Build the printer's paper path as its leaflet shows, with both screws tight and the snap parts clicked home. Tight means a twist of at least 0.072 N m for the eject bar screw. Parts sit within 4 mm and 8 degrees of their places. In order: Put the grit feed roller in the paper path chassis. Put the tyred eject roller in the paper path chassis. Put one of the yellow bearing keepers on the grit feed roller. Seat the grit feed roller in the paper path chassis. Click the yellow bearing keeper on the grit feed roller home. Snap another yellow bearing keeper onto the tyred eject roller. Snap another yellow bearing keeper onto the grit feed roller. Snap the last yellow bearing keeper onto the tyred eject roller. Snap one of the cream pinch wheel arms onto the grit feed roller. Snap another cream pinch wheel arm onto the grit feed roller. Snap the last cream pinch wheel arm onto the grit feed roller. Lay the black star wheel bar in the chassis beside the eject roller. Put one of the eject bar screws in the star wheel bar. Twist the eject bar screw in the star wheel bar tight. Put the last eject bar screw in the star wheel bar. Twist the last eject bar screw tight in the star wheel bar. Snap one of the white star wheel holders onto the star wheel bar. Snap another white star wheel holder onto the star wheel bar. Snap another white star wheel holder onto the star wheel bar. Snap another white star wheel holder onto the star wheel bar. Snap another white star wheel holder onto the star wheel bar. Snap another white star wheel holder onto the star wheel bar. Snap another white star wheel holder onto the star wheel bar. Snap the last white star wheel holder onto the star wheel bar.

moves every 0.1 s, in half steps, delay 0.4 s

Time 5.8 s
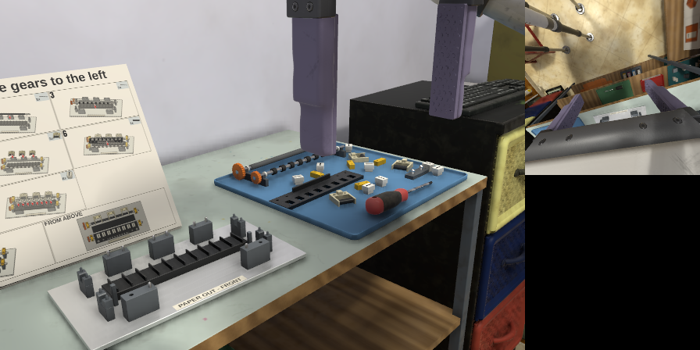C520 R519518326501600500420501440110e544487408

hold
B505499504
B518497512
B534495523
B545494530
B546493531
B537494525
B521497515
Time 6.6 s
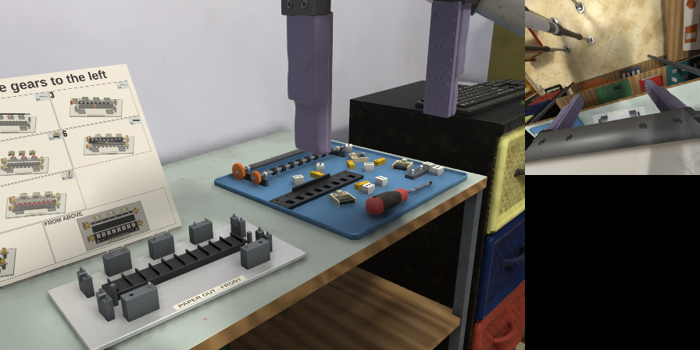C520 R517517326500600501422501438110e542487409

hold
hold
hold
hold
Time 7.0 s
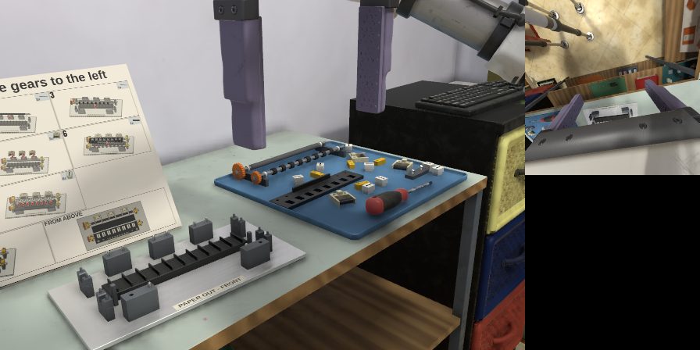C520 R508518332501600500426501432110e526487416

hold
hold
hold
hold
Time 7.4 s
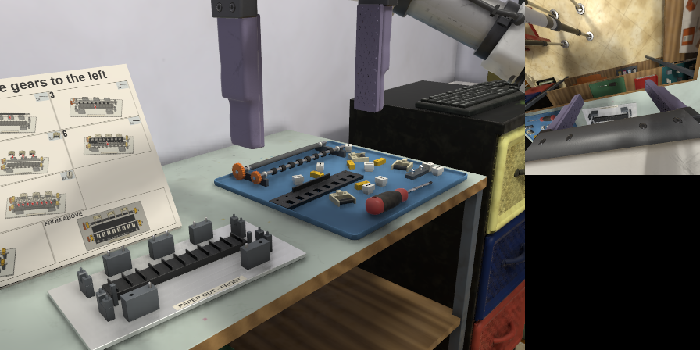C520 R508518331501600500427501432110e524487416

R502506523500500500460
R502514550500502500460
R504522579500510500460
R505526598500518500500
R505528608500528500500
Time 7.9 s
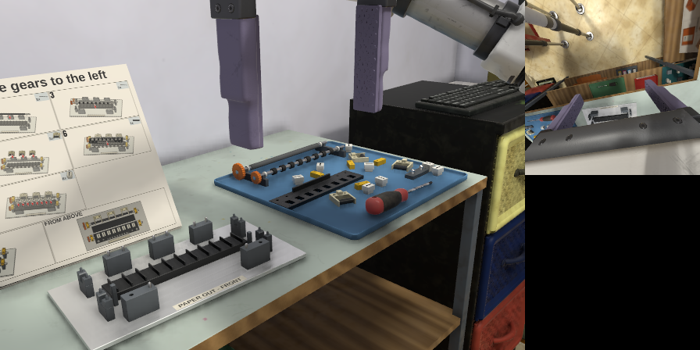C520 R508518331501600500427501432110e524487416

R505530611500536500500
R508530611502538499500
R508530611502538499460
R505530611500540500460e589512573
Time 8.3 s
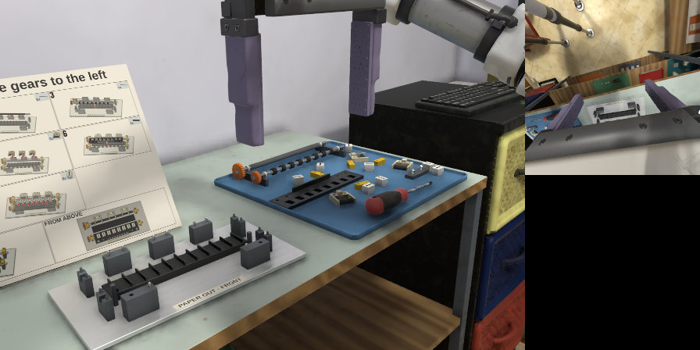C520 R509522346500600500423500437110e530491430

R505530611500540500460e604496567
R508528611502540499470e603500558
R508530611502538499500
R505530611500538500500
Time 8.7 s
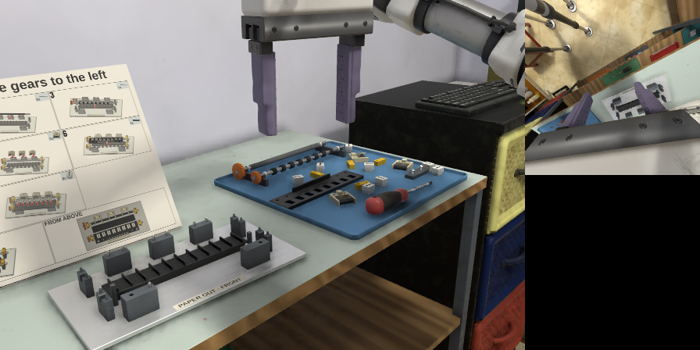C520 R510527367500600500410500456075e545496449

R505530611500538500500e591510532
R508530611500540500500e598490522
R508530611503540500500
R508530611503540500500
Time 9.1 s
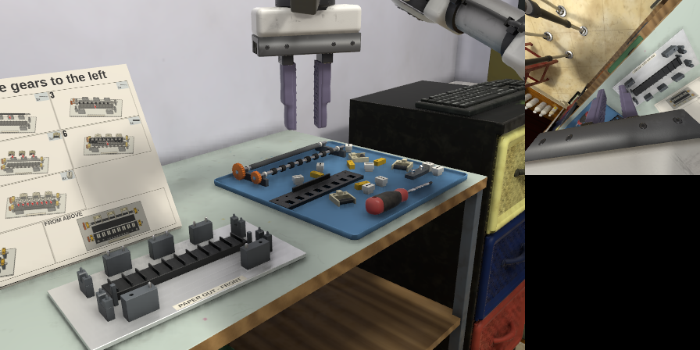C520 R511535393501600500401501488024e565498462

R505530611500538500500
R505530611500538500500
R506530610500540500500
R508530611503540500500
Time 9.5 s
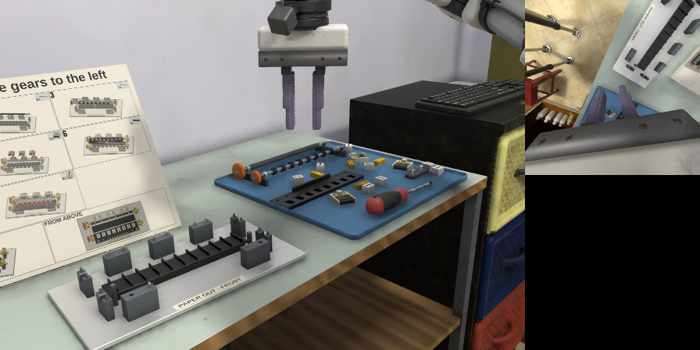C520 R512541416500600500401500517024e585500467

R508530611503538500500
R506530610500538500500
R506532610500536500500
R507530607503528500500
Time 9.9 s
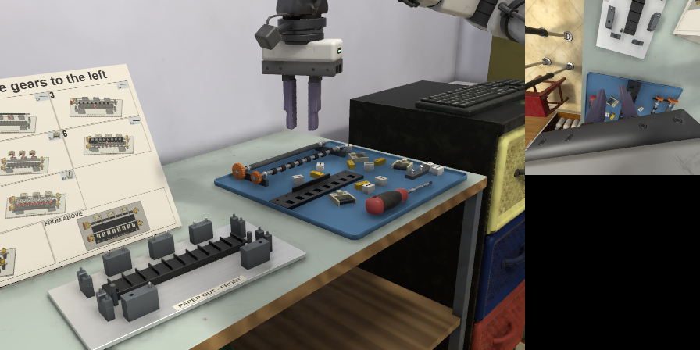C520 R513547439500600499410501544024e597504470

R505528598503518500500
R504520576500510500500
R504514552
R502506526
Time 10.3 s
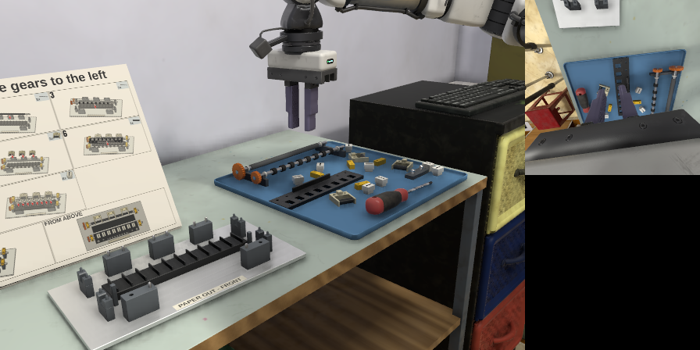C520 R515554463500600499426501567024e604508470

R499502508
hold
hold
hold
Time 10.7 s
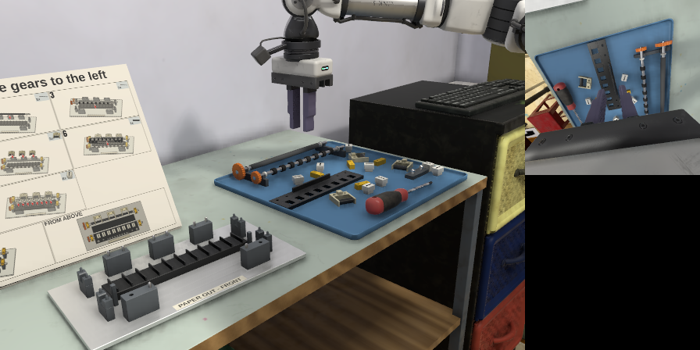C520 R516558479500600499432501574024e605511471

hold
R493504520
R483510545
R474518572502500499500
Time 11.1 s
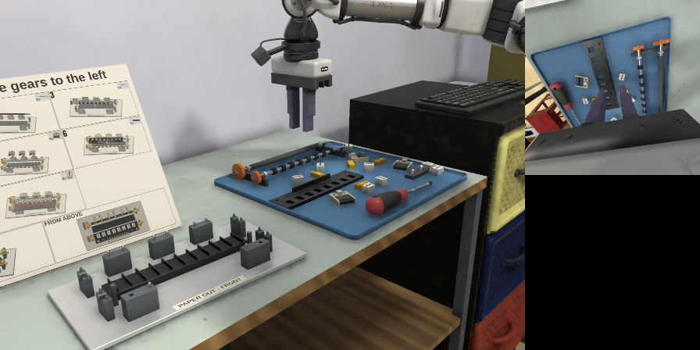C520 R515559481500600499432500573024e605511471

R467522589
R464524599
R464530599
R469542585
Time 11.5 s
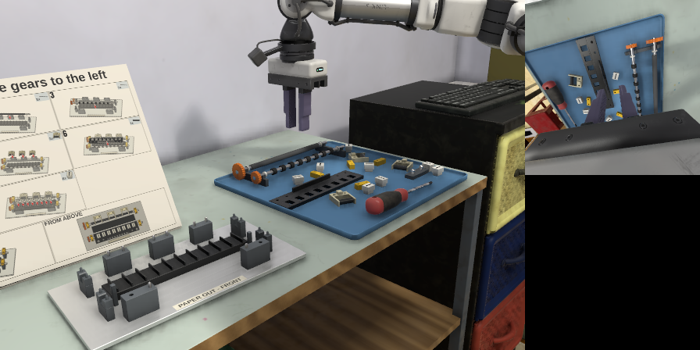C520 R513560487500600499432500573024e603512471

R474552566
R485550536
R495540514
R500524503
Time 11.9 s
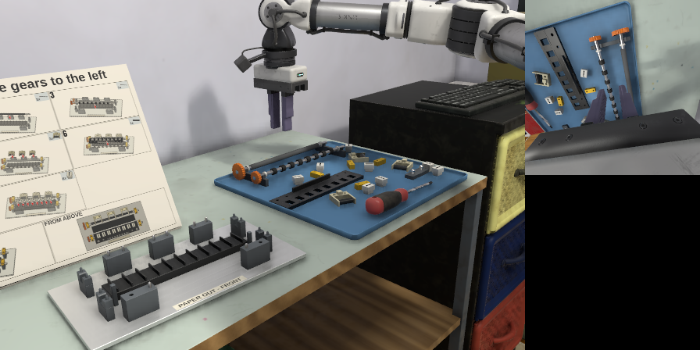C520 R506565507500600500432501574024e590515471

hold
hold
hold
R499514498
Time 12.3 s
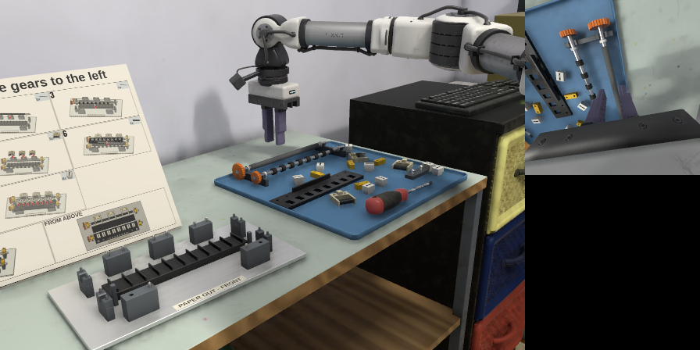C520 R503575514500600500432500573024e582520471

R497530500
R497540500
R497538500
R499530498
R499522498
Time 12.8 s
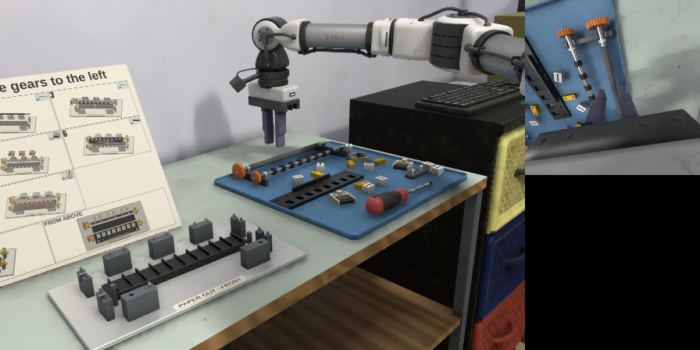C520 R503575514500600500432500573024e583521471

R500512500
hold
hold
hold
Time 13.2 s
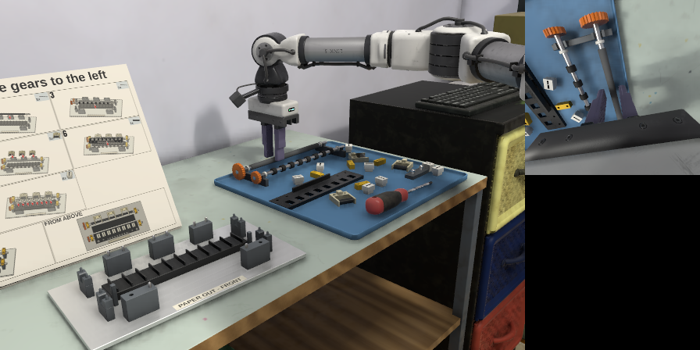C520 R502584513500600500432500574024e582525471

R500500500500500500476
hold
hold
hold
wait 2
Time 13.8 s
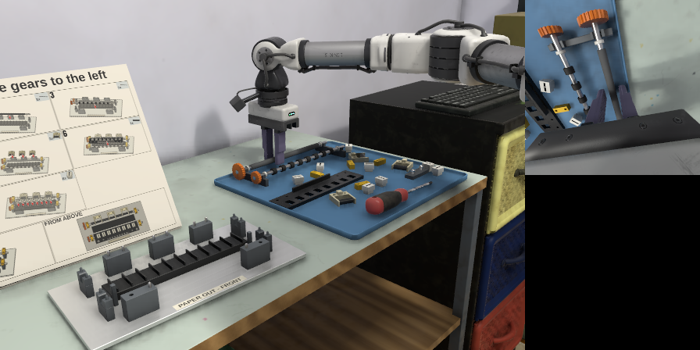C520 R502585513500600500432500574024e582525471

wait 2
R502484499
R500466497
R493444480
R483434460
R472436436
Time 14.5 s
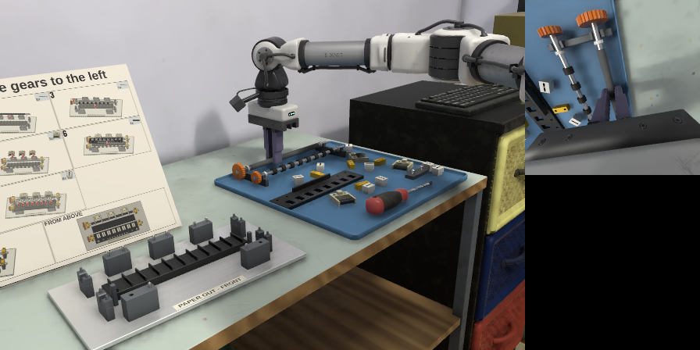C520 R502585514500600500432500574011e582525471

R464446415
R460456403500502500500
R459462401
R458466399
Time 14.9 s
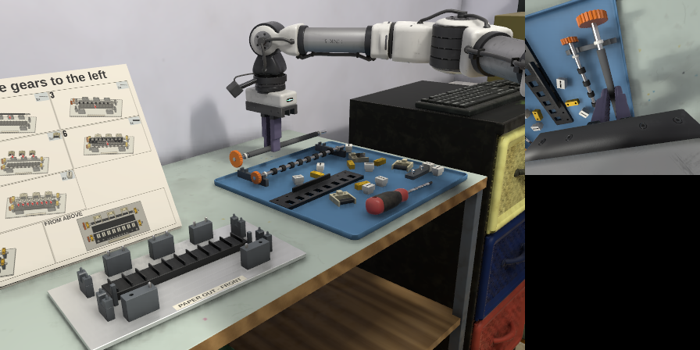C520 R501576509500600500432500574011e583520471

R457468398497502500500
R457470398
R457474398500502500500e462492489
R457484398500502500500e458494487
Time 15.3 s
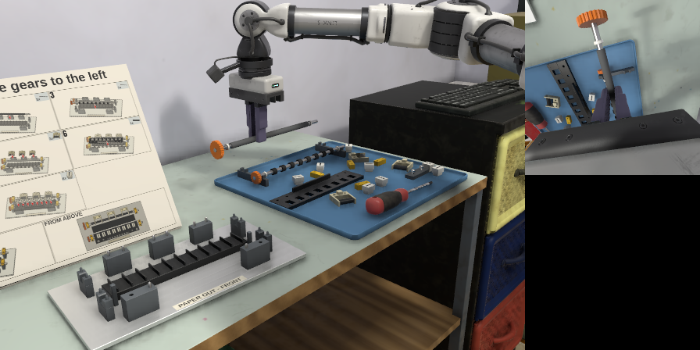C520 R493566490500600501433499574011e581515470

R454494397500502500500e451498484
R451504397500502500500e446500480
R451508397498502501500e441500477
R452510398498502501500
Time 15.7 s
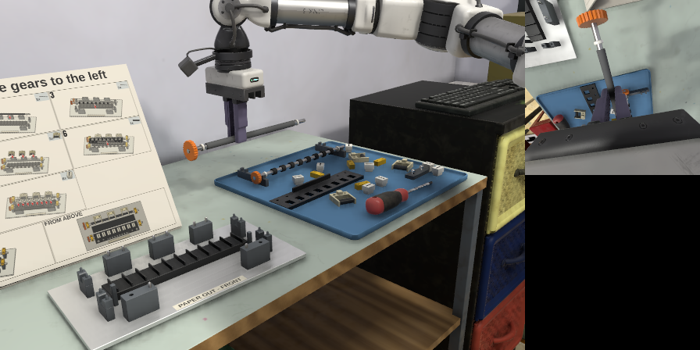C520 R484560469500600500434500575011e574511468

R452510398500502500500
R451512397500502500500
R449514398500502500500
R451518400
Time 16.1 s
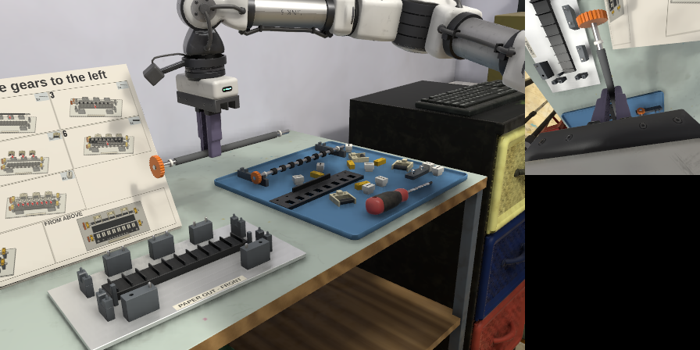C520 R474560447500600500435500576011e563511464

R455522402
R461532414
R468542434498502501500
R481544461
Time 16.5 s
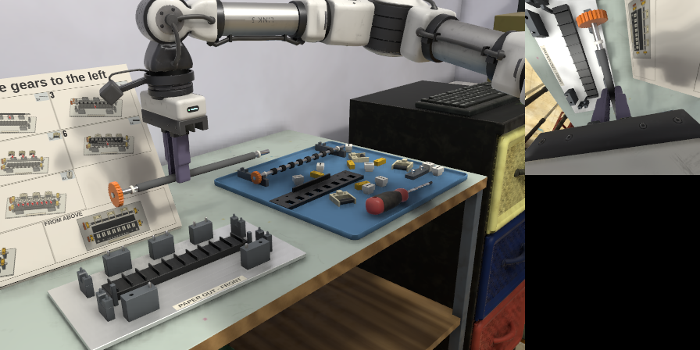C520 R464563425501600500437500577011e549511456

R493538488
R500524500
hold
hold
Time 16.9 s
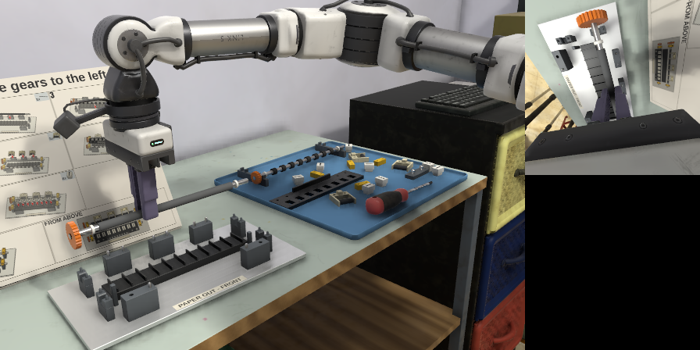C520 R456570407501600500437501578011e537514448

hold
R500498500
R500500500
R501510502
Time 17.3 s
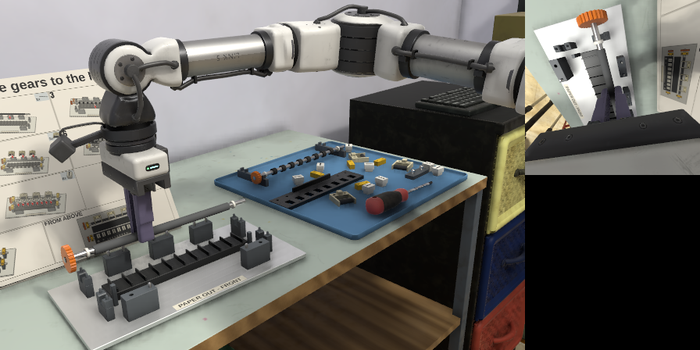C520 R455575406500600500437501578011e535517447

R502522503
R504526505
R502524503
R501518502
R500514500
R500512500
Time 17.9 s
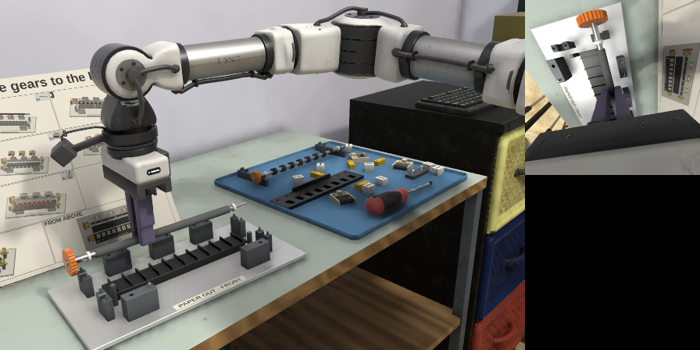C520 R455577406500600500437501578011e536518447

R500512500
R500510500501500502500
hold
hold
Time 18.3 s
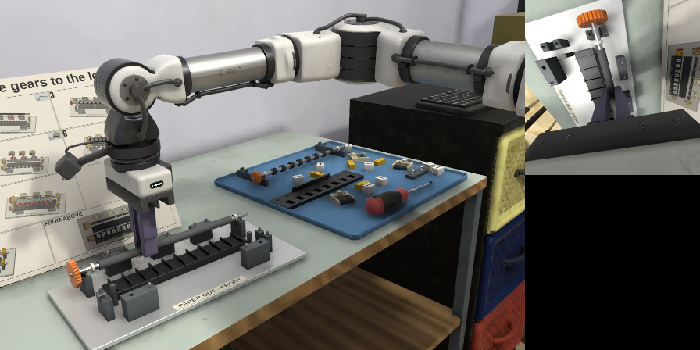C520 R455582406500600500438501578011e536520448

R500502500498500501510
R500502500498500501509
hold
hold
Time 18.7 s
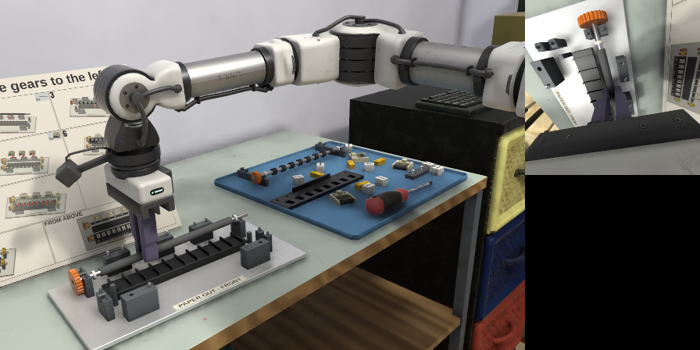C520 R455583406501600501438500578011e535520447

hold
hold
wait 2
R501478502
R504458509500500500506
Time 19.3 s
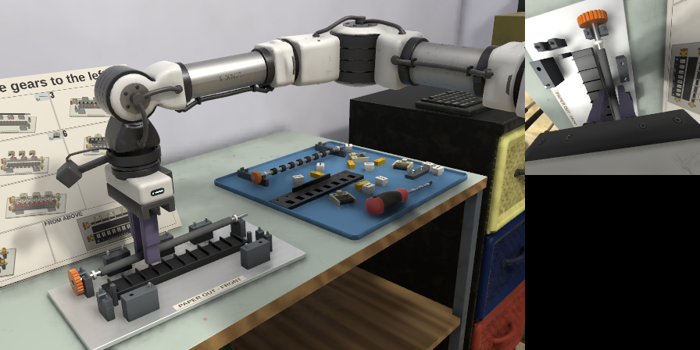C520 R456584407500600501438500578020e536521448

R519444533
R536444558
R545448578500498500500
R550456585
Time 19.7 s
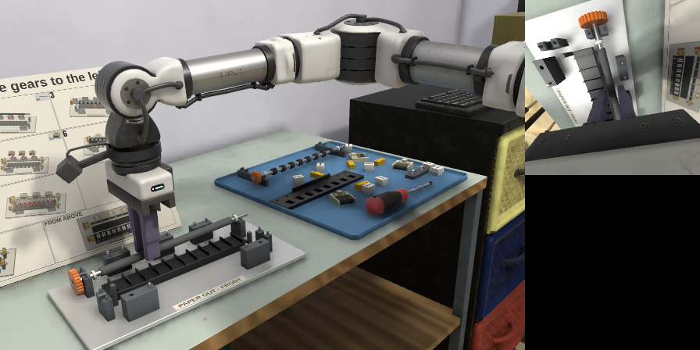C520 R456582407500600500438500578020e536520448

R553464588
R554470590500498500500
R555478591
R556482593499498498500e569504533
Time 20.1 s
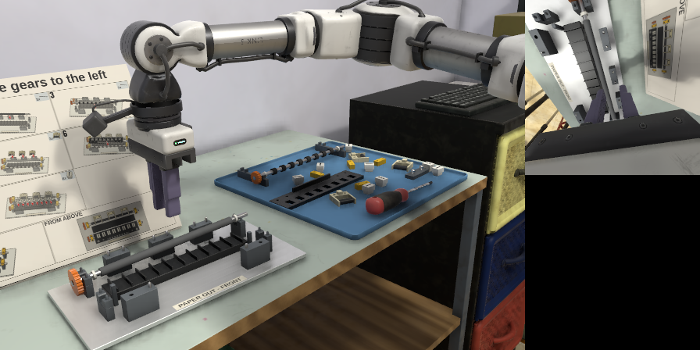C520 R463570420500600500437500578026e545514454

R557488594499498498500e569504529
R556494596500498500500e568502524
R557498594502498499500e565504521
R556500593e563508518
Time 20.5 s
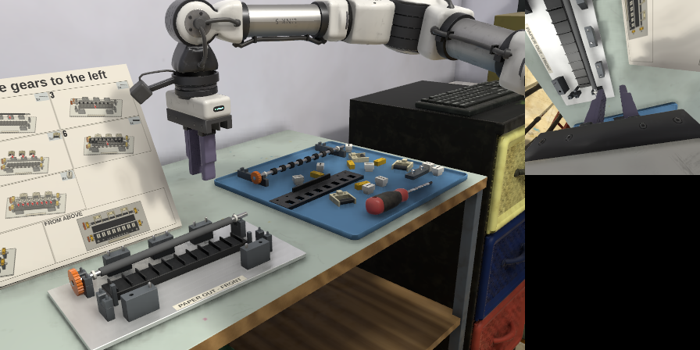C520 R475564439499600500436499577026e560511463

R556502593500498500500e561506515
R556502596500496500500
R556502596
R557506594
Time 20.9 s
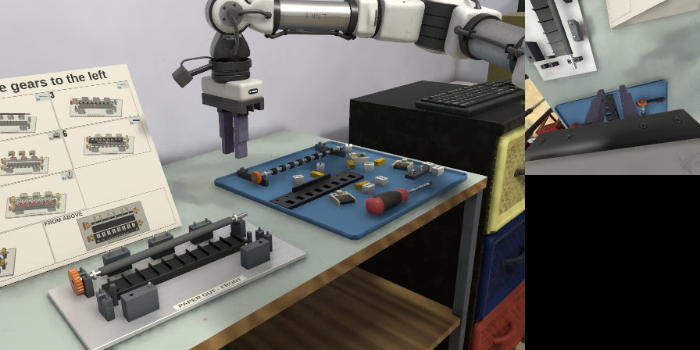C520 R487562458500600500435500576026e575512468

R557508594500498500500
R556508593
R556512593500498500500
R554520590502498499500
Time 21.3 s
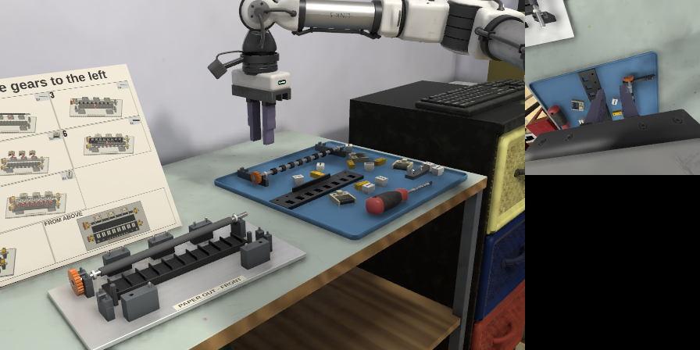C520 R497563476500600500433500574026e587513471

R546534576
R534544557
R519546529
R507540510
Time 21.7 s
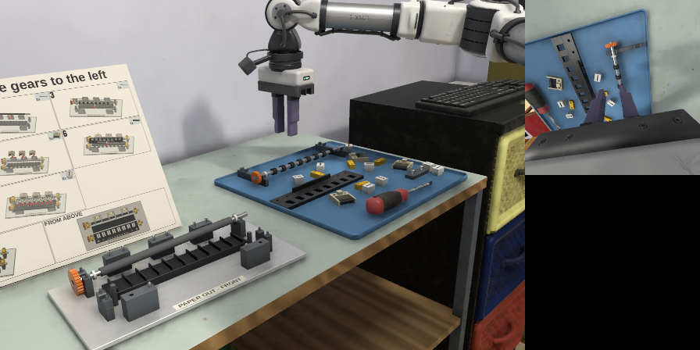C520 R510565498499600499432500573026e596515472

R500524500
hold
hold
R500500500
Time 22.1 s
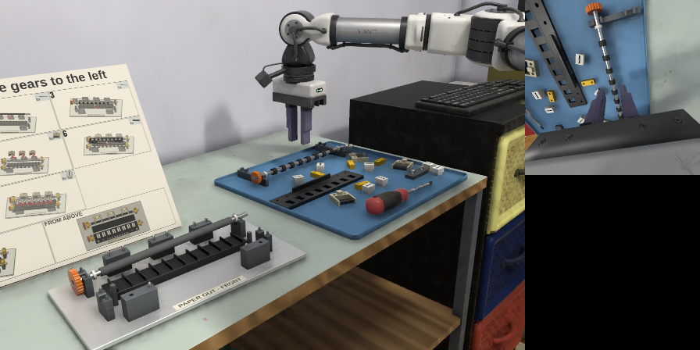C520 R516574508500600500432500573026e599519472

R500502500
R500514500
R502526499
R502536499
R500536500
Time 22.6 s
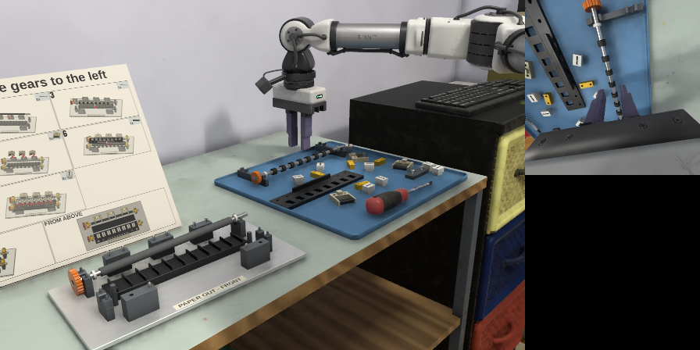C520 R516576508500600500432500573026e599521472

R499530498
R499522498
R500512500
hold
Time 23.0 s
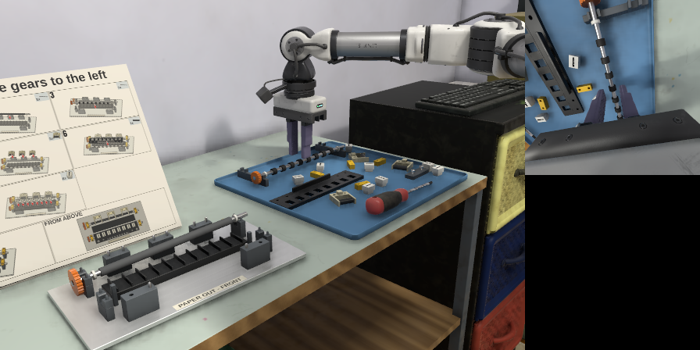C520 R516582508500600500432500573026e600523472

hold
hold
R500500500500500500474
hold
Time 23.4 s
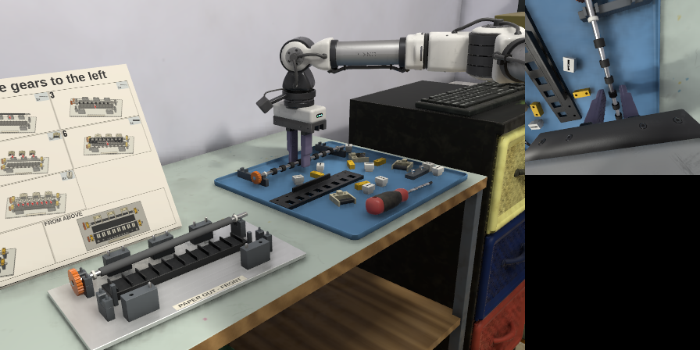C520 R516585508500600500432500573026e600525472

hold
hold
hold
hold
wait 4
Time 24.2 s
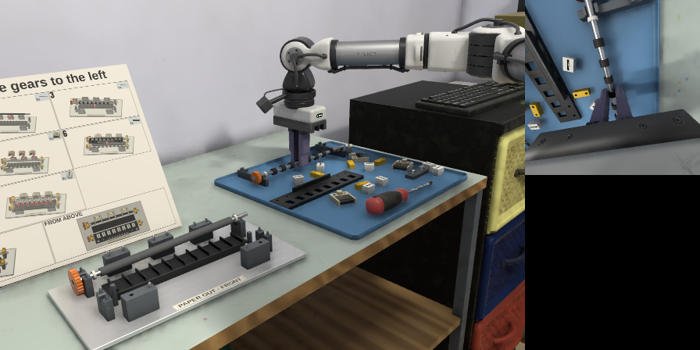C520 R516585508500600500432500573013e600525473

R500484500
R499464496
R491440482
R484430462
R472434436
R461444414499502498500
R457456402
R455466399498502501500
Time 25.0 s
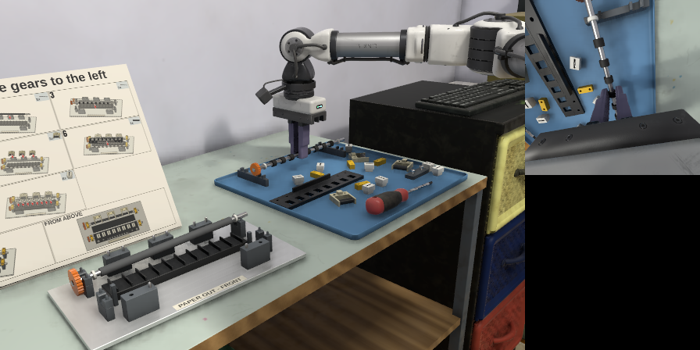C520 R515579506500600500432500573013e600522472

R455476396498504501500e473490497
R456480393e463494497
R454486394
R454492394500502500500
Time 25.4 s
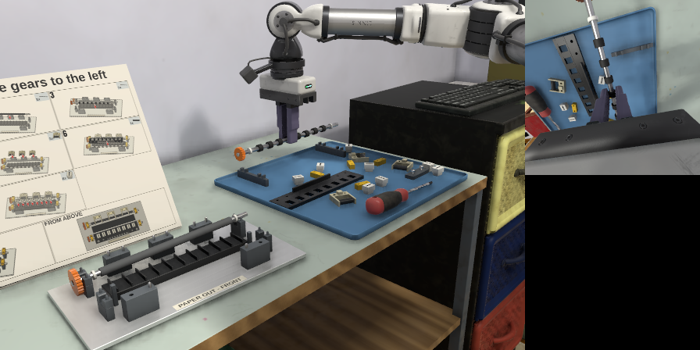C520 R508567490501600500432500574013e597515472

R454496394
R456498393498502501500
R456500393498502501500
R454500394
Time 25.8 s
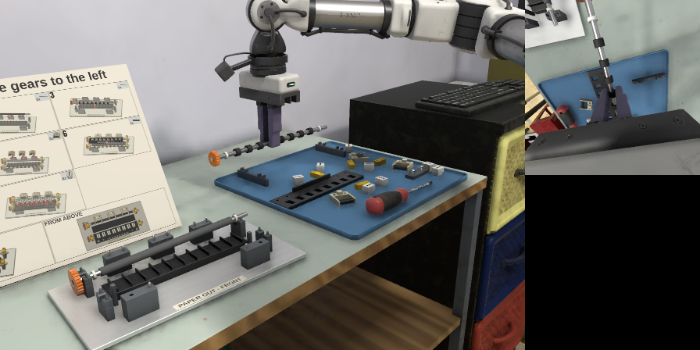C520 R499563468500600500434500575013e589513471

R453502393500502500500
R455504392
R456508393498502501500
R457512395498502501500
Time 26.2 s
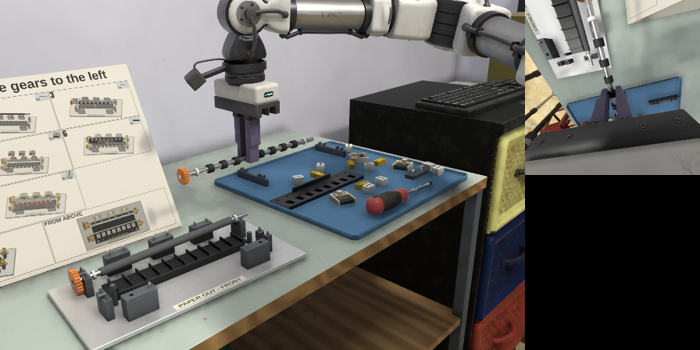C520 R490562445500600500435500576013e577511469

R457518395
R457524398500502500500
R462538411
R472548431
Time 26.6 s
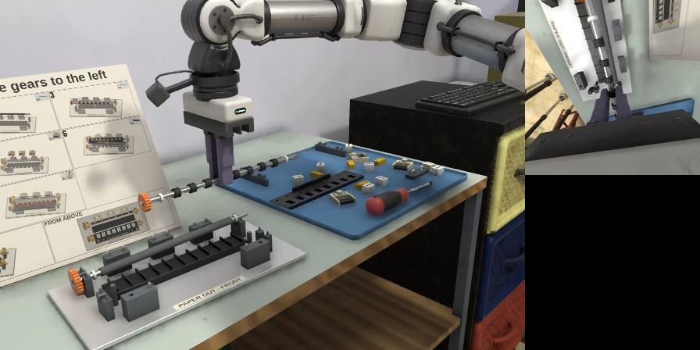C520 R481563423500600500436500577013e561510463

R484550462
R495542486
R500524500
hold
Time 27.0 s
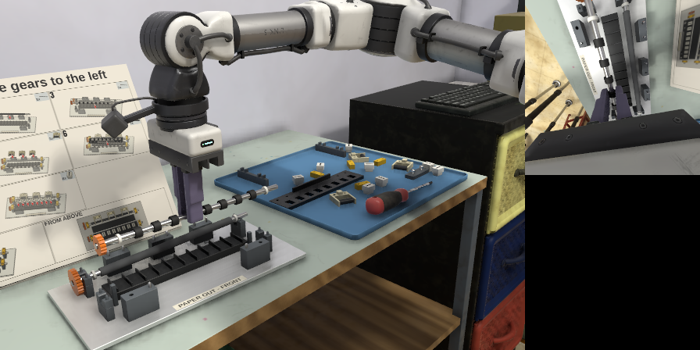C520 R473568404501600500437500578013e545511454

hold
hold
R501510502
R501520502
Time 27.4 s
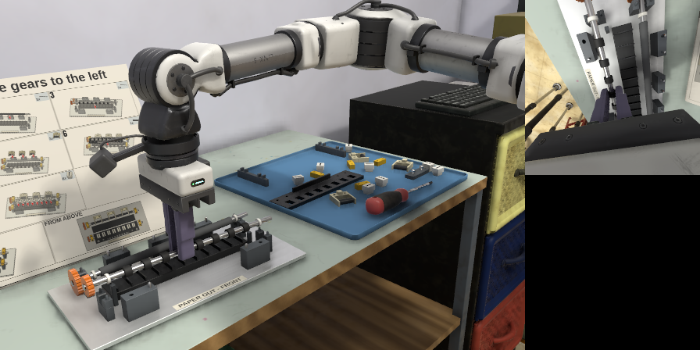C520 R470578397500600500438500578013e542515452

R501520502
R501514502
R500510500
R500512500
R500512500
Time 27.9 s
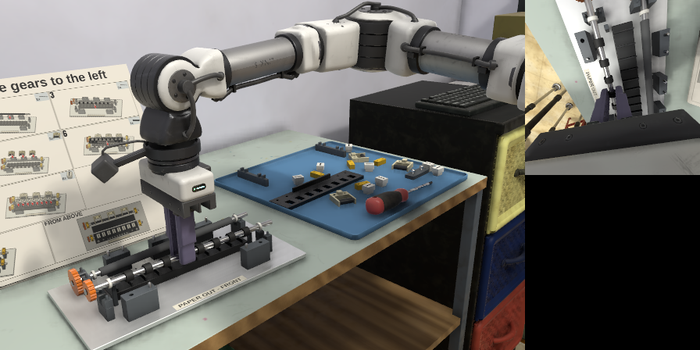C520 R470580397500600500438500578013e542516452

R500510500
R500506500
hold
hold
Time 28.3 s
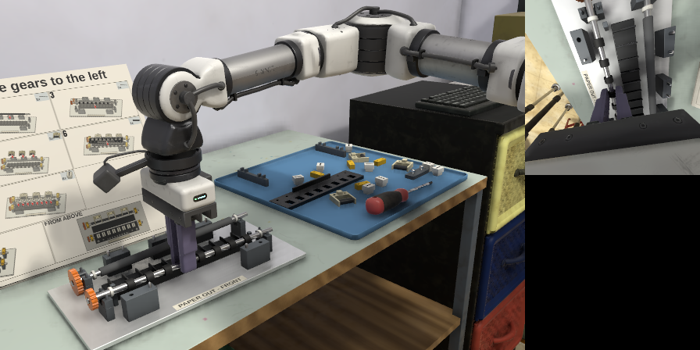C520 R470582397500600500438500578013e542518452

R500500500500500500510
R500500500500500500509
hold
hold
hold
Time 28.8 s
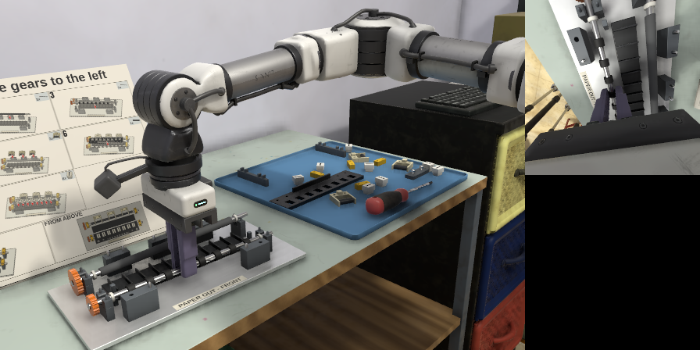C520 R470584397500600500438500578013e541518452

hold
hold
hold
R501478504
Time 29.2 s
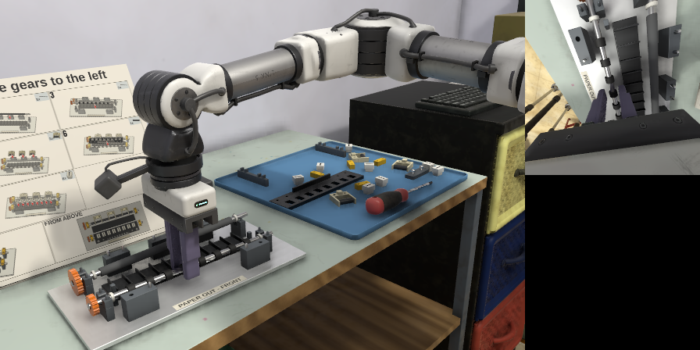C520 R470584397501600500437500578021e541518452

R507456512501500502520
R526440535500504503500
R546440558500508500500
R559446576499518498500e578478545
R562454581500528500500
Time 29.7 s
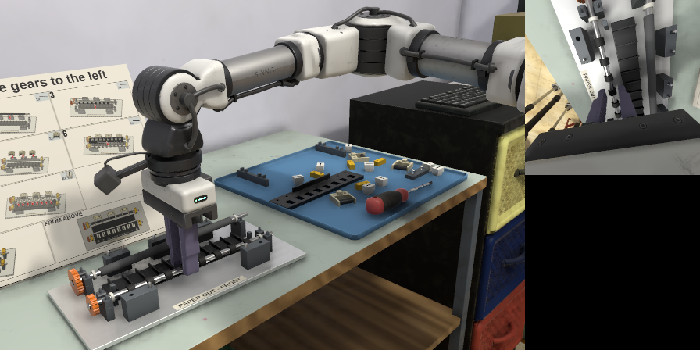C520 R470581398500600500438500578022e542518452

R566462586500536500500
R567468587500538500500
R570478588499538498500
R571484589499538498500
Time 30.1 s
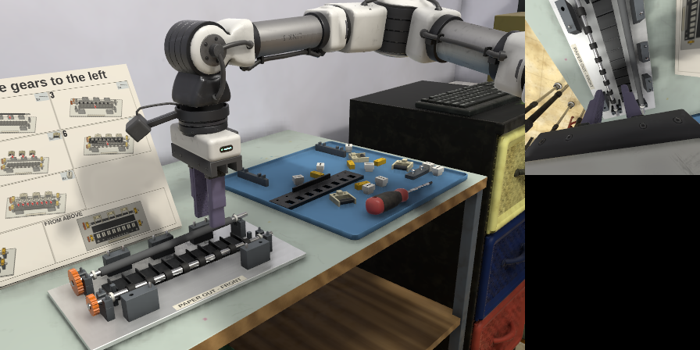C520 R480570410500600500445500584039e553512459

R571490589499538498500
R572494591500538500500
R571498592502538499500
R571500592502538499500
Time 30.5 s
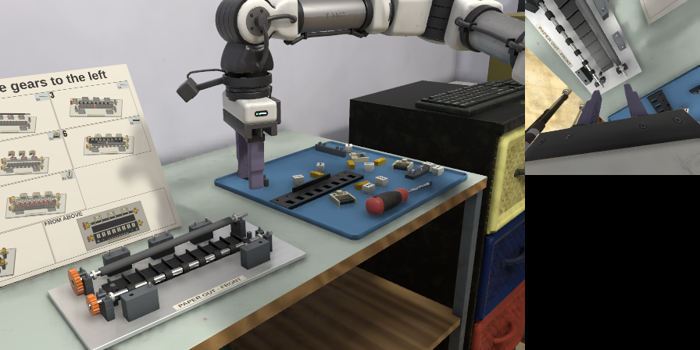C520 R493564426499600500466500594041e574508467

R569502590500538500500e586506499
R571502589500538500500e584510495
R572500591500538500500
R572500591500538497500
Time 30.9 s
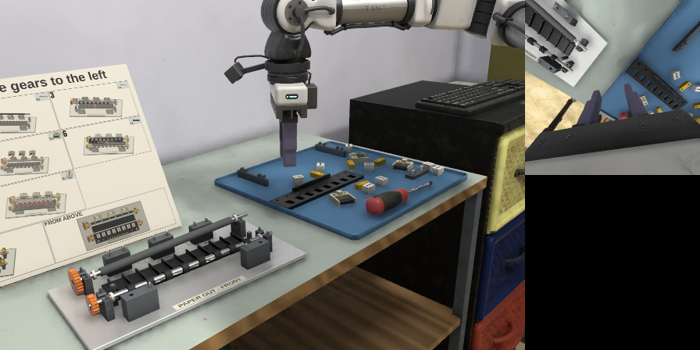C520 R509562448500600500497500600041e595507470

R572502591500538497500
R569502590500540500500
R571504592500540500500
R571508589502538499500
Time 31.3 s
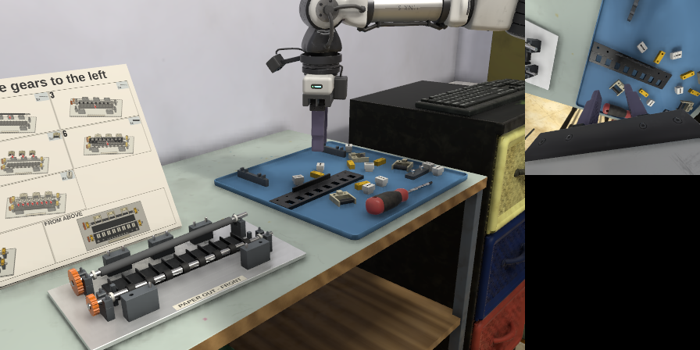C520 R524563467499600500525501597041e613508469

R571514589502538499500
R571516589500536500500
R571522589500532500500
R567528584502526499500
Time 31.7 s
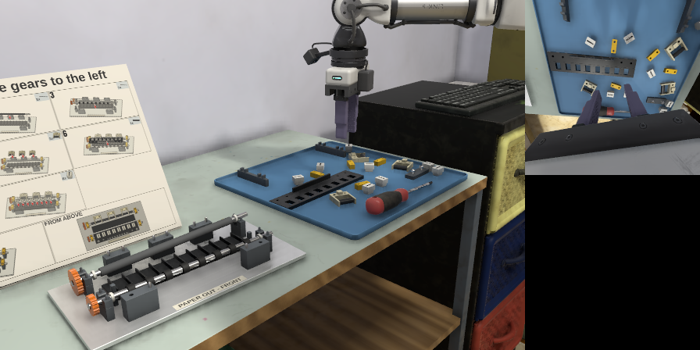C520 R539563486500600499552501586041e626508466

R559542573502516499500
R547552560502508499500
R527554533
R508544511
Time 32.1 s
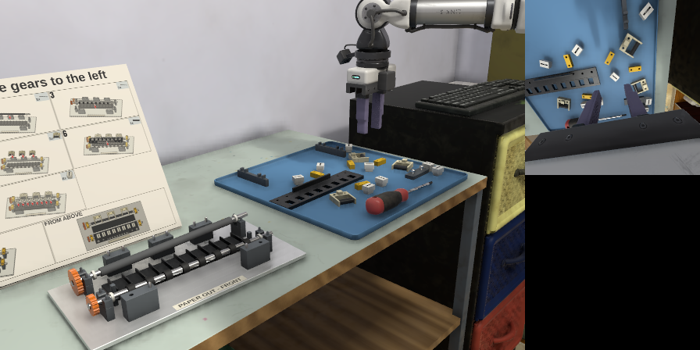C520 R554567505499600499571501570041e634510463

R500526500
hold
hold
hold
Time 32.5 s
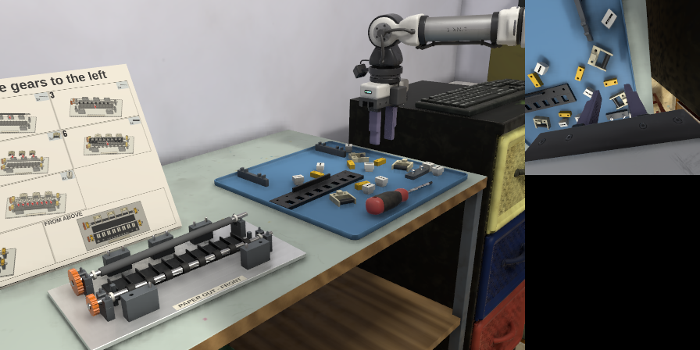C520 R562577515500600500575500566041e636515463

R496512498
R495526496
R495536494
R496536495
R499530498
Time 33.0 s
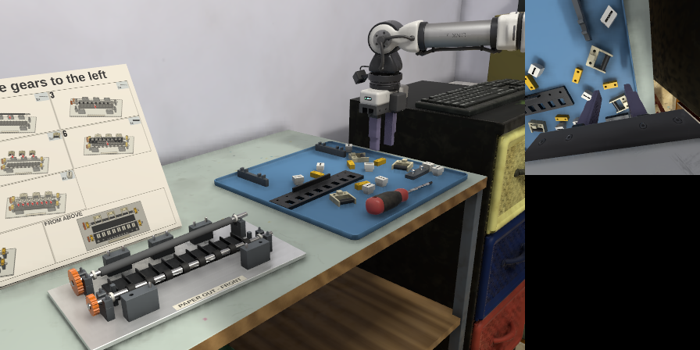C520 R562580515500600500575500566041e636517463

R500522500500502500500
R500512500
hold
hold
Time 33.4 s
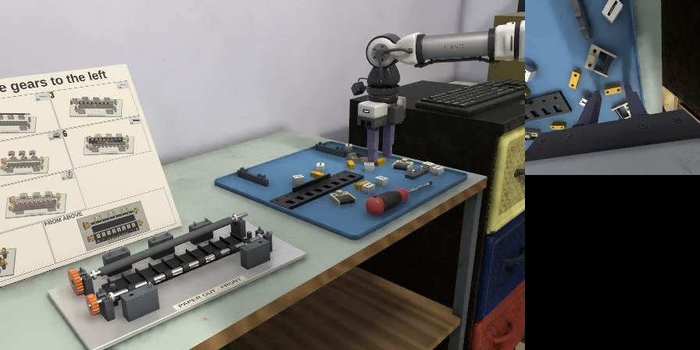C520 R561586514500600500575500566041e636520464

R500500500500500500460
hold
hold
hold
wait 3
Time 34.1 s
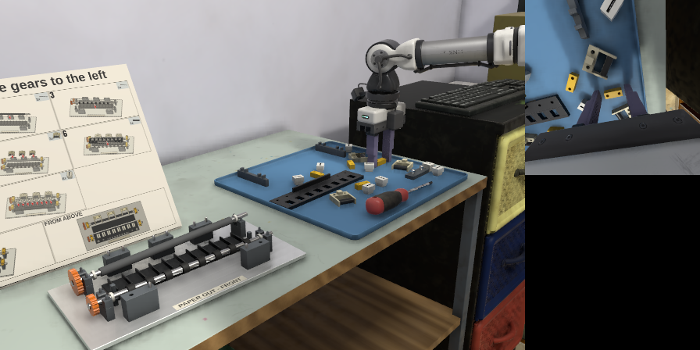C520 R561589514500600500576500565041e636521464

hold
R500484500e500498500
R499466498e502492499
R489444488
R475430476500498500500
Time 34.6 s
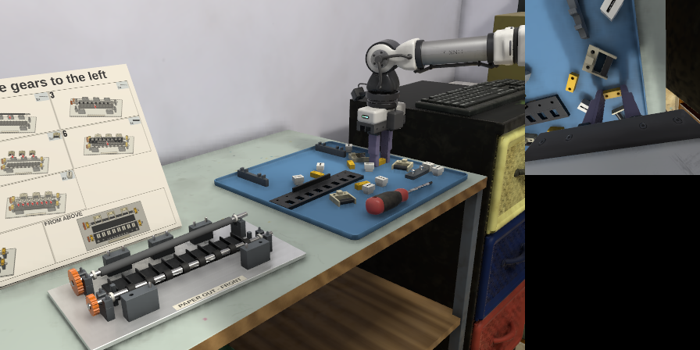C520 R561589514500600500576500565029e636521464

R456430458500492500500
R439438441498486501500
R430448432498480501500
R425456429500474500500
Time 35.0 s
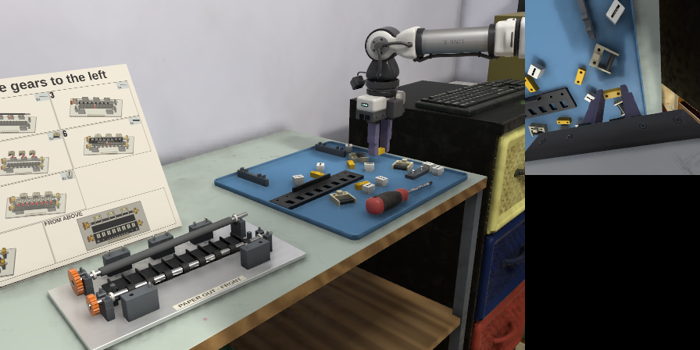C520 R559580513500600500576500565029e636519464

R422466425500470500500
R421474424500468500500
R421480424498468501500
R422486421498468501500
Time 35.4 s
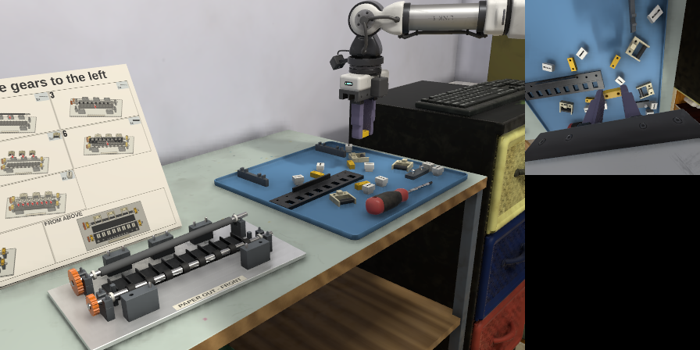C520 R547568500500600500568500574029e631512465

R419492421500468500500
R419496421500466500500
R420498422500466500500
R420500422498468501500
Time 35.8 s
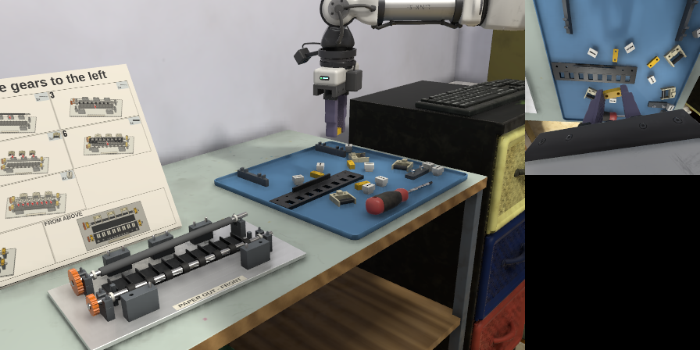C520 R531563484500600500549500587029e621508468

R419500421498468501500
R419500421500468500500
R419500421500468500500
R420500422501468502500e408510491
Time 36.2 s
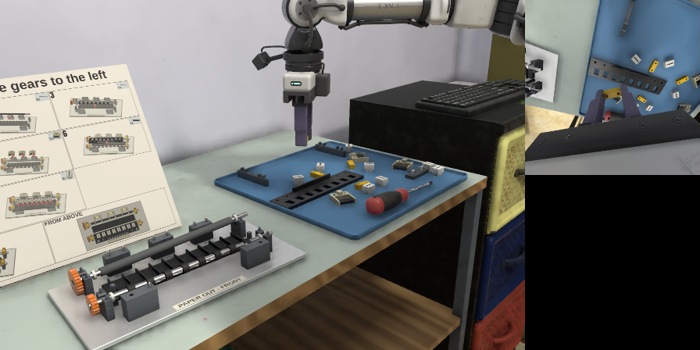C520 R514562467500600500526500597029e606507470

R422500421501468502500e409510485
R420500422500468500500
R420500422500468500500
R420500422500468500500
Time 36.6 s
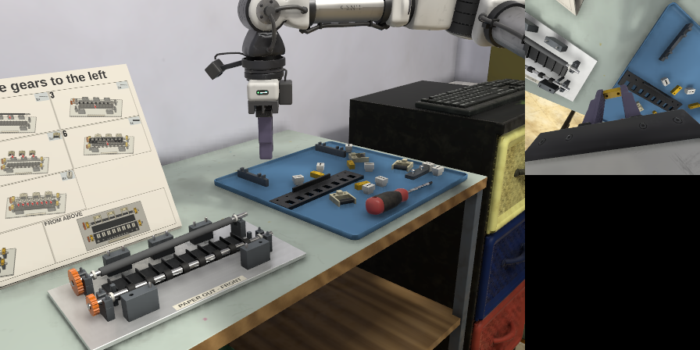C520 R499562453500600500506500600029e588507470

R422502421500468500500
R422502421498468501500
R420504422500468503500
R420504422501468502500
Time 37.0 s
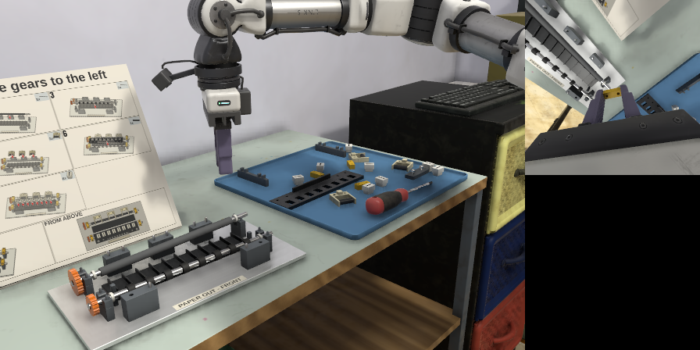C520 R480562434500600500479500598029e568508465

R419506421501470502500
R421510419500470500500
R423516423500476500500
R425522426501482502500
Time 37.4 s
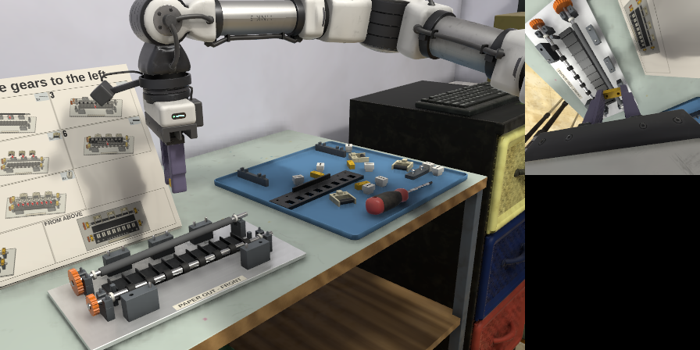C520 R463562418500600500457500590029e548509456

R435534439501490502500
R450546452
R471548474
R491542492
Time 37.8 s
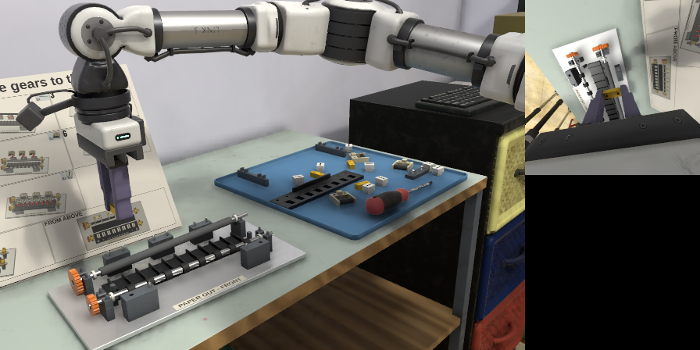C520 R449564403501600500441501581029e530511441

R500524500498500501500
hold
hold
hold
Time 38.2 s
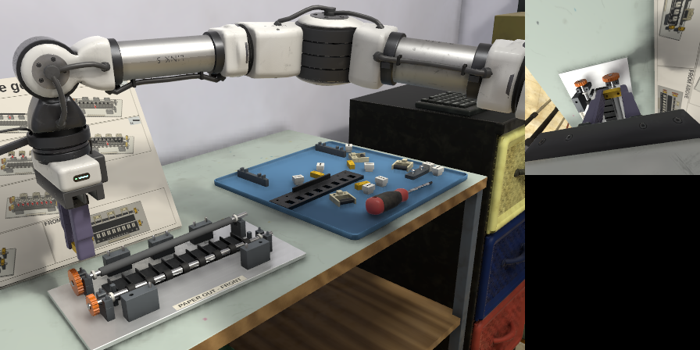C520 R438574392500600500438500578029e521516428

R498510501
R497520500
R499524498
R500520500
R500518500
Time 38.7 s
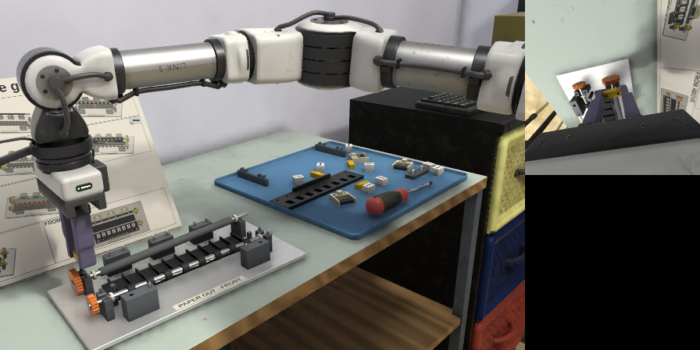C520 R438576392500600500438500578029e521518429

R500518500
R500524500
R500532500
R500536500
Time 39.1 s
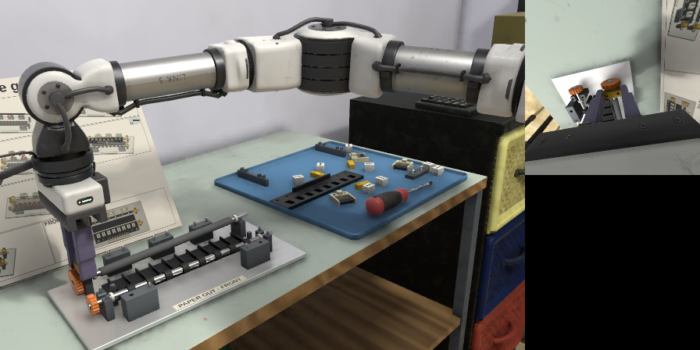C520 R438580392500600500438500578029e521520429

R500538500
hold
R501536502
R501528502
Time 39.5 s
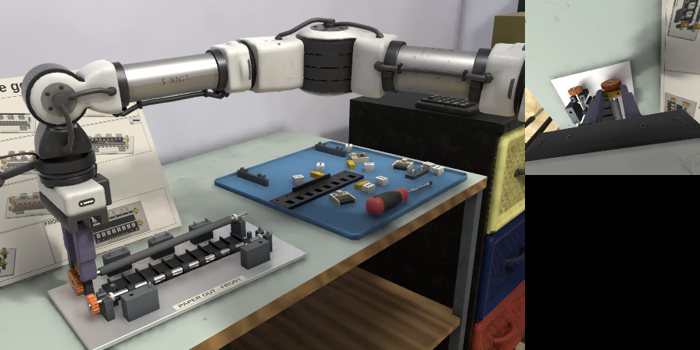C520 R438580392498600499438500578029e521521429

R500518500
R500510500
R500502500
R500500500
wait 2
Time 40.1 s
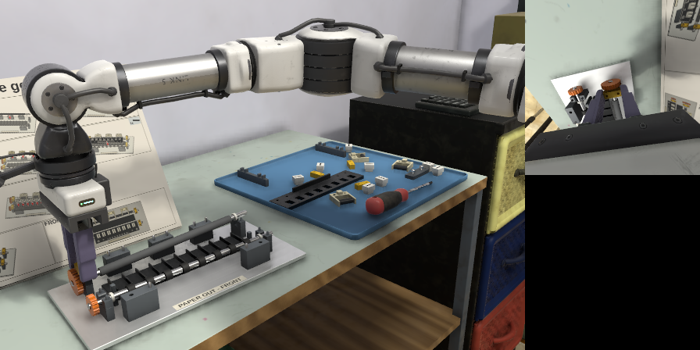C520 R438580392499600499438500578029e521521429

R500512500
R502522499
R502532499
R503542500
R503546500
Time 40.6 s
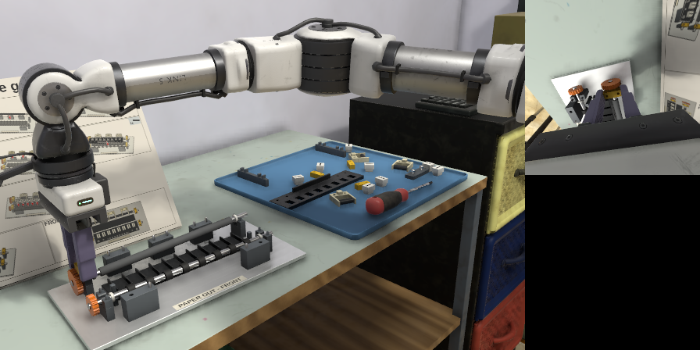C520 R438580392500600500438500578029e521520429

R501548502
R503550500
R503548500
R503536500
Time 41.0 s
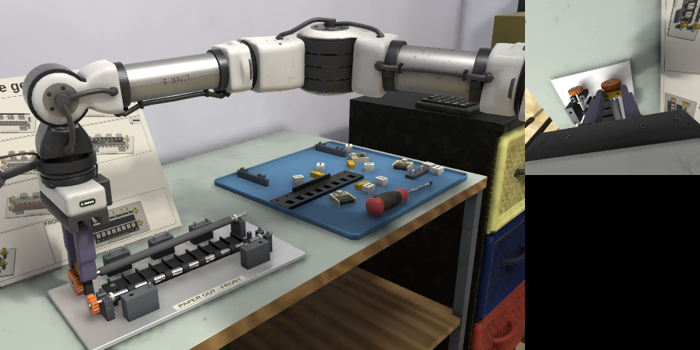C520 R438580392498600499438499578029e521521429

R503524500
R503512500
R502504499502500496500
R502502499
hold
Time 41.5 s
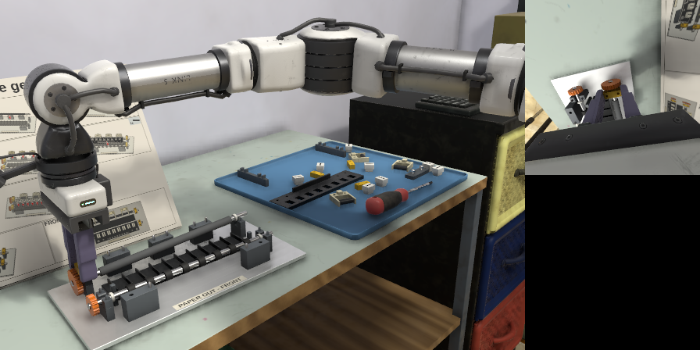C520 R438580392497600499438499578029e521521430

hold
R500514500
R500524500
R500536500
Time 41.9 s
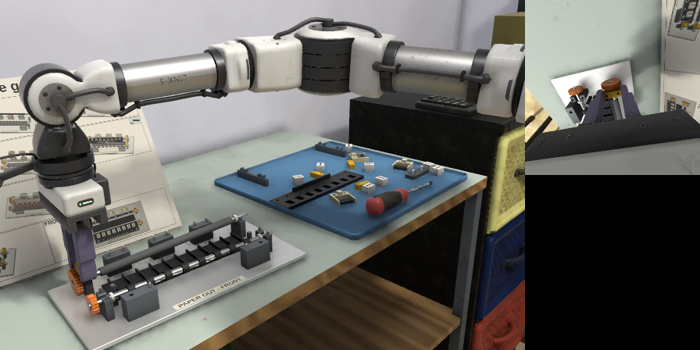C520 R438580392499600500438499578029e521520429

R501548502
R501552502
R501556502
hold
R501554502
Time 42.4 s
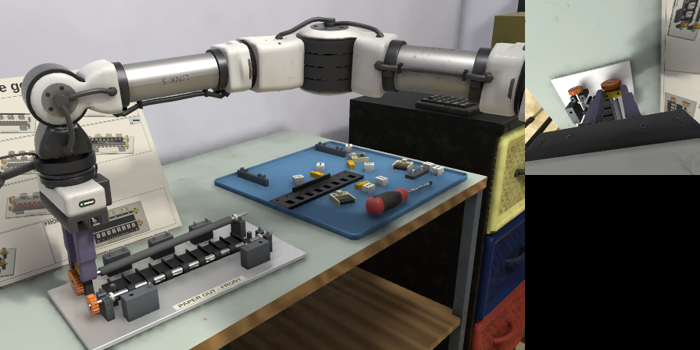C520 R438580392498600500438499578029e521520429

R501542502
R501528502
R501514502
R501502502
R500500500
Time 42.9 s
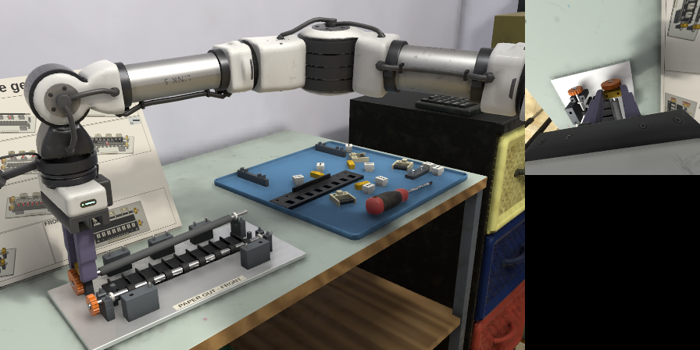C520 R438580392497600500438499578029e521521430

hold
hold
R500498500
R500494500
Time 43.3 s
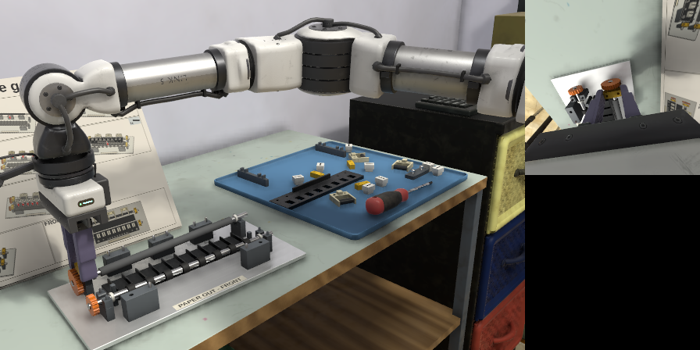C520 R438580392499600500438500578029e521520429

R500486500500502500500
R500480500
R500486500
hold
hold
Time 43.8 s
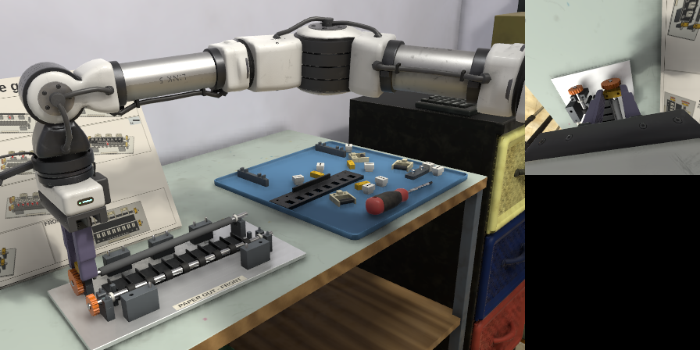C520 R438580392500600500438500578029e521520429

R500506500500500497500
R500512500502498496500
R499516498504498495500
R500516500
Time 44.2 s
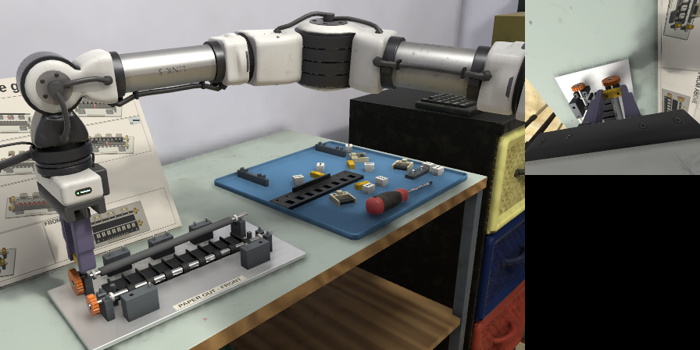C520 R438577392500600500438500579029e521518429

R501520502503500498500
R501528502502500499500
R500536500
R500546500
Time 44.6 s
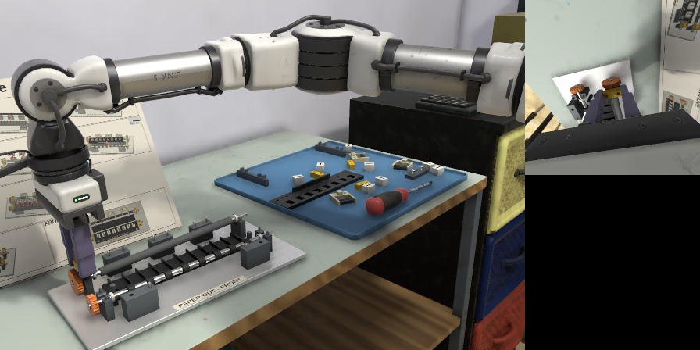C520 R438579392503600502438500578029e520519427

R500552500
R501556502
hold
R501554502
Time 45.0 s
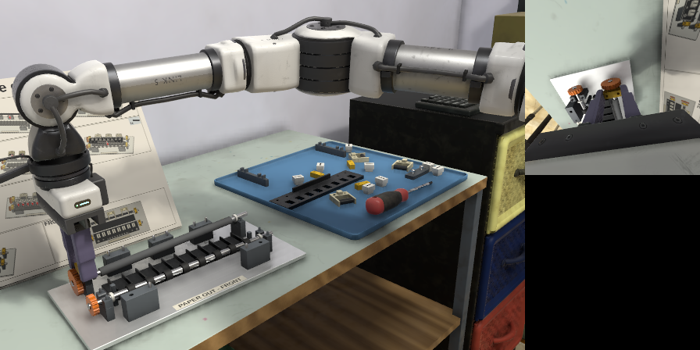C520 R438580392502600503438499578029e519520426

R501540502
R500526500
R500512500
R500502500
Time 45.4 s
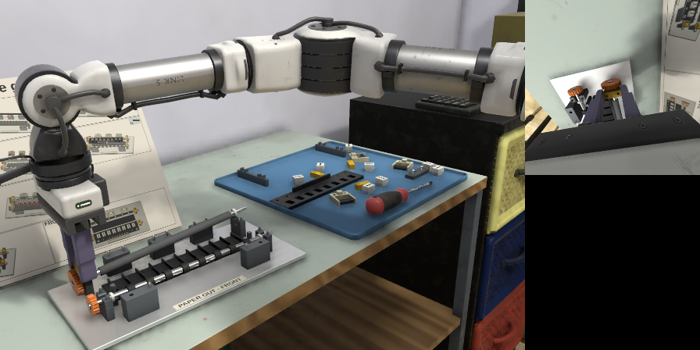C520 R438580392501600502438499578029e519520427

R500500500
hold
hold
R500498500
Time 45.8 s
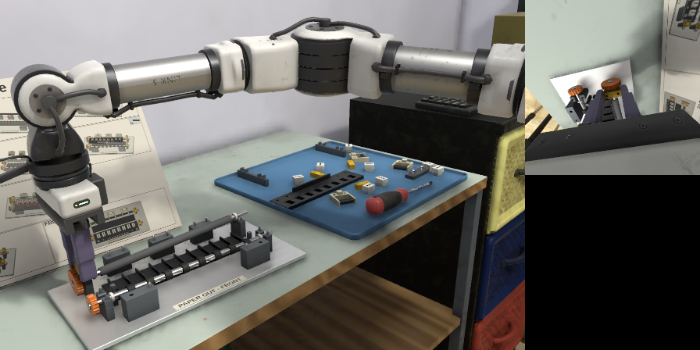C520 R438580392503600502438500578029e519520426

R500492500
R499484498
R498478497
R499484498
hold
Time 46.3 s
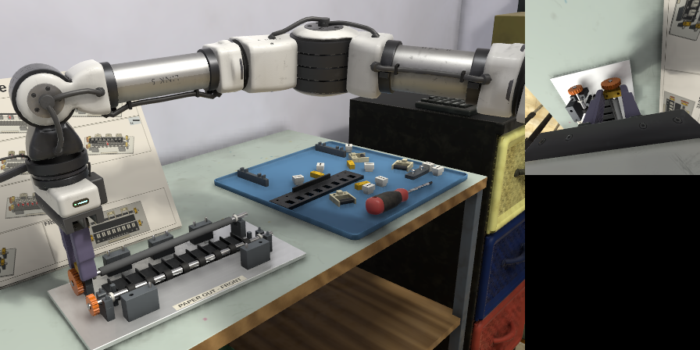C520 R438580392503600503438500578029e519519426

R500500500
hold
hold
R500508500
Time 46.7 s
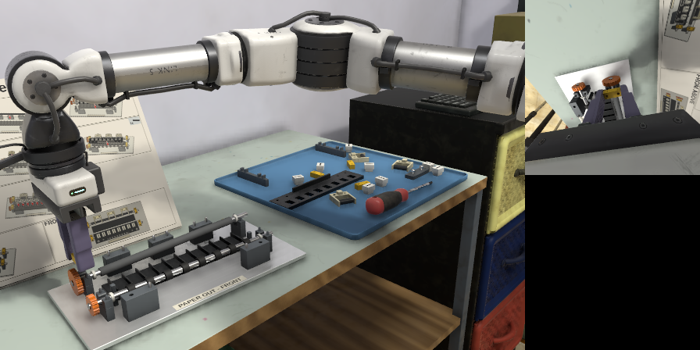C520 R438576392503600503438500578029e519518425

R500514500
R500518500502502499500
R500516500
R500522500
R501528502
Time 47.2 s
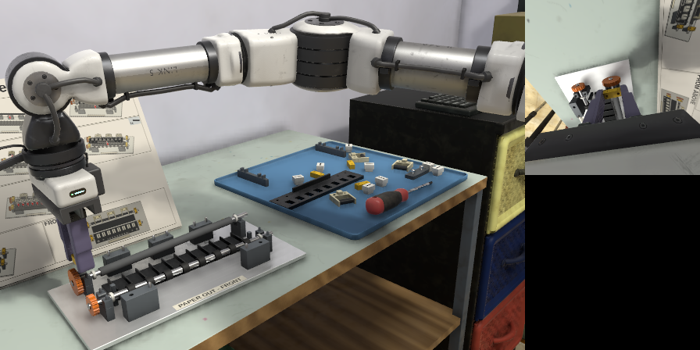C520 R437577392503600503438500578029e519518425

R501540502
R501552502
R501558502
R501558502
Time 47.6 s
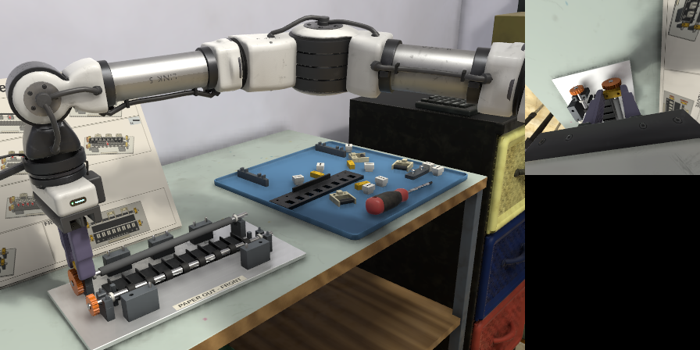C520 R437579392504600503438500579029e518519425

R501554502
R501552502
R501540502
R501524502
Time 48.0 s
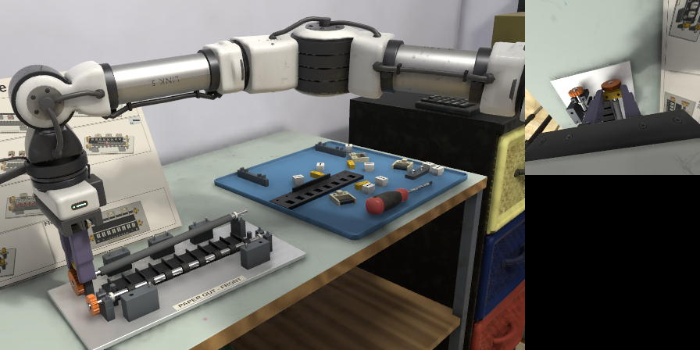C520 R437580392502600503438499579030e518520425

R501512502
R501500502
R501498502
hold
hold
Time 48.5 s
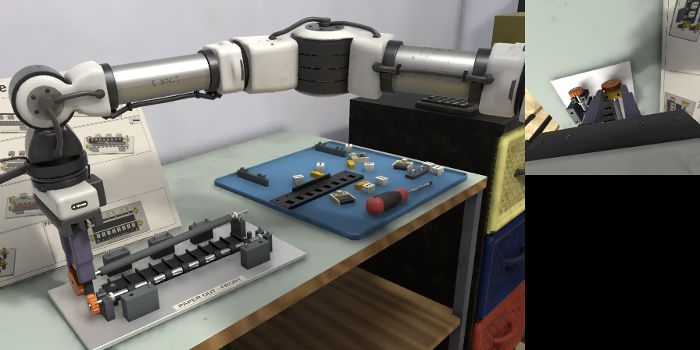C520 R437580392503600503438499579029e519520425

R500496500
R500494500498500501500
R501488502492500509500
R501486502486500515500
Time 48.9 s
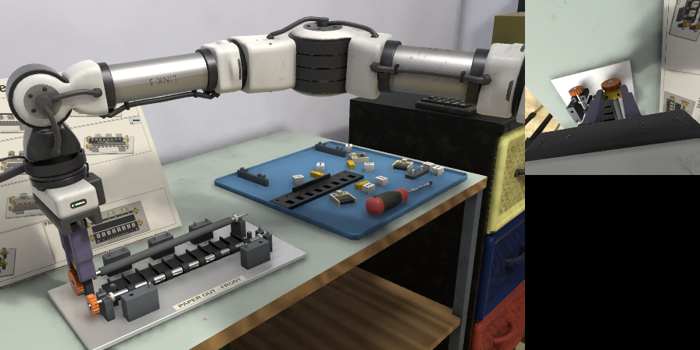C520 R437580392504600503438500579029e519519425

R501490502490500513500
hold
hold
hold
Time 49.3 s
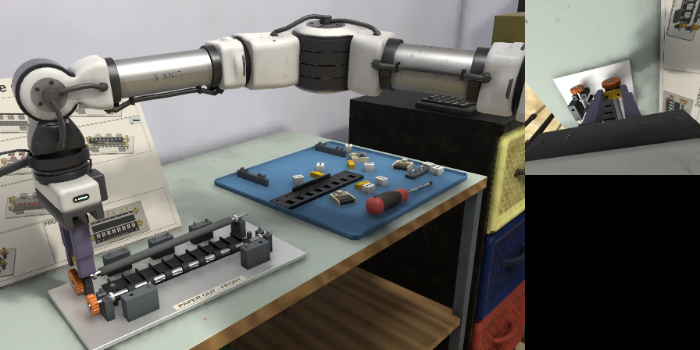C520 R438579392502600501438500579029e520519427

R500508500
R499516498500498500500
R499518498
R500516500
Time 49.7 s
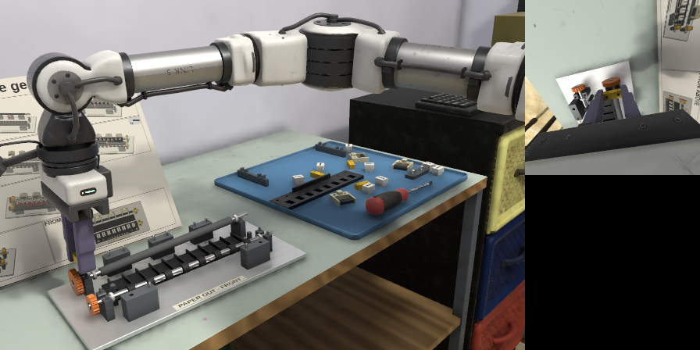C520 R438577392496600497438500579029e522519432

R500520500
R500528500
R500542500
R500552500
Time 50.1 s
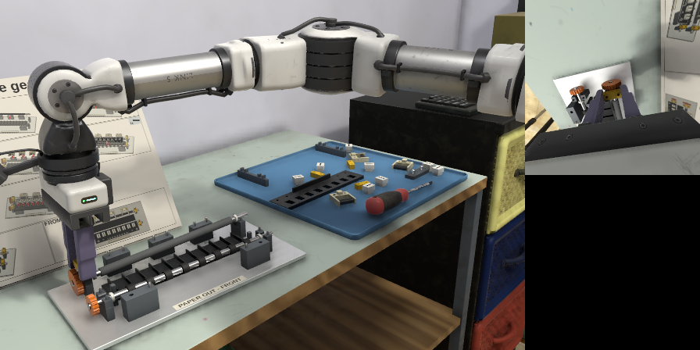C520 R438580392496600497438500578029e522520431

R501558502
R501562502
hold
R501560502
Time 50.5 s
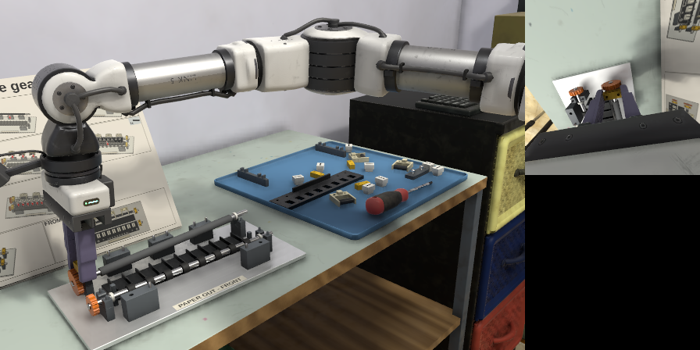C520 R437580392494600496438499578029e522521432

R500548500
R500532500
R500520500
R500508500
R500506500
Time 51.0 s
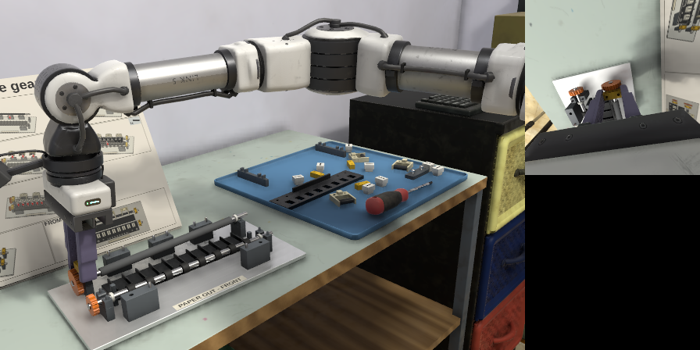C520 R438581392493600496438499578029e523521432

hold
hold
R500500500
R500494500
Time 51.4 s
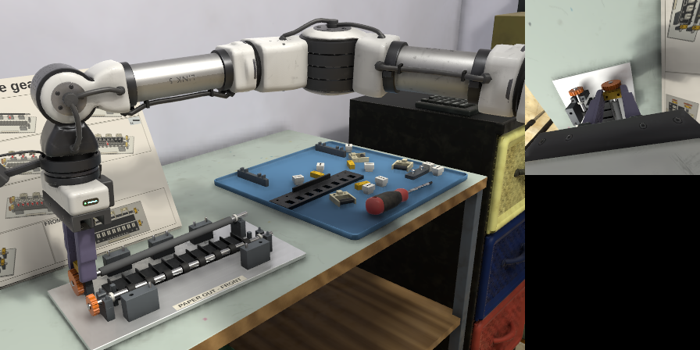C520 R438580392495600496438500578029e522521432

R500486500
R500480500
hold
R500496500
hold
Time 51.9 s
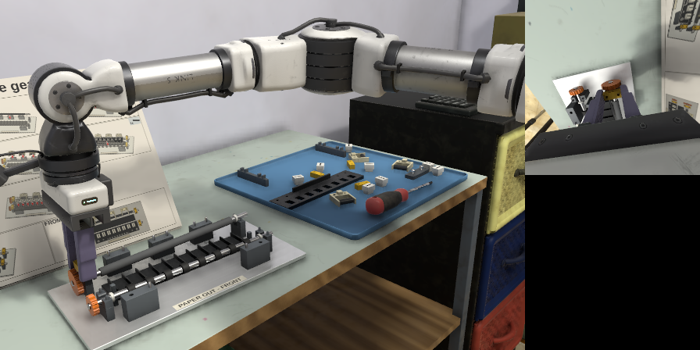C520 R437580392496600497438500578029e522520431

hold
R500508500
R497516500
R497520500500502500500
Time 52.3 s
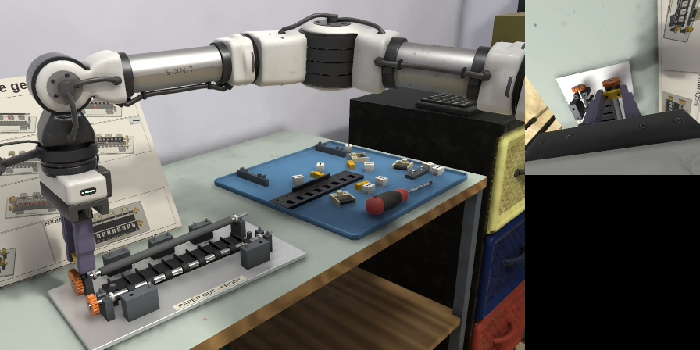C520 R438577392496600497438500578029e522519431

R500518500
R500520500
R500528500
R500542500
R501552502
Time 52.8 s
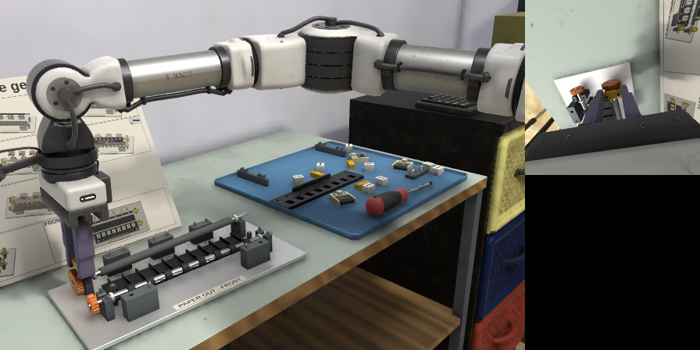C520 R437580392496600497438500579029e522520431

R501558502
R501562502
hold
R501560502
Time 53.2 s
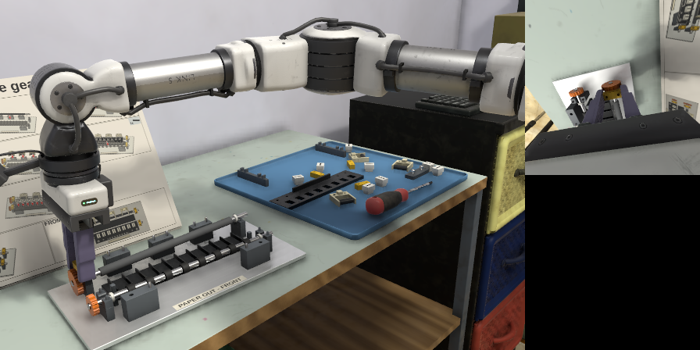C520 R437580392494600497438499579029e522521431

R501548502
R501534502
R500520500
R500510500
R500506500
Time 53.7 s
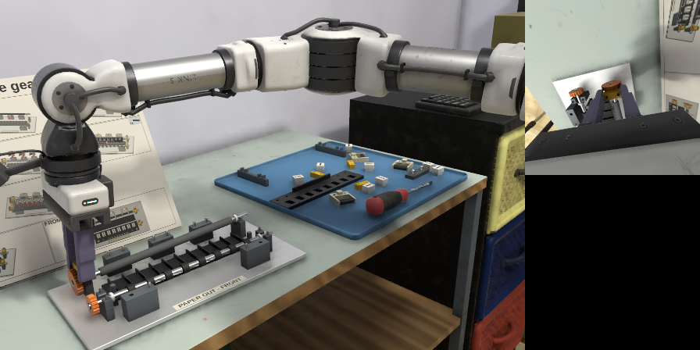C520 R437580392494600496438499579029e522521432

hold
hold
R500500500
R500494500
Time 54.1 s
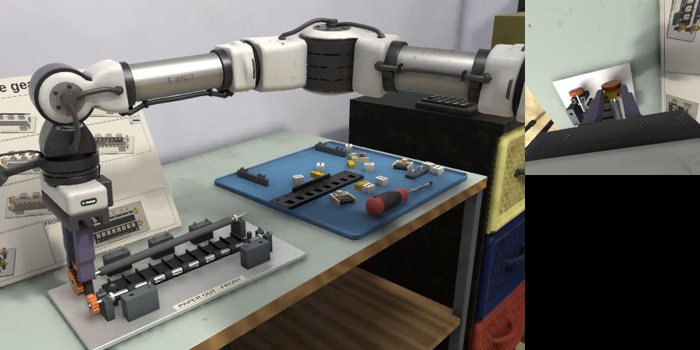C520 R437580392495600496438500579029e522520431

R501486502
R501482502500498500500
R501488502
hold
R500500500
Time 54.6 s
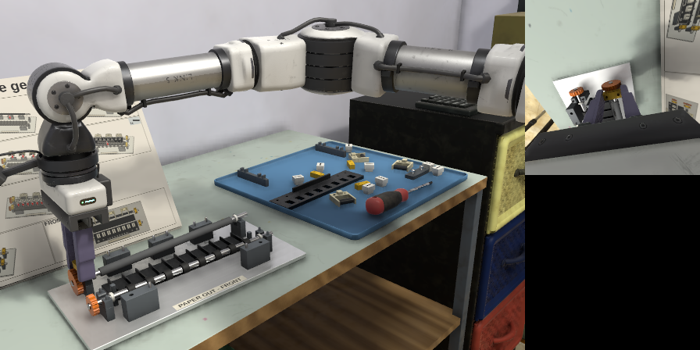C520 R437580392496600497438500579029e522520431

hold
R500502500
R500508500
R500516500
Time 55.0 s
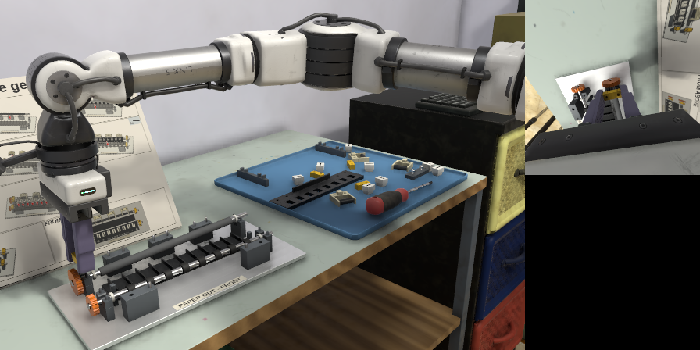C520 R437577392496600497438500578029e522519431

R500518500
R500516500
R500520500
R500528500
R500540500500500500500
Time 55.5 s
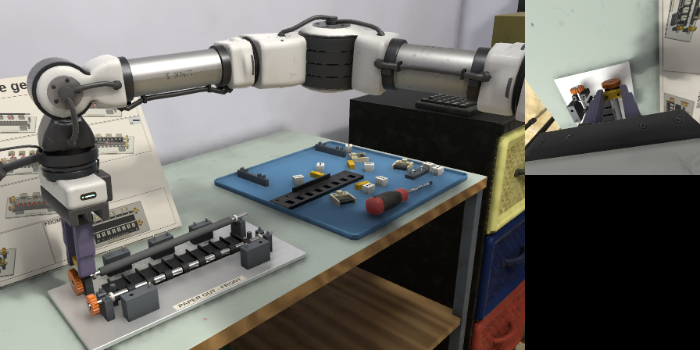C520 R437579392496600497438500578029e522519431

R500552500
R500556500
R500560500
hold
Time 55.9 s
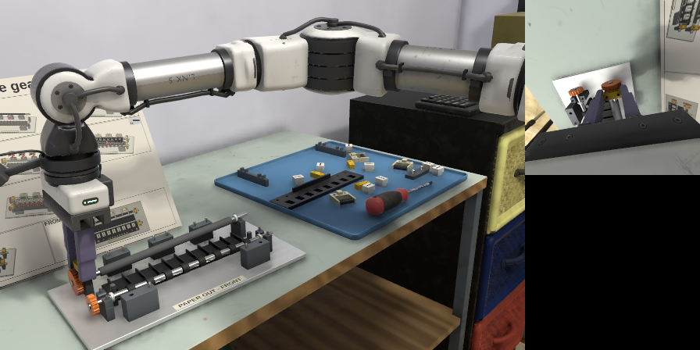C520 R437580392495600496438500578029e522520432

R500558500
R500546500e494524495
R500532500
R500518500
R500508500
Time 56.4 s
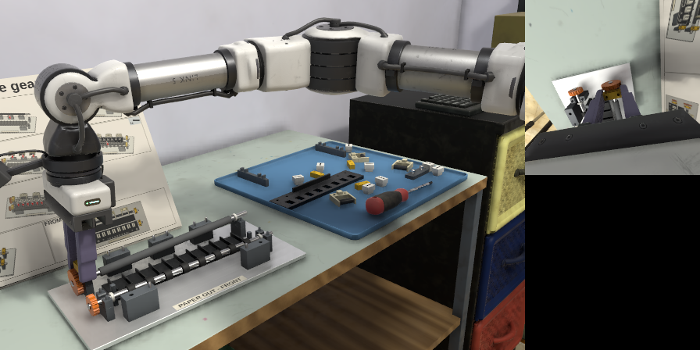C520 R437581392493600496438499578029e523521432

R500504500
hold
hold
R499516498
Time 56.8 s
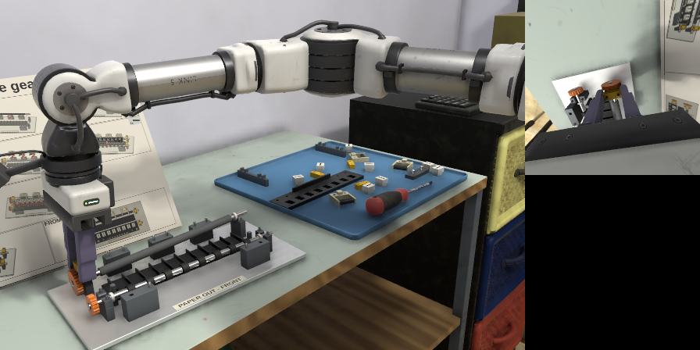C520 R437581392494600496438500578029e523521432

R500526497
R500538497
R502550499
R500554500
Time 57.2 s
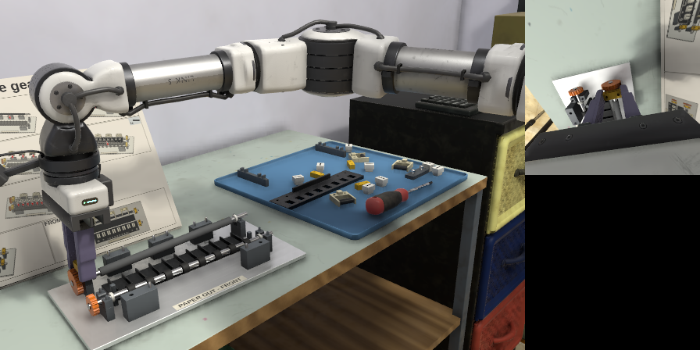C520 R437580392495600496438500578029e522521432

R500558500
R500560500
R500556500
R500544500
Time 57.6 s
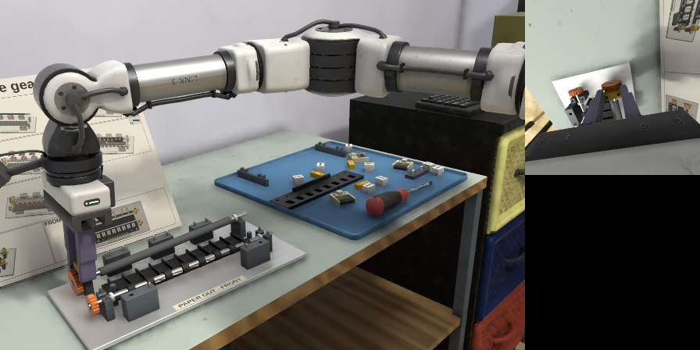C520 R437581392493600496438499578029e523522432

R500530500
R499516498
R499506498
R499504498
hold
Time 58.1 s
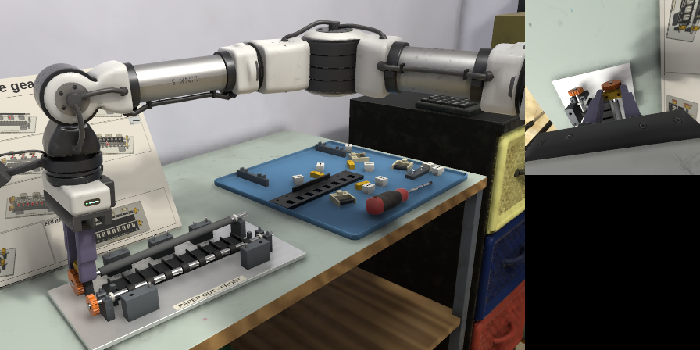C520 R437581392494600496438499578029e523522432

hold
R500502500500500500510
R500502500500500500508
hold
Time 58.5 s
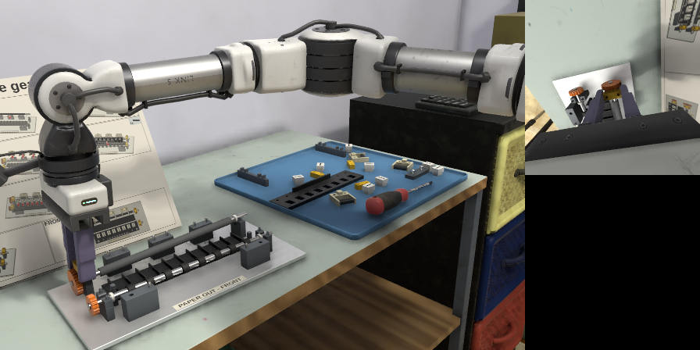C520 R437580392495600497438500578029e522521432

hold
hold
hold
hold
hold
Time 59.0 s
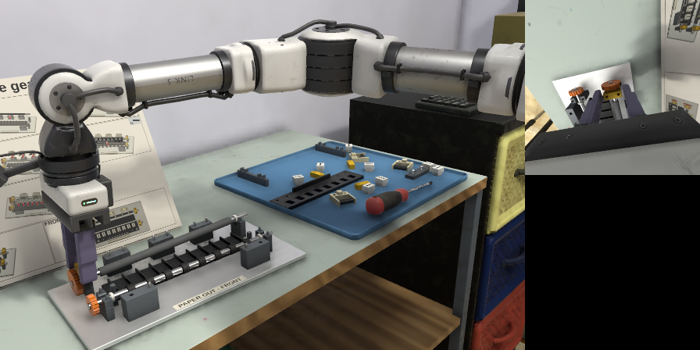C520 R437581392495600497438500578037e522521432

R501482502
R505464504500500500485
R520464517500500497500
R538478531502500496500
R549492539502500496500
R553498541502500496500
R554502542504500495500
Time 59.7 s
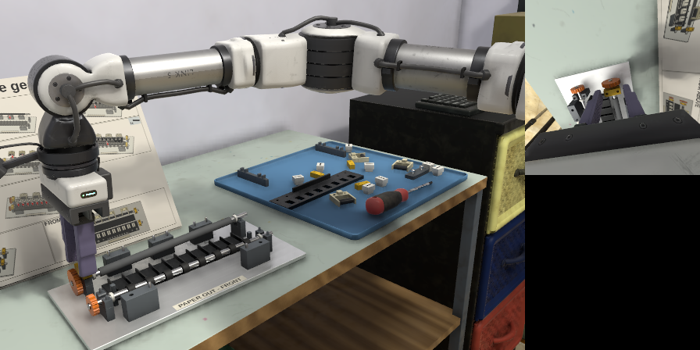C520 R438577392495600496438500578037e523519432

R550508540
R540524530502500496500
R524540519
R512540509
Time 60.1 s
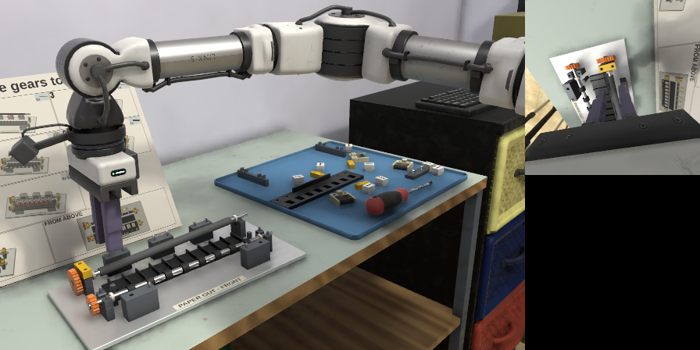C520 R447574400498600498438500578022e529517441

R504530502
R502516499
hold
hold
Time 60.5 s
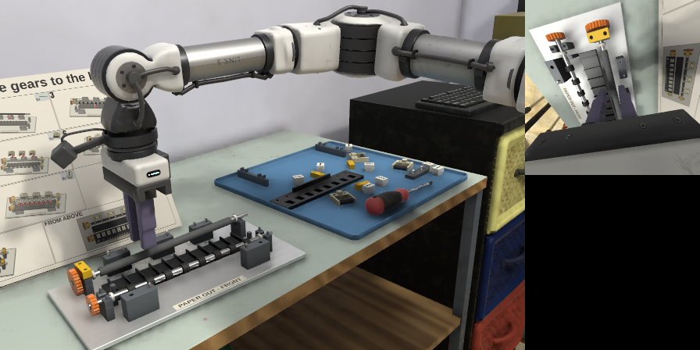C520 R455579406500600500438500578022e536518447

hold
R500500500500500500478
hold
hold
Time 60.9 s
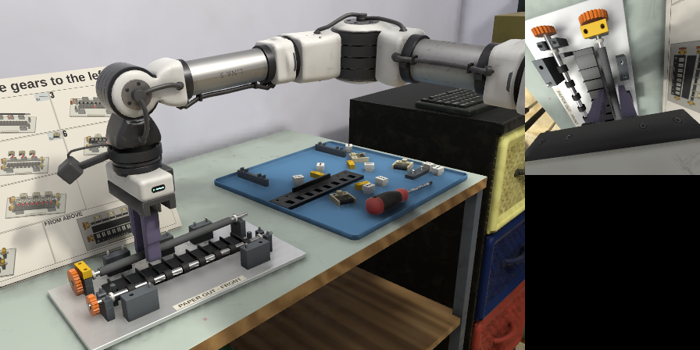C520 R456583407500600500438500578022e536520448

hold
hold
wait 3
R499500498
R496500498
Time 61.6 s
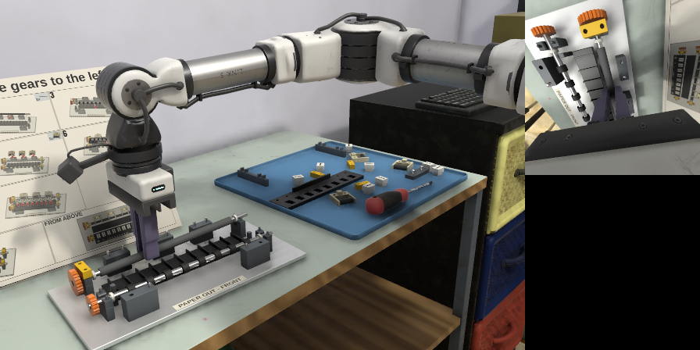C520 R456583407500600500438500578011e536520448

R495500496
hold
R499500498
R500502500500500503500
R500504500498500504500
R500504500498500504500
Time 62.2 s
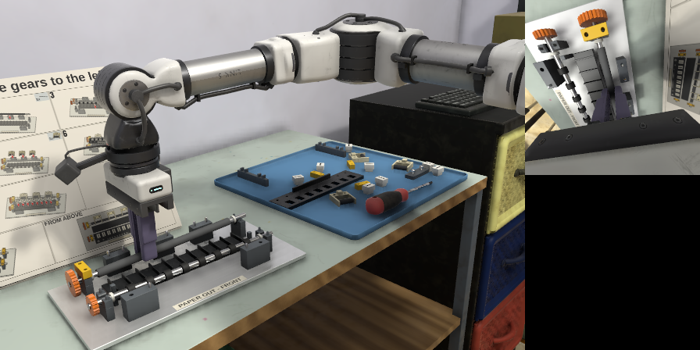C520 R455583406500600500438500578011e536520447

R500502500498500501500
hold
R500500500
R500500500500500500500
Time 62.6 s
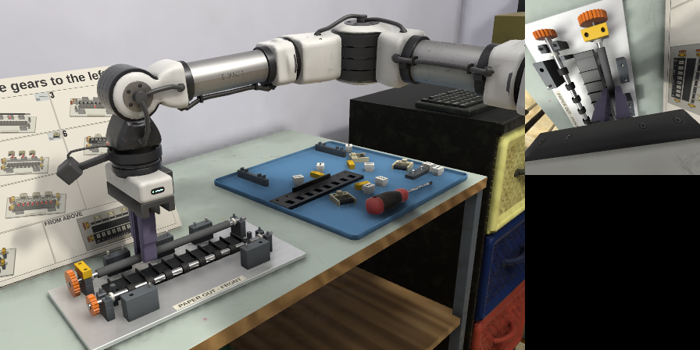C520 R455583406498600499438500578011e536520448

R500500500500500500510
R500500500500500500509
hold
hold
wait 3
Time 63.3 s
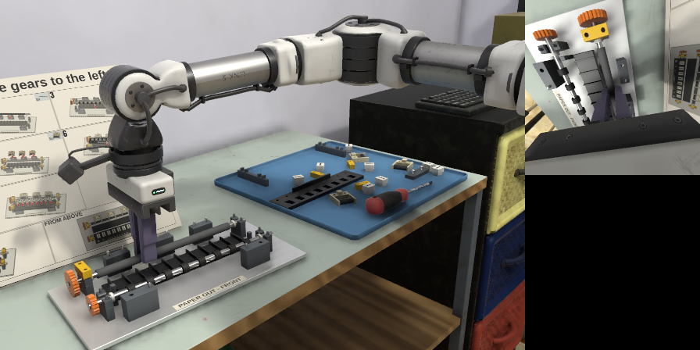C520 R455583406497600498438500578011e537521449

hold
hold
hold
hold
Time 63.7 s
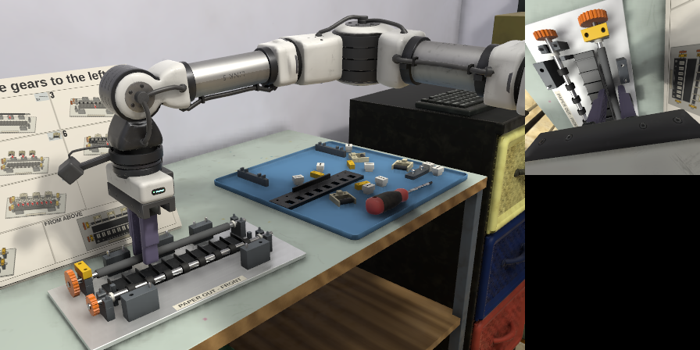C520 R455583406498600498438500578021e537521449

R499478498500500500480
R495456496
R480450483502500499500
R462460469
R449478458502500499500
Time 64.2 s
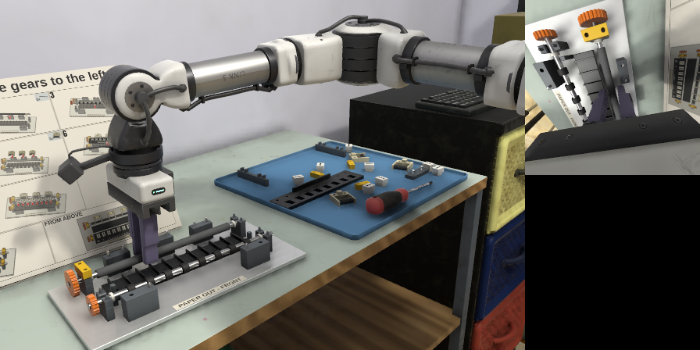C520 R455583406498600498438500578013e537521449

R445490459503500498500
R446500458
R450508460502500499500
R468518474
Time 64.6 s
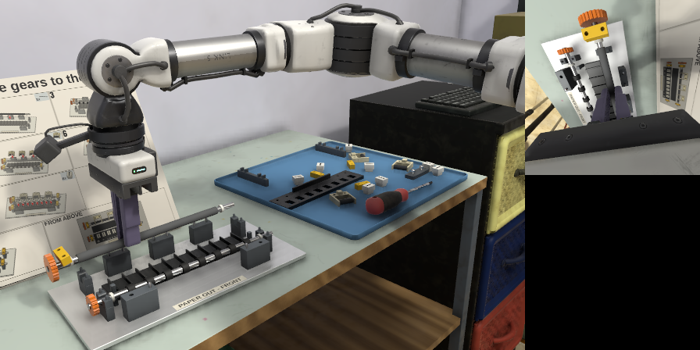C520 R450574402499600499438500578011e533516444

R487524490
R497520500
R500516500
R500514500
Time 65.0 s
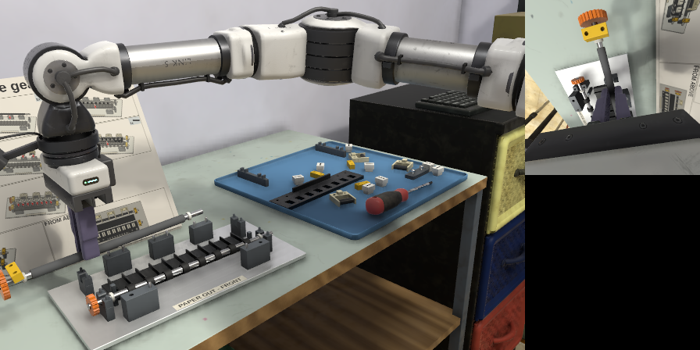C520 R440575394500600500438500578011e522517431

R503516500
R501518502
R501526502
R501532502
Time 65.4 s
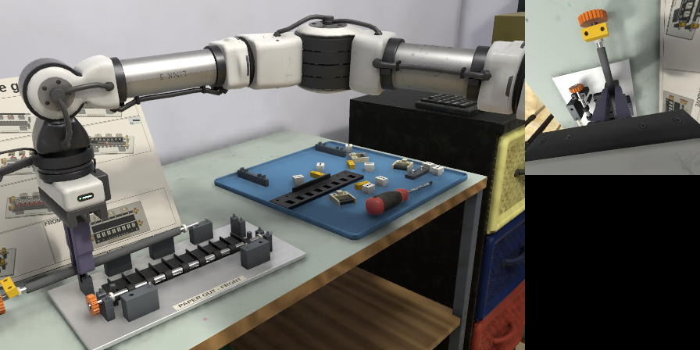C520 R438579392500600500438500578011e521519429

R501534502
hold
hold
R501524502
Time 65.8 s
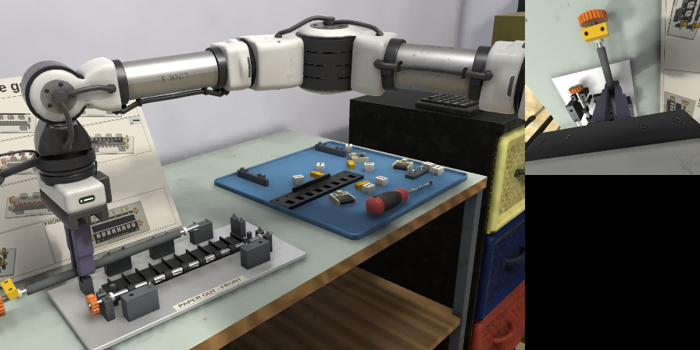C520 R438580392499600499438500578011e521520429

R501512502
R501502502
R501492502
R501482502
R500474500
hold
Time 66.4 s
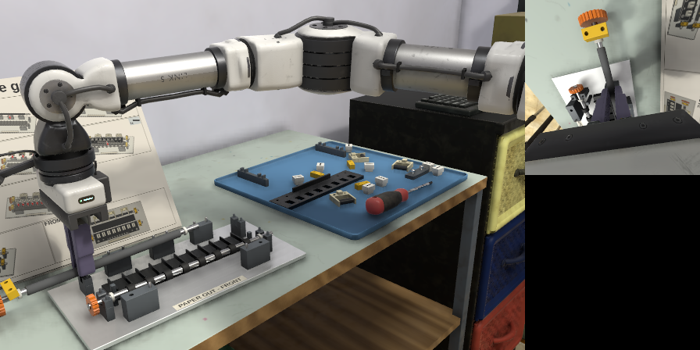C520 R438580392500600499438500578011e521520429

R500494500
hold
hold
R509498506
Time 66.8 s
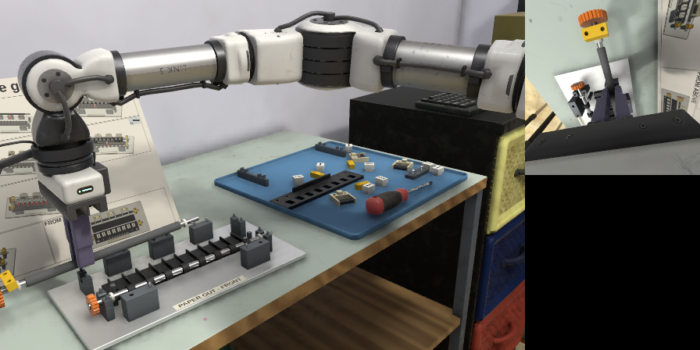C520 R438576392500600500438500578011e521518429

R520498513
R524498519
R525498521498500501500
R527500523
R527498523
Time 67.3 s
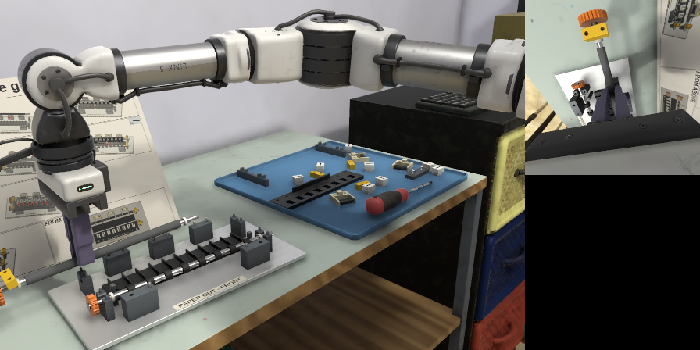C520 R439576393500600500438500578011e521518430

R528498521498500501500
R527498520
R528500521
R527500523
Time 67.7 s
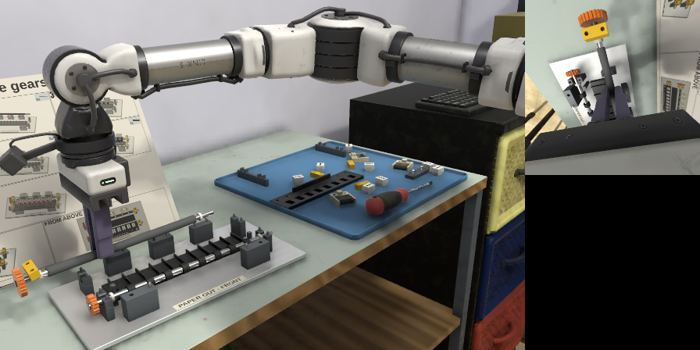C520 R444576397499600499438500578011e526517437

R525502521498500501500
R524504519
R517512513
R508518507
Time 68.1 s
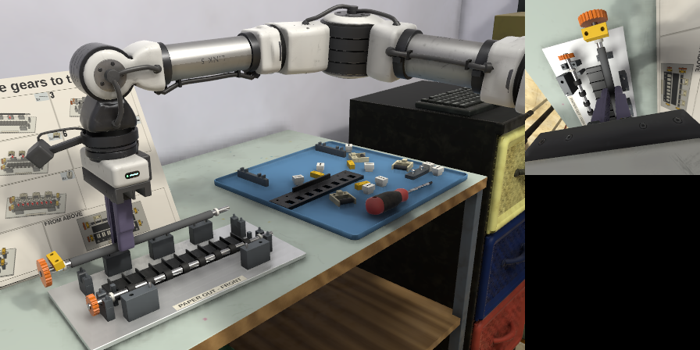C520 R450576402498600499438500578011e532517443

R503514500
hold
hold
hold
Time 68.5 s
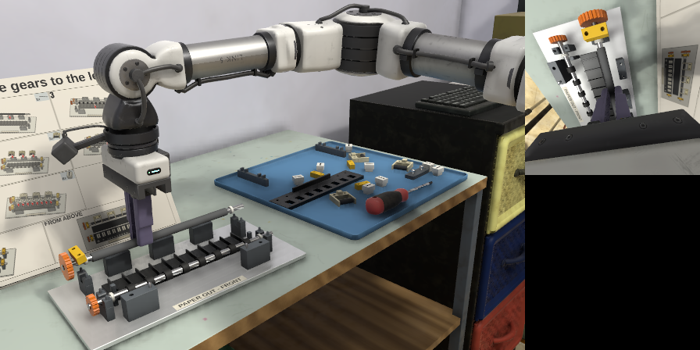C520 R455577406498600498438500578011e537517448

R500502500
R501504502
R501506502
R500506500
R500506500
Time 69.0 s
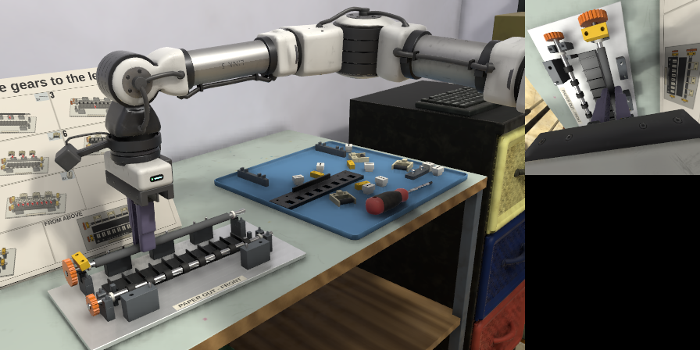C520 R455579406498600498438500578011e537518448

R500506500
R500506500
R500506500
R500506500
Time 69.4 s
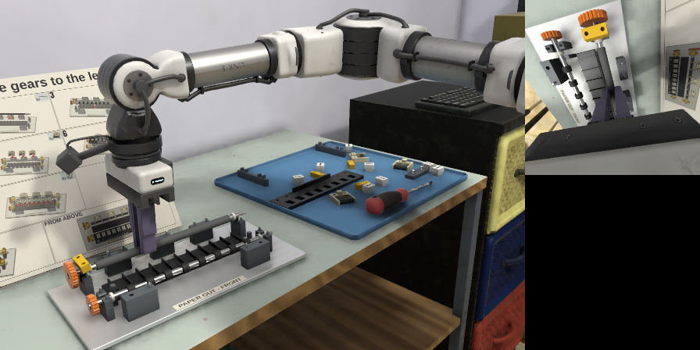C520 R455580406498600498438500578011e537518449

R500506500
R500506500
R500506500
hold
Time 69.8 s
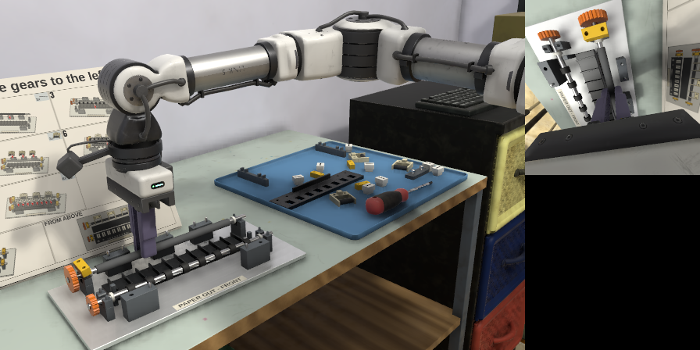C520 R455582406498600498438500578011e537519449

hold
R500500500500500500510
R500500500500500500509
hold
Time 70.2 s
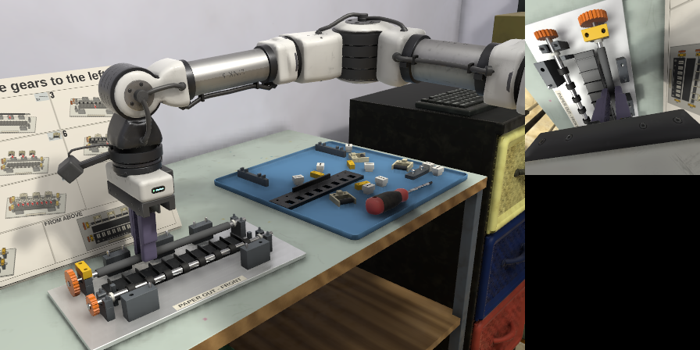C520 R455583406498600498438500578011e537520449

hold
hold
hold
hold
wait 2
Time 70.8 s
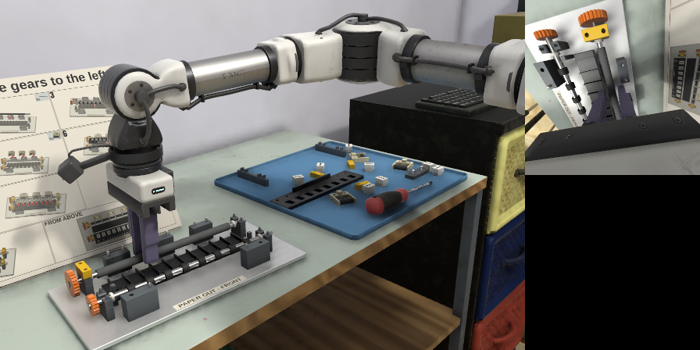C520 R455583406498600498438500578021e537520449

hold
R500480500e500500500
R498460497e498490497
R483454487502500499500e484480482
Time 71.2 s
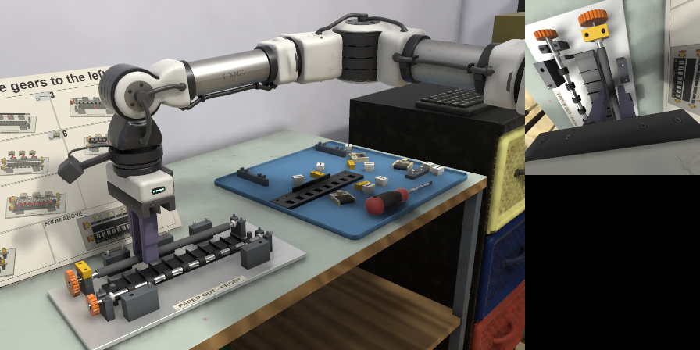C520 R455583406498600498438500578020e537520449

R468460474502500499480
R455476463502500499500
R450488460502500499500
R448496456502500499500
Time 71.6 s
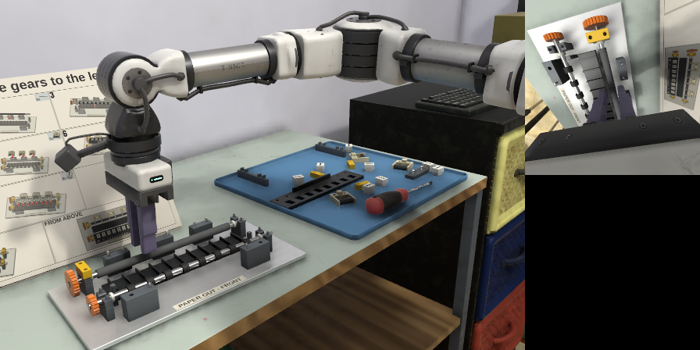C520 R455578406498600498438500578020e537519448

R450502460502500499500
R464512472502500499500
R479520485
R491514494
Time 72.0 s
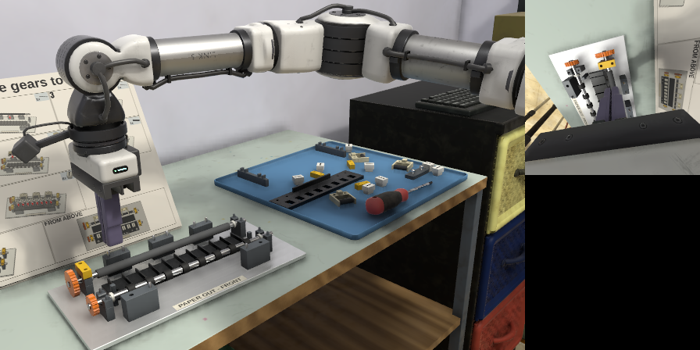C520 R445573398499600499438500578000e529516439

hold
R500500500
hold
R500502500
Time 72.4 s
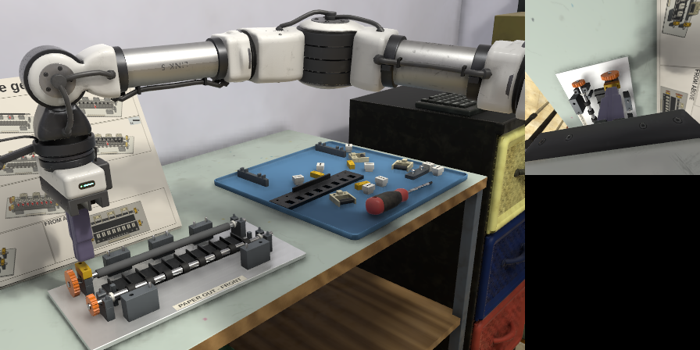C520 R439575393500600500438500578000e521518430

R500508500
R500514500500498500500
R500516500
R500514500
R500516500
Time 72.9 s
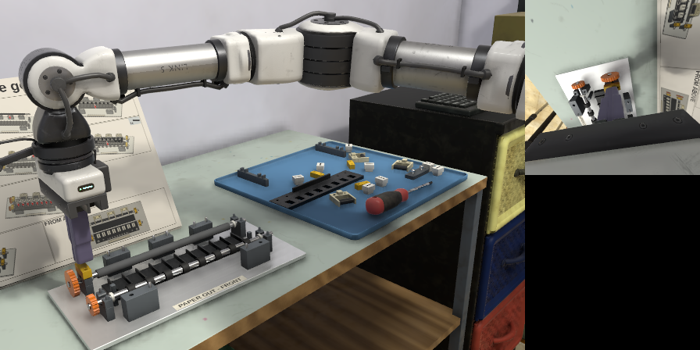C520 R438576393500600500438500578000e521518430

R500524500
R500532500
R500538500
R500542500
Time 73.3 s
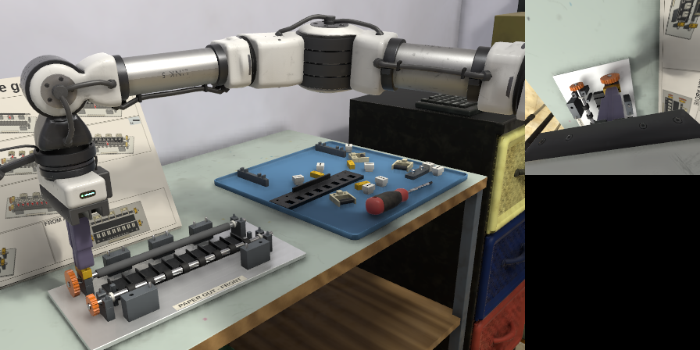C520 R438578393499600500437500578000e521519430

R500544500
hold
R500542500
R500534500
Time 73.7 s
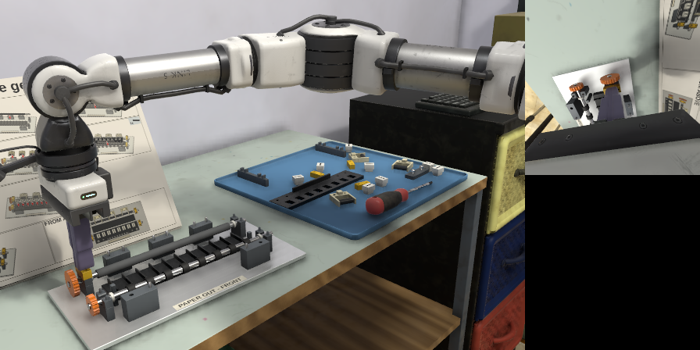C520 R438578393498600500437499578000e521520430

R500522500
R500512500
R500502500
R500492500
R499484498
hold
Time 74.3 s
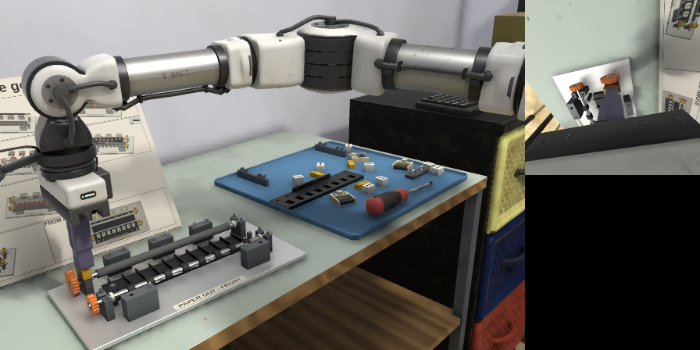C520 R438578393499600500437500578000e521520430

R500494500
hold
hold
R504480502
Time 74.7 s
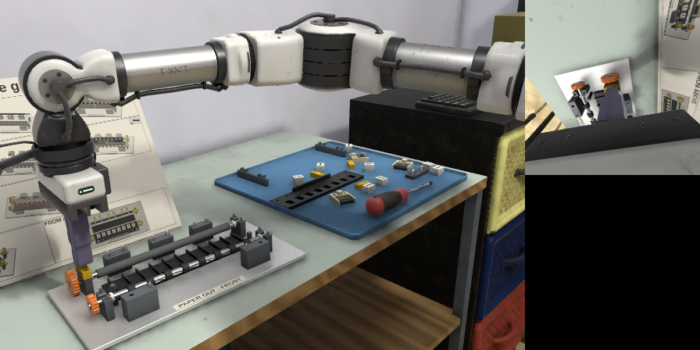C520 R438576392500600500437500578000e521519429

R509460508500500500540
R528452531500502500540
R549458556500504500540
R565468574500506500540
R571476579499508498538
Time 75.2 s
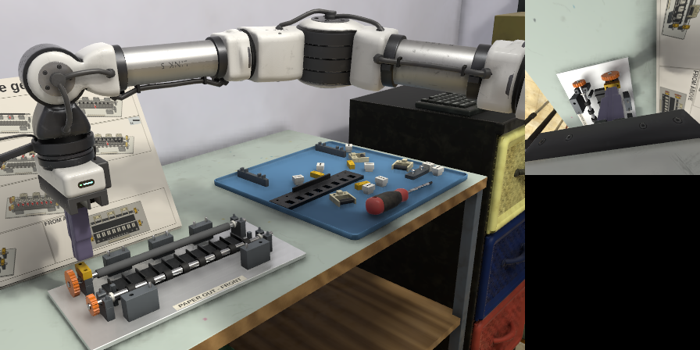C520 R438575393500600500437500578000e521517430

R573484582499512498500
R575486584499514498500
R575490584500516500500
R575494584502516499500
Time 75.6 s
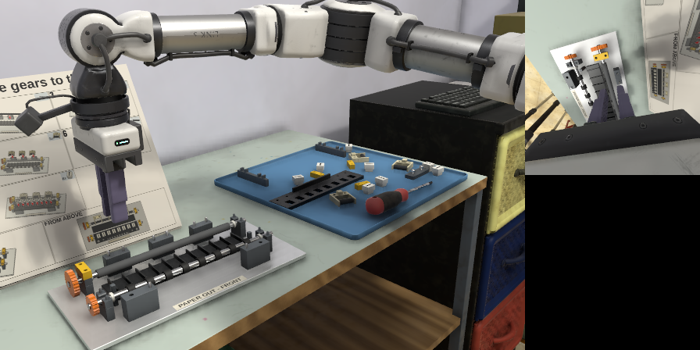C520 R449565405499600500440499580025e530512440

R576496583500514497500
R576498583499514498500
R575500584500514500500
R575500584500514500500
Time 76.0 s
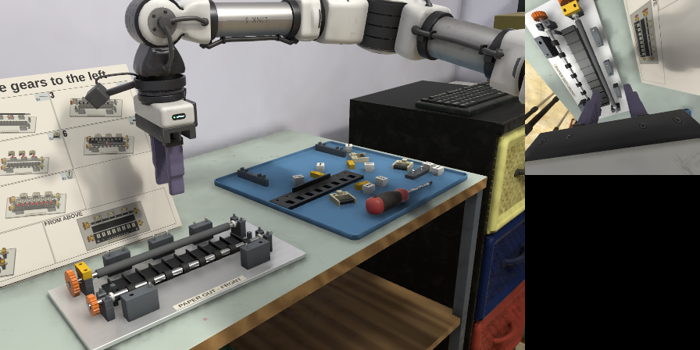C520 R465563423499600500448500586041e547510455

R575500584499514498500e586508529
R575500584499514498500
R575502584502514499500
R576500583502514499500
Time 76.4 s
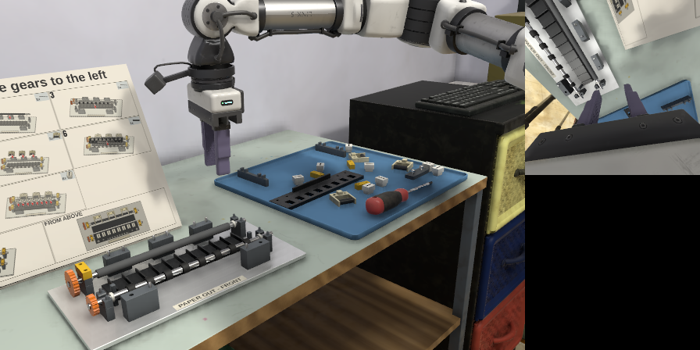C520 R479562438499600500456500590041e566509465

R576500583500516500500
R575500584500516500500
R575502584500514500500
R576502586499514498500
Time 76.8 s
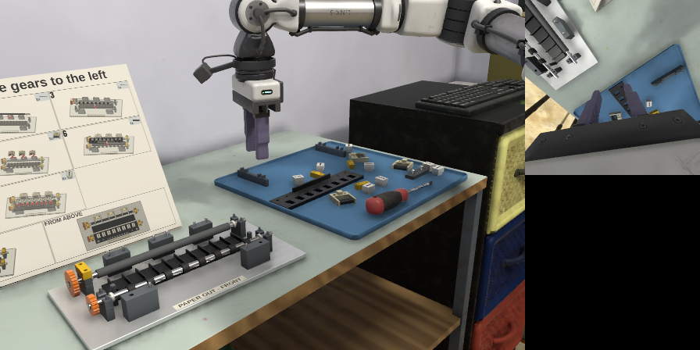C520 R497563458500600500467500594041e584510470

R576506586499514498500
R575508584502514499500
R575512581502514499500
R576516583502514499500
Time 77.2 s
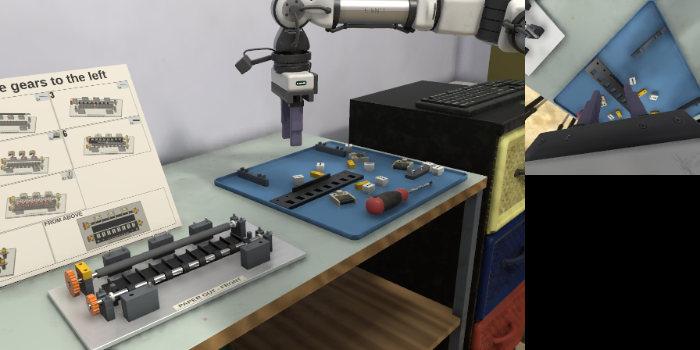C520 R513563476499600500477500597041e601510471

R575522584500512500500
R571530579500510500500e538526494
R562542566
R548552552502502499500
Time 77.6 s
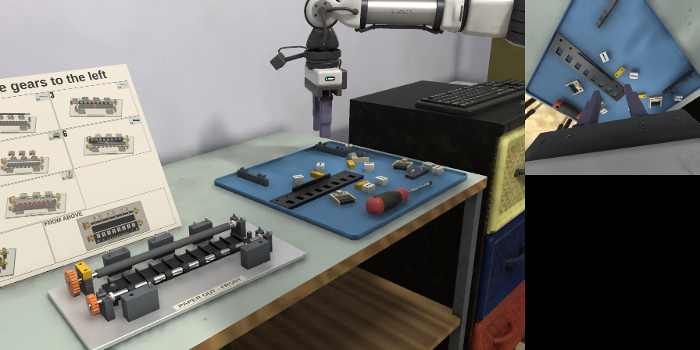C520 R528564493500600500488500599041e614511470

R527552530
R508544511
R500524503
R500508500
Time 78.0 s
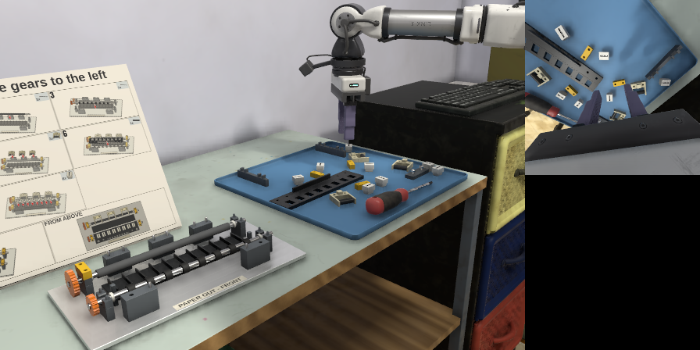C520 R542572509500600500494500600041e623516468

hold
hold
R498514497
R496528495
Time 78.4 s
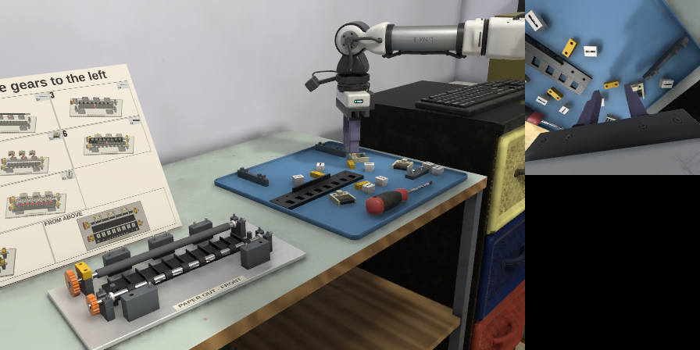C520 R544579512500600500494500600041e624521468

R496538495
R498538497
R499532498
R500522500
R500512500
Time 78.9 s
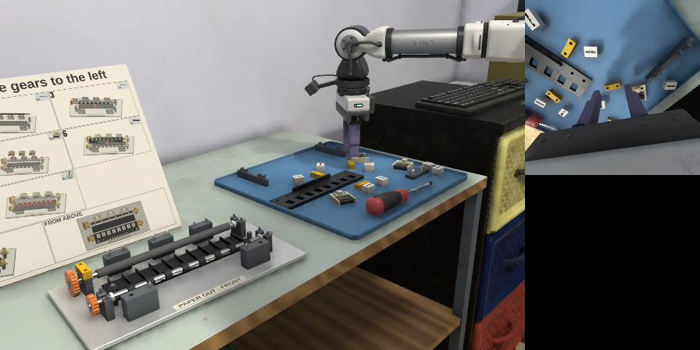C520 R544582511500600500494500600041e624522469

hold
hold
hold
R500500500500502500460
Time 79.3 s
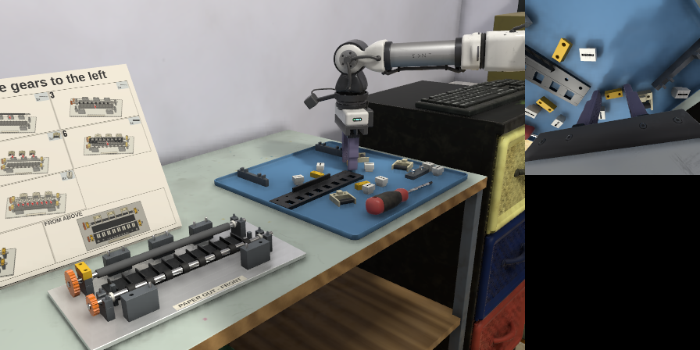C520 R544589511500600500494500600041e624525469

hold
hold
hold
hold
hold
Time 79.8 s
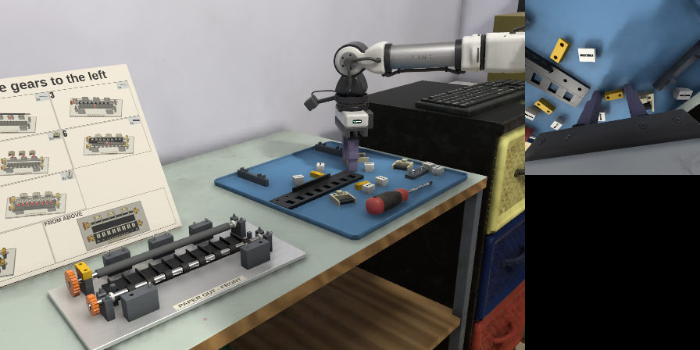C520 R544589511500600500495500600041e624525469

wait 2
R500482500
R499464498
R490442487
R476430471498498501500
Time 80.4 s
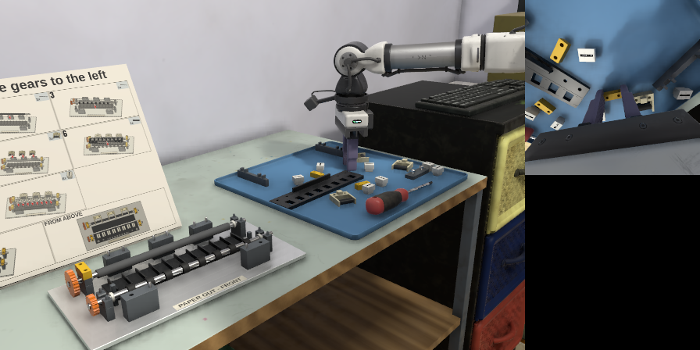C520 R544589511500600500495500600029e624525469

R460430450500496500500
R449438431500494500500
R441448420500490500500
R438456416498488501500
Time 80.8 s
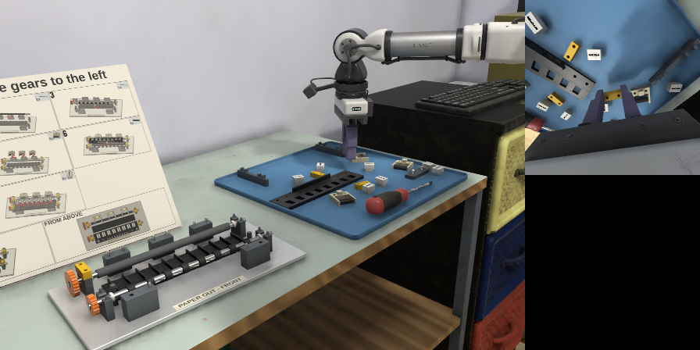C520 R542580509500600500495500600029e624522469

R436466413498486501500
R435474412500486500500
R433482410499486498500
R433488410499486498500
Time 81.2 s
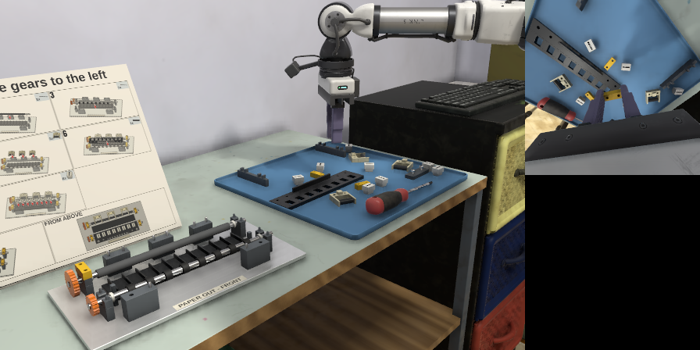C520 R533569497500600501490499599029e620514469

R433492410498486501500e435500506
R432496408498486501500
R432500408498486501500
R431500410500486500500
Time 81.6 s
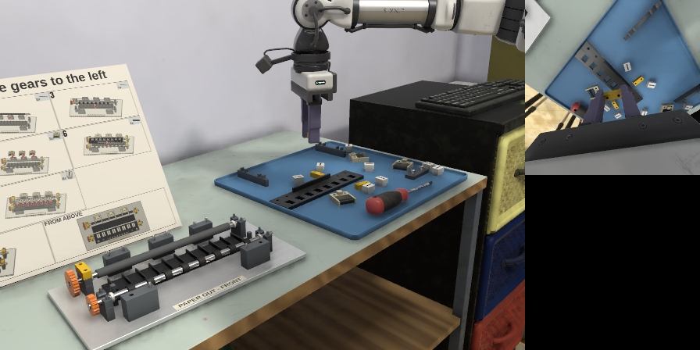C520 R518563475501600500479500598029e610510470

R432500408501486502500
R432500408500486500500
R433500410498486501500
R433500410498486501500
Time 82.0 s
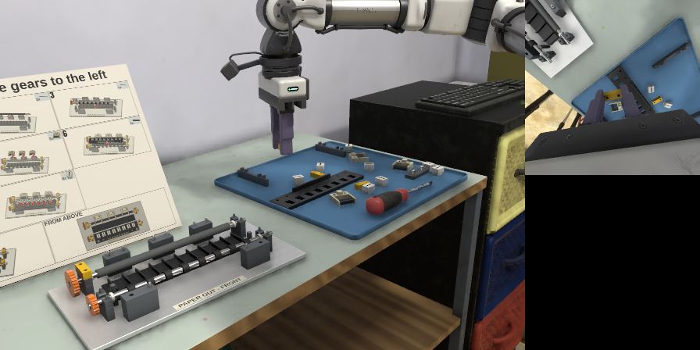C520 R504562456500600500469500595029e595510471

R433500410500486500500
R433500410500486500500
R432500408501488502500
R434502407501488502500
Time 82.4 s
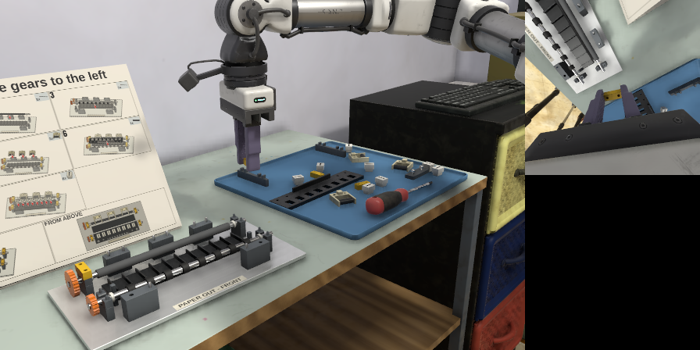C520 R492562439500600500460500592029e577508468

R435502409500486500500
R433504410498486501500
R433506410498486501500
R433508410500486500500
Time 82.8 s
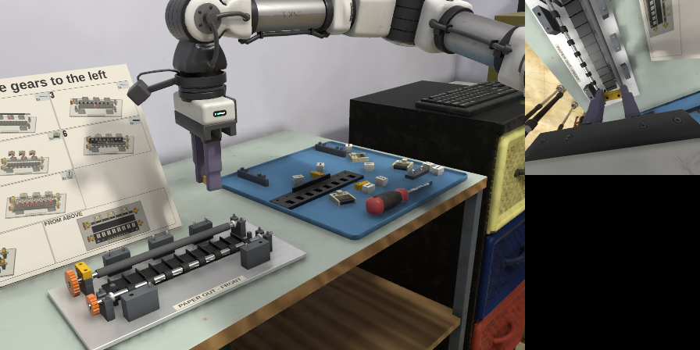C520 R476562418500600500450500587029e558508461

R433512410501488502500
R436518413501492502500
R447532425
R459546441498498501500
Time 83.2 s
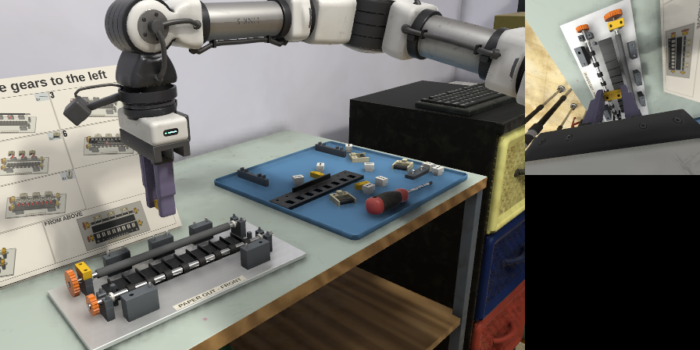C520 R462563398501600500442501581029e540508449

R476550468
R491542492
R500524500
hold
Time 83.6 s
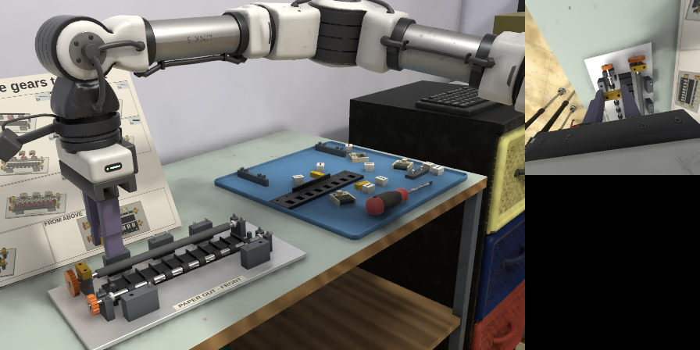C520 R451567383501600500438500578029e525511434

hold
hold
R500510500
R500518500
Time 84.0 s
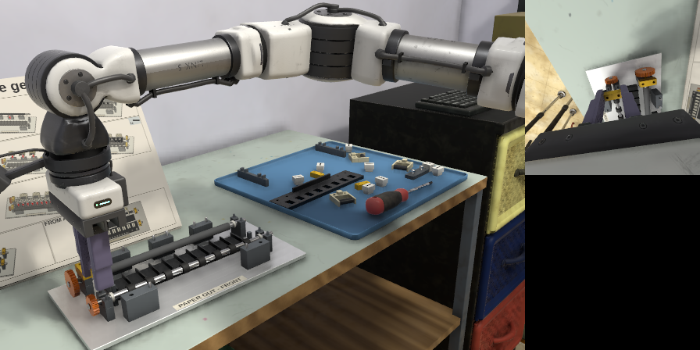C520 R448575379500600500438500578029e522515430

R500520500
R500516500
R500514500
R500512500
R500514500
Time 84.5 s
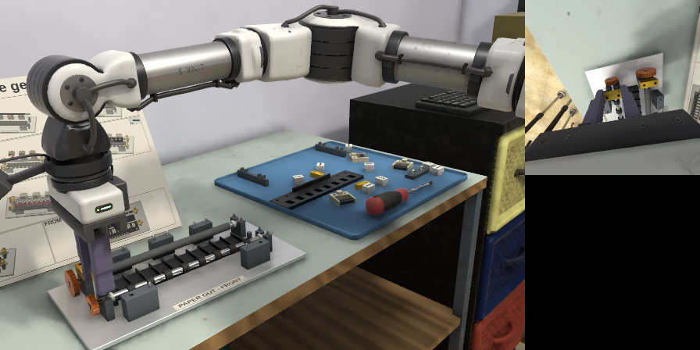C520 R448577379500600500438500578029e522516430

R500518500
R500524500
R500532500
R500536500
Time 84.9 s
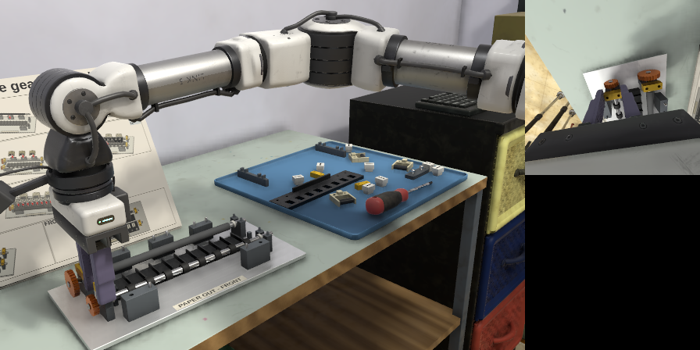C520 R448580379500600500438500578029e522518431

R500538500
hold
R500536500
R500526500
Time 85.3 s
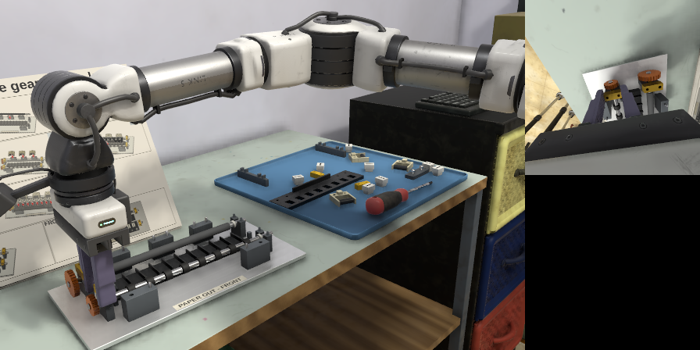C520 R448581379499600500438500578029e522518431

R500516500
R500508500
R500500500500500500500
hold
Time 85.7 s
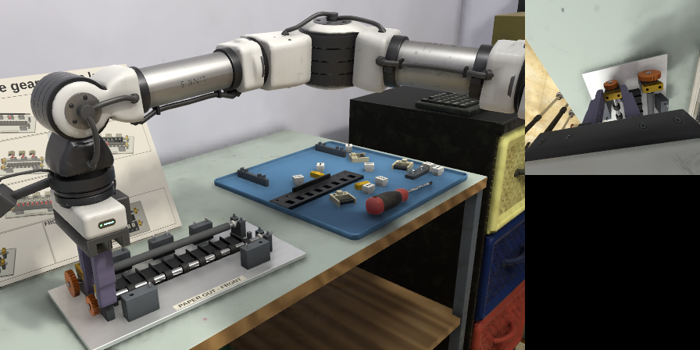C520 R448581379499600500438500578029e522518430

R499498498
hold
hold
R500498500500500500510
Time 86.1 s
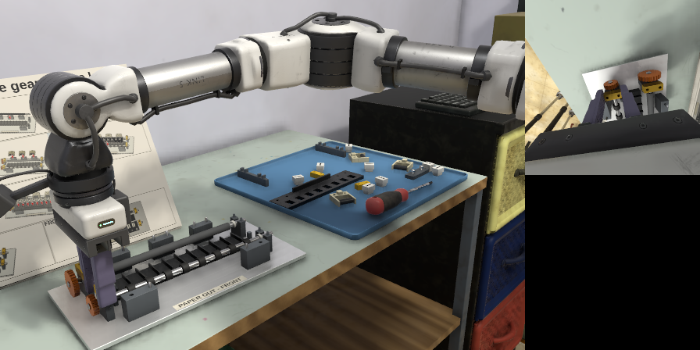C520 R448581379500600500438500578029e522518431

R500498500500500500509
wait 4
R500502500
hold
hold
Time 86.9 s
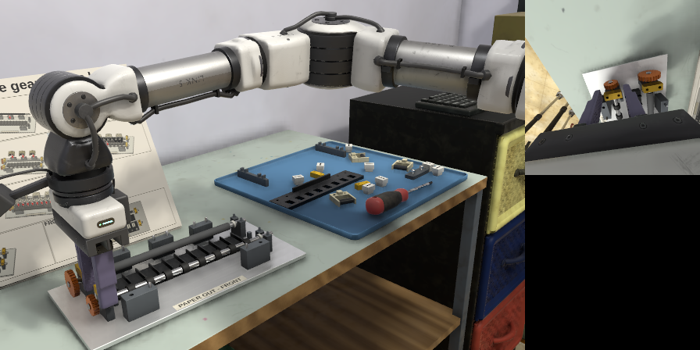C520 R448581379500600500438500578038e522518430

hold
R502480503
R507458510500500500483
R522444533500504500500
R538448559500508500500e542480553
R551454579500518500500e557480567
R555464584500528500500
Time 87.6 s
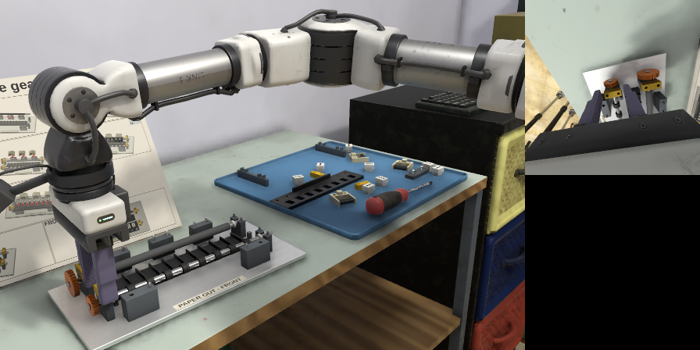C520 R448578379500600500438500578038e522517431

R557470587500536500500
R558476589499538498500
R558482589499538498500
R558488589500538500500
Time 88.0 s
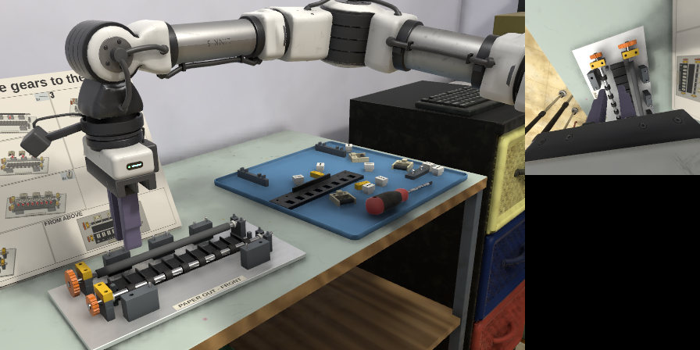C520 R456568392500600500445500584021e530512440

R558492589500538500500
R561496589499538498500
R561498589499538498500
R559498590500538500500
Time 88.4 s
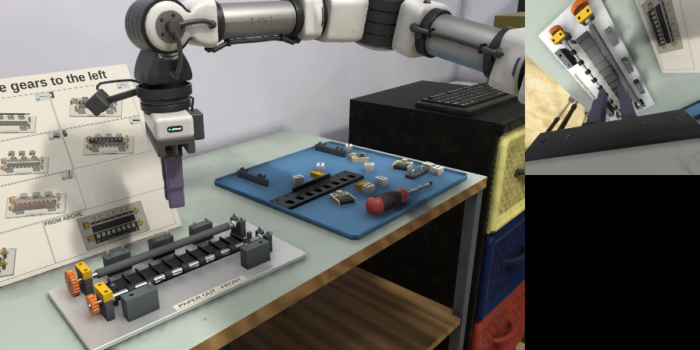C520 R468563411500600500470500595021e546508454

R558498589502538499500
R558500589502538499500
R559502590500538500500
R559502590500538500500
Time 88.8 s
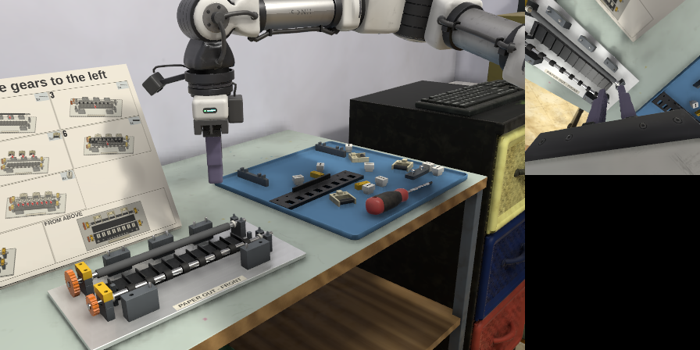C520 R481562430500600500498500600021e563506463

R559500590500538500500
R558502589500538500500
R561506589500538500500
R561510589500538497500
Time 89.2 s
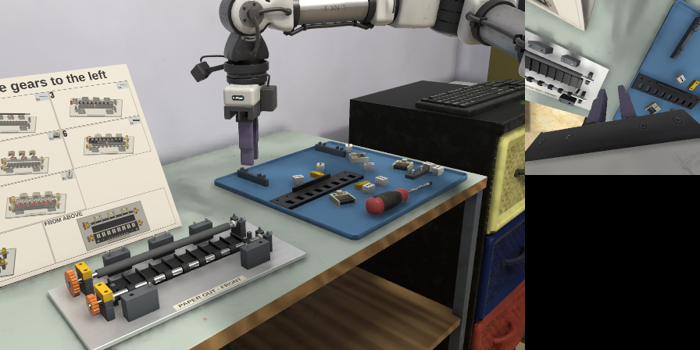C520 R493562449499600500525500597021e580505468

R559512590500538497500e554512502
R558516589500536500500
R558520589500532500500
R559528586500526500500
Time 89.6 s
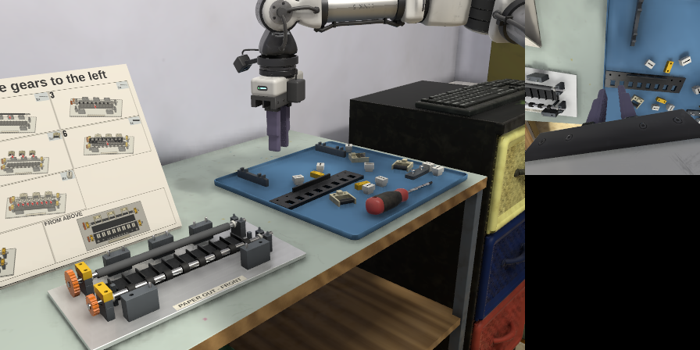C520 R506563467499600500551500586021e595505470

R550542575502518499500
R541552559
R521552532
R507544512
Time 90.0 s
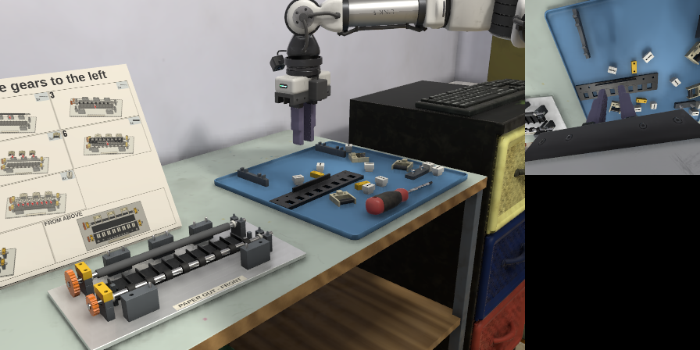C520 R518567486500600500571500570021e606508470

R500524500
R499508498
hold
hold
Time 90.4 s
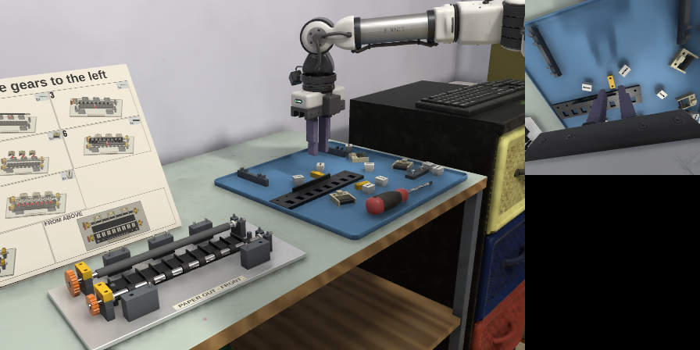C520 R525577497500600500575500566021e612513470

R499514498
R498530497500502500500
R498538497
R499538498
R500532500
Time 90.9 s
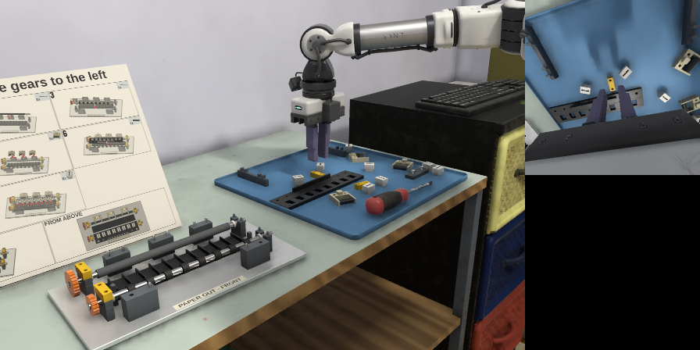C520 R525579496500600500575500566021e611514471

R500524500
R500512500
hold
hold
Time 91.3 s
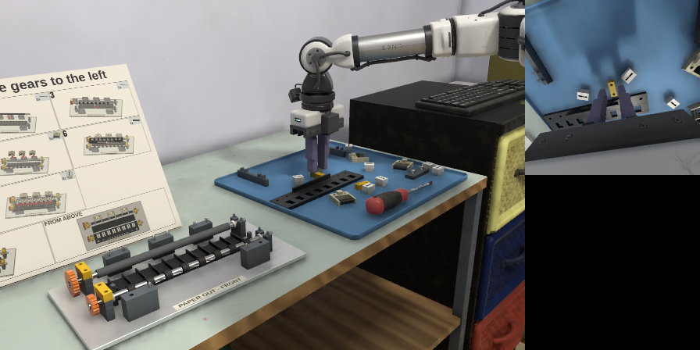C520 R525586496500600500575500566021e611517471

R500500500500502500479
hold
hold
hold
hold
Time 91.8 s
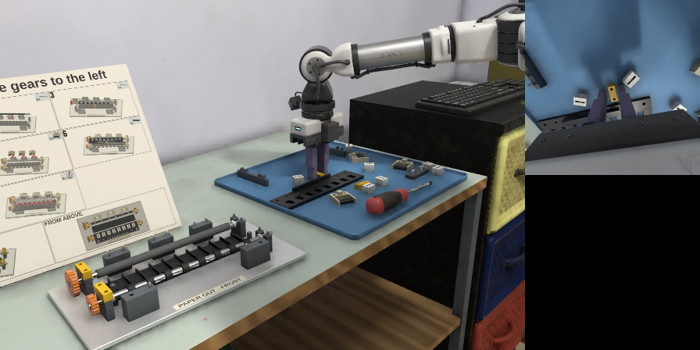C520 R525589496500600500575500566021e611519471

hold
R500484500
R499466498
R493446488
R485434474
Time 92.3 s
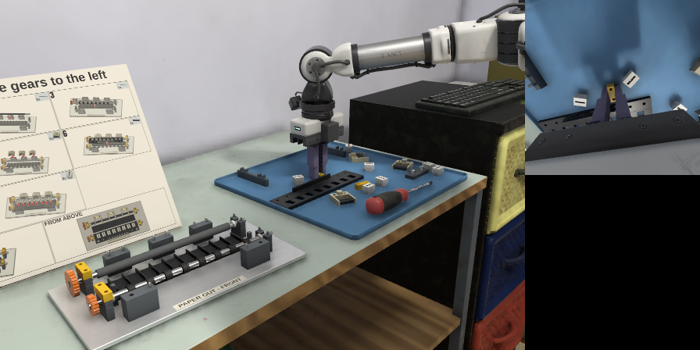C520 R525589496500600500576500565011e611519471

R472430451
R460436433498500501500
R451444420
R450452415500502500500
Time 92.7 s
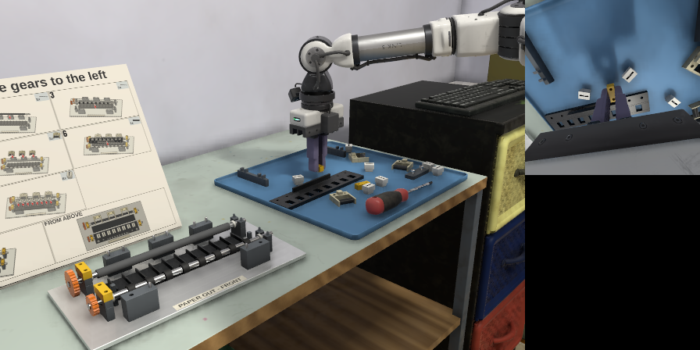C520 R524583495500600500576500565011e611516471

R447460412500502500500
R446468410498502501500
R445482409498502501500
R445496406
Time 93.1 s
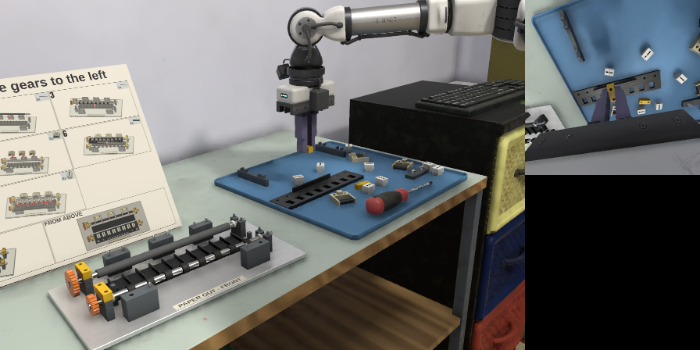C520 R517569482500600500576500565011e606508470

R445506406500502500500
R445510406e431502494
R444514407498502501500
R446520410
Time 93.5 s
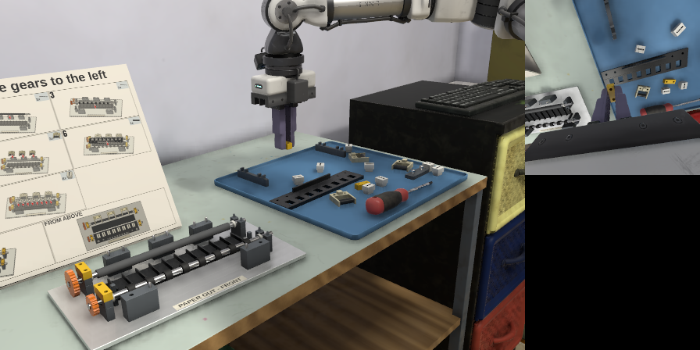C520 R506563463500600500577500564011e596503469

R457534425
R468546444
R483548470
R493540490
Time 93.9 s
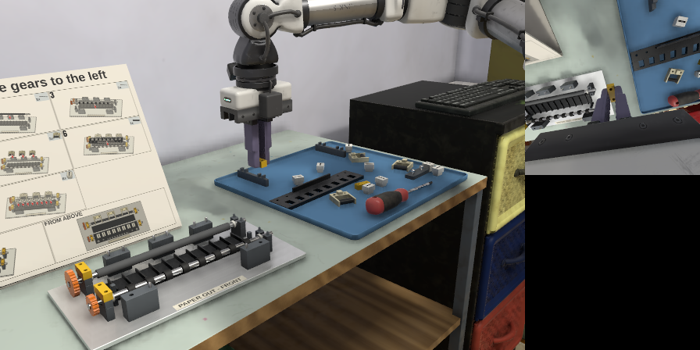C520 R494564443500600500578500563011e581502468

R500522500
hold
hold
hold
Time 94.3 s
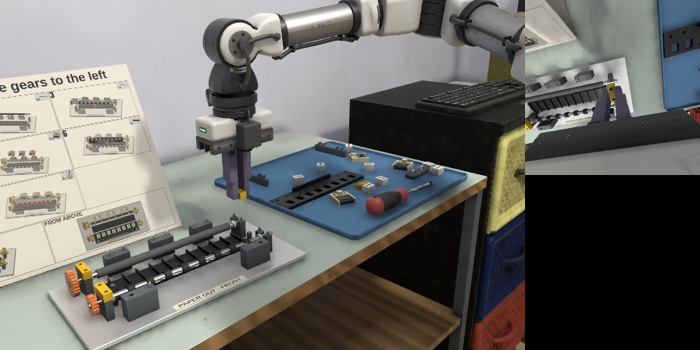C520 R487573431500600500578500562011e571505466

R498510501
R498518501
R498520501
R500514500
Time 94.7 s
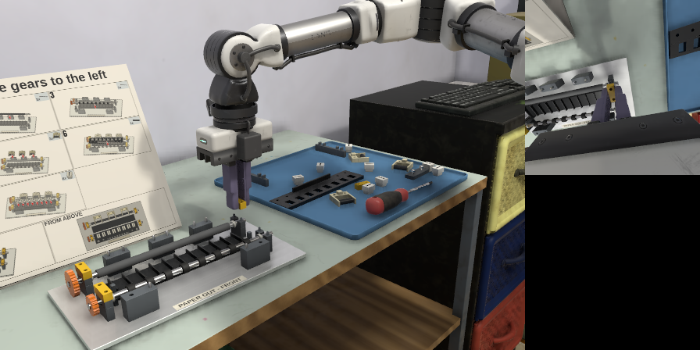C520 R487576431500600500578501562011e570507466

R500512500
R500512500
R500516500
R500518500
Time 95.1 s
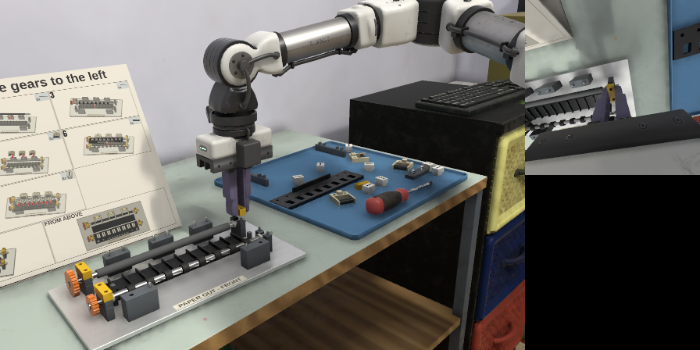C520 R487579432500600500578501562011e570508466

R500524500
R500530500
R501532502
R501534502
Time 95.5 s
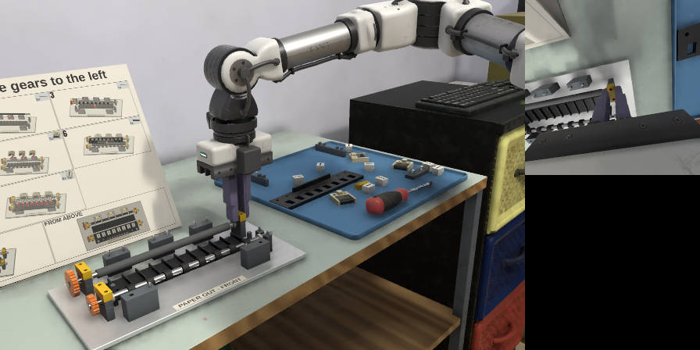C520 R487581431499600500578501562011e570510466

R501536502
R501534502
R501526502
R501516502
R501508502
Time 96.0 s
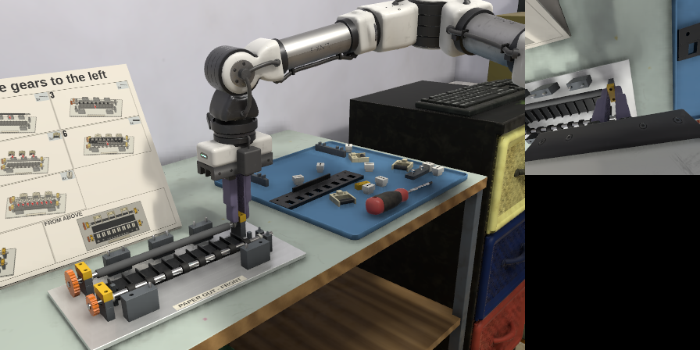C520 R487581431499600500578501562011e569510466

R501500502
R500498500
hold
hold
R501498502500500500510
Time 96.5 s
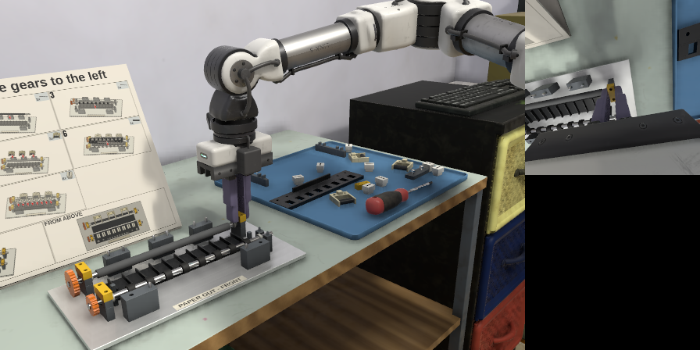C520 R487581431499600500578501562011e570510466

R501498502500500500509
hold
hold
hold
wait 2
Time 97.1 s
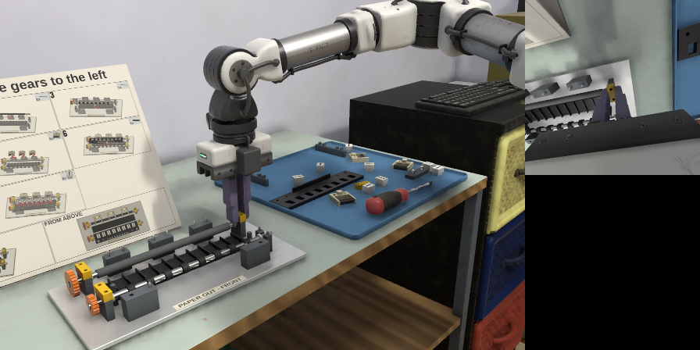C520 R487581431500600500578500562011e570509466

hold
R501478502
R509456508500500500517
R533444528500502500500
R557446547500504500500
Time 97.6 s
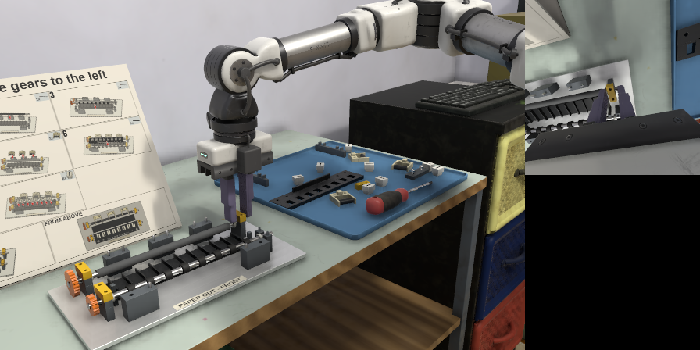C520 R487581432500600500578500562020e570509466

R574452562500506500500
R582460567502508499500e597484510
R586466569502510499500
R587474570499510498500
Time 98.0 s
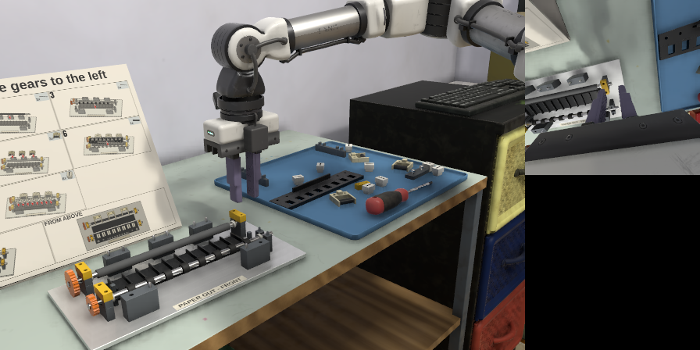C520 R490574434500600500578500562022e574505467

R588486572499510498500
R588498572500510500500
R588508572500510500500
R588516572500510500500
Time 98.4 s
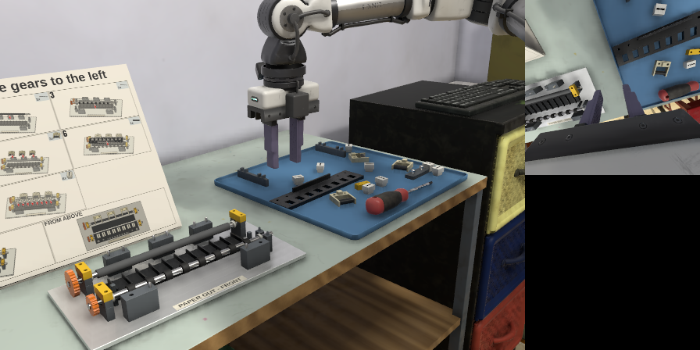C520 R508564449499600501582500557037e594501469

R586524573500510497500
R584530570500508497500
R571542559502506499500e564532485
R556554546e547538490
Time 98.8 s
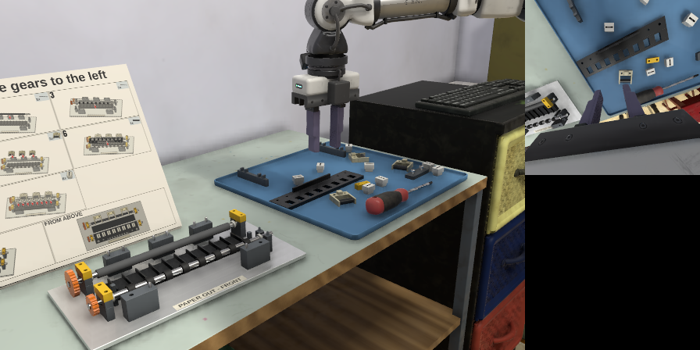C520 R527564464499600500586501551037e616501467

R532554526e525530497
R512544509
R500524500500500500500
R499510498
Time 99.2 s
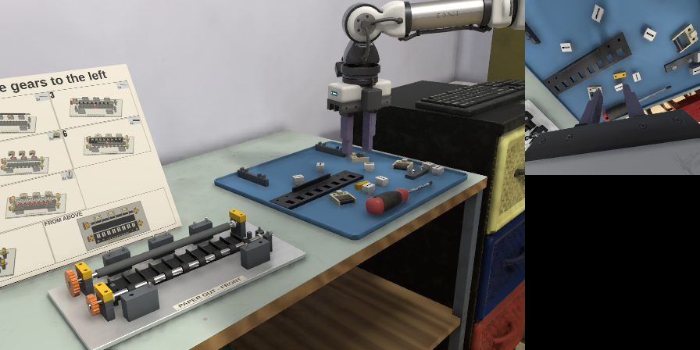C520 R542570477500600500589500546037e631506464

hold
hold
R499514498
R499530498500502500500
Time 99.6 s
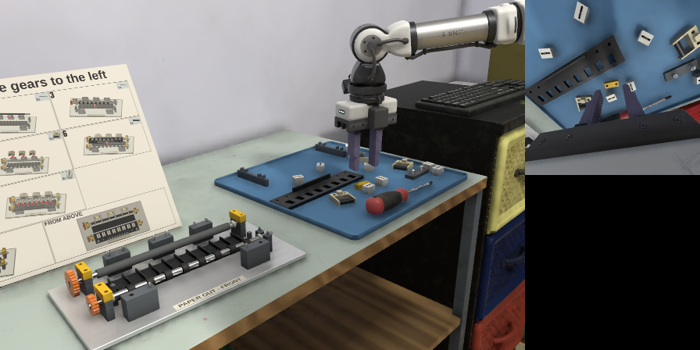C520 R546579480500600500589500546037e634511463

R498538497
R499538498
R499532498
R500524500500502500500
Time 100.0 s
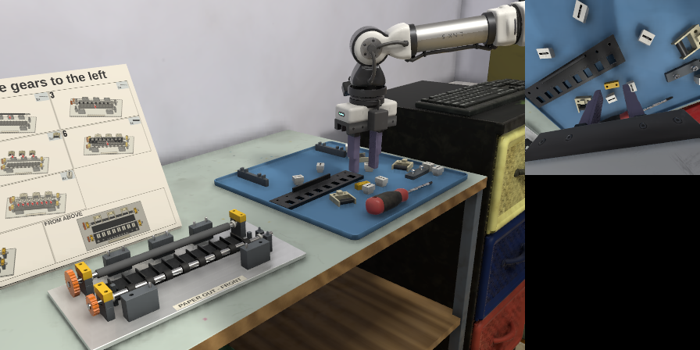C520 R546581480500600500589500546037e634511463

R500512500
hold
hold
hold
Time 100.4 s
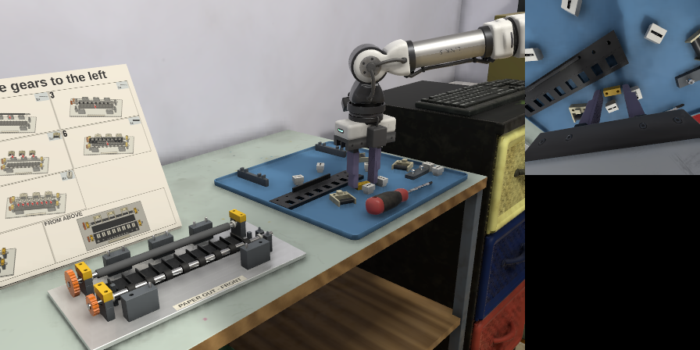C520 R546588480500600500589500545037e634515464

R500500500500500500463
hold
hold
hold
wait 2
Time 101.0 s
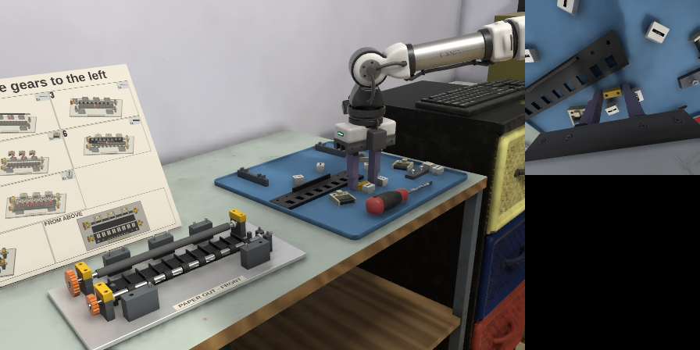C520 R546589480500600500590500544036e634516464

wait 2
R500484500
R498464497
R489444486500498500500
R479432475500492500500
R469438465500480500500
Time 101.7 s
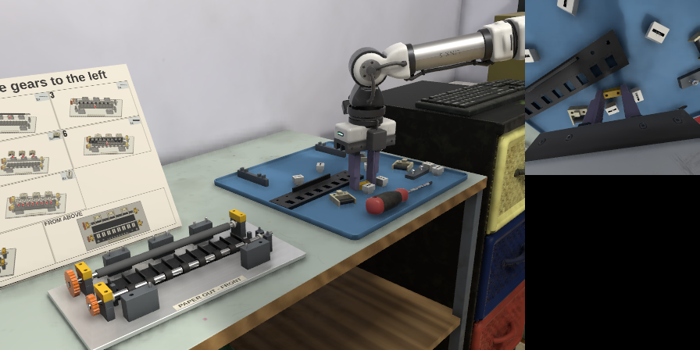C520 R546589480500600500590500544029e634516464

R467454459499468498500
R467468459499462498500
R469474461500462500500
R470476463500462500500
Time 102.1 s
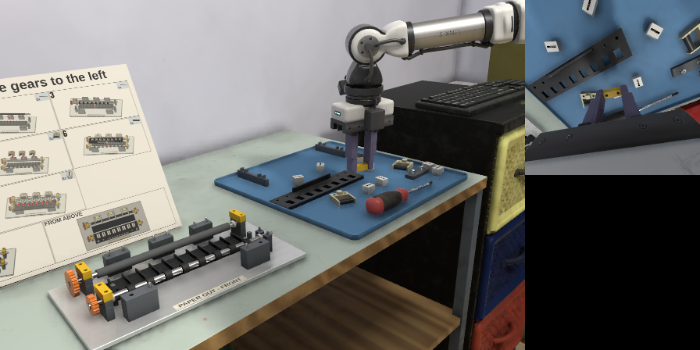C520 R543577476500600501588500548029e633510464

R470478463500460500500
R469478461500460500500
R469480461500462500500
R469482461498462501500
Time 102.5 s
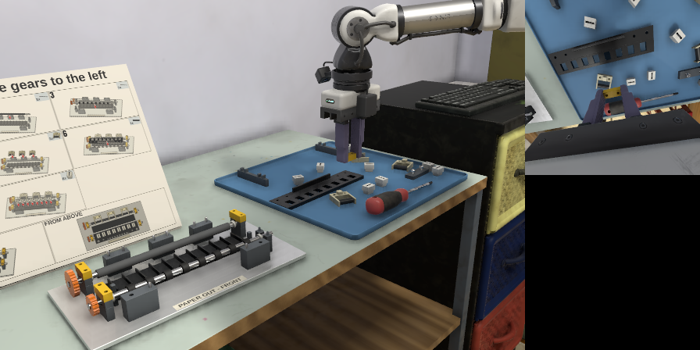C520 R536570468500600500572500570029e627507465

R469482461498460501500
R467486459500460500500
R466488458500462500500e457506509
R466494458500462500500
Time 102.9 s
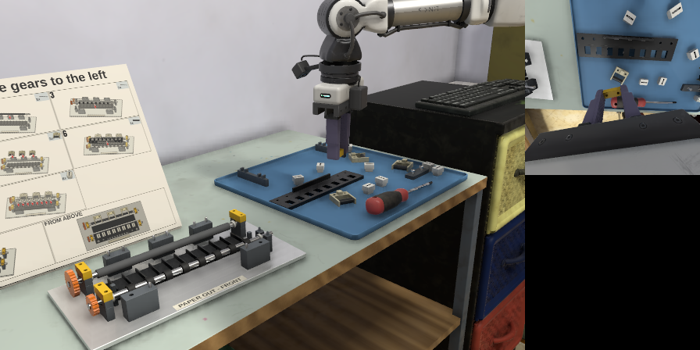C520 R529565459500600500549500587029e620505467

R467498459500460500500
R466502458500460500500
R466502458500460500500
R466504458500462500500
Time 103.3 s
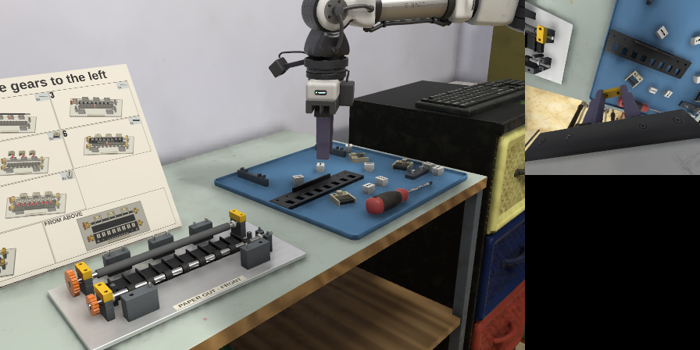C520 R523562451500600500522500598029e613505469

R466504458500462500500
R466506458500460500500
R467506459500460500500
R467506459500462500500
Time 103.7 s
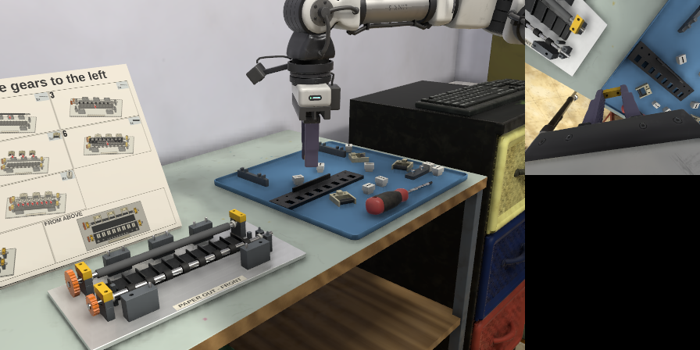C520 R516563442500600500493500600029e603506470

R466506458500462500500
R464510455500462500500
R463516453500464500500
R462530451498474501500
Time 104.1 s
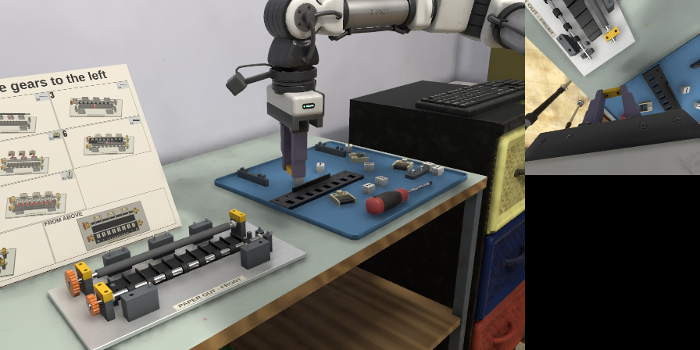C520 R510564434500600500468500595029e592508470

R463544453498484501500
R476548471500494500500
R490542490
R499524498
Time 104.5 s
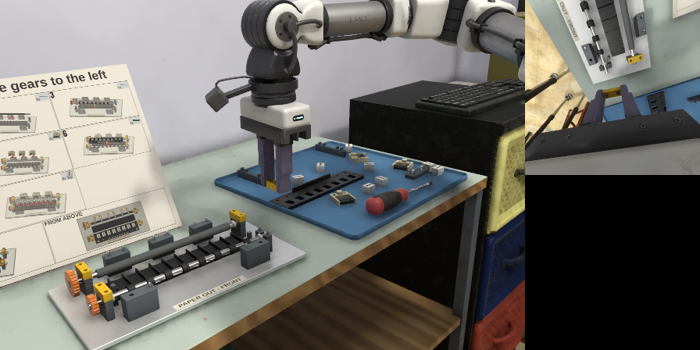C520 R501567424500600500441500581029e581509469

hold
hold
R501508502502500499500
R502518503503500498500
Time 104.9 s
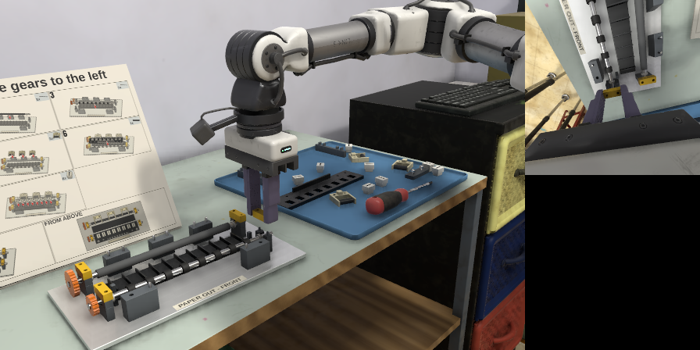C520 R497576419501600500438500578029e572513468

R501518502503500498500
R501514502502500496500
R501512502
R500512500502500499500
R502516499
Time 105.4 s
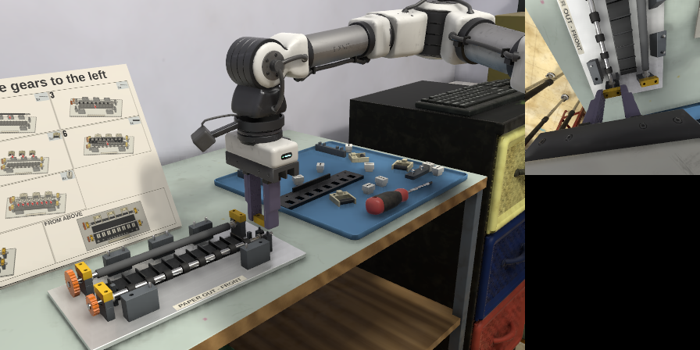C520 R497578419501600501438500578029e572514468

R502518499
R502526499
R502534499e496524501
R502536499
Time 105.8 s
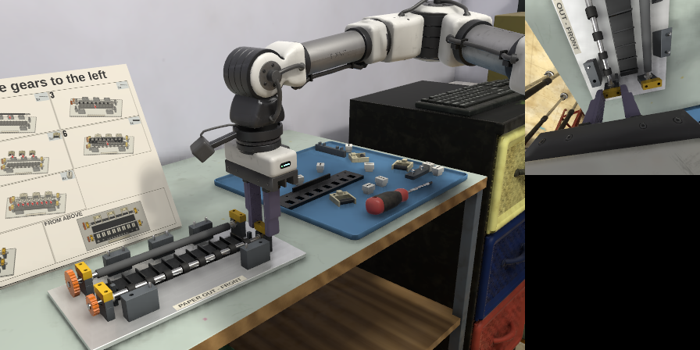C520 R497581419503600502438500578029e571515468

R502538499
hold
hold
R502526499
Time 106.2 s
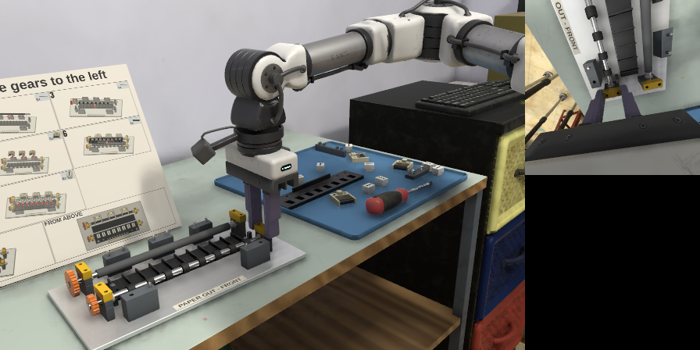C520 R497581419502600503438499578029e571516468

R502516499
R502508499
R502500499
R502498499
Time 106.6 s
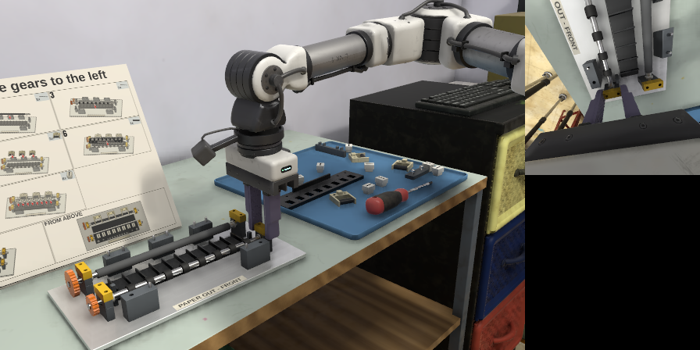C520 R497582419502600503438499578029e571517468

hold
hold
R500500500500500500500
hold
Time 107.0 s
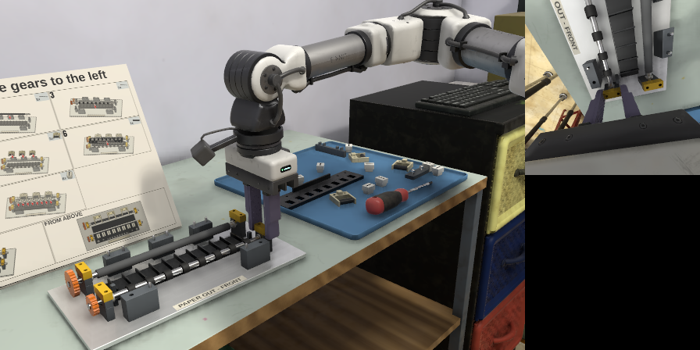C520 R497582419503600503438499578029e571516468

hold
hold
R500500500500500500510
R500500500500500500508
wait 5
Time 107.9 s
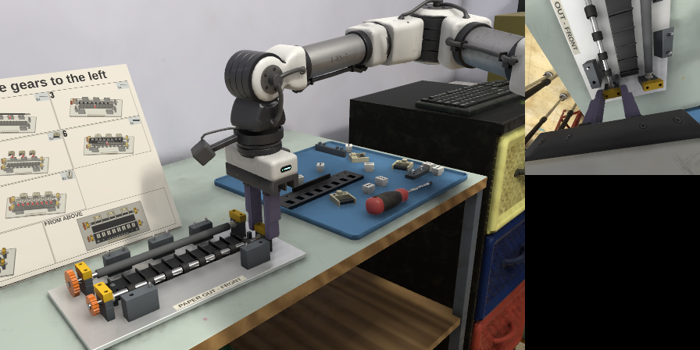C520 R497582419502600502438499578035e571516468

hold
R504480502
R509462508499500498485
R523456531499502498500
R538462554500506500500
R554470572500514500500
R561478582498520501500
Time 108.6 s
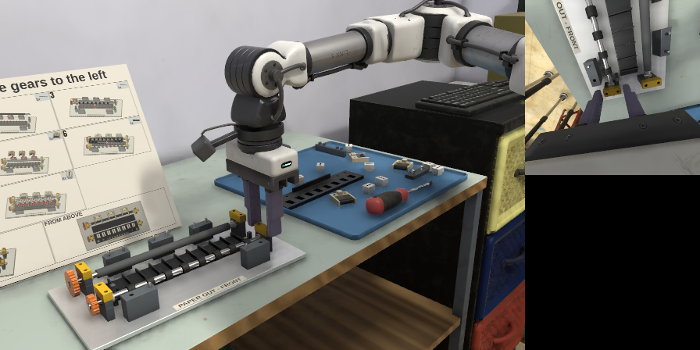C520 R498579419502600503438499578037e571515468

R562484584498522501500
R563488585498522501500
R563488585500522503500
R563488585501522502500e590506493
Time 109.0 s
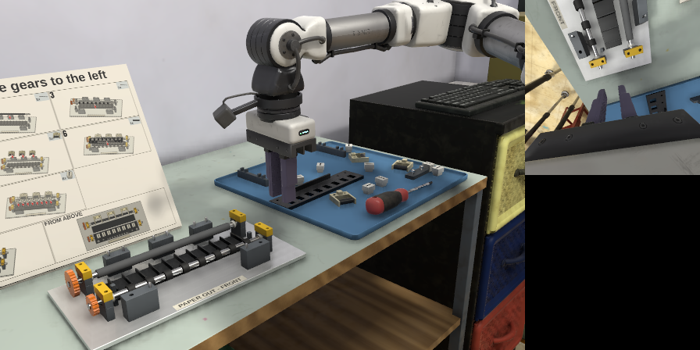C520 R506571431503600502444500583022e583511470

R563492585500522500500
R559502583500520500500
R548516569
R536530548500504500500
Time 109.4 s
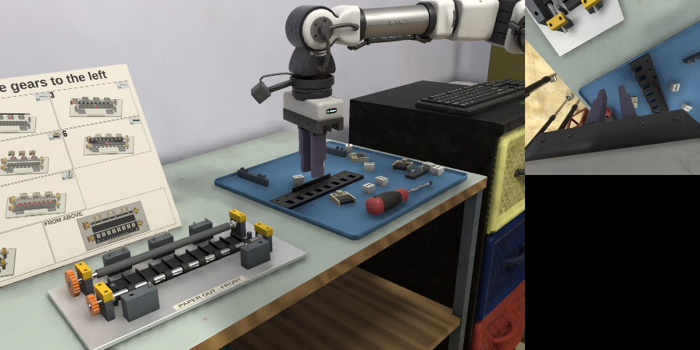C520 R519569449501600500458500591022e605511471

R519536526
R507534510
R500522500
R499508498
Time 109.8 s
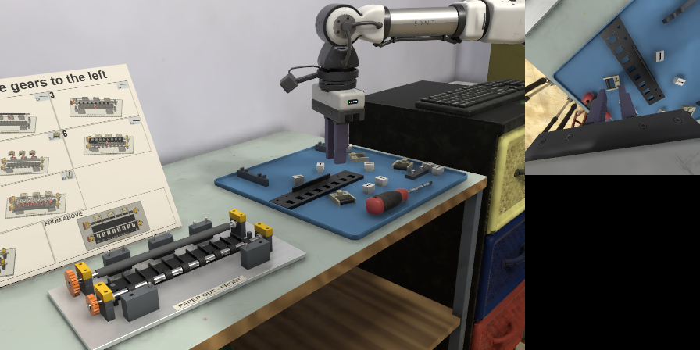C520 R530569463500600500468500595022e620513469

hold
hold
R500516500
R500532500
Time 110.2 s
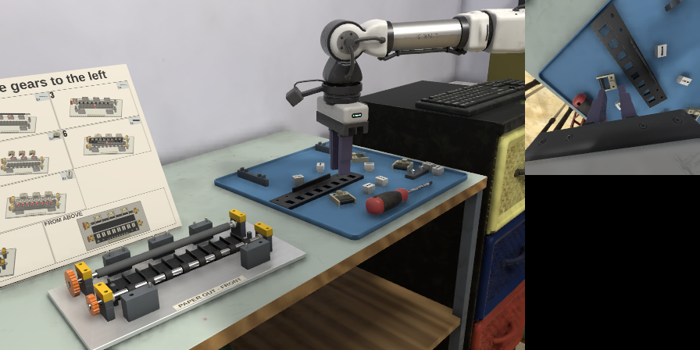C520 R532576467500600500468500595022e623517468

R502542499
R502540499
R500534500
R500524500
R500514500
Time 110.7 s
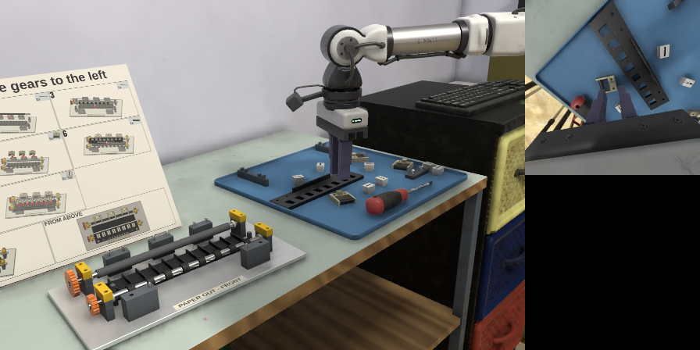C520 R532579467500600500468500595022e623518469

hold
hold
hold
R500500500500500500478
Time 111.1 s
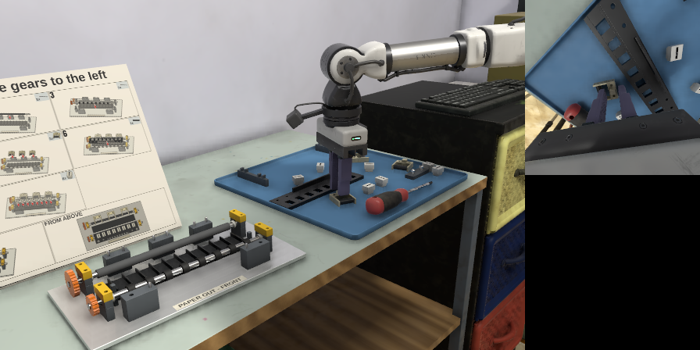C520 R532586467500600500468500595022e622521469

hold
hold
hold
hold
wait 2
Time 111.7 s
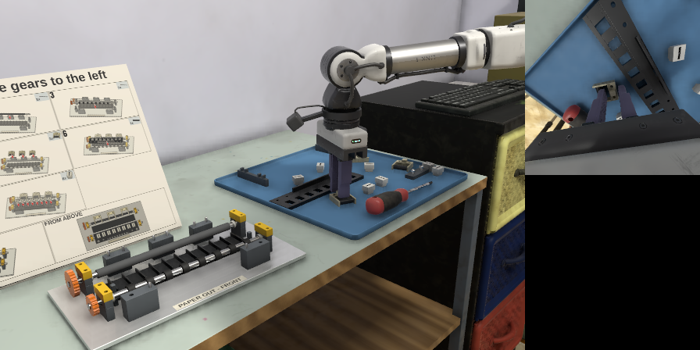C520 R532587467500600500468500595018e622522469

hold
R500484500
R497464500
R484444489
R469432478
R444434462500496500500
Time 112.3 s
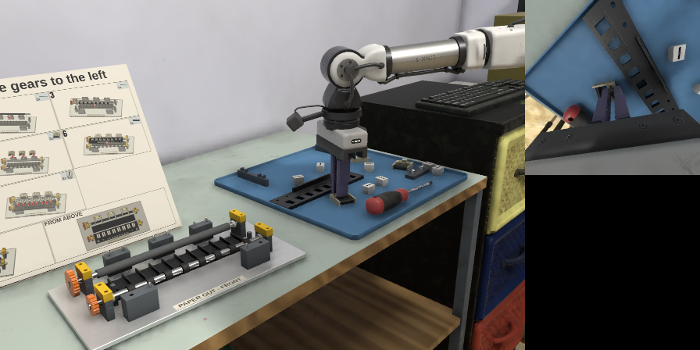C520 R532587467501600500468500595009e622522469

R426444450500492500500
R413456440500490500500
R411462437500488500500
R408472436498488501500e398490501
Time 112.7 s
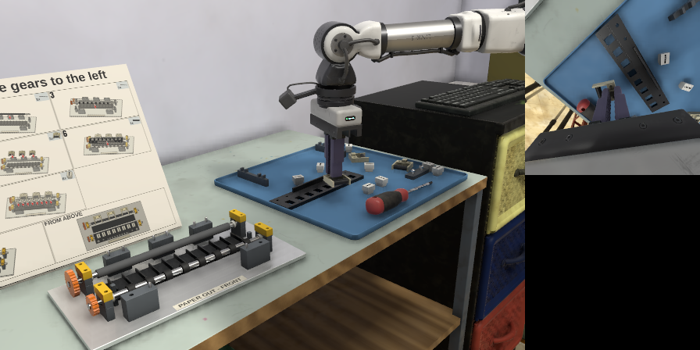C520 R529576464500600500468500595009e619516469

R408478436498488501500e398498496
R408486436501488502500e394496488
R406490437501488502500
R405496436500486500500
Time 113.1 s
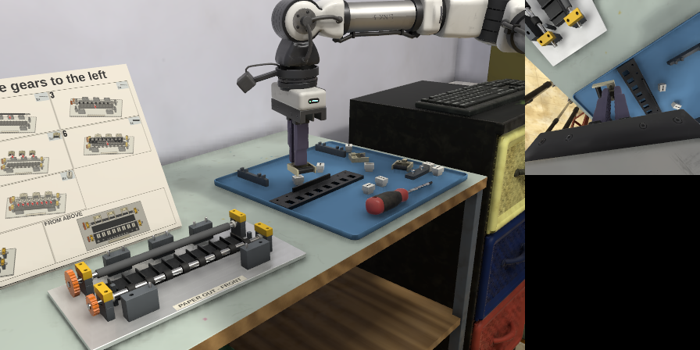C520 R512566453501600500462500592009e601510471

R405500436500486500500
R407502435501488502500
R407502435500488503500
R407504435500488503500
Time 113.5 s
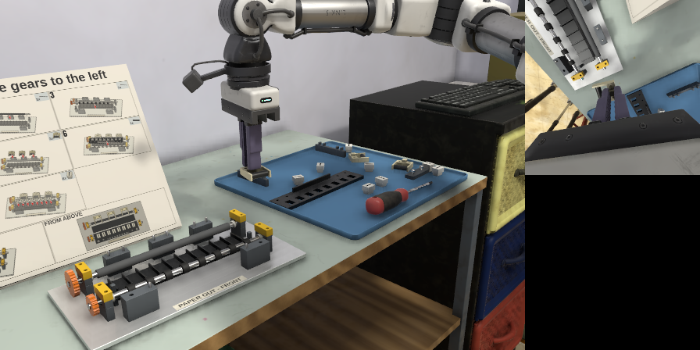C520 R490562437500600500453500588009e578509469

R405506436500488500500
R406506437500488500500
R409512438501490502500
R422528445501494502500
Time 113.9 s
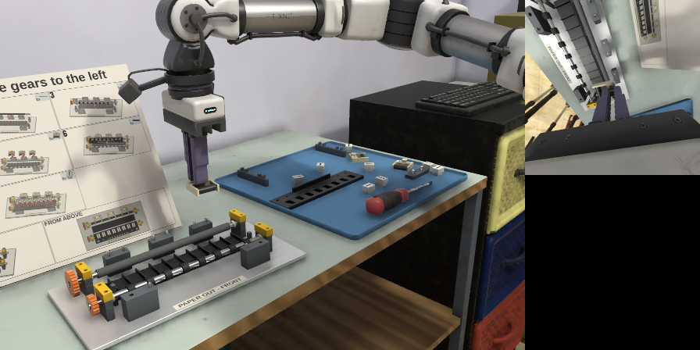C520 R471562424500600500444500583009e556509460

R439542458
R466546478
R488542494
R498526501
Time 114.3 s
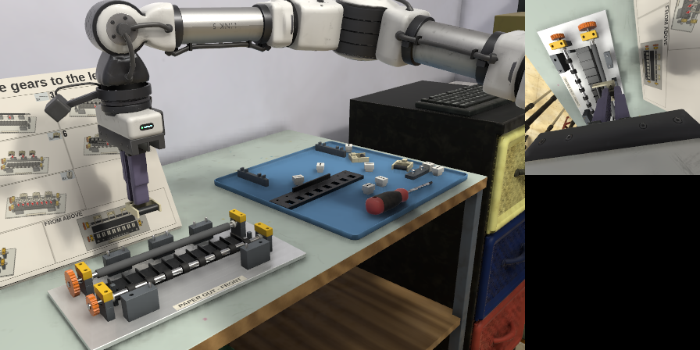C520 R451564410500600500438500579009e536511447

hold
hold
hold
R499508498500498500500
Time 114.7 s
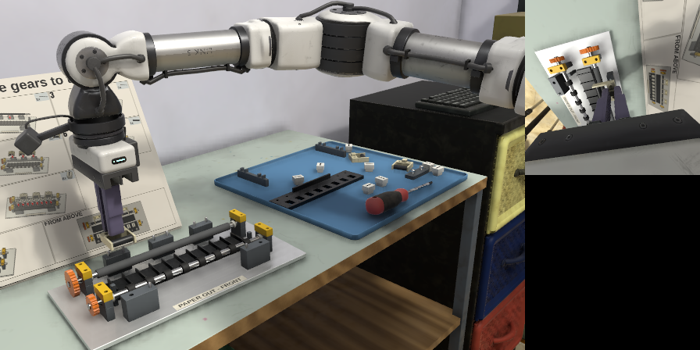C520 R445573406500600500438500578009e529515440

R499516496
R499520496
R499518498
R500518500
R500520500
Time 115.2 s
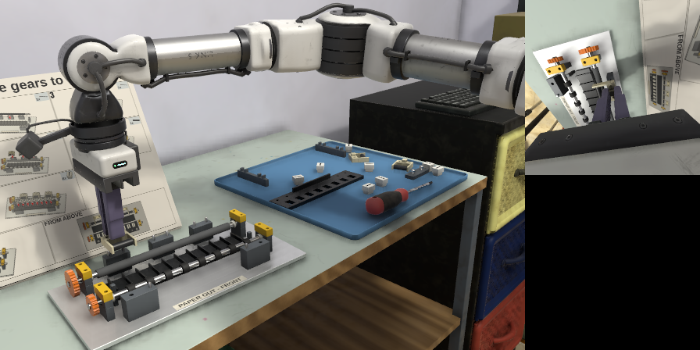C520 R445574406500600500438500578009e529516440

R500524500
R500530500
R500534500
R502536499
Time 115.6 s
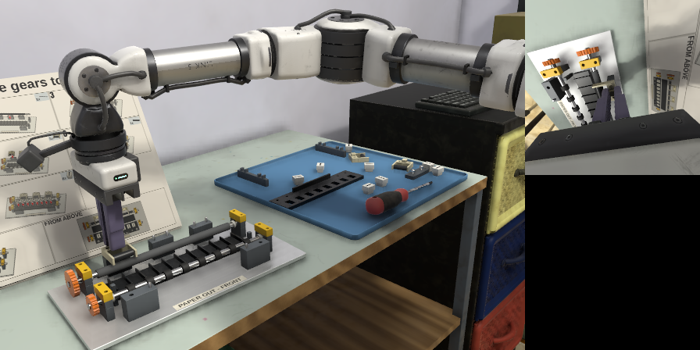C520 R445578405500600500437500578009e528518440

hold
R502534499
R502526499
R502516499
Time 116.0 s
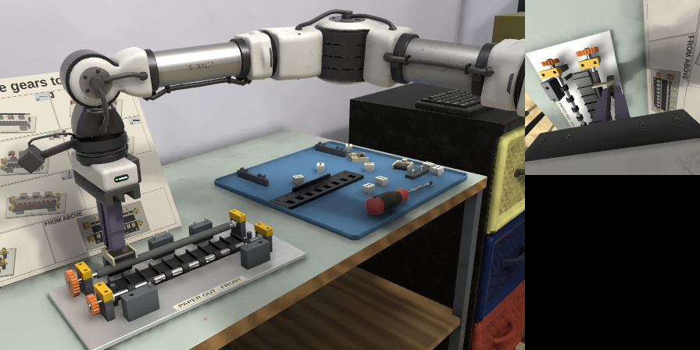C520 R445578405499600500437499578009e528518440

R502508499
R502500499
R502498499
hold
hold
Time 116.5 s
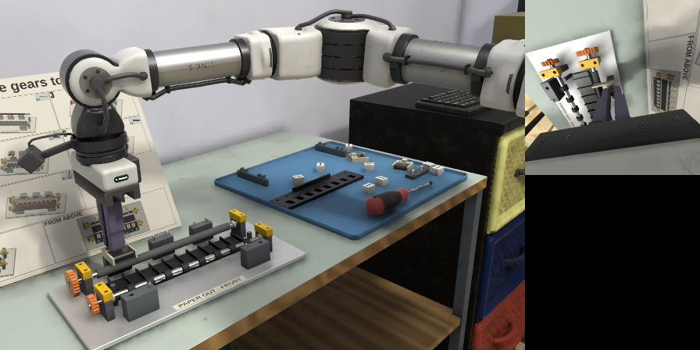C520 R445578405499600501437499578009e528518440

R502498499499498498510
R502498499499498498509
R502498499500500500500
hold
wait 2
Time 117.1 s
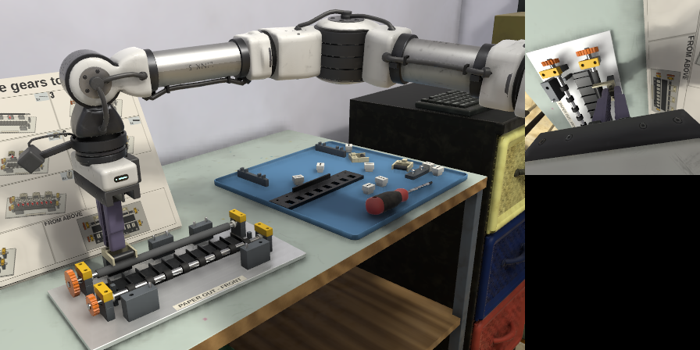C520 R445578405500600500437500578009e529518440

hold
hold
R501480502
R507460510
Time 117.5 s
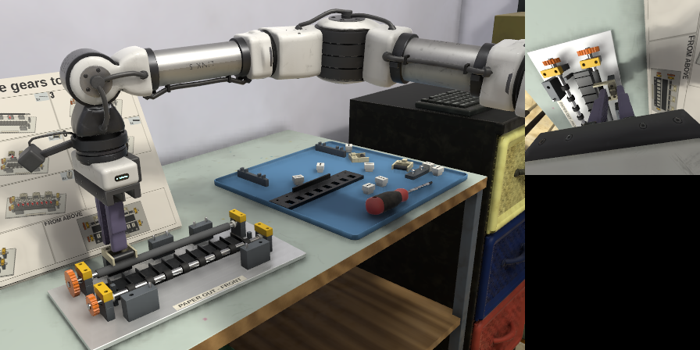C520 R445578405500600500437500578018e529518440

R525450531
R546454553500502500500
R561462572499506498500
R568470579499510498500
R572478581500514500500
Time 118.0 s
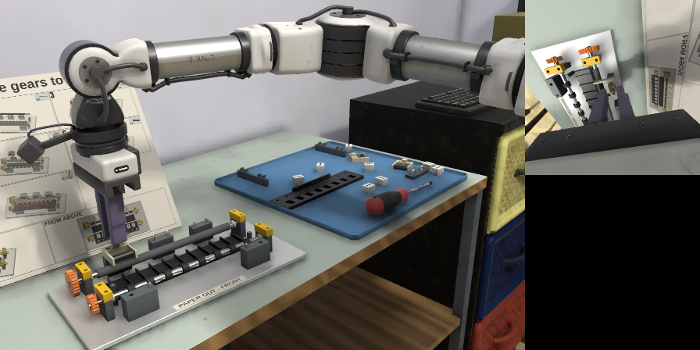C520 R445574406500600500437500578018e529516440

R573482582500514500500
R572488584500514500500e581498549
R572492584499514498500
R573496582499516498500
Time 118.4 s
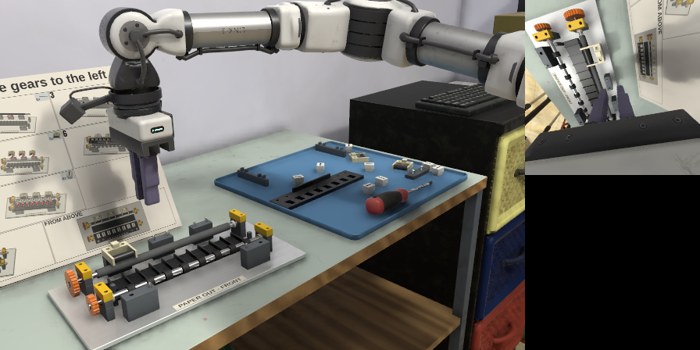C520 R457566420500600500440500580018e542511451

R573496582500516500500
R573498582500514500500
R573500582499514498500
R573502582500514497500
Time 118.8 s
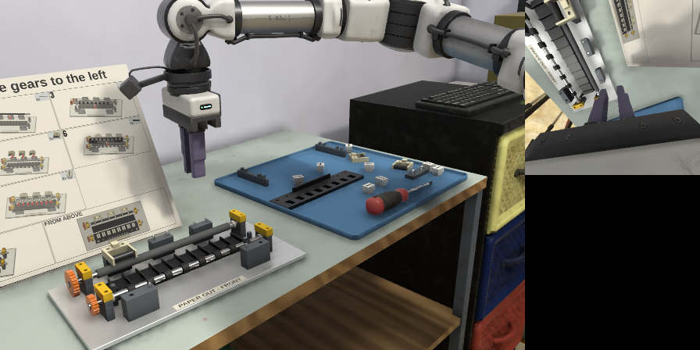C520 R472563437499600500449500586018e560510462

R573500582502514499500
R575500584500514500500
R575500584500514500500
R573500582499514498500
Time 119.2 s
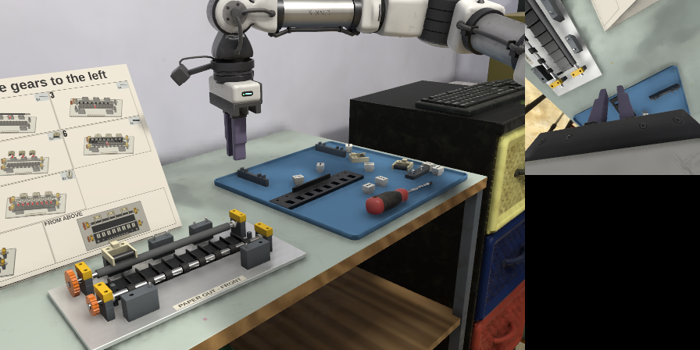C520 R488562455499600500459500591018e578509469

R572500584499516498500
R573502585500516500500
R575502584502514499500
R573504582502514499500
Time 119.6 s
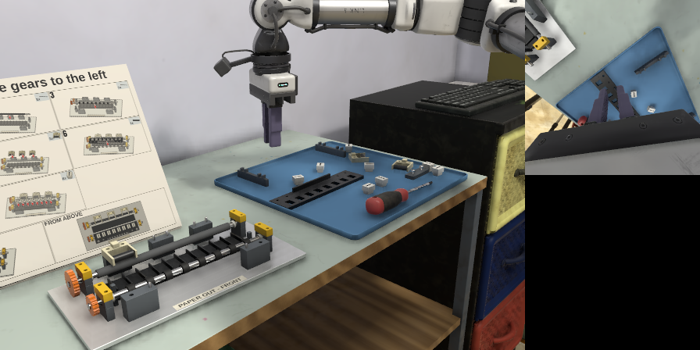C520 R503562472499600500468500595018e594510471

R573504582502514499500e546512496
R573508582500514500500
R573510582500514500500
R573514582500512500500
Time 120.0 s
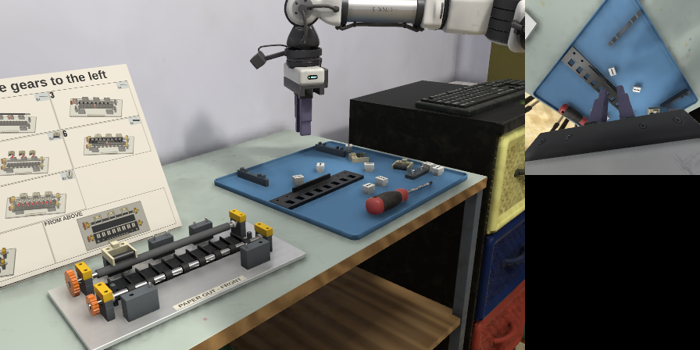C520 R519563490500600500479500598018e607510471

R571520579502510499500
R560534568
R545544551
R526548528
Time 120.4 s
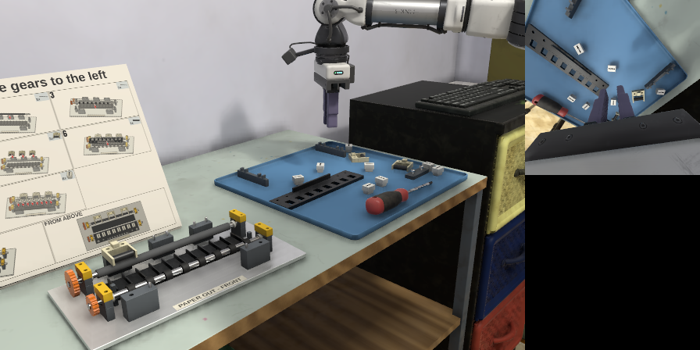C520 R534564507500600500489500599018e616513470

R510542510
R500524500
hold
hold
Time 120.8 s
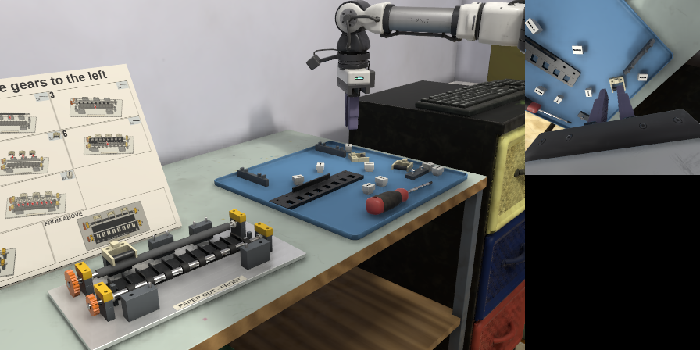C520 R546569521500600500493500600018e620516469

hold
R500514500500502500500
R499530498
R499540498
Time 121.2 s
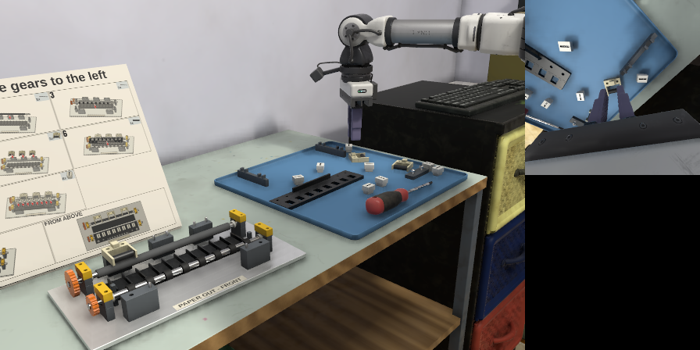C520 R548576523500600500493500600018e621519469

R497540500
R500534500
R500524500
R500512500
hold
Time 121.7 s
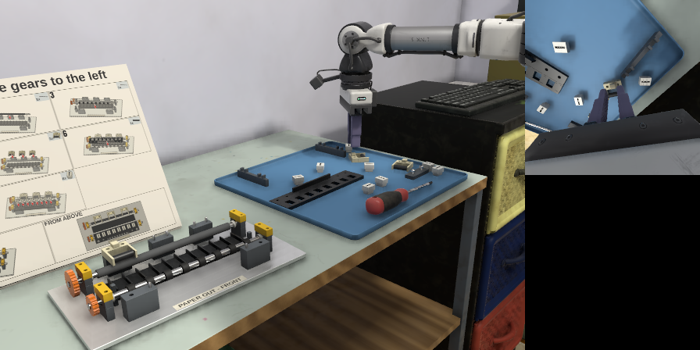C520 R548581523500600500494500600018e621522469

hold
R500500500500500500483
hold
hold
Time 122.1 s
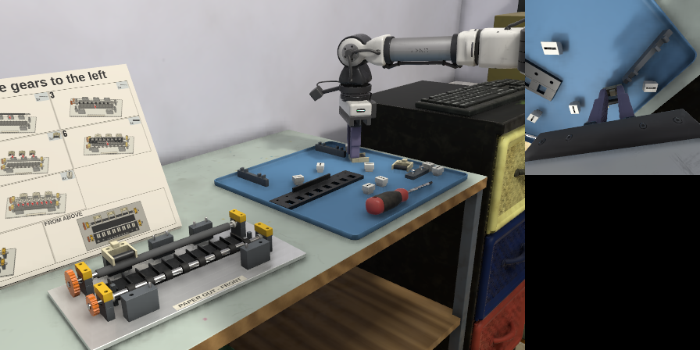C520 R548586523500600500494500600018e621524469

hold
hold
hold
hold
hold
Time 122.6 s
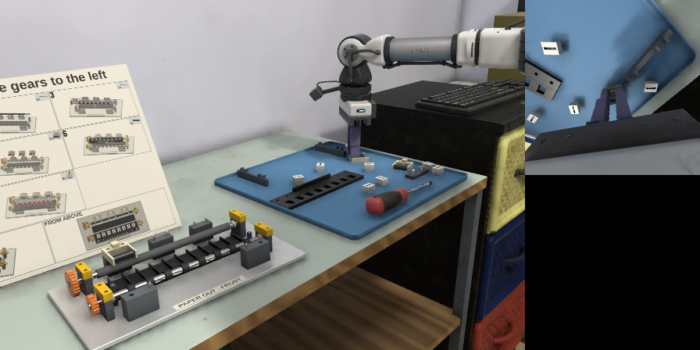C520 R548586523500600500494500600012e621524469

R500484500
R499466498
R489444488500502500500
R475434473
R456436451499506498500
R443444433500512500500
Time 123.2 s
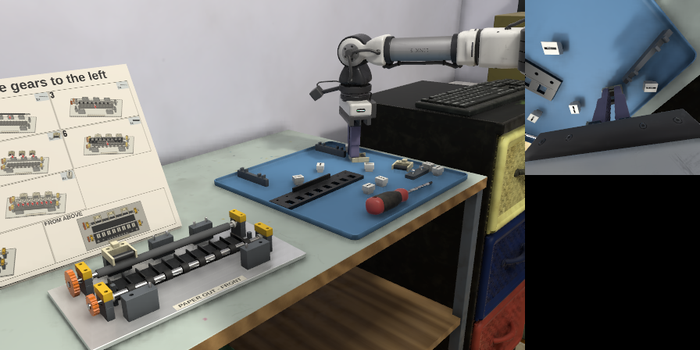C520 R548585523500600500494500600009e621524469

R436454423498520501500
R432462421498524501500
R429472418498524501500
R428480416500524500500
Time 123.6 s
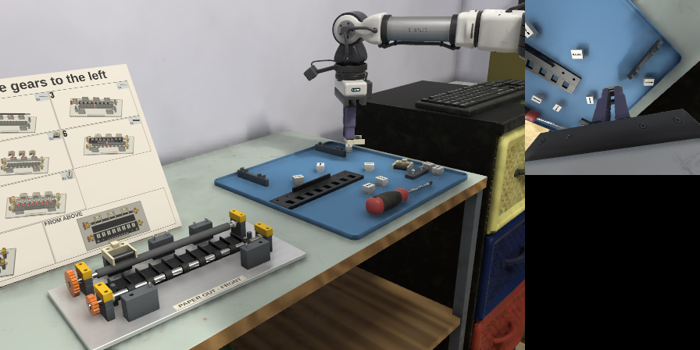C520 R543573517500600500497500600009e619517469

R427486415500524500500
R427490415500526500500
R427494415498526501500
R428498416498524501500
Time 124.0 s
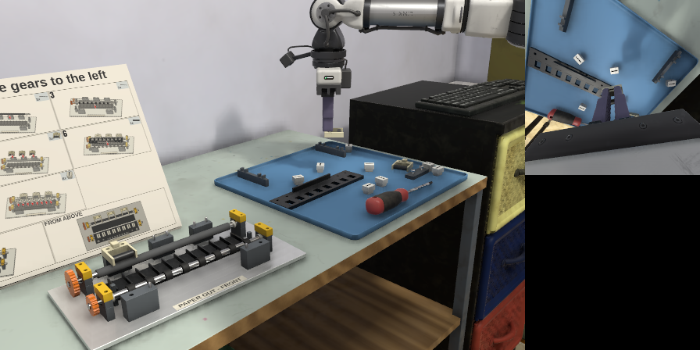C520 R531565503500600500510500599009e614511470

R428500416498524501500e436498500
R427500415500526500500
R427500415500526500500
R427500415500524500500
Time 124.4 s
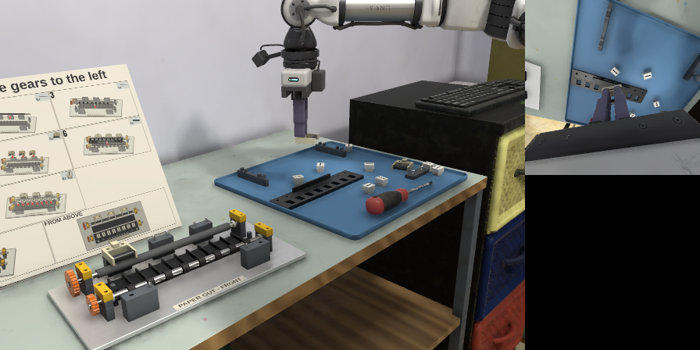C520 R514563482500600500530500595009e603508470

R427502415498524501500
R428502416498526501500
R428500416500526500500
R427500415501524502500
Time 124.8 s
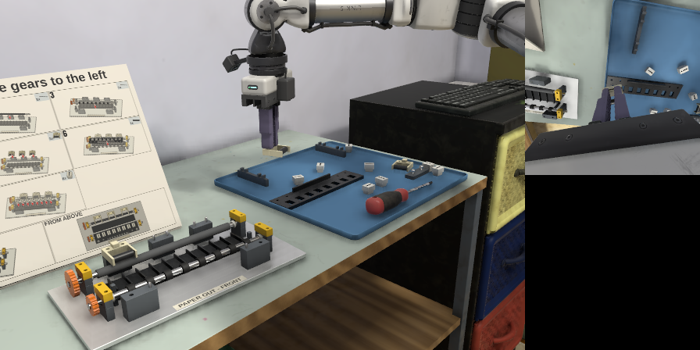C520 R498562465501600500547500588009e588506470

R429500414501524502500
R430502415498524501500
R430504415498522501500
R429512418500518500500
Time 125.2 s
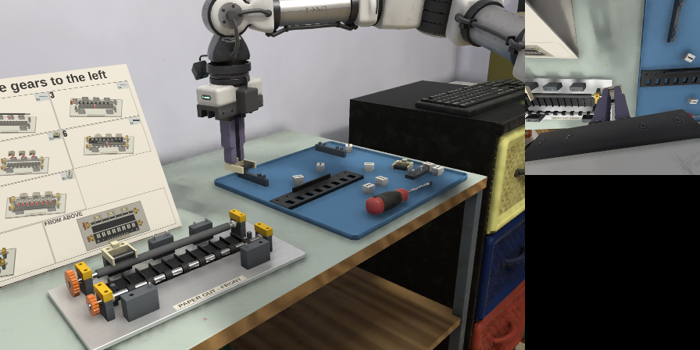C520 R483563447501600500563500578009e571505466

R439524428
R454536444
R475542469
R490540490
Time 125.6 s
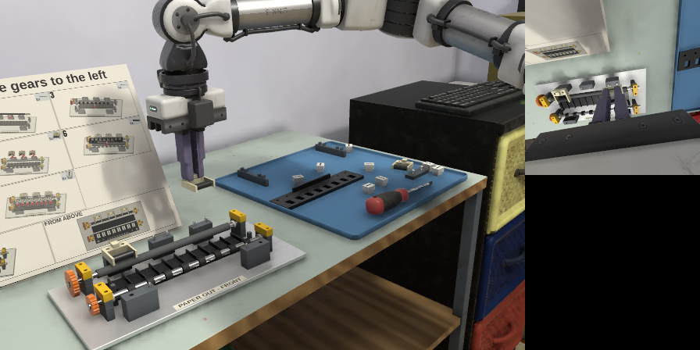C520 R470563431500600499574500568009e554504458

R500524500
hold
R500500500
R500500500500502500500
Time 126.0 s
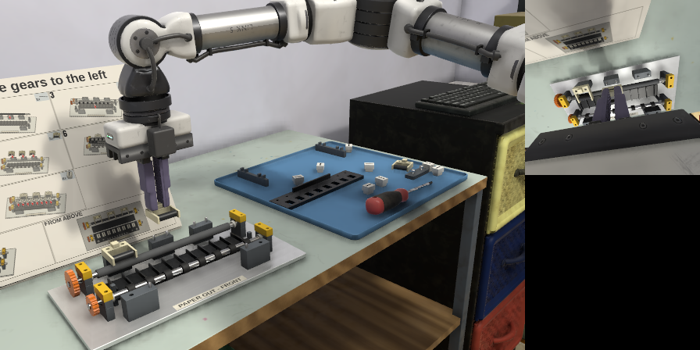C520 R459569417501600500578500563009e542507451

R500500500
hold
R500500500
R500508500
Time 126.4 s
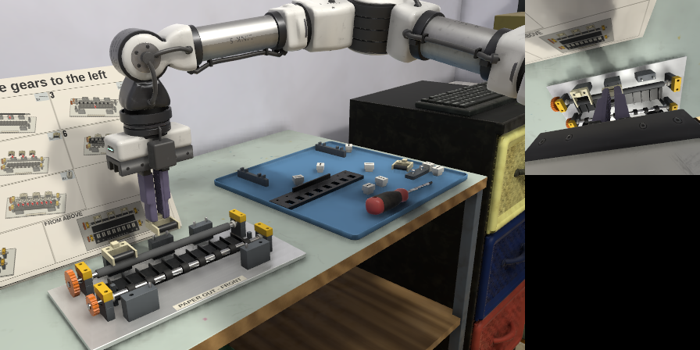C520 R458573417500600500578500563009e542509451

R502516499
R502518499
R500514500
R500512500
R500512500
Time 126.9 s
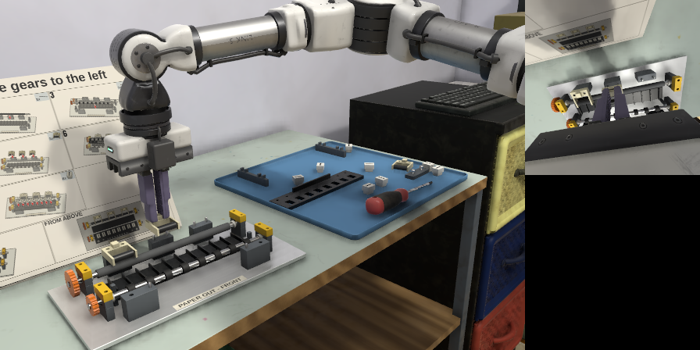C520 R458573417500600500578500562009e542509451

R500516500
R500520500
R500524500
R500532500
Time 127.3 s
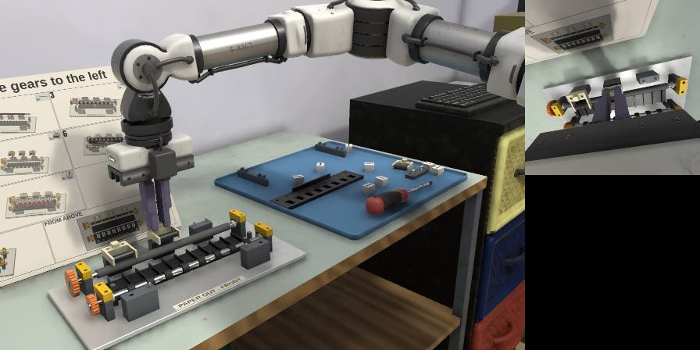C520 R458577416500600500578500562009e542511451

R500534500
R500536500
hold
R500534500
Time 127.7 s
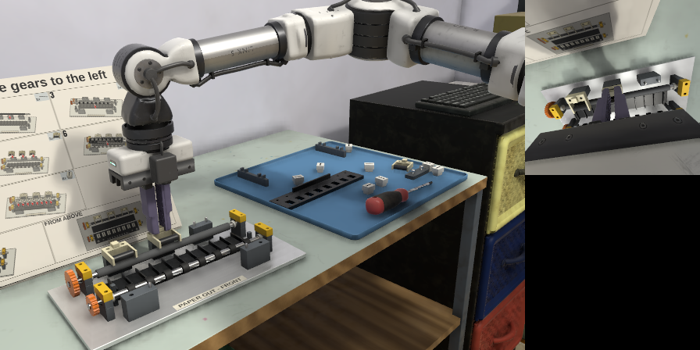C520 R458578416500600500578500562009e541511451

R500526500
R500516500
R500508500
R500500500500500500500
R500498500
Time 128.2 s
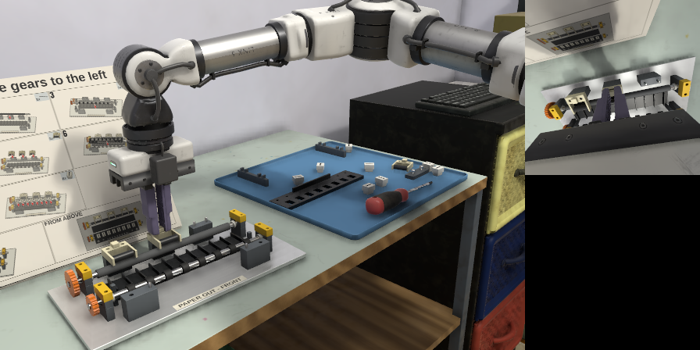C520 R458578417500600500578500562009e541512451

hold
hold
R500498500500500500510
R500498500500500500509
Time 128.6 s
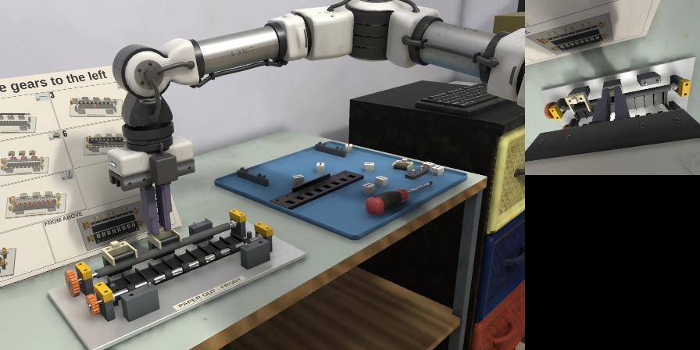C520 R458578417500600500578500562009e542511451

hold
hold
hold
hold
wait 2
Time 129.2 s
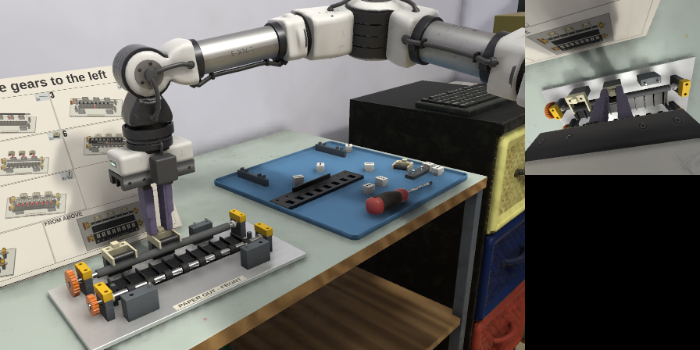C520 R458578417500600500578500562018e542511451

R504480502
R510458507500500500504
R533448528
R557452547e563476538
R578462562500496500500e580484548
R584470567500492500500e593486548
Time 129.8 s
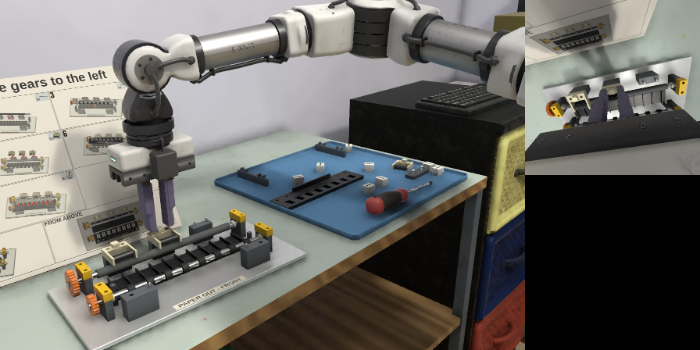C520 R459575417500600500578500562018e542510451

R587478570499492498500
R587484570499492498500
R588488569499492498500
R588492569500492500500
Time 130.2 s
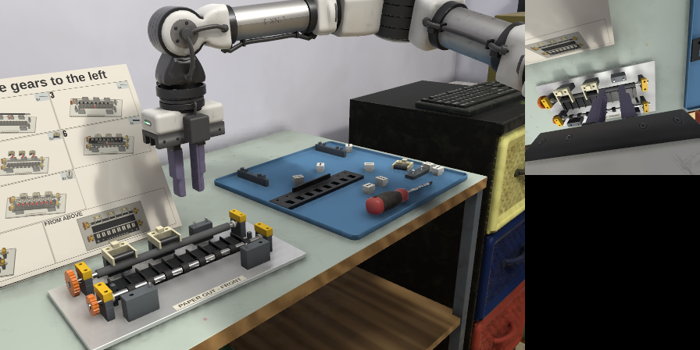C520 R472566427499600500577500564022e554505458

R588494572500490500500
R588498572502490499500
R590500571500492497500
R590500571499492498500
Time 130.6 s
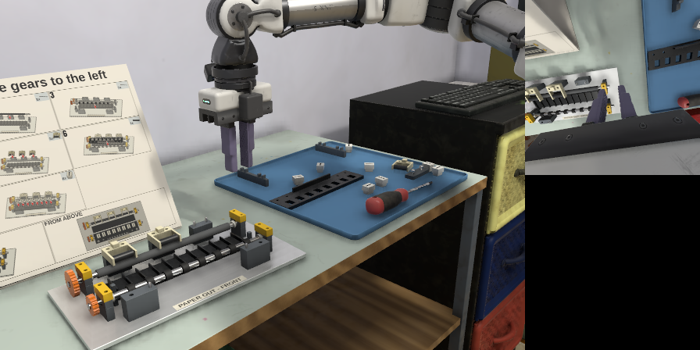C520 R488563440500600500574501568022e575503466

R590500571500492500500
R588500572502492499500
R588500569500490497500e584514490
R590502571499490498500e582518487
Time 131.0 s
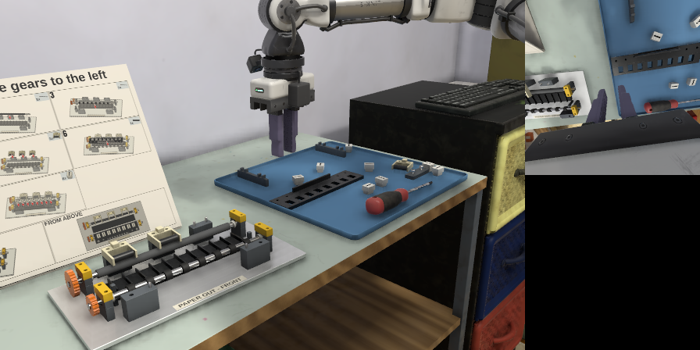C520 R506562455500600500569500572022e596503469

R588502572500492500500e581516482
R589502573502492499500
R590504571502492499500
R590506571500492500500
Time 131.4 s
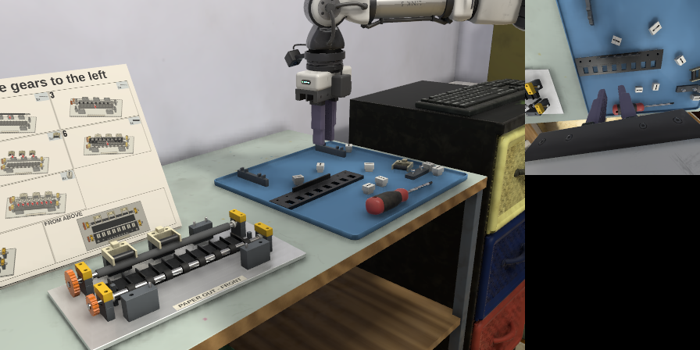C520 R527562472500600500563500578022e616505468

R590506571500492500500
R590510571502492499500
R588514569500492497500
R584520567499494498500
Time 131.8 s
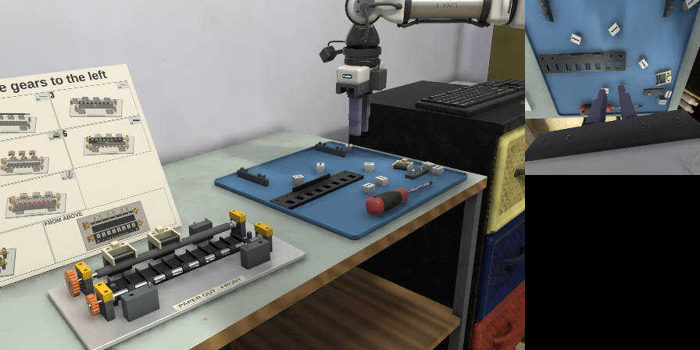C520 R546563487500600500558500581022e632508464

R573534558500496500500
R559548546
R532550526
R510542510
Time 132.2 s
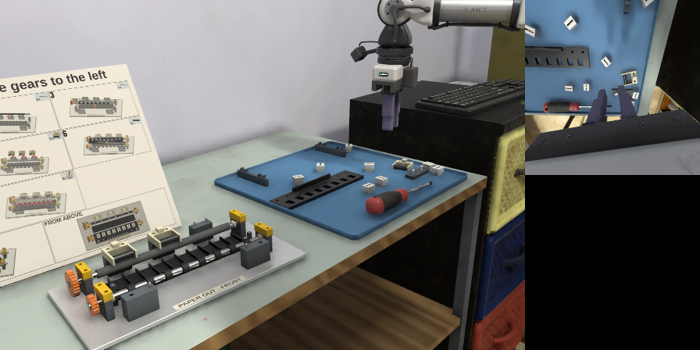C520 R565565502500600500553500585022e643511459

R500524500
R499508498
hold
hold
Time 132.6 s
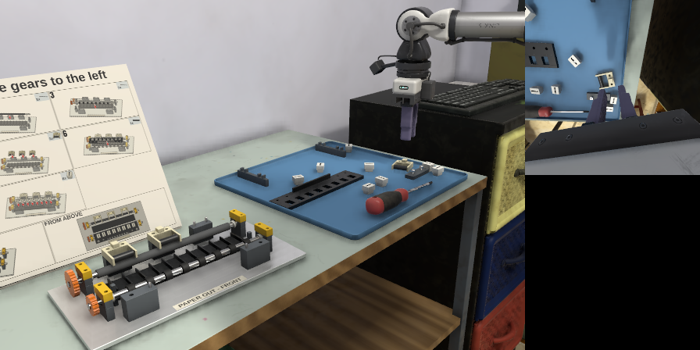C520 R575574510499600499552501585022e648516457

R496514498
R495528496
R495538496e500526503
R496538498500502500500
R499532498
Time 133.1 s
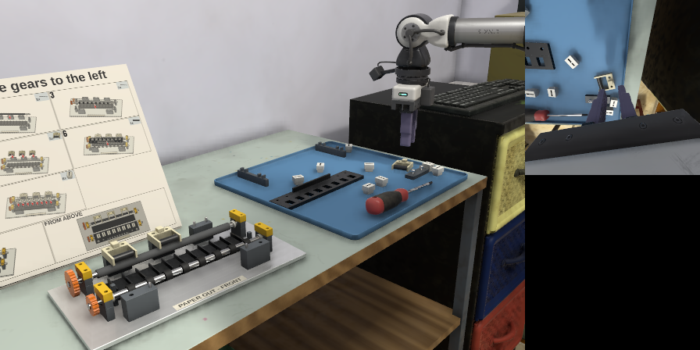C520 R574576510500600500553500585022e648518457

R500524500
R500512500
hold
hold
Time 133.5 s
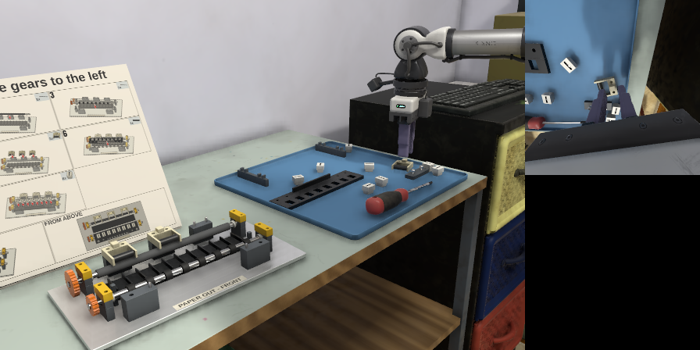C520 R573583509500600500553500585022e648522457

hold
R500500500502500499478
hold
hold
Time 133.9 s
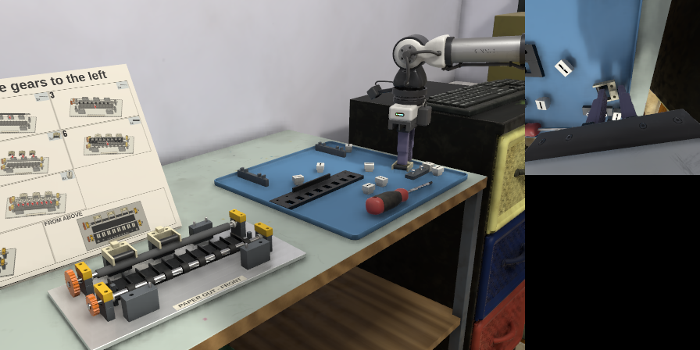C520 R573587509500600500553500585022e648523457

hold
hold
hold
hold
hold
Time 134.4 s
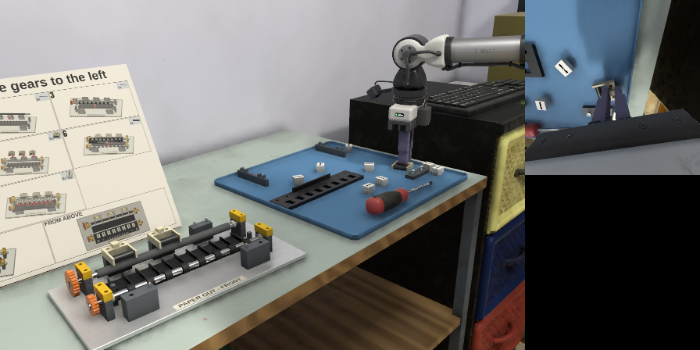C520 R573587509500600500553500585009e648523457

R501482502
R499464498
R484442489
R467432475498498501500
R445434456498488501500
R428446444500480500500
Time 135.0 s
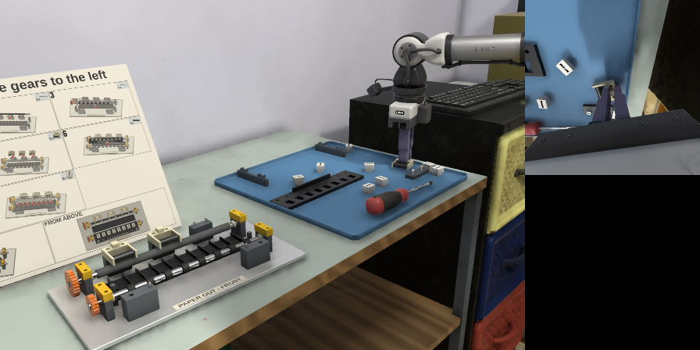C520 R574584509500600501553499585009e648523457

R418456436499472498500
R414464431499468498500
R413474430500464500500
R413480430498464501500
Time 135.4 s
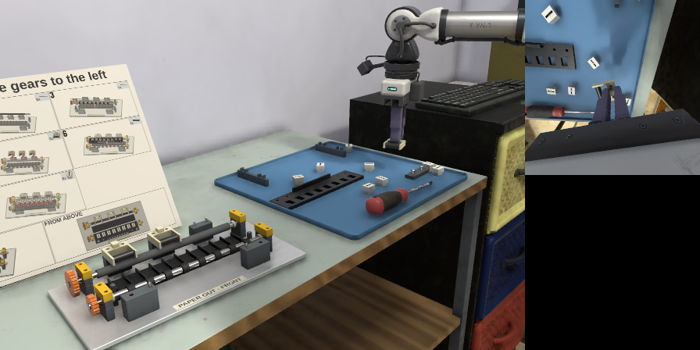C520 R567572504500600500550500586009e645516458

R412488431498464501500
R410492429500466500500
R409496428500464500500
R410498429498464501500e419508522
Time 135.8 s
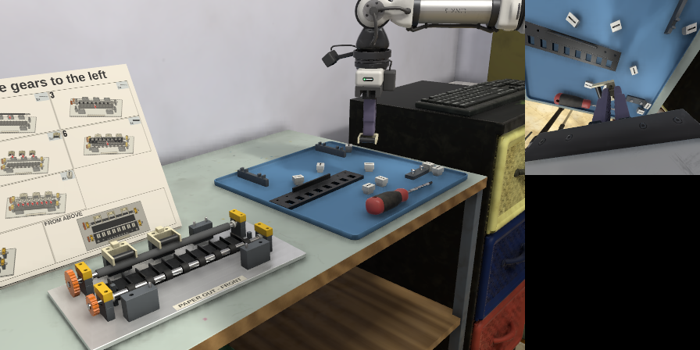C520 R547564488501600500526499596009e636511463

R410500429498466501500
R410502429501466502500
R410502429501464502500
R412502428500464500500
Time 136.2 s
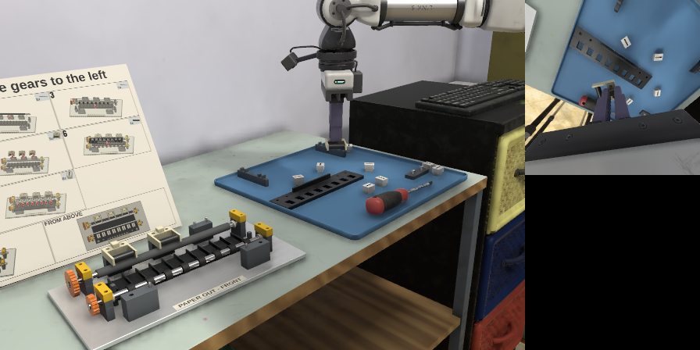C520 R529563473501600500500500600009e621509468

R412502428498464501500
R410500429498466501500
R410500429500466500500
R412502428500466500500
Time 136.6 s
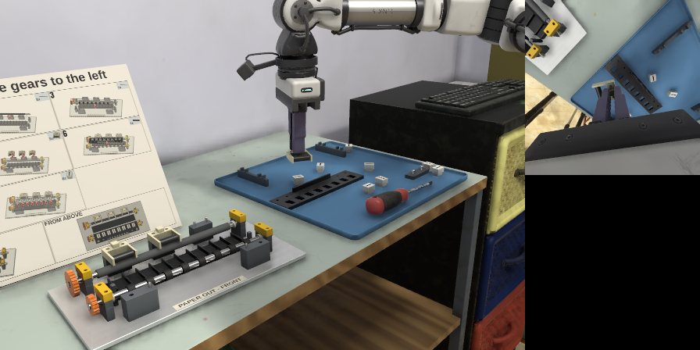C520 R510563458500600500475500597009e602510471

R412508428501468502500
R414512431501474502500
R427524442500486500500
R444538454500494500500
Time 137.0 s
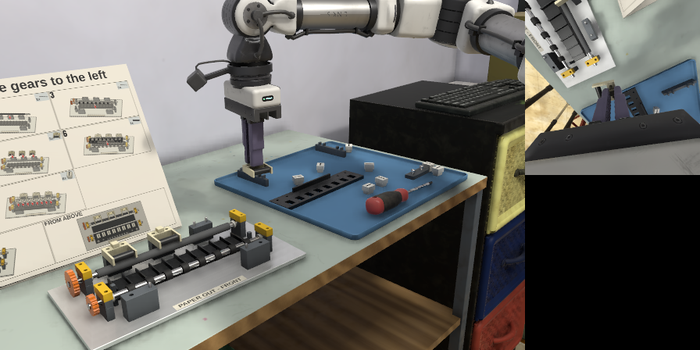C520 R491563443501600500451500587009e580510469

R468542474
R488538491
R500524500
hold
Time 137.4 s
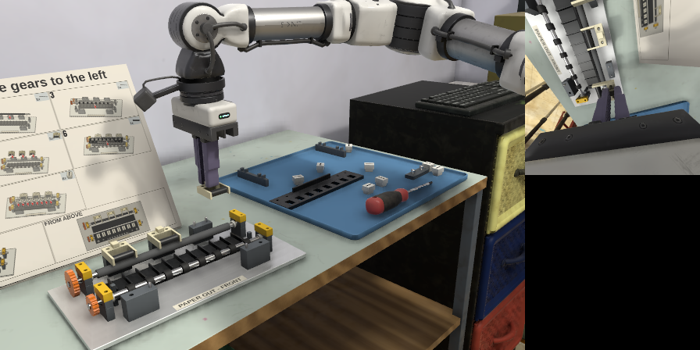C520 R475567429501600500439501579009e560511463

hold
hold
R501510502
R500520503
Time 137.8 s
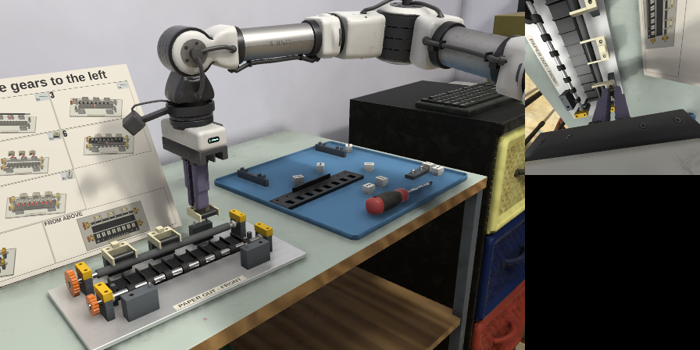C520 R472573427500600500438500579009e556515461

R500524503
R500520500498500501500
R500518500
R500518500
R500526500
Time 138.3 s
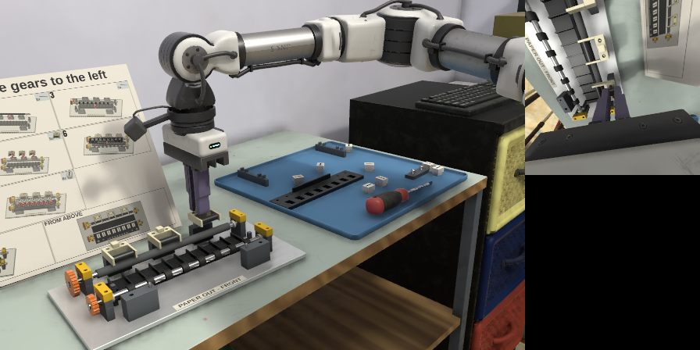C520 R472576428500600500438500579009e556516462

R500532500
R500536500
R501538502
R502538499
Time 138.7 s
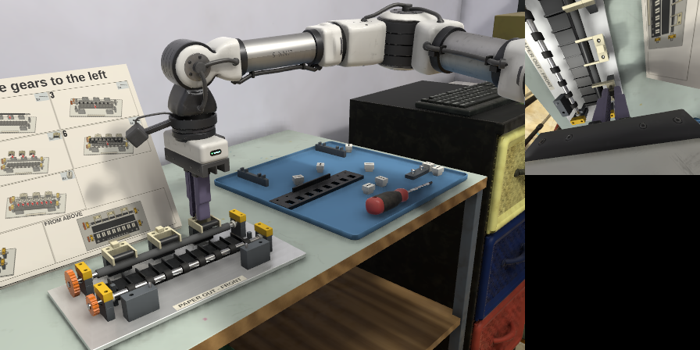C520 R472578428499600500438500579009e556518462

R502536499
R502528499
R502518499
R502510499
R502502499
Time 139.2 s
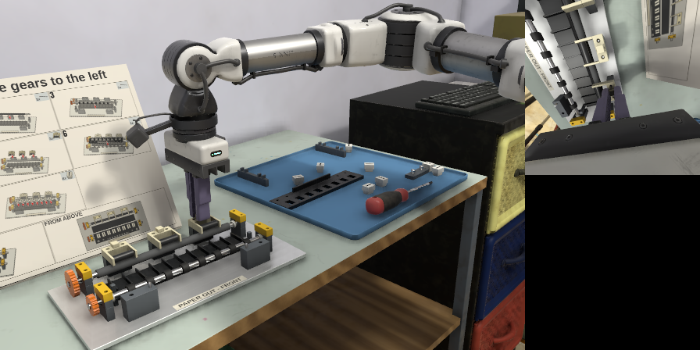C520 R472578428499600500438499579009e556518462

R502500499
hold
hold
R502500499500500497510
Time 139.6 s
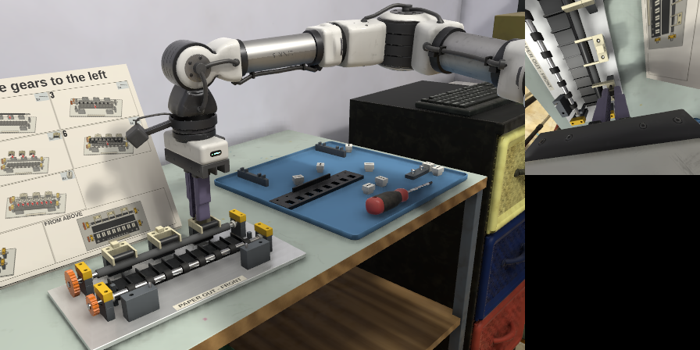C520 R472578428499600500438500579009e556518462

R502500499500500497509
hold
R502500499500498500500
hold
R500500503500500500500
hold
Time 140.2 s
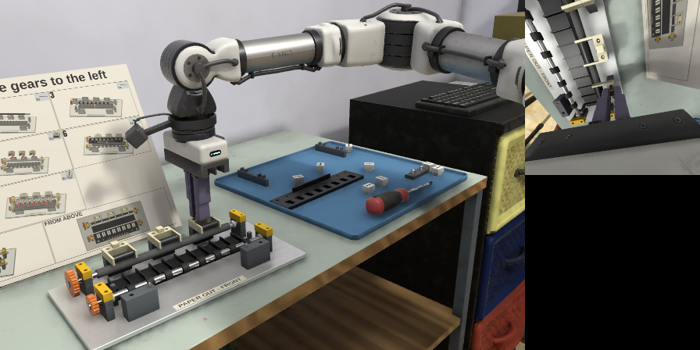C520 R472578428500600500438500579009e556517462

R500500500
hold
hold
hold
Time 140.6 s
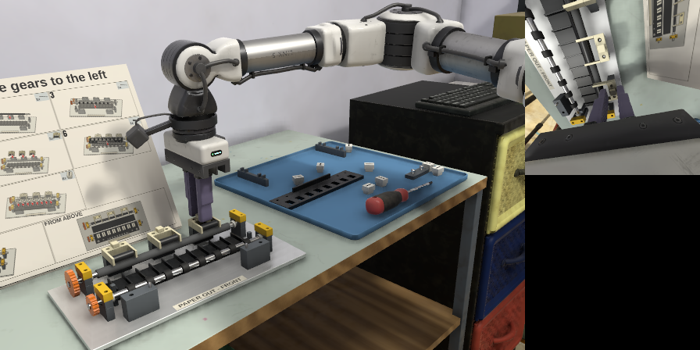C520 R472578427500600500438500578018e556517462

R502478503
R506458508500502500540e510486503
R521452522500514500500
R536460535500530500500
R539470539500546500500
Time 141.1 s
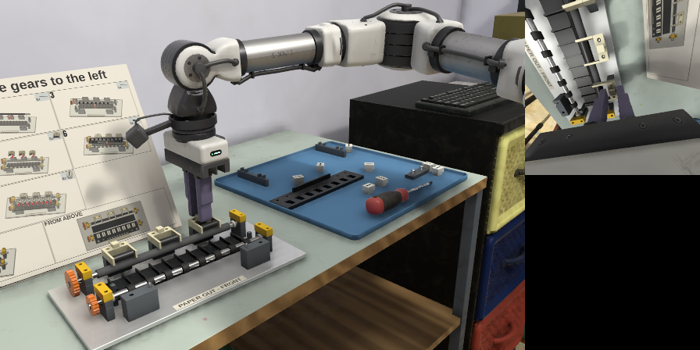C520 R472578428500600500438500578018e556517462

R534480532500556500500
R529486529499560498500
R529488529500560500500
R529488529500560500500
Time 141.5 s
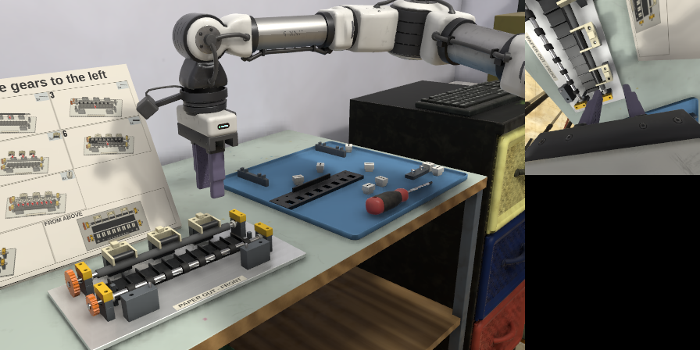C520 R478569433500600500450500587045e561513464

R529490529500560500500
R529490529500560500500
R529492529500560500500
R529492529500560500500
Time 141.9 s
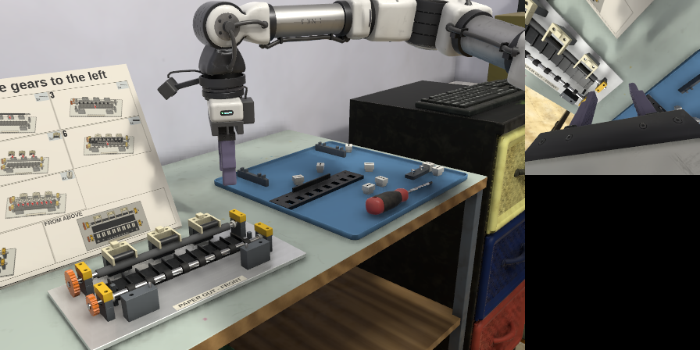C520 R484566439500600500491500600058e569510466

R529494529500560500500
R530494527500560500500
R531494529500560500500
R530498530500560500500
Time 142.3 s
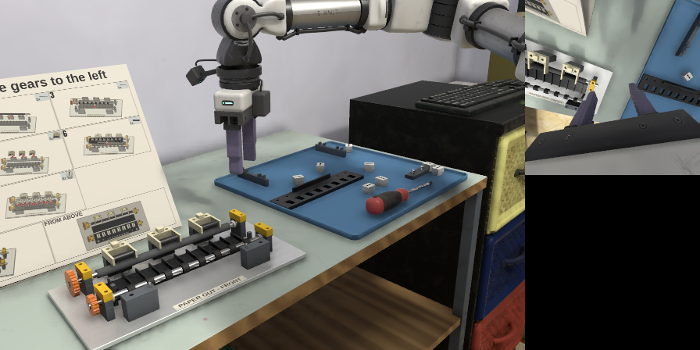C520 R489564444500600500529500596058e577507468

R530500530499560498500
R529502529499560498500
R529504529500560500500
R529506529501560502500
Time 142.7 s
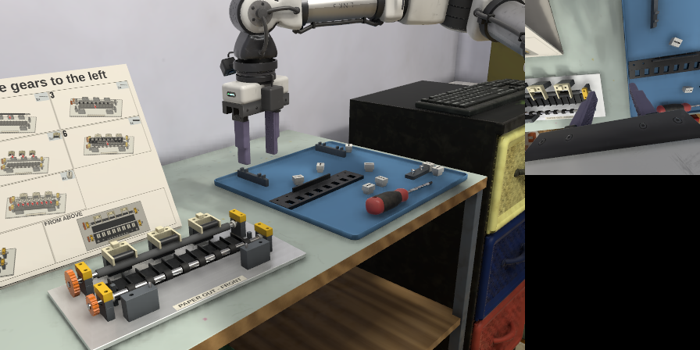C520 R496562451500600501571500570058e584503468

R531506529500560500500
R530506527500560500500
R529508529500560500500
R529508529500560500500e530498500
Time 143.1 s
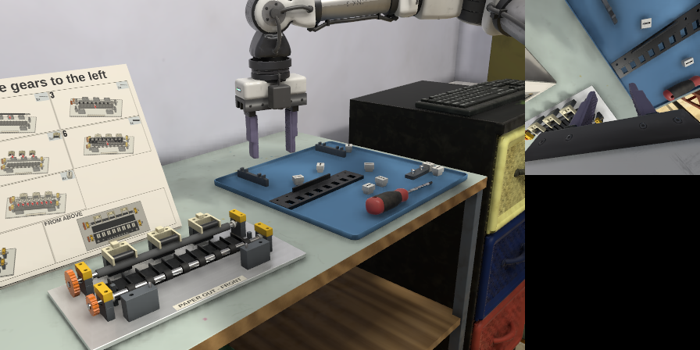C520 R502563457500600500595500533058e591501468

R529508529500560500500
R529508529500560500500
R529510529500560500500
R533512531500560500500
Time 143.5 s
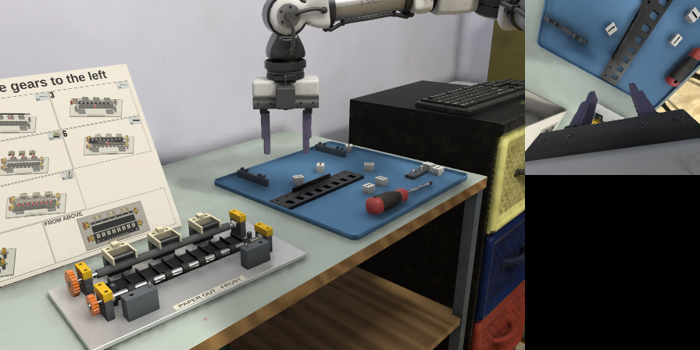C520 R508564463500600500599500489058e598498468

R534518532500556500500
R536536535500542500500
R534550532500524500500
R523552521
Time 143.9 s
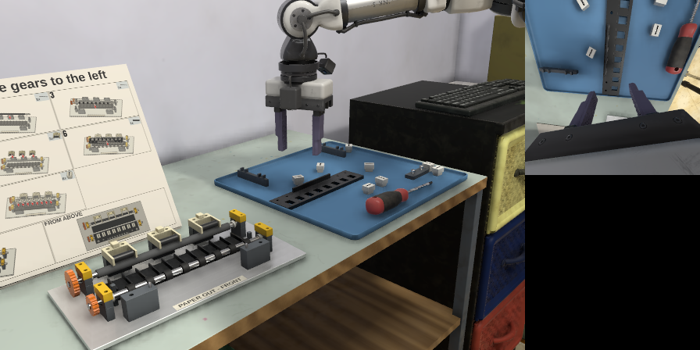C520 R515566469500600500585500447058e604497468

R508540507
R501522502
R500508500
hold
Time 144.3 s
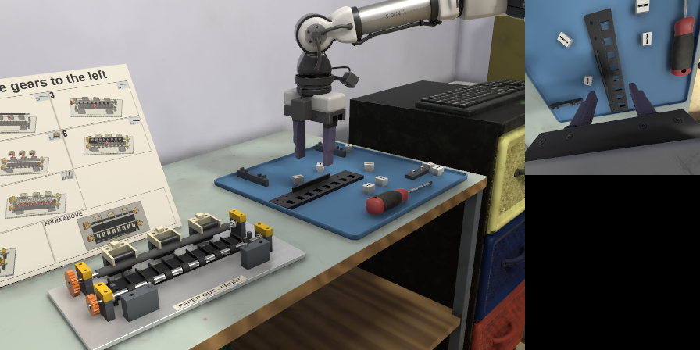C520 R522574476501600500568500427058e609499467

hold
R499516498
R499532498500502500500
R499540498
R500540500
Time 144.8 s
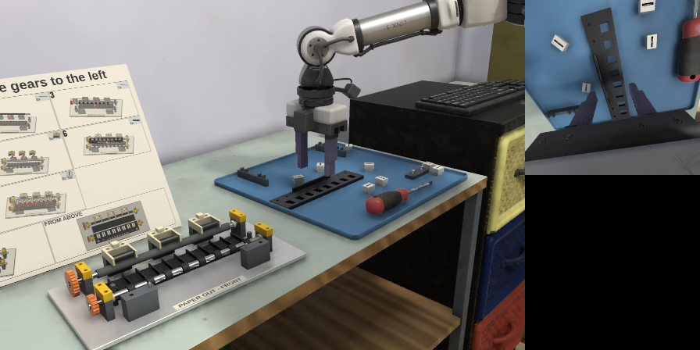C520 R522579477501600500568500427058e610501468

R502534499
R500524500
R499512498
hold
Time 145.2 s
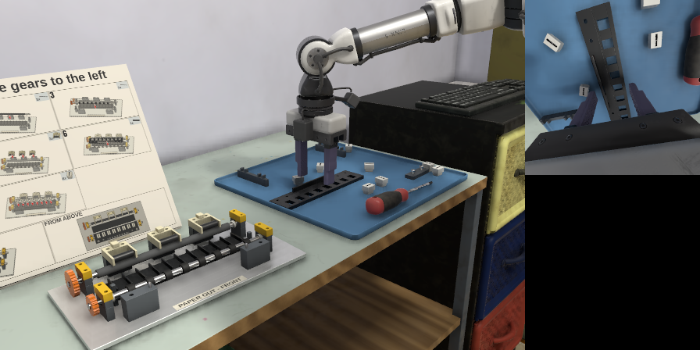C520 R522584477501600500568500426058e609503469

R500500500
hold
R500500500501500502460
R500500500501500502460
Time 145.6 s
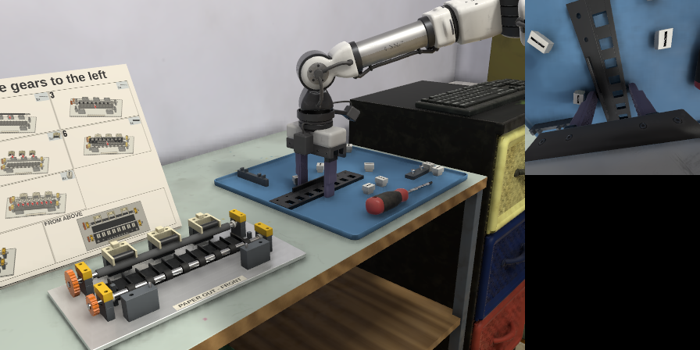C520 R522589476501600500568500426058e608506470

R500500500500500500460
hold
R500500500500500500460
R500500500500500500490
R500500500500500500490
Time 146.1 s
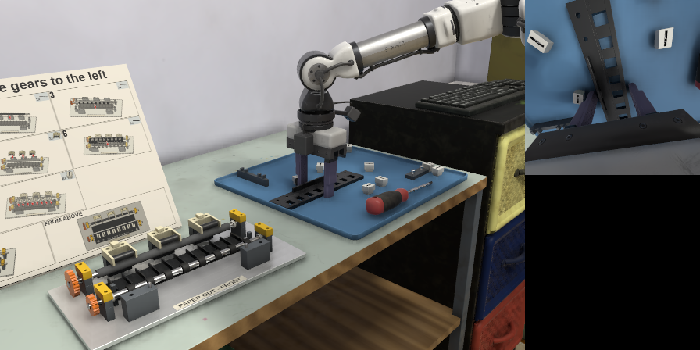C520 R522589476500600501568500426058e609506470

R500500500500500500490
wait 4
R500484500
R499466498
R492446489
R485434474500494500500
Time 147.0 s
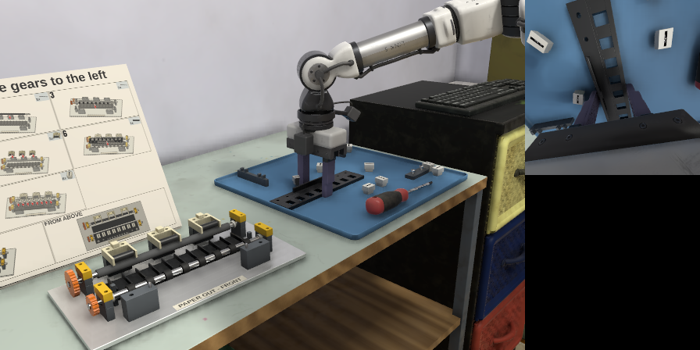C520 R522589476500600500568500426048e609506470

R476438461500474500500
R472450451500456500500
R470464453499446498500
R473470457499442498500e477504502
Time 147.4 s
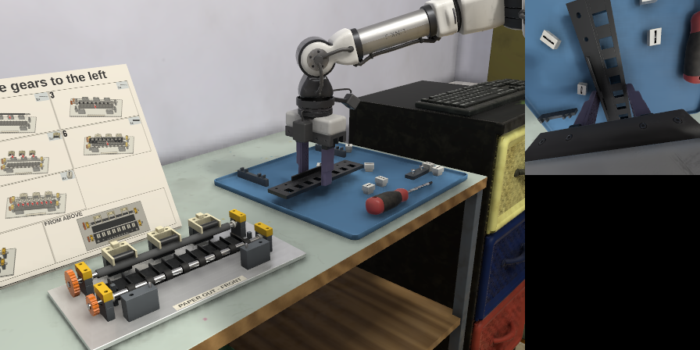C520 R521583475500600500568500426048e609503469

R473476457500440500500
R476478458500440500500
R473480457500440500500
R473480457500442500500
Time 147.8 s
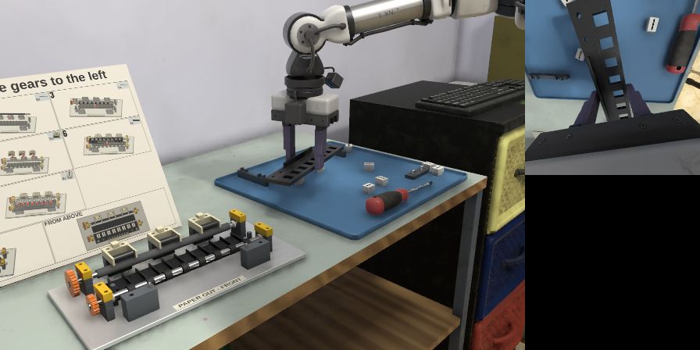C520 R515571465500600500588500452048e605498468

R472482456500442500500
R475484456500442500500
R474486455500442500500
R472488456500442500500
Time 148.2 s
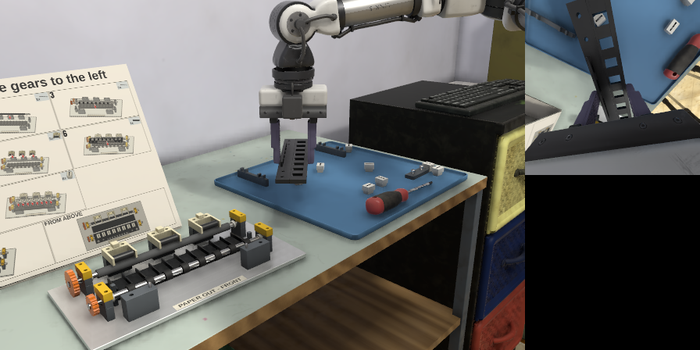C520 R511567457500600500599500489048e600499468

R471490454500440500500
R473494453500440500500
R473496453500442500500
R473498453500442500500
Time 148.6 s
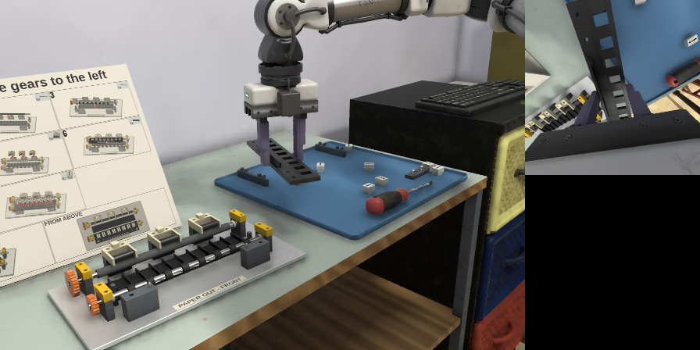C520 R504563447500600500593500536048e593499468

R471500454500440500500e457520499
R471502454500440500500
R471502454500442500500
R473502453500442500500
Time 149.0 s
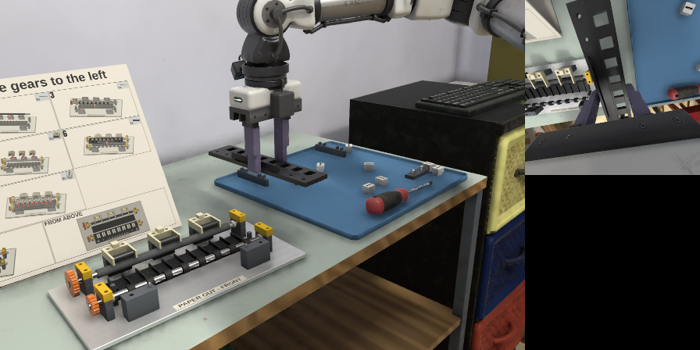C520 R499562437500600500569500572048e585501468

R473502453500442500500
R474502455498442501500
R474502455498440501500
R473504453501440502500
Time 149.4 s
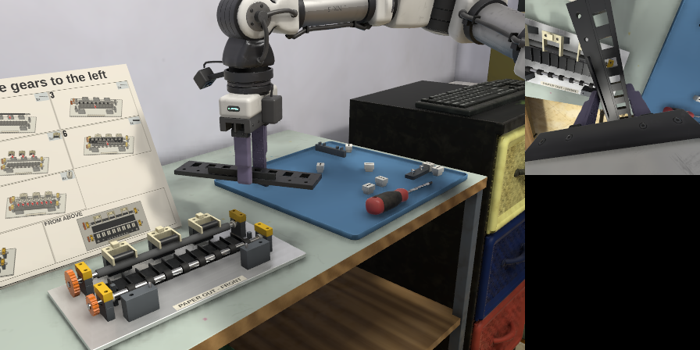C520 R493563427500600500532500595048e575504467

R471506454501442502500
R471506454500442500500
R469508448500442500500
R467514442500446500500
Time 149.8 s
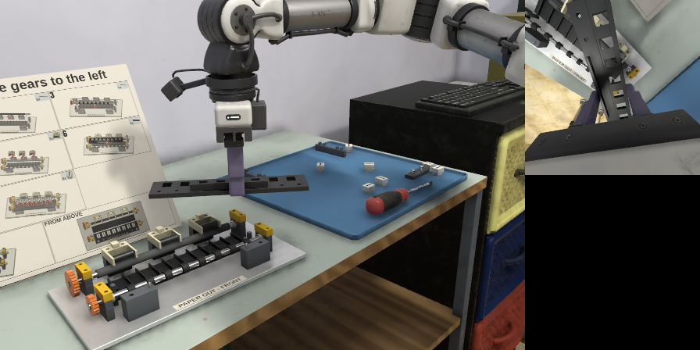C520 R488563419500600499494501600048e566507465

R467530442500462500500
R470544450500482500500
R481546471501494502500
R494538489
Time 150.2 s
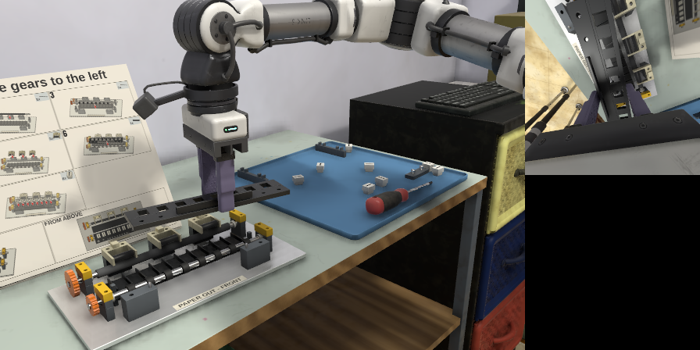C520 R481565407500600500449500586048e556509461

R502522499
R501508502
hold
hold
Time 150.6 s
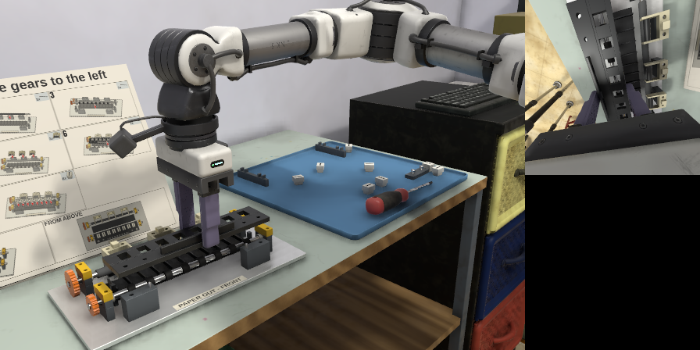C520 R476572399500600500438500578048e547513455

R501510502
R501520502
R501522502
R500518500499498498500
R502514499e498518501
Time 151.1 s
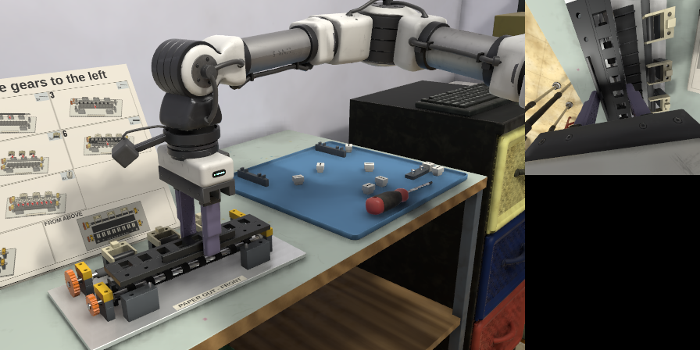C520 R476575399499600500438500578048e547514456

R500512500500500500500e497516500
R500508500e501506502
hold
hold
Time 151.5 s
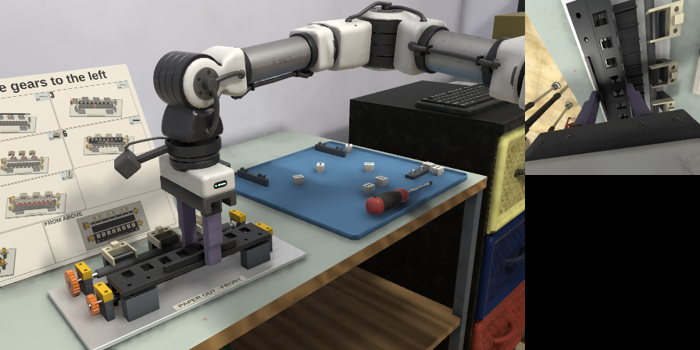C520 R476579399500600500438500578048e547517456

hold
R500500500
hold
hold
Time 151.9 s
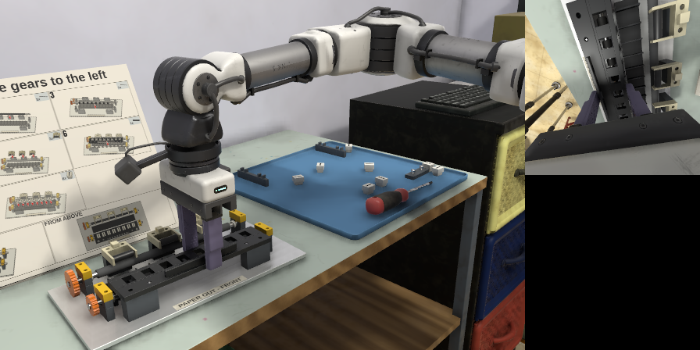C520 R476581399500600500437501578048e546518456

hold
R500500500500500500510
R500500500500500500509
hold
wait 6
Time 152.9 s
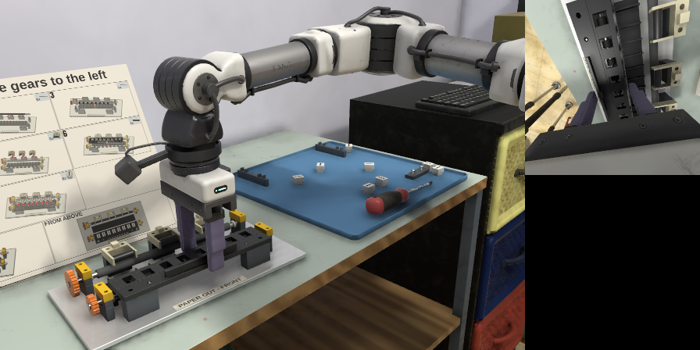C520 R476581399500600500438500578058e546518456

hold
R502480503
R510460510500500500462
R531448532500496500500
R554448552500490500500
R570452568500478500500
R576460573500468500500
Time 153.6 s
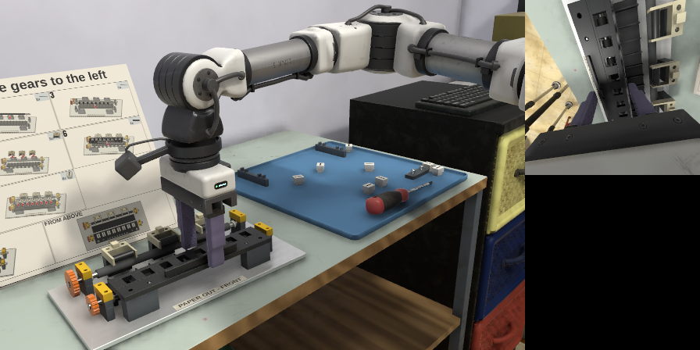C520 R477578399500600500438500578057e547517456

R579470573500462500500
R578478575502462499500
R579484576500462497500e603514528
R581488577500460497500
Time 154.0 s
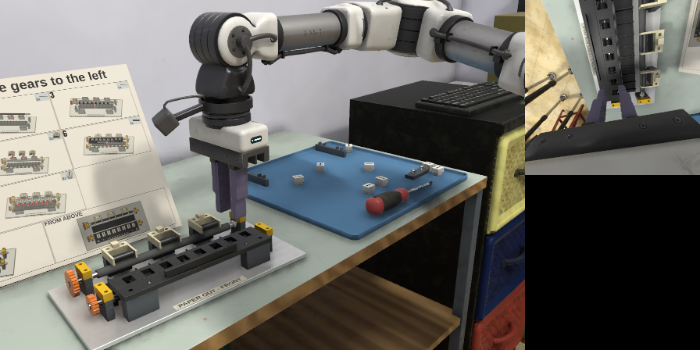C520 R488568411500600500429500570019e559512463

R581492577500460500500
R579496576500460500500
R579500576502460499500
R579500576502460499500
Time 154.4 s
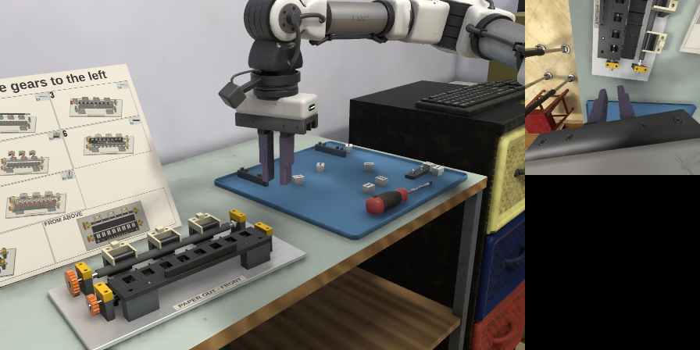C520 R505563427500600500412500548019e581512470

R581500577502460499500e604508485
R581500577502460499500e602488477
R581500577500460497500
R580502578500460497500
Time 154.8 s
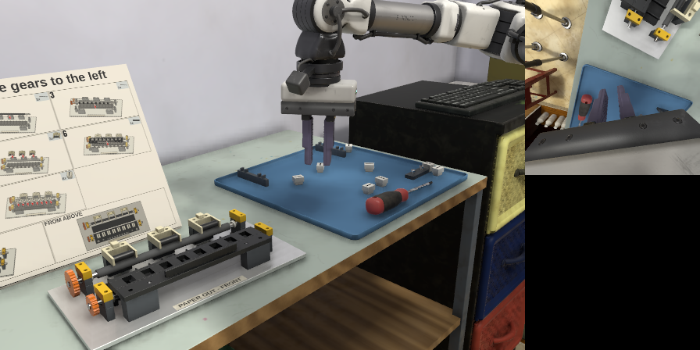C520 R520562441499600500403500524019e604516472

R580504578500460500500
R581506577500460500500e581492462
R580508575502460499500e573482461
R580510575502460499500e561500465
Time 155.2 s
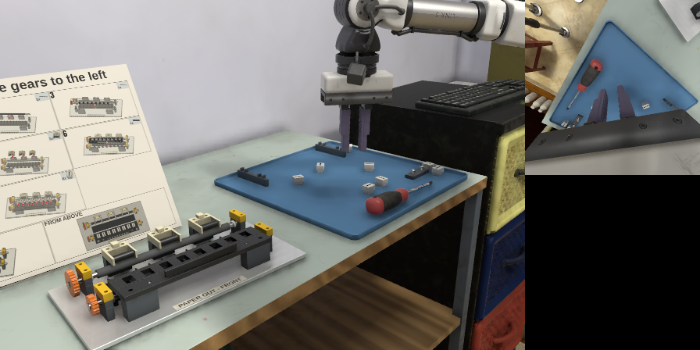C520 R539562459500600500400500492019e626517468

R580516578502464499500e552522469
R579522576502468499500
R572534566502480499500
R556546553502490499500
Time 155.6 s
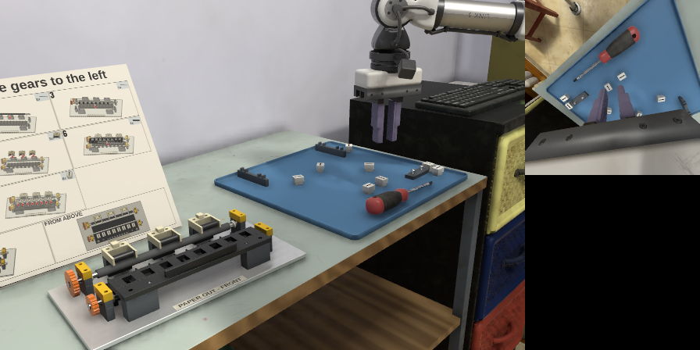C520 R555564475500600500407500463019e642517460

R533552531
R511546512
R501526502
R499508498500500500500
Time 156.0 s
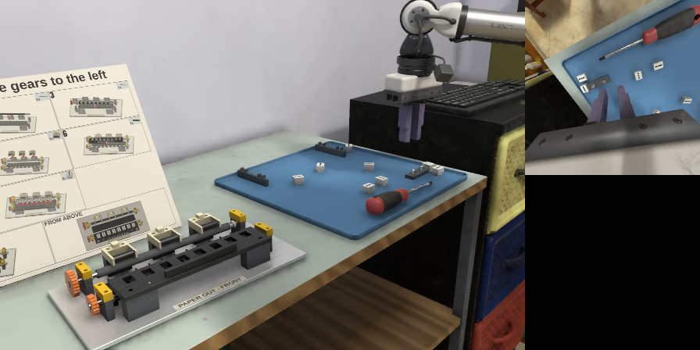C520 R571569490500600500415500447019e653522454

hold
hold
R500514500
R500526500
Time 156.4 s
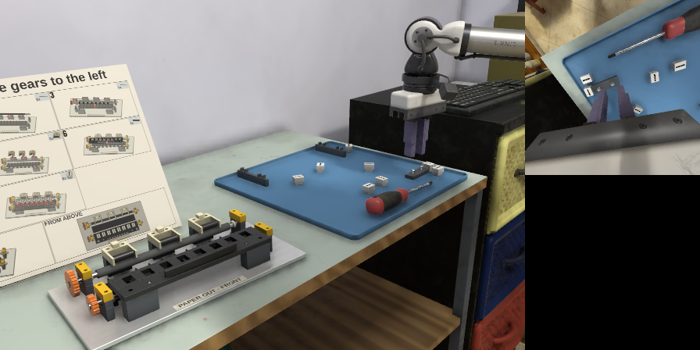C520 R574577492500600500416500446019e655527452

R499534498
R499532498
R500528500
R500520500
R500510500
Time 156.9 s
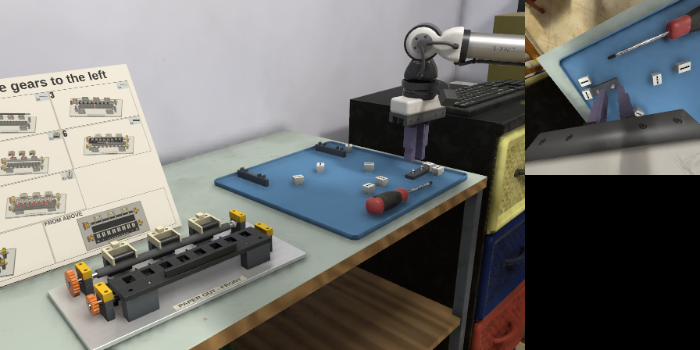C520 R574581492500600500416500446019e655528452

R500504500
hold
hold
R500500500500500500481
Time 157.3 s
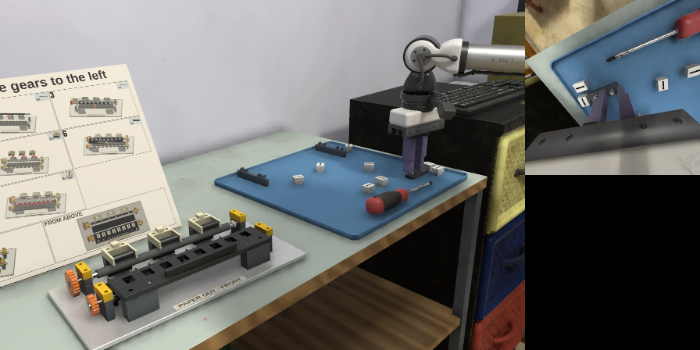C520 R574586492500600500416500446019e655531452

hold
hold
hold
hold
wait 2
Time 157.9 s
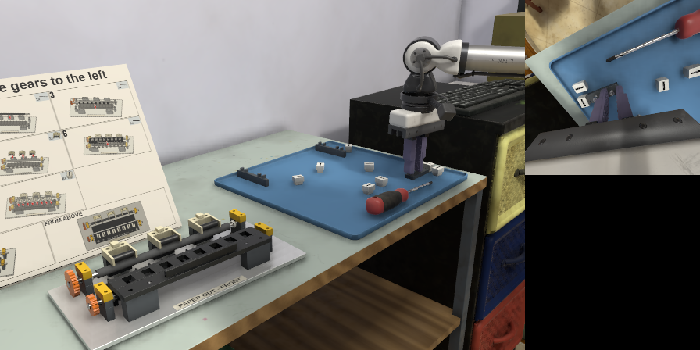C520 R574586492500600500416500446009e655531452

hold
R500486500
R499470498
R491452492
R480440483
R460436463499494498500
R440440442500488500500
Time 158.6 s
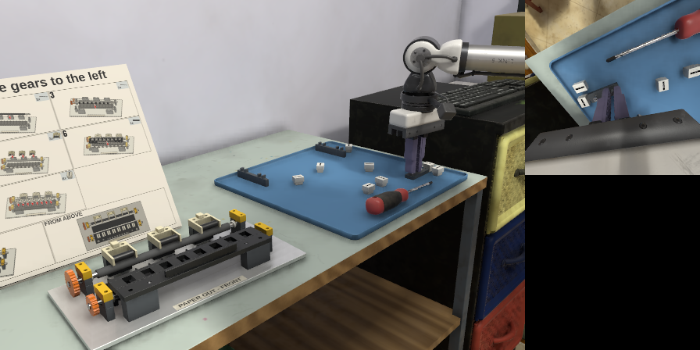C520 R574585492500600500416500446008e655531452

R426452430500480500500e455482531
R422462425498474501500e449486532
R421472424498470501500e441484534
R420478425500468500500e436482535
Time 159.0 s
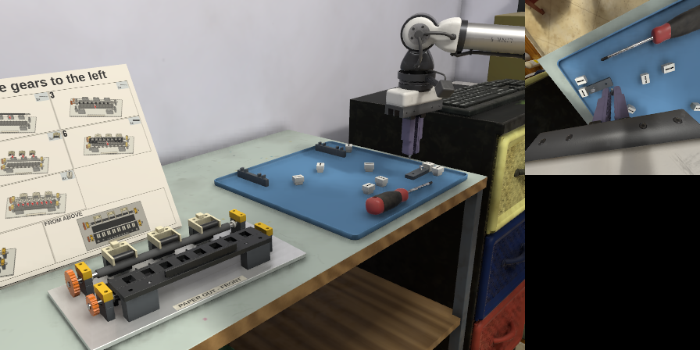C520 R569574488500600500417500445008e653524454

R419484423500468500500e425486536
R417490422498468501500
R417494422498468501500
R419498421500468500500
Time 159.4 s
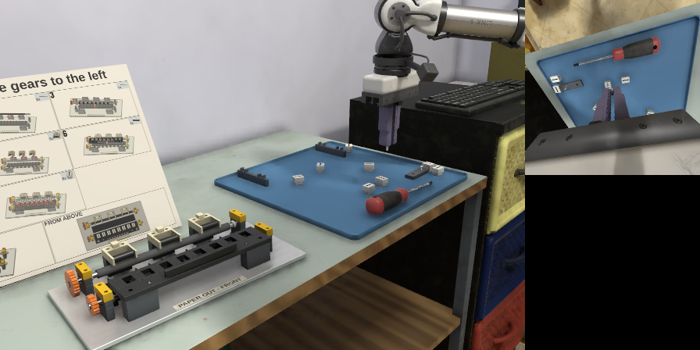C520 R556566475500600500426500433008e642520460

R419500421500468500500
R419500421498468501500
R417500422498468501500
R417500422500468500500
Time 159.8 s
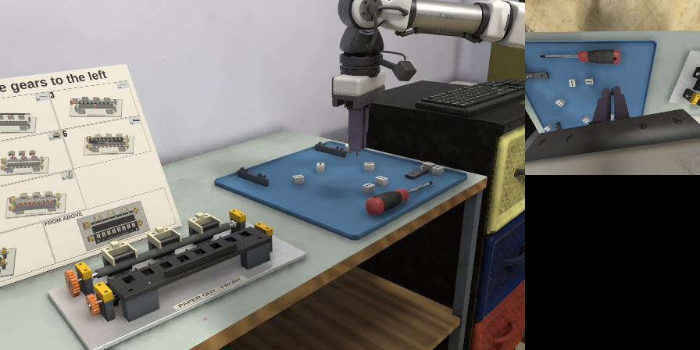C520 R536563457500600500446500416008e625517468

R419500421500468500500
R419502421498468501500
R420502422498468501500
R420502422500468500500
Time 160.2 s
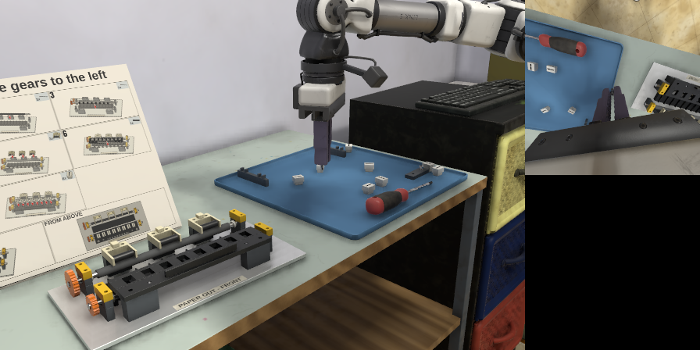C520 R519563440500600500467500406008e603515472

R419500421501468502500
R417500422501468502500
R419500423500468500500
R420502422500468500500
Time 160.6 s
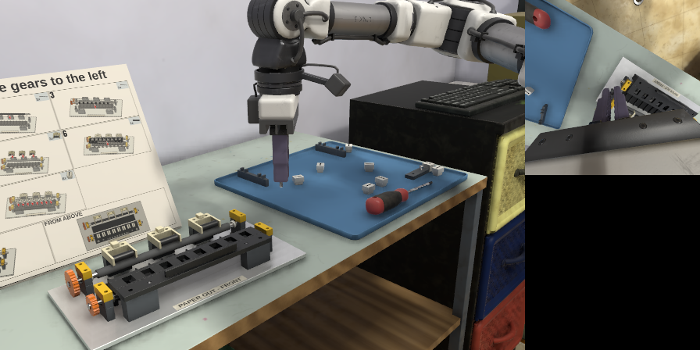C520 R502563423501600499490500401008e579514470

R420502422500468503500
R420502422500468503500
R420506422500474500500
R421512424500480500500
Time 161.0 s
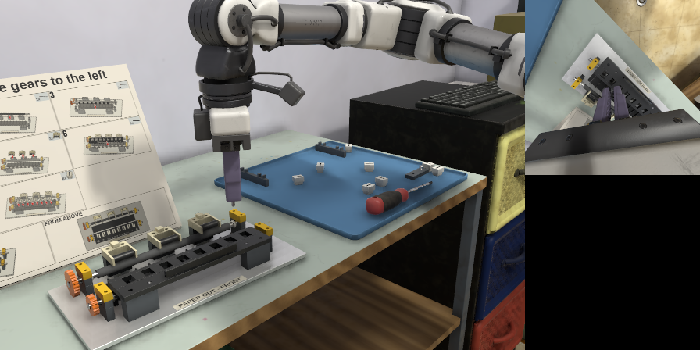C520 R485563407501600500514500401008e556513461

R431524434
R448536449500496503500
R470542473
R488540491
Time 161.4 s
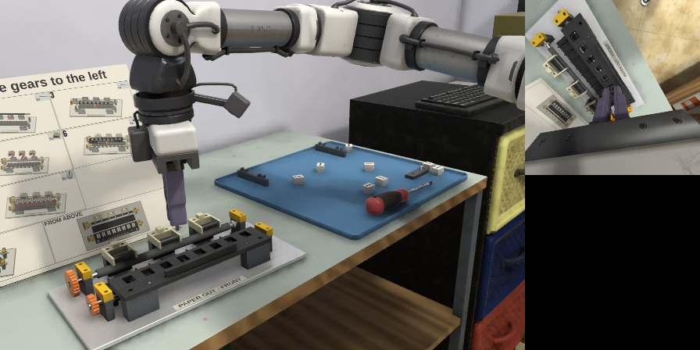C520 R468563390501600500535500406008e537514448

R500524500
R501508502
hold
R500500500
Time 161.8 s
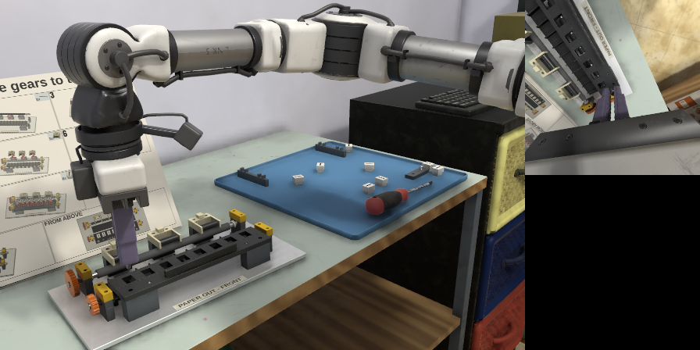C520 R457570379500600500540500408008e526517437

R500502500
R502508499
R502514499
R502516499
R500514500
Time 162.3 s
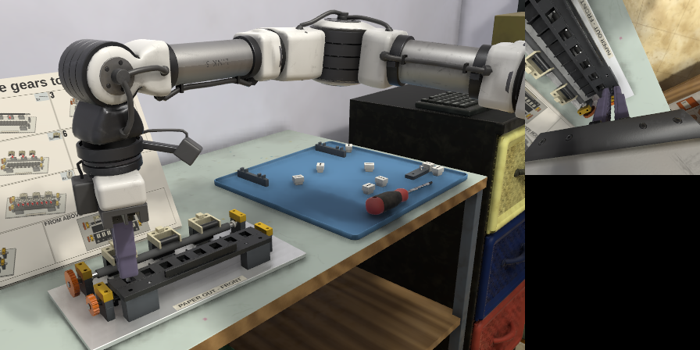C520 R457573379500600500540500408008e526518437

R500512500
R500514500
R500518500
R500522500
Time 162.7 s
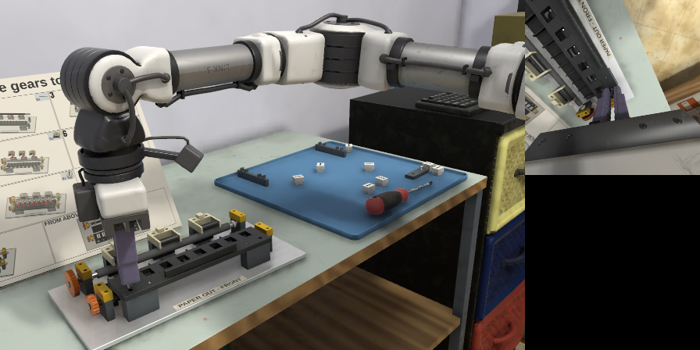C520 R457575379500600500540500408008e526520437

hold
hold
R500508500
R500496500
R502494499
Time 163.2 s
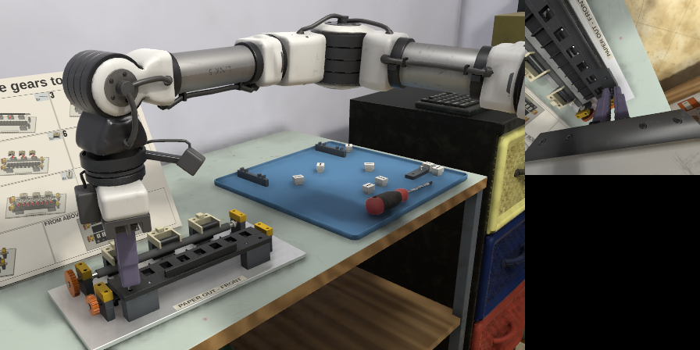C520 R457576379499600500540500408008e526520437

hold
R502502499
R499508498
R499512498
R500512500
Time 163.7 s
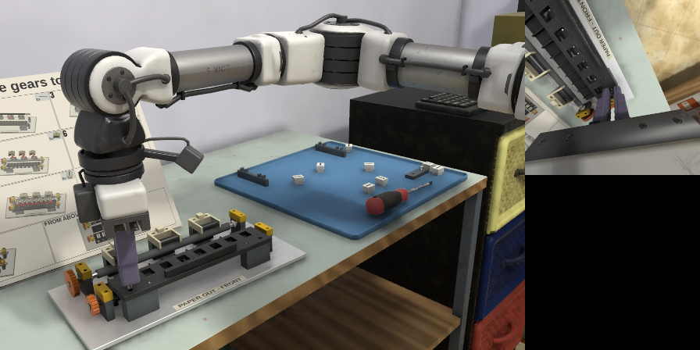C520 R457575379500600500540500408008e526520437

R500512500
R500512500
hold
hold
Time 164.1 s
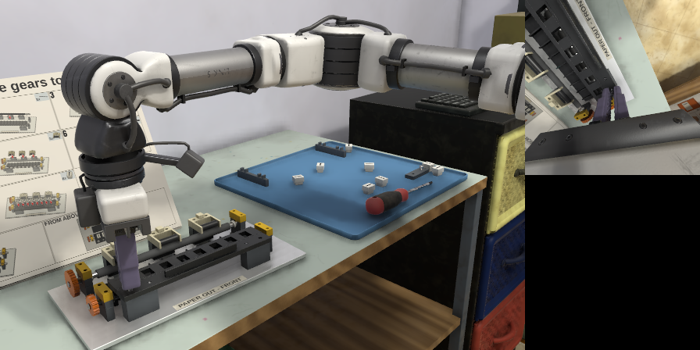C520 R457577379500600500540500408008e526520437

R500504500500544500500
R500504500500588500500
R500504500499610498500
R500504500499612498500
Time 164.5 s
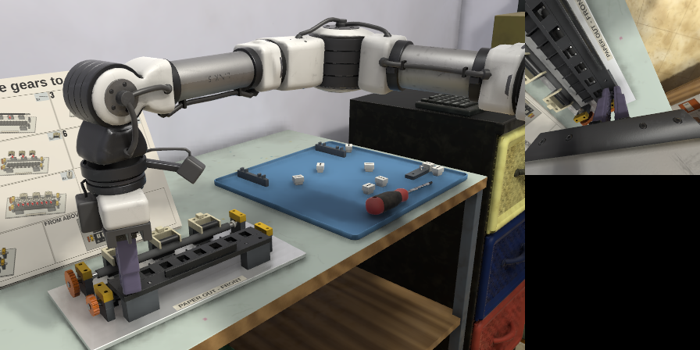C520 R457578379500600500540500408008e526521437

R500504500500612500500e500502500
R500502500500612500500
R500502500500612500500
R500502500500612500500
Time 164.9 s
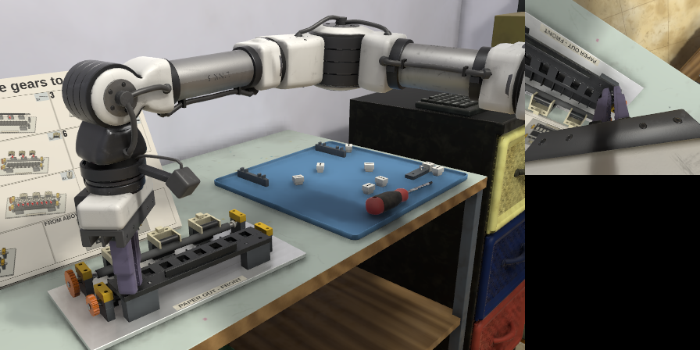C520 R457578379500600500481500402008e526520437

R501502502500610500500
R501502502500610500500
R501502502500610500500
R501502502500610500500
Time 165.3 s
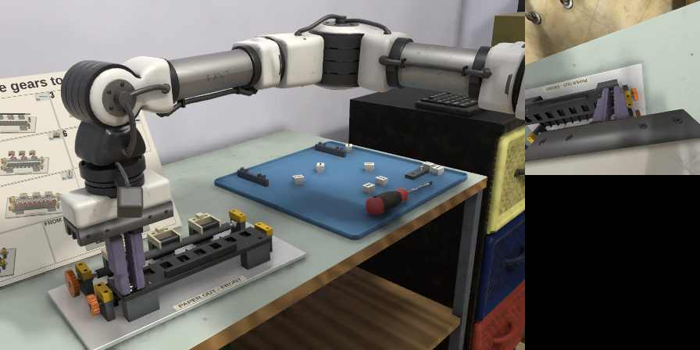C520 R457578379500600500416500446008e526520437

R501502502500610500500
R503502500500612500500
R503502500500612500500
R503502500500610500500
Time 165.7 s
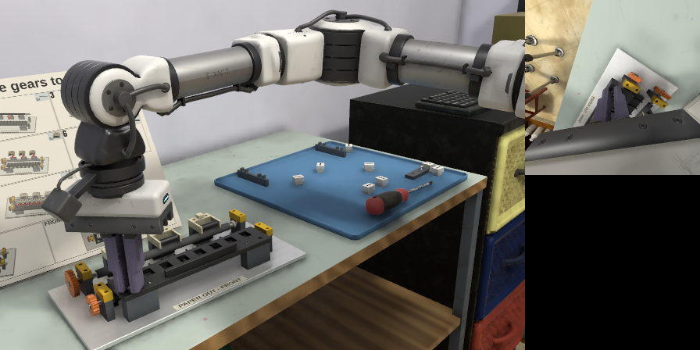C520 R457578378500600500401500513008e526518437

R503502500499610498500
R503502500499610498500
R503502500499610498500
R503502500499610498500
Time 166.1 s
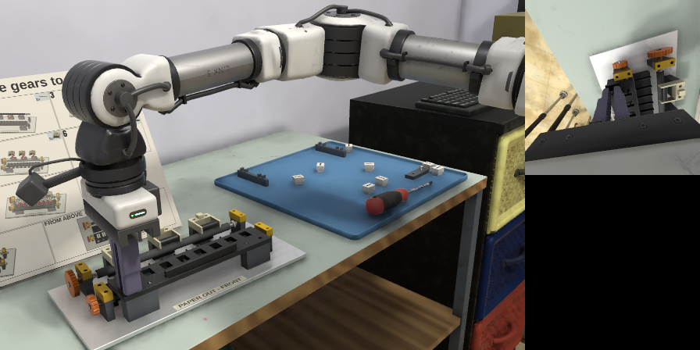C520 R457578379500600500449500586008e526516437

R504502499499610498500
R504502499500610500500
R504502499500610500500
R503502498499610498500
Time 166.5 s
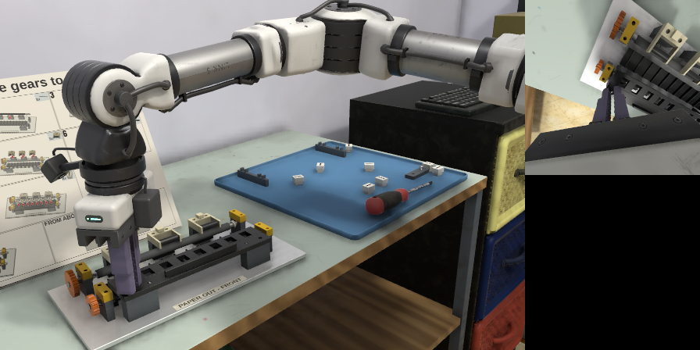C520 R457578379500600500526500597008e527514436

R503502498499610498500
R502502499499610498500
R502502499499610498500
R502502499498604501500e503492500
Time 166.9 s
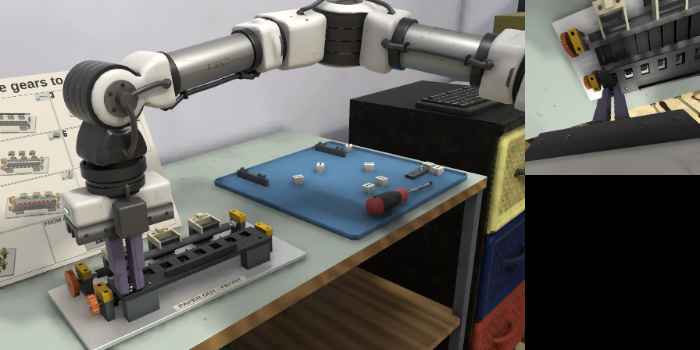C520 R457578379499600500582500557008e527511436

R502502499498566501500
R502502499499526498500
hold
hold
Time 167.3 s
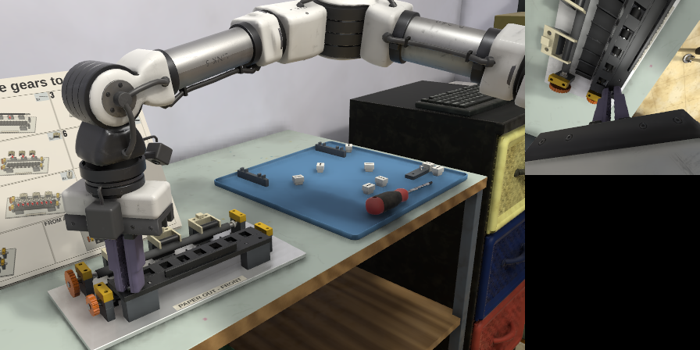C520 R457578379500600500596500471008e527508435

R502502499500498500510
R502502499500498500505
hold
hold
hold
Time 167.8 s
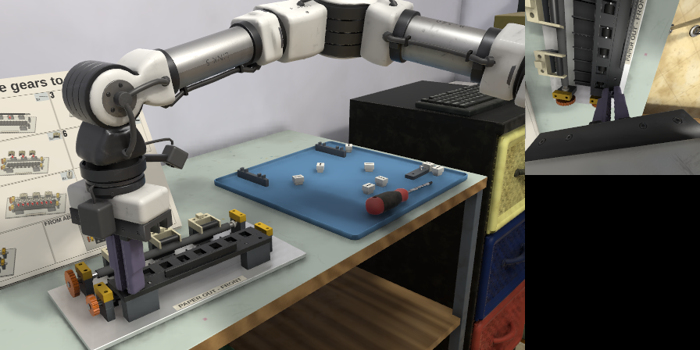C520 R457578379500600500588500452008e527508435

hold
hold
hold
R497500500500492500500
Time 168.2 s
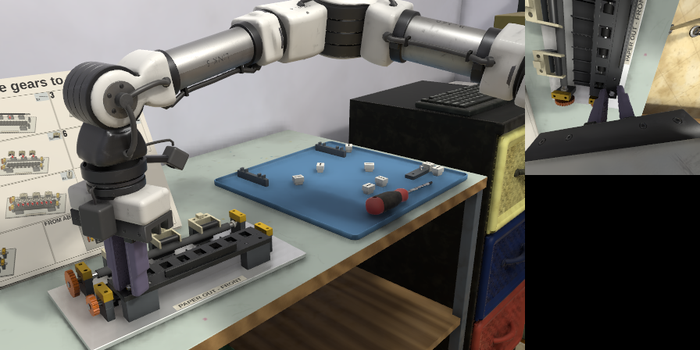C520 R457579379500600500588500452018e527508435

R497500500500454500500
R499500498500414500500
R500500500500392500500
R500500500500388500500
R500500500500388500500
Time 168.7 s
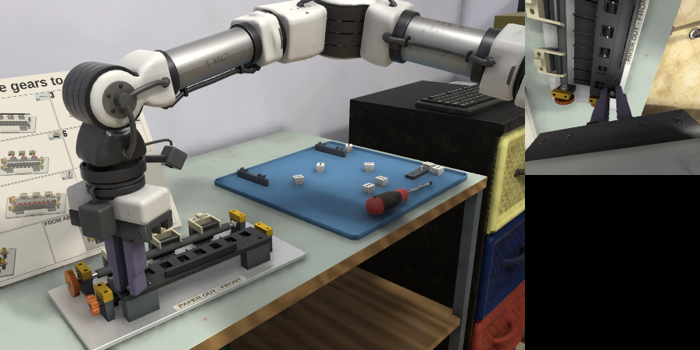C520 R457579379500600500589500455013e527508435

R500500500500388500500
R501500502500388500500
R500500500500388500500
R500500500501388502500
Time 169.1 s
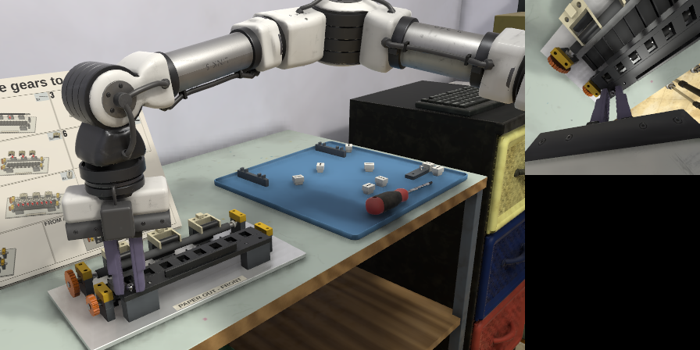C520 R457579378500600500597500523013e527511436

R500500500501388502500
R500500500502388499500e498518501
R500500500502388499500
R500500500500388500500
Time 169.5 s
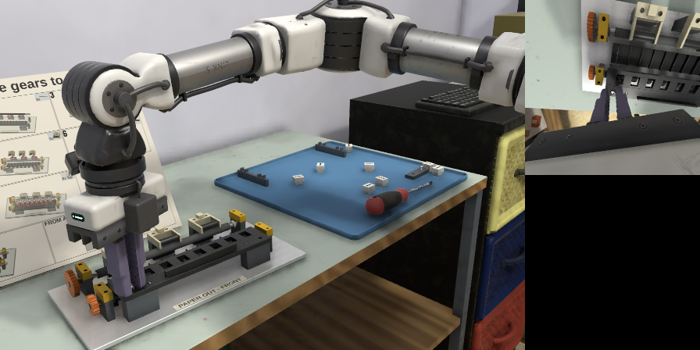C520 R457579379500600499541500591013e527513436

R500500500500388500500
R500500500500388500500
R500500500500388500500
R500500500500388500500
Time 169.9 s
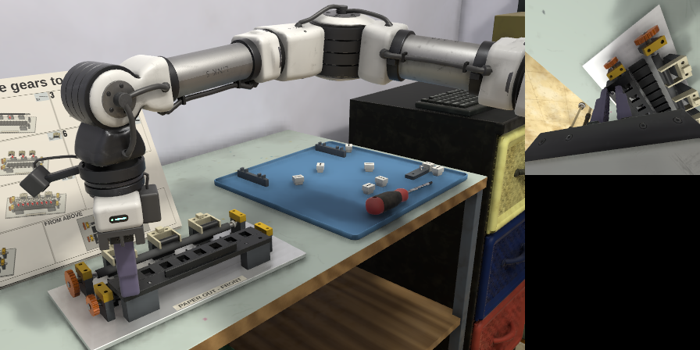C520 R457579379500600500462500593013e526516436

R500500500500388500500
R500502500502388499500
R500502500502388499500
R500500500500386500500
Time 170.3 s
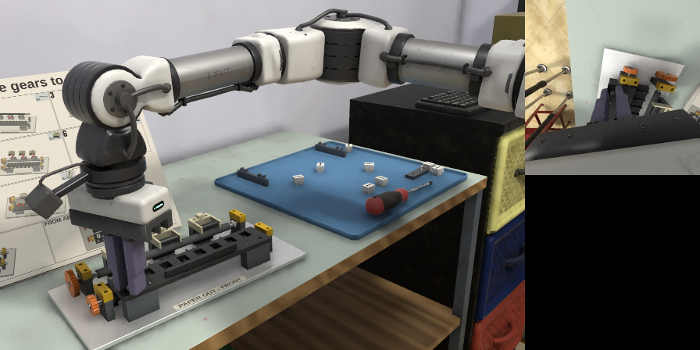C520 R457579379500600500407500536013e526518437

R500500500500388500500
R500500500500388500500
R499500498500388500500e496512498
R500500500500388500500
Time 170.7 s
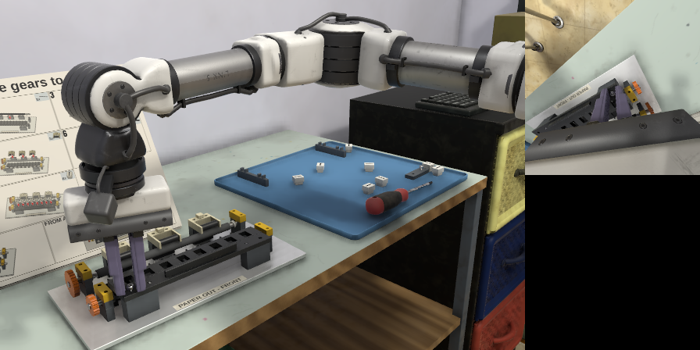C520 R457579379500600500406500466013e526519437

R500500500502388499500
R500500500502388499500
R500500500500394500500
R500500500500432500500
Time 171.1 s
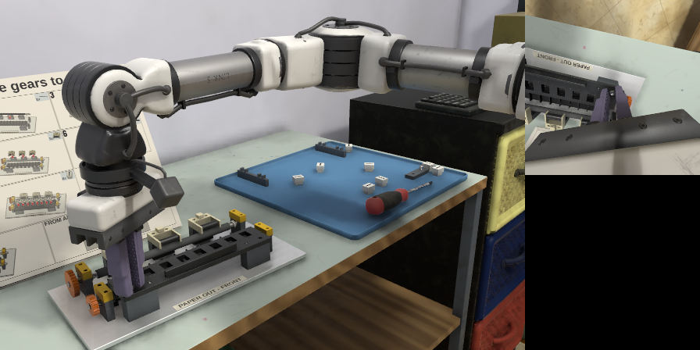C520 R457579379500600500460500408013e526521437

R500500500500474500500
hold
R500500500500500500487
hold
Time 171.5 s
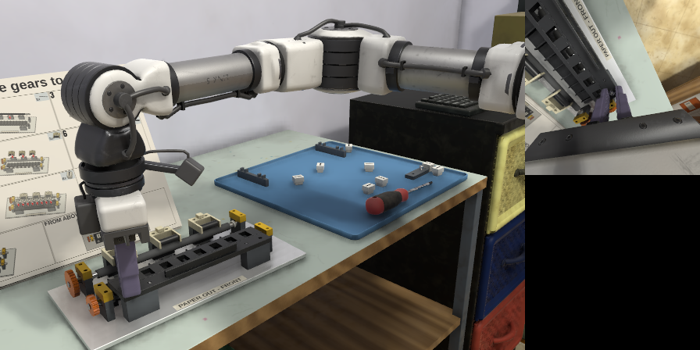C520 R457579378500600500538500407013e526521437

hold
hold
hold
hold
R502500499500546500500
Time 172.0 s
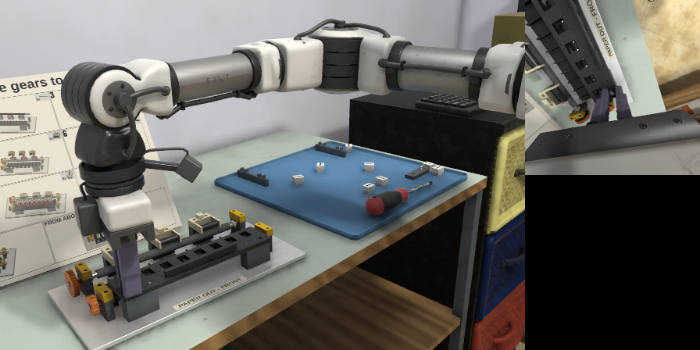C520 R457579379500600500548500412008e526521437

R502500499500592500500
R502500499500612500500
R502500499500612500500
R502500499500612500500
R502500499498614501500e501504502
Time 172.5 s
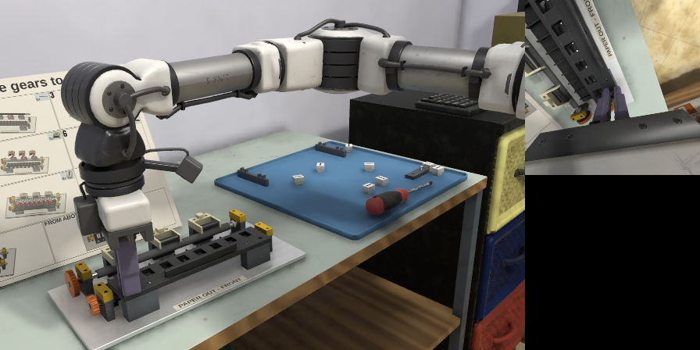C520 R457579379500600500538500407008e526521437

R502500499498614501500
R502500499498612501500
R502500499500612500500
R502500499500614500500
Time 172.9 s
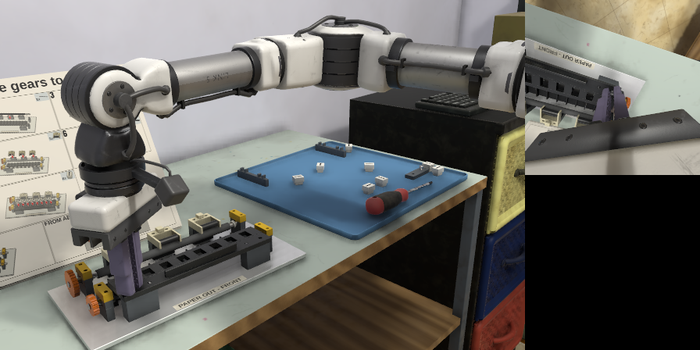C520 R457579379500600500460500409008e526520437

R500500497498614501500
R500500497498612501500
R500500497498612501500
R500500500498612501500
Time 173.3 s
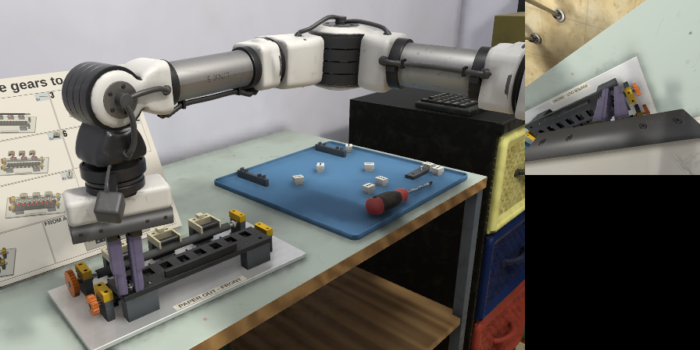C520 R457579379500600500406500467008e526520437

R500500500498612501500
R499500498500612500500
R499500498500614500500
R499500498498614501500
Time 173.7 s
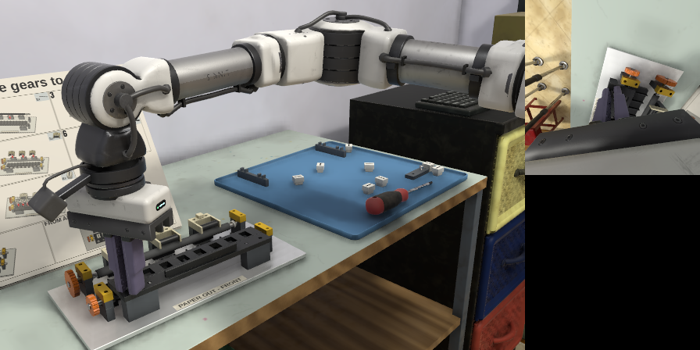C520 R457579379500600500407500537008e526518437

R500500500498612501500
R500498500500612500500
R500498500500612500500
R500498500500612500500
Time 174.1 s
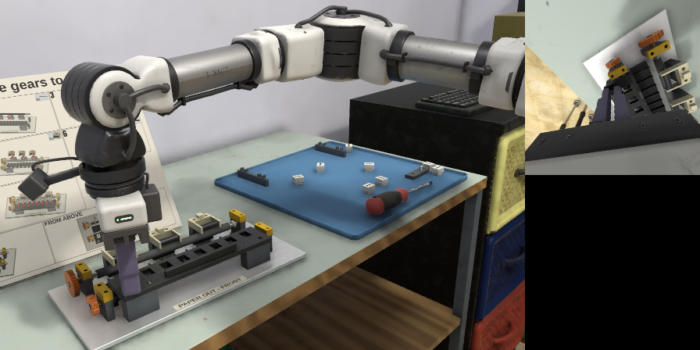C520 R457579379501600500473500596008e526516436

R500498500500612500500
R500498500500612500500
R500498500500612500500
R500498500500614500500
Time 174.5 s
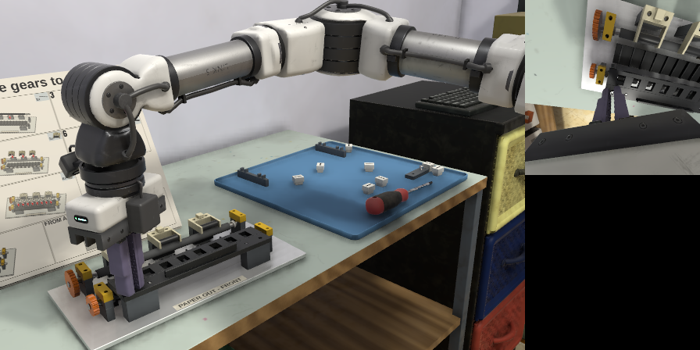C520 R457579379500600500552500586008e526514436

R500498500500614500500
R500498500500604500500
R500498500500566500500
R500498500500526500500
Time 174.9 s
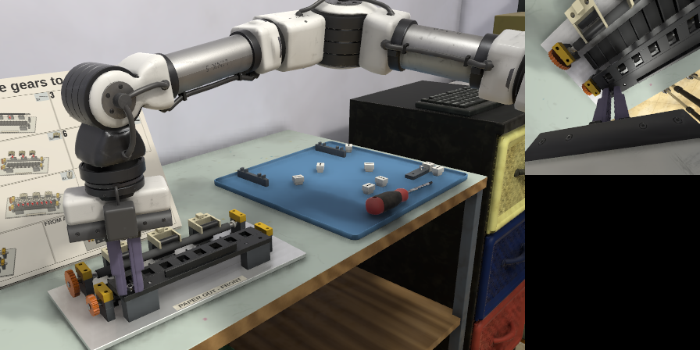C520 R457579379501600500598500521008e526511436

hold
hold
hold
hold
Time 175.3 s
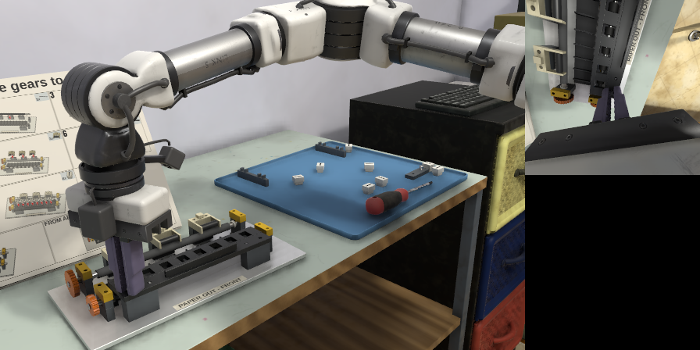C520 R457579379501600500589499454008e527508435

hold
R500496500
hold
hold
R500496500500500500510
R500496500500500500505
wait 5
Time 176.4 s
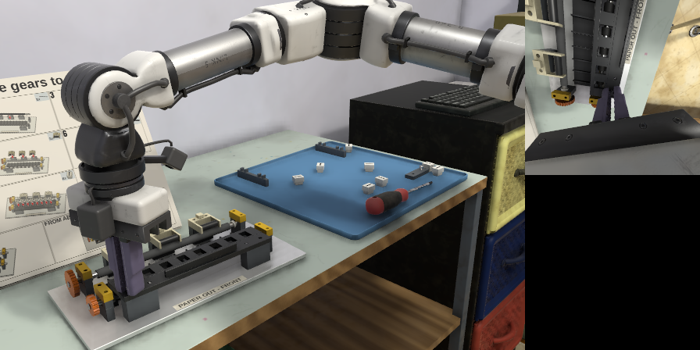C520 R457579379501600500588499452008e527508435

hold
R503502500500476500500
R503502500500432500500
R500500500500400500500
R500500500500390500500
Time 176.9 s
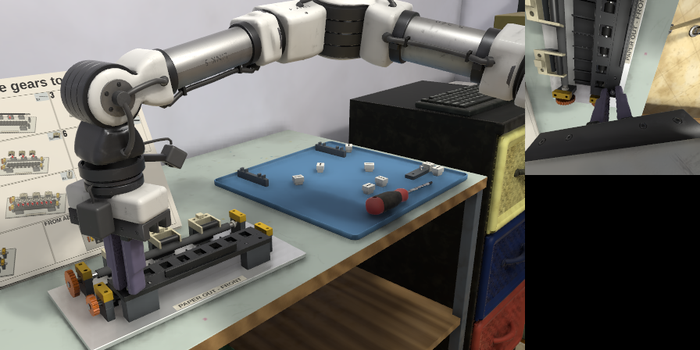C520 R457578379501600500588499452013e527508435

R500500500500388500500
R500500500500388500500
R500500500500388500500
R498500501500388500500
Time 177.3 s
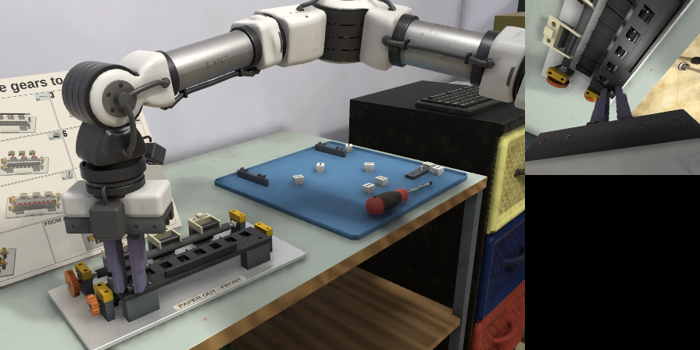C520 R457578379501600500600499502013e527510435

R500500500500388500500
R500500500500388500500e501518504
R500500500500388500500
R500500500500388500500
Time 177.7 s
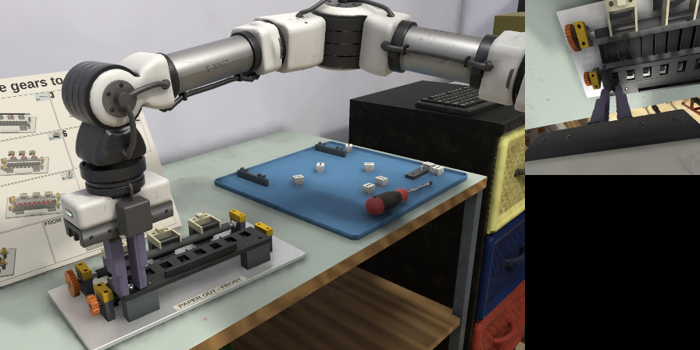C520 R457578379501600500567500574013e527512436

R500500500500388500500
R500500500500388500500
R500500500500388500500
R500500500500388500500
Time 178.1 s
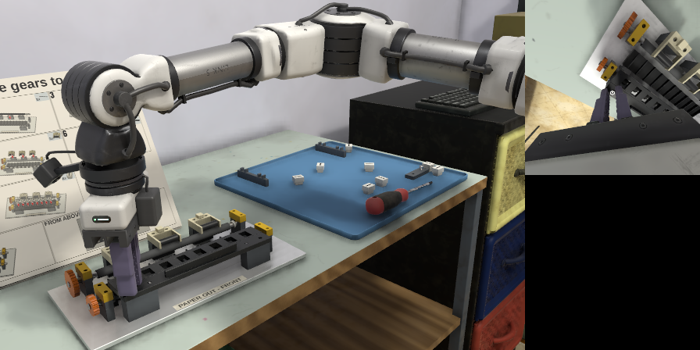C520 R457578379501600500493500600013e526515437

R500500500500388500500
R500500500500388500500
R500500500500388500500
R500500500500388500500
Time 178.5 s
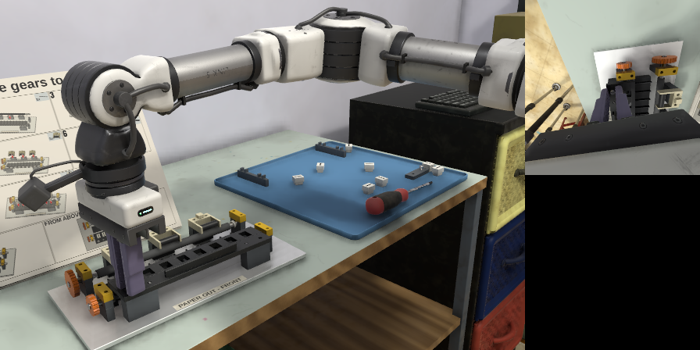C520 R457578379501600500422501563013e526517437

R500500500500388500500
R500500500500388500500e497516500
R500500500500388500500
R500500500500388500500
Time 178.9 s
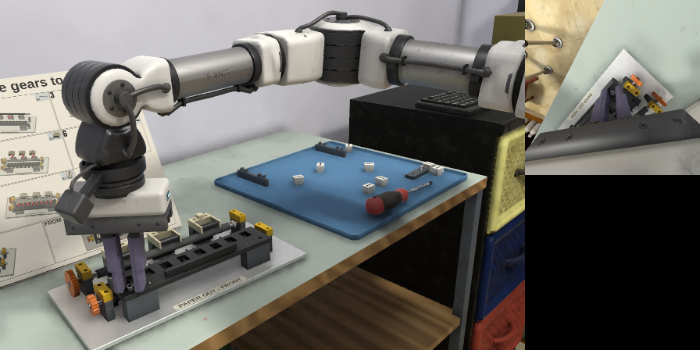C520 R457578379500600500401500487013e526518437

R500500500502386499500
R500500500500386500500
R500500500500388500500
R500500500500388500500
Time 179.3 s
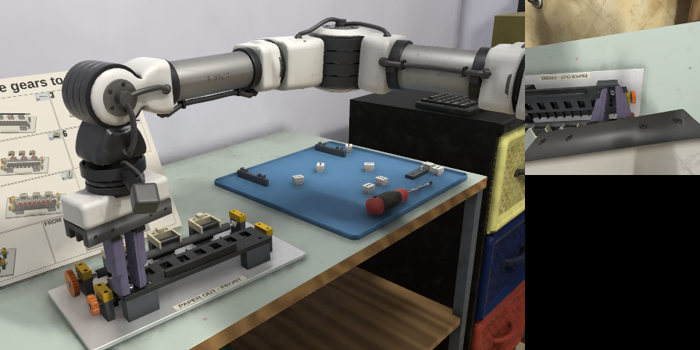C520 R457578379500600500441500419013e526521437

R499500498500412500500
R500500500500456500500
R500500500
hold
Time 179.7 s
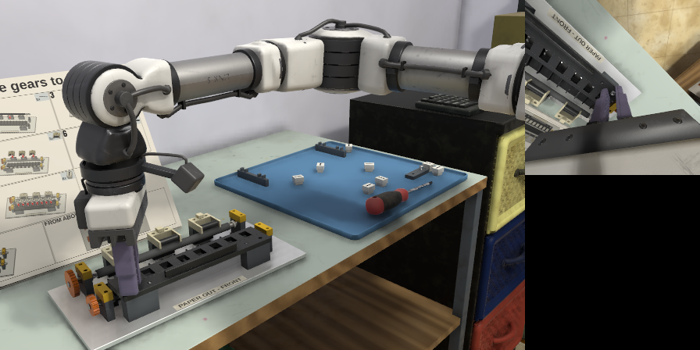C520 R457578379500600500519500402013e526521437

R500500500500500500487
hold
hold
hold
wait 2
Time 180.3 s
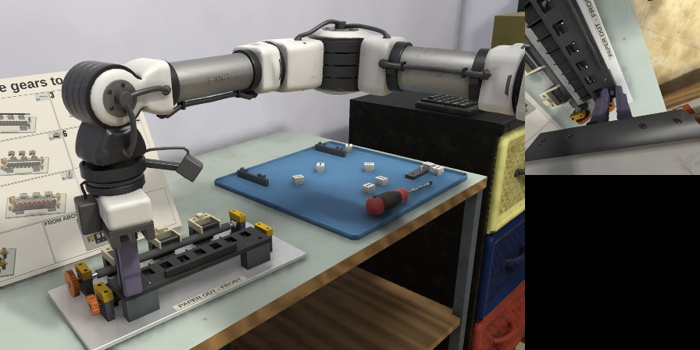C520 R457578379500600500547499412013e526522437

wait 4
R500502497
hold
hold
R502502499500546500500
R502502499500590500500
R500502497500610500500
R500502497500612500500
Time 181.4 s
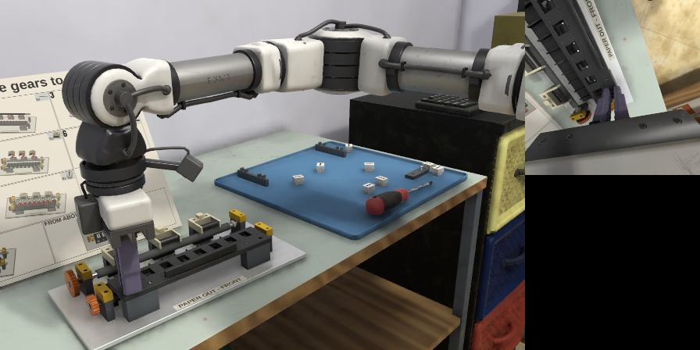C520 R457578379500600500547499412007e526522437

R499502498500612500500
R500502500500614500500
R500502500500614500500e499500498
R500502500500612500500
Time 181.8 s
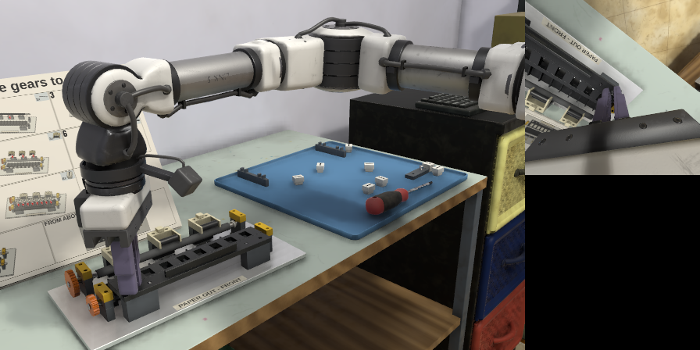C520 R457578379500600500488500401007e526521437

R500502500500612500500
R500502500498612501500
R500502500498612501500
R502502499500612500500
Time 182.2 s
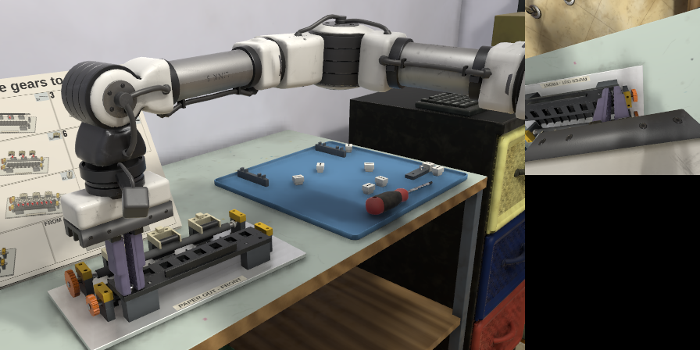C520 R457578379500600500419500441007e526520437

R502502499500612500500
R502502499500612500500
R502502499500612500500
R502502499500612500500
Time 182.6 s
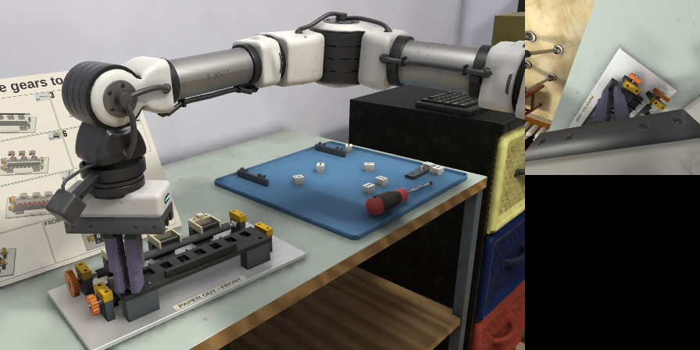C520 R457579379500600500402500518007e526519437

R502500499500612500500
R502500499497612500500
R502500499497612500500
R502500499500612500500
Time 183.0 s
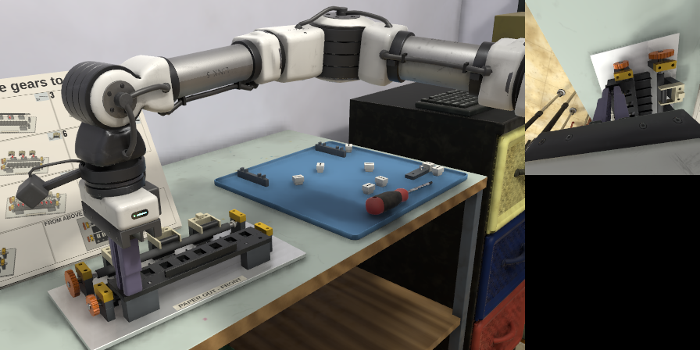C520 R457579379500600500446500584007e526517437

R502500499500612500500
R502500499500612500500e499498498
R502500499498612501500
R502500499498612501500
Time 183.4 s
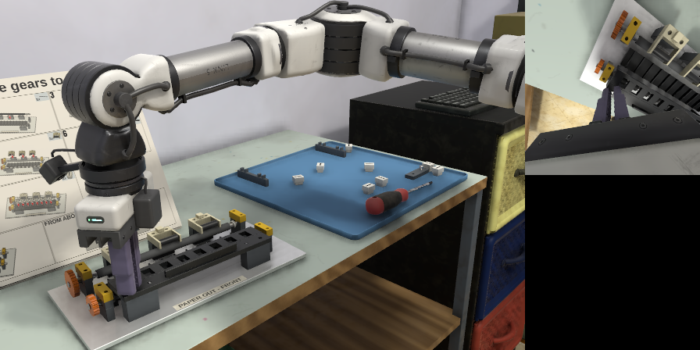C520 R457579379500600500524500597007e526515436

R502500499498612501500
R502500499499612498500
R502500499499612498500
R500500497498604501500
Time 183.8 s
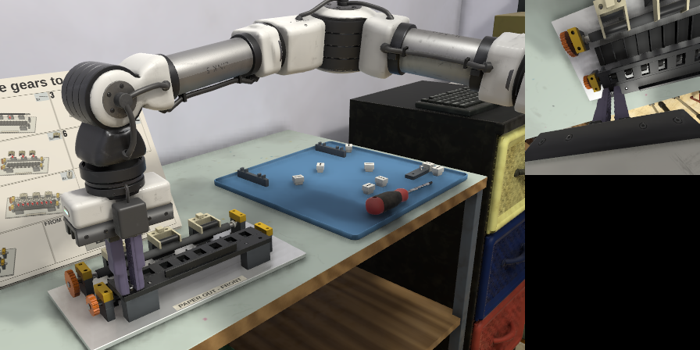C520 R457579379500600500581500558007e526513436

R500500497500568500500
hold
R500500497500504500500
hold
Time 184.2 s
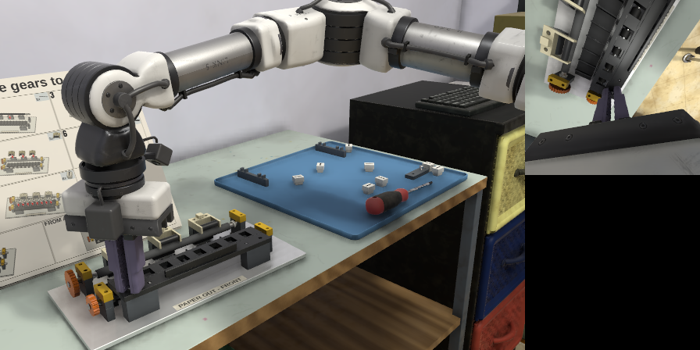C520 R457579379500600500596500471007e527510436

hold
R500500500500500500500
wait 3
R500500500500500500510
R500500500500500500505
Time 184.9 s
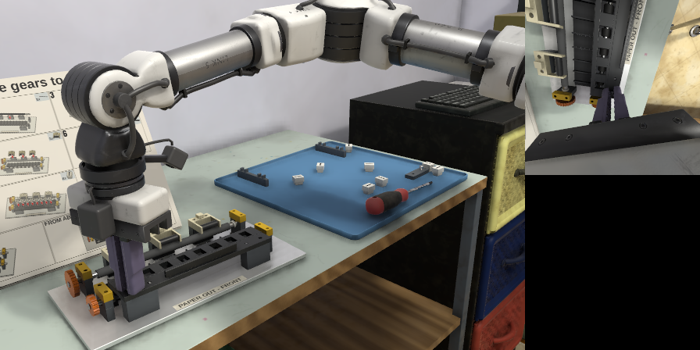C520 R457579379500600500587500452007e527509435

hold
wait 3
R500502497498496501500
R500502497498462501500
R500500500500418500500
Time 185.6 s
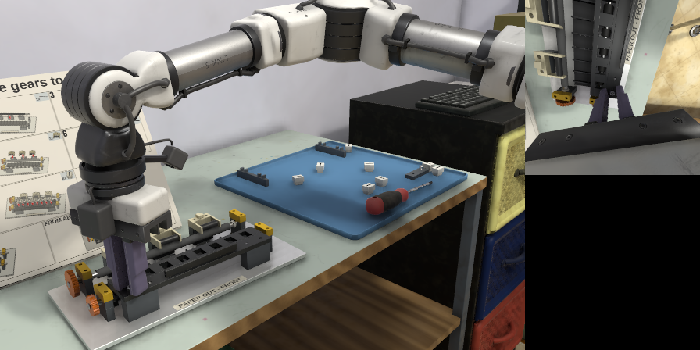C520 R457579379500600500588500452012e527509435

R498500501502394499500
R500500500500388500500
R502500499500388500500
R501500502500388500500
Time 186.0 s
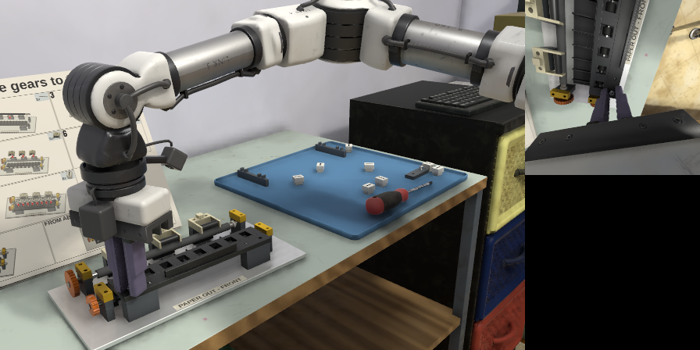C520 R457579378500600500592500461012e527510436

R500500500500388500500
R500500500500388500500
R500500500502388499500
R500500500500388500500
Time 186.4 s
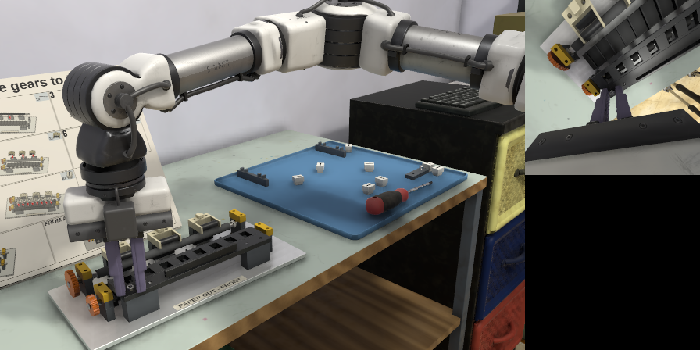C520 R457579378500600500596500528012e527512436

R499500498500388500500
R500500500500388500500e500518503
R500500500500386500500
R501502502500386500500
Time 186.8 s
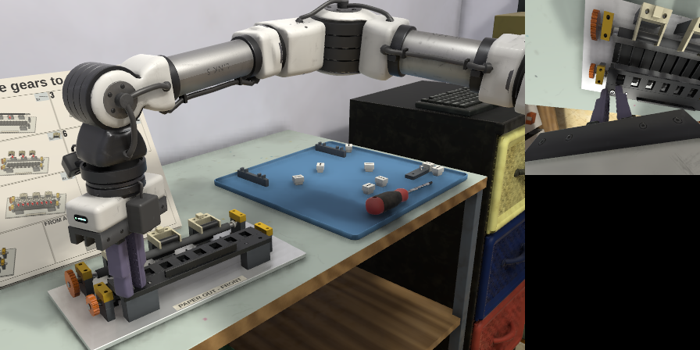C520 R457579379501600500536500593012e526514436

R500500500500388500500
R500500500500388500500
R500500500500388500500
R500500500500388500500
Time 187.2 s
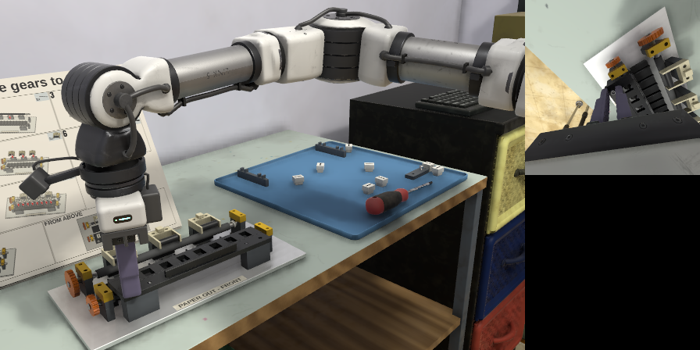C520 R457579378501600500457501590012e526517437

R500500500500388500500
R500500500500388500500
R500500500500388500500
R500500500500388500500
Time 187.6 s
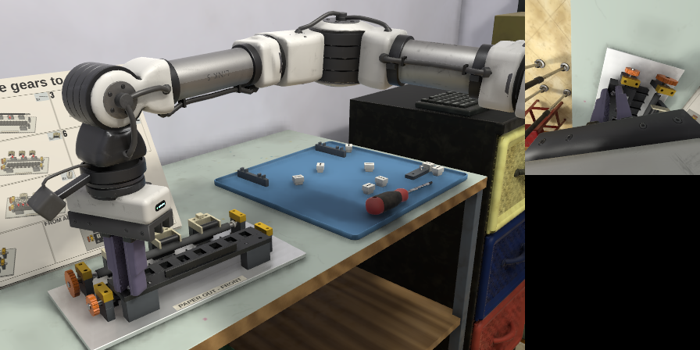C520 R457579379500600500405500530012e526519437

R500500500500388500500
R500500500500386500500
R500500500500386500500e500510500
R500500500500388500500
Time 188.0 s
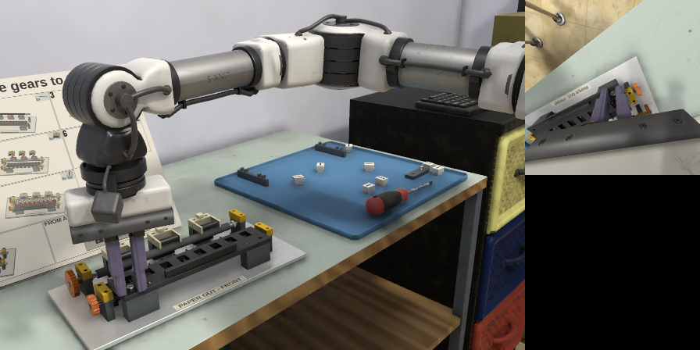C520 R457579379500600500413500451012e526520437

R500500500502388499500
R500500500501390502500
R499502498500424500500
R500500500500468500500
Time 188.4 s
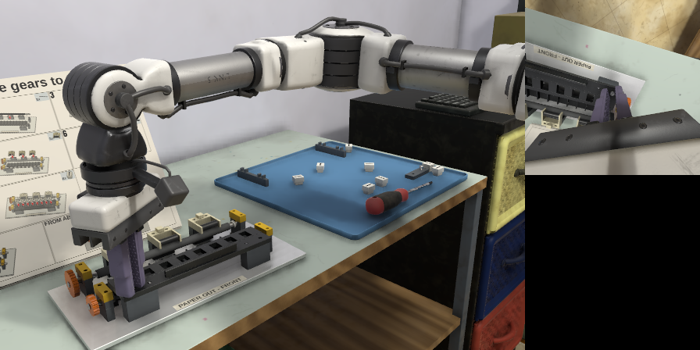C520 R457579379500600499476499403012e526521437

hold
R500500500500500500488
hold
hold
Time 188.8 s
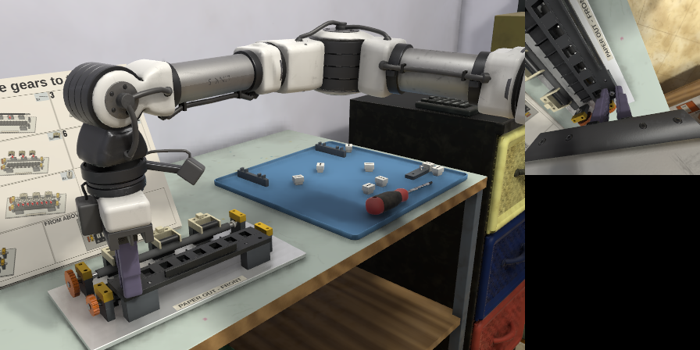C520 R457579379500600500543500410012e526522437

hold
hold
hold
R502500499500546500500
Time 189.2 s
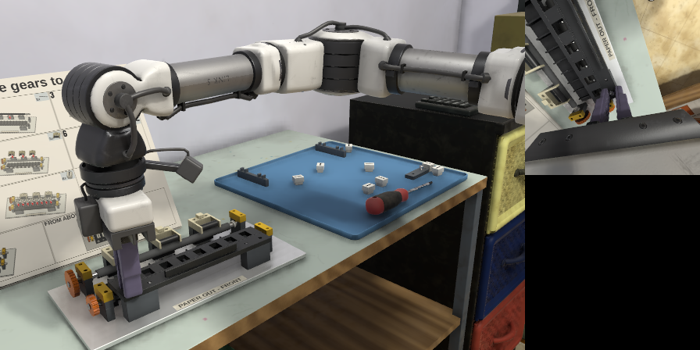C520 R457579379500600500548500412009e526522437

R502500499500590500500
R502500499500610500500
R502500499500612500500
R502500499500614500500
R502500499500614500500
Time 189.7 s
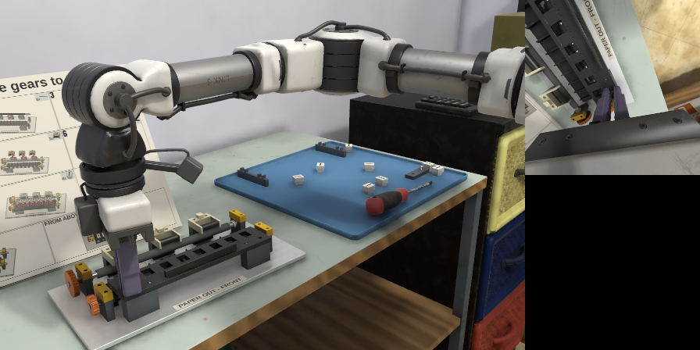C520 R457579379500600500546500411007e526522437

R502500499500614500500
R502500499500614500500
R502500499500614500500
R502500499500614500500
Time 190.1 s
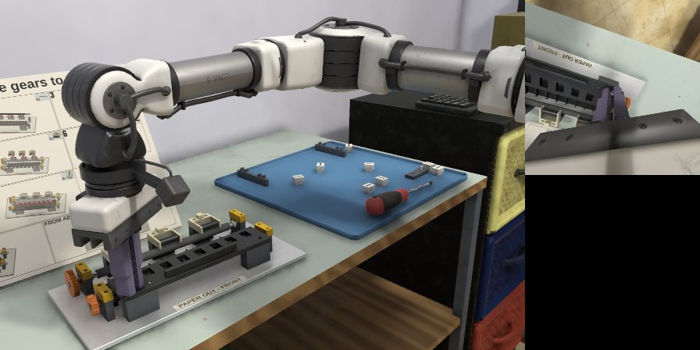C520 R457579379500600500460500408007e526520437

R502500499500614500500
R502500499500614500500
R502500499500614500500
R502500499500614500500
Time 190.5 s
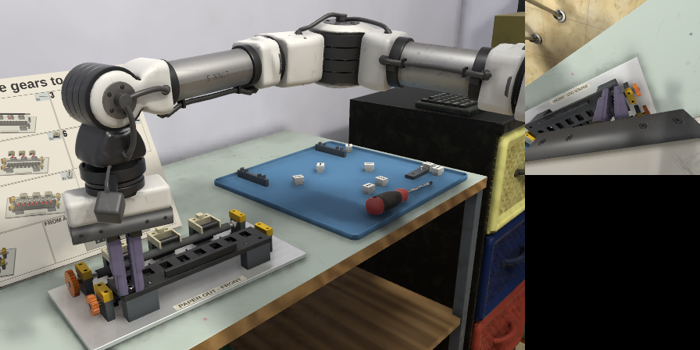C520 R457579379500600500410500457007e526519437

R502500499500614500500
R502500499500614500500
R502500499500614500500
R502500499500614500500
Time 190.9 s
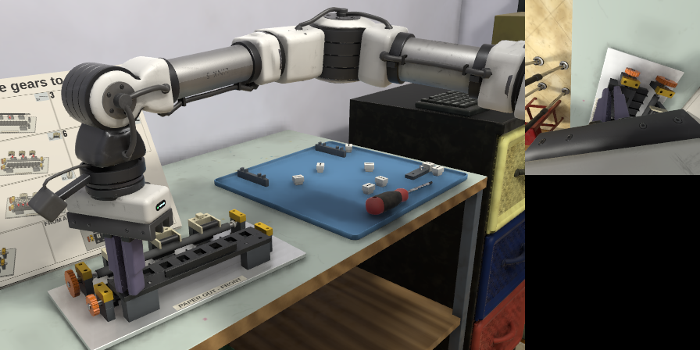C520 R457579379500600500411500546007e526517437

R502500499500614500500
R502500499500614500500
R502500499500612500500
R502500499500612500500
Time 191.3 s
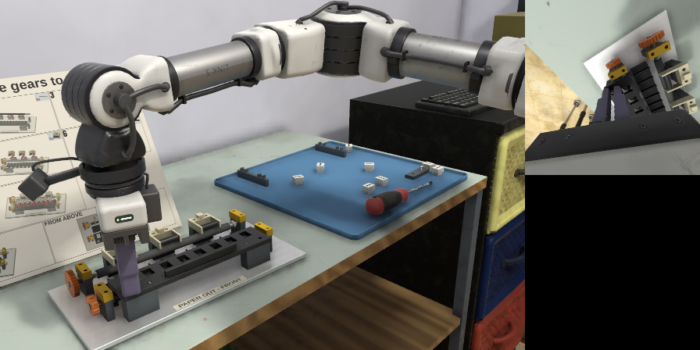C520 R457579379500600500473500596007e526514436

R502500499500614500500
R502500499500614500500
R502500499500614500500
R502500499500612500500
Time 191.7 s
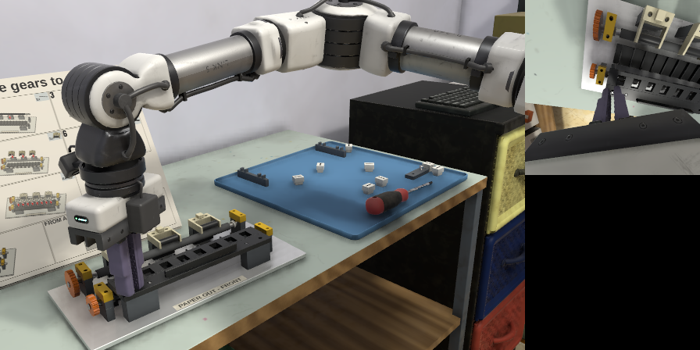C520 R457579379500600500551500586007e527512436

R502500499500612500500
R502500499500606500500
R502500499500568500500
R502500499500526500500
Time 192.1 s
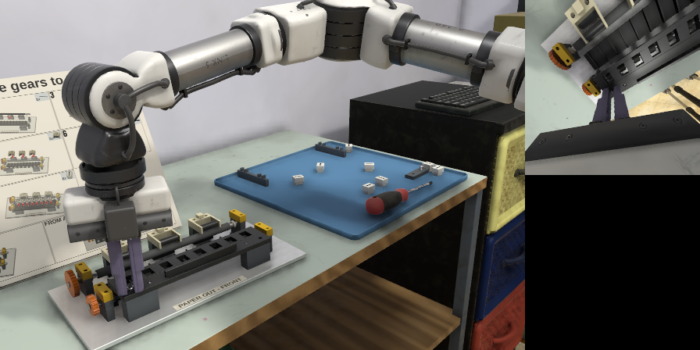C520 R457579379500600500598500521007e527508435

hold
hold
R502500499500500500510
R502500499500500500506
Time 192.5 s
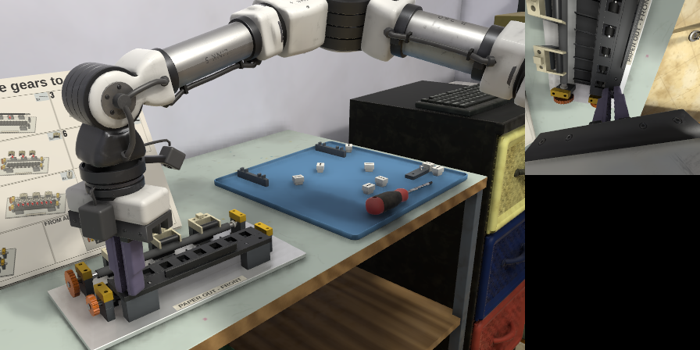C520 R457579379500600500590500457007e527505434

hold
hold
hold
hold
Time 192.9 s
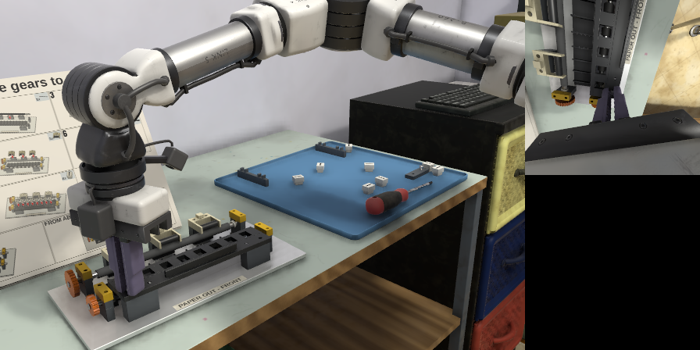C520 R457579379500600500588500452007e527505434

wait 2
R500500500500492500500
R500500500500454500500
R500500500500414500500e498522507
R500500500500394500500
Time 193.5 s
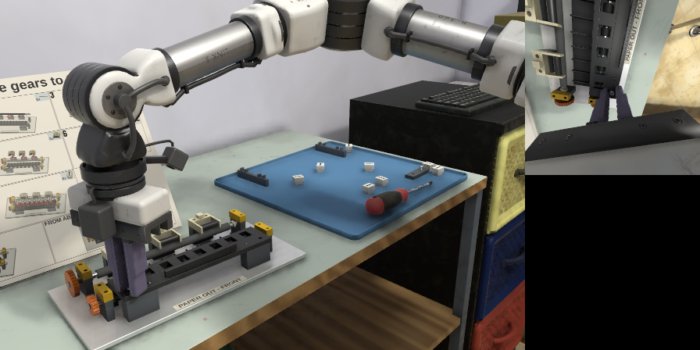C520 R457579378500600500588500452013e527505434

R498502501500390500500
R500500500500388500500
R500500500500388500500
R500500500500390500500
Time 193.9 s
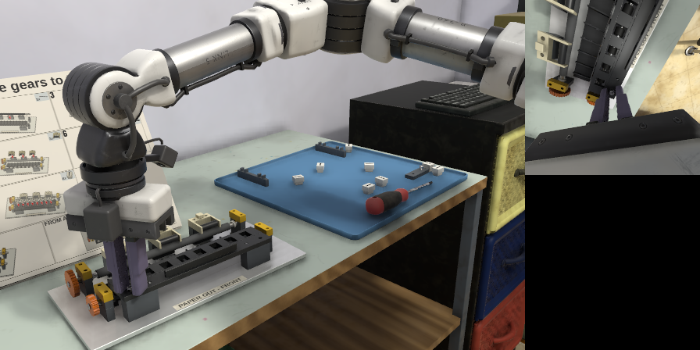C520 R457579378500600500598500482013e527507434

R498500501501390502500
R500502500501388502500
R502502499500388500500
R500500500500390500500
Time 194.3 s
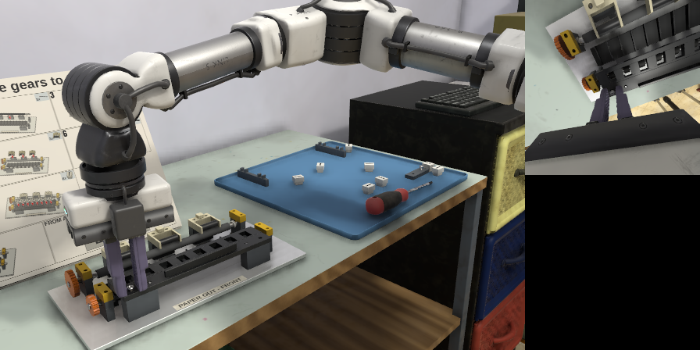C520 R457579378501600499581500558013e527510435

R498500501500390500500
R500502500500388500500
R500502500500388500500
R500500500500388500500
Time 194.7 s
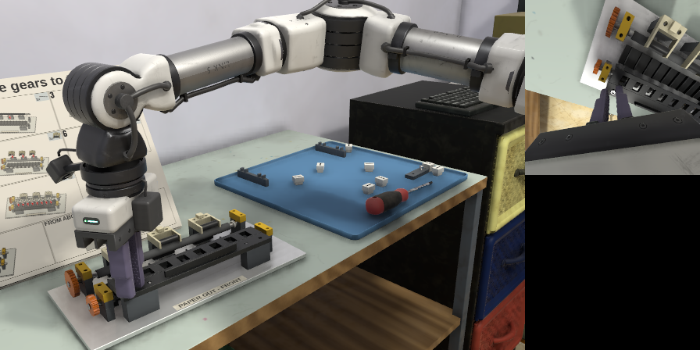C520 R457579378500600500514500599013e527513436

R498500501500396500500
R500500500500434500500
hold
R500502500500496500500
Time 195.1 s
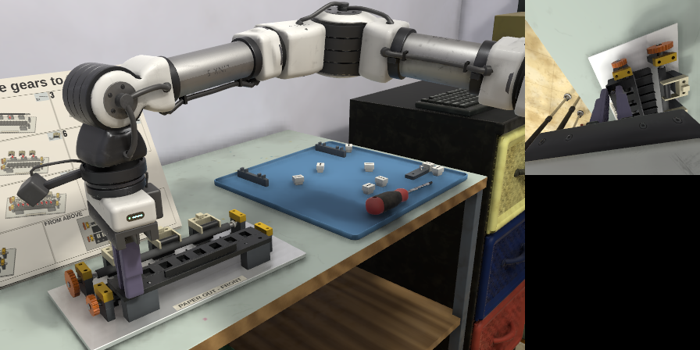C520 R457579378500600500446501584013e526515436

R500502500500500500487
hold
hold
hold
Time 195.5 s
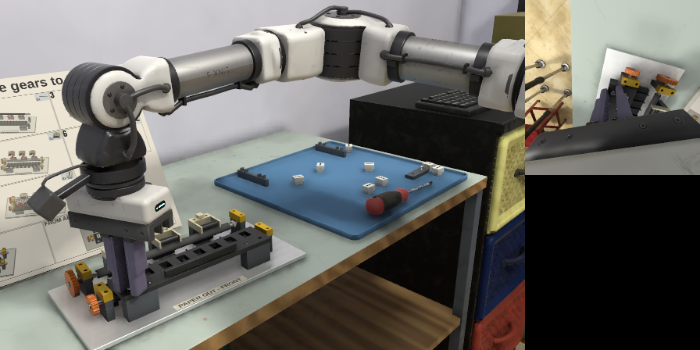C520 R457579378500600500408501540013e526517437

hold
hold
hold
hold
R502502499500540500500e501504502
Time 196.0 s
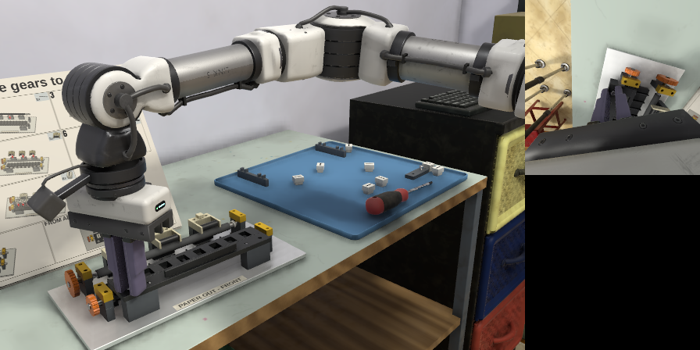C520 R457579379500600500408500540008e526516437

R502500499500580500500
R502502499500598500500
R502500499500600500500
R502500499500600500500
R502500499500600500500
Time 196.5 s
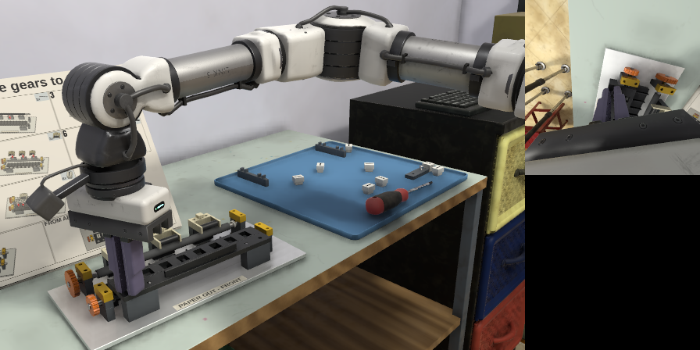C520 R457579379500600500413500549007e526517437

R502500499500600500500
R502500499500600500500
R502500499500602500500
R502500499500602500500
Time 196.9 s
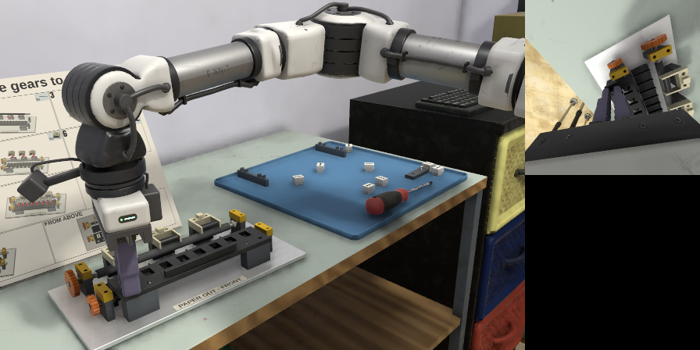C520 R457579379500600500466500594007e526515436

R502500499500600500500
R502500499500596500500
R502500499500574500500
R502500499500550500500
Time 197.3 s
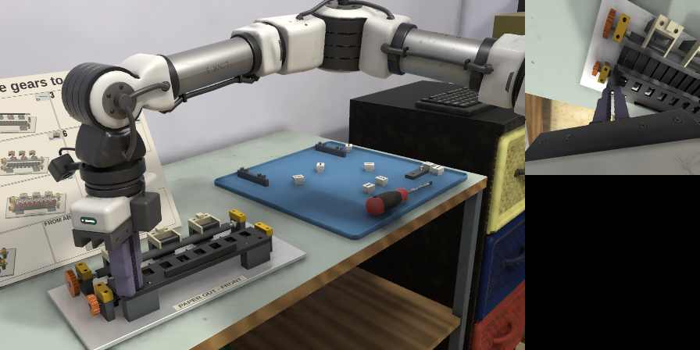C520 R457579379500600500528500596007e527513436

R502500499500538500500
R502500499500534500500
R502500499500526500500
R502500499500518500500
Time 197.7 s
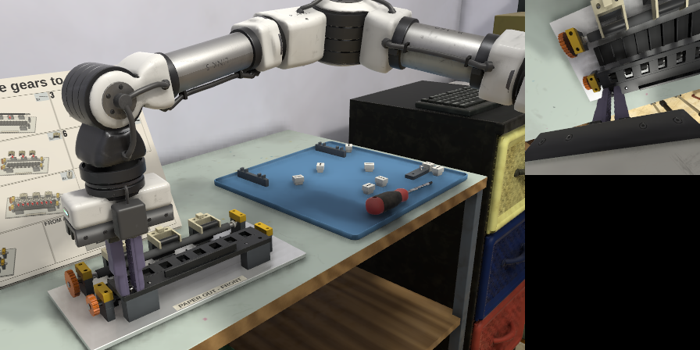C520 R457579379500600500585500552007e527510435

R502500499500512500500
R502500499500512500500
R502500499500512500500
R502500499500514500500
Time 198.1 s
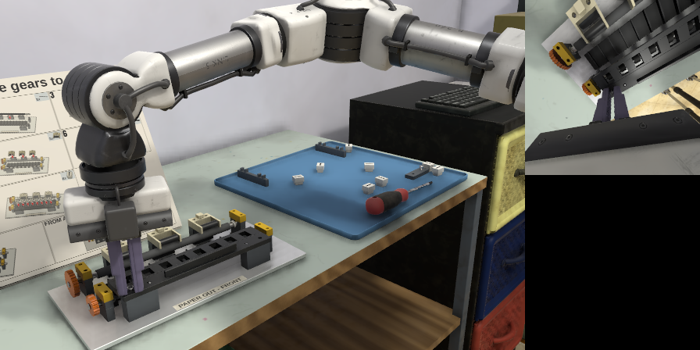C520 R457579379500600500595500532007e527509435

R502500499500520500500
R502500499500526500500
R502500499500520500500
hold
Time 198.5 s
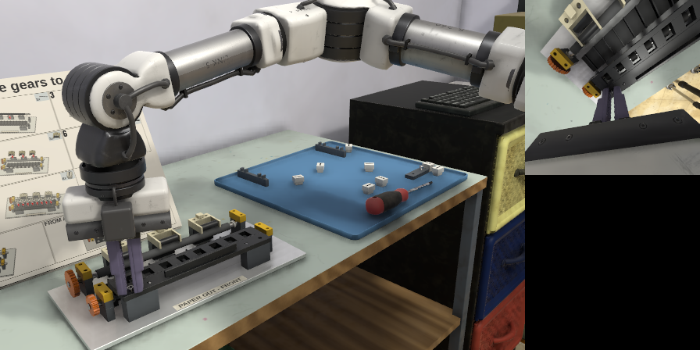C520 R457579379500600500598500522007e527509435

hold
R500500500
hold
hold
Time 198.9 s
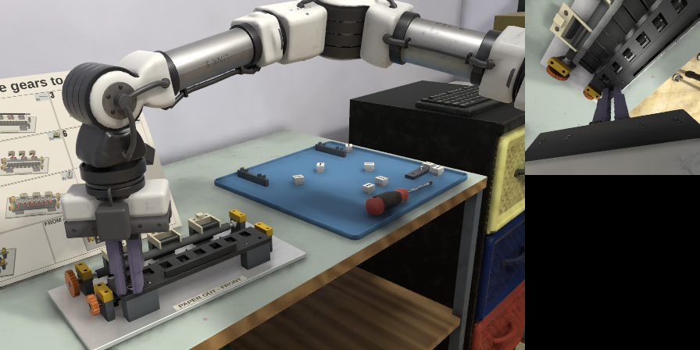C520 R457579379500600500600500509007e527508435

hold
R500500500500500500510
R500500500500500500508
hold
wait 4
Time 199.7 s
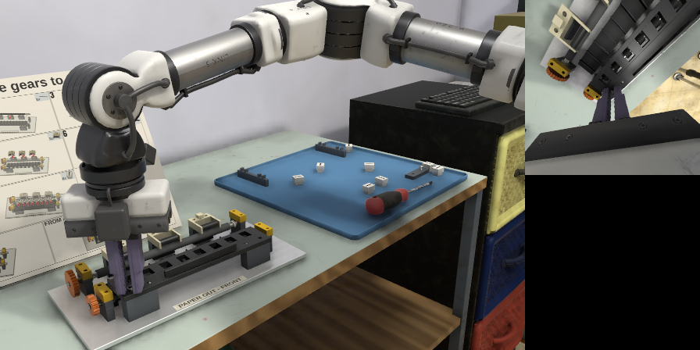C520 R457579379500600500600500507008e527508435

hold
R504478502
R510458507500500500504
R531448529500498500500
R552454551499494498500
R567460567500484500500
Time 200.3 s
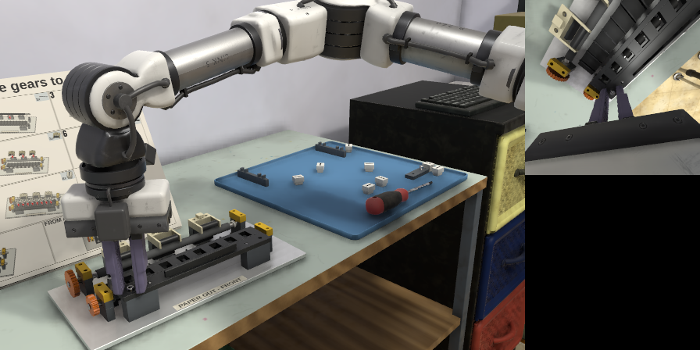C520 R457579379500600500600500507015e527508435

R575468574500476500500
R579474576500470500500
R580480578499464498500
R580486578499462498500e593502558
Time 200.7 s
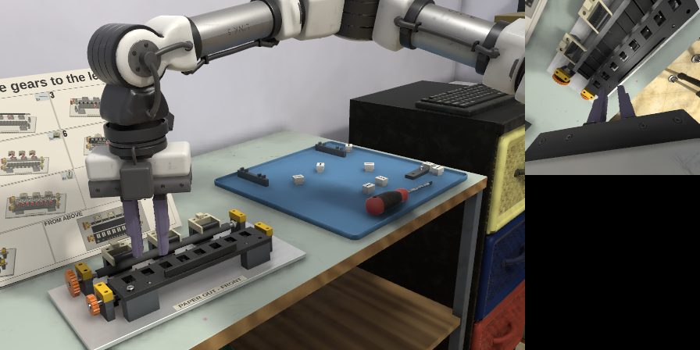C520 R465569386500600500599500510019e533502441

R580490578502462499500e598508555
R581494579502462499500
R581496579502462499500
R580498578499462498500
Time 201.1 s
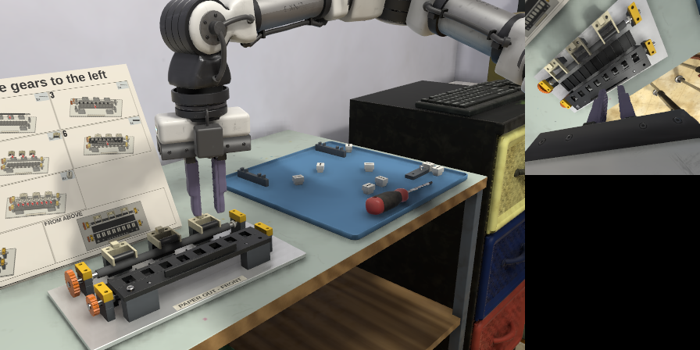C520 R481564402500600500594500533019e552498454

R580500578499462498500
R581502579502464499500
R581500579502464499500e608526515
R580500578502462499500
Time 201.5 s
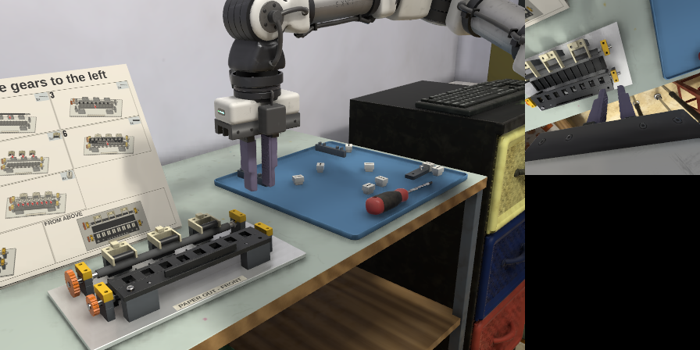C520 R498562419500600500582500558019e573500465

R581500579500462500500
R581500579500462500500
R583500578500462497500
R580500578502462499500
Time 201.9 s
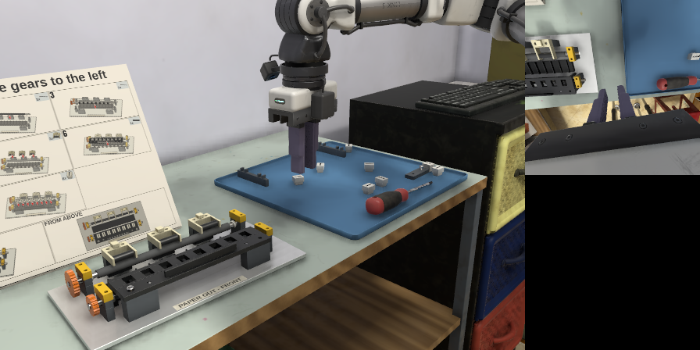C520 R513562433500600500566500575019e597504469

R581500579502462499500
R581502579502462499500e581534475
R583502578502462499500e576532471
R581504577500462500500
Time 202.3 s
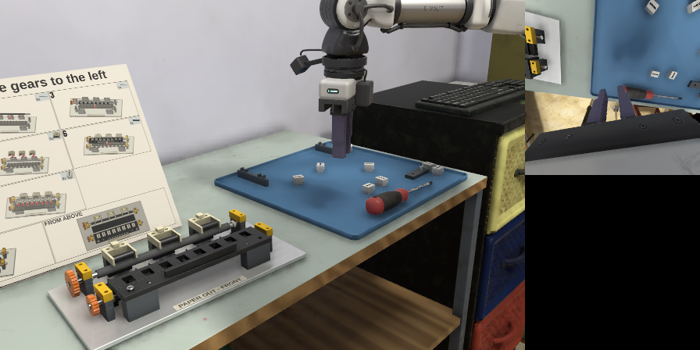C520 R533562452500600500540500592019e619510468

R581506579500462500500
R580508578500462497500
R581510579500464497500
R580514578502470499500
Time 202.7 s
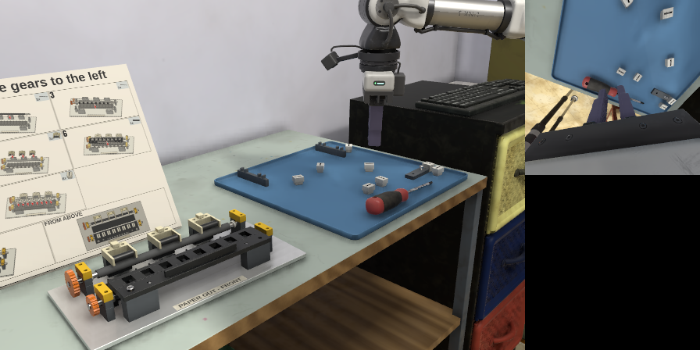C520 R550563469500600500513500599019e637516463

R579522573502476499500
R566536563502486499500
R551548549
R527550527500498500500
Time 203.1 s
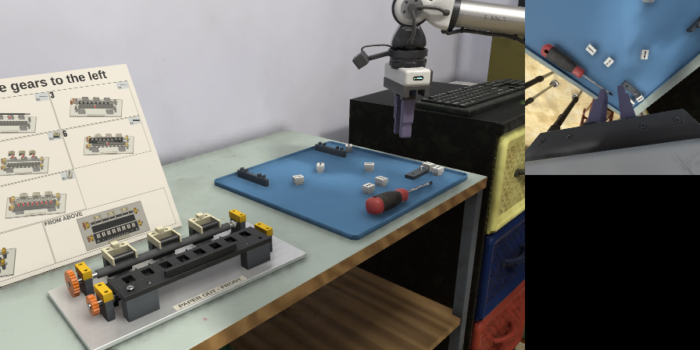C520 R566564485500600499487501599019e649521456

R509542508
R500524500
Re502508499
hold
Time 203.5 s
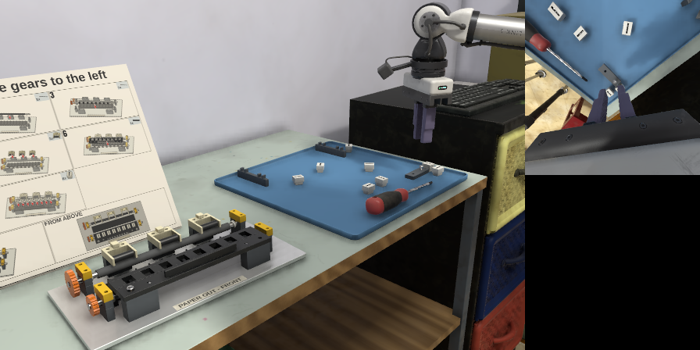C520 R579572497500600500479500598019e656525451

hold
hold
hold
R501514502
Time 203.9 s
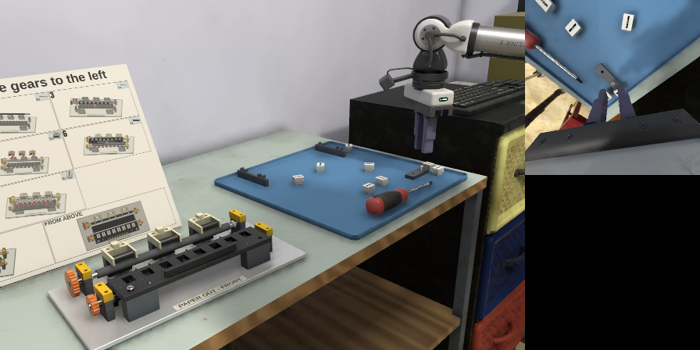C520 R580577498500600500478500598019e656528451

R500528503
R498536501
R499536498
R502530499
R500522500
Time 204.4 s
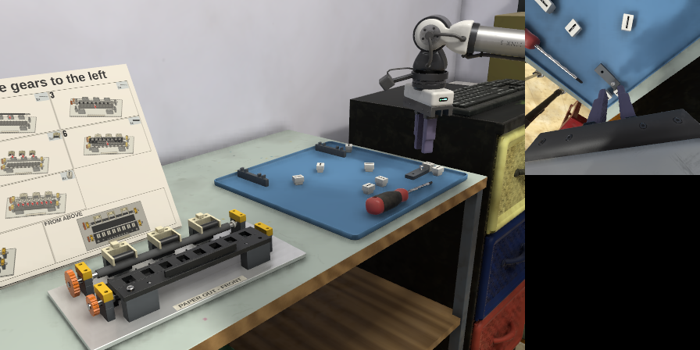C520 R580577498500600500478500598019e656529451

R500512500
hold
hold
hold
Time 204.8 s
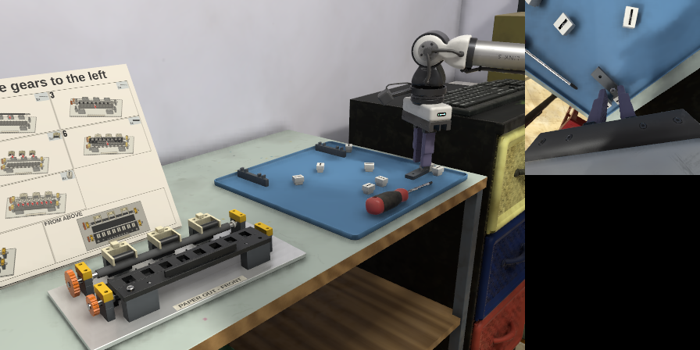C520 R579584498500600500478500598019e657532451

R500500500500500500481
hold
hold
hold
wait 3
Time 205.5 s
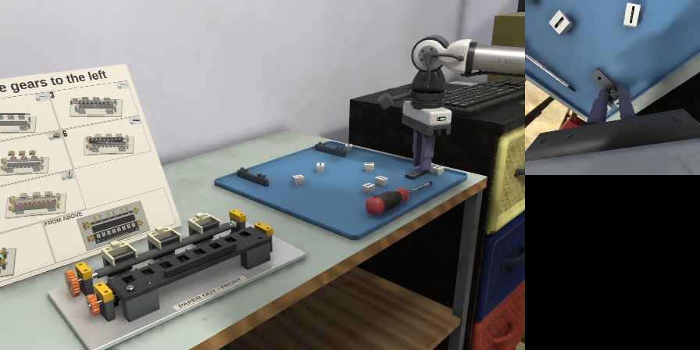C520 R580586498500600500478500598019e657533451

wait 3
R500486500
R499472498
R492452493
R481440481500496500500e495474506
R463438463500480500500e487478512
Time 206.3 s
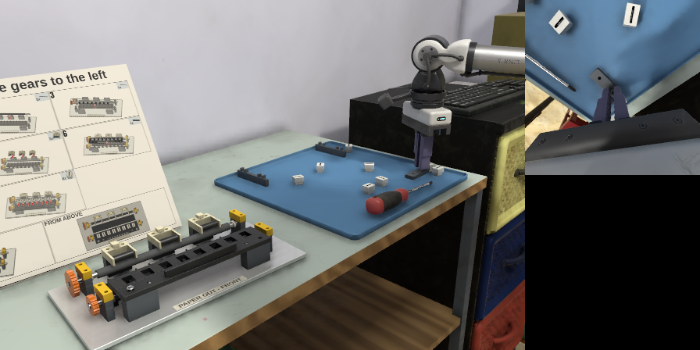C520 R580586498500600500478500598007e657533451

R448444446500462500500
R446458443500450500500
R452472448500442500500e476466515
R456478453499440498500e478458514
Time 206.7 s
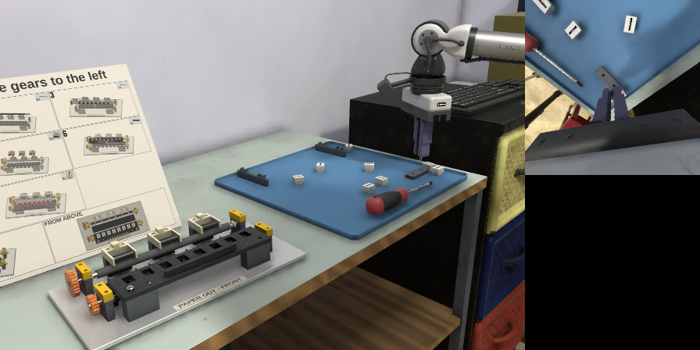C520 R578577496500600500477500597007e656529451

R456480453499440498500e476468515
R453484453500440500500e471488519
R453488453498438501500e470498520
R454488452498438501500
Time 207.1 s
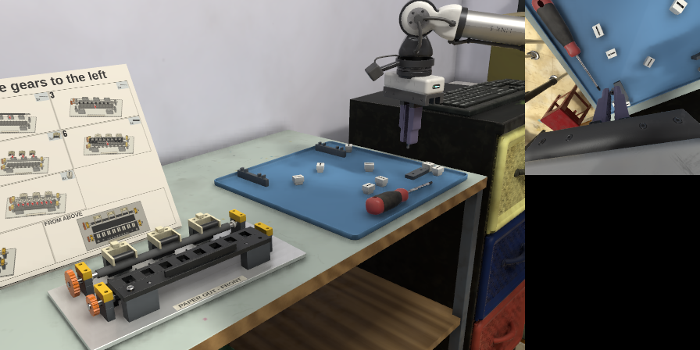C520 R567568485500600500446500584007e652523455

R453490450500440500500
R452494451500440500500
R453496453500440500500
R454496452500440500500
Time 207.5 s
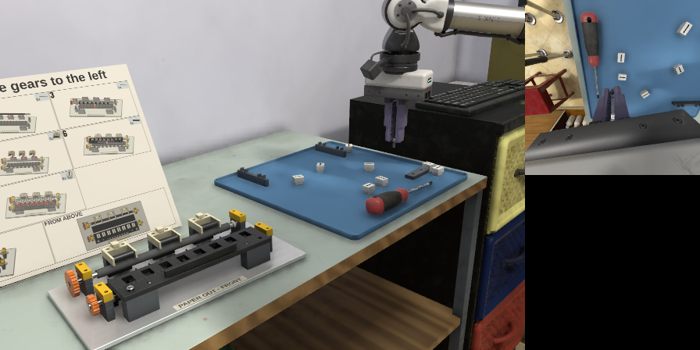C520 R558564475500600500415500552007e646519458

R453498450500440500500
R453498450500440500500
R452500451500440500500e449488518
R453500450500440500500e448472514
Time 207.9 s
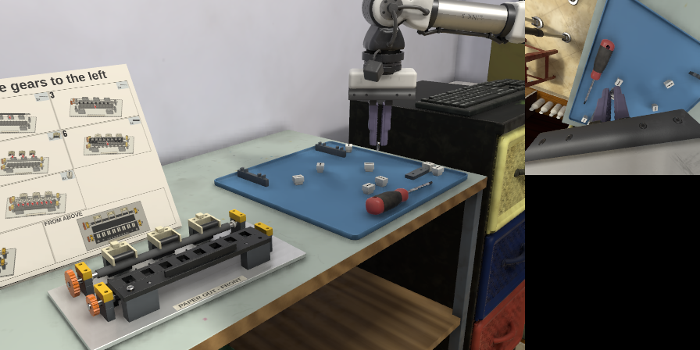C520 R548563465500600500401500510007e637519463

R453500450500440500500e445478513
R454500452498440501500
R453500453498440501500
R453500453500440500500
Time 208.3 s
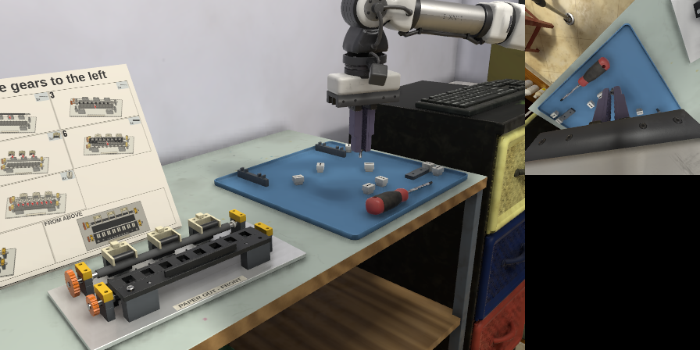C520 R538563454500600500406500467007e627518467

R453500450500440500500
R453500450500438500500
R453500450500438500500
R453500450500440500500
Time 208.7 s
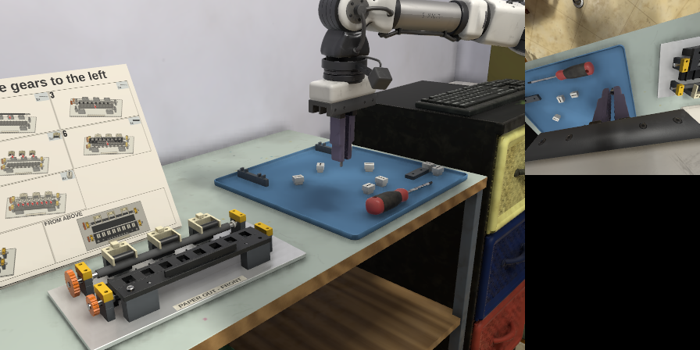C520 R529563444500600500429500429007e615516470

R453502450500440500500
R453502453501440502500
R452502451501440502500
R446504443500442500500
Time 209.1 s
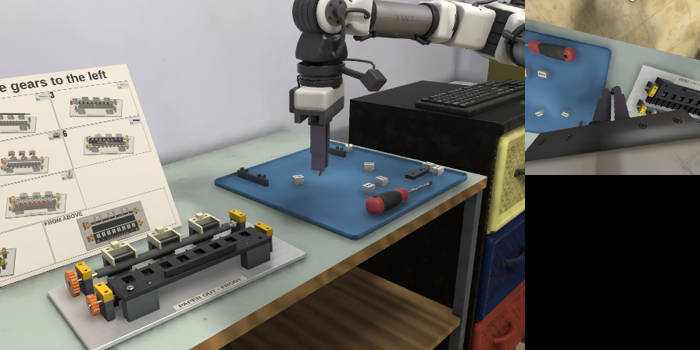C520 R519562434500600500467500405007e600517472

R441510437500448500500
R445524439500466500500
R453536450500484500500
R471542471
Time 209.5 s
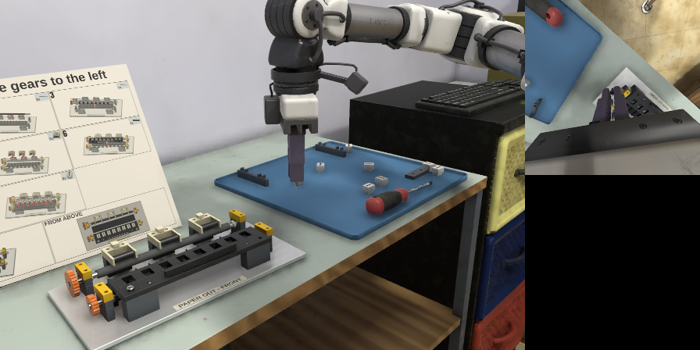C520 R509563423500600500511500401007e584518471

R490538490
R500524500
hold
hold
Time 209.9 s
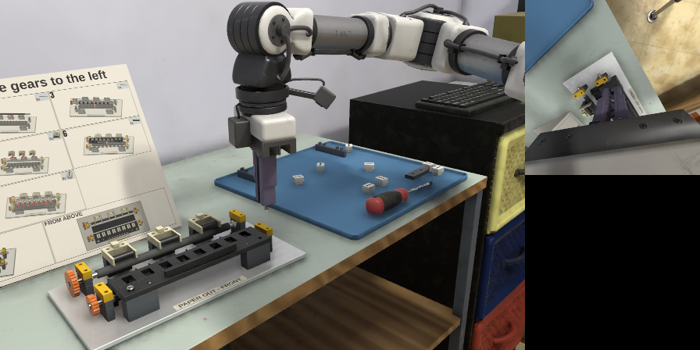C520 R498566412501600500536500407007e567519467

hold
R500508500
R501518502
R501520502
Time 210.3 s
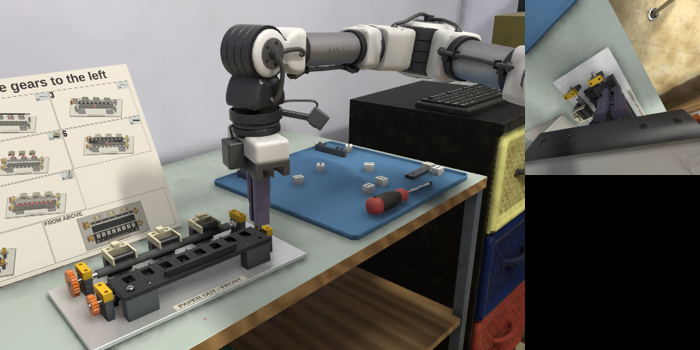C520 R496573410500600500537500407007e566522467

R500514500
R500512500
R500512500500498500500
R500512500
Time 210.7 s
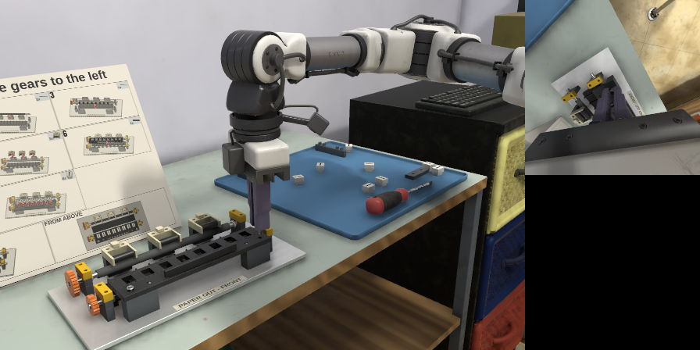C520 R496575410500600500537500407007e566523467

R500510500
R500506500
hold
hold
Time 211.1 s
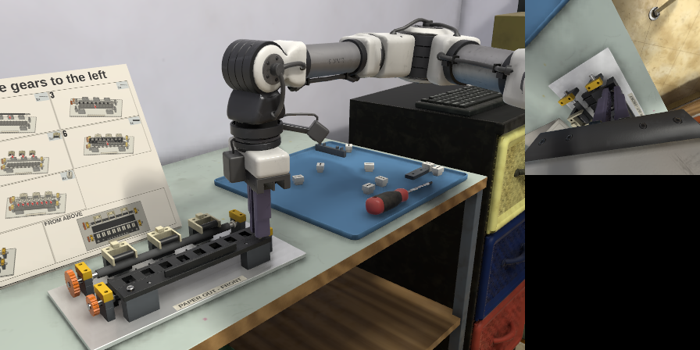C520 R496578410500600500537500407007e566524467

R502502499500546500500
R500502500500590500500
R502502499498608501500
R502502499498610501500e504502502
R502502499497612500500
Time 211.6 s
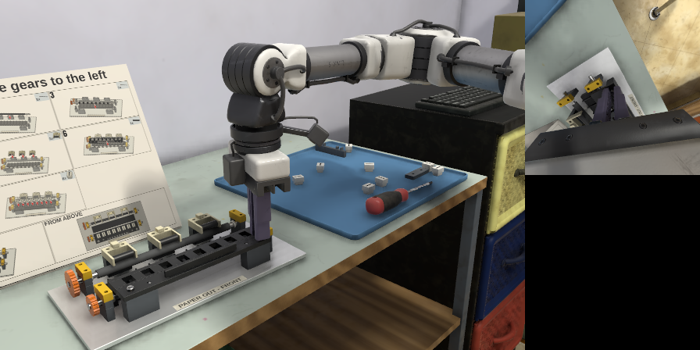C520 R496578410500600500538500407007e566525467

R502502499499612498500
R502502499499610498500
R502502499498610501500
R502502499498612501500
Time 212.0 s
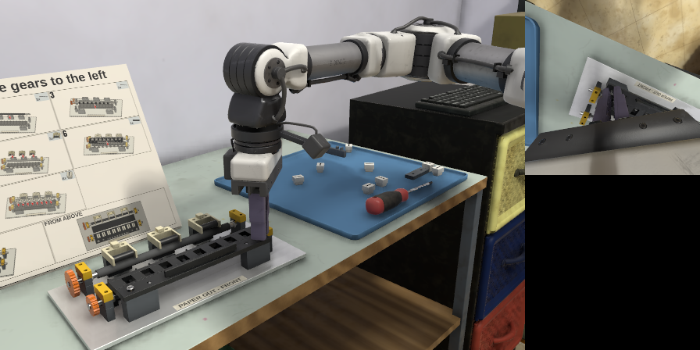C520 R496578410499600500478500402007e567524467

R502502499498612501500
R500502500497610500500
R500502500497610500500
R500502500500612500500
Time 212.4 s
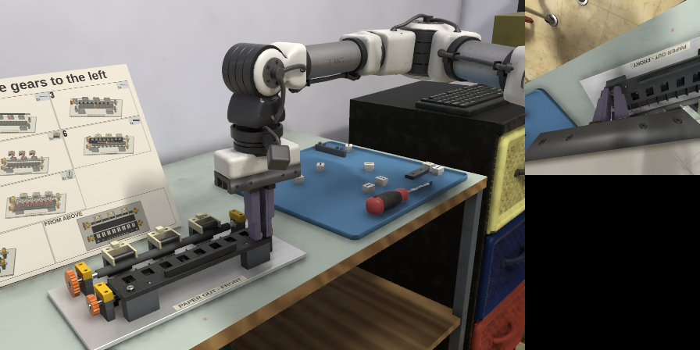C520 R496578410500600501410500457007e567522467

R500502500500610500500
R500502500500610500500
R500502500500610500500e500496500
R500502500498610501500
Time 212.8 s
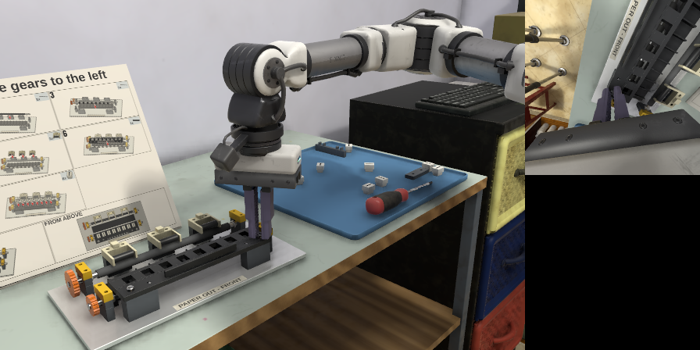C520 R496578410500600500406500535007e567520467

R500502500498610501500
R500502500500612500500
R500502500499612498500
R500502500498610501500
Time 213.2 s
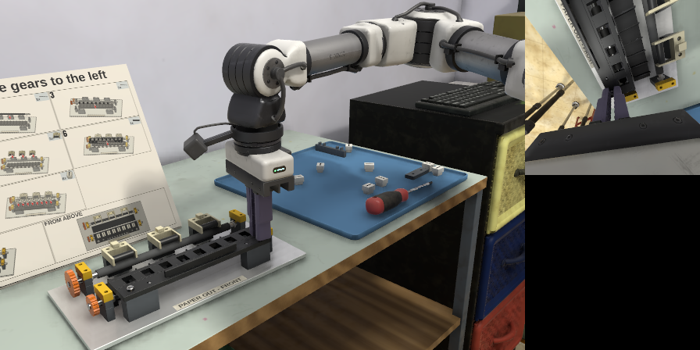C520 R496579410500600501460500592007e567518466

R500502500498610501500
R500502500500610500500
R500502500499610498500
R500502500498610501500
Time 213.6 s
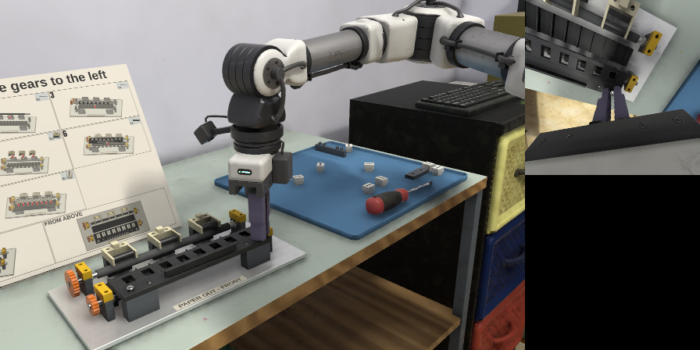C520 R496579410500600500538500592007e567515466

R500502500500610500500
R500502500500610500500
R500502500500604500500
R500500500498566501500e502496499
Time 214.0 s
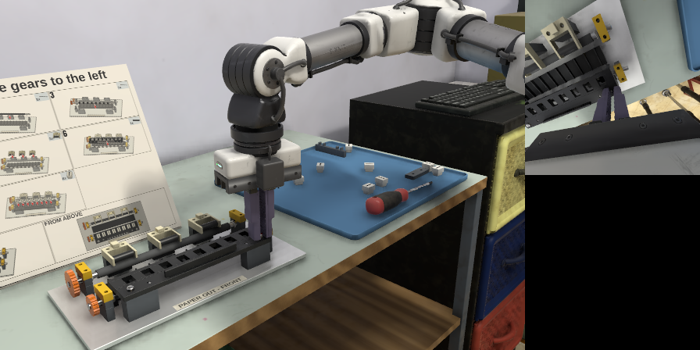C520 R496579410500600500593500537007e567512466

R500500500500526500500
hold
hold
R500500500500500500510
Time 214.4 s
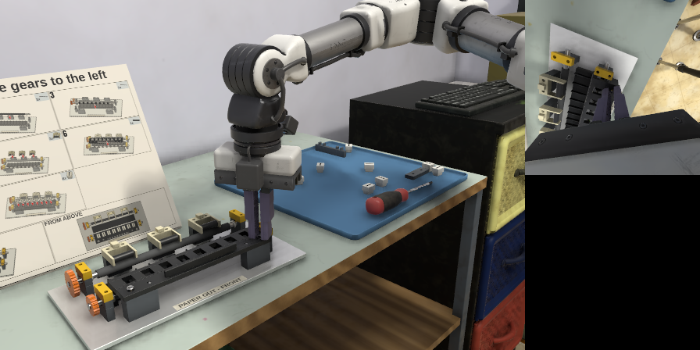C520 R496579410500600501592500461007e567507465

R500500500500500500506
hold
hold
hold
hold
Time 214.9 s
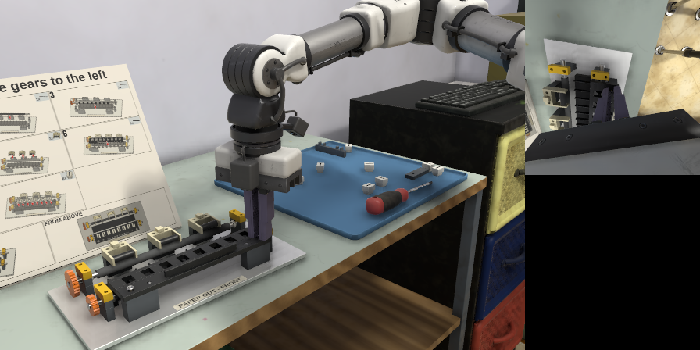C520 R496579410500600501587500450007e567508465

R500500500500492500500
R500500500500454500500
R500500500500414500500
R500500500500392500500
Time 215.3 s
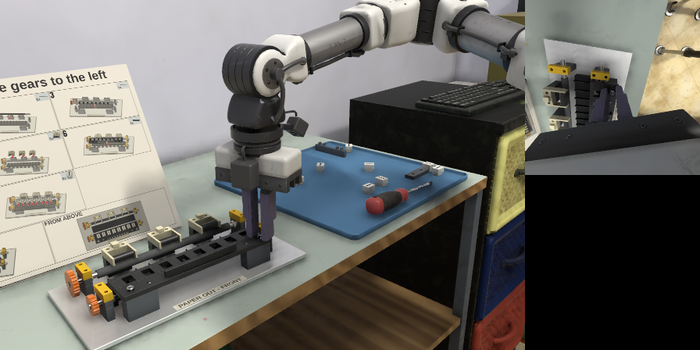C520 R496579410500600501587500450013e567508465

R500500500500388500500
R500500500502388499500e498524504
R500500500502388499500
R500502500500388500500
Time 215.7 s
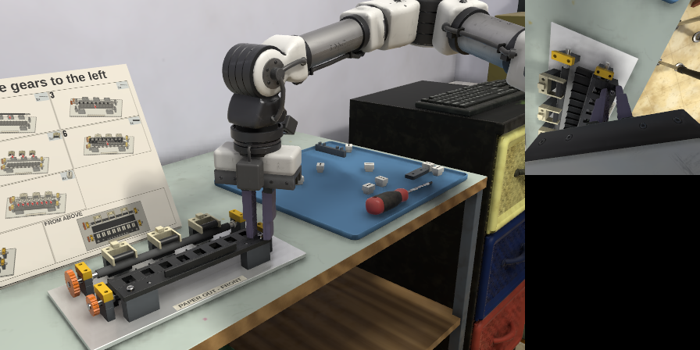C520 R496579410500600500598500480013e567509465

R500500500500388500500
R502500499500388500500
R500500500500388500500
R500500500502388499500
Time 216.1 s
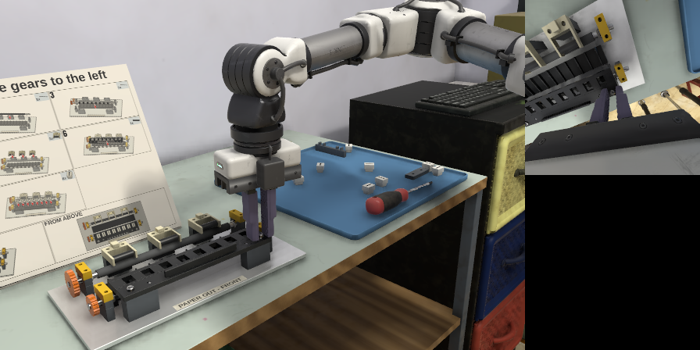C520 R496579410500600500582500557013e567513466

R500500500502388499500e496518501
R499500498500386500500
R500500500500386500500
R500500500500388500500
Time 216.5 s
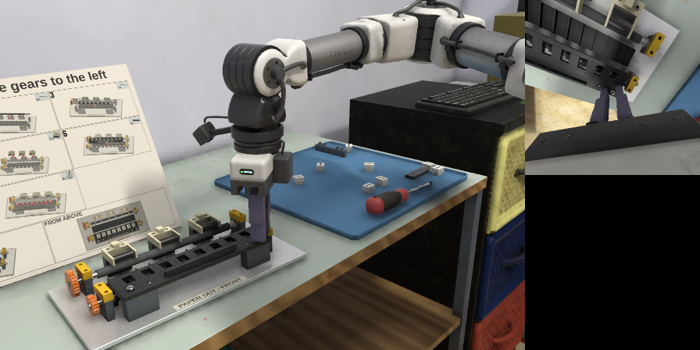C520 R496579410500600500525500597013e567516466

R500500500500388500500
R500502500500388500500
R500500500500388500500e502518503
R500500500500388500500
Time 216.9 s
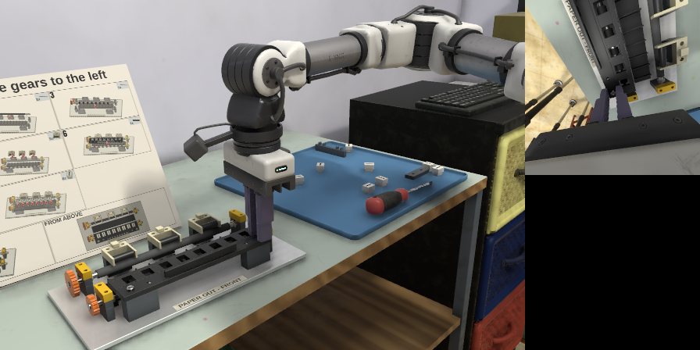C520 R496579410500600500438500578013e566519467

R500500500502388499500
R500500500502388499500
R500500500500388500500
R500500500500388500500
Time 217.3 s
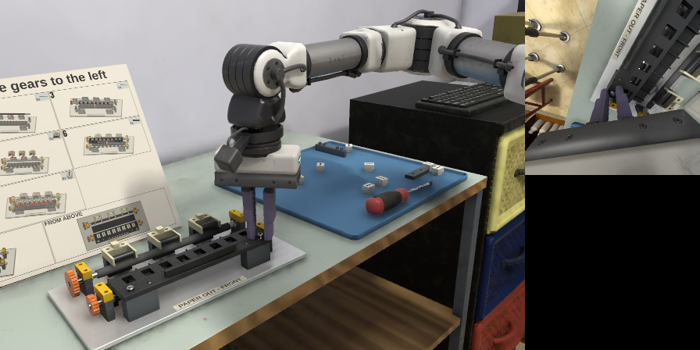C520 R496579410500600500402500519013e567521467

R500500500500388500500e501514502
R500500500500386500500
R500500500500386500500
R500500500503388500500
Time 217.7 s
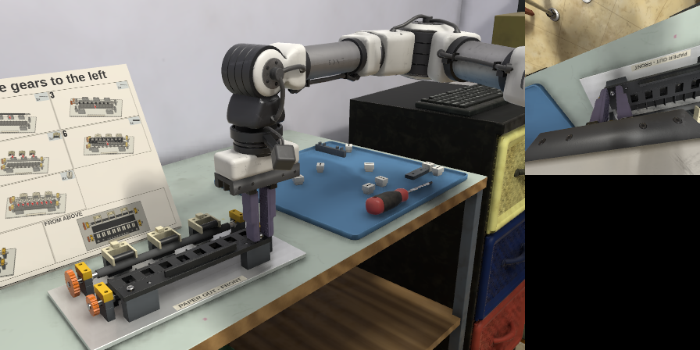C520 R496579410500600500425500433013e566523467

R500500500503396500500
R500500500500434500500
R500500500500474500500
hold
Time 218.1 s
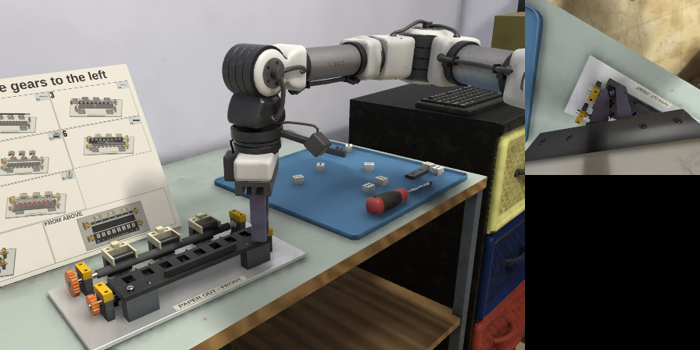C520 R496579410500600500498500400013e566525467

R500500500500500500487
hold
hold
hold
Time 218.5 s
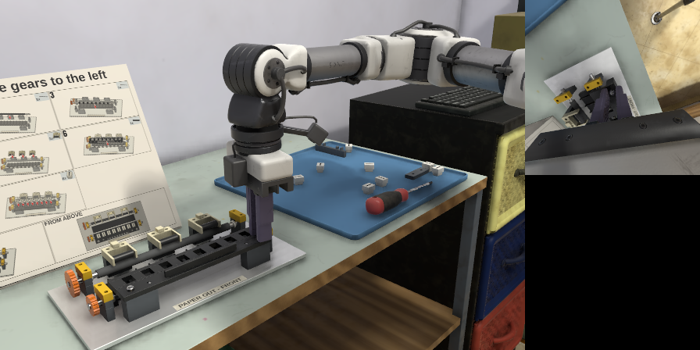C520 R496579410500600500546500411013e566525467

hold
hold
hold
hold
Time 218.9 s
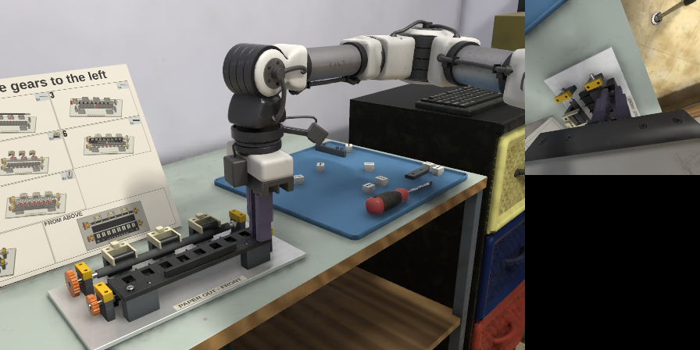C520 R496579410500600500546500411008e566525467

R502500499500544500500e500504500
R502500499500590500500
R502500499499612498500
R502500499497614500500
R500500500498612501500
R500500500498612501500
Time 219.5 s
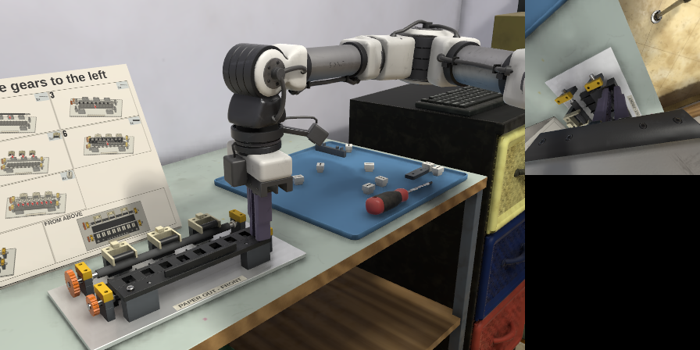C520 R496579410500600500544500410007e566525467

R502500499500612500500e501500502
R502500499498612501500
R502500499498612501500
R500500500498612501500
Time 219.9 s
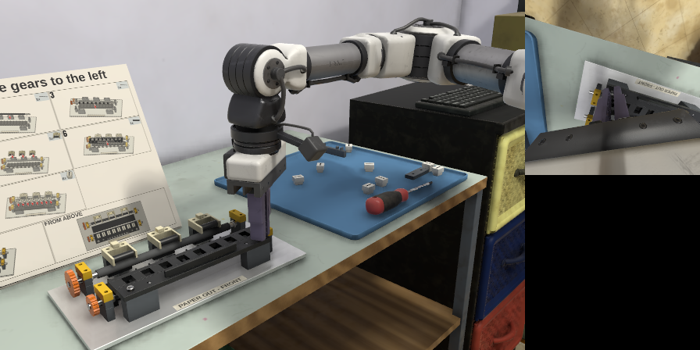C520 R496579410500600500457500410007e566523467

R500500500497612500500
R500500500497612500500
R502500499500612500500
R502500499500612500500
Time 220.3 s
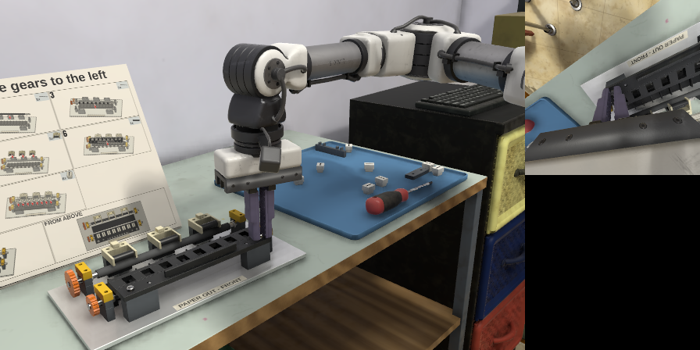C520 R496579410500600501405500469007e567523467

R502500499500612500500
R500500500500612500500
R500500500498612501500
R502500499498614501500
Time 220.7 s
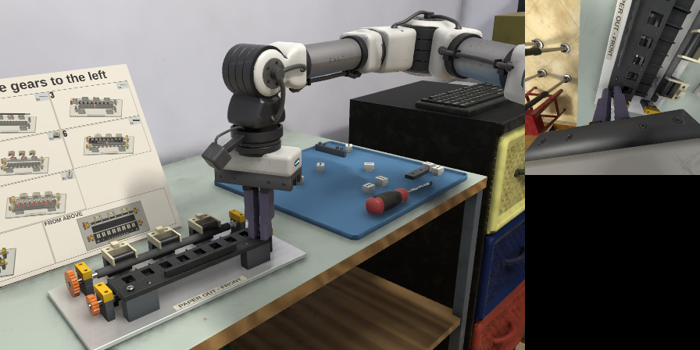C520 R496579410500600500408500539007e567520467

R502500499500614500500
R502500499499612498500
R502500499497612500500
R502500499498612501500
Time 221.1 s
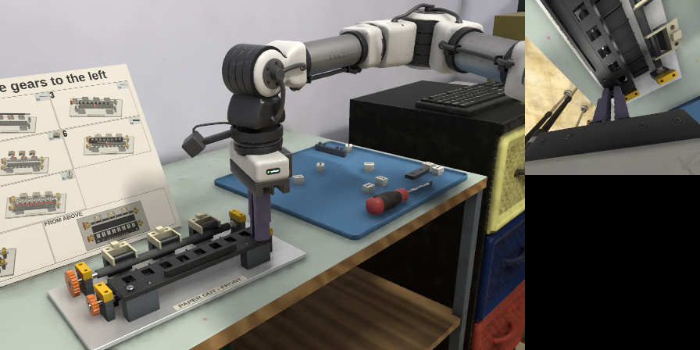C520 R496579410500600500475500597007e567518467

R502500499500612500500
R502500499499612498500
R502500499497612500500e500490497
R502498499497612500500
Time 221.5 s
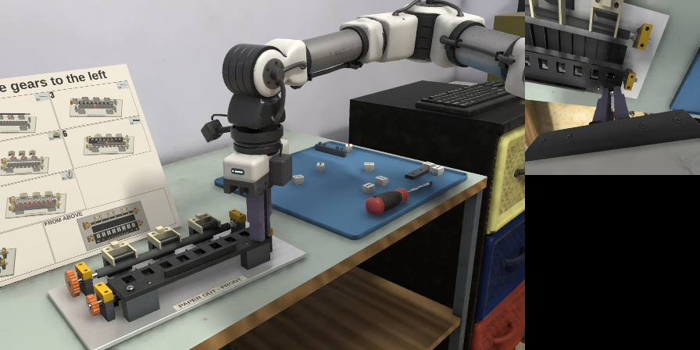C520 R496579410500600500553500585007e567515466

R500498500500612500500
R500498500500604500500
R500498500500568500500
hold
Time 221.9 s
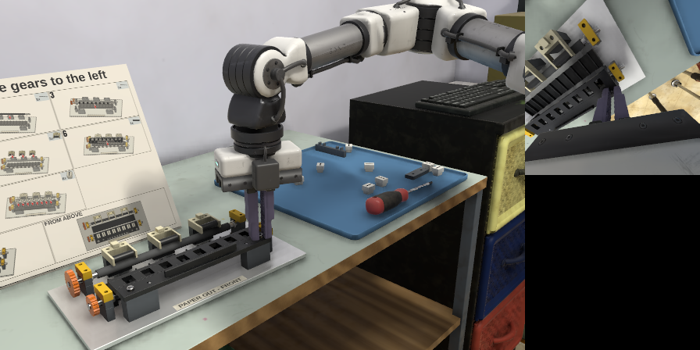C520 R496579410500600500598500519007e567511466

hold
hold
hold
hold
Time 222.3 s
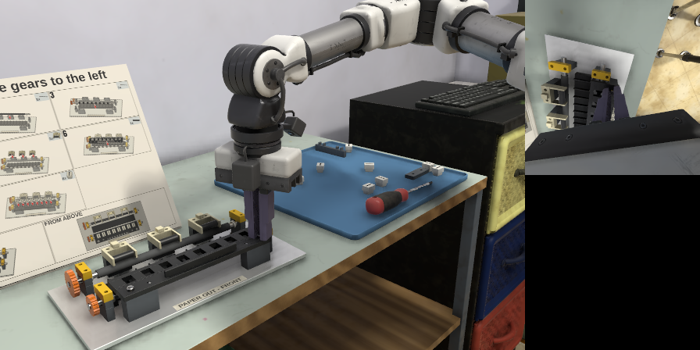C520 R496579410500600500588500452007e567508465

hold
R500496500
hold
hold
R500496500500500500510
R500496500500500500506
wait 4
R500502500
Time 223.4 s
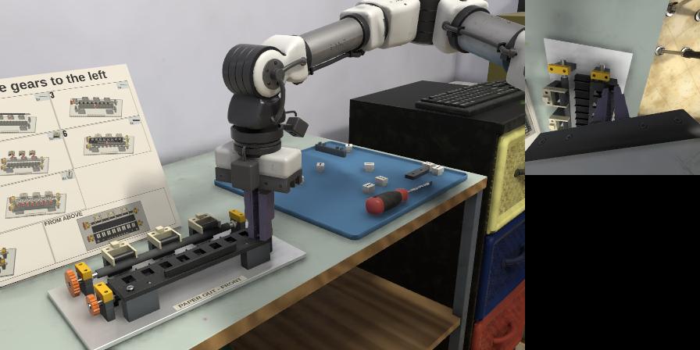C520 R496579410500600500587500451007e567508465

hold
R500502500500476500500
R500500500500434500500
R500500500500402500500e498524504
R500500500500390500500
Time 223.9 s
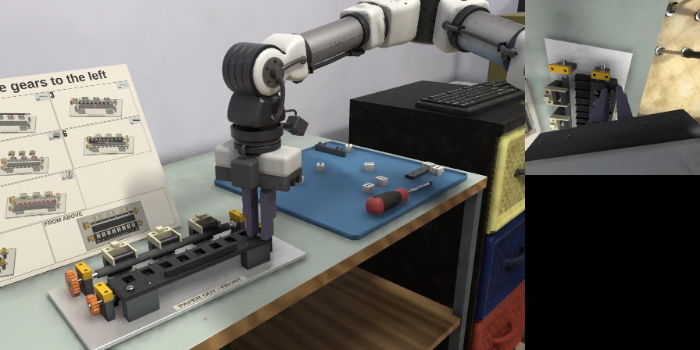C520 R496578410500600500587500451013e567507465

R500502500502388499500
R500500500502386499500
R500500500500386500500
R500500500500388500500e500520503
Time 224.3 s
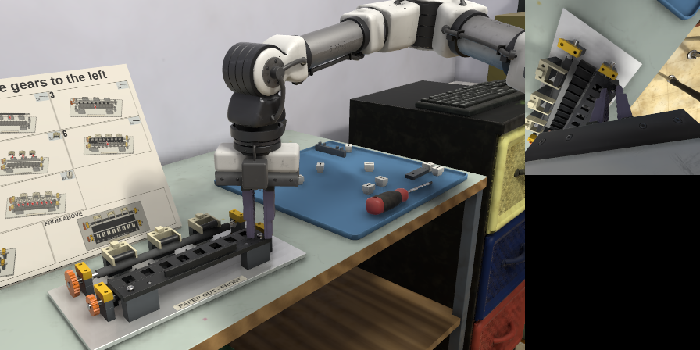C520 R496578410500600500599500490013e567510465

R502500499500388500500
R499500498500388500500
R500500500502388499500
R500500500502388499500e500516503
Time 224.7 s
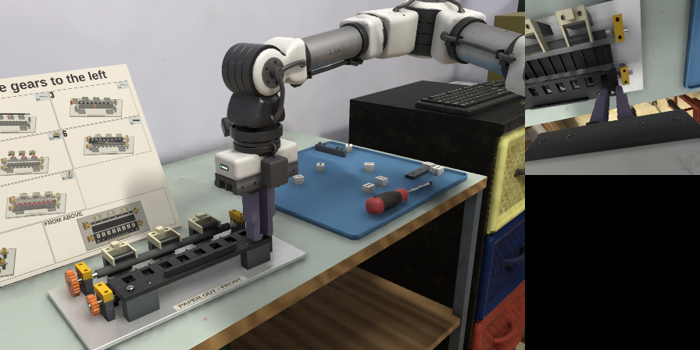C520 R496578410500600500568500573013e567513466

R500500500500388500500
R500500500500388500500
R500500500500388500500
R500500500500388500500
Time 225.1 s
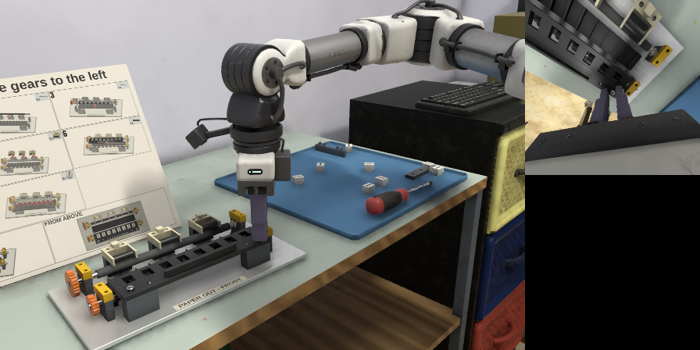C520 R496578410501600500494500600013e567516466

R500500500500388500500e502518503
R500500500500388500500
R500500500500388500500
R500500500500388500500
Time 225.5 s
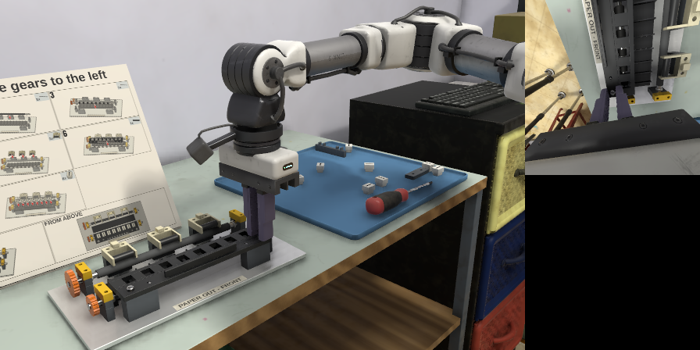C520 R496578410500600500423500564013e566519467

R500500500503388500500
R500500500503388500500
R500500500500388500500e500510500
R500500500499388498500
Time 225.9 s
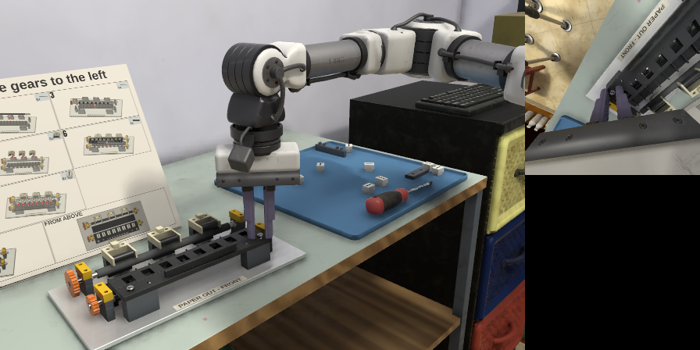C520 R496578410500600500401500488013e567522467

R500500500502388499500
R500500500502388499500
R500500500500388500500e501514502
R500500500500388500500
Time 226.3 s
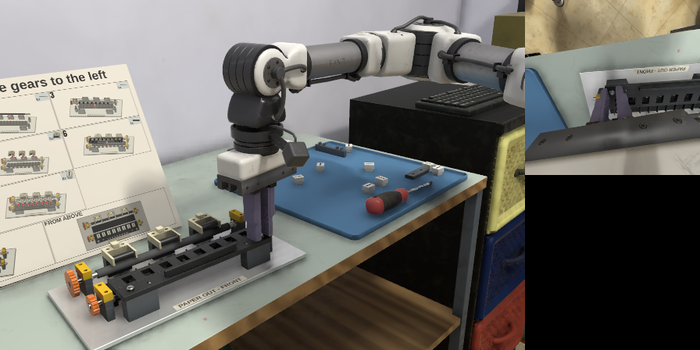C520 R496579410500600500440500420013e567523467

R500500500500412500500
R500502500502454499500
R500500500
hold
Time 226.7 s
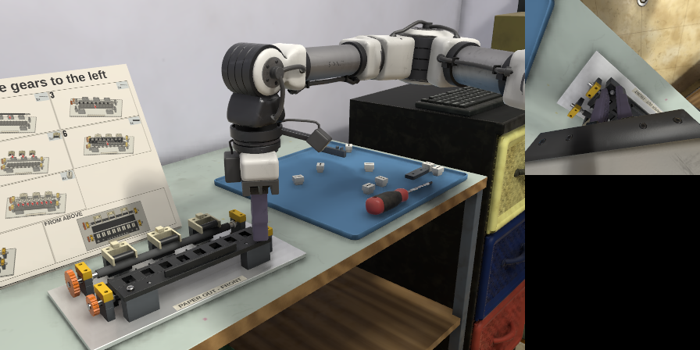C520 R496578410500600500517500401013e566525467

R500500500500502500487
R500500500
hold
hold
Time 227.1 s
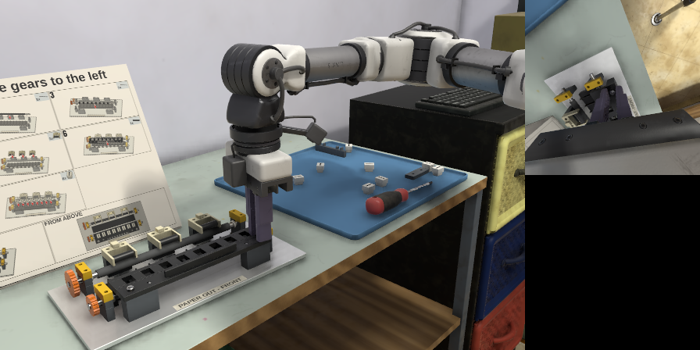C520 R496578410501600500546500411013e566526467

hold
hold
hold
hold
hold
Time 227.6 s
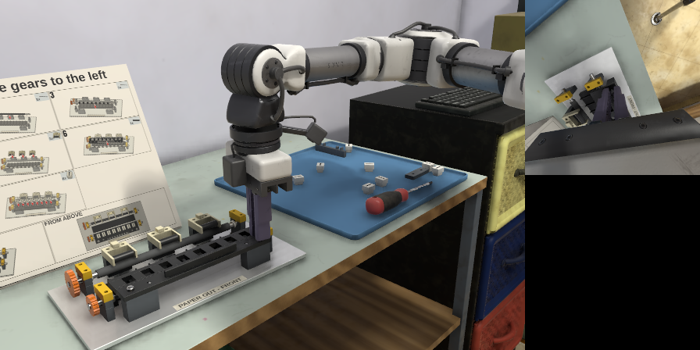C520 R496579410500600500545500411007e566526467

hold
R502502499
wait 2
R502502499498544501500
R502502499498590501500
R502502499500610500500
R502502499499612498500
R502502499497614500500
R502502499498614501500e499500498
R502502499500612500500
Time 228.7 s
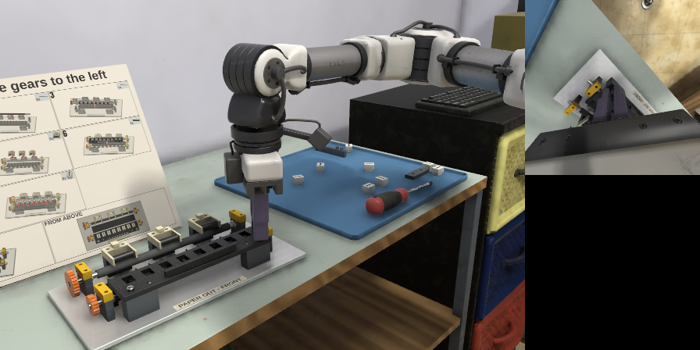C520 R496579410500600500506500400007e566525467

R502502499499612498500
R502502499497614500500
R502502499498614501500
R502502499498612501500
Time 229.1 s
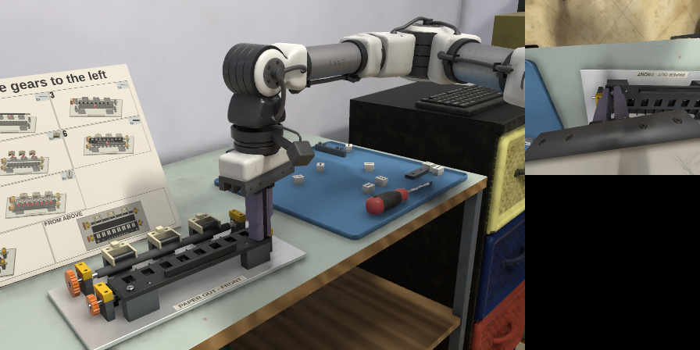C520 R496579410500600500440500420007e566524467

R502502499498612501500
R502502499498612501500
R502502499499612498500
R502500499499612498500
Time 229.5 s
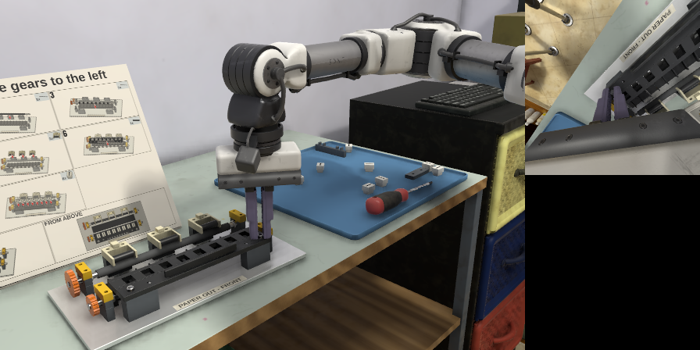C520 R496579410500600500401500489007e567522467

R500500500500612500500e500496500
R500500500498612501500
R500500500498612501500
R500500500500612500500
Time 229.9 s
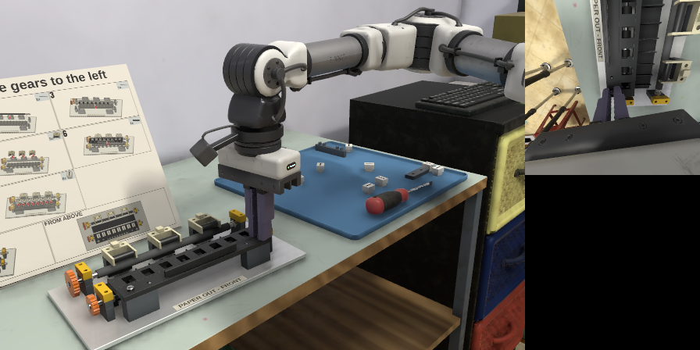C520 R496579410500600500424500565007e567520467

R500500500500612500500
R500500500500612500500
R500500500498612501500
R500500500498612501500
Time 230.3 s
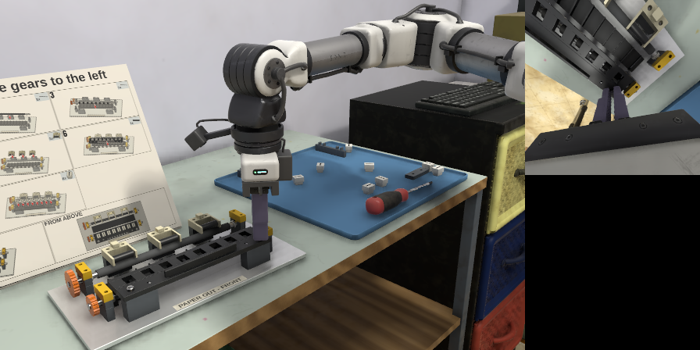C520 R496579410500600500505500600007e567518467

R500500500498612501500
R500500500500612500500
R500500500500612500500
R500500500498612501500
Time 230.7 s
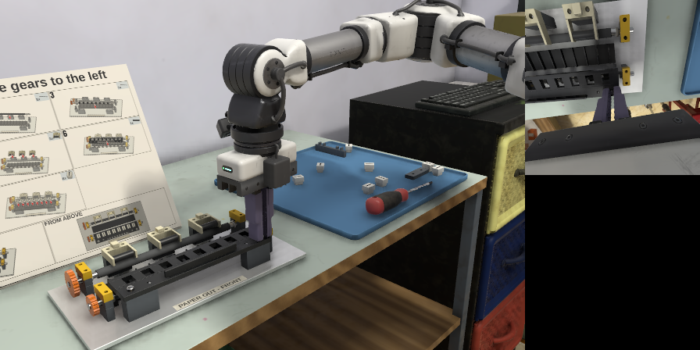C520 R496579410500600500569500572007e567515466

R500500500498606501500
R500500500500568500500
hold
R500500500499504498500
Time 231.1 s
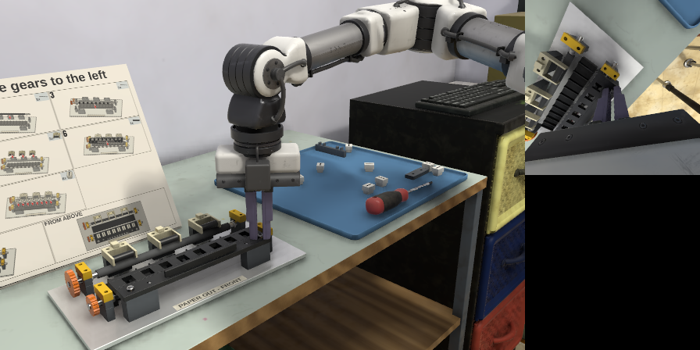C520 R496579410500600501599500489007e567511465

hold
hold
R500500500500500500510
R500500500500500500506
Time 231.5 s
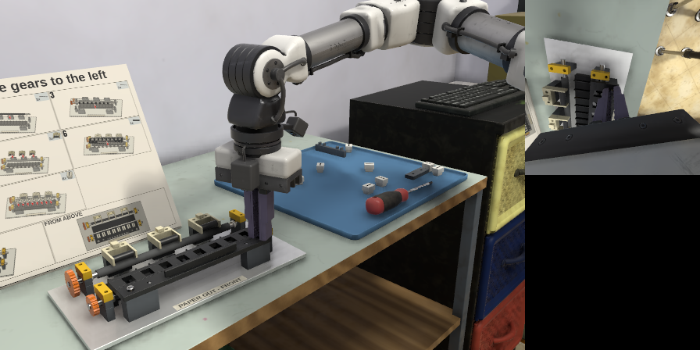C520 R496579410500600501587500451007e567508465

hold
hold
hold
hold
hold
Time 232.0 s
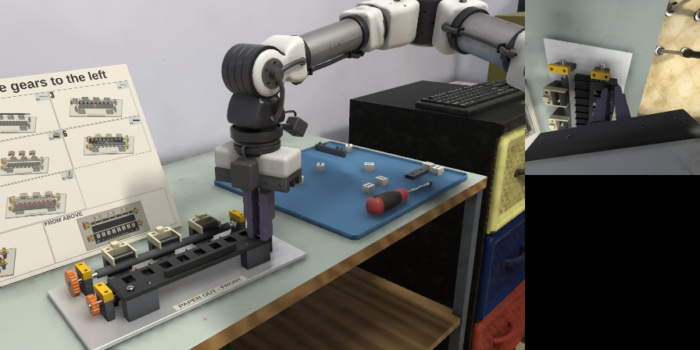C520 R496579410500600500587500451016e567508465

hold
R500502500500492500500
R500502500500454500500e501516504
R502502499500414500500
R500500500500392500500
R501500502500388500500
R500500500501388502500
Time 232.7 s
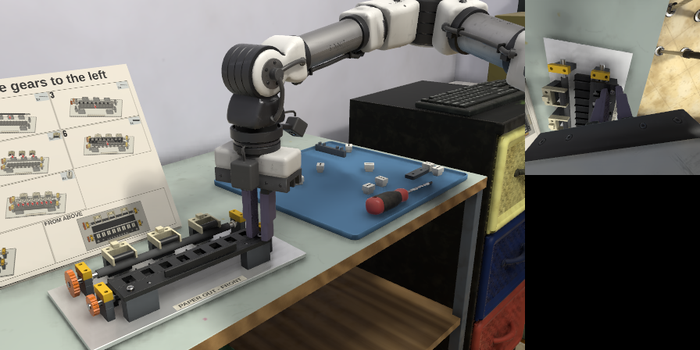C520 R496579410500600500588500453013e567508465

R500500500501388502500e500522503
R500500500502388499500
R500500500502388499500
R500500500500388500500
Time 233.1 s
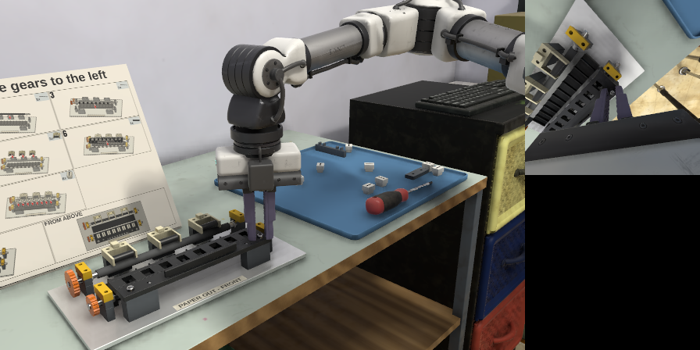C520 R496579410500600500599500511013e567512466

R500500500500388500500
R500500500500388500500
R500500500500388500500e498520501
R500500500500388500500
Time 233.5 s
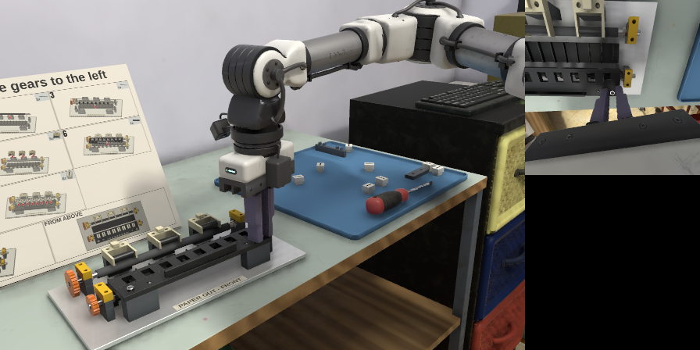C520 R496579410500600500552500585013e567516466

R500500500501388502500
R500500500501388502500
R500500500502388499500
R500500500502388499500
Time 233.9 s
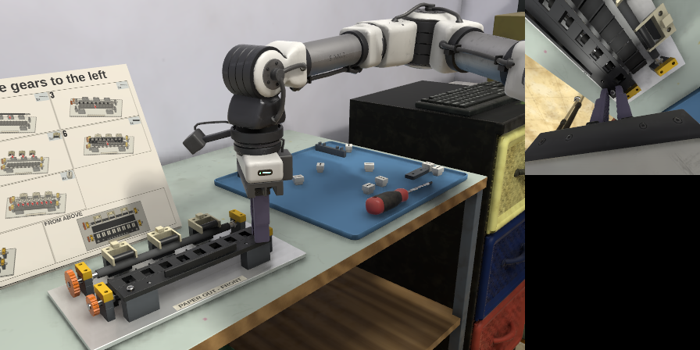C520 R496579410500600500474500596013e567519467

R500500500500388500500e501514502
R500500500500388500500
R500500500502388499500
R500500500502388499500
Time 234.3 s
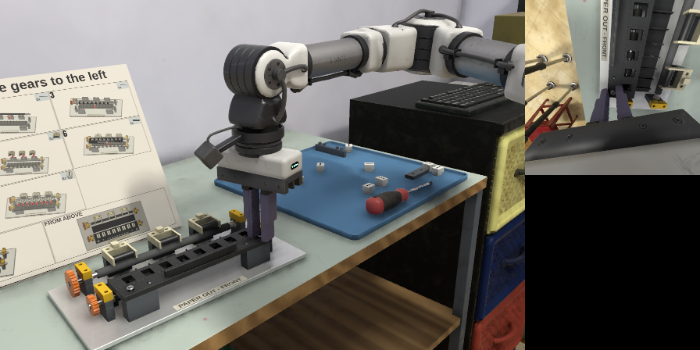C520 R496579410500600500412500547013e567520467

R500500500500388500500e500510500
R500500500500388500500
R500500500500388500500
R500500500502388499500
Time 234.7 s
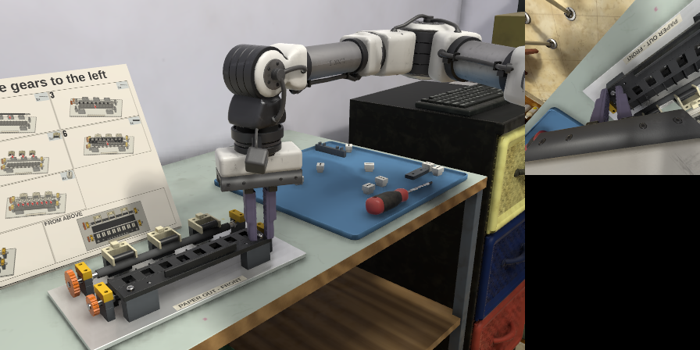C520 R496579410500600500405500468013e566522467

R500502500502388499500e497510500
R500502500500388500500
R500500500500396500500
R500498500500432500500
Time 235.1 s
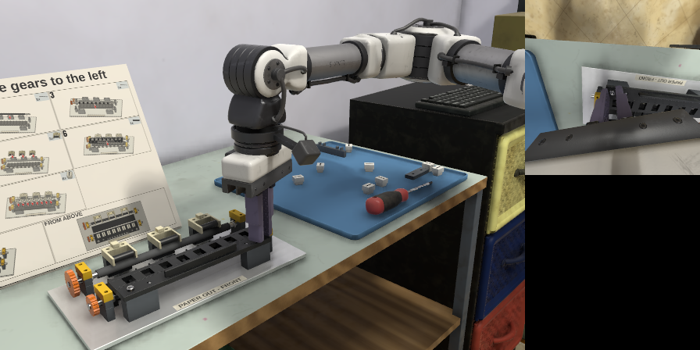C520 R496579410500600500449500414013e567524467

hold
hold
R500500500500500500487
hold
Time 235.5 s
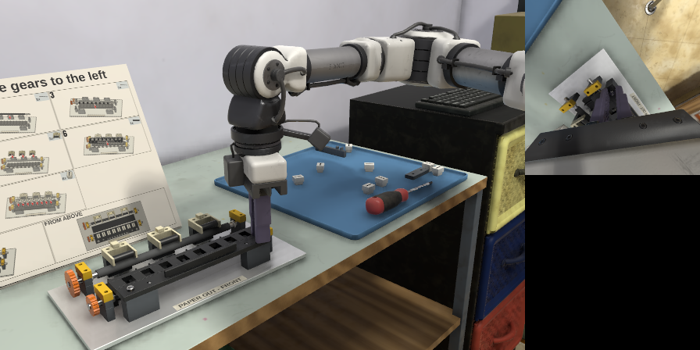C520 R496579410500600500535500406013e566526467

hold
hold
hold
hold
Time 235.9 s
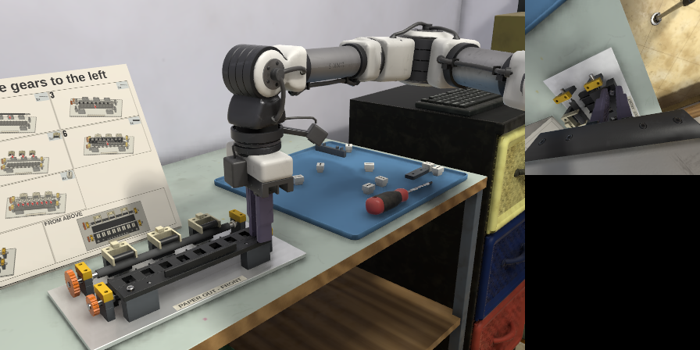C520 R496579410500600500546500411013e566526467

R500500500500546500500
R500500500500590500500
R502500499500610500500e500498500
R502500499500612500500
R502500499500612500500
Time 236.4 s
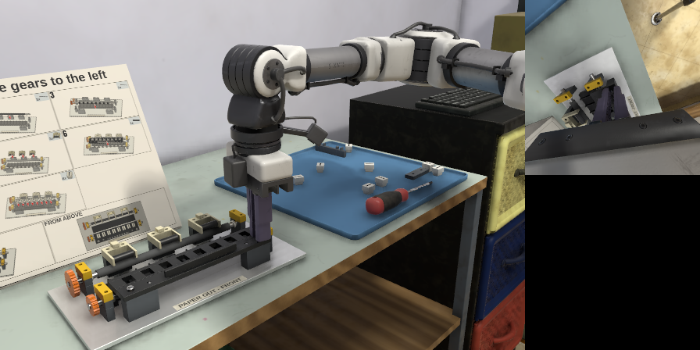C520 R496579410500600500544500410008e566526467

R500500500498612501500
R500500500498612501500
R500500500500614500500
R500500500500614500500e501498502
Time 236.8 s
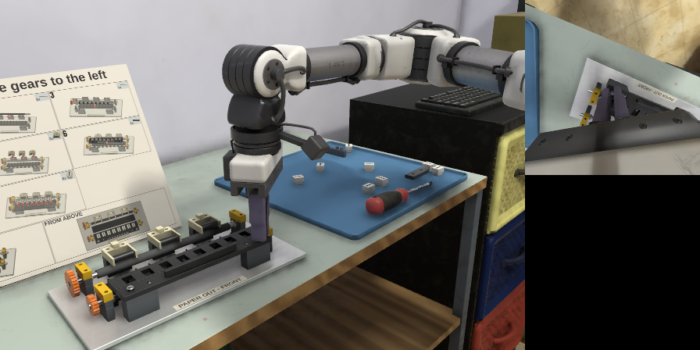C520 R496579410500600500466500406008e566525467

R500500500498612501500
R500500500498612501500
R500500500498612501500
R500500500500612500500
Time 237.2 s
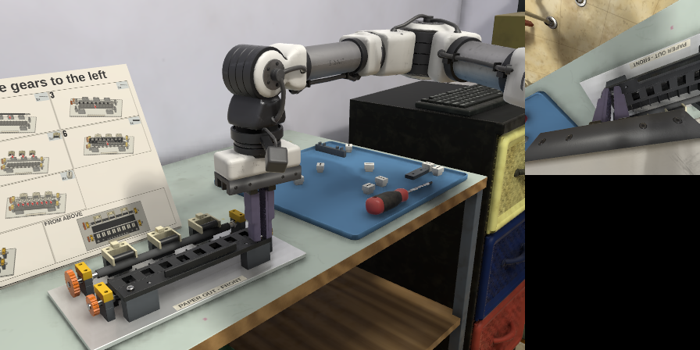C520 R496579410500600501408500460008e566522467

R502500499500612500500
R502500499498612501500
R502500499498612501500
R502500499500612500500
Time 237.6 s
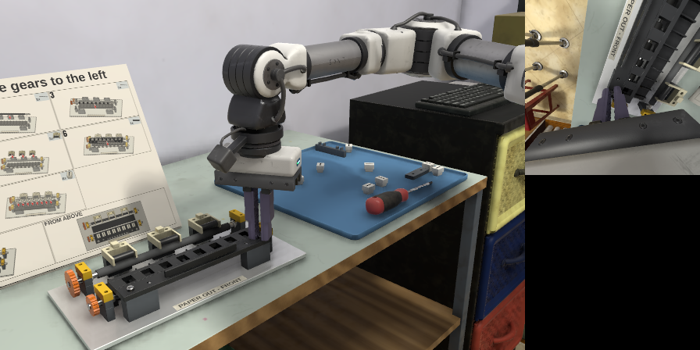C520 R496579410500600500408500539008e567522467

R502500499499612498500
R502500499499612498500
R502500499498612501500
R502500499498612501500e502492499
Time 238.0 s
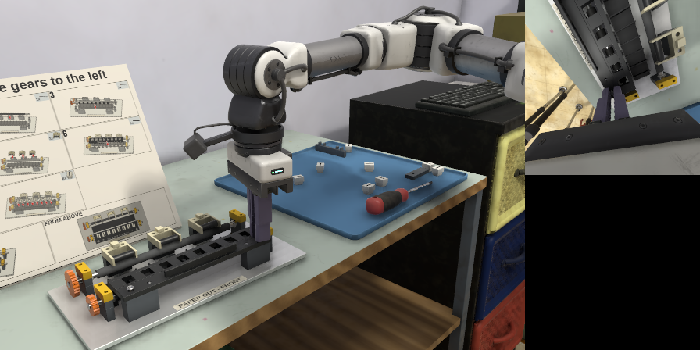C520 R496579410500600500466500594008e567519467

R502500499499612498500
R502500499499612498500
R502500499498612501500
R502500499498614501500
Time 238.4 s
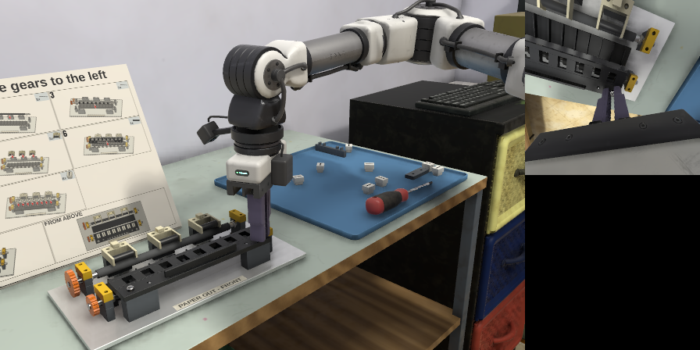C520 R496579410500600500535500594008e567516466

R502500499497614500500
R502500499499612498500
R502500499499604498500e498488497
R500500500500566500500
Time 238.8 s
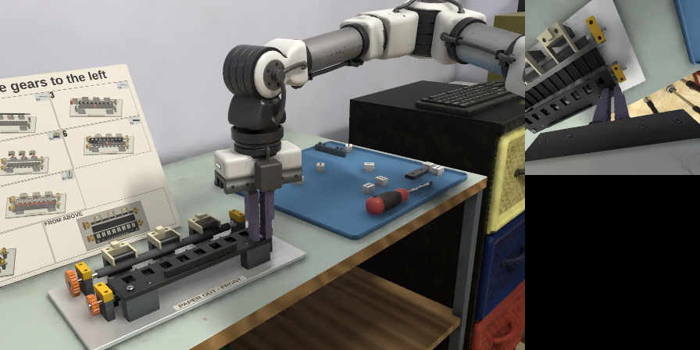C520 R496579410499600500596500529008e567513466

R500500500500526500500
hold
hold
R502500499500500500510
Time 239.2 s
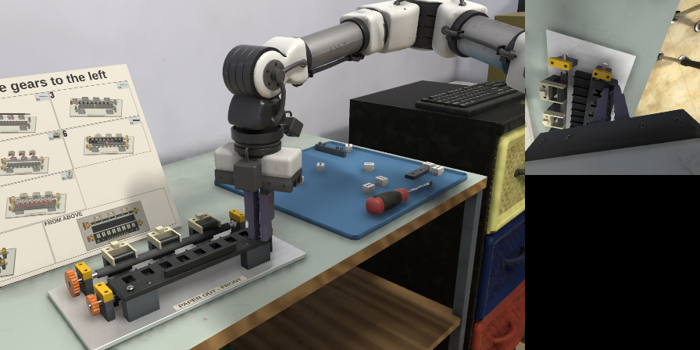C520 R496579410500600500589500455008e567510465

R502500499500500500505
hold
hold
hold
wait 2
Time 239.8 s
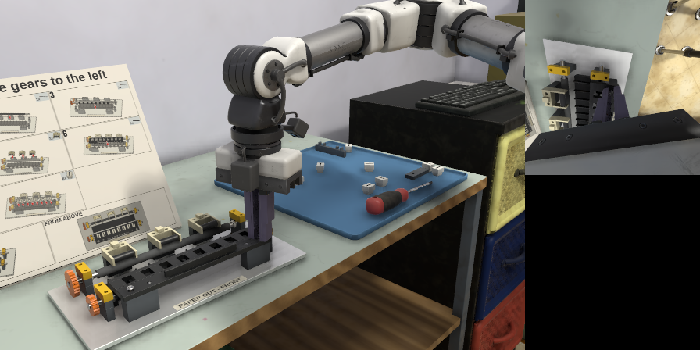C520 R496579410500600500587500450008e567510465

hold
R498500501500492500500
R498500501500454500500
R500500500500414500500
R500500500500394500500
R500500500502388499500e497520502
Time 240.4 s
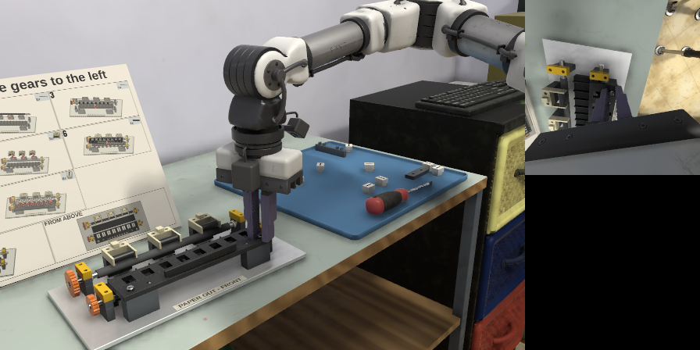C520 R496579410500600500587500450013e567510465

R500500500502388499500
R499500498500388500500
R500500500500388500500
R500500500500388500500e498516501
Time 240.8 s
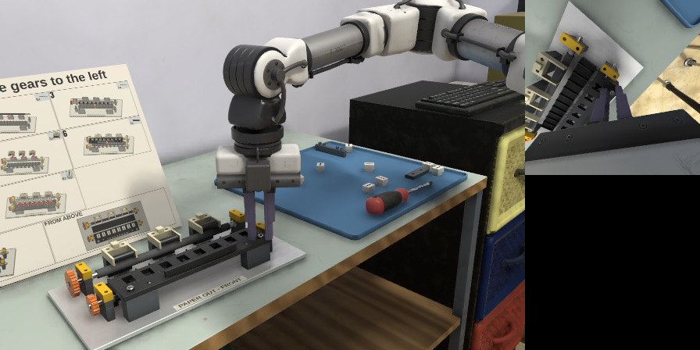C520 R496579410500600500600500509013e567511466

R500500500500388500500
R500502500500388500500
R500500500501388502500
R500500500501388502500e497518500
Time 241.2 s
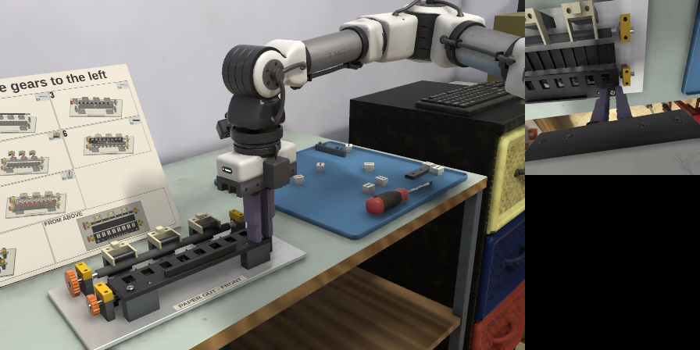C520 R496579410500600500569500572013e567515466

R500500500502388499500
R500500500502388499500
R500500500500388500500
R500500500500396500500
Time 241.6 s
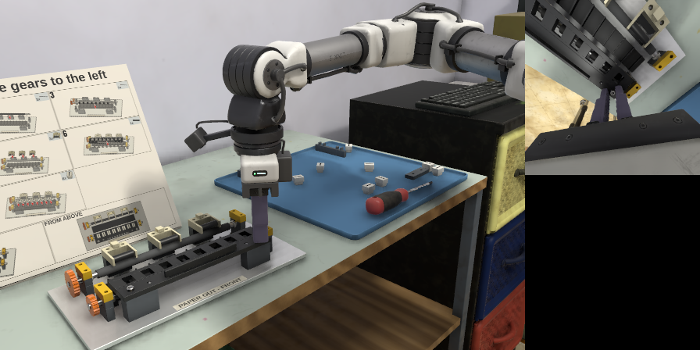C520 R496579410500600500495500600013e567518467

R500500500500432500500
hold
hold
R500500500500500500487
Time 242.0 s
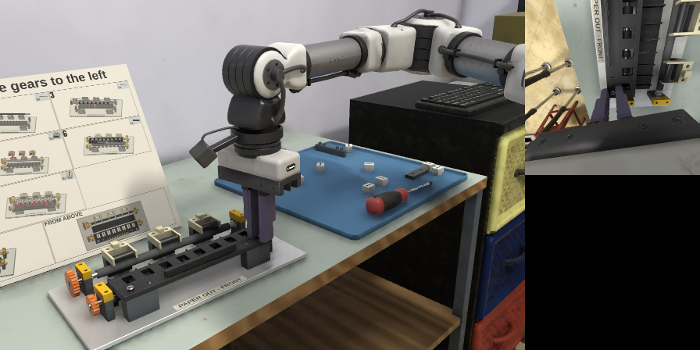C520 R496579410500600500418500557013e567520467

hold
hold
hold
hold
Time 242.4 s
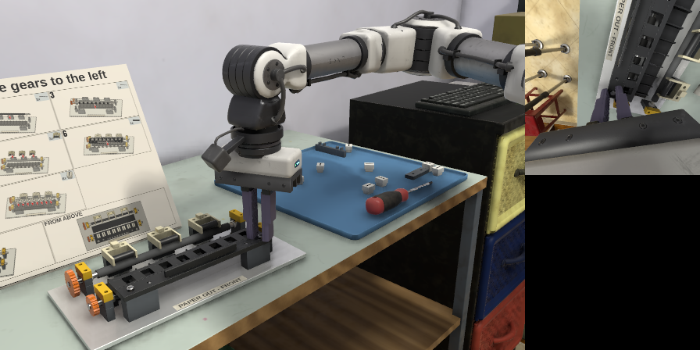C520 R496579410500600500408500539013e567521467

hold
R500502500500540500500
R500502500500580500500
R500502500500598500500e500498500
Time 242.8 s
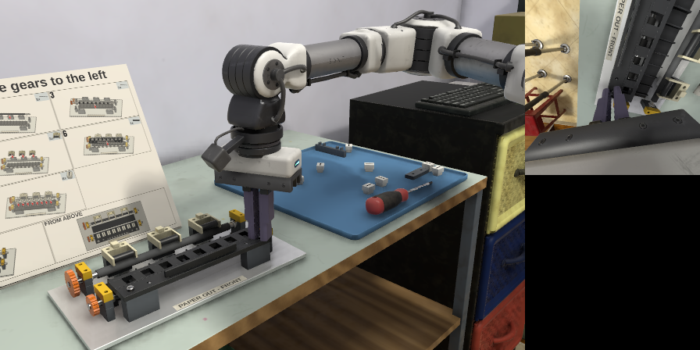C520 R496579410500600500408500539007e567521467

R502502499500600500500
R502502499500600500500
R502502499498598501500
R502502499498598501500
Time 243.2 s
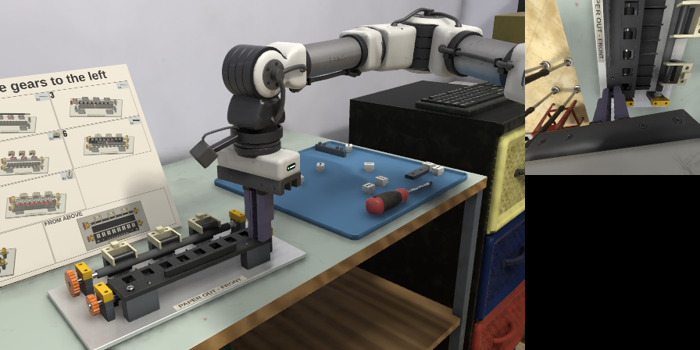C520 R496579410500600500428500570007e567520467

R502502499499600498500
R502502499499600498500
R502502499499600498500
R502502499498598501500
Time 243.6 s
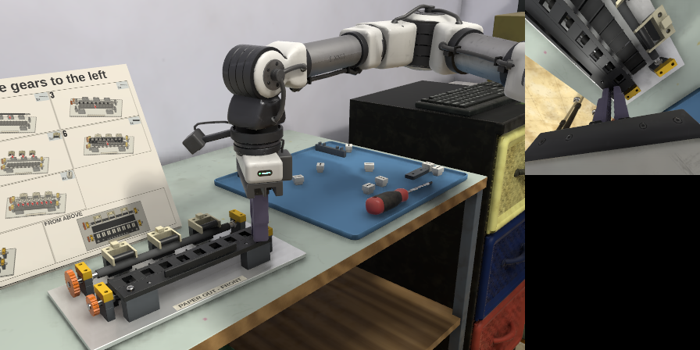C520 R496579410499600500492500600007e567518467

R502502499498594501500
R502502499500574500500
R502502499499550498500e496500498
R500502497499536498500
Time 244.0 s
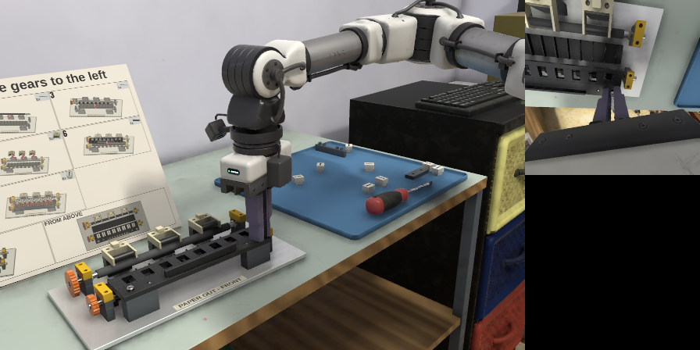C520 R496579410500600500553500585007e567516466

R500502497499534498500
R500502497500534500500
R500502497498532501500
R500502497498526501500
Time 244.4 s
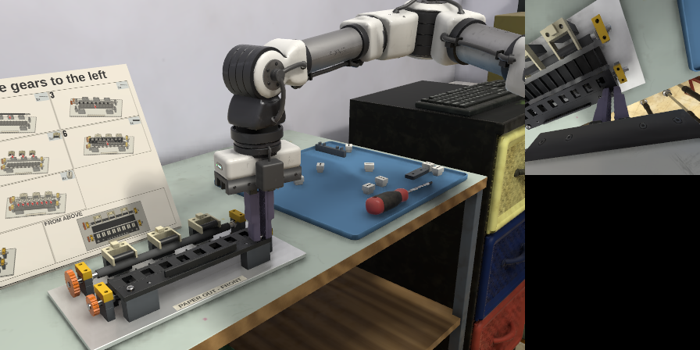C520 R496579410500600500590500543007e567514466

R500502497499518498500
R500502497499512498500
R500502497500510500500
R500502497498512501500
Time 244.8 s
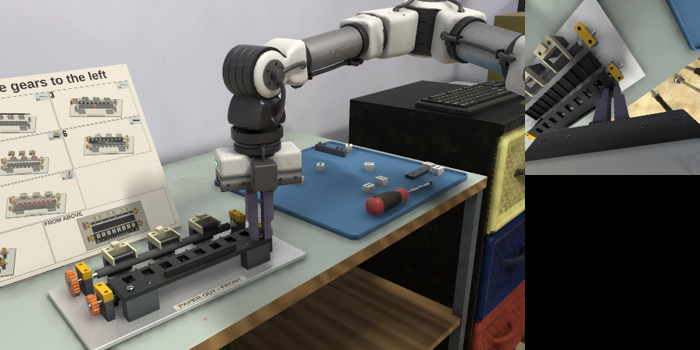C520 R496579410500600501598500521007e567513466

R500502497498512501500
hold
hold
R500500500500500500500
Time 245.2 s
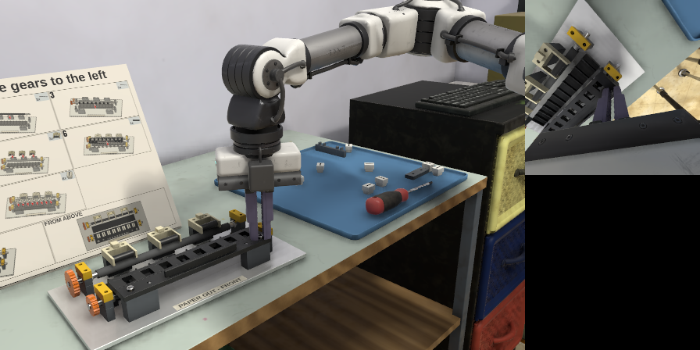C520 R496579410500600501599500511007e567512466

hold
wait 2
R500500500500500500510
R500500500500500500508
hold
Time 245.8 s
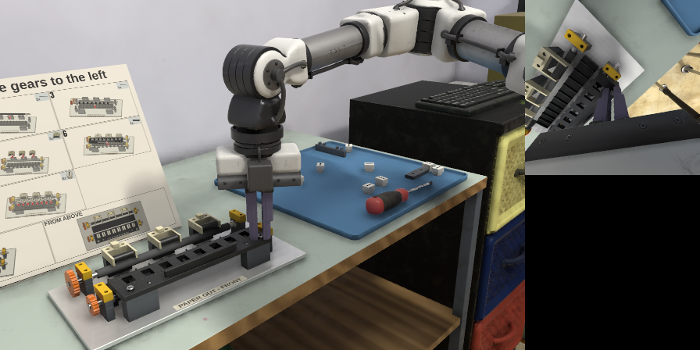C520 R496579410500600501600500507007e567512466

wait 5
R501480502
R504460509499498498518
R513450538500494500500
R524452567500488500500
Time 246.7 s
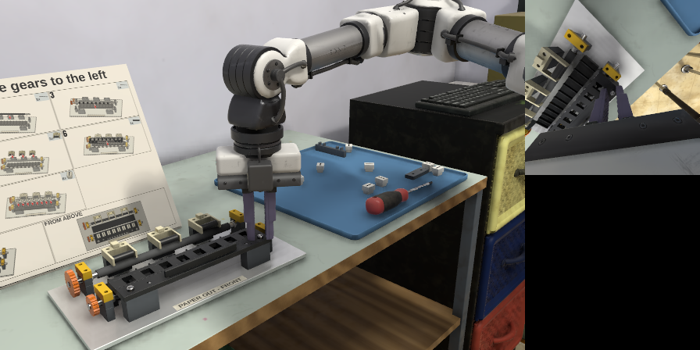C520 R496579410500600501600500507015e567512466

R529462583500478500500
R529472583500468500500
R528480581500462500500e565510514
R529482583502462499500e561514512
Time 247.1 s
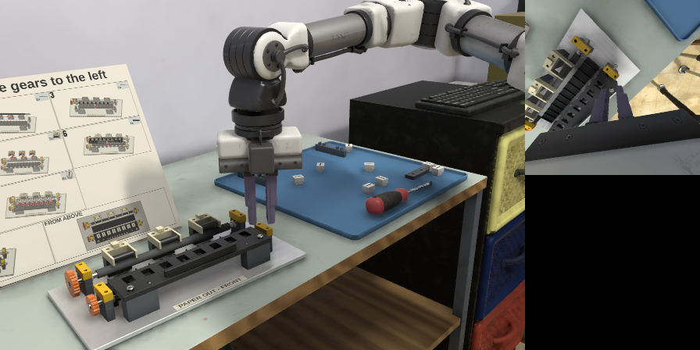C520 R497572413500600500600500509015e570509466

R529486583502462499500e556514508
R531488582500462500500e554512505
R531492582500462500500e551516505
R529494583502462499500
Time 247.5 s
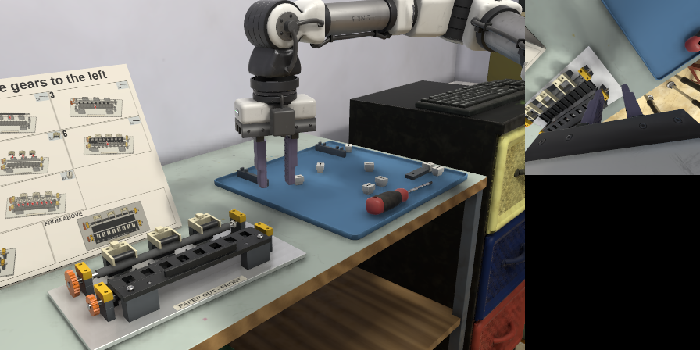C520 R503566431500600500596500530033e585509470

R529498583502462499500
R528500581500462500500
R529502583500462500500
R529504583502462499500
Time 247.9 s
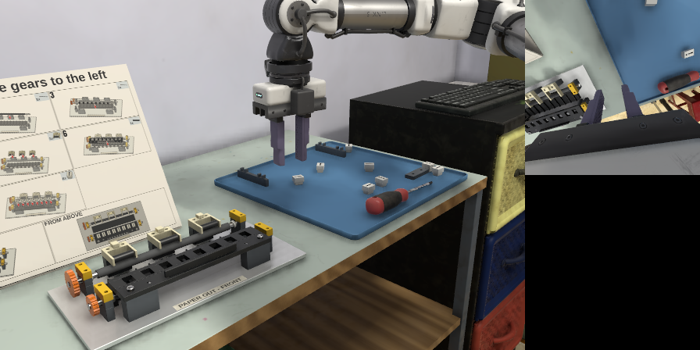C520 R509563448500600500584500555033e597512471

R531506582502460499500
R529508580500460500500
R531510582500462500500
R529510583502462499500
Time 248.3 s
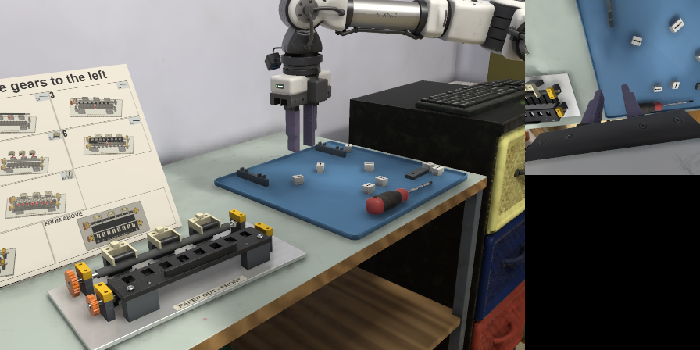C520 R515563465500600499566501575033e605515471

R530514585502464499500
R531522586502466499500
R528538579500478500500e510528500
R522548561500490500500e506532501
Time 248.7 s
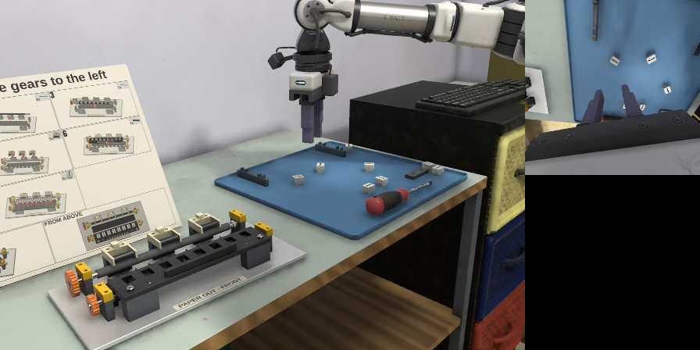C520 R521564483500600499542501591033e611517471

R512550533
R504540512
R498522501
R499508498
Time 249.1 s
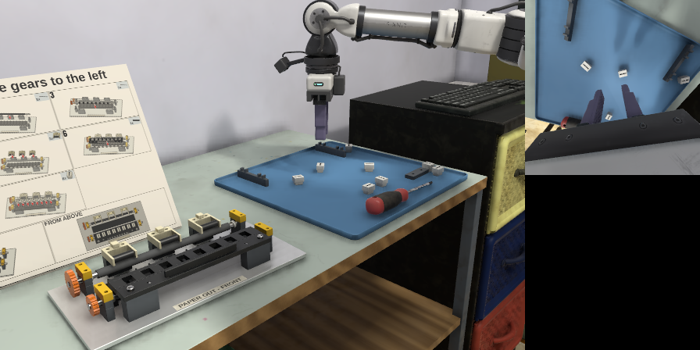C520 R528569500500600499521501598033e612521471

hold
hold
R500514500
R498528501
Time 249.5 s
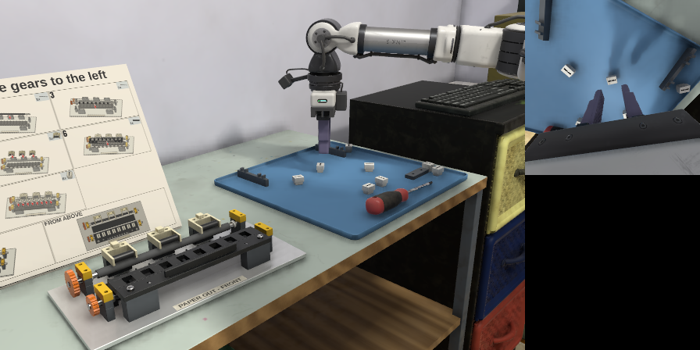C520 R529577505500600499520501598033e613525471

R498538501500498500500
R498538501
R500532500501500502500
R500524500
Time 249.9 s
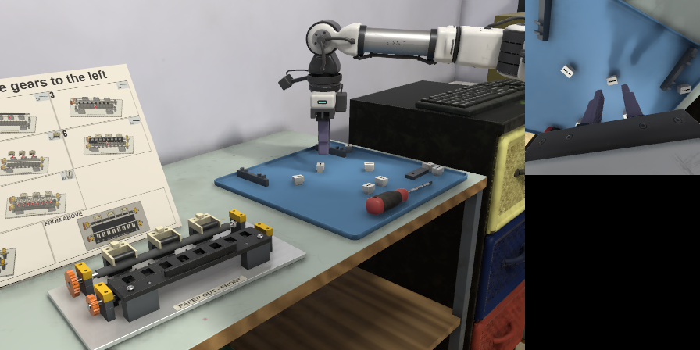C520 R529578505500600500520500598033e613526471

hold
R500504500
hold
hold
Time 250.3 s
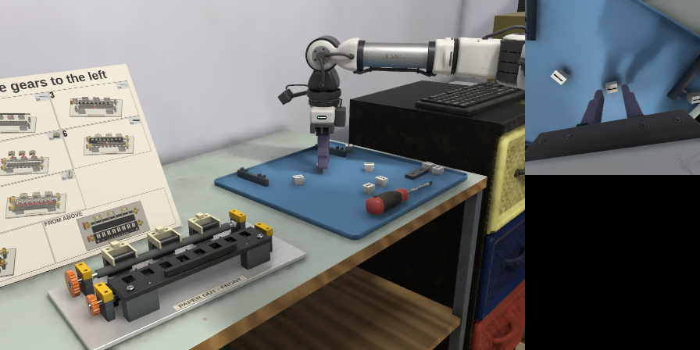C520 R529586505500600500519500598033e613529471

R500500500500500500467
hold
hold
hold
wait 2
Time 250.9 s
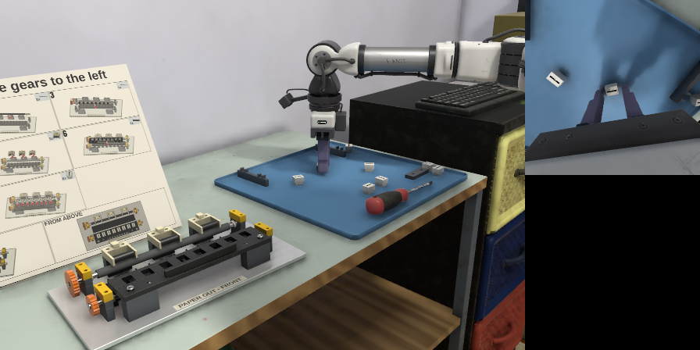C520 R529587505500600500519500598033e613530471

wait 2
R500484500
R499464498
R491444484
R481432467500498500500
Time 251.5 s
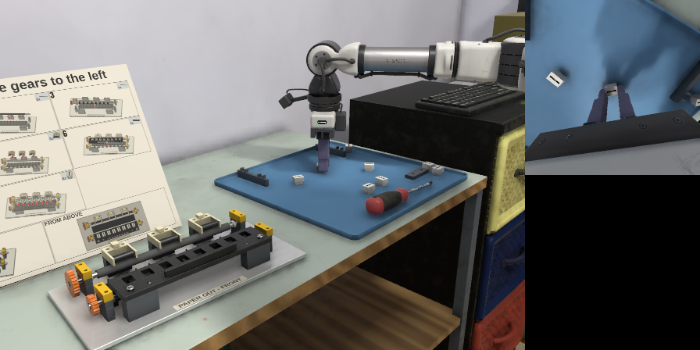C520 R529587505500600500519500598019e613530471

R465432446500494500500
R454442427499488498500
R446454413499482498500
R445462409500480500500e462484503
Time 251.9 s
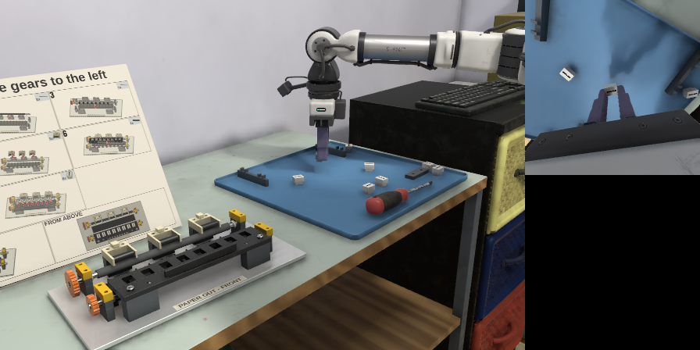C520 R528581504500600500519500598019e613527471

R442470408500478500500e455494503
R441478407498476501500e447492502
R441484407498476501500e443490500
R443488406500478500500
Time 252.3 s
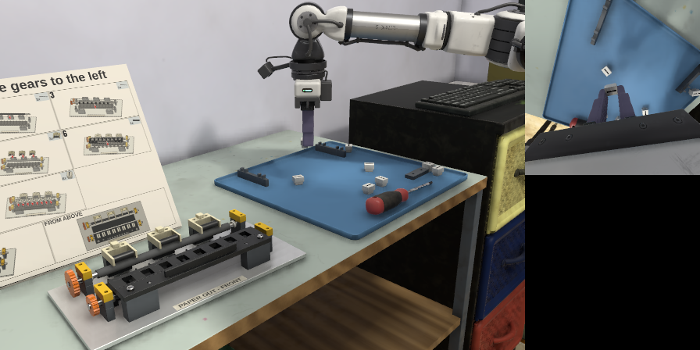C520 R519568489500600500511500599019e608520472

R441494404500478500500
R440498402498476501500
R441500404498476501500
R441500404500478500500
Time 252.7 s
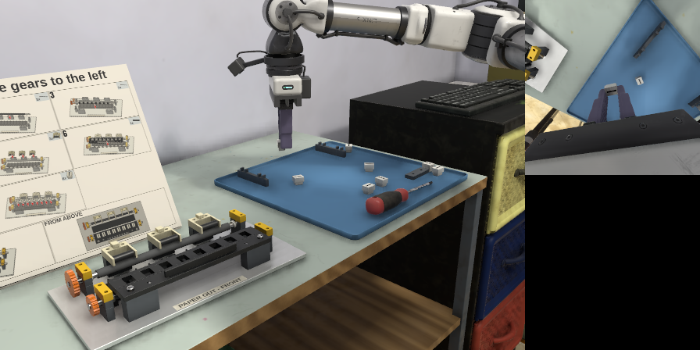C520 R506563467500600500492500600019e597518472

R441500404500478500500
R441500404500478500500
R440500405498478501500
R440500405498476501500
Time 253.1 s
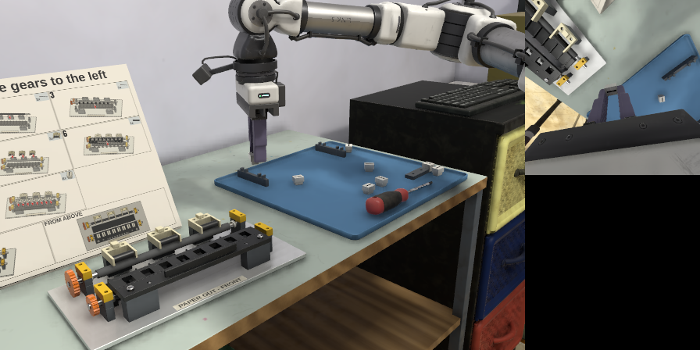C520 R494562447500600500476500597019e583516471

R441502404500476500500e413504460
R441502404500478500500
R441504404500478500500
R443504406500478500500
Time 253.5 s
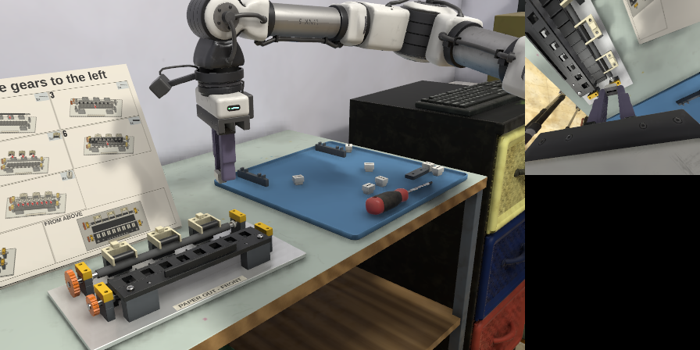C520 R481562427500600500460500592019e565515466

R443508406500480500500
R444514407500484503500
R451528420500490503500
R462542439
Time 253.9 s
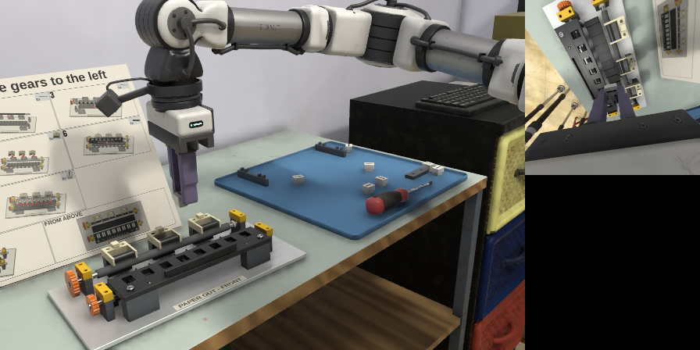C520 R471563409501600500447500585019e547515456

R479546465
R493540488
R500524500
hold
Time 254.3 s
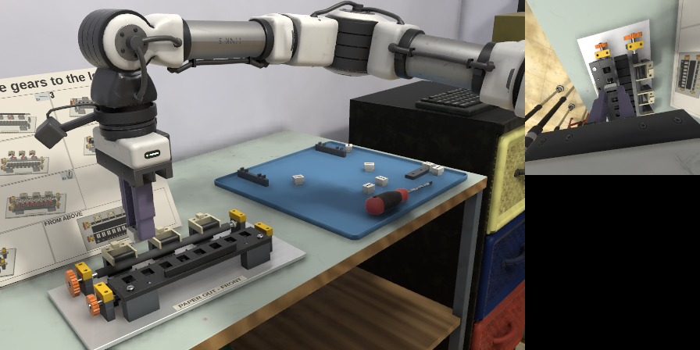C520 R459566390500600500437500578019e532516443

hold
hold
R498508501
R498516501
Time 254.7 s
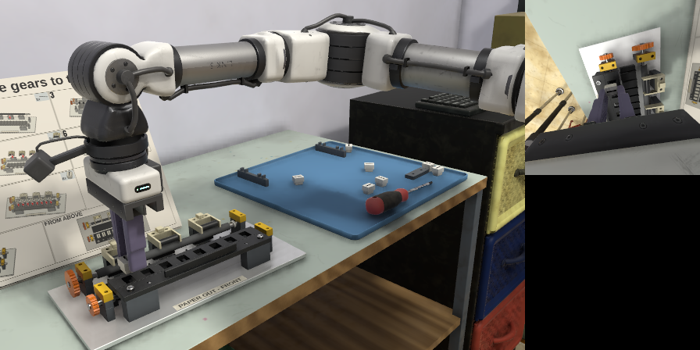C520 R456574386500600500437500578019e529520440

R498520501
R500518500
R500516500
R500520500
R500526500
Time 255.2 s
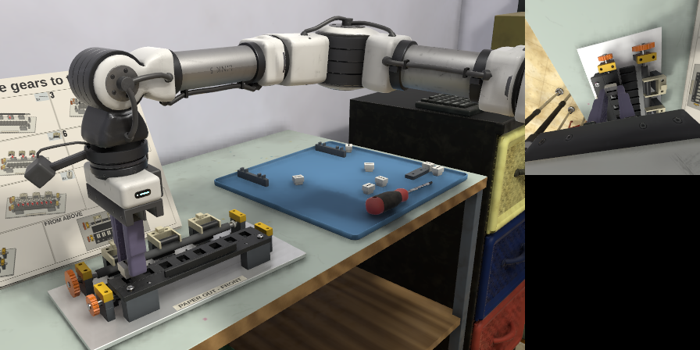C520 R456576386500600500437500578019e529521440

R500530500
R500530500
R500528500
hold
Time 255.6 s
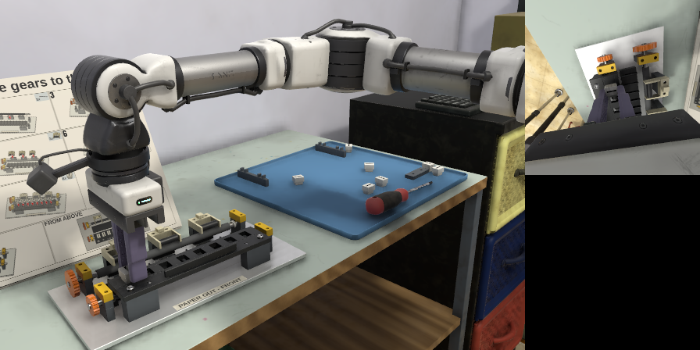C520 R456578386499600500437499578019e529522440

hold
R500522500
R500514500
R500506500
R500500500
hold
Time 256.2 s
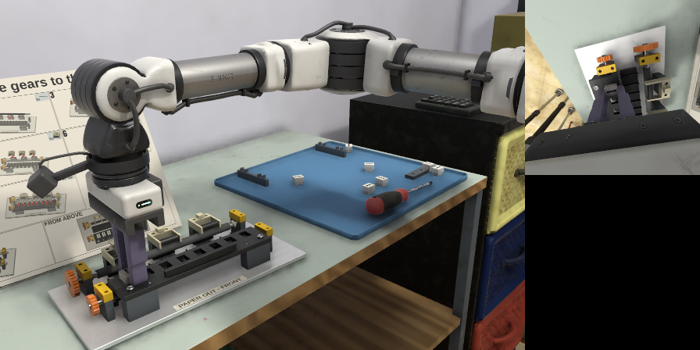C520 R456579386500600500437500578019e529523440

hold
R500500500500500500510
R500500500500500500509
hold
hold
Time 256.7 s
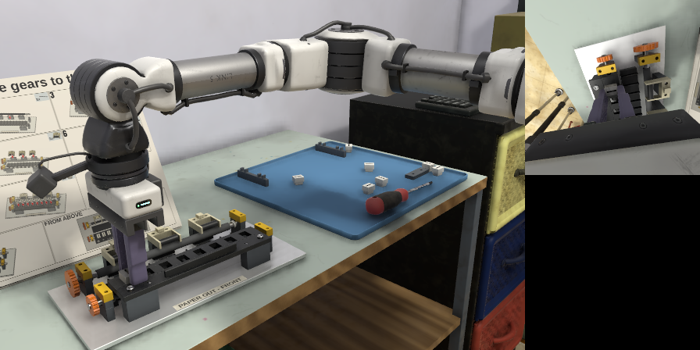C520 R456579386500600500437500578019e529522440

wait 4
R502478503
R510456510500500500504
R531446529e530478530
R554452552e550486550
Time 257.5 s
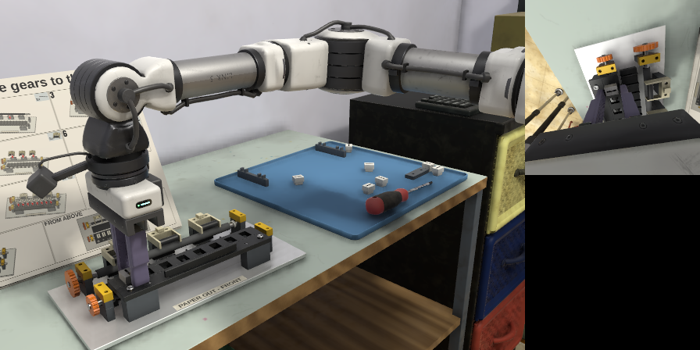C520 R456579386500600500437500578028e529522440

R568460569
R578468575
R581476577
R581482579500502500500
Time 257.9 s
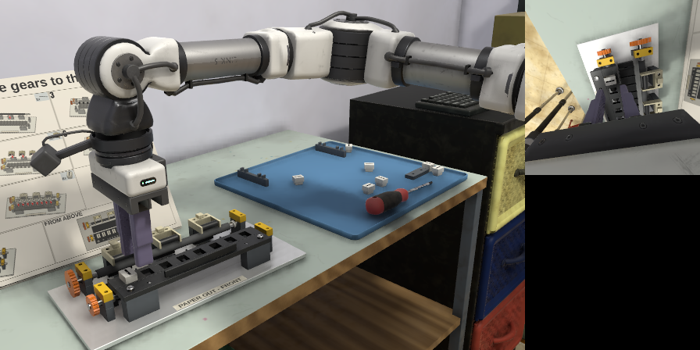C520 R459572388500600500437500578028e531519443

R582488581
R581490579
R583494578
R583496578500502497500
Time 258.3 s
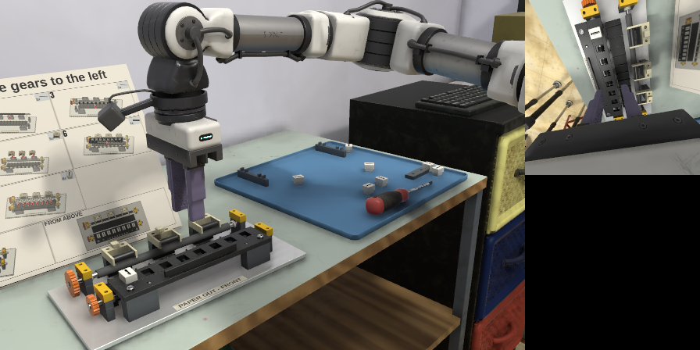C520 R475564404499600500437500578032e548516457

R584498580e603516528
R582500581e605516522
R581502579e608514515
R581500579e611492505
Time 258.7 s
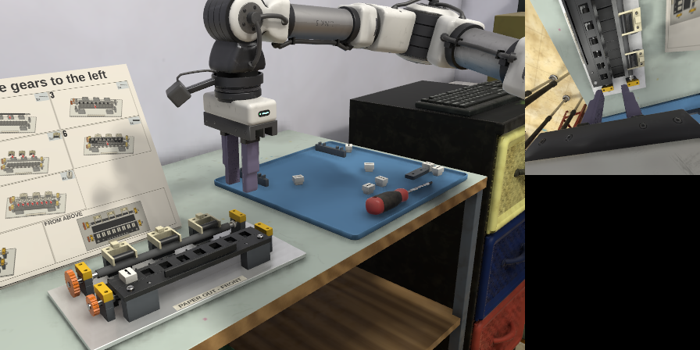C520 R492562420499600500438499578032e569516467

R581500579e612478497
R584502580500502500500e609484489
R584504580e604504485
R583506578e596514481
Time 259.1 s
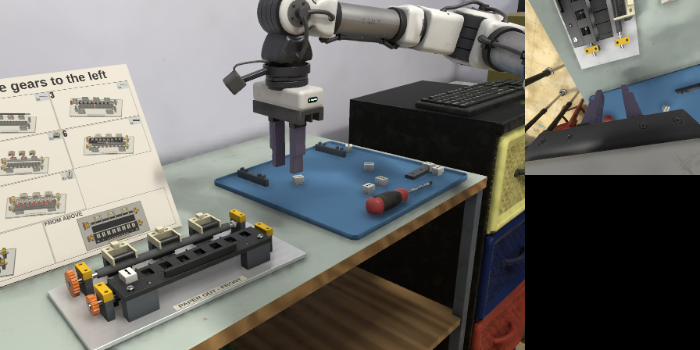C520 R507562435500600500439500579032e592519472

R581508579e591516478
R581510579e581516475
R583514578502502499500e574518472
R580522575e569522472
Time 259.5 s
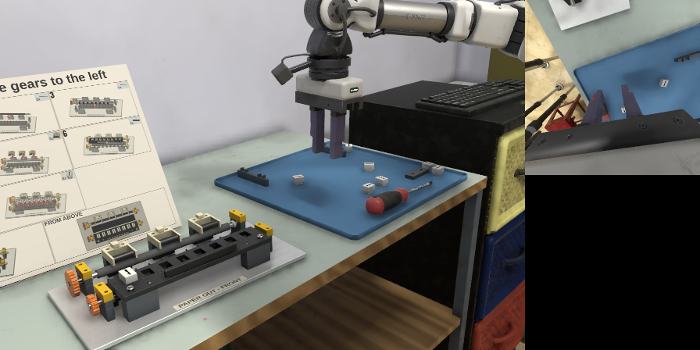C520 R524563452500600500439500579032e615517470

R569536566e554526475
R554548552
R531552529
R513544510
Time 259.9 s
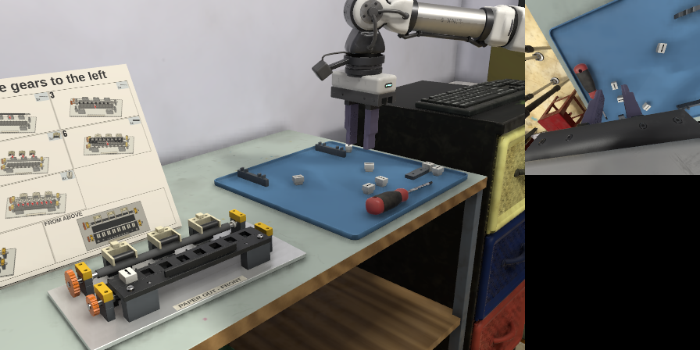C520 R544565471499600500440500580032e633521465

R501526502
hold
hold
hold
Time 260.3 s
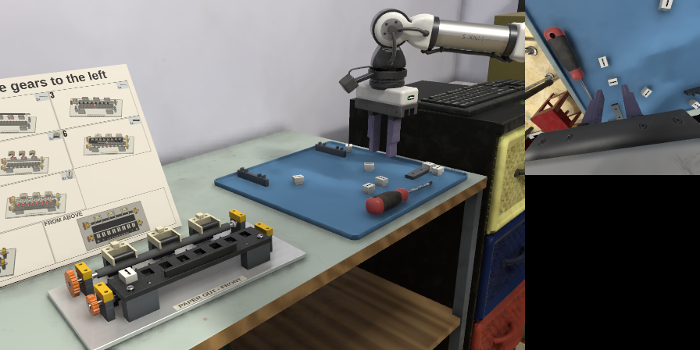C520 R555574482499600500440500580032e643527460

hold
R499514498
R500530500
R500540500499498498500
R500540500
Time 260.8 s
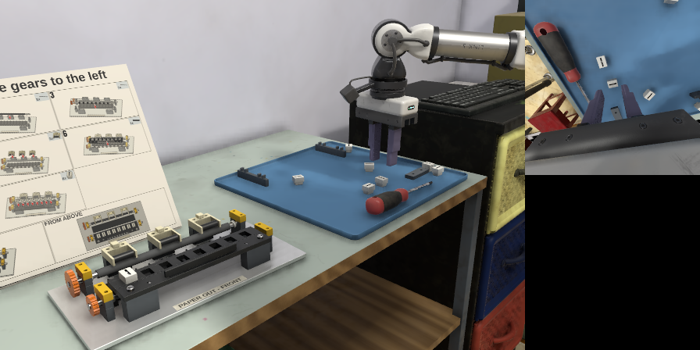C520 R555577482500600500440500580032e643528460

R497532500
R500522500
R500512500
hold
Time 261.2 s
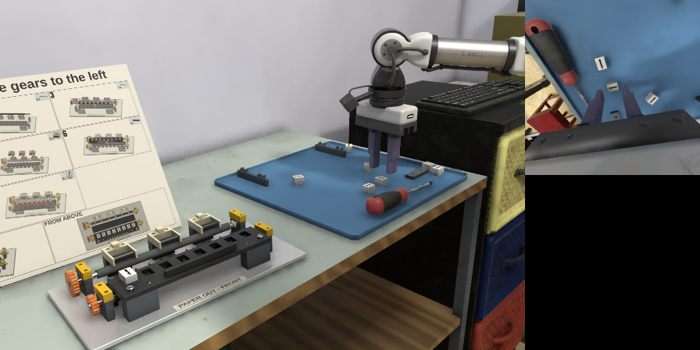C520 R555582482500600500440500580032e643530460

hold
hold
R500500500500500500468
hold
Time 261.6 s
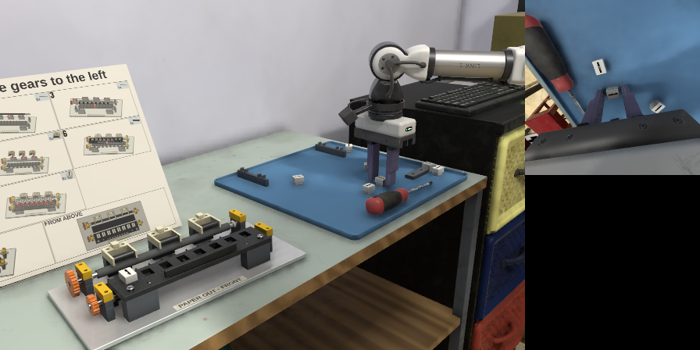C520 R555587482500600499439501580032e643533460

hold
hold
hold
hold
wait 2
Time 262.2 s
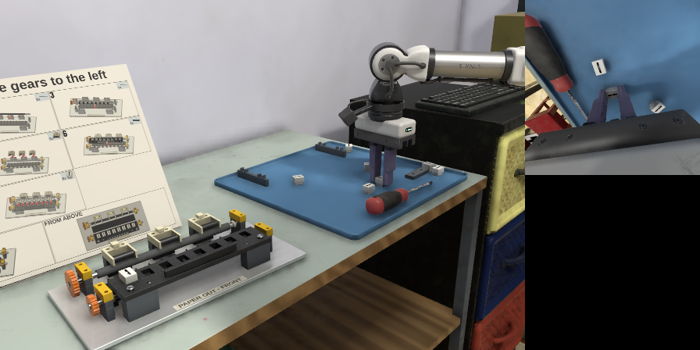C520 R555587482500600499439501580019e643533460

R500482500
R498462497
R486442485
R470430470
R449432451e457468522
R432442436e443472527
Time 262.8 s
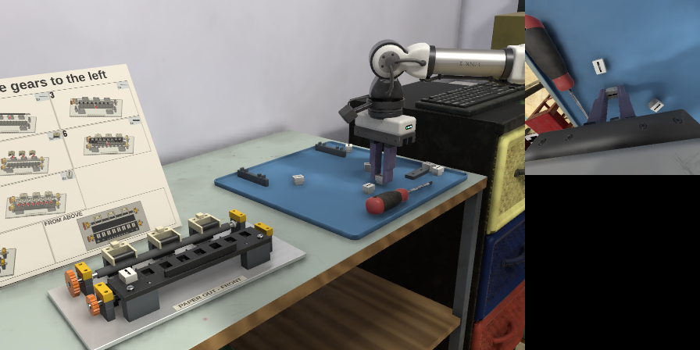C520 R555586482500600499439501580019e643532460

R424456427500498500500e430474530
R421464424
R420472422
R418480419
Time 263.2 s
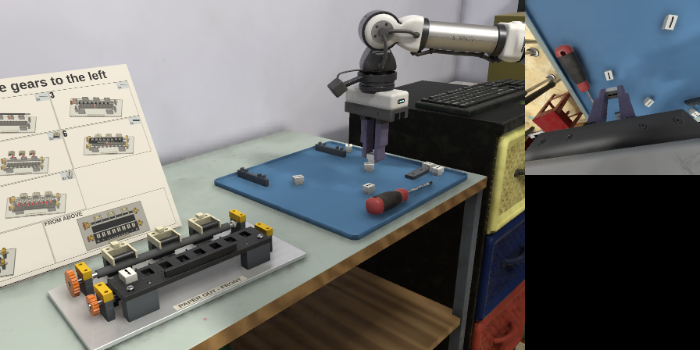C520 R547571474500600500439500580019e638525463

R416486420
R416490420
R418496419
R418498419500498503500
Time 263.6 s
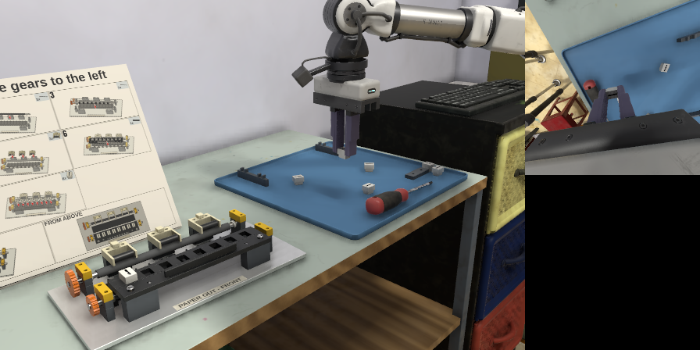C520 R533565460501600500439500579019e622519469

R416500420
R418502419
R417502417500500500500
R417500417
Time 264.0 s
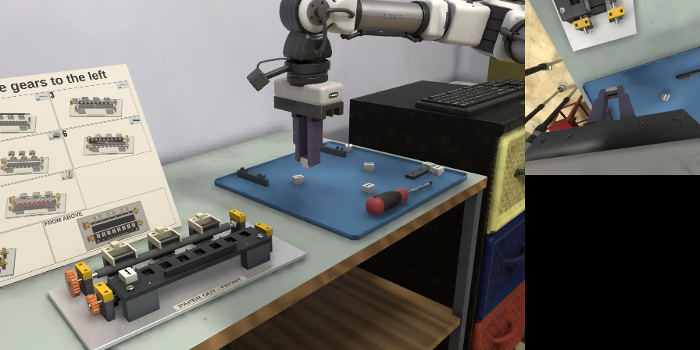C520 R514563441501600500439500579019e600515472

R418502419500498500500e392500465
R419502421
R416504420
R416504420
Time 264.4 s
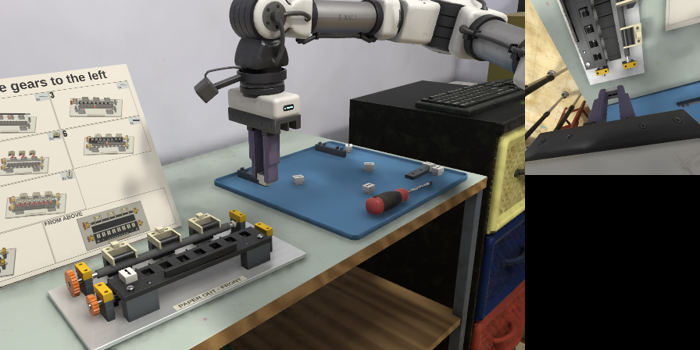C520 R496563424501600500438500579019e577512469

R418506419
R420510422
R430526432
R445540446
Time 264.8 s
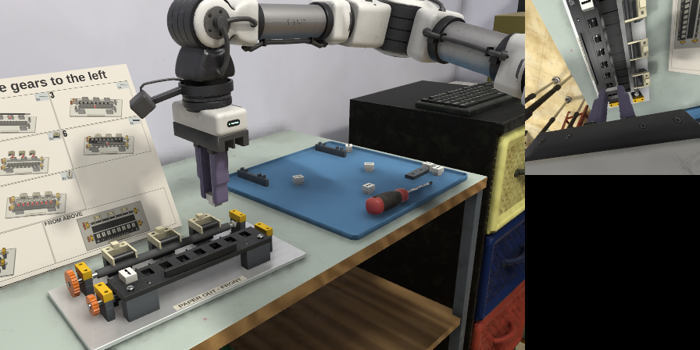C520 R481563409501600500438500578019e554512460

R467548469
R487544490
R498526501
hold
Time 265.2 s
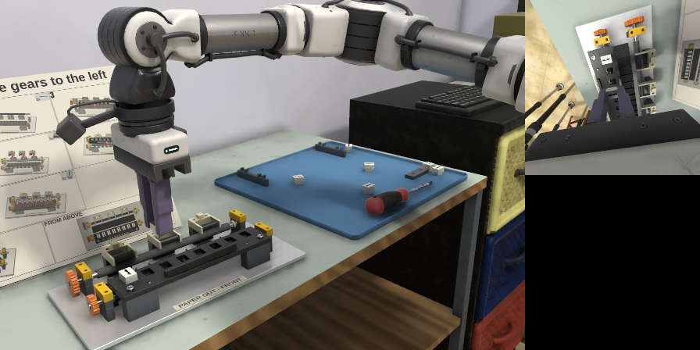C520 R463567391501600501438500578019e536512447

hold
hold
R501508502
R500516503
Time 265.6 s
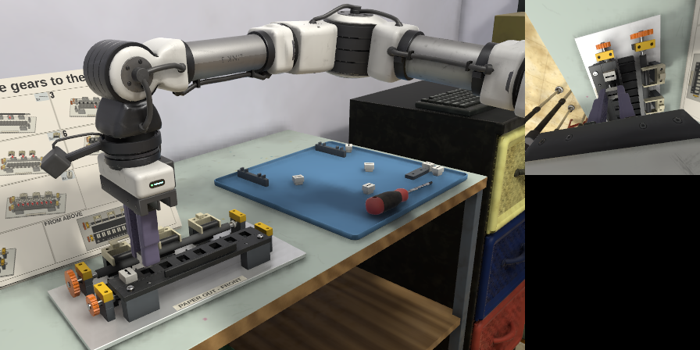C520 R460574389500600500438500578019e532517443

R498518501
R500516500
R500516500
R503522500
R503528500
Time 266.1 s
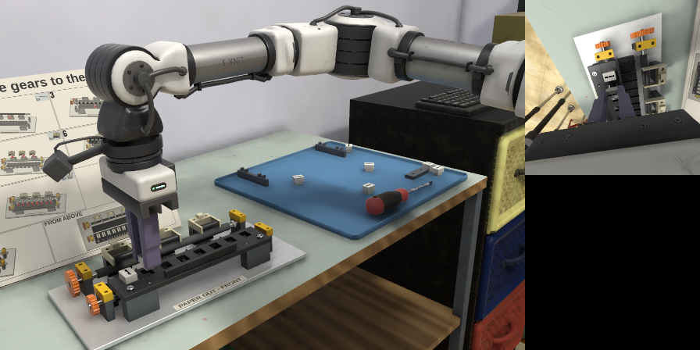C520 R460576389500600500438500578019e532517444

R503532500
R503532500
R503530500
hold
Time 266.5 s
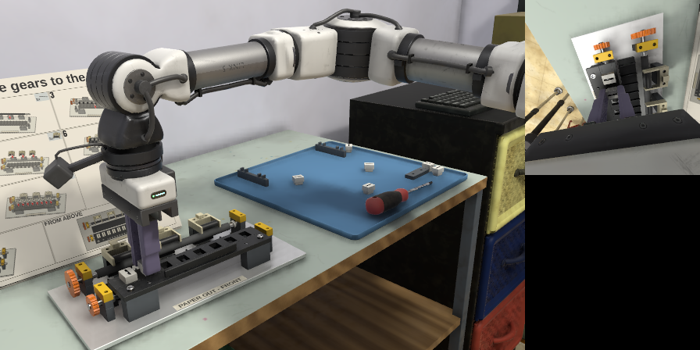C520 R460578389499600500438499578019e532518444

R503528500
R503522500
R503514500
R503506500
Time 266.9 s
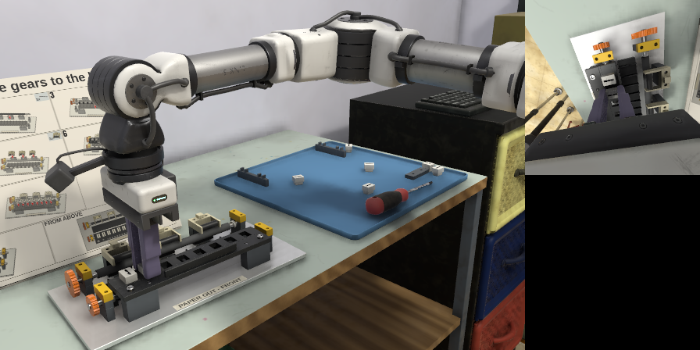C520 R460579389499600500438499578019e532519444

R503500500
hold
hold
R503500500502500499510
R503500500502500499509
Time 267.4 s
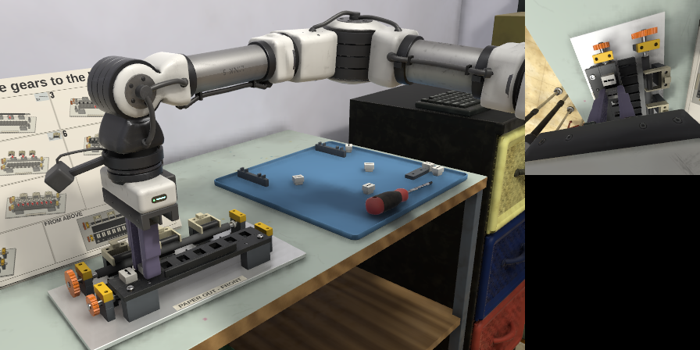C520 R460579389500600500438500578019e532519444

hold
hold
hold
hold
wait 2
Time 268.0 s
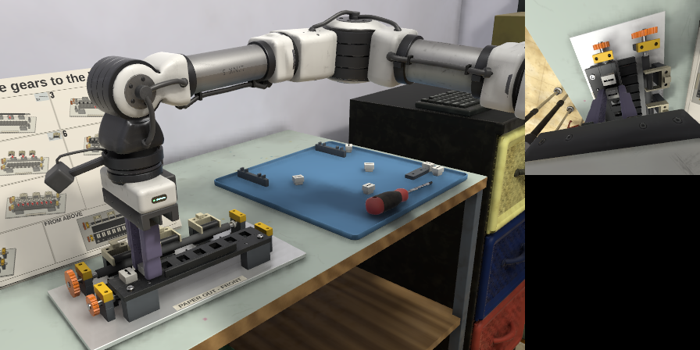C520 R460579389500600500438500578023e532519444

R501478504
R506456511500500500504
R520448537
R539454566500502500500e552484546
R550460588498508501500
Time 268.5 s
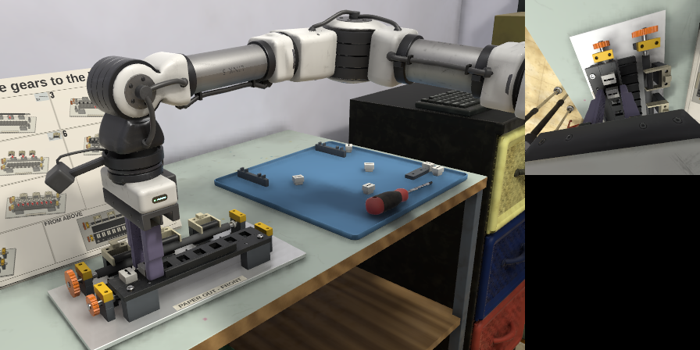C520 R460578389500600501438500578028e532519444

R555468594500512500500
R557476597499516498500
R559484596499518498500
R558488599500518500500
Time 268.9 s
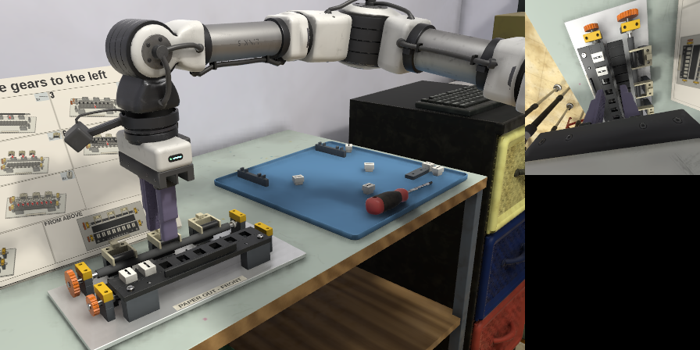C520 R466568399500600501438499579032e538514449

R558490599502518499500
R558494599502518499500
R558498599500518500500
R558500599500518500500
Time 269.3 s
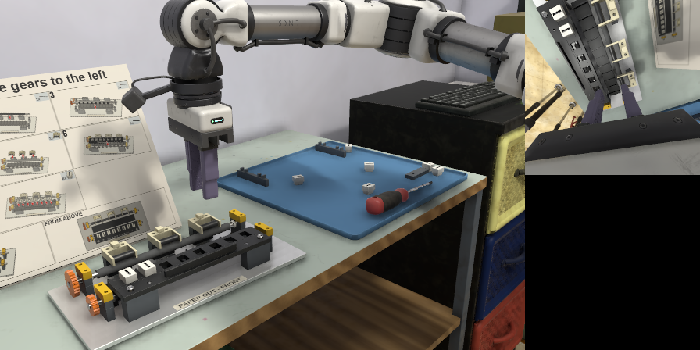C520 R478563419500600500448500586032e555512460

R558500599499518498500e579510519
R558500599499518498500e575508514
R559500600502518499500e573510511
R558500599502518499500e568508507
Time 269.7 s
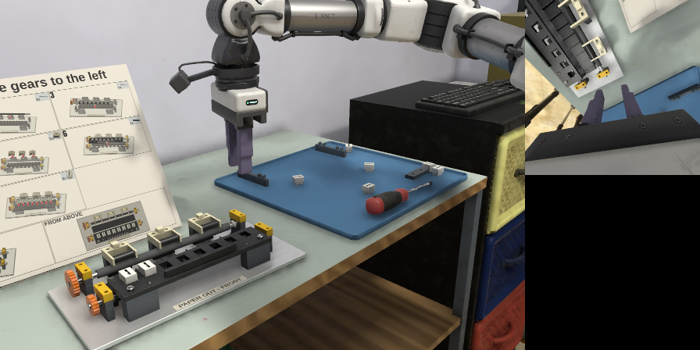C520 R490562440499600500460500592032e573511468

R558502599500518500500e562504504
R558502599500518500500e560500500
R558500599502518499500e552504499
R558500599502518499500e548502497
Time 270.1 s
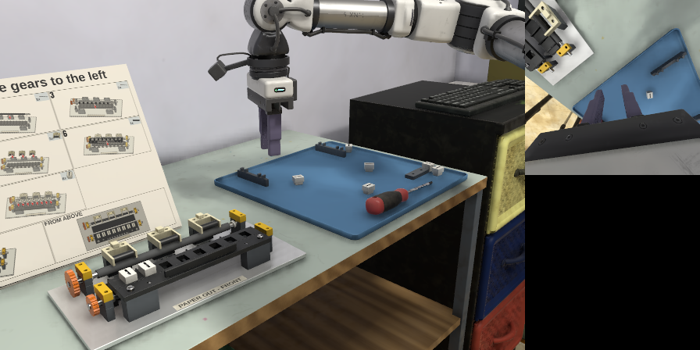C520 R501562458500600500471500596032e590513471

R558500599500518500500e540504497
R559500600500518500500
R558502599502518499500
R558506599502518499500
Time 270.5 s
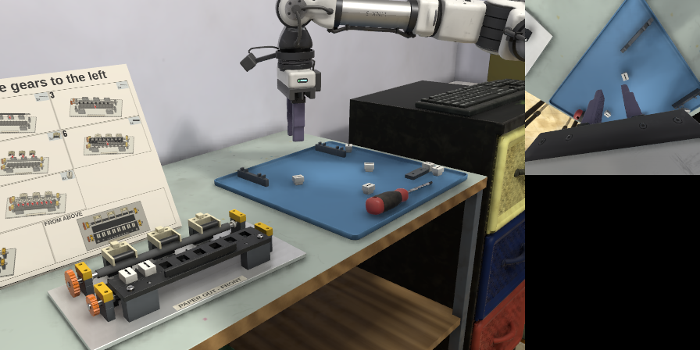C520 R514562482500600500485500599032e602514471

R557506597500518500500
R560508598500518500500
R560512598502516499500
R557518597502514499500
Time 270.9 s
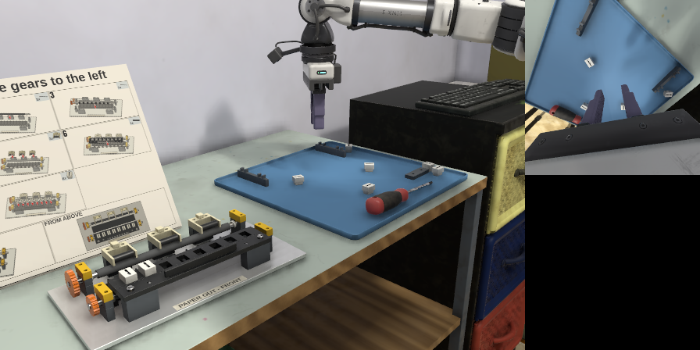C520 R525562500500600500497500600032e610515471

R555524594502512499500
R547538580
R538548561
R519550533
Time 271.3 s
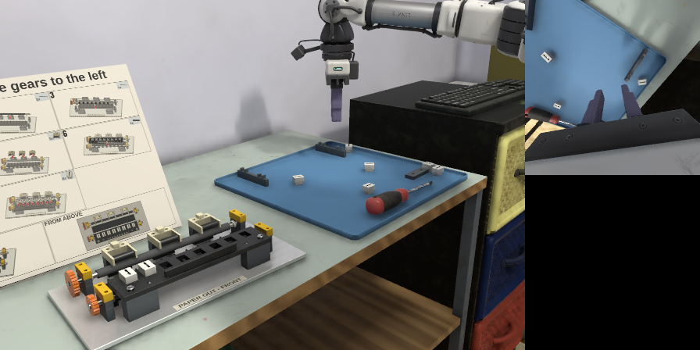C520 R539564523500600500511500599032e612516471

R507544512
R500524503
hold
R499500498
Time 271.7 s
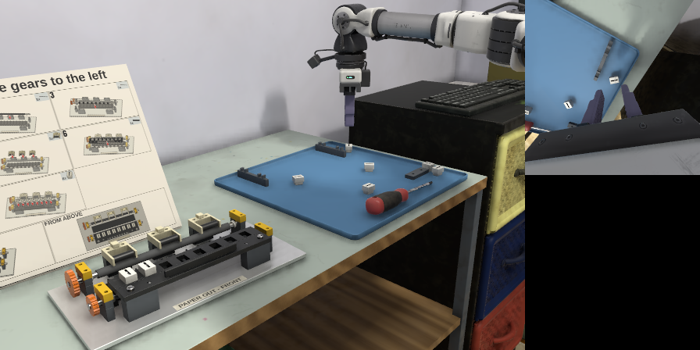C520 R547571538500600500515500599032e608520472

hold
R500502500
R499514498500502500500
R496528495
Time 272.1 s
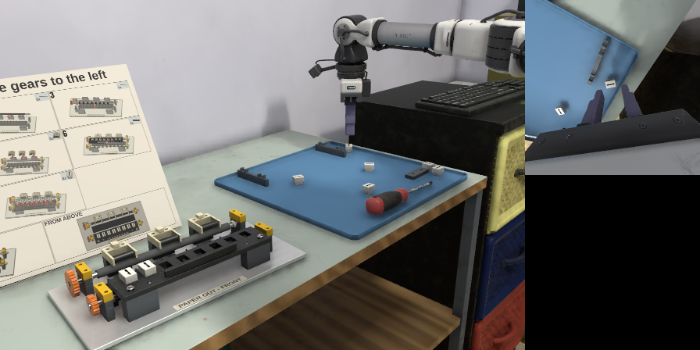C520 R548577540500600500515500599032e608522472

R498538494500502500500
R499538496500502500500
R499532498
R500522500500502500500
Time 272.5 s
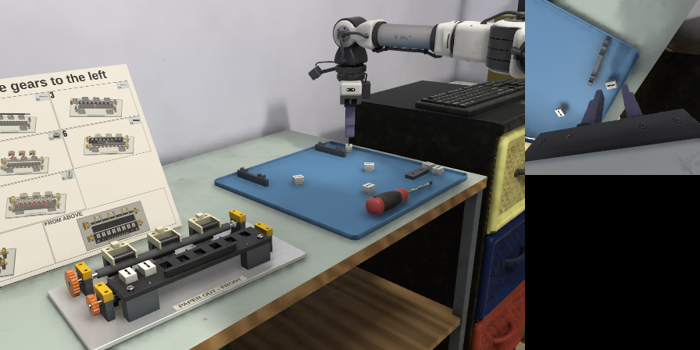C520 R548578539500600500516500599032e608523472

R500512500
hold
hold
R500502500498500501468
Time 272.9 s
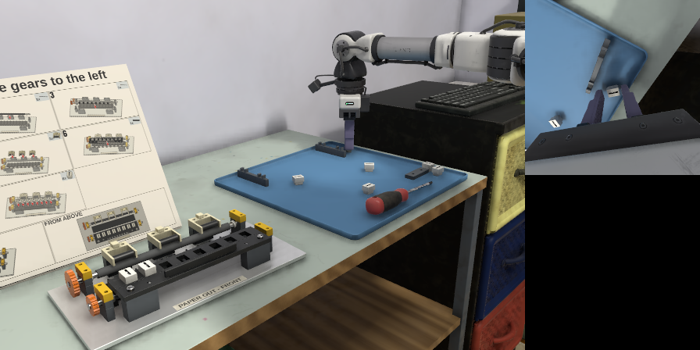C520 R547586538500600500517500599032e609527472

hold
R500502500500500500500
hold
hold
hold
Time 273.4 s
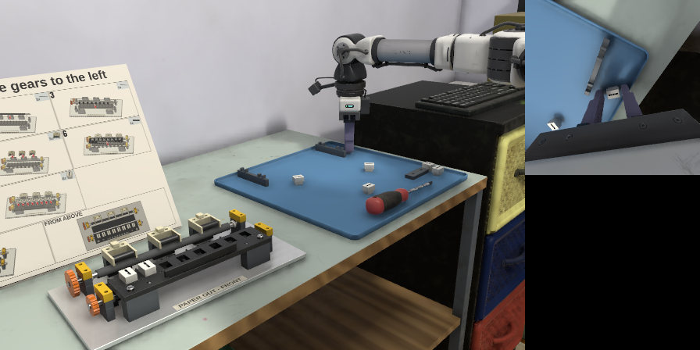C520 R548587539500600500518500598032e609527472

hold
hold
R499484498
R498466497
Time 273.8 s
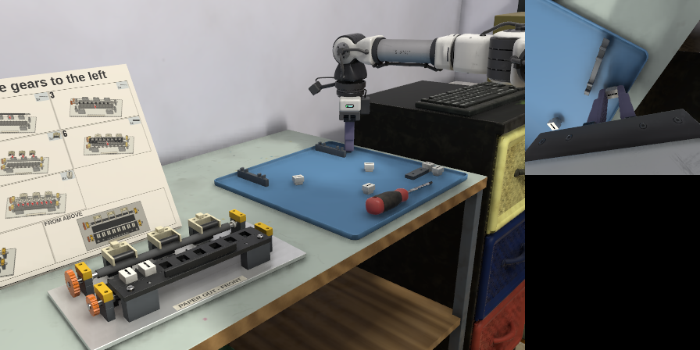C520 R548587539500600500518500598019e609527472

R491442484
R479430465500498500500
R464432442500494500500
R455442422500492500500
R449452411498488501500
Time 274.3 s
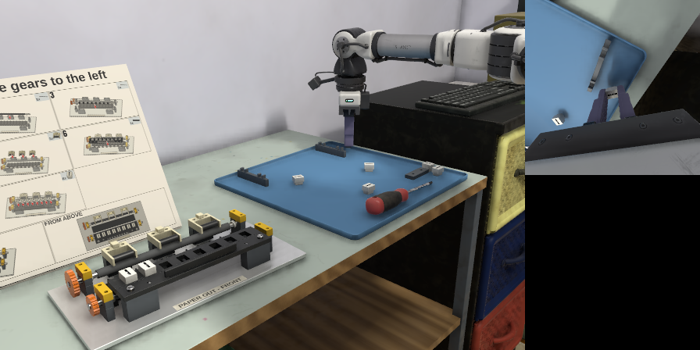C520 R547583538500600500518500598019e609526472

R445462406498484501500
R444470404498480501500e497492500
R443478403498480501500
R442486401497480500500
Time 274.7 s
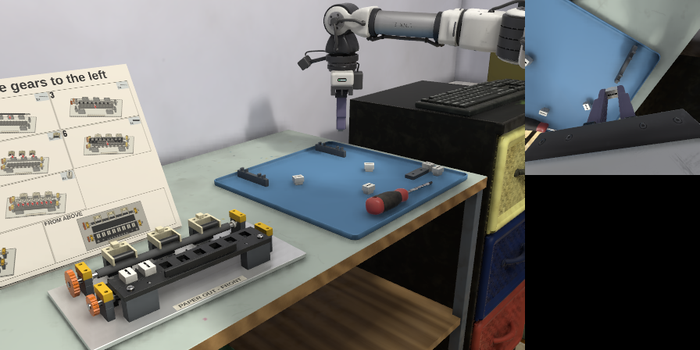C520 R540569525500600501513499599019e612519471

R443492400499482498500
R443496400500482500500
R442498401498480501500
R442500401498480501500
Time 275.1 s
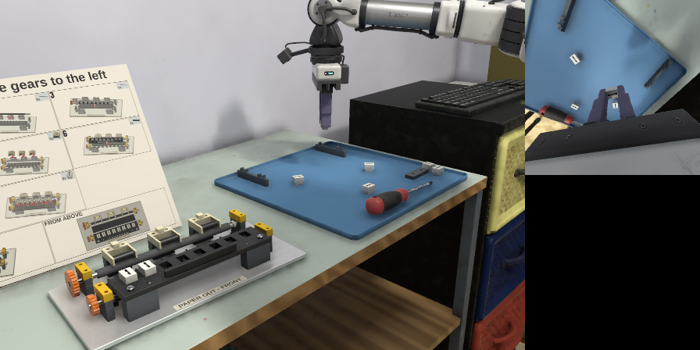C520 R528563504500600500499500600019e612516471

R442500401500480500500
R443500400500482500500
R443500400498482501500
R443502400498480501500
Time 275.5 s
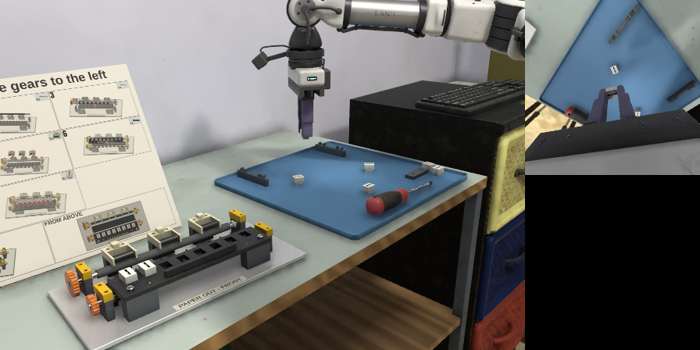C520 R516563483500600500485500599019e607514471

R443502400498480501500
R442502401500482500500
R443500400500482500500e422502488
R443500400500480500500
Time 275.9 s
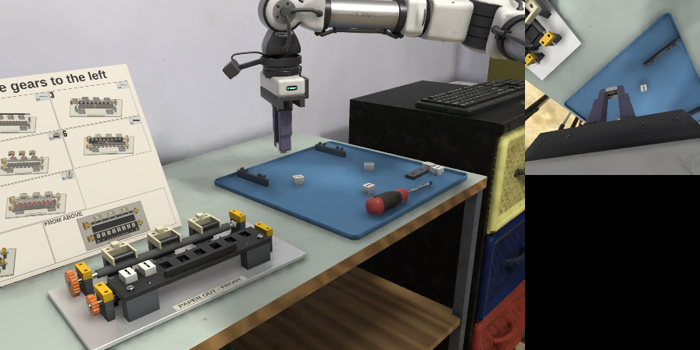C520 R506563465500600500473500596019e596513471

R443500400498480501500
R442502401498480501500
R443502400500482500500
R443500400500482500500
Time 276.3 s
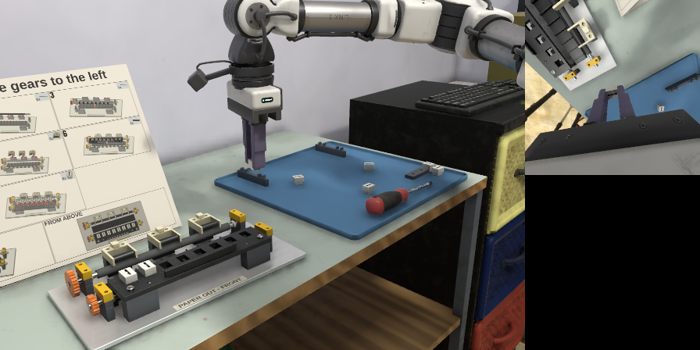C520 R493563441500600500458500591019e580512470

R443500400500482500500
R445506402500484500500
R446512403500488500500
R453524416500494503500
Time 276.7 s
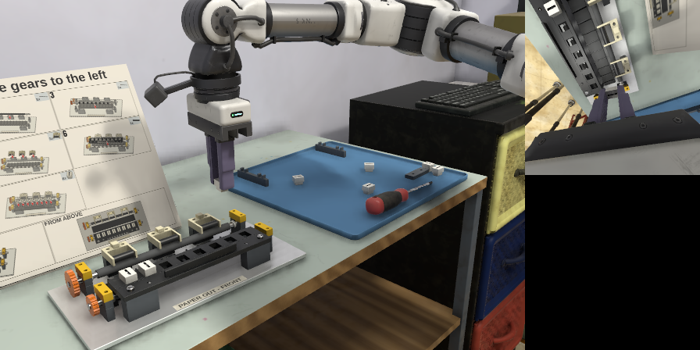C520 R482563423500600500447500585019e562512464

R461536434
R478542464
R493540488
R500526500500498500500
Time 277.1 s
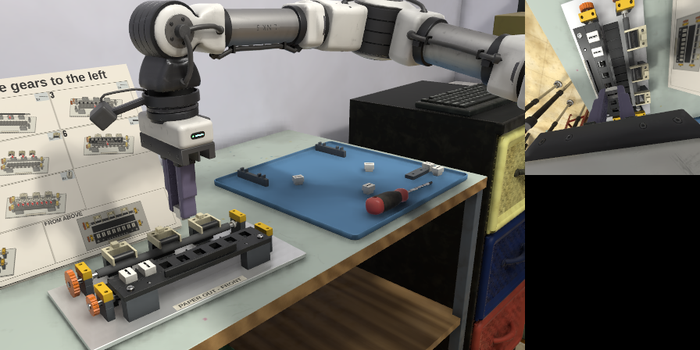C520 R471564402501600500438500579019e544512453

hold
hold
hold
R498508501500502497500
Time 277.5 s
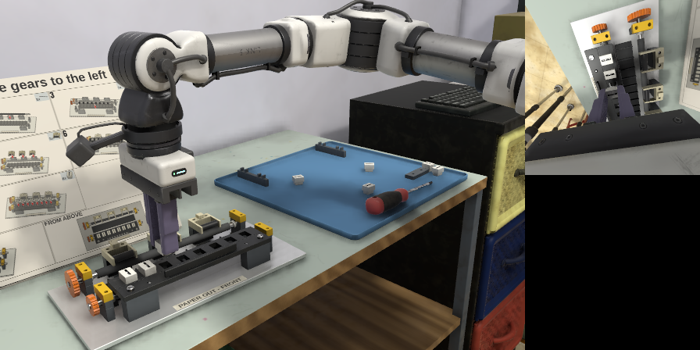C520 R465573393500600500438500578019e537515448

R498518501502502496500
R498522501504500495500
R500520500
R500518500502500499500
R502520499
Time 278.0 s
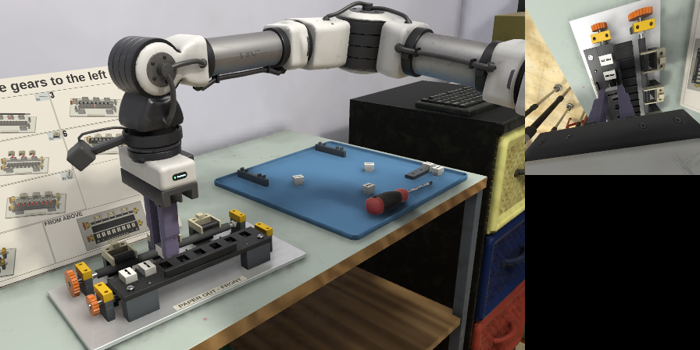C520 R465574393500600500437500578019e537516448

R500526500
R502528499
R502526499
R500528500
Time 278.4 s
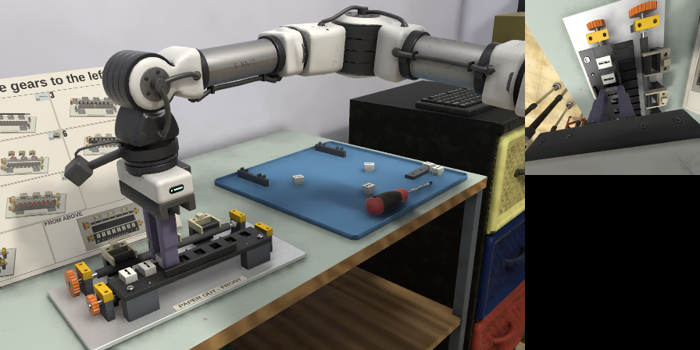C520 R465577393502600502437500578019e535517447

hold
hold
R502520499
R502512499
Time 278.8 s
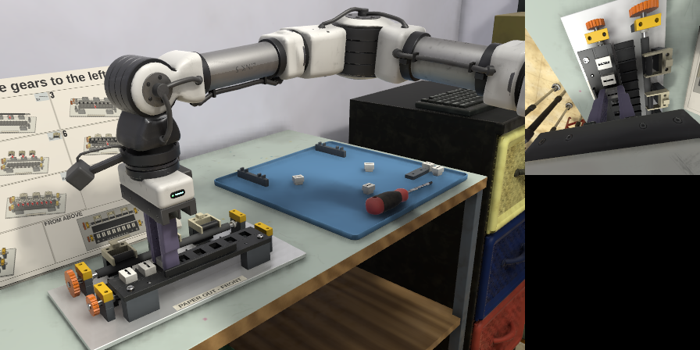C520 R465579393502600502438499578019e535518447

R502506499
R500500500
R500498500
hold
hold
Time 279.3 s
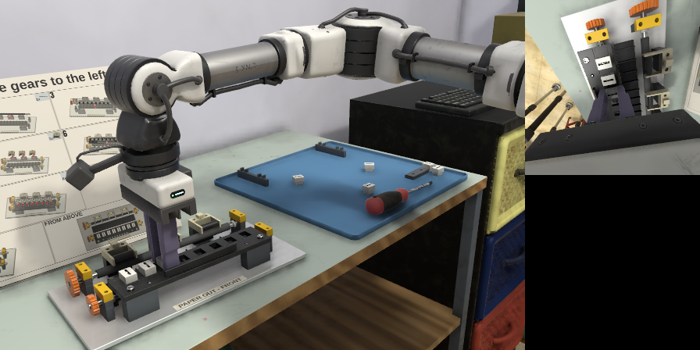C520 R465579393502600502438500578019e535518447

R502498499500500500510
R502498499500500500509
hold
hold
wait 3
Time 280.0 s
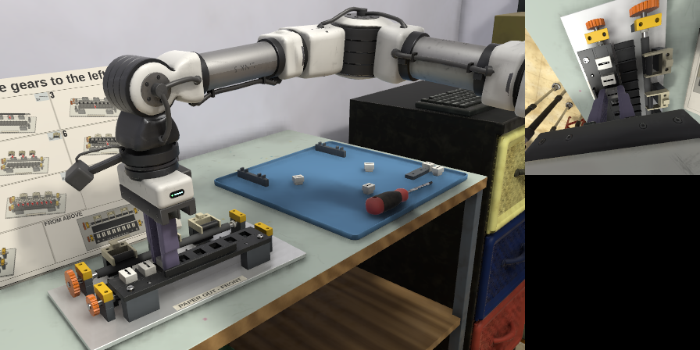C520 R465579393503600502437500578019e535518447

hold
R500480503
R506460508500500500504e510486507
R524450532e531480525
R543454555500498500500e554480542
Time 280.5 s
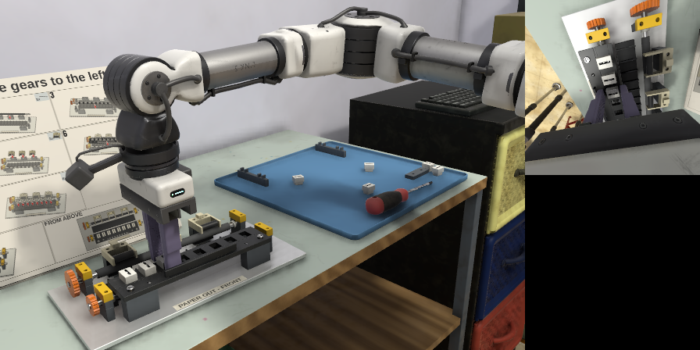C520 R465578393503600502437500578028e535518447

R558460572500492500500e571482552
R563468578500486500500e579488553
R565476581499484498500e585492551
R567482584499482498500e591500549
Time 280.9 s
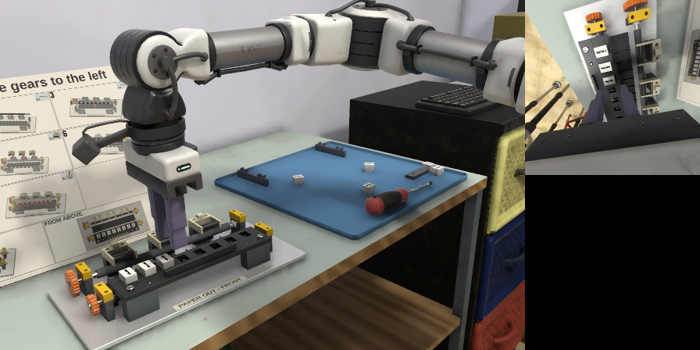C520 R467572396503600502437500578028e538515449

R567486584500480500500
R567490584500480500500
R567494584500482500500
R567498584500482500500
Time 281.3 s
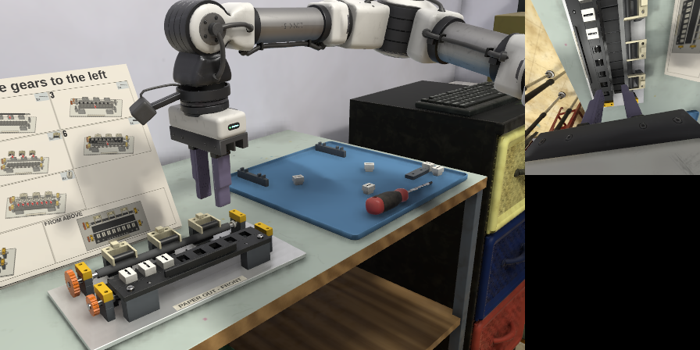C520 R482564414502600502430500571032e554512460

R567498584500482500500
R569500586499482498500
R569500586499482498500
R567500584500480500500
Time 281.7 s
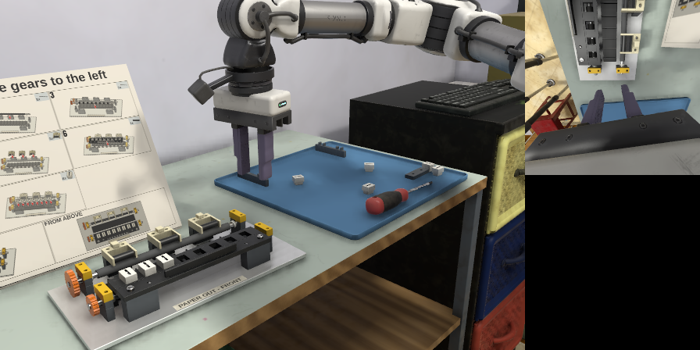C520 R496562432501600502421499561032e575513468

R567500584500480500500e583522501
R569500583500482500500
R569502586500482500500
R569502586500480500500
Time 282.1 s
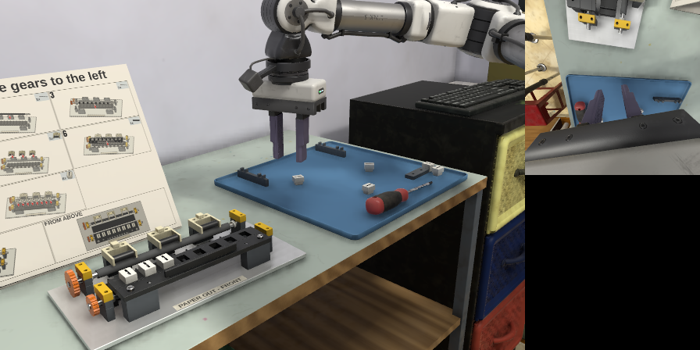C520 R510562450501600501413500549032e595515472

R567504584499480498500e570482483
R569506583499482498500e561478482
R570508585502482499500
R567512584500482500500
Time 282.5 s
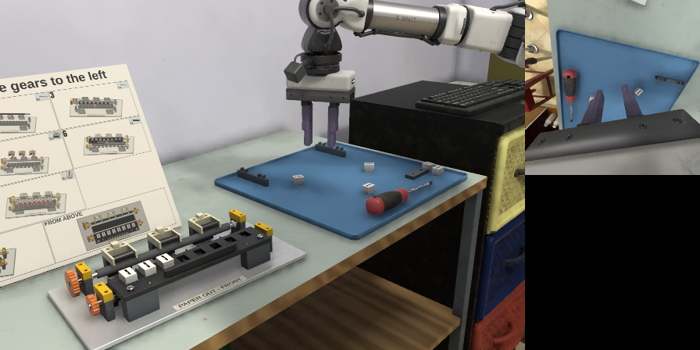C520 R525562468500600501407499537032e612519471

R567516584500484500500
R565522581500488500500
R556536568502492499500
R542548551
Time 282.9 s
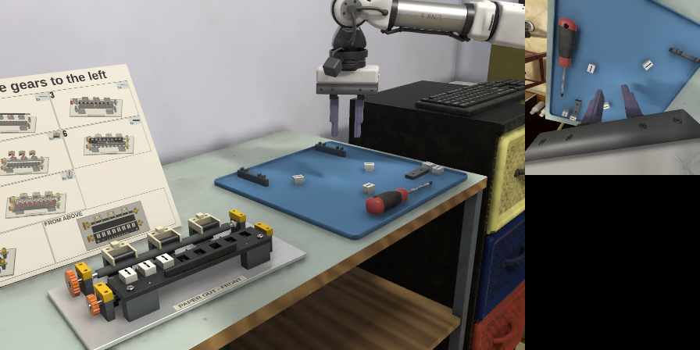C520 R537563483500600500403500525032e626517468

R523548528
R507540510
R500524500
R499510498500500500500
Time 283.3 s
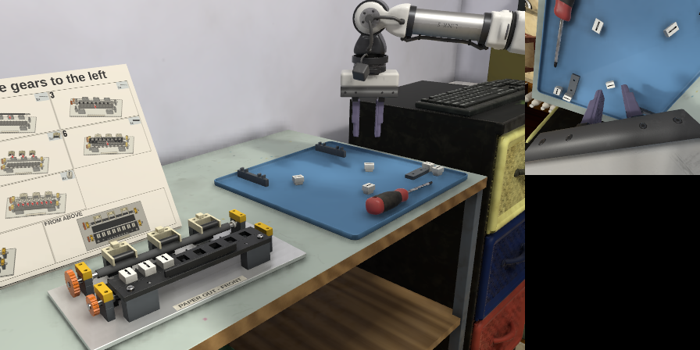C520 R551570501500600500401500516032e633521465

R500500500
hold
R500500500
R500514500
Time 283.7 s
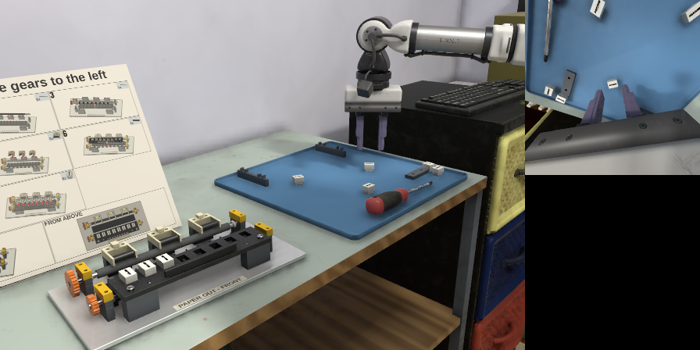C520 R553577503500600500401500516032e635525464

R498530501500498500500
R500538503
R500540500
R500532500
R500524500500498500500
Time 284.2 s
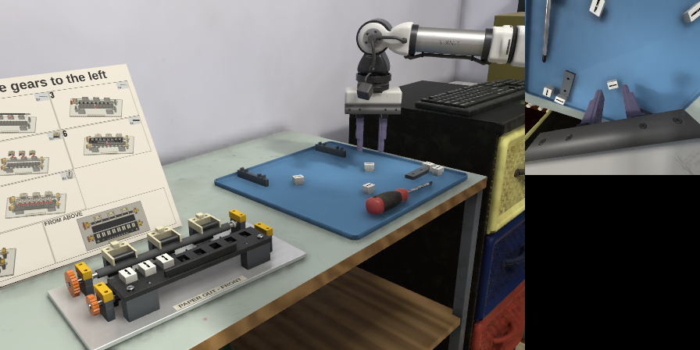C520 R553578503500600500401500516032e635526464

R500512500
hold
hold
R500500500500500500468
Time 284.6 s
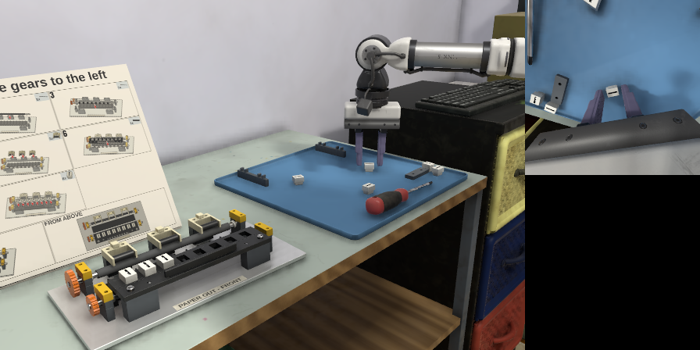C520 R553586504500600500401500515032e635529464

hold
hold
hold
hold
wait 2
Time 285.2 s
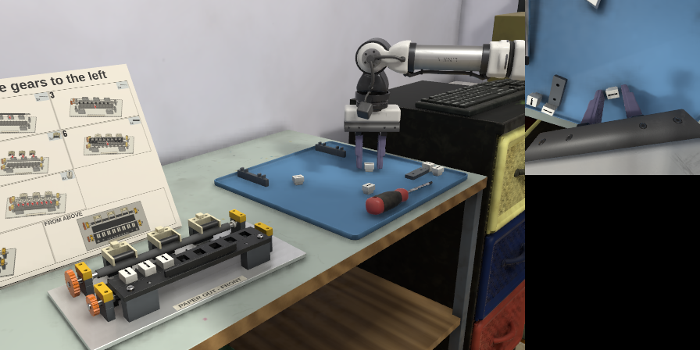C520 R553587504500600500401500514032e635530464

hold
R500484500
R499466498
R490446487
R478434474500502500500
R460434453500506500500
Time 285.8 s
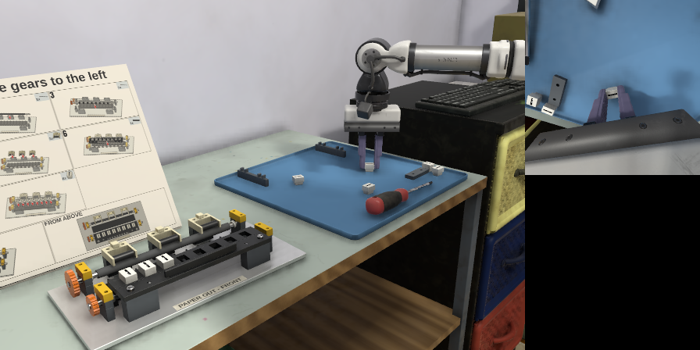C520 R553587504500600500401500514019e635530464

R448442434500510500500e473478510
R439454424500514500500e467482512
R436462420498518501500
R434470417498520501500
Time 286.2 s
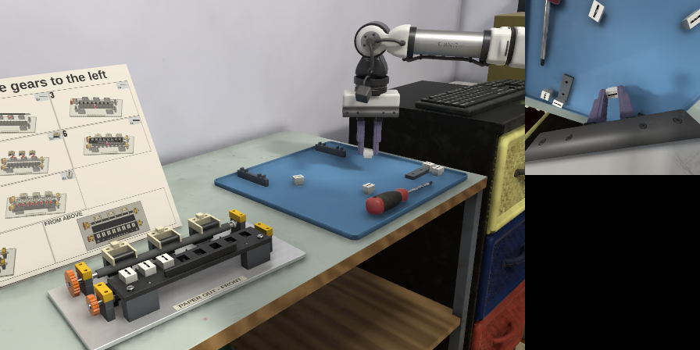C520 R551577501500600500401500515019e634525465

R433476416498520501500
R433484416500520500500
R431488414500520500500
R431494414498520501500
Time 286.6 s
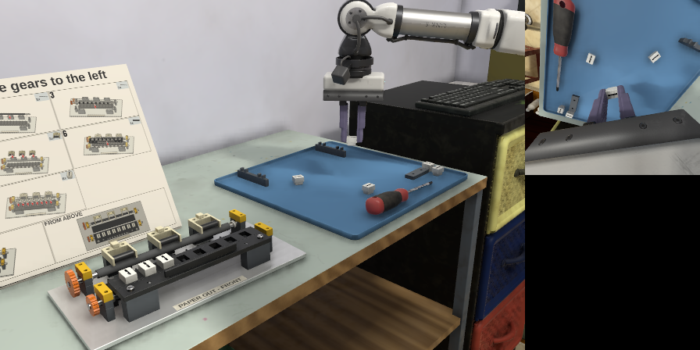C520 R539567486500600500403500524019e627520467

R433496413498520501500
R434500414498520501500
R433500413500520500500
R431500414500520500500
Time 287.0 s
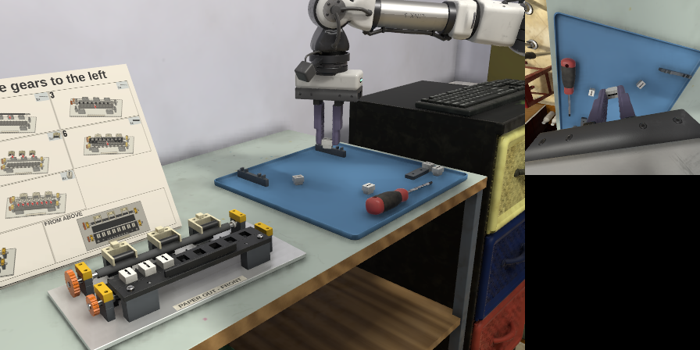C520 R525563468500600501408500538019e615515470

R431500414498520501500
R433500416498520501500
R431500414500520500500
R431502414500520500500
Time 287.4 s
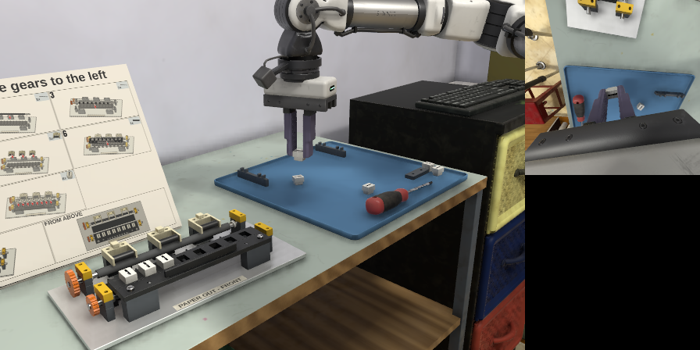C520 R511562450500600500414500551019e599512471

R433502413498520501500
R434502414498520501500
R433504413500518500500
R431508414501516502500
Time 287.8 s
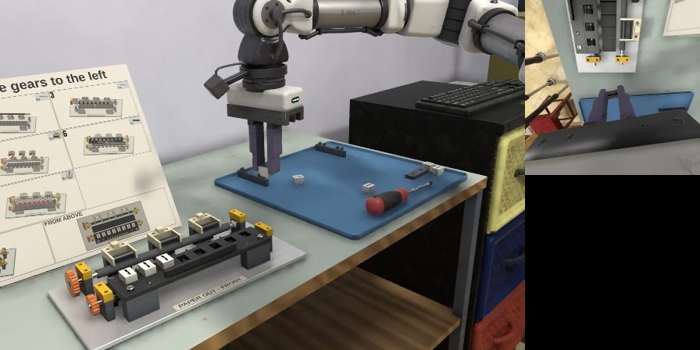C520 R497562432501600500423500563019e579509469

R434512417501514502500
R446526430
R458540447498502501500
R479546471
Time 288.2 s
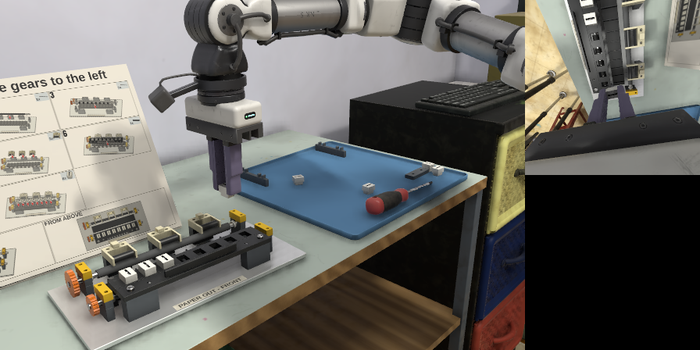C520 R485563416501600500431501573019e559507461

R493540490
R500524500
hold
hold
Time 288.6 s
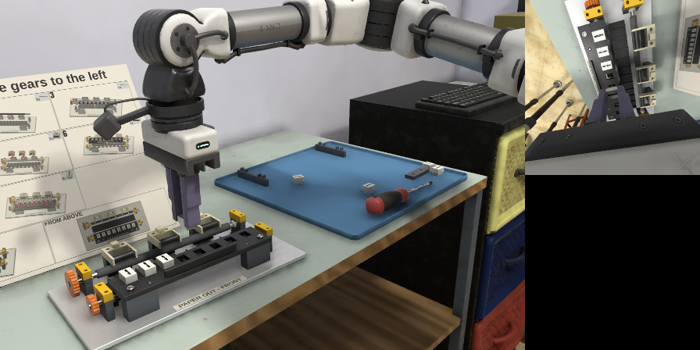C520 R471568398501600500437500578019e544509452

hold
R500510500
R500518500
R500522500
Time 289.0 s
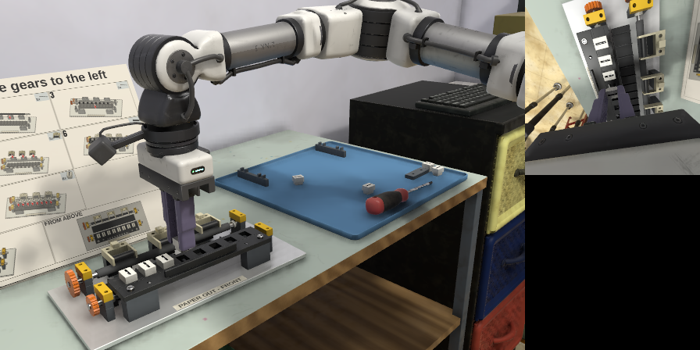C520 R470574397500600500437500578019e542512452

R500518500
R500516500
R501522502
R501528502
R501532502
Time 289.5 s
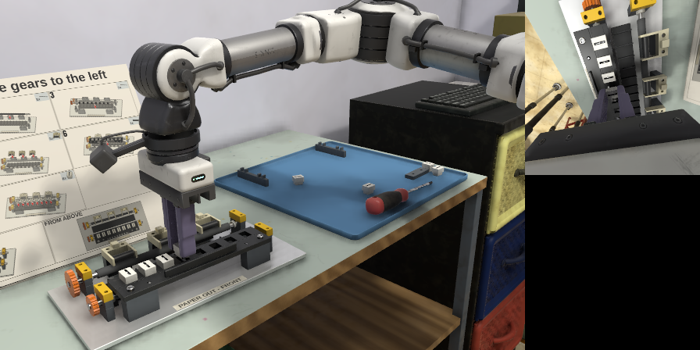C520 R470577397500600500437500578019e542513452

R501534502
R501530502
hold
hold
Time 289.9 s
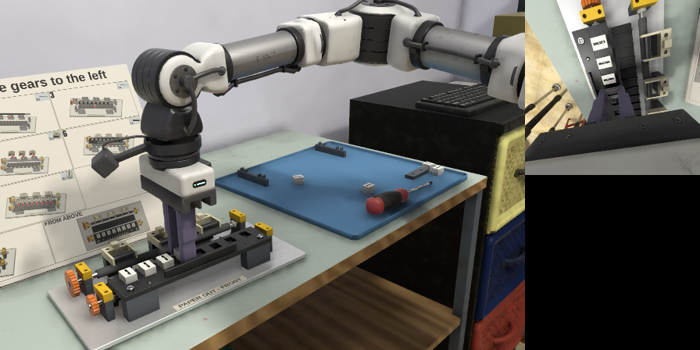C520 R470578397499600500437500578019e542514452

R501522502
R501514502
R501508502
R501502502
R501500502
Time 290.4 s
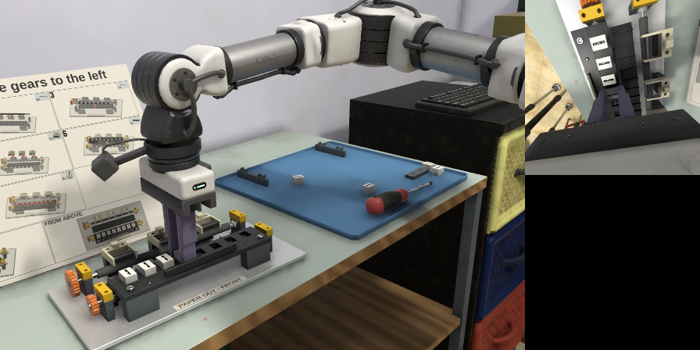C520 R470579397500600500437500578019e542514452

hold
hold
R501500502500502500510
R501500502500502500509
hold
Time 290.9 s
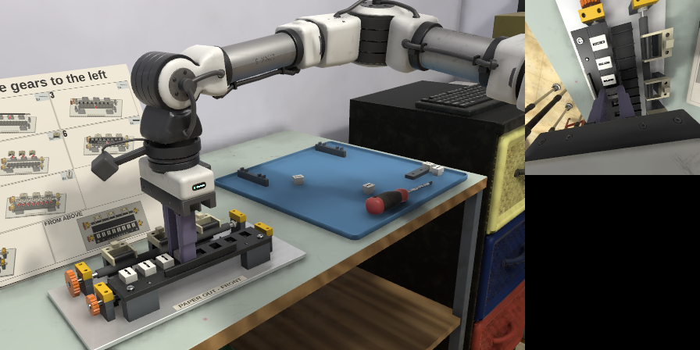C520 R470579397500600500437500578019e542514452

hold
hold
hold
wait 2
R501478502
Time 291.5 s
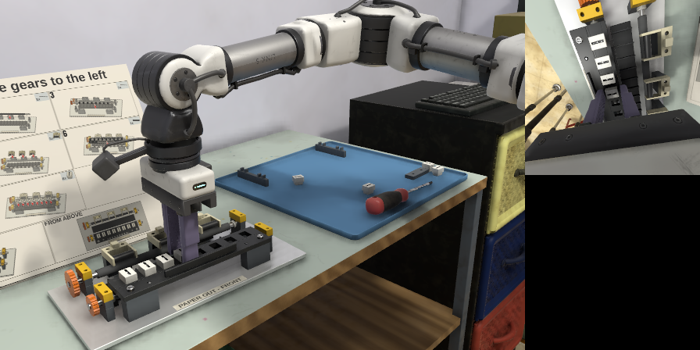C520 R470579397500600500438500578028e542514452

R506458511500498500504
R519448539500494500500
R533452568502488499500
R540462585500476500500
R543472585500466500500e570502540
R544478587502462499500
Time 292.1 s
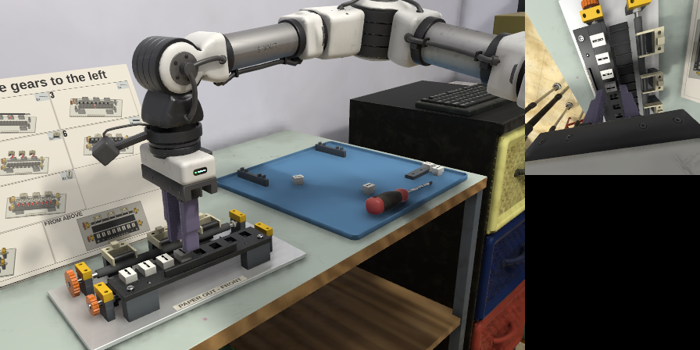C520 R471573399500600500437500578028e543512453

R543482588502462499500
R543486588499462498500
R543490588499460498500
R543494588502460499500
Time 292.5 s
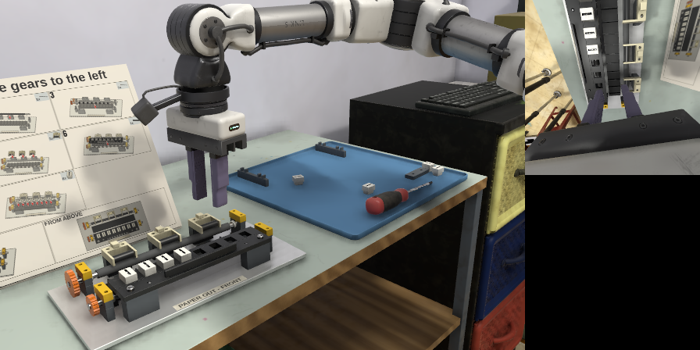C520 R480566416499600500423500564032e556509460

R544496587502460499500
R544500587500462500500
R544502589500462500500
R544504589502460499500
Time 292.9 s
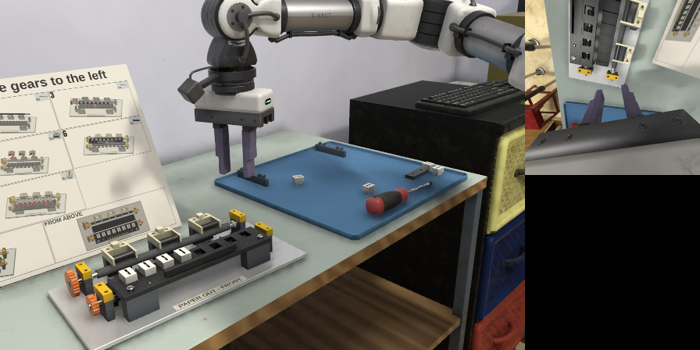C520 R487563432500600499410500544032e571510467

R544506589502460499500
R544510589502462499500
R545512588502462499500
R545516588500462500500
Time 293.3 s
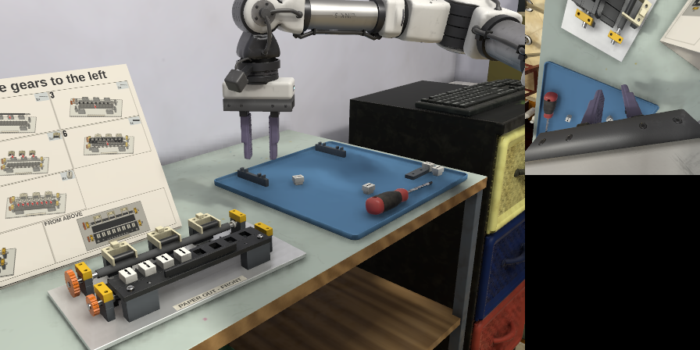C520 R496562451500600500401500517032e585513470

R544522589500466500500
R538536579502478499500
R531548562502488499500
R518548534
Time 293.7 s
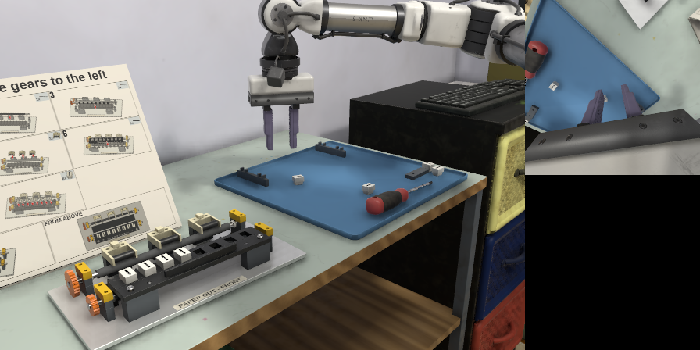C520 R507564472500600500401500485032e596515472

R507540512e508528501
R500524500
hold
hold
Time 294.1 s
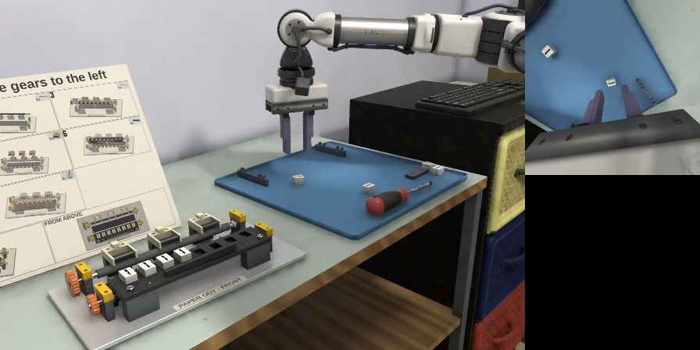C520 R514573487500600500404500471032e603520472

hold
R498514501
R497530500
R497540500
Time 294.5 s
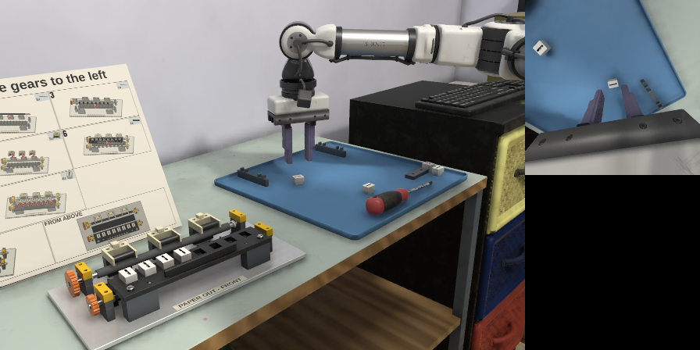C520 R514577488500600500404500471032e604524472

R498540501500498500500
R500534500
R500524500
R500512500
hold
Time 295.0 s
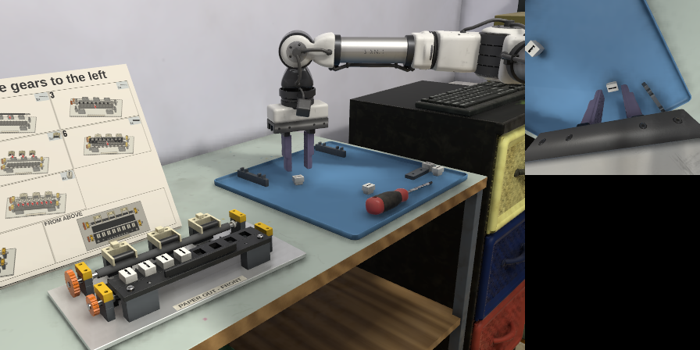C520 R514582488500600500404500471032e603526472

hold
hold
R500500500500500500468
hold
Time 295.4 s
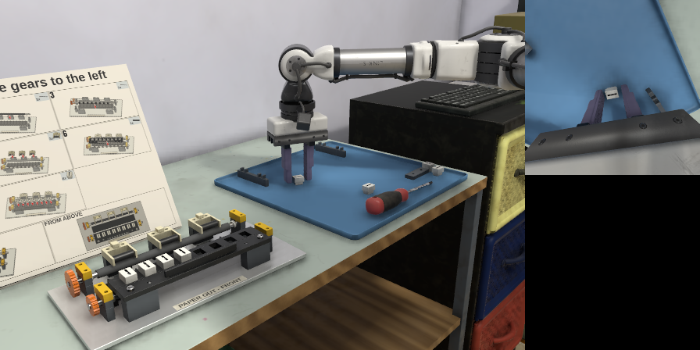C520 R514587488500600500405500470032e603529472

hold
hold
hold
hold
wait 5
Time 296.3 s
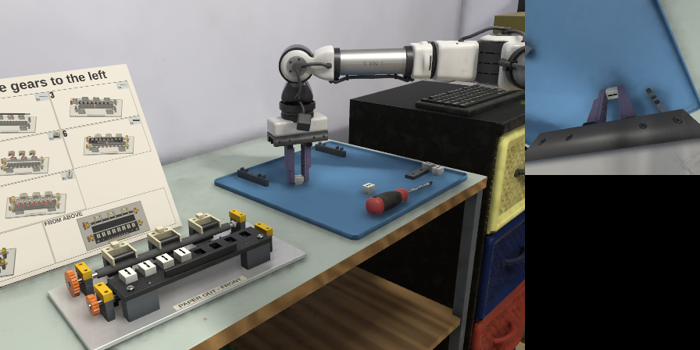C520 R514587488500600500405500470019e603529472

hold
R500484500
R499466498
R494446485
R485434469500504500500
R475436446500514500500
R468444429500524500500
R466456423500532500500
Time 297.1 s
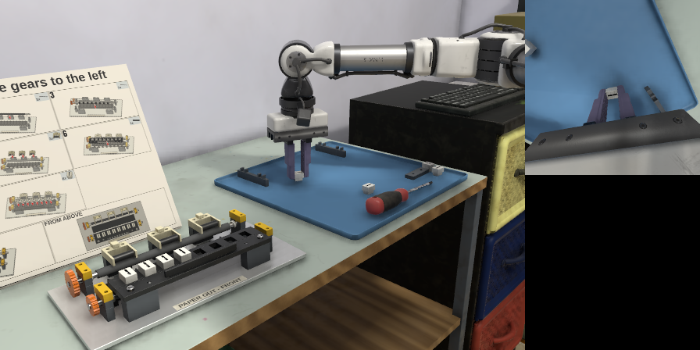C520 R514584488500600500405500470019e603527472

R463464423498536501500
R463472423498538501500
R465476422498538501500
R463480420498538501500
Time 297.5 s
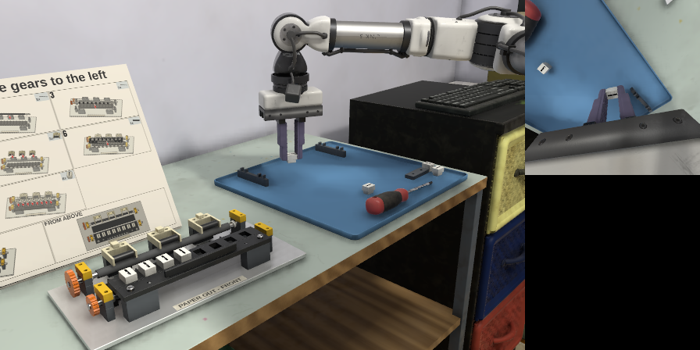C520 R509571477500600501402500479019e599520472

R462484419500538500500
R462490419500538500500
R464496417498536501500
R464500417498536501500
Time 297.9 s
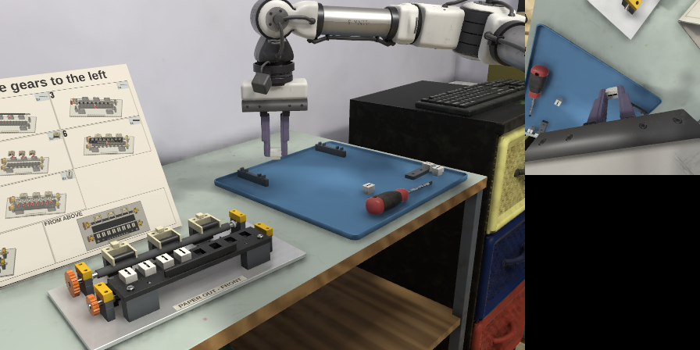C520 R502565461500600500400500506019e592515472

R463500420500538500500
R462500419500538500500
R462502419498538501500
R462504419498538501500
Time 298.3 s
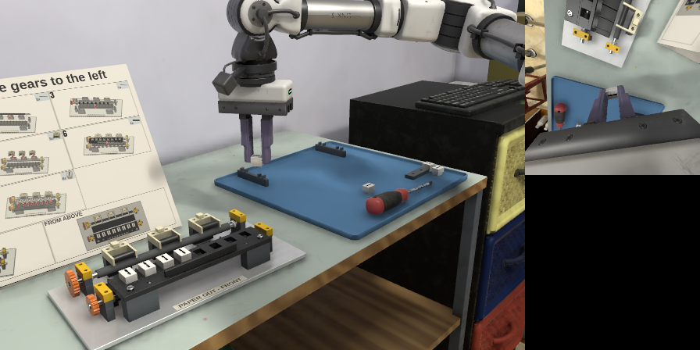C520 R495562446500600501404500530019e581512470

R462504419498536501500
R461506414500534500500
R461512414500530500500
R467528425500520500500
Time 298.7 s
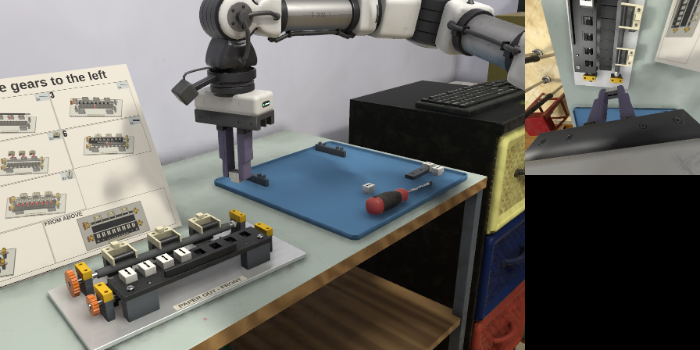C520 R487563427500600500418500557019e568509466

R476542443
R486546468498502501500
R494538489
R500522500
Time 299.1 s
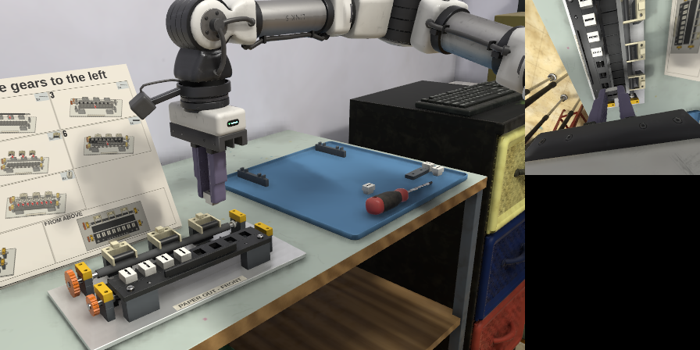C520 R479564409500600500434500576019e554507459

hold
hold
R500500500
R500502500
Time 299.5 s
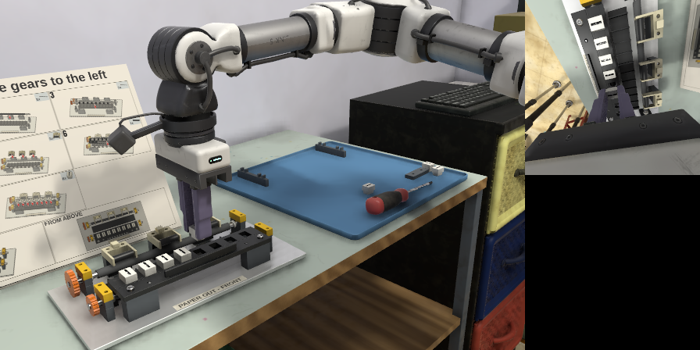C520 R475572401500600500438500578019e547511455

R500510500502500499500
R499516498505500496500
R499518498
R500518500502500496500
R501518502
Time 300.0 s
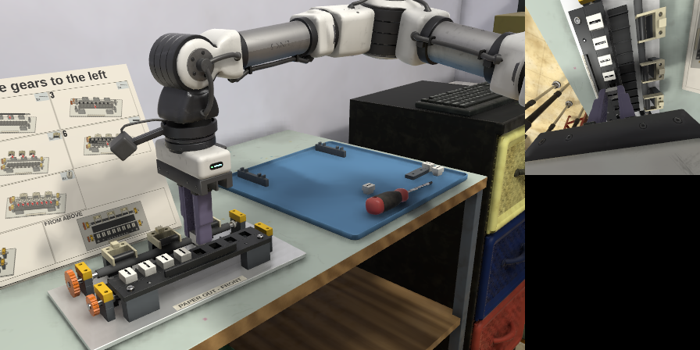C520 R475574401500600500438500578019e547512456

R500520500
R500526500
R500532500
R500532500
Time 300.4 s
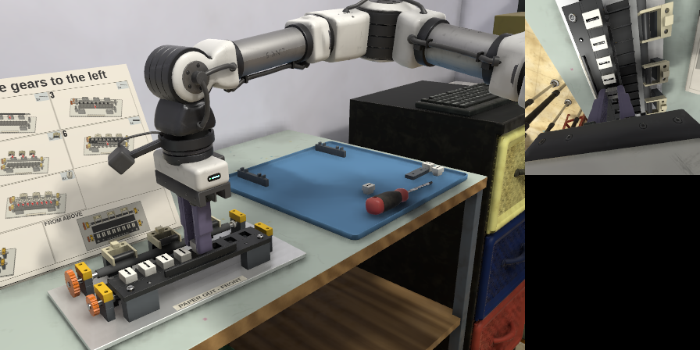C520 R475577401503600502438500578019e546512454

R500528500
hold
R500526500502500499500
R500520500
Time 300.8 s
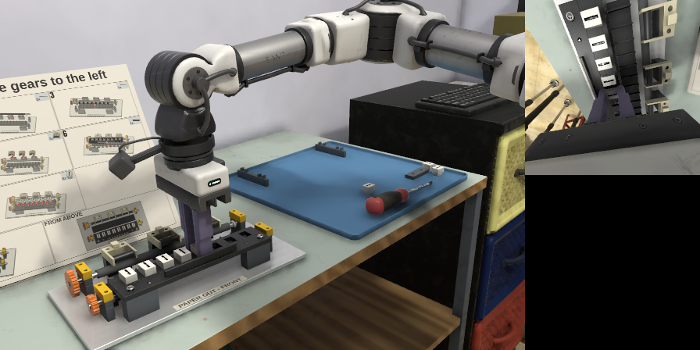C520 R475579401502600502438500578019e545513454

R500512500
R500506500
R500500500
R500498500
hold
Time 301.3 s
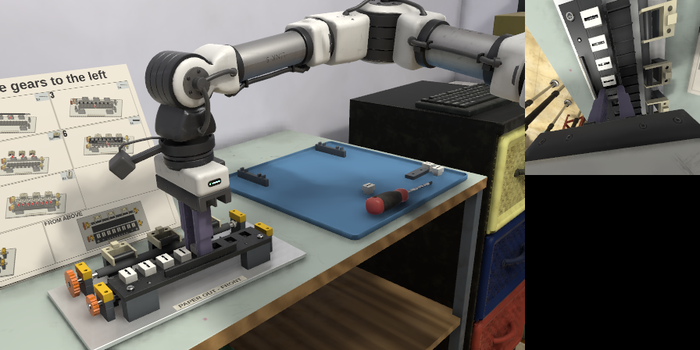C520 R475579401502600502438500578019e545513454

hold
R500498500500500500510
R500498500500500500509
hold
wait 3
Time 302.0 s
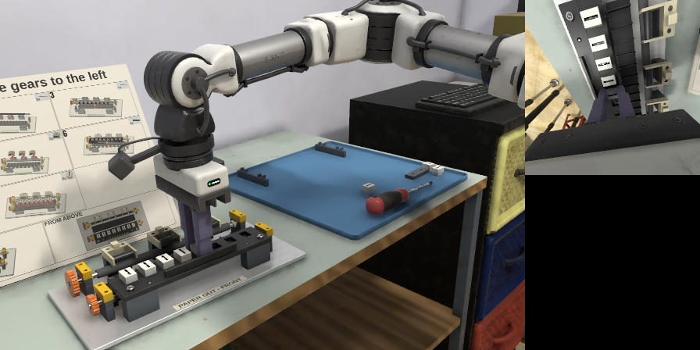C520 R475579401503600502438500578019e545513454

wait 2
R501480502
R508460507500500500504
R531450525500502500500
R555452544500508500500e563480535
R570460560500518500500
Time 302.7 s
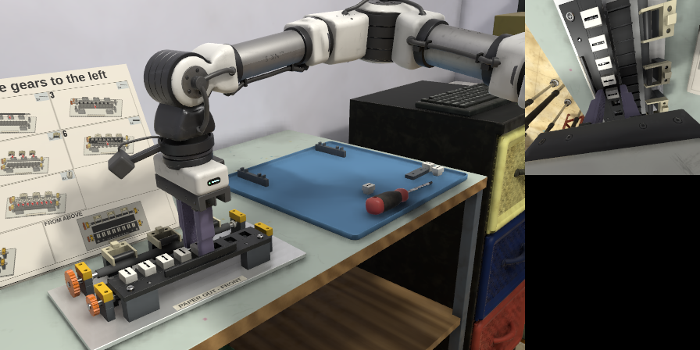C520 R475579401503600502438500578028e545513454

R578468565500526500500
R580476565500532500500
R579482566498534501500
R579488566498536501500
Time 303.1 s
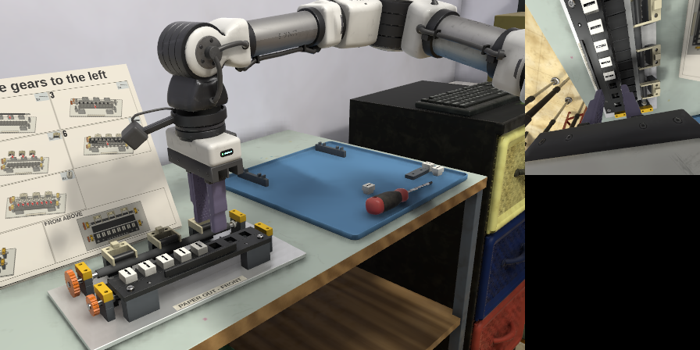C520 R481569406503600502440500580032e553508458

R578490565499536498500
R578492565499536498500
R579496566500536500500
R582498567500538500500
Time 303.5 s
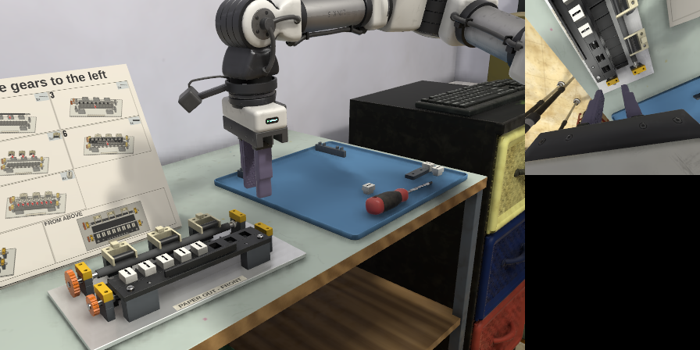C520 R497564420502600502458499591032e573505466

R580500565500538500500
R579500566500536500500
R579500566500536500500
R579500566500536500500e598508477
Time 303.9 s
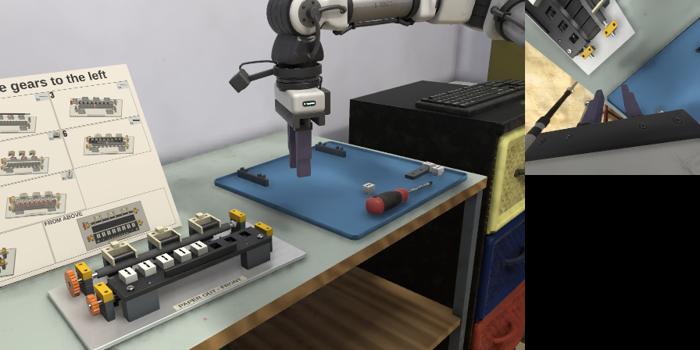C520 R512562432502600500480500598032e596503469

R579500566500536500500e593512474
R580500568500536500500
R582500567500536500500
R580502565502536499500
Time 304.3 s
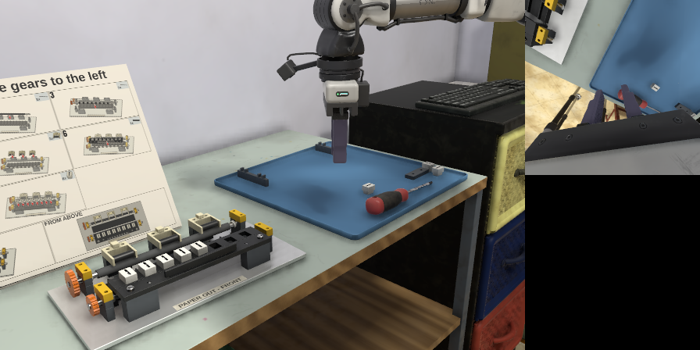C520 R531562447502600500511500599032e618503467

R579504566502536499500
R579504566500536500500
R582506567501536502500
R582508567503536500500
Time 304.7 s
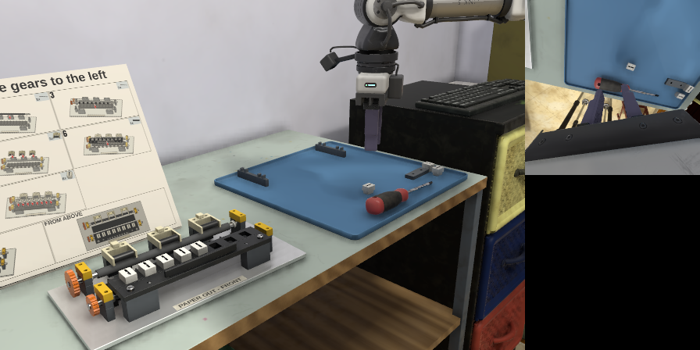C520 R545562460501600499533501594032e638506460

R579512566502536499500
R579518566500532500500
R579524566500524500500
R569536556502514499500
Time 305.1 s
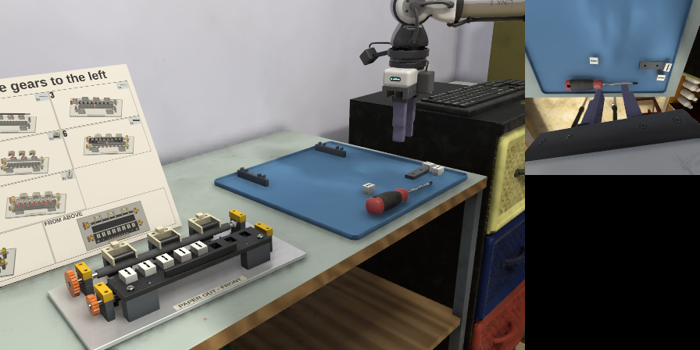C520 R564563475500600499560501580032e652507452

R551548542502506499500
R528550524
R512540509
R500524500
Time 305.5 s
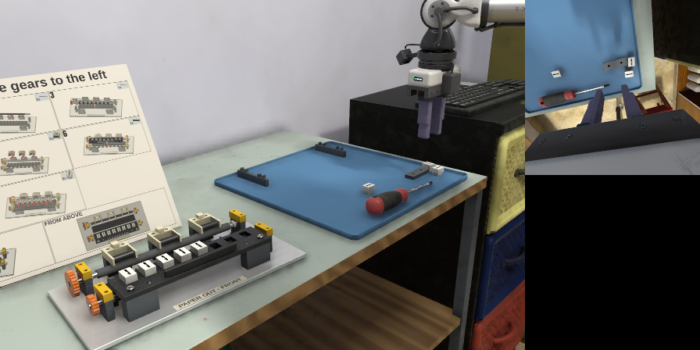C520 R579566488500600500575501566032e660509445

hold
hold
hold
R498514497
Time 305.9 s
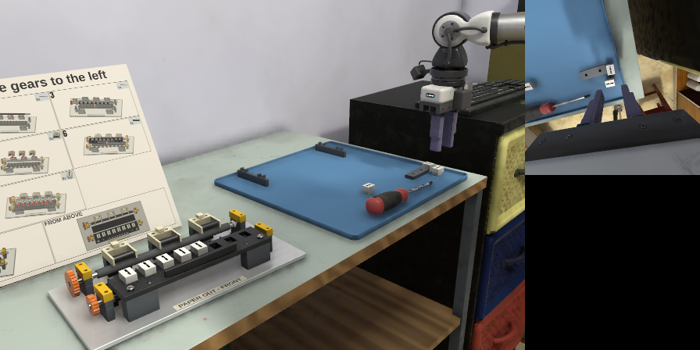C520 R588576495500600500578500563032e663514444

R496528495
R495538496
R496538498e501528504
R498534497e500522503
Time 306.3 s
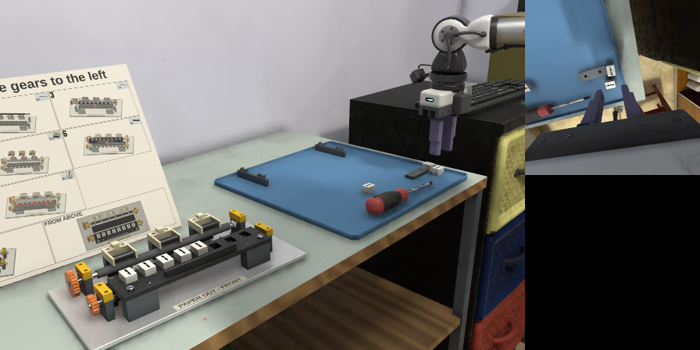C520 R588577495500600500578500563032e662515444

R499524498e501516502
R500512500e500506500
hold
hold
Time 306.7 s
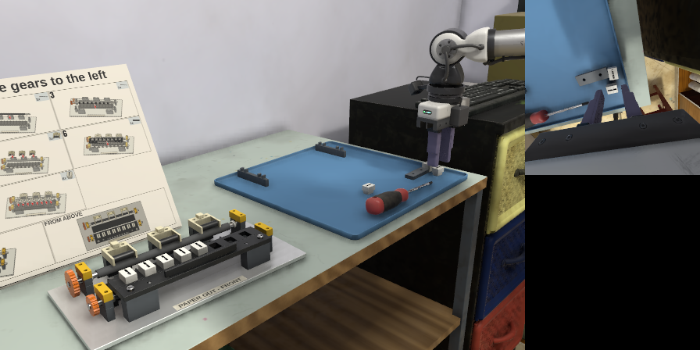C520 R587583495500600500578500563032e662519445

hold
R500500500500502500468
hold
hold
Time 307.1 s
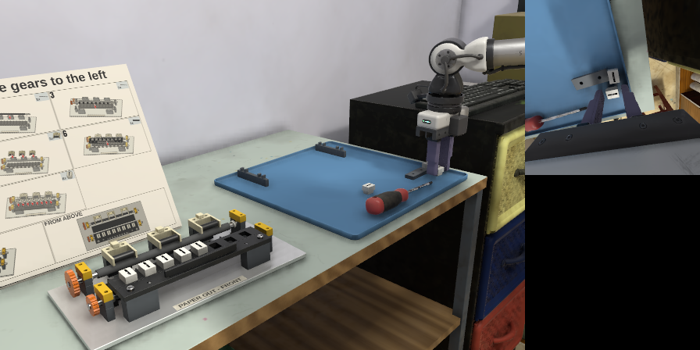C520 R587588494500600500578500563032e662520445

hold
hold
hold
hold
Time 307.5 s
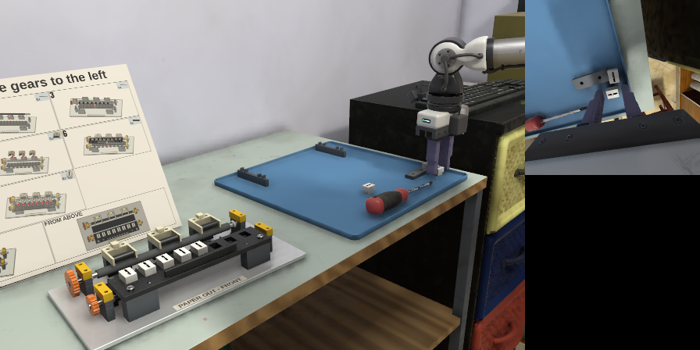C520 R587587494500600500579500562032e662520445

hold
R500484500
R499466498
R489446488
R473434477500496500500
R451434461500490500500
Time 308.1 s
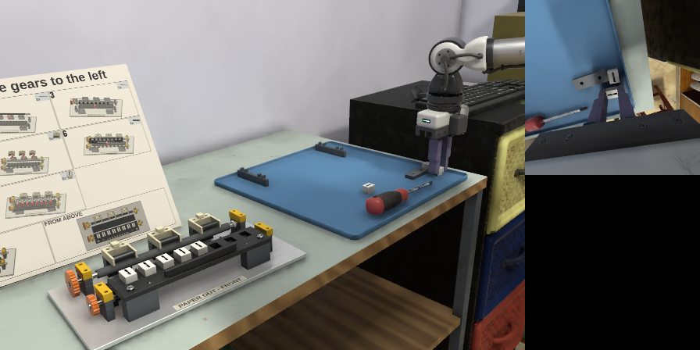C520 R587587494500600500579500562019e662520445

R435442446498480501500
R426454440498472501500
R425464439500466500500
R424472437500462500500
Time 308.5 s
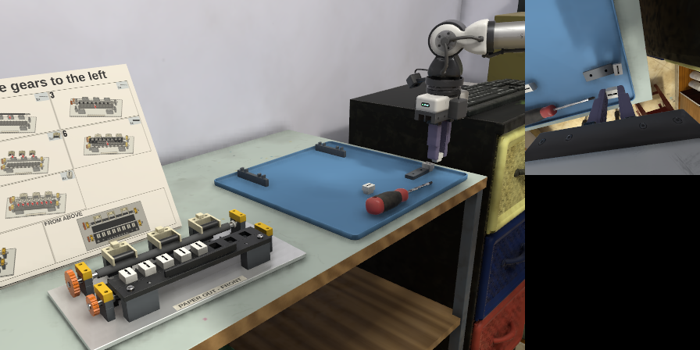C520 R584577492500600501578500563019e662515445

R422476435500462500500
R422482435498462501500
R421488437498462501500
R421492437500462500500
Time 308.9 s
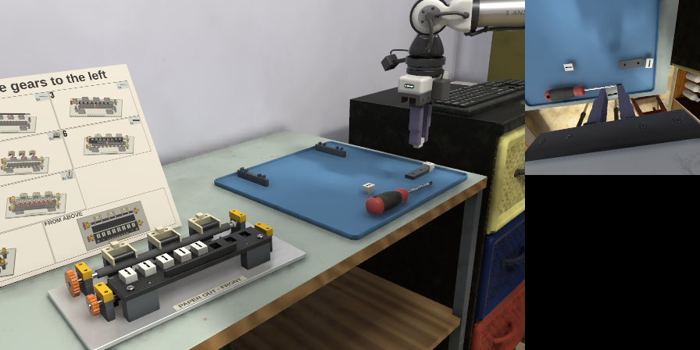C520 R572568482500600500567500574019e655509449

R421496437500464500500
R421498434500464500500
R421500434498462501500
R421500434498462501500
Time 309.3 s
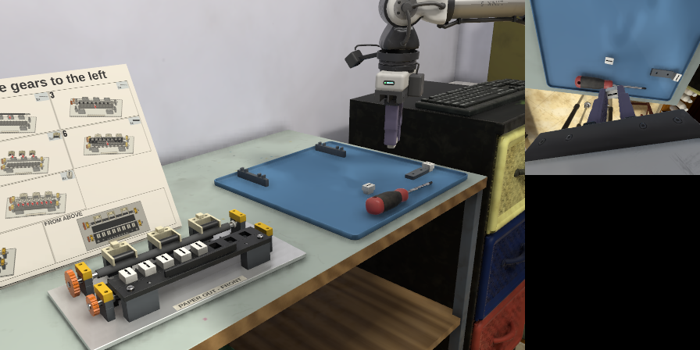C520 R554563466500600500541500591019e644506457

R422500435500462500500
R422500435500462500500
R422500435500462500500
R422500435500464500500
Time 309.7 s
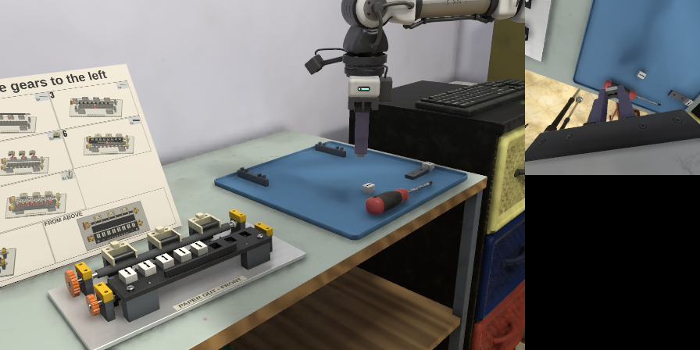C520 R537562453500600500515500599019e627504464

R421500434500464500500e394506508
R421502434498462501500
R421504434498462501500
R421504437501462502500
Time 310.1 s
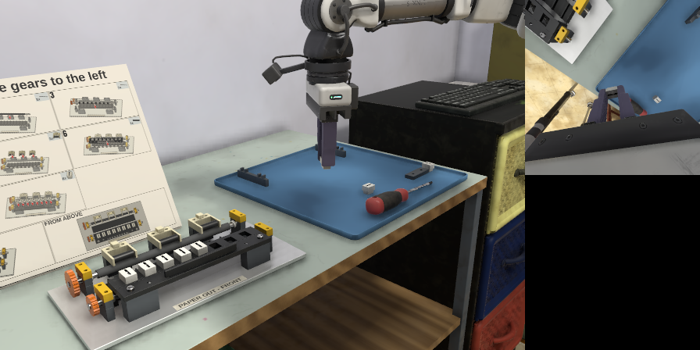C520 R521562439500600500487500599019e606504469

R421502437501464502500
R420506432500468500500
R420512432498474501500
R430526442498484501500
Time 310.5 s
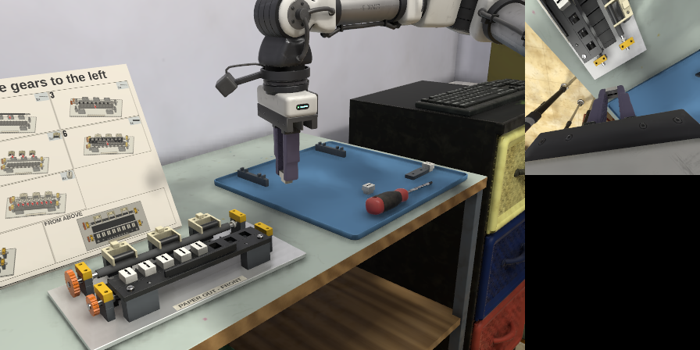C520 R507563427501600500464500593019e584505469

R448540456
R472546476501498502500
R491540492
R500524500
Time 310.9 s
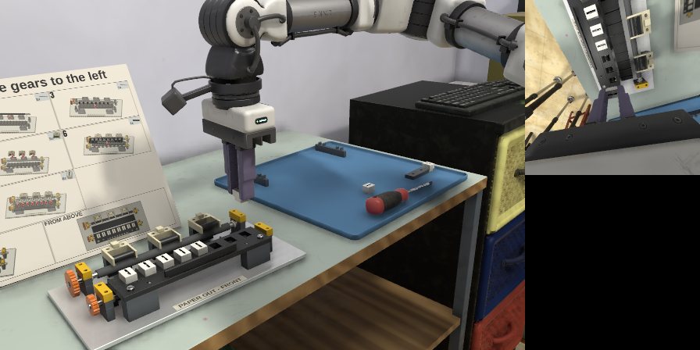C520 R488564411501600500440501580019e562506463

hold
hold
hold
R500510500
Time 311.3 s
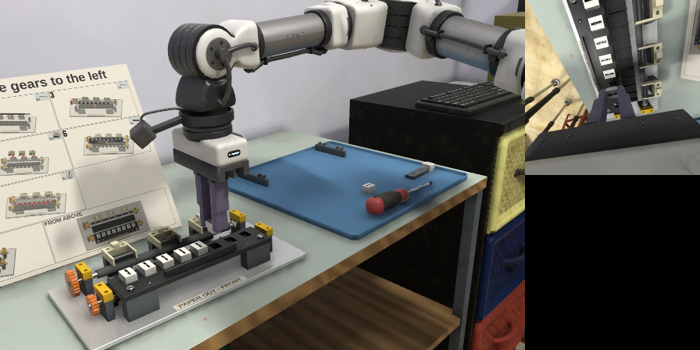C520 R480572405500600500437500578019e553510459

R500520500
R499522498
R498518501
R500518500
R500522500
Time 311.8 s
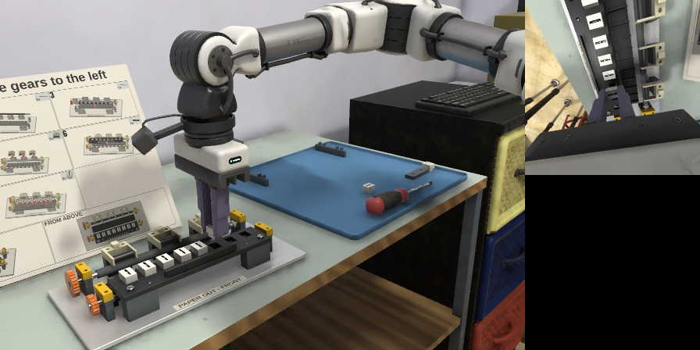C520 R480574405500600500438500578019e553511459

R500528500
R500532500
R500534500
R500530500499500498500
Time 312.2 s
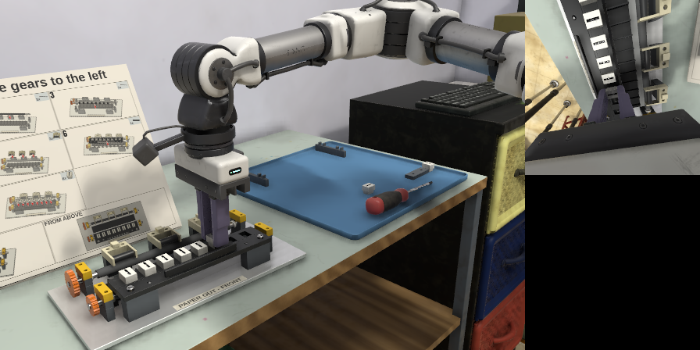C520 R480577405499600500438499578019e553512459

hold
hold
R500522500
R500514500
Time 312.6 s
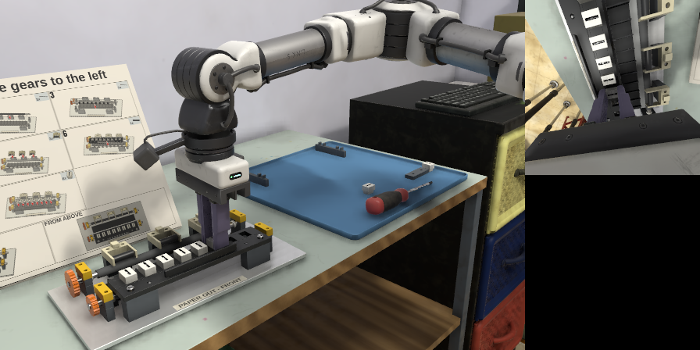C520 R480579405499600500438499578019e552513459

R500508500
R500502500
R500500500
hold
hold
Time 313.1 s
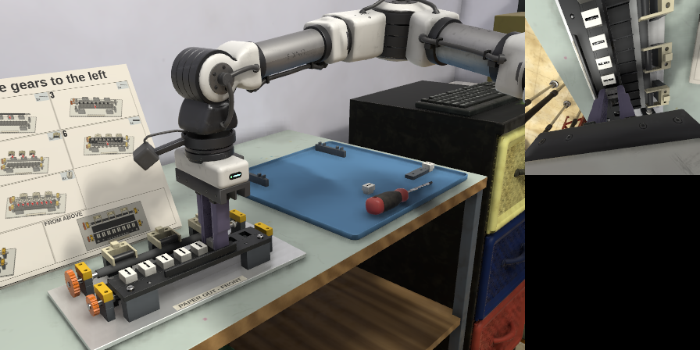C520 R480579405499600500438500578019e553513459

R500500500500500500510
R500500500500500500509
hold
hold
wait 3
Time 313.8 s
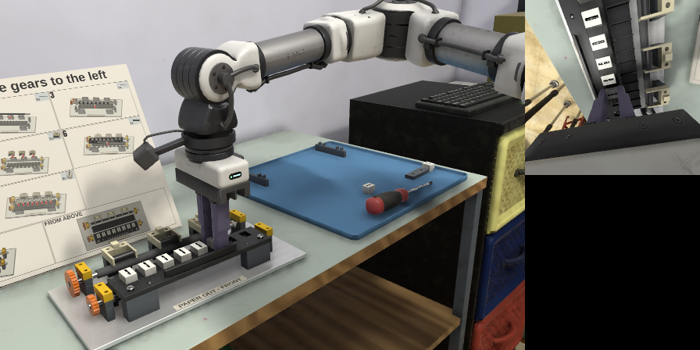C520 R480579405499600500438500578019e553513459

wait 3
R504480502
R509460508500500500504
R527450527
R550454548
R568460562e585486534
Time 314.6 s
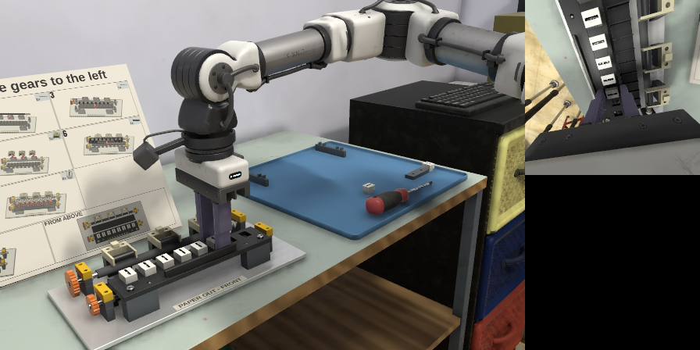C520 R480579405500600500438500578028e553513459

R576468569499502498500e595494534
R578476572
R578482575
R579486573502502499500
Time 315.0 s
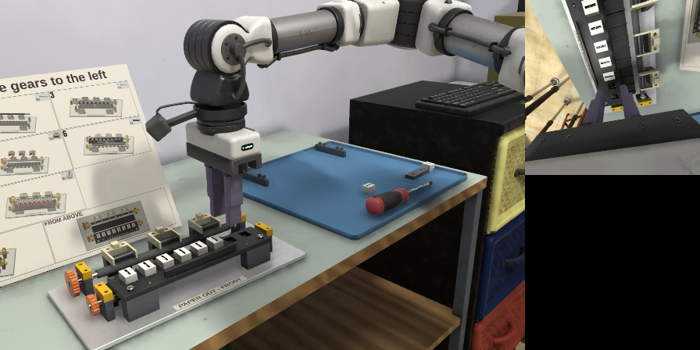C520 R486570411499600500438500578028e561508462

R579488573
R579492573
R579496573
R580500575500502500500
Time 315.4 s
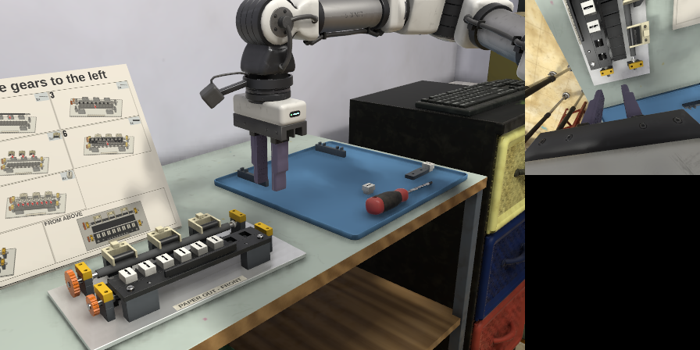C520 R502564425500600499438500579032e582507469

R582500574
R582500574
R579500573e586520479
R579500573500502497500
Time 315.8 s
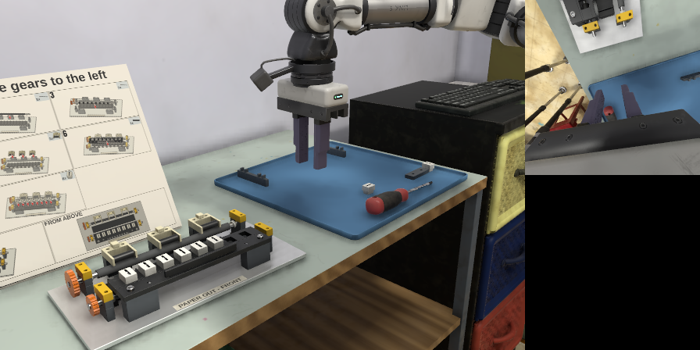C520 R519562441500600500439500579032e604508470

R579502573
R582502574
R582502574502502499500
R582504574
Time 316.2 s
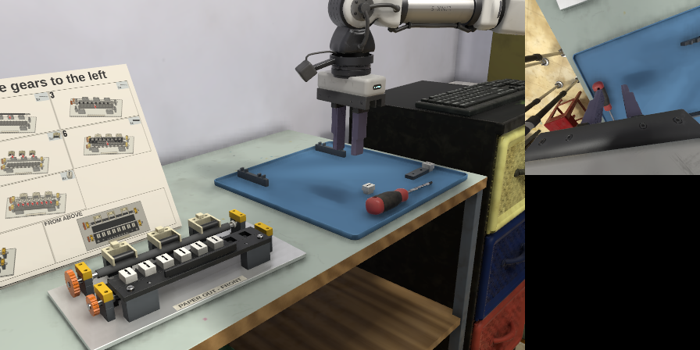C520 R534562454499600500440500580032e626511467

R580506575
R579510573500502500500
R579512573
R580516571
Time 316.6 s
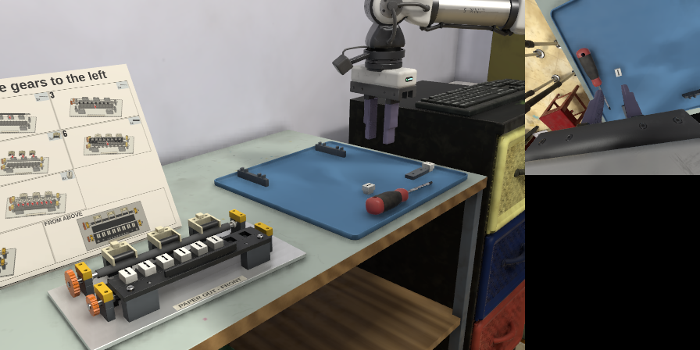C520 R553562472500600500440500580032e642514460

R577522570
R566536558
R549548543
R528550524e508528494
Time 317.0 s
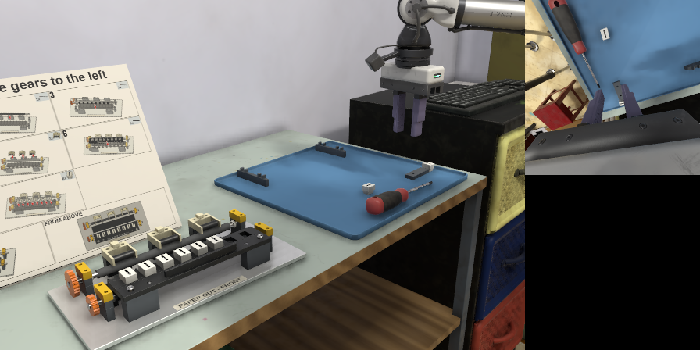C520 R569564488500600500441500581032e653517453

R507542510e501526502
R498524501e498516501
R499506498502500499500e498500501
Re500502500
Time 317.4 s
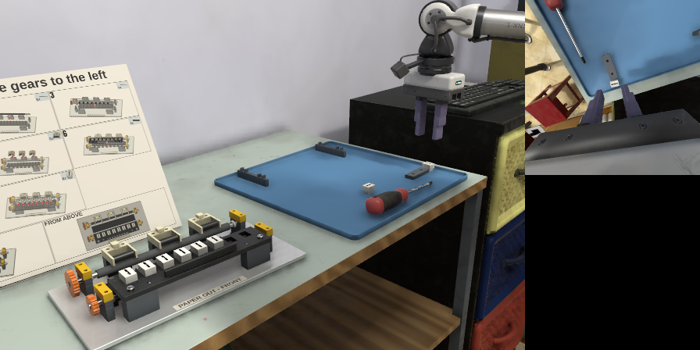C520 R583571500499600499442500581032e658521449

hold
R500502500
hold
hold
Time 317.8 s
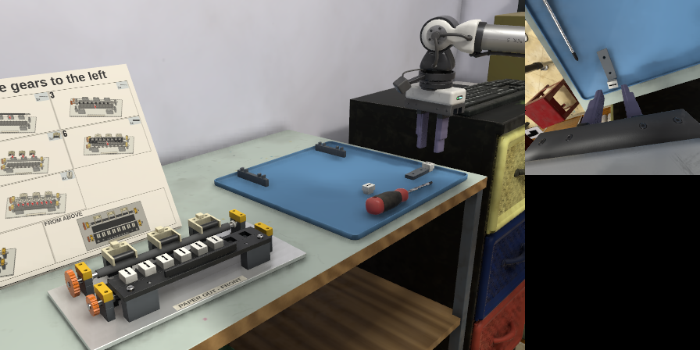C520 R584577501500600500441500581032e658525449

hold
R498500501
hold
hold
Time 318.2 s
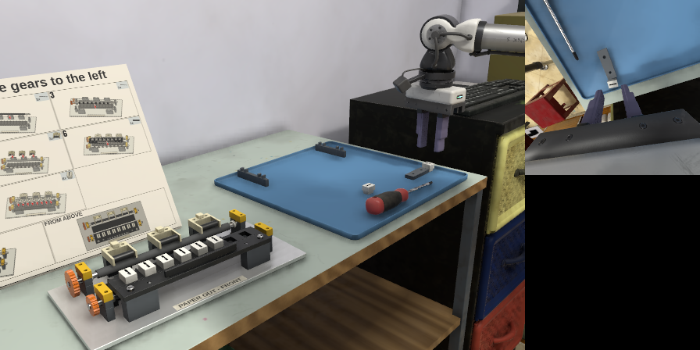C520 R584577501500600500441500581032e658525449

hold
R500514500
R500530500
R500540500
R500540500
R500532500500502500500
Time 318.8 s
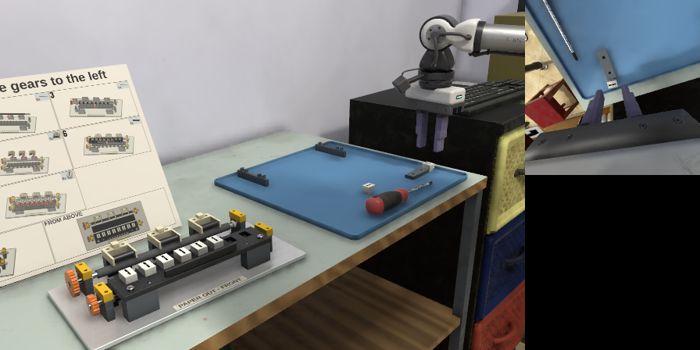C520 R584577501500600500441500581032e658525449

R500522500
R500512500
hold
hold
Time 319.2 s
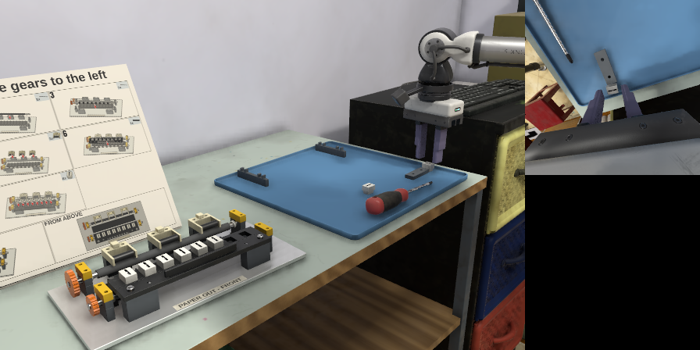C520 R584584501500600500442500581032e658528449

hold
R500500500500500500468
hold
hold
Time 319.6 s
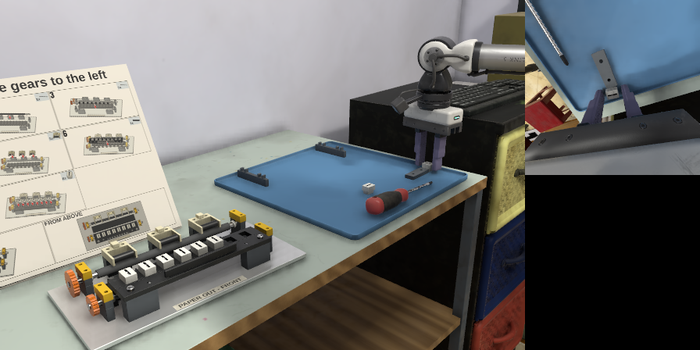C520 R584587501500600500442500582032e658530449

hold
hold
hold
hold
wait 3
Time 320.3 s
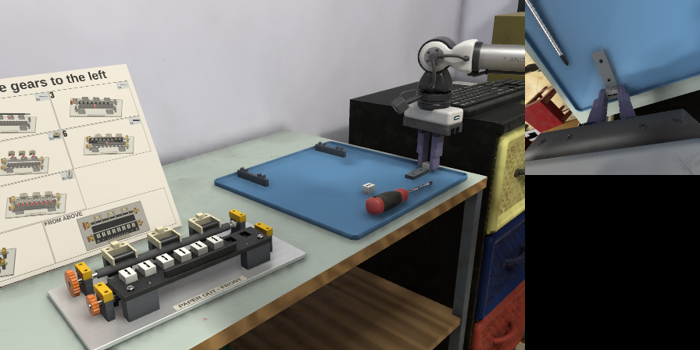C520 R584587501500600500442500582019e658530449

R500484500
R499466498
R487446490
R475434476
R455434459
R438442444
R427452435500498500500
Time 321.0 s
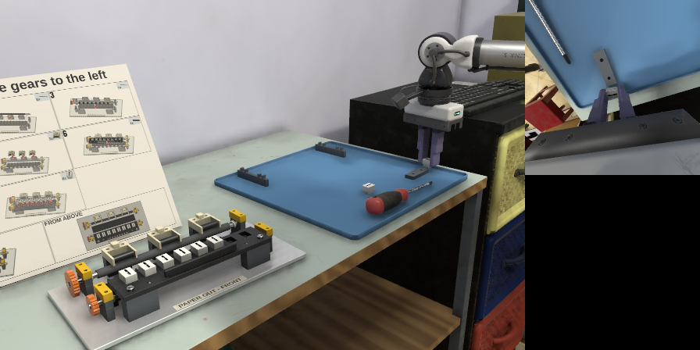C520 R584584501500600500442500582019e658528449

R424462431
R423470430498498501500
R422476428
R421484427e445490533
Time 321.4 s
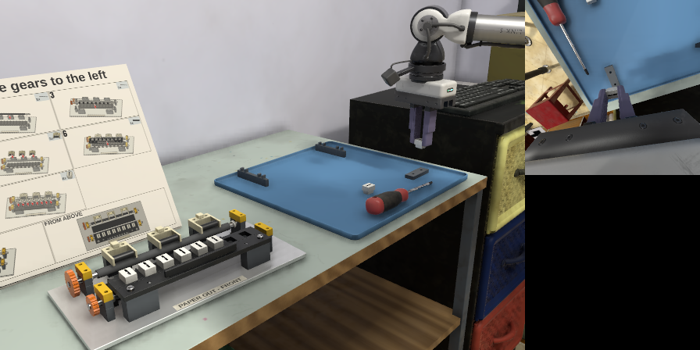C520 R575571493500600500442500582019e655521452

R420488425498498501500
R420492425
R420496425
R420500425500498500500
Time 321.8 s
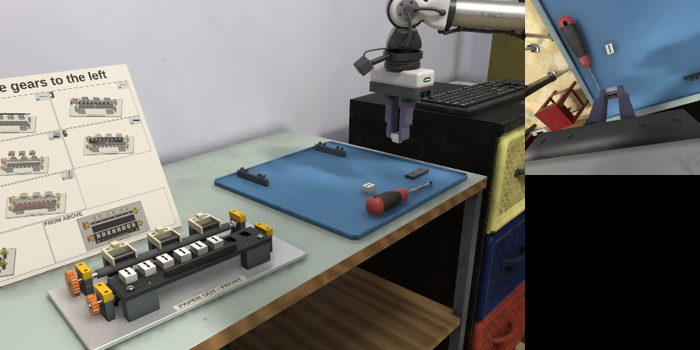C520 R559564478500600500441500581019e647516457

R418500426
R420500425498498501500
R420500425
R420500425
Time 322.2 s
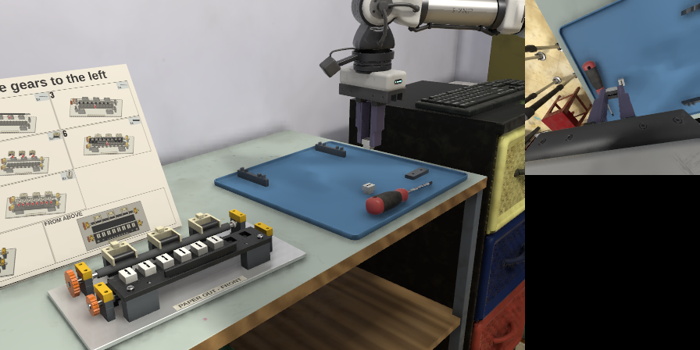C520 R545562465500600500440500580019e633513464

R418500426
R421502427500498500500
R421504427
R420504425
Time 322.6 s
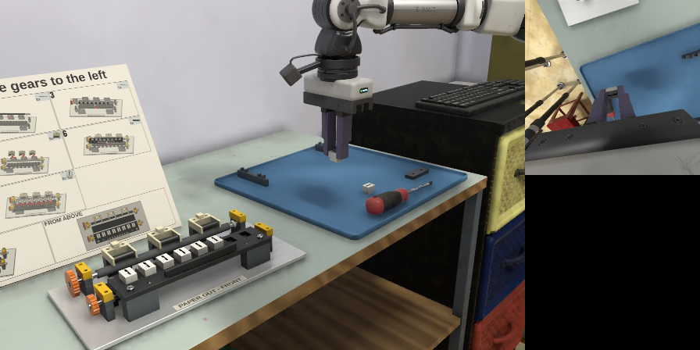C520 R526562447501600500439500580019e613510470

R420504425500498503500
R421508427
R422514428
R435528439
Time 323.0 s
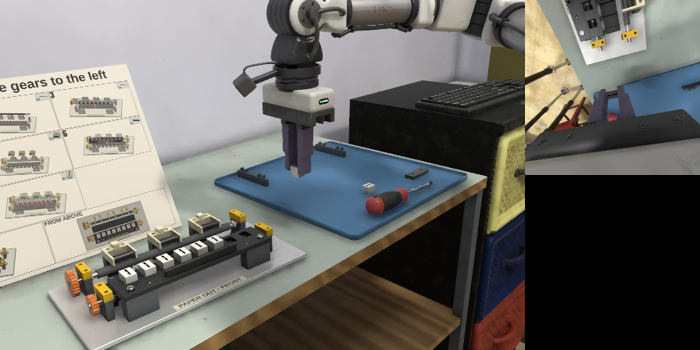C520 R509563431501600500439501579019e590507470

R451540454
R474544475
R491540492
R500524500
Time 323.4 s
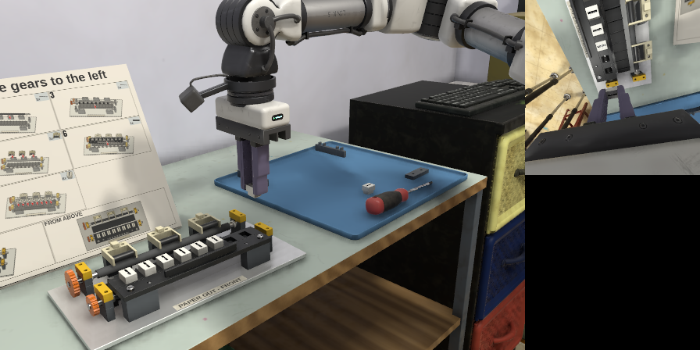C520 R492564416500600500438500579019e568506465

hold
hold
R500500500
R500502500
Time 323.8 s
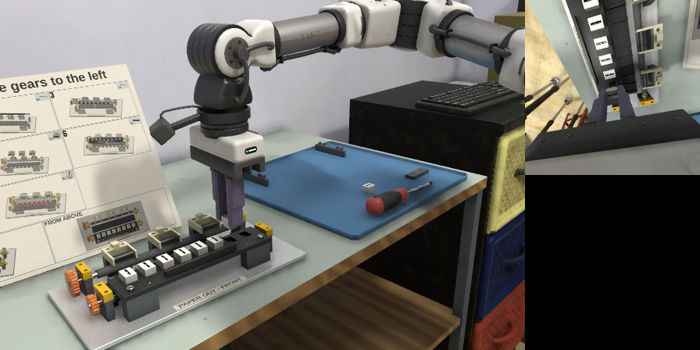C520 R485572409500600500438500579019e559510462

R500510500500498500500
R499516498
R497518500500498500500
R498516501
R500516500
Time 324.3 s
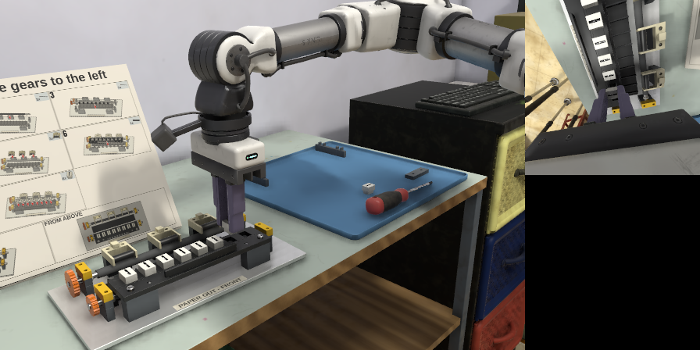C520 R486574409500600500438500579019e559511462

R502520499
R502526499
R502530499
R500530500
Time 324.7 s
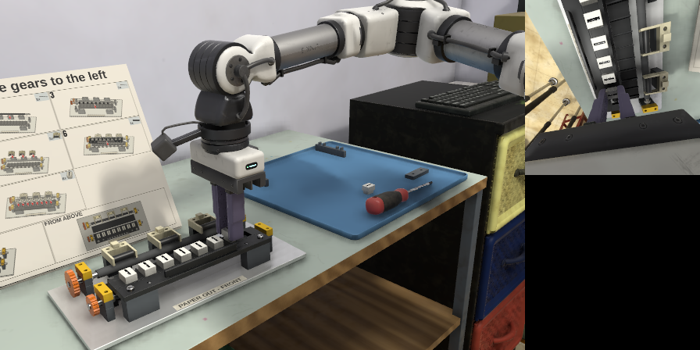C520 R485577409500600500437500578019e558512462

R502528499
hold
hold
R502520499
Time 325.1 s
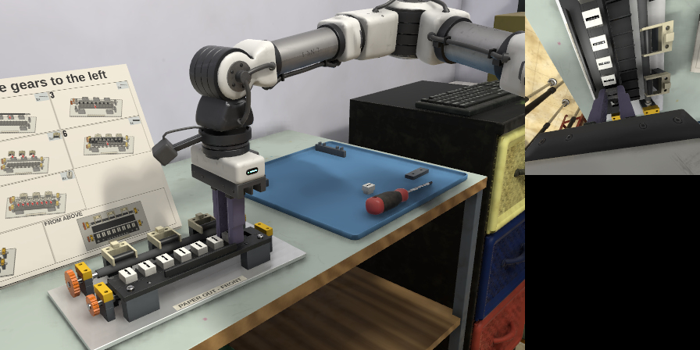C520 R485579409499600500437499578019e558513462

R502514499
R502506499
R502500499
R502498499e497508500
hold
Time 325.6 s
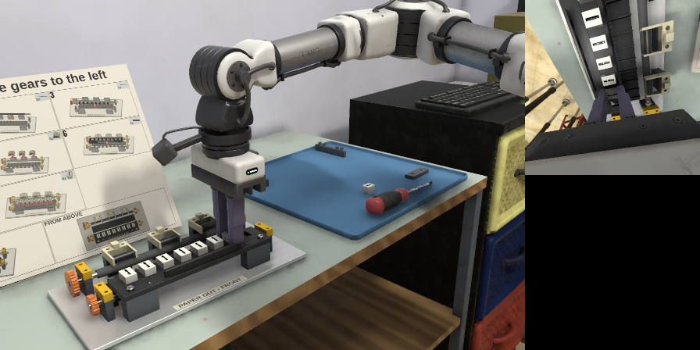C520 R485579409499600500437499578019e558513462

hold
R502498499499500498510
R502498499499500498509
hold
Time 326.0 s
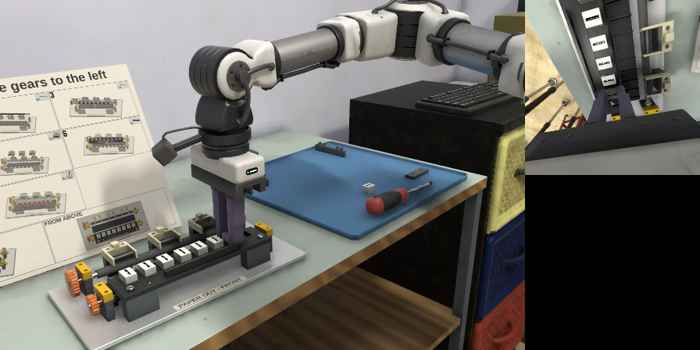C520 R485579409499600500437499578019e558513462

hold
hold
hold
hold
hold
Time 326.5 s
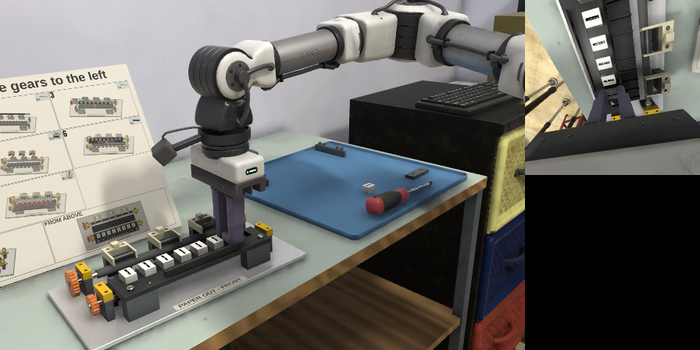C520 R485579409500600500437500578025e558514463

R502480503
R507460510500500500504
R525452527500506500500
R541456545500514500500
R548466552500524500500
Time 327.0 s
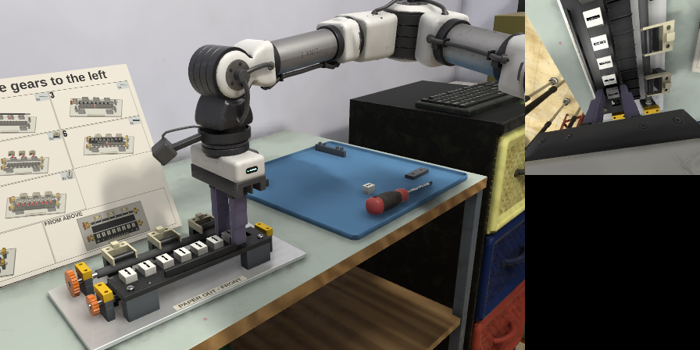C520 R485578409500600500437500578028e558514462

R547476550500532500500
R542482546500536500500
R542484546500538500500
R543486545499538498500
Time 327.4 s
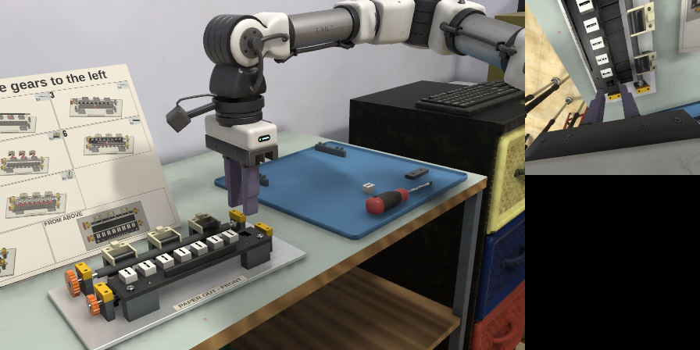C520 R490570414500600500441500581028e565509465

R542488543499536498500
R541490545502536499500
R542492546502536499500
R543492545500538500500
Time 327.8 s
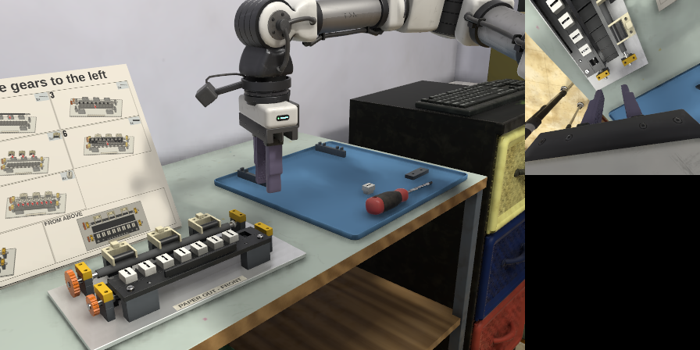C520 R501565426500600500466500594032e579506468

R543494545500538500500
R542498546500536500500
R542500546500536500500
R544502547500538500500
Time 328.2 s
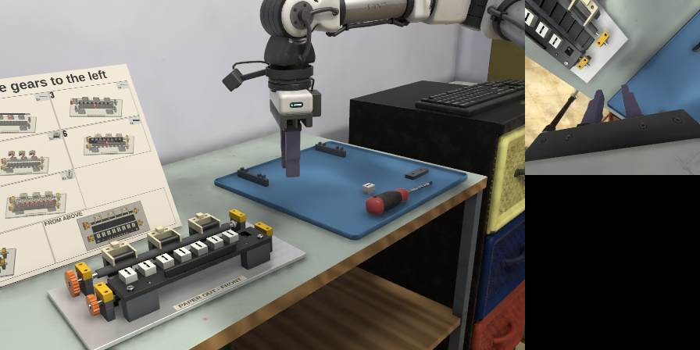C520 R509563435500600500492500600032e592503469

R544502547500538500500
R543504545500536500500
R543504545500536500500
R543506545500536497500
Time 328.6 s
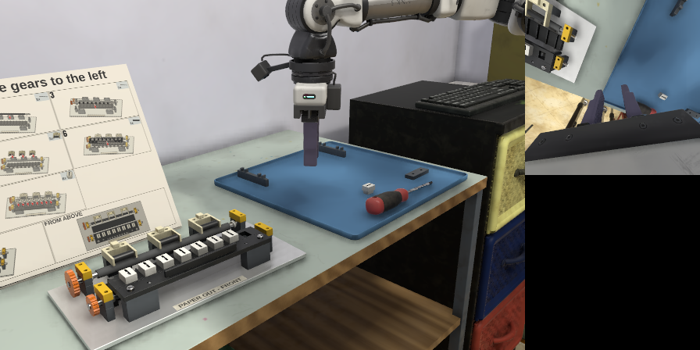C520 R517562444500600500516500599032e604502469

R542508546500538497500
R542508546500538500500
R544510547500536500500
R547512550500536500500
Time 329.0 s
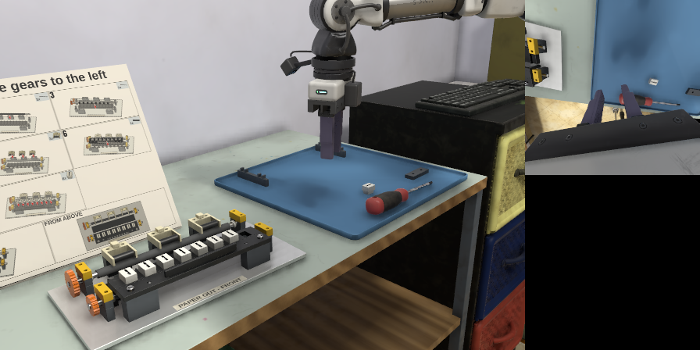C520 R526563453499600500542500591032e616501467

R548520552500534500500
R546534548500522500500
R541546542500510500500e535532494
R523548525
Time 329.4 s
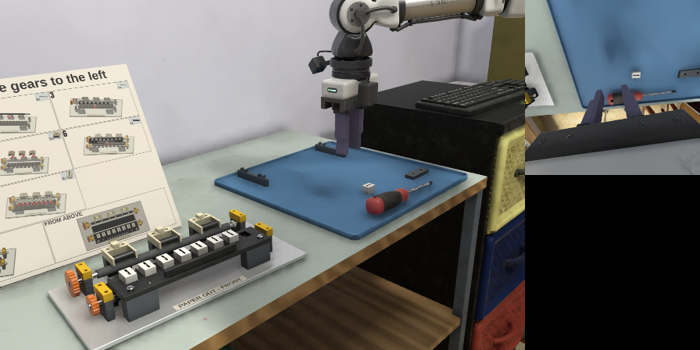C520 R537565464500600500568500574032e626501464

R509542508
R500524500502500499500
hold
R500500500
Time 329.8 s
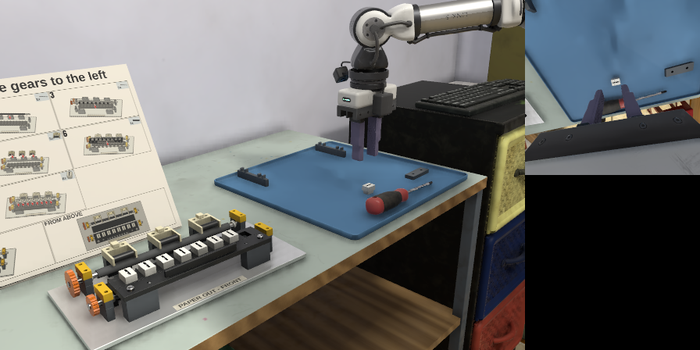C520 R545571473500600499577500563032e634505462

hold
R500502500
R502514499
R502528499
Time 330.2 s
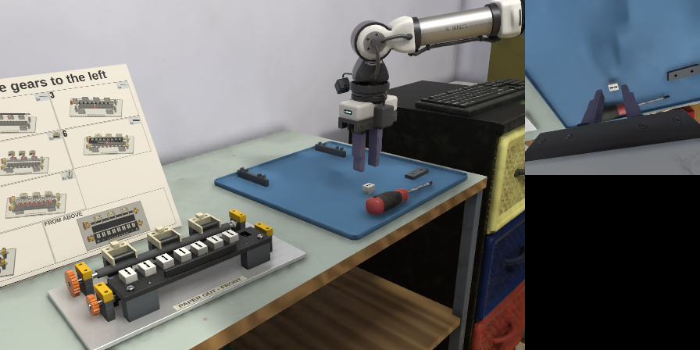C520 R546577474500600500578500563032e635508462

R502538499
R500540500
R500534500
R500524500
R500512500
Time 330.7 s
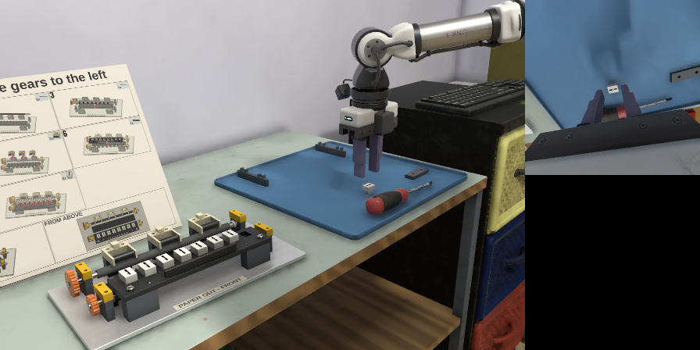C520 R546581474500600500578500563032e635509463

hold
hold
hold
R500500500500500500468
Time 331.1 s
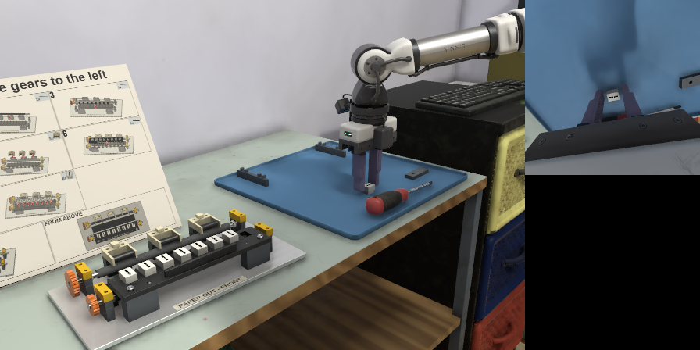C520 R546587474500600500578500563032e634512464

hold
hold
hold
hold
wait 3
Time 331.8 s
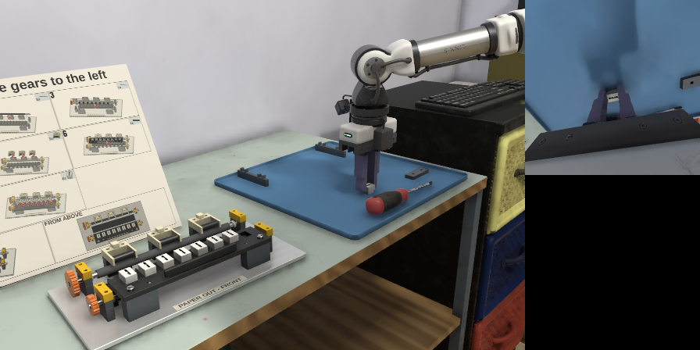C520 R546587474500600500578500563019e634512464

R500484500
R499464498
R489444488
R477434475500496500500
R464440462500482500500
R458452454500470500500
R457466455500464500500
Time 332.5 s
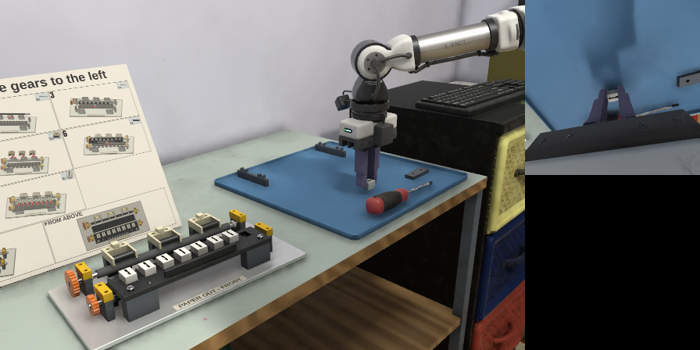C520 R546584474500600500578500563019e635511463

R458472457500462500500
R461476457498462501500
R461478457498462501500
R461480457500462500500
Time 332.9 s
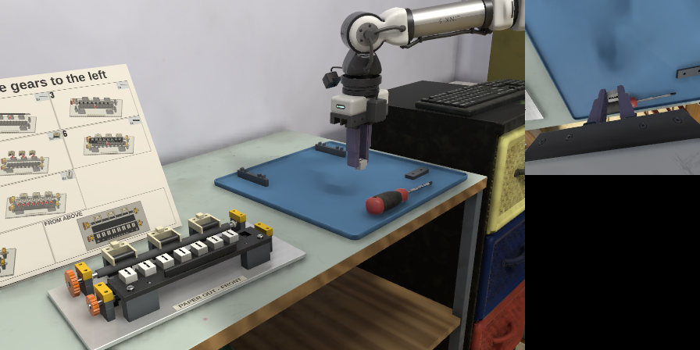C520 R540572467500600500570499572019e630504464

R458482457500462500500
R457484455500462500500
R458488457500462500500
R459492455500462500500e447508509
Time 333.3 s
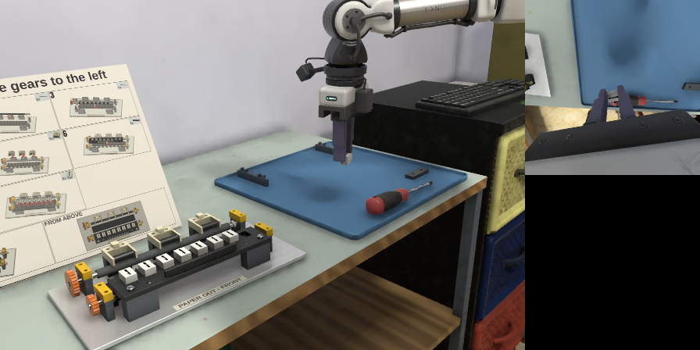C520 R532567459500600500550500586019e621503466

R458494454500462500500
R457498455500462500500
R457500455500462500500
R457502455500462500500
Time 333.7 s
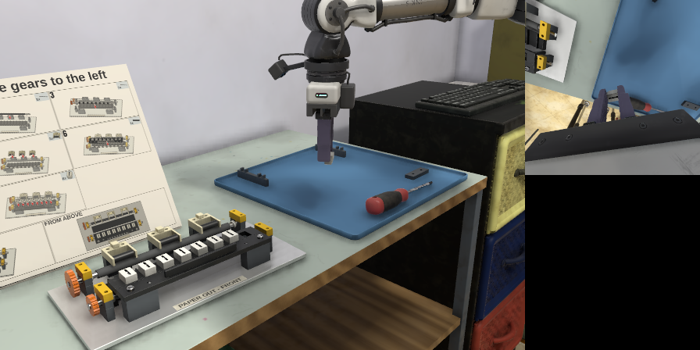C520 R522563448500600500521500598019e611502468

R458502454498462501500
R458502454498464501500
R457502455501464502500
R457502455501462502500
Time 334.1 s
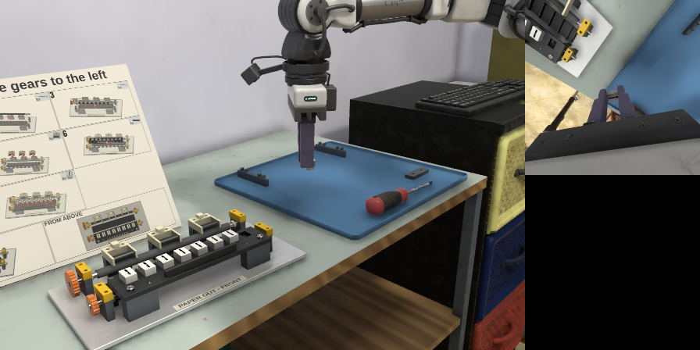C520 R514562439500600500493500600019e599503469

R457504452500462500500
R455506449500462500500
R452512448500464500500
R453526450500476500500
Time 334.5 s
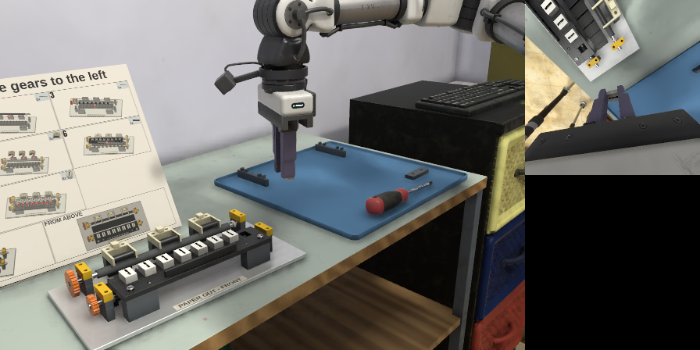C520 R506563430500600500470500595019e586504469

R458540454500488500500
R474544472
R490540490
R500524500
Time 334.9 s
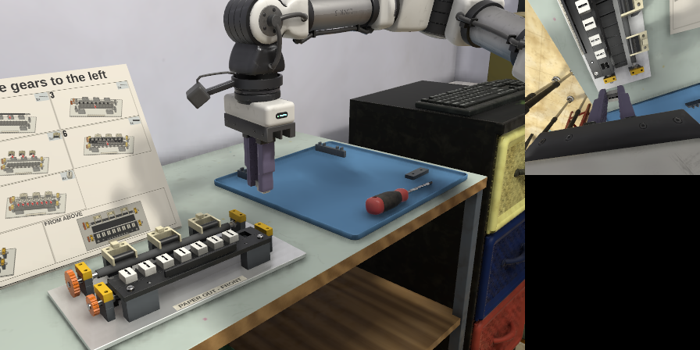C520 R496564420500600500444500583019e572506466

hold
hold
R500500500
R500502500
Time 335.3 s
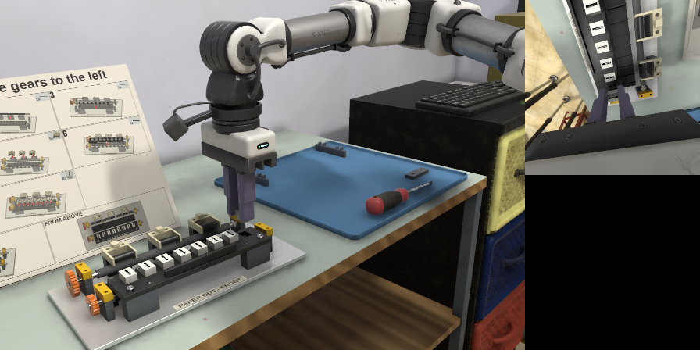C520 R489573412500600500437500578019e563510464

R500510500
R500518500
R500520500
R499518498
R499518498
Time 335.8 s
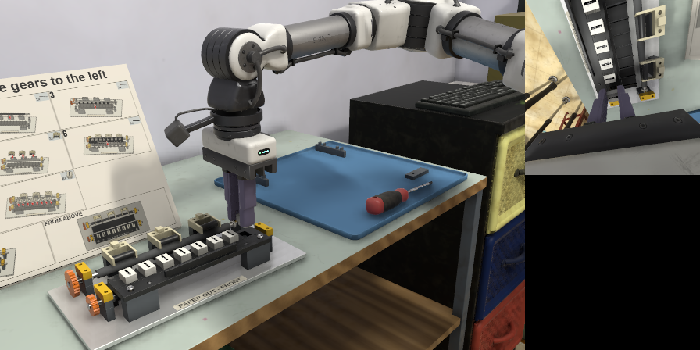C520 R489574412500600500438500578019e563510464

R502520499
R502526499
R502532499
R502532499
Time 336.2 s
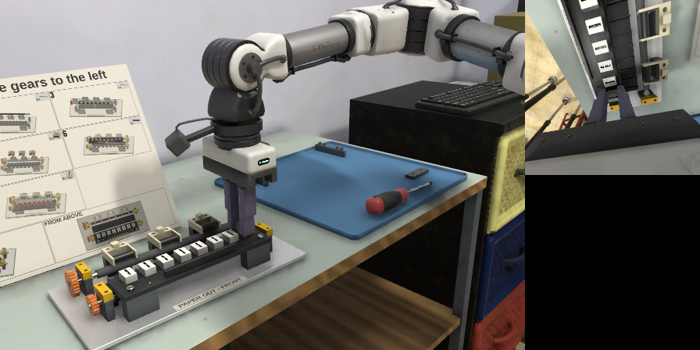C520 R489577412500600500438500578019e563512464

R502528499
hold
hold
R502522499
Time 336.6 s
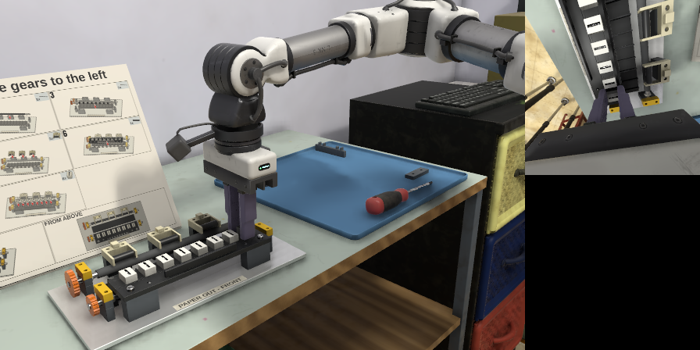C520 R489579412499600501438499578019e563513464

R502514499
R502506499
R502500499
hold
hold
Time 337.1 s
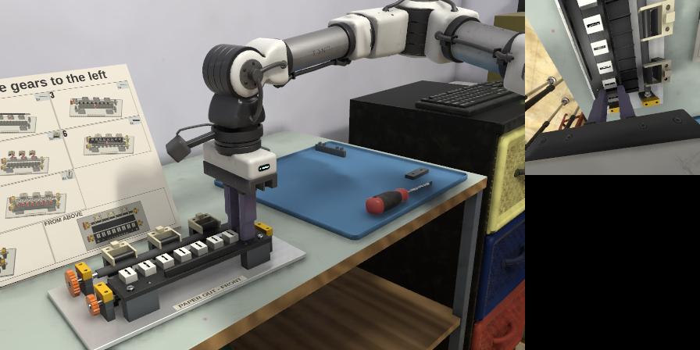C520 R489579412500600501438499578019e563513464

R502498499500500500510
R502498499500500500509
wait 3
R500500500
hold
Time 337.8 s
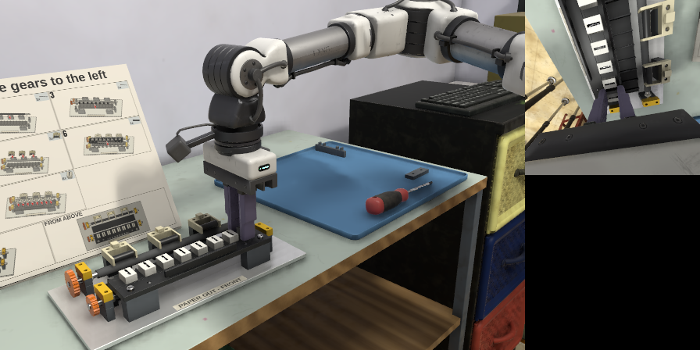C520 R489579412499600501438499578019e563513464

hold
hold
R500478500
R496452501500500500540
R483428500500500500540
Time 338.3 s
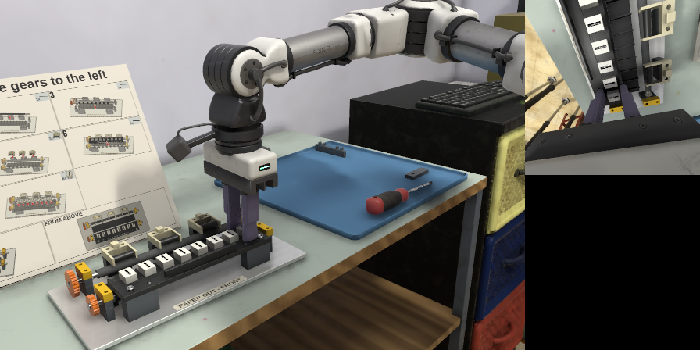C520 R489579412500600500438499578028e563512464

R464416499499500498540
R440418500500500500540
R423428500500500500540
R410440499500500500540
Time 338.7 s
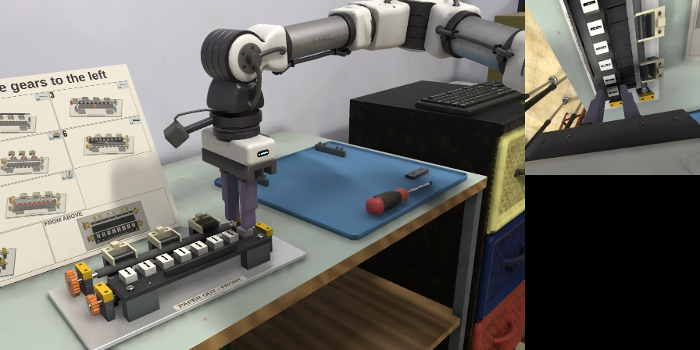C520 R489572412500600500438499578028e563510464

R406446500500500500540
R408452501502500499536
R417456499
R436468498501500502500
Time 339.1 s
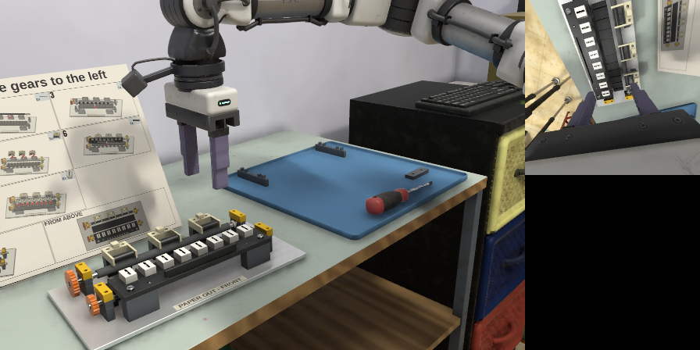C520 R475556412500600500438500578068e556503458

R456480501
R478490501
hold
hold
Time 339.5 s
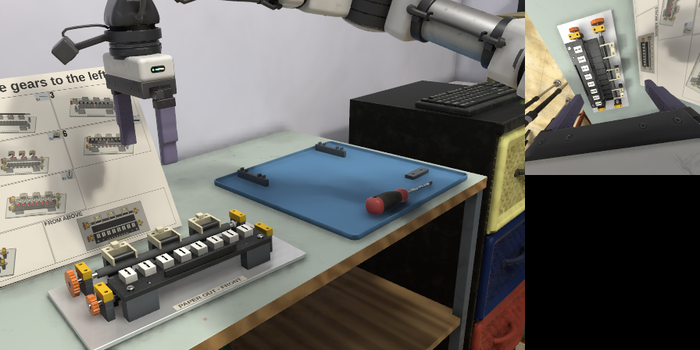C520 R457545412501600500437501578110e541500447

hold
hold
hold
hold
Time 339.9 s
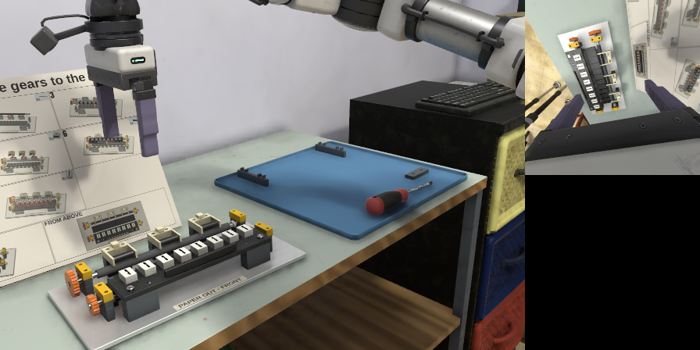C520 R453543412500600500437500578110e537499443

hold
hold
hold
hold
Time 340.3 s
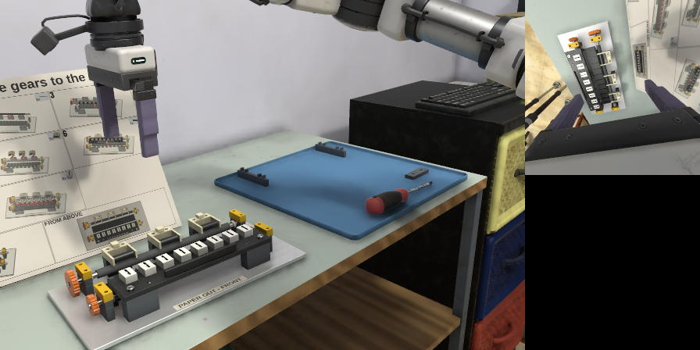C520 R453543412500600500437500578110e537499443

hold
hold
hold
hold
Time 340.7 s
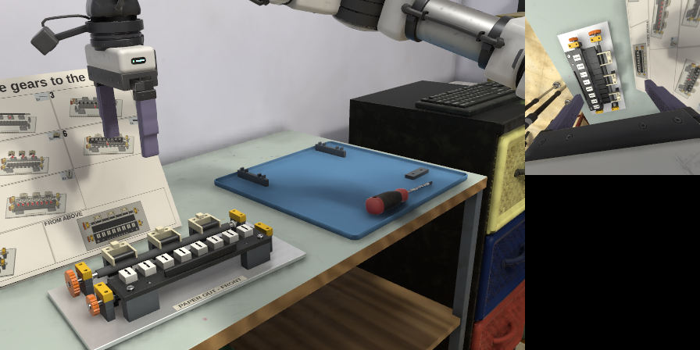C520 R453544412500600500437500578110e537499443

done
